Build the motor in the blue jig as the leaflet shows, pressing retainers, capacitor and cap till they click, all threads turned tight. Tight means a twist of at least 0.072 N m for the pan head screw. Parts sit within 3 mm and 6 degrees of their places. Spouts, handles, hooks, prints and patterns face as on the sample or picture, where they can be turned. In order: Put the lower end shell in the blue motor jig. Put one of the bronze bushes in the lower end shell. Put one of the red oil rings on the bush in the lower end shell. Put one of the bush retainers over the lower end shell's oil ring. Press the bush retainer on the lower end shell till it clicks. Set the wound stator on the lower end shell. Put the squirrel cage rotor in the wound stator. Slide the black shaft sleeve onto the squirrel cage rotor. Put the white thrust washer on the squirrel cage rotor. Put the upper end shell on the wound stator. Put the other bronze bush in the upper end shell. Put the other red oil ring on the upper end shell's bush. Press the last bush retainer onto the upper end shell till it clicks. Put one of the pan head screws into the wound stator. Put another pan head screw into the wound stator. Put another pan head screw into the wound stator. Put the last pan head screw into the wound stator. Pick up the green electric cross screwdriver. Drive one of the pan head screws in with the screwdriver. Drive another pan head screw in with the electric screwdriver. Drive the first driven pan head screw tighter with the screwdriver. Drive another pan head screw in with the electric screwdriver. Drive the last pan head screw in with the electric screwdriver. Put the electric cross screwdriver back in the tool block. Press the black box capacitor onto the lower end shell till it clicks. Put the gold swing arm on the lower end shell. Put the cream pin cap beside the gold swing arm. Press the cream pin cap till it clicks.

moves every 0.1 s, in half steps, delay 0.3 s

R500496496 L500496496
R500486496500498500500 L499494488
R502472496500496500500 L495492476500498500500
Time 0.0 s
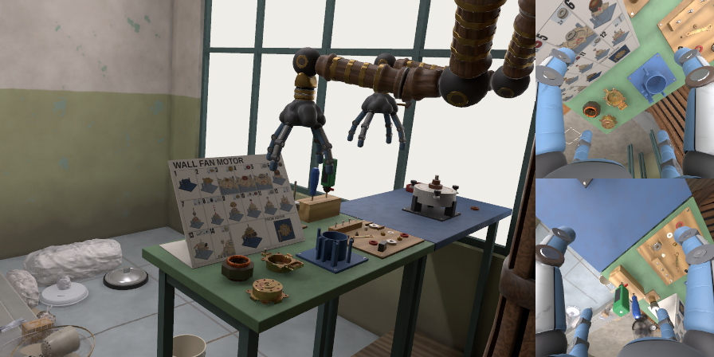C513 R606550666500600500434500425196t500390679i609500679m500609679r391500679e692485608 L527558567500600500566500575195t500610679i610500679m500390679r390500679e614492510

R502452496500494500500 L489486457500494500500
R502432496500490500500 L483482438500492500500
R499414490500484500500 L479478420500490500500
R498402482500478500500e518444534 L475474406500488500500
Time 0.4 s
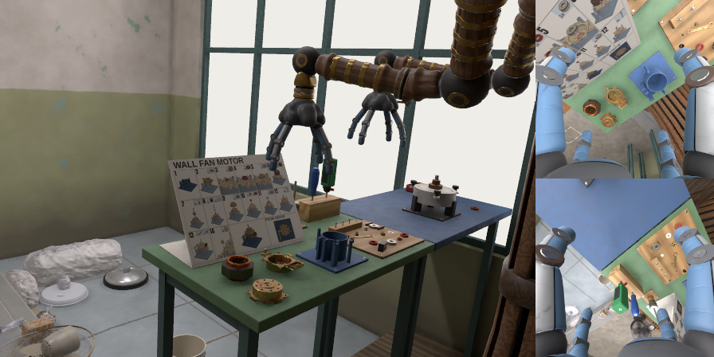C513 R606547666500600500435500424196t500390679i609500679m500609679r391500679e693484609 L526557564500600500565500576195t500610679i610500679m500390679r390500679e615493509

R499396470500474500500e534406549 L471472401500486500500e506498501
R502396462500472500500e542382552 L470472399500486500500e514464533
R503400453498472500500e533398539 L472472398498484498500e508460537
R500404448498472500500e525408527 L472472398498482498500e496464537
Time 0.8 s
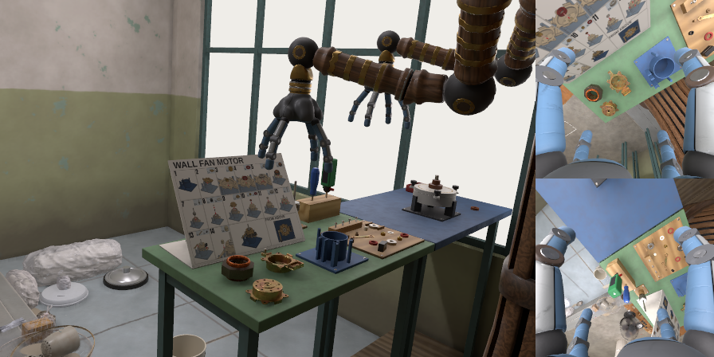C513 R606526663500600501449501414196t500390679i609500679m500609679r391500679e698470617 L520552544500600501558500582195t500610679i610500679m500390679r390500679e617496505

R499408440498470500500e521418522 L470472397498482500500e489464542
R499408436498470500500e514440515 L470472397498482500500e481458548
R499408434496472500500e507460509 L472472396496482500500e470474536
R499408436496474500500e501464508 L472470396496480500500e460474535
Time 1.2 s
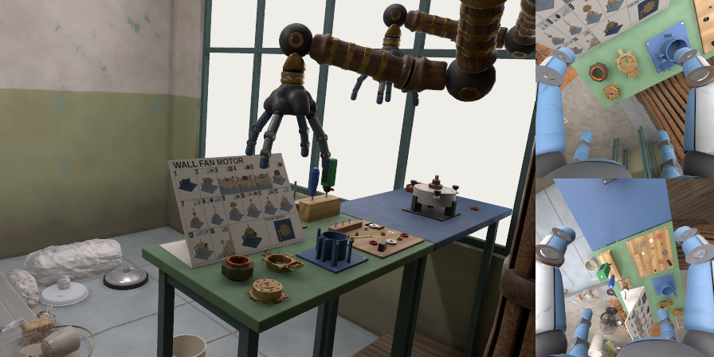C513 R606505652500600502469502405196t500390679i609500679m500609679r391500679e705447624 L514546522500600502547499588195t500610679i610500679m500390679r390500679e617487514

R499418440498478500500e503448510 L470472397498480500500e448474538
R500428448498484500500e507418511 L470472399500480500500e437466545
R499442460498488500500e509412509 L470472397498480500500e428470540
R499456470498492500500e504438504 L470472399498480500500e418466537
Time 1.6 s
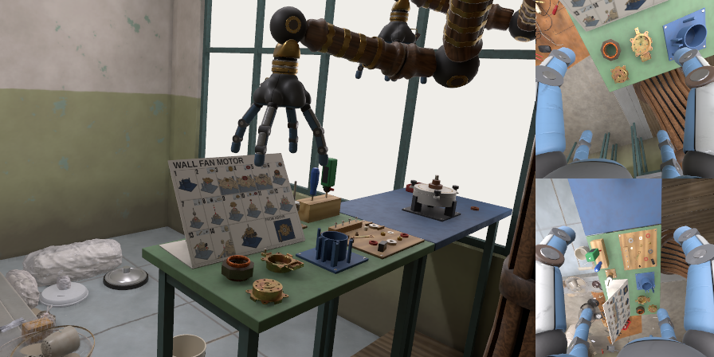C513 R606489640500600501486501401196t500390679i609500679m500609679r391500679e707439625 L509541502500600501536499593195t500610679i610500679m500390679r390500679e611482521

R500474480 L472472396498478500500e409472530
L472472398498478500500e403484517
R500494496498500500500 L470472399498478500500e391476516
L472472396498478500500e388482505
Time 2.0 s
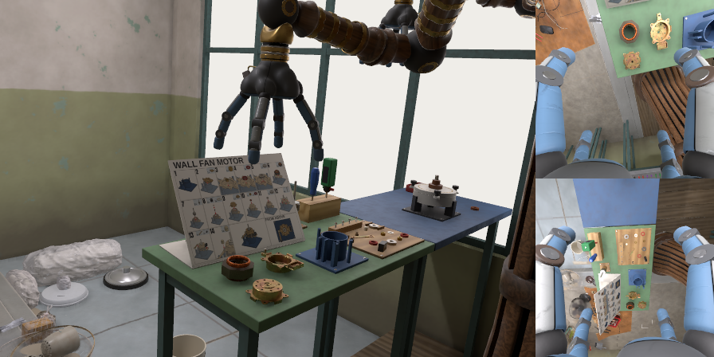C513 R606478633500600501495501400196t500390679i609500679m500609679r391500679e709420627 L502535478500600501519499598195t500610679i610500679m500390679r390500679e589473532

L470472397498480500500
L470472397498480500500
L472472396500480500500
R502496496 L472474396500480500500
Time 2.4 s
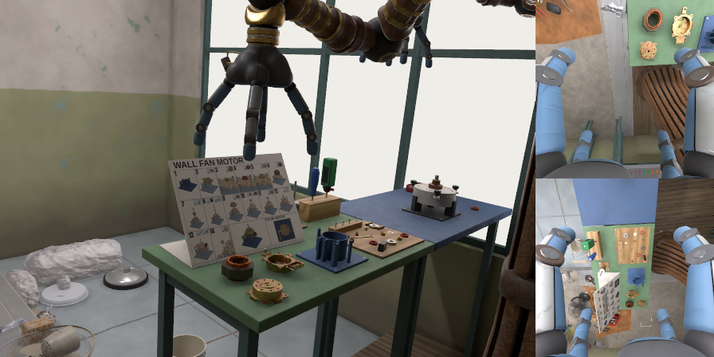C513 R606478633500600500495500400196t500390679i609500679m500609679r391500679e709420627 L496530459500600501504499600195t500610679i610500679m500390679r390500679e569469534

L472474398498480500500
L473474402498480500500e402500451
L475474402500480500500e387460458
L473474400500482500500e371416460
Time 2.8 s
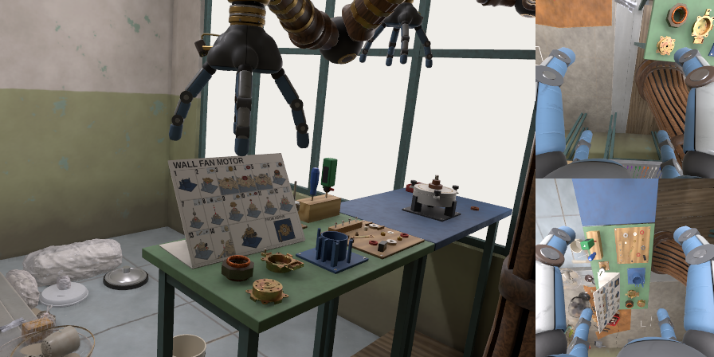C513 R606477633500600500495500400196t500390679i609500679m500609679r391500679e709420627 L489524434500600500487500599195t500610679i610500679m500390679r390500679e537473522

L470472399498482500500e376404456
L470472397498482500500e397436441
L472472396498484502500e417472425
L472472398498486502500e433490419
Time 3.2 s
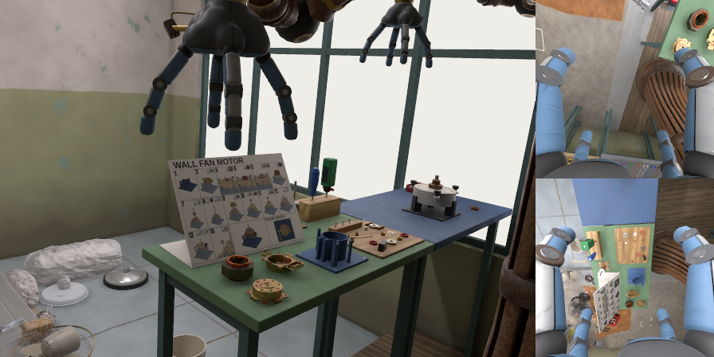C513 R606478633500600500495500400196t500390679i609500679m500609679r391500679e709420627 L483518413501600501473499596195t500610679i610500679m500390679r390500679e508457511

L472472398498486500500e440494418
L472474398498486500500e444492416
L475476406498486500500
L479478418498490502500
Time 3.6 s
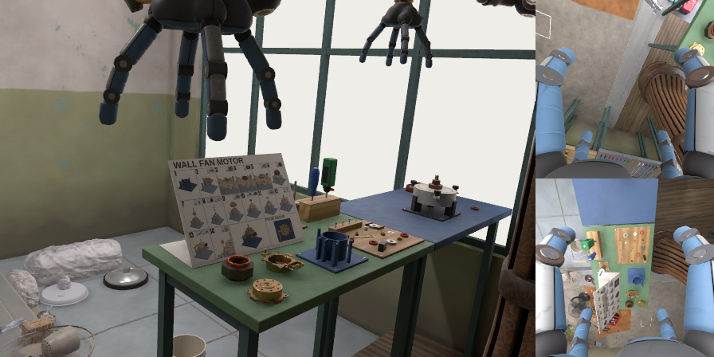C513 R606477633500600500495500400196t500390679i609500679m500609679r391500679e709420627 L478513393500600501463499593195t500610679i610500679m500390679r390500679e493452496

L483482436498492502500
L489486455
L495490472498498500500
hold
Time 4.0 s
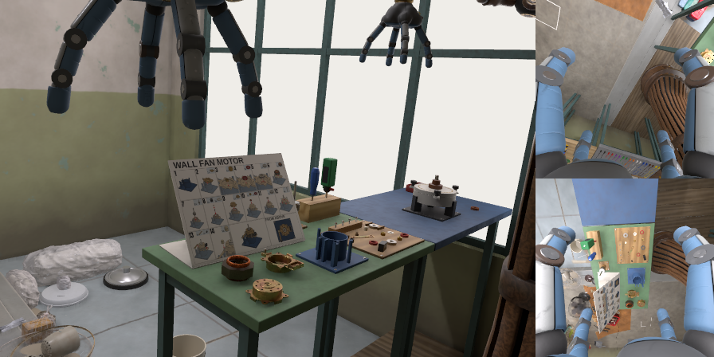C513 R605477632500600500495500400196t500390679i609500679m500609679r391500679e709420627 L472509374500600501455499589195t500610679i610500679m500390679r390500679e481449477

L502496498
L502496500
hold
hold
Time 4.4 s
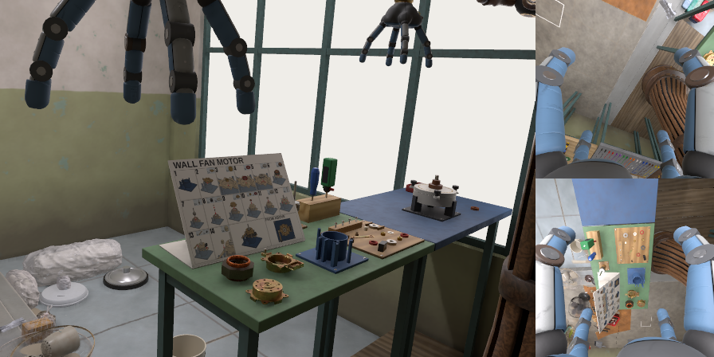C513 R606477632500600500495500400196t500390679i609500679m500609679r391500679e709420627 L471507369500600500453500588195t500610679i610500679m500390679r390500679e478448471

hold
R504494496 L504496496
R504492496
R504494496
hold
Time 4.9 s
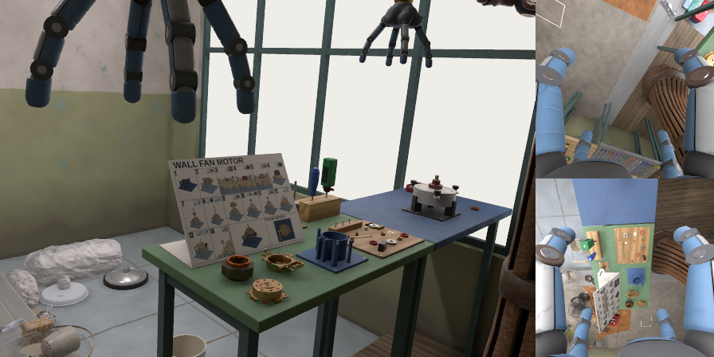C513 R606477632500600500495500400196t500390679i609500679m500609679r391500679e709420627 L471507369500600500453500588195t500610679i610500679m500390679r390500679e478448471

hold
hold
R502500498 L502500498
R502506498e494516503 L502508498e503512506
R502516498e494526503 L502518498e503522506
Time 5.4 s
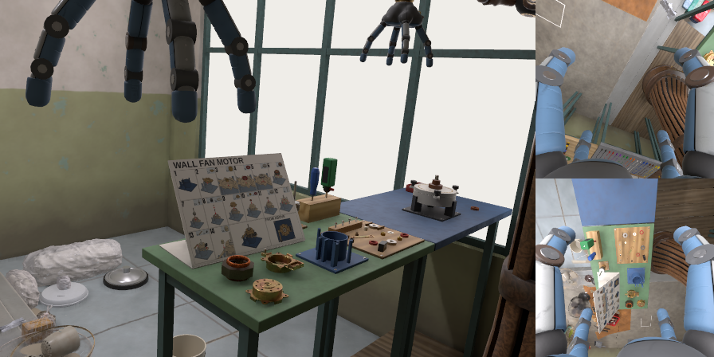C513 R606477632500600500495500400196t500390679i609500679m500609679r391500679e709420627 L471507369500600500453500588195t500610679i610500679m500390679r390500679e478448471

R502524498e494536503 L502526498e505536506
R502532498e494544503 L502534498e505544506
R502542498e494552503 L502542498e505550506
R502550498e494558503 L502548500e507556505
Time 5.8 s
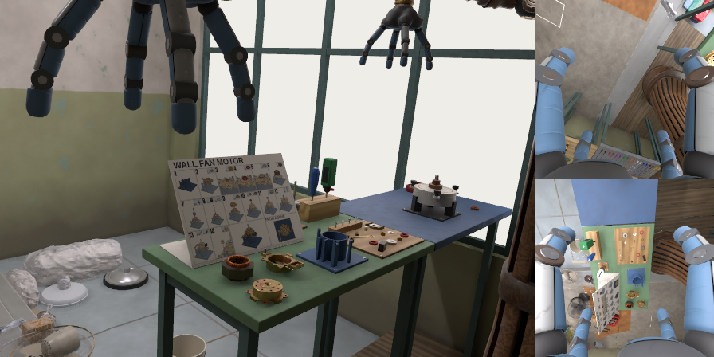C513 R606480632500600500495500400196t500390679i609500679m500609679r391500679e709422627 L471510369500600500453500588195t500610679i610500679m500390679r390500679e478450471

R502544500e494554503 L502544500e505552506
R502540500e494552503 L502540498e504550504
R502536498e494550503 L502538498e504548504
R502534496e494548503 L502536498e504546504
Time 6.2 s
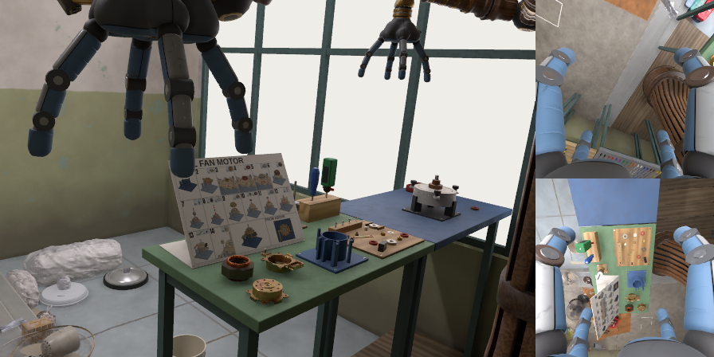C513 R606491632500600500495500400196t500390679i609500679m500609679r391500679e709431627 L471521369500600500453500588195t500610679i610500679m500390679r390500679e479459471

R502536498e494546503 L502536498e505546506
R502536498e494546503 L502536498e504546504
R502534498e494546503 L502536498e504546504
R502532498e494546503 L502534498e502544504
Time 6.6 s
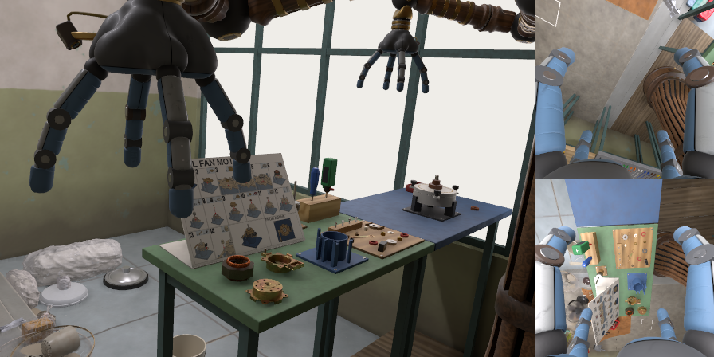C513 R606501632500600500495500400196t500390679i609500679m500609679r391500679e709443627 L471531369500600500453500588195t500610679i610500679m500390679r390500679e479470471

R502536498e494548503 L502536498e502548504
R502538500e494552503 L502540498e504550504
R502536500e494550503 L502538498e505548506
R502536498e494548503 L502536500e505546506
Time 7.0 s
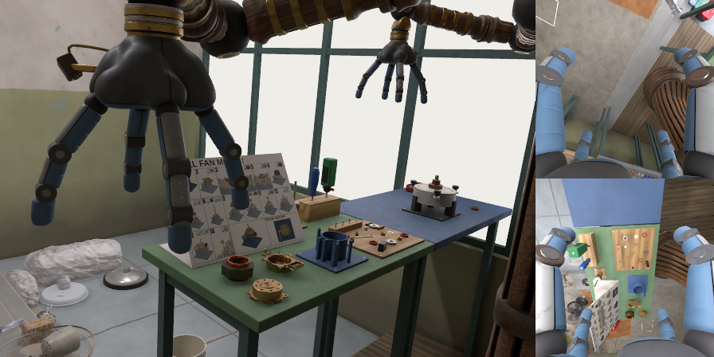C513 R606508632500600500495500400196t500390679i609500679m500609679r391500679e709449627 L471538369500600500453500588195t500610679i610500679m500390679r390500679e479476471

R502538498e496548502 L502538500e505548506
R502538498e496548502 L502538498e504548504
R502534498e496548502 L502536498e504546504
R502532498e494546503 L502534498e504544504
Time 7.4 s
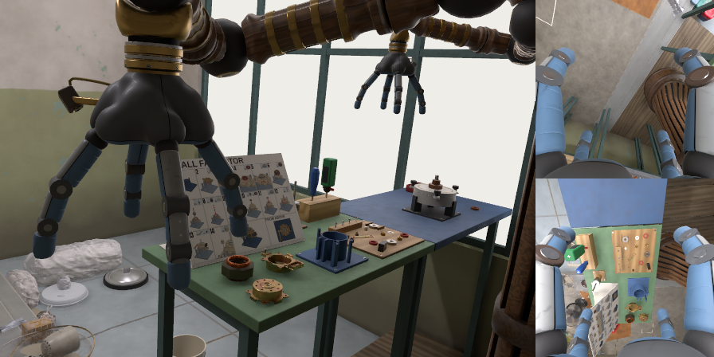C513 R606518632500600500495500400196t500390679i609500679m500609679r391500679e709460627 L471549369500600500453500588195t500610679i610500679m500390679r390500679e479488471

R502532498e494544503 L502532498e502544504
R502538498e494548503 L502538498e502548504
R502540498e496554502 L500542498e504552504
R502536498e496550502 L500538498e504548504
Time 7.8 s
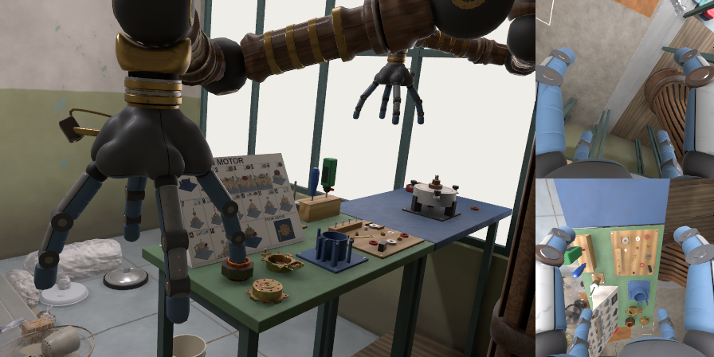C513 R606526632500600500495500400196t500390679i609500679m500609679r391500679e709467627 L471556369500600500453500588195t500610679i610500679m500390679r390500679e479494471

R502528498e494542503 L502528498e502542504
R502520498e494536503 L502520498e500536504
R502510498e494526503 L502512500e502526504
hold
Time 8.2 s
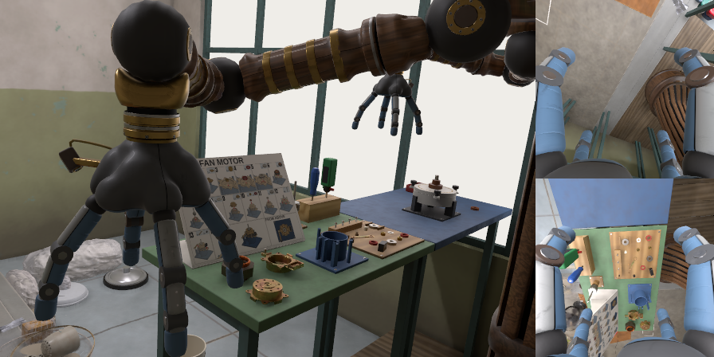C513 R606535632500600500495500400196t500390679i609500679m500609679r391500679e709476627 L471565369500600500453500588195t500610679i610500679m500390679r390500679e479503471

L502498498
hold
hold
R493504489t500502500i499500500m500499500r501500500
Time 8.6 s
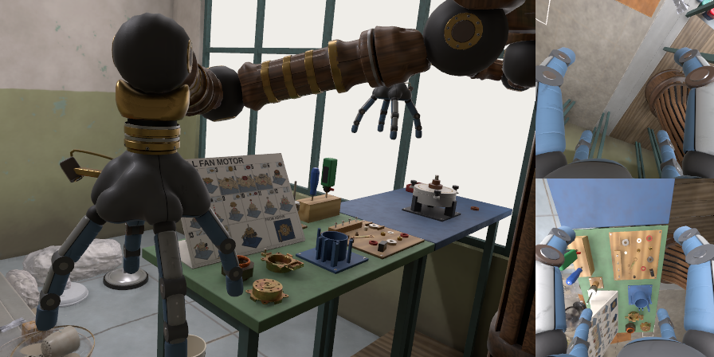C513 R606537632500600500495500400196t500390679i609500679m500609679r391500679e709480627 L471567369500600500453500588195t500610679i610500679m500390679r390500679e478507471

R483512478t500507500i493500500m500493500r507500500
R472520463500498500500t500512500i488500500m500488500r512500500
R460526452t500511500i489500500m500489500r511500500
R449534439t500508500i489500500m500489500r511500500
R442540430t500505500i489500500m500489500r511500500e428528522
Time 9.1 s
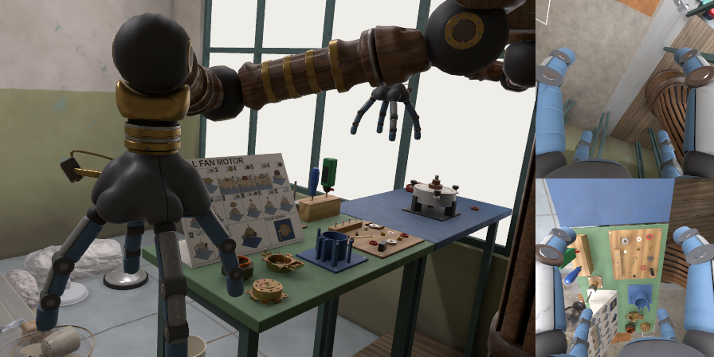C513 R604538630500600500495500400195t500393679i607500679m500607679r393500679e707481628 L471567369500600500453500588195t500610679i610500679m500390679r390500679e478507471

R439540426500498500500t500505500i489500500m500489500r511500500e424528523
R439542426t500506500i489500500m500489500r511500500e416534520
R439542426t500507500i489500500m500489500r511500500e413540516
R440540428500498502500t500508500i489500500m500489500r511500500e415538512
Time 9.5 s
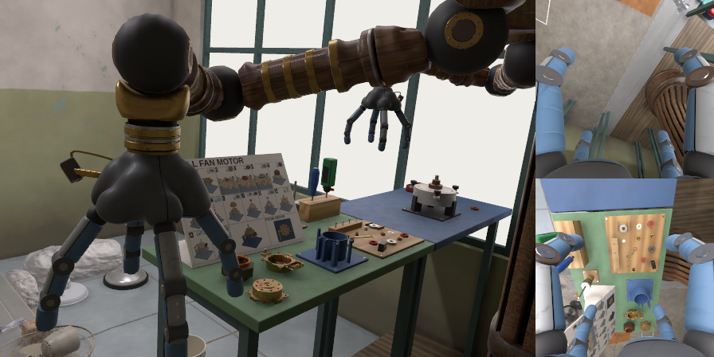C513 R591547615500600500495500400165t500406679i591500679m500591679r410500679e691486633 L471567369500600500453500588195t500610679i610500679m500390679r390500679e478507471

R440542428t500508500i489500500m500489500r511500500
R439542426t500509500i489500500m500489500r511500500
R439542426498498500500t500509500i489500500m500489500r511500500
R442542428498496500500t500509500i488500500m500488500r512500500
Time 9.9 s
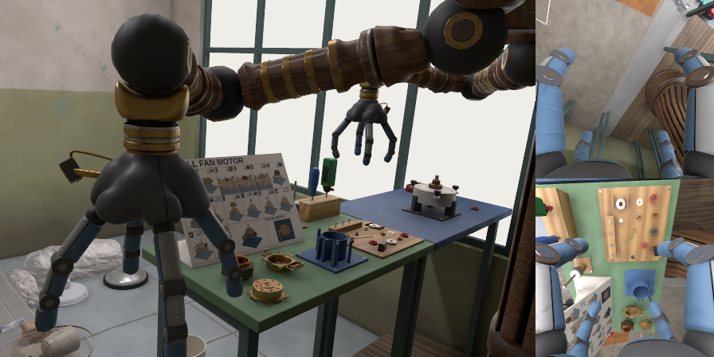C513 R579556602501600501496501400146t500414679i579500679m500579679r421500679e677491636 L471567369500600500453500588195t500610679i610500679m500390679r390500679e478507471

R442540428t500509500i488500500m500488500r512500500e408536488
R442542428500498502500t500510500i495500500m500495500r505500500
R440542428t500511500i494500500m500494500r506500500
R440542428500498502500t500512500
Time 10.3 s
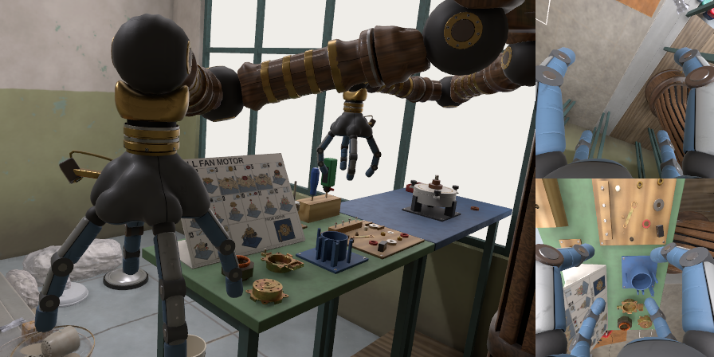C513 R565566586501600500498500400122t500425679i566500679m500566679r434500679e656499636 L471567369500600500453500588195t500610679i610500679m500390679r390500679e478507471

R440540428t500504499i492500498m500492498r508500498
R442540428500498502500t500517496i473500492m500473492r527500492
R442542428t500503500i501500500m500501500r499500500e417534459
R442542430498498502500i506500502m500506502r494500502e420532455
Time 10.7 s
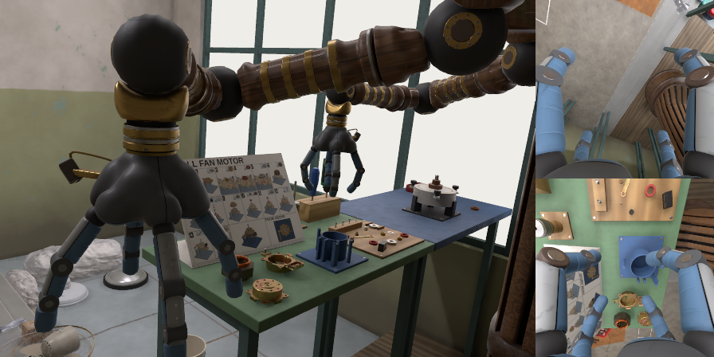C513 R549578568501600500499500400099t500439679i558500679m500558679r442500679e629507629 L471567369500600500453500588195t500610679i610500679m500390679r390500679e478507471

R440540430e424534450
R442540428i506500501m500506501r494500501e425534446
R442542430500498504500
R442544434
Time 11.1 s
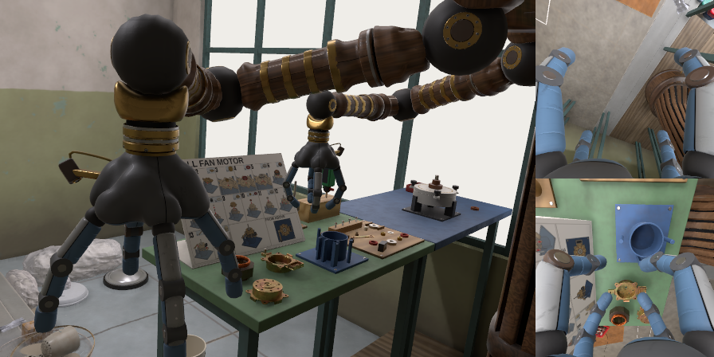C513 R536588552502600500501500400089t500444679i553500679m500553679r447500679e610513619 L471567369500600500453500588195t500610679i610500679m500390679r390500679e478507471

R451542443
R463538454
R479532472
R491526489
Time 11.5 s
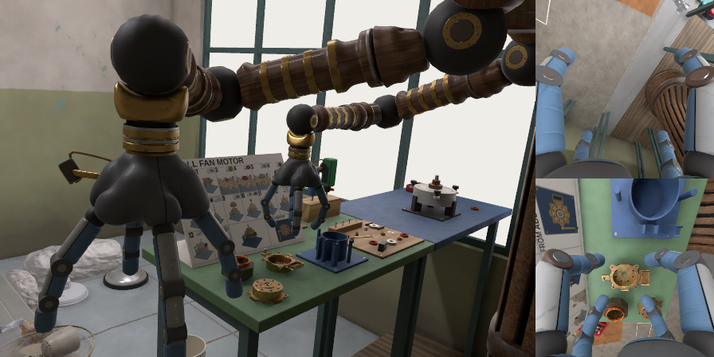C513 R522598536501600500502500400094t500443679i556500679m500556679r444500679e596519607 L471567369500600500453500588195t500610679i610500679m500390679r390500679e478507471

R498514498
hold
hold
R504496502500498500500
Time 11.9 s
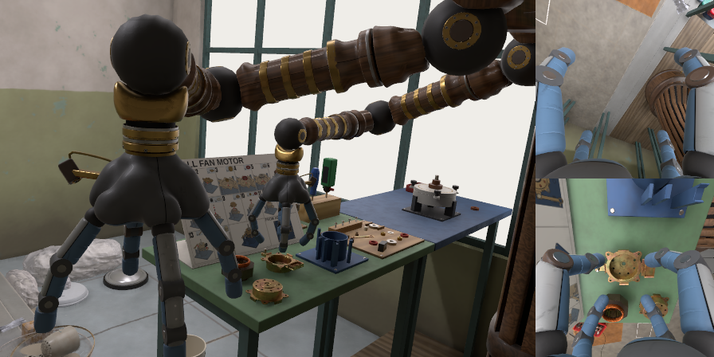C513 R518606531501600500502500400094t500443679i556500679m500557679r444500679e593523603 L471567369500600500453500588195t500610679i610500679m500390679r390500679e478507471

hold
R502496500
R502498500
R502508502e500506496
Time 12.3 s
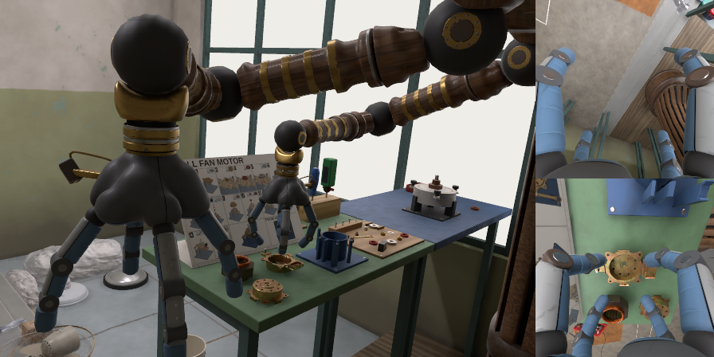C513 R518606531500600500503500400094t500443679i556500679m500557679r444500679e593523603 L471567369500600500453500588195t500610679i610500679m500390679r390500679e478507471

R502520502e501512494
R502532502e503520490
R504540502e505524487
R502534500498500502500
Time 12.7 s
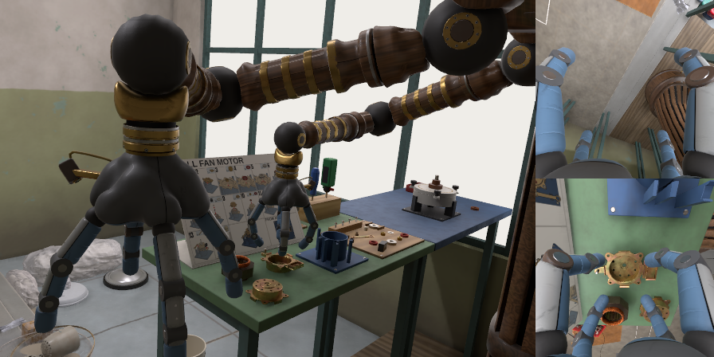C513 R517608531500600500503500400094t500443679i556500679m500557679r444500679e593523602 L471567369500600500453500588195t500610679i610500679m500390679r390500679e478507471

R504522498
R504510502
R502500502
hold
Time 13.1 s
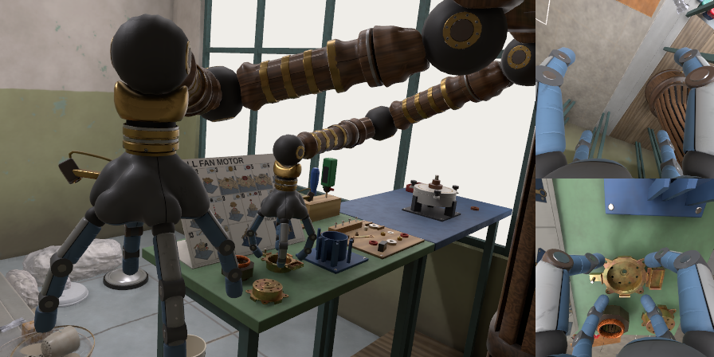C513 R517616531500600499503499400094t500443679i556500679m500557679r444500679e594526601 L471567369500600500453500588195t500610679i610500679m500390679r390500679e478507471

hold
Rm500495500
hold
Rt500501500i498500500m500499500r502500500
Rt500506498i491500498m500494498r509500498
hold
Rt500506498m500493498
Rt500504500i493500499m500493499r507500499
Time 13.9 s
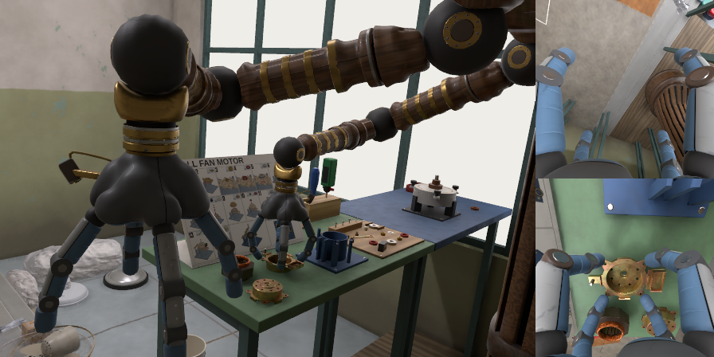C513 R518616532500600499503499400093t500443679i556500679m500555679r444500679e594527601 L471567369500600500453500588195t500610679i610500679m500390679r390500679e478507471

Rt500504500i492500499m500492499r508500499
Rt500504500i491500498m500491498r509500498
Rt500504499i490501497m500490497r511500497
Rt500505499i488501497m500489497r512501497
Rt500506499i487501497m500488497r513501497
Rt500507498i486501496m500486496r514501496
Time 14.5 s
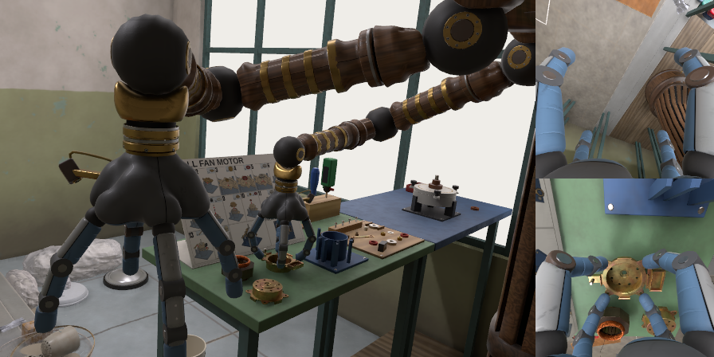C513 R518616532500600500502500400082t500450678i552499678m500552678r448499678e594527601 L471567369500600500453500588195t500610679i610500679m500390679r390500679e478507471

Rt500508498i485501496m500485496r516501496
Ri483501495m500484495r517501495
Rt500509497i482501495m500483495r518501495
Rt500510496i481501494m500481494r519501494
Rt500511497i480501494m500480494r520501494
R502494500t500512496i479500493r521501493
R502482500
R504462502500498500500
R508442503500494500500
R521434510500482500500
R536436520500462500500e512460533
R546448529500448500500e521456540
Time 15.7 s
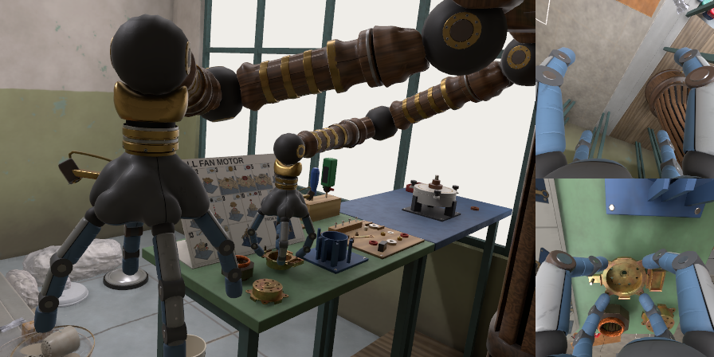C513 R518611532500600500504500400082t500450678i552499678m500552678r448499678e594524603 L471567369500600500453500588195t500610679i610500679m500390679r390500679e478507471

R550460531500444498500
R554472530500442498500
R552480528500442500500
R550482529500442500500
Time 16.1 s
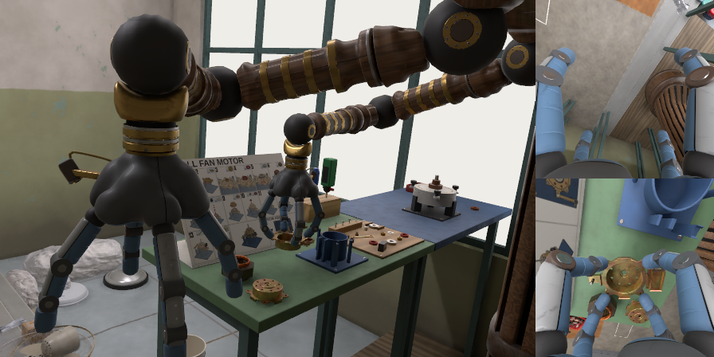C513 R524600536499600500528500404082t500450678i552499678m500552678r448499678e597516610 L471567369500600500453500588195t500610679i610500679m500390679r390500679e478507471

R550484531500442498500
R550484531500444498500e531466529
R552484530500444500500
R554484530502442500500
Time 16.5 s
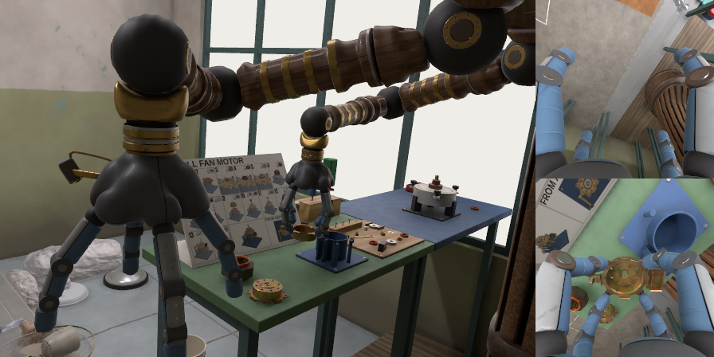C513 R535596542499600500567500426082t500450678i552499678m500552678r448499678e605509618 L471567369500600500453500588195t500610679i610500679m500390679r390500679e478507471

R556484532500444498500
R556488534500448498500
R554494532500456500500
R543502525500468500500
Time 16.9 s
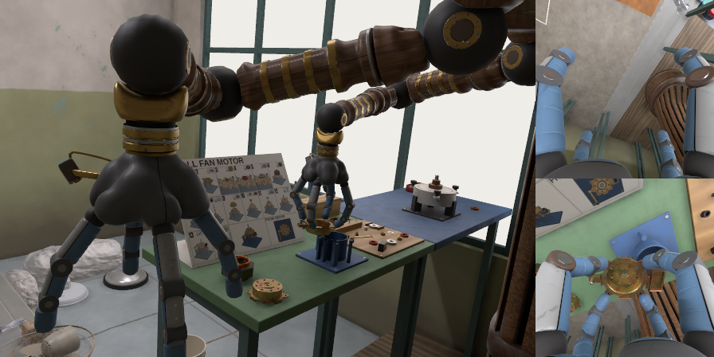C513 R546593549499600500593501462082t500450678i552499678m500552678r448499678e614500625 L471567369500600500453500588195t500610679i610500679m500390679r390500679e478507471

R526512513500482498500
R511514505500492498500
R504506502
hold
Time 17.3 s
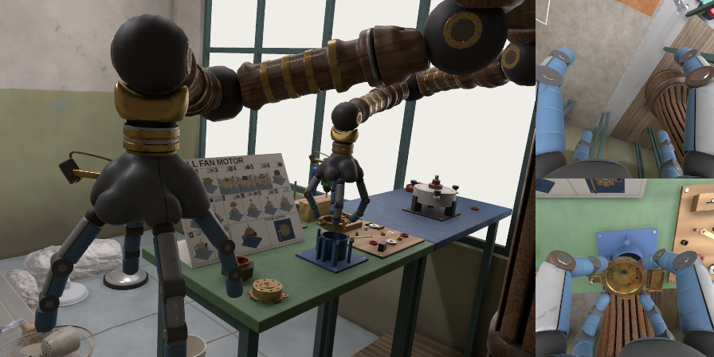C513 R557593556499600500600501497082t500450678i552499678m500552678r448500678e625494631 L471567369500600500453500588195t500610679i610500679m500390679r390500679e478507471

hold
hold
hold
hold
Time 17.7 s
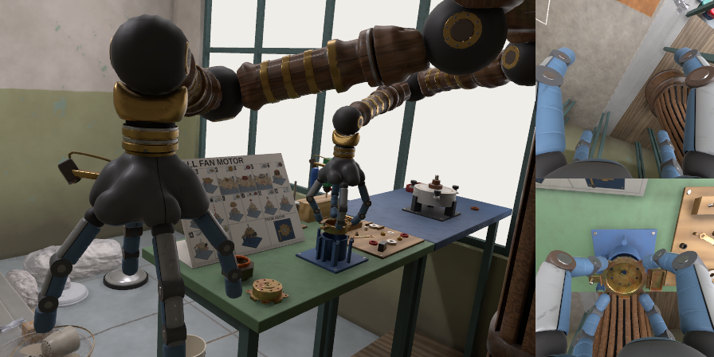C513 R558595556500600500600500499082t500450678i552499678m500552678r448499678e625494631 L471567369500600500453500588195t500610679i610500679m500390679r390500679e478507471

R500498504
hold
hold
hold
R504504498500498502500
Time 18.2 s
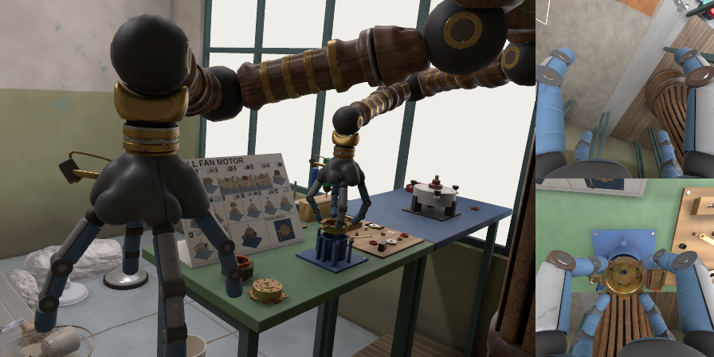C513 R558595557500600500600500498082t500450678i552499678m500552678r448499678e625494631 L471567369500600500453500588195t500610679i610500679m500390679r390500679e478507471

R506514495
R506522495
R504524498
R502520500
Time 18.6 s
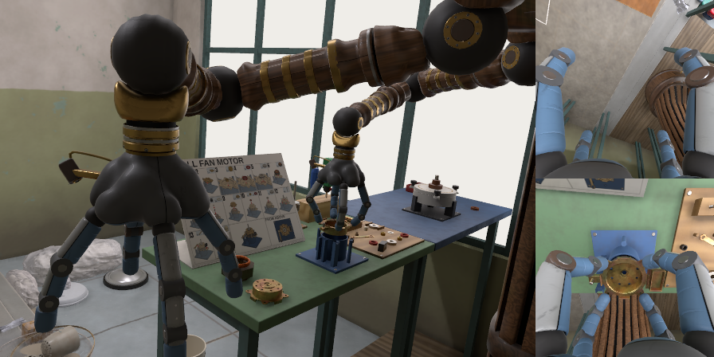C513 R558596557500600500600500499082t500450678i552499678m500552678r448499678e625495631 L471567369500600500453500588195t500610679i610500679m500390679r390500679e478507471

R502514500
R502510500
R502508500
hold
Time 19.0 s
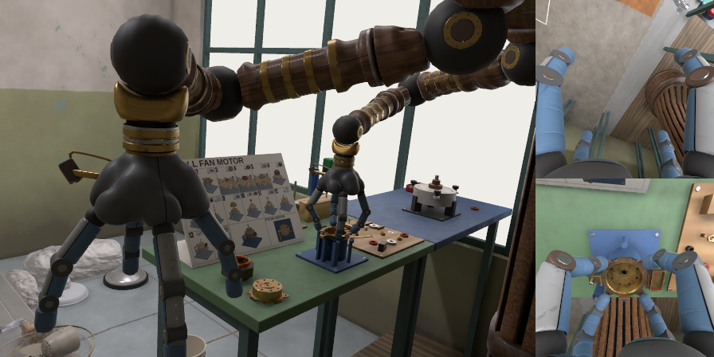C513 R558602556500600500600500499082t500450678i552499678m500552678r448499678e625499630 L471567369500600500453500588195t500610679i610500679m500390679r390500679e478507471

hold
hold
R504498502t500510497i481501494m500482494r519501494
Rt500504499i489501498m500490498r511501498
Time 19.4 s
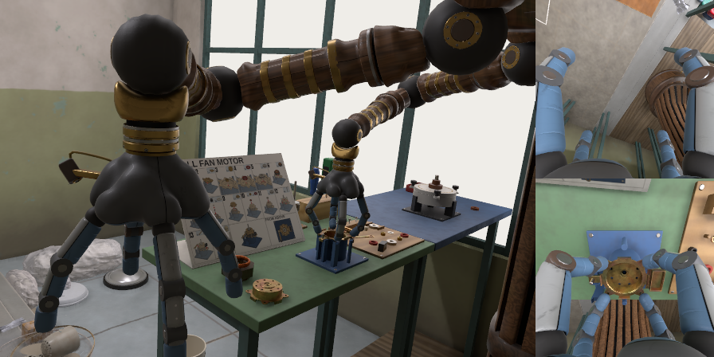C513 R558604556500600500600500499082t500450678i552499678m500552678r448499678e625500630 L471567369500600500453500588195t500610679i610500679m500390679r390500679e478507471

R502496500t500497501i499501500m500500499r501501500
Rt500495501i503501501m500504501r497501501
Rt500494501
Rt500497501i503501501m500504501r497501501
Rt500499500i502500500m500501500r498500500
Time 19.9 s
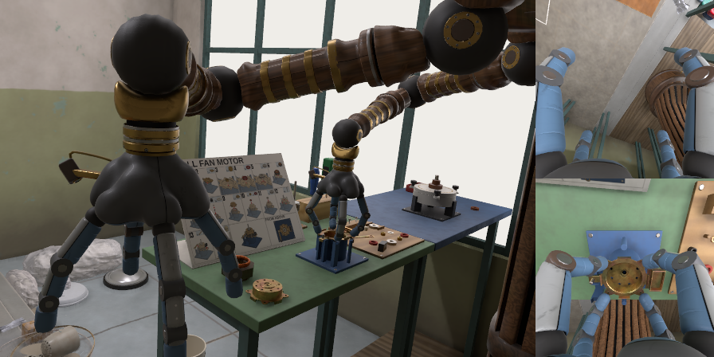C513 R558604556500600500600500499083t500449678i553499678m500552678r447499679e625500630 L471567369500600500453500588195t500610679i610500679m500390679r390500679e478507471

Ri501500500
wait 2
R504488500
R504478500
R502474500
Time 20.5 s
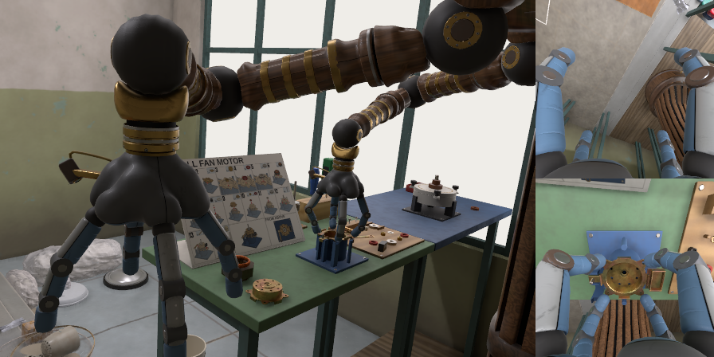C513 R558604556500600500600500499091t500445679i556500679m500555679r445500679e625500630 L471567369500600500453500588195t500610679i610500679m500390679r390500679e478507471

R502476500
R502484502
hold
hold
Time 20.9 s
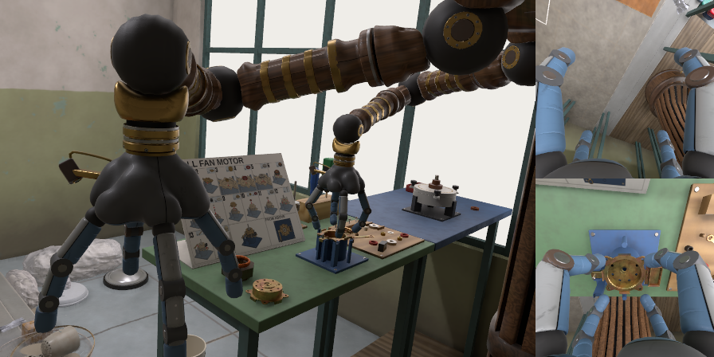C513 R558600556499600500600501499091t500445679i556500679m500555679r444500679e625498630 L471567369500600500453500588195t500610679i610500679m500390679r390500679e478507471

Rr501500500
Rm500501500r499500500
Rt500492502i512500502m500508502r488500502
Rt500475505i537500503m500526504r463500503
Rt500457503i572500490m500543502r428500490
Rt500458499i569500483m500545498r431500483
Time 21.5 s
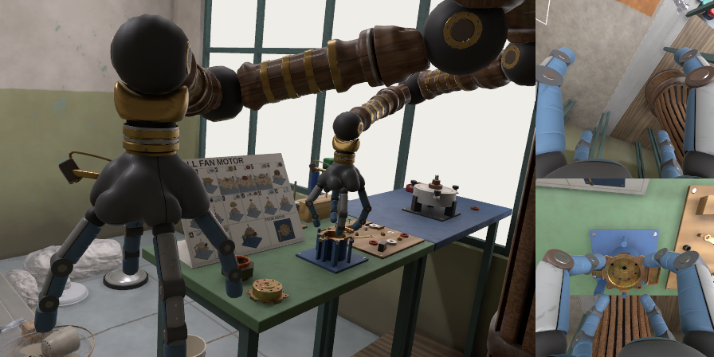C513 R558599556500600500600500499091t500445679i556500679m500555679r444500679e625497631 L471567369500600500453500588195t500610679i610500679m500390679r390500679e478507471

Rt500470496i548500481m500532496r448500479
Rt500485496i522500487
Ri513500491r486500490
Ri509500492
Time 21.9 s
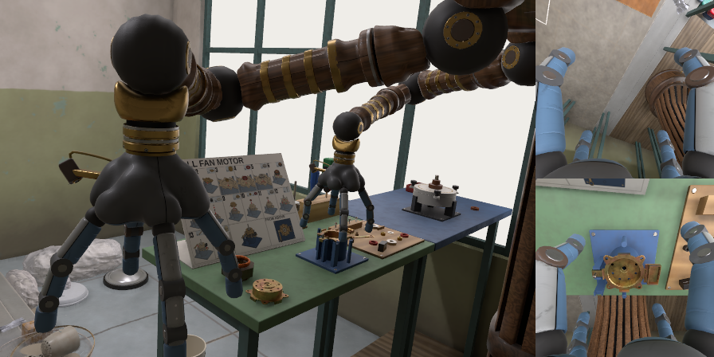C513 R558599556500600500600500499181t500400682i626500671m500600682r374500671e625497631 L471567369500600500453500588195t500610679i610500679m500390679r390500679e478507471

hold
R504496500t500506500i503500497m500497500
R509488505t500512500m500492500e498492500
R513482513502502500500t500512500m500489500e509488507
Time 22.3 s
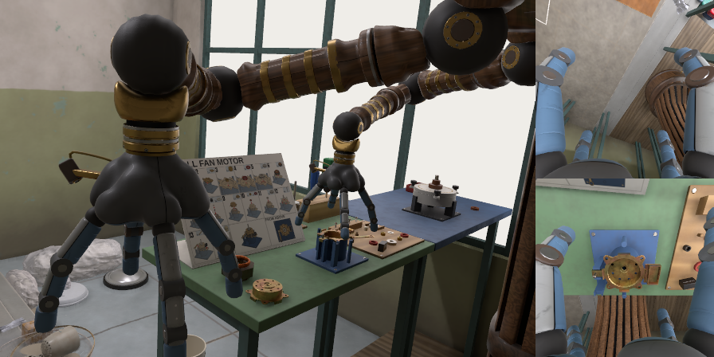C513 R558599556500600500600500499196t500390679i644500659m500610679r356500659e625497631 L471567369500600500453500588195t500610679i610500679m500390679r390500679e478507471

R529486529500508500500t500509499m500490499
R546494547500512500500t500506500m500490499
R559504562500518500500t500505500m500490499
R566510569500524500500t500505500m500489500
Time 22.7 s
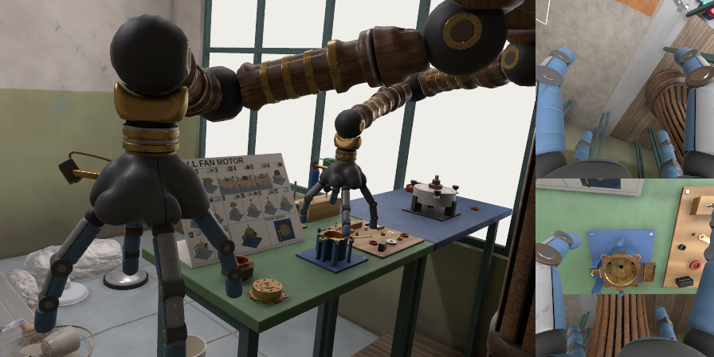C513 R560597558500600501600500498178t500402679i646500657m500600680r356500659e626494631 L471567369500600500453500588195t500610679i610500679m500390679r390500679e478507471

R569512573500528500500t500506500m500488500
R571512573500530500500t500507500m500487500
R571514575500530500500t500508500m500488500
R571514575500532498500t500508500m500488500
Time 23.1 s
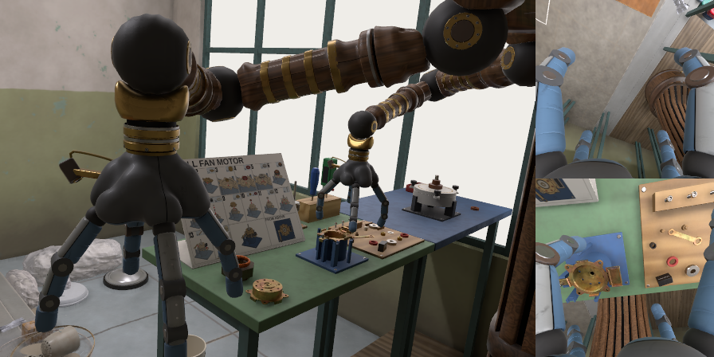C513 R572599572499600500598501482159t500409679i646500657m500587679r356500659e644493636 L471567369500600500453500588195t500610679i610500679m500390679r390500679e478507471

R571514573500532498500t500508500m500488500
R569514573502530500500t500507500m500488500
R569512573502528500500t500508500m500488500
R568512571500526500500t500508500m500488500
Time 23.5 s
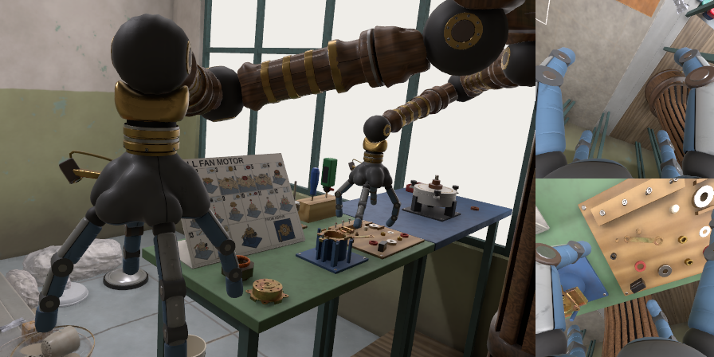C513 R588602588500600500591500459135t500419679i646500657m500573679r356500659e669492637 L471567369500600500453500588195t500610679i610500679m500390679r390500679e478507471

R559512562500522500500t500509500m500488500
R550508553502516498500t500511500m500488500
R537504538502510498500t500512500m500488500
R525502525500506500500t500512500m500488500
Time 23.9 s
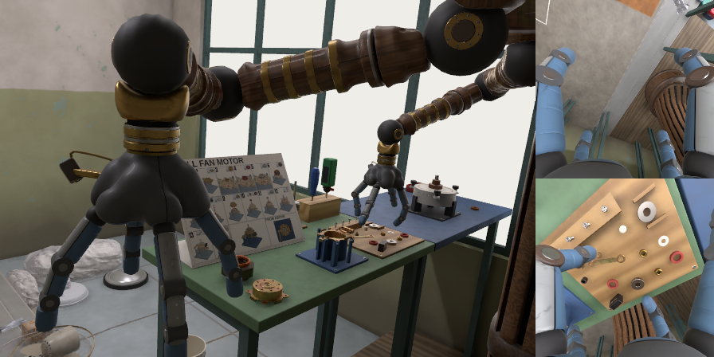C513 R604606606500600500580500440108t500430679i646500657m500557679r356500659e694489632 L471567369500600500453500588195t500610679i610500679m500390679r390500679e478507471

R513500513500504500500t500512500m500488500
Rt500512500m500488500
Rt500512500m500488500
Rt500512500m500488500
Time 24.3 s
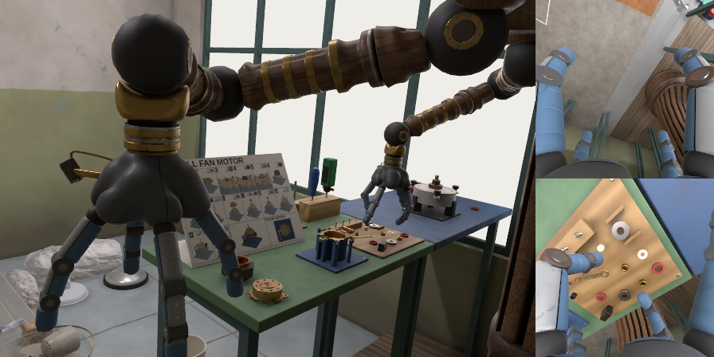C513 R610608612500600500576500435079t500444679i646500657m500543679r356500659e700487630 L471567369500600500453500588195t500610679i610500679m500390679r390500679e478507471

Rt500512500m500487500
Rt500513500m500487500
Rt500513500m500494500
R500496498t500513500m500494499
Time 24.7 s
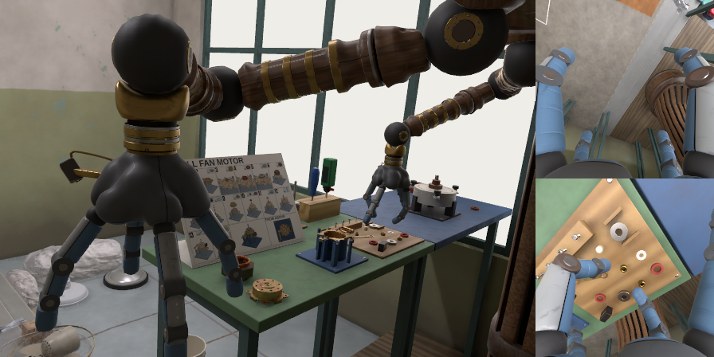C513 R610608612501600500576500435050t500459679i646500657m500529679r356500659e700487630 L471567369500600500453500588195t500610679i610500679m500390679r390500679e478507471

Rt500513499
Rt500508495i498500502m500484492r499500499
R502498498t500502500i500500501m500499500r498500498
Rt500503499m500495498
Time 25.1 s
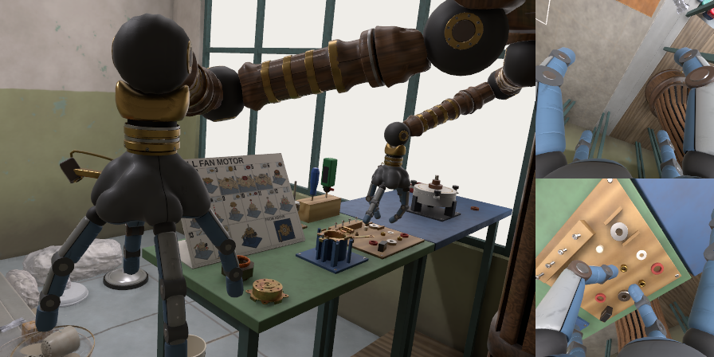C513 R609607612501600500576500435029t500474679i646500657m500522679r356500659e700487630 L471567369500600500453500588195t500610679i610500679m500390679r390500679e478507471

R502504498t500514494i495500504m500485491r501500501
R502516498t500499501i500500499m500504502r497500497
R502528498t500499500i500499500m500501500r498500498
R500538496500500502500t500493505i504500497m500513507r496500497
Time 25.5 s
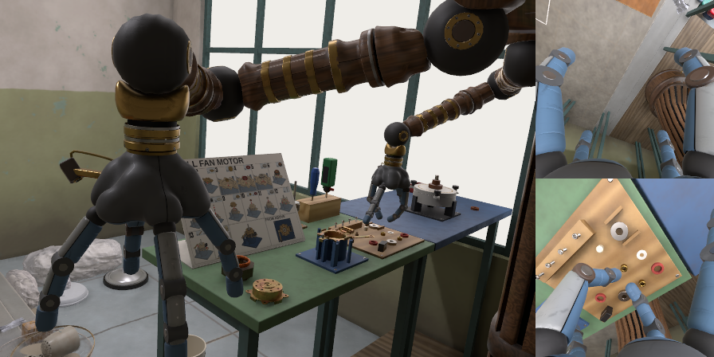C513 R609608612501600500576500435015t500480677i646500658m500515677r357500660e700487630 L471567369500600500453500588195t500610679i610500679m500390679r390500679e478507471

R502538498r496500496
R504530498r497500497
R502516500
R502504500
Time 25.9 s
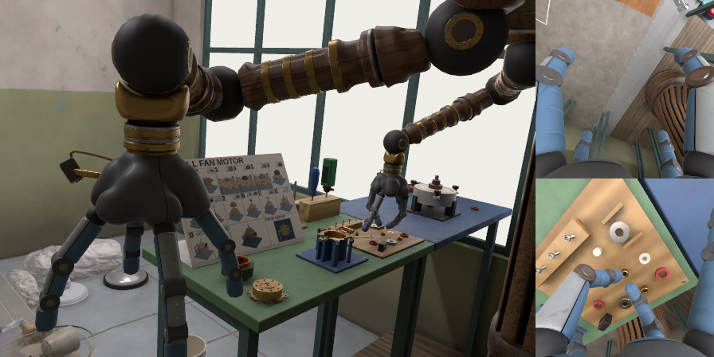C513 R609615611500600500576500435015t500481678i646500657m500516677r356500660e699492630 L471567369500600500453500588195t500610679i610500679m500390679r390500679e478507471

hold
hold
Rt500505500m500495500
hold
Rt500505500m500495500
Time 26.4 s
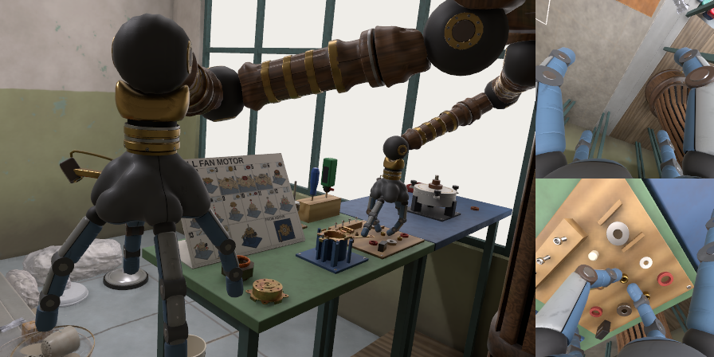C513 R609619612500600500576500435020t500480679i646500657m500519679r354500657e699495630 L471567369500600500453500588195t500610679i610500679m500390679r390500679e478507471

Rt500506500m500494500
Rt500505500m500495500
R500498498t500501499m500498499
Rt500505496i498500502m500491494r503500502
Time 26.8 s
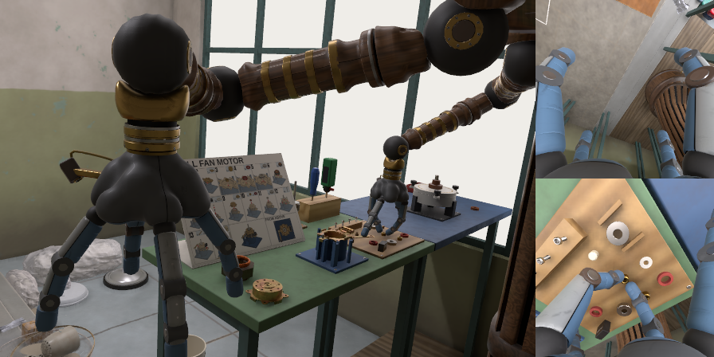C513 R609619612500600500576500435009t500486679i646500657m500514679r354500657e699495630 L471567369500600500453500588195t500610679i610500679m500390679r390500679e478507471

Ri496500504m500492494r507500506
R502498500t500506497i495500505m500492496r507500506
Ri495500504m500494497
Rt500503499i495500504m500494497r508500506
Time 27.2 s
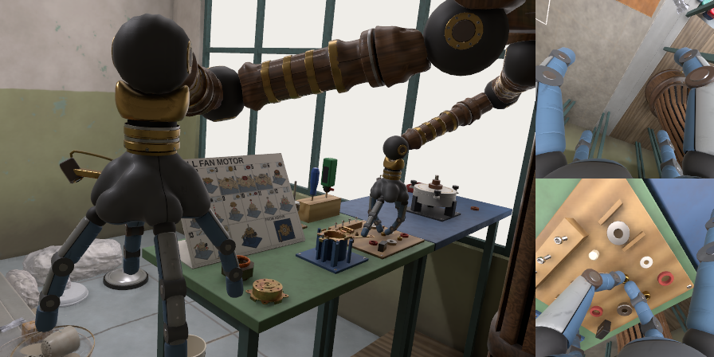C513 R609619611500600500576500435004t500488678i646500658m500511678r356500659e699495630 L471567369500600500453500588195t500610679i610500679m500390679r390500679e478507471

Rt500504498i496500503m500493496r507500505
Rt500505498i499500501m500492496r507500505
Rt500505497i499500500m500490495r507500504
Rt500506497i499500500m500489494r507500504
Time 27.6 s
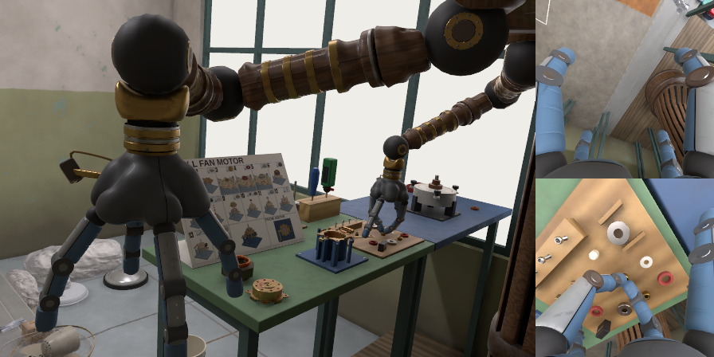C513 R609619611500600500576500435000t500491677i636500666m500509677r364500665e699495630 L471567369500600500453500588195t500610679i610500679m500390679r390500679e478507471

Rt500507496i498500501m500488493r507500504
Rt500508495i493500504m500487492r507500504
Ri492500505m500486491r507500504
Rt500509495i492500505r507500504
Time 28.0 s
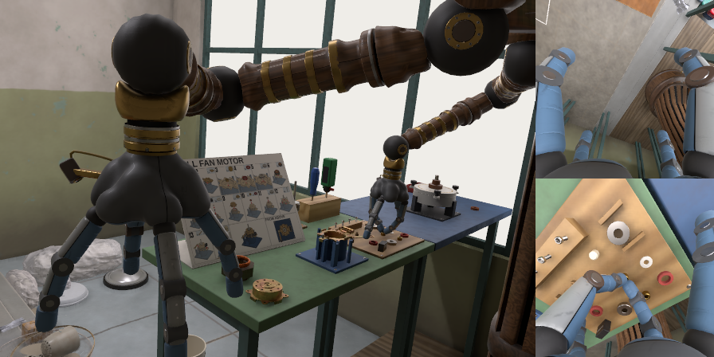C513 R609618611500600500576500435000t500491677i633500668m500509677r373500671e699495630 L471567369500600500453500588195t500610679i610500679m500390679r390500679e478507471

Ri492500505r506500503
Ri493500504
hold
R502494500
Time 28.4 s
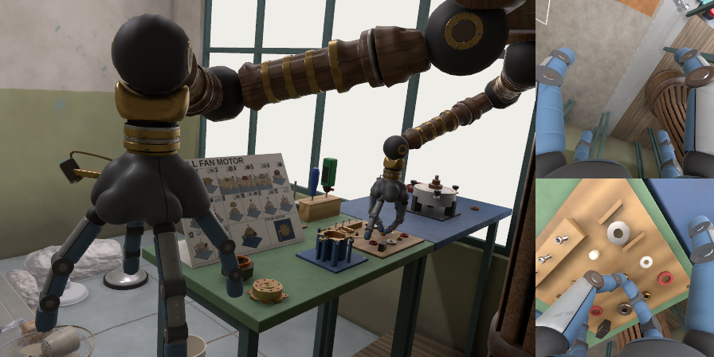C513 R609618611500600500576500435000t500492677i626500672m500509677r380500675e699495630 L471567369500600500453500588195t500610679i610500679m500390679r390500679e478507471

R502482500
R497466494500498500500t500509494i498500501r502500501
R488450485500496500500
R470446467500490500500
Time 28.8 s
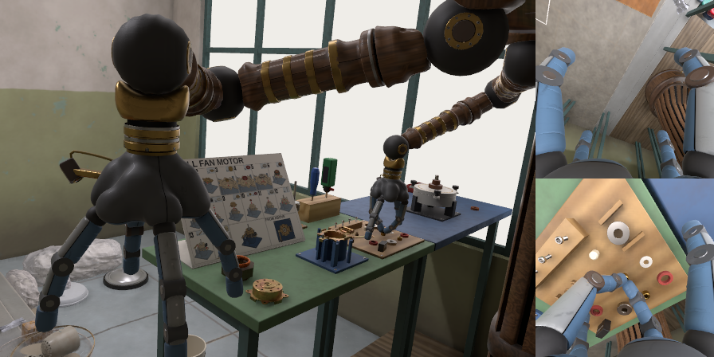C513 R609617612500600500576500435000t500492677i620500676m500508677r383500676e699494630 L471567369500600500453500588195t500610679i610500679m500390679r390500679e478507471

R454452449500484500500
R440462436500480500500
R436470429500476500500
R433474427500472500500
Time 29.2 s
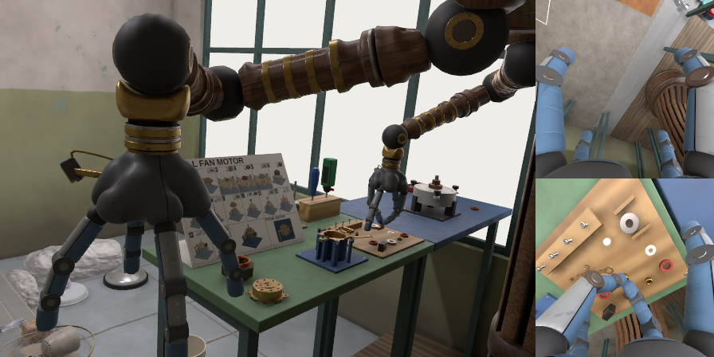C513 R603607605499600500581501441000t500492677i618500676m500508677r384500677e693489633 L471567369500600500453500588195t500610679i610500679m500390679r390500679e478507471

R435476427500470500500
R436476429500470500500
R435476427498470500500
R435476427498472500500
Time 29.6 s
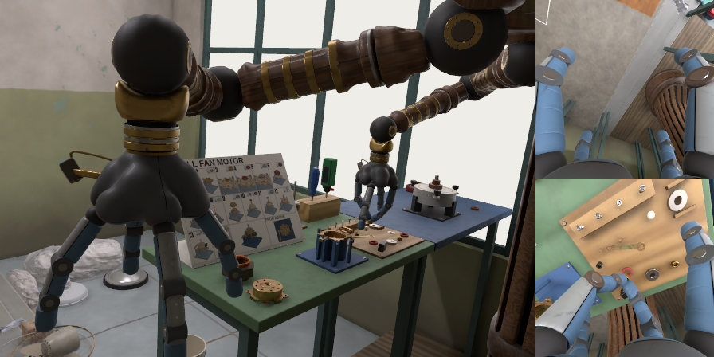C513 R590602591500600501590500456000t500492677i618500676m500508677r384500677e678490636 L471567369500600500453500588195t500610679i610500679m500390679r390500679e478507471

R435476427498472500500
R436478429500472500500
R436480429500474500500
R440484434498480502500
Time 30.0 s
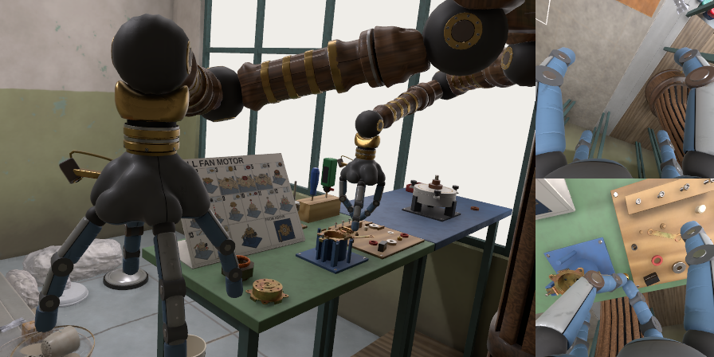C513 R574597573500600500598500480000t500492677i618500676m500508677r384500677e649491637 L471567369500600500453500588195t500610679i610500679m500390679r390500679e478507471

R451490443498484502500
R465500460500488502500
R483514478
R495516492
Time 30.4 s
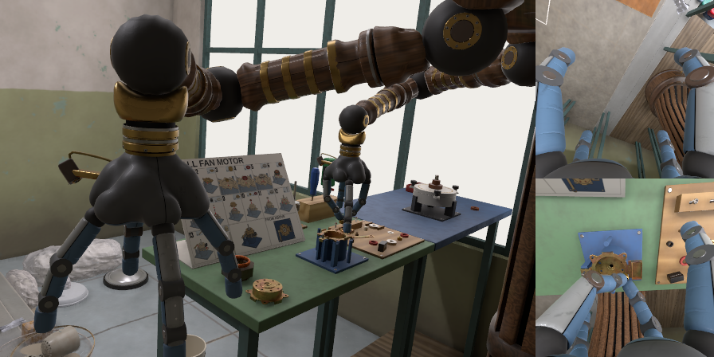C513 R560594559500600500600500496000t500492677i618500676m500508677r384500677e628492633 L471567369500600500453500588195t500610679i610500679m500390679r390500679e478507471

R502506498498500500500
hold
R502496500
hold
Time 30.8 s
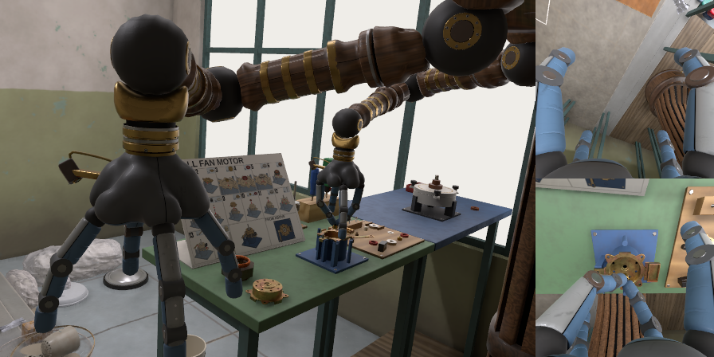C513 R557597556500600500600500499000t500492677i618500676m500508677r384500677e624495631 L471567369500600500453500588195t500610679i610500679m500390679r390500679e478507471

R502504502
R502514502500500502500
R502524502
R502530502
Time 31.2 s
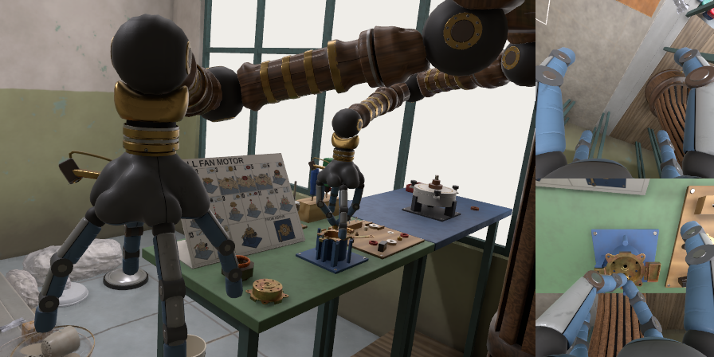C513 R557597556500600500600500499000t500492677i618500676m500508677r384500677e624495631 L471567369500600500453500588195t500610679i610500679m500390679r390500679e478507471

R504528502
R504518500
R502510500
R502506500
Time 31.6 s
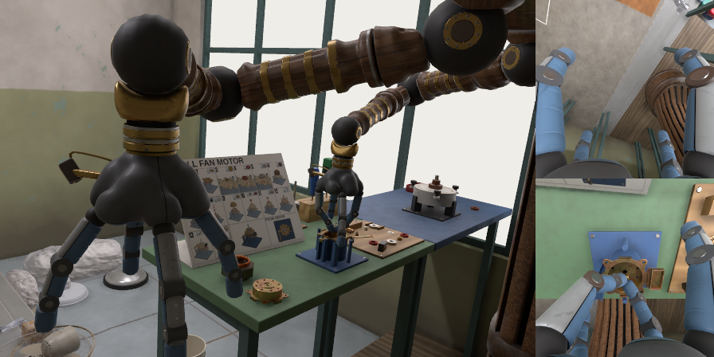C513 R557603556500600500600500499000t500492677i618500676m500508677r384500677e624498630 L471567369500600500453500588195t500610679i610500679m500390679r390500679e478507471

R502502502
R504500502
R504498500
hold
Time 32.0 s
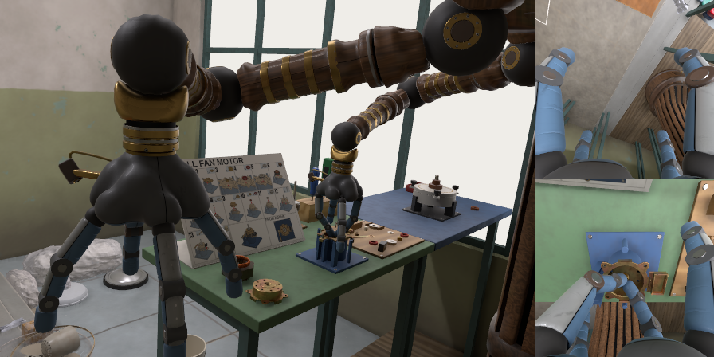C513 R557606556500600500600500499000t500492677i618500676m500508677r384500677e624500630 L471567369500600500453500588195t500610679i610500679m500390679r390500679e478507471

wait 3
R504496502
hold
hold
R502498500
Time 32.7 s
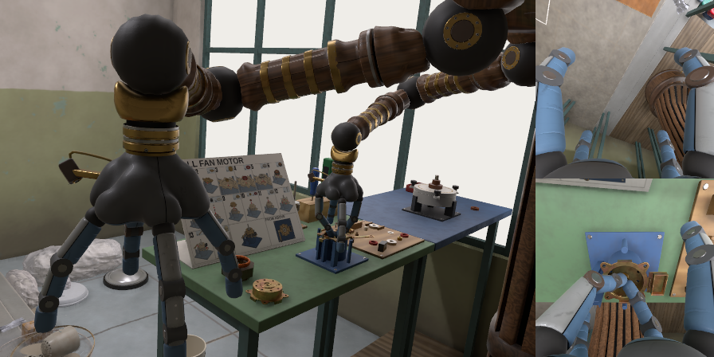C513 R557606556500600500600500499000t500492677i618500676m500508677r384500677e624501630 L471567369500600500453500588195t500610679i610500679m500390679r390500679e478507471

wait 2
Rt500505497i506500496m500491494r492500496
Rt500498500i519500488m500500499r481500490
Rt500493501i521500487m500507501r477500486
Rt500493501i519500487m500508502r479500486
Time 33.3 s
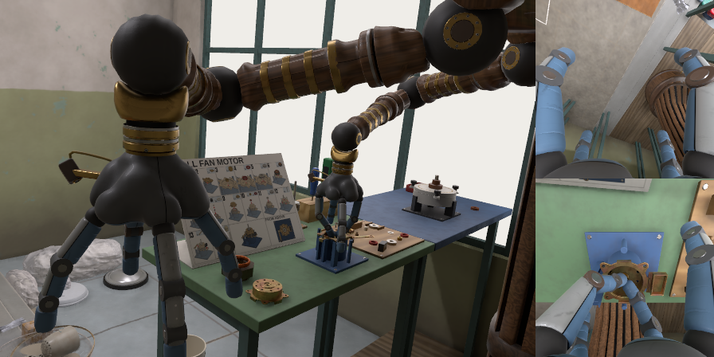C513 R558606557500600500600500499000t500492677i618500676m500508677r384500677e624501630 L471567369500600500453500588195t500610679i610500679m500390679r390500679e478507471

Rt500494502i513500490r486500488
hold
hold
R502482500
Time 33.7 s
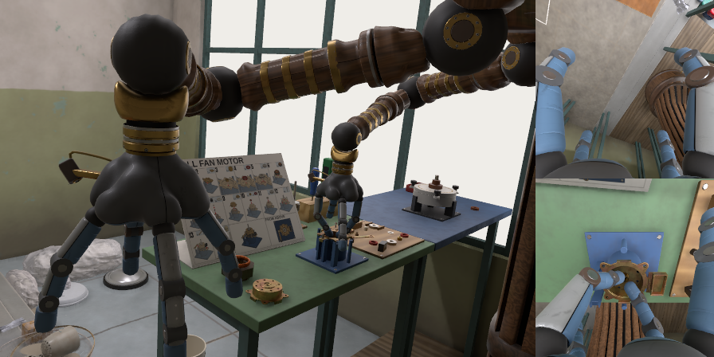C513 R558606557500600500600500499011t500484678i642500661m500515678r358500661e624501630 L471567369500600500453500588195t500610679i610500679m500390679r390500679e478507471

R504462500
R504440502
R509424505
R526420519500510500500
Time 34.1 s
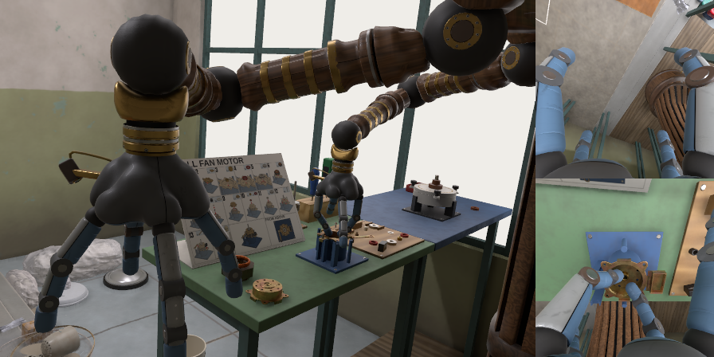C513 R558603556500600500600500499013t500483679i646500657m500516679r355500657e625498630 L471567369500600500453500588195t500610679i610500679m500390679r390500679e478507471

R546428537500520500500
R569460555500528498500
R582498565500534498500
R586520569500538500500e618512513
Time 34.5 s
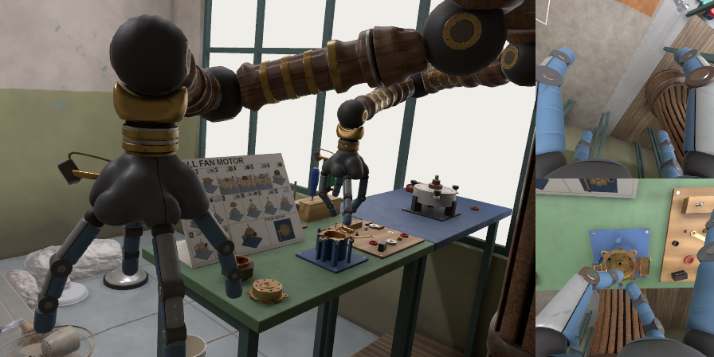C513 R561589559499600500600501494013t500483679i646500657m500516679r354500657e628491633 L471567369500600500453500588195t500610679i610500679m500390679r390500679e478507471

R586528567500540500500e621514506
R586528565500540498500
R584528563500542498500
R584530565502544500500
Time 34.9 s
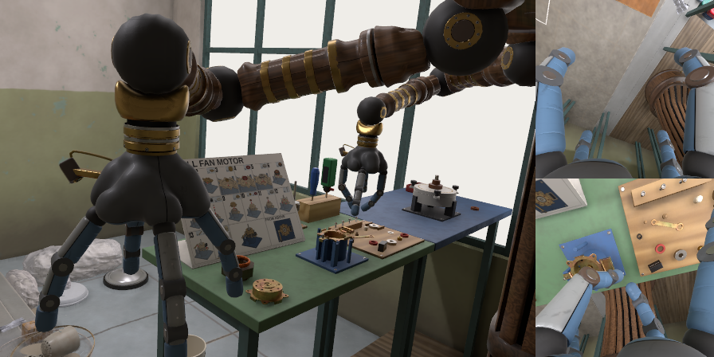C513 R581590575499600500593501464013t500483679i646500657m500516679r354500657e659488638 L471567369500600500453500588195t500610679i610500679m500390679r390500679e478507471

R586530567502542500500
R584528567500542500500
R584528567500540498500
R584530565502538498500
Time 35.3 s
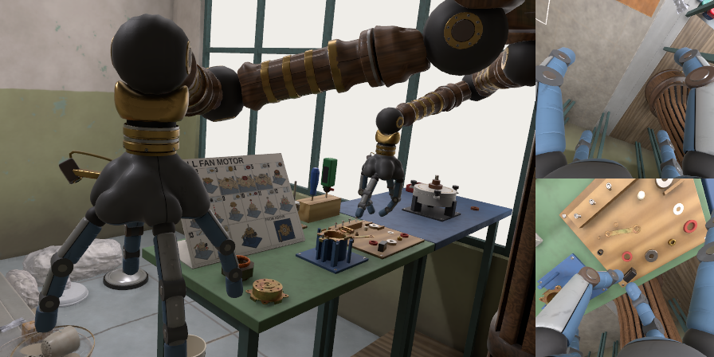C513 R597596588499600500579500439013t500483679i646500657m500516679r354500657e680490636 L471567369500600500453500588195t500610679i610500679m500390679r390500679e478507471

R582528563502536500500
R573524556502530500500
R564520547500522500500
R546514537500514500500
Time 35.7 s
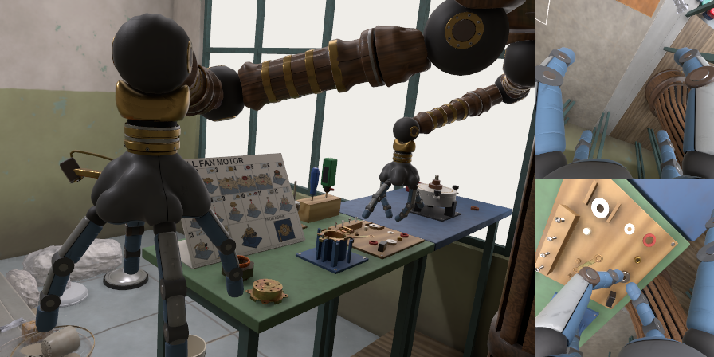C513 R617604604500600500555500416013t500483679i646500657m500516679r354500657e710490625 L471567369500600500453500588195t500610679i610500679m500390679r390500679e478507471

R531508525502510500500
R515504510
hold
R500496498
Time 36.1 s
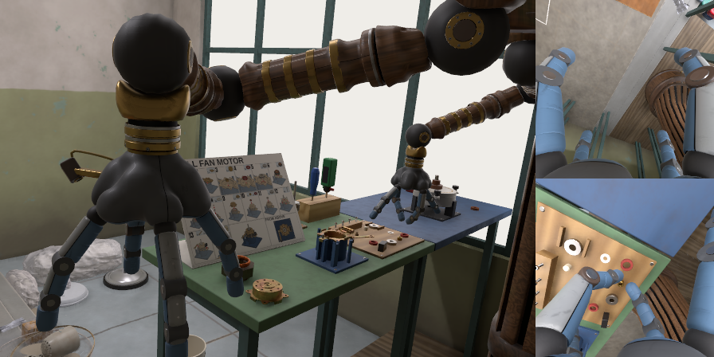C513 R628608613500600500543500410013t500483679i646500657m500516679r354500657e721489620 L471567369500600500453500588195t500610679i610500679m500390679r390500679e478507471

hold
hold
hold
hold
R500496496
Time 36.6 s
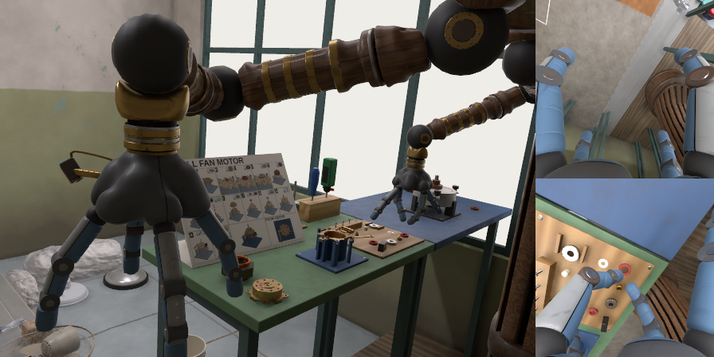C513 R628608613500600501543501410013t500483679i646500657m500516679r354500657e721489619 L471567369500600500453500588195t500610679i610500679m500390679r390500679e478507471

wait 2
R502498500
hold
R502504498t500495499m500506500
R502516498498500500500t500492499m500509500
R502528498t500493500
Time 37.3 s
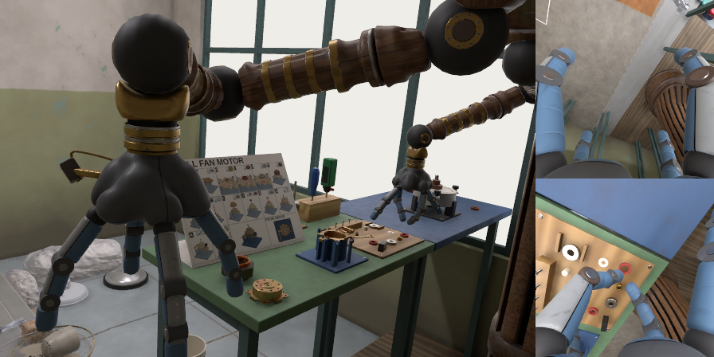C513 R628608613500600501543501410013t500483679i646500657m500516679r354500657e721489619 L471567369500600500453500588195t500610679i610500679m500390679r390500679e478507471

R502538496
R502538498
R502530498t500499500
R502516500
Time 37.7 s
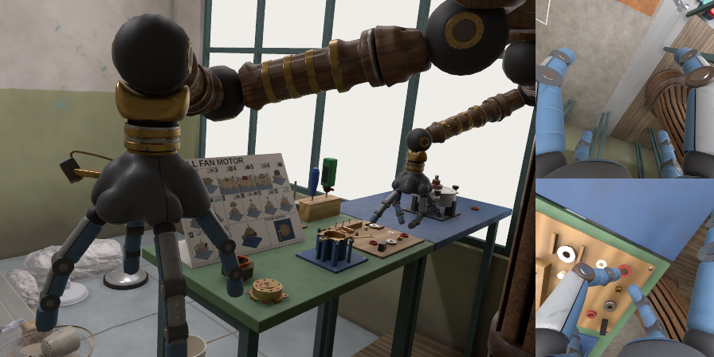C513 R628613613500600500543500410028t500476679i646500657m500524678r354500657e720493619 L471567369500600500453500588195t500610679i610500679m500390679r390500679e478507471

hold
R500498498
hold
hold
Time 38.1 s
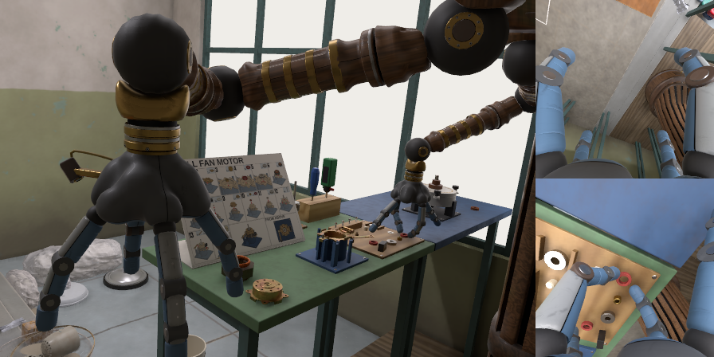C513 R628620613500600500543500410030t500475679i646500657m500525679r354500657e719496619 L471567369500600500453500588195t500610679i610500679m500390679r390500679e478507471

Rt500505500m500496500
hold
Rt500505500m500495500
Rt500505500m500495500
Rt500505500m500495500
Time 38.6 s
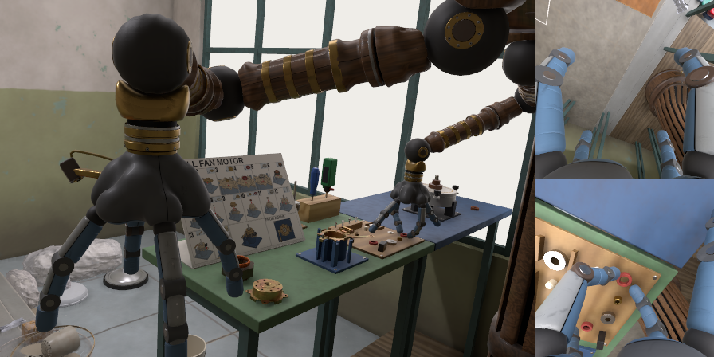C513 R628620613500600500543500410025t500479679i646500657m500523679r354500657e719496619 L471567369500600500453500588195t500610679i610500679m500390679r390500679e478507471

Rt500502499m500497499
R502498498t500503497i496500503m500494496r502500502
Ri493500506r504500504
Rt500505498i492500506m500493497r506500505
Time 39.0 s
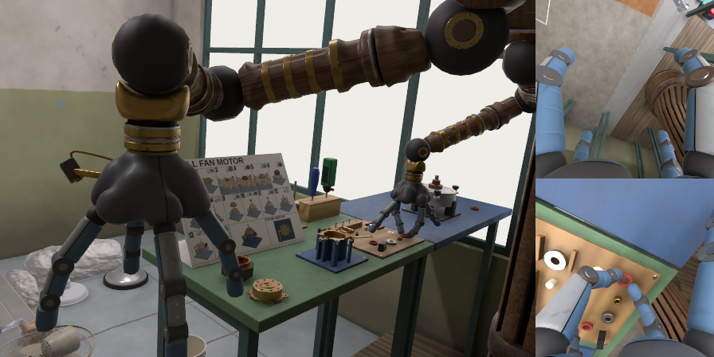C513 R628619613500600500543500410019t500482680i646500657m500520680r354500657e719496619 L471567369500600500453500588195t500610679i610500679m500390679r390500679e478507471

Ri492500506r507500506
Ri492500506r508500506
Ri492500505r508500505
Ri492500505r508500506
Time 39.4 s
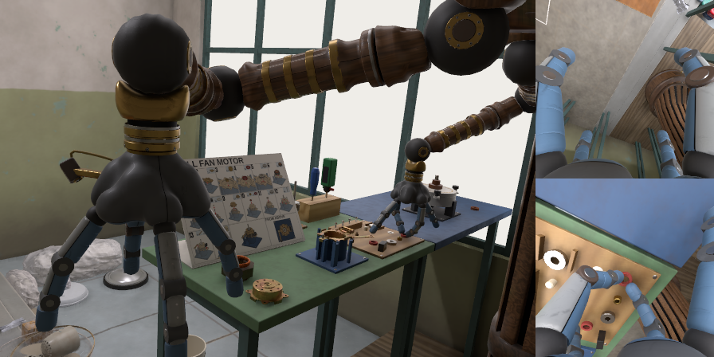C513 R628619613500600500543500410011t500485677i639500663m500515677r359500661e719496619 L471567369500600500453500588195t500610679i610500679m500390679r390500679e478507471

R502494500r506500504
R500482498i496500502r504500503
R491470491500502500500r505500503
R475462479500504500500e483510508
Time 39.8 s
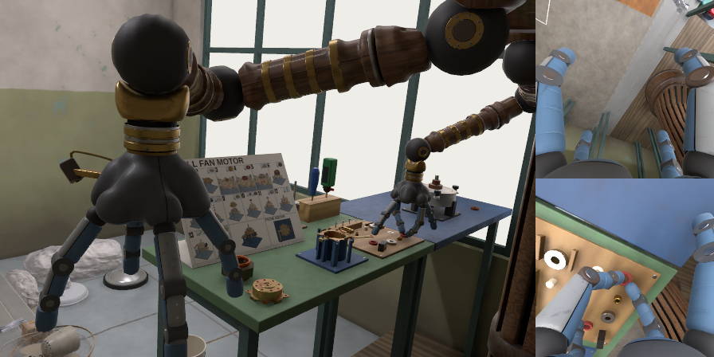C513 R628619613500600500543500410010t500485677i629500670m500515677r369500668e719496619 L471567369500600500453500588195t500610679i610500679m500390679r390500679e478507471

R456462465500506500500e465526514
R440466450500510500500
R429470442500512500500
R425472438500514500500
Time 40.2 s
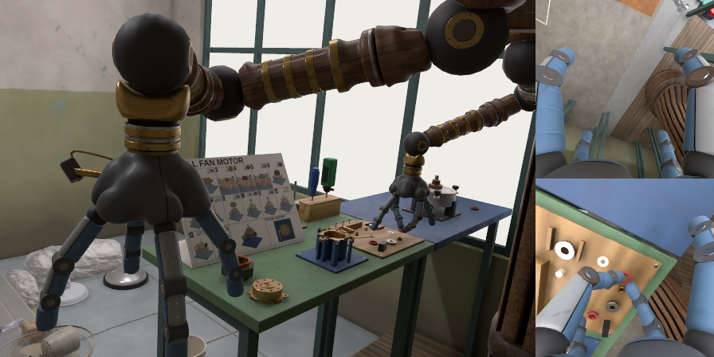C513 R624613610500600500541500409010t500485677i626500671m500515677r373500671e718495620 L471567369500600500453500588195t500610679i610500679m500390679r390500679e478507471

R422474436500514500500
R425476438500516500500
R425476438500516500500
R424476436500516500500
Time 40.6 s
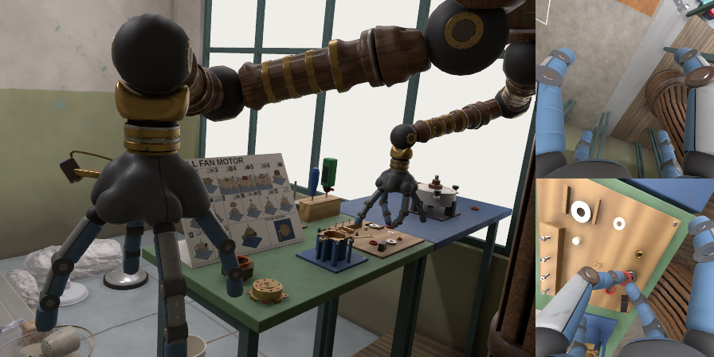C513 R606606595500600500531500405010t500485677i626500671m500515677r373500671e701505626 L471567369500600500453500588195t500610679i610500679m500390679r390500679e478507471

R424476436500516500500
R425476438500516500500
R425474438500516502500
R425474438500516502500
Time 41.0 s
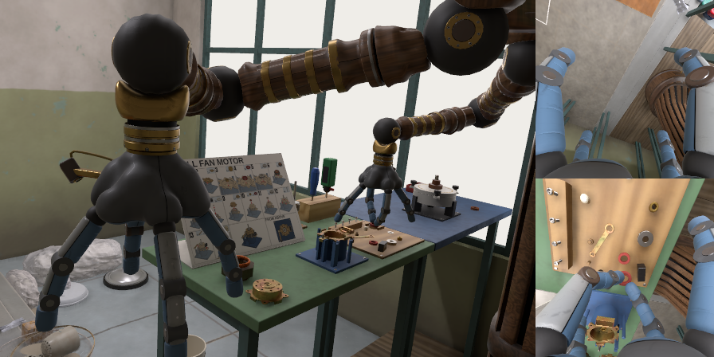C513 R589602582501600500518500402010t500485677i626500671m500515677r373500671e680514629 L471567369500600500453500588195t500610679i610500679m500390679r390500679e478507471

R425476438498514500500
R425478438498512500500
R431482443500512502500
R442490450500510502500
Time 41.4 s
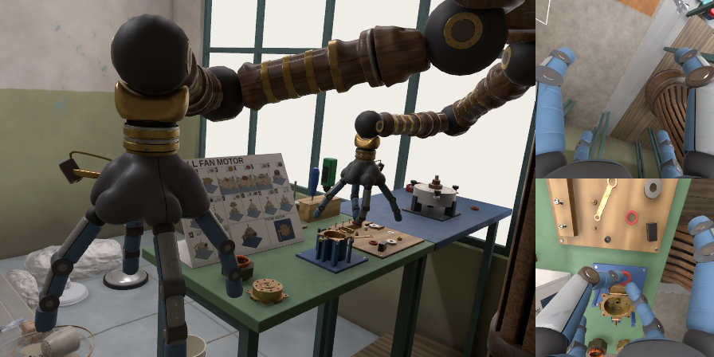C513 R574597570501600500507500400010t500485677i626500671m500515677r373500671e663521629 L471567369500600500453500588195t500610679i610500679m500390679r390500679e478507471

R460502464
R480514480500502502500
R493514495
hold
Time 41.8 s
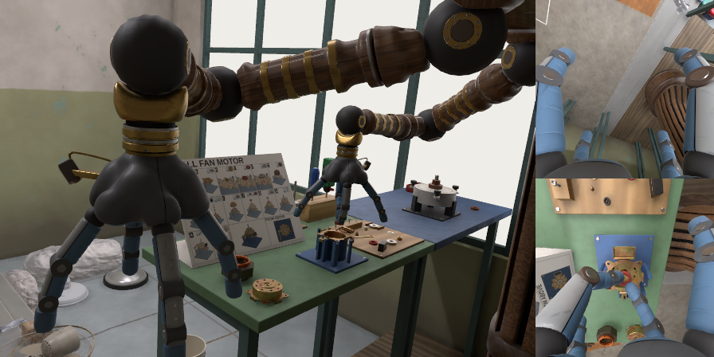C513 R560595558501600500499500400010t500485677i626500671m500515677r373500671e641526624 L471567369500600500453500588195t500610679i610500679m500390679r390500679e478507471

hold
R502498500
hold
hold
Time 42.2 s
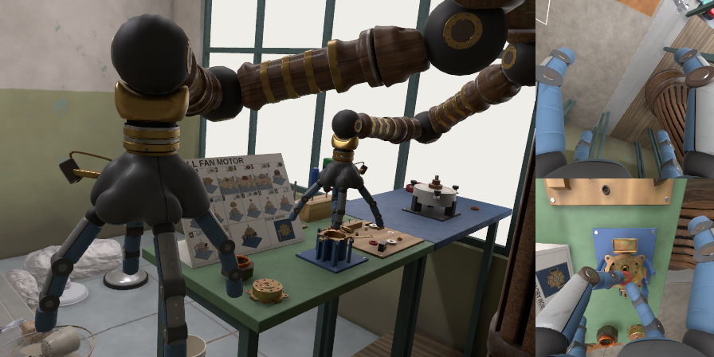C513 R558598556501600500499500400010t500485677i626500671m500515677r373500671e638528623 L471567369500600500453500588195t500610679i610500679m500390679r390500679e478507471

hold
R504496502
hold
hold
hold
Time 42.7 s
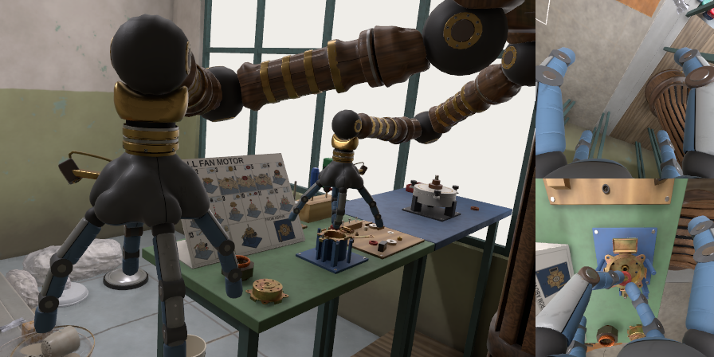C513 R557598556500600500499500400010t500485677i626500671m500515677r373500671e638528623 L471567369500600500453500588195t500610679i610500679m500390679r390500679e478507471

R504508498
R506522495
R506528497
R502528500
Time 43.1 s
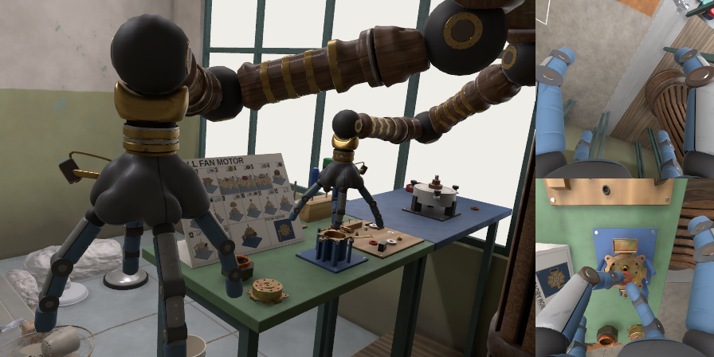C513 R557598557500600500499500400010t500485677i626500671m500515677r373500671e638528623 L471567369500600500453500588195t500610679i610500679m500390679r390500679e478507471

R502522500
R504514500
R502508500
R502506500
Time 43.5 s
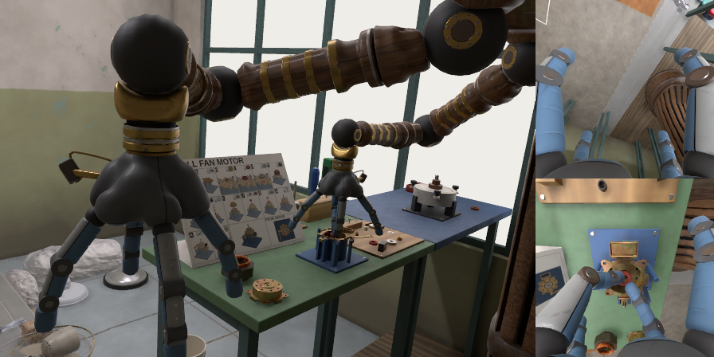C513 R558605556501600500499500400010t500485677i626500671m500515677r373500671e639531621 L471567369500600500453500588195t500610679i610500679m500390679r390500679e478507471

hold
hold
hold
Ri502500499m500498499r499500499
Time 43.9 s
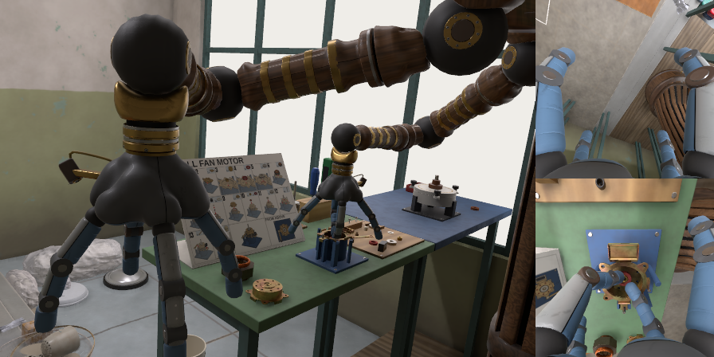C513 R558607556500600500499500400010t500485678i626500671m500515677r373500671e639532621 L471567369500600500453500588195t500610679i610500679m500390679r390500679e478507471

Rt500498500i508500495m500501500r491500495
Rt500496501i513500492m500504501r483500489
Rt500495502i514500491m500506502r483500487
Rt500496501i511500492
Ri508500494m500505502
Rm500506502
hold
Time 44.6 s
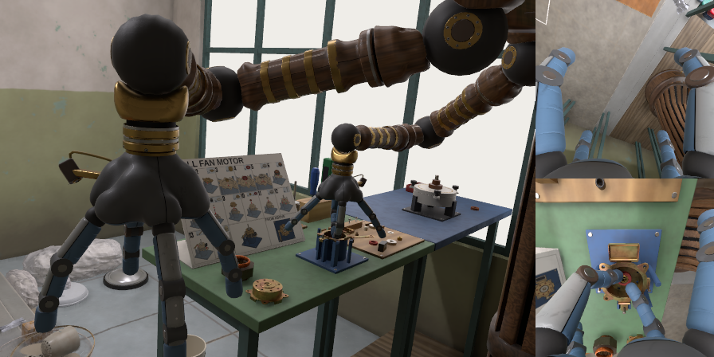C513 R558607556500600500499500400016t500481679i640500662m500516677r358500661e639532621 L471567369500600500453500588195t500610679i610500679m500390679r390500679e478507471

Rm500507503
Rt500499501
Rm500508504
R502490498
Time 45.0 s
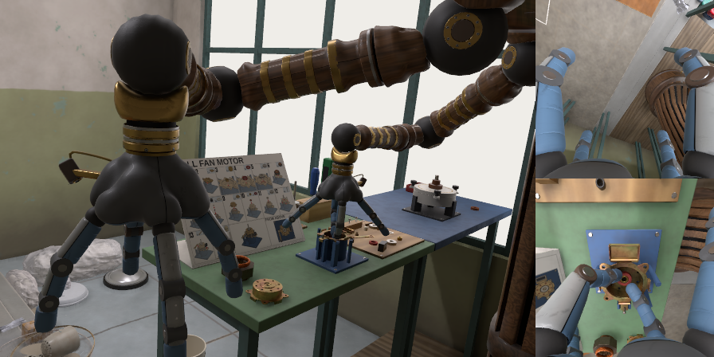C513 R558607556500600500499500400017t500481678i645500658m500517677r354500657e639532621 L471567369500600500453500588195t500610679i610500679m500390679r390500679e478507471

R502476498t500498501m501509504
R504456500t500499500
R504434502m500502501
R512422515500502500500t500501499m500496498
R524418536500506500500t500501500
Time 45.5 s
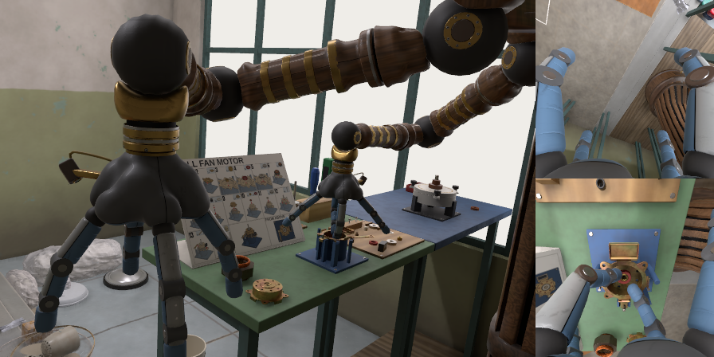C513 R558605556500600500499500400023t500480679i646500658m500523680r354500657e639531621 L471567369500600500453500588195t500610679i610500679m500390679r390500679e478507471

R539440560500510500500m500496498
R551478579500512500500
R558508588500512500500
R561522592500514500500
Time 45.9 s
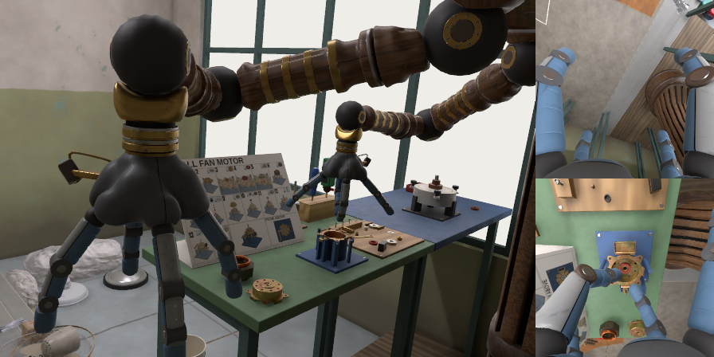C513 R561588561500600500496500400022t500480679i646500658m500522679r354500657e645524626 L471567369500600500453500588195t500610679i610500679m500390679r390500679e478507471

R560526590500516500500m500499500
R558528586500516500500
R558528586502516498500
R558528588502516498500
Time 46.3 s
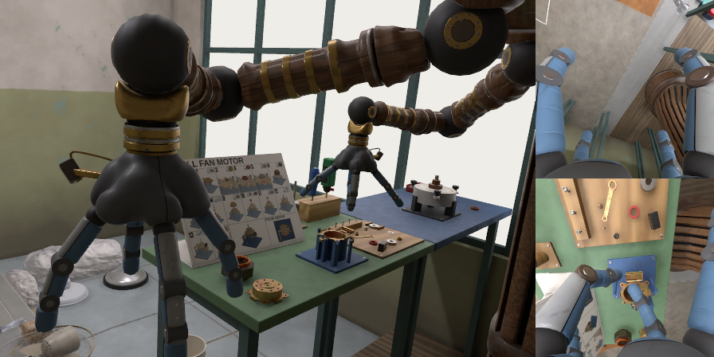C513 R573590580499600500486500401021t500480679i646500658m500521679r354500657e669522628 L471567369500600500453500588195t500610679i610500679m500390679r390500679e478507471

R556528588500516500500
R558526588500516500500
R558526588502516500500
R558528586502514500500
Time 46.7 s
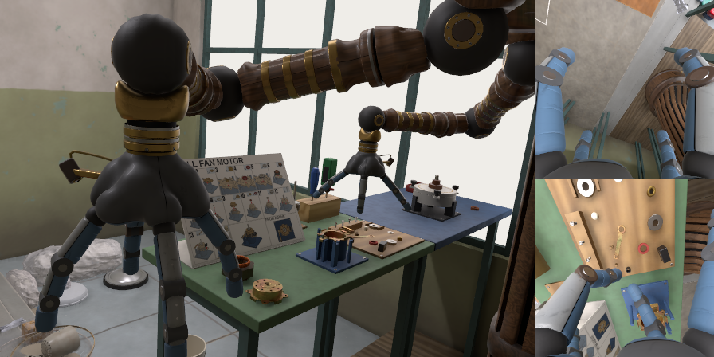C513 R586597600500600500474500403021t500480679i646500658m500520679r354500657e689520625 L471567369500600500453500588195t500610679i610500679m500390679r390500679e478507471

R553526581502512500500
R546522571502510500500
R536516554502508500500
R527510539
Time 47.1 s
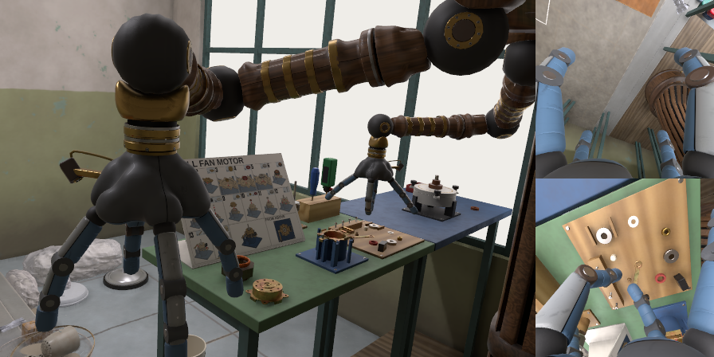C513 R598604619500600500463500407021t500480679i646500658m500520679r354500657e703519620 L471567369500600500453500588195t500610679i610500679m500390679r390500679e478507471

R517504522502504500500
R507498507
R502496500
hold
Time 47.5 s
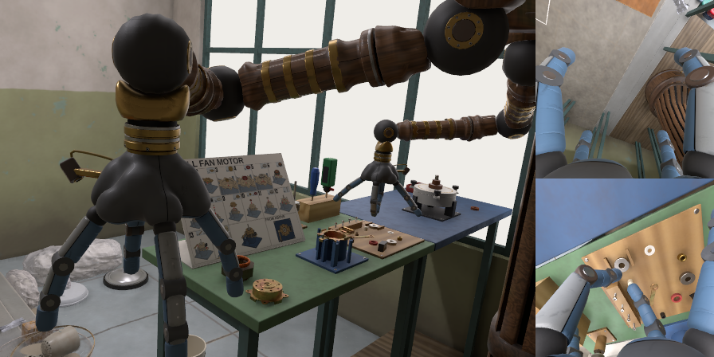C513 R605608630500600500459500409021t500480679i646500658m500520679r354500657e707518618 L471567369500600500453500588195t500610679i610500679m500390679r390500679e478507471

hold
hold
hold
R500496498
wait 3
R500510498t500495500m500505500
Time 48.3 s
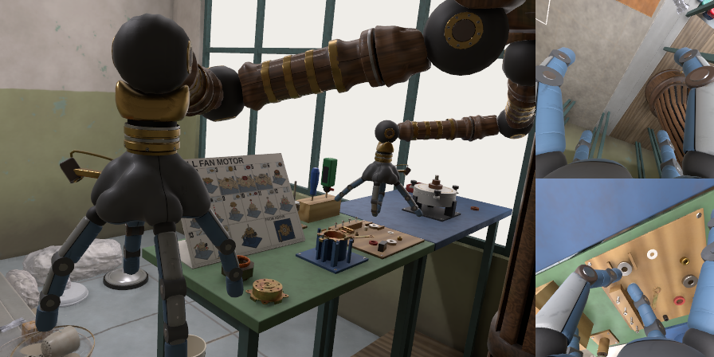C513 R606608631500600501458501409021t500480679i646500658m500520679r354500657e708518618 L471567369500600500453500588195t500610679i610500679m500390679r390500679e478507471

R500524498498498502500t500492500m500508500
R500534498
R502540498500500500500
R502534496
R502522498e490512499
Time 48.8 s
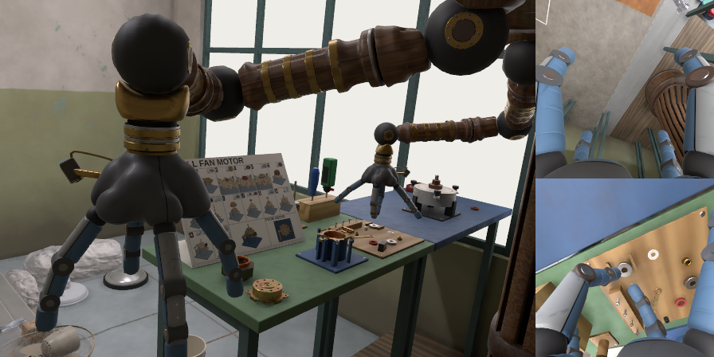C513 R605611631500600500458500409028t500476679i646500658m500523679r354500657e708520618 L471567369500600500453500588195t500610679i610500679m500390679r390500679e478507471

R502510498
hold
hold
Rt500503500m500497500
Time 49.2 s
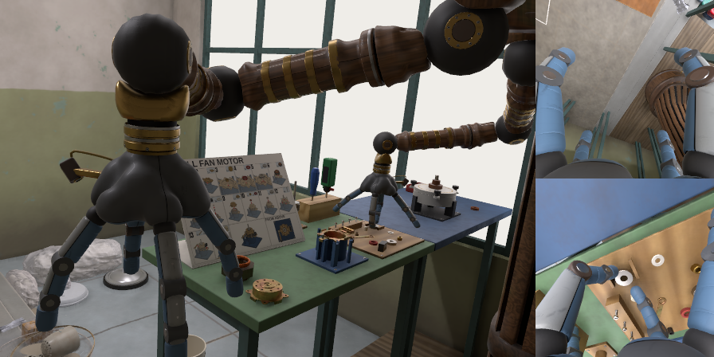C513 R605619630500600500458500409036t500472679i646500658m500528679r354500657e706523617 L471567369500600500453500588195t500610679i610500679m500390679r390500679e478507471

Rt500506500m500495500
Rm500494500
Rt500506500m500494500
Rt500506500m500494500
Rt500503498i499500501m500495497r501500501
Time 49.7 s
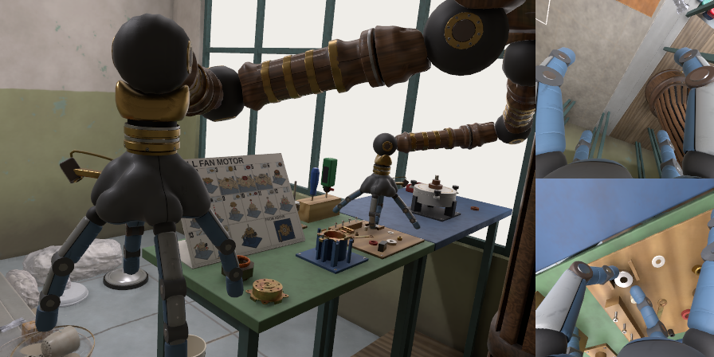C513 R605619630500600500458500409032t500475679i646500658m500526679r354500657e706523617 L471567369500600500453500588195t500610679i610500679m500390679r390500679e478507471

Rt500505496i495500505m500492495r503500503
Ri492500506r505500504
Rt500506498i492500506m500492497r507500505
Ri493500506m500493498r508500506
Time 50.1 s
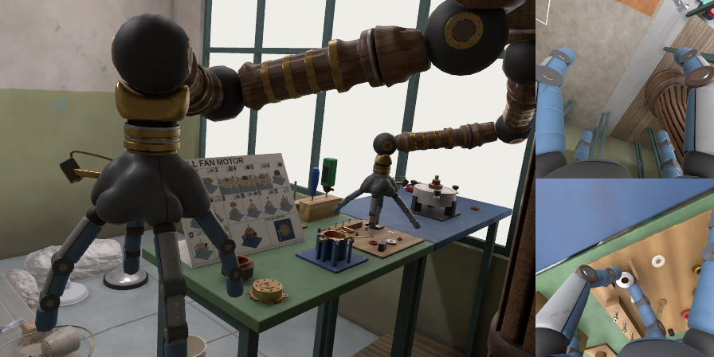C513 R605619630500600500458500409023t500479679i646500658m500522679r354500657e706523617 L471567369500600500453500588195t500610679i610500679m500390679r390500679e478507471

Rt500504499i492500506m500492497r507500505
Rt500505498i492500505m500491496r506500504
Rt500506497i495500503m500491495r507500505
R502498500i501500500r507500505
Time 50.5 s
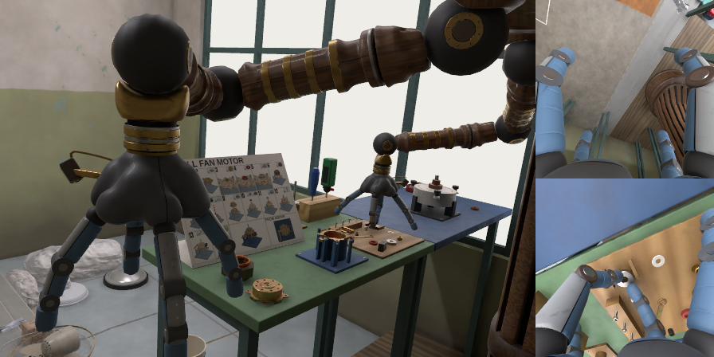C513 R605619630500600500458500409015t500483677i637500665m500518677r362500663e706522617 L471567369500600500453500588195t500610679i610500679m500390679r390500679e478507471

R502488500i504500498r507500504
R502470498i503500498r508500505
R497448494t500505497r507500504
R492434485500498500500
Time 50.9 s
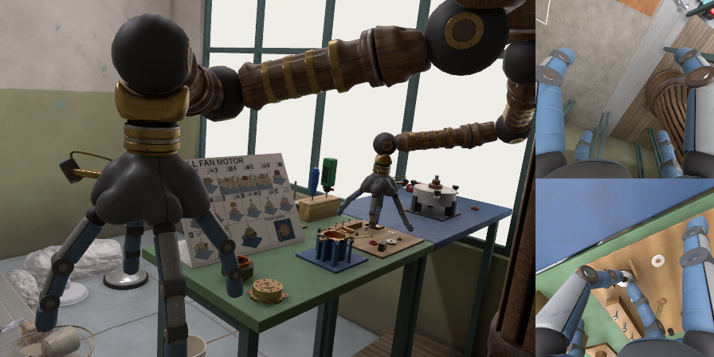C513 R605619630500600500458500409015t500483678i626500673m500517677r369500668e706522617 L471567369500600500453500588195t500610679i610500679m500390679r390500679e478507471

R477434460500494500500r506500504
R463442438500490500500r506500503
R451460423500488500500r506500503
R446476415498486498500
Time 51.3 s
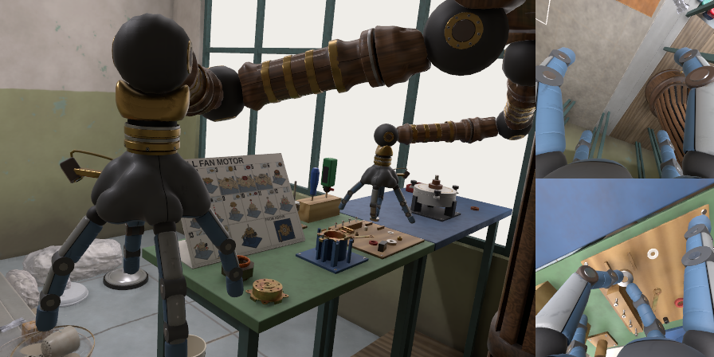C513 R604609629499600500459500409014t500483677i628500672m500517677r377500673e707518618 L471567369500600500453500588195t500610679i610500679m500390679r390500679e478507471

R446482412498486498500
R446484412500486500500
R446486412500484500500
R446486412498484500500
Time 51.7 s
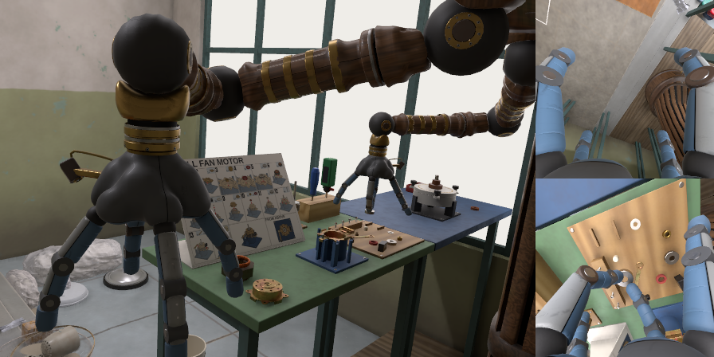C513 R593600611500600500468500405014t500483677i627500672m500517677r383500676e694519624 L471567369500600500453500588195t500610679i610500679m500390679r390500679e478507471

R446484414498484500500
R446484414500484500500
R446486412500484502500
R448486411498484502500
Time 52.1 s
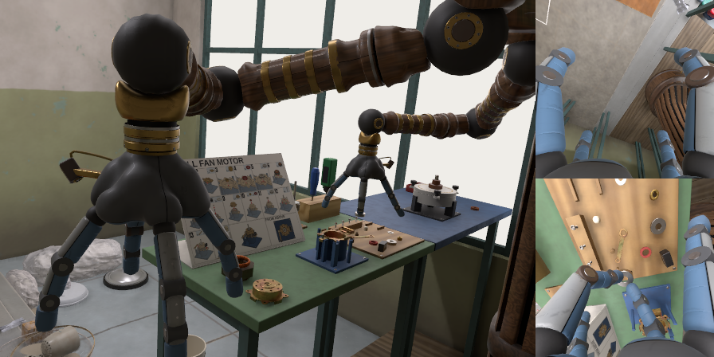C513 R580597592500600500480500402014t500483677i627500672m500517677r384500677e676523627 L471567369500600500453500588195t500610679i610500679m500390679r390500679e478507471

R448486413498486500500
R448488417500488500500
R455494427500490500500
R463500440498492502500
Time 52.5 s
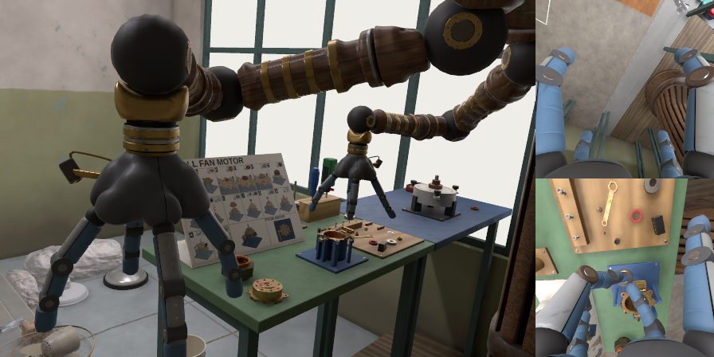C513 R570595575500600500490500400014t500483677i627500672m500517677r384500677e660525627 L471567369500600500453500588195t500610679i610500679m500390679r390500679e478507471

R477512460498496502500
R492518481
R502512496
R504502500
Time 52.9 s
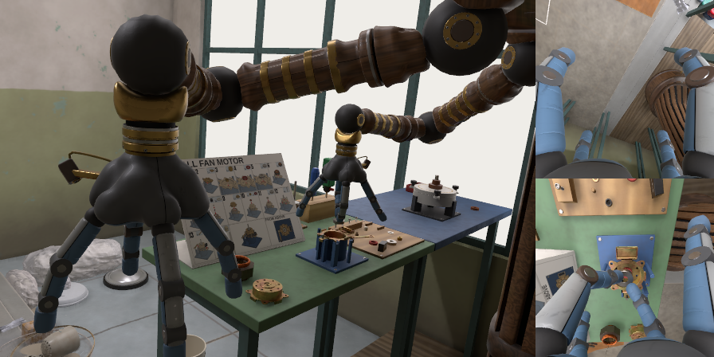C513 R558594557500600500499500400014t500483677i627500672m500517677r384500677e639530622 L471567369500600500453500588195t500610679i610500679m500390679r390500679e478507471

hold
hold
R502508500500498500500
R502520498
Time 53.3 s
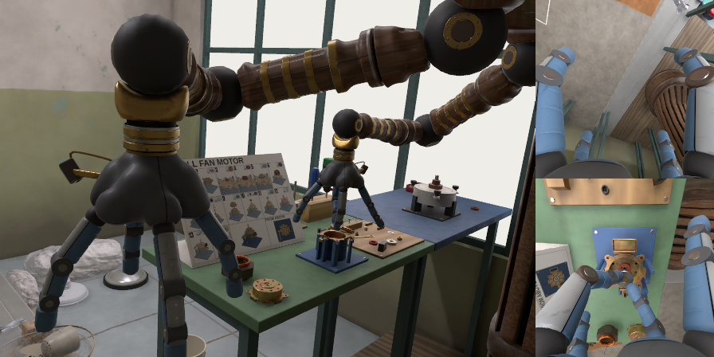C513 R558597556500600500499500400014t500483677i627500672m500517677r384500677e638531622 L471567369500600500453500588195t500610679i610500679m500390679r390500679e478507471

R502526498e501510494
R502528500
R502522500
R502514500
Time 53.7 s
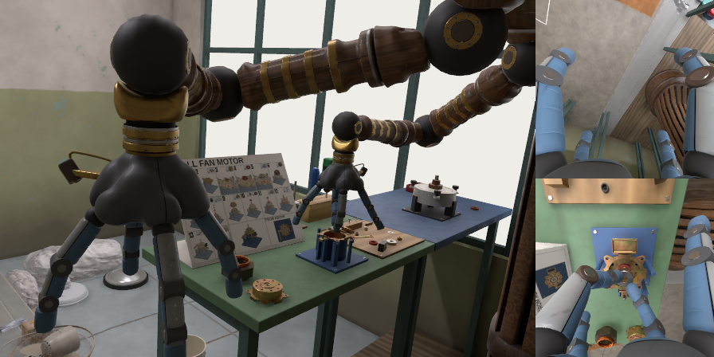C513 R557600556500600500500500400014t500483677i627500672m500517677r384500677e639532621 L471567369500600500453500588195t500610679i610500679m500390679r390500679e478507471

R502506500
R502502500
hold
hold
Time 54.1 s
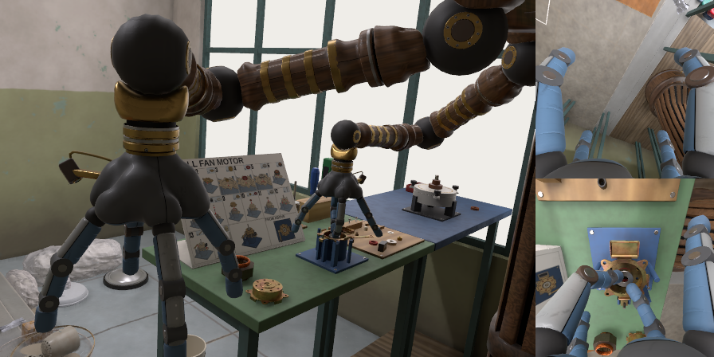C513 R557605556500600500499500400014t500483677i627500672m500517677r384500677e639533620 L471567369500600500453500588195t500610679i610500679m500390679r390500679e478507471

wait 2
R504496502
hold
R504498502
hold
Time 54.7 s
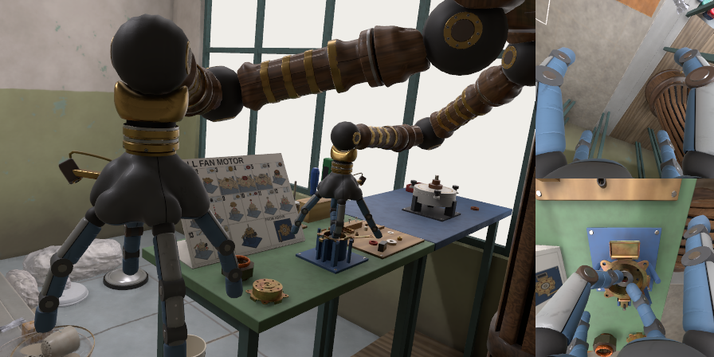C513 R557606556500600500499500400014t500483677i627500672m500517677r384500677e639533620 L471567369500600500453500588195t500610679i610500679m500390679r390500679e478507471

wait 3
Rt500504498i504500497m500492496r498500499
Rt500501499i510500493m500497498r486500493
Rt500496501i517500487m500503501r474500484
Rt500495502m500505502r478500486
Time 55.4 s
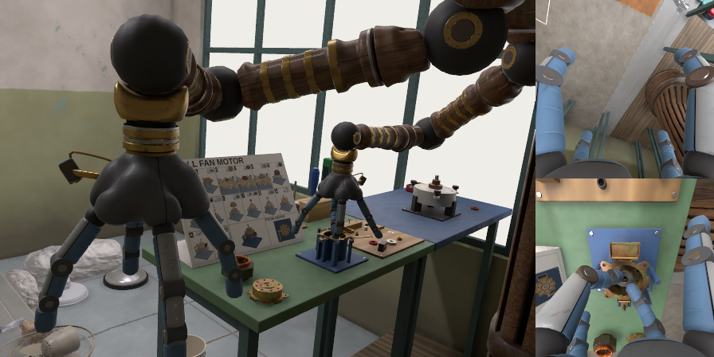C513 R558606556500600500499500400014t500483677i627500672m500517677r384500677e640533620 L471567369500600500453500588195t500610679i610500679m500390679r390500679e478507471

Rt500494501i510500492m500506502r484500488
Rt500497501i505500496r491500493
Rt500499500i504500497
hold
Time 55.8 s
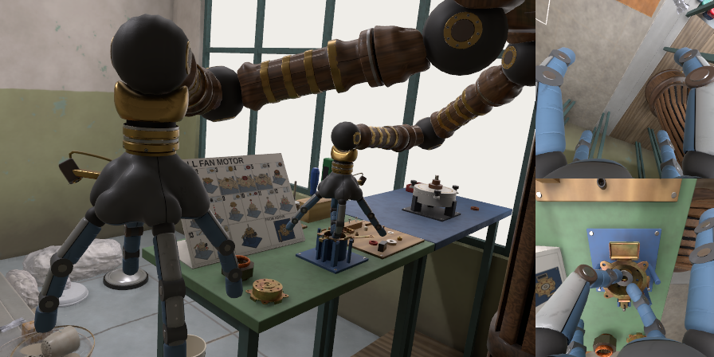C513 R558606556500600500499500400021t500479679i642500662m500519678r361500663e640533620 L471567369500600500453500588195t500610679i610500679m500390679r390500679e478507471

Rm500503501
hold
hold
R504494500t500505500m500497501
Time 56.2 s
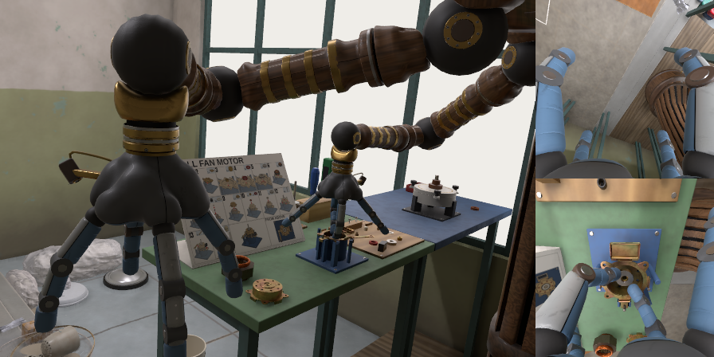C513 R558606556500600500499500400024t500478679i645500659m500521678r354500657e640533620 L471567369500600500453500588195t500610679i610500679m500390679r390500679e478507471

R504490502
Rt500505500m500496500
Rt500505500m500494500
Rt500505500m500495500
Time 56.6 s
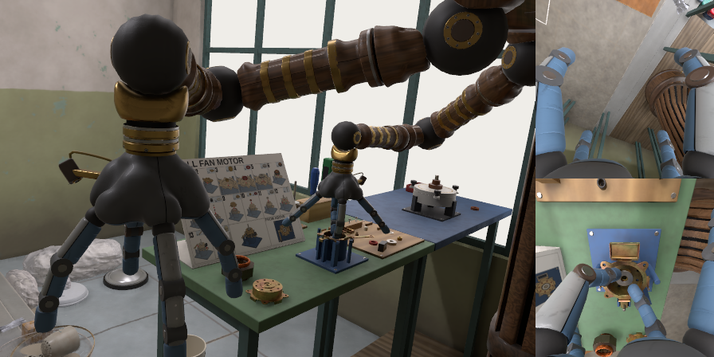C513 R558605556500600500499500400021t500480679i646500657m500521679r354500657e640533620 L471567369500600500453500588195t500610679i610500679m500390679r390500679e478507471

Rt500505500m500495500
Rt500505500m500494500
Rt500505500m500494500
R502502500t500505500m500494500
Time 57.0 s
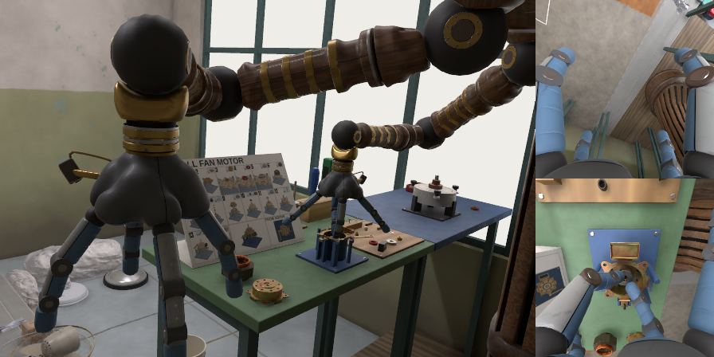C513 R558605556500600500499500400009t500486679i646500657m500515679r354500657e640533621 L471567369500600500453500588195t500610679i610500679m500390679r390500679e478507471

R502508500t500505497i499500501m500491495
R502510500t500517490i494500505m500475484r504500503
R502514502t500527481i492500506m500463470r507500506
R504518502t500529479i492500506m500460466r508500506
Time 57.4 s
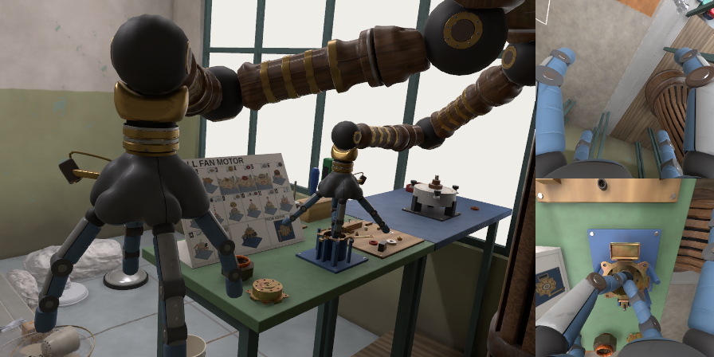C513 R558606556500600500500500400000t500492679i646500657m500508679r354500657e640533620 L471567369500600500453500588195t500610679i610500679m500390679r390500679e478507471

R504522500i492500506r508500506
R504526500i492500506r508500506
R504526500i492500505r508500505
Ri492500505r508500505
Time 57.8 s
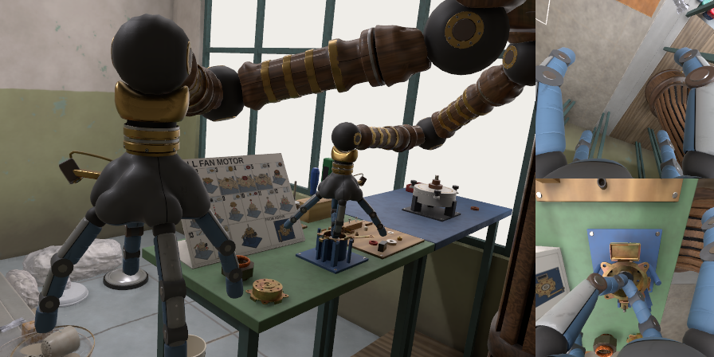C513 R558606556500600500499500400000t500494678i637500664m500507678r362500664e640533620 L471567368500600500453500588195t500610679i610500679m500390679r390500679e478507471

R504526502i492500505r508500505
Ri492500505r508500505
Ri491500505r508500505
R502498502500500500500t500527480m500461468r507500504
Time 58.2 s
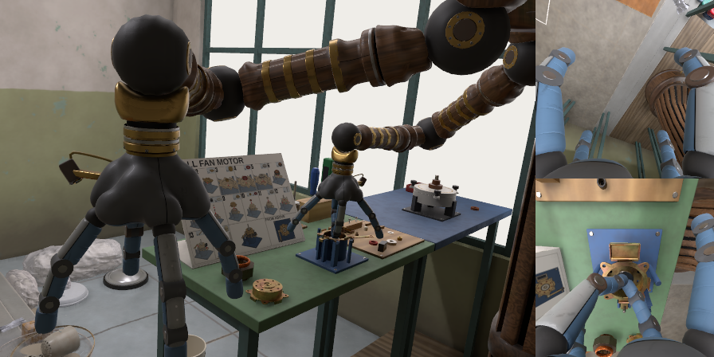C513 R558607556500600500500500400000t500494677i627500671m500507678r372500670e640533620 L471567368500600500453500588195t500610679i610500679m500390679r390500679e478507471

R502496502t500519486i503500499m500471477r498500499
R502494500t500503496i516500490m500491493r485500490
R506484497t500492500i517500490m500507500r478500485
R506474497t500491501i516500489m500509501r479500485
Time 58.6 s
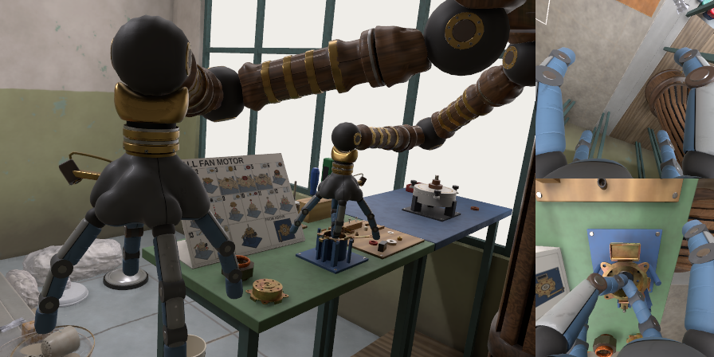C513 R557606556500600500500500400000t500494678i620500675m500507678r379500675e640533620 L471568369500600500453500588195t500610679i610500679m500390679r390500679e478507471

R504464500i514500490r488500491
R502458500r494500495
R502462500
R502472500r499500499
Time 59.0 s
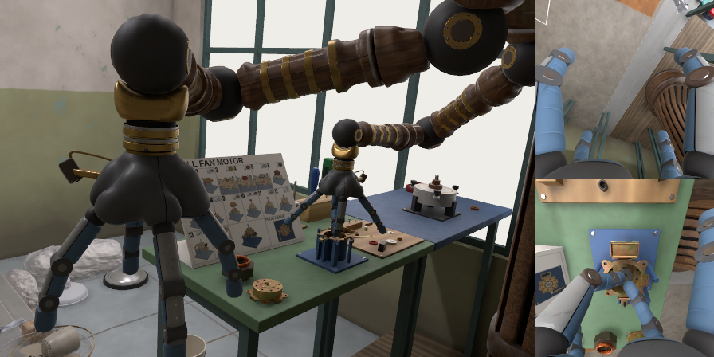C513 R558603556500600500500500400006t500486678i638500664m500512678r357500660e640532621 L471567369500600500453500588195t500610679i610500679m500390679r390500679e478507471

R502484500
hold
hold
hold
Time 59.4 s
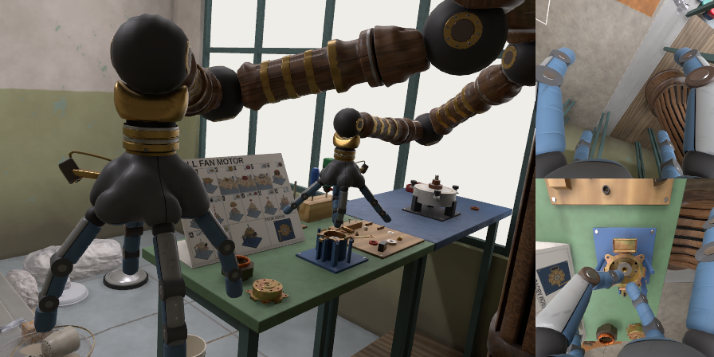C513 R558596556500600500499500400012t500484679i645500659m500516679r354500658e639530622 L471567369500600500453500588195t500610679i610500679m500390679r390500679e478507471

Rt500495502i499500500m500505502r502500501
Rt500473508i491500506m500528508r510500508
Rt500439509i479500514m500561509r522500516
Rt500425501i473500515m500581500r530500518
Rt500435493i477500510m500570492r528500514
Rt500460490m500543490
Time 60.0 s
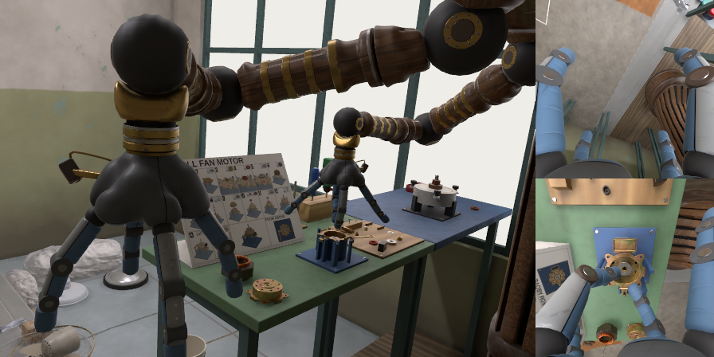C513 R558596556500600500500500400041t500469684i637500665m500529684r359500662e638530622 L471567369500600500453500588195t500610679i610500679m500390679r390500679e478507471

Rt500482494r507500503
Rm500506498
hold
hold
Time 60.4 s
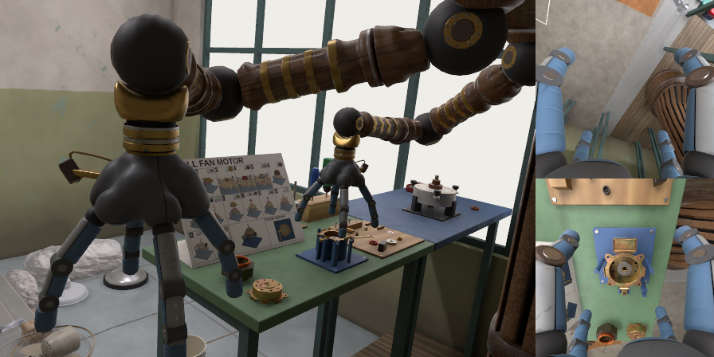C513 R558596556500600500500500400196t500391679i609500679m500608679r390500678e638530622 L471567369500600500453500588195t500610679i610500679m500390679r390500679e478507471

R496488496t500504500i498500500m500498500r502500500
R485480490t500512500i492500500m500493500r508500500
R465488476500502500500t500513500i488500500m500488500r512500500
R446498464t500510500i488500500m500489500r511500500
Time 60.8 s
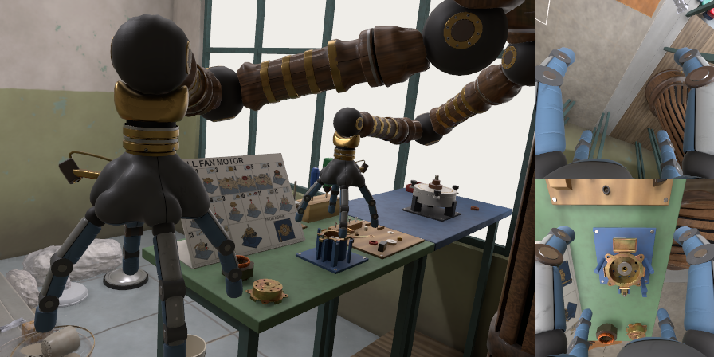C513 R558596556500600500500500400196t500390679i609500679m500610679r390500679e638530622 L471567369500600500453500588195t500610679i610500679m500390679r390500679e478507471

R428508454t500506500i489500500m500489500r511500500
R420512449t500505500i489500500m500489500r511500500
R417514445500502502500t500504500i488500500m500489500r511500500
R415514443t500506500i488500500m500489500r511500500
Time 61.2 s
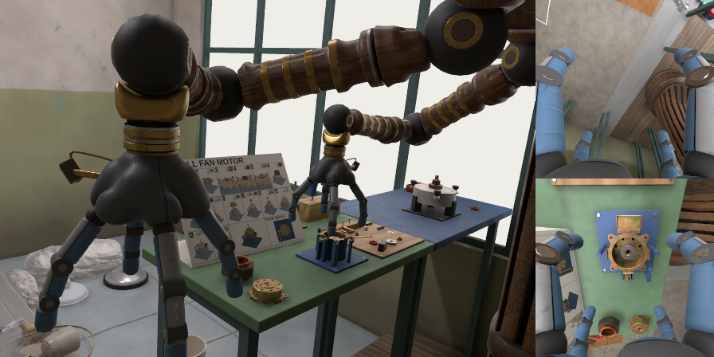C513 R545595549500600500499500400171t500405679i595500679m500596679r404500679e623530617 L471567369500600500453500588195t500610679i610500679m500390679r390500679e478507471

R415516443500502502500t500507500i488500500m500489500r511500500e415502445
R415516445t500508500i488500500m500489500r511500500e419498443
R413514445t500508500i488500500m500489500r511500500e425500438
R413514445498502504500t500509500i488500500m500489500r511500500e428500434
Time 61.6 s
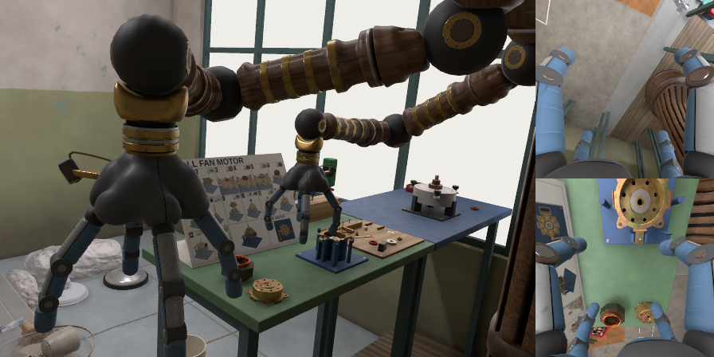C513 R529598538501600500498500400154t500410679i582500679m500584679r416500679e608532608 L471567369500600500453500588195t500610679i610500679m500390679r390500679e478507471

R416516447t500509500i488500500m500488500r511500500e430496431
R418516447500502504500t500509500i488500500m500488500r512500500
R426512452t500509500i495500500m500488500r512500500
R437510461t500511500i495500500m500495500r505500500
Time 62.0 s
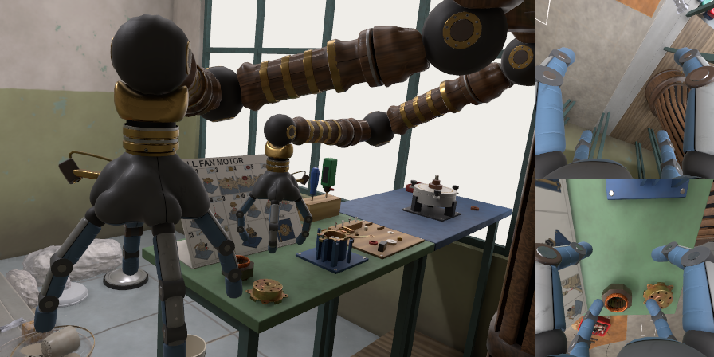C513 R507603524501600500496500400127t500423679i566500679m500569679r430500679e586529591 L471567369500600500453500588195t500610679i610500679m500390679r390500679e478507471

R455506473498502504500t500512500m500496500r505500500
R472502481t500507500i499500500r502500500
R487498491t500509498i483500496m500482496r518500496
R498496500500500502500t500502500i499500500m500499500r501500500
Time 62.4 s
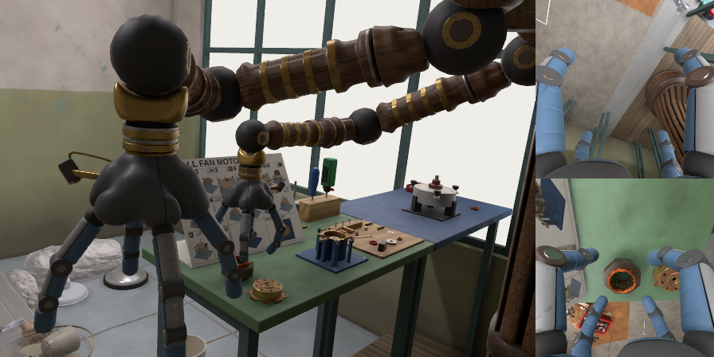C513 R493606515501600500496500400107t500433679i560500679m500560679r440500679e576527580 L471567369500600500453500588195t500610679i610500679m500390679r390500679e478507471

R502496502t500507499i492500498m500492498r508500498
Rt500500501i507500501m500508501r492500501
R502500500i505500501
R502510500m500506501
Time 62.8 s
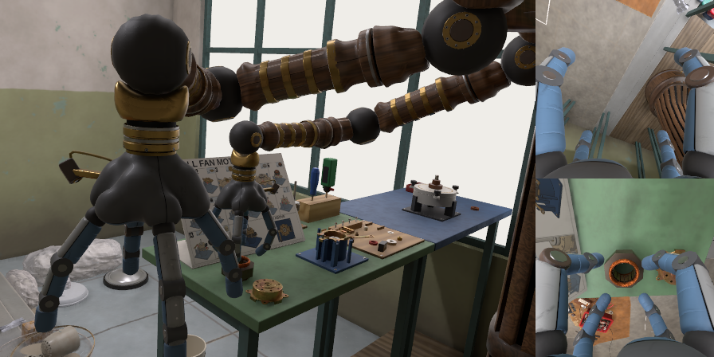C513 R490606514500600500495500400091t500442678i553500678m500553678r447500678e574527576 L471567369500600500453500588195t500610679i610500679m500390679r390500679e478507471

R504520500
R504532502500498502500e500514486
R502540502e500516484
R502536502e500516484
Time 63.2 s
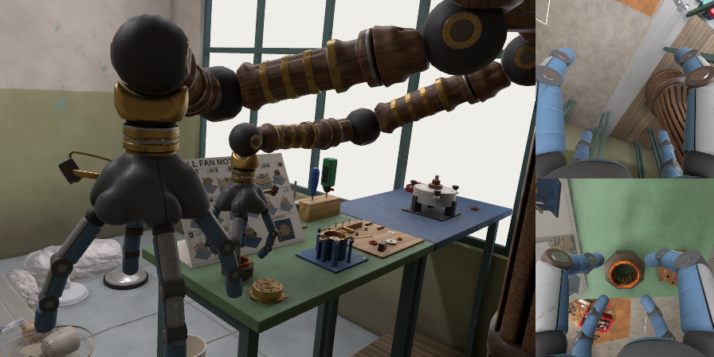C513 R490608514500600500495500400095t500442679i557500679m500557678r443500678e574527576 L471567369500600500453500588195t500610679i610500679m500390679r390500679e478507471

R504524500
R502508502
hold
hold
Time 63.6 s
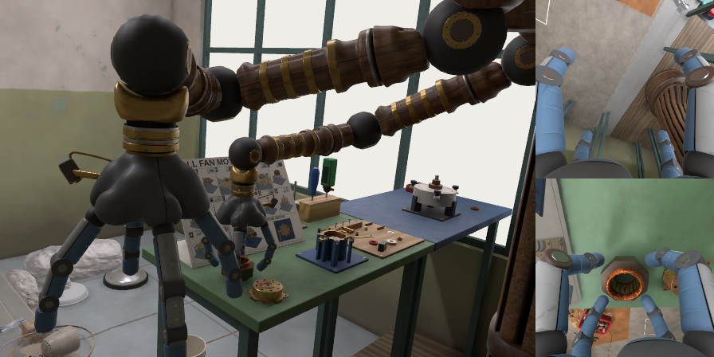C513 R490617514500600500496500400096t500442679i557500679m500557679r442500678e575530574 L471567369500600500453500588195t500610679i610500679m500390679r390500679e478507471

hold
Rt500505500i495500500m500495500r504500500
hold
Rt500505500i495500500r504500500
Rt500505500i495500500m500496500r504500500
Rt500505500i495500500m500496500r504500500
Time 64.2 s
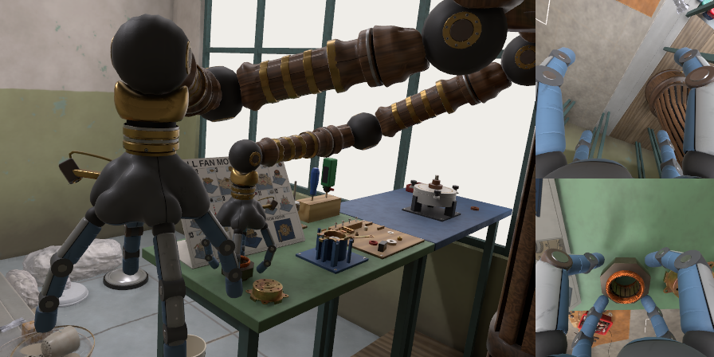C513 R490618514500600500496500400092t500444679i555500679m500556679r444500678e575531574 L471567369500600500453500588195t500610679i610500679m500390679r390500679e478507471

Rt500505500i495500500m500496500r504500500
Rt500505500i495500500m500496500r504500500
Rt500505500i500500499m500496500r504500500
Rt500499500m500501500r504500501
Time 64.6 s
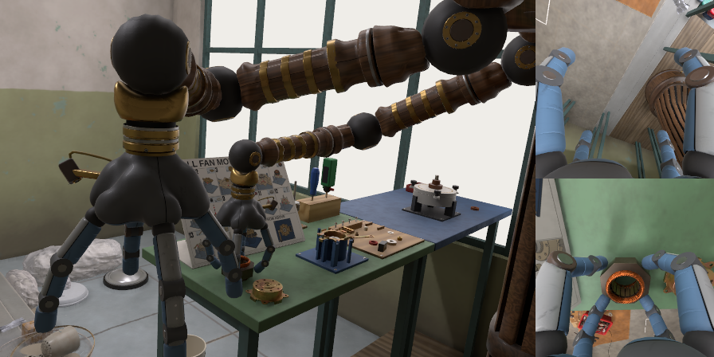C513 R490618514500600500496500400081t500450679i550500679m500551679r448500678e575530574 L471567369500600500453500588195t500610679i610500679m500390679r390500679e478507471

Rt500499500i501500500m500501500r504500501
Rt500508498i490500498m500491498r507500498
Rt500520493i473500491m500473491r524500490
Rt500530487i459500481m500459481r538500481
Rt500532486i457500479m500457479r541500479
Rt500531486
hold
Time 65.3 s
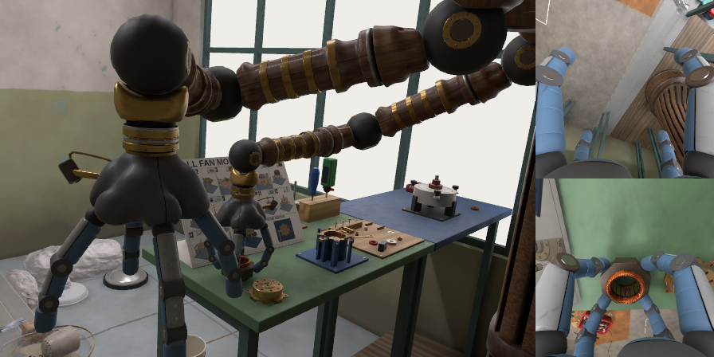C513 R490618514500600500496500400074t500454679i548500678m500548679r454500678e575530574 L471567369500600500453500588195t500610679i610500679m500390679r390500679e478507471

hold
hold
hold
R504494498
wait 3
R504480500
R504466502
R513448509
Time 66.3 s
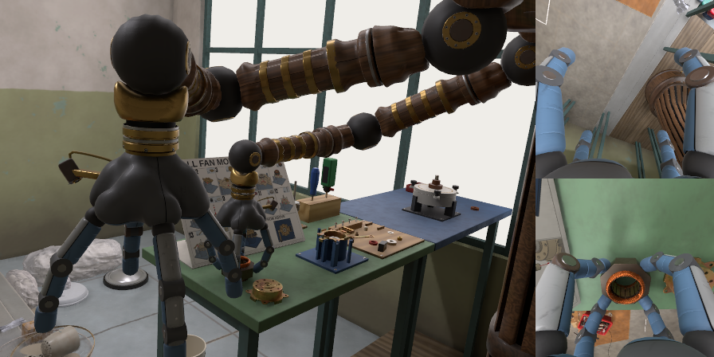C513 R490618514500600500496500400073t500455679i547501678m500548678r454500678e575531574 L471567369500600500453500588195t500610679i610500679m500390679r390500679e478507471

R530434517
R552436530
R571448544e545502561
R584462553e558508566
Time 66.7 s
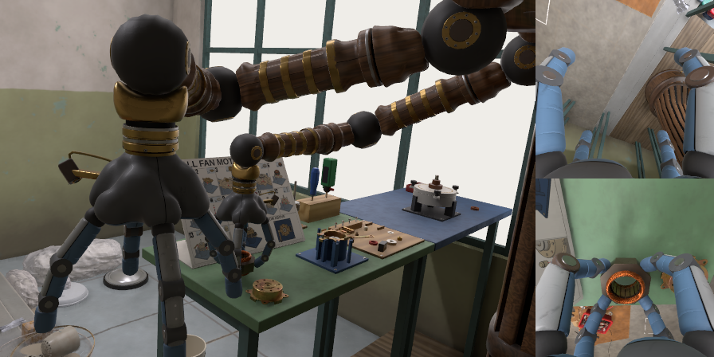C513 R491613515499600500496500400073t500455679i547501678m500548678r454500678e576529577 L471567369500600500453500588195t500610679i610500679m500390679r390500679e478507471

R589468554500498498500e563512563
R591472554e567512561
R591470554e569508557
R589470554500498498500e573506554
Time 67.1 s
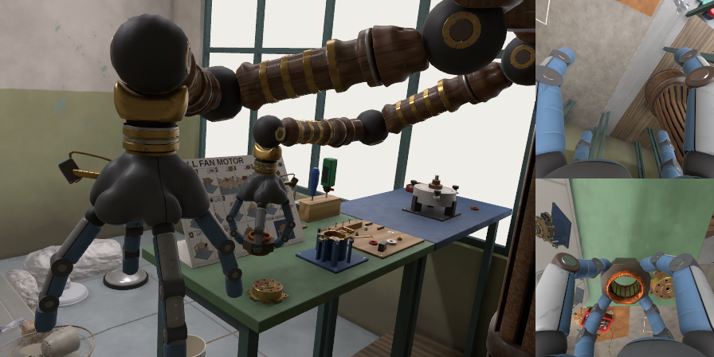C513 R507601525498600500496500400073t500455679i547501678m500548678r454500678e590530595 L471567369500600500453500588195t500610679i610500679m500390679r390500679e478507471

R591472554e576504550
R591472554500498496500e578502548
R591472554e580500545
R589472554e583498543
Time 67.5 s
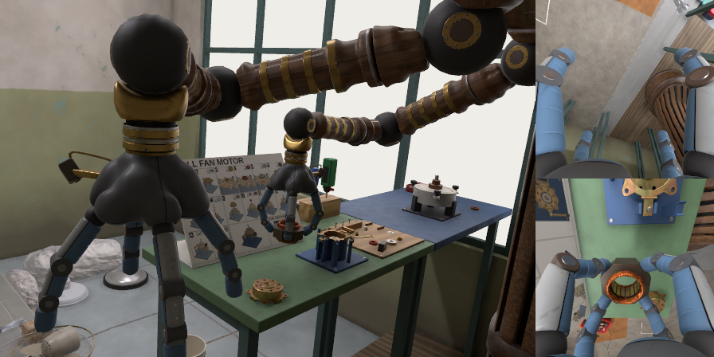C513 R524597535498600500497500400073t500455679i547501678m500548678r454500678e603530605 L471567369500600500453500588195t500610679i610500679m500390679r390500679e478507471

R586474553e585496539
R578482548502498498500e580496531
R567492539e569498522
R543504525e548502513
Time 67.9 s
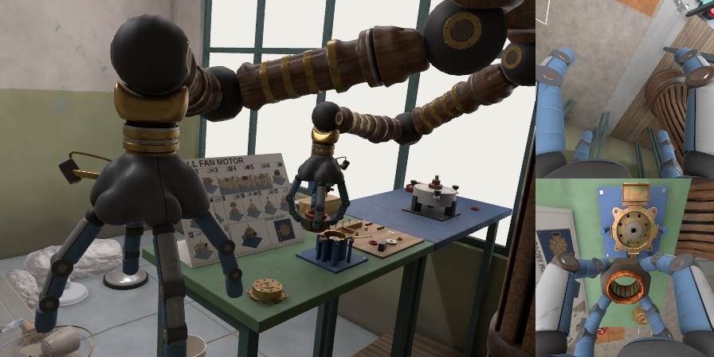C513 R543592547499600500498500400073t500455679i547501678m500548678r454500678e622530616 L471567369500600500453500588195t500610679i610500679m500390679r390500679e478507471

R521514512e524508501
R508510503500500498500e508508497
Ri458498479m500457479r540500481
hold
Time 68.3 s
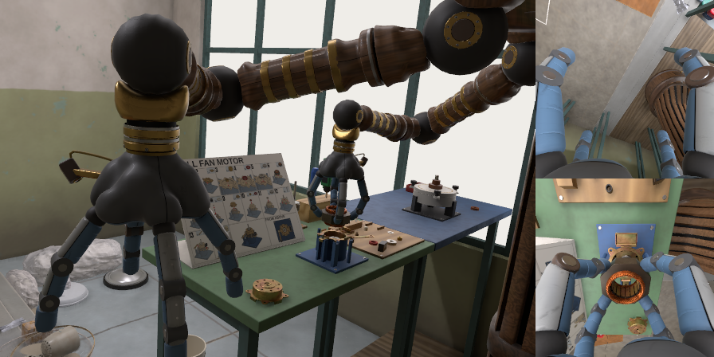C513 R557592556499600500499500400073t500455679i547501678m500548678r454500678e638529622 L471567369500600500453500588195t500610679i610500679m500390679r390500679e478507471

hold
hold
R502492502
hold
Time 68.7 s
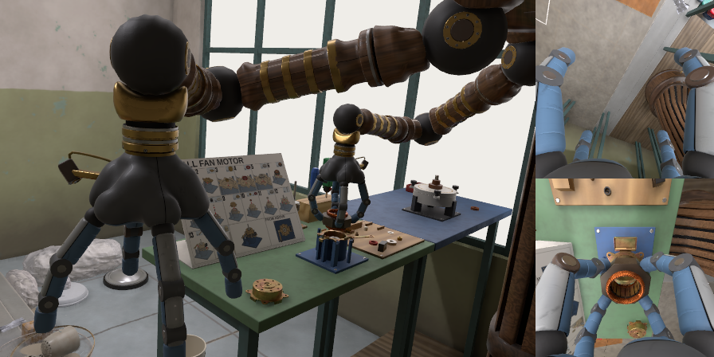C513 R557594556500600500499500400073t500455679i547500678m500548678r454500678e638530622 L471567369500600500453500588195t500610679i610500679m500390679r390500679e478507471

R502494502
R502494502
hold
hold
hold
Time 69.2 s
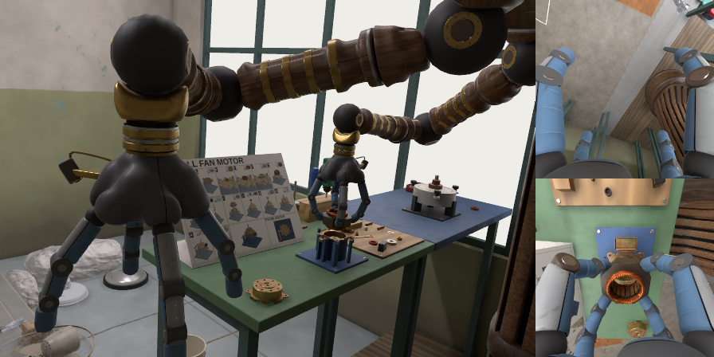C513 R557594557500600500499500400073t500455679i547500678m500548678r454500678e638529622 L471567369500600500453500588195t500610679i610500679m500390679r390500679e478507471

R504504498
R504514498
R504520498
R504520498
R502514500
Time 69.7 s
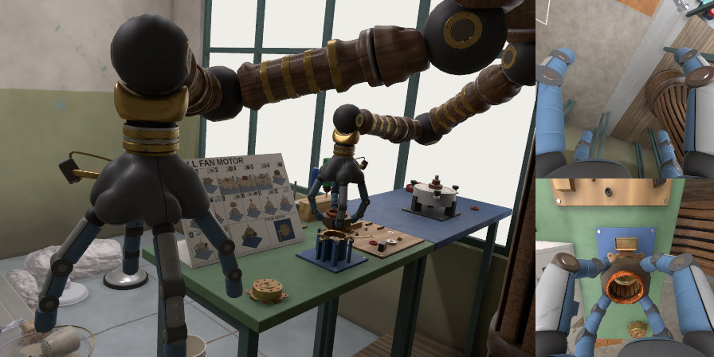C513 R557595557500600500499500400073t500455679i547500678m500548678r454500678e638530622 L471567369500600500453500588195t500610679i610500679m500390679r390500679e478507471

R502508500498500500500
R504506500
R504504500500500500500
hold
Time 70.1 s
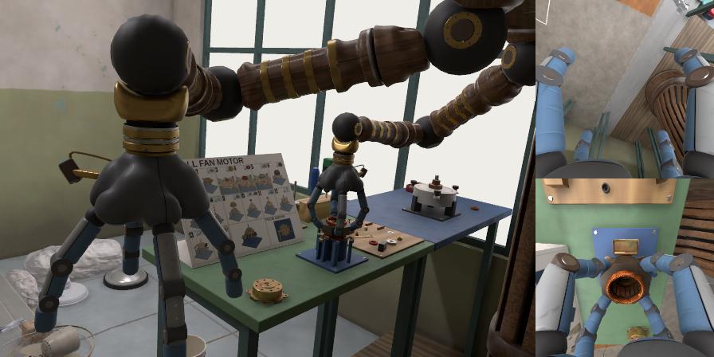C513 R557600556500600500499500400073t500455679i547500678m500548678r454500678e639532621 L471567369500600500453500588195t500610679i610500679m500390679r390500679e478507471

R502494500
hold
hold
R502498500t500516494i477499492m500477492r521500493
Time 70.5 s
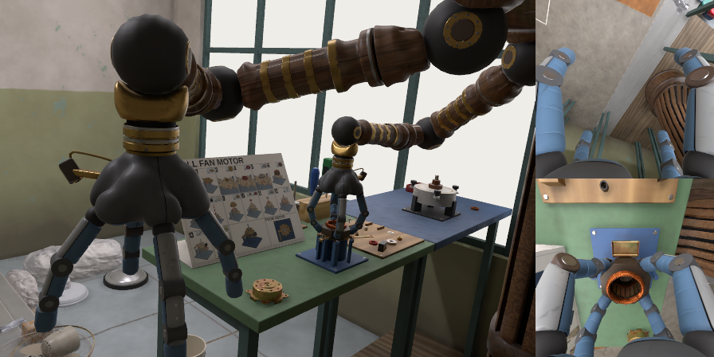C513 R557602556500600500499500400073t500455679i547500678m500548678r454500678e640533620 L471567369500600500453500588195t500610679i610500679m500390679r390500679e478507471

Rt500501500i499500500m500499500r501500500
Rt500499500i501500500m500501500r499500500
Rt500499500i501500500m500501500r499500500
Rt500498500i501500500m500501500r499500500
Rt500498500i502500500m500502500r498500500
Rt500493500i506500500m500506500r493500500
Ri507500500m500506500
R504496502i504500500m500503500
Ri501500500
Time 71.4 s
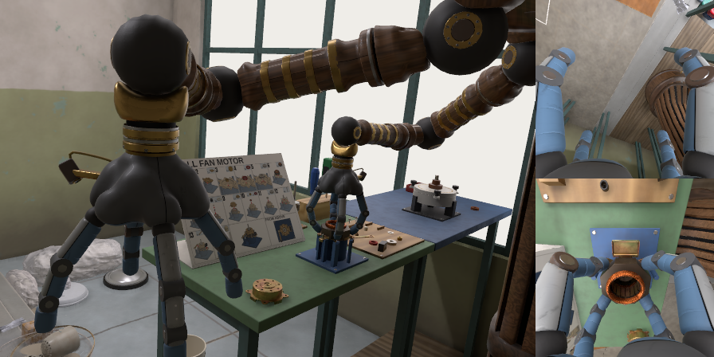C513 R557602556500600500499500400080t500451679i550500679m500550679r451500679e639533620 L471567369500600500453500588195t500610679i610500679m500390679r390500679e478507471

hold
hold
hold
hold
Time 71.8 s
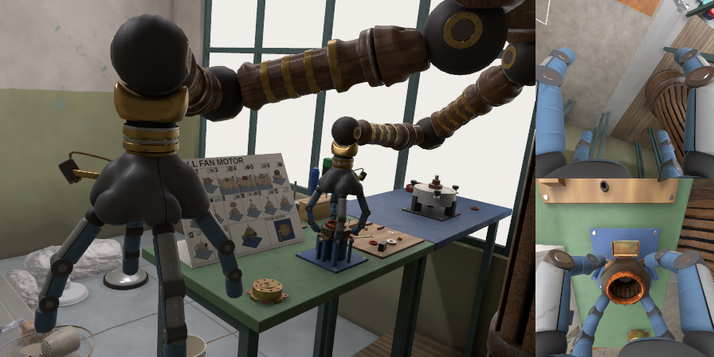C513 R557602556500600500499500400090t500445679i555500679m500555679r445500679e640533620 L471567369500600500453500588195t500610679i610500679m500390679r390500679e478507471

R502496498
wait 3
R504484500t500506500i495500500m500494500r505500500
R504466500t500512500i489500500m500489500r511500500
R502446500t500513500i488500500m500488500r512500500
R500430504t500513500i488500500m500488500r512500500
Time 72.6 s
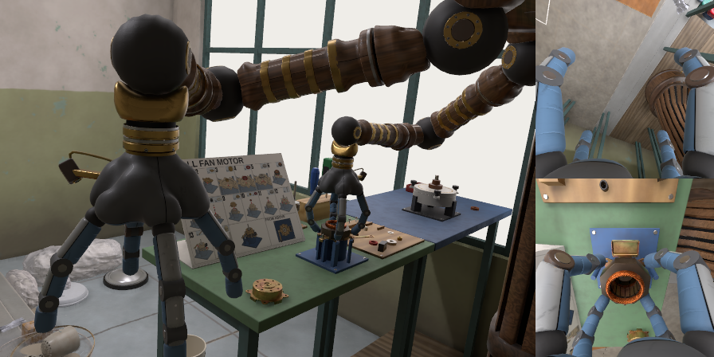C513 R557602556500600500499500400090t500445679i555500679m500555679r445500679e639533620 L471567369500600500453500588195t500610679i610500679m500390679r390500679e478507471

R497414512t500513500i488500500m500488500r512500500
R493406525500502500500t500513500i488500500m500488500r512500500
R486408540500504500500t500512500i488500500m500487500r512500500
R480416557500506498500t500506500i488500500m500488500r512500500
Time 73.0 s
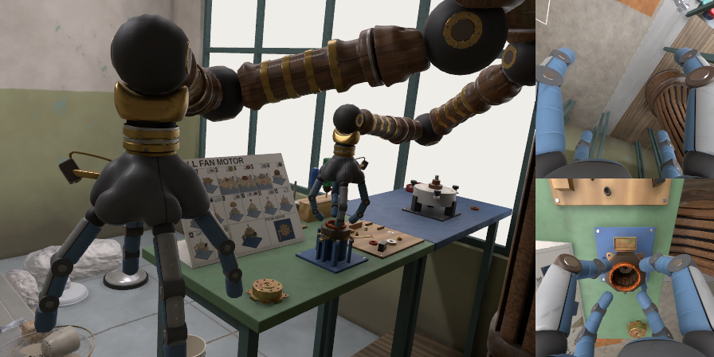C513 R557592556500600500499500400065t500459679i544500679m500543679r456500679e638529622 L471567369500600500453500588195t500610679i610500679m500390679r390500679e478507471

R474426571500506498500t500504500i494500500m500494500r506500500
R471434578500506500500i495500500m500495500r505500500e506458519
R471438582500506500500t500506498i493500497m500493497r506500497e506458517
R471440582500508500500t500501500i498500500m500498500r502500500e504454518
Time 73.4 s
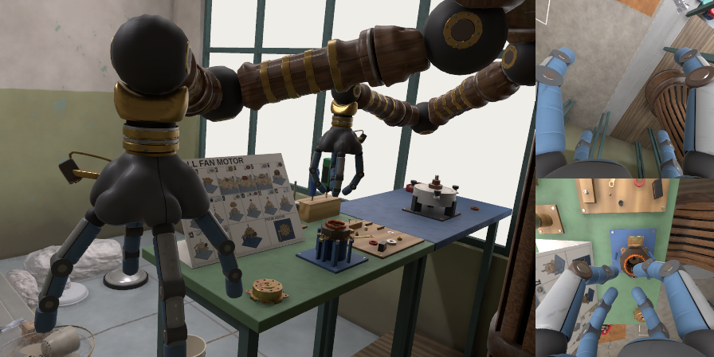C513 R554572565500600500496500400036t500473679i530500679m500529679r470500679e636520626 L471567369500600500453500588195t500610679i610500679m500390679r390500679e478507471

R471442582500508500500e505420526
R471440582500506502500m500502501e505390528
R471438582502506502500t500499500e500408518
R471440582502508502500e499450508
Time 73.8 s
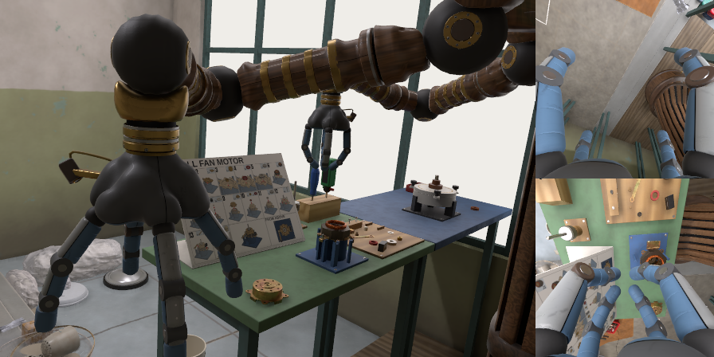C513 R546558585501600499491499400026t500477679i524500678m500523678r476500678e637503633 L471567369500600500453500588195t500610679i610500679m500390679r390500679e478507471

R471442582500508502500e494470503
R471444584500506500500e486474500
R469466584500506500500e484484498
R471494580502506502500e481498496
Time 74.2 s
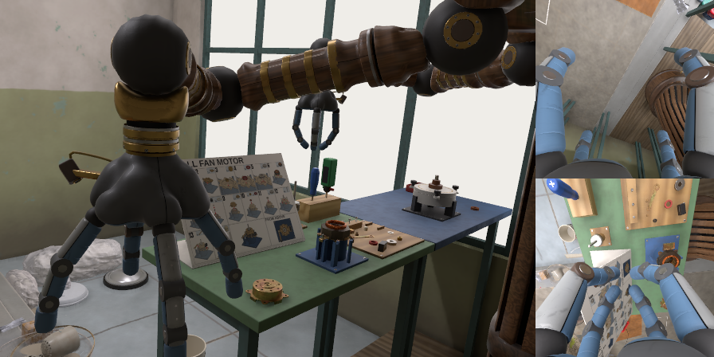C513 R540547600500600500486500401029t500475679i525500679m500524679r475500679e637488635 L471567369500600500453500588195t500610679i610500679m500390679r390500679e478507471

R480540559502506502500e489526495
R491580529502506502500e497552494
R501602510e499566492
R504602502502502502500e505564491
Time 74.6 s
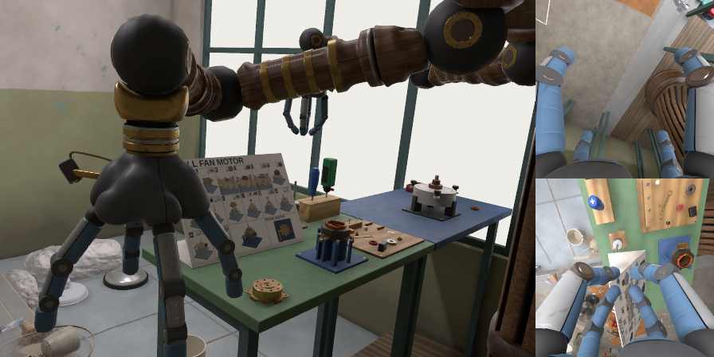C513 R532541621500600499481499402029t500475679i525500679m500524679r475500679e634484635 L471567369500600500453500588195t500610679i610500679m500390679r390500679e478507471

R504590498e501556490
R504574498e499550490
R504552498e499538492
R504534500
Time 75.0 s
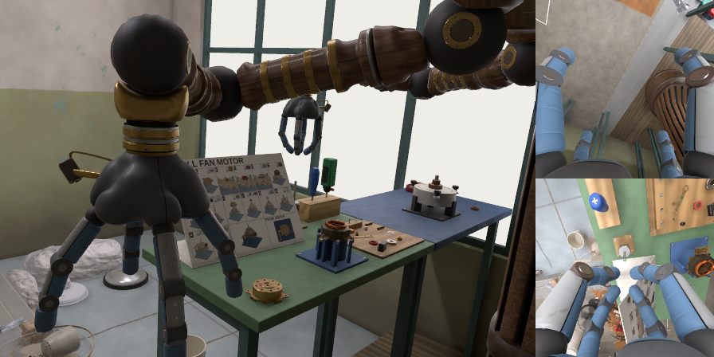C513 R531562623500600500479500402029t500475679i525500679m500524679r475500679e635496634 L471567369500600500453500588195t500610679i610500679m500390679r390500679e478507471

R504516500
hold
hold
R502510498
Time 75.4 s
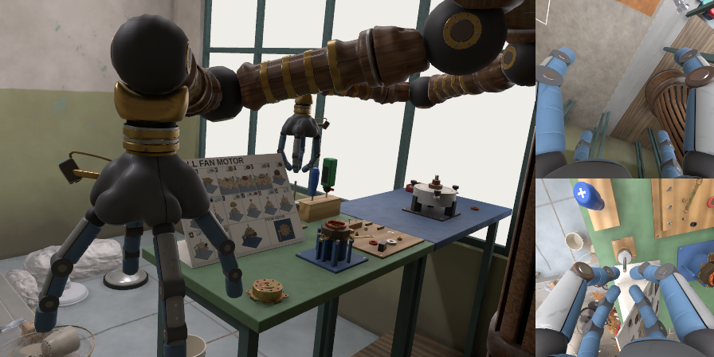C513 R531573623500600500479500402029t500475679i525500679m500524679r475500679e635500633 L471567369500600500453500588195t500610679i610500679m500390679r390500679e478507471

R500528498
R500544498
R502548500500502500500
R504542500
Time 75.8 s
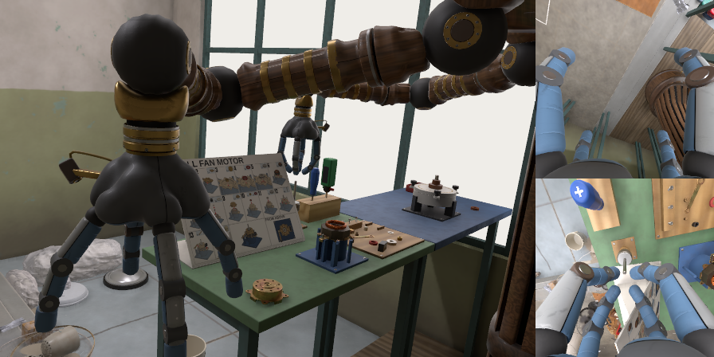C513 R531576623500600500479500402029t500475679i525500679m500524679r475500679e635503632 L471567369500600500453500588195t500610679i610500679m500390679r390500679e478507471

R504528500
R502514498
R502502500e494504497
hold
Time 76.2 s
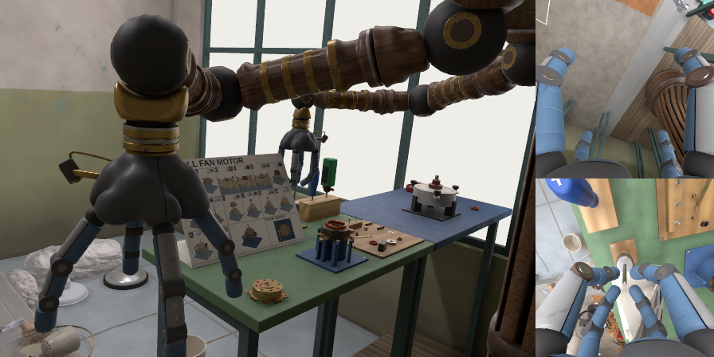C513 R531585623500600500478500402029t500475679i525500679m500524679r475500679e635507631 L471567369500600500453500588195t500610679i610500679m500390679r390500679e478507471

hold
Rt500503500i497500500m500497500r503500500
Rt500505500i494500500m500495500r506500500
Rt500505500m500495500
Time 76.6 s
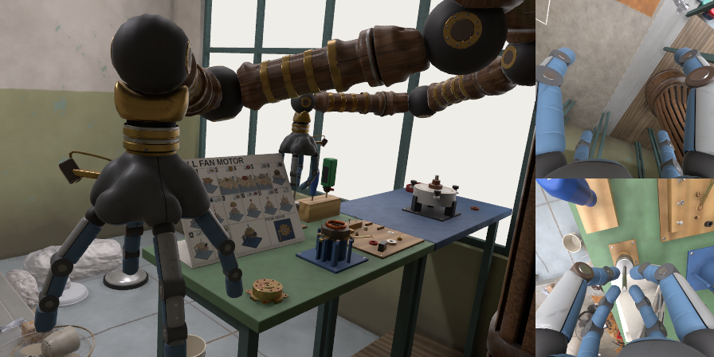C513 R531587623500600500478500402029t500475679i525500679m500524679r475500679e635507631 L471567369500600500453500588195t500610679i610500679m500390679r390500679e478507471

Rt500505500i494500500m500494500r506500500
Rt500505500i494500500m500494500r506500500
Rt500505500i494500500m500494500r506500500
Rt500505500i494500499m500494499r507500499
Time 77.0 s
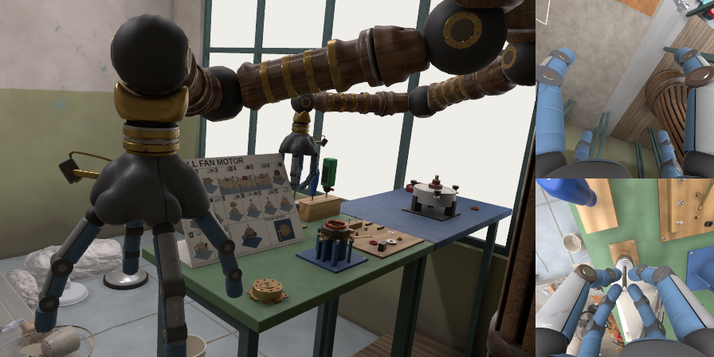C513 R531587623500600500478500402019t500481679i519500679m500520679r480500679e635507631 L471567369500600500453500588195t500610679i610500679m500390679r390500679e478507471

Rt500505500i493500499m500494499r507500499
Rt500505500i494500500m500494500r506500500
Ri497500500m500494500r501500500
Rt500505497i492500495m500492495r509500495
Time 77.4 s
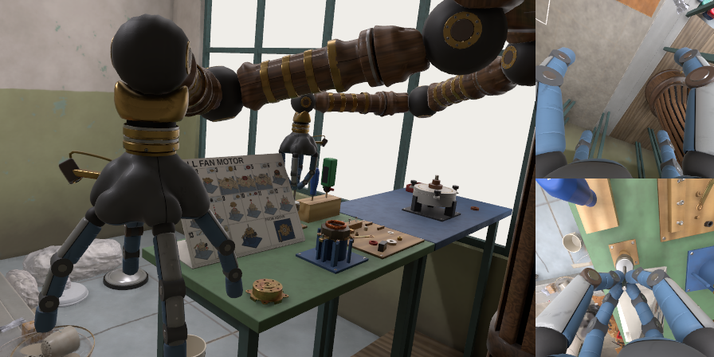C513 R531587623500600500478500402007t500487679i513500679m500513679r487500679e635507631 L471567369500600500453500588195t500610679i610500679m500390679r390500679e478507471

Rt500515490i478500485m500479485r522500485
Rt500523483i467500474m500468474r534500474
Rt500524483i465500473m500466473r536499472
Ri466499474r535499473
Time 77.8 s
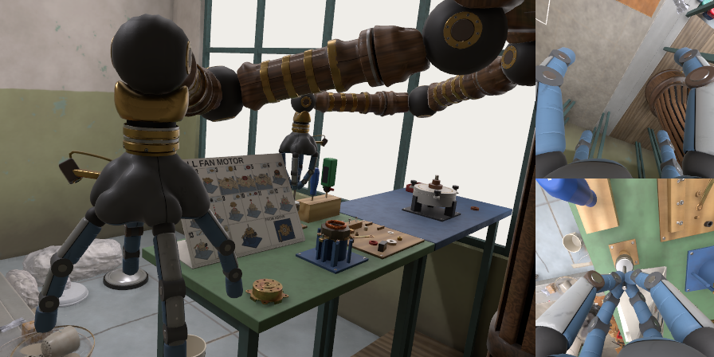C513 R531587623500600500478500402003t500489679i511500679m500511679r489501679e635507631 L471567369500600500453500588195t500610679i610500679m500390679r390500679e478507471

hold
hold
hold
hold
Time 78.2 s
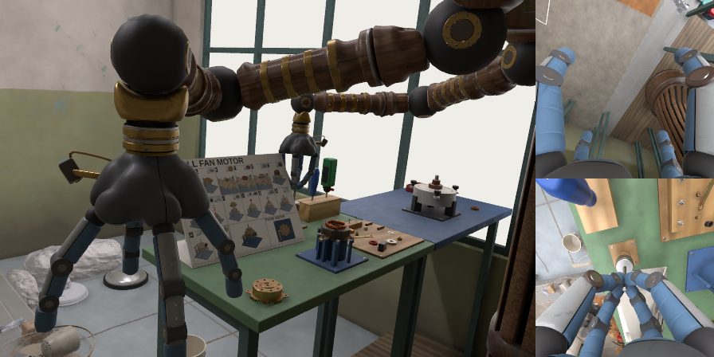C513 R531588623500600500478500402001t500490678i510501678m500510678r489501679e635508631 L471567369500600500453500588195t500610679i610500679m500390679r390500679e478507471

R502492500
hold
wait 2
R504480500
R504464500
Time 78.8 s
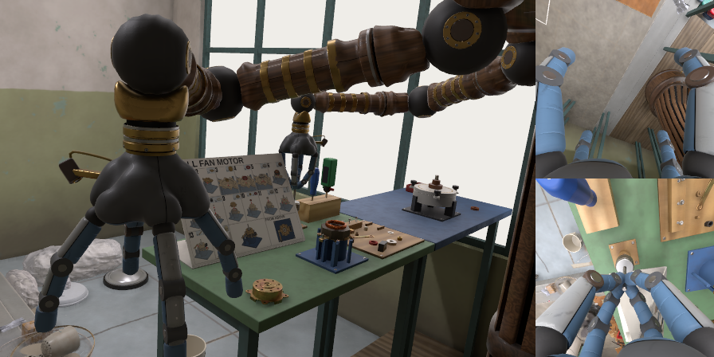C513 R531587623500600500478500402001t500490678i510501678m500510678r489501679e635507631 L471567369500600500453500588195t500610679i610500679m500390679r390500679e478507471

R502442500
R504424498
R505404493e495460509
R510398483e493456509
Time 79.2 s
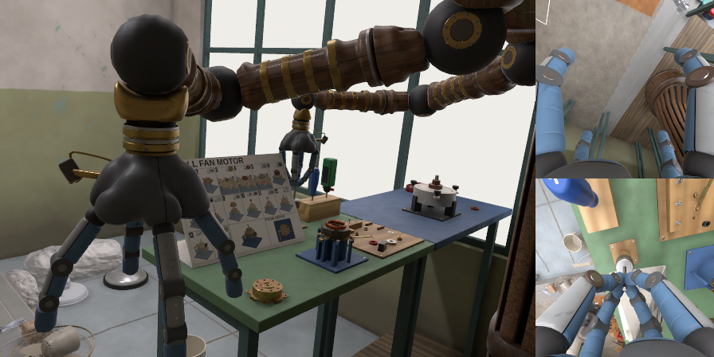C513 R531583623500600500478500402001t500490678i510501678m500510678r489501679e635505632 L471567369500600500453500588195t500610679i610500679m500390679r390500679e478507471

R519408458e501464508
R530430430
R538460411
R542484405
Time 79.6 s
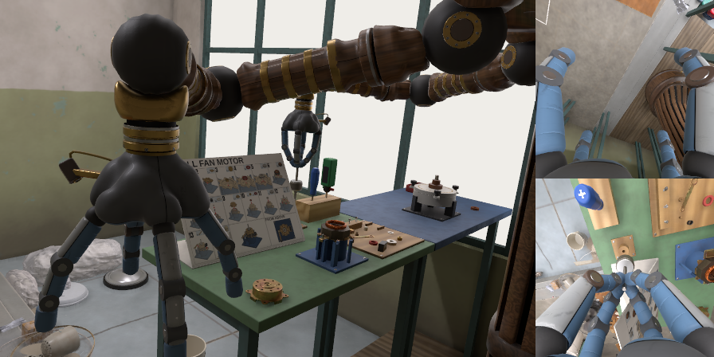C513 R531565621500600500478500402001t500490678i510501678m500510678r489500679e636497634 L471567369500600500453500588195t500610679i610500679m500390679r390500679e478507471

R543498401e502524496
R543502399i467497474e498520496
R545502396e493522495
R545502396e485524492
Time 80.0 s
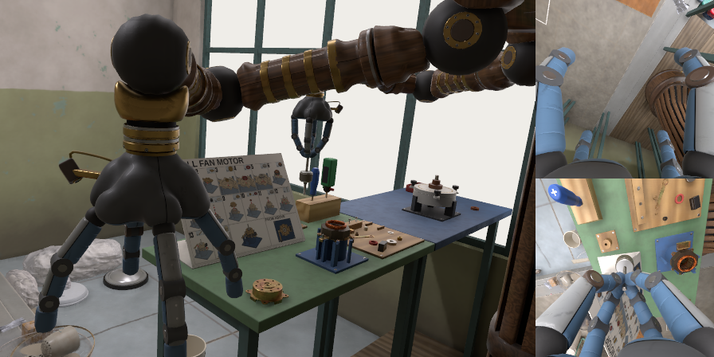C513 R539556603499600501478501403001t500490678i510501678m499510678r489500679e638495635 L471567369500600500453500588195t500610679i610500679m500390679r390500679e478507471

R543502399e481528490
R543502401e477530489
R538502409e473522489
R534502424e471496493
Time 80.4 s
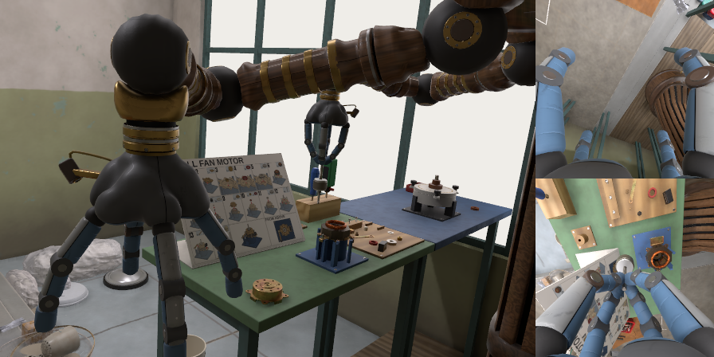C513 R548557581499600501478501403001t500490678i510501678m499510678r489500679e637498634 L471567369500600500453500588195t500610679i610500679m500390679r390500679e478507471

R526500443e478476500
R518496462e486482502
R510496481e494496501
Re500506500
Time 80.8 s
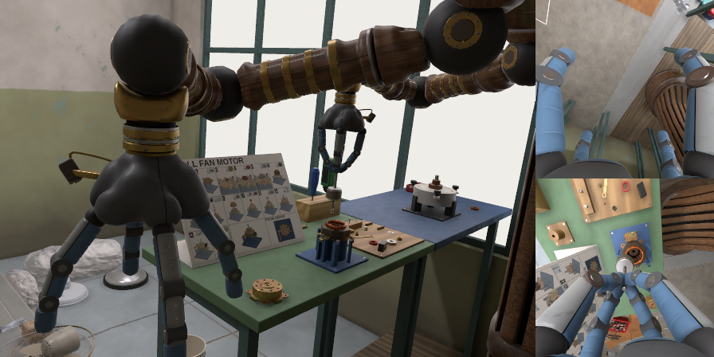C513 R557559560500600501478501403001t500490678i510501678m499510678r489500679e630497632 L471567369500600500453500588195t500610679i610500679m500390679r390500679e478507471

hold
hold
hold
hold
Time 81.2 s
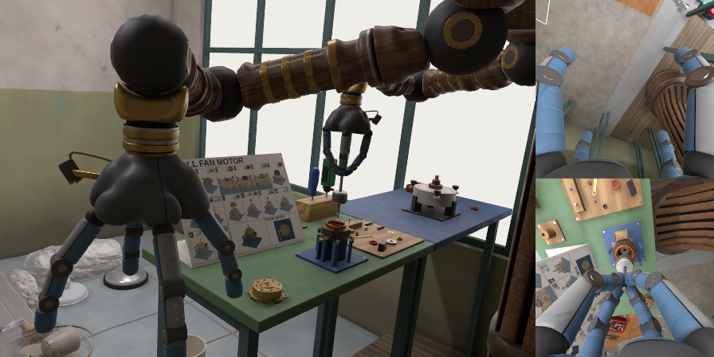C513 R558559556500600500478500402001t500490678i510501678m499510678r489500679e628495632 L471567369500600500453500588195t500610679i610500679m500390679r390500679e478507471

R504496500i467497475m502467474r535501473
hold
R502496500
hold
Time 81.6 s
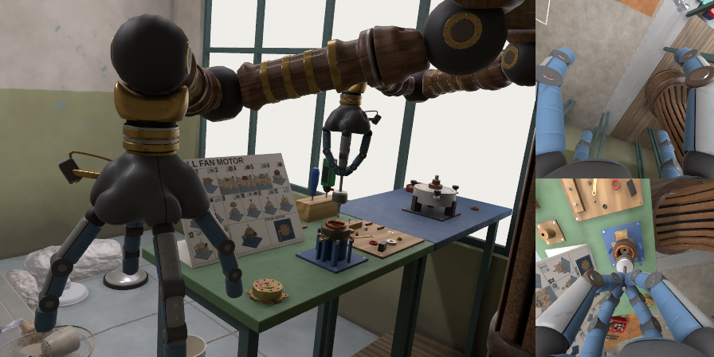C513 R558559556500600500478500402001t500490678i510501678m499510678r489500679e628495632 L471567369500600500453500588195t500610679i610500679m500390679r390500679e478507471

hold
hold
R504510500500500502500
R504526500
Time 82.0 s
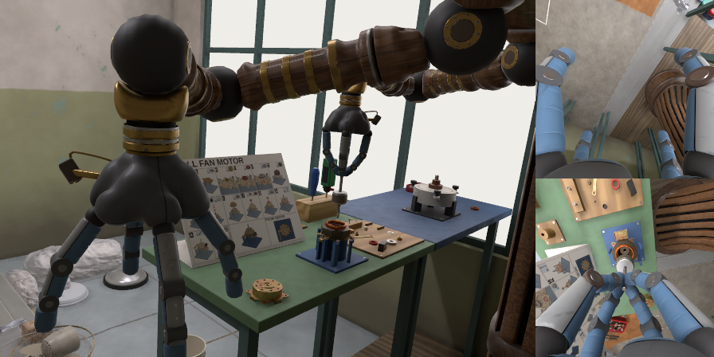C513 R558559556500600500478500402001t500490678i510500678m499510678r489500679e628495632 L471567369500600500453500588195t500610679i610500679m500390679r390500679e478507471

R504540500500500502500
R504548500
R504544500500500502500
R502530500
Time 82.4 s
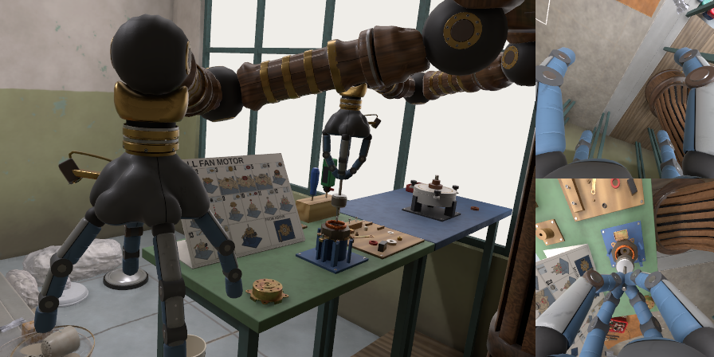C513 R558563556499600500478500402001t500490678i510500678m499510678r489500679e629498632 L471567369500600500453500588195t500610679i610500679m500390679r390500679e478507471

R502512500
R504500500
hold
hold
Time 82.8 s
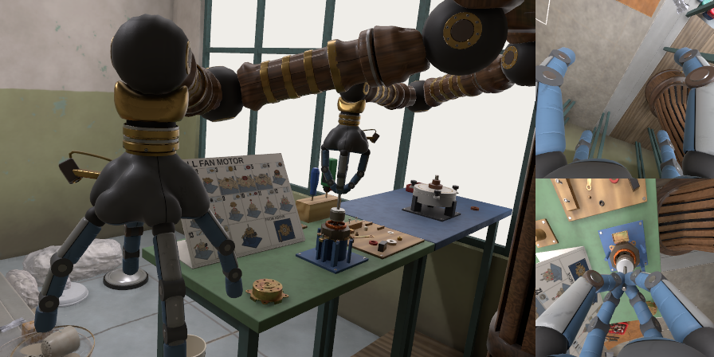C513 R558573556499600500478500402001t500490678i510500678m499510678r489500679e631504631 L471567369500600500453500588195t500610679i610500679m500390679r390500679e478507471

R504498500
R502502500
R502504500
R502506500
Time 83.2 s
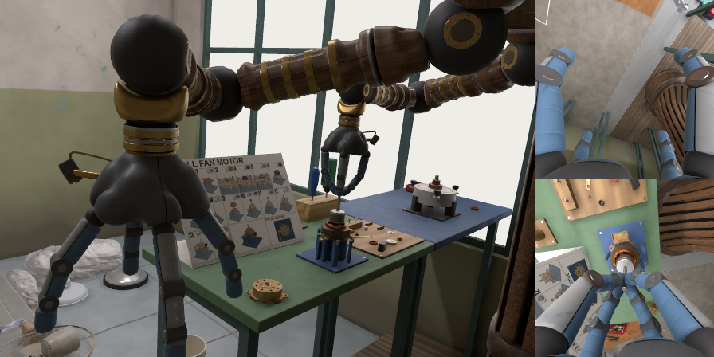C513 R558574556498600500478500402001t500490678i510500678m499510678r489500679e631504631 L471567369500600500453500588195t500610679i610500679m500390679r390500679e478507471

R504506500
R504506500t499522484i467496475r535502472
R504506500
R502506500
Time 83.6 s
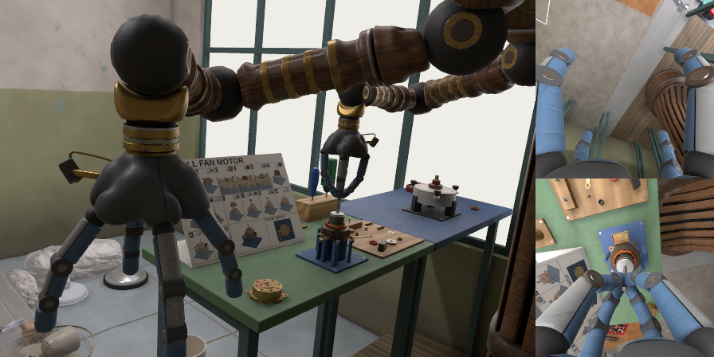C513 R558576556498600500478500402001t500490678i510500678m499510678r489500679e631505631 L471567369500600500453500588195t500610679i610500679m500390679r390500679e478507471

R502504500
R502504500
R504506502
R504506502
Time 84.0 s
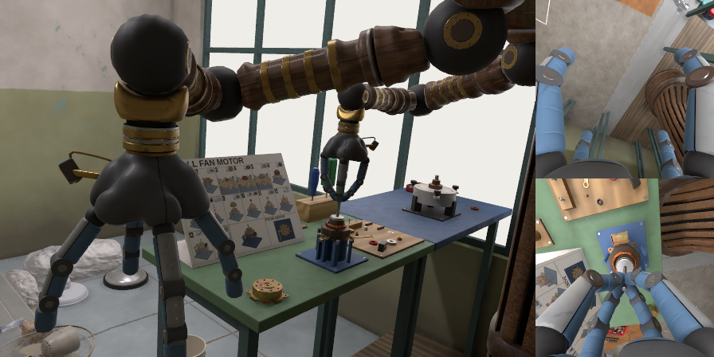C513 R558578556499600500478500402001t500489678i510500678m500510678r490500678e632507630 L471567369500600500453500588195t500610679i610500679m500390679r390500679e478507471

R504506500
R502506500
R502506500
R502506500
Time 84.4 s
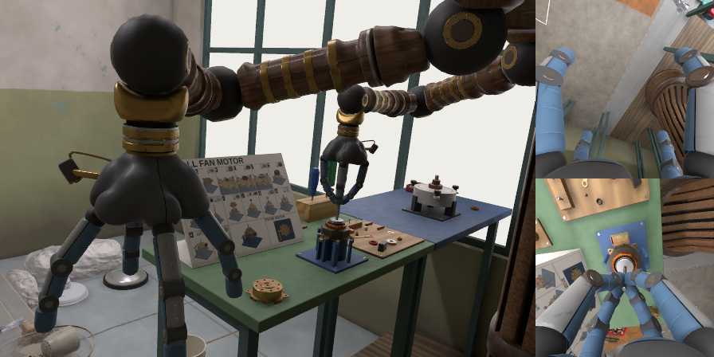C513 R558580556498600500478500402001t500489678i510500678m500510678r490500678e632508630 L471567369500600500453500588195t500610679i610500679m500390679r390500679e478507471

R504504500t499522485
R504504500
R504504500
hold
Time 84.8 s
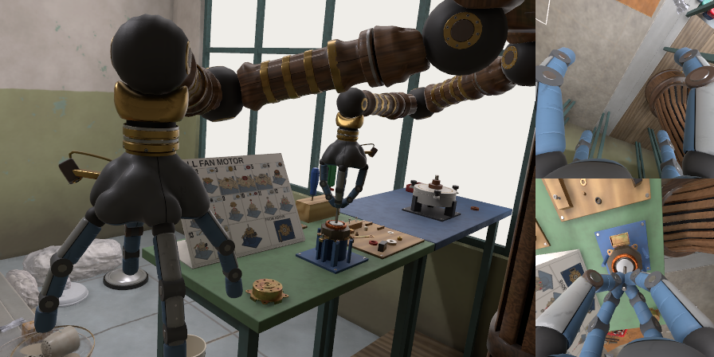C513 R558583556499600500478500402001t500489678i510500678m500510678r490500678e632509630 L471567369500600500453500588195t500610679i610500679m500390679r390500679e478507471

hold
hold
R502496500t499517489i474497482m502474482r527501481
Rt500506497i491499495m501491495r510500495
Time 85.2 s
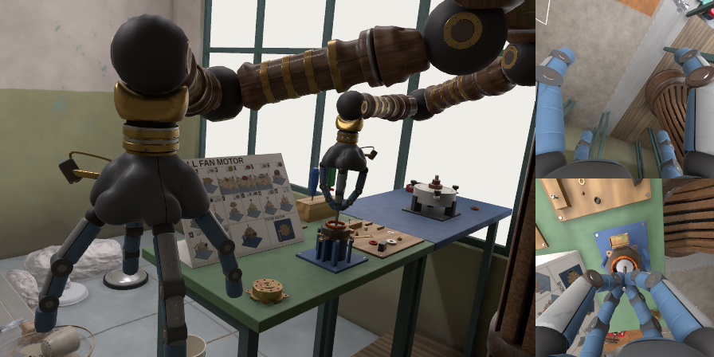C513 R558585556499600500478500402001t500489678i510500678m500510678r490500678e633510629 L471567369500600500453500588195t500610679i610500679m500390679r390500679e478507471

Rt500499500i501500500m500501500r499500500
Rt500499500i501500500m500501500r499500500
Rt500498499i501500499m500501499r499500499
Rt500498499i502500499m500502499r498500499
Rt500495499i506500499m500506499r494500499
Rt500491500i510500500m500510500r490500499
Rt500493501r492500501
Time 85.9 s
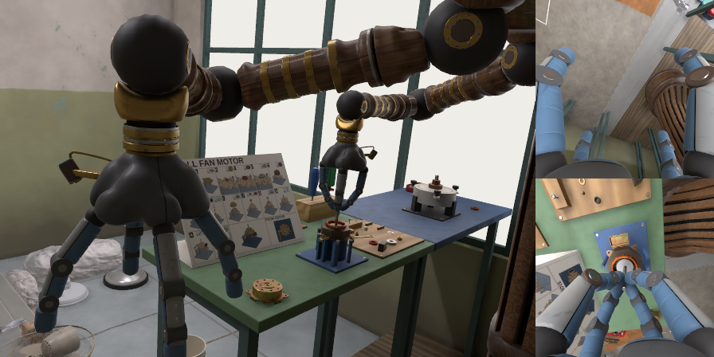C513 R558584556498600500478500402006t500487679i512500679m499512679r487500679e633510629 L471567369500600500453500588195t500610679i610500679m500390679r390500679e478507471

Ri505500501m500505501r495500501
Rr499500501
hold
hold
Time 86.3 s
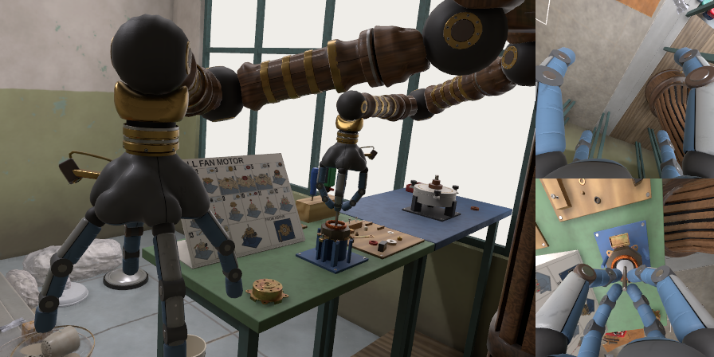C513 R558584556498600500478500402022t500479678i520500678m499520678r479500678e633510629 L471567369500600500453500588195t500610679i610500679m500390679r390500679e478507471

R504484500
R504466500e496486504
R502448500e492476505
R502434504e495472507
R512424513500504500500
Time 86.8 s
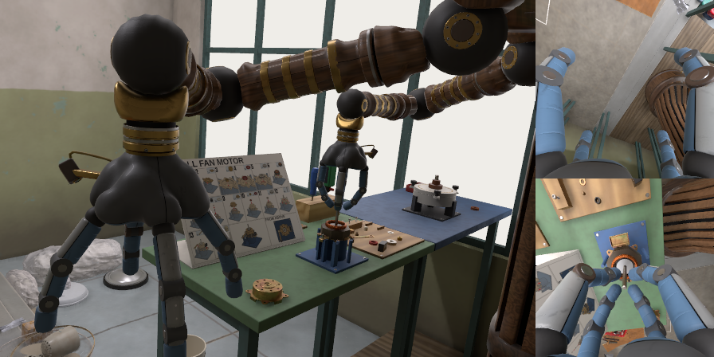C513 R558582556498600500478500402025t500478679i522500679m499522679r478500679e633510630 L471567369500600500453500588195t500610679i610500679m500390679r390500679e478507471

R521430526500508500500
R529484545500510500500
R536544554498514498500
R539574556498518498500
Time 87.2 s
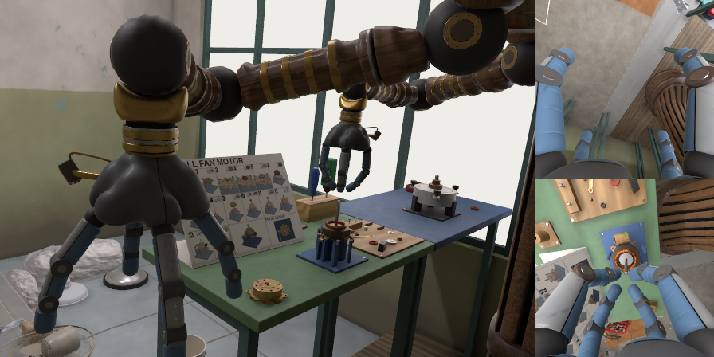C513 R560567559498600501475500403025t500478679i522500679m499522679r478500679e634500633 L471567369500600500453500588195t500610679i610500679m500390679r390500679e478507471

R536578554500518500500
R534578553500518500500e568538492
R534578551500518498500e563534491
R534578549500518500500e561538487
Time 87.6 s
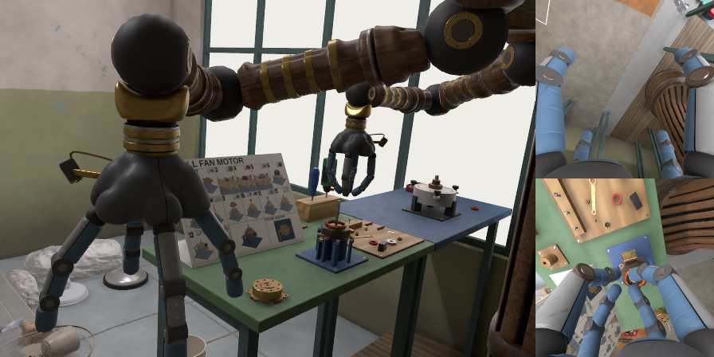C513 R567580571499600500464499407025t500478679i522500679m499522679r478500679e651507633 L471567369500600500453500588195t500610679i610500679m500390679r390500679e478507471

R534576549502518500500
R531566545502514500500
R524554538500510500500
R517540526500506500500
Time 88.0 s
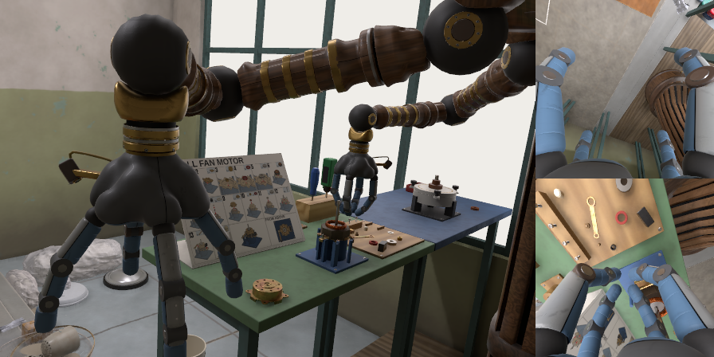C513 R574598582500600500451500413025t500478679i522500679m499522679r478500679e665514631 L471567369500600500453500588195t500610679i610500679m500390679r390500679e478507471

R514526517502504500500
R507510507
R502500502
R502496500
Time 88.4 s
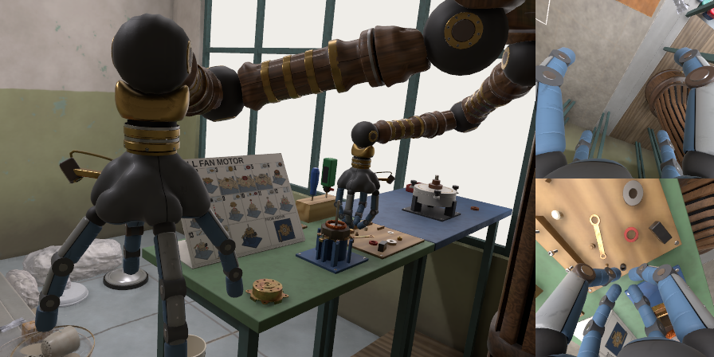C513 R578609588500600500446500416024t500478679i522500679m499522679r478500679e672517630 L471567369500600500453500588195t500610679i610500679m500390679r390500679e478507471

hold
R502498500
R502508498
R500522498
R500534498
R502540498
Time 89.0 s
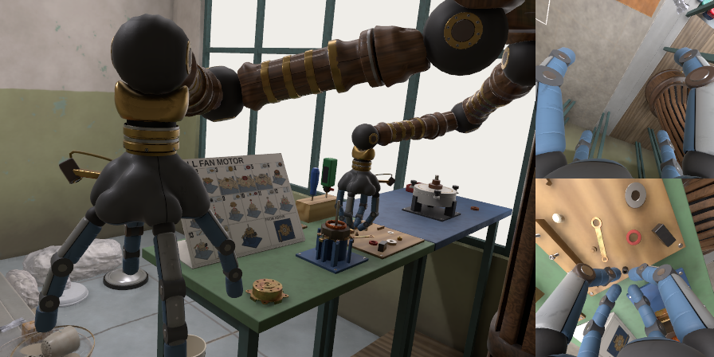C513 R578609589500600500446500416024t500478679i522500679m499522679r478500679e672518629 L471567369500600500453500588195t500610679i610500679m500390679r390500679e478507471

R502534498
R502522500
R502510500
hold
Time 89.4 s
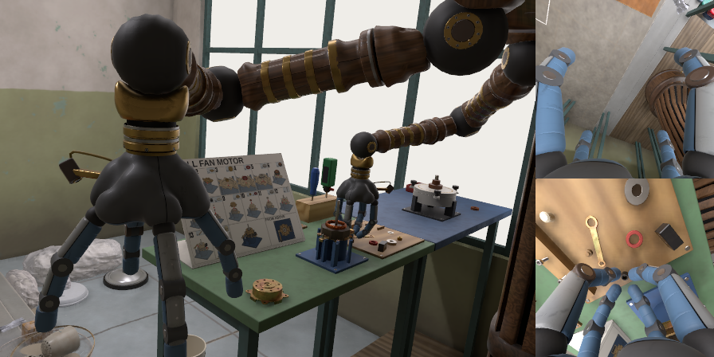C513 R578618588500600500446500416024t500478679i522500679m499522679r478500679e671522628 L471567369500600500453500588195t500610679i610500679m500390679r390500679e478507471

hold
Rt500503500i498500500m501498500r503500500
Rt500505500i495500500m501496500r505500500
Rt500505500m500496500r505500500
Rt500505500i495500500m500495500r506500500
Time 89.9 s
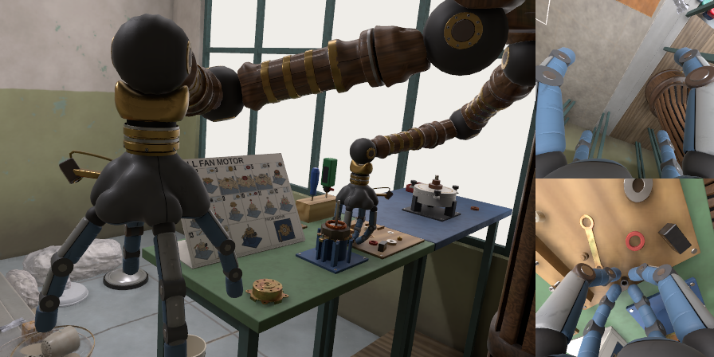C513 R578620588500600500446500416024t500478679i522500679m499522679r478500679e671523627 L471567369500600500453500588195t500610679i610500679m500390679r390500679e478507471

Rt500505500i495500500m500495500r506500500
Rt500505500i495500500m500495500r506500500
Rt500501500i499500500m500495500r501500500
Rt500503498i495500497m500496497r505500497
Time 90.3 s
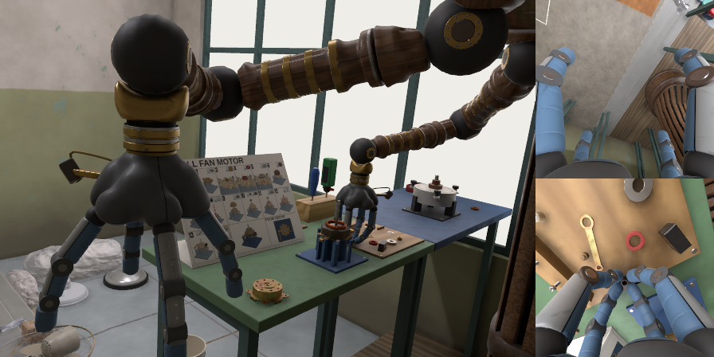C513 R578620588500600500446500416015t500483679i517500679m500518679r483500679e671523627 L471567369500600500453500588195t500610679i610500679m500390679r390500679e478507471

Rt500505496i491500494m500492494r509500494
Rt500506496m500493495
Rt500505497i492500496
Rm500494497r508500496
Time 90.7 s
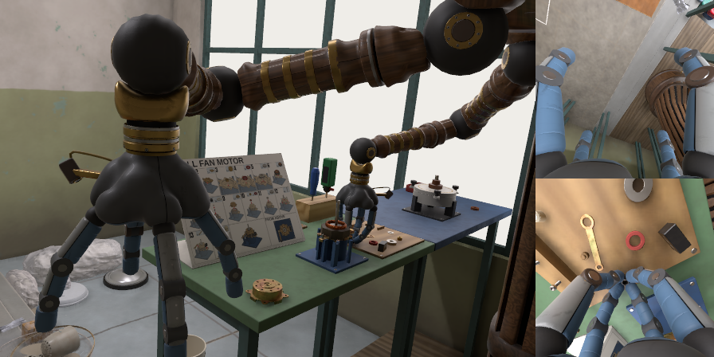C513 R578620588500600500446500416011t500485680i516500680m500515680r485500680e671523627 L471567369500600500453500588195t500610679i610500679m500390679r390500679e478507471

hold
hold
R502482500
R502466500
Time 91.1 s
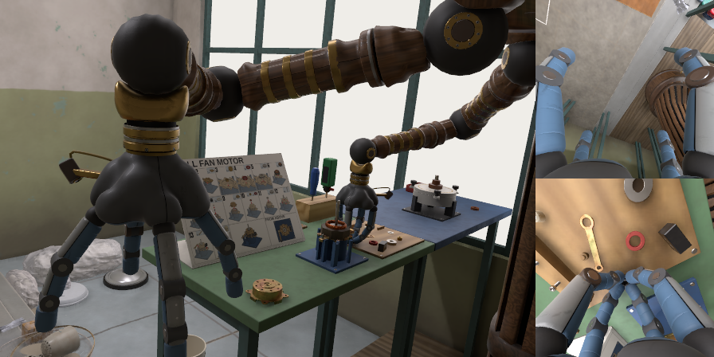C513 R578620588500600500446500416010t500486678i515500679m500515678r486500679e671523627 L471567369500600500453500588195t500610679i610500679m500390679r390500679e478507471

R502446500
R502428500
R500410496
R497400492e490460517
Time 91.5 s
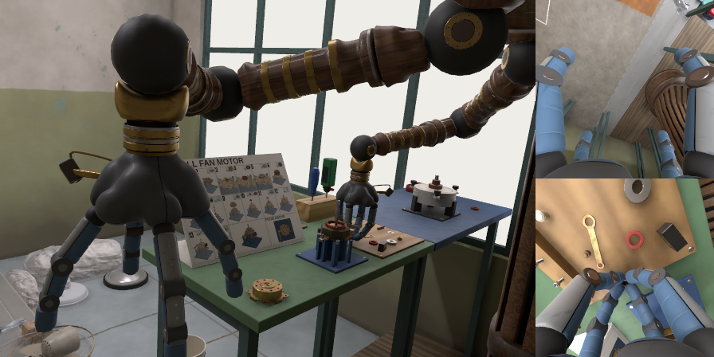C513 R578615588500600500446500416010t500486678i515500679m500515678r486500679e672520628 L471567369500600500453500588195t500610679i610500679m500390679r390500679e478507471

R487398477498500500500e476462517
R478404462498498500500
R465420444
R456434429500498500500
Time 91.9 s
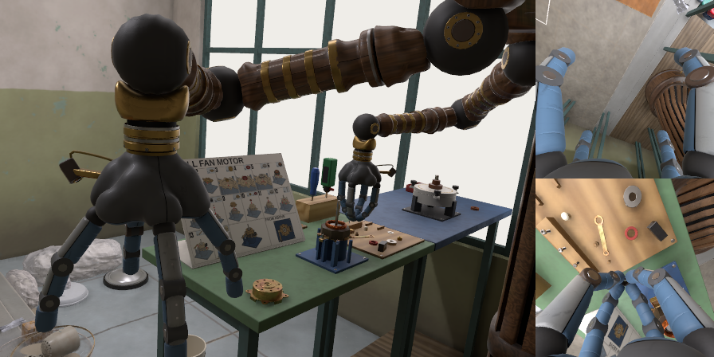C513 R577596587499600500446500416010t500486678i515500679m500515678r486500679e670511632 L471567369500600500453500588195t500610679i610500679m500390679r390500679e478507471

R451446419500496500500
R450456417
R455464425e402502487
R463470438498498500500
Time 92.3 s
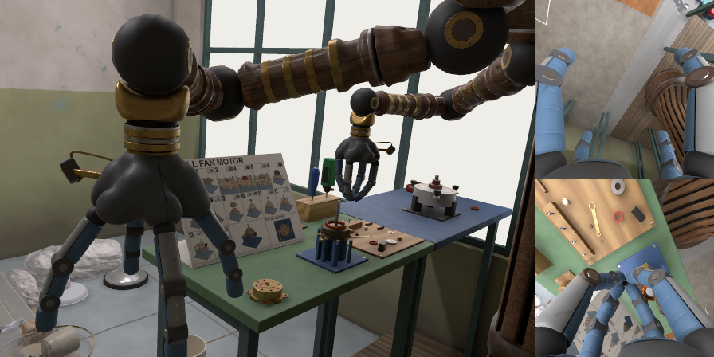C513 R570581576499600500447500415010t500486678i515500679m500515678r486500679e658508634 L471567369500600500453500588195t500610679i610500679m500390679r390500679e478507471

R475476455
R484482470
R494490485
hold
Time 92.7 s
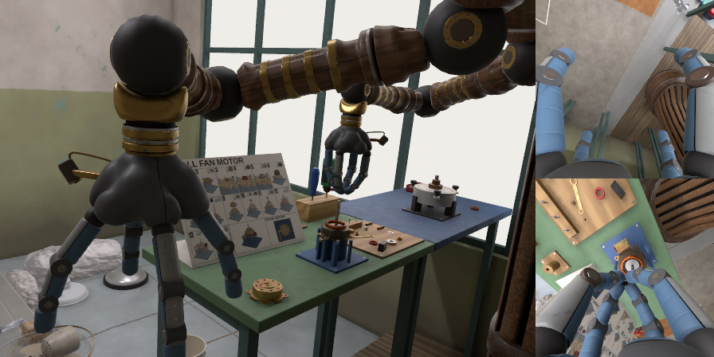C513 R560573560500600500449500414010t500486678i515500679m500515678r486500679e636507631 L471567369500600500453500588195t500610679i610500679m500390679r390500679e478507471

hold
hold
hold
R504506500
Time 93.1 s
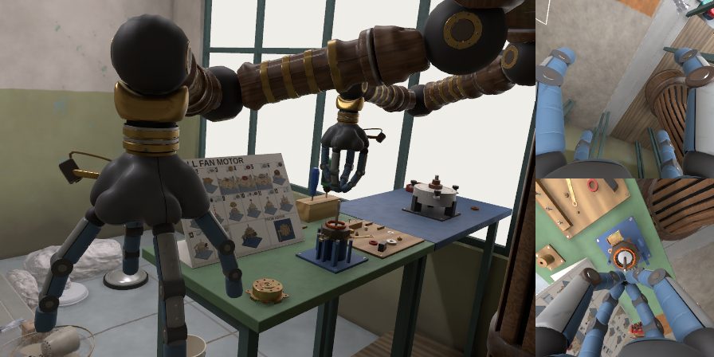C513 R557571556499600500449499414010t500486678i515500679m500515678r486500679e631507630 L471567369500600500453500588195t500610679i610500679m500390679r390500679e478507471

R506516499
R506520499502500498500
R504520500
R502516500
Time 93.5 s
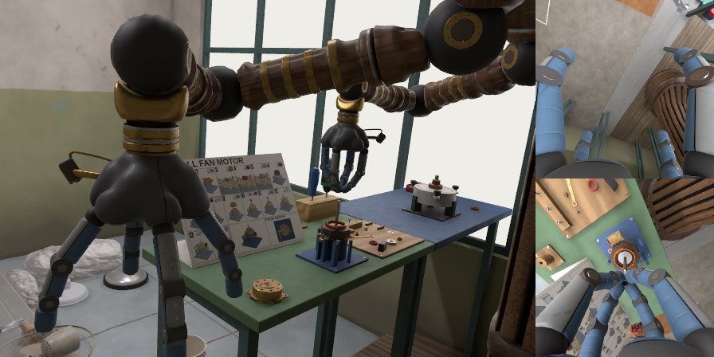C513 R557572556499600499449499414010t500486678i515500679m500515678r486500679e632508630 L471567369500600500453500588195t500610679i610500679m500390679r390500679e478507471

R502514502
R502516502
R504524500
R504538500
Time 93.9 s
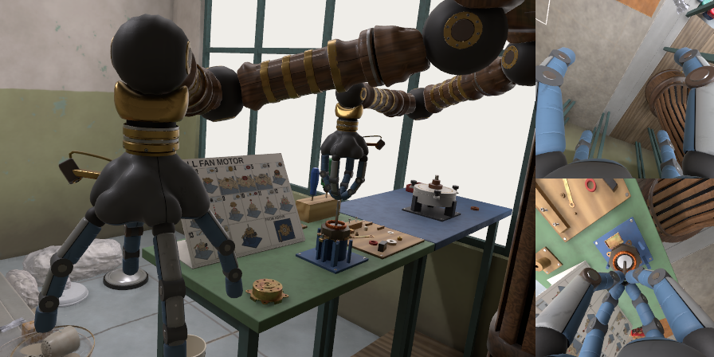C513 R558577556501600500449501414010t500486678i515500679m500515678r486500679e631510629 L471567369500600500453500588195t500610679i610500679m500390679r390500679e478507471

R504548500
R502550500e509526493
R502546500
R504534500
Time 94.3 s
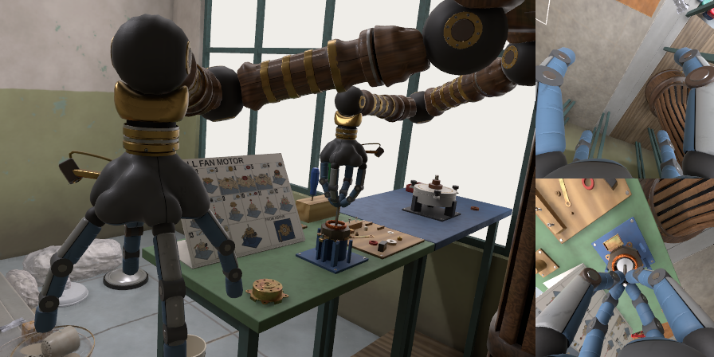C513 R558585556501600500449501414010t500486678i515500679m500515678r486500679e633515628 L471567369500600500453500588195t500610679i610500679m500390679r390500679e478507471

R504522500
hold
R502500500
hold
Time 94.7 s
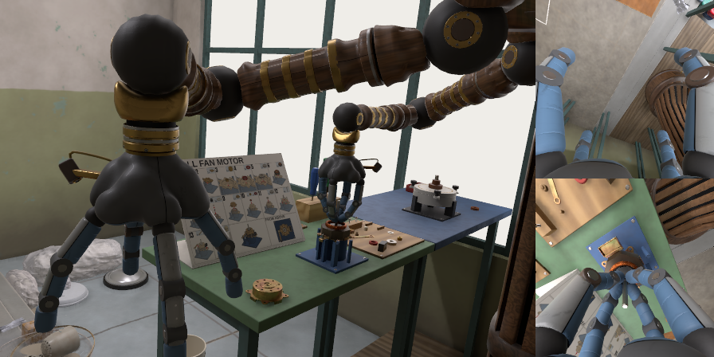C513 R558594556501600500449501414010t500486678i515500679m500515678r486500679e634518627 L471567369500600500453500588195t500610679i610500679m500390679r390500679e478507471

hold
Rt500503499i494499497m500495498r506500497
Rt500501499i498500499m500498499r502500499
Rt500499500i501500500m500501500r499500500
Ri501500500r499500500
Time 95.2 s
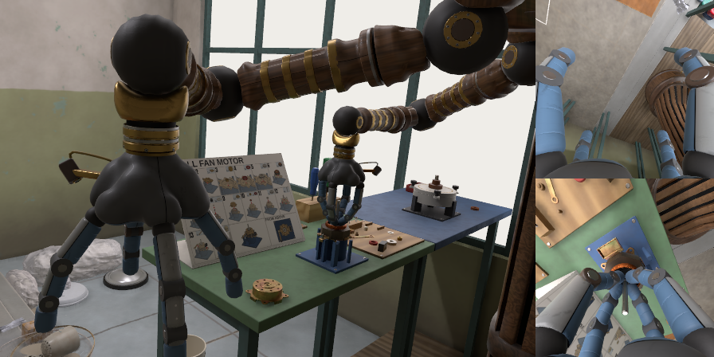C513 R558595556500600500449501414010t500486678i515500679m500515678r486500679e634518626 L471567369500600500453500588195t500610679i610500679m500390679r390500679e478507471

Rt500498500i502500500m500502500r498500500
Rt500498500i502500500m500503500r498500500
Rt500497500i503500500r497500500
Ri502500500m500501500r497500500
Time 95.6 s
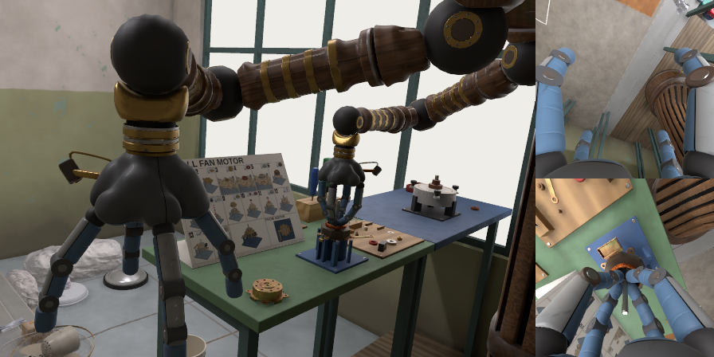C513 R558595556500600500449501414012t500484679i516500679m500516679r485500679e634518626 L471567369500600500453500588195t500610679i610500679m500390679r390500679e478507471

hold
hold
hold
hold
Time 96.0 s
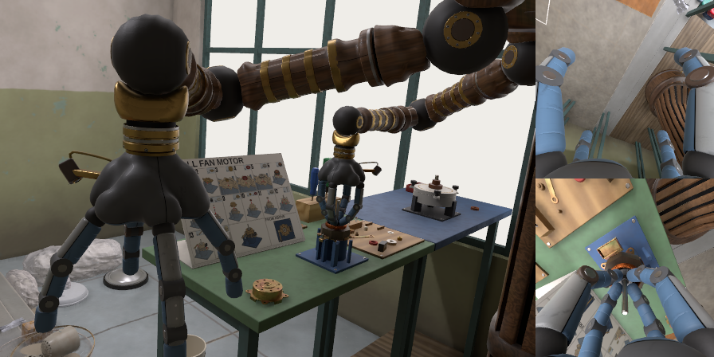C513 R558595556500600500449501414018t500481679i519500679m500519679r481500679e634518626 L471567369500600500453500588195t500610679i610500679m500390679r390500679e478507471

R504486502
R504476502
R502474500
R502476500m500501500
R502484500
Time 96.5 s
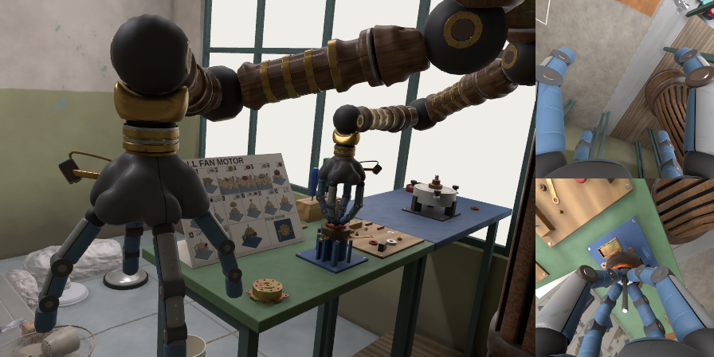C513 R558593556500600500449500414018t500481679i519500679m500519679r481500679e634518627 L471567369500600500453500588195t500610679i610500679m500390679r390500679e478507471

hold
hold
hold
Rt500495502i507500503m500504502r493500502
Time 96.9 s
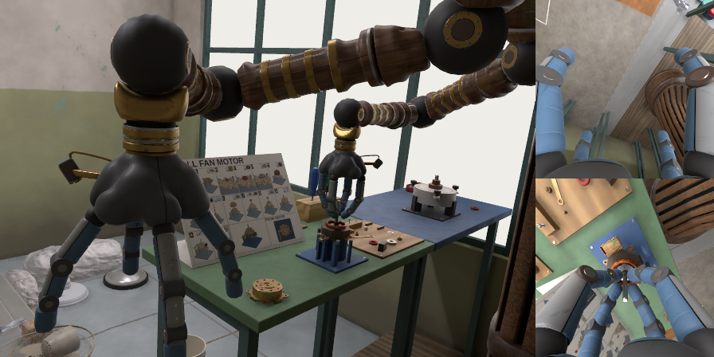C513 R558590556500600500449501414019t500481679i519500679m500519679r481500679e633516627 L471567369500600500453500588195t500610679i610500679m500390679r390500679e478507471

Rt500473508i536500509m500526508r472500508
Rt500442508i579500505m500559508r424500505
Rt500430502i607500484m500578500r391500484
Rt500438494i586500476m500567493r410500478
Rt500460491i551500476m500541491r442500473
Ri524500484r476500483
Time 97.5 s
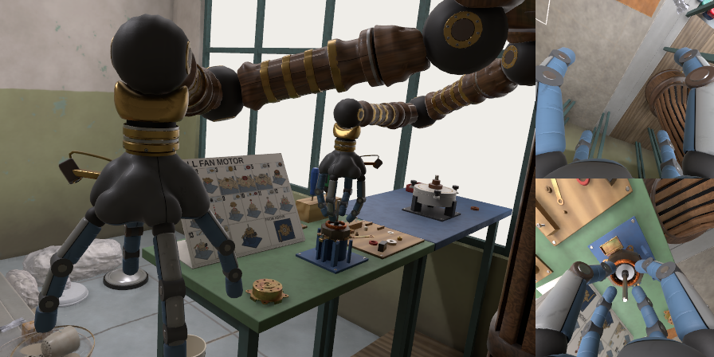C513 R558590556500600500449501414068t500455687i551500688m500542686r453500687e633516627 L471567369500600500453500588195t500610679i610500679m500390679r390500679e478507471

Ri514500489r487500489
hold
Rt500501500
R502488500t500512500m500495500
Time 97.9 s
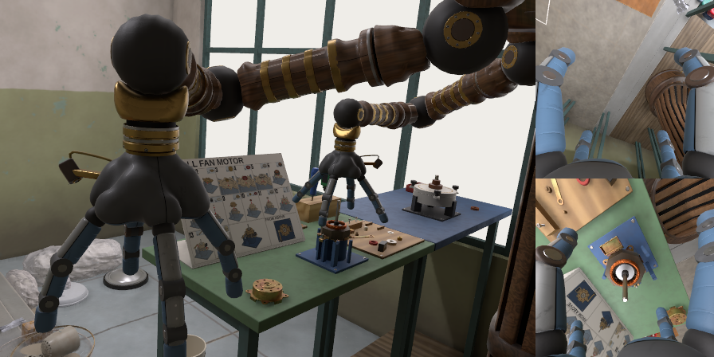C513 R558590556500600500449501414196t500390679i641500662m500609680r360500662e633516627 L471567369500600500453500588195t500610679i610500679m500390679r390500679e478507471

R502474500t500513500m500489500
R502454500t500511500m500489500
R504434500t500507499m500490499
R509418507t500505499m500490499e497464512
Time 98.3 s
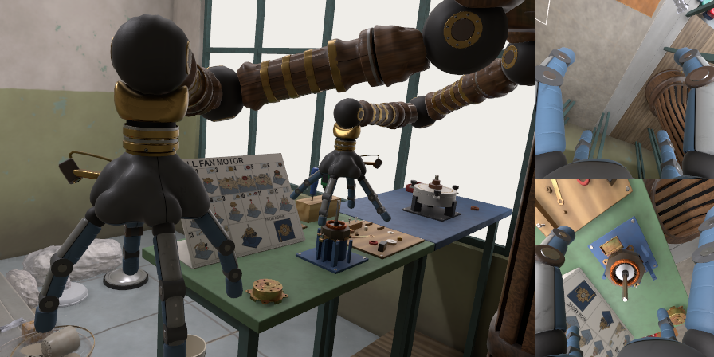C513 R558589556500600500449500414191t500396680i642500661m500606679r355500658e633515628 L471567369500600500453500588195t500610679i610500679m500390679r390500679e478507471

R518406518t500505500m500489500e512452521
R536430536t500506500m500488500
R557478556498502500500t500507500m500488500
R570520571t500508500m500488500
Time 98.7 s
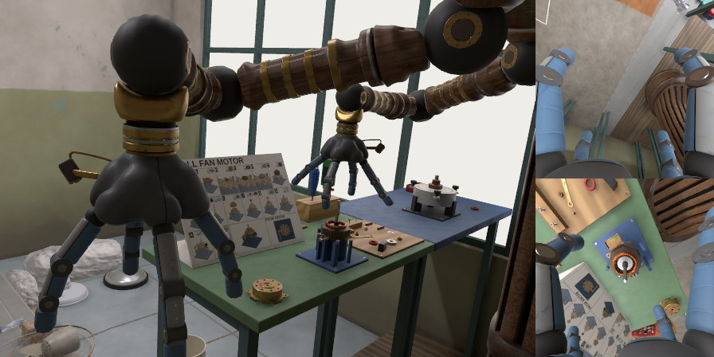C513 R558576557500600500449500414169t500406679i642500661m500594679r355500658e632509629 L471567369500600500453500588195t500610679i610500679m500390679r390500679e478507471

R571544573500502500500t500508500m500488500
R568552569t500508500m500488500
R566554567502502498500t500508500m500488500e606512494
R564554565500504498500t500508500m500488500e606508490
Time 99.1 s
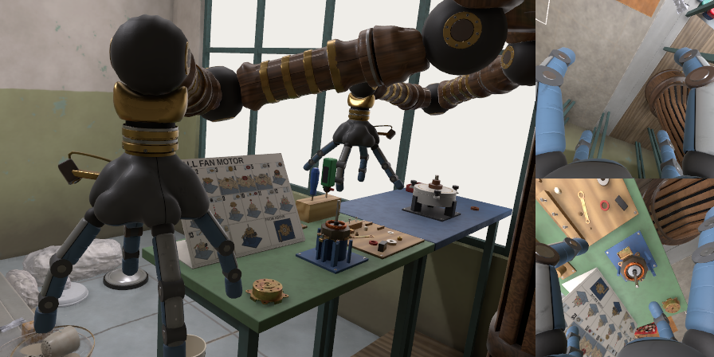C513 R571572570499600500448499415144t500415679i642500661m500578679r354500658e656506634 L471567369500600500453500588195t500610679i610500679m500390679r390500679e478507471

R564554567500504500500t500508500m500488500
R566552569t500508500m500488500
R568552567502502500500t500510500m500488500
R568554567502504500500t500512500m500488500
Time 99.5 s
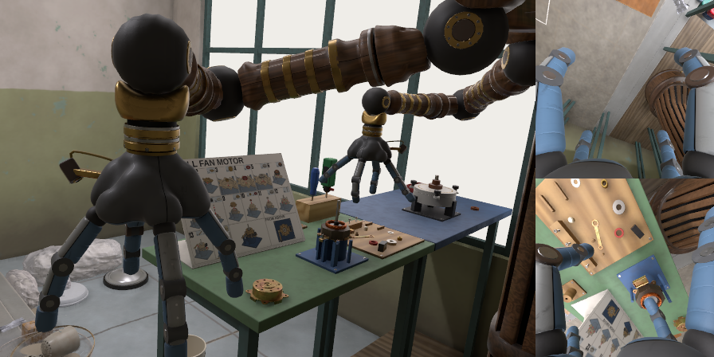C513 R583583583500600499447499415123t500423679i642500661m500566679r354500658e675507633 L471567369500600500453500588195t500610679i610500679m500390679r390500679e478507471

R566554567t500512500m500488496
R564552567500502500500t500512500m500488492
R564552565500504500500t500512500m500489489
R561550562t500512499m500489487
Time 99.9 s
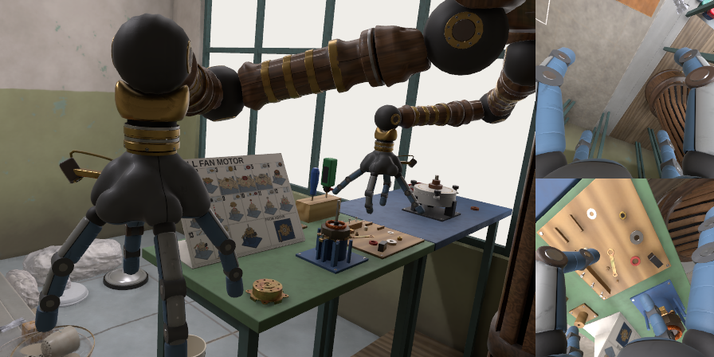C513 R597595598500600500445500416097t500435679i642500661m500552679r354500657e696508627 L471567369500600500453500588195t500610679i610500679m500390679r390500679e478507471

R554542554t500512494m500488491
R543532543t500512489m500489495
R532522531t500510488m500491499
R518512518t500512490
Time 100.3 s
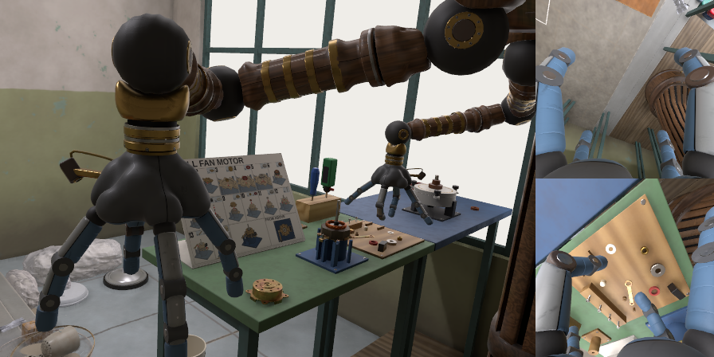C513 R611608613500600499444499417067t500450679i642500661m500537668r354500658e711507621 L471567369500600500453500588195t500610679i610500679m500390679r390500679e478507471

Rt500510494
Rt500508497
R502496498t500505499
Rt500501501
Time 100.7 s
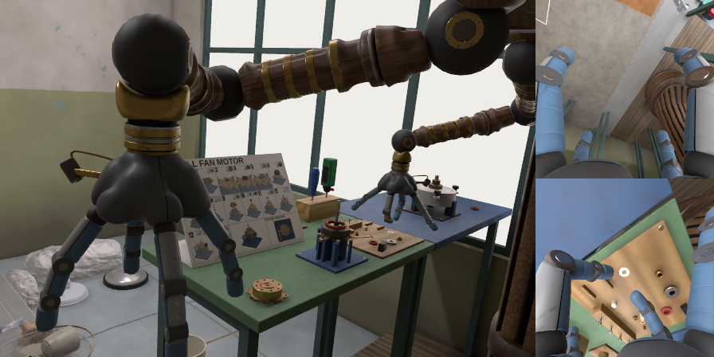C513 R618614620500600499443499418038t500467665i642500661m500525663r354500658e717507618 L471567369500600500453500588195t500610679i610500679m500390679r390500679e478507471

Rt500499499i502500498m500489493r503500503
Rt500502500i505500496m500501500r499500500
R500504498m500502501
R500516496500502500500
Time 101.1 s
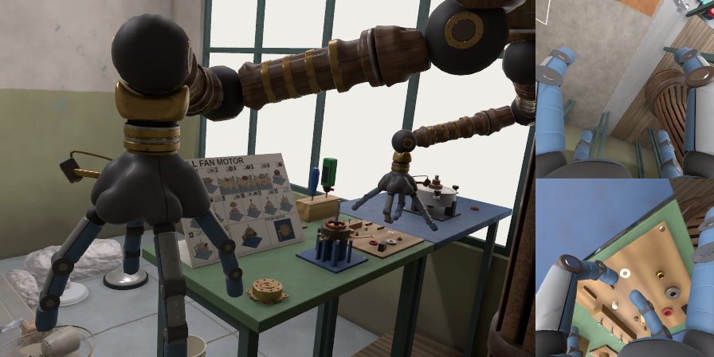C513 R618614620500600500443500418032t500473663i642500661m500525663r354500658e717507618 L471567369500600500453500588195t500610679i610500679m500390679r390500679e478507471

R502528496t500501500
R502538496
R502538498502500500500
R502528498
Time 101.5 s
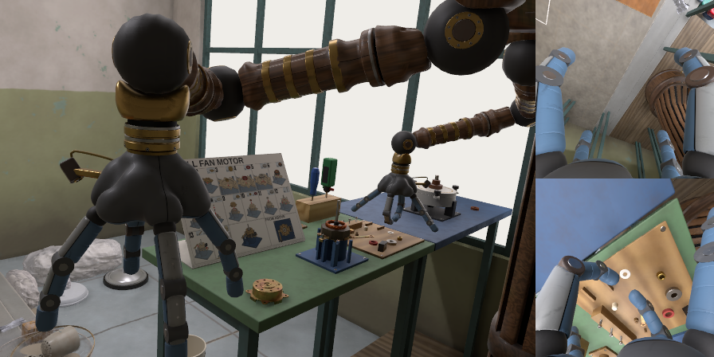C513 R618616620500600500443500418029t500475663i644500659m500524663r354500657e716508617 L471567369500600500453500588195t500610679i610500679m500390679r390500679e478507471

R502516498
R500504498
hold
hold
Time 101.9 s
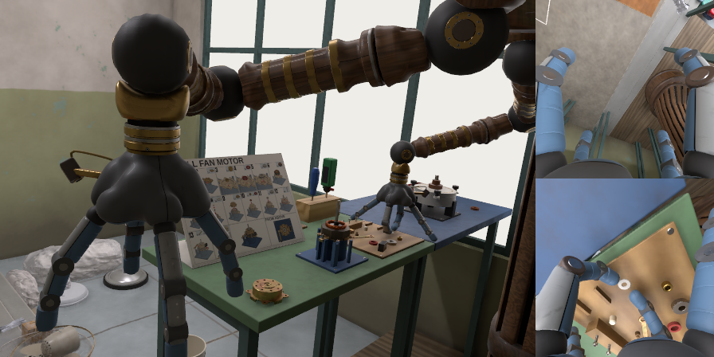C513 R618624620500600500443500418030t500475663i645500659m500524663r354500657e715513617 L471567369500600500453500588195t500610679i610500679m500390679r390500679e478507471

Rt500502501i501500499m500498501
Rt500504501m500496501
R502500500t500504500
Rt500505500m500495500
Rt500505500m500495500
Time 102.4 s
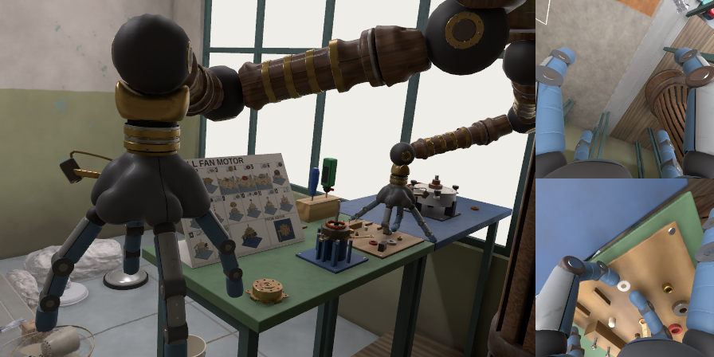C513 R618625620500600500443500418028t500476662i645500659m500524662r354500657e715513616 L471567369500600500453500588195t500610679i610500679m500390679r390500679e478507471

hold
Rt500504501m500496501
Rt500500499m500499500r501500501
Rt500502498i499500501m500496497r504500503
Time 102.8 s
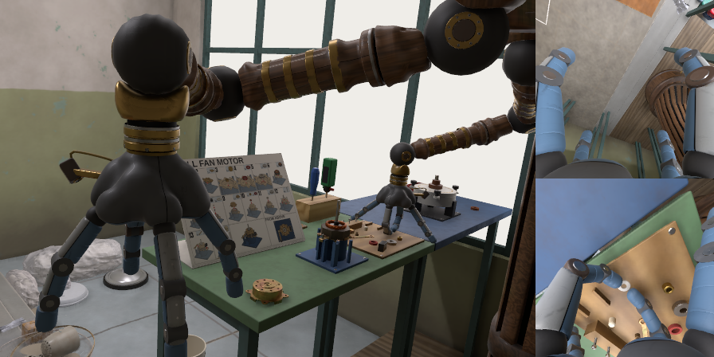C513 R618625620500600500443500418016t500482662i644500660m500518662r354500657e715513616 L471567369500600500453500588195t500610679i610500679m500390679r390500679e478507471

Ri495500504r507500506
Rt500503498i492500506m500495497r507500506
Ri492500506r508500506
Ri492500506r508500506
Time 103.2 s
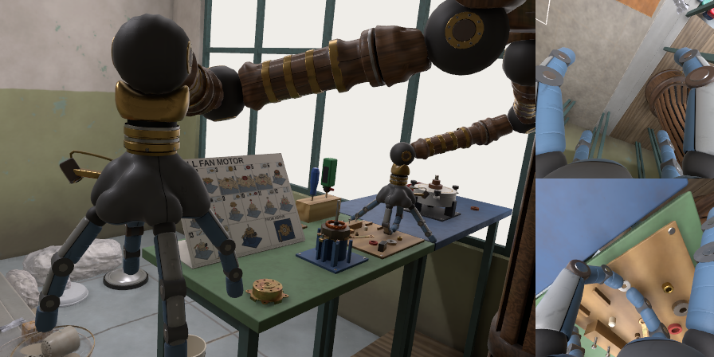C513 R618625619500600500443500418014t500483662i644500660m500517662r355500658e715513616 L471567369500600500453500588195t500610679i610500679m500390679r390500679e478507471

R502500500i492500505r508500506
Ri492500505r508500506
R502498500
R502486500i493500504r508500506
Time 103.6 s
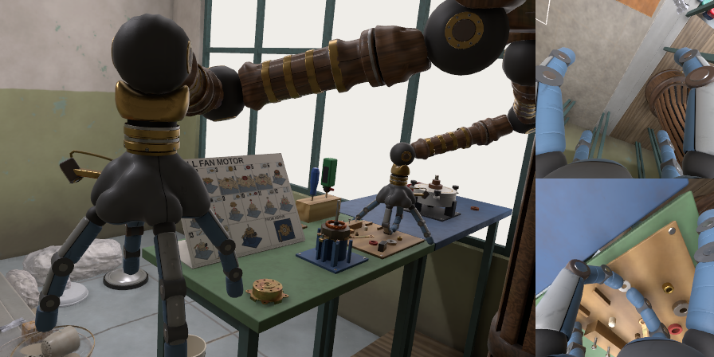C513 R618625620500600500443500418014t500483662i635500667m500517662r362500664e715513616 L471567369500600500453500588195t500610679i610500679m500390679r390500679e478507471

R502468498
R497446494
R488430485i496500502r501500500
R470426467r498500499e474478523
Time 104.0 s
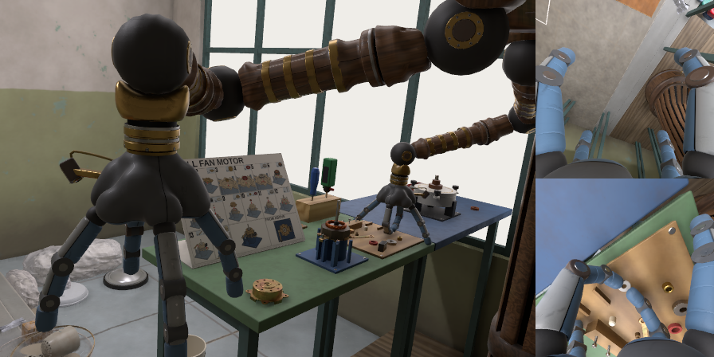C513 R618623620500600501443500418014t500483662i626500672m500517662r368500669e716512617 L471567369500600500453500588195t500610679i610500679m500390679r390500679e478507471

R454428449498498500500r499500499
R443440438r502500501
R436452431500498498500r502500501
R431458425500496498500r503500502
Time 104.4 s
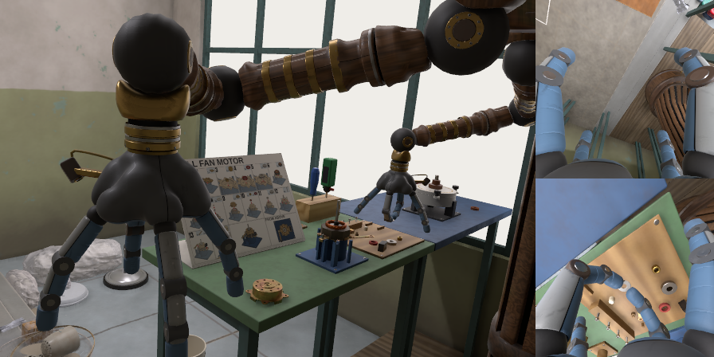C513 R613609615500600501443500418014t500483662i621500674m500517662r369500670e712506621 L471567369500600500453500588195t500610679i610500679m500390679r390500679e478507471

R431458425r503500502
R433460425498498500500
R433460425498496500500
R433460427
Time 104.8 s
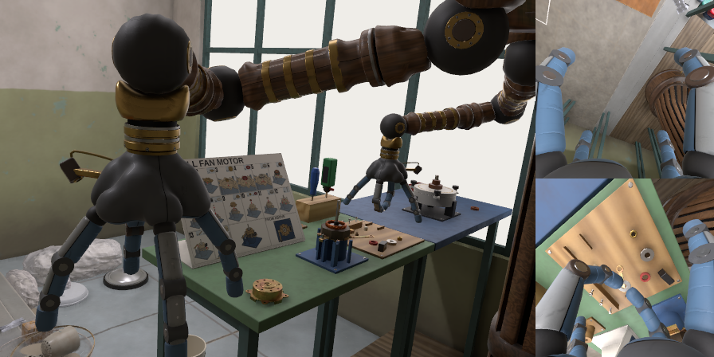C513 R599598600501600501445501417014t500483662i621500675m500517662r372500671e695509627 L471567369500600500453500588195t500610679i610500679m500390679r390500679e478507471

R433460427500496502500
R433462427
R433462425498498500500
R433460427498498500500e385510495
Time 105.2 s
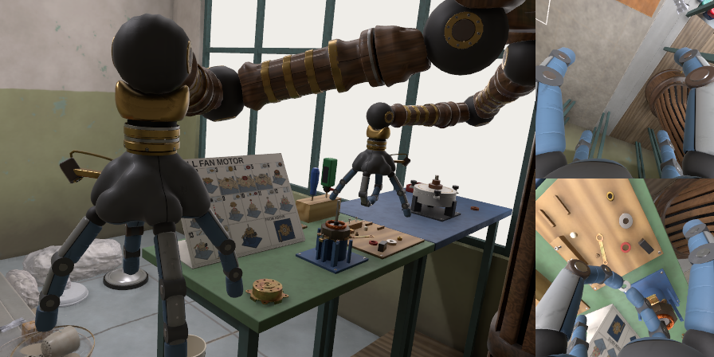C513 R586591585501600500446500416014t500483662i621500675m500517662r374500673e679512631 L471567369500600500453500588195t500610679i610500679m500390679r390500679e478507471

R436460429500496500500e388506492
R442466436e400506487
R454472445e420508485
R465476462e444504488
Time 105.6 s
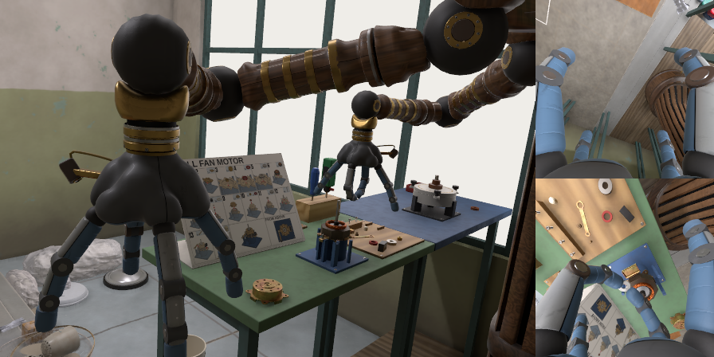C513 R571583569501600500448500415014t500483662i621500675m500517662r374500673e654514631 L471567369500600500453500588195t500610679i610500679m500390679r390500679e478507471

R479482474498498502500
R491490489
R500496498
hold
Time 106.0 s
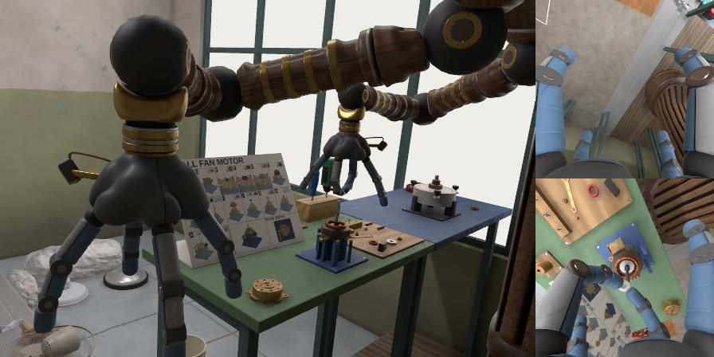C513 R559576557501600500449501414014t500483662i621500675m500517662r374500673e632513628 L471567369500600500453500588195t500610679i610500679m500390679r390500679e478507471

hold
R504506500
R504514500
R504518500
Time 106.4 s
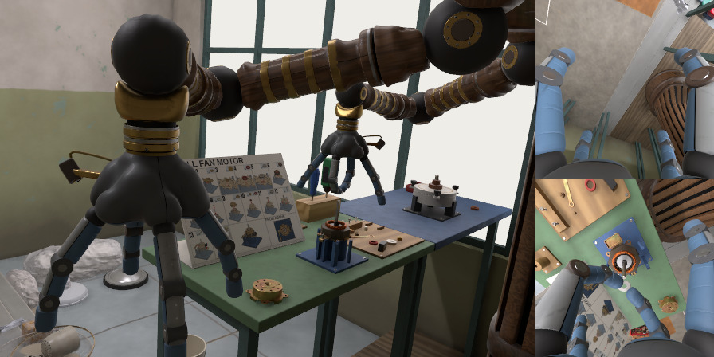C513 R558576556500600500449500414014t500483662i621500675m500517662r374500673e632513628 L471567369500600500453500588195t500610679i610500679m500390679r390500679e478507471

R506520499
R504516502
R502512502
R504514500
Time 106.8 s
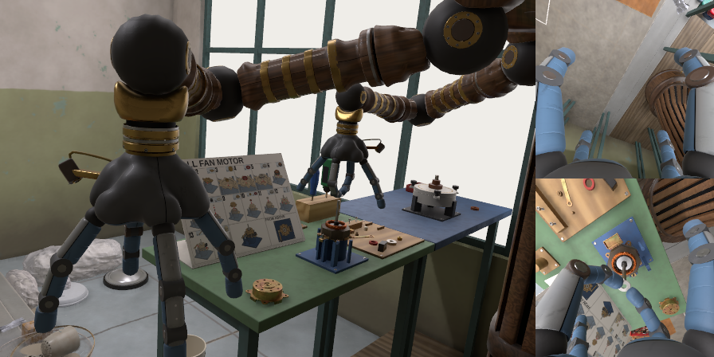C513 R558580556500600500449500414014t500483662i621500675m500517662r374500673e633516627 L471567369500600500453500588195t500610679i610500679m500390679r390500679e478507471

R504520500
R502532500
R502542500
R504542500
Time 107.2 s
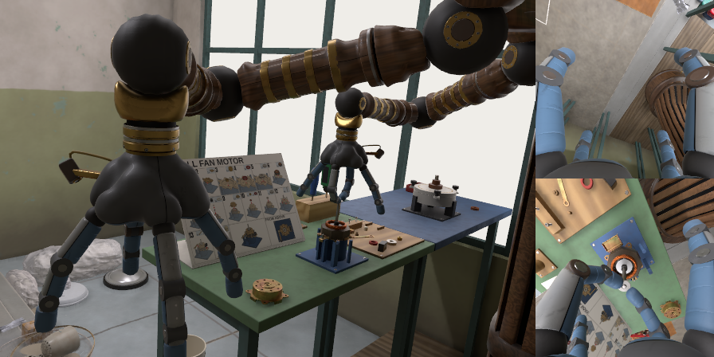C513 R558583556500600500449500414014t500483662i621500675m500517662r374500673e634517627 L471567369500600500453500588195t500610679i610500679m500390679r390500679e478507471

R504536500
R502528500
R502518500
R502506500
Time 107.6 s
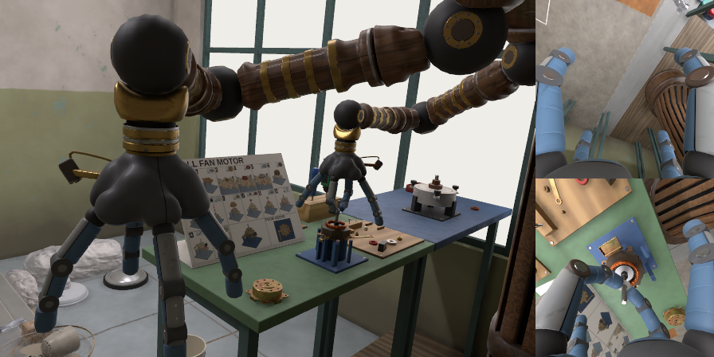C513 R558593556501600500449500414014t500483662i621500675m500517662r374500673e636522625 L471567369500600500453500588195t500610679i610500679m500390679r390500679e478507471

hold
hold
Rt500502499m500498498
Rt500500499m500499500
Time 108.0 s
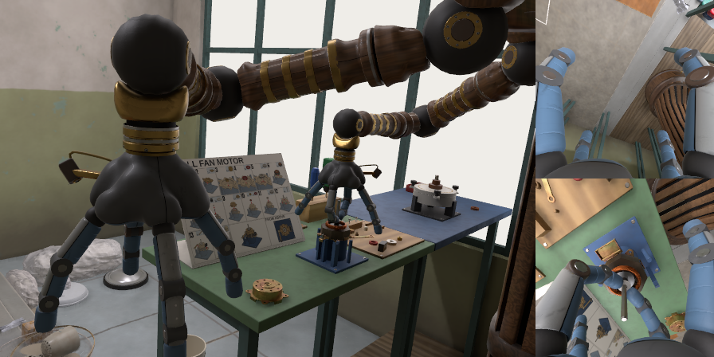C513 R558597556500600500449500414014t500483662i621500675m500517662r374500673e636523625 L471567369500600500453500588195t500610679i610500679m500390679r390500679e478507471

Rt500499500m500501500
Rt500498500m500502500
Rt500497500m500503500
Rt500496500i509500495m500505500r493500495
Rt500496500i516500490r488500491
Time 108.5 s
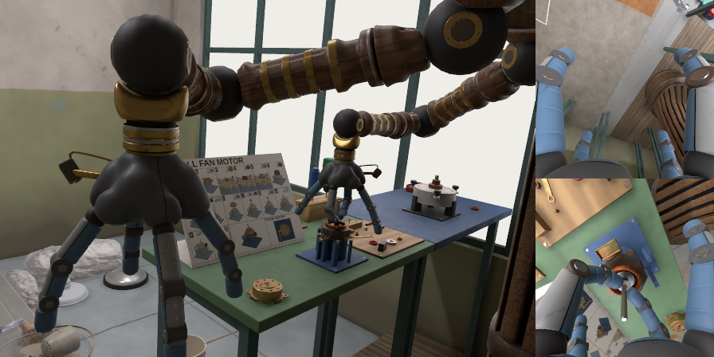C513 R558597556500600500449500414015t500483662i621500675m500517662r374500673e636523625 L471567369500600500453500588195t500610679i610500679m500390679r390500679e478507471

Rt500497501i516500490r484500488
Ri515500489m500502501r487500490
Ri511500492r491500493
Ri508500494r495500496
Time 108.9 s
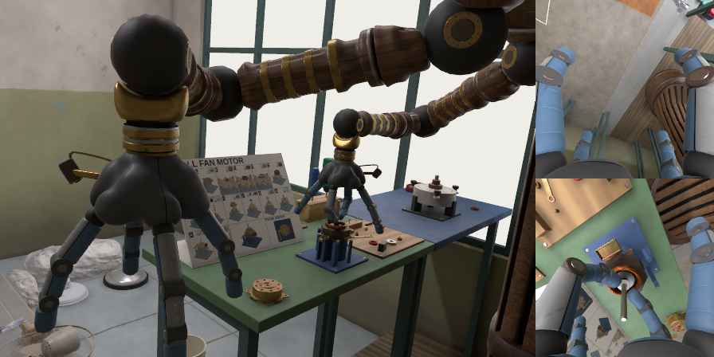C513 R558597556500600500449500414024t500478662i631500669m500522662r367500667e636523625 L471567369500600500453500588195t500610679i610500679m500390679r390500679e478507471

hold
hold
R504482500i501500499r499500499
R504468500e494488505
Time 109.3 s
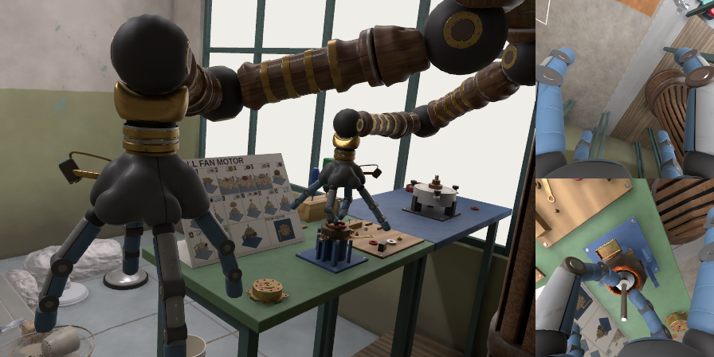C513 R558597556500600500449500414026t500477663i644500659m500523663r356500659e636523625 L471567369500600500453500588195t500610679i610500679m500390679r390500679e478507471

R502462500
R502466500
R502478502
hold
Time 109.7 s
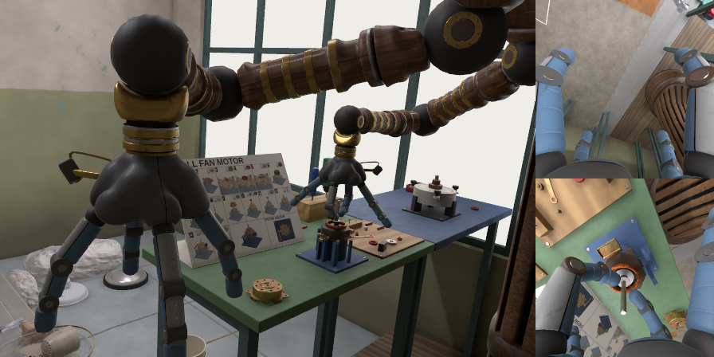C513 R558593556500600500449500414026t500477663i644500659m500523663r354500658e635520626 L471567369500600500453500588195t500610679i610500679m500390679r390500679e478507471

hold
hold
Rt500497503i500500499m500504503r501500502
Rt500478514i492500506m500522514r510500508
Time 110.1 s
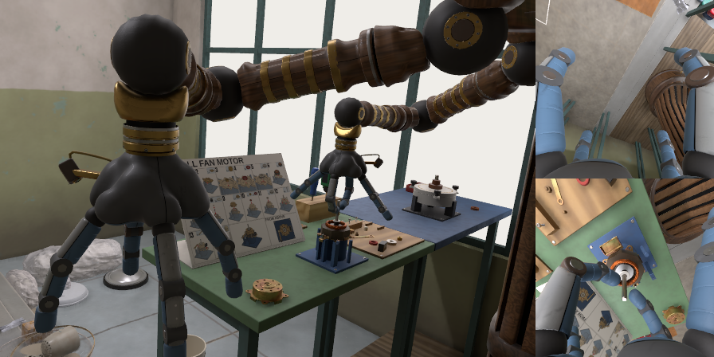C513 R558589556500600500449500414026t500477663i644500659m500523663r354500658e635519626 L471567369500600500453500588195t500610679i610500679m500390679r390500679e478507471

Rt500450519i479500514m500551520r523500516
Rt500428514i473500515m500572514r532500519
Rt500440503i477500510m500566502r525500512
Rt500460496m500542495
hold
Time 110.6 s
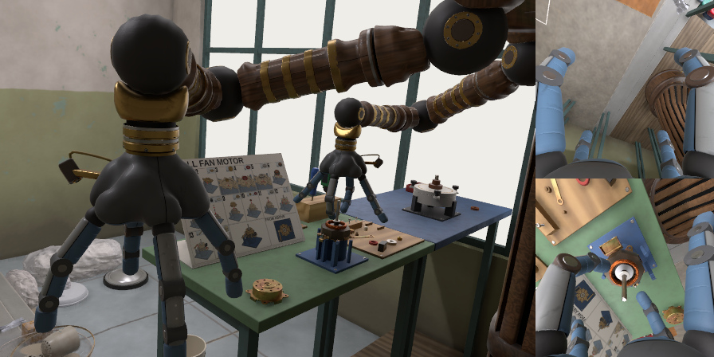C513 R558589556500600500449500414118t500430683i623500675m500567683r376500674e635519626 L471567369500600500453500588195t500610679i610500679m500390679r390500679e478507471

hold
hold
hold
R502482500t500509500i494500500m500494500r505500500
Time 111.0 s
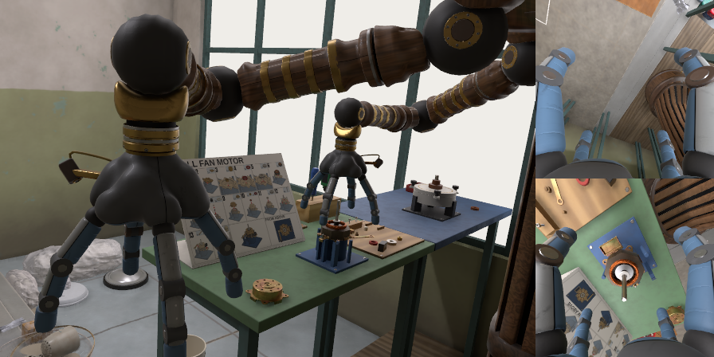C513 R558589556500600500449500414196t500391679i609500679m500608679r390500679e635519626 L471567369500600500453500588195t500610679i610500679m500390679r390500679e478507471

R502464500t500513500i488500500m500488500r511500500
R502444500i488500500m500488500r511500500
R502430498t500508500i489500500m500488500r510500500
R495414491500502500500t500505500i489500500m500488500r510500500
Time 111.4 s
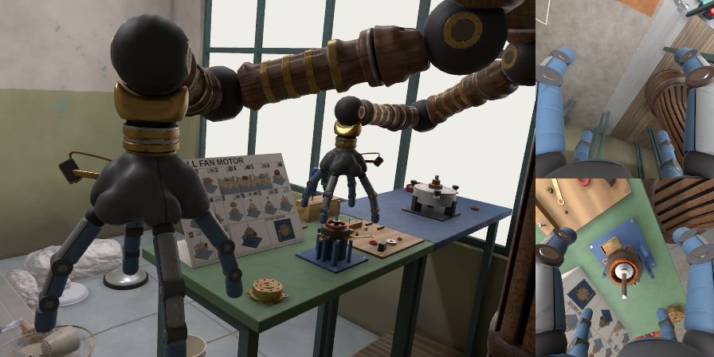C513 R558587556500600500449500414191t500395679i606500679m500606679r393500679e635519626 L471567369500600500453500588195t500610679i610500679m500390679r390500679e478507471

R488410479500506500500t500505500i488500500m500488500r510500500e454458501
R469440453500508500500t500505500i488500500m500488500r510500500e423440495
R450480431500508500500t500507500i488500500m500488500r510500500e403462475
R443516422500510500500t500508500i488500500m500488500r511500500e405506456
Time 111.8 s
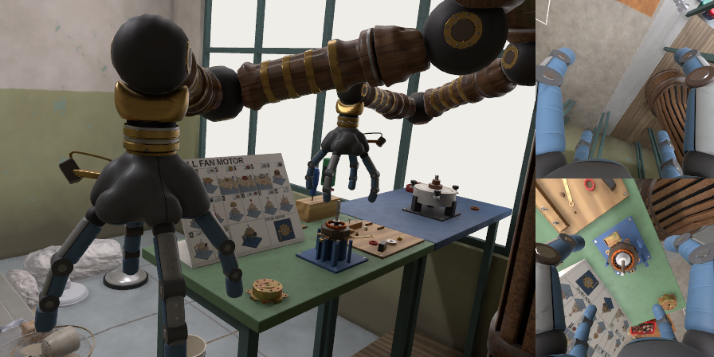C513 R557569554500600500448500415161t500407679i589500679m500588679r409500679e628510628 L471567369500600500453500588195t500610679i610500679m500390679r390500679e478507471

R445536422500512500500t500508500i488500500m500488500r511500500e416534447
R447544423500512502500t500509500i488500500m500488500r511500500e425542444
R449544425498512502500t500509500i488500500m500488500r511500500e431540439
R449546425498514502500t500509500i488500500m500488500r511500500e435540437
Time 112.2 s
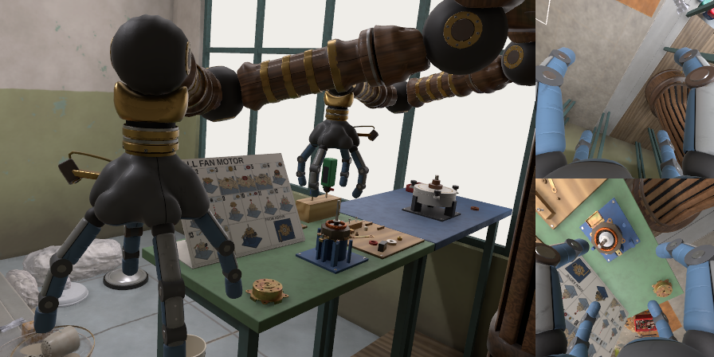C513 R544571537501600500441501419138t500416679i575500679m500574679r421500679e607507620 L471568368500600500453500588195t500610679i610500679m500390679r390500679e478507471

R447546425500514502500t500509500i488500500m500488500r512500500e436538433
R447546423500512502500t500510500i489500500m500489500r512500500e440538428
R445544424500512502500t500511500i495500500m500495500r512500500e446536428
R447546423498514502500t500512500i495500500m500496500r506500500e449534425
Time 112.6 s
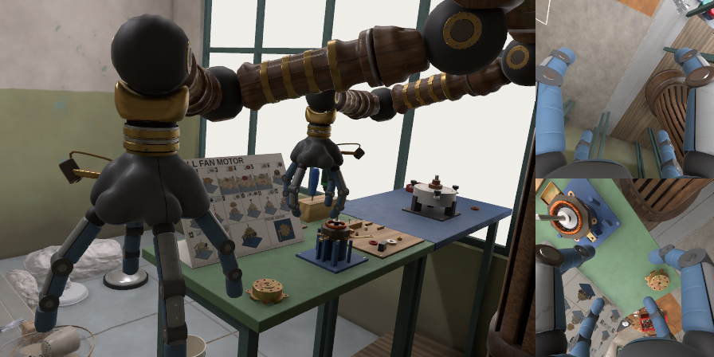C513 R532581521501600500433501426113t500427679i561500679m500560679r434500679e591513606 L471567369500600500453500588195t500610679i610500679m500390679r390500679e478507471

R447546425498512504500t500512500r506500500e453530425
R450550427500510504500t500504499i492500498m500492498r508500498e457530422
R450552433500510504500t500516495i474500492m500475492r528500491e465534423
R461554444498510502500t500504500i501500500m500501500r501500500e482546432
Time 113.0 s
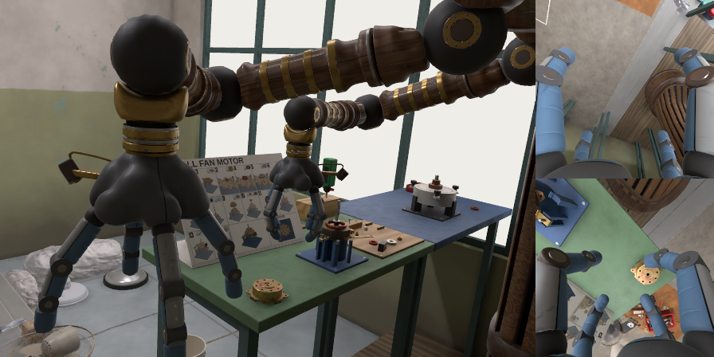C513 R521590506501600500427501432095t500439679i554500679m500554679r444500679e581517594 L471567369500600500453500588195t500610679i610500679m500390679r390500679e478507471

R473554461498506502500t500512498i490500497m500490497r511500497e494544446
R488546481t500496502i514500504m500514504r486500504
R498532496500502504500
R502518502
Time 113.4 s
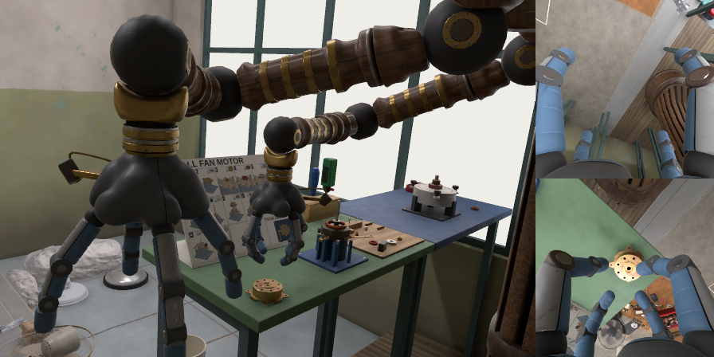C513 R511602492502600500422501437072t500451677i542500676m500542676r458500676e572524577 L471567369500600500453500588195t500610679i610500679m500390679r390500679e478507471

hold
R502496502
hold
hold
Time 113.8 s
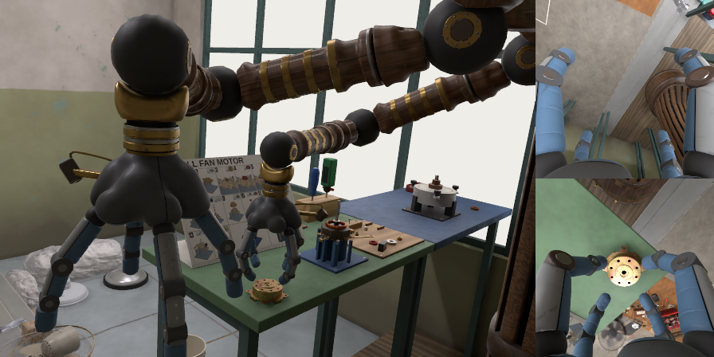C513 R510609491500600501421501438084t500448678i552500679m500552679r448500679e573528573 L471567369500600500453500588195t500610679i610500679m500390679r390500679e478507471

hold
R502510502498498500500
R502524502
R502536502
R504540500500498500500
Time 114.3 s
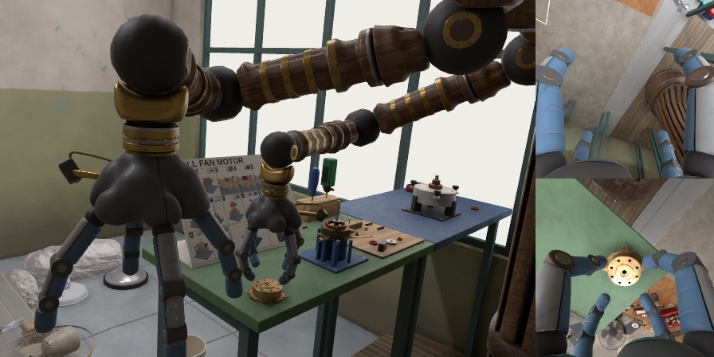C513 R510609491500600500422500438085t500448678i552500679m500552679r448500679e573528573 L471567369500600500453500588195t500610679i610500679m500390679r390500679e478507471

R504534500
R502522500
R504510500
hold
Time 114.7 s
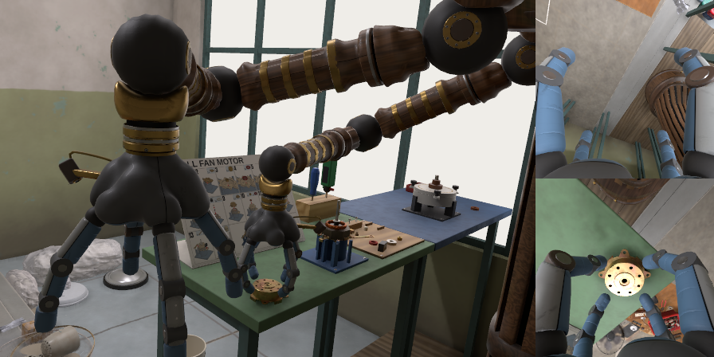C513 R510618491500600500423500437085t500448678i552500679m500552679r448500679e574532572 L471567369500600500453500588195t500610679i610500679m500390679r390500679e478507471

R502496502
hold
hold
hold
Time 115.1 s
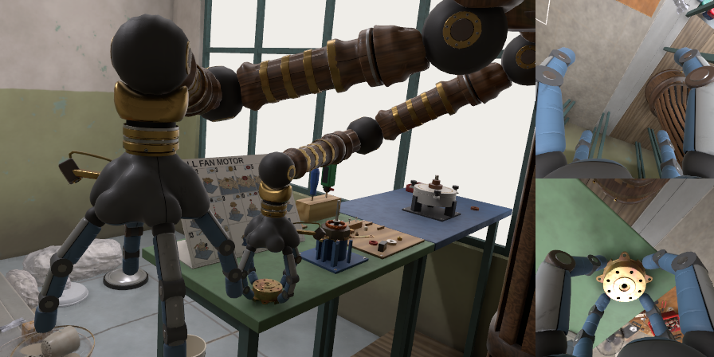C513 R510620491500600500423500437085t500448678i552500679m500552679r448500679e575533571 L471567369500600500453500588195t500610679i610500679m500390679r390500679e478507471

Rt500504500i495500500m500495500r505500500
hold
Rt500504500i495500500r505500500
Rt500504500i495500500m500495500r505500500
Rt500504500i495500500m500495500r505500500
Rt500504500i495500500r505500500
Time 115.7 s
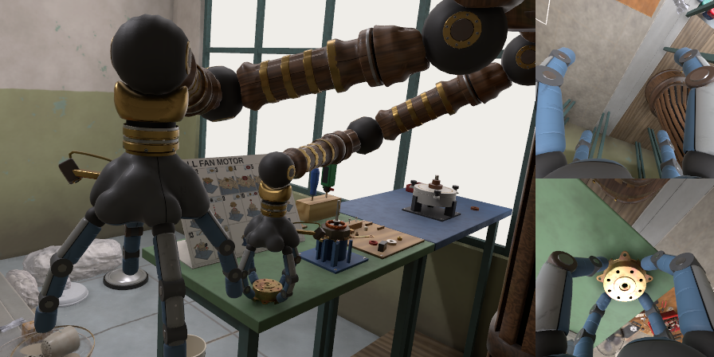C513 R509620491500600500423500437078t500451678i548500679m500549679r451500679e575533571 L471567369500600500453500588195t500610679i610500679m500390679r390500679e478507471

Rt500504500i495500500m500495500r505500500
Rt500504500i500500499m499500500r500501500
Rt500506498i489500496m500490496r510500496
Rt500513494i478500491m500479491r522500491
Rt500519492i469500487m500469487r531500487
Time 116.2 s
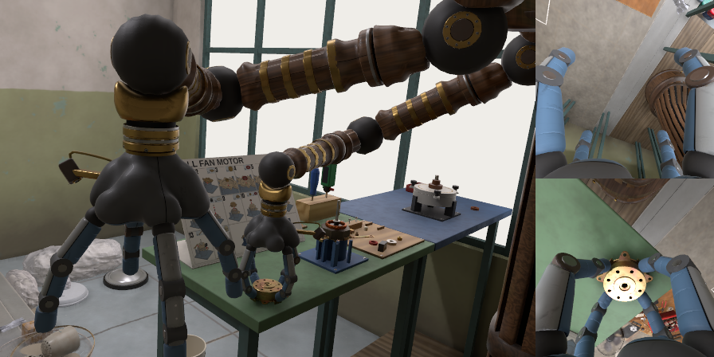C513 R509620491500600500423500437068t500456679i544500679m500544679r456500679e575533571 L471567369500600500453500588195t500610679i610500679m500390679r390500679e478507471

Ri471500487m500471488r529500487
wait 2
R502482500e494494499
R504466500e492488503
R507446505e495484511
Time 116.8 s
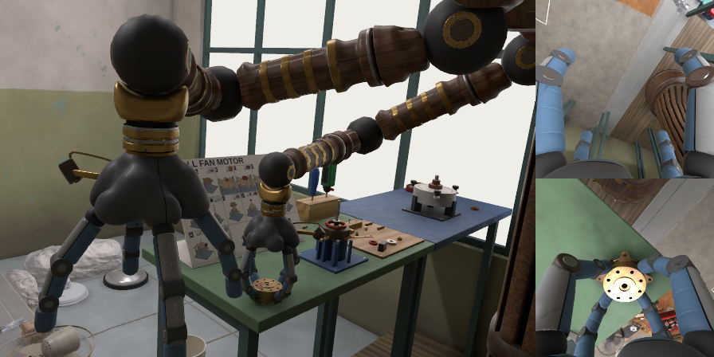C513 R509620491500600500423500437065t500458678i542500678m500542678r458500678e575533571 L471567369500600500453500588195t500610679i610500679m500390679r390500679e478507471

R512432513e498480520
R523424530
R538424548500498500500
R547432563
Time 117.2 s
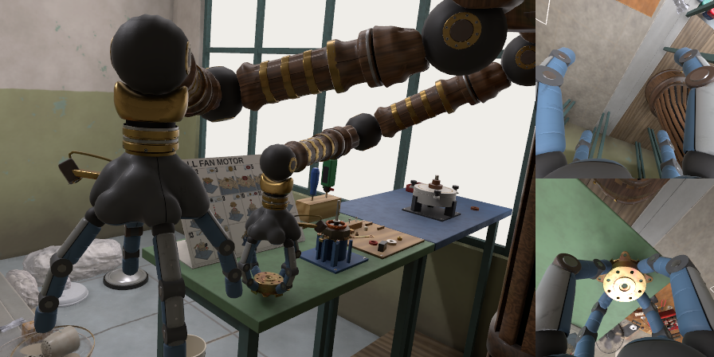C513 R510612492500600500423500437065t500458678i542500678m500542678r458500678e574529575 L471567369500600500453500588195t500610679i610500679m500390679r390500679e478507471

R554444570500496498500e544486569
R559450576e550486571
R559452578502498498500e554488568
R559456576502496498500e558488566
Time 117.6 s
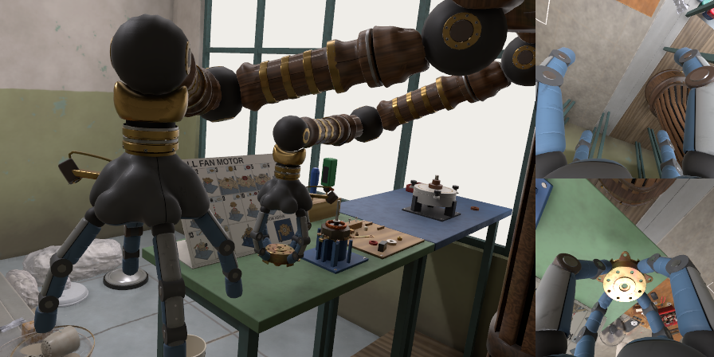C513 R518597503499600500423499436065t500458678i542500678m500542678r458500678e582525590 L471567369500600500453500588195t500610679i610500679m500390679r390500679e478507471

R559456576500496498500e562486564
R559454578500496498500e565484563
R559454578e569484559
R559454576502498498500e571484554
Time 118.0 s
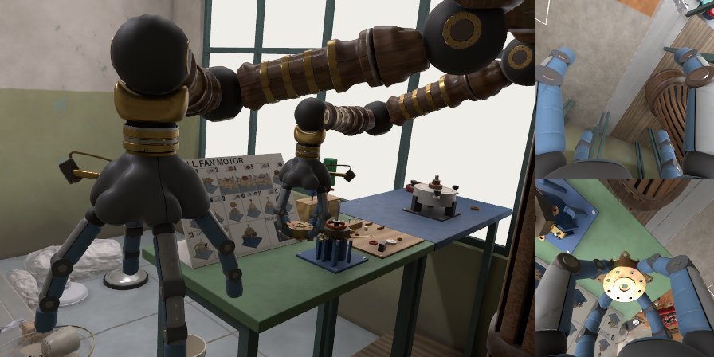C513 R529589517499600500425499434065t500458678i542500678m500542678r458500678e591522602 L471567369500600500453500588195t500610679i610500679m500390679r390500679e478507471

R559454576502496498500e575480554
R559456576e578478552
R557458576500498498500
R552466569500498498500
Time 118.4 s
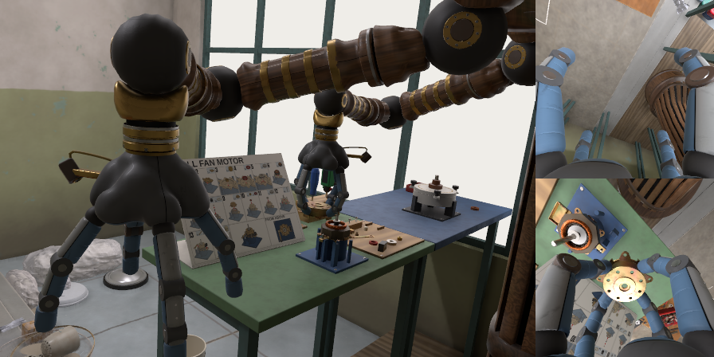C513 R543578536499600500427499432065t500458678i542500678m500542678r458500678e611516619 L471567369500600500453500588195t500610679i610500679m500390679r390500679e478507471

R545478557
R530496537
R514510519t500518492i472501488m501473488r528501488
R507510505
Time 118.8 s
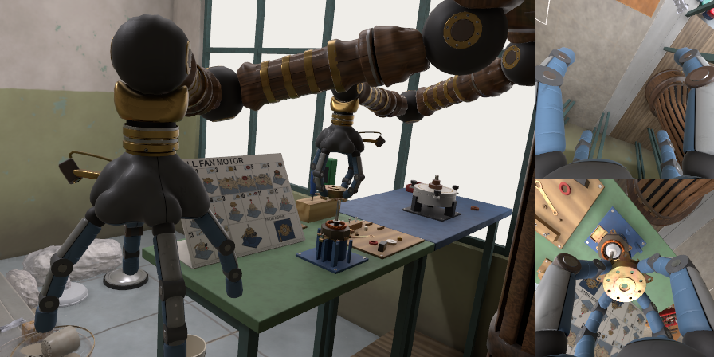C513 R553571550499600499428499431065t500458678i542500678m500542678r458500678e625512626 L471567369500600500453500588195t500610679i610500679m500390679r390500679e478507471

R502502502502500500500
hold
hold
R504496500
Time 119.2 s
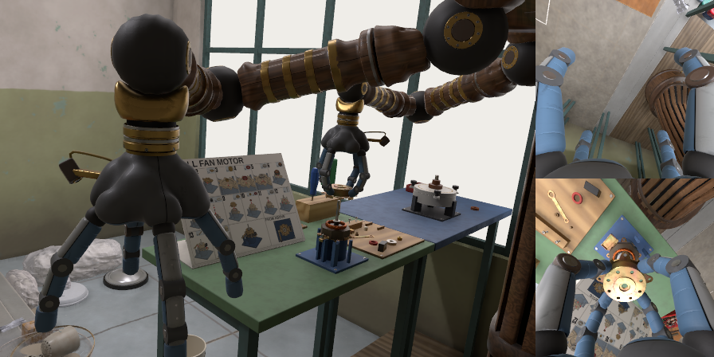C513 R557573556500600500428500430065t500458678i542500678m500542678r458500678e631512628 L471567369500600500453500588195t500610679i610500679m500390679r390500679e478507471

hold
R504502500500498500500
R504512502
R504522502498498500500
R504530502
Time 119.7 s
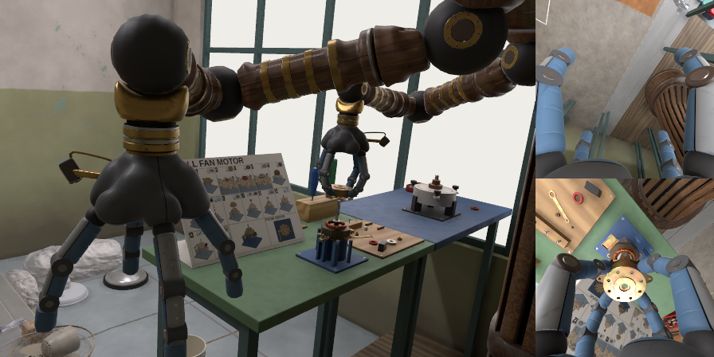C513 R557573556500600500428500430065t500458678i542500678m500542678r458500678e631512628 L471567369500600500453500588195t500610679i610500679m500390679r390500679e478507471

R504530502e510514497
R504522500e504512496
R504514500
R504512500
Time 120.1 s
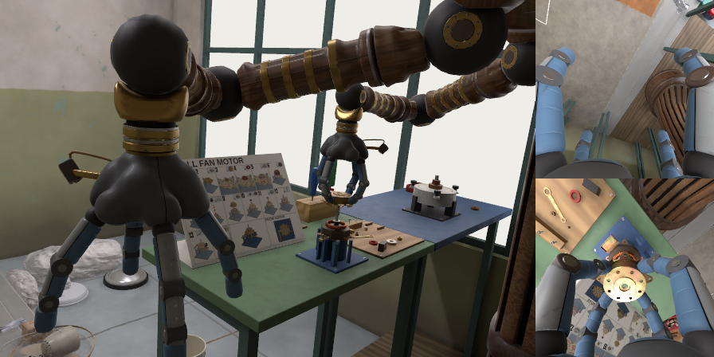C513 R558580556500600499429500429065t500458678i542500678m500542678r458500678e633515628 L471567369500600500453500588195t500610679i610500679m500390679r390500679e478507471

R504508500
hold
R502496500
hold
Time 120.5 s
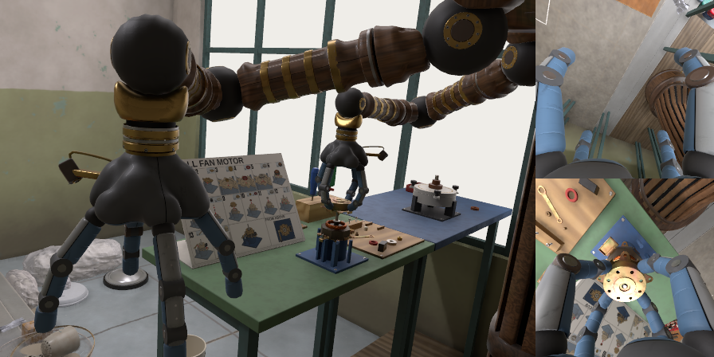C513 R558583556500600499429499429065t500458678i542500678m500542678r458500678e634516627 L471567369500600500453500588195t500610679i610500679m500390679r390500679e478507471

hold
R502508500
R502522500
R504536502
R504542500
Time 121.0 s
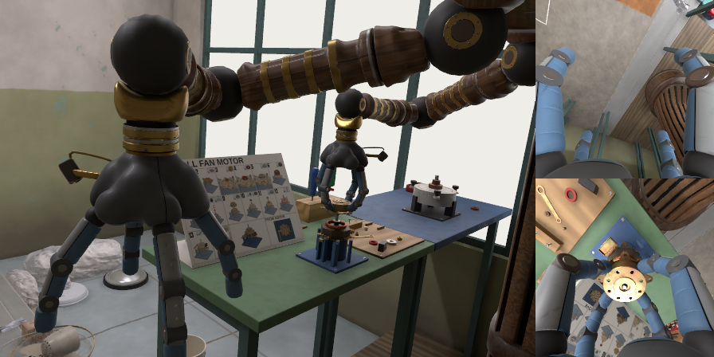C513 R558584556500600499429499429065t500458678i542500678m500542678r458500678e634517627 L471567369500600500453500588195t500610679i610500679m500390679r390500679e478507471

R502536500
R504526500
R502516500
R504512500
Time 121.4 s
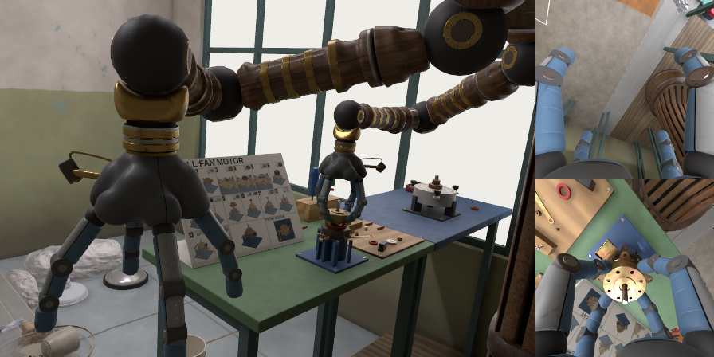C513 R558592556500600499429499429065t500458678i542500678m500542678r458500678e635520626 L471567369500600500453500588195t500610679i610500679m500390679r390500679e478507471

hold
R502500500
hold
hold
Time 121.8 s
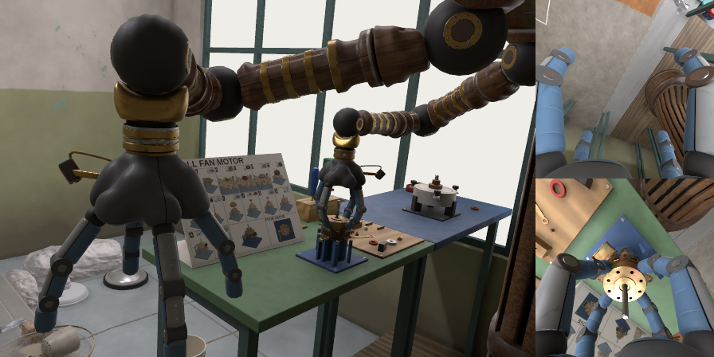C513 R558597556500600499429499429065t500458678i542500678m500542678r458500678e636523625 L471567369500600500453500588195t500610679i610500679m500390679r390500679e478507471

Rt500514495i478501492m502479492r522501492
Rt500505499i492500498m501492498r508500498
Rt500499500i501500500m500501500r499500500
Rt500499500i501500500r499500500
Rt500498500i501500500m500501500r498500500
Rt500498500i502500500m500502500r498500500
Rt500497500i503500500m500503500r497500500
hold
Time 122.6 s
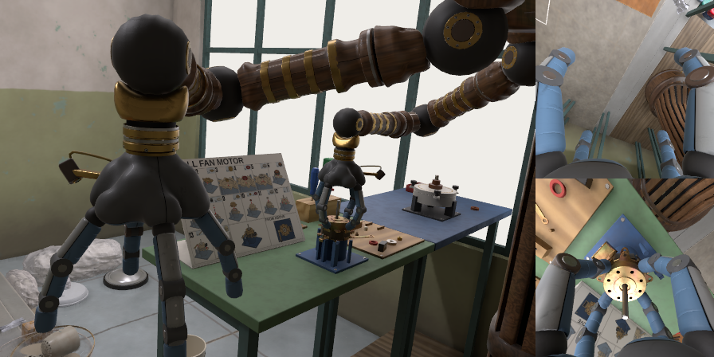C513 R558597556500600499429500429069t500456678i544500679m500544678r456500679e636523625 L471567369500600500453500588195t500610679i610500679m500390679r390500679e478507471

Rt500498500i503500500m500503500r497500500
Rt500498500r497500500
Ri502500500m500502500
Rt500498500
Ri501500500
hold
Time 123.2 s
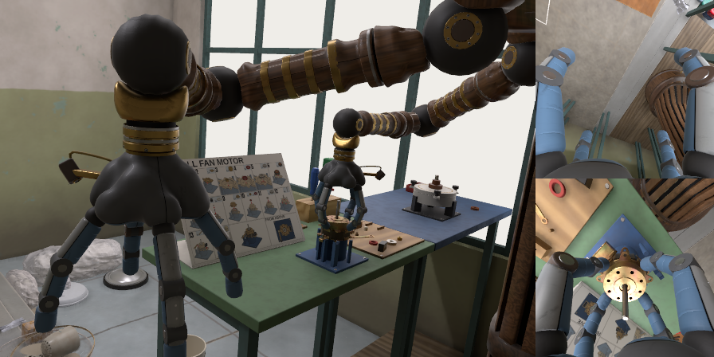C513 R558597556500600499429499429079t500451678i549500679m500549679r451500679e636523625 L471567369500600500453500588195t500610679i610500679m500390679r390500679e478507471

hold
R504486500
R504478500
R502474500
R502476500
R502484502
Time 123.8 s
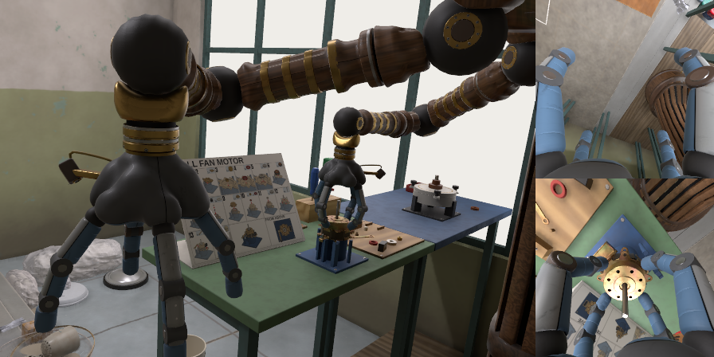C513 R558595556500600499429499429079t500450678i549500679m500549679r451500679e636522625 L471567369500600500453500588195t500610679i610500679m500390679r390500679e478507471

hold
hold
hold
Rt500497501i506500502m500504501r495500502
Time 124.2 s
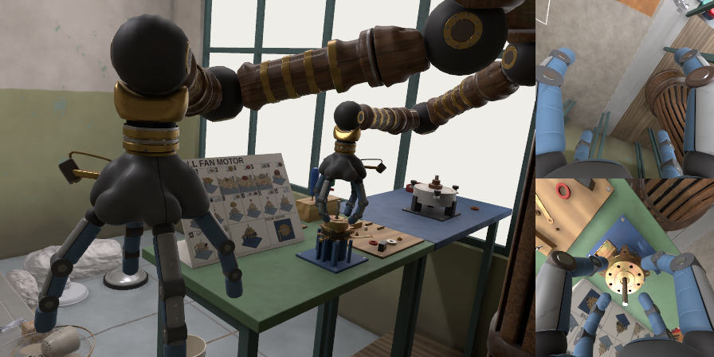C513 R558592556500600499429499429079t500450678i549500679m500549679r451500679e636521626 L471567369500600500453500588195t500610679i610500679m500390679r390500679e478507471

Rt500482505i521500504m500518504r479500504
Rt500464506i558500500m500539505r442500500
Rt500453501i575500488m500551500r425500489
Rt500460496i568500480m500544496r432500480
Rt500473495i544500478r456500478
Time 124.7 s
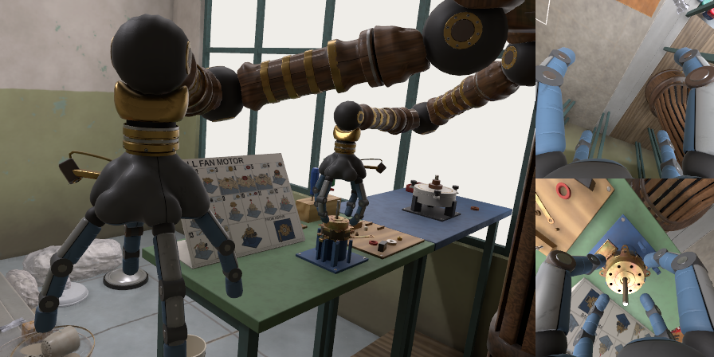C513 R558592556500600499429499429113t500433683i571500683m500566683r429500683e636521626 L471567369500600500453500588195t500610679i610500679m500390679r390500679e478507471

Rt500486497r478500485
Ri511500491r489500491
Rt500499499
Rt500501500
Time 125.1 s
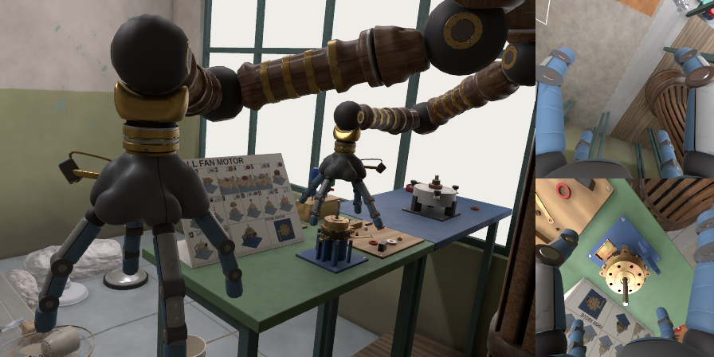C513 R558592556500600499429499429196t500390679i640500662m500609679r359500662e636521626 L471567369500600500453500588195t500610679i610500679m500390679r390500679e478507471

R504488500t500508500m500495500
R504474500t500513500m500489500r499500499e492486503
R502454500m500489500e489480505
R502432500500498500500t500509499m500489499
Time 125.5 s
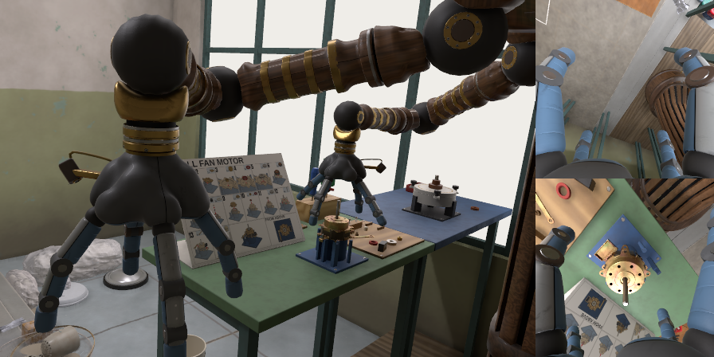C513 R558591556500600499429499429196t500391679i645500658m500608679r355500658e636521626 L471567369500600500453500588195t500610679i610500679m500390679r390500679e478507471

R508416503t500506500m500489500
R522406514500494500500t500505500m500489500
R544430529500490500500t500505500m500488500
R568480549500488500500t500507500m500489500
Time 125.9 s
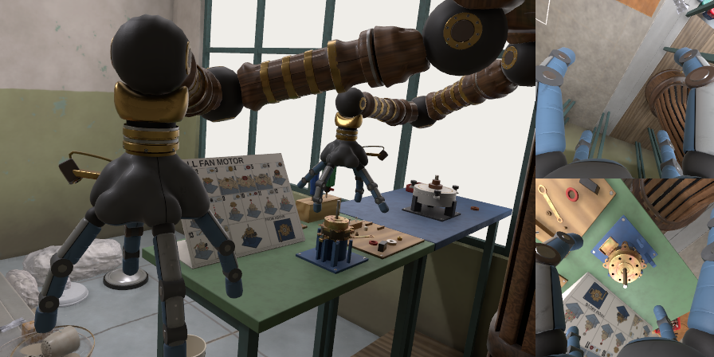C513 R558578556500600500430499429169t500405679i646500658m500593679r354500657e634514628 L471567369500600500453500588195t500610679i610500679m500390679r390500679e478507471

R583522559500486498500t500508500m500489500e614500515
R583542559500484498500t500508500m500488500e622502510
R579550558500482500500t500508500m500488500
R578554554500482500500t500508500m500488500
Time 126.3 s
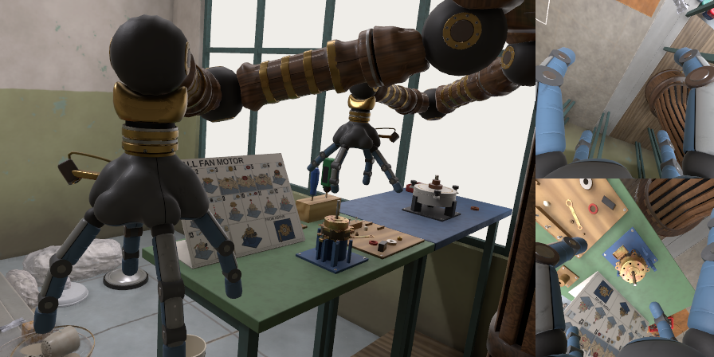C513 R571572566500600500437499423147t500413679i646500658m500580679r354500657e651509633 L471567369500600500453500588195t500610679i610500679m500390679r390500679e478507471

R577554554502482500500t500508500m500488500
R577554554502480500500t500508500m500488500
R579552556500480498500t500508500m500488500
R579552556500482498500t500510500m500488500
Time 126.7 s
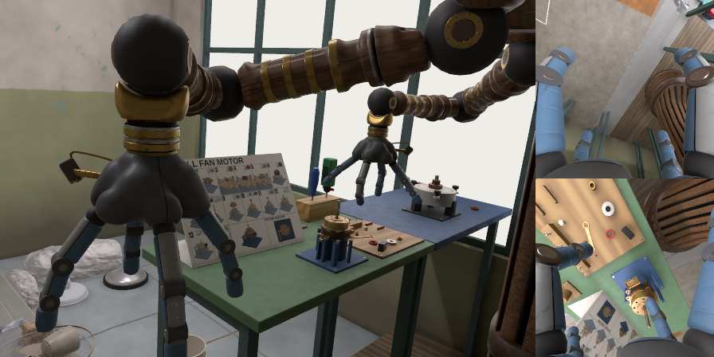C513 R586583577499600499447499415126t500422679i646500658m500568679r354500657e671509633 L471567369500600500453500588195t500610679i610500679m500390679r390500679e478507471

R577552556502484500500t500512500m500488500
R577552556502484500500t500512500m500487500
R572548550500486500500t500512500m500487500
R565542545500490500500t500512500m500487500
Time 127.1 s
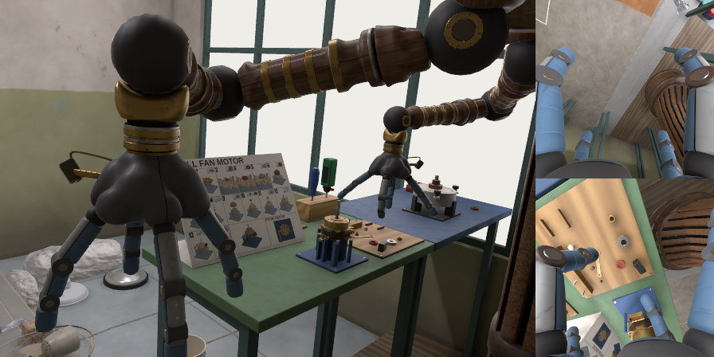C513 R605597591500600500462500408098t500435679i646500658m500552679r354500657e700504627 L471567369500600500453500588195t500610679i610500679m500390679r390500679e478507471

R552534536502494500500t500512500m500487500
R537522526502496500500t500512500m500487500
R522512514t500512500m500487500
R508502503500498500500t500512500m500488499
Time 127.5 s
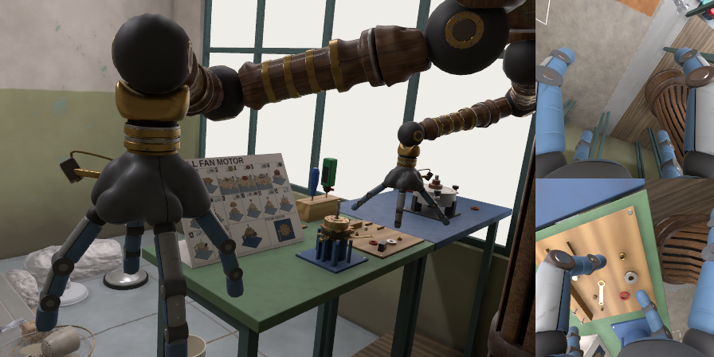C513 R619607601500600500470500405067t500450679i646500658m500537679r354500657e715500621 L471567369500600500453500588195t500610679i610500679m500390679r390500679e478507471

R502498500t500512500m500493499
Rt500512500m500496499
Rt500513500
Rt500504498i499500501m500492497r501500501
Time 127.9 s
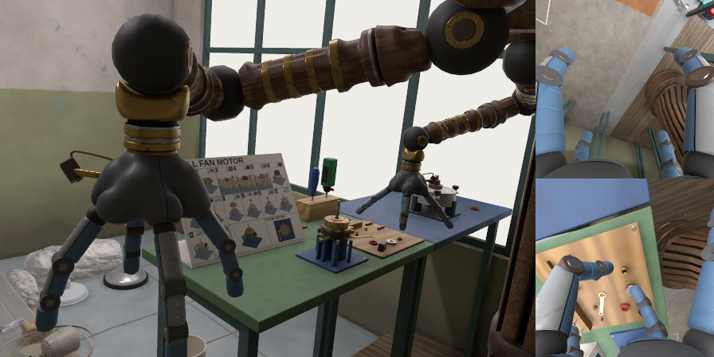C513 R621609603500600500472500404042t500463679i646500658m500524679r354500657e717499620 L471567369500600500453500588195t500610679i610500679m500390679r390500679e478507471

Rt500514492i495500504m500476487r505500505
R500496498t500502500i501500500m500499500r500500501
Rt500511496i497500502m500490494r503500503
Rt500516492i493500505m500484488r504500503
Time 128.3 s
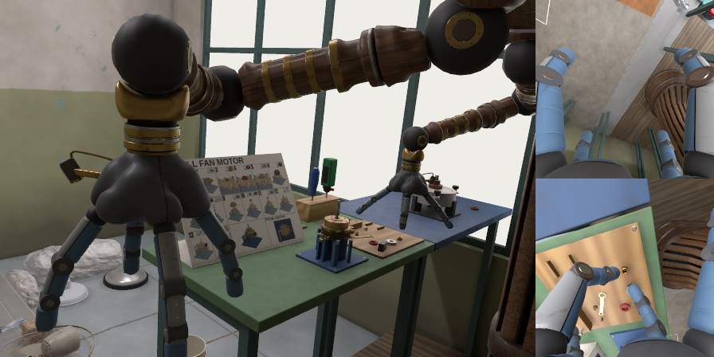C513 R621609603500600500471500404024t500475678i645500658m500519677r354500658e717499620 L471567369500600500453500588195t500610679i610500679m500390679r390500679e478507471

Rt500497503i502500498m500510505r498500498
Rt500491506
R500500498i506500496
R500510498i503500498
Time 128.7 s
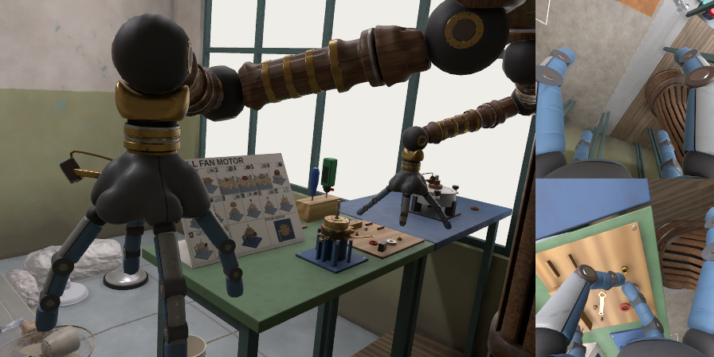C513 R621609603500600500471500404000t500488673i640500662m500505670r359500662e717499620 L471567369500600500453500588195t500610679i610500679m500390679r390500679e478507471

R500522498500502500500
R502534498
R502540498
R500534498
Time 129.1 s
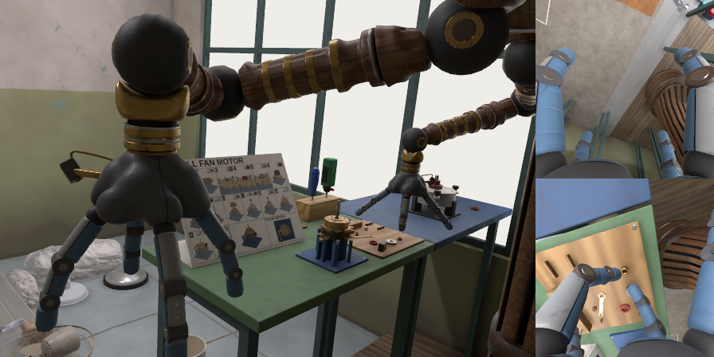C513 R621611602500600500471500404023t500478679i646500657m500521679r354500658e716500620 L471567369500600500453500588195t500610679i610500679m500390679r390500679e478507471

R500524500
R502510500
hold
hold
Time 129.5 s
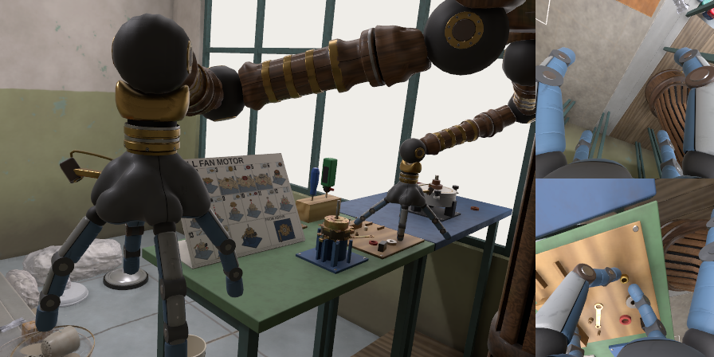C513 R621619602500600500471500404024t500478679i646500657m500522679r354500658e715505619 L471567369500600500453500588195t500610679i610500679m500390679r390500679e478507471

Rt500505500m500495500
hold
Rt500505500m500495500
Rt500505500m500495500
Rt500505500m500495500
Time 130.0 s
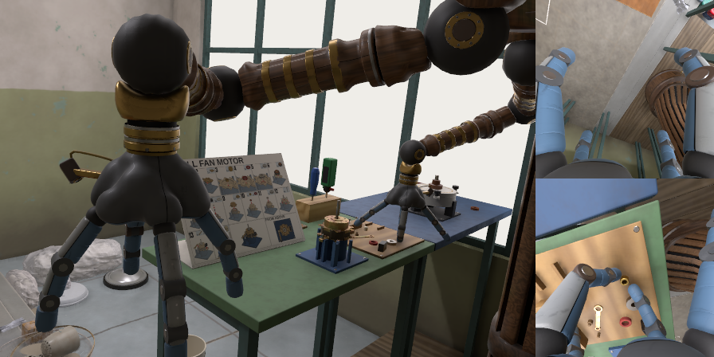C513 R621620602500600500471500404022t500479679i646500657m500521679r354500658e715506619 L471567369500600500453500588195t500610679i610500679m500390679r390500679e478507471

Rt500501499m500497499
Rt500504497i497500503m500493496r504500504
R502502500t500504496i493500506m500492495r507500506
Rt500507497i492500506m500492496r507500506
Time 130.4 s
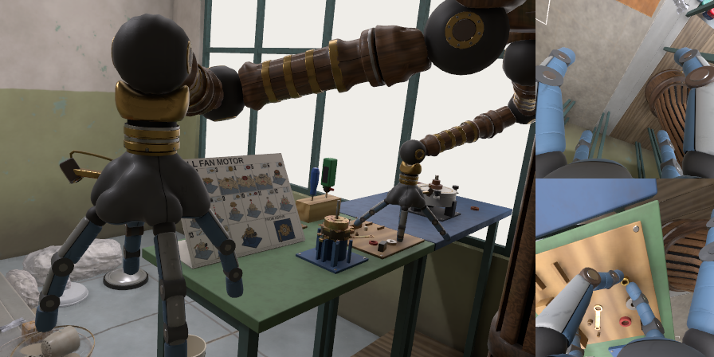C513 R621620602500600500471500404012t500485680i646500657m500516680r354500658e715506619 L471567369500600500453500588195t500610679i610500679m500390679r390500679e478507471

Rt500506497i492500506r508500506
Ri492500506r508500506
Ri492500506r508500506
Ri492500505r508500505
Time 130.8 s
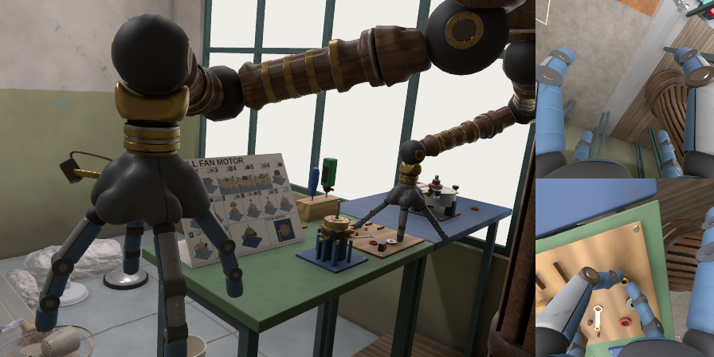C513 R621620602500600500471500404011t500484679i640500662m500515679r360500662e715506619 L471567369500600500453500588195t500610679i610500679m500390679r390500679e478507471

R502492500i493500505r507500504
R500480498i494500504
R491464493i494500503r506500503
R478450480i498500501m499491496r506500503
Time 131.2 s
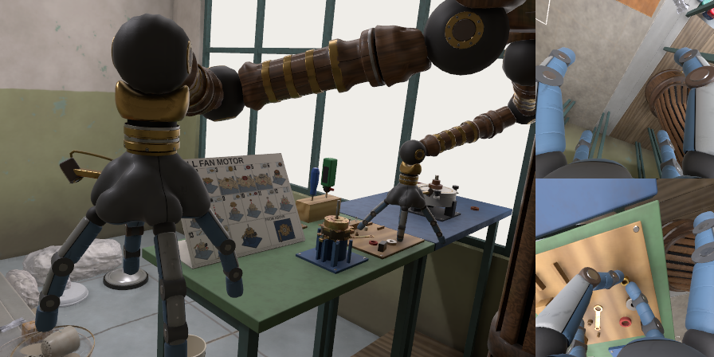C513 R621620602500600500471500404011t500485679i631500669m500515679r368500669e715506619 L471567369500600500453500588195t500610679i610500679m500390679r390500679e478507471

R458444466i499500500
R441442454i497500501
R430444448
R425446444500498500500
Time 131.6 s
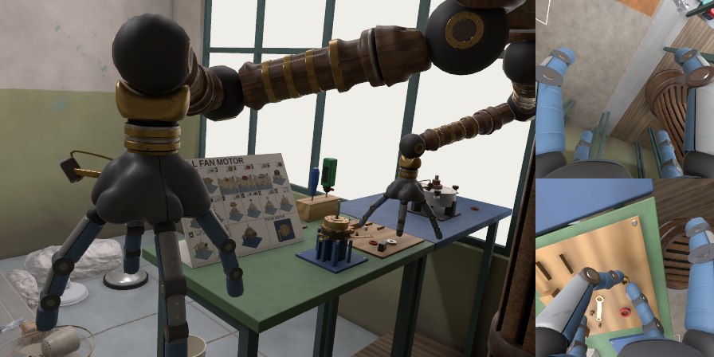C513 R617612600500600500471500404011t500485679i624500673m500516679r377500673e711503622 L471567369500600500453500588195t500610679i610500679m500390679r390500679e478507471

R425448442m500496497
R425448442500498500500t500501500
R440456452t500500503i525500483m500501503r476500483
R471478477m500502504
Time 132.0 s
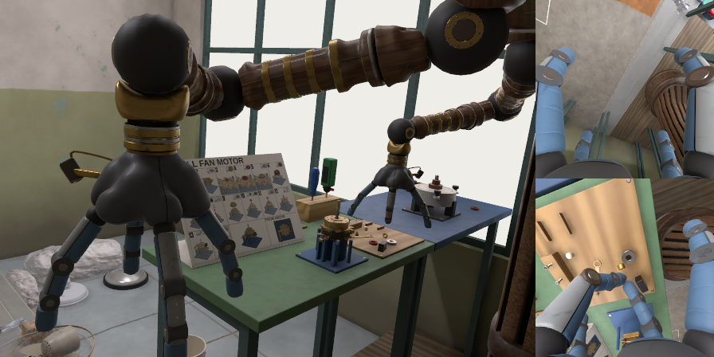C513 R604602590500600500471500404000t500490676i621500674m500508676r378500674e698505627 L471567369500600500453500588195t500610679i610500679m500390679r390500679e478507471

Rt500501502m500500503
R506498501t500504501m500496501r492500494
R504496500500500500500t500503499i502500499m500496498r498500499
R500498502500502500500t500502498i499500501m500496497r501500501
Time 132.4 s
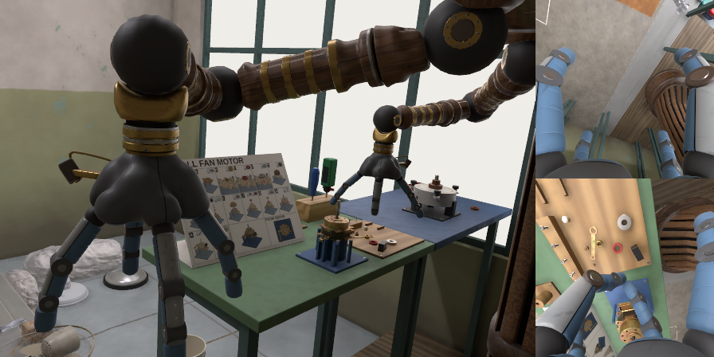C513 R591594581500600500472501404001t500490679i641500661m500510679r359500661e681508631 L471567369500600500453500588195t500610679i610500679m500390679r390500679e478507471

R499506508500508500500t500497498i499500501m500501497r501500501
R502512516500516500500t500490500i500499500m500509500
R503518524500524500500t500487501i502500499m500513501r498500499
R503522530500534500500
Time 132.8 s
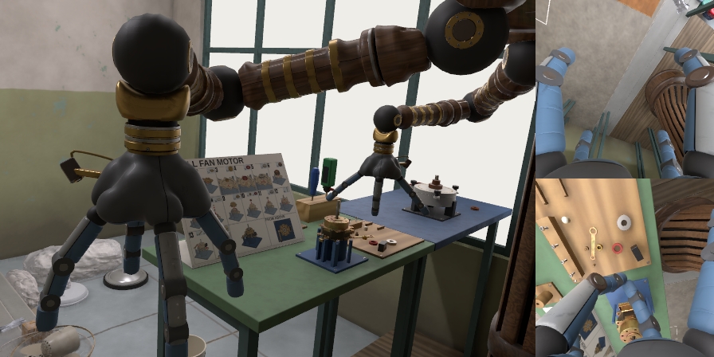C513 R591594581500600500471500404000t500492679i646500658m500508679r355500658e681508631 L471567369500600500453500588195t500610679i610500679m500390679r390500679e478507471

R502524532500542502500
R502526534500548502500
R502528536500550500500
R500528534502548500500
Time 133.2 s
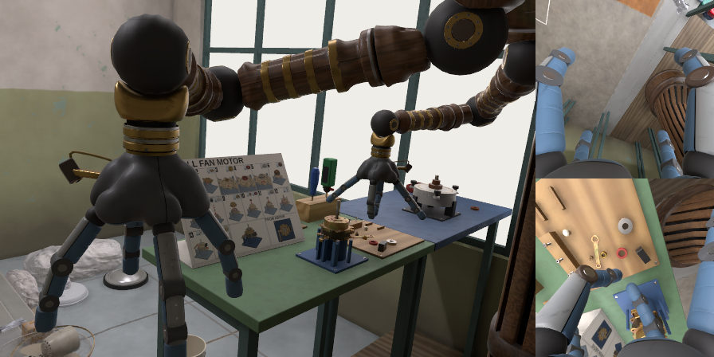C513 R591599587501600500451500413021t500479679i646500658m500520679r354500657e686514628 L471567369500600500453500588195t500610679i610500679m500390679r390500679e478507471

R500524532502542500500
R501520528500532502500
R502516522500524502500
R502512516500516500500
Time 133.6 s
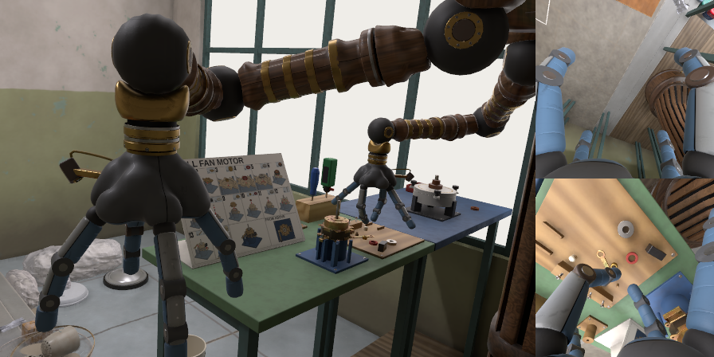C513 R591605594500600500425500434024t500478679i645500659m500521679r354500657e690520625 L471567369500600500453500588195t500610679i610500679m500390679r390500679e478507471

hold
hold
R500508500502500502500
R500524500
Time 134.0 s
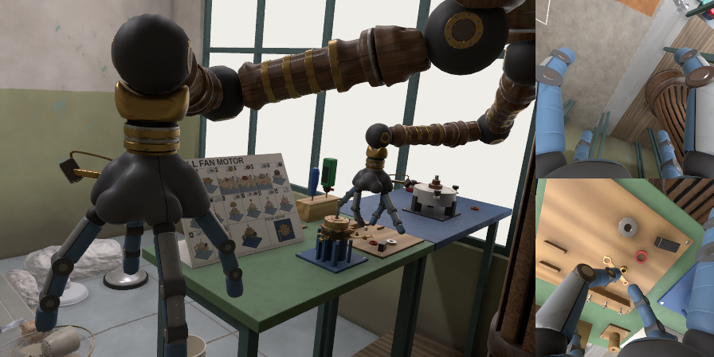C513 R591609599500600499413500450024t500478679i645500659m500521679r354500657e692525622 L471567369500600500453500588195t500610679i610500679m500390679r390500679e478507471

R502536500502500500500
R502540498
R502534498
R502524500
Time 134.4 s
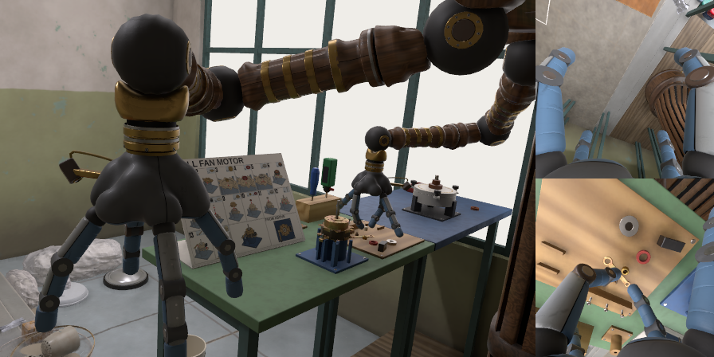C513 R591612599500600500413500451024t500478679i645500659m500521679r354500657e692526621 L471567369500600500453500588195t500610679i610500679m500390679r390500679e478507471

R502510500
hold
hold
Rt500505500m500495500
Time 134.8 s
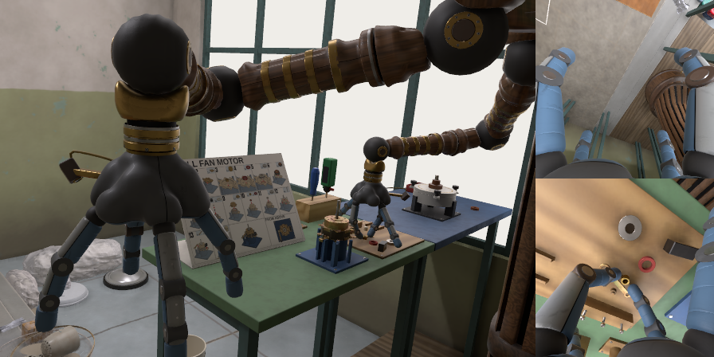C513 R591620599500600501413500450023t500478679i645500659m500521679r354500657e691530619 L471567369500600500453500588195t500610679i610500679m500390679r390500679e478507471

hold
Rt500505500
Rt500505500m500495500
Rt500505500m500495500
Rt500502498m500497498r501500501
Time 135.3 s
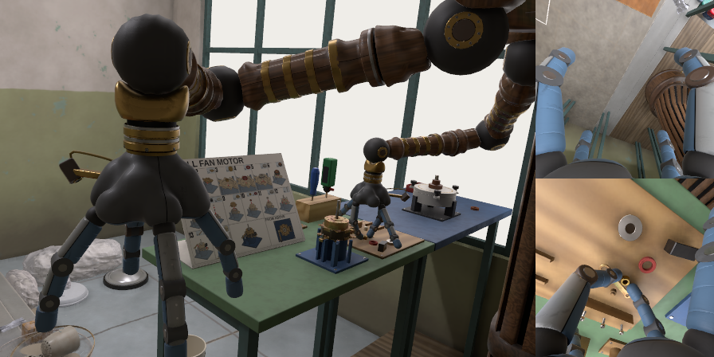C513 R591620599500600501413500450017t500482679i645500659m500518679r354500657e691530619 L471567369500600500453500588195t500610679i610500679m500390679r390500679e478507471

Rt500504496i498500502m500493495r504500504
Rt500505496i493500505r507500506
Rt500506497i491500507m501492496r508500507
Ri492500506r508500506
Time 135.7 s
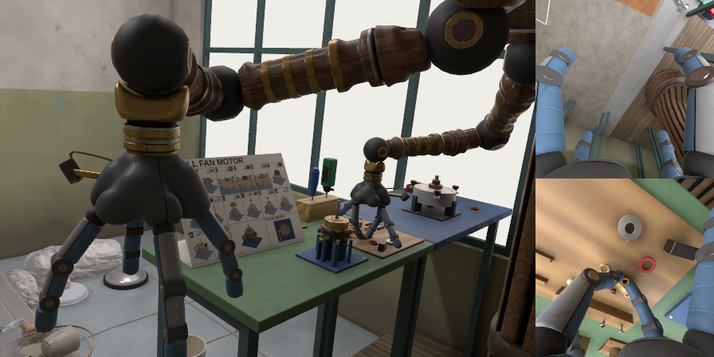C513 R591620599500600501413500450012t500484679i645500659m500516679r354500658e691530619 L471567369500600500453500588195t500610679i610500679m500390679r390500679e478507471

Ri497500502r508500506
hold
Ri502500498r507500505
R502492500
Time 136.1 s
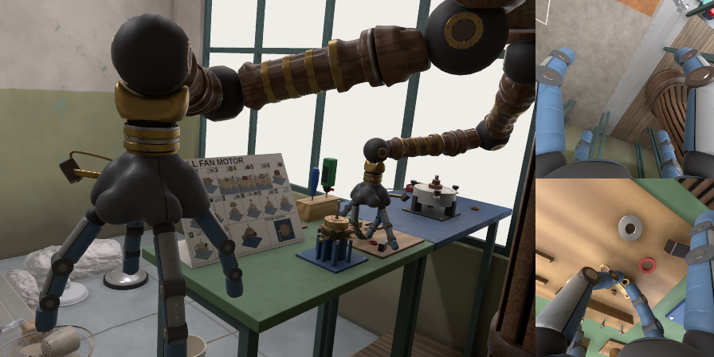C513 R591620599500600501413500451011t500485678i632500669m500515678r362500664e691530619 L471567369500600500453500588195t500610679i610500679m500390679r390500679e478507471

R502480500
R500460498
R497442494
R490430483
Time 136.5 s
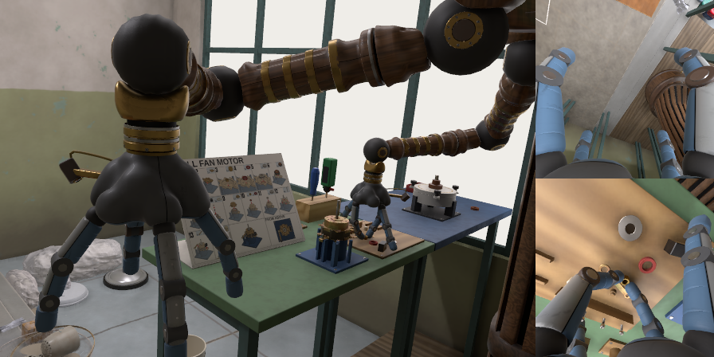C513 R591619599500600501413500451011t500485678i627500672m500515679r371500671e691529620 L471567369500600500453500588195t500610679i610500679m500390679r390500679e478507471

R478422468
R467424453
R457432442
R450438435t500505498i506500496m499492496e417508513
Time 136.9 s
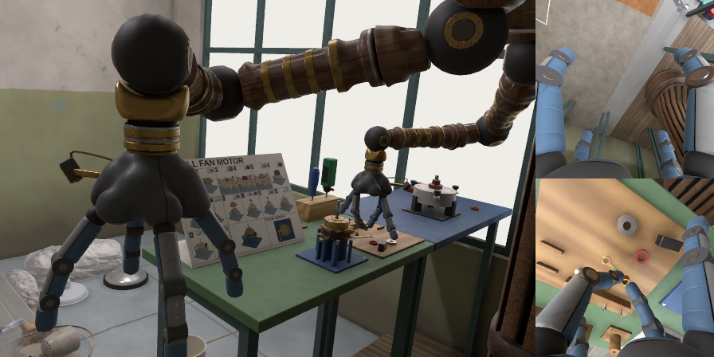C513 R589609598500600501413500451011t500485678i626500673m500515679r372500671e691526622 L471567369500600500453500588195t500610679i610500679m500390679r390500679e478507471

R448442431498500500500e411508510
R450446429e408508506
R450446429e399484513
R450446431e395464518
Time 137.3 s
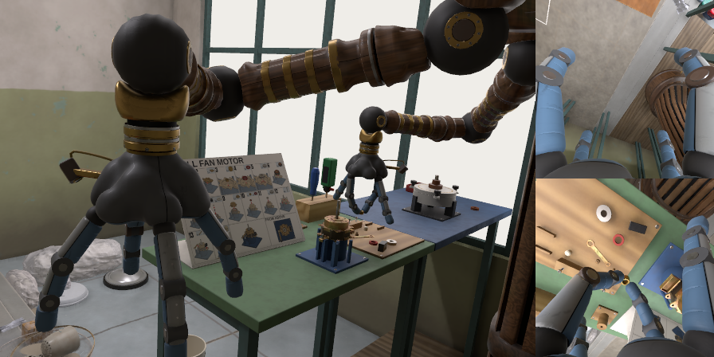C513 R579592584500600501413500451011t500485679i627500672m500515679r372500671e672525626 L471567369500600500453500588195t500610679i610500679m500390679r390500679e478507471

R450446431e394466510
R455450437498502500500e402456507
R460456446e416456503
R469464459e437478495
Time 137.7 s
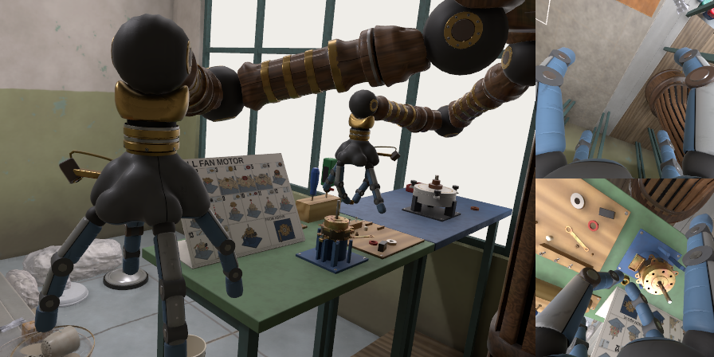C513 R567581569500600501413500451011t500485679i629500671m499515679r372500671e648519629 L471567369500600500453500588195t500610679i610500679m500390679r390500679e478507471

R481474472
R492484483
hold
R502496500
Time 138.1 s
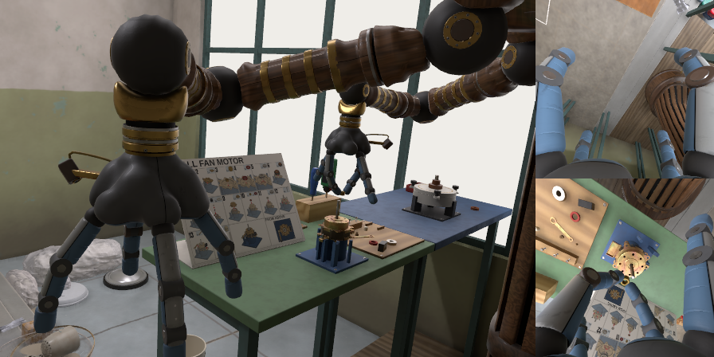C513 R559572558500600500413500452011t500485679i629500671m499515679r372500671e633511629 L471567369500600500453500588195t500610679i610500679m500390679r390500679e478507471

hold
hold
hold
hold
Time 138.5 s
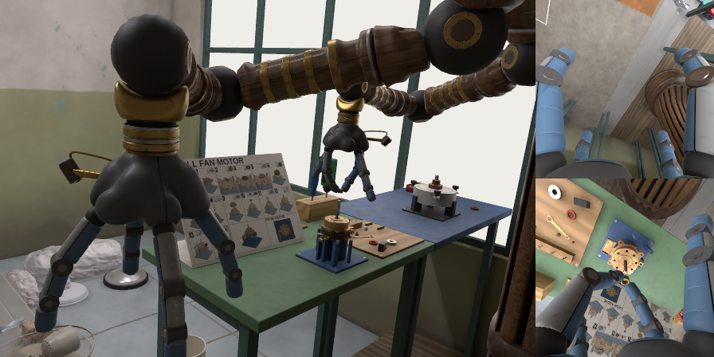C513 R558571556500600500413500452011t500485679i629500671m499515679r372500671e632511629 L471567369500600500453500588195t500610679i610500679m500390679r390500679e478507471

R504498502
hold
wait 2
R502506500
R502516498
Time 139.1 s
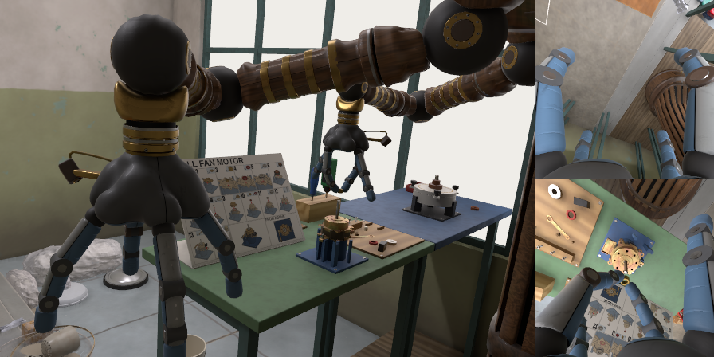C513 R558572557500600500413500451011t500485679i629500671m499515679r372500671e632512629 L471567369500600500453500588195t500610679i610500679m500390679r390500679e478507471

R502518498
R502518500
R504516500
R504512500
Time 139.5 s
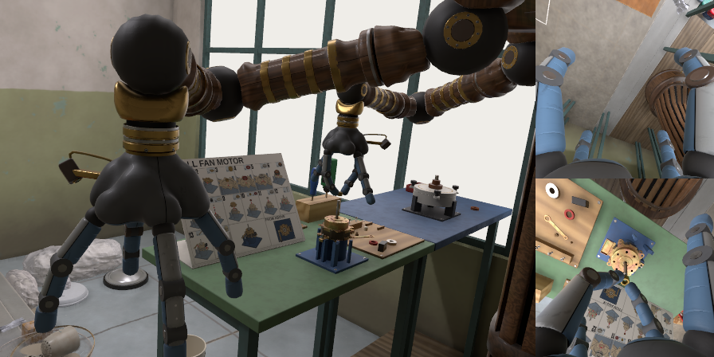C513 R558575556500600500413500451011t500485679i629500671m499515679r372500671e632513628 L471567369500600500453500588195t500610679i610500679m500390679r390500679e478507471

R502514500
R502520500
R504530500m501492496
R504538500
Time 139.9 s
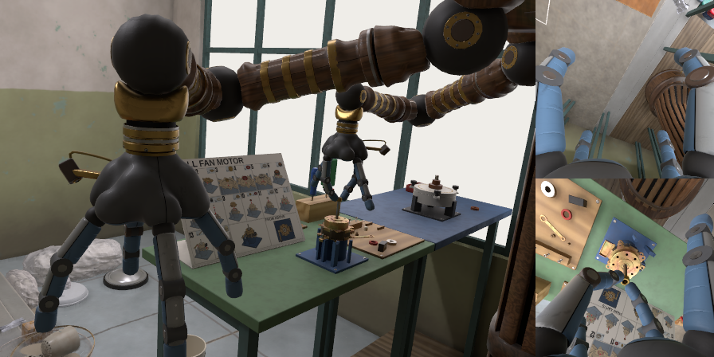C513 R558578556500600500413500452011t500485679i629500671m499515679r372500671e633515628 L471567369500600500453500588195t500610679i610500679m500390679r390500679e478507471

R502536500
R502528500
R504520500e506510497
R504512500
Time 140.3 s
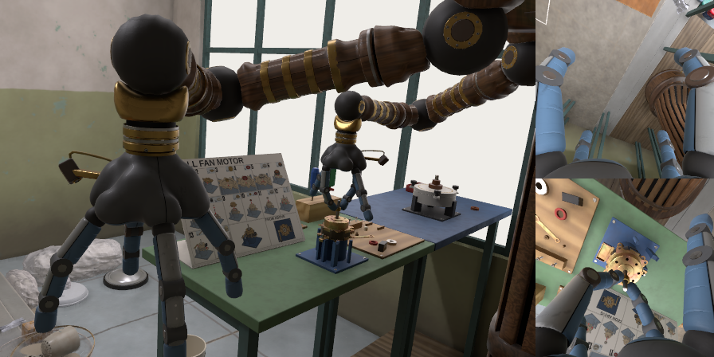C513 R558587556500600500413500451011t500485679i629500671m500515679r372500671e635520626 L471567369500600500453500588195t500610679i610500679m500390679r390500679e478507471

hold
hold
hold
Rt500503498i501500499m500496498
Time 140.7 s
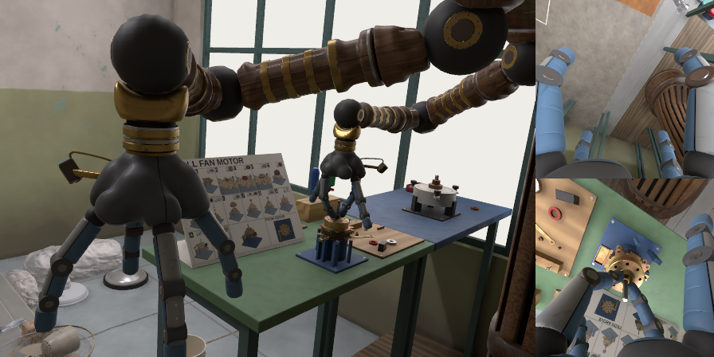C513 R558591556500600500413500451011t500485679i629500671m500515679r372500671e635520626 L471567369500600500453500588195t500610679i610500679m500390679r390500679e478507471

Rt500499500i501500500m500499500
Rm500501500
Rt500498500i502500499m500502500
Rt500498500m500503500
Rt500497500i499500501m500503500
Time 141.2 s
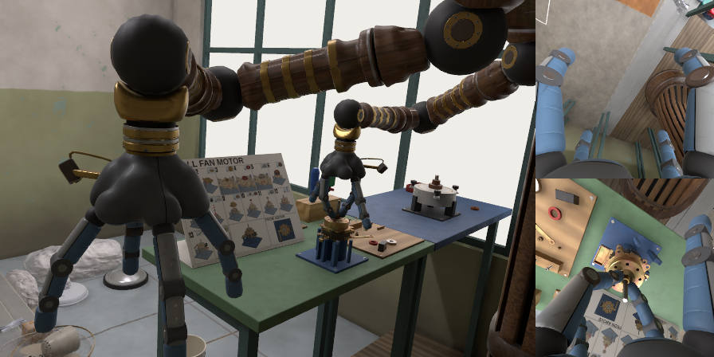C513 R558590556500600500413500451012t500484679i628500672m500516679r372500671e635520626 L471567369500600500453500588195t500610679i610500679m500390679r390500679e478507471

Rt500497500i506500496m500503500r494500495
Ri510500492r489500492
Ri512500491r488500491
Rm500501500r488500491
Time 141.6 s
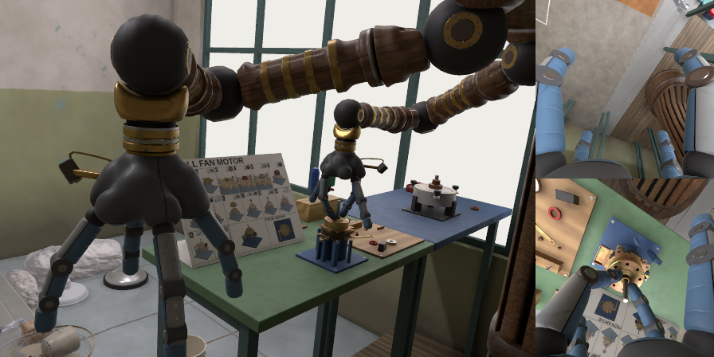C513 R558590556500600500413500451019t500481679i630500671m500519679r372500671e635520626 L471567369500600500453500588195t500610679i610500679m500390679r390500679e478507471

Ri509500493r492500493
Ri508500493
Ri505500495
Ri503500497r497500497
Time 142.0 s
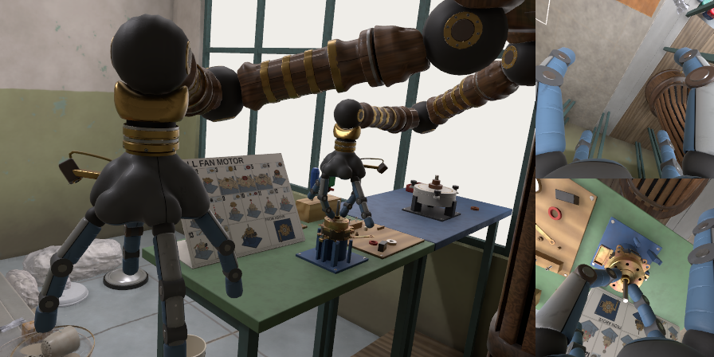C513 R558590556500600500413500451021t500479679i638500664m500520679r360500662e635520626 L471567369500600500453500588195t500610679i610500679m500390679r390500679e478507471

Rr497500497
R502490500r497500497
R502476500
R502454500r497500497
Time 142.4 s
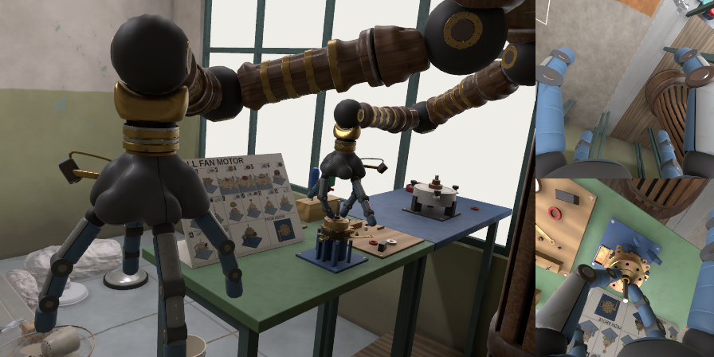C513 R558590556500600500413500451022t500479679i645500658m500521679r359500662e635520626 L471567369500600500453500588195t500610679i610500679m500390679r390500679e478507471

R504434500r494500494
R504416502500502500500
R504400502500506500500r493500494e485460512
R518412514500512500500e504448520
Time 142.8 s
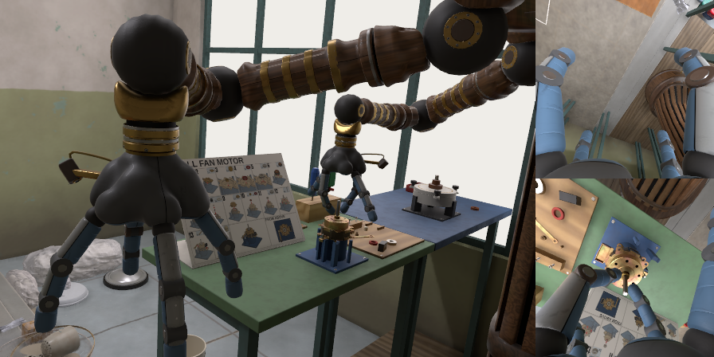C513 R558584556500600500413500451022t500479679i645500658m500521679r361500663e634517627 L471567369500600500453500588195t500610679i610500679m500390679r390500679e478507471

R540448534500520500500r497500497e544442529
R556496548500528500500r497500497e579476525
R562540551500532500500e596522509
R562568549498534500500r495500496e600548495
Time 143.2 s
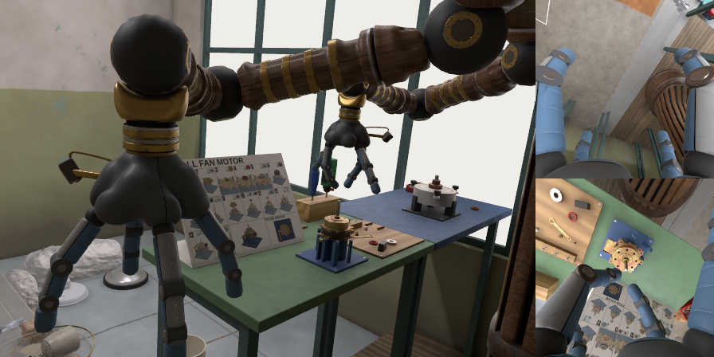C513 R560566558499600500409499458022t500479679i645500658m500521679r356500659e636505632 L471568369500600500453500588195t500610679i610500679m500390679r390500679e478507471

R560576548500536498500e602550493
R557576546500536498500
R558576548502536500500r499500499
R558576548502536500500
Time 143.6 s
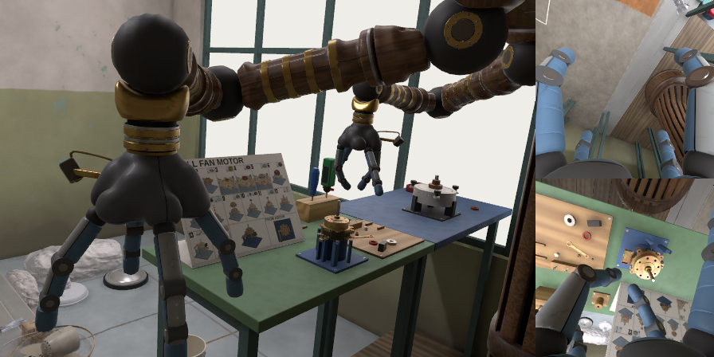C513 R571574568499600500403499478022t500479679i645500658m500521679r357500660e653508633 L471567369500600500453500588195t500610679i610500679m500390679r390500679e478507471

R557574546500532500500
R553570544500528500500e586544462
R549560539502522500500e574542461
R538548530502516500500
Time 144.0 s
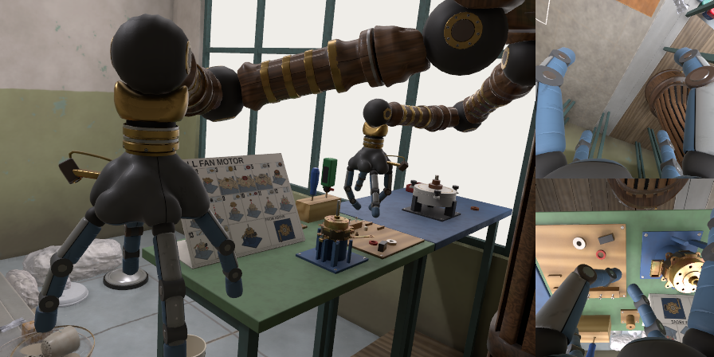C513 R585594580500600500400500509022t500479679i645500658m500521679r354500657e680520627 L471567369500600500453500588195t500610679i610500679m500390679r390500679e478507471

R527532521500510500500
R515518512500506500500
R507504505
hold
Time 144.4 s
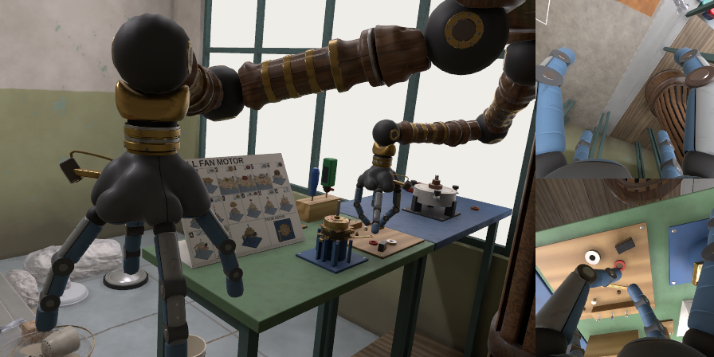C513 R594606587500600500403500523022t500479679i645500658m500521679r354500657e692525622 L471567369500600500453500588195t500610679i610500679m500390679r390500679e478507471

hold
hold
hold
R502510498t500498500m500503500
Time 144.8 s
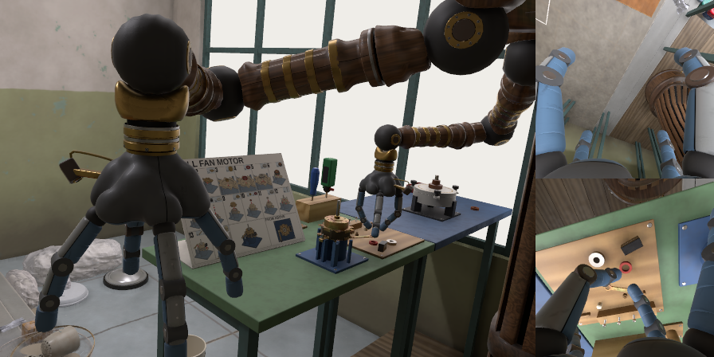C513 R596608589500600500403500526022t500479679i645500658m500521679r354500657e695525620 L471567369500600500453500588195t500610679i610500679m500390679r390500679e478507471

R500524496t500496500m500504500
R500536496
R500540498
R500534496
R500524500
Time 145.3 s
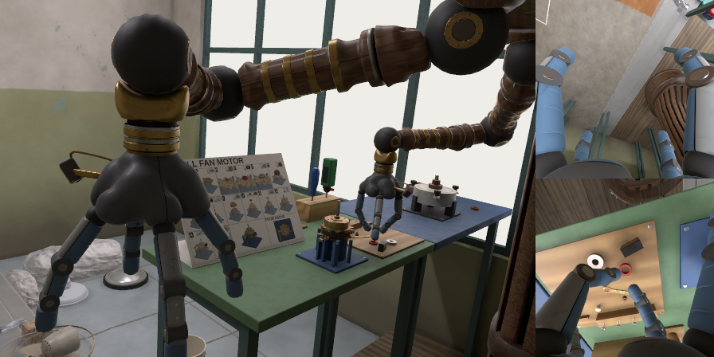C513 R595612589500600500403500525027t500477679i645500658m500523679r354500657e694528619 L471567369500600500453500588195t500610679i610500679m500390679r390500679e478507471

R502510500
hold
hold
Rt500503500m500497500
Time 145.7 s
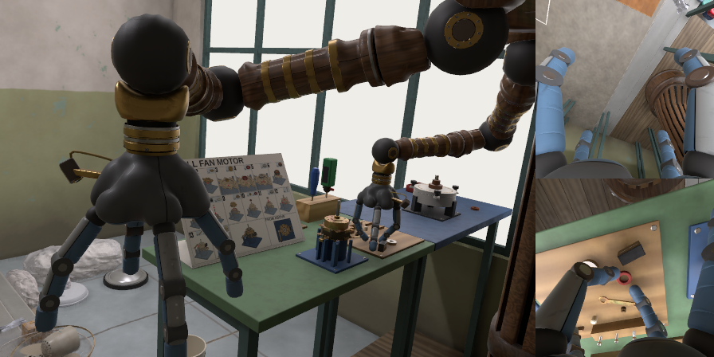C513 R595619588500600500403500526030t500475679i645500658m500524679r354500657e693530618 L471567369500600500453500588195t500610679i610500679m500390679r390500679e478507471

Rt500506500m500495500
Rm500495500
Rt500506500m500495500
Rt500506500m500494500
Rt500503498i499500501m500495497r502500502
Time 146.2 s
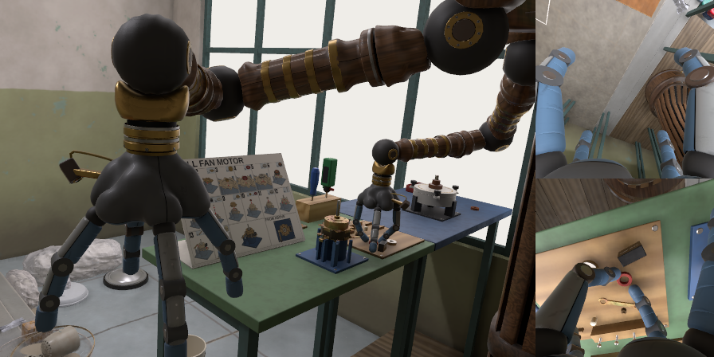C513 R595620588500600500403500526025t500478679i645500658m500523679r354500657e694530618 L471567369500600500453500588195t500610679i610500679m500390679r390500679e478507471

Rt500504497i493500506m500493496r506500505
Rm500493495r507500506
Rt500506498i492500506m500493498r507500506
Rt500504499i492500506r508500506
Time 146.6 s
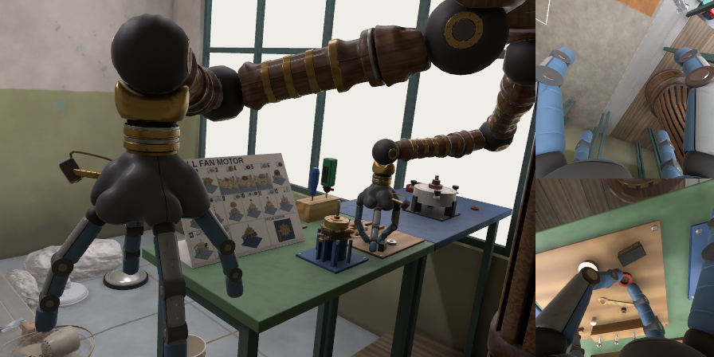C513 R595619588500600500403500526018t500482680i645500658m500520680r354500657e694530618 L471567369500600500453500588195t500610679i610500679m500390679r390500679e478507471

Ri492500506r507500505
R502498498i492500505r504500503
R502486498500502500500i494500504r505500503
R502470498r505500503
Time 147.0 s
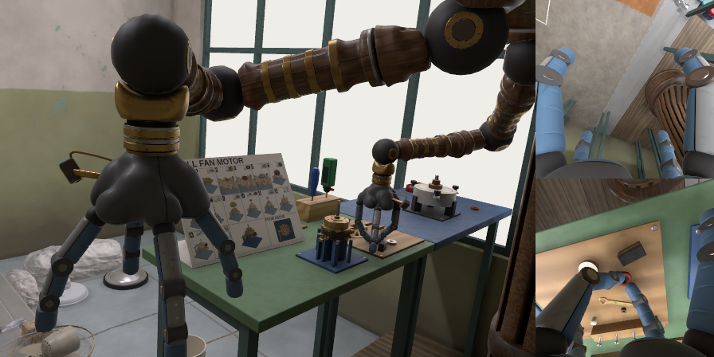C513 R595619588500600500403500526009t500486678i637500665m500515678r362500664e694530618 L471567369500600500453500588195t500610679i610500679m500390679r390500679e478507471

R498446496i497500502r504500502
R489428489r504500502
R473418475e456488521
R457416461
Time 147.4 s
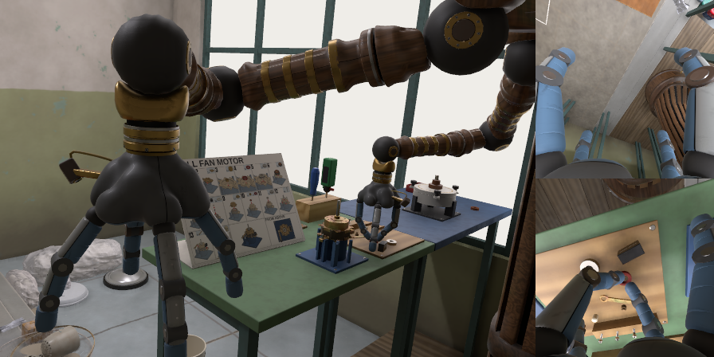C513 R595616588500600500404500526009t500486678i629500670m500515678r369500669e694529619 L471567369500600500453500588195t500610679i610500679m500390679r390500679e478507471

R444422448
R437432441
R433438437e385506513
R432438435e374470524
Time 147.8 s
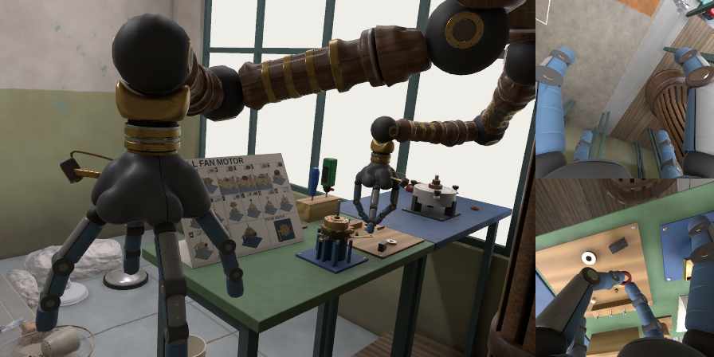C513 R589600583500600500404500526009t500486678i627500672m500515678r373500671e686526623 L471567369500600500453500588195t500610679i610500679m500390679r390500679e478507471

R433438437e374456522
R435440439e377442518
R441446444e394452508
R450452453e415476494
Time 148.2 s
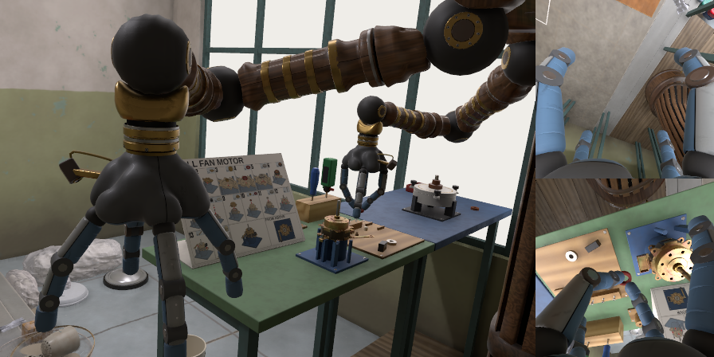C513 R573584568500600501404500526009t500486678i627500672m500515678r373500671e654521628 L471567369500600500453500588195t500610679i610500679m500390679r390500679e478507471

R466464466498502502500e442496488
R477476478
R491486489
hold
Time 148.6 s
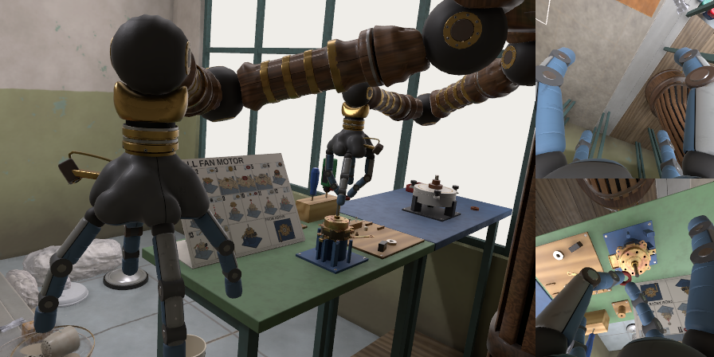C513 R561574558501600501404500527009t500486678i627500672m500515678r373500671e636513629 L471567369500600500453500588195t500610679i610500679m500390679r390500679e478507471

hold
hold
R500510504
R499526506
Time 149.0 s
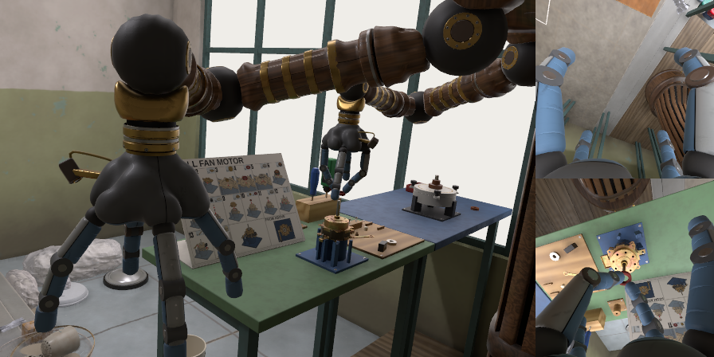C513 R558571555500600500404500527009t500486678i627500672m500515678r373500671e631513628 L471567369500600500453500588195t500610679i610500679m500390679r390500679e478507471

R500542504
R502552502500500500500
R504550502
R502540500
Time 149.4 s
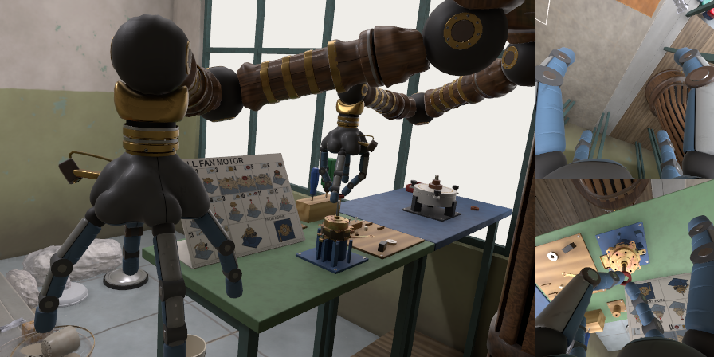C513 R557576556500600500404500527009t500486678i627500672m500515678r373500671e632516627 L471567369500600500453500588195t500610679i610500679m500390679r390500679e478507471

R502528500500500500500e506514495
R502518500
R502510500
R504506500
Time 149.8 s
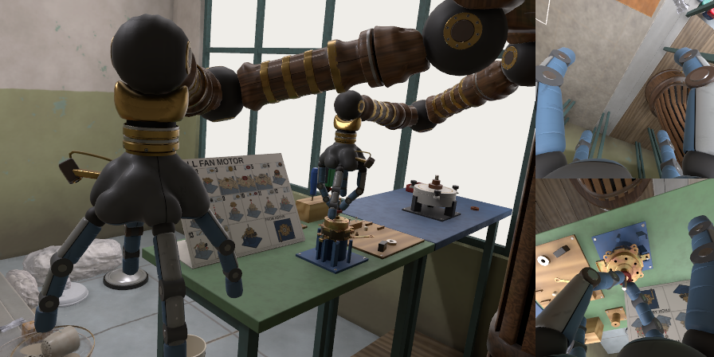C513 R557586556500600500404500527009t500486678i627500672m500515678r373500671e634520626 L471567369500600500453500588195t500610679i610500679m500390679r390500679e478507471

R504502502
hold
hold
hold
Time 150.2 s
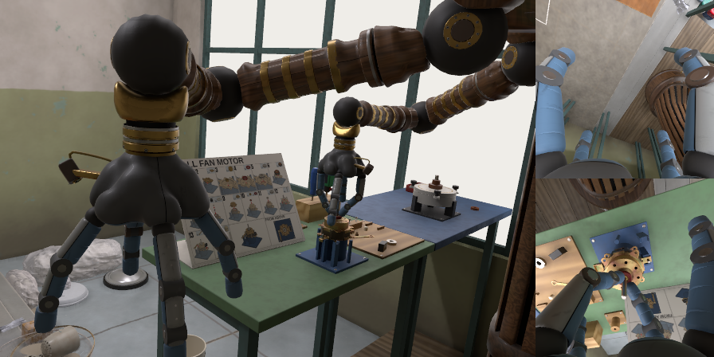C513 R557589556500600500404500527009t500486678i627500672m500515678r373500671e635521626 L471567369500600500453500588195t500610679i610500679m500390679r390500679e478507471

hold
Rt500500499i505500497m500499498r496500498
Rt500496500i513500491m500503500r488500492
Rt500493501i516500489m500507501r485500489
Rt500493501i515500489r485500489
Rt500495501
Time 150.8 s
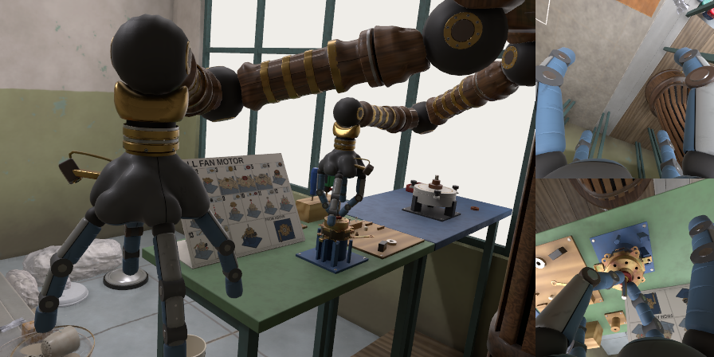C513 R557589556500600500404500527010t500485677i631500669m500515677r369500669e635521626 L471567369500600500453500588195t500610679i610500679m500390679r390500679e478507471

hold
Ri502500498
hold
hold
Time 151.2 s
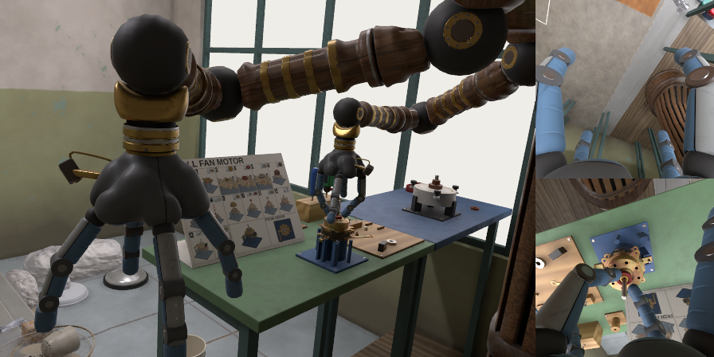C513 R557589556500600500404500527024t500478679i644500659m500521679r354500657e635521626 L471567369500600500453500588195t500610679i610500679m500390679r390500679e478507471

R502482500
R502462500
R502440500
R504424500
R511408505i503500497e491462513
R521404512e504446522
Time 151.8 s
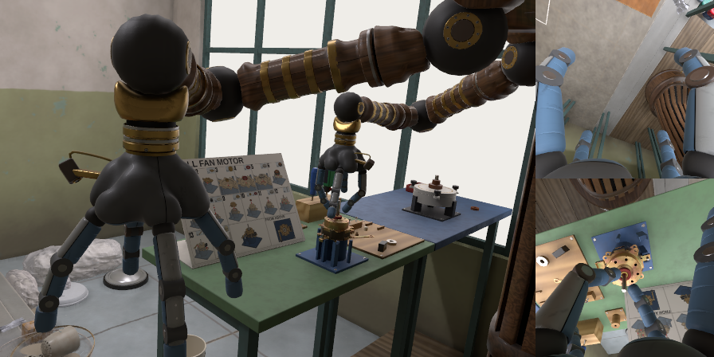C513 R557582556500600500404500527024t500478679i644500660m500521679r354500658e633518627 L471567369500600500453500588195t500610679i610500679m500390679r390500679e478507471

R546432531e542432532
R572470548e588448534
R587508557e617486523
R589532556e626514508
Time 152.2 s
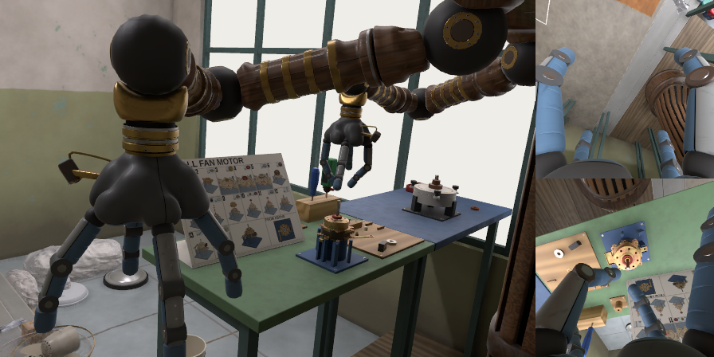C513 R562565559500600500404500527024t500478679i644500660m500521679r354500658e636505632 L471567369500600500453500588195t500610679i610500679m500390679r390500679e478507471

R587542557e629520498
R585544555e630516491
R582544553e629510485
R582544553e628506477
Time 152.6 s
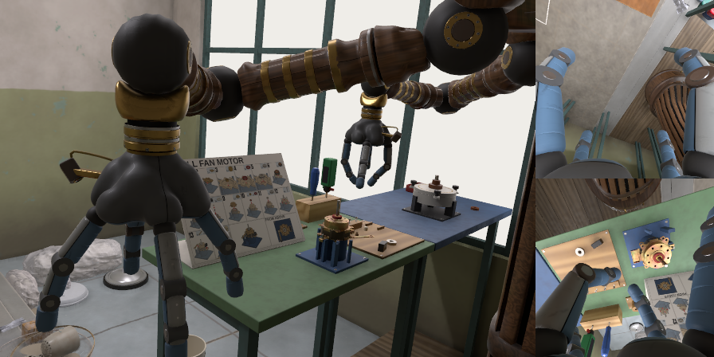C513 R578569570500600500404500527024t500478679i644500660m500521679r354500658e656503635 L471567369500600500453500588195t500610679i610500679m500390679r390500679e478507471

R582546553e619506468
R580552551e612512461
R567566545e598532455
R554578534
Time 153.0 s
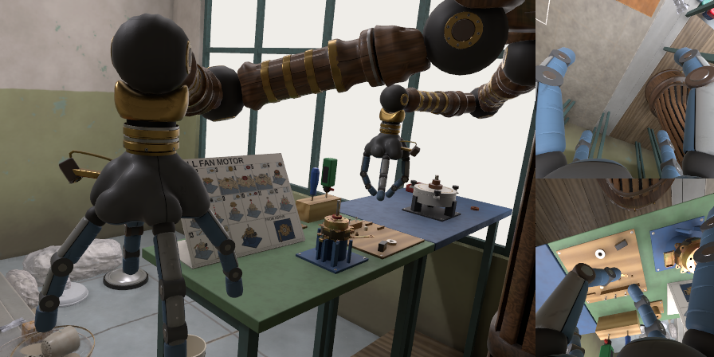C513 R596580582500600500404500527024t500478679i644500660m500521679r354500658e685504632 L471567369500600500453500588195t500610679i610500679m500390679r390500679e478507471

R533580520
R515574508
R506556501
R502536500
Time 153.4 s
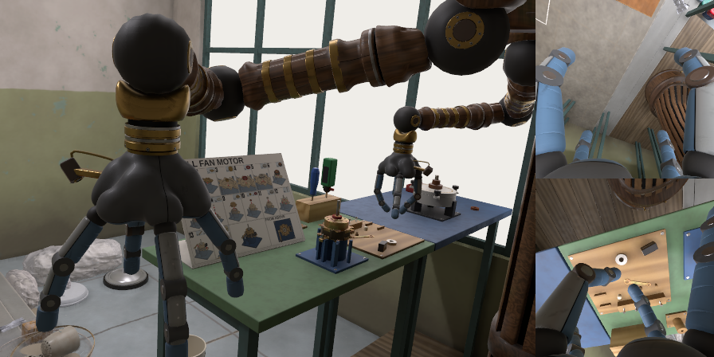C513 R610598591500600499404500527024t500478679i644500660m500521679r354500658e709510621 L471567369500600500453500588195t500610679i610500679m500390679r390500679e478507471

R502516498
Rt500501500
hold
hold
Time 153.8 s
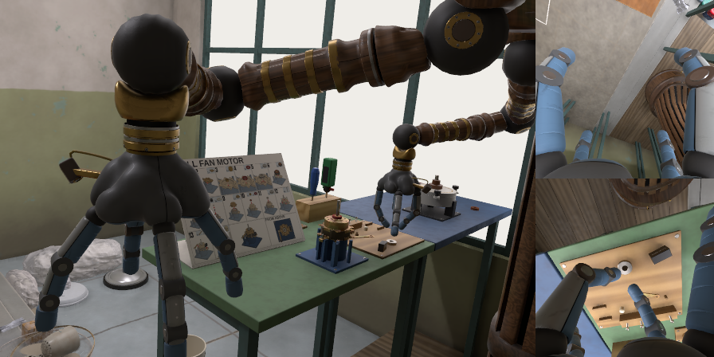C513 R611608592500600500404500527024t500478679i644500660m500521679r354500658e709514619 L471567369500600500453500588195t500610679i610500679m500390679r390500679e478507471

hold
R500498500
R500504500t500495500m500505500
R500516500500500502500t500494500m500506500
R500528498
R500540498t500497500
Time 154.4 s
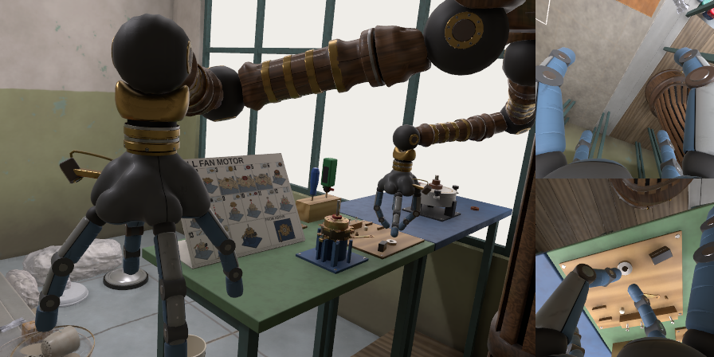C513 R611608592500600500404500527023t500479679i644500660m500521679r354500658e709515619 L471567369500600500453500588195t500610679i610500679m500390679r390500679e478507471

R500540500
R502530500
R502516500
R502504498
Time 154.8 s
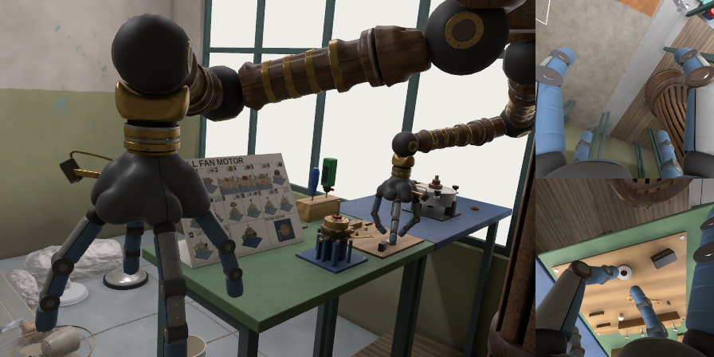C513 R610614592500600500404500527035t500473679i644500660m500527679r354500658e709518618 L471567369500600500453500588195t500610679i610500679m500390679r390500679e478507471

hold
hold
hold
Rt500503500i502500498m500497500
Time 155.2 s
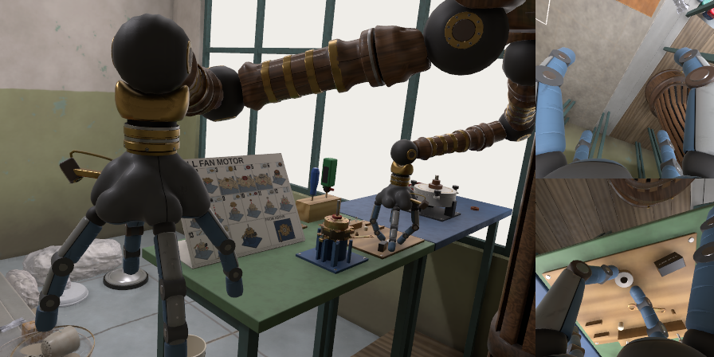C513 R610619592500600500404500527036t500472679i644500660m500527679r354500658e709520617 L471567369500600500453500588195t500610679i610500679m500390679r390500679e478507471

Rt500505500m500494500
Rt500505500
Rt500505500i503500497m500494500
Rt500505500m500494499
Rt500502499m500496498
Rt500504497i501500499m500492495r503500503
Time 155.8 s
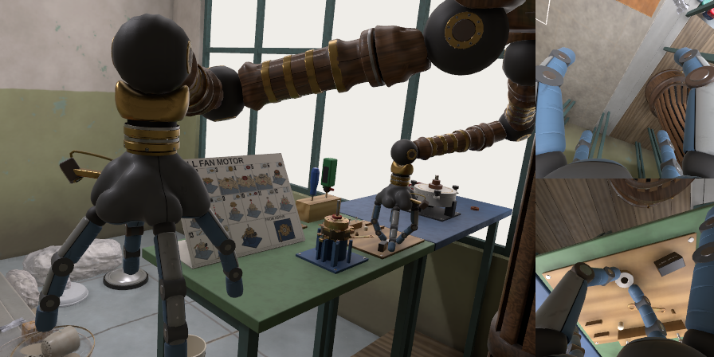C513 R610619592500600500404500527027t500477679i643500661m500523679r354500658e709520617 L471567369500600500453500588195t500610679i610500679m500390679r390500679e478507471

Ri498500501r506500505
Rt500506498i497500502m500493497r507500506
Rt500504499i497500502m500494498r506500505
Rt500503499i499500501m500493497r508500506
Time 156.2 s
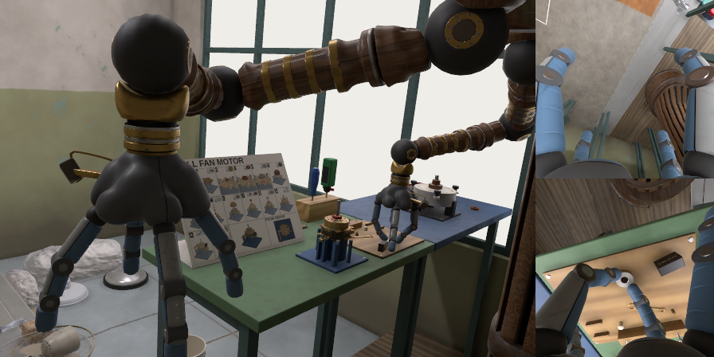C513 R610619592500600500404500527019t500479678i641500662m500518677r355500659e709520617 L471567369500600500453500588195t500610679i610500679m500390679r390500679e478507471

Rt500504498i499500500m500492496r508500506
Ri499500500m500491495r508500506
R502498500i497500502r508500505
R502486500i492500505r506500504
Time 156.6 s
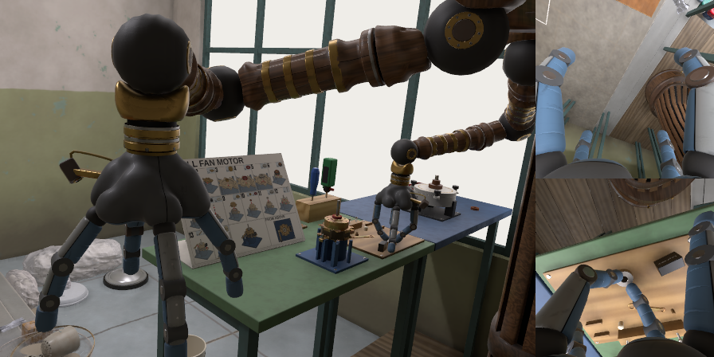C513 R610619592500600500404500527015t500482677i634500668m500517677r365500667e708520617 L471567369500600500453500588195t500610679i610500679m500390679r390500679e478507471

R500470498i492500505
R491450491t500505497r505500502
R478436482i495500503r503500502
R458430468i496500502r503500502
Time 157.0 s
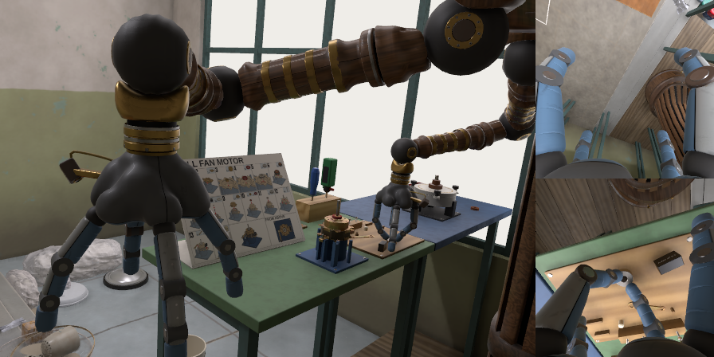C513 R611617592500600500404500527015t500482677i629500671m500516677r372500672e709520617 L471567369500600500453500588195t500610679i610500679m500390679r390500679e478507471

R441432458i496500502r505500502
R430436450r502500501e401516531
R425440446i497500501
R423444446r503500501
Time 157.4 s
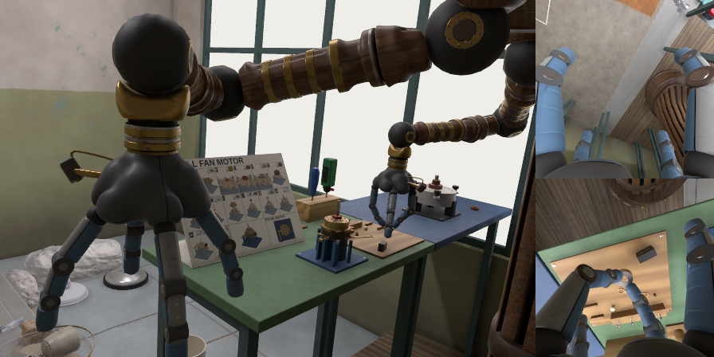C513 R604604587499600500404499527015t500482677i622500675m500516677r376500674e704518620 L471567369500600500453500588195t500610679i610500679m500390679r390500679e478507471

R423446444i497500501r502500501
R423444444i497500501r502500501
R425444446r502500501
R425446446500498500500e374476510
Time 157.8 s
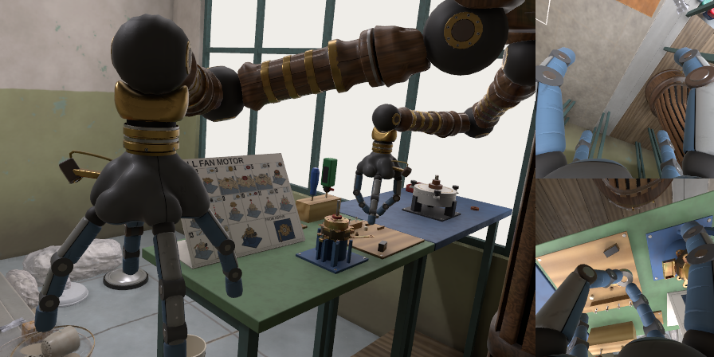C513 R587591576500600500404500527015t500482677i618500676m500516677r380500675e681521627 L471567369500600500453500588195t500610679i610500679m500390679r390500679e478507471

R428446448e373448514
R434450453e392462502
R445458460e418488489
R460468470e442494488
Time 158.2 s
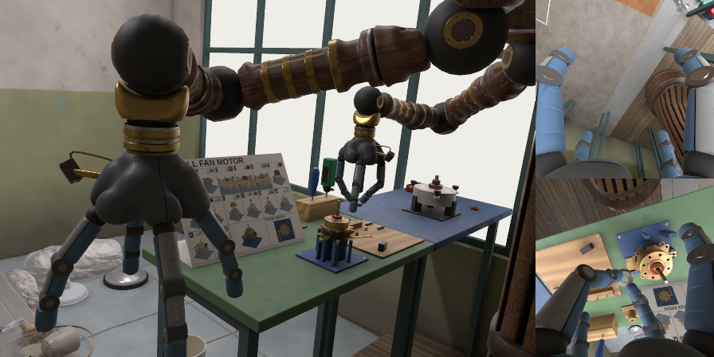C513 R570579564500600501404500527015t500482677i616500677m500516677r382500676e653520629 L471567369500600500453500588195t500610679i610500679m500390679r390500679e478507471

R476478481e461482496
R491488491e482482502
hold
hold
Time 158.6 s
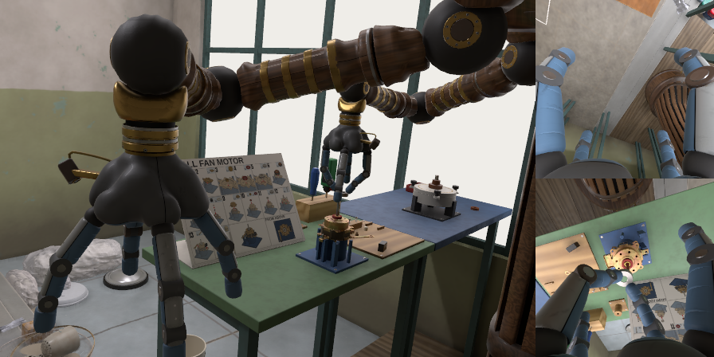C513 R559572556501600500404500526015t500482677i616500677m500516677r382500677e633513628 L471567369500600500453500588195t500610679i610500679m500390679r390500679e478507471

hold
R500510504
R499524506
R500540504
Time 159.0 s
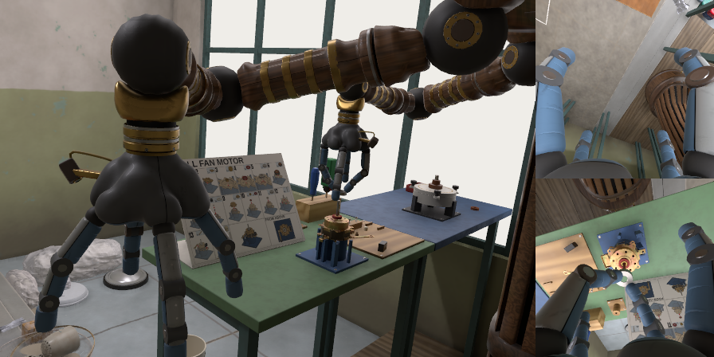C513 R558571555500600500404500527015t500482677i616500677m500516677r382500677e630510629 L471567369500600500453500588195t500610679i610500679m500390679r390500679e478507471

R502552502
R504550502
R504540502
R504528500e508516495
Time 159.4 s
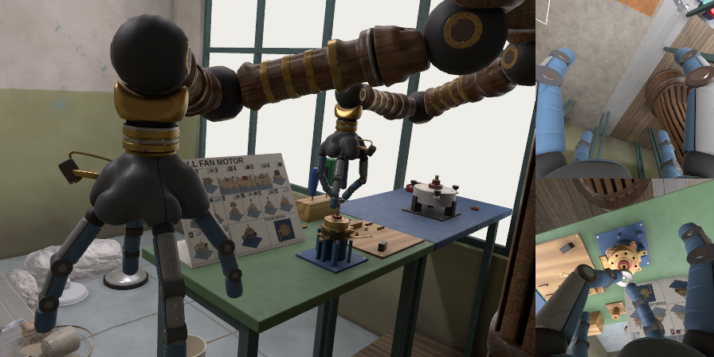C513 R557578556500600500404500526015t500482677i616500677m500516677r382500677e632512628 L471567369500600500453500588195t500610679i610500679m500390679r390500679e478507471

R502518500
R502510500
R502504500
hold
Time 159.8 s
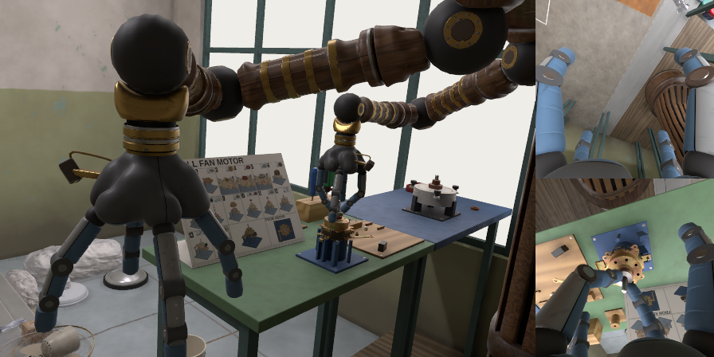C513 R557587556500600500404500526015t500482677i616500677m500516677r382500677e634517627 L471567369500600500453500588195t500610679i610500679m500390679r390500679e478507471

R504498500
hold
hold
R502498500
R502502500
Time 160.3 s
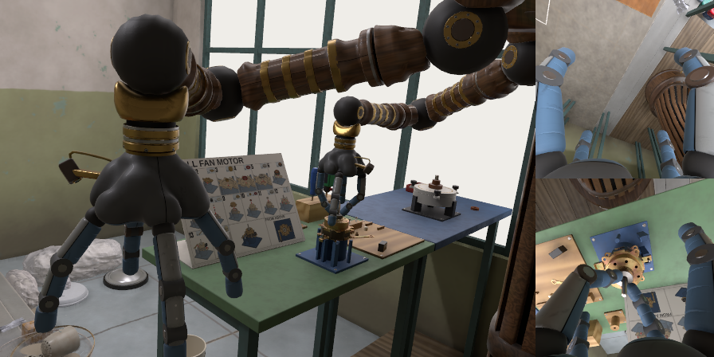C513 R557589556500600500404500526015t500482677i616500677m500516677r382500677e634518627 L471567369500600500453500588195t500610679i610500679m500390679r390500679e478507471

R502508500
R504512500
R504516500
R502522500
R502524502
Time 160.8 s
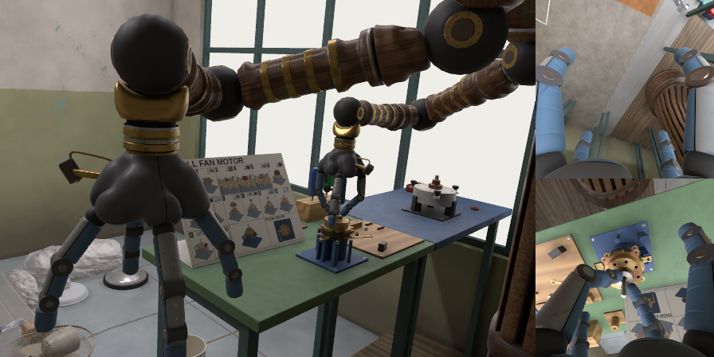C513 R557589556500600500404500526015t500482677i616500677m500516677r382500677e634518626 L471567369500600500453500588195t500610679i610500679m500390679r390500679e478507471

R502528502
hold
R502528502
hold
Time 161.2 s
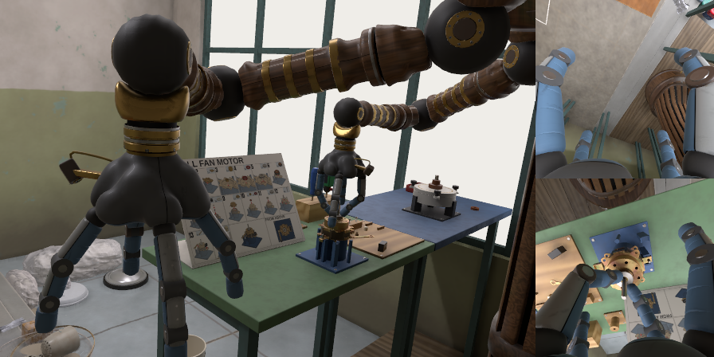C513 R557589556500600500404500526016t500482676i616500677m499517677r382500677e634519626 L471567368500600500453500588195t500610679i610500679m500390679r390500679e478507471

hold
R502496502
hold
R502498500
hold
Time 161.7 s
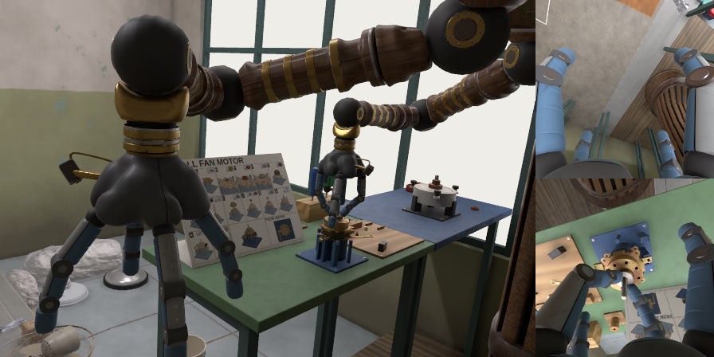C513 R557589556500600500404500526015t500482677i616500677m500517677r382500677e634519626 L471568369500600500453500588195t500610679i610500679m500390679r390500679e479507471

hold
R504498500
hold
Rt500502499i508500496m500495497r493500496
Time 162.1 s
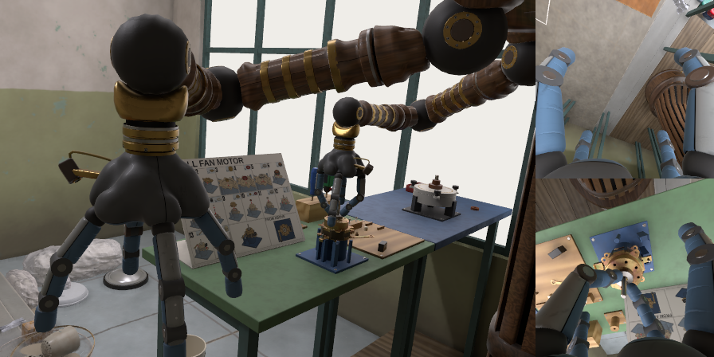C513 R557589556500600500404500526015t500482677i616500677m500516677r382500677e634519626 L471567369500600500453500588195t500610679i610500679m500390679r390500679e478507471

Rt500497501i520500489m500503500r481500488
Rt500493502i521500488m500508502r479500487
Rt500492502i516500489m500510502r481500487
Rt500491503i514500489m500508502r487500490
Rt500495501m500503500r492500493
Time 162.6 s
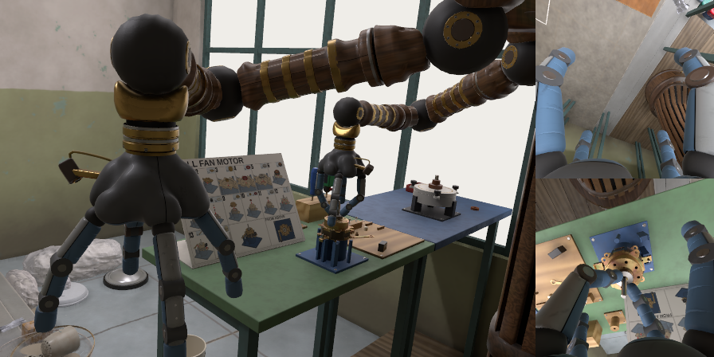C513 R557589556500600500404500526016t500482677i628500671m500517677r372500671e634519626 L471567369500600500453500588195t500610679i610500679m500390679r390500679e478507471

Rt500499500m500501500
hold
Rt500502500
Rt500501500
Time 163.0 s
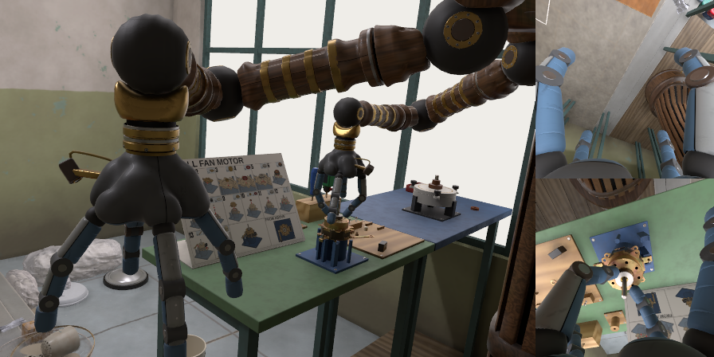C513 R557589556500600500404500526033t500473679i643500660m500526679r356500659e634519626 L471567369500600500453500588195t500610679i610500679m500390679r390500679e478507471

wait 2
R502482500t500505500m500496500
R502464500
R502444500t500505500m500496500
R504426502500498500500t500501500m500499500e491470509
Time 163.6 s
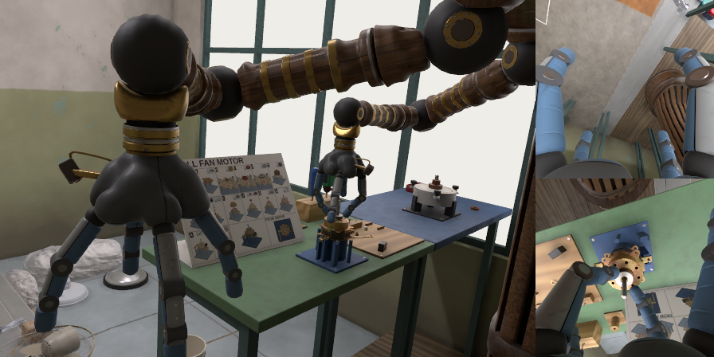C513 R557589556500600500404500526032t500474679i645500658m500526679r354500657e634518626 L471567369500600500453500588195t500610679i610500679m500390679r390500679e478507471

R505408508500488500500t500508496i498500502m500489495r503500503e492454515
R506404519500474500500t500501500i501500499m500498500r499500500e498446518
R509436547498456500500t500506497i499500501m500493496r501500501e531452523
R516474573500444498500t500511494i494500505m500485491r505500504
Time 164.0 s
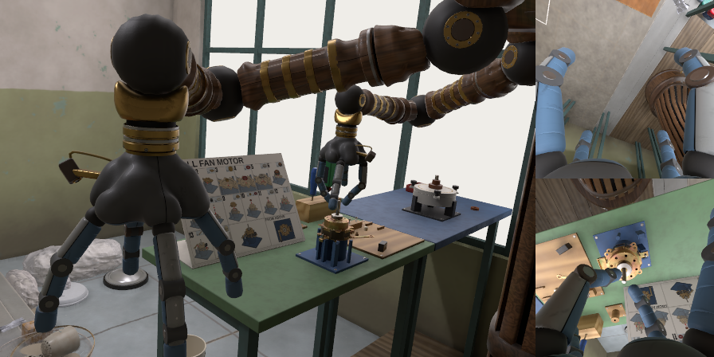C513 R557575556500600500403500525023t500479679i645500658m500522679r354500657e632510629 L471567369500600500453500588195t500610679i610500679m500390679r390500679e478507471

R517510581500440500500t500501500i501500500m500499500r500500499
R516532575500438500500t500504498i496500503m500494497r499500499
R516538569500438500500t500506496i493500506m500490494r500499500
R513538565500440500500t500493503i503500497m500508505r497500497
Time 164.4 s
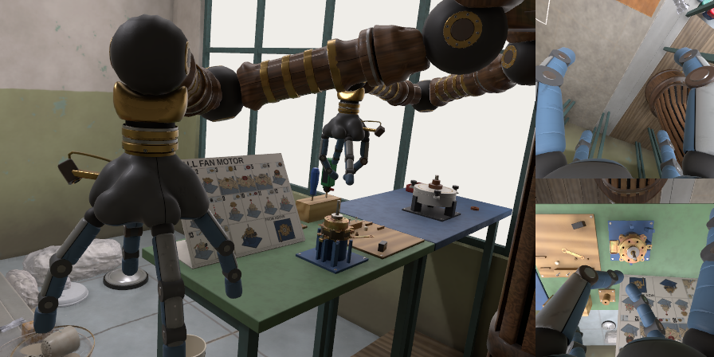C513 R559565566500600500400500495007t500486676i644500659m500513674r358500661e638502633 L471567369500600500453500588195t500610679i610500679m500390679r390500679e478507471

R513538563502440500500r495500496e541492505
R515538563502438500500t500491505r494500495e537488506
R515540565500438500500i503500497r496500496e537492504
R516544567500438502500i503500497r495500496e532498500
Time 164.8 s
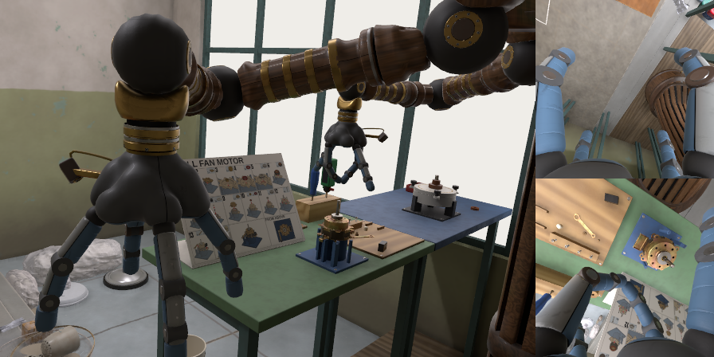C513 R562574583500600499416500445004t500487675i641500662m500510674r363500665e653499636 L471567369500600500453500588195t500610679i610500679m500390679r390500679e478507471

R516550567500440502500i503500497r495500496
R515558563500442502500i503500497r495500496
R512564549502450502500i503500498r496500496
R508564531502462500500
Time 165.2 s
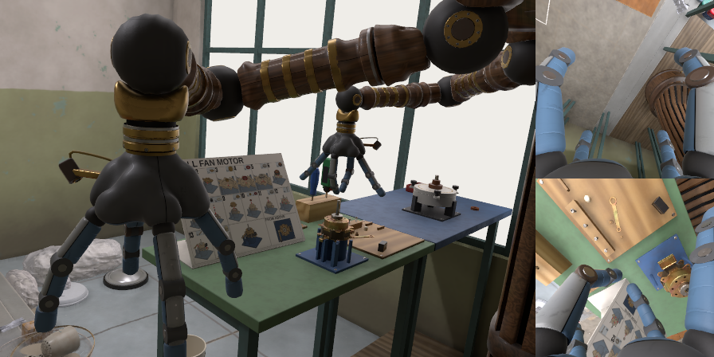C513 R564583596501600499446500416018t500481679i640500663m500519679r360500663e660497636 L471567369500600500453500588195t500610679i610500679m500390679r390500679e478507471

R504550514502480500500i505500496r498500498
R502534502i506500495r496500496
R502516498500500502500
hold
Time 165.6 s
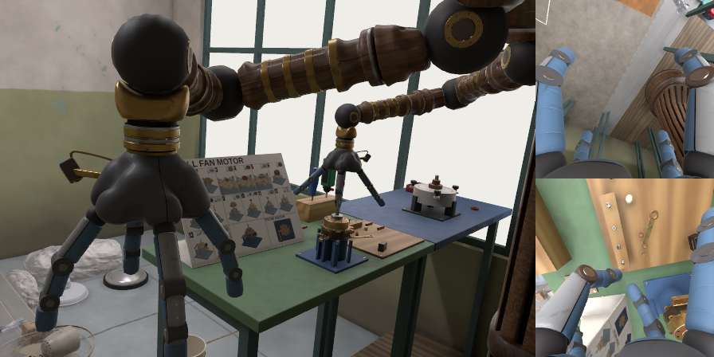C513 R567597607501600499481499402019t500481679i640500663m500519679r357500660e663499636 L471567369500600500453500588195t500610679i610500679m500390679r390500679e478507471

hold
R502496500r495500496
R502500500
R502510500r497500497
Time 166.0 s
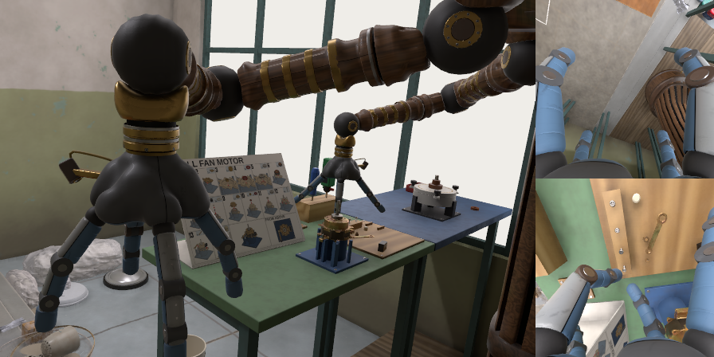C513 R567602607501600499484499401019t500481679i644500659m500519679r357500660e663502635 L471567369500600500453500588195t500610679i610500679m500390679r390500679e478507471

R502522500502500500500e490514497
R504534500
R504540500
R502534498500500502500
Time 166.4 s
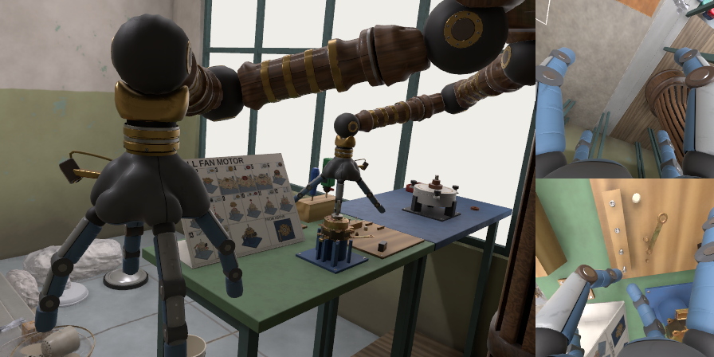C513 R567604607500600499484499401019t500481679i644500659m500519679r353500657e663503635 L471567369500600500453500588195t500610679i610500679m500390679r390500679e478507471

R502524500
hold
R502500500
hold
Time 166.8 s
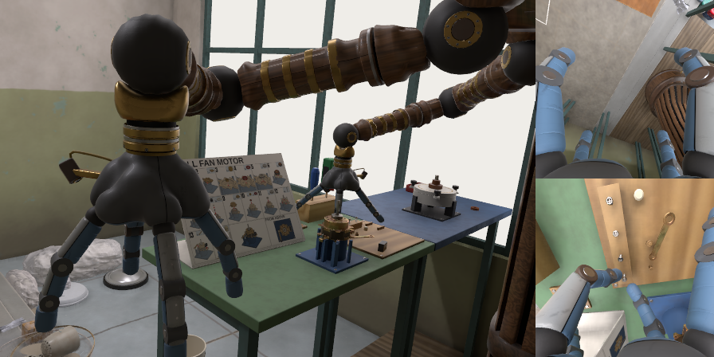C513 R567612607500600500484500401019t500481679i644500659m500519679r354500657e662506634 L471567369500600500453500588195t500610679i610500679m500390679r390500679e478507471

hold
Rt500503500m500498500
Rt500505500m500495500
Rt500505500
Rt500505500m500495500
Rt500505500m500495500
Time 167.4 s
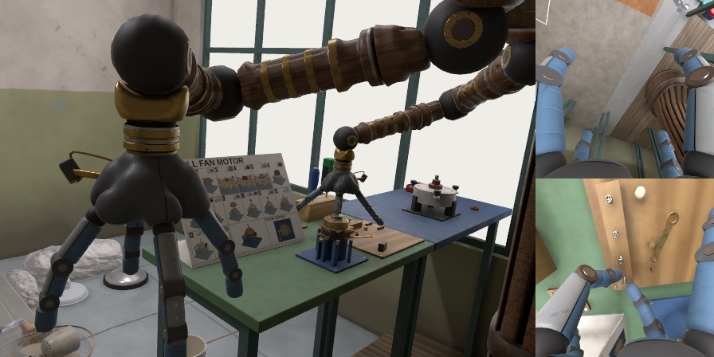C513 R567614607500600500484500401018t500481679i644500659m500519679r354500657e662508634 L471567369500600500453500588195t500610679i610500679m500390679r390500679e478507471

Rt500505500m500495500
Rt500501499m500497498r501500501
Ri499500500r503500503
Rt500501498i499500501r505500504
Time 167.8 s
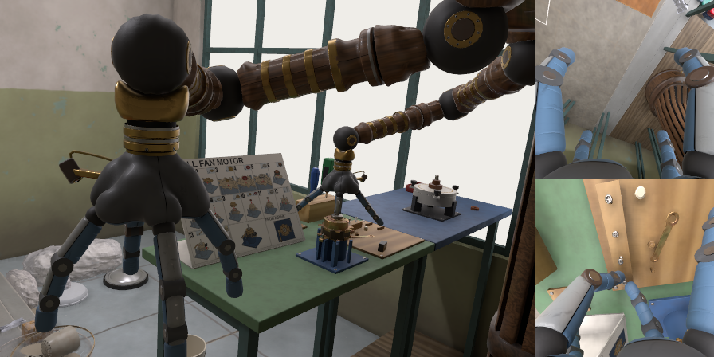C513 R567614607500600500484500401007t500487679i644500659m500514679r354500657e662508634 L471567369500600500453500588195t500610679i610500679m500390679r390500679e478507471

Ri499500501r505500504
Ri501500499
Rr502500502
hold
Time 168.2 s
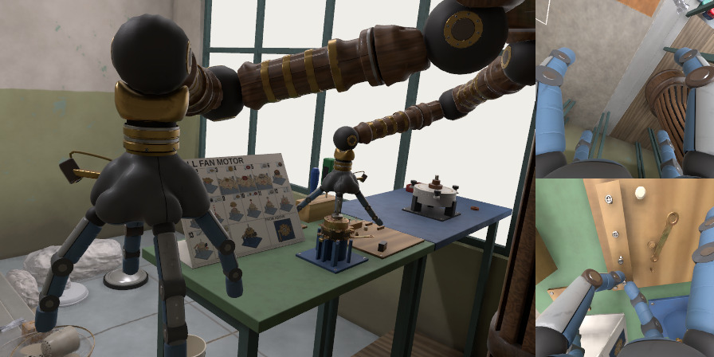C513 R567614607500600500484500401006t500487679i641500662m500513679r357500660e662508634 L471567369500600500453500588195t500610679i610500679m500390679r390500679e478507471

Ri499500501
Ri497500502
R502494500
R502484500i499500500
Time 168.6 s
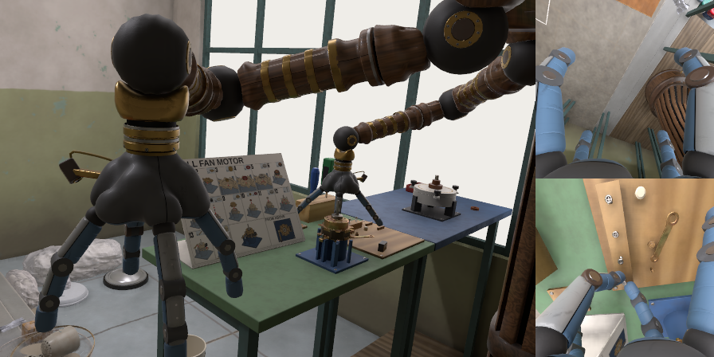C513 R567614607500600500484500401006t500487679i642500661m500513679r359500662e662508634 L471567369500600500453500588195t500610679i610500679m500390679r390500679e478507471

R502470498i499500500
R502452498
R502436498500498500500
R499424492500484500500
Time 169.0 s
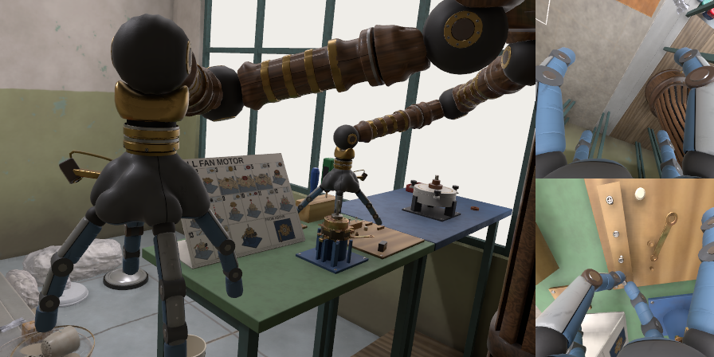C513 R567611607500600500484500401006t500487679i639500663m500513679r360500663e663506634 L471567369500600500453500588195t500610679i610500679m500390679r390500679e478507471

R498422482500468500500e485450512
R495432472500454498500
R494448464500446498500
R491464459500442500500
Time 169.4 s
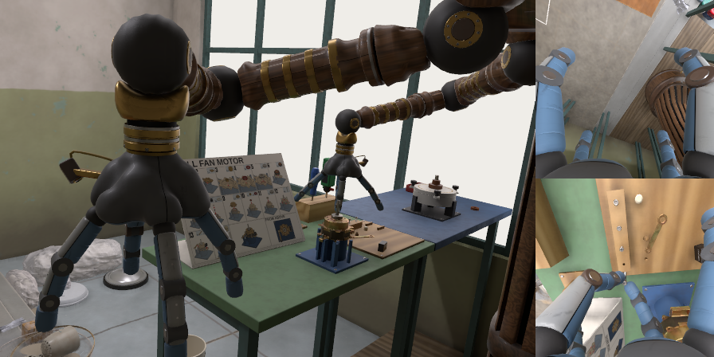C513 R566598606499600501492501400006t500487679i638500663m500513679r360500663e663500636 L471567369500600500453500588195t500610679i610500679m500390679r390500679e478507471

R493474457498440500500
R493482457498442500500
R491486455500442500500e458490499
R493492455500442500500e458488499
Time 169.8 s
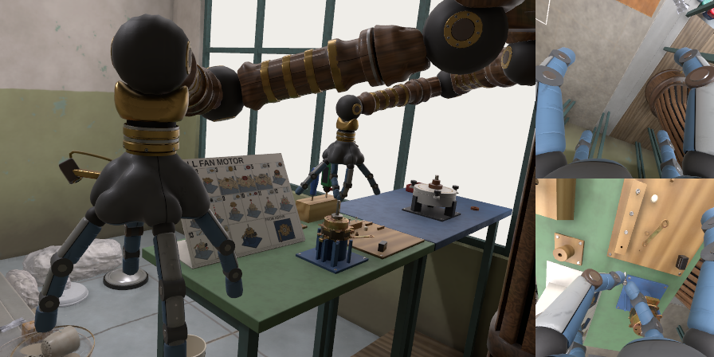C513 R565588598500600501534501406006t500487679i638500663m500513679r360500663e658490637 L471567369500600500453500588195t500610679i610500679m500390679r390500679e478507471

R493494453498442500500
R491494453498442500500
R493494453500442500500
R492494451500444500500
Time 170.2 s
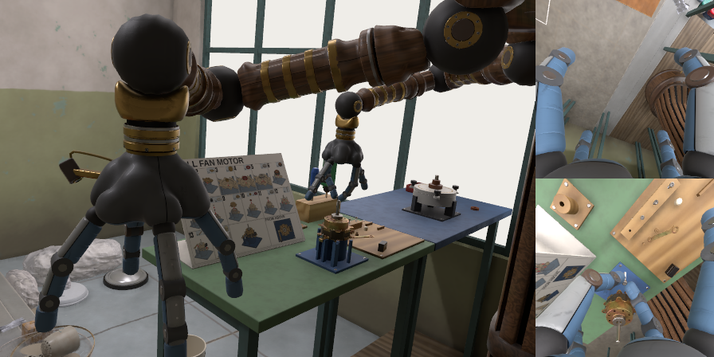C513 R562586588500600501572501430006t500487679i638500663m500513679r360500663e651485638 L471567369500600500453500588195t500610679i610500679m500390679r390500679e478507471

R492494449500446500500
R490494451498450500500
R491494455498458500500e452496489
R494494464500470500500e461500490
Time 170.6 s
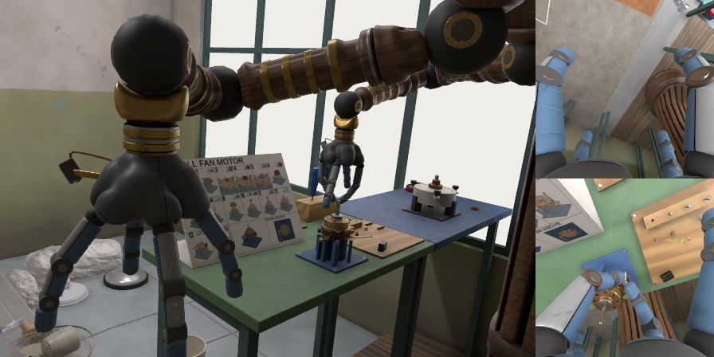C513 R560585576500600501596500473006t500487679i638500663m500513679r360500663e639482636 L471567369500600500453500588195t500610679i610500679m500390679r390500679e478507471

R497494474500480500500e473506493
R500496486498490500500
hold
hold
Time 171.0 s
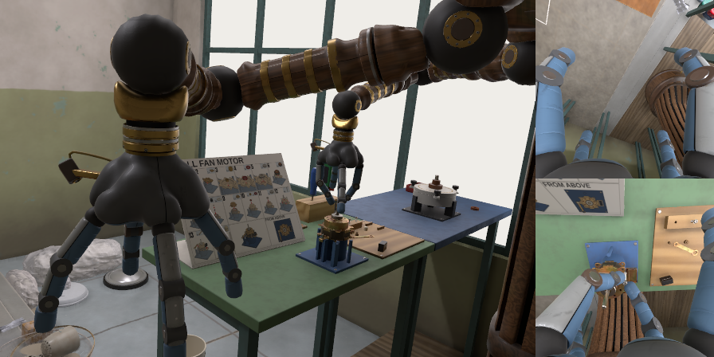C513 R558585568500600500600500498006t500487679i638500663m500513679r360500663e631480634 L471567369500600500453500588195t500610679i610500679m500390679r390500679e478507471

hold
R504506502498500504500
R504514502499500506500
R506518503499500506500
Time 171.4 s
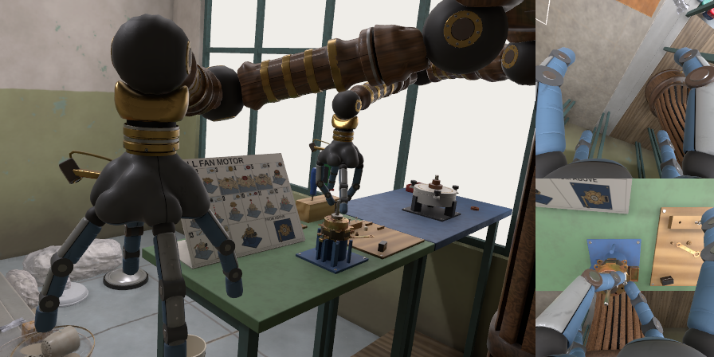C513 R558585567500600500600500499006t500487679i638500663m500513679r360500663e631480634 L471567369500600500453500588195t500610679i610500679m500390679r390500679e478507471

R504520504
R504516502
R502510500500500502500
hold
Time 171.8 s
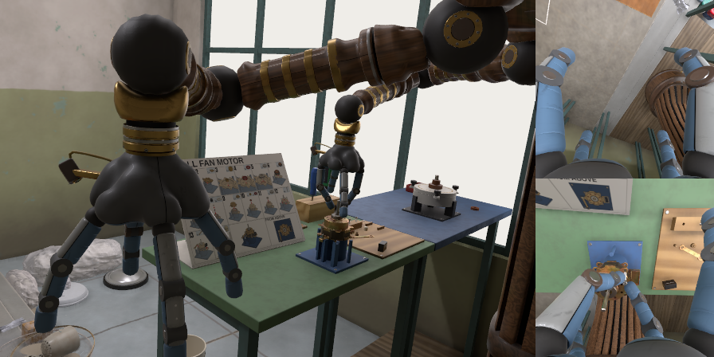C513 R558589568497600499600503499006t500487679i638500663m500513679r360500663e634484635 L471567369500600500453500588195t500610679i610500679m500390679r390500679e478507471

Ri501500500m500499499
hold
hold
R502506500
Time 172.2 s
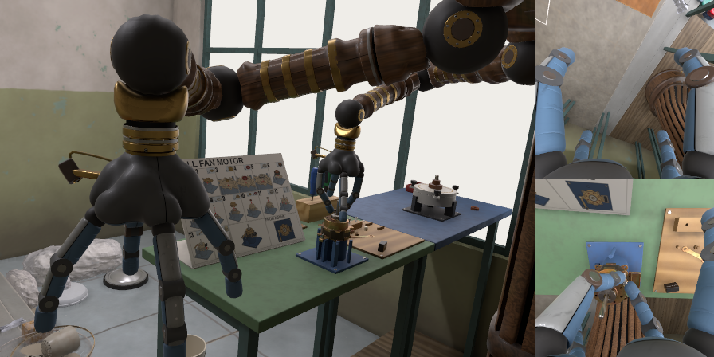C513 R558591568496600499600504499007t500487679i639500663m500513679r360500663e634485635 L471567369500600500453500588195t500610679i610500679m500390679r390500679e478507471

R502514500
R504518500
R504518500
R502514500
R502510500
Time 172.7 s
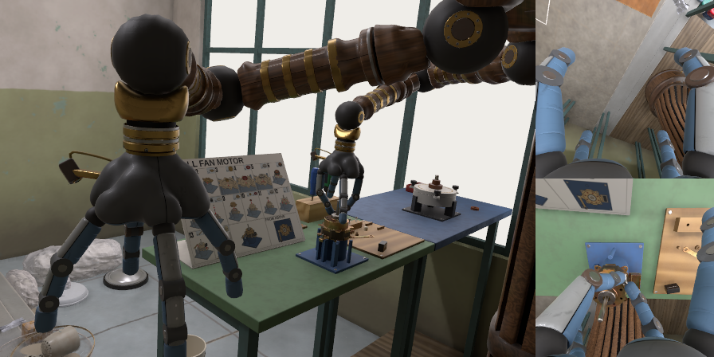C513 R558593568496600499600504499007t500487679i639500663m500514679r360500663e634487635 L471567369500600500453500588195t500610679i610500679m500390679r390500679e478507471

hold
hold
hold
Rt500501500m500499500
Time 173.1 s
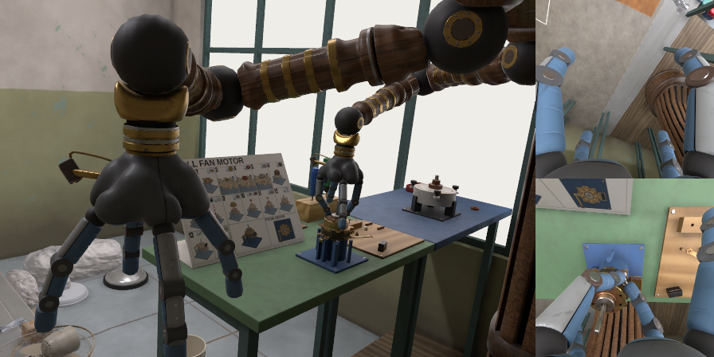C513 R558597568496600499600504499007t500487679i639500663m500514679r360500663e633489634 L471567369500600500453500588195t500610679i610500679m500390679r390500679e478507471

Rt500499500m500499500
Rm500501500
Rt500498500m500502500
Rt500498500m500503500
Rt500497500m500503500
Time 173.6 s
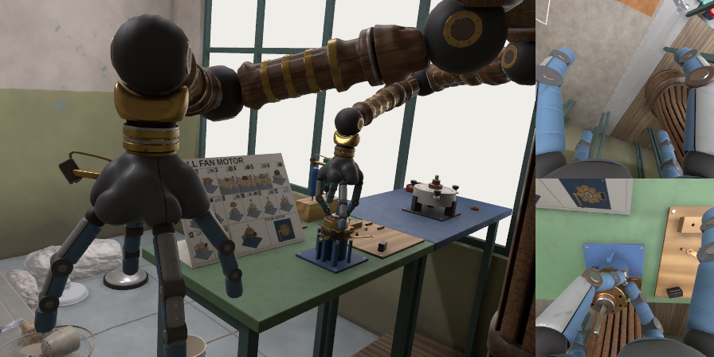C513 R558597568496600499600504499008t500487679i639500663m500514679r360500663e634489634 L471567369500600500453500588195t500610679i610500679m500390679r390500679e478507471

Rt500497500i503500497r497500497
Ri505500496r496500496
Ri505500496r495500496
Ri504500497r496500497
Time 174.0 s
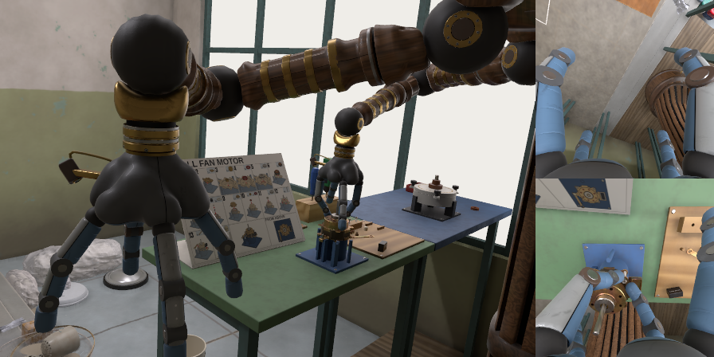C513 R558597568496600499600504499014t500484679i640500663m500517679r360500663e634489634 L471567369500600500453500588195t500610679i610500679m500390679r390500679e478507471

Ri502500498
Rr499500499
hold
R502490502t500498500m500502500
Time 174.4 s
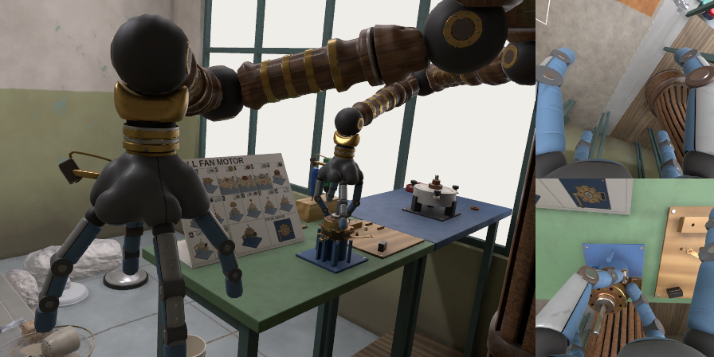C513 R558597568496600499600504499015t500483679i645500658m500517679r355500658e634489634 L471567369500600500453500588195t500610679i610500679m500390679r390500679e478507471

R502478502
R504458500r498500498
R504440500
R505428509500510500500
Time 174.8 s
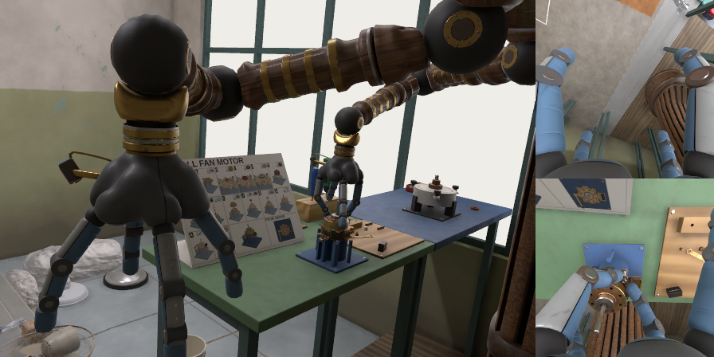C513 R558595568496600499600504499018t500481679i646500658m500518679r356500659e634488635 L471567369500600500453500588195t500610679i610500679m500390679r390500679e478507471

R511422529500526500500r497500497
R520444548498542498500e548474511
R525484564498552498500
R526518568498556498500
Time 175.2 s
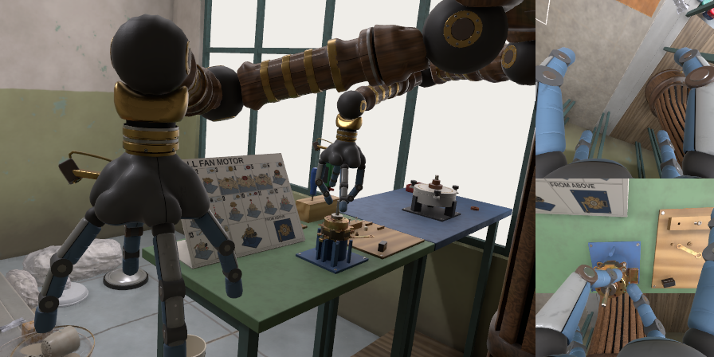C513 R558583569496600499600504493019t500481679i646500658m500519679r356500660e636482636 L471567369500600500453500588195t500610679i610500679m500390679r390500679e478507471

R523532564498556498500
R523536558500556498500
R520534554500558498500
R520534552500558498500
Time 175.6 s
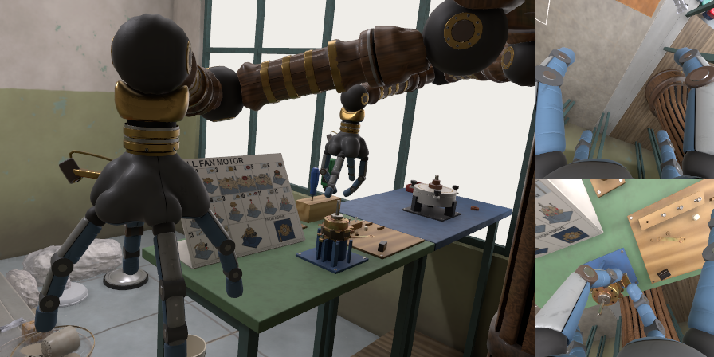C513 R564582584497600499587502451019t500481679i646500658m500519679r356500660e651481638 L471567369500600500453500588195t500610679i610500679m500390679r390500679e478507471

R520534554500556498500
R522536556500556498500e534540494
R523536560502556498500e532534494
R523536558502550500500
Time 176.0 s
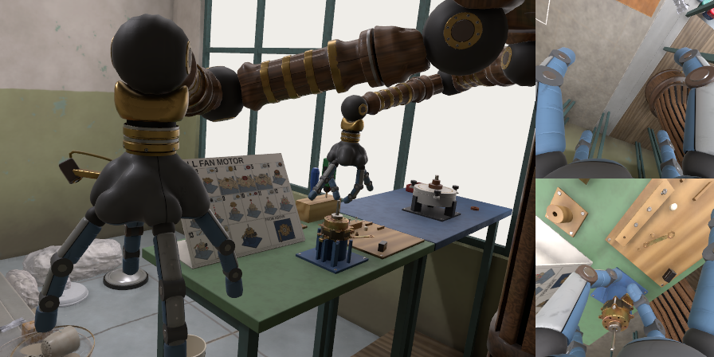C513 R568590596498600499557500418019t500481679i646500658m500519679r356500660e661489638 L471567369500600500453500588195t500610679i610500679m500390679r390500679e478507471

R520536554502544500500
R517530544500534498500
R514520533500522498500
R508510521502514500500
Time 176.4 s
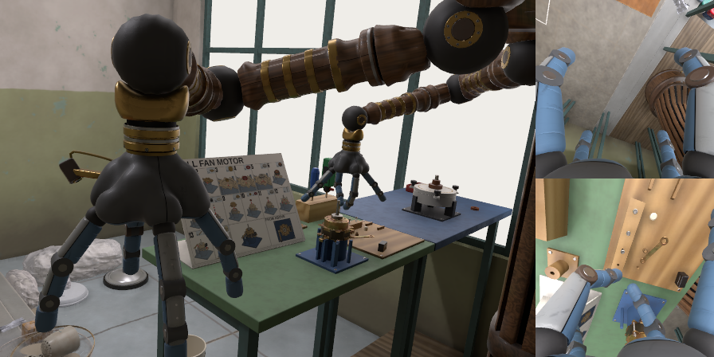C513 R572598608499600500525500403019t500481679i646500658m500519679r356500660e667493637 L471567369500600500453500588195t500610679i610500679m500390679r390500679e478507471

hold
hold
R502496498
hold
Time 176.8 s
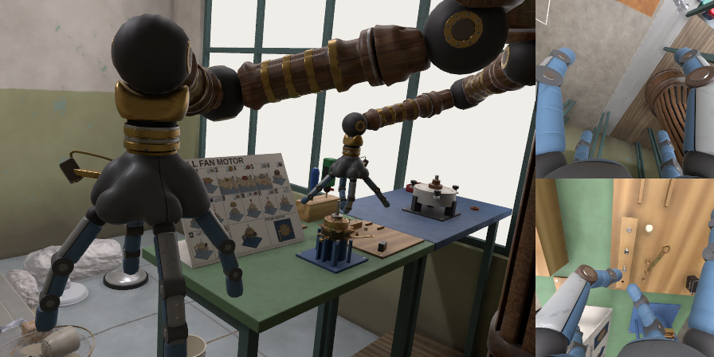C513 R574603614500600500509500400019t500481679i646500658m500519679r356500660e671498636 L471567369500600500453500588195t500610679i610500679m500390679r390500679e478507471

hold
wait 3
R500508498
R500522498
R502534500498500500500
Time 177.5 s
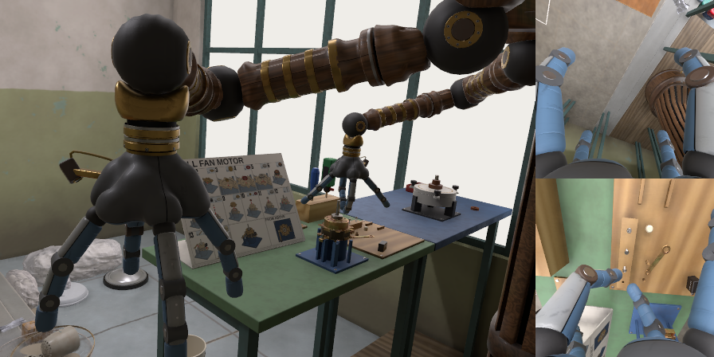C513 R574603614500600500509500400019t500481679i646500658m500519679r356500660e671498636 L471567369500600500453500588195t500610679i610500679m500390679r390500679e478507471

R504540500
R504534498
R502522500
R502510498
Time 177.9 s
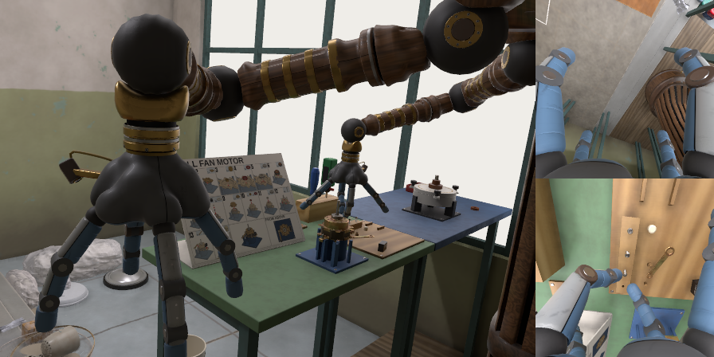C513 R574610614500600499510499400019t500481679i646500658m500519679r356500660e670502635 L471567369500600500453500588195t500610679i610500679m500390679r390500679e478507471

hold
hold
hold
Rt500505500m500495500r498500498
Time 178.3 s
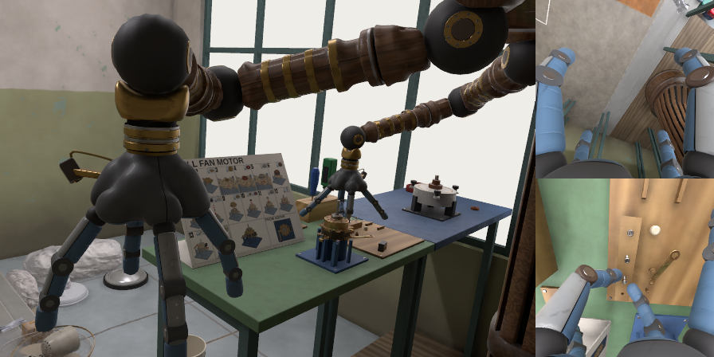C513 R574614614500600499510499400019t500481679i646500658m500519679r356500660e670505634 L471567369500600500453500588195t500610679i610500679m500390679r390500679e478507471

hold
Rt500505500
Rt500505500m500494500
Rt500505500
Rt500505500m500495500
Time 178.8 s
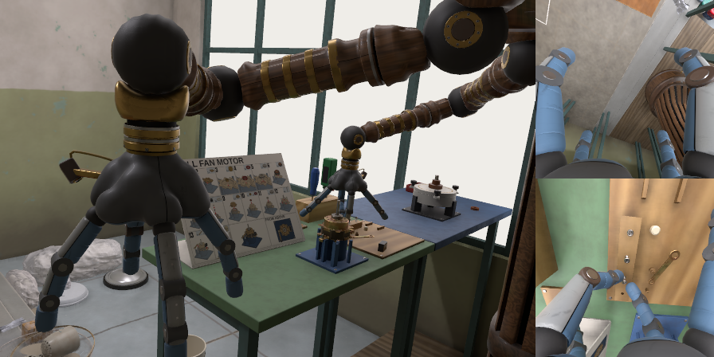C513 R574613614500600499509499400010t500485679i646500658m500515679r357500661e670505634 L471567369500600500453500588195t500610679i610500679m500390679r390500679e478507471

Rt500501499i499500501m500497498
R502498500i497500503r499500499
Ri495500504
Ri495500504r500500499
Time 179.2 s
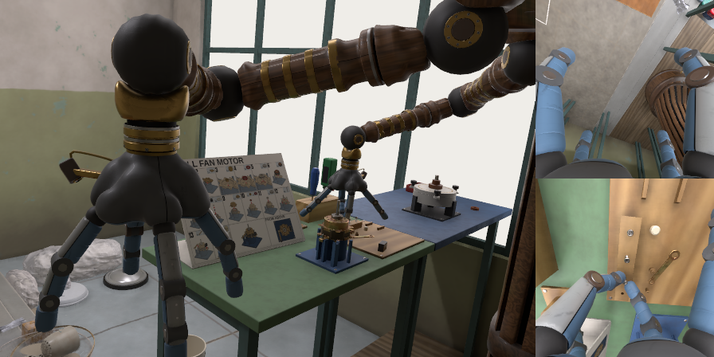C513 R574613614500600499509499400006t500488680i646500658m500513681r357500661e670505634 L471567369500600500453500588195t500610679i610500679m500390679r390500679e478507471

hold
hold
hold
Ri499500501r496500496
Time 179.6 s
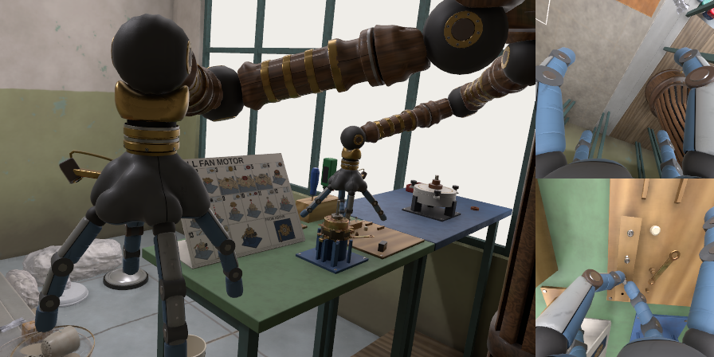C513 R574614614500600499510499400006t500487679i641500662m500513679r360500663e670505634 L471567369500600500453500588195t500610679i610500679m500390679r390500679e478507471

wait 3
R502484500e490492503
R502468500e492484505
R500450496e496484504
R499436490
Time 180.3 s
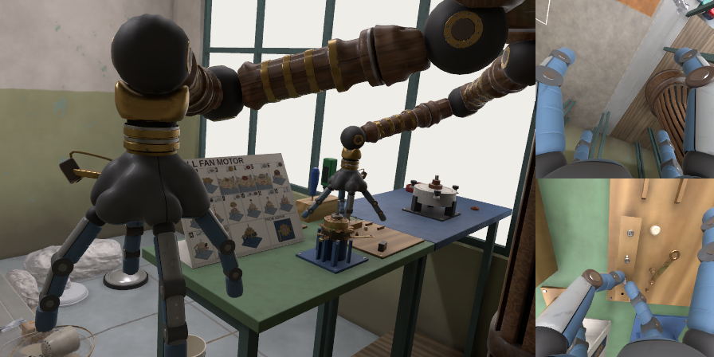C513 R574613614500600500509500400006t500487679i639500663m500513679r364500666e670503634 L471567369500600500453500588195t500610679i610500679m500390679r390500679e478507471

R489424477
R481420458500502498500
R471430437500504498500
R463444422500504500500e438496503
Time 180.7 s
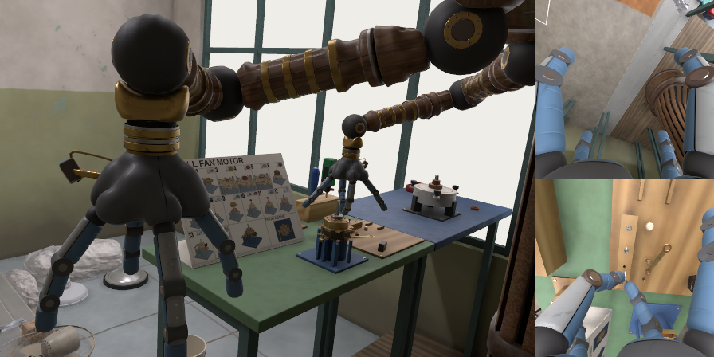C513 R573600612500600500509500400006t500487679i639500663m500513679r364500666e670497636 L471567369500600500453500588195t500610679i610500679m500390679r390500679e478507471

R460456414500504500500e430498502
R462462412500504500500
R460464412498504500500
R462464412498504500500
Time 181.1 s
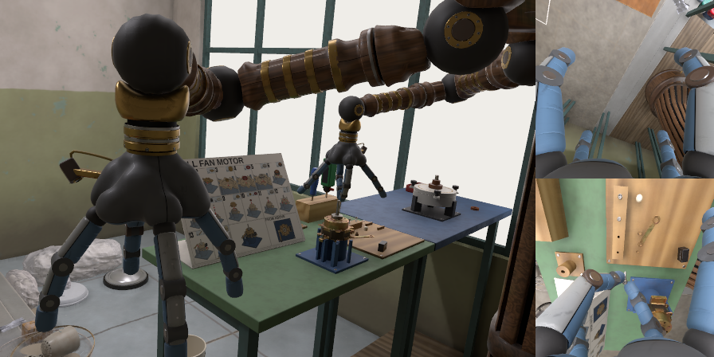C513 R565587596500600500506500400006t500487679i639500663m500513679r364500666e659493637 L471567369500600500453500588195t500610679i610500679m500390679r390500679e478507471

R460464412500504500500
R460466412500504500500e407504482
R460472412500504500500
R462482416498504500500
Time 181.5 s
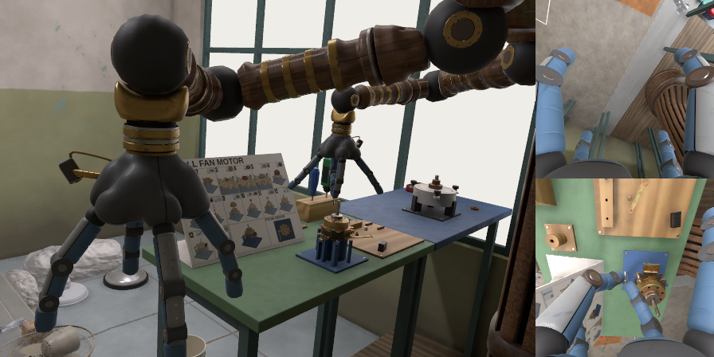C513 R557581579500600500503500400006t500487679i639500663m500513679r364500666e646493636 L471567369500600500453500588195t500610679i610500679m500390679r390500679e478507471

R473508435
R483534458
R494538479
R501530494
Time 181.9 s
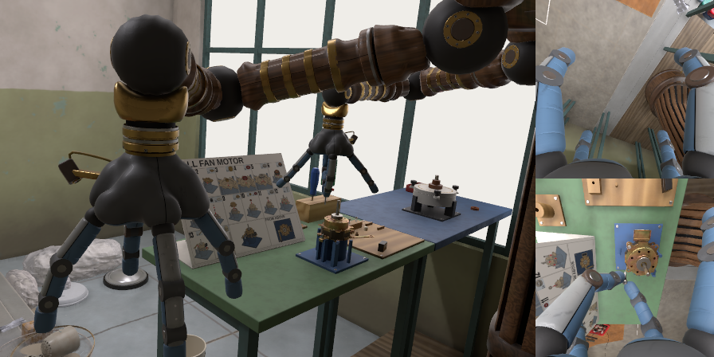C513 R547577559501600500500500400006t500487679i639500663m500513679r364500666e623495630 L471567368500600500453500588195t500610679i610500679m500390679r390500679e478507471

R504516500t500502498m501499499
hold
hold
hold
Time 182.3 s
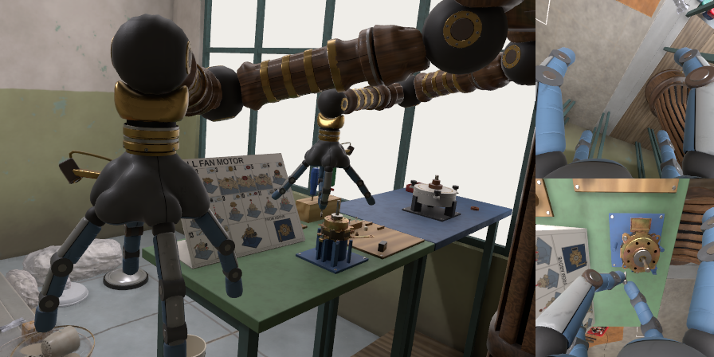C513 R546585556501600500500500400006t500487679i639500663m500513679r364500666e621500628 L471567369500600500453500588195t500610679i610500679m500390679r390500679e478507471

R502504502498502502500
R502514502496502502500
R502518500496500500500
R502518500t500501500m499497499e502516498
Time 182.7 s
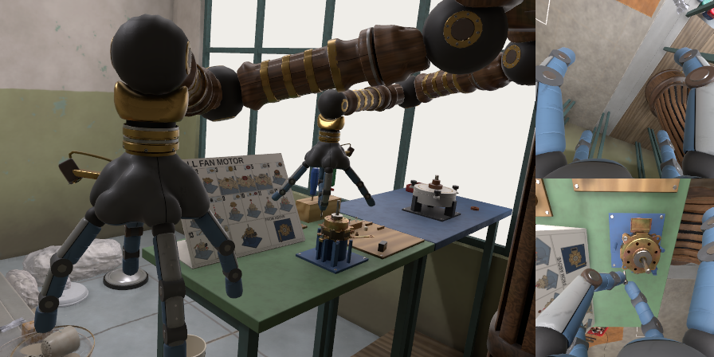C513 R546585556500600499500499400006t500488678i639500663m500514679r364500666e621501628 L471567369500600500453500588195t500610679i610500679m500390679r390500679e478507471

R502514500e502510500
R504510500
R504504500
hold
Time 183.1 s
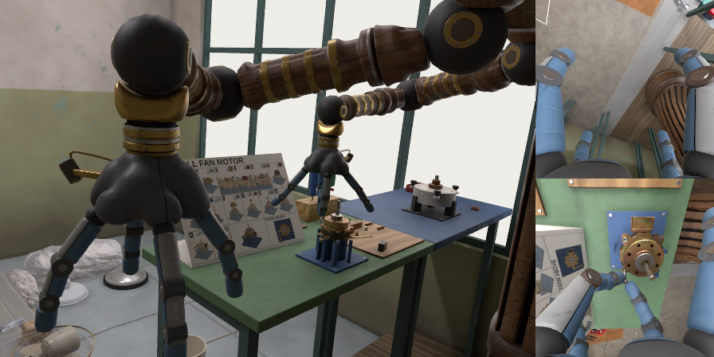C513 R546590556500600498500498400006t500487679i639500663m500513679r364500666e622503628 L471567369500600500453500588195t500610679i610500679m500390679r390500679e478507471

hold
hold
R502504500
R502514500
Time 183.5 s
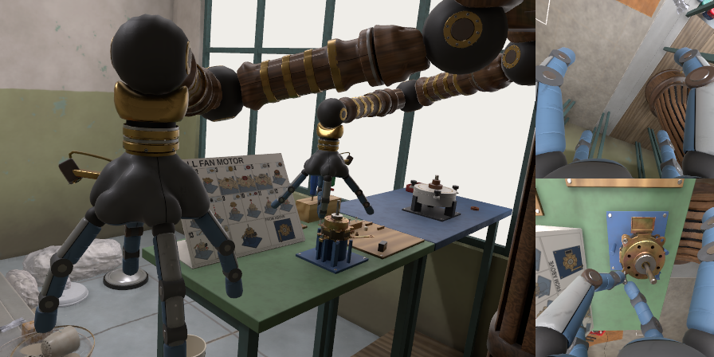C513 R546591556500600498500498400006t500487679i639500663m500513679r364500666e622503628 L471567369500600500453500588195t500610679i610500679m500390679r390500679e478507471

R502518500
R502518500
R504516500
R504510500
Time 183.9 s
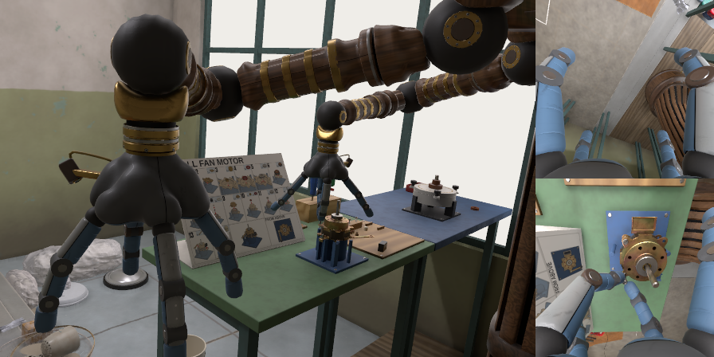C513 R546594556500600498500498400006t500487679i639500663m500513679r364500666e622505628 L471567369500600500453500588195t500610679i610500679m500390679r390500679e478507471

R502504500
hold
hold
hold
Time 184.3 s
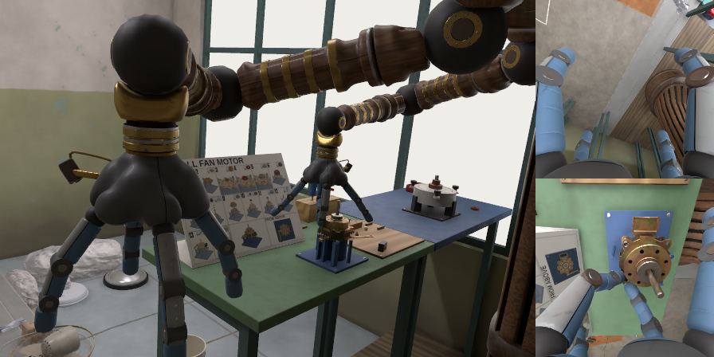C513 R546597556500600498500498400006t500487679i639500663m500513679r364500666e622507627 L471567369500600500453500588195t500610679i610500679m500390679r390500679e478507471

Rm500499499r497500498
Rt500500501m500499500r499500500
Rt500499500m500501500
Rt500498500m500502500
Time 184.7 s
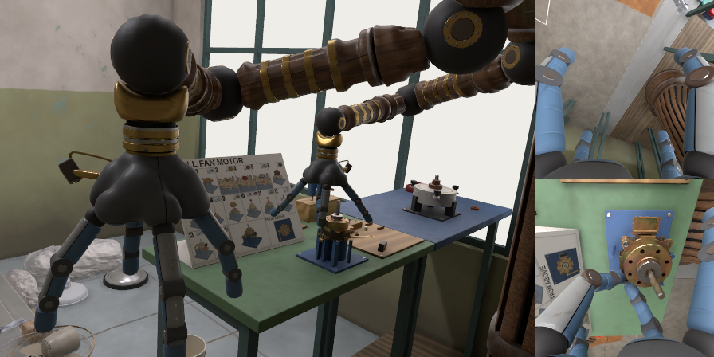C513 R546597556500600498500498400006t500487679i639500663m500513679r364500666e622507627 L471567369500600500453500588195t500610679i610500679m500390679r390500679e478507471

Rt500497499m500503500r502500501
Rt500497500m500504500r503500503
Rt500497500i503500498r496500497
Ri505500496r492500494
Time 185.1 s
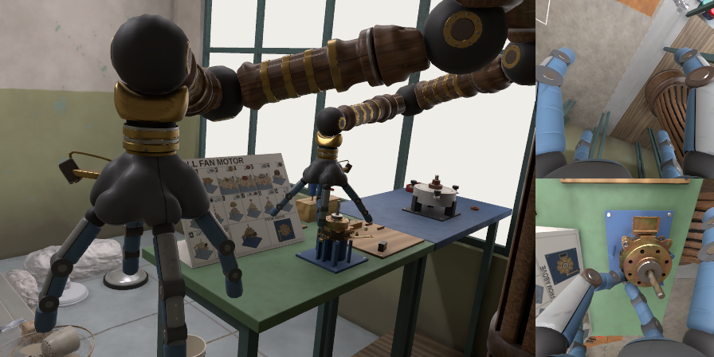C513 R546597556500600498500498400009t500486679i639500663m500514679r364500666e622507627 L471567369500600500453500588195t500610679i610500679m500390679r390500679e478507471

Rr491500492
Ri503500497r493500494
Ri504500497
Rr495500496
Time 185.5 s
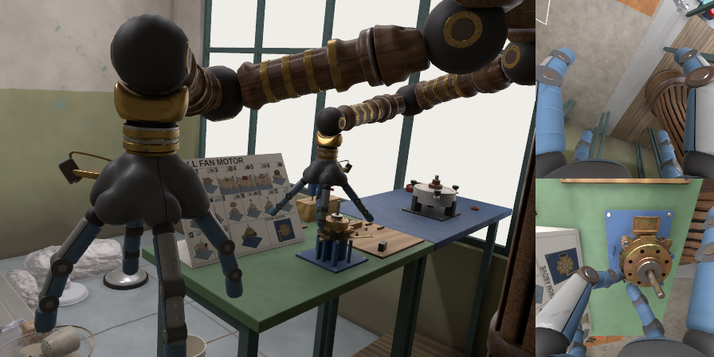C513 R546597556500600498500498400016t500482679i643500661m500518679r358500661e622507627 L471567369500600500453500588195t500610679i610500679m500390679r390500679e478507471

Ri503500497
hold
hold
R502482500t500499500m500502500
R502466500
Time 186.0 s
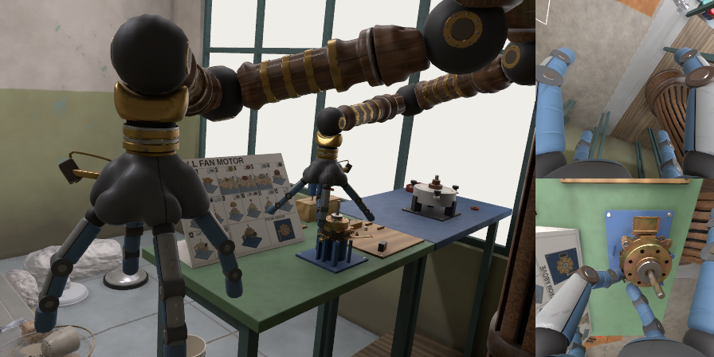C513 R546597556500600498500498400016t500482679i646500658m500518679r355500659e622507627 L471567369500600500453500588195t500610679i610500679m500390679r390500679e478507471

R504448502t500499500
R506434503498502500500
R512422517498512500500e516466514
R520422534500524500500
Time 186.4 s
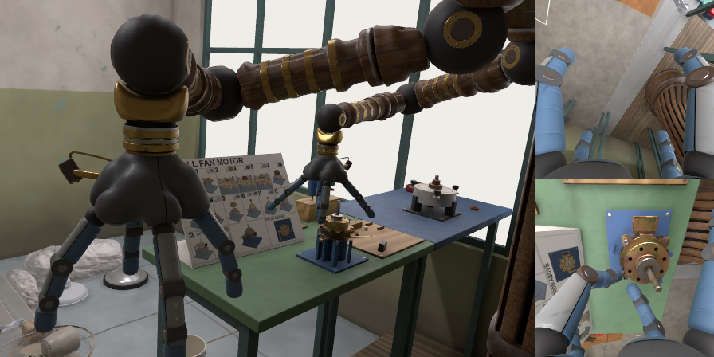C513 R546593556500600498500498400018t500482679i646500657m500519679r354500658e622505627 L471567369500600500453500588195t500610679i610500679m500390679r390500679e478507471

R533454557500536500500
R545492577500546498500
R550518585500552498500
R547530581500556498500e585528508
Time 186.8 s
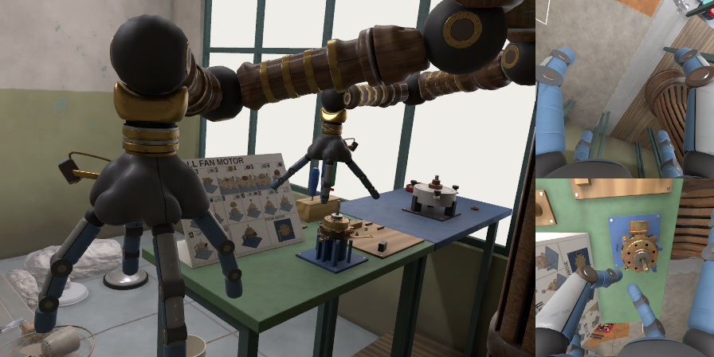C513 R548578560499600497490497401019t500481679i646500657m500520679r354500657e626497631 L471567369500600500453500588195t500610679i610500679m500390679r390500679e478507471

R543536576500558498500e579530503
R541534574502556500500
R542532572502556500500
R542532572502558498500
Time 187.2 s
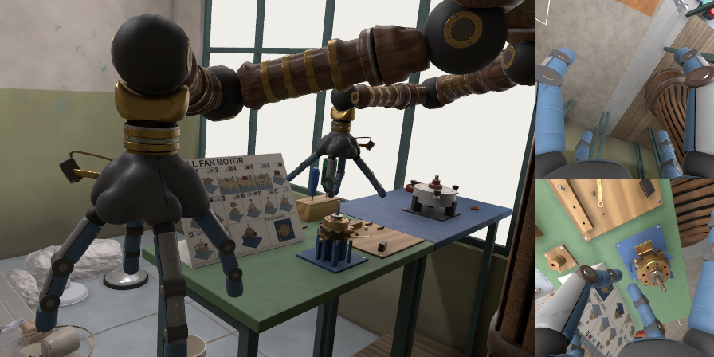C513 R559582580499600497448497414019t500481679i646500657m500520679r354500657e651501635 L471567369500600500453500588195t500610679i610500679m500390679r390500679e478507471

R543534574502558498500
R543536576502556500500e563528487
R543536580502554500500
R545534577502550498500
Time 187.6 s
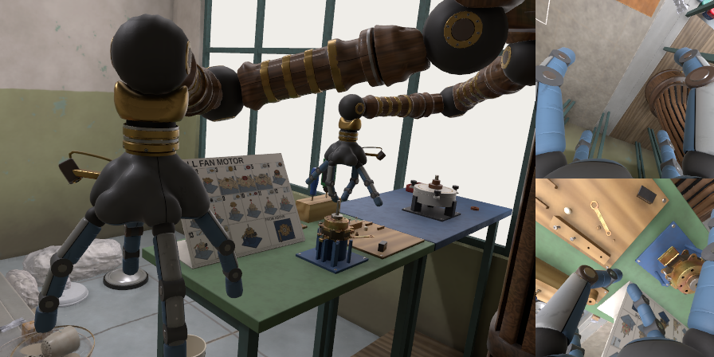C513 R566589594499600498420498440019t500481679i646500657m500520679r354500657e663506634 L471567369500600500453500588195t500610679i610500679m500390679r390500679e478507471

R540530568502542500500
R533524557502532500500
R525518541502520500500
R517510528502512500500
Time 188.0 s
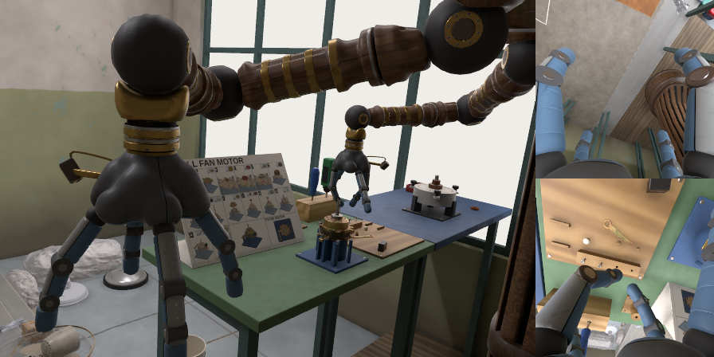C513 R575597611499600499402499478019t500481679i646500657m500520679r354500657e678512631 L471567369500600500453500588195t500610679i610500679m500390679r390500679e478507471

R510504513502506500500
hold
hold
hold
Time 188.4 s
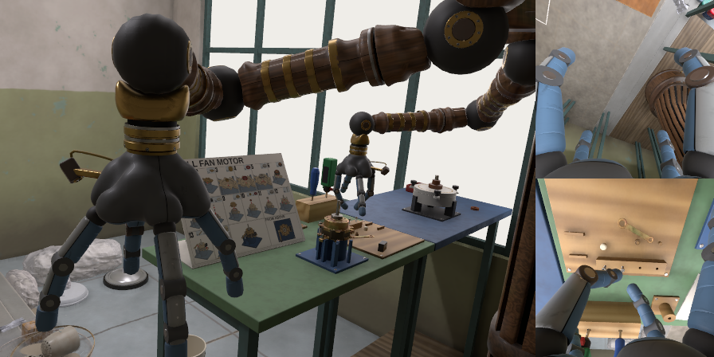C513 R581602621499600500400499497019t500481679i646500657m500520679r354500657e685515628 L471567369500600500453500588195t500610679i610500679m500390679r390500679e478507471

R500508498
R500522498
R502536498500500498500e485520496
R502540498e485522494
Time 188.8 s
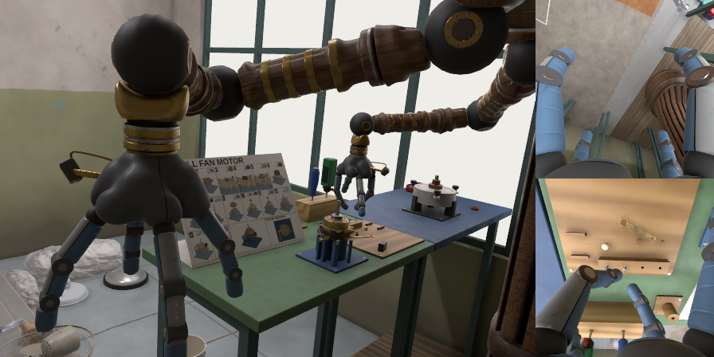C513 R581602621499600501400499497019t500481679i646500657m500520679r354500657e685515628 L471567369500600500453500588195t500610679i610500679m500390679r390500679e478507471

R500534500e489522493
R502522498
R502510498
hold
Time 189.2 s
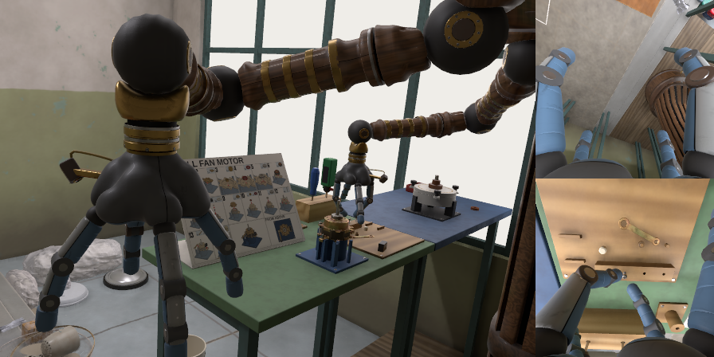C513 R581610621501600500400501497019t500481679i646500657m500520679r354500657e683518627 L471567369500600500453500588195t500610679i610500679m500390679r390500679e478507471

hold
hold
Rt500505500m500494500
hold
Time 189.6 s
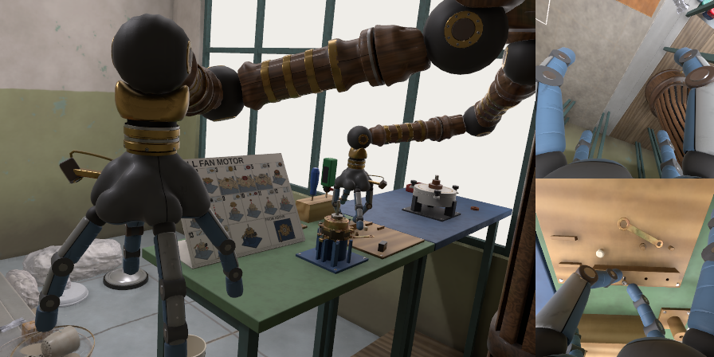C513 R581614621500600500400500497019t500481679i646500657m500520679r354500657e683519627 L471567369500600500453500588195t500610679i610500679m500390679r390500679e478507471

Rt500505500m500494500
Rt500505500m500493499
Rt500505500m500494499
Rt500502500m500498499
Rt500502498i498500502m500496497r502500502
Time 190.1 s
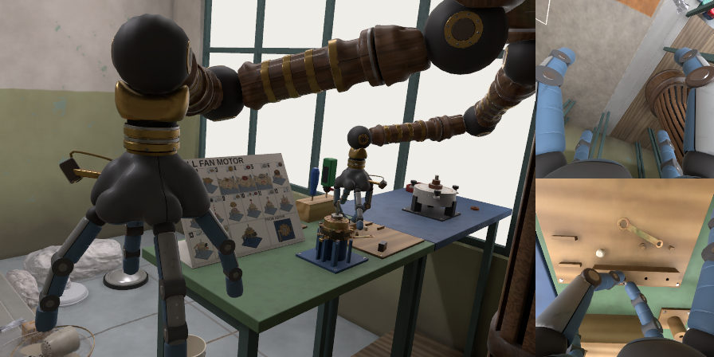C513 R581614621500600500400500497007t500487679i646500657m500514680r354500657e683519627 L471567369500600500453500588195t500610679i610500679m500390679r390500679e478507471

Ri496500504r503500503
Ri495500504
Rm501497499
hold
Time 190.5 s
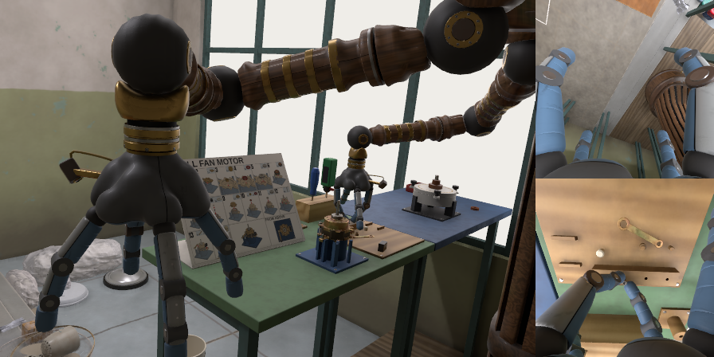C513 R581614621500600500400500497006t500487679i645500659m499513679r355500659e683519627 L471567369500600500453500588195t500610679i610500679m500390679r390500679e478507471

Rt500502499i499500501r501500501
hold
hold
R500482500
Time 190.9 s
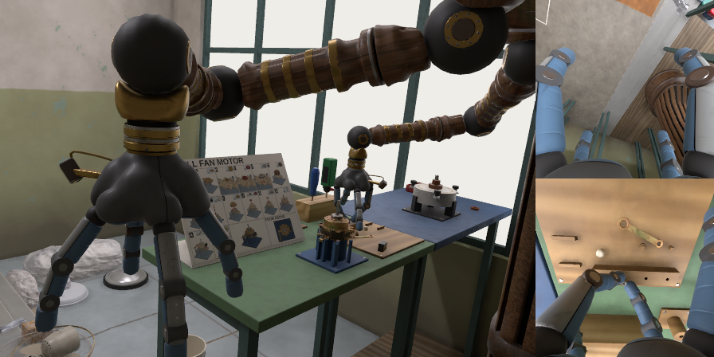C513 R581614621500600500400500497006t500487679i641500662m500513680r357500660e683519627 L471567369500600500453500588195t500610679i610500679m500390679r390500679e478507471

R500464500
R502444500
R502428496i499500501m499497498
R498412484e493470513
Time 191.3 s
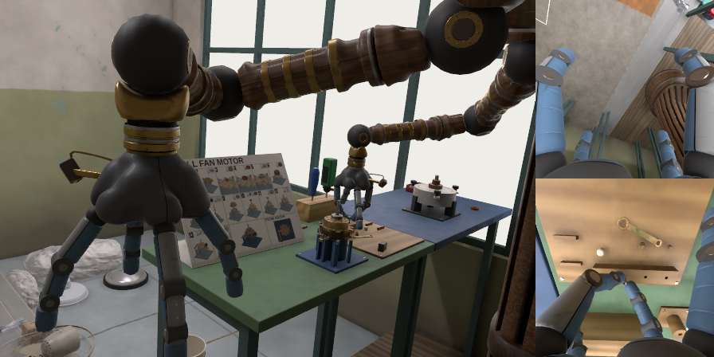C513 R581610621500600501400500497006t500487679i640500663m500513680r358500661e683518627 L471567369500600500453500588195t500610679i610500679m500390679r390500679e478507471

R492406469e486466516
R484414447498502500500i501500499e473478513
R478428428e461490510
R474446412e449500510
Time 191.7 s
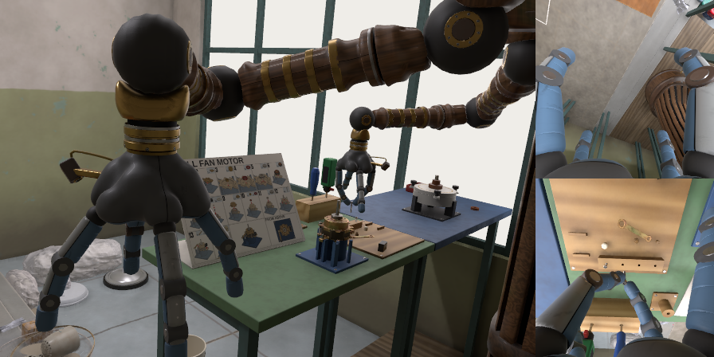C513 R580593618500600501400500497006t500487679i639500663m499513679r358500661e683510630 L471567369500600500453500588195t500610679i610500679m500390679r390500679e478507471

R473462404i499500500e438510507
R471468401e432516504
R471470401498502500500e426516500
R473470400
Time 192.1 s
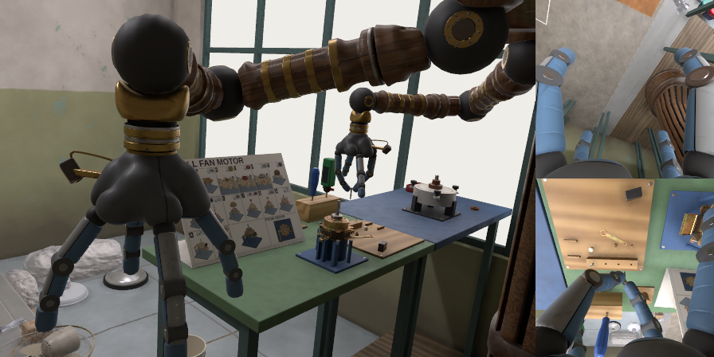C513 R575581603500600500400500498006t500487679i640500662m499513679r358500661e677508632 L471567369500600500453500588195t500610679i610500679m500390679r390500679e478507471

R473468400
R473468402500502500500
R473470402
R473472400e402504485
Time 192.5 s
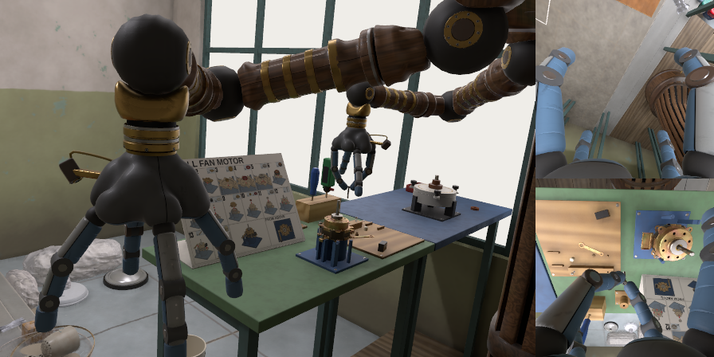C513 R568574578500600500400500499006t500487679i639500663m499513679r358500661e656510633 L471567369500600500453500588195t500610679i610500679m500390679r390500679e478507471

R473478402498500500500e398470489
R474502408e408480484
R479528418498502500500e426518472
R488552447e465542476
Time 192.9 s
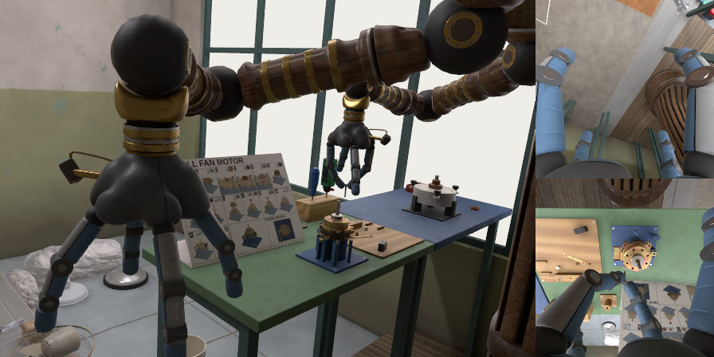C513 R561569557500600501400500500006t500487679i639500663m499513679r358500661e633508630 L471567369500600500453500588195t500610679i610500679m500390679r390500679e478507471

R498562478
R504552498
R504536502
R502516502
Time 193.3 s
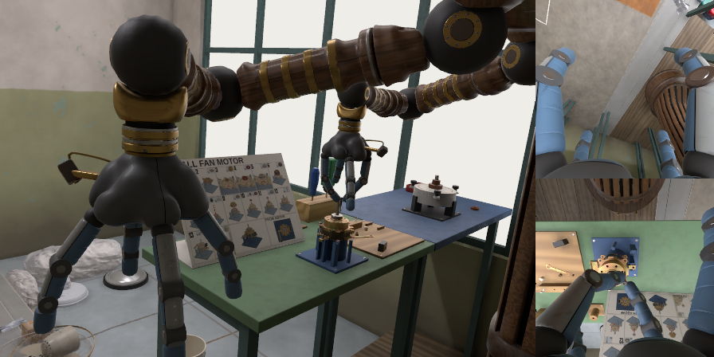C513 R557579544501600500400501501006t500487679i639500663m499513679r358500661e622512625 L471567369500600500453500588195t500610679i610500679m500390679r390500679e478507471

hold
hold
hold
R504506502498500504500
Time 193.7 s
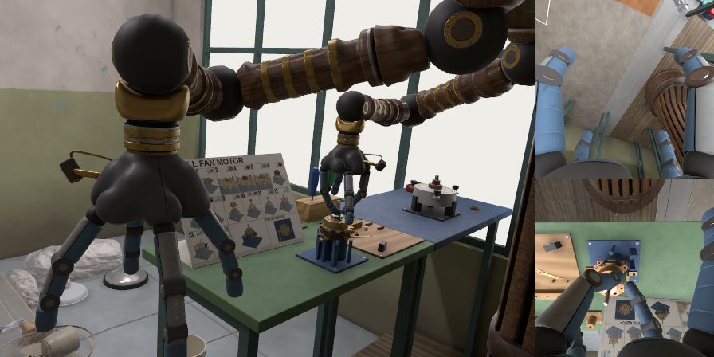C513 R557585545500600500400500501006t500487679i639500663m499513679r358500661e624515625 L471567369500600500453500588195t500610679i610500679m500390679r390500679e478507471

R504516502499500506500
R504520500
R504518500500500502500
R502514500500500502500
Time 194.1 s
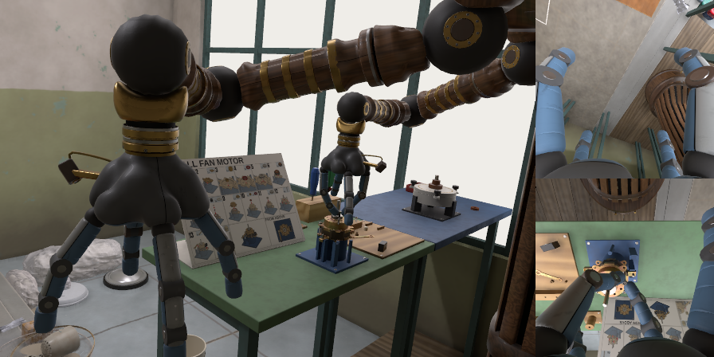C513 R557586545499600499400499501006t500487679i639500663m499513679r358500661e625516625 L471567369500600500453500588195t500610679i610500679m500390679r390500679e478507471

R502510500
R504506500
hold
hold
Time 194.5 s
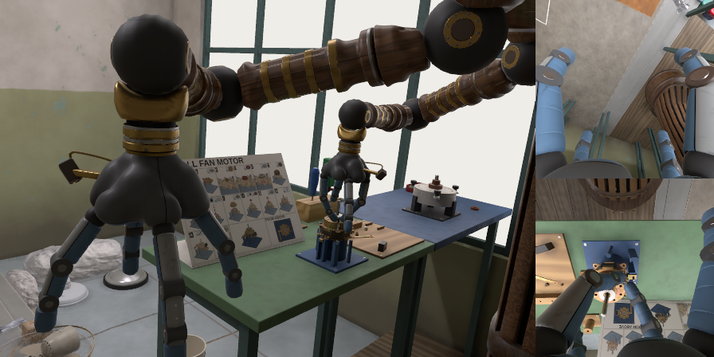C513 R557590545497600499400497501006t500487679i639500663m499513679r358500661e627518624 L471567369500600500453500588195t500610679i610500679m500390679r390500679e478507471

hold
R502508500
R502522500
R502524502
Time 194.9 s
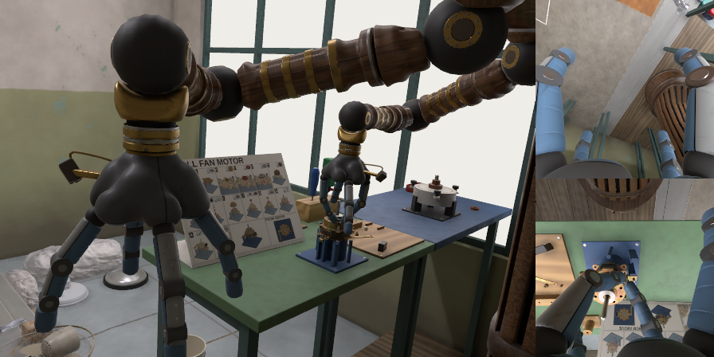C513 R557591545497600499400497501006t500487679i639500663m499513679r358500661e627519624 L471567369500600500453500588195t500610679i610500679m500390679r390500679e478507471

R504518502e504508498
R504508500
R502500500
hold
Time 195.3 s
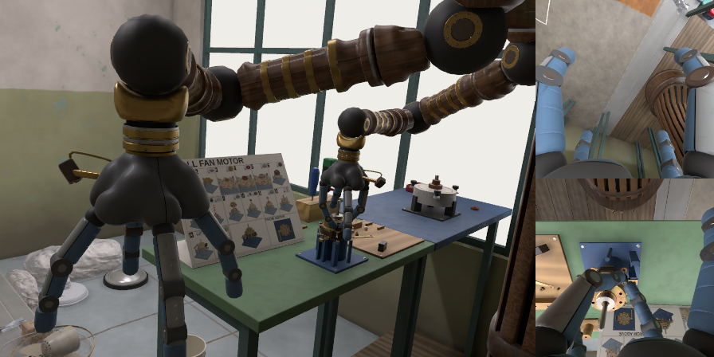C513 R558596545497600499400497501006t500487679i639500663m499513679r358500661e628521624 L471567369500600500453500588195t500610679i610500679m500390679r390500679e478507471

hold
Rm501498499
Rt500501500m500499500
Rt500499500m500501500
Rt500498500m500501500
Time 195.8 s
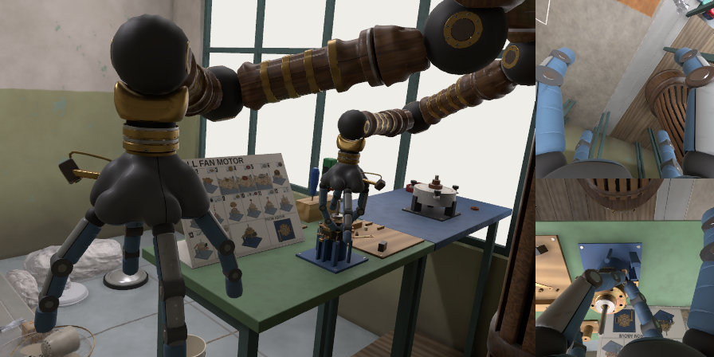C513 R557597545497600499400497501006t500487679i639500663m499513679r358500661e628521624 L471567369500600500453500588195t500610679i610500679m500390679r390500679e478507471

Rt500498500m500502500
Rt500497500m500503500
Rt500497500i502500499m500504500r499500499
Ri505500497r498500498
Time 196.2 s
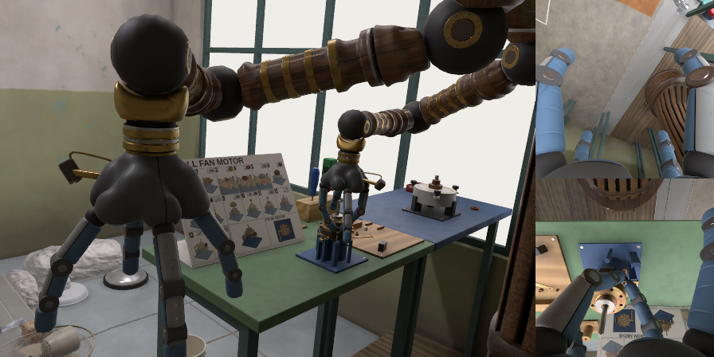C513 R557597545497600499400497501009t500486679i639500663m500514680r358500661e628521624 L471567369500600500453500588195t500610679i610500679m500390679r390500679e478507471

Ri505500496r497500497
Ri504500497
Ri503500498r495500496
hold
Rm500500499
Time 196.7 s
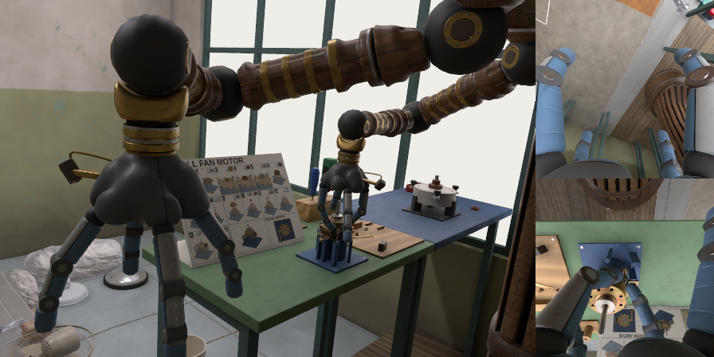C513 R557597545497600499400497501016t500483679i643500660m500518679r358500661e628521624 L471567369500600500453500588195t500610679i610500679m500390679r390500679e478507471

Ri501500499
hold
R502494500t500498499m500502500
R502482500
R502468500
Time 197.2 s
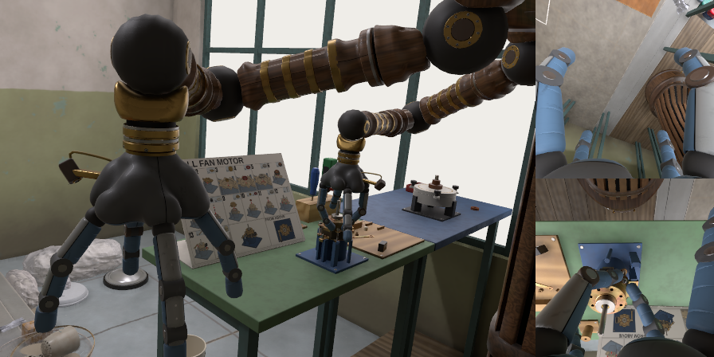C513 R557597545497600499400497501016t500483679i645500659m500518679r354500657e628521624 L471567369500600500453500588195t500610679i610500679m500390679r390500679e478507471

R502448500
R504432500
R504414502e487466510
R505404506e487458512
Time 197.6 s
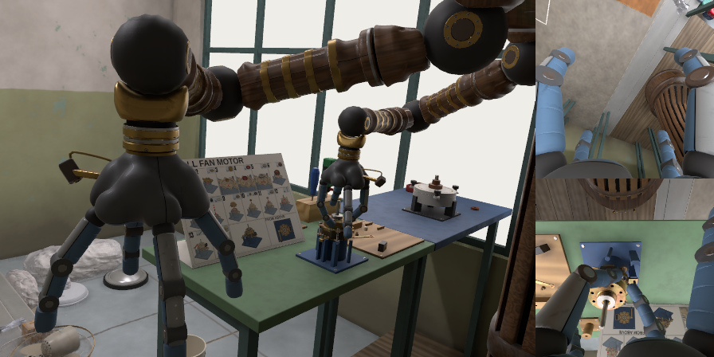C513 R557593545497600499400497501019t500481678i645500659m500519679r354500657e627519624 L471567369500600500453500588195t500610679i610500679m500390679r390500679e478507471

R511408523e508458517
R519424546500498498500e537462526
R528464571e569478526
R534506587500498498500e593498524
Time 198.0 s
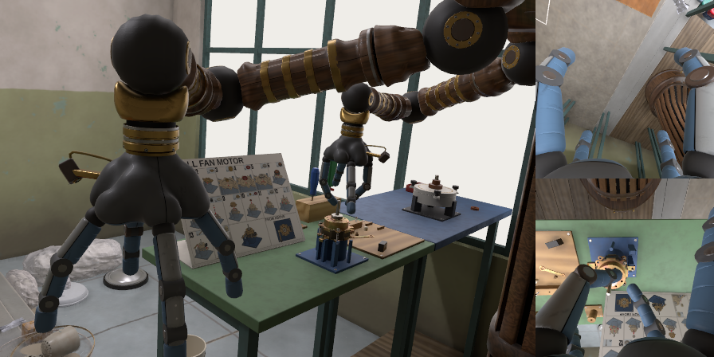C513 R558573546496600500400496501019t500481678i645500659m500519679r354500657e626509628 L471567369500600500453500588195t500610679i610500679m500390679r390500679e478507471

R536530590e603508519
R536538589500498500500e600510511
R534540587502498500500e591508506
R534542587502498500500
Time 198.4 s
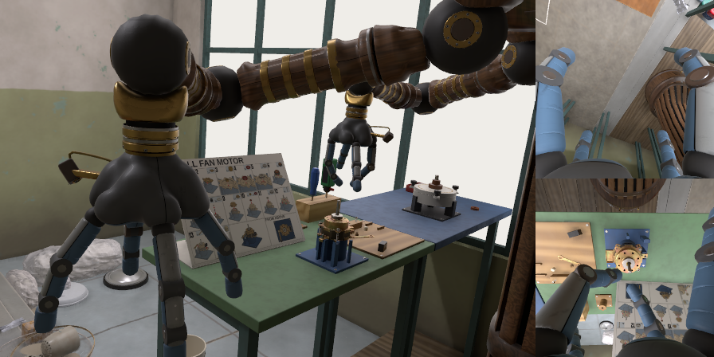C513 R563568559497600499400497500019t500481678i645500659m500519679r354500657e639505632 L471567369500600500453500588195t500610679i610500679m500390679r390500679e478507471

R534540587502498498500
R534540589502498498500
R534540587
R536540587502498500500e562500493
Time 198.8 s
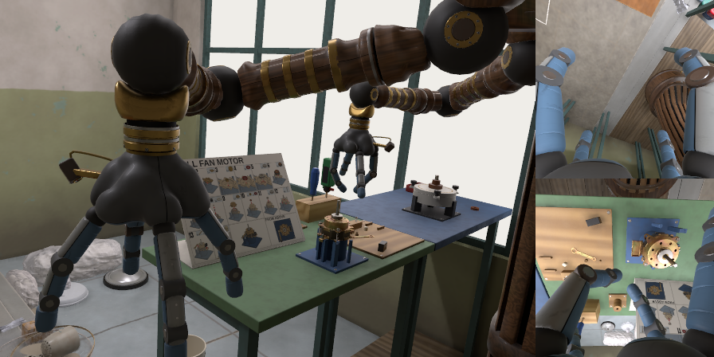C513 R571579581498600499400498498019t500481678i645500659m500519679r354500657e664506634 L471567369500600500453500588195t500610679i610500679m500390679r390500679e478507471

R534540587e553500492
R534540587500498500500e547502491
R534540585500498500500
R531538583502498500500
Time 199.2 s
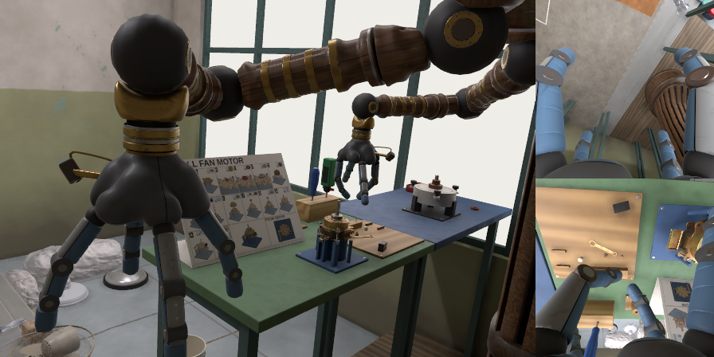C513 R578588601499600500400499496019t500481678i645500659m500519679r354500657e679505633 L471567369500600500453500588195t500610679i610500679m500390679r390500679e478507471

R528532573
R525526562
R519520544502500500500
R511512529
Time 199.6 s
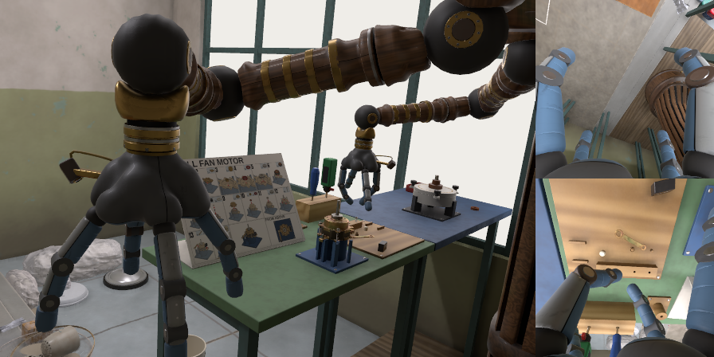C513 R584597617499600499400499494019t500481678i645500659m500519679r354500657e686505631 L471567369500600500453500588195t500610679i610500679m500390679r390500679e478507471

R506504513
R502498504
hold
R502496498
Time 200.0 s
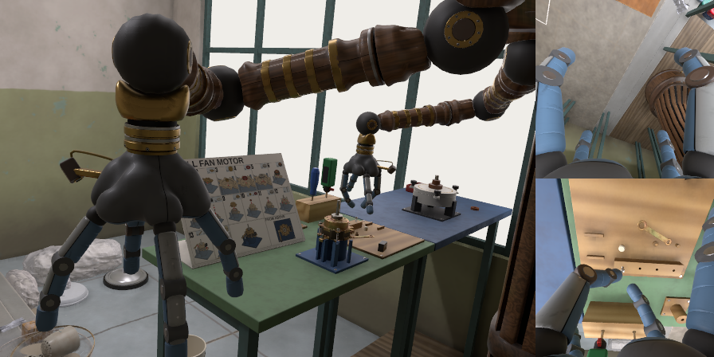C513 R588602628500600499400500494019t500481678i645500659m500519679r354500657e690506630 L471567369500600500453500588195t500610679i610500679m500390679r390500679e478507471

hold
hold
R502508498
R502522498
R500536496e483526496
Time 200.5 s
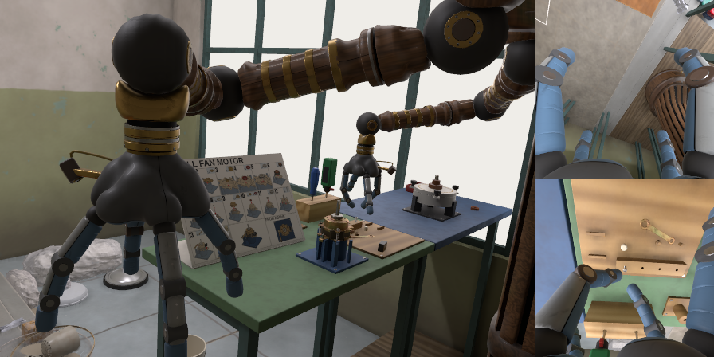C513 R588602629500600500400500494019t500481678i645500659m500519679r354500657e690506630 L471567369500600500453500588195t500610679i610500679m500390679r390500679e478507471

R500542498e483526496
R502534498
R504522498500500500500
R502510500
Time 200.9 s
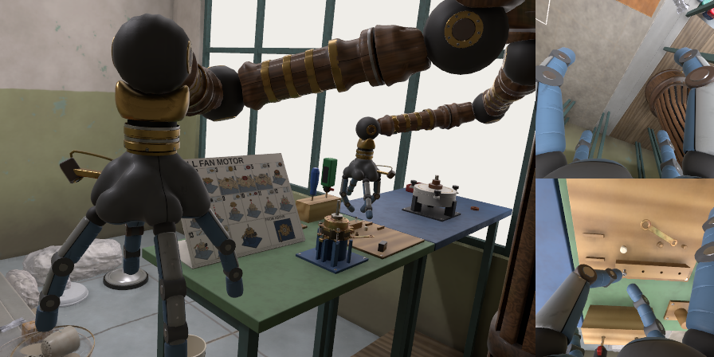C513 R588609628500600500400500494019t500481678i645500659m500519679r354500657e689509629 L471567369500600500453500588195t500610679i610500679m500390679r390500679e478507471

R502500500
hold
hold
Rt500502500m500498500
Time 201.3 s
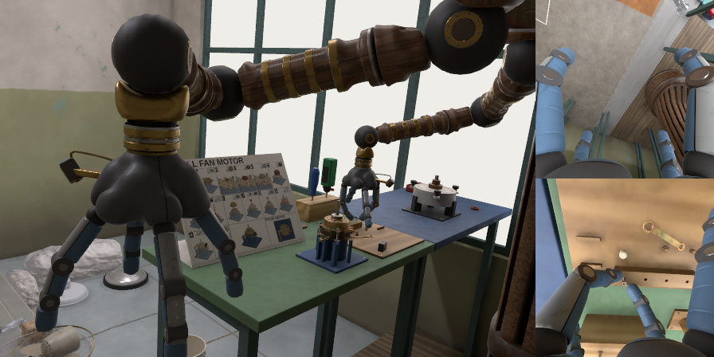C513 R588614628500600500400500494019t500481678i645500659m500519679r354500657e688511628 L471567369500600500453500588195t500610679i610500679m500390679r390500679e478507471

R500496500t500504500m500495500
hold
Rt500504501m500495500
Rt500504501m500495500
Rt500504500m500495500
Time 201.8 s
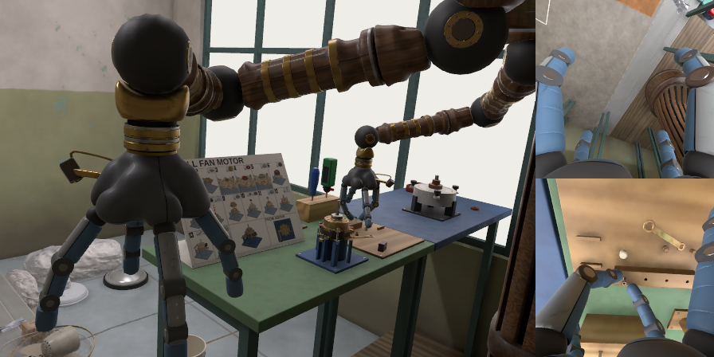C513 R588614628500600500400500494014t500483678i645500659m500517679r354500657e688511628 L471567369500600500453500588195t500610679i610500679m500390679r390500679e478507471

R502498500t500506500m500494500
Rt500502499i501500499m500497498r501500501
Ri499500500r503500503
Rt500501498i499500501r504500503
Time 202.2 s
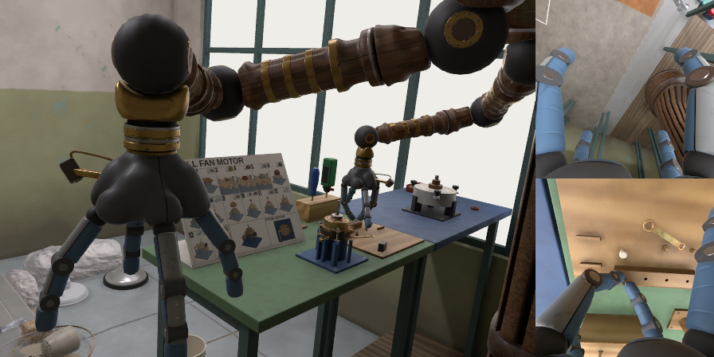C513 R588614628500600500400500494007t500487679i645500659m500513680r354500657e688511628 L471567369500600500453500588195t500610679i610500679m500390679r390500679e478507471

Ri499500501
hold
Rr503500502
hold
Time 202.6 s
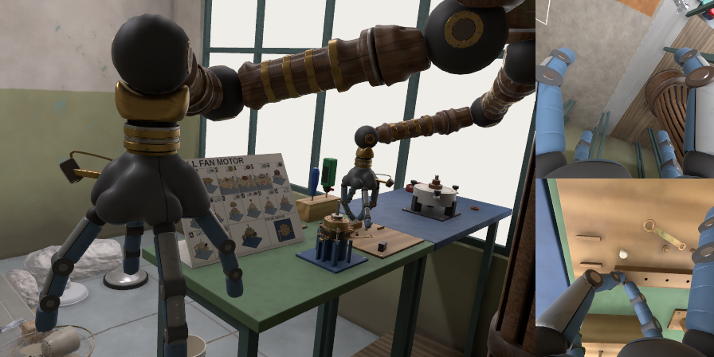C513 R588614628500600500400500494006t500487679i641500662m500513679r357500660e688511628 L471567369500600500453500588195t500610679i610500679m500390679r390500679e478507471

hold
R502484500
R502468500
R502452498
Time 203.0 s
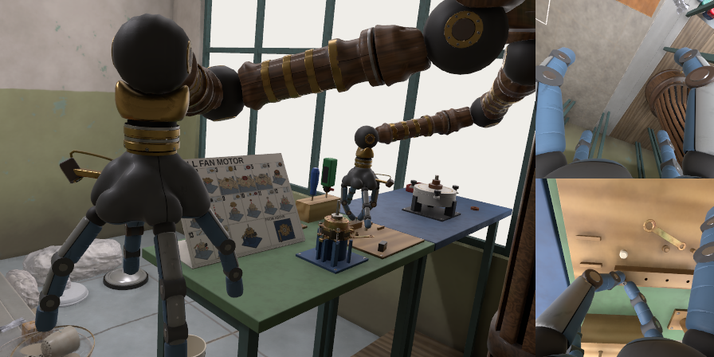C513 R588614628500600500400500494006t500487679i642500661m500513679r360500662e688511628 L471567369500600500453500588195t500610679i610500679m500390679r390500679e478507471

R502438496500498500500
R499420488500492500500e495462513
R495412476500482500500
R487422453500468500500
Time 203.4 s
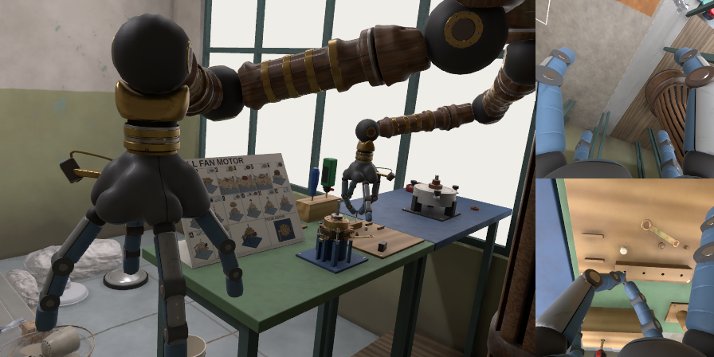C513 R588606628500600500400500494006t500487679i642500661m500513679r361500662e689509629 L471567369500600500453500588195t500610679i610500679m500390679r390500679e478507471

R482440428500456498500
R478462412500448498500
R475480406498444500500e447490514
R478492408498444500500
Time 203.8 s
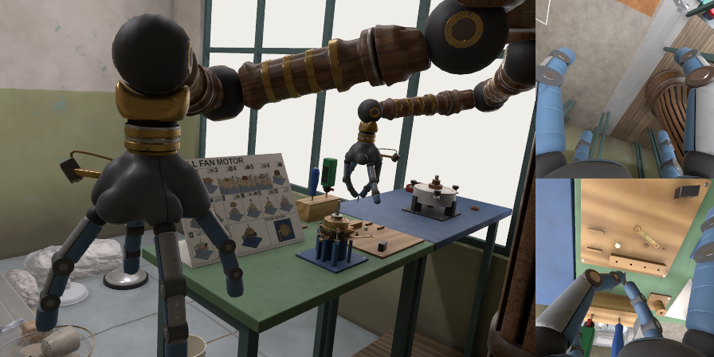C513 R586588618500600501404500471006t500487679i642500661m500513679r361500662e687497633 L471567369500600500453500588195t500610679i610500679m500390679r390500679e478507471

R478494410498444500500
R478494412500442500500
R478494412500442500500
R478494410498444500500
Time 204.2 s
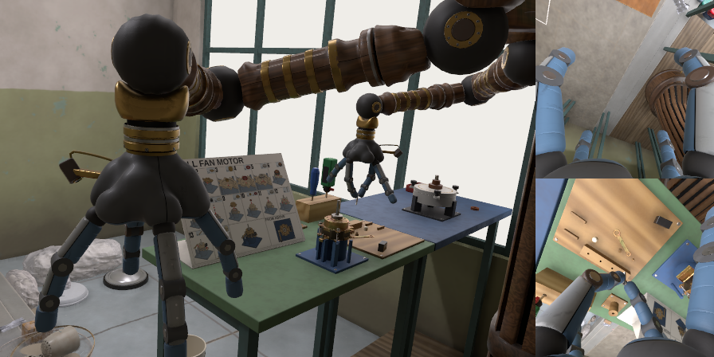C513 R580586598500600500425500433006t500487679i642500661m500513679r361500662e676494636 L471567369500600500453500588195t500610679i610500679m500390679r390500679e478507471

R478494408498444500500e416502501
R477494406500444500500e407502498
R478494408500448500500e405508493
R480494416498458500500e414512488
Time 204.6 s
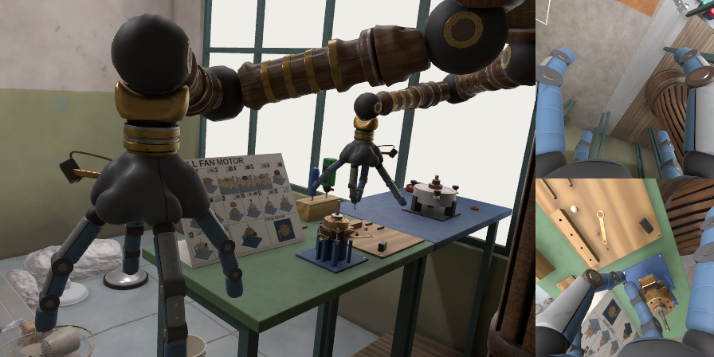C513 R575585581500600500456500410006t500487679i642500661m499513679r361500662e664494637 L471567369500600500453500588195t500610679i610500679m500390679r390500679e478507471

R484494429498470500500
R490496449498480500500
R496498466498486500500
R498496484
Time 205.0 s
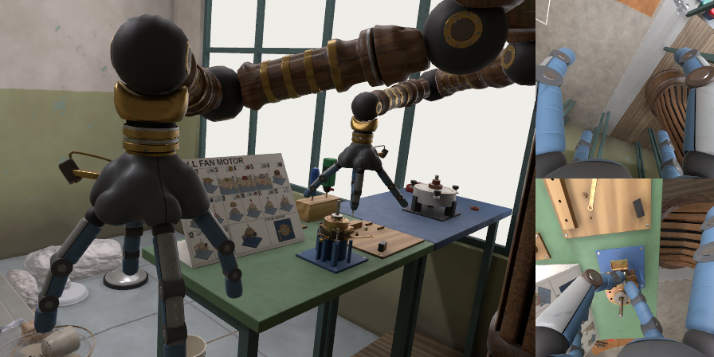C513 R570585560500600501493501400006t500487679i642500661m499513679r361500662e639493635 L471567369500600500453500588195t500610679i610500679m500390679r390500679e478507471

R502496496
hold
hold
hold
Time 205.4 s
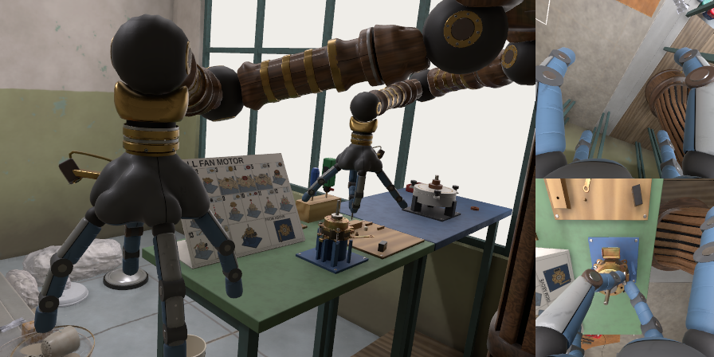C513 R568585556500600500500500400006t500487679i642500661m499513679r361500662e635494634 L471567369500600500453500588195t500610679i610500679m500390679r390500679e478507471

hold
R504506502502500502500
R506514501
R506518499502500502500
R504518500
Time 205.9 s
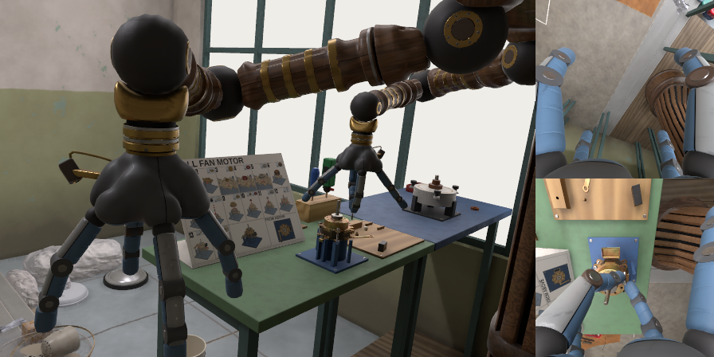C513 R569585556500600500499500400006t500487679i642500661m499513679r361500662e635494634 L471567369500600500453500588195t500610679i610500679m500390679r390500679e478507471

R502516500
R502512500
hold
hold
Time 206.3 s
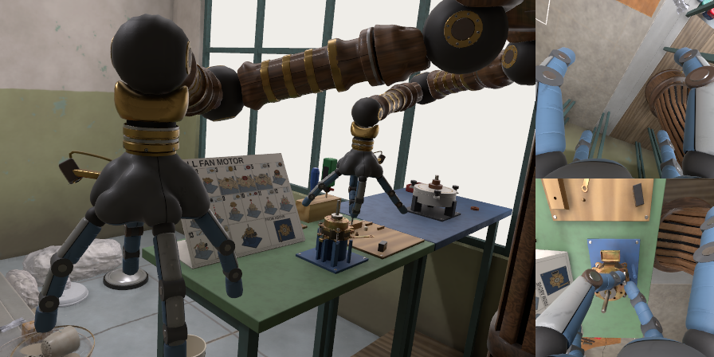C513 R569589556499600501499501400006t500487679i642500661m499513679r361500662e635497633 L471567369500600500453500588195t500610679i610500679m500390679r390500679e478507471

hold
R504504502
R504514502
R502518500
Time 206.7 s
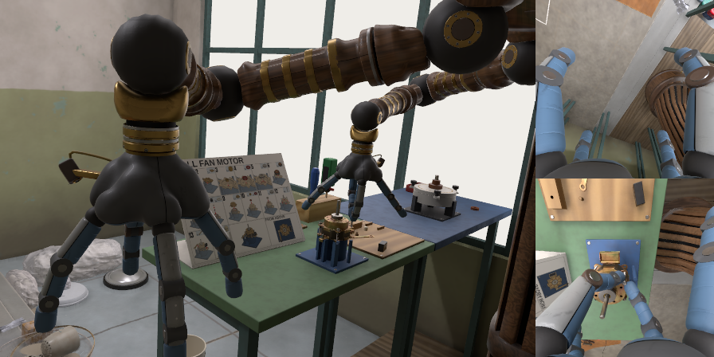C513 R569591556499600501499501400006t500487679i642500661m499513679r361500662e635498633 L471567369500600500453500588195t500610679i610500679m500390679r390500679e478507471

R502518500
R504514500
R504510500
hold
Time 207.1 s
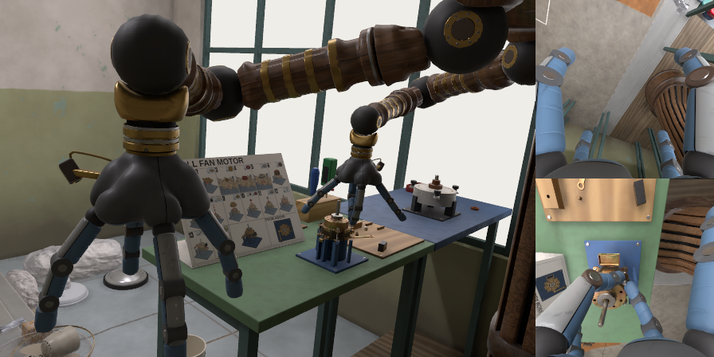C513 R569595556499600501499501400006t500487679i642500661m499513679r361500662e635500633 L471567369500600500453500588195t500610679i610500679m500390679r390500679e478507471

hold
hold
hold
Rm500498499
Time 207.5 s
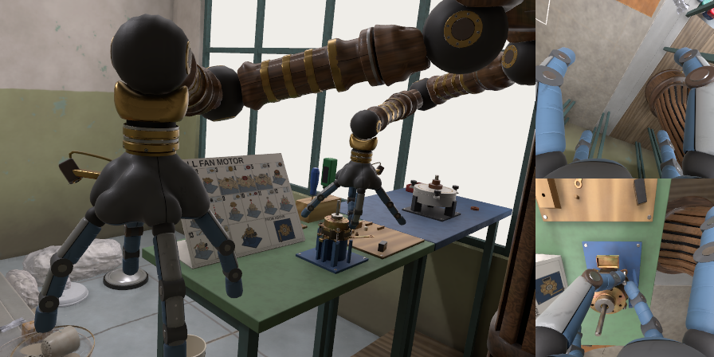C513 R569597556499600501499501400006t500487679i642500661m499513679r361500662e635501632 L471567369500600500453500588195t500610679i610500679m500390679r390500679e478507471

Rt500501500m500499500
Rt500499500m500501500
Rt500498500m500501500
Rt500498500m500502500
Rt500497500m500503500
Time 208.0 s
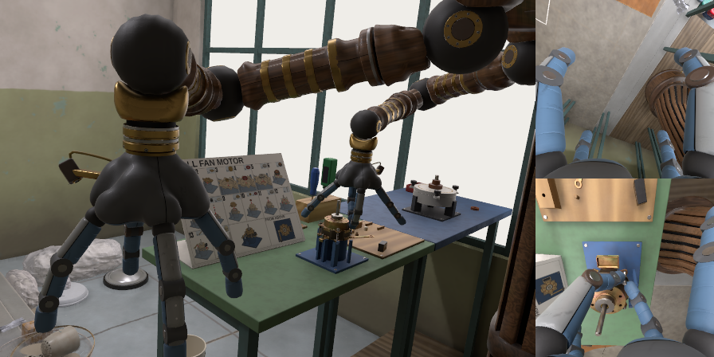C513 R569597556499600501499501400007t500487679i642500661m499513679r361500662e635501632 L471567369500600500453500588195t500610679i610500679m500390679r390500679e478507471

Rt500497500i501500499m500504500r498500499
Ri502500498r496500497
Ri503500497r495500496
hold
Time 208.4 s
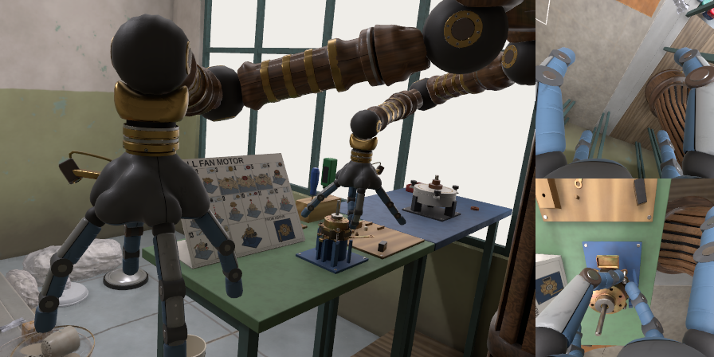C513 R569597556499600501499501400013t500484679i642500661m500516679r360500662e635501632 L471567369500600500453500588195t500610679i610500679m500390679r390500679e478507471

Ri505500496r497500498
hold
Rr499500499
hold
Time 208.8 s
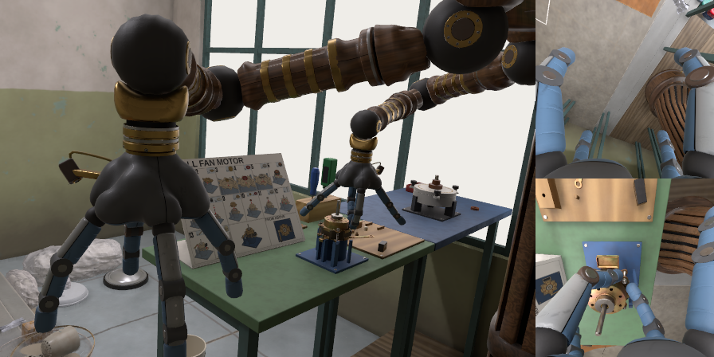C513 R569597556499600501499501400016t500482679i642500661m500518679r356500659e635501632 L471567369500600500453500588195t500610679i610500679m500390679r390500679e478507471

hold
R502482500
R502464500
R502444502
R502428500e495462507
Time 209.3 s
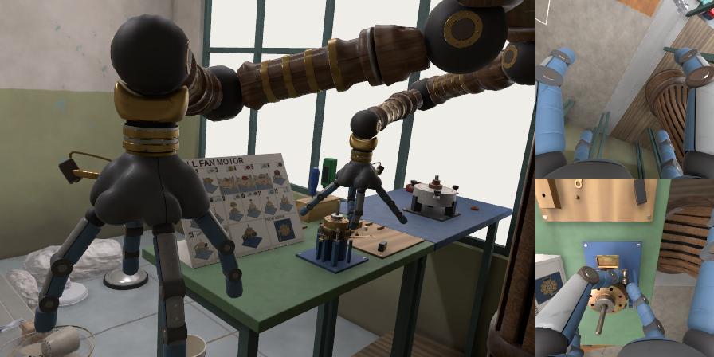C513 R569597556499600501499501400016t500482679i646500657m500518679r354500658e635501632 L471567369500600500453500588195t500610679i610500679m500390679r390500679e478507471

R502420500
R502422500
R502438500
R502456500
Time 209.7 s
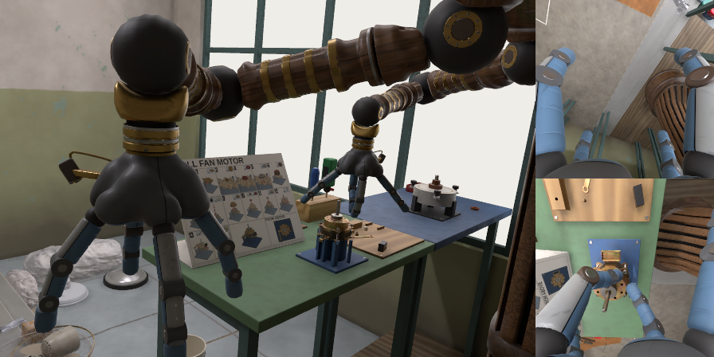C513 R569583556499600502499502400016t500482679i646500657m500518679r354500658e635492634 L471567369500600500453500588195t500610679i610500679m500390679r390500679e478507471

R502476500
hold
hold
hold
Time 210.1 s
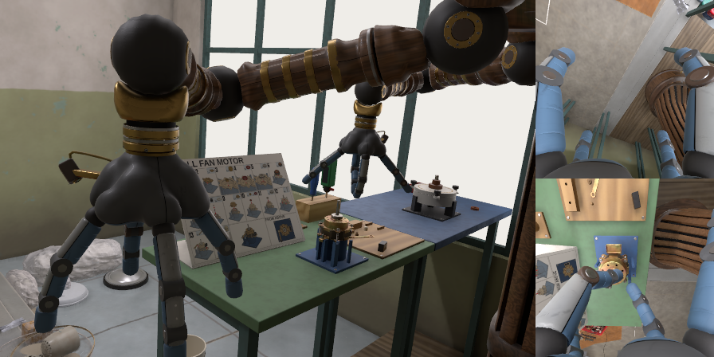C513 R569572556499600502499502400016t500482679i646500657m500518679r354500657e635487635 L471567369500600500453500588195t500610679i610500679m500390679r390500679e478507471

hold
Rt500499500i499500500
Rt500487504i495500504m500513504r505500504
Rt500457509i484500512m500543509r516500512
Rt500430505i473500518m500573505r528500518
Rt500431498i469500517m501578496r530500517
Rt500446491i477500511m501556491r522500511
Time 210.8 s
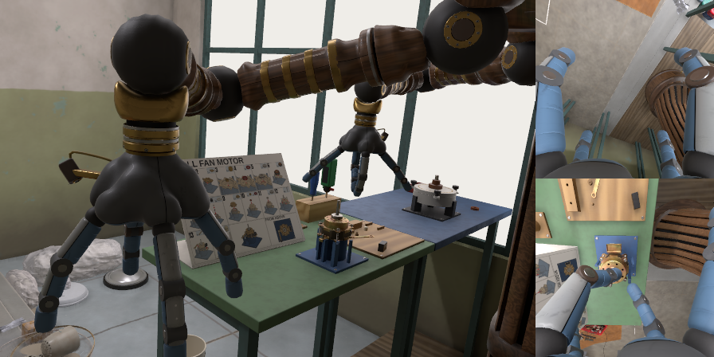C513 R569572556499600501499501400029t500475682i643500659m499523681r356500659e635486635 L471567369500600500453500588195t500610679i610500679m500390679r390500679e478507471

Rt500471492r512500505
hold
hold
Rt500501499
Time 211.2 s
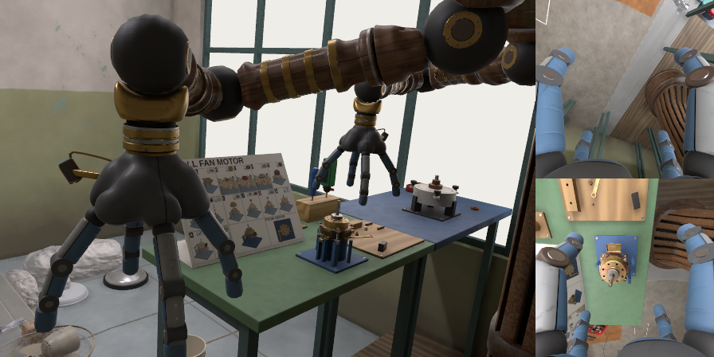C513 R569572556499600501499501400195t500392680i611500678m500607681r388500678e635486635 L471567369500600500453500588195t500610679i610500679m500390679r390500679e478507471

R504496504t500508500i496500500m500498499r503500500
R504496514500508500500t500513500i491500500m500492499r509500500
R501494526500518500500t500512500i488500500m500489500r512500500
R501492542500530500500t500509500i488500500m500488500r512500500
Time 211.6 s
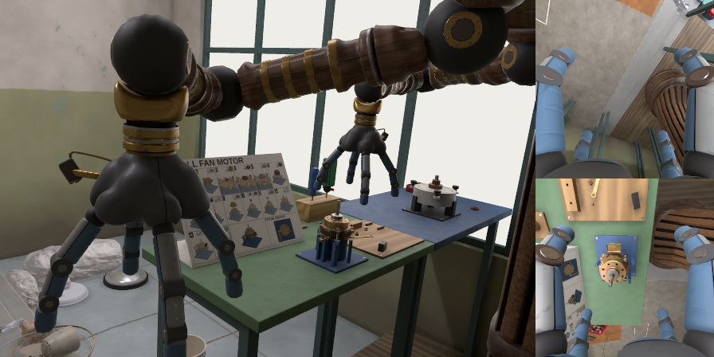C513 R569572556499600501499501400196t500391679i609500679m500609679r391500679e635486635 L471567369500600500453500588195t500610679i610500679m500390679r390500679e478507471

R502490554500540500500t500506500i488500500m500488500r512500500
R501490562502550502500t500505500i488500500m500488500r512500500
R499490566502556502500t500504500i488500500m500488500r512500500e545506505
R499488564500558500500t500505500i488500500m500488500r512500500e545506505
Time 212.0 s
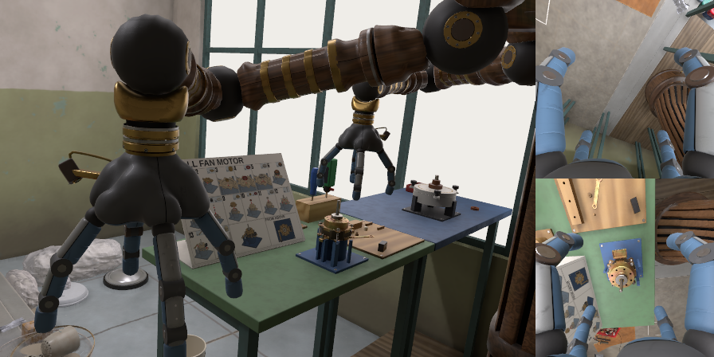C513 R569571563500600501482501402173t500404679i596500679m500597679r404500679e640486636 L471567369500600500453500588195t500610679i610500679m500390679r390500679e478507471

R501488562500560500500t500507500i488500500m500488500r512500500e538508502
R501490560502560500500t500508500i488500500m500488500r512500500
R501490558502560500500t500509500i488500500m500488500r512500500
R500490554500560500500t500509500i488500500m500488500r512500500
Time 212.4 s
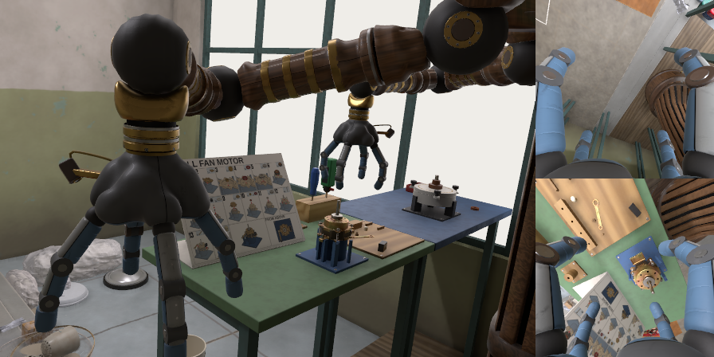C513 R568569577500600502443501418152t500410679i582500679m500582679r418500679e651486638 L471567369500600500453500588195t500610679i610500679m500390679r390500679e478507471

R500492552500560500500t500510500i488500500m500488500r512500500
R500492552502560502500t500510500i488500500m500488500r512500500e518510498
R500490552502560502500t500510500i488500500m500488500r512500500
R502490550502558500500t500511500i488500500m500488500r512500500
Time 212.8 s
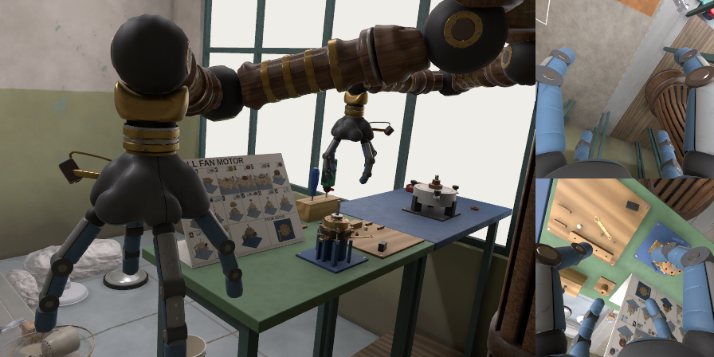C513 R568568590501600502412502453127t500421679i567500679m500568679r432500679e658488638 L471567369500600500453500588195t500610679i610500679m500390679r390500679e478507471

R502490550500558500500t500512500i488500500m500488500r512500500
R500490550500560502500t500512500i488500500m500488500r512500500
R499492548502560500500t500512500i488500500m500488500r512500500e510512499
R501492548502560500500t500512500i488500500m500488500r512500500e506504499
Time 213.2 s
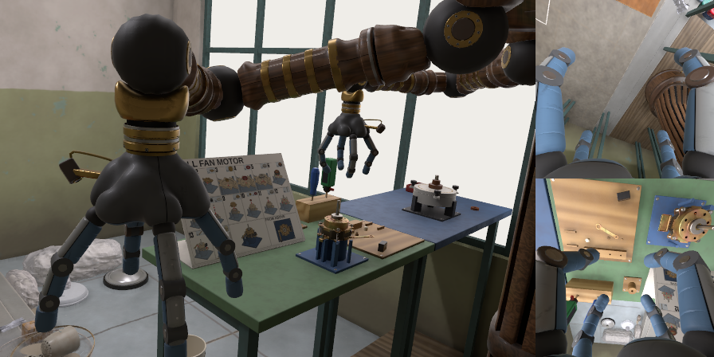C513 R568566601502600502400502497100t500435679i553500679m500554679r446500679e663489638 L471567369500600500453500588195t500610679i610500679m500390679r390500679e478507471

R501490548502560500500t500513500i495500500m500494500r506500500
R501490548500560502500t500512500i495500500m500494500r506500500
R499492548500560502500t500512500i497500500
R500492550502560502500t500509496i484500494m500484494r516500494e502512498
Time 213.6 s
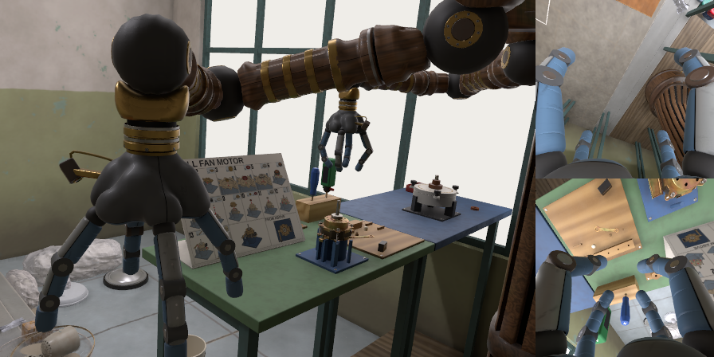C513 R567565614503600501412502548068t500452679i539500679m500540679r461500679e667490637 L471567369500600500453500588195t500610679i610500679m500390679r390500679e478507471

R500490550502560500500t500502500i498500500m500498500r501500500e498510498
R502490550502558500500t500504499i496500498m500495498r505500498e500512498
R502490550502558502500t500514495i484500492m500483492r517500492e500510498
R500490552502560502500t500500501i504500502m500504502r496500502e498512498
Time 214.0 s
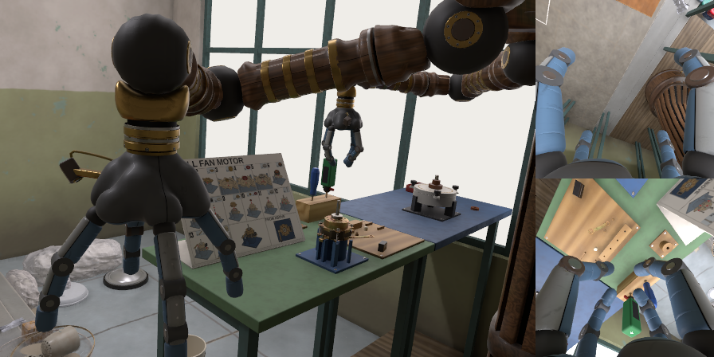C513 R567564624502600500439501579048t500464677i531500677m500531677r470500677e669492637 L471567369500600500453500588195t500610679i610500679m500390679r390500679e478507471

R500490554500560502500t500497502m500508503r492500503e496512498
R500492554500560502500e496512498
R500490556502560502500i506500502e492510499
R501490558502560500500e490510499
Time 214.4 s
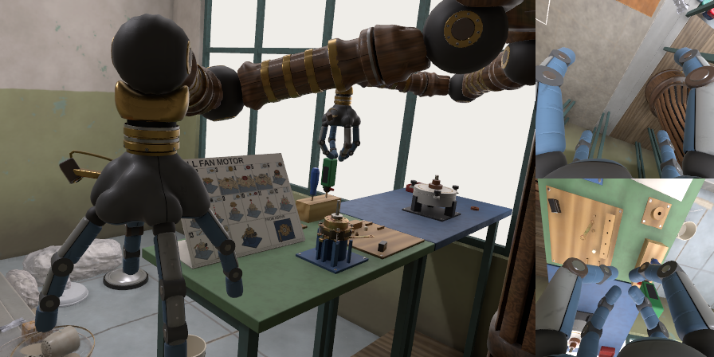C513 R566562635502600499480501598037t500469676i526500675m500525675r475500675e670492637 L471567369500600500453500588195t500610679i610500679m500390679r390500679e478507471

R501490560502560500500e488508499
R499490564502560502500e486508500
R499490566502558502500e486508500
R501496564502552502500e482508500
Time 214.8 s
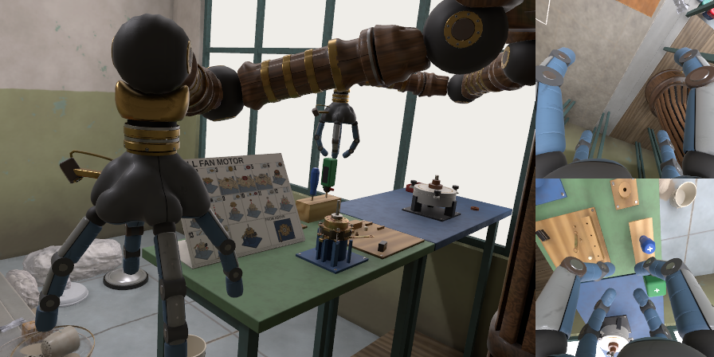C513 R566561650501600499532501595052t500464679i535500679m500536679r465500679e669493637 L471567369500600500453500588195t500610679i610500679m500390679r390500679e478507471

R500502556502542502500e480508500
R500510538502528500500
R502516518502514500500
R501512506
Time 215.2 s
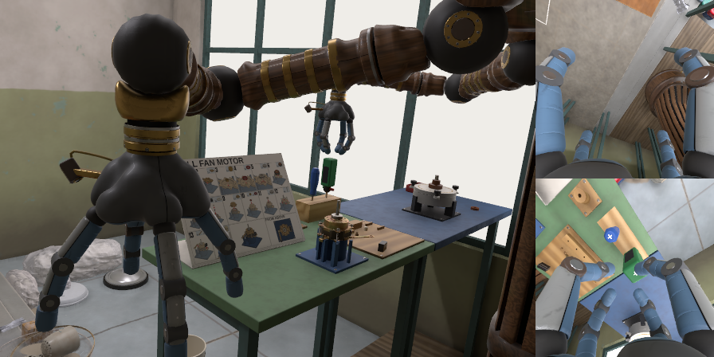C513 R565560664500600499567501575052t500464679i536500679m500536679r465500679e666493637 L471567369500600500453500588195t500610679i610500679m500390679r390500679e478507471

R502502500
hold
hold
R502510498500502502500
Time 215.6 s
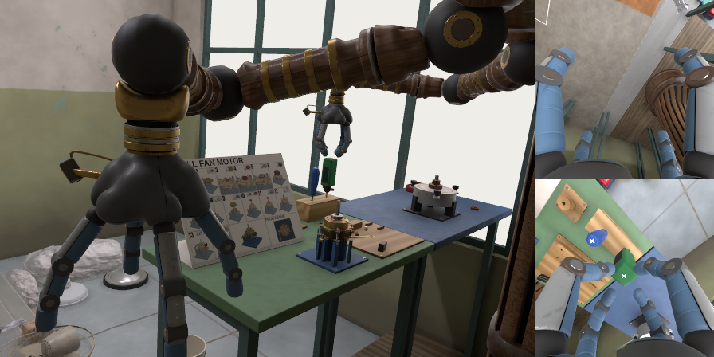C513 R565563667500600499571500570052t500464679i536500679m500536679r465500679e665495637 L471567369500600500453500588195t500610679i610500679m500390679r390500679e478507471

R502524498
R502538498500502500500
R502548498502502500500
R502552496e493532493
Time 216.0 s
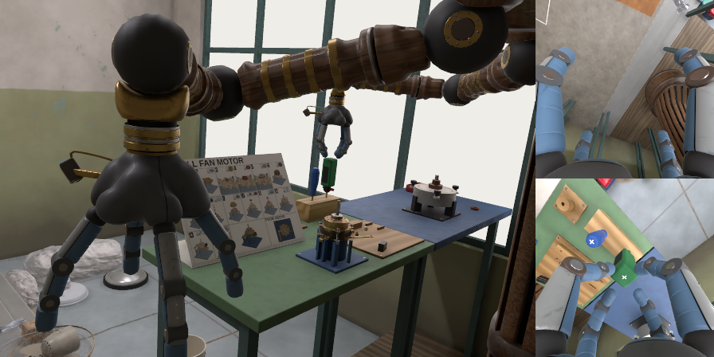C513 R565566667500600499572501570052t500464679i536500679m500536679r465500679e666497636 L471567369500600500453500588195t500610679i610500679m500390679r390500679e478507471

R502548498e491530493
R502534500e491522495
R502524498
R502510498
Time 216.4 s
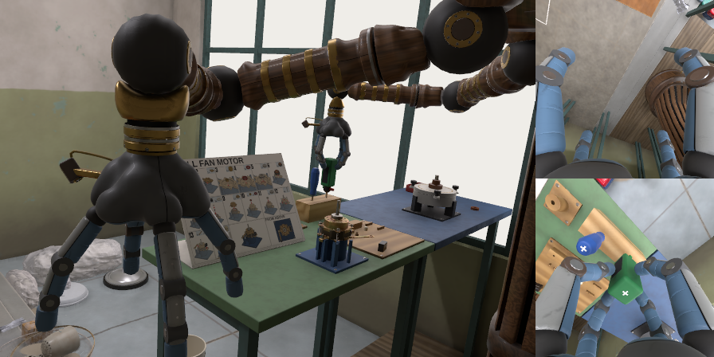C513 R565576667500600500572500569052t500464679i536500679m500536679r465500679e666501635 L471567369500600500453500588195t500610679i610500679m500390679r390500679e478507471

hold
hold
hold
Rt500505500i494500500m500495500r505500500
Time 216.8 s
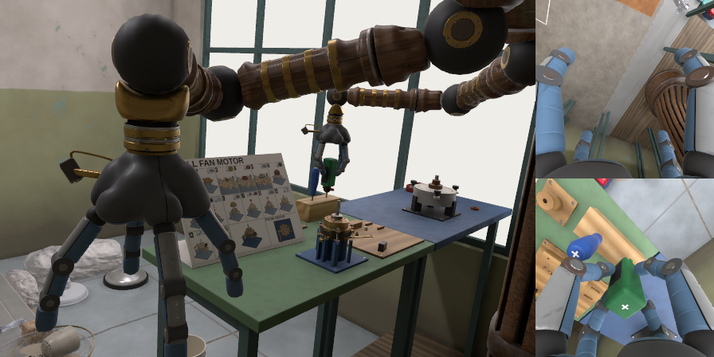C513 R565581667500600500572500569052t500464679i536500679m500536679r465500679e665504635 L471567369500600500453500588195t500610679i610500679m500390679r390500679e478507471

hold
Rt500505500
Rt500505500i494500500m500495500r505500500
Rt500505500i494500499m500495500r505500500
Rt500502500i499500499m500495500r505500500
Rt500507496i488500494m500489495r510500495
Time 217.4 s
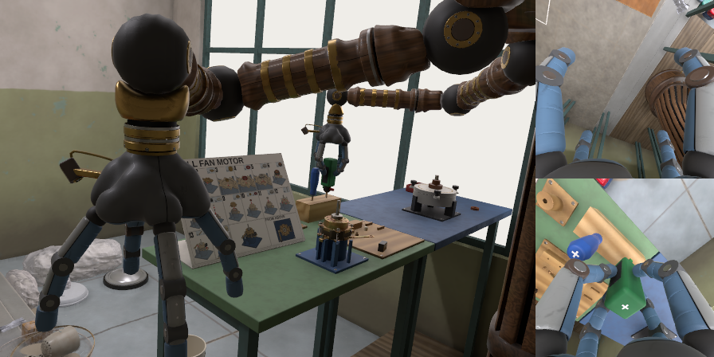C513 R565581667500600500572500569043t500469679i531500679m500531679r469500679e665504635 L471567369500600500453500588195t500610679i610500679m500390679r390500679e478507471

Rt500522487i466500480m500468481r531500481
Rt500529481i457500471m500460472r540500472
Rt500528483i459500473r538500474
Rm500461474
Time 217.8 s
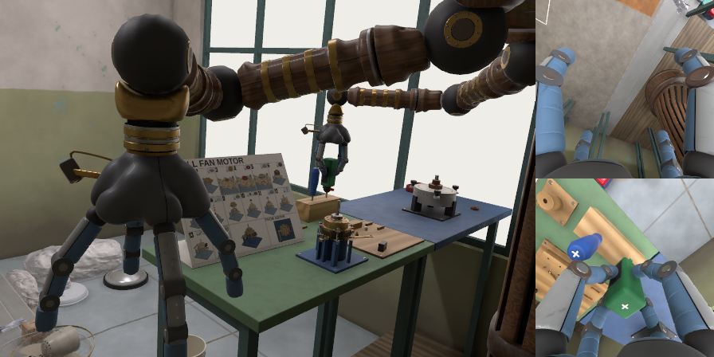C513 R565581667500600500572500569036t500472678i528500679m500528679r473500678e665504635 L471567369500600500453500588195t500610679i610500679m500390679r390500679e478507471

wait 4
R502492498
hold
hold
hold
R502480498
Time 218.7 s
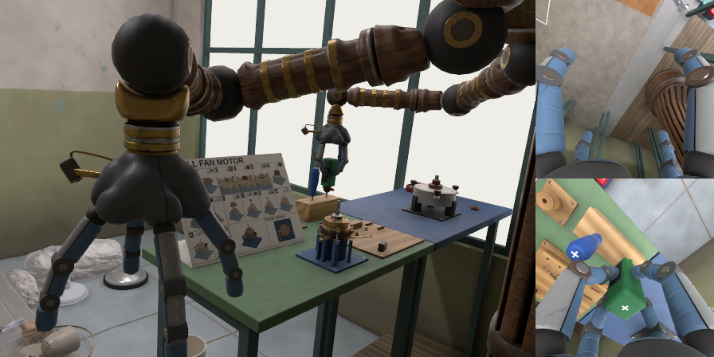C513 R565581667500600500572500569035t500473678i528500678m500528678r473500678e665504635 L471567369500600500453500588195t500610679i610500679m500390679r390500679e478507471

R502462498
R504440498
R504422498t500528482i458499471m501459471r540500472e495472507
R502404498500498500500t500532479i453499466m501455466r545500467e493460509
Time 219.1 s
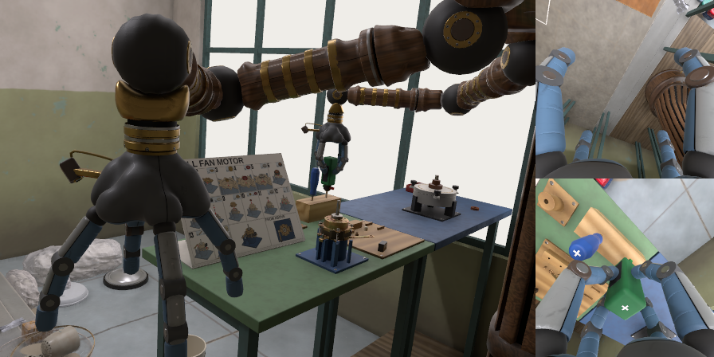C513 R565579667500600500572500569035t500473678i528500678m500528678r473500678e666503635 L471567369500600500453500588195t500610679i610500679m500390679r390500679e478507471

R499394494500496500500t500535476i450499461m501451461r548500462e493454509
R500396478498488500500t500537475i448499458m500449458r550500459e489452509
R497404456498480498500
R496430428500476498500
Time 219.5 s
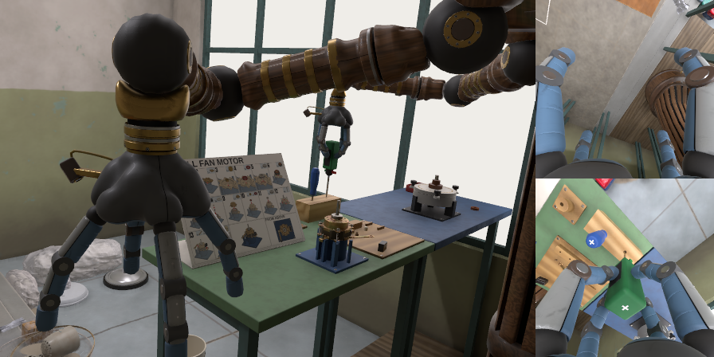C513 R565559666499600501571500570035t500473678i527500678m500528678r473500678e667493637 L471567369500600500453500588195t500610679i610500679m500390679r390500679e478507471

R495462404500474500500
R494486396500470500500e496512498
R494498394498468500500e492512499
R494504390498466500500e488514499
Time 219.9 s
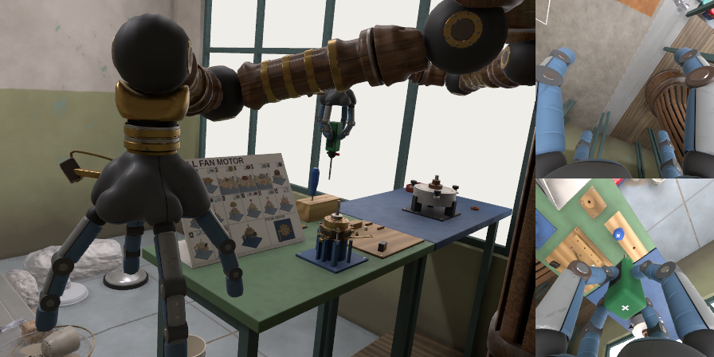C513 R564545655500600501560500580035t500474678i527500678m500528678r473500678e667486638 L471567369500600500453500588195t500610679i610500679m500390679r390500679e478507471

R494506390498466498500e482516500
R494504390498464498500e472518499
R494504390498464498500e470520499
R494504392498466500500e464518498
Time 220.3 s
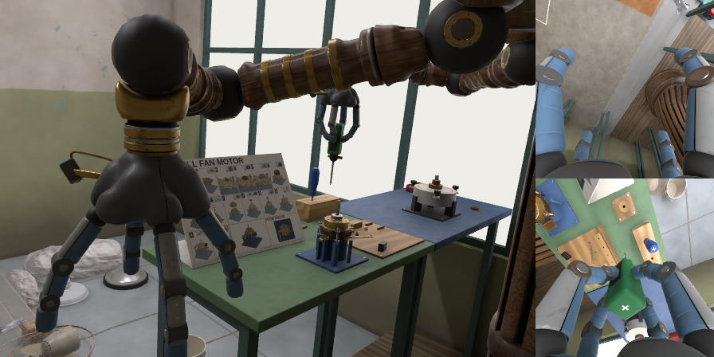C513 R563545631499600501539499592035t500474678i527500678m500528678r473500678e667487638 L471567369500600500453500588195t500610679i610500679m500390679r390500679e478507471

R494504392498466500500e462520498
R494504392498466500500e453518497
R494504392498468500500e447516496
R494502394498470498500e441516495
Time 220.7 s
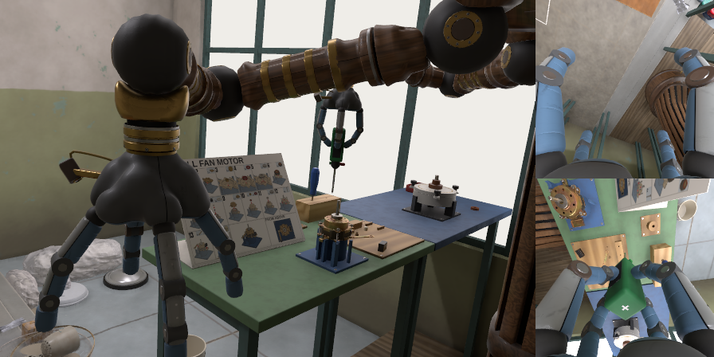C513 R561547608500600501513499599035t500474678i527500678m500528678r473500678e661489638 L471567369500600500453500588195t500610679i610500679m500390679r390500679e478507471

R496502396498472498500e435514491
R495502406498478500500e441514491
R497500422498484500500
R499500442498488500500
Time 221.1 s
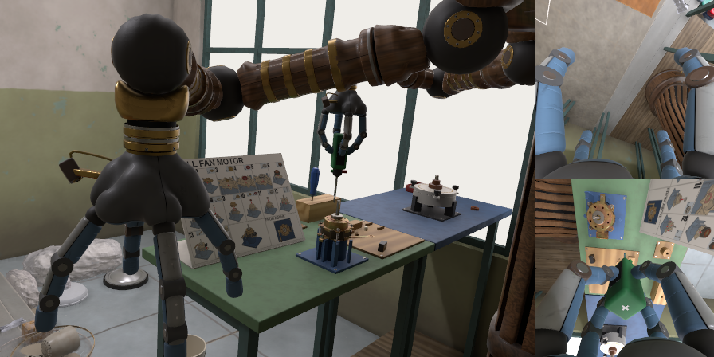C513 R560549584500600501489500599034t500474678i527500678m500528678r473500678e650490637 L471567369500600500453500588195t500610679i610500679m500390679r390500679e478507471

R502498462498492500500
R502496482
hold
hold
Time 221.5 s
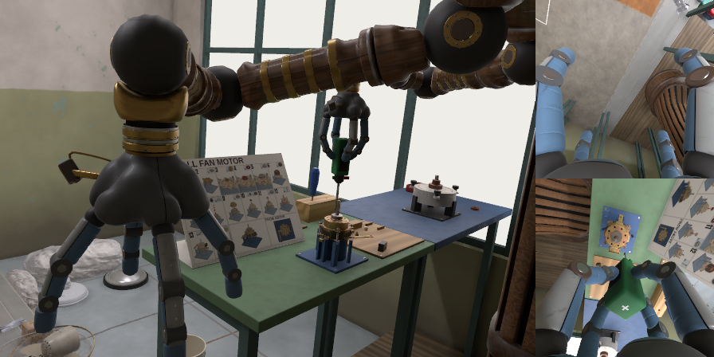C513 R558550568500600500477500597034t500474678i527500678m500528678r473500678e638491635 L471567369500600500453500588195t500610679i610500679m500390679r390500679e478507471

hold
hold
hold
R504498500
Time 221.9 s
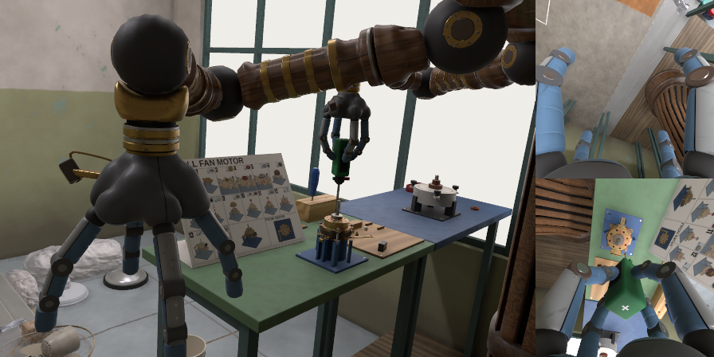C513 R558550567500600500477500597034t500474678i527500678m500528678r473500678e636492635 L471567369500600500453500588195t500610679i610500679m500390679r390500679e478507471

R504498502
Rm501449457
hold
hold
R500502500
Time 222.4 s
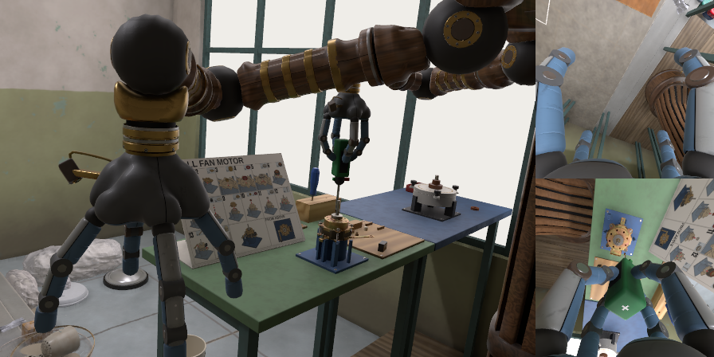C513 R558551567500600500477501597034t500474678i527500678m500527678r473500678e637492635 L471567369500600500453500588195t500610679i610500679m500390679r390500679e478507471

R498510500
R500514500
R502512500
R502506500
hold
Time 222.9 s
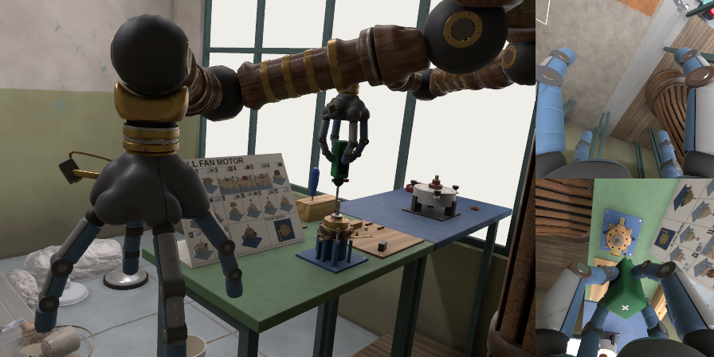C513 R558553567501600500477501597034t500473678i527500678m500527678r473500678e636494634 L471567369500600500453500588195t500610679i610500679m500390679r390500679e478507471

hold
R504494500
hold
hold
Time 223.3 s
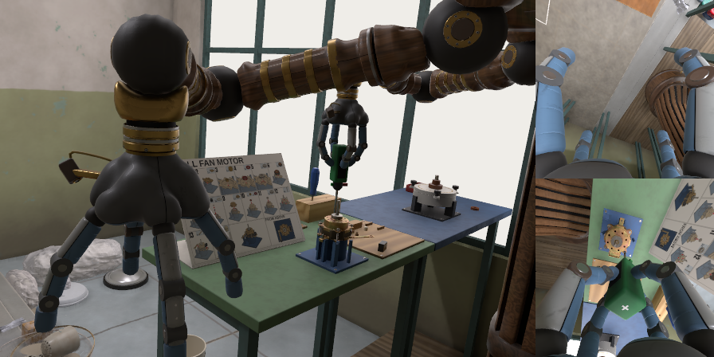C513 R558555567500600500477501597034t500473678i527500678m500527678r473500678e636495634 L471567369500600500453500588195t500610679i610500679m500390679r390500679e478507471

hold
R504498500
R504502500
R504504500
R502504500
R502502500
R504504500
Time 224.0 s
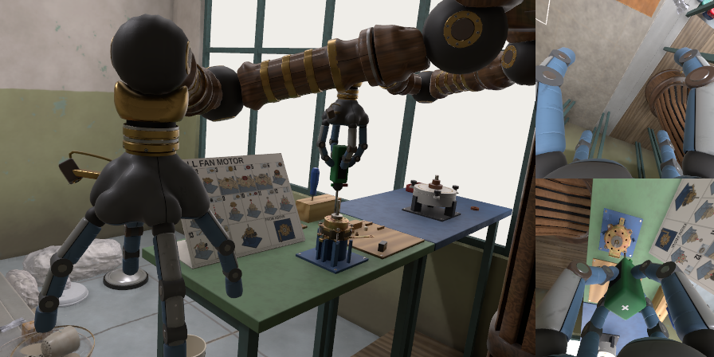C513 R558556567500600500477500597034t500473678i527500678m500527678r473500678e637495634 L471567369500600500453500588195t500610679i610500679m500390679r390500679e478507471

hold
hold
R502504502500502500500
hold
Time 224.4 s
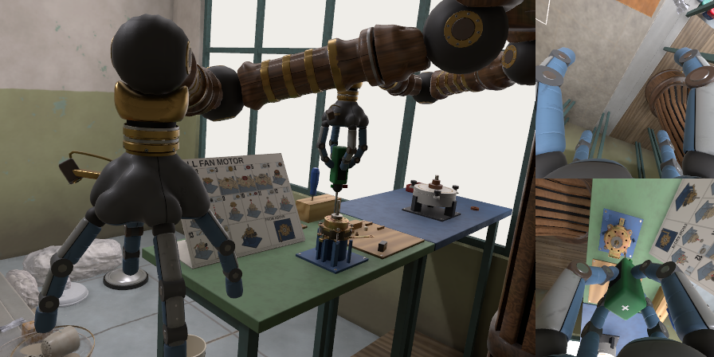C513 R558556567500600500477501597034t500473678i527500678m501527678r473500677e637496634 L471567369500600500453500588195t500610679i610500679m500390679r390500679e478507471

hold
R504504500
hold
hold
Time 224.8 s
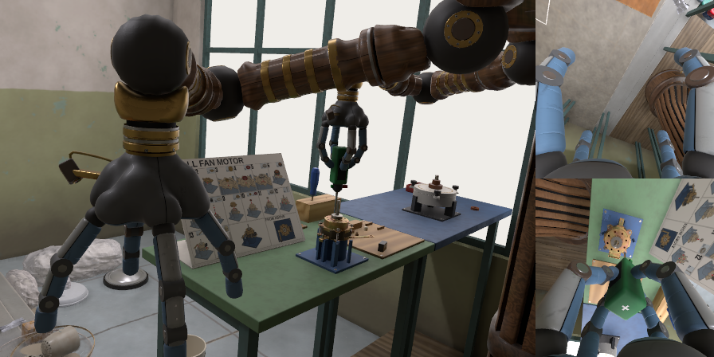C513 R558556567500600499477501597034t500473678i527500678m501527678r473500677e637496634 L471567369500600500453500588195t500610679i610500679m500390679r390500679e478507471

R502506500
hold
hold
hold
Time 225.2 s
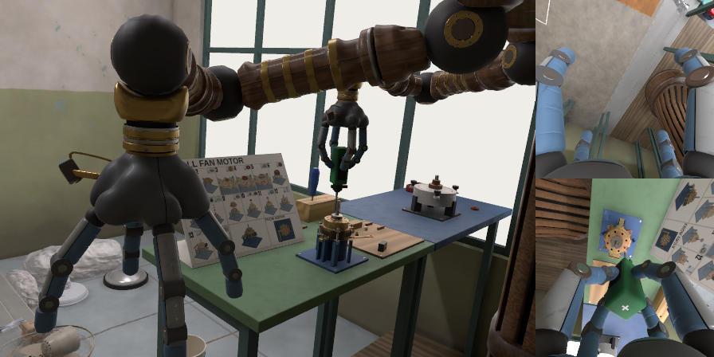C513 R558556567500600499477501597034t500473678i527500678m501527678r473500677e637496634 L471567369500600500453500588195t500610679i610500679m500390679r390500679e478507471

hold
R504506502502502500500
hold
hold
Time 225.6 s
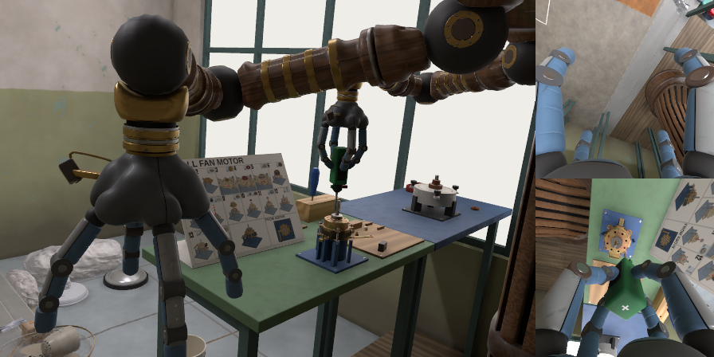C513 R557557567500600499477501597034t500473678i527500678m501527678r474500677e637496634 L471567369500600500453500588195t500610679i610500679m500390679r390500679e478507471

Re502508500
hold
hold
hold
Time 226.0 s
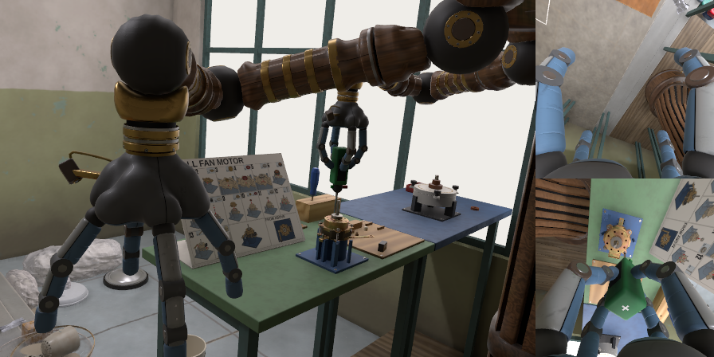C513 R558557567500600500478500598034t500474678i527500678m501527678r474500677e637496634 L471567369500600500453500588195t500610679i610500679m500390679r390500679e478507471

hold
R502506500
R502506500500502500500
R504504500
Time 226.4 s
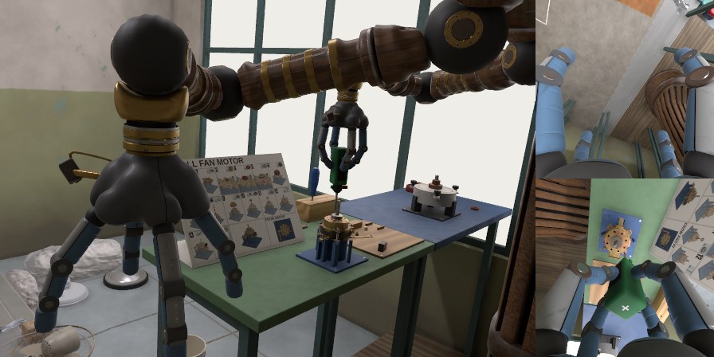C513 R558557567500600500478500598034t500473678i527500678m501527678r474500677e637496634 L471567369500600500453500588195t500610679i610500679m500390679r390500679e478507471

R504500502
R504492502
R502486500
R502480500
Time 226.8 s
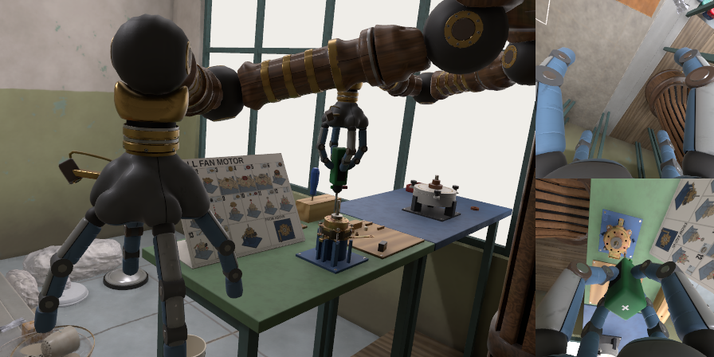C513 R558557567500600499479501598034t500473678i527500678m501527678r474500677e637496634 L471567369500600500453500588195t500610679i610500679m500390679r390500679e478507471

R504484500r549499460
hold
hold
hold
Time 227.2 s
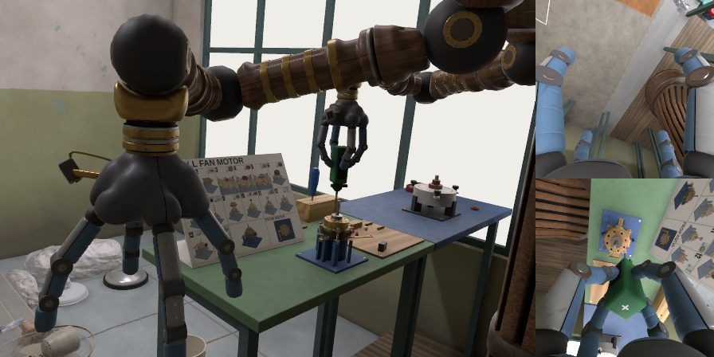C513 R557555568500600500479500598034t500473678i527500678m501527678r474500677e637495634 L471567369500600500453500588195t500610679i610500679m500390679r390500679e478507471

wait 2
R502488500
R502478496
R490470487e477490497
R477470474e457490491
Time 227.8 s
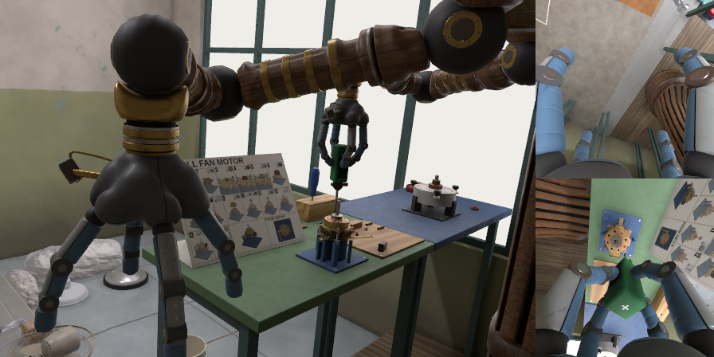C513 R558555567500600500479500598034t500473678i527500678m501527678r473500677e637495634 L471567369500600500453500588195t500610679i610500679m500390679r390500679e478507471

R465480460e440494485
R462490448500498500500
R485494439
R515494436500498502500
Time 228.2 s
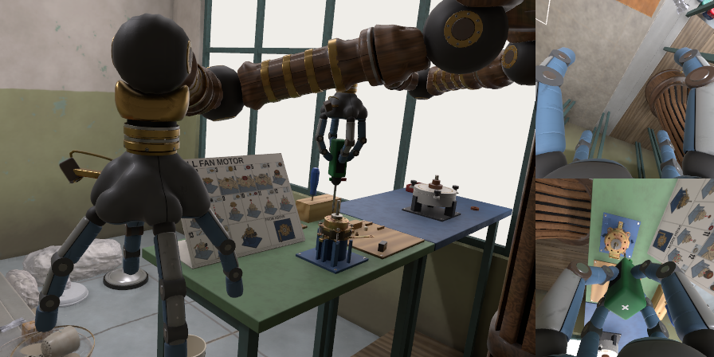C513 R554550563500600500479500598034t500473678i527500678m501527678r473500677e628491632 L471567369500600500453500588195t500610679i610500679m500390679r390500679e478507471

R536496444500498502500
R543498457e491516493
R535504472498498500500e500516496
R520508484e502514498
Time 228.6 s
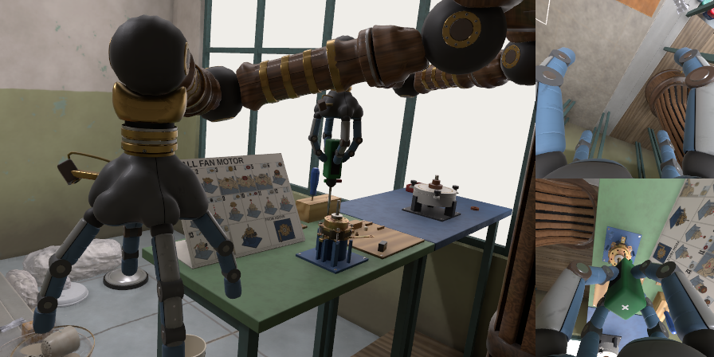C513 R552550550500600500477500597034t500473678i527500678m501527678r473500677e618492629 L471567369500600500453500588195t500610679i610500679m500390679r390500679e478507471

R509506493
hold
hold
hold
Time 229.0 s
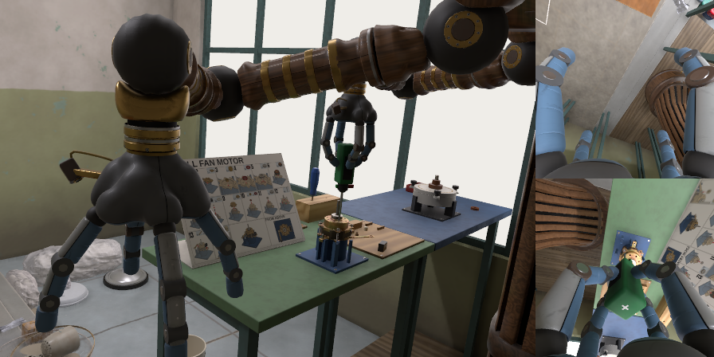C513 R558551545500600500476500597034t500473678i527500678m501527678r473500677e617493628 L471567369500600500453500588195t500610679i610500679m500390679r390500679e478507471

R502500500
R500506498
R500510498
R502508498
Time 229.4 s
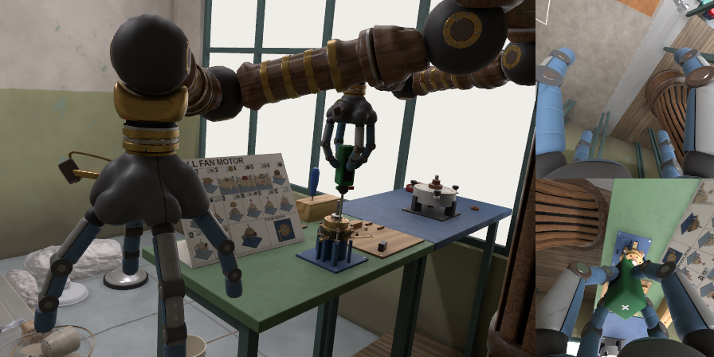C513 R558552545500600500476500597034t500473678i527500678m501527678r473500677e618494628 L471567369500600500453500588195t500610679i610500679m500390679r390500679e478507471

R502504500
R504498500
hold
hold
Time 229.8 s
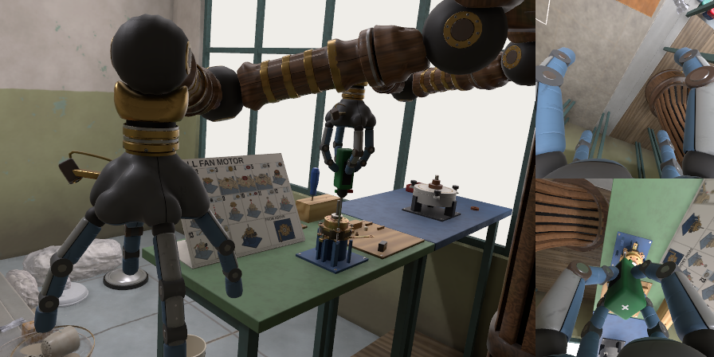C513 R557555544500600500476500597034t500473678i527500678m501527678r473500677e617495628 L471567369500600500453500588195t500610679i610500679m500390679r390500679e478507471

R504494502t501537474i448500458
R504496504
R504498502
R504502500
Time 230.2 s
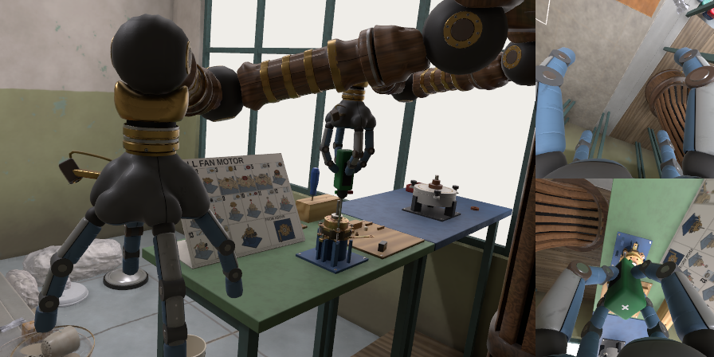C513 R557555544500600500476500597034t500473678i527500678m501527678r473500677e618496628 L471567369500600500453500588195t500610679i610500679m500390679r390500679e478507471

R502504500
R502504500500502500500
R504502500
R504502502t501536474r549499461
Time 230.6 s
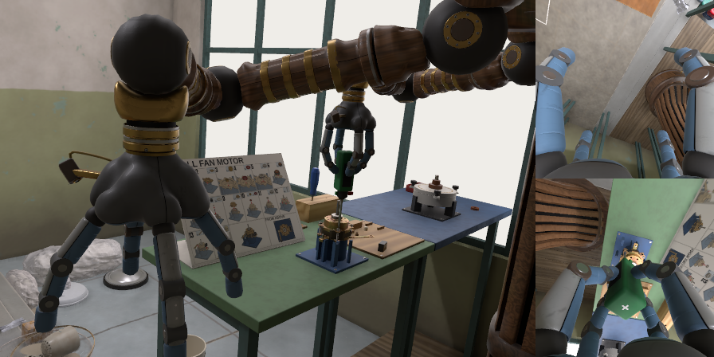C513 R557556544500600500476500597034t500473678i527500678m501527678r473500677e618496628 L471567369500600500453500588195t500610679i610500679m500390679r390500679e478507471

R502504502t501536474
Rt501536474
Rt501536475
hold
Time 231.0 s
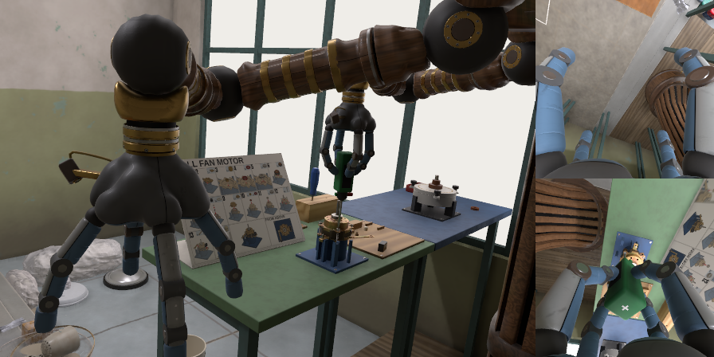C513 R557557545500600500477500597034t500474677i527500678m501527678r473500677e618497628 L471567369500600500453500588195t500610679i610500679m500390679r390500679e478507471

R504504500
hold
hold
hold
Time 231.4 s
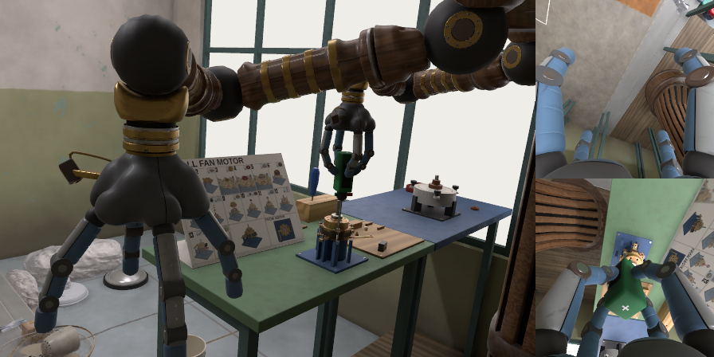C513 R557557545500600500477500597034t500474677i527500678m501527678r473500677e618497628 L471567369500600500453500588195t500610679i610500679m500390679r390500679e478507471

hold
R504504502500502500500
hold
R504504500
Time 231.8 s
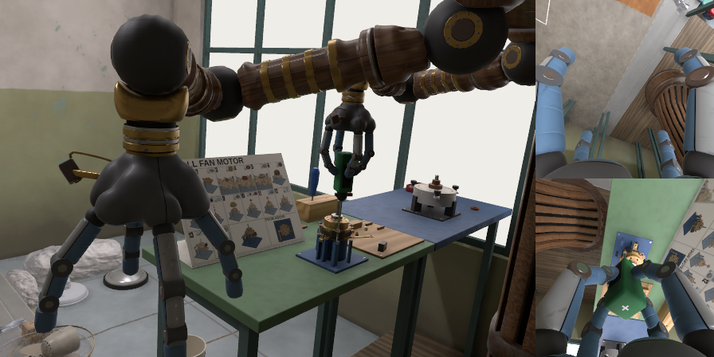C513 R557557544500600500477500597034t500474677i527500678m501527678r473500677e618497628 L471567369500600500453500588195t500610679i610500679m500390679r390500679e478507471

hold
hold
hold
hold
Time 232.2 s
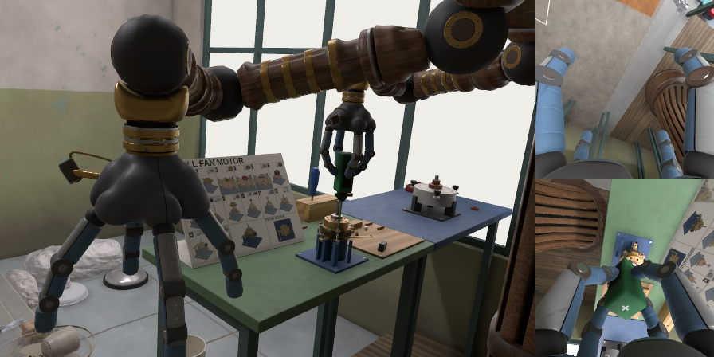C513 R557557544500600500478500598034t500474677i527500678m501527678r473500677e618497628 L471567369500600500453500588195t500610679i610500679m500390679r390500679e478507471

R502504502
hold
R504504500
R504504500t501536475
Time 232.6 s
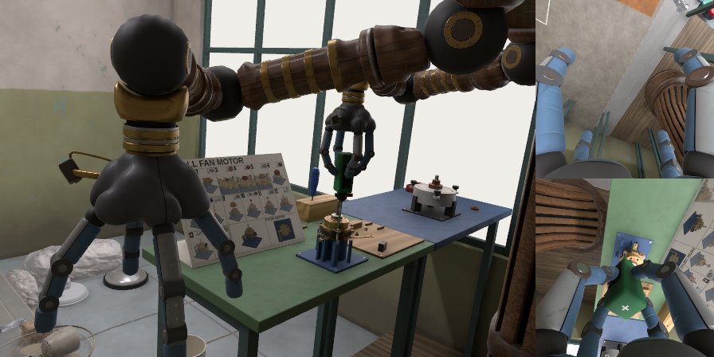C513 R557557544500600500478500598034t500474677i527500678m501527678r473500677e618497628 L471567369500600500453500588195t500610679i610500679m500390679r390500679e478507471

Rt501536475
Rt501536475
R504504500500502500500t501536475
Rt501536475
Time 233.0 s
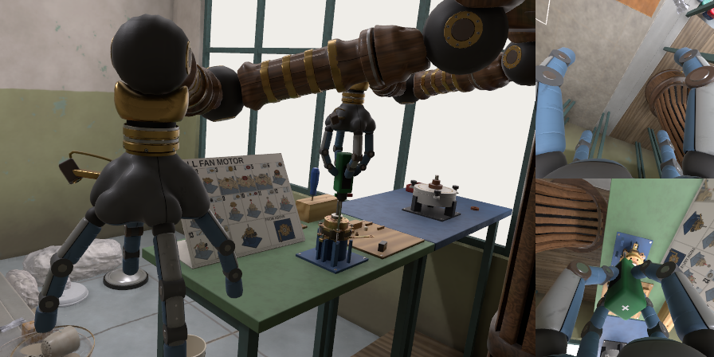C513 R557557544500600500478500598034t500474677i527500678m501527678r473500677e618497628 L471567369500600500453500588195t500610679i610500679m500390679r390500679e478507471

R504504502t501536475
Rt501536475
R502506500t501536475
Rt501536475
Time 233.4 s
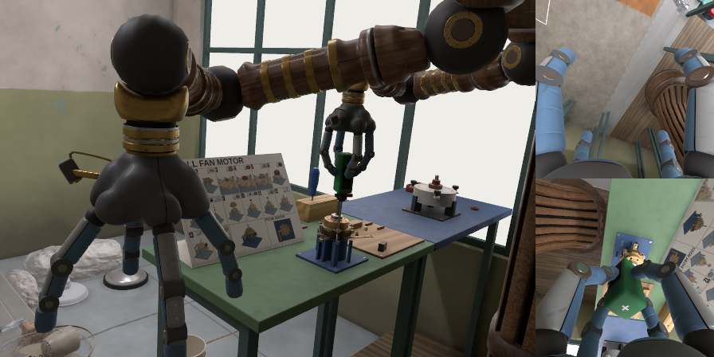C513 R557557544500600500479500598034t500474677i527500678m501527678r473500677e618497628 L471567369500600500453500588195t500610679i610500679m500390679r390500679e478507471

Rt501536475r548498462
Rt501536475
Rt501536475
Rt501536475
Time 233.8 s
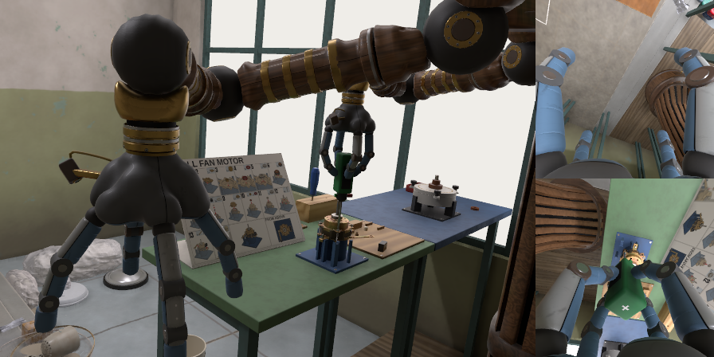C513 R557557544500600500479500598034t500474677i527500678m501527678r473500677e618498628 L471567369500600500453500588195t500610679i610500679m500390679r390500679e478507471

R504506502500502500500t501536475
Rt501536475
Rt501536475m500449457
Rt501536475
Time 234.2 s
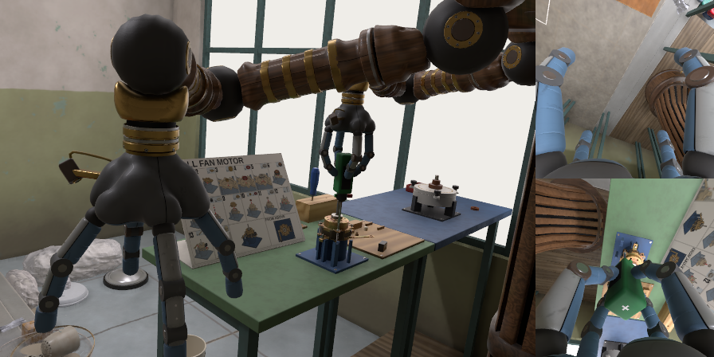C513 R557558545500600500479500598034t500474677i527500678m501527678r474500677e618498628 L471567369500600500453500588195t500610679i610500679m500390679r390500679e478507471

Rt501536475
Rt501536475
Rt502536475i448501459
R502496500500500500500t502536476i448502459m497449457r547496463
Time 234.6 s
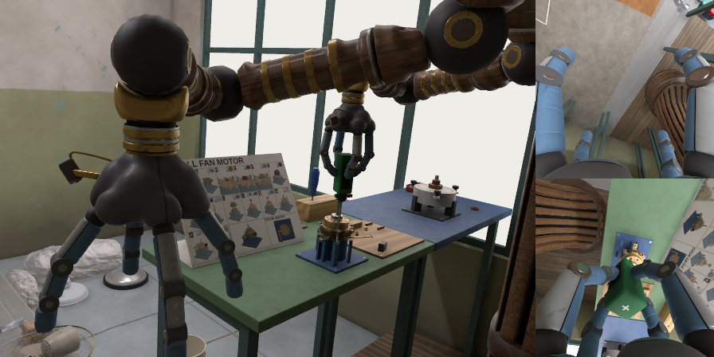C513 R557558545500600500479500598034t500474677i528499678m502527678r474501677e619498628 L471567369500600500453500588195t500610679i610500679m500390679r390500679e478507471

Rt502536475i447504458r547494463
R502496500t502536476m492449457r545492464
Rt502536476i445507458m490449457r544490465
Rt502536475i445508457
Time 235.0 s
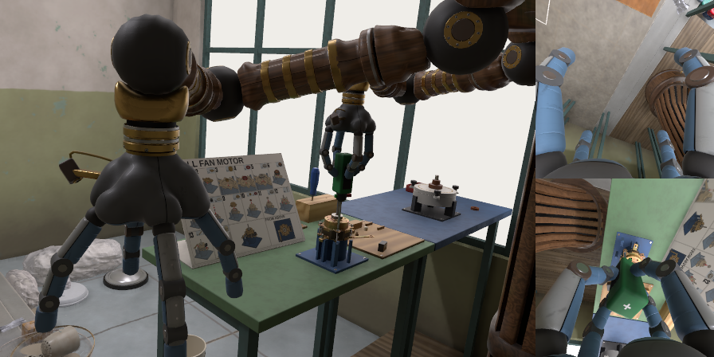C513 R557558545500600499477501597034t500474677i530496679m508527677r476504676e619498628 L471567369500600500453500588195t500610679i610500679m500390679r390500679e478507471

Rt502536475m489449456
R502496502500496500500t502536476i445509457r544489465
R502496502500482500500t503536476m488449457
R504496500502476500500t503536475r544489464
R504496500502474500500t503536475i446508456
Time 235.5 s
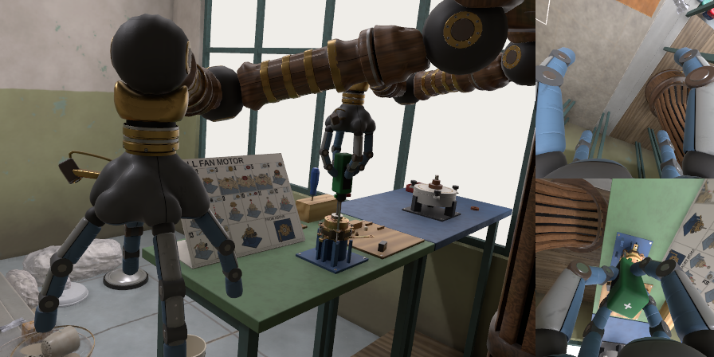C513 R557558545500600499476501597034t500474677i530496679m507527677r477504676e619498628 L471567369500600500453500588195t500610679i610500679m500390679r390500679e478507471

R504496500500482500500t503536475i446507456r546491463
R504496502500494500500t503536475i447505456r548493462
Rt503536475m497449457r548494462
Rt503536475i448504457
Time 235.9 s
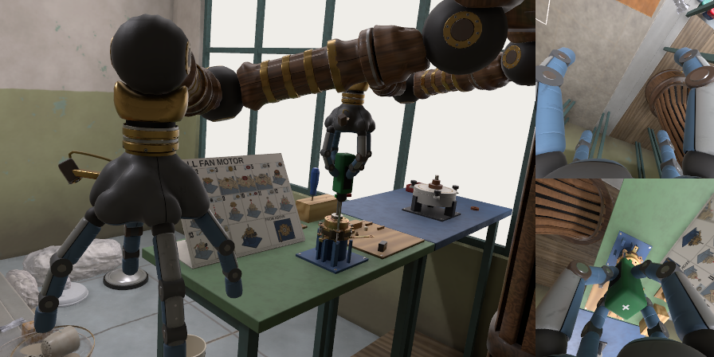C513 R557557545500600499456501590034t500473678i527501678m500527678r473499677e619497628 L471567369500600500453500588195t500610679i610500679m500390679r390500679e478507471

Rt503536475
R502496500500492500500t503536475
R502494500500480500500t503536475i448503457r548495462
R504492500500480500500t503536475m499449457r549496462
R504490500500490502500t502536475m502449457r550498462
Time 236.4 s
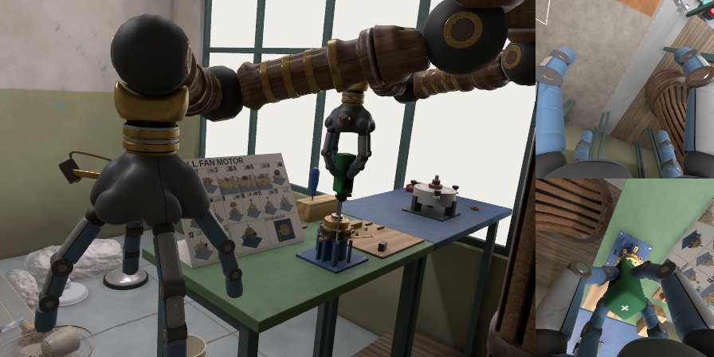C513 R557557545500600499456501590034t500473678i527501678m499527678r473499678e619497628 L471567369500600500453500588195t500610679i610500679m500390679r390500679e478507471

R504488500500496502500t502536475i450499458e500496500
R504486500500496500500t502536475r551500461
R502486500t502536475i451498458m505449457r551501461
Rt502536475i451497459
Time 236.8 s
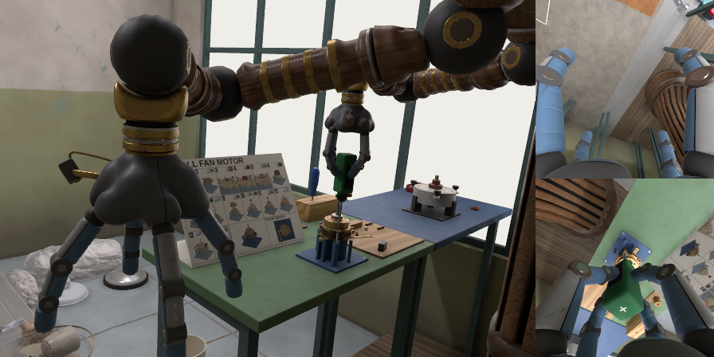C513 R557557545500600499444501583034t500474678i524504678m494527678r471496678e619496628 L471567369500600500453500588195t500610679i610500679m500390679r390500679e478507471

Rt502536475i451496459m507449457r551502461
Rt502536475r551503461
R504494500t502536475i451496459m508449457
R504488500t501536475i451495459r551504461
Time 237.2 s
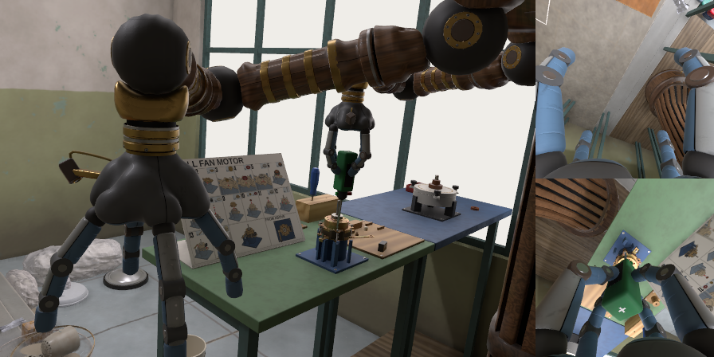C513 R557556545500600499443501582034t500474678i524504677m493527677r471496678e618494629 L471567369500600500453500588195t500610679i610500679m500390679r390500679e478507471

R504478500t501536475m508449457
R497468508500502502500
R486462520500506500500
R474470535500516500500t501536475i451494459m508449457r551505460
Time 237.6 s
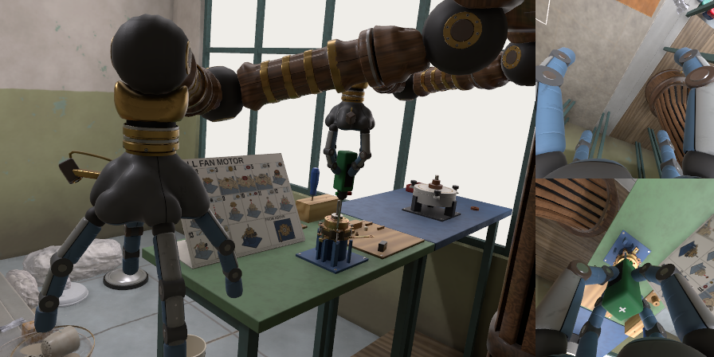C513 R557556545500600499443501582034t500474678i524503677m494527677r471496678e618494629 L471567369500600500453500588195t500610679i610500679m500390679r390500679e478507471

R461484549500524500500
R477492561500528500500e529502511
R505494566500530500500t501536475i451494460m508449457e552502518
R531496559500528502500
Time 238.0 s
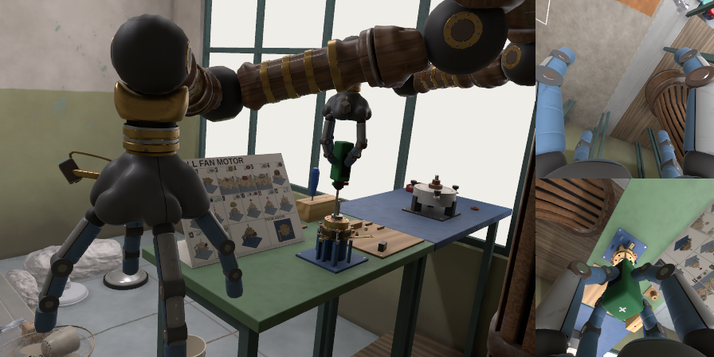C513 R552549550500600499450501587034t500473678i525503678m495527678r471497678e619491630 L471567369500600500453500588195t500610679i610500679m500390679r390500679e478507471

R544496547502522502500
R540502534502516500500
R524508519500510500500
R511508509500506500500
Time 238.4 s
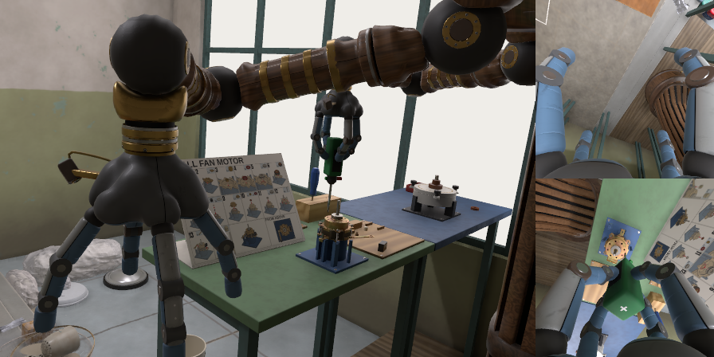C513 R553549562500600499468501595034t500473678i526501678m499527678r472499678e629491633 L471567369500600500453500588195t500610679i610500679m500390679r390500679e478507471

hold
Rt501536475i448498458r548500462
hold
hold
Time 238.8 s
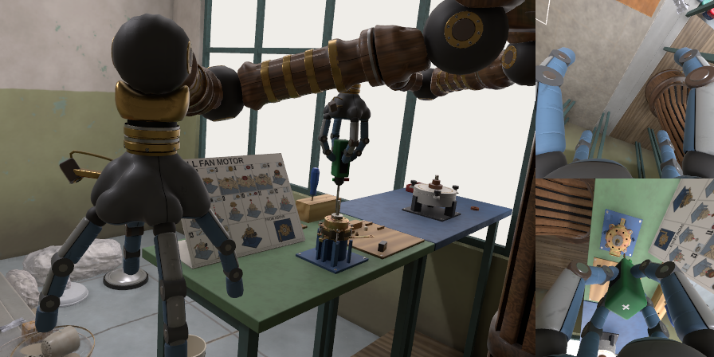C513 R558551568500600499476501597034t500473678i528499679m502527678r474501677e637493635 L471567369500600500453500588195t500610679i610500679m500390679r390500679e478507471

R504500500500500502500
R502508498t501536475i447500458m500449457r547499463
R502512498498500502500
R502512500
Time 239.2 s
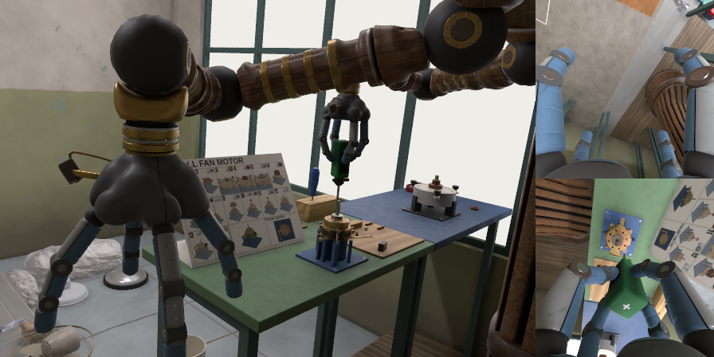C513 R558552568500600499476501597034t500473678i528498679m503527678r474501677e637493635 L471567369500600500453500588195t500610679i610500679m500390679r390500679e478507471

R502508500500500502500
hold
R504496500t501536475i447500457m499449457r547498463
Rt501536475i447501457
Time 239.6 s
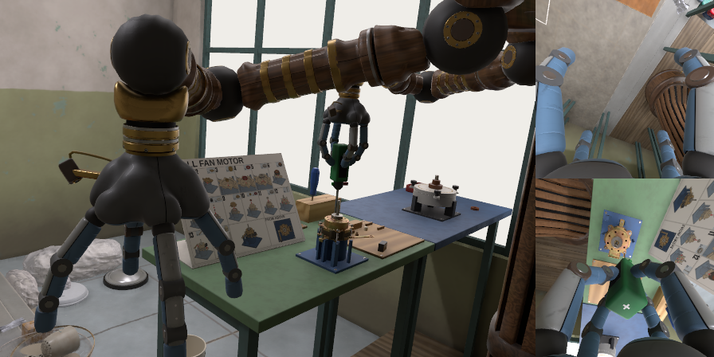C513 R558555567499600499476501597034t500473678i528498679m503527678r474501677e638496634 L471567369500600500453500588195t500610679i610500679m500390679r390500679e478507471

Rt501536475
Rt501536475
Rt501536475
R502498500t501536475m499449457
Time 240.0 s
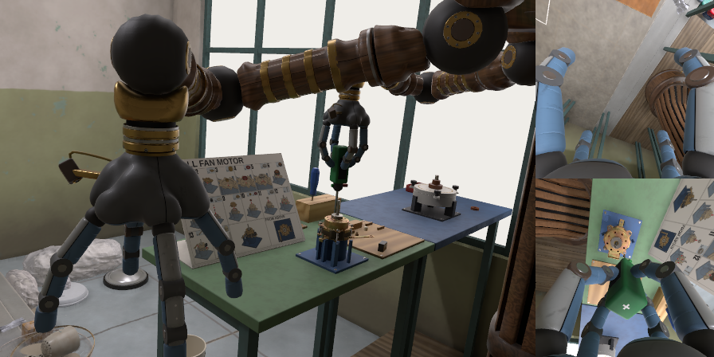C513 R558556567498600499476500597034t500473678i528499679m502527678r474501677e638496634 L471567369500600500453500588195t500610679i610500679m500390679r390500679e478507471

R502502500t502536475
R504504500t502536475r547498463e500504498
R504504500t502536475
R504502500t502536475
R504504500t502536475i447501457
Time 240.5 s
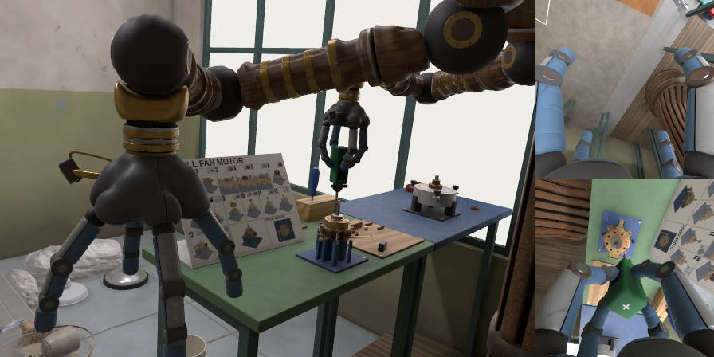C513 R558557567498600499476501597034t500473678i528499679m502527678r474500677e638496634 L471567369500600500453500588195t500610679i610500679m500390679r390500679e478507471

Rt502536475m499449457r547497464
Rt502536475
R502506500500502500500t502536475
Rt502536475
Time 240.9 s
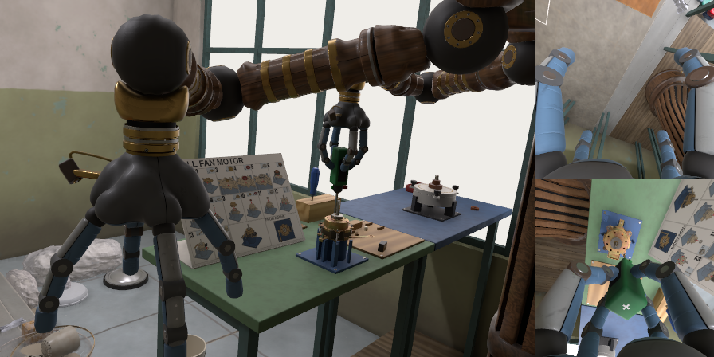C513 R558557567498600499476500597034t500473678i528499679m502527678r474500677e639496634 L471567369500600500453500588195t500610679i610500679m500390679r390500679e478507471

Rt502536475i447502457
Rt502536475m498449457
Rt502536475
Rt502536475
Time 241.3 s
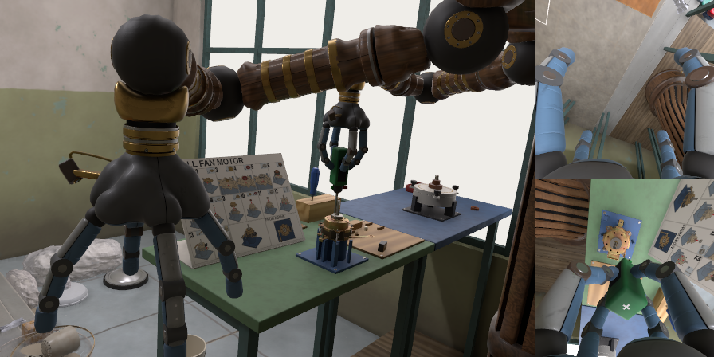C513 R558557567498600499477500597034t500473678i528499679m502527678r474500677e638496634 L471567369500600500453500588195t500610679i610500679m500390679r390500679e478507471

Rt502536475
R504504500t502536475r547497464
Rt502536475i447502456
Rt502536475
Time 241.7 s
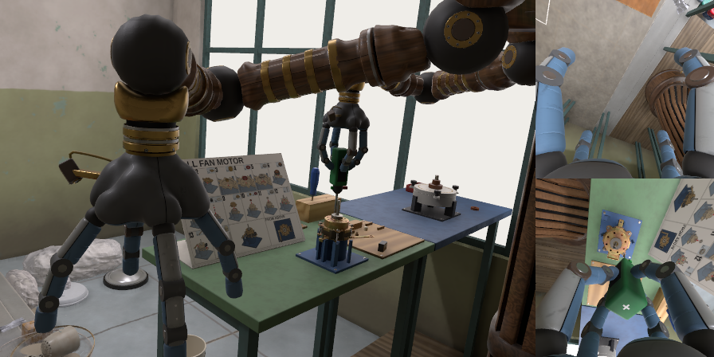C513 R558557567498600499477500597034t500473678i528499679m502527678r474500677e638496634 L471567369500600500453500588195t500610679i610500679m500390679r390500679e478507471

R504506500500502500500t502536475
Rt502536475
R504504500t502536475r546495464
R502496500500500500500t502535476i447504456m495449457r546494465
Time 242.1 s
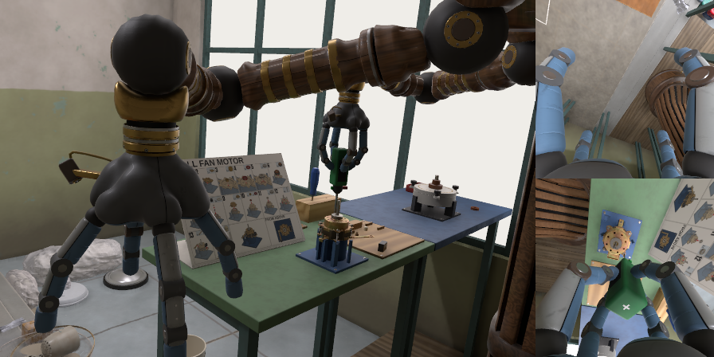C513 R558557567498600499477500597034t500473678i528499679m502527678r474500677e638496634 L471567369500600500453500588195t500610679i610500679m500390679r390500679e478507471

Rt502535476i445507456m491449457r544491466
R502496500t503535475i445507455
Rt503535475r544490465
Rt503535476i445508455m491449457
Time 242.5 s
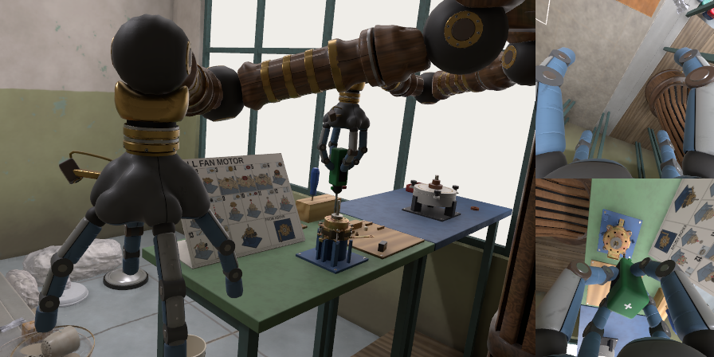C513 R558558567498600499475500597034t500474677i529496679m507527677r476503676e638496634 L471567369500600500453500588195t500610679i610500679m500390679r390500679e478507471

R504496500500502500500t503535476m490449457r544489466
R504496500500496500500t503535476i445509455
R504496500500490500500t503535476
R504496500500486502500t503536475m490449456
R504496500500488502500t503536475r545490465
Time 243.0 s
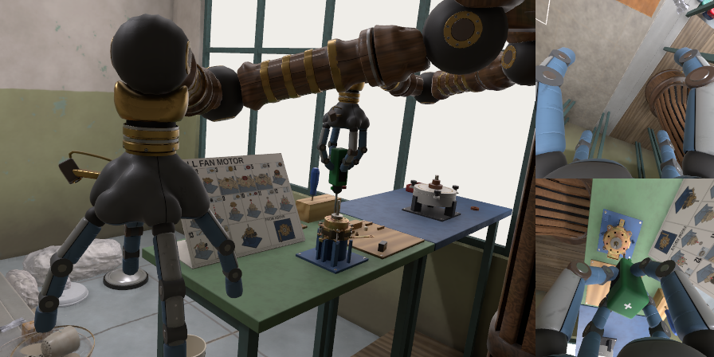C513 R558557567498600499474500597034t500474677i529497679m506527677r476503677e638496634 L471567369500600500453500588195t500610679i610500679m500390679r390500679e478507471

Rt503536475i445507453
R502496500500500500500t503536476
Rt503536476
Rt503536475
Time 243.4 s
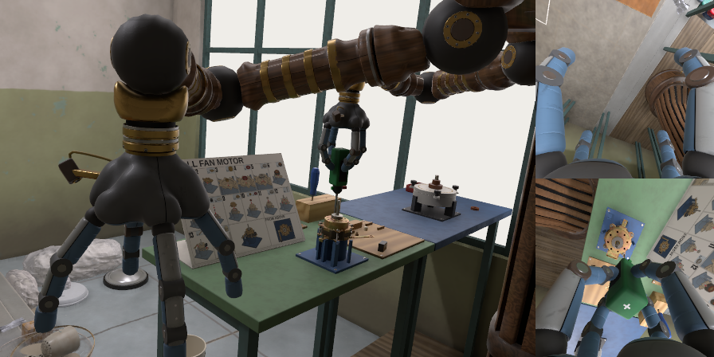C513 R558557567498600499463500593034t500473678i528499679m502527678r474500677e639496634 L471567369500600500453500588195t500610679i610500679m500390679r390500679e478507471

R504496502500498500500t503536475
R504494502500482502500t503536475
R502494500500470502500t503536476m495449457
R502492500500478500500t503536475
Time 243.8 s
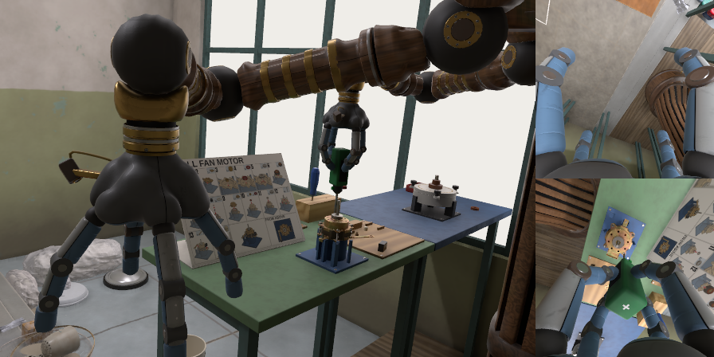C513 R558557567499600499461500592034t500473678i528500679m501527678r474500677e638495634 L471567369500600500453500588195t500610679i610500679m500390679r390500679e478507471

R502490502500492500500t503536475i448502455m500449457r549496464
R502486502500498502500t503536475m502449457r549498464e504498502
Rt503536475i449500455m503449457r550499463e504496502
R504486500500500502500t503536475m504449457
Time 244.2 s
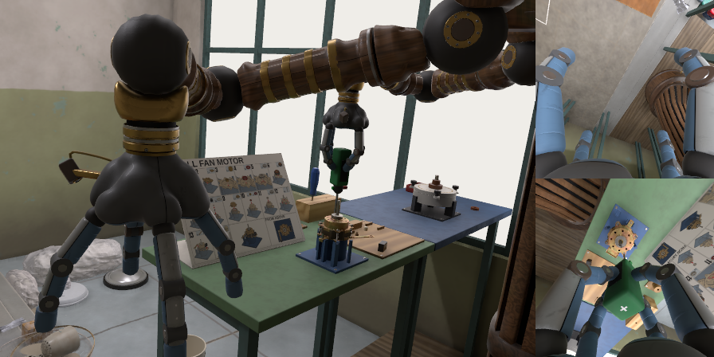C513 R558557567499600499446501584034t500473678i525503678m494527677r471496678e638494635 L471567369500600500453500588195t500610679i610500679m500390679r390500679e478507471

Rt503536475i450499455r550500463
Rt502536475m505449457
Rt502536475i450498455r550501463
Rt502536475m506449457
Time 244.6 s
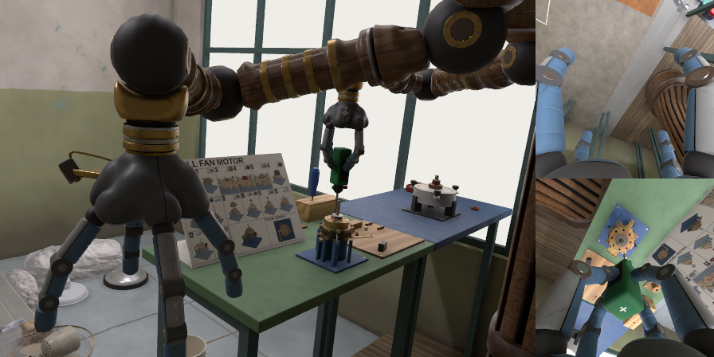C513 R558557567499600499444500583034t500473678i524504678m494527677r471496678e638493635 L471567369500600500453500588195t500610679i610500679m500390679r390500679e478507471

R502494500t502536475r550502463
R502496500t502536475i449497456
R504498500t502536475m506449457r550502463
R504498500t502536475r550503463
Rt502536475i449496456m507449457
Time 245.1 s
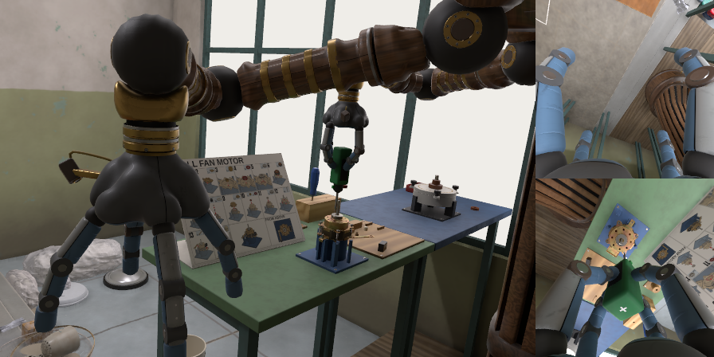C513 R558557567499600499445500583034t500473678i524503678m494527677r471496678e638493635 L471567369500600500453500588195t500610679i610500679m500390679r390500679e478507471

Rt502536475r550504463
Rt501536475m507449457
R502498500t501536475i449495456m507449457
hold
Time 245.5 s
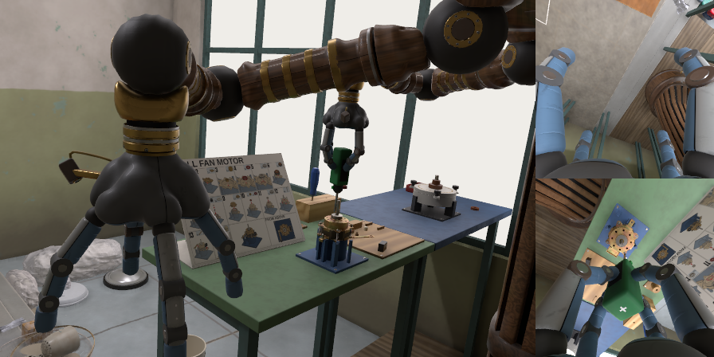C513 R558557567499600499445500583034t500473678i525503678m495527677r471496678e638493635 L471567369500600500453500588195t500610679i610500679m500390679r390500679e478507471

hold
R504496500t501536475i449495456m508449457r550505463
R502494500
R502492500498496502500t501536475i450494458m508449457r550505463
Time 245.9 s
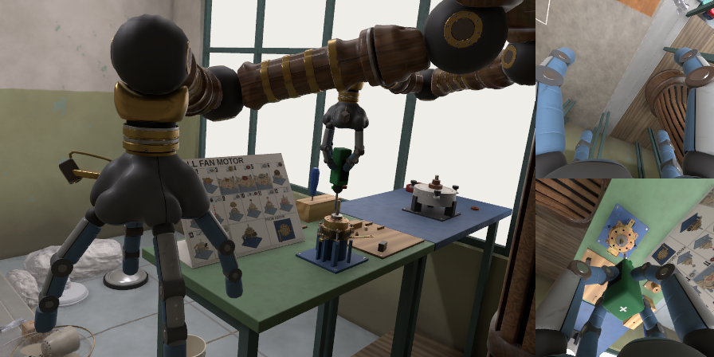C513 R558557567499600499445500583034t500473678i525502678m495527677r471497678e638493635 L471567369500600500453500588195t500610679i610500679m500390679r390500679e478507471

R502488500
R504488500500496502500
hold
hold
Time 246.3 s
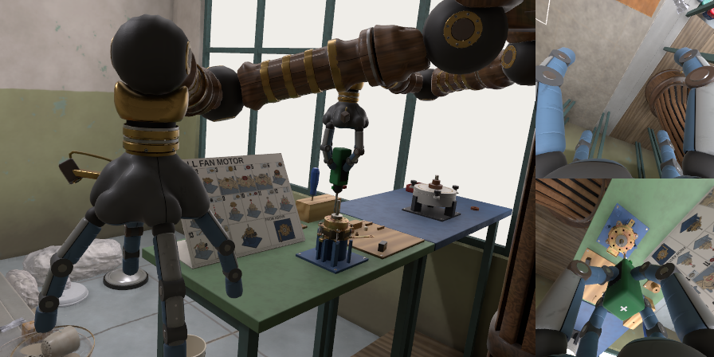C513 R558557567499600499443500582034t500473678i526501678m498527678r472498678e638493635 L471567369500600500453500588195t500610679i610500679m500390679r390500679e478507471

R504484500
R500472498500504500500
R488464485500516500500
R475464471500530500500
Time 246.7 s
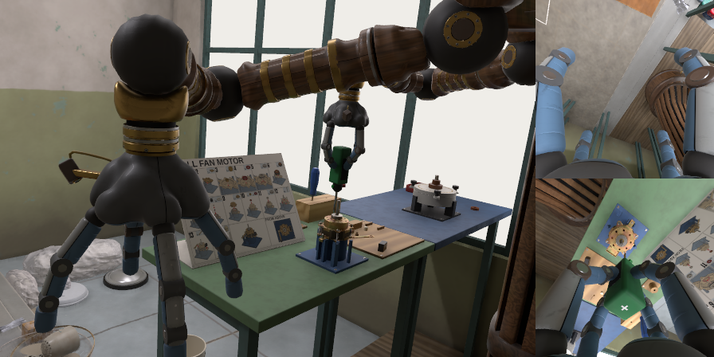C513 R558556567498600499442500582034t500473678i527499678m500527678r473500678e638492635 L471567369500600500453500588195t500610679i610500679m500390679r390500679e478507471

R461476458500538500500e434496483
R457490455500542500500
R468502463500534500500
R481508478498520502500
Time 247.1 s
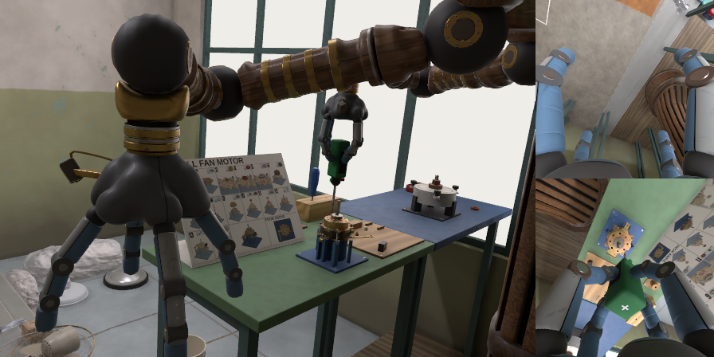C513 R555550564498600499453500588034t500473678i527499679m501527678r473500678e632490634 L471567369500600500453500588195t500610679i610500679m500390679r390500679e478507471

R495506492498508502500
Rt501536475i447499456r547501463
hold
hold
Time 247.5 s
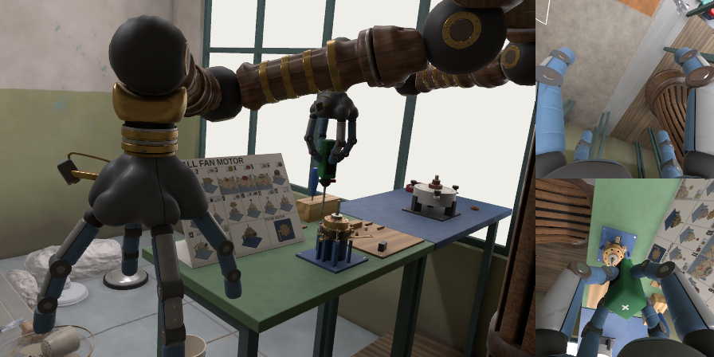C513 R546551556498600499476500597034t500473678i528499679m502527678r474501678e621491630 L471567369500600500453500588195t500610679i610500679m500390679r390500679e478507471

R502502498
R504508498
R504510500
R504510500
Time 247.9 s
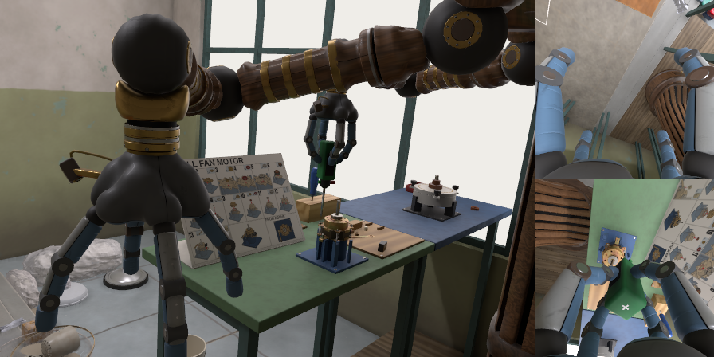C513 R547551556498600499476500597034t500473678i528499679m502527678r474501677e621492630 L471567369500600500453500588195t500610679i610500679m500390679r390500679e478507471

R504504500
Rt501536475i447500456m501449457r547500463
Rt501536475
Rt501536475
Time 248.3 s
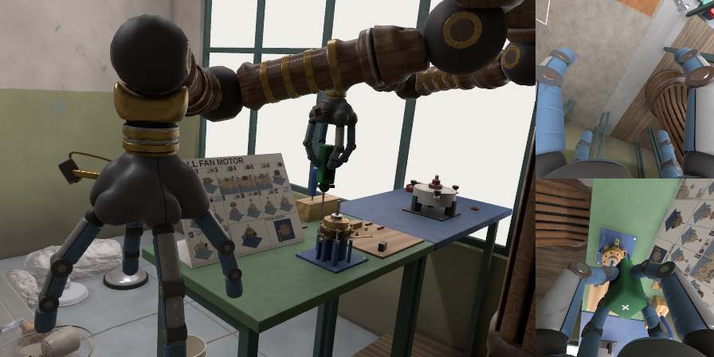C513 R547555556498600499476501597034t500473678i528499679m502527678r474501677e621494630 L471567369500600500453500588195t500610679i610500679m500390679r390500679e478507471

Rt501536475m501449457r547500463
R504494502t501536475
R504496504t501536475
R504498504t501536475
R504502502500502500500t501536475r547499463
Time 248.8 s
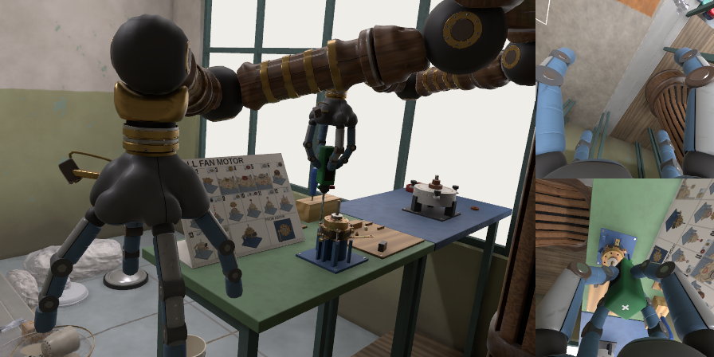C513 R547555556498600499476500597034t500473678i527499679m501527678r473500678e621494630 L471567369500600500453500588195t500610679i610500679m500390679r390500679e478507471

R502504500t501536475
R502504500t501536475m501449457
R504502500t501536475
R504504500t501536475
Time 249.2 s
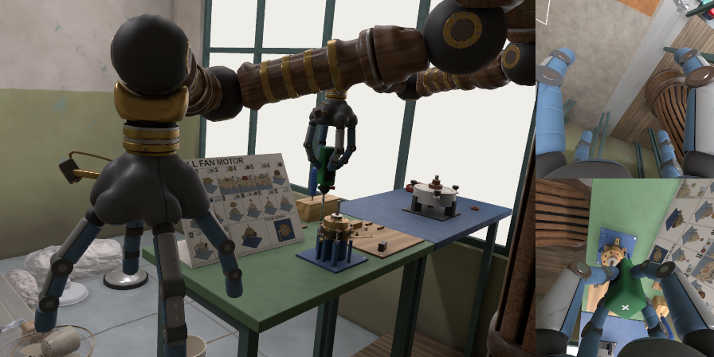C513 R547556556498600499477501597034t500473678i527499679m501527678r473500678e622495630 L471567369500600500453500588195t500610679i610500679m500390679r390500679e478507471

Rt501536475
Rt502536475i448500456
Rt502536475
R504506500t502536475m500449457
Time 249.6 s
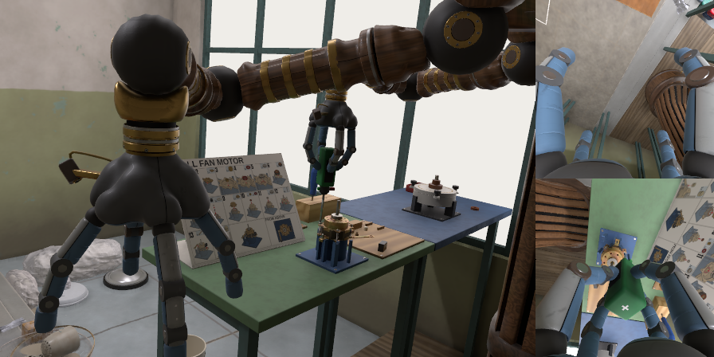C513 R547556556498600499477500597034t500473678i527499678m501527678r473500677e622495630 L471567369500600500453500588195t500610679i610500679m500390679r390500679e478507471

Rt502536475
Rt502536475
Rt502536475
R504506502502502500500t502536475
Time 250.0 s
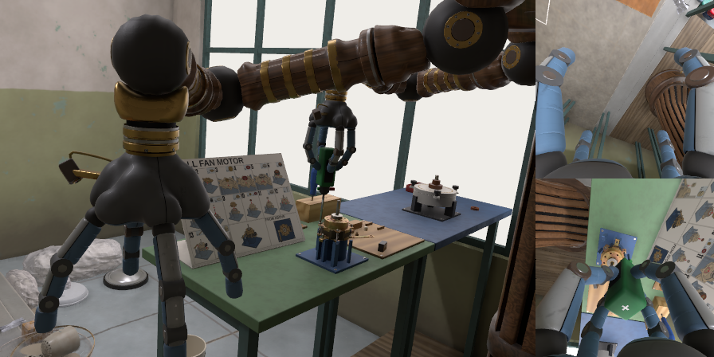C513 R547556556498600499477501597034t500473678i527499678m501527677r473500677e622495630 L471567369500600500453500588195t500610679i610500679m500390679r390500679e478507471

Rt502536475i448501456
Rt502536476
Rt502536476
Rt502536476
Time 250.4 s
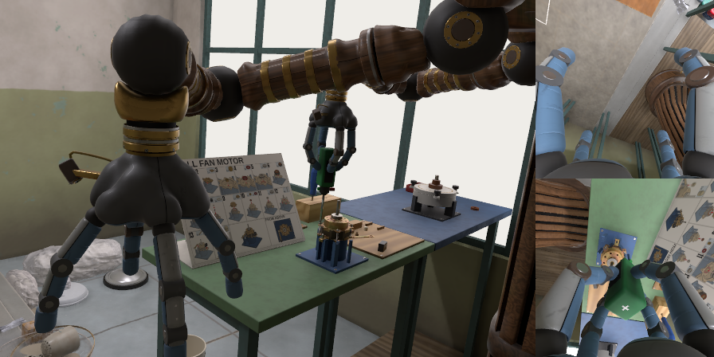C513 R547557556498600500478500597034t500473678i527499678m501527678r473500677e622495630 L471567369500600500453500588195t500610679i610500679m500390679r390500679e478507471

Rt502536476
R502506500t502536476
Rt502536476
Rt502536476
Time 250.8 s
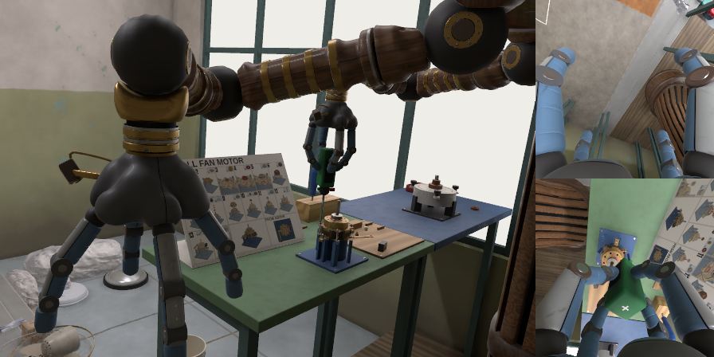C513 R547557556498600500478500597034t500473678i527500678m501527678r473500677e622495630 L471567369500600500453500588195t500610679i610500679m500390679r390500679e478507471

R504506502t502536476
R504506502500502500500t502536476
Rt502536476
Rt502536476r547499464
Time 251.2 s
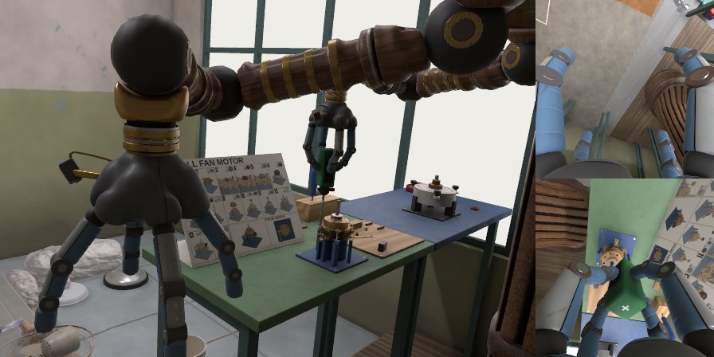C513 R547557556498600500478500598034t500473678i527500678m501527678r473500677e622495630 L471567369500600500453500588195t500610679i610500679m500390679r390500679e478507471

Rt502536476
R504506500t502536476
Rt502536476
Rt502536476
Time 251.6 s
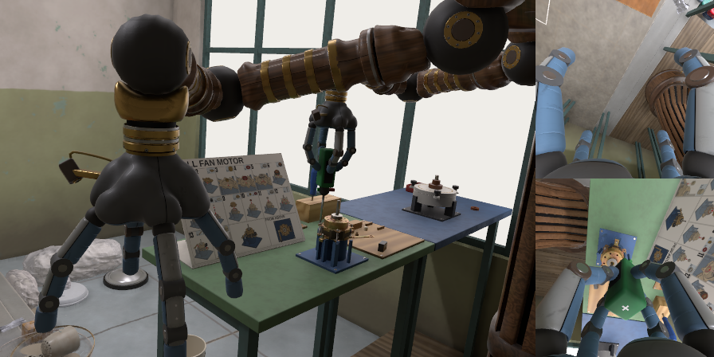C513 R547557556498600499479500598034t500473678i527500678m501527678r473500677e622495630 L471567369500600500453500588195t500610679i610500679m500390679r390500679e478507471

Rt502536476
Rt502536476
Rt502536476
R504506500t502536476
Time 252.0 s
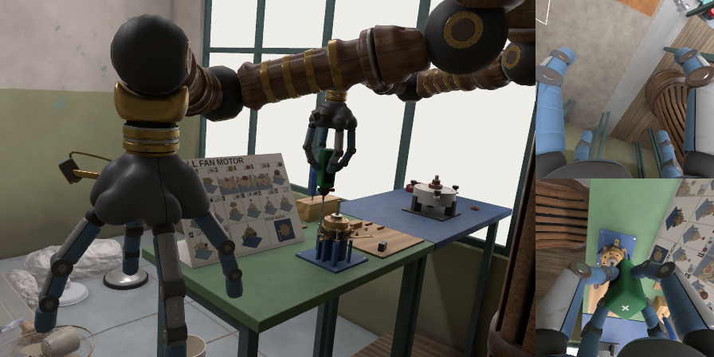C513 R547557556498600499479500598034t500473678i527500678m501527678r473500677e622496630 L471567369500600500453500588195t500610679i610500679m500390679r390500679e478507471

Rt502536476
Rt502536476
Rt502536476m500449457
R502506502500502500500t502536476
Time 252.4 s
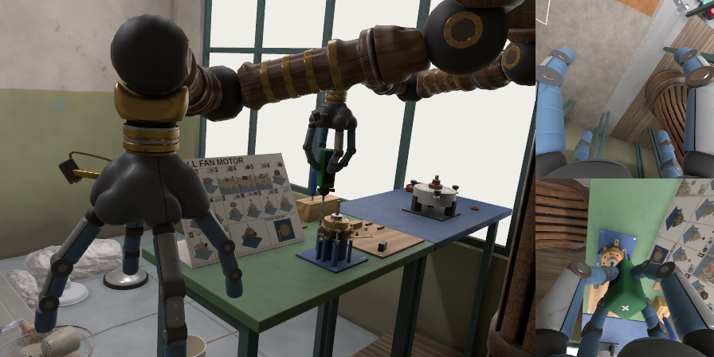C513 R547557556498600499479500598034t500473678i527500678m501527678r473500677e622496630 L471567369500600500453500588195t500610679i610500679m500390679r390500679e478507471

Rt502536476
R504506500t502535476r548498464
Rt502535476
Rt502536476
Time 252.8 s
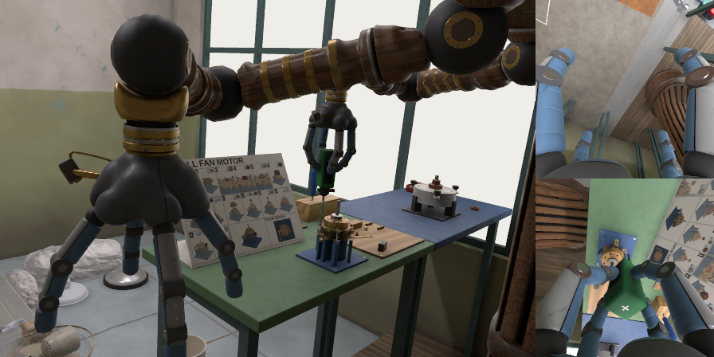C513 R547557556498600499479500598034t500473678i527500678m500527678r473500678e622496630 L471567369500600500453500588195t500610679i610500679m500390679r390500679e478507471

Rt502536476
Rt502536475
Rt502536475
Rt502536475i447502456
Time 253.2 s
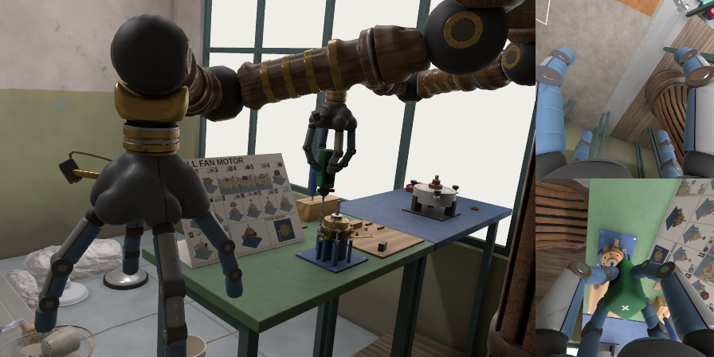C513 R547557556498600499479500598034t500473678i527499678m501527678r473500678e622496630 L471567369500600500453500588195t500610679i610500679m500390679r390500679e478507471

Rt502536476m498449457
R502496500500500500500t502536476i446505456r546495464
Rt502535476m492449458r545493465
R502496502t503535476i444509455m489449457r543490465
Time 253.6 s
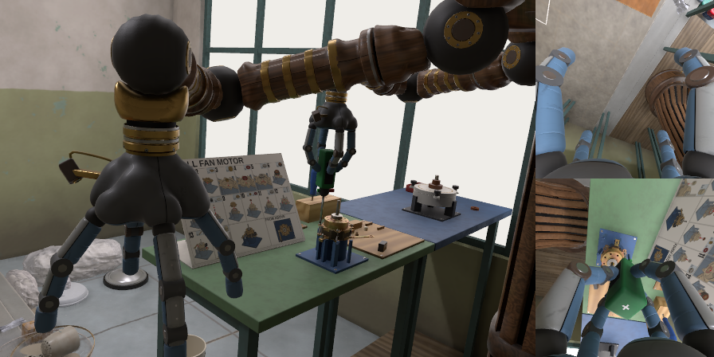C513 R547558556498600499478500598034t500473678i529497679m505527677r475502677e622496630 L471567369500600500453500588195t500610679i610500679m500390679r390500679e478507471

Rt503535476
Rt503535476i444510454m488449457r543489465
Rt503535476
R502496500500494500500t503535476i444511454m488449457r543488465
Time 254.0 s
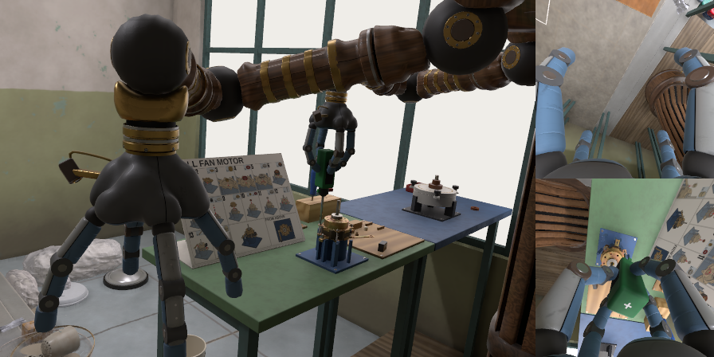C513 R547558556498600499476501597034t500474678i530495679m509527677r477504677e622496630 L471567369500600500453500588195t500610679i610500679m500390679r390500679e478507471

R502496500500482500500t503535476m487449457
R504496500502478500500t503535476i444511454r544488465
R504496500502478500500t503536476i445510454
R504496500500486500500t504536475i444509452
Rt503536475i445507453
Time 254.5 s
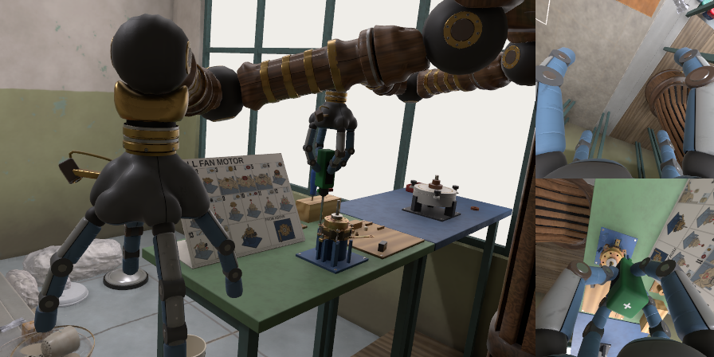C513 R547557556498600499466501594034t500473678i529497679m505527677r475501677e622495630 L471567369500600500453500588195t500610679i610500679m500390679r390500679e478507471

Rt503536475m495449457
Rt503536475
R504496502500502500500t503536475
R504496502500492500500t503536475r547493463
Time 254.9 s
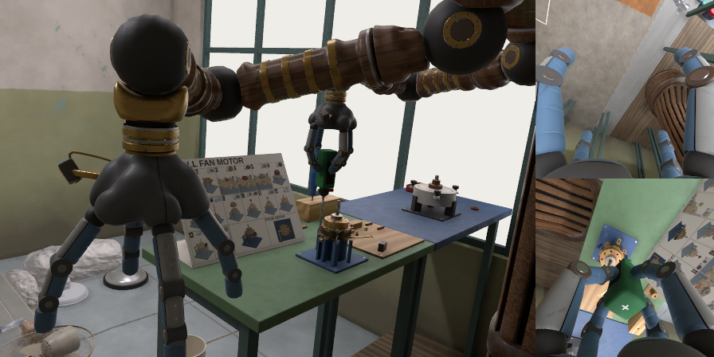C513 R547557556498600499457500590034t500473678i527500678m500527677r473499678e622495630 L471567369500600500453500588195t500610679i610500679m500390679r390500679e478507471

R504494500500482500500t503536475
R504492500500486500500t503536475r548495463e502500502
R504490502498494502500t503536475i448503454m500449457e502498500
R504488502498498502500t503536476r550498463
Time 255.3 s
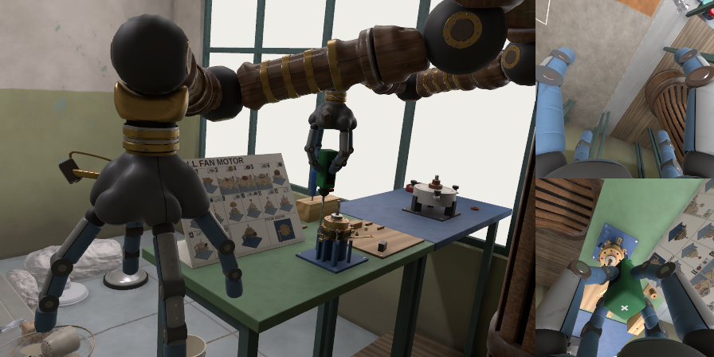C513 R547557556498600499454500589034t500473678i526501678m498527677r472498678e622495630 L471567369500600500453500588195t500610679i610500679m500390679r390500679e478507471

R504484500500498500500t503536476i449501455m502449458
Rt503536476m503449458
Rt503536475i449500455r550500462
R502488500t503536475m504450458
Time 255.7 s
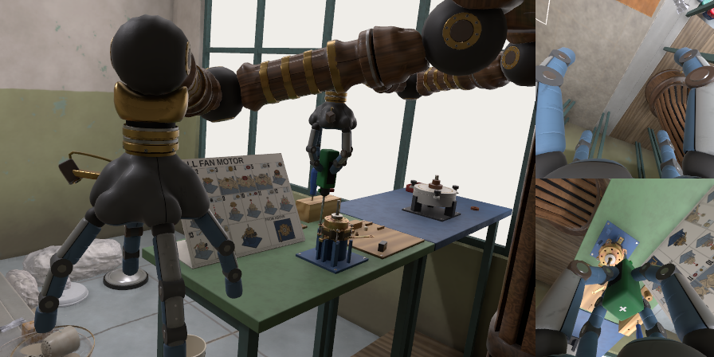C513 R547557556499600498446500584034t500473678i524503678m494527677r471496678e622493630 L471567369500600500453500588195t500610679i610500679m500390679r390500679e478507471

Rt502536475r550501462
Rt502536475i449499455m505449458
R502492500t502536475
R502494500t502536475i449498455r550502462
R504498500t502536475m506449457
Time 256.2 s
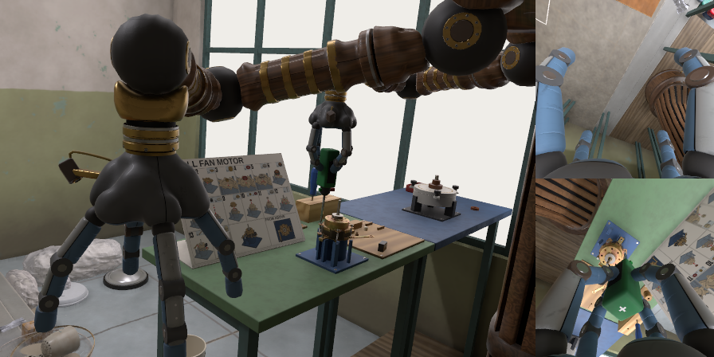C513 R547557556499600499445501584034t500473678i524503678m495527677r471496678e621493630 L471567369500600500453500588195t500610679i610500679m500390679r390500679e478507471

R504500500t502536475r550503462
Rt502536475i449497455
Rt502536475
Rt502536475m507449457
Rt502536475r550504461
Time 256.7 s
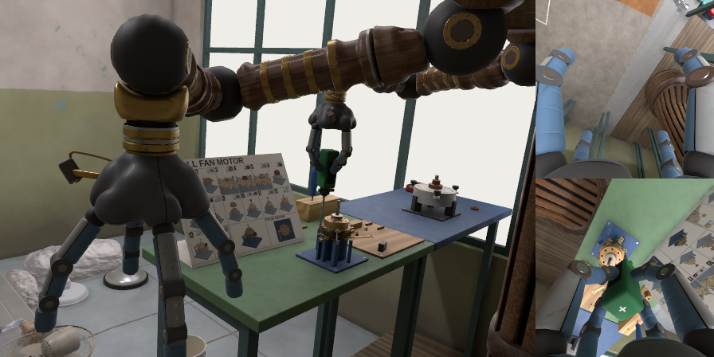C513 R547557556499600499446500584034t500473678i525502678m495527677r471496678e621493630 L471567369500600500453500588195t500610679i610500679m500390679r390500679e478507471

Rt501536475i449496455
R502496500498502502500t501536475
R504496500498508502500t501536475i449496456m507449457r550504461
R504494500500512502500
R502492500t501536475i450496458r550505462
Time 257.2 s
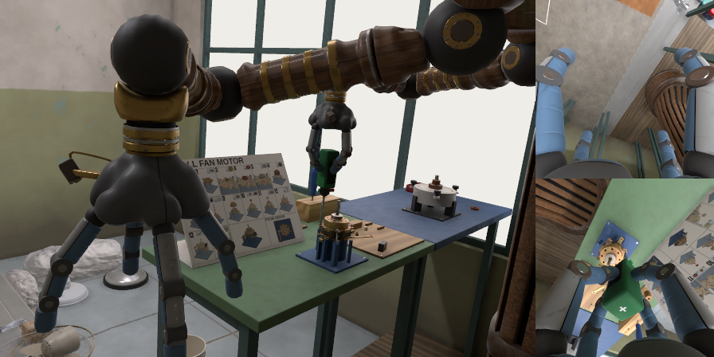C513 R547557556499600499446500584034t500473678i525502678m496527677r471497678e622494630 L471567369500600500453500588195t500610679i610500679m500390679r390500679e478507471

R502490500500500500500
R502488500500496500500
R502486500t501536475m506449457
R504490500498498502500
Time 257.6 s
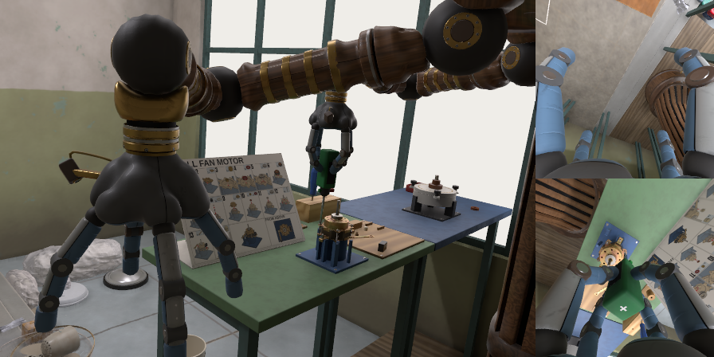C513 R547557556498600499450500587034t500473678i526501678m498527677r472498678e622494630 L471567369500600500453500588195t500610679i610500679m500390679r390500679e478507471

hold
R504496500500500500500
hold
R502492500
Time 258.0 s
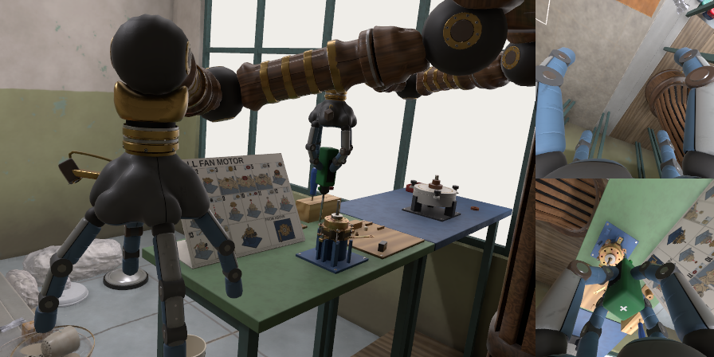C513 R547556556498600498449500586034t500473678i526501678m498527677r472498678e622493630 L471567369500600500453500588195t500610679i610500679m500390679r390500679e478507471

R504484500
R508474497
R517466488500504500500t501536475i449496457m506449457r549504461
R528464477500508500500
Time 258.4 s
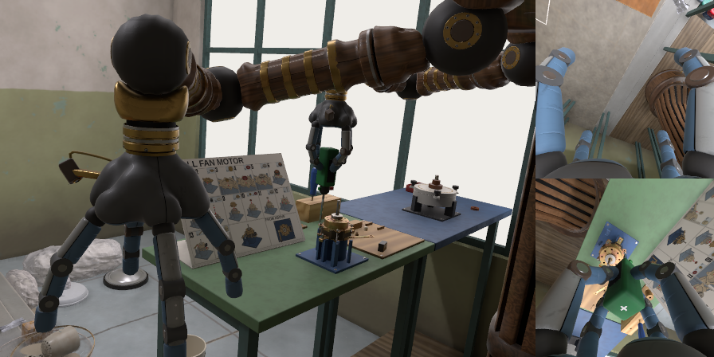C513 R547556556498600499449500586034t500473678i526500678m499527678r472499678e622493630 L471567369500600500453500588195t500610679i610500679m500390679r390500679e478507471

R544474463500514500500e498496500
R558488459500520500500
R566494480500524500500t501536475i447500456m500450458r547501463
R568496510500524500500t501536475r546499464
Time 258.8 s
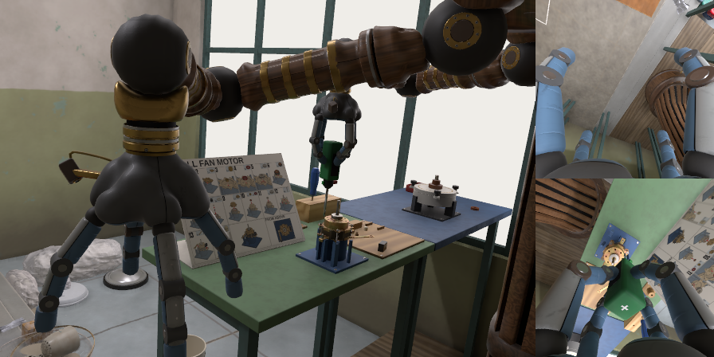C513 R550550553498600499451500587034t500473678i527499678m502527677r473500677e621491630 L471567369500600500453500588195t500610679i610500679m500390679r390500679e478507471

R562496533498522500500
R551498539498518498500t501536475i446502456m497450458r545498465
R533504528500512498500t501536475i446503456
R518510516500506500500t501536475m496450458r545497464e530512503
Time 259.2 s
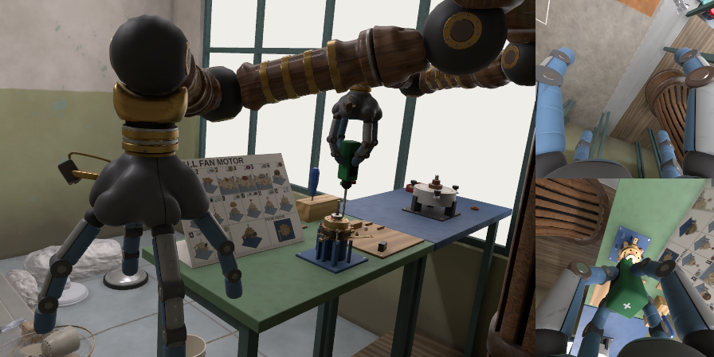C513 R564549550497600499468500595034t500473678i529496679m506527677r475503676e631492633 L471567369500600500453500588195t500610679i610500679m500390679r390500679e478507471

R507506505500502500500t502536475
Rt502536475i446503455
Rt502536475r545497465
R504494500t502536475i446504455m496450458
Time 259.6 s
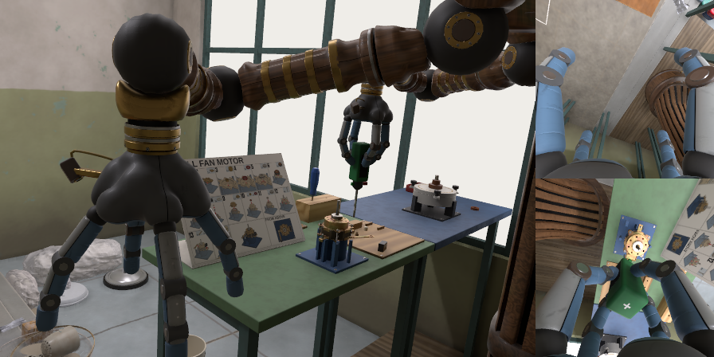C513 R570551556497600499476500597034t500473678i529497679m505527677r475502677e639494635 L471567369500600500453500588195t500610679i610500679m500390679r390500679e478507471

Rt502536475r545496465
Rt502536475
R502498498t502536475i446504455m496449458
R498504496t502536475i445504454
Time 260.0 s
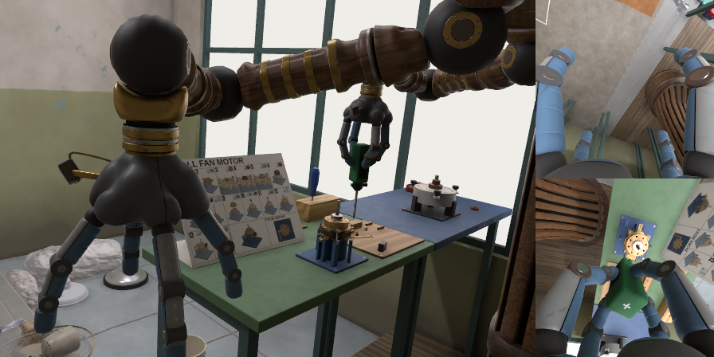C513 R570552556498600499476500597034t500473678i529498679m504527677r475502677e639493635 L471567369500600500453500588195t500610679i610500679m500390679r390500679e478507471

R498510496t502536475i445504453
R500512498t502536475r546497464
R502506498t502536475
Rt502536475
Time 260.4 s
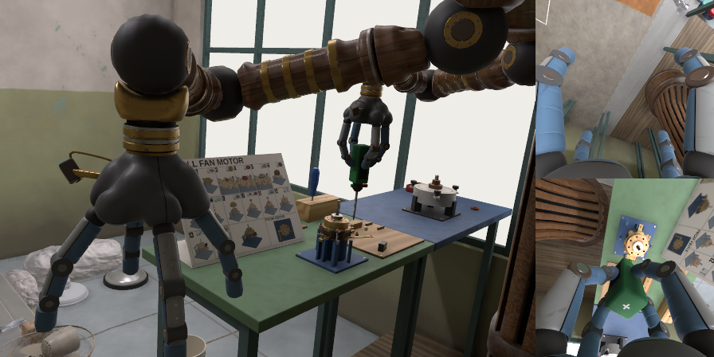C513 R570553556498600499476501597034t500473678i528499679m502527677r474500677e638495635 L471567369500600500453500588195t500610679i610500679m500390679r390500679e478507471

Rt502536475
Rt502536475
Rt502536475
R504496502t502536475
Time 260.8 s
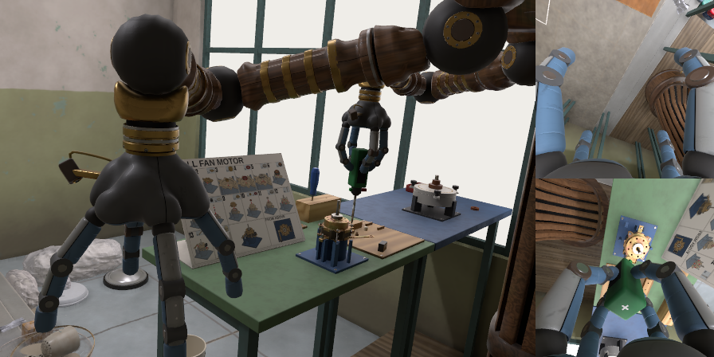C513 R569555555498600499476501597034t500473678i527500678m500527677r473499677e638496634 L471567369500600500453500588195t500610679i610500679m500390679r390500679e478507471

R504496504t502536475i447501454
R506498503t502536475
R504500502500502500500t502536475
R504504500t502536475
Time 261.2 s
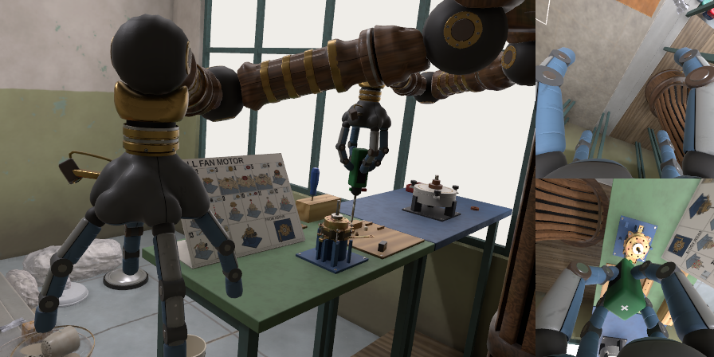C513 R569555555498600499476500597034t500473678i527500678m499527677r473499678e639496634 L471567369500600500453500588195t500610679i610500679m500390679r390500679e478507471

R502504500t502536475r548500463
R502502500t502536475
R504504500t502536475
R504506500t502536475r548500464
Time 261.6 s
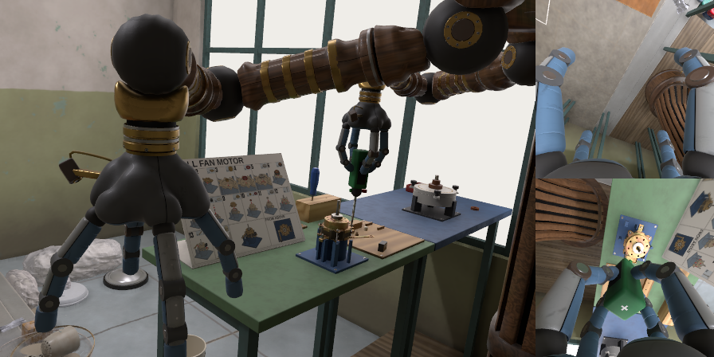C513 R570556556498600499477501597034t500473678i527500678m499527677r473499677e639497634 L471567369500600500453500588195t500610679i610500679m500390679r390500679e478507471

Rt502536475m502449458
Rt502536475i447500455
Rt502536475
Rt502536475i448500456
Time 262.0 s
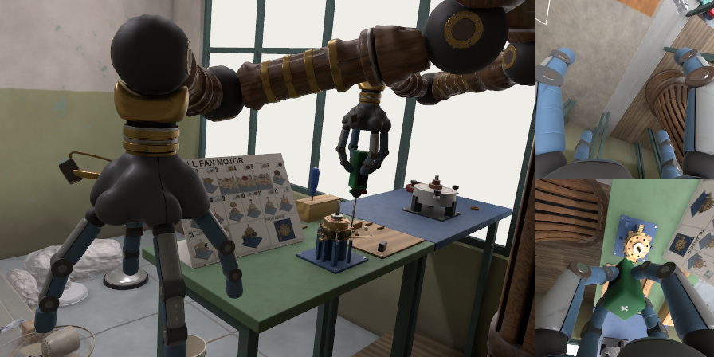C513 R570557556498600499477500597034t500473678i527501678m499527677r473499677e639497634 L471567369500600500453500588195t500610679i610500679m500390679r390500679e478507471

R502506502t502536475
Rt502536475
R504506500500502500500t502536475
Rt502536475r548501464
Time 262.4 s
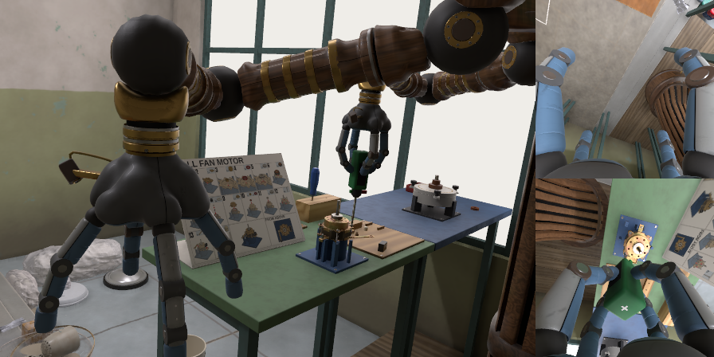C513 R570557556498600499477500597034t500473678i527500678m500527677r473499677e639497634 L471567369500600500453500588195t500610679i610500679m500390679r390500679e478507471

Rt502536475
Rt502536475
Rt502536475
Rt502536475
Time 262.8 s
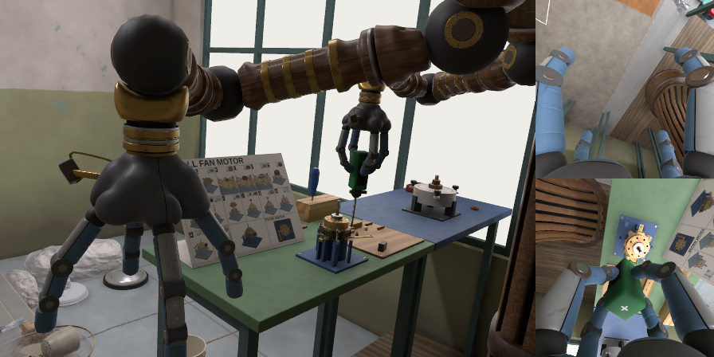C513 R570557556498600499478500597034t500473678i527500678m500527677r473499677e639497634 L471567369500600500453500588195t500610679i610500679m500390679r390500679e478507471

Rt502536475
Rt502536475
R502506502t502536475
Rt502536475
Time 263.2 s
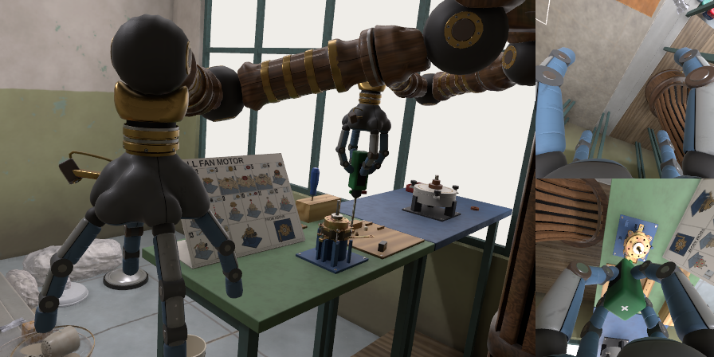C513 R570557556498600499478500597034t500473678i527500678m500527677r473499677e639497634 L471567369500600500453500588195t500610679i610500679m500390679r390500679e478507471

Rt502536475
R504506500500502500500t502536475
Rt502536475
Rt502536475i448500457m502449458
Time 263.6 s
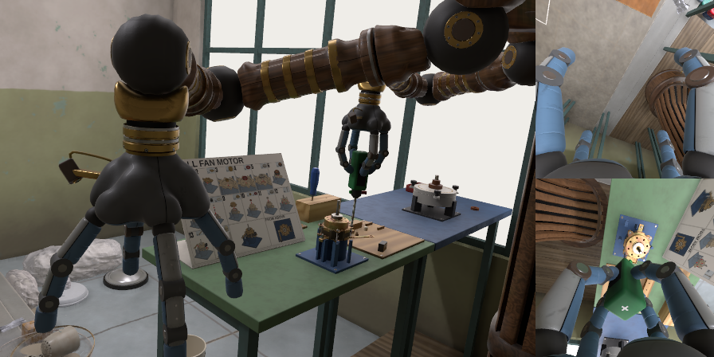C513 R570557556498600499478500597034t500473678i527500678m500527677r473499677e639497634 L471567369500600500453500588195t500610679i610500679m500390679r390500679e478507471

Rt502536475
Rt502536475
Rt502536475
Rt502536475
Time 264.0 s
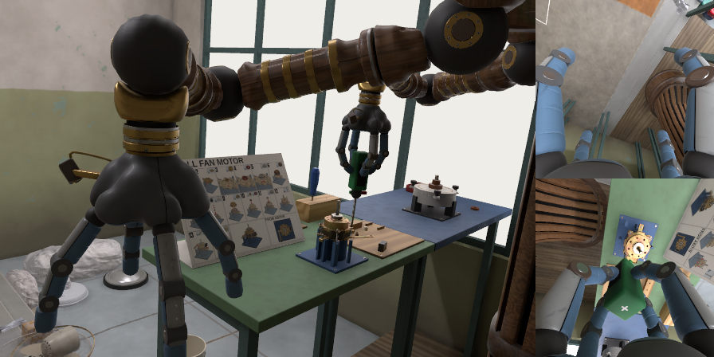C513 R570557556498600499478500598034t500473678i527500678m500527677r473499677e639497634 L471567369500600500453500588195t500610679i610500679m500390679r390500679e478507471

Rt502536475i448499457
R502506500t502536475
Rt502536475r548501464
R502504502500502500500t502536475
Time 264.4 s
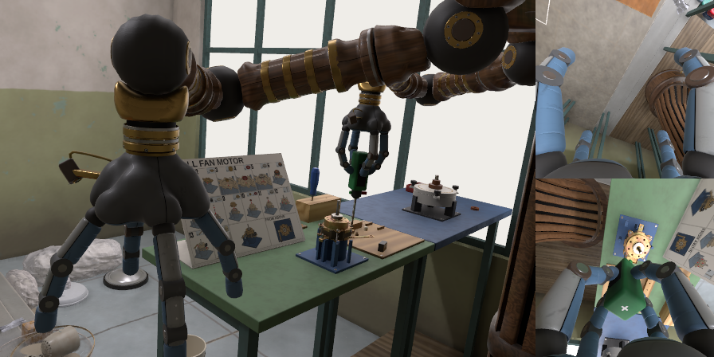C513 R570557556498600499478500598034t500473678i527500678m500527677r473499677e639498634 L471567369500600500453500588195t500610679i610500679m500390679r390500679e478507471

Rt502536475
R504506500t502536475
Rt502536475
Rt502536475i448501457
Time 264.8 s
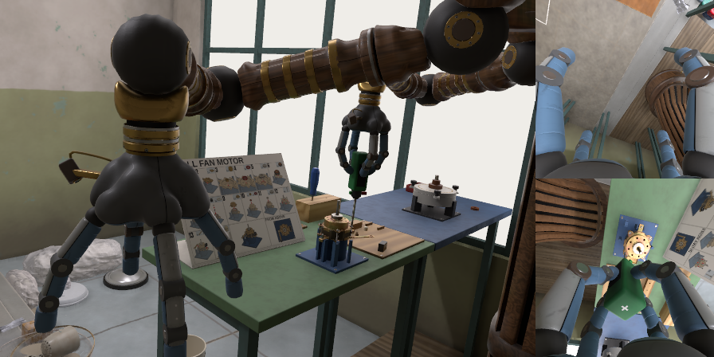C513 R570558556498600499479500598034t500473678i527500678m500527677r473499677e639498634 L471567369500600500453500588195t500610679i610500679m500390679r390500679e478507471

Rt502536475r547499464
R502506502t502536475i447503457m497449458r546498464
R502496502500500500500t502536475i446505457r545496465
Rt502536475i445507456m492450458r544494465
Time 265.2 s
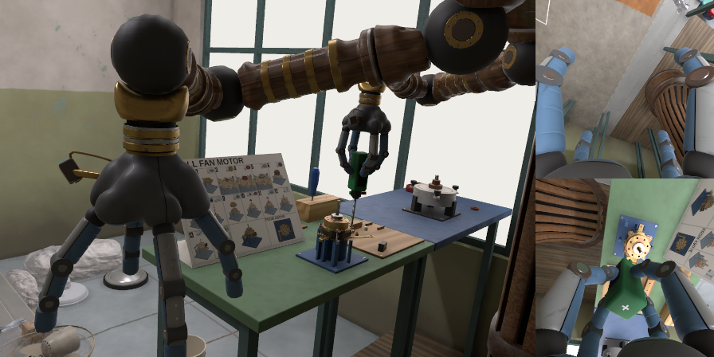C513 R570558555498600499478500598034t500473678i528497678m505527677r475502677e639498634 L471567369500600500453500588195t500610679i610500679m500390679r390500679e478507471

Rt502536475m489450458r543492466
Rt503535475i444510455m487450458r542490466
Rt503535475i444511455m486450458r542489467
R504496500502502500500t503535475i444512455r542488467
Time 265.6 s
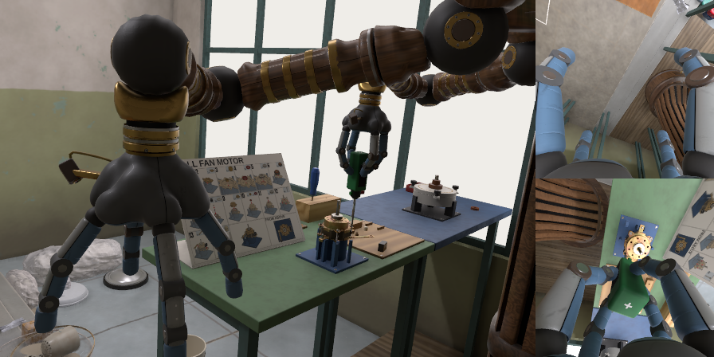C513 R570558556498600499476501597033t500474677i531494679m511527677r478506676e639498634 L471567369500600500453500588195t500610679i610500679m500390679r390500679e478507471

R504496500500488500500t503535476m485449458r542487467
R504496500500472500500t503535476i444513455
R504496500500466500500t504535476m486449458r543488466
R504496500500466500500t504536475i444510454
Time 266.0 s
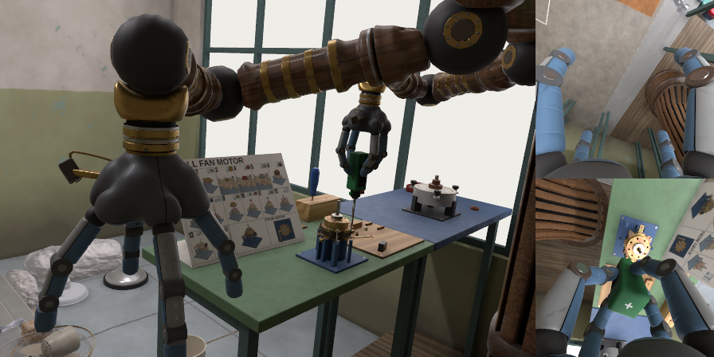C513 R570558556497600499471501596034t500474677i530495679m509527677r477504676e640498634 L471567369500600500453500588195t500610679i610500679m500390679r390500679e478507471

R504496500500480500500t504536475i445508453
Rt504536475m495449458r547493464
R504496500500502500500t503536475r548495464
Rt503536475i447505454
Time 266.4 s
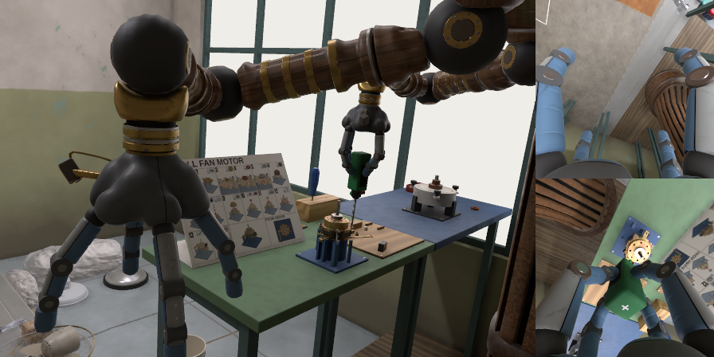C513 R570557556498600499450500586034t500473678i527500678m499527677r473499678e639496635 L471567369500600500453500588195t500610679i610500679m500390679r390500679e478507471

R504496500498502500500t503536475
R504496500498490500500t503536475
R502494500500480500500t503536475m498449458
R502492500500484500500t503536475r549497463e502500502
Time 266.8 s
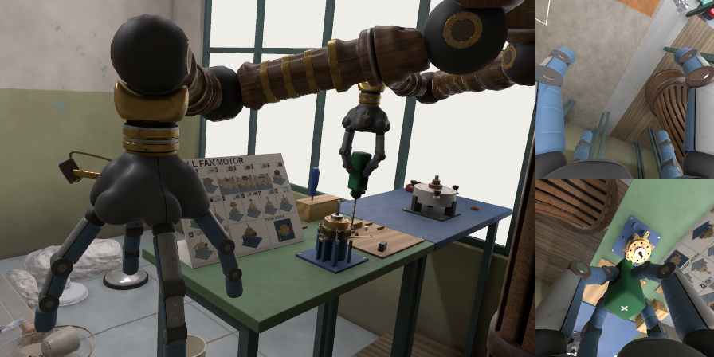C513 R570557556498600499448500586034t500473678i526501678m499527677r472498678e639496635 L471567369500600500453500588195t500610679i610500679m500390679r390500679e478507471

R502490502498494500500t503536475i449502455e506500501
R504488502498498500500t503536475m503449458r550500462e508504501
R504486500498498502500t503536475i450500455m504449458e508502501
R504486500t503536475i450500456m505449458r550501462e504502498
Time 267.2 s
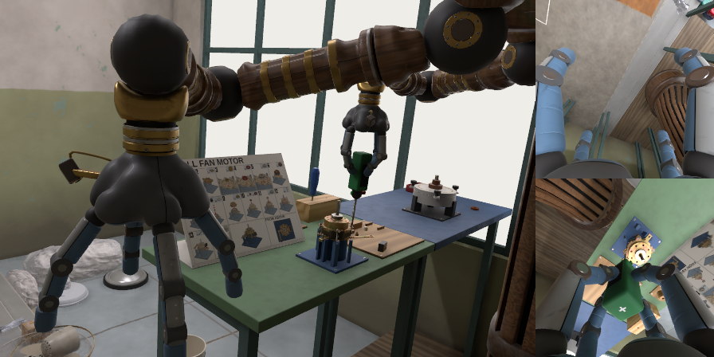C513 R570557556499600499438500579034t500474678i524503677m494527677r471496678e639494635 L471567369500600500453500588195t500610679i610500679m500390679r390500679e478507471

Rt503536475i450499456r550502462
Rt502536475m506449458
Rt502536475i451497457m507449458r551504462
Rt502536475m508449458
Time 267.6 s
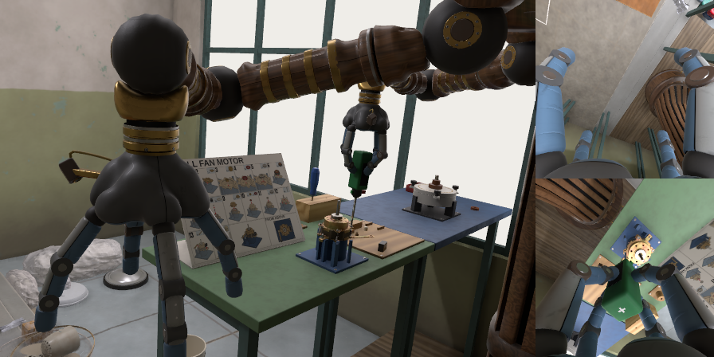C513 R570556556498600498437500578034t500474677i523504677m493527677r470495678e639493635 L471567369500600500453500588195t500610679i610500679m500390679r390500679e478507471

Rt502536475i451496457r551505462
R504488500500500500500t502536475m508449458
R504474500t502536475m509449458
R502456502t502536475i450496457r551505461
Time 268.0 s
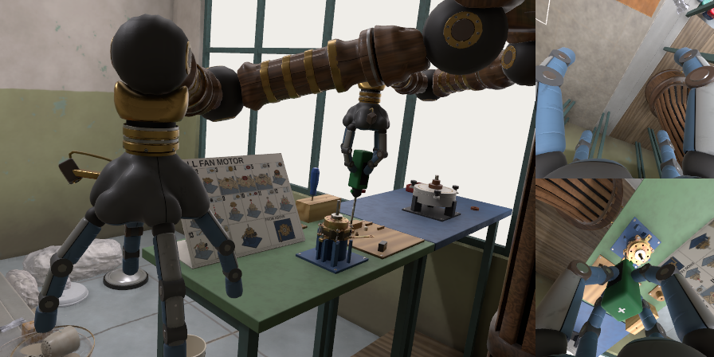C513 R570556556498600498438500578034t500474677i524504677m493527677r470496678e639494635 L471567369500600500453500588195t500610679i610500679m500390679r390500679e478507471

R503440506t501536475i450495457r551506461
R501436526500508500500t501536475m509449457
R501444558500522500500t501536475i451495458r551506461
R501464584500534500500t501536475i452495459m509449457r551506461
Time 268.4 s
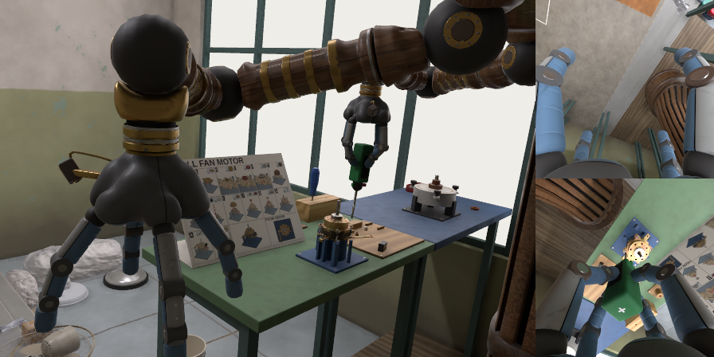C513 R570550556498600498438500578034t500474677i524503677m494527677r470496678e639491635 L471567369500600500453500588195t500610679i610500679m500390679r390500679e478507471

R501490597500540500500e573502508
R499510601500544500500e571512504
R499518599500546500500e564520501
R499518597500548498500e552524498
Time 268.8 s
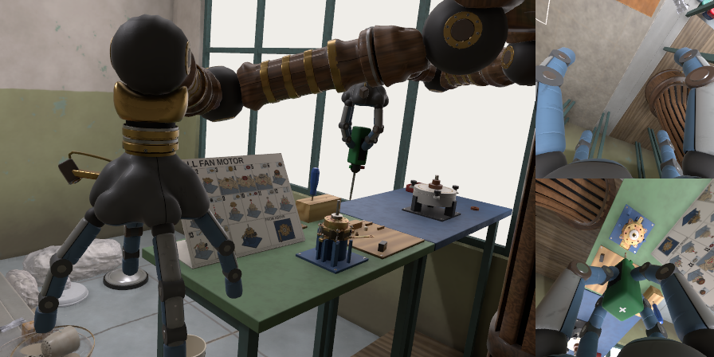C513 R569541570498600498453501588034t500474677i525502677m497527677r471498678e647485637 L471567369500600500453500588195t500610679i610500679m500390679r390500679e478507471

R499516599500552500500e544518495
R499518599502554500500e538518496
R499518599502554500500e534520496
R499518599502554500500e524520495
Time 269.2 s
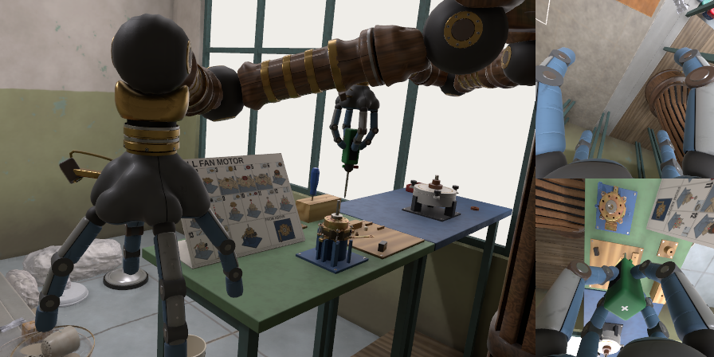C513 R568546595498600498493502600034t500474678i527499678m501527677r473500678e664488638 L471567369500600500453500588195t500610679i610500679m500390679r390500679e478507471

R499518597502556500500e518516496
R499516597502556500500e512516497
R499516597502554500500t501536475i448501458m500449458r547501463e506514497
R497516597502552500500t501536475r547500463
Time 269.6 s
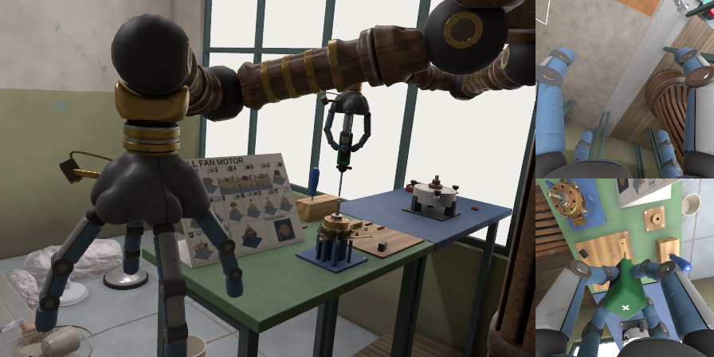C513 R568551614499600498529502596034t500474677i528498678m503527677r474501677e670490637 L471567369500600500453500588195t500610679i610500679m500390679r390500679e478507471

R497516599502550500500t501536475m499449458
R497518597502546500500t501536476
R497516595502542500500t501536476e482512500
R498514589502536500500t502536476e480508500
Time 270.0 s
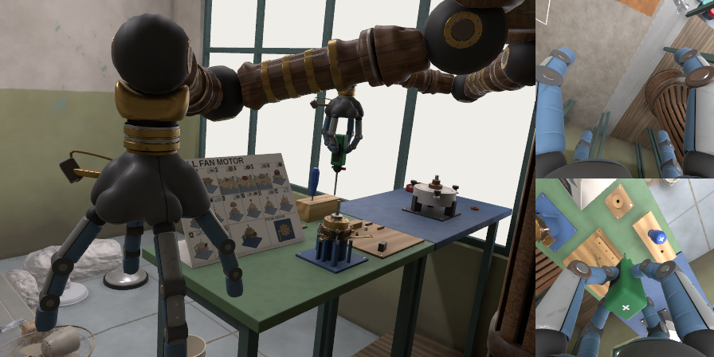C513 R567556639499600499569502573034t500474677i528498678m503527677r474501677e672493636 L471567369500600500453500588195t500610679i610500679m500390679r390500679e478507471

R499510577504530500500t502536475i448502458r547499463e476506501
R499508559504522500500t502536475m499449458e476506501
R497504541502514500500t502536475
R497498523t502536475
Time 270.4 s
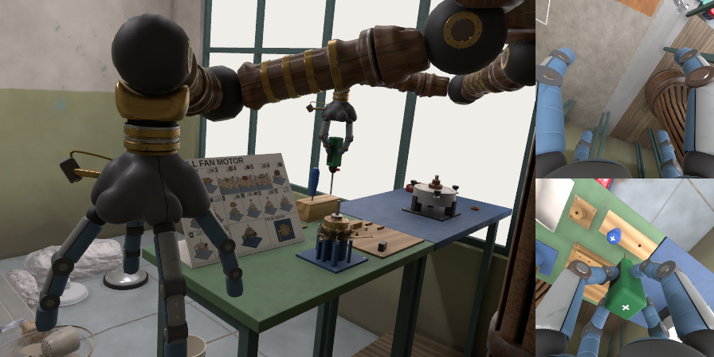C513 R567560657500600498585501552034t500473678i528498678m503527677r474501677e670494636 L471567369500600500453500588195t500610679i610500679m500390679r390500679e478507471

R499494508502502502500t502536475
Rt502536475m499449458
Rt502536475i448502458
Rt502536475i448503458
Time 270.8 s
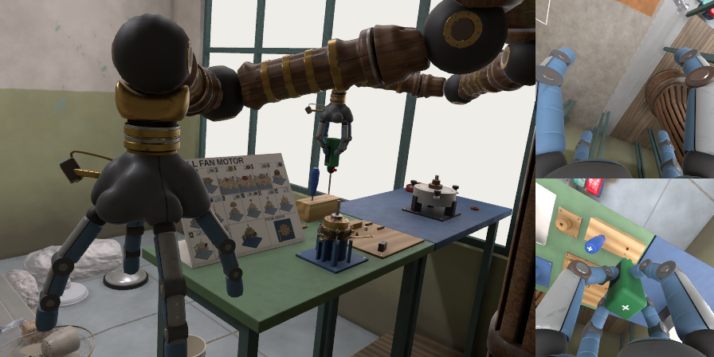C513 R566562665500600499590500544034t500473678i528499678m502527677r474501677e667494637 L471567369500600500453500588195t500610679i610500679m500390679r390500679e478507471

Rt502536475r548499462
Rt502536475
R500494496t502536475m498449458
Rt502536475r548498462
Rt502536475i447503457
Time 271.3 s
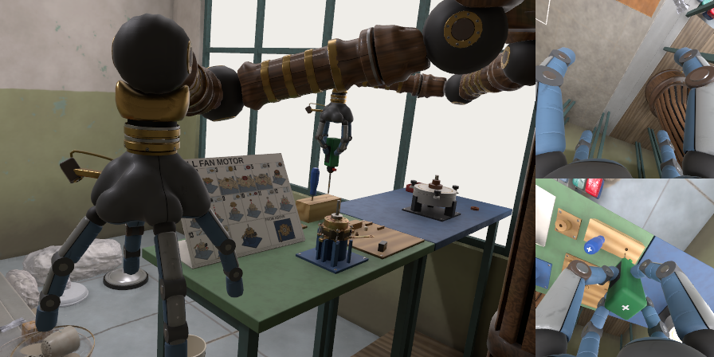C513 R566562665500600500590501544034t500473678i528499678m502527678r474501677e667494637 L471567369500600500453500588195t500610679i610500679m500390679r390500679e478507471

Rt502536475
Rt502536475i447503456
Rt502536475
R500496500500494500500t502536475
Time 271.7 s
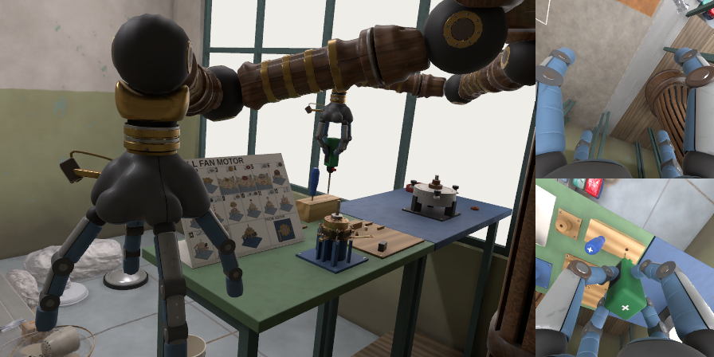C513 R566562665500600500590500544034t500473678i527499678m501527678r474500677e667494637 L471567369500600500453500588195t500610679i610500679m500390679r390500679e478507471

R500498502500488500500t502536475
R498498502500484500500t502536475
R498498502500482500500t502536475
R498500504502480500500t502536475
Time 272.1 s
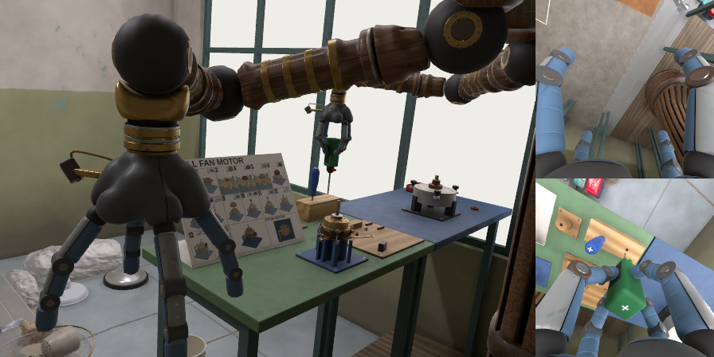C513 R566562665500600499588500548034t500473678i527499678m501527678r473500677e667494637 L471567369500600500453500588195t500610679i610500679m500390679r390500679e478507471

R500500504502480500500t502536475
R500502502500482500500t502536475
R500504502500486500500t502536475e490506499
R500508500t502536475
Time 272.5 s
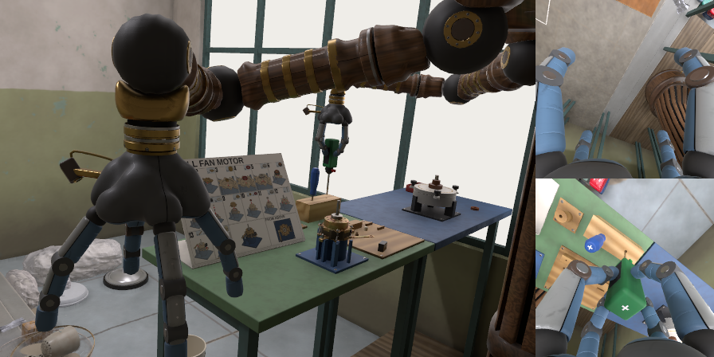C513 R565563667500600500581500559034t500473678i527499678m501527678r473500677e666494637 L471567369500600500453500588195t500610679i610500679m500390679r390500679e478507471

R500512500t502536475
R502516498t502536475
R502522498t502536475
R502530498t502536475e490520497
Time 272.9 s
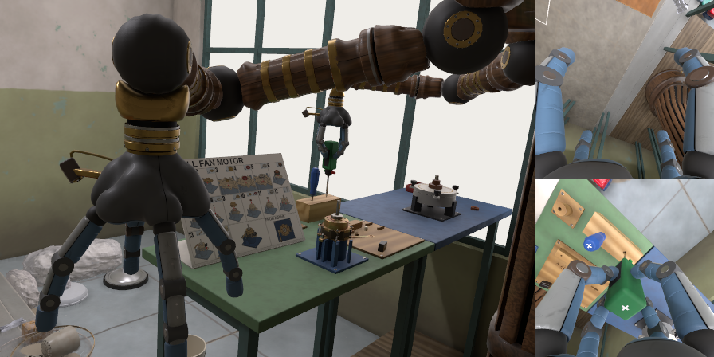C513 R565566667500600500576500565034t500473678i527499678m501527678r473500677e665495637 L471567369500600500453500588195t500610679i610500679m500390679r390500679e478507471

R502538498t502536475
R502538498t502536475m498449457
R502534498t502536475i447503456
R502524498t502536475
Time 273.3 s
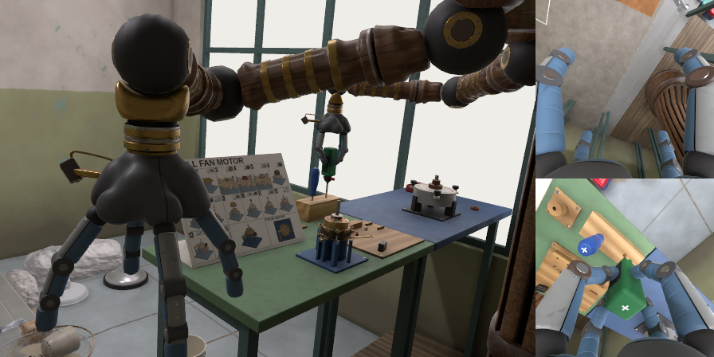C513 R565574667500600500576500565034t500473678i527500678m501527678r473500677e665498636 L471567369500600500453500588195t500610679i610500679m500390679r390500679e478507471

R502514500t502536475m499449458
Rt502536475r548499462
R502496498t502536475
Rt502536475
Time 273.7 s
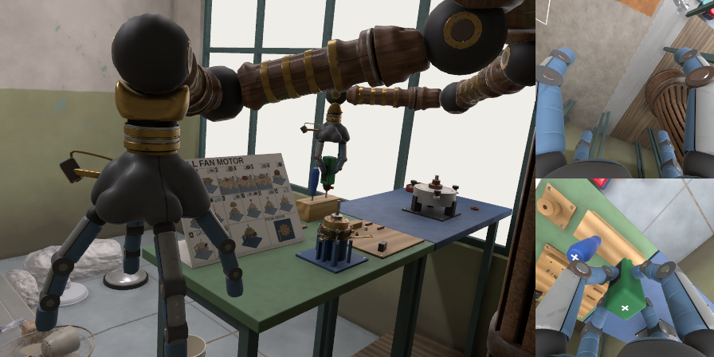C513 R565581667500600500576500565034t500473678i527500678m500527678r473499678e664503635 L471567369500600500453500588195t500610679i610500679m500390679r390500679e478507471

Rt502536475
R502496498t502528483i457502470m499459471r539499474
Rt501510495i483501492m500484492r515500493
Rt500499500i500500501m500500501r500500501
Rt500499500i501500500m500501500r499500500
Rt500499499i501500499m500501499r499500499
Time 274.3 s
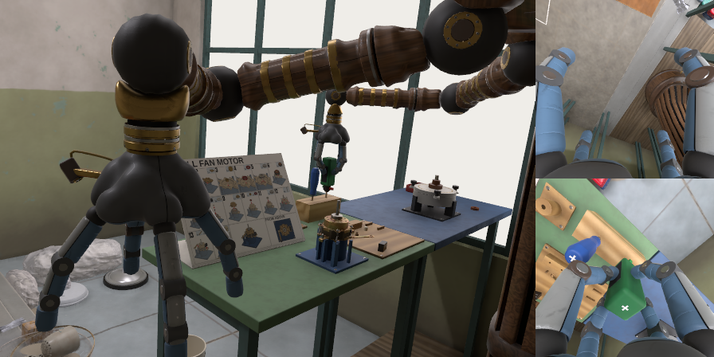C513 R565581667500600500576500565035t500473678i527500678m500527678r473499678e664503635 L471567369500600500453500588195t500610679i610500679m500390679r390500679e478507471

Rt500499499i501500499m500501499r499500499
Rt500495499i505500499m500504499r496500499
Rt500494501i507500500m500505500r494501500
Ri505500500
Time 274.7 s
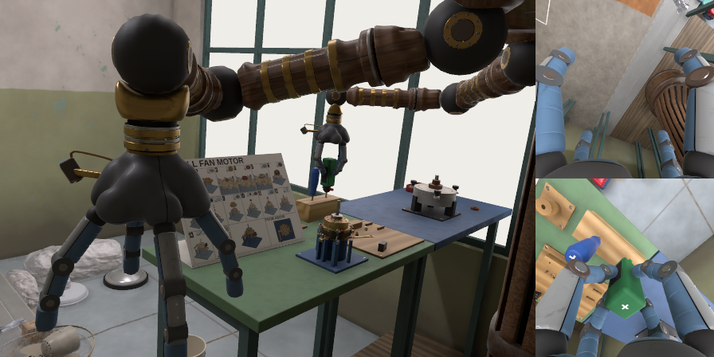C513 R565581667500600500576500565041t500470678i530500679m500531678r470499678e664503635 L471567369500600500453500588195t500610679i610500679m500390679r390500679e478507471

Rm500503501r497501501
R502498500
hold
hold
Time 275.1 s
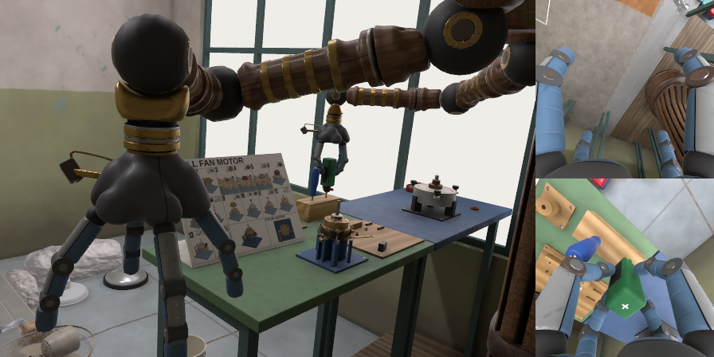C513 R565581667500600500576500565051t500465679i536500679m500535678r465500678e664503635 L471567369500600500453500588195t500610679i610500679m500390679r390500679e478507471

hold
R502482498
R502464498e494488503
R502446498e496478504
R502436500e494478505
R502444500e492480505
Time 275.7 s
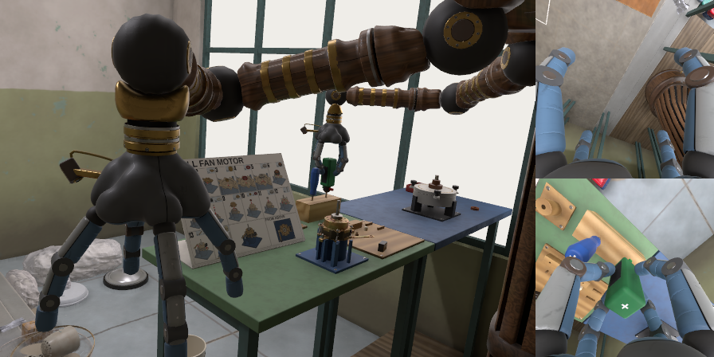C513 R565579667500600500576500565052t500465679i536500679m500536679r464500679e665501635 L471567369500600500453500588195t500610679i610500679m500390679r390500679e478507471

R502458500
R502476500
hold
hold
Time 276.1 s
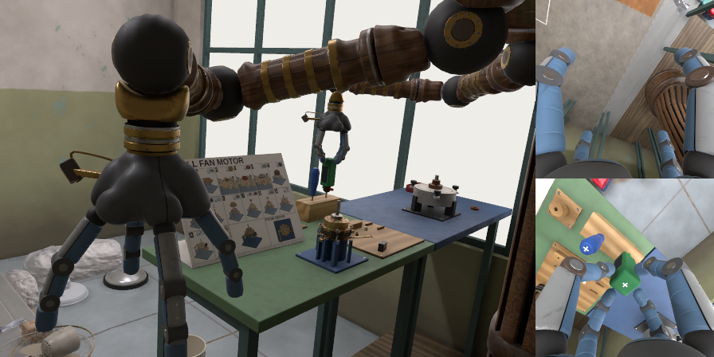C513 R565568667500600500576500565052t500465679i536500679m500536679r464500679e665495637 L471567369500600500453500588195t500610679i610500679m500390679r390500679e478507471

hold
hold
Rt500496502i506500502m500504502r494500502
Rt500478506i525500506m500521506r475500506
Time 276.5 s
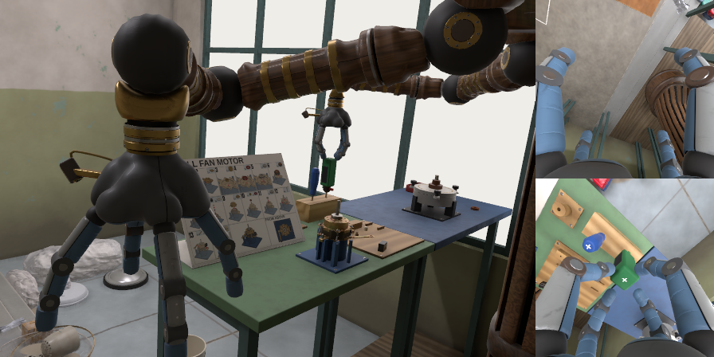C513 R565566667500600500576500565052t500465679i536500679m500536679r464500679e665495637 L471567369500600500453500588195t500610679i610500679m500390679r390500679e478507471

Rt500454506i574500500m500548506r426500500
Rt500440500i597500482m500563499r404500482
Rt500448494i581500475m500555494r419500474
Ri545500477m500533493
Rt500486496i519500486r481500487
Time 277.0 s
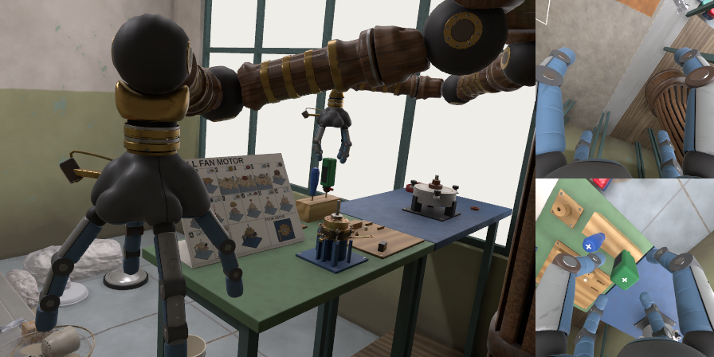C513 R565566667500600500576500565136t500422685i598500683m500577686r402500683e665495637 L471567369500600500453500588195t500610679i610500679m500390679r390500679e478507471

hold
Rt500499500r496500497
Ri502500498
R502490498t500511500i502500498m500495500
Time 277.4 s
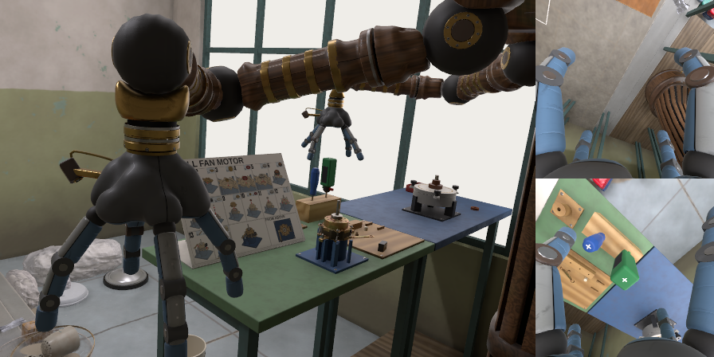C513 R565566667500600500576500565196t500390679i645500659m500609679r355500658e665495637 L471567369500600500453500588195t500610679i610500679m500390679r390500679e478507471

R504476496t500513500m500489500
R510472481500498500500t500511500i502500498m500488500
R519480456500496500500t500507500m500489500
R528498430500496500500t500505500m500489500e534516494
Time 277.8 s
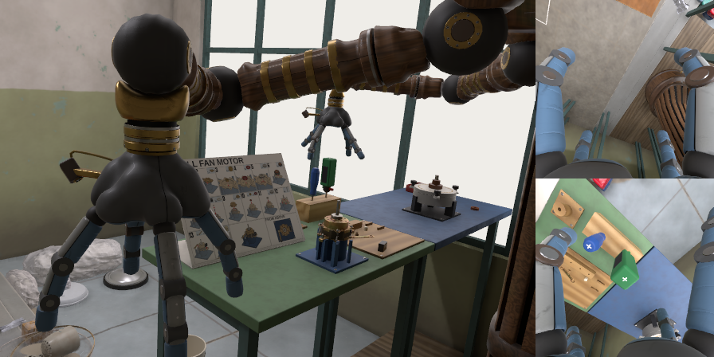C513 R565564667500600500576500565185t500399679i644500660m500604679r354500658e665494637 L471567369500600500453500588195t500610679i610500679m500390679r390500679e478507471

R533514416498494500500t500504500m500489500e539524492
R536526409498492500500t500505500m500489500e539530490
R538532405498490500500t500507500m500489500
R538532405498490500500t500508500m500489500
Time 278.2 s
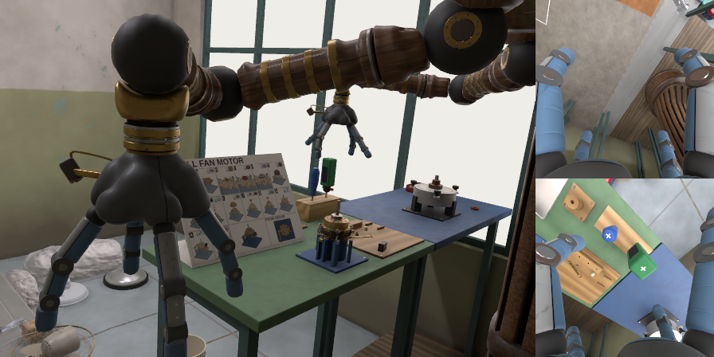C513 R570564654500600501574500568163t500407679i643500660m500590679r354500658e673495636 L471567369500600500453500588195t500610679i610500679m500390679r390500679e478507471

R538532405498490498500t500508500m500489500e529534487
R538532405498488498500t500508500m500489500e529530487
R538532407498488500500t500508500m500489500e522536483
R536532405498488500500t500508500m500488500e522538483
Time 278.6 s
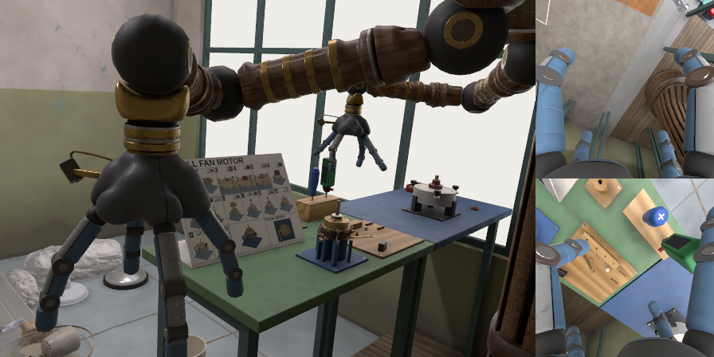C513 R577571636499600501569500572144t500415679i643500660m500578679r354500658e681500634 L471567369500600500453500588195t500610679i610500679m500390679r390500679e478507471

R536532405498488498500t500508500m500488500e521536486
R536532407498490498500t500508500m500488500e514538484
R538532407498490500500t500509500m500488500e512536483
R538532407498488500500t500511500m500487500e512532485
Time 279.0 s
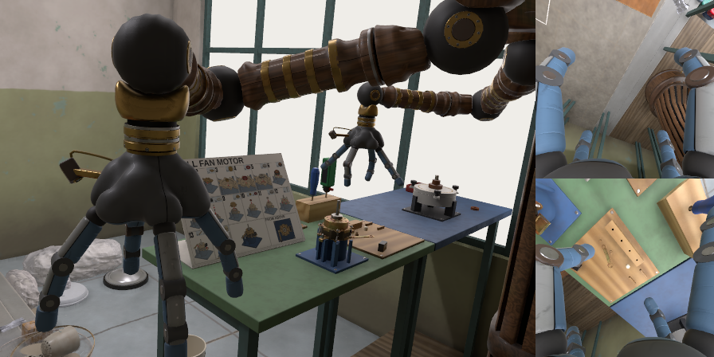C513 R586579612500600501561500579118t500426679i643500660m500563679r354500658e689508630 L471567369500600500453500588195t500610679i610500679m500390679r390500679e478507471

R538532407498490500500t500512500m500487500
R536536409498492498500t500512500m500487500
R535544414500492498500t500513500m500487500
R528552428500492500500t500513499m500494499e498538484
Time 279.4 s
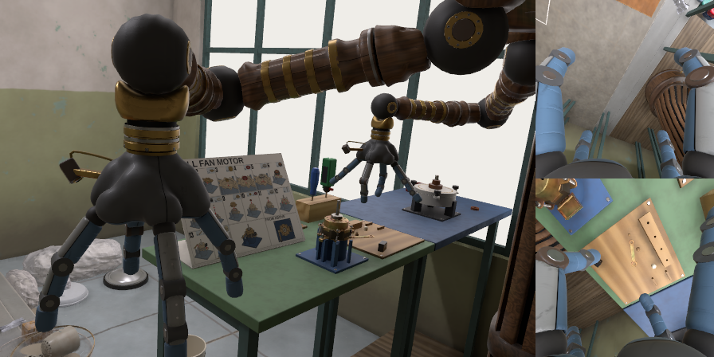C513 R593587592499600500555500584091t500438679i643500660m500549679r354500658e693514626 L471567369500600500453500588195t500610679i610500679m500390679r390500679e478507471

R519556454498494500500t500513499m500494499
R511552475498496500500t500513500m500496500
R505542491t500508500m500499500
R502526500t500508497i501500499m500484494r502500501
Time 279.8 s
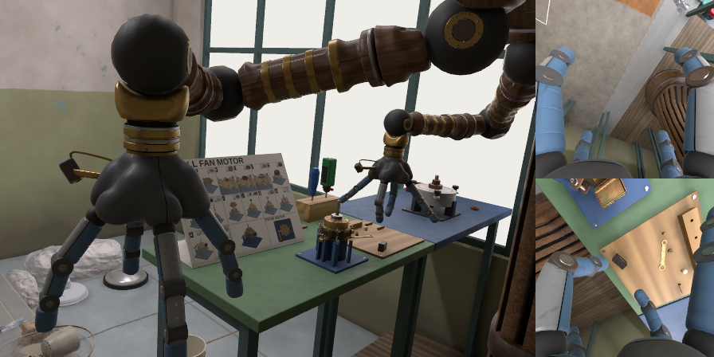C513 R599597578500600500550500586067t500452679i643500660m500538679r354500658e693520624 L471567369500600500453500588195t500610679i610500679m500390679r390500679e478507471

R502508500t500502500i503500497m500499500r500499500
Rt500506498i502500498m500492497r500499500
Rt500515494i499500500m500482491r505500504
Rt500500501i503500497m500505502r500501500
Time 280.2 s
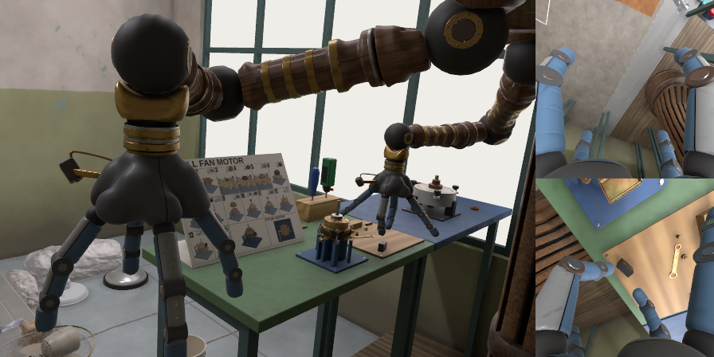C513 R600606576500600500549500587044t500465677i643500661m500528676r356500659e693525621 L471567369500600500453500588195t500610679i610500679m500390679r390500679e478507471

Ri505500496
Ri503500497
R502498502i505500496
Ri503500497
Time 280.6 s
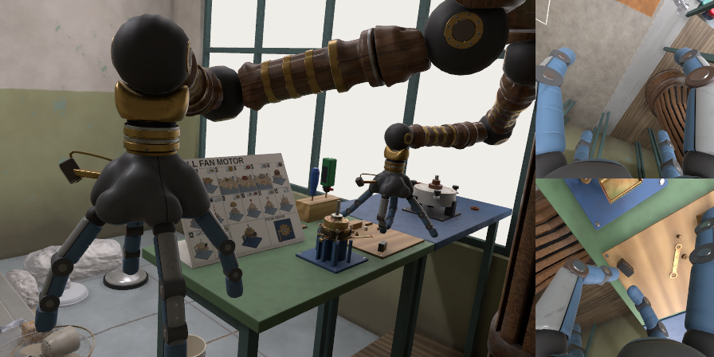C513 R600606576500600500549500587033t500471676i640500663m500524675r357500660e694525621 L471567369500600500453500588195t500610679i610500679m500390679r390500679e478507471

hold
hold
R502510500
R502526500500502500500
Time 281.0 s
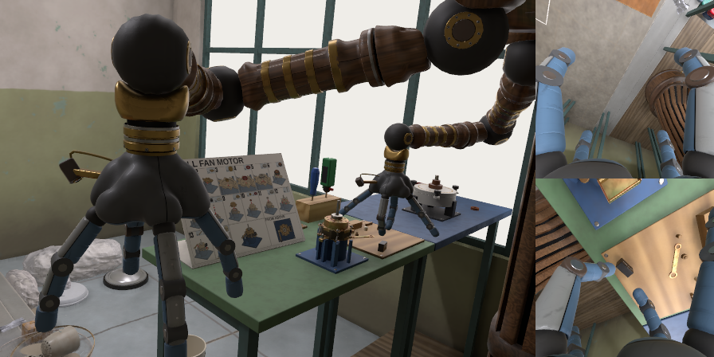C513 R600606576500600500549500587050t500465679i645500658m500535679r354500658e694525621 L471567369500600500453500588195t500610679i610500679m500390679r390500679e478507471

R500540500e493518491
R500544498
R502538500
R504526500500500500500
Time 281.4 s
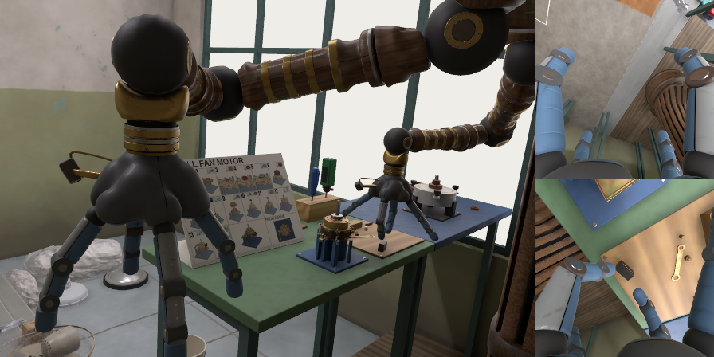C513 R600611576500600500550500586050t500465679i646500657m500535679r354500658e694527620 L471567369500600500453500588195t500610679i610500679m500390679r390500679e478507471

R502510500
R502500498
hold
hold
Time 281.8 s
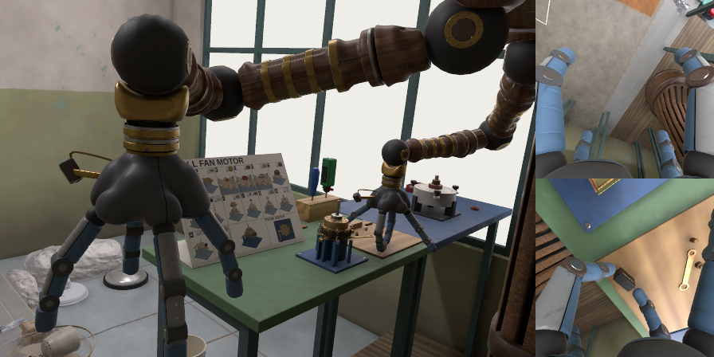C513 R600618576500600500550500586050t500465679i646500657m500535679r354500658e693529619 L471567369500600500453500588195t500610679i610500679m500390679r390500679e478507471

R500496500t500503500m500497500
R500496502t500505500m500495500
Rt500505500m500495500
Rt500505500m500495500
Rt500505500m500495500
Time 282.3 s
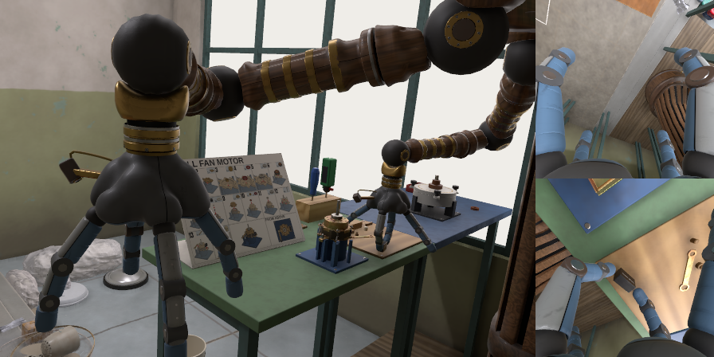C513 R599618576500600500550500586046t500467679i646500657m500533679r354500658e693529619 L471567369500600500453500588195t500610679i610500679m500390679r390500679e478507471

Rt500505500m500494500
Rt500505500m500494500
Rt500502499m500496498
Rt500506496i495500504m500490494r503500502
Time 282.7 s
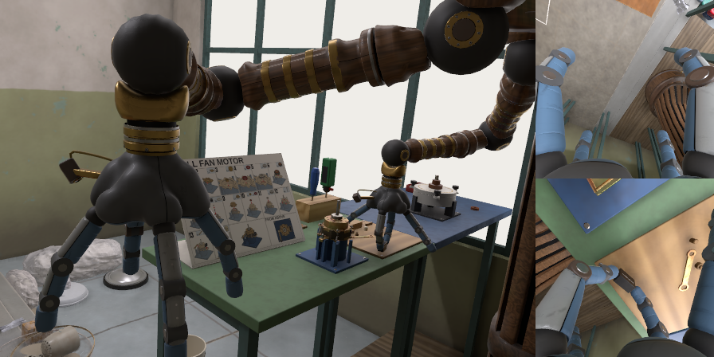C513 R599618576500600500550500586036t500473679i646500657m500528679r354500658e693529619 L471567369500600500453500588195t500610679i610500679m500390679r390500679e478507471

Rt500511494i493500506m500483491r507500506
Rt500512494i492500506m500483491r508500506
Rt500512494i492500506r508500506
Ri492500506r508500506
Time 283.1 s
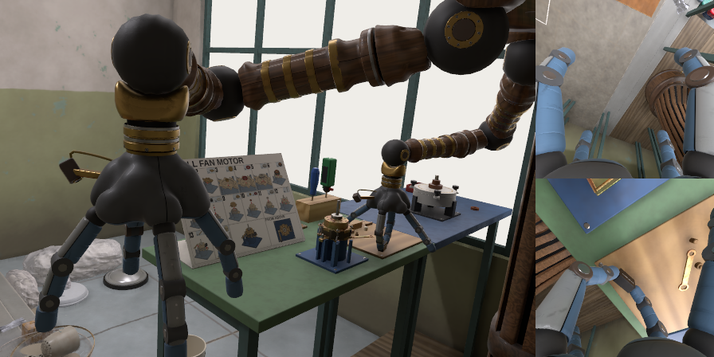C513 R599618576500600500550500586032t500474679i643500660m500526678r357500660e693529619 L471567369500600500453500588195t500610679i610500679m500390679r390500679e478507471

Ri492500505r508500505
Ri492500505r508500505
Ri492500505r508500505
Ri492500505r508500505
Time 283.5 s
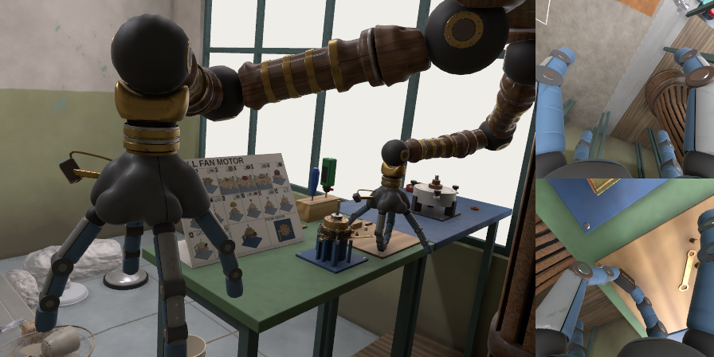C513 R599618576500600500550500586032t500475678i633500667m500526678r367500668e693529619 L471567369500600500453500588195t500610679i610500679m500390679r390500679e478507471

R500496500i492500505r508500505
R500484500i491500504r509500504
R502468498i492500504
R502450500r505500502e495486511
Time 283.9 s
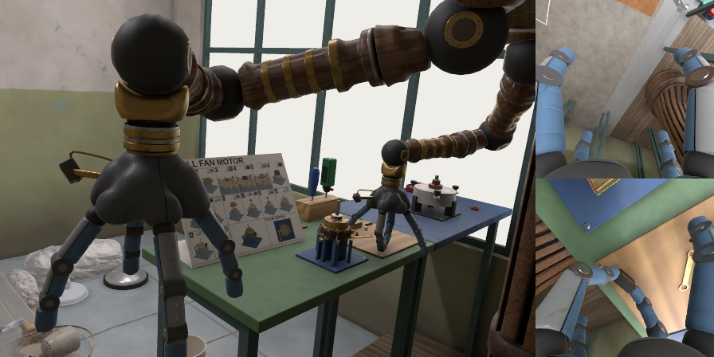C513 R599618576500600500550500586032t500475678i624500673m500526678r376500673e693529619 L471567369500600500453500588195t500610679i610500679m500390679r390500679e478507471

R502432500e493480513
R502414498e492476515
R502402500500498500500e488466519
R498400498500478500500
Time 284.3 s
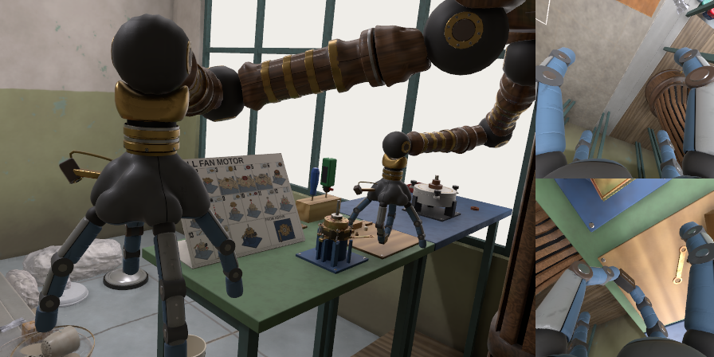C513 R599610576500600500550500586032t500475678i616500677m500526678r383500676e693527620 L471567369500600500453500588195t500610679i610500679m500390679r390500679e478507471

R492406497500454498500
R477424493500442498500
R460446486500440500500
R450474482500440500500e416470526
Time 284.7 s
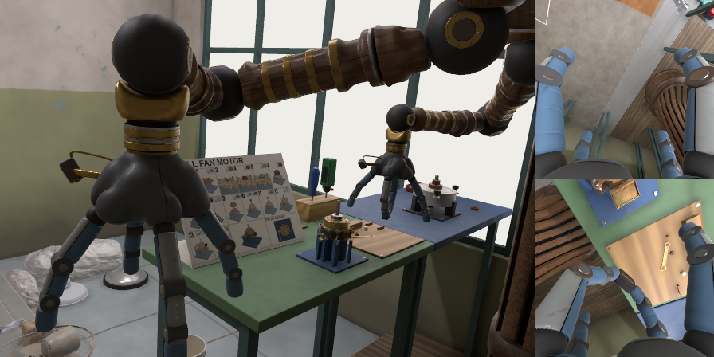C513 R599589576500600500540500592032t500475678i616500677m500526678r384500677e692518625 L471567369500600500453500588195t500610679i610500679m500390679r390500679e478507471

R443500480500442500500e412480520
R441518480500442500500e415492512
R443526480500442500500e422500507
R445528480498442502500e426500500
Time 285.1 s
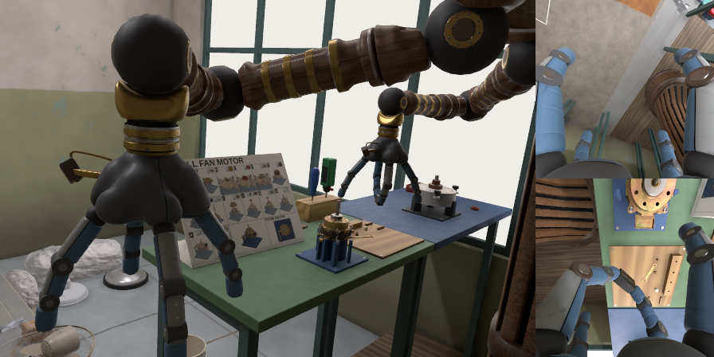C513 R588581573500600500490500599032t500475678i616500677m500526678r384500677e672506634 L471567369500600500453500588195t500610679i610500679m500390679r390500679e478507471

R445532480498444502500
R448534484500450502500
R456536485500458502500
R475534489500474502500
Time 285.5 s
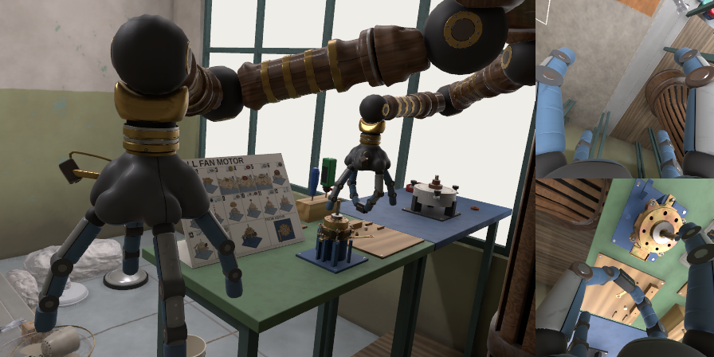C513 R575588568501600500448500585032t500475678i616500677m500526678r384500677e654504634 L471567369500600500453500588195t500610679i610500679m500390679r390500679e478507471

R489526495500488502500
R498512500
hold
R504498500
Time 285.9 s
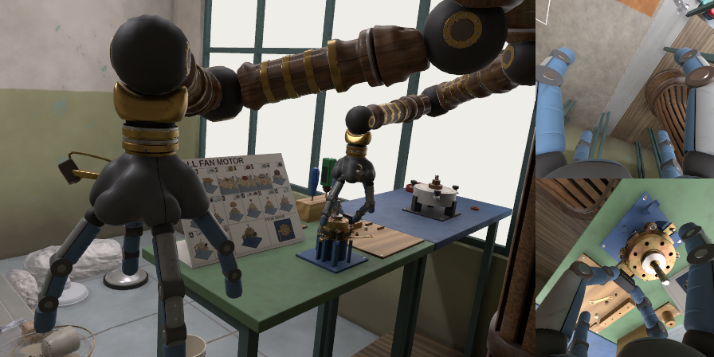C513 R568596566500600501430500572032t500475678i616500677m500526678r384500677e645507633 L471567369500600500453500588195t500610679i610500679m500390679r390500679e478507471

hold
hold
R502504498
R504514496
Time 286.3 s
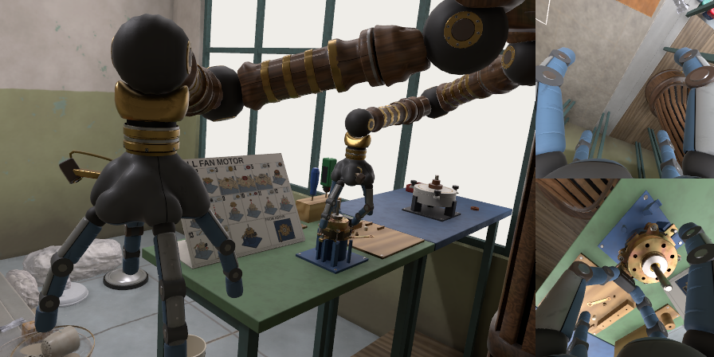C513 R568597566500600500430500572032t500475678i616500677m500526678r384500677e646507633 L471567369500600500453500588195t500610679i610500679m500390679r390500679e478507471

R504516498498502500500e498512496
R502510500e498508496
R502504502500500500500e498510496
R504502500
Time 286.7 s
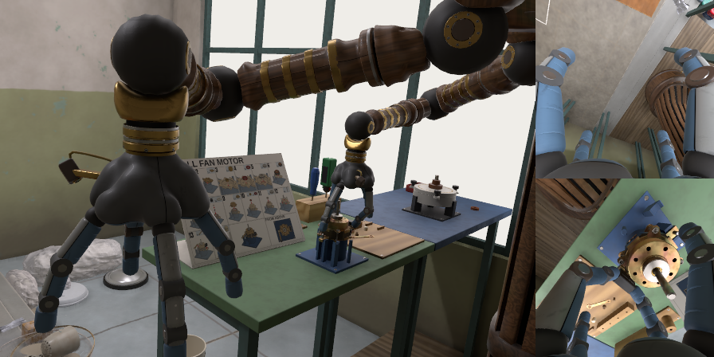C513 R568599565500600500430500572032t500475678i616500677m500526678r384500677e646508632 L471567369500600500453500588195t500610679i610500679m500390679r390500679e478507471

hold
hold
Rt500514493i502500499m501478489r499500500
R504506500t500524485i504500498m501465477r496500498
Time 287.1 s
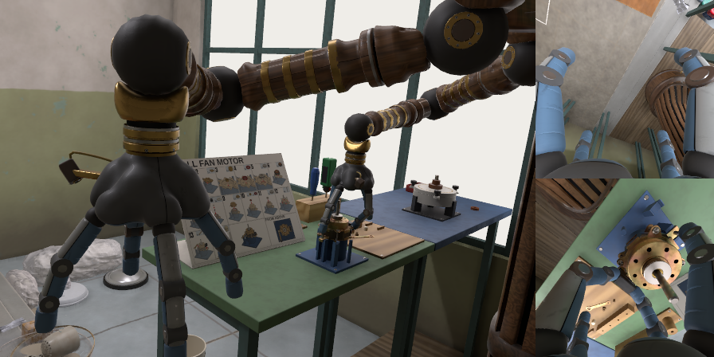C513 R568600565500600500431500572031t500475678i616500677m500526678r384500677e645509632 L471567369500600500453500588195t500610679i610500679m500390679r390500679e478507471

R504512500t500531479i502500499m501456467r498500499
R504514500m501455467r500499500
R504514500i498500501r502500501
R504514502m500455467
R504514502i498500501r502500501
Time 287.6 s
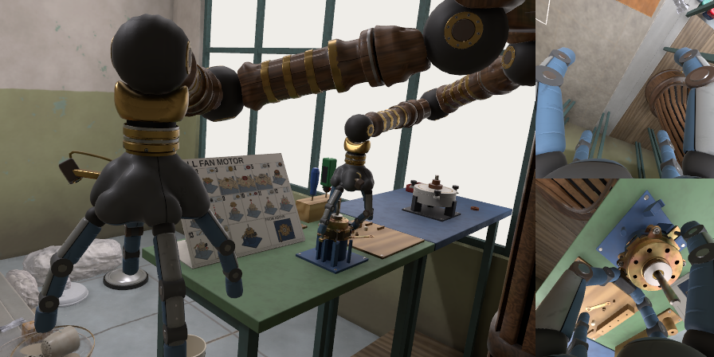C513 R568601565500600500431500572030t500476677i618500676m500525678r381500676e645509632 L471567369500600500453500588195t500610679i610500679m500390679r390500679e478507471

R504516502
R504518500
hold
R504516502
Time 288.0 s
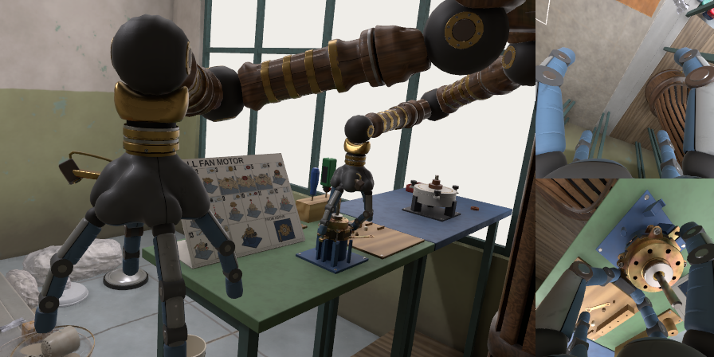C513 R568601565500600500431500572029t500477677i617500676m500526677r384500677e646509632 L471567368500600500453500588195t500610679i610500679m500390679r390500679e478507471

hold
hold
R502496500
R502494500
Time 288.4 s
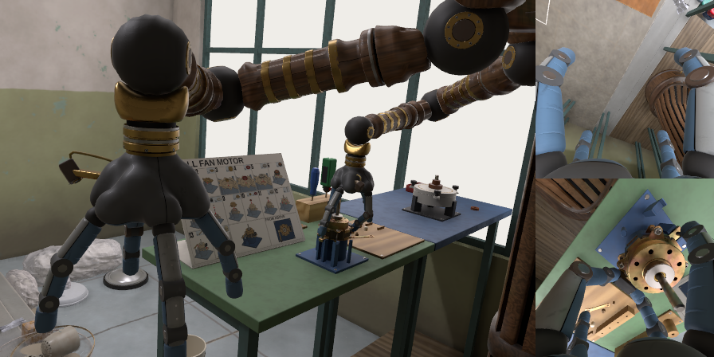C513 R568602565499600500431500572029t500477677i618500676m499525677r384500677e646510632 L471567369500600500453500588195t500610679i610500679m500390679r390500679e478507471

hold
R504496500
hold
hold
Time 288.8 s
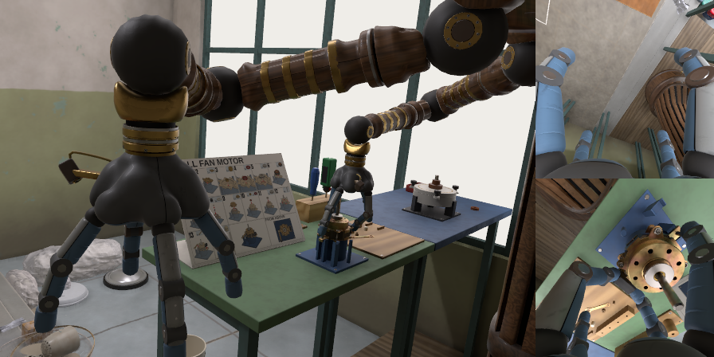C513 R568602566500600500431500572030t500476677i618500676m500525678r384500677e646510632 L471567369500600500453500588195t500610679i610500679m500390679r390500679e478507471

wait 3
R504496500
hold
hold
Rt500516491m500475486
Rt500499500i500499500m500499500
Ri500499500m500501500
Rt500499500i500501500m500501500
Rt500499499i500501500m500501499
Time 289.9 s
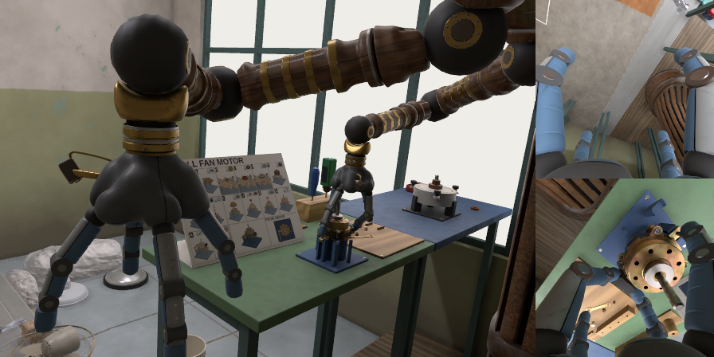C513 R568602565500600500431500572031t500476677i618500676m499526678r384500677e646510632 L471567369500600500453500588195t500610679i610500679m500390679r390500679e478507471

Rt500498499m500501499
Rt500497499m500502499
Rt500498500
hold
hold
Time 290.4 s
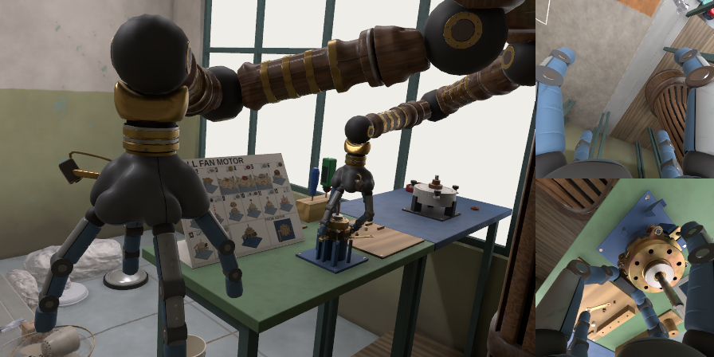C513 R568602565500600500431500572036t500473677i618500676m499529678r384500677e646510632 L471567369500600500453500588195t500610679i610500679m500390679r390500679e478507471

R502482500
R502466500t500501500
R504444502t500499501i510500495m500501501r489500494
R502426502t500498501i517500490m500502501r483500491e495466509
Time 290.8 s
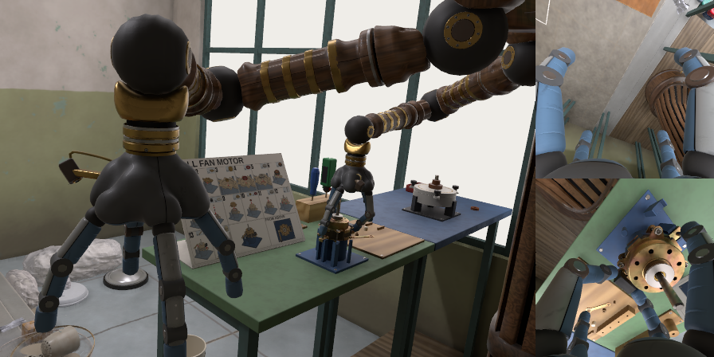C513 R568601565500600500431500572040t500471677i618500676m499530678r384500677e646510632 L471567369500600500453500588195t500610679i610500679m500390679r390500679e478507471

R502410500t500497502i517500490r483500490e493456511
R506400503500504500500t500497501i516500489r484500489e499454510
R521412524500508498500t500498501i513500491r486500489
R535436546500510498500i509500492
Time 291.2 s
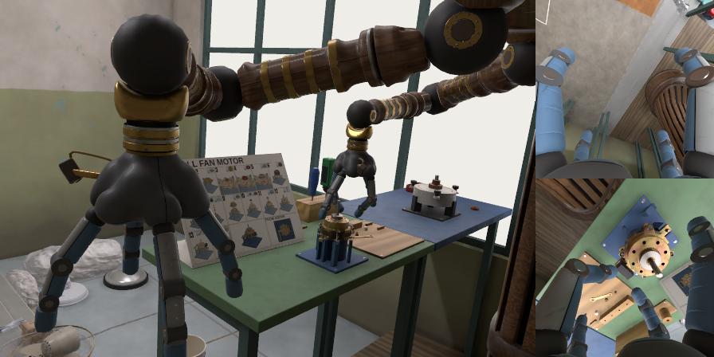C513 R568588566500600500431500572042t500470678i629500670m499531678r372500671e646504634 L471567369500600500453500588195t500610679i610500679m500390679r390500679e478507471

R549484563500512500500i506500495r493500495
R556530572500514500500r496500497e599514499
R557554574500516500500e598522493
R554560572500516500500e591524488
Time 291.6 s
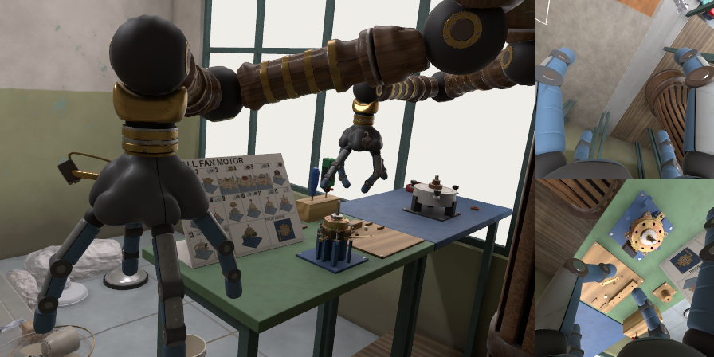C513 R574573574500600500436500577045t500468679i644500659m499532678r356500659e658493637 L471567369500600500453500588195t500610679i610500679m500390679r390500679e478507471

R552560571500516500500r499500499e583526483
R552558569500516500500e580524481
R552560567502514500500r497500497
R550564565502514500500
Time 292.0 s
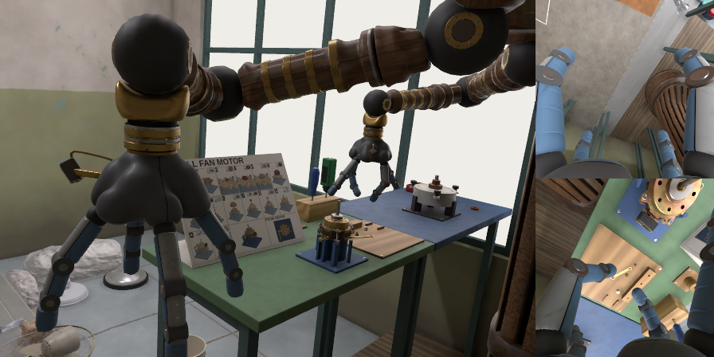C513 R585585589500600500444500583045t500468679i646500657m499532678r356500660e674496636 L471567369500600500453500588195t500610679i610500679m500390679r390500679e478507471

R540562552500512500500
R530558535500508500500
R516548518502504500500e505526491
R505534506
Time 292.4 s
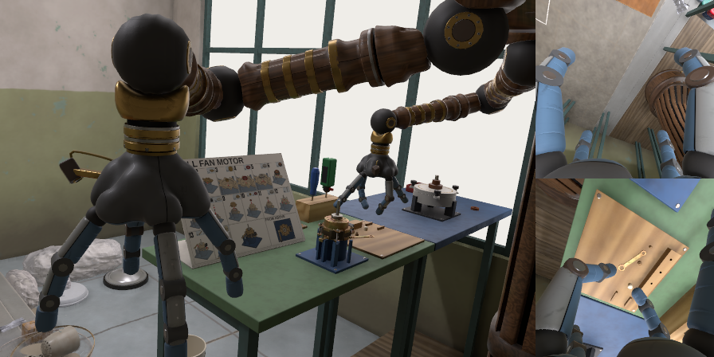C513 R596601604500600499455501589045t500468679i646500657m499532678r356500660e694502630 L471567369500600500453500588195t500610679i610500679m500390679r390500679e478507471

R500516498
hold
hold
hold
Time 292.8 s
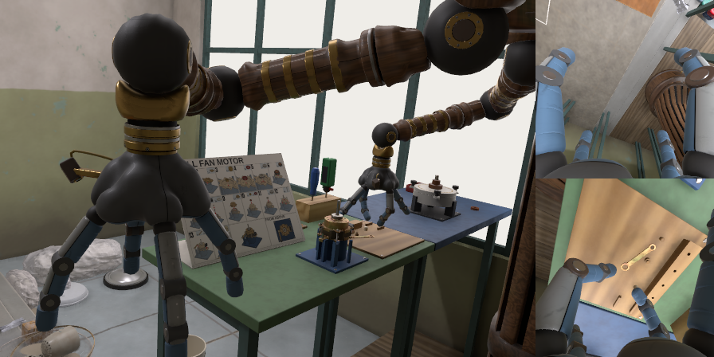C513 R598609607500600500456500590045t500468679i646500657m499532678r356500660e695505629 L471567369500600500453500588195t500610679i610500679m500390679r390500679e478507471

hold
hold
R500496498
hold
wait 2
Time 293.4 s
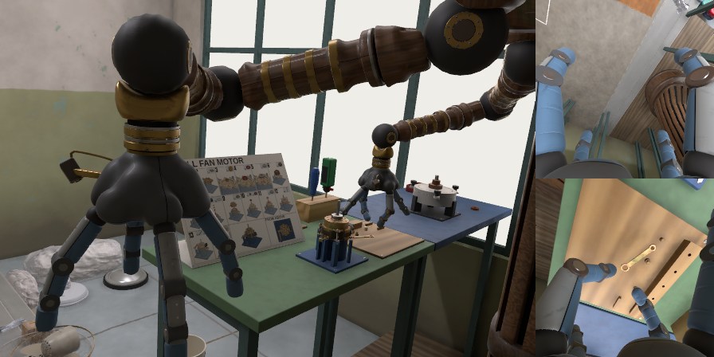C513 R598609607500600500456500590045t500468679i646500658m499532678r356500660e695505629 L471567369500600500453500588195t500610679i610500679m500390679r390500679e478507471

Rt500505500m501495500r498500498
Rt500511500m501490500
Rt500512500m500489500
Rt500512500m500488500r497500497
Rt500505498i499500501m500493497r497500497
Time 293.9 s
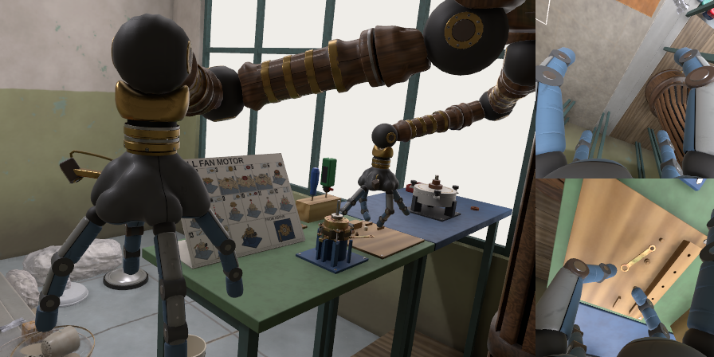C513 R598609606500600500456500590037t500472679i646500658m500529679r357500660e695505629 L471567369500600500453500588195t500610679i610500679m500390679r390500679e478507471

Rt500517490i496500504m500475485r500500499
Rt500501500i500499500m500497500r496500496
Rt500510495i499500501m500486493r497500498
Rt500510494i494500505m500486491r502500501
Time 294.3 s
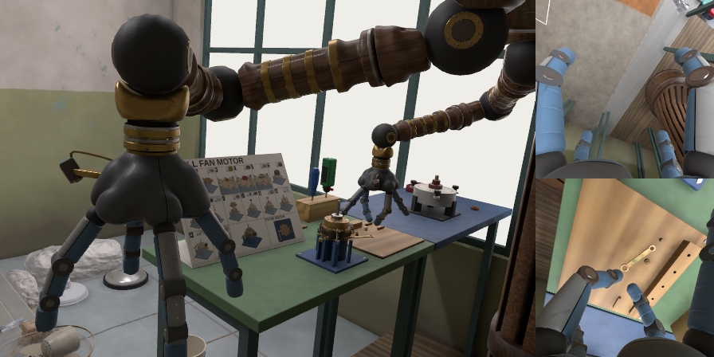C513 R598609607500600500456500590010t500485676i645500658m500514675r359500662e695505629 L471567369500600500453500588195t500610679i610500679m500390679r390500679e478507471

Rt500497502i502500498m500504503r495500495
R502506500t500499501i497500503m500500501r503500502
R502520498t500493505i505500495m500510507r494500495
R502532498t500499501i502500498m500501501r497500498
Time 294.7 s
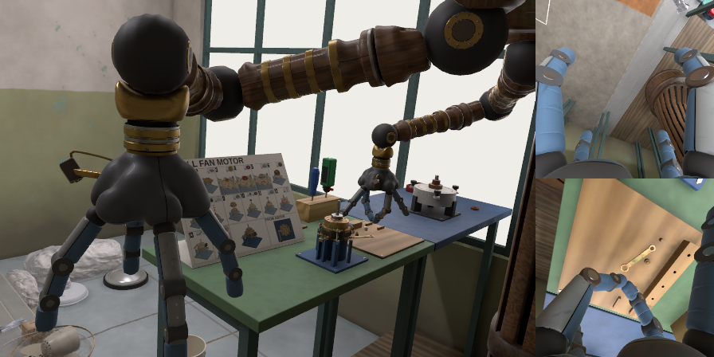C513 R598609607500600500456500590000t500491674i642500662m500506672r360500663e695505629 L471567369500600500453500588195t500610679i610500679m500390679r390500679e478507471

R502538498t500496503i504500496m500507504r496500496
R500536498
R500526498
R502514500r495500496
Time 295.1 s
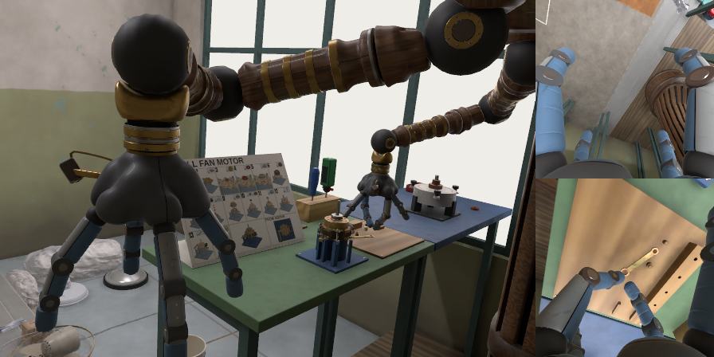C513 R598616606500600500456500590006t500486678i644500659m500512677r354500658e694510627 L471567369500600500453500588195t500610679i610500679m500390679r390500679e478507471

Rt500499500r495500496
hold
hold
hold
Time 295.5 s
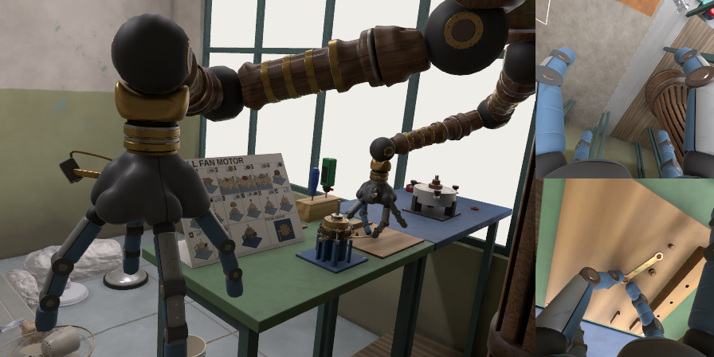C513 R598620606500600500456500590011t500485679i646500657m500516679r356500660e694512627 L471567369500600500453500588195t500610679i610500679m500390679r390500679e478507471

Rt500504500m500496500
hold
Rt500505500m500496500
Rt500505500m500495500
Rm500495500
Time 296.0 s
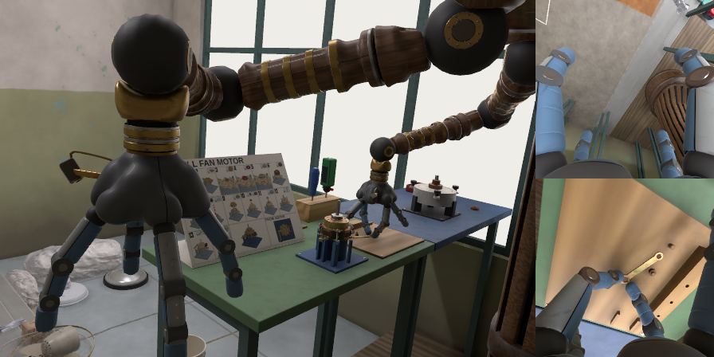C513 R598620606500600500456500590009t500486679i646500657m500514679r354500658e694512627 L471567369500600500453500588195t500610679i610500679m500390679r390500679e478507471

R502500498t500505500m500495500
Rt500501499m500497498
Rt500504497i496500504m500493495r503500502
Rt500504496i493500506m500492494r507500506
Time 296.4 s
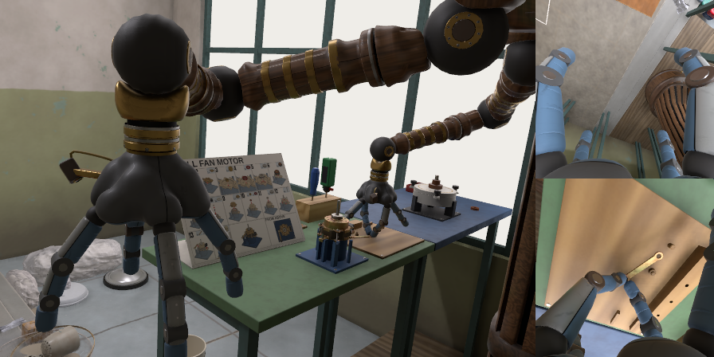C513 R598620606500600500456500590001t500491679i646500657m500511680r354500658e694512627 L471567369500600500453500588195t500610679i610500679m500390679r390500679e478507471

Ri492500506m500492495r508500506
Ri492500506r508500506
Ri492500506r508500506
Ri492500505r508500505
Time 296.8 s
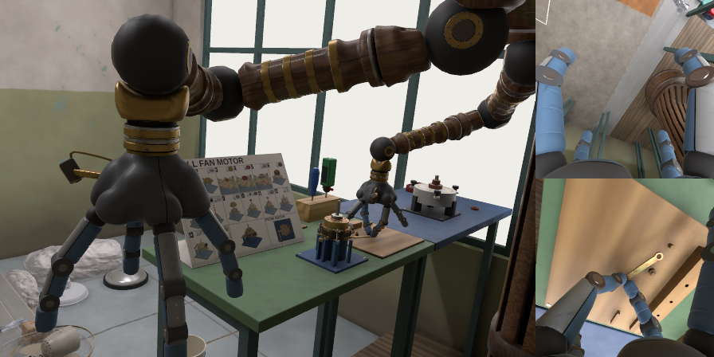C513 R598620606500600500456500590000t500491678i642500661m500511679r358500661e694512627 L471567369500600500453500588195t500610679i610500679m500390679r390500679e478507471

R502500500500494500500i492500505r508500505
R500500504500484500500i492500505r508500505e489492507
R501500508500476500500i494500504r507500504
R501500510500472500500i494500504r507500504
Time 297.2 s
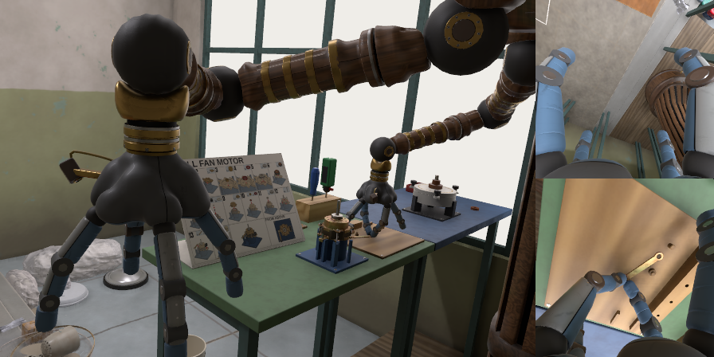C513 R598620606500600500456500590000t500490678i633500667m500510679r367500667e694512627 L471567369500600500453500588195t500610679i610500679m500390679r390500679e478507471

R503500508500472500500i495500503
R503498506500472502500
R501498508500470502500
R501498508500470500500
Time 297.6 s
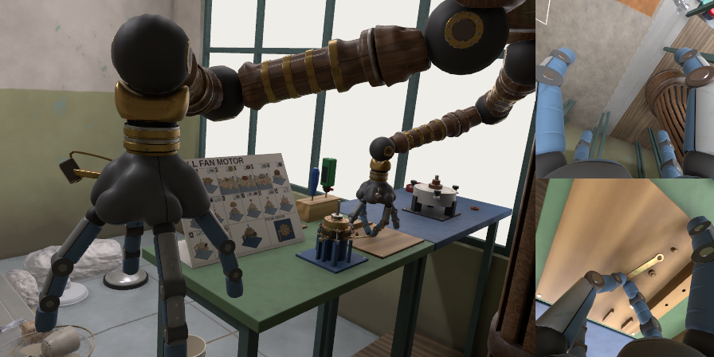C513 R598620608500600500440500580000t500490678i624500673m499510679r376500673e691507629 L471567369500600500453500588195t500610679i610500679m500390679r390500679e478507471

R501498508500472500500e479484510
R501498510500474500500
R501498506500482500500
R502498502500492500500
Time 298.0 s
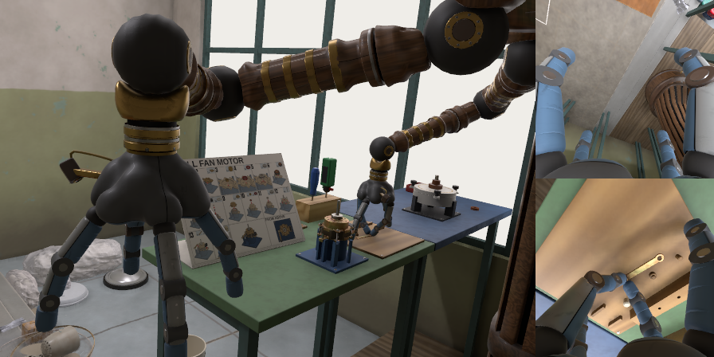C513 R597620609500600500424500565000t500490678i622500674m499510679r378500674e689502631 L471567369500600500453500588195t500610679i610500679m500390679r390500679e478507471

hold
hold
Rt500504498i501500499m501493496r499500499
Rt500500499i511500493m501498498r489500494
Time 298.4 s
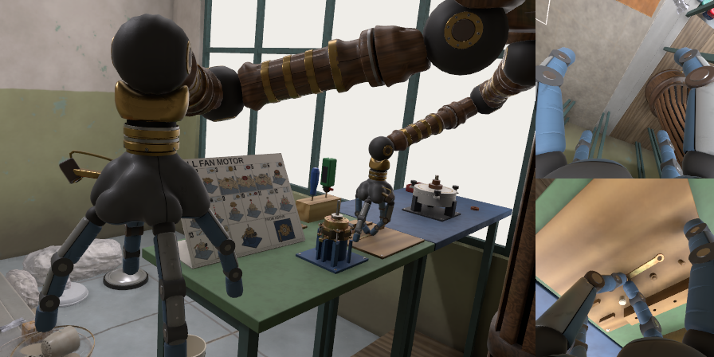C513 R597620610500600500417500556000t500490678i622500674m499510679r378500674e688500632 L471567369500600500453500588195t500610679i610500679m500390679r390500679e478507471

Rt500495500i519500488m500504499r483500490
Rt500493500i520500487m500506500r479500486
Rt500493501i515500489m500507501r486500489
Rt500495501m500504501r492500493
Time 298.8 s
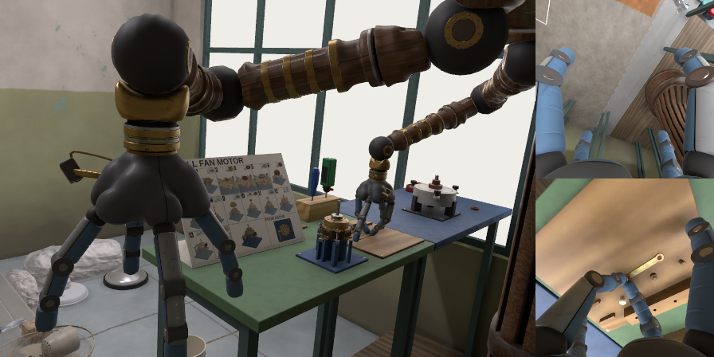C513 R597620611500600500417500556002t500489678i631500669m500510678r369500669e688500632 L471567369500600500453500588195t500610679i610500679m500390679r390500679e478507471

Rt500499501
hold
hold
R502484500t500493500m500506500
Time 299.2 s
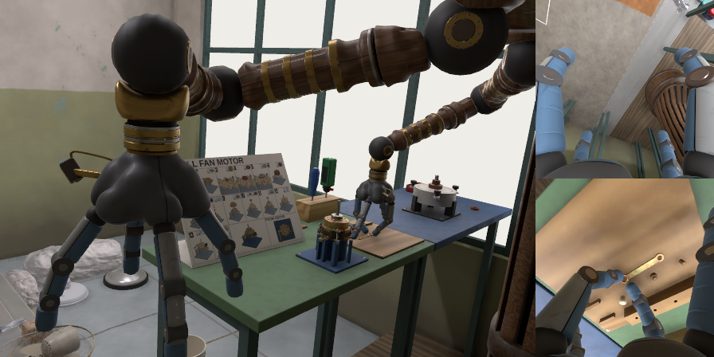C513 R598620611500600500417500556014t500483678i645500659m500516679r355500659e688500632 L471567369500600500453500588195t500610679i610500679m500390679r390500679e478507471

R502470500500498500500t500485500m500512501
R500464498500488500500t500483500m500517501
R499468494500474500500t500483500m500519501
R497474494500458500500t500484500m500519500
R498480496500448500500t500483500m500519500e469464514
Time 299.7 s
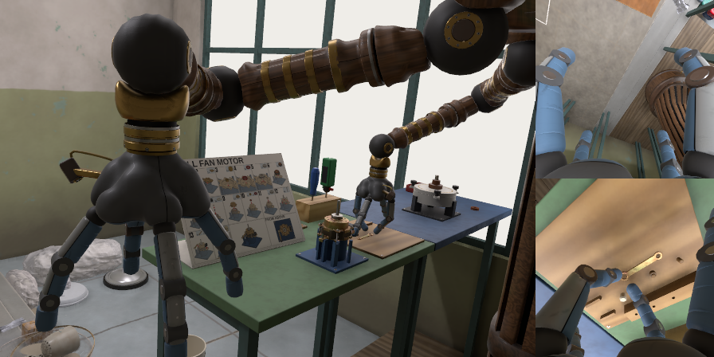C513 R598616611500600500416500555030t500474679i646500658m500523679r354500658e689497632 L471567369500600500453500588195t500610679i610500679m500390679r390500679e478507471

R497484494500442500500t500486500m500516500
R495486492500440500500
R495486491500442500500
R495488491500442500500
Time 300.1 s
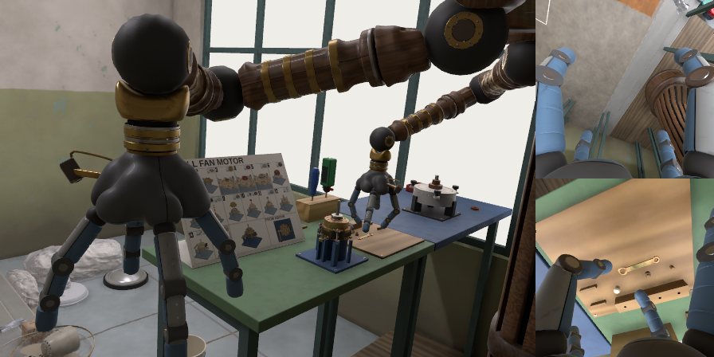C513 R597612610500600500404500529067t500456679i646500658m500542679r354500658e686490634 L471567369500600500453500588195t500610679i610500679m500390679r390500679e478507471

R495492489498442500500e461476508
R493492491500442500500
R493494491500442500500
R492496487500444500500
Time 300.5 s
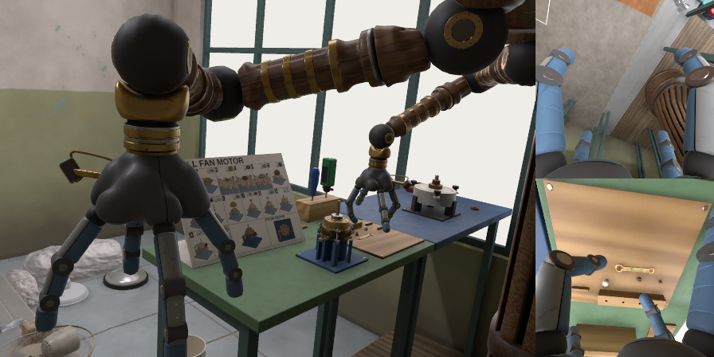C513 R595610608500600500401500484086t500447679i646500658m500553679r354500658e680482636 L471567369500600500453500588195t500610679i610500679m500390679r390500679e478507471

R493496489500450500500
R493496491500458500500
R495498491500470500500
R497498492500480500500
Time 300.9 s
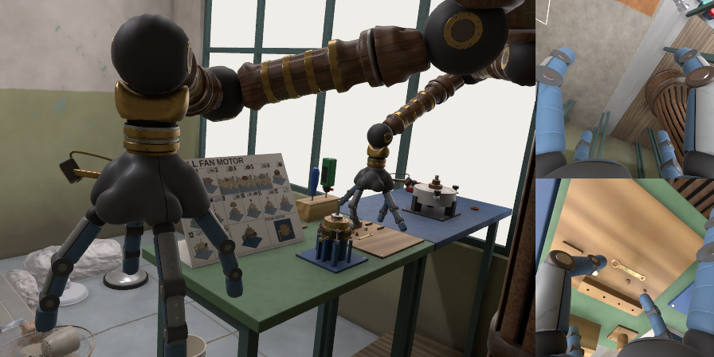C513 R593609605500600500421500439086t500447679i646500658m500553679r354500658e671475638 L471567369500600500453500588195t500610679i610500679m500390679r390500679e478507471

R502496496500490500500
R502496498
Re492510501
hold
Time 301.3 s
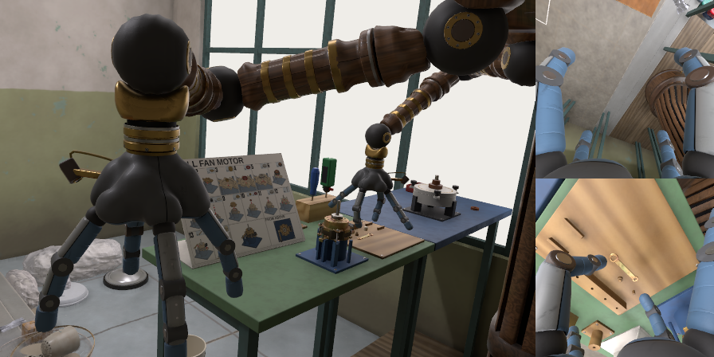C513 R592609604500600500436500423086t500447679i646500658m500553679r354500658e668473638 L471567369500600500453500588195t500610679i610500679m500390679r390500679e478507471

R502500500
R502510500500504500500
R502522500500508502500
R502534502500510502500
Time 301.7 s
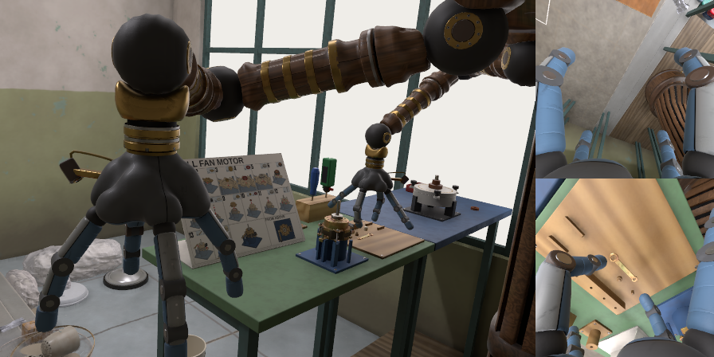C513 R592609604500600500436500423086t500447679i646500658m500553679r354500658e667473638 L471567369500600500453500588195t500610679i610500679m500390679r390500679e478507471

R502540502500510500500
R502534500500506500500e488540499
R502524500
R502510498
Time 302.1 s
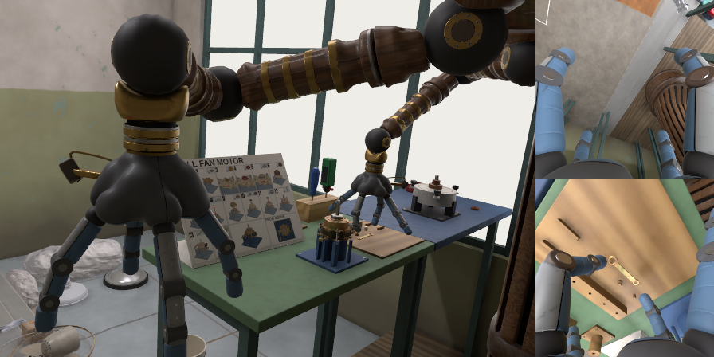C513 R592614604500600500432500427086t500447679i646500658m500553679r354500658e668478638 L471567369500600500453500588195t500610679i610500679m500390679r390500679e478507471

hold
hold
Rt500503500m501497500
Rt500505500m501495500
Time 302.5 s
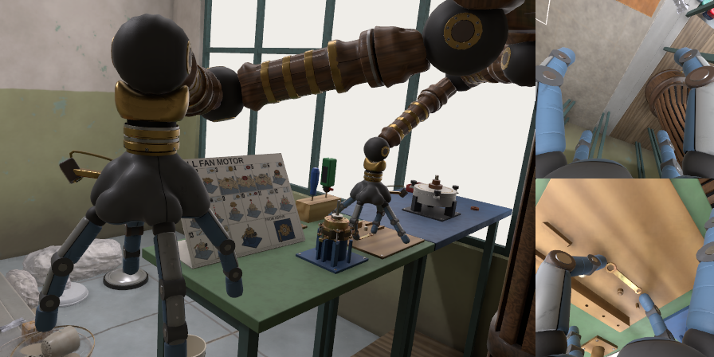C513 R592620604500600500430500428086t500447679i646500658m500552679r354500658e667483638 L471567369500600500453500588195t500610679i610500679m500390679r390500679e478507471

Rt500505500
Rt500505500m500495500
Rt500505500m500495500
Rt500505500m500495500
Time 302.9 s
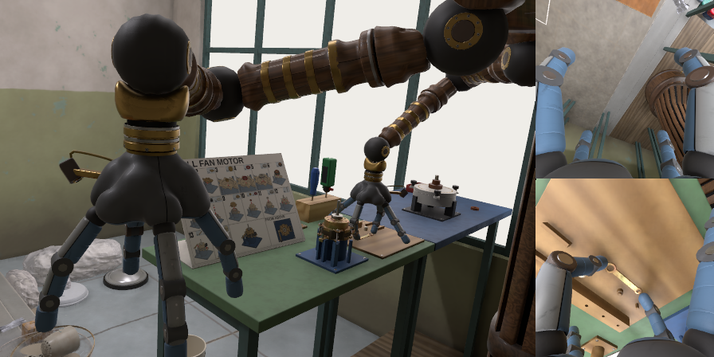C513 R592620604500600500430500428080t500450679i646500658m500550679r354500658e667483638 L471567369500600500453500588195t500610679i610500679m500390679r390500679e478507471

Rt500505500m500495500
Rt500506500m500495500
Rt500506500m500494500
Rt500506500m500494500
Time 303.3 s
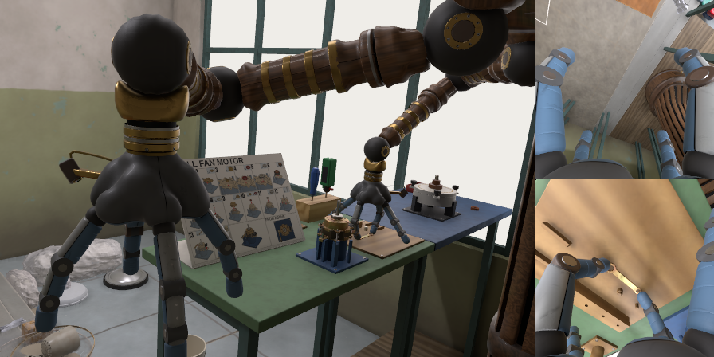C513 R592620604500600500430500428072t500455679i646500658m500546679r354500658e667483638 L471567369500600500453500588195t500610679i610500679m500390679r390500679e478507471

Rt500502499m500498499
Rt500505498i499500501m500493497r502500501
Rt500507497i495500504m500490496r507500506
Ri492500507r508500506
Rt500506498i492500507r508500506
Ri492500506r508500506
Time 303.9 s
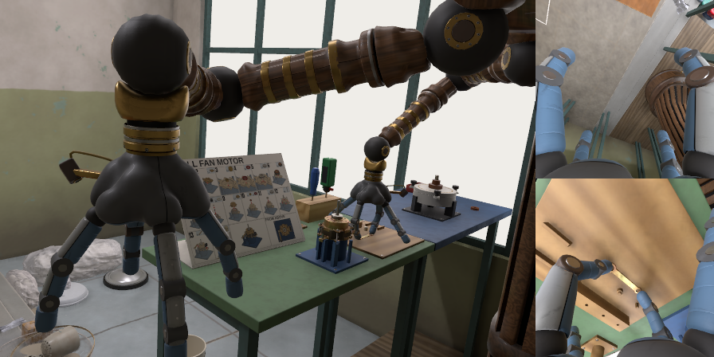C513 R592620604500600500430500428067t500459679i646500658m500545679r355500658e667483638 L471567369500600500453500588195t500610679i610500679m500390679r390500679e478507471

Rr508500505
R502498500i495500503r508500505
R502486500i494500504r508500505
R502468500i493500504r507500504
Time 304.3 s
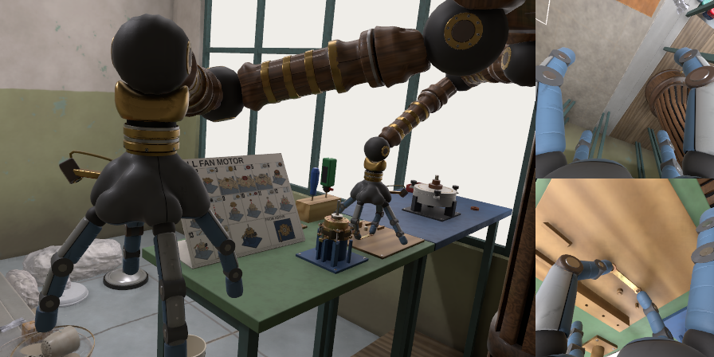C513 R592620604500600500430500428067t500459679i637500665m500545679r364500665e667483638 L471567369500600500453500588195t500610679i610500679m500390679r390500679e478507471

R500442498i493500504r506500504
R497422494500504500500r505500503
R492410479500516500500i495500503e498454500
R482406462500530500500e486464500
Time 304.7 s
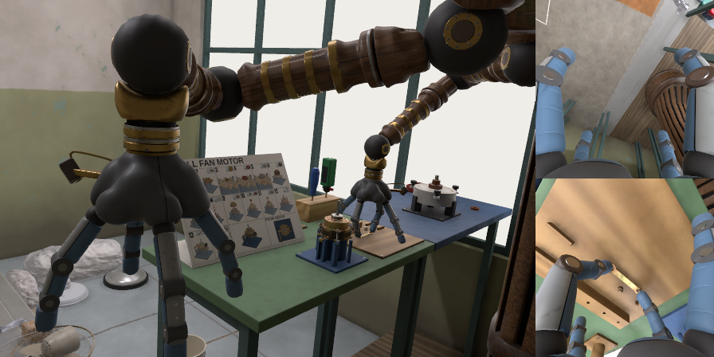C513 R592616604500600500430500428067t500459679i628500671m500545679r375500672e668478638 L471567369500600500453500588195t500610679i610500679m500390679r390500679e478507471

R467416443498540500500e474488501
R458432428498548500500e456510503
R453444419500552500500e436522503
R450452413500556500500e422532501
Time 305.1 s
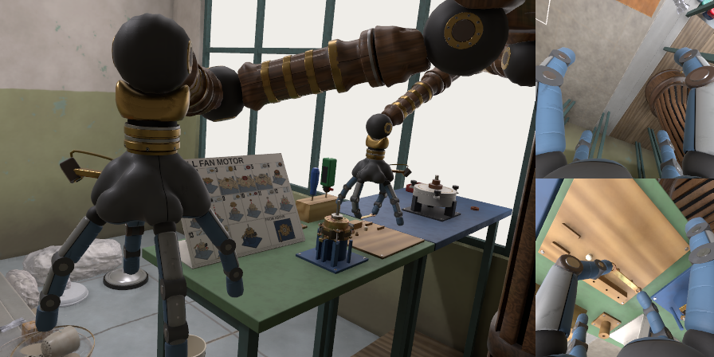C513 R590599600499600500422500437067t500459679i623500674m500545679r378500674e668469638 L471567369500600500453500588195t500610679i610500679m500390679r390500679e478507471

R450456411498558500500e419542497
R452456411498558500500e415542496
R452456411498560500500e410536490
R450456411498560500500e404530485
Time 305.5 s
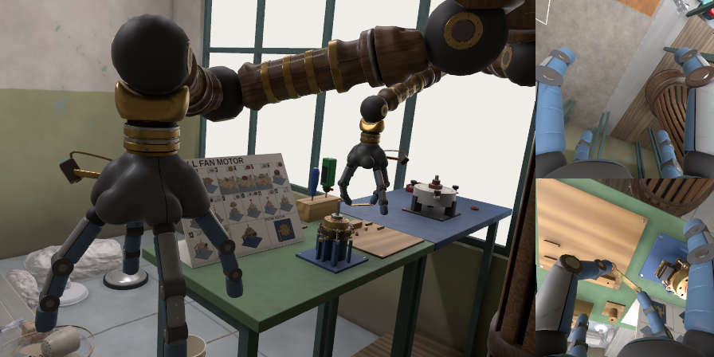C513 R578585581500600501403500478067t500459679i622500675m500545679r378500674e652472638 L471567369500600500453500588195t500610679i610500679m500390679r390500679e478507471

R452456413500558500500
R452458413500556500500
R450474411498554500500
R454498415498552500500e403542461
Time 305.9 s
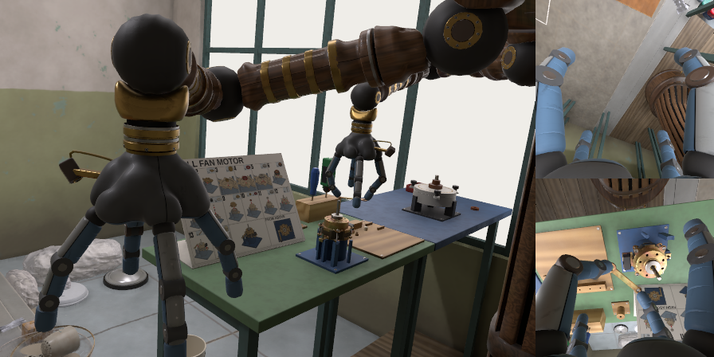C513 R568577564500600500402500518067t500459679i622500675m500545679r378500674e637475636 L471567369500600500453500588195t500610679i610500679m500390679r390500679e478508471

R467540437500546502500
R480576462500538502500
R494588485498524502500e488576483
R504578498498510502500e501560490
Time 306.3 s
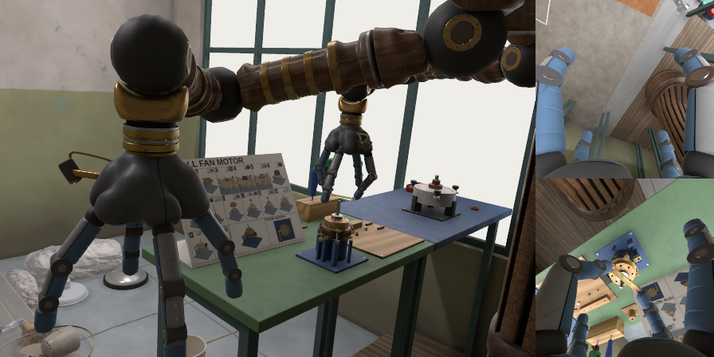C513 R556573542500600500420500560067t500459679i622500675m500545679r378500674e611484627 L471567369500600500453500588195t500610679i610500679m500390679r390500679e478507471

R504558504e505546493
R504538502e503534494
R502516500
R504504500
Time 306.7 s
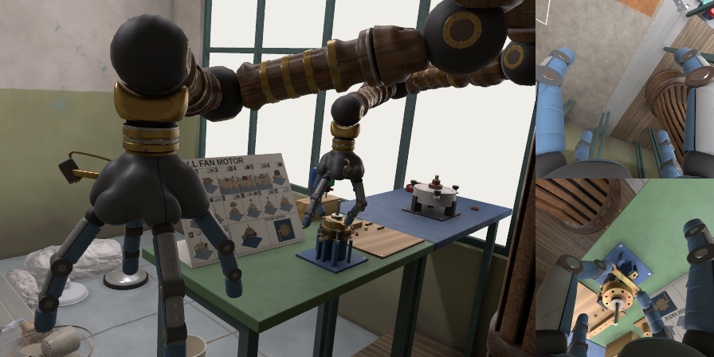C513 R554591539501600500430500572067t500459679i622500675m500545679r378500674e609496624 L471567369500600500453500588195t500610679i610500679m500390679r390500679e478507471

hold
hold
hold
hold
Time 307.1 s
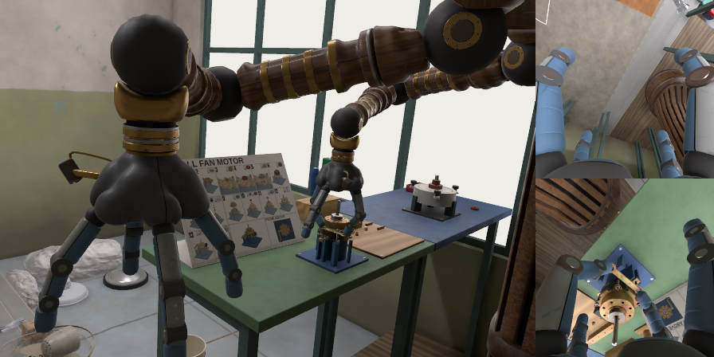C513 R554595539500600500430500571067t500459679i622500675m500545679r378500674e609498624 L471567369500600500453500588195t500610679i610500679m500390679r390500679e478507471

hold
R502496502
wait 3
R502506502
R502516504500502500500
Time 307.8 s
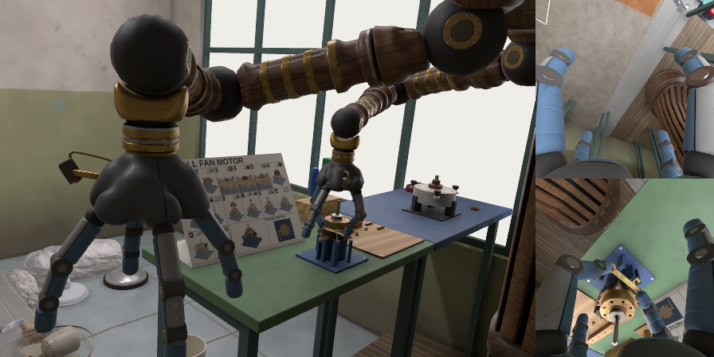C513 R554595539500600500430500571067t500459679i622500675m500545679r378500674e609498624 L471567369500600500453500588195t500610679i610500679m500390679r390500679e478507471

R502518504
R502514502
R502512500
R502510500
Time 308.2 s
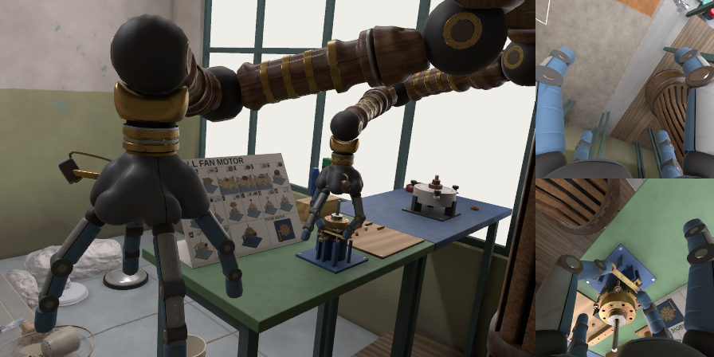C513 R554598540500600500431500572067t500459679i622500675m500545679r378500674e610500624 L471567369500600500453500588195t500610679i610500679m500390679r390500679e478507471

hold
hold
hold
R502498500t500505498i502500499m500491497r499500499
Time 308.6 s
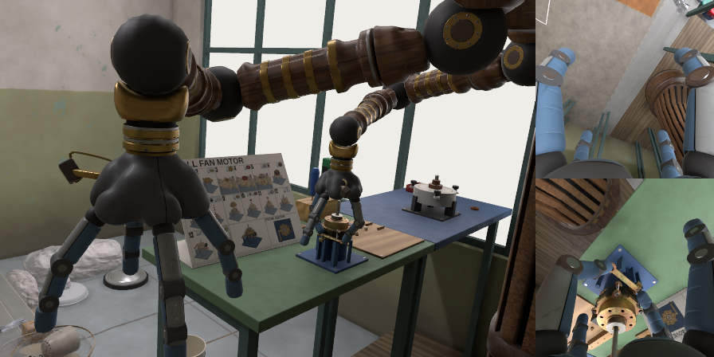C513 R554601540500600500431500572067t500459679i622500675m500545679r378500674e610502623 L471567369500600500453500588195t500610679i610500679m500390679r390500679e478507471

Rt500500499i511500493m500496499r489500494
Rt500495499i520500486m500501499r484500490
Rt500493500i520500486m500503500r484500489
R504496500i515500489m500504500r485500488
hold
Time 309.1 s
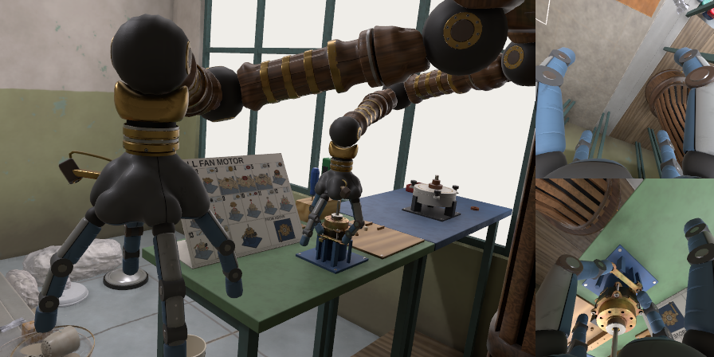C513 R554601540500600500431500572067t500458679i624500673m500545679r376500673e610502623 L471567369500600500453500588195t500610679i610500679m500390679r390500679e478507471

hold
Ri501500499r497500498
hold
hold
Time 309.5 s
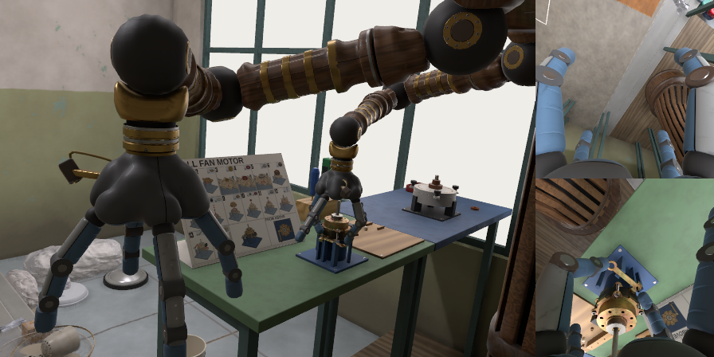C513 R554601540500600500431500572076t500452679i645500658m500548679r357500660e610502623 L471567369500600500453500588195t500610679i610500679m500390679r390500679e478507471

R502482500t500506500m500494500
R502464500t500511500m500489500e496484502
R504444502t500512500m500488500e496472504
R502428500t500512500m500488500e499470506
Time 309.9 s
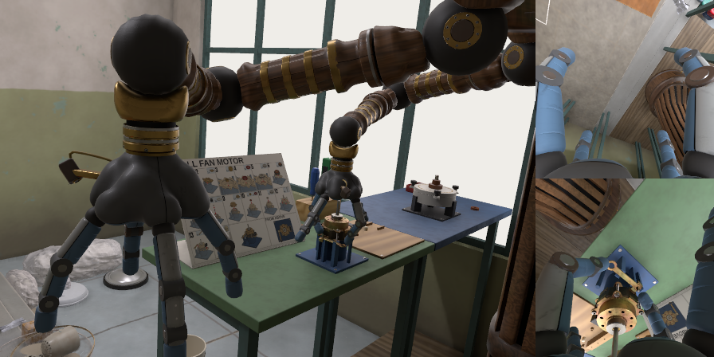C513 R554601540500600500431500572077t500452679i645500659m500548679r354500657e610501623 L471567369500600500453500588195t500610679i610500679m500390679r390500679e478507471

R502410500500502500500t500512500m500487500e499458508
R505400506500506500500t500512500m500487500e505452511
R515406524500514500500t500511500m500487500e528458519
R527424545500520498500t500510495i499500500m500485493r502500501e553468528
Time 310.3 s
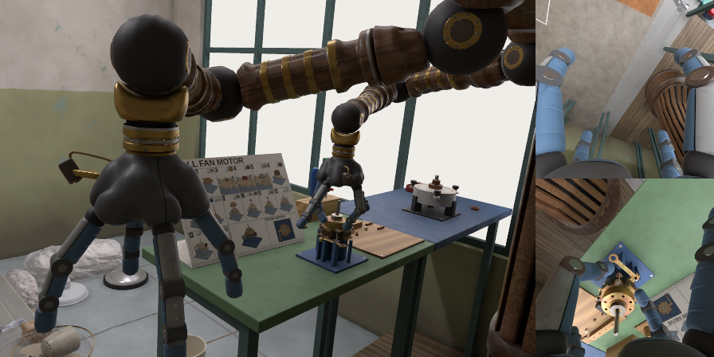C513 R554590540500600500430500572053t500464679i645500659m500537679r354500658e610495625 L471567369500600500453500588195t500610679i610500679m500390679r390500679e478507471

R540466570500526498500t500502499i501500499m500497499r500499500e580484535
R546510583500530500500t500506497i501500499m500491495r501500501e599510535
R548536589500532500500t500516492i500500499m500478487r505500504e604526529
R548544587500534498500t500498502i504500496m500503502r500501500e599528521
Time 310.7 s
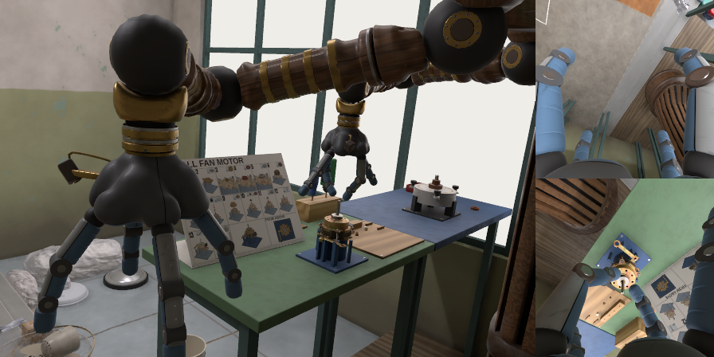C513 R556571545500600500438499578023t500479678i644500659m500521678r355500658e616484629 L471567369500600500453500588195t500610679i610500679m500390679r390500679e478507471

R546544583500536500500t500500501i503500497m500499500r500501500e598530515
R546542583500536500500t500501500i499500501m500499500r507500506e598530509
R546544585502536500500t500496502i503500497m500508504r498500498e593530504
R546544585502538500500t500494503i505500496e591528500
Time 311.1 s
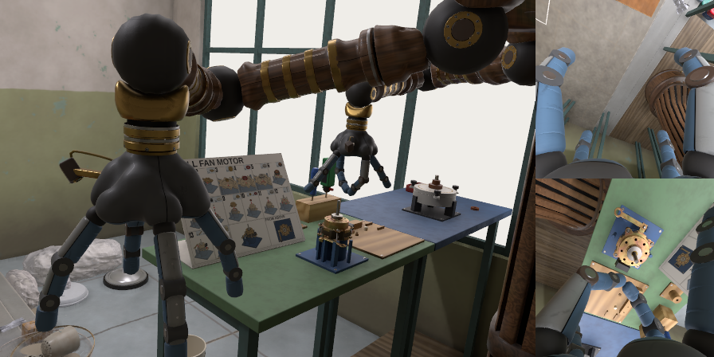C513 R567578566500600500461500592005t500486675i640500663m500510673r357500660e645487637 L471567369500600500453500588195t500610679i610500679m500390679r390500679e478507471

R546544585500538500500i505500496e586528494
R548544583500536500500i505500496e581526491
R546544583502534500500i505500496r495500496e577526489
R546542583502534500500e569526486
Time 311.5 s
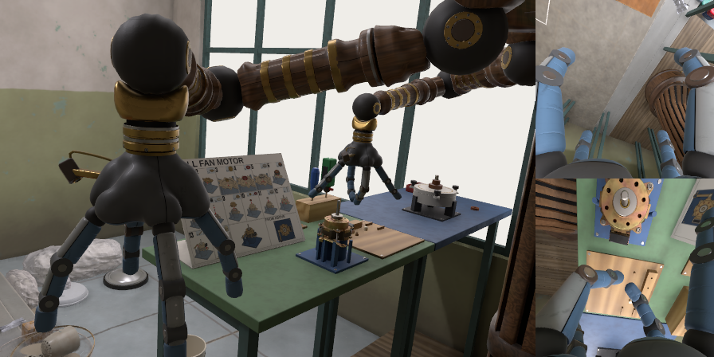C513 R576587583500600500485500599015t500482677i639500663m500517676r358500662e661490637 L471567369500600500453500588195t500610679i610500679m500390679r390500679e478507471

R546542583502532500500e563526485
R543542582502528500500e553526484
R538538572502522500500e545520487
R533530563502518502500e533520486
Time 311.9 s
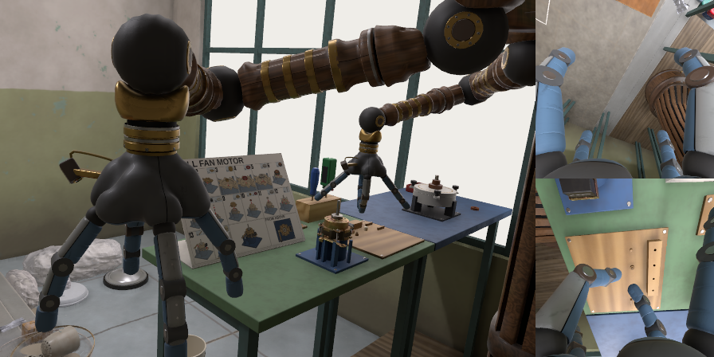C513 R587599604500600500516500599022t500479679i645500658m500521678r355500658e683495634 L471567369500600500453500588195t500610679i610500679m500390679r390500679e478507471

R525520545500512502500e523518489
R519514528500508500500
R510506513
hold
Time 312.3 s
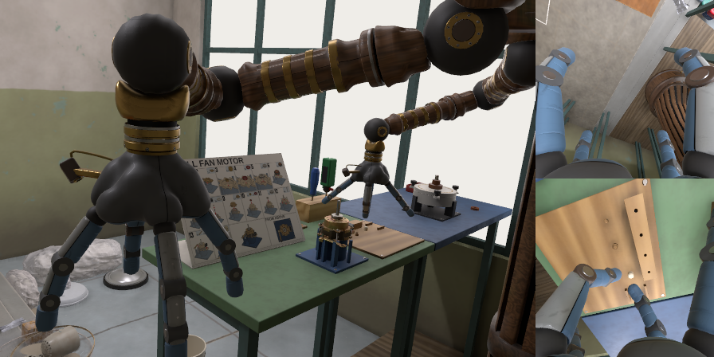C513 R594607618500600500531500595022t500479679i646500658m500521678r354500657e691497632 L471567369500600500453500588195t500610679i610500679m500390679r390500679e478507471

hold
hold
hold
hold
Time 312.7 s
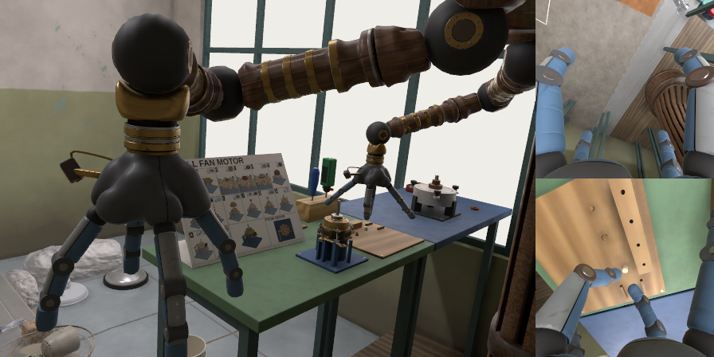C513 R596609622500600500534501594022t500479679i646500658m500521678r354500657e693498631 L471567369500600500453500588195t500610679i610500679m500390679r390500679e478507471

R500496498
hold
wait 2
R502510498
R502524498
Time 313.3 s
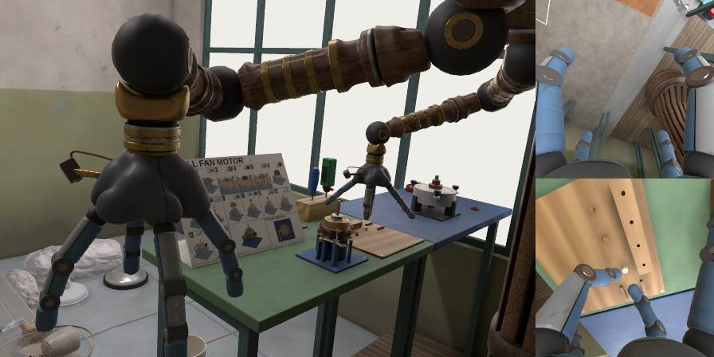C513 R596609622500600500534500594022t500479679i646500658m500521678r354500657e693498631 L471567369500600500453500588195t500610679i610500679m500390679r390500679e478507471

R502534500
R502540500502502500500
R502536498e484526498
R502522498e486522498
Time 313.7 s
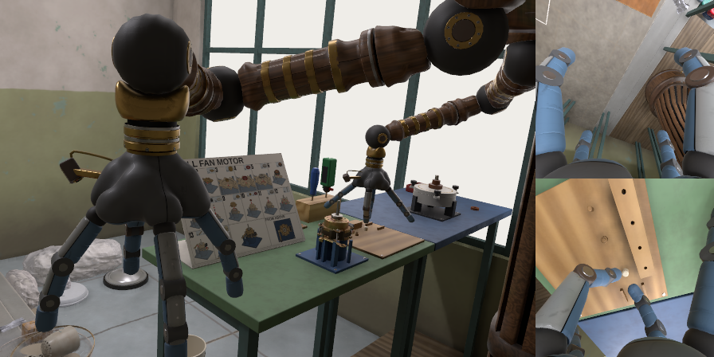C513 R596614622500600500534500594022t500479679i646500658m500521678r354500657e692501630 L471567369500600500453500588195t500610679i610500679m500390679r390500679e478507471

R502508500e492518497
hold
hold
hold
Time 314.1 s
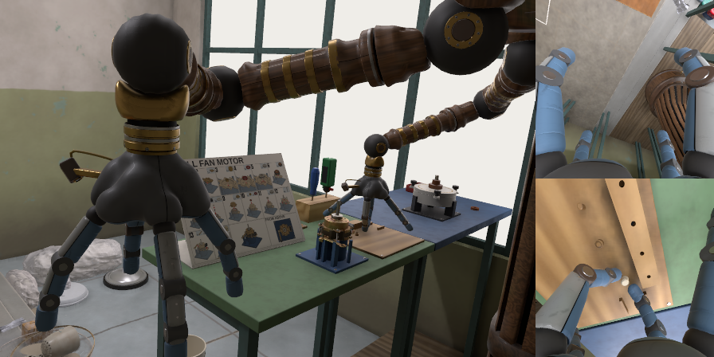C513 R596620622500600500535500594022t500479679i646500658m500521678r354500657e691504630 L471567369500600500453500588195t500610679i610500679m500390679r390500679e478507471

R500498500t500505500m500496500
R500496502
Rm500496500
Rt500505500m500496500
Rt500505500m500496500
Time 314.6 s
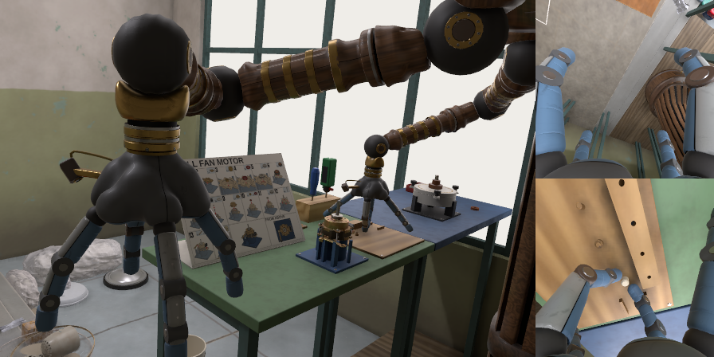C513 R596620622500600500535500594017t500483679i646500658m500519678r354500657e691505630 L471567369500600500453500588195t500610679i610500679m500390679r390500679e478507471

Rt500505500m500496500
Rt500501499i499500501m500496498r502500501
Rt500503497i495500504m500493496r505500505
Ri493500506r507500506
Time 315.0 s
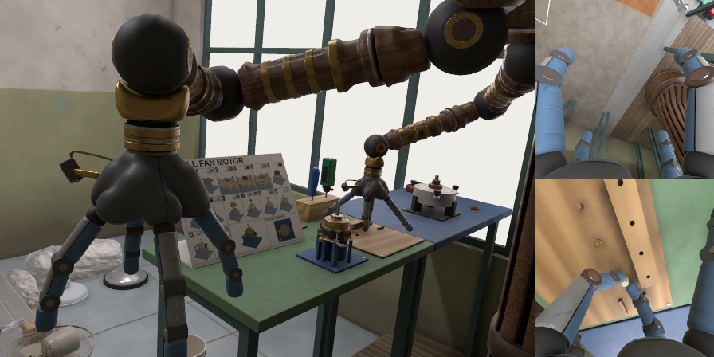C513 R596620622500600500535500594011t500487680i646500658m500517680r354500657e691505630 L471567369500600500453500588195t500610679i610500679m500390679r390500679e478507471

R500484498t500506497i492500506m500493497r508500506
R500466496i492500506r508500506
R494448487500496500500i492500506r508500506
R485438474500492500500t500505498i492500505r508500505e483474512
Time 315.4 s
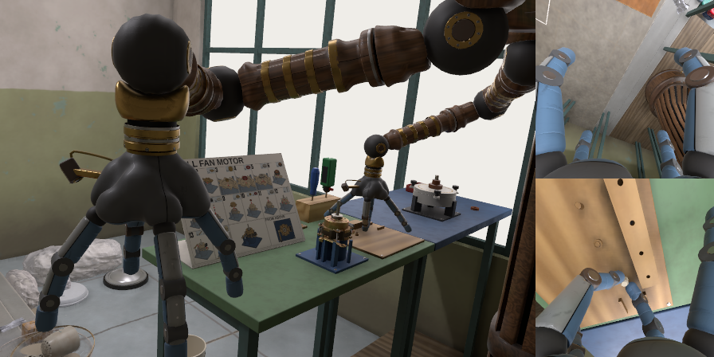C513 R596619622500600500535500594010t500486679i640500663m500515679r360500663e691504630 L471567369500600500453500588195t500610679i610500679m500390679r390500679e478507471

R471434453500486500500i493500505m500492496r508500505e466474516
R459436436500482500500e449486516
R453442425498480500500i496500502r503500502e440488517
R451448419498478500500
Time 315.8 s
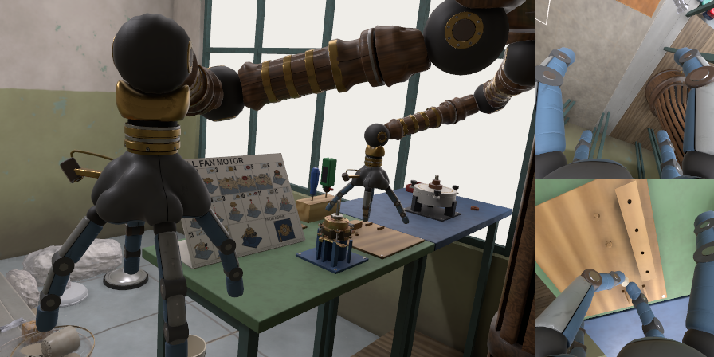C513 R592607616500600501529499596009t500487679i630500669m500516679r370500670e689498632 L471567369500600500453500588195t500610679i610500679m500390679r390500679e478507471

R451450419500474498500
R451452419500472500500e415494512
R451452419498472500500e412494508
R453450419498472500500e410494504
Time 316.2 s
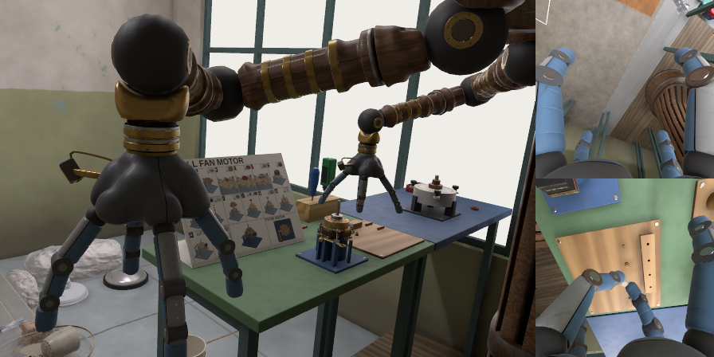C513 R581595599500600501512499599009t500487679i626500672m500516679r373500671e674494636 L471567369500600500453500588195t500610679i610500679m500390679r390500679e478507471

R452452417498472500500e405492501
R451452419500472500500
R451450419500472500500
R453450419498472500500
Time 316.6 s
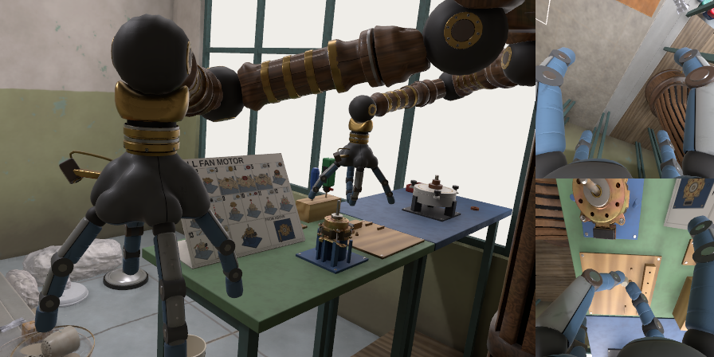C513 R572586583500600500493500600009t500487679i626500671m500516679r373500672e660491637 L471567369500600500453500588195t500610679i610500679m500390679r390500679e478507471

R453452421498474500500e401488481
R453456421498474500500
R450472417498476500500
R453496421498478500500e405518462
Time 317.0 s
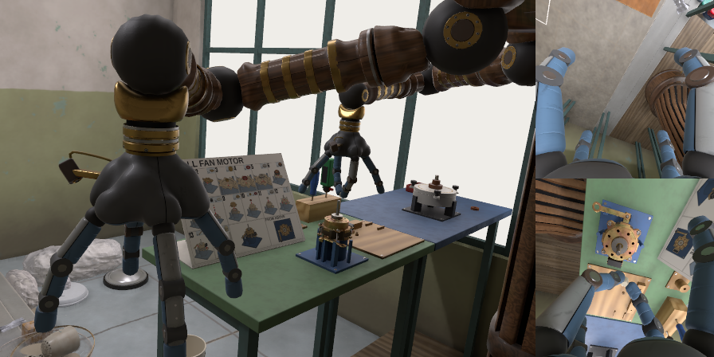C513 R560576566500600500472500596009t500487679i626500671m500516679r373500672e639488636 L471567369500600500453500588195t500610679i610500679m500390679r390500679e478507471

R465540444500480502500e432536467
R483576470500482502500e463552476
R497584488498490502500e488556485
R502574500498496502500
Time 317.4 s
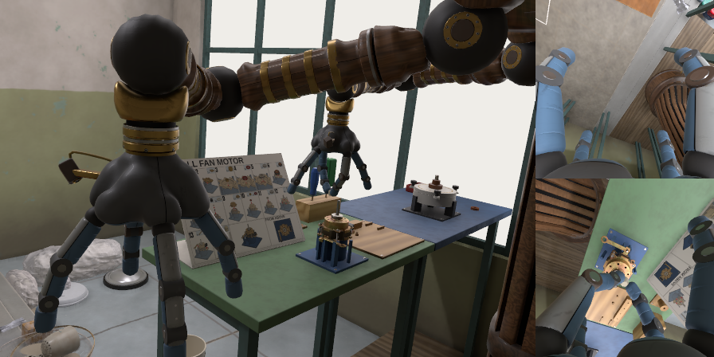C513 R549573548501600500455500589009t500487679i626500671m500516679r373500672e616486629 L471567369500600500453500588195t500610679i610500679m500390679r390500679e478507471

R504556502
R504536502
R504516500
hold
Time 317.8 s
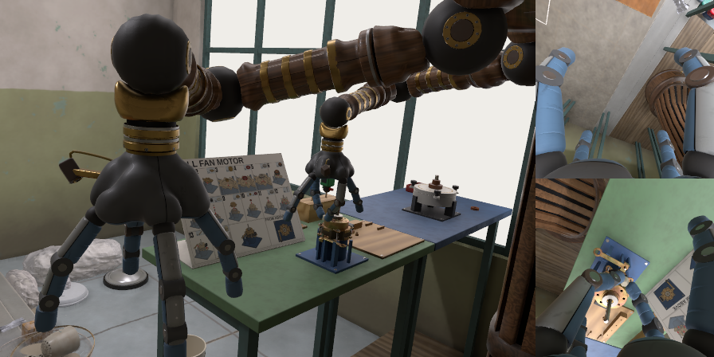C513 R547592546501600500449501586009t500487679i626500671m500516679r373500672e611498625 L471567369500600500453500588195t500610679i610500679m500390679r390500679e478507471

hold
hold
hold
hold
hold
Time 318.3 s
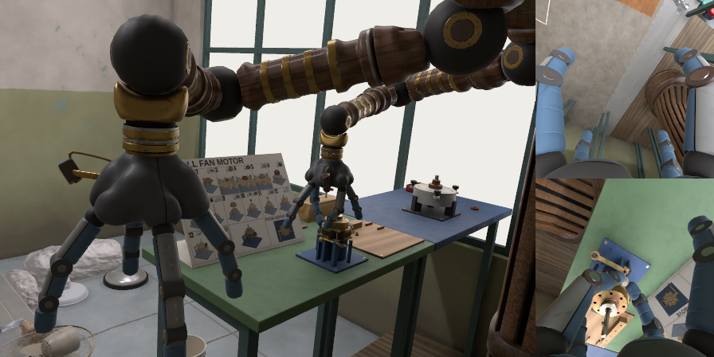C513 R548595546500600500449500586009t500487679i626500671m500516679r373500672e612499625 L471567369500600500453500588195t500610679i610500679m500390679r390500679e478507471

R504496502
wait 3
R502506500
R500514500
R500518500
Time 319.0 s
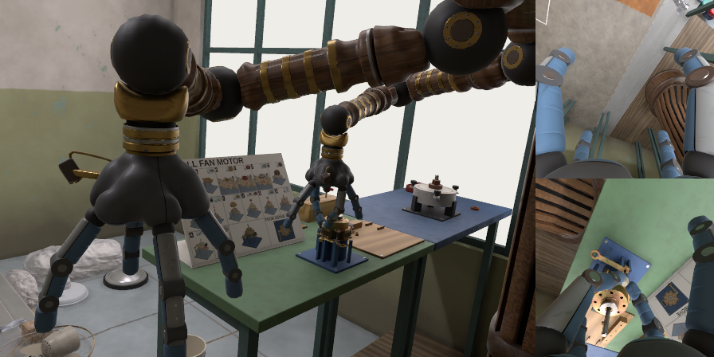C513 R548595546500600500449500586009t500487679i626500671m500516679r373500672e612499625 L471567369500600500453500588195t500610679i610500679m500390679r390500679e478507471

R502518500
R502514500e493512493
R502510500
R502508500
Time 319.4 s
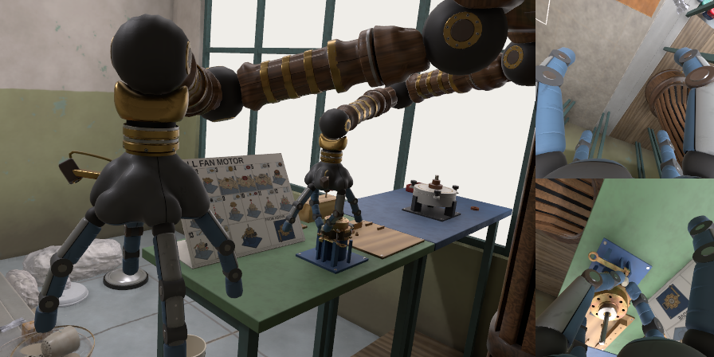C513 R547598546500600499449501586009t500487679i626500671m500516679r373500672e612502624 L471567369500600500453500588195t500610679i610500679m500390679r390500679e478507471

R504508500
hold
hold
hold
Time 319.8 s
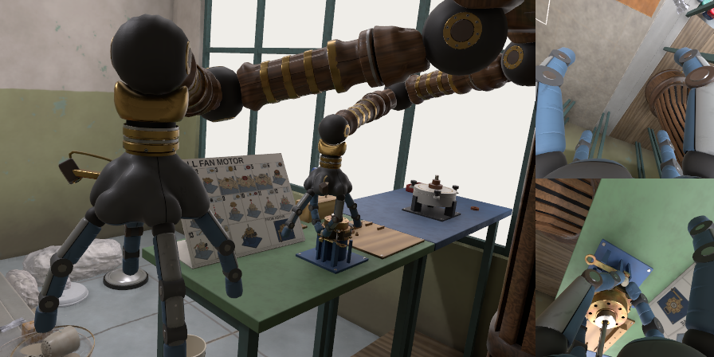C513 R547601546500600500449500586009t500487679i626500671m500516679r373500672e612502624 L471567369500600500453500588195t500610679i610500679m500390679r390500679e478507471

Rt500502499m500496498
Rt500500499m500499500
Rt500499500m500501500
Rt500498500m500502500
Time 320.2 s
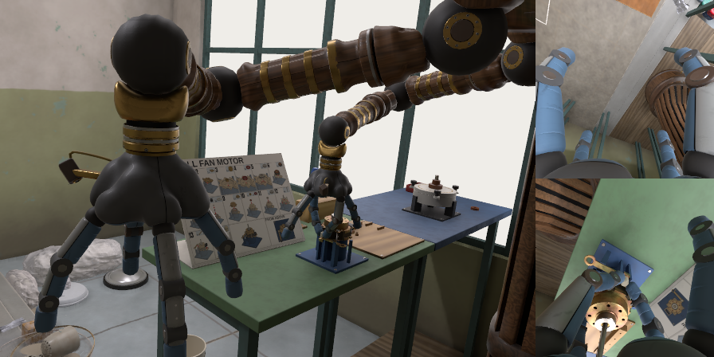C513 R547602546500600500449500586009t500487679i626500671m501516679r373500672e612503624 L471567369500600500453500588195t500610679i610500679m500390679r390500679e478507471

hold
R502498500
Ri501500499r499500499
Rt500499500i510500494m500499500r490500494
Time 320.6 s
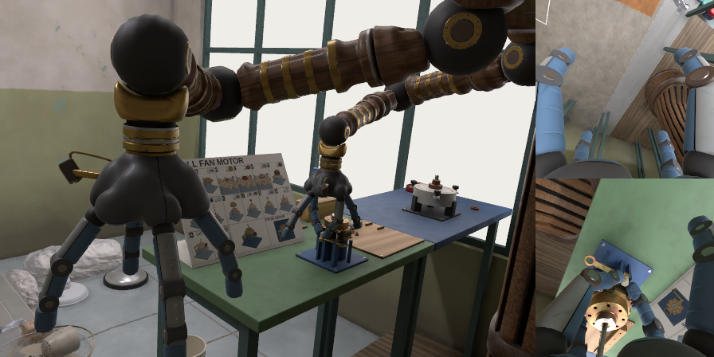C513 R547602546500600500449500586013t500485679i626500671m501517680r373500672e612503624 L471567369500600500453500588195t500610679i610500679m500390679r390500679e478507471

Ri513500492r486500490
Ri512500492r486500490
Ri510500492r490500492
R502494502
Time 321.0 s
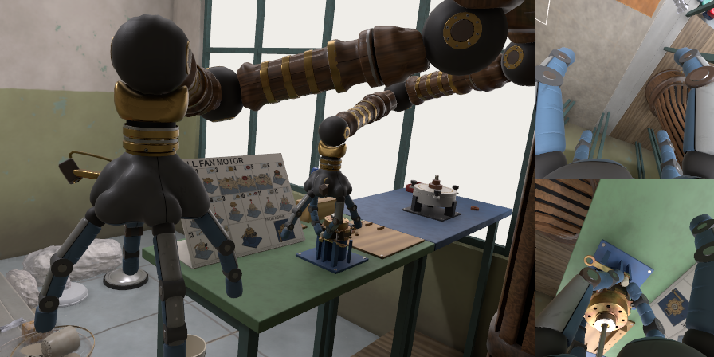C513 R547602546500600500449500586014t500484679i631500668m501518680r368500669e612503624 L471567369500600500453500588195t500610679i610500679m500390679r390500679e478507471

R502488502
R504484502
R504484502i502500499m499499499r499500499
R502488502i502500499
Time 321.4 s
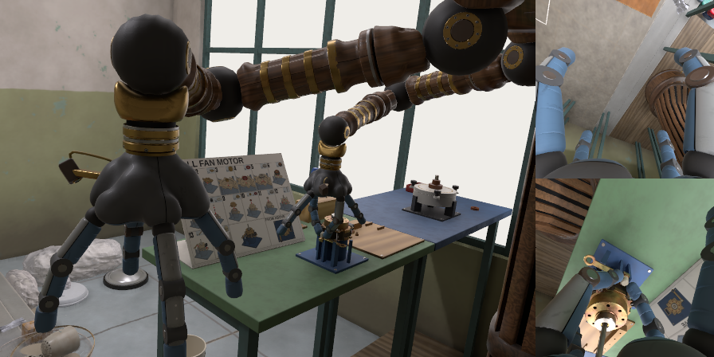C513 R547602546500600500449500586014t500483679i643500660m501517680r356500659e612503624 L471567369500600500453500588195t500610679i610500679m500390679r390500679e478507471

R502492502r499500499
Rr499500499
hold
hold
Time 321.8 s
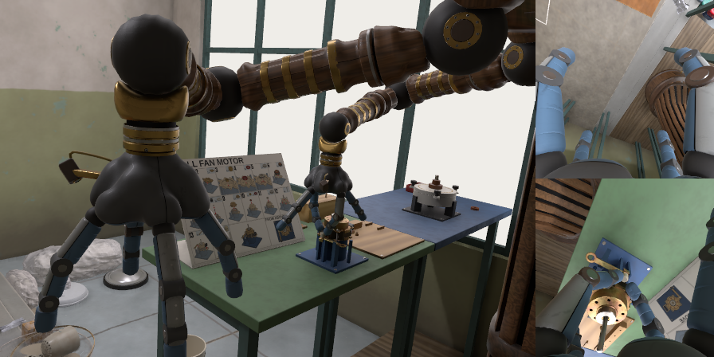C513 R547599546500600500449500586013t500483679i646500657m500516679r355500659e612502624 L471567369500600500453500588195t500610679i610500679m500390679r390500679e478507471

Rt500506499i501500499m500496500
hold
Rt500506500m500495500
Rt500505500m500495500
Rt500504500m500495500
Rt500504500m500495500
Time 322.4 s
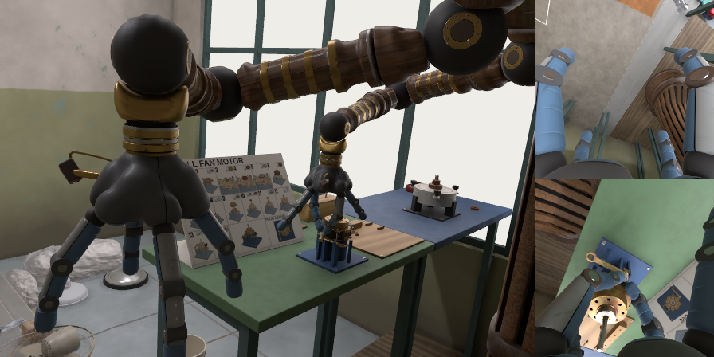C513 R547599547500600500449500586007t500488679i645500659m500514679r355500658e612502624 L471567369500600500453500588195t500610679i610500679m500390679r390500679e478507471

Rt500503498i501500499m500496497
Rt500509495i498500501m500488493r505500504
Rt500505498i494500505m500494497r508500506
Rr508500506
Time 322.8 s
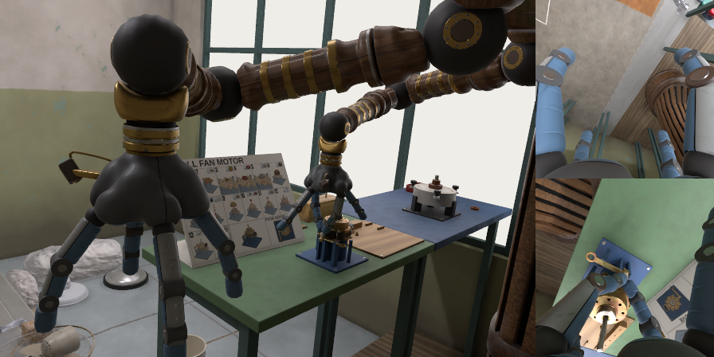C513 R547599547500600500449500586000t500492680i645500659m500509680r355500658e612502624 L471567369500600500453500588195t500610679i610500679m500390679r390500679e478507471

Ri498500501r507500505
R504500500t500503498r505500504
R504506500i503500498m500495497
R502510500i505500496
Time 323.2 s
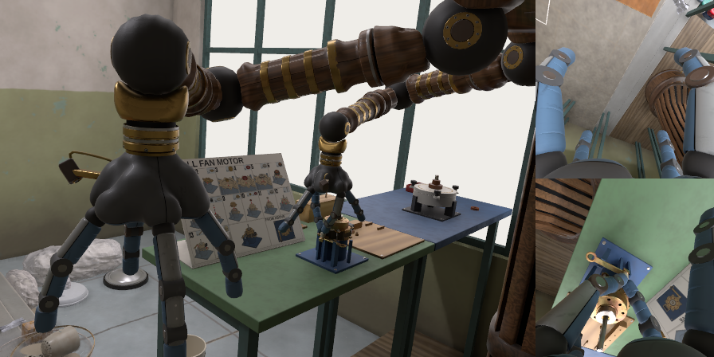C513 R547599547500600500449500586000t500493679i637500665m500509680r361500663e612502624 L471567369500600500453500588195t500610679i610500679m500390679r390500679e478507471

R502514502t500505497i506500495m500491495
R502516502i505500496
R502518502r499500500
R502520504t500505498m500490495
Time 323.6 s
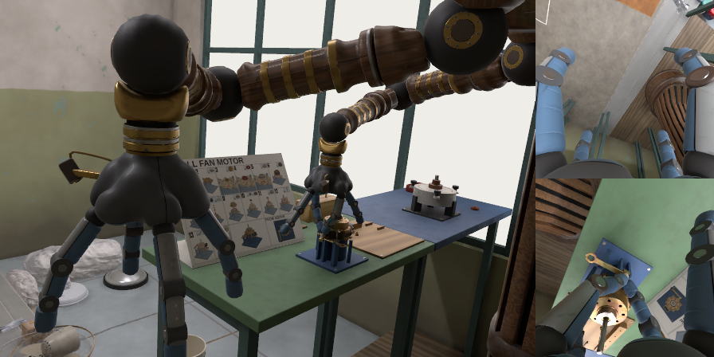C513 R547600546500600499449501586000t500494679i635500667m500509679r366500667e612502624 L471567369500600500453500588195t500610679i610500679m500390679r390500679e478507471

R502520504
R502522504
Rr499500499
hold
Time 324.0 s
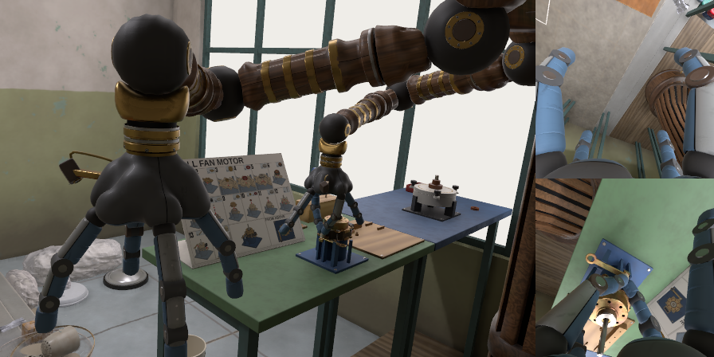C513 R548600546500600499448501586000t500495678i637500665m500509680r364500666e613503624 L471567368500600500453500588195t500610679i610500679m500390679r390500679e478507471

hold
R502496502t500501499i504500497m500493496r498500498
R504492502t500484502i505500496m500510499r495500496
R504486500t500469501i508500493m500529500r492500493
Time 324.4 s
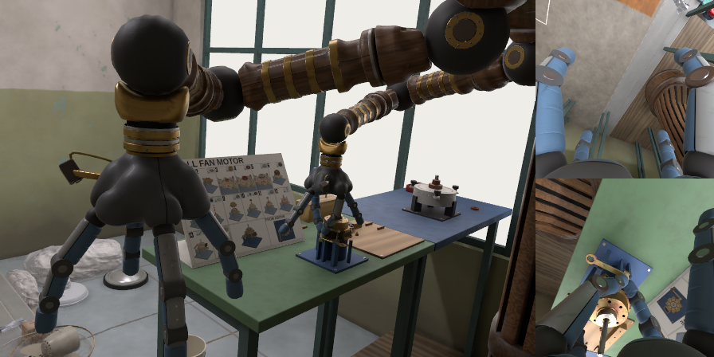C513 R547600546500600499448501586000t500495678i637500665m500510680r364500666e613503624 L471567368500600500453500588195t500610679i610500679m500390679r390500679e478507471

R504468500t500464500i505500495m500536500r491500493
R504446500t500474499i504500496m500528501e494474503
R504430500i505500496
R509414495i503500497
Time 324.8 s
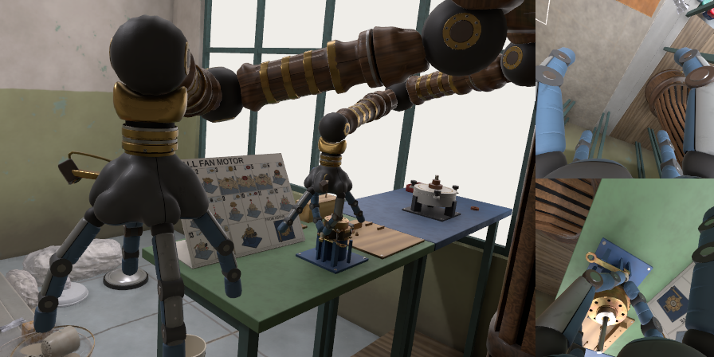C513 R547599547500600499449501586016t500481680i642500662m500517678r360500662e613503624 L471567369500600500453500588195t500610679i610500679m500390679r390500679e478507471

R521406492i505500496e501458508
R544412479i502500498
R563426467
R570448462
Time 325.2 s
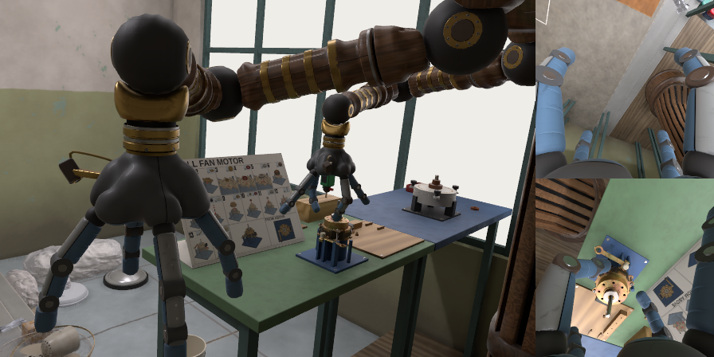C513 R548585546500600500449500586069t500456679i644500659m500544679r354500657e613494626 L471567369500600500453500588195t500610679i610500679m500390679r390500679e478507471

R568468462e500496500
R555482472
R538488480
R519494490
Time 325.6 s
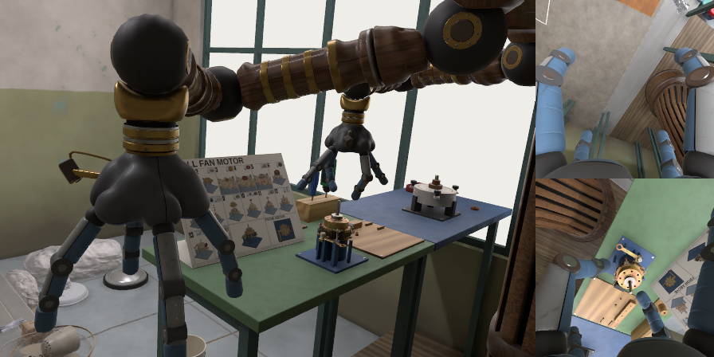C513 R560569540499600500449500586070t500455679i646500657m500544679r354500658e615487628 L471567369500600500453500588195t500610679i610500679m500390679r390500679e478507471

hold
R504498500
hold
hold
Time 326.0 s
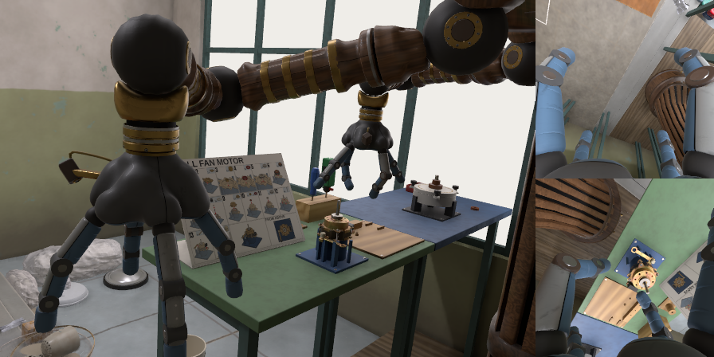C513 R568567535500600500449500586070t500455679i646500657m500544679r354500658e614486628 L471567369500600500453500588195t500610679i610500679m500390679r390500679e478507471

hold
hold
hold
hold
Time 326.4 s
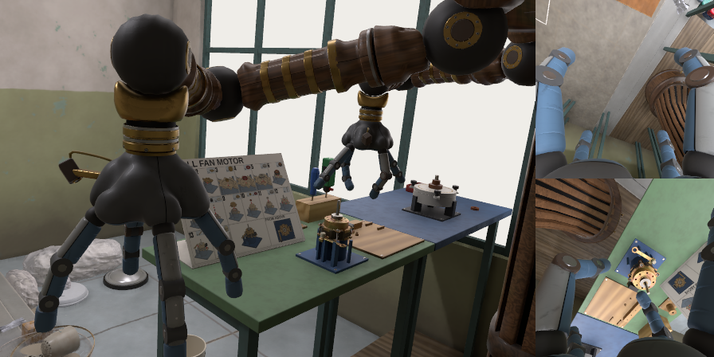C513 R568567535500600500449500586070t500455679i646500657m500544679r354500658e614486628 L471567369500600500453500588195t500610679i610500679m500390679r390500679e478507471

hold
hold
hold
hold
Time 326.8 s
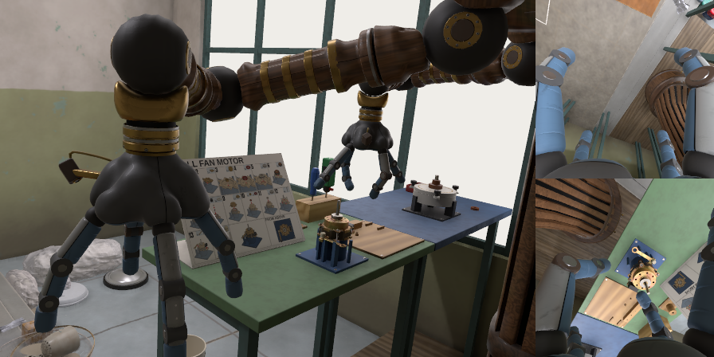C513 R568567535500600500449500586070t500455679i646500657m500544679r354500658e614486628 L471567369500600500453500588195t500610679i610500679m500390679r390500679e478507471

done
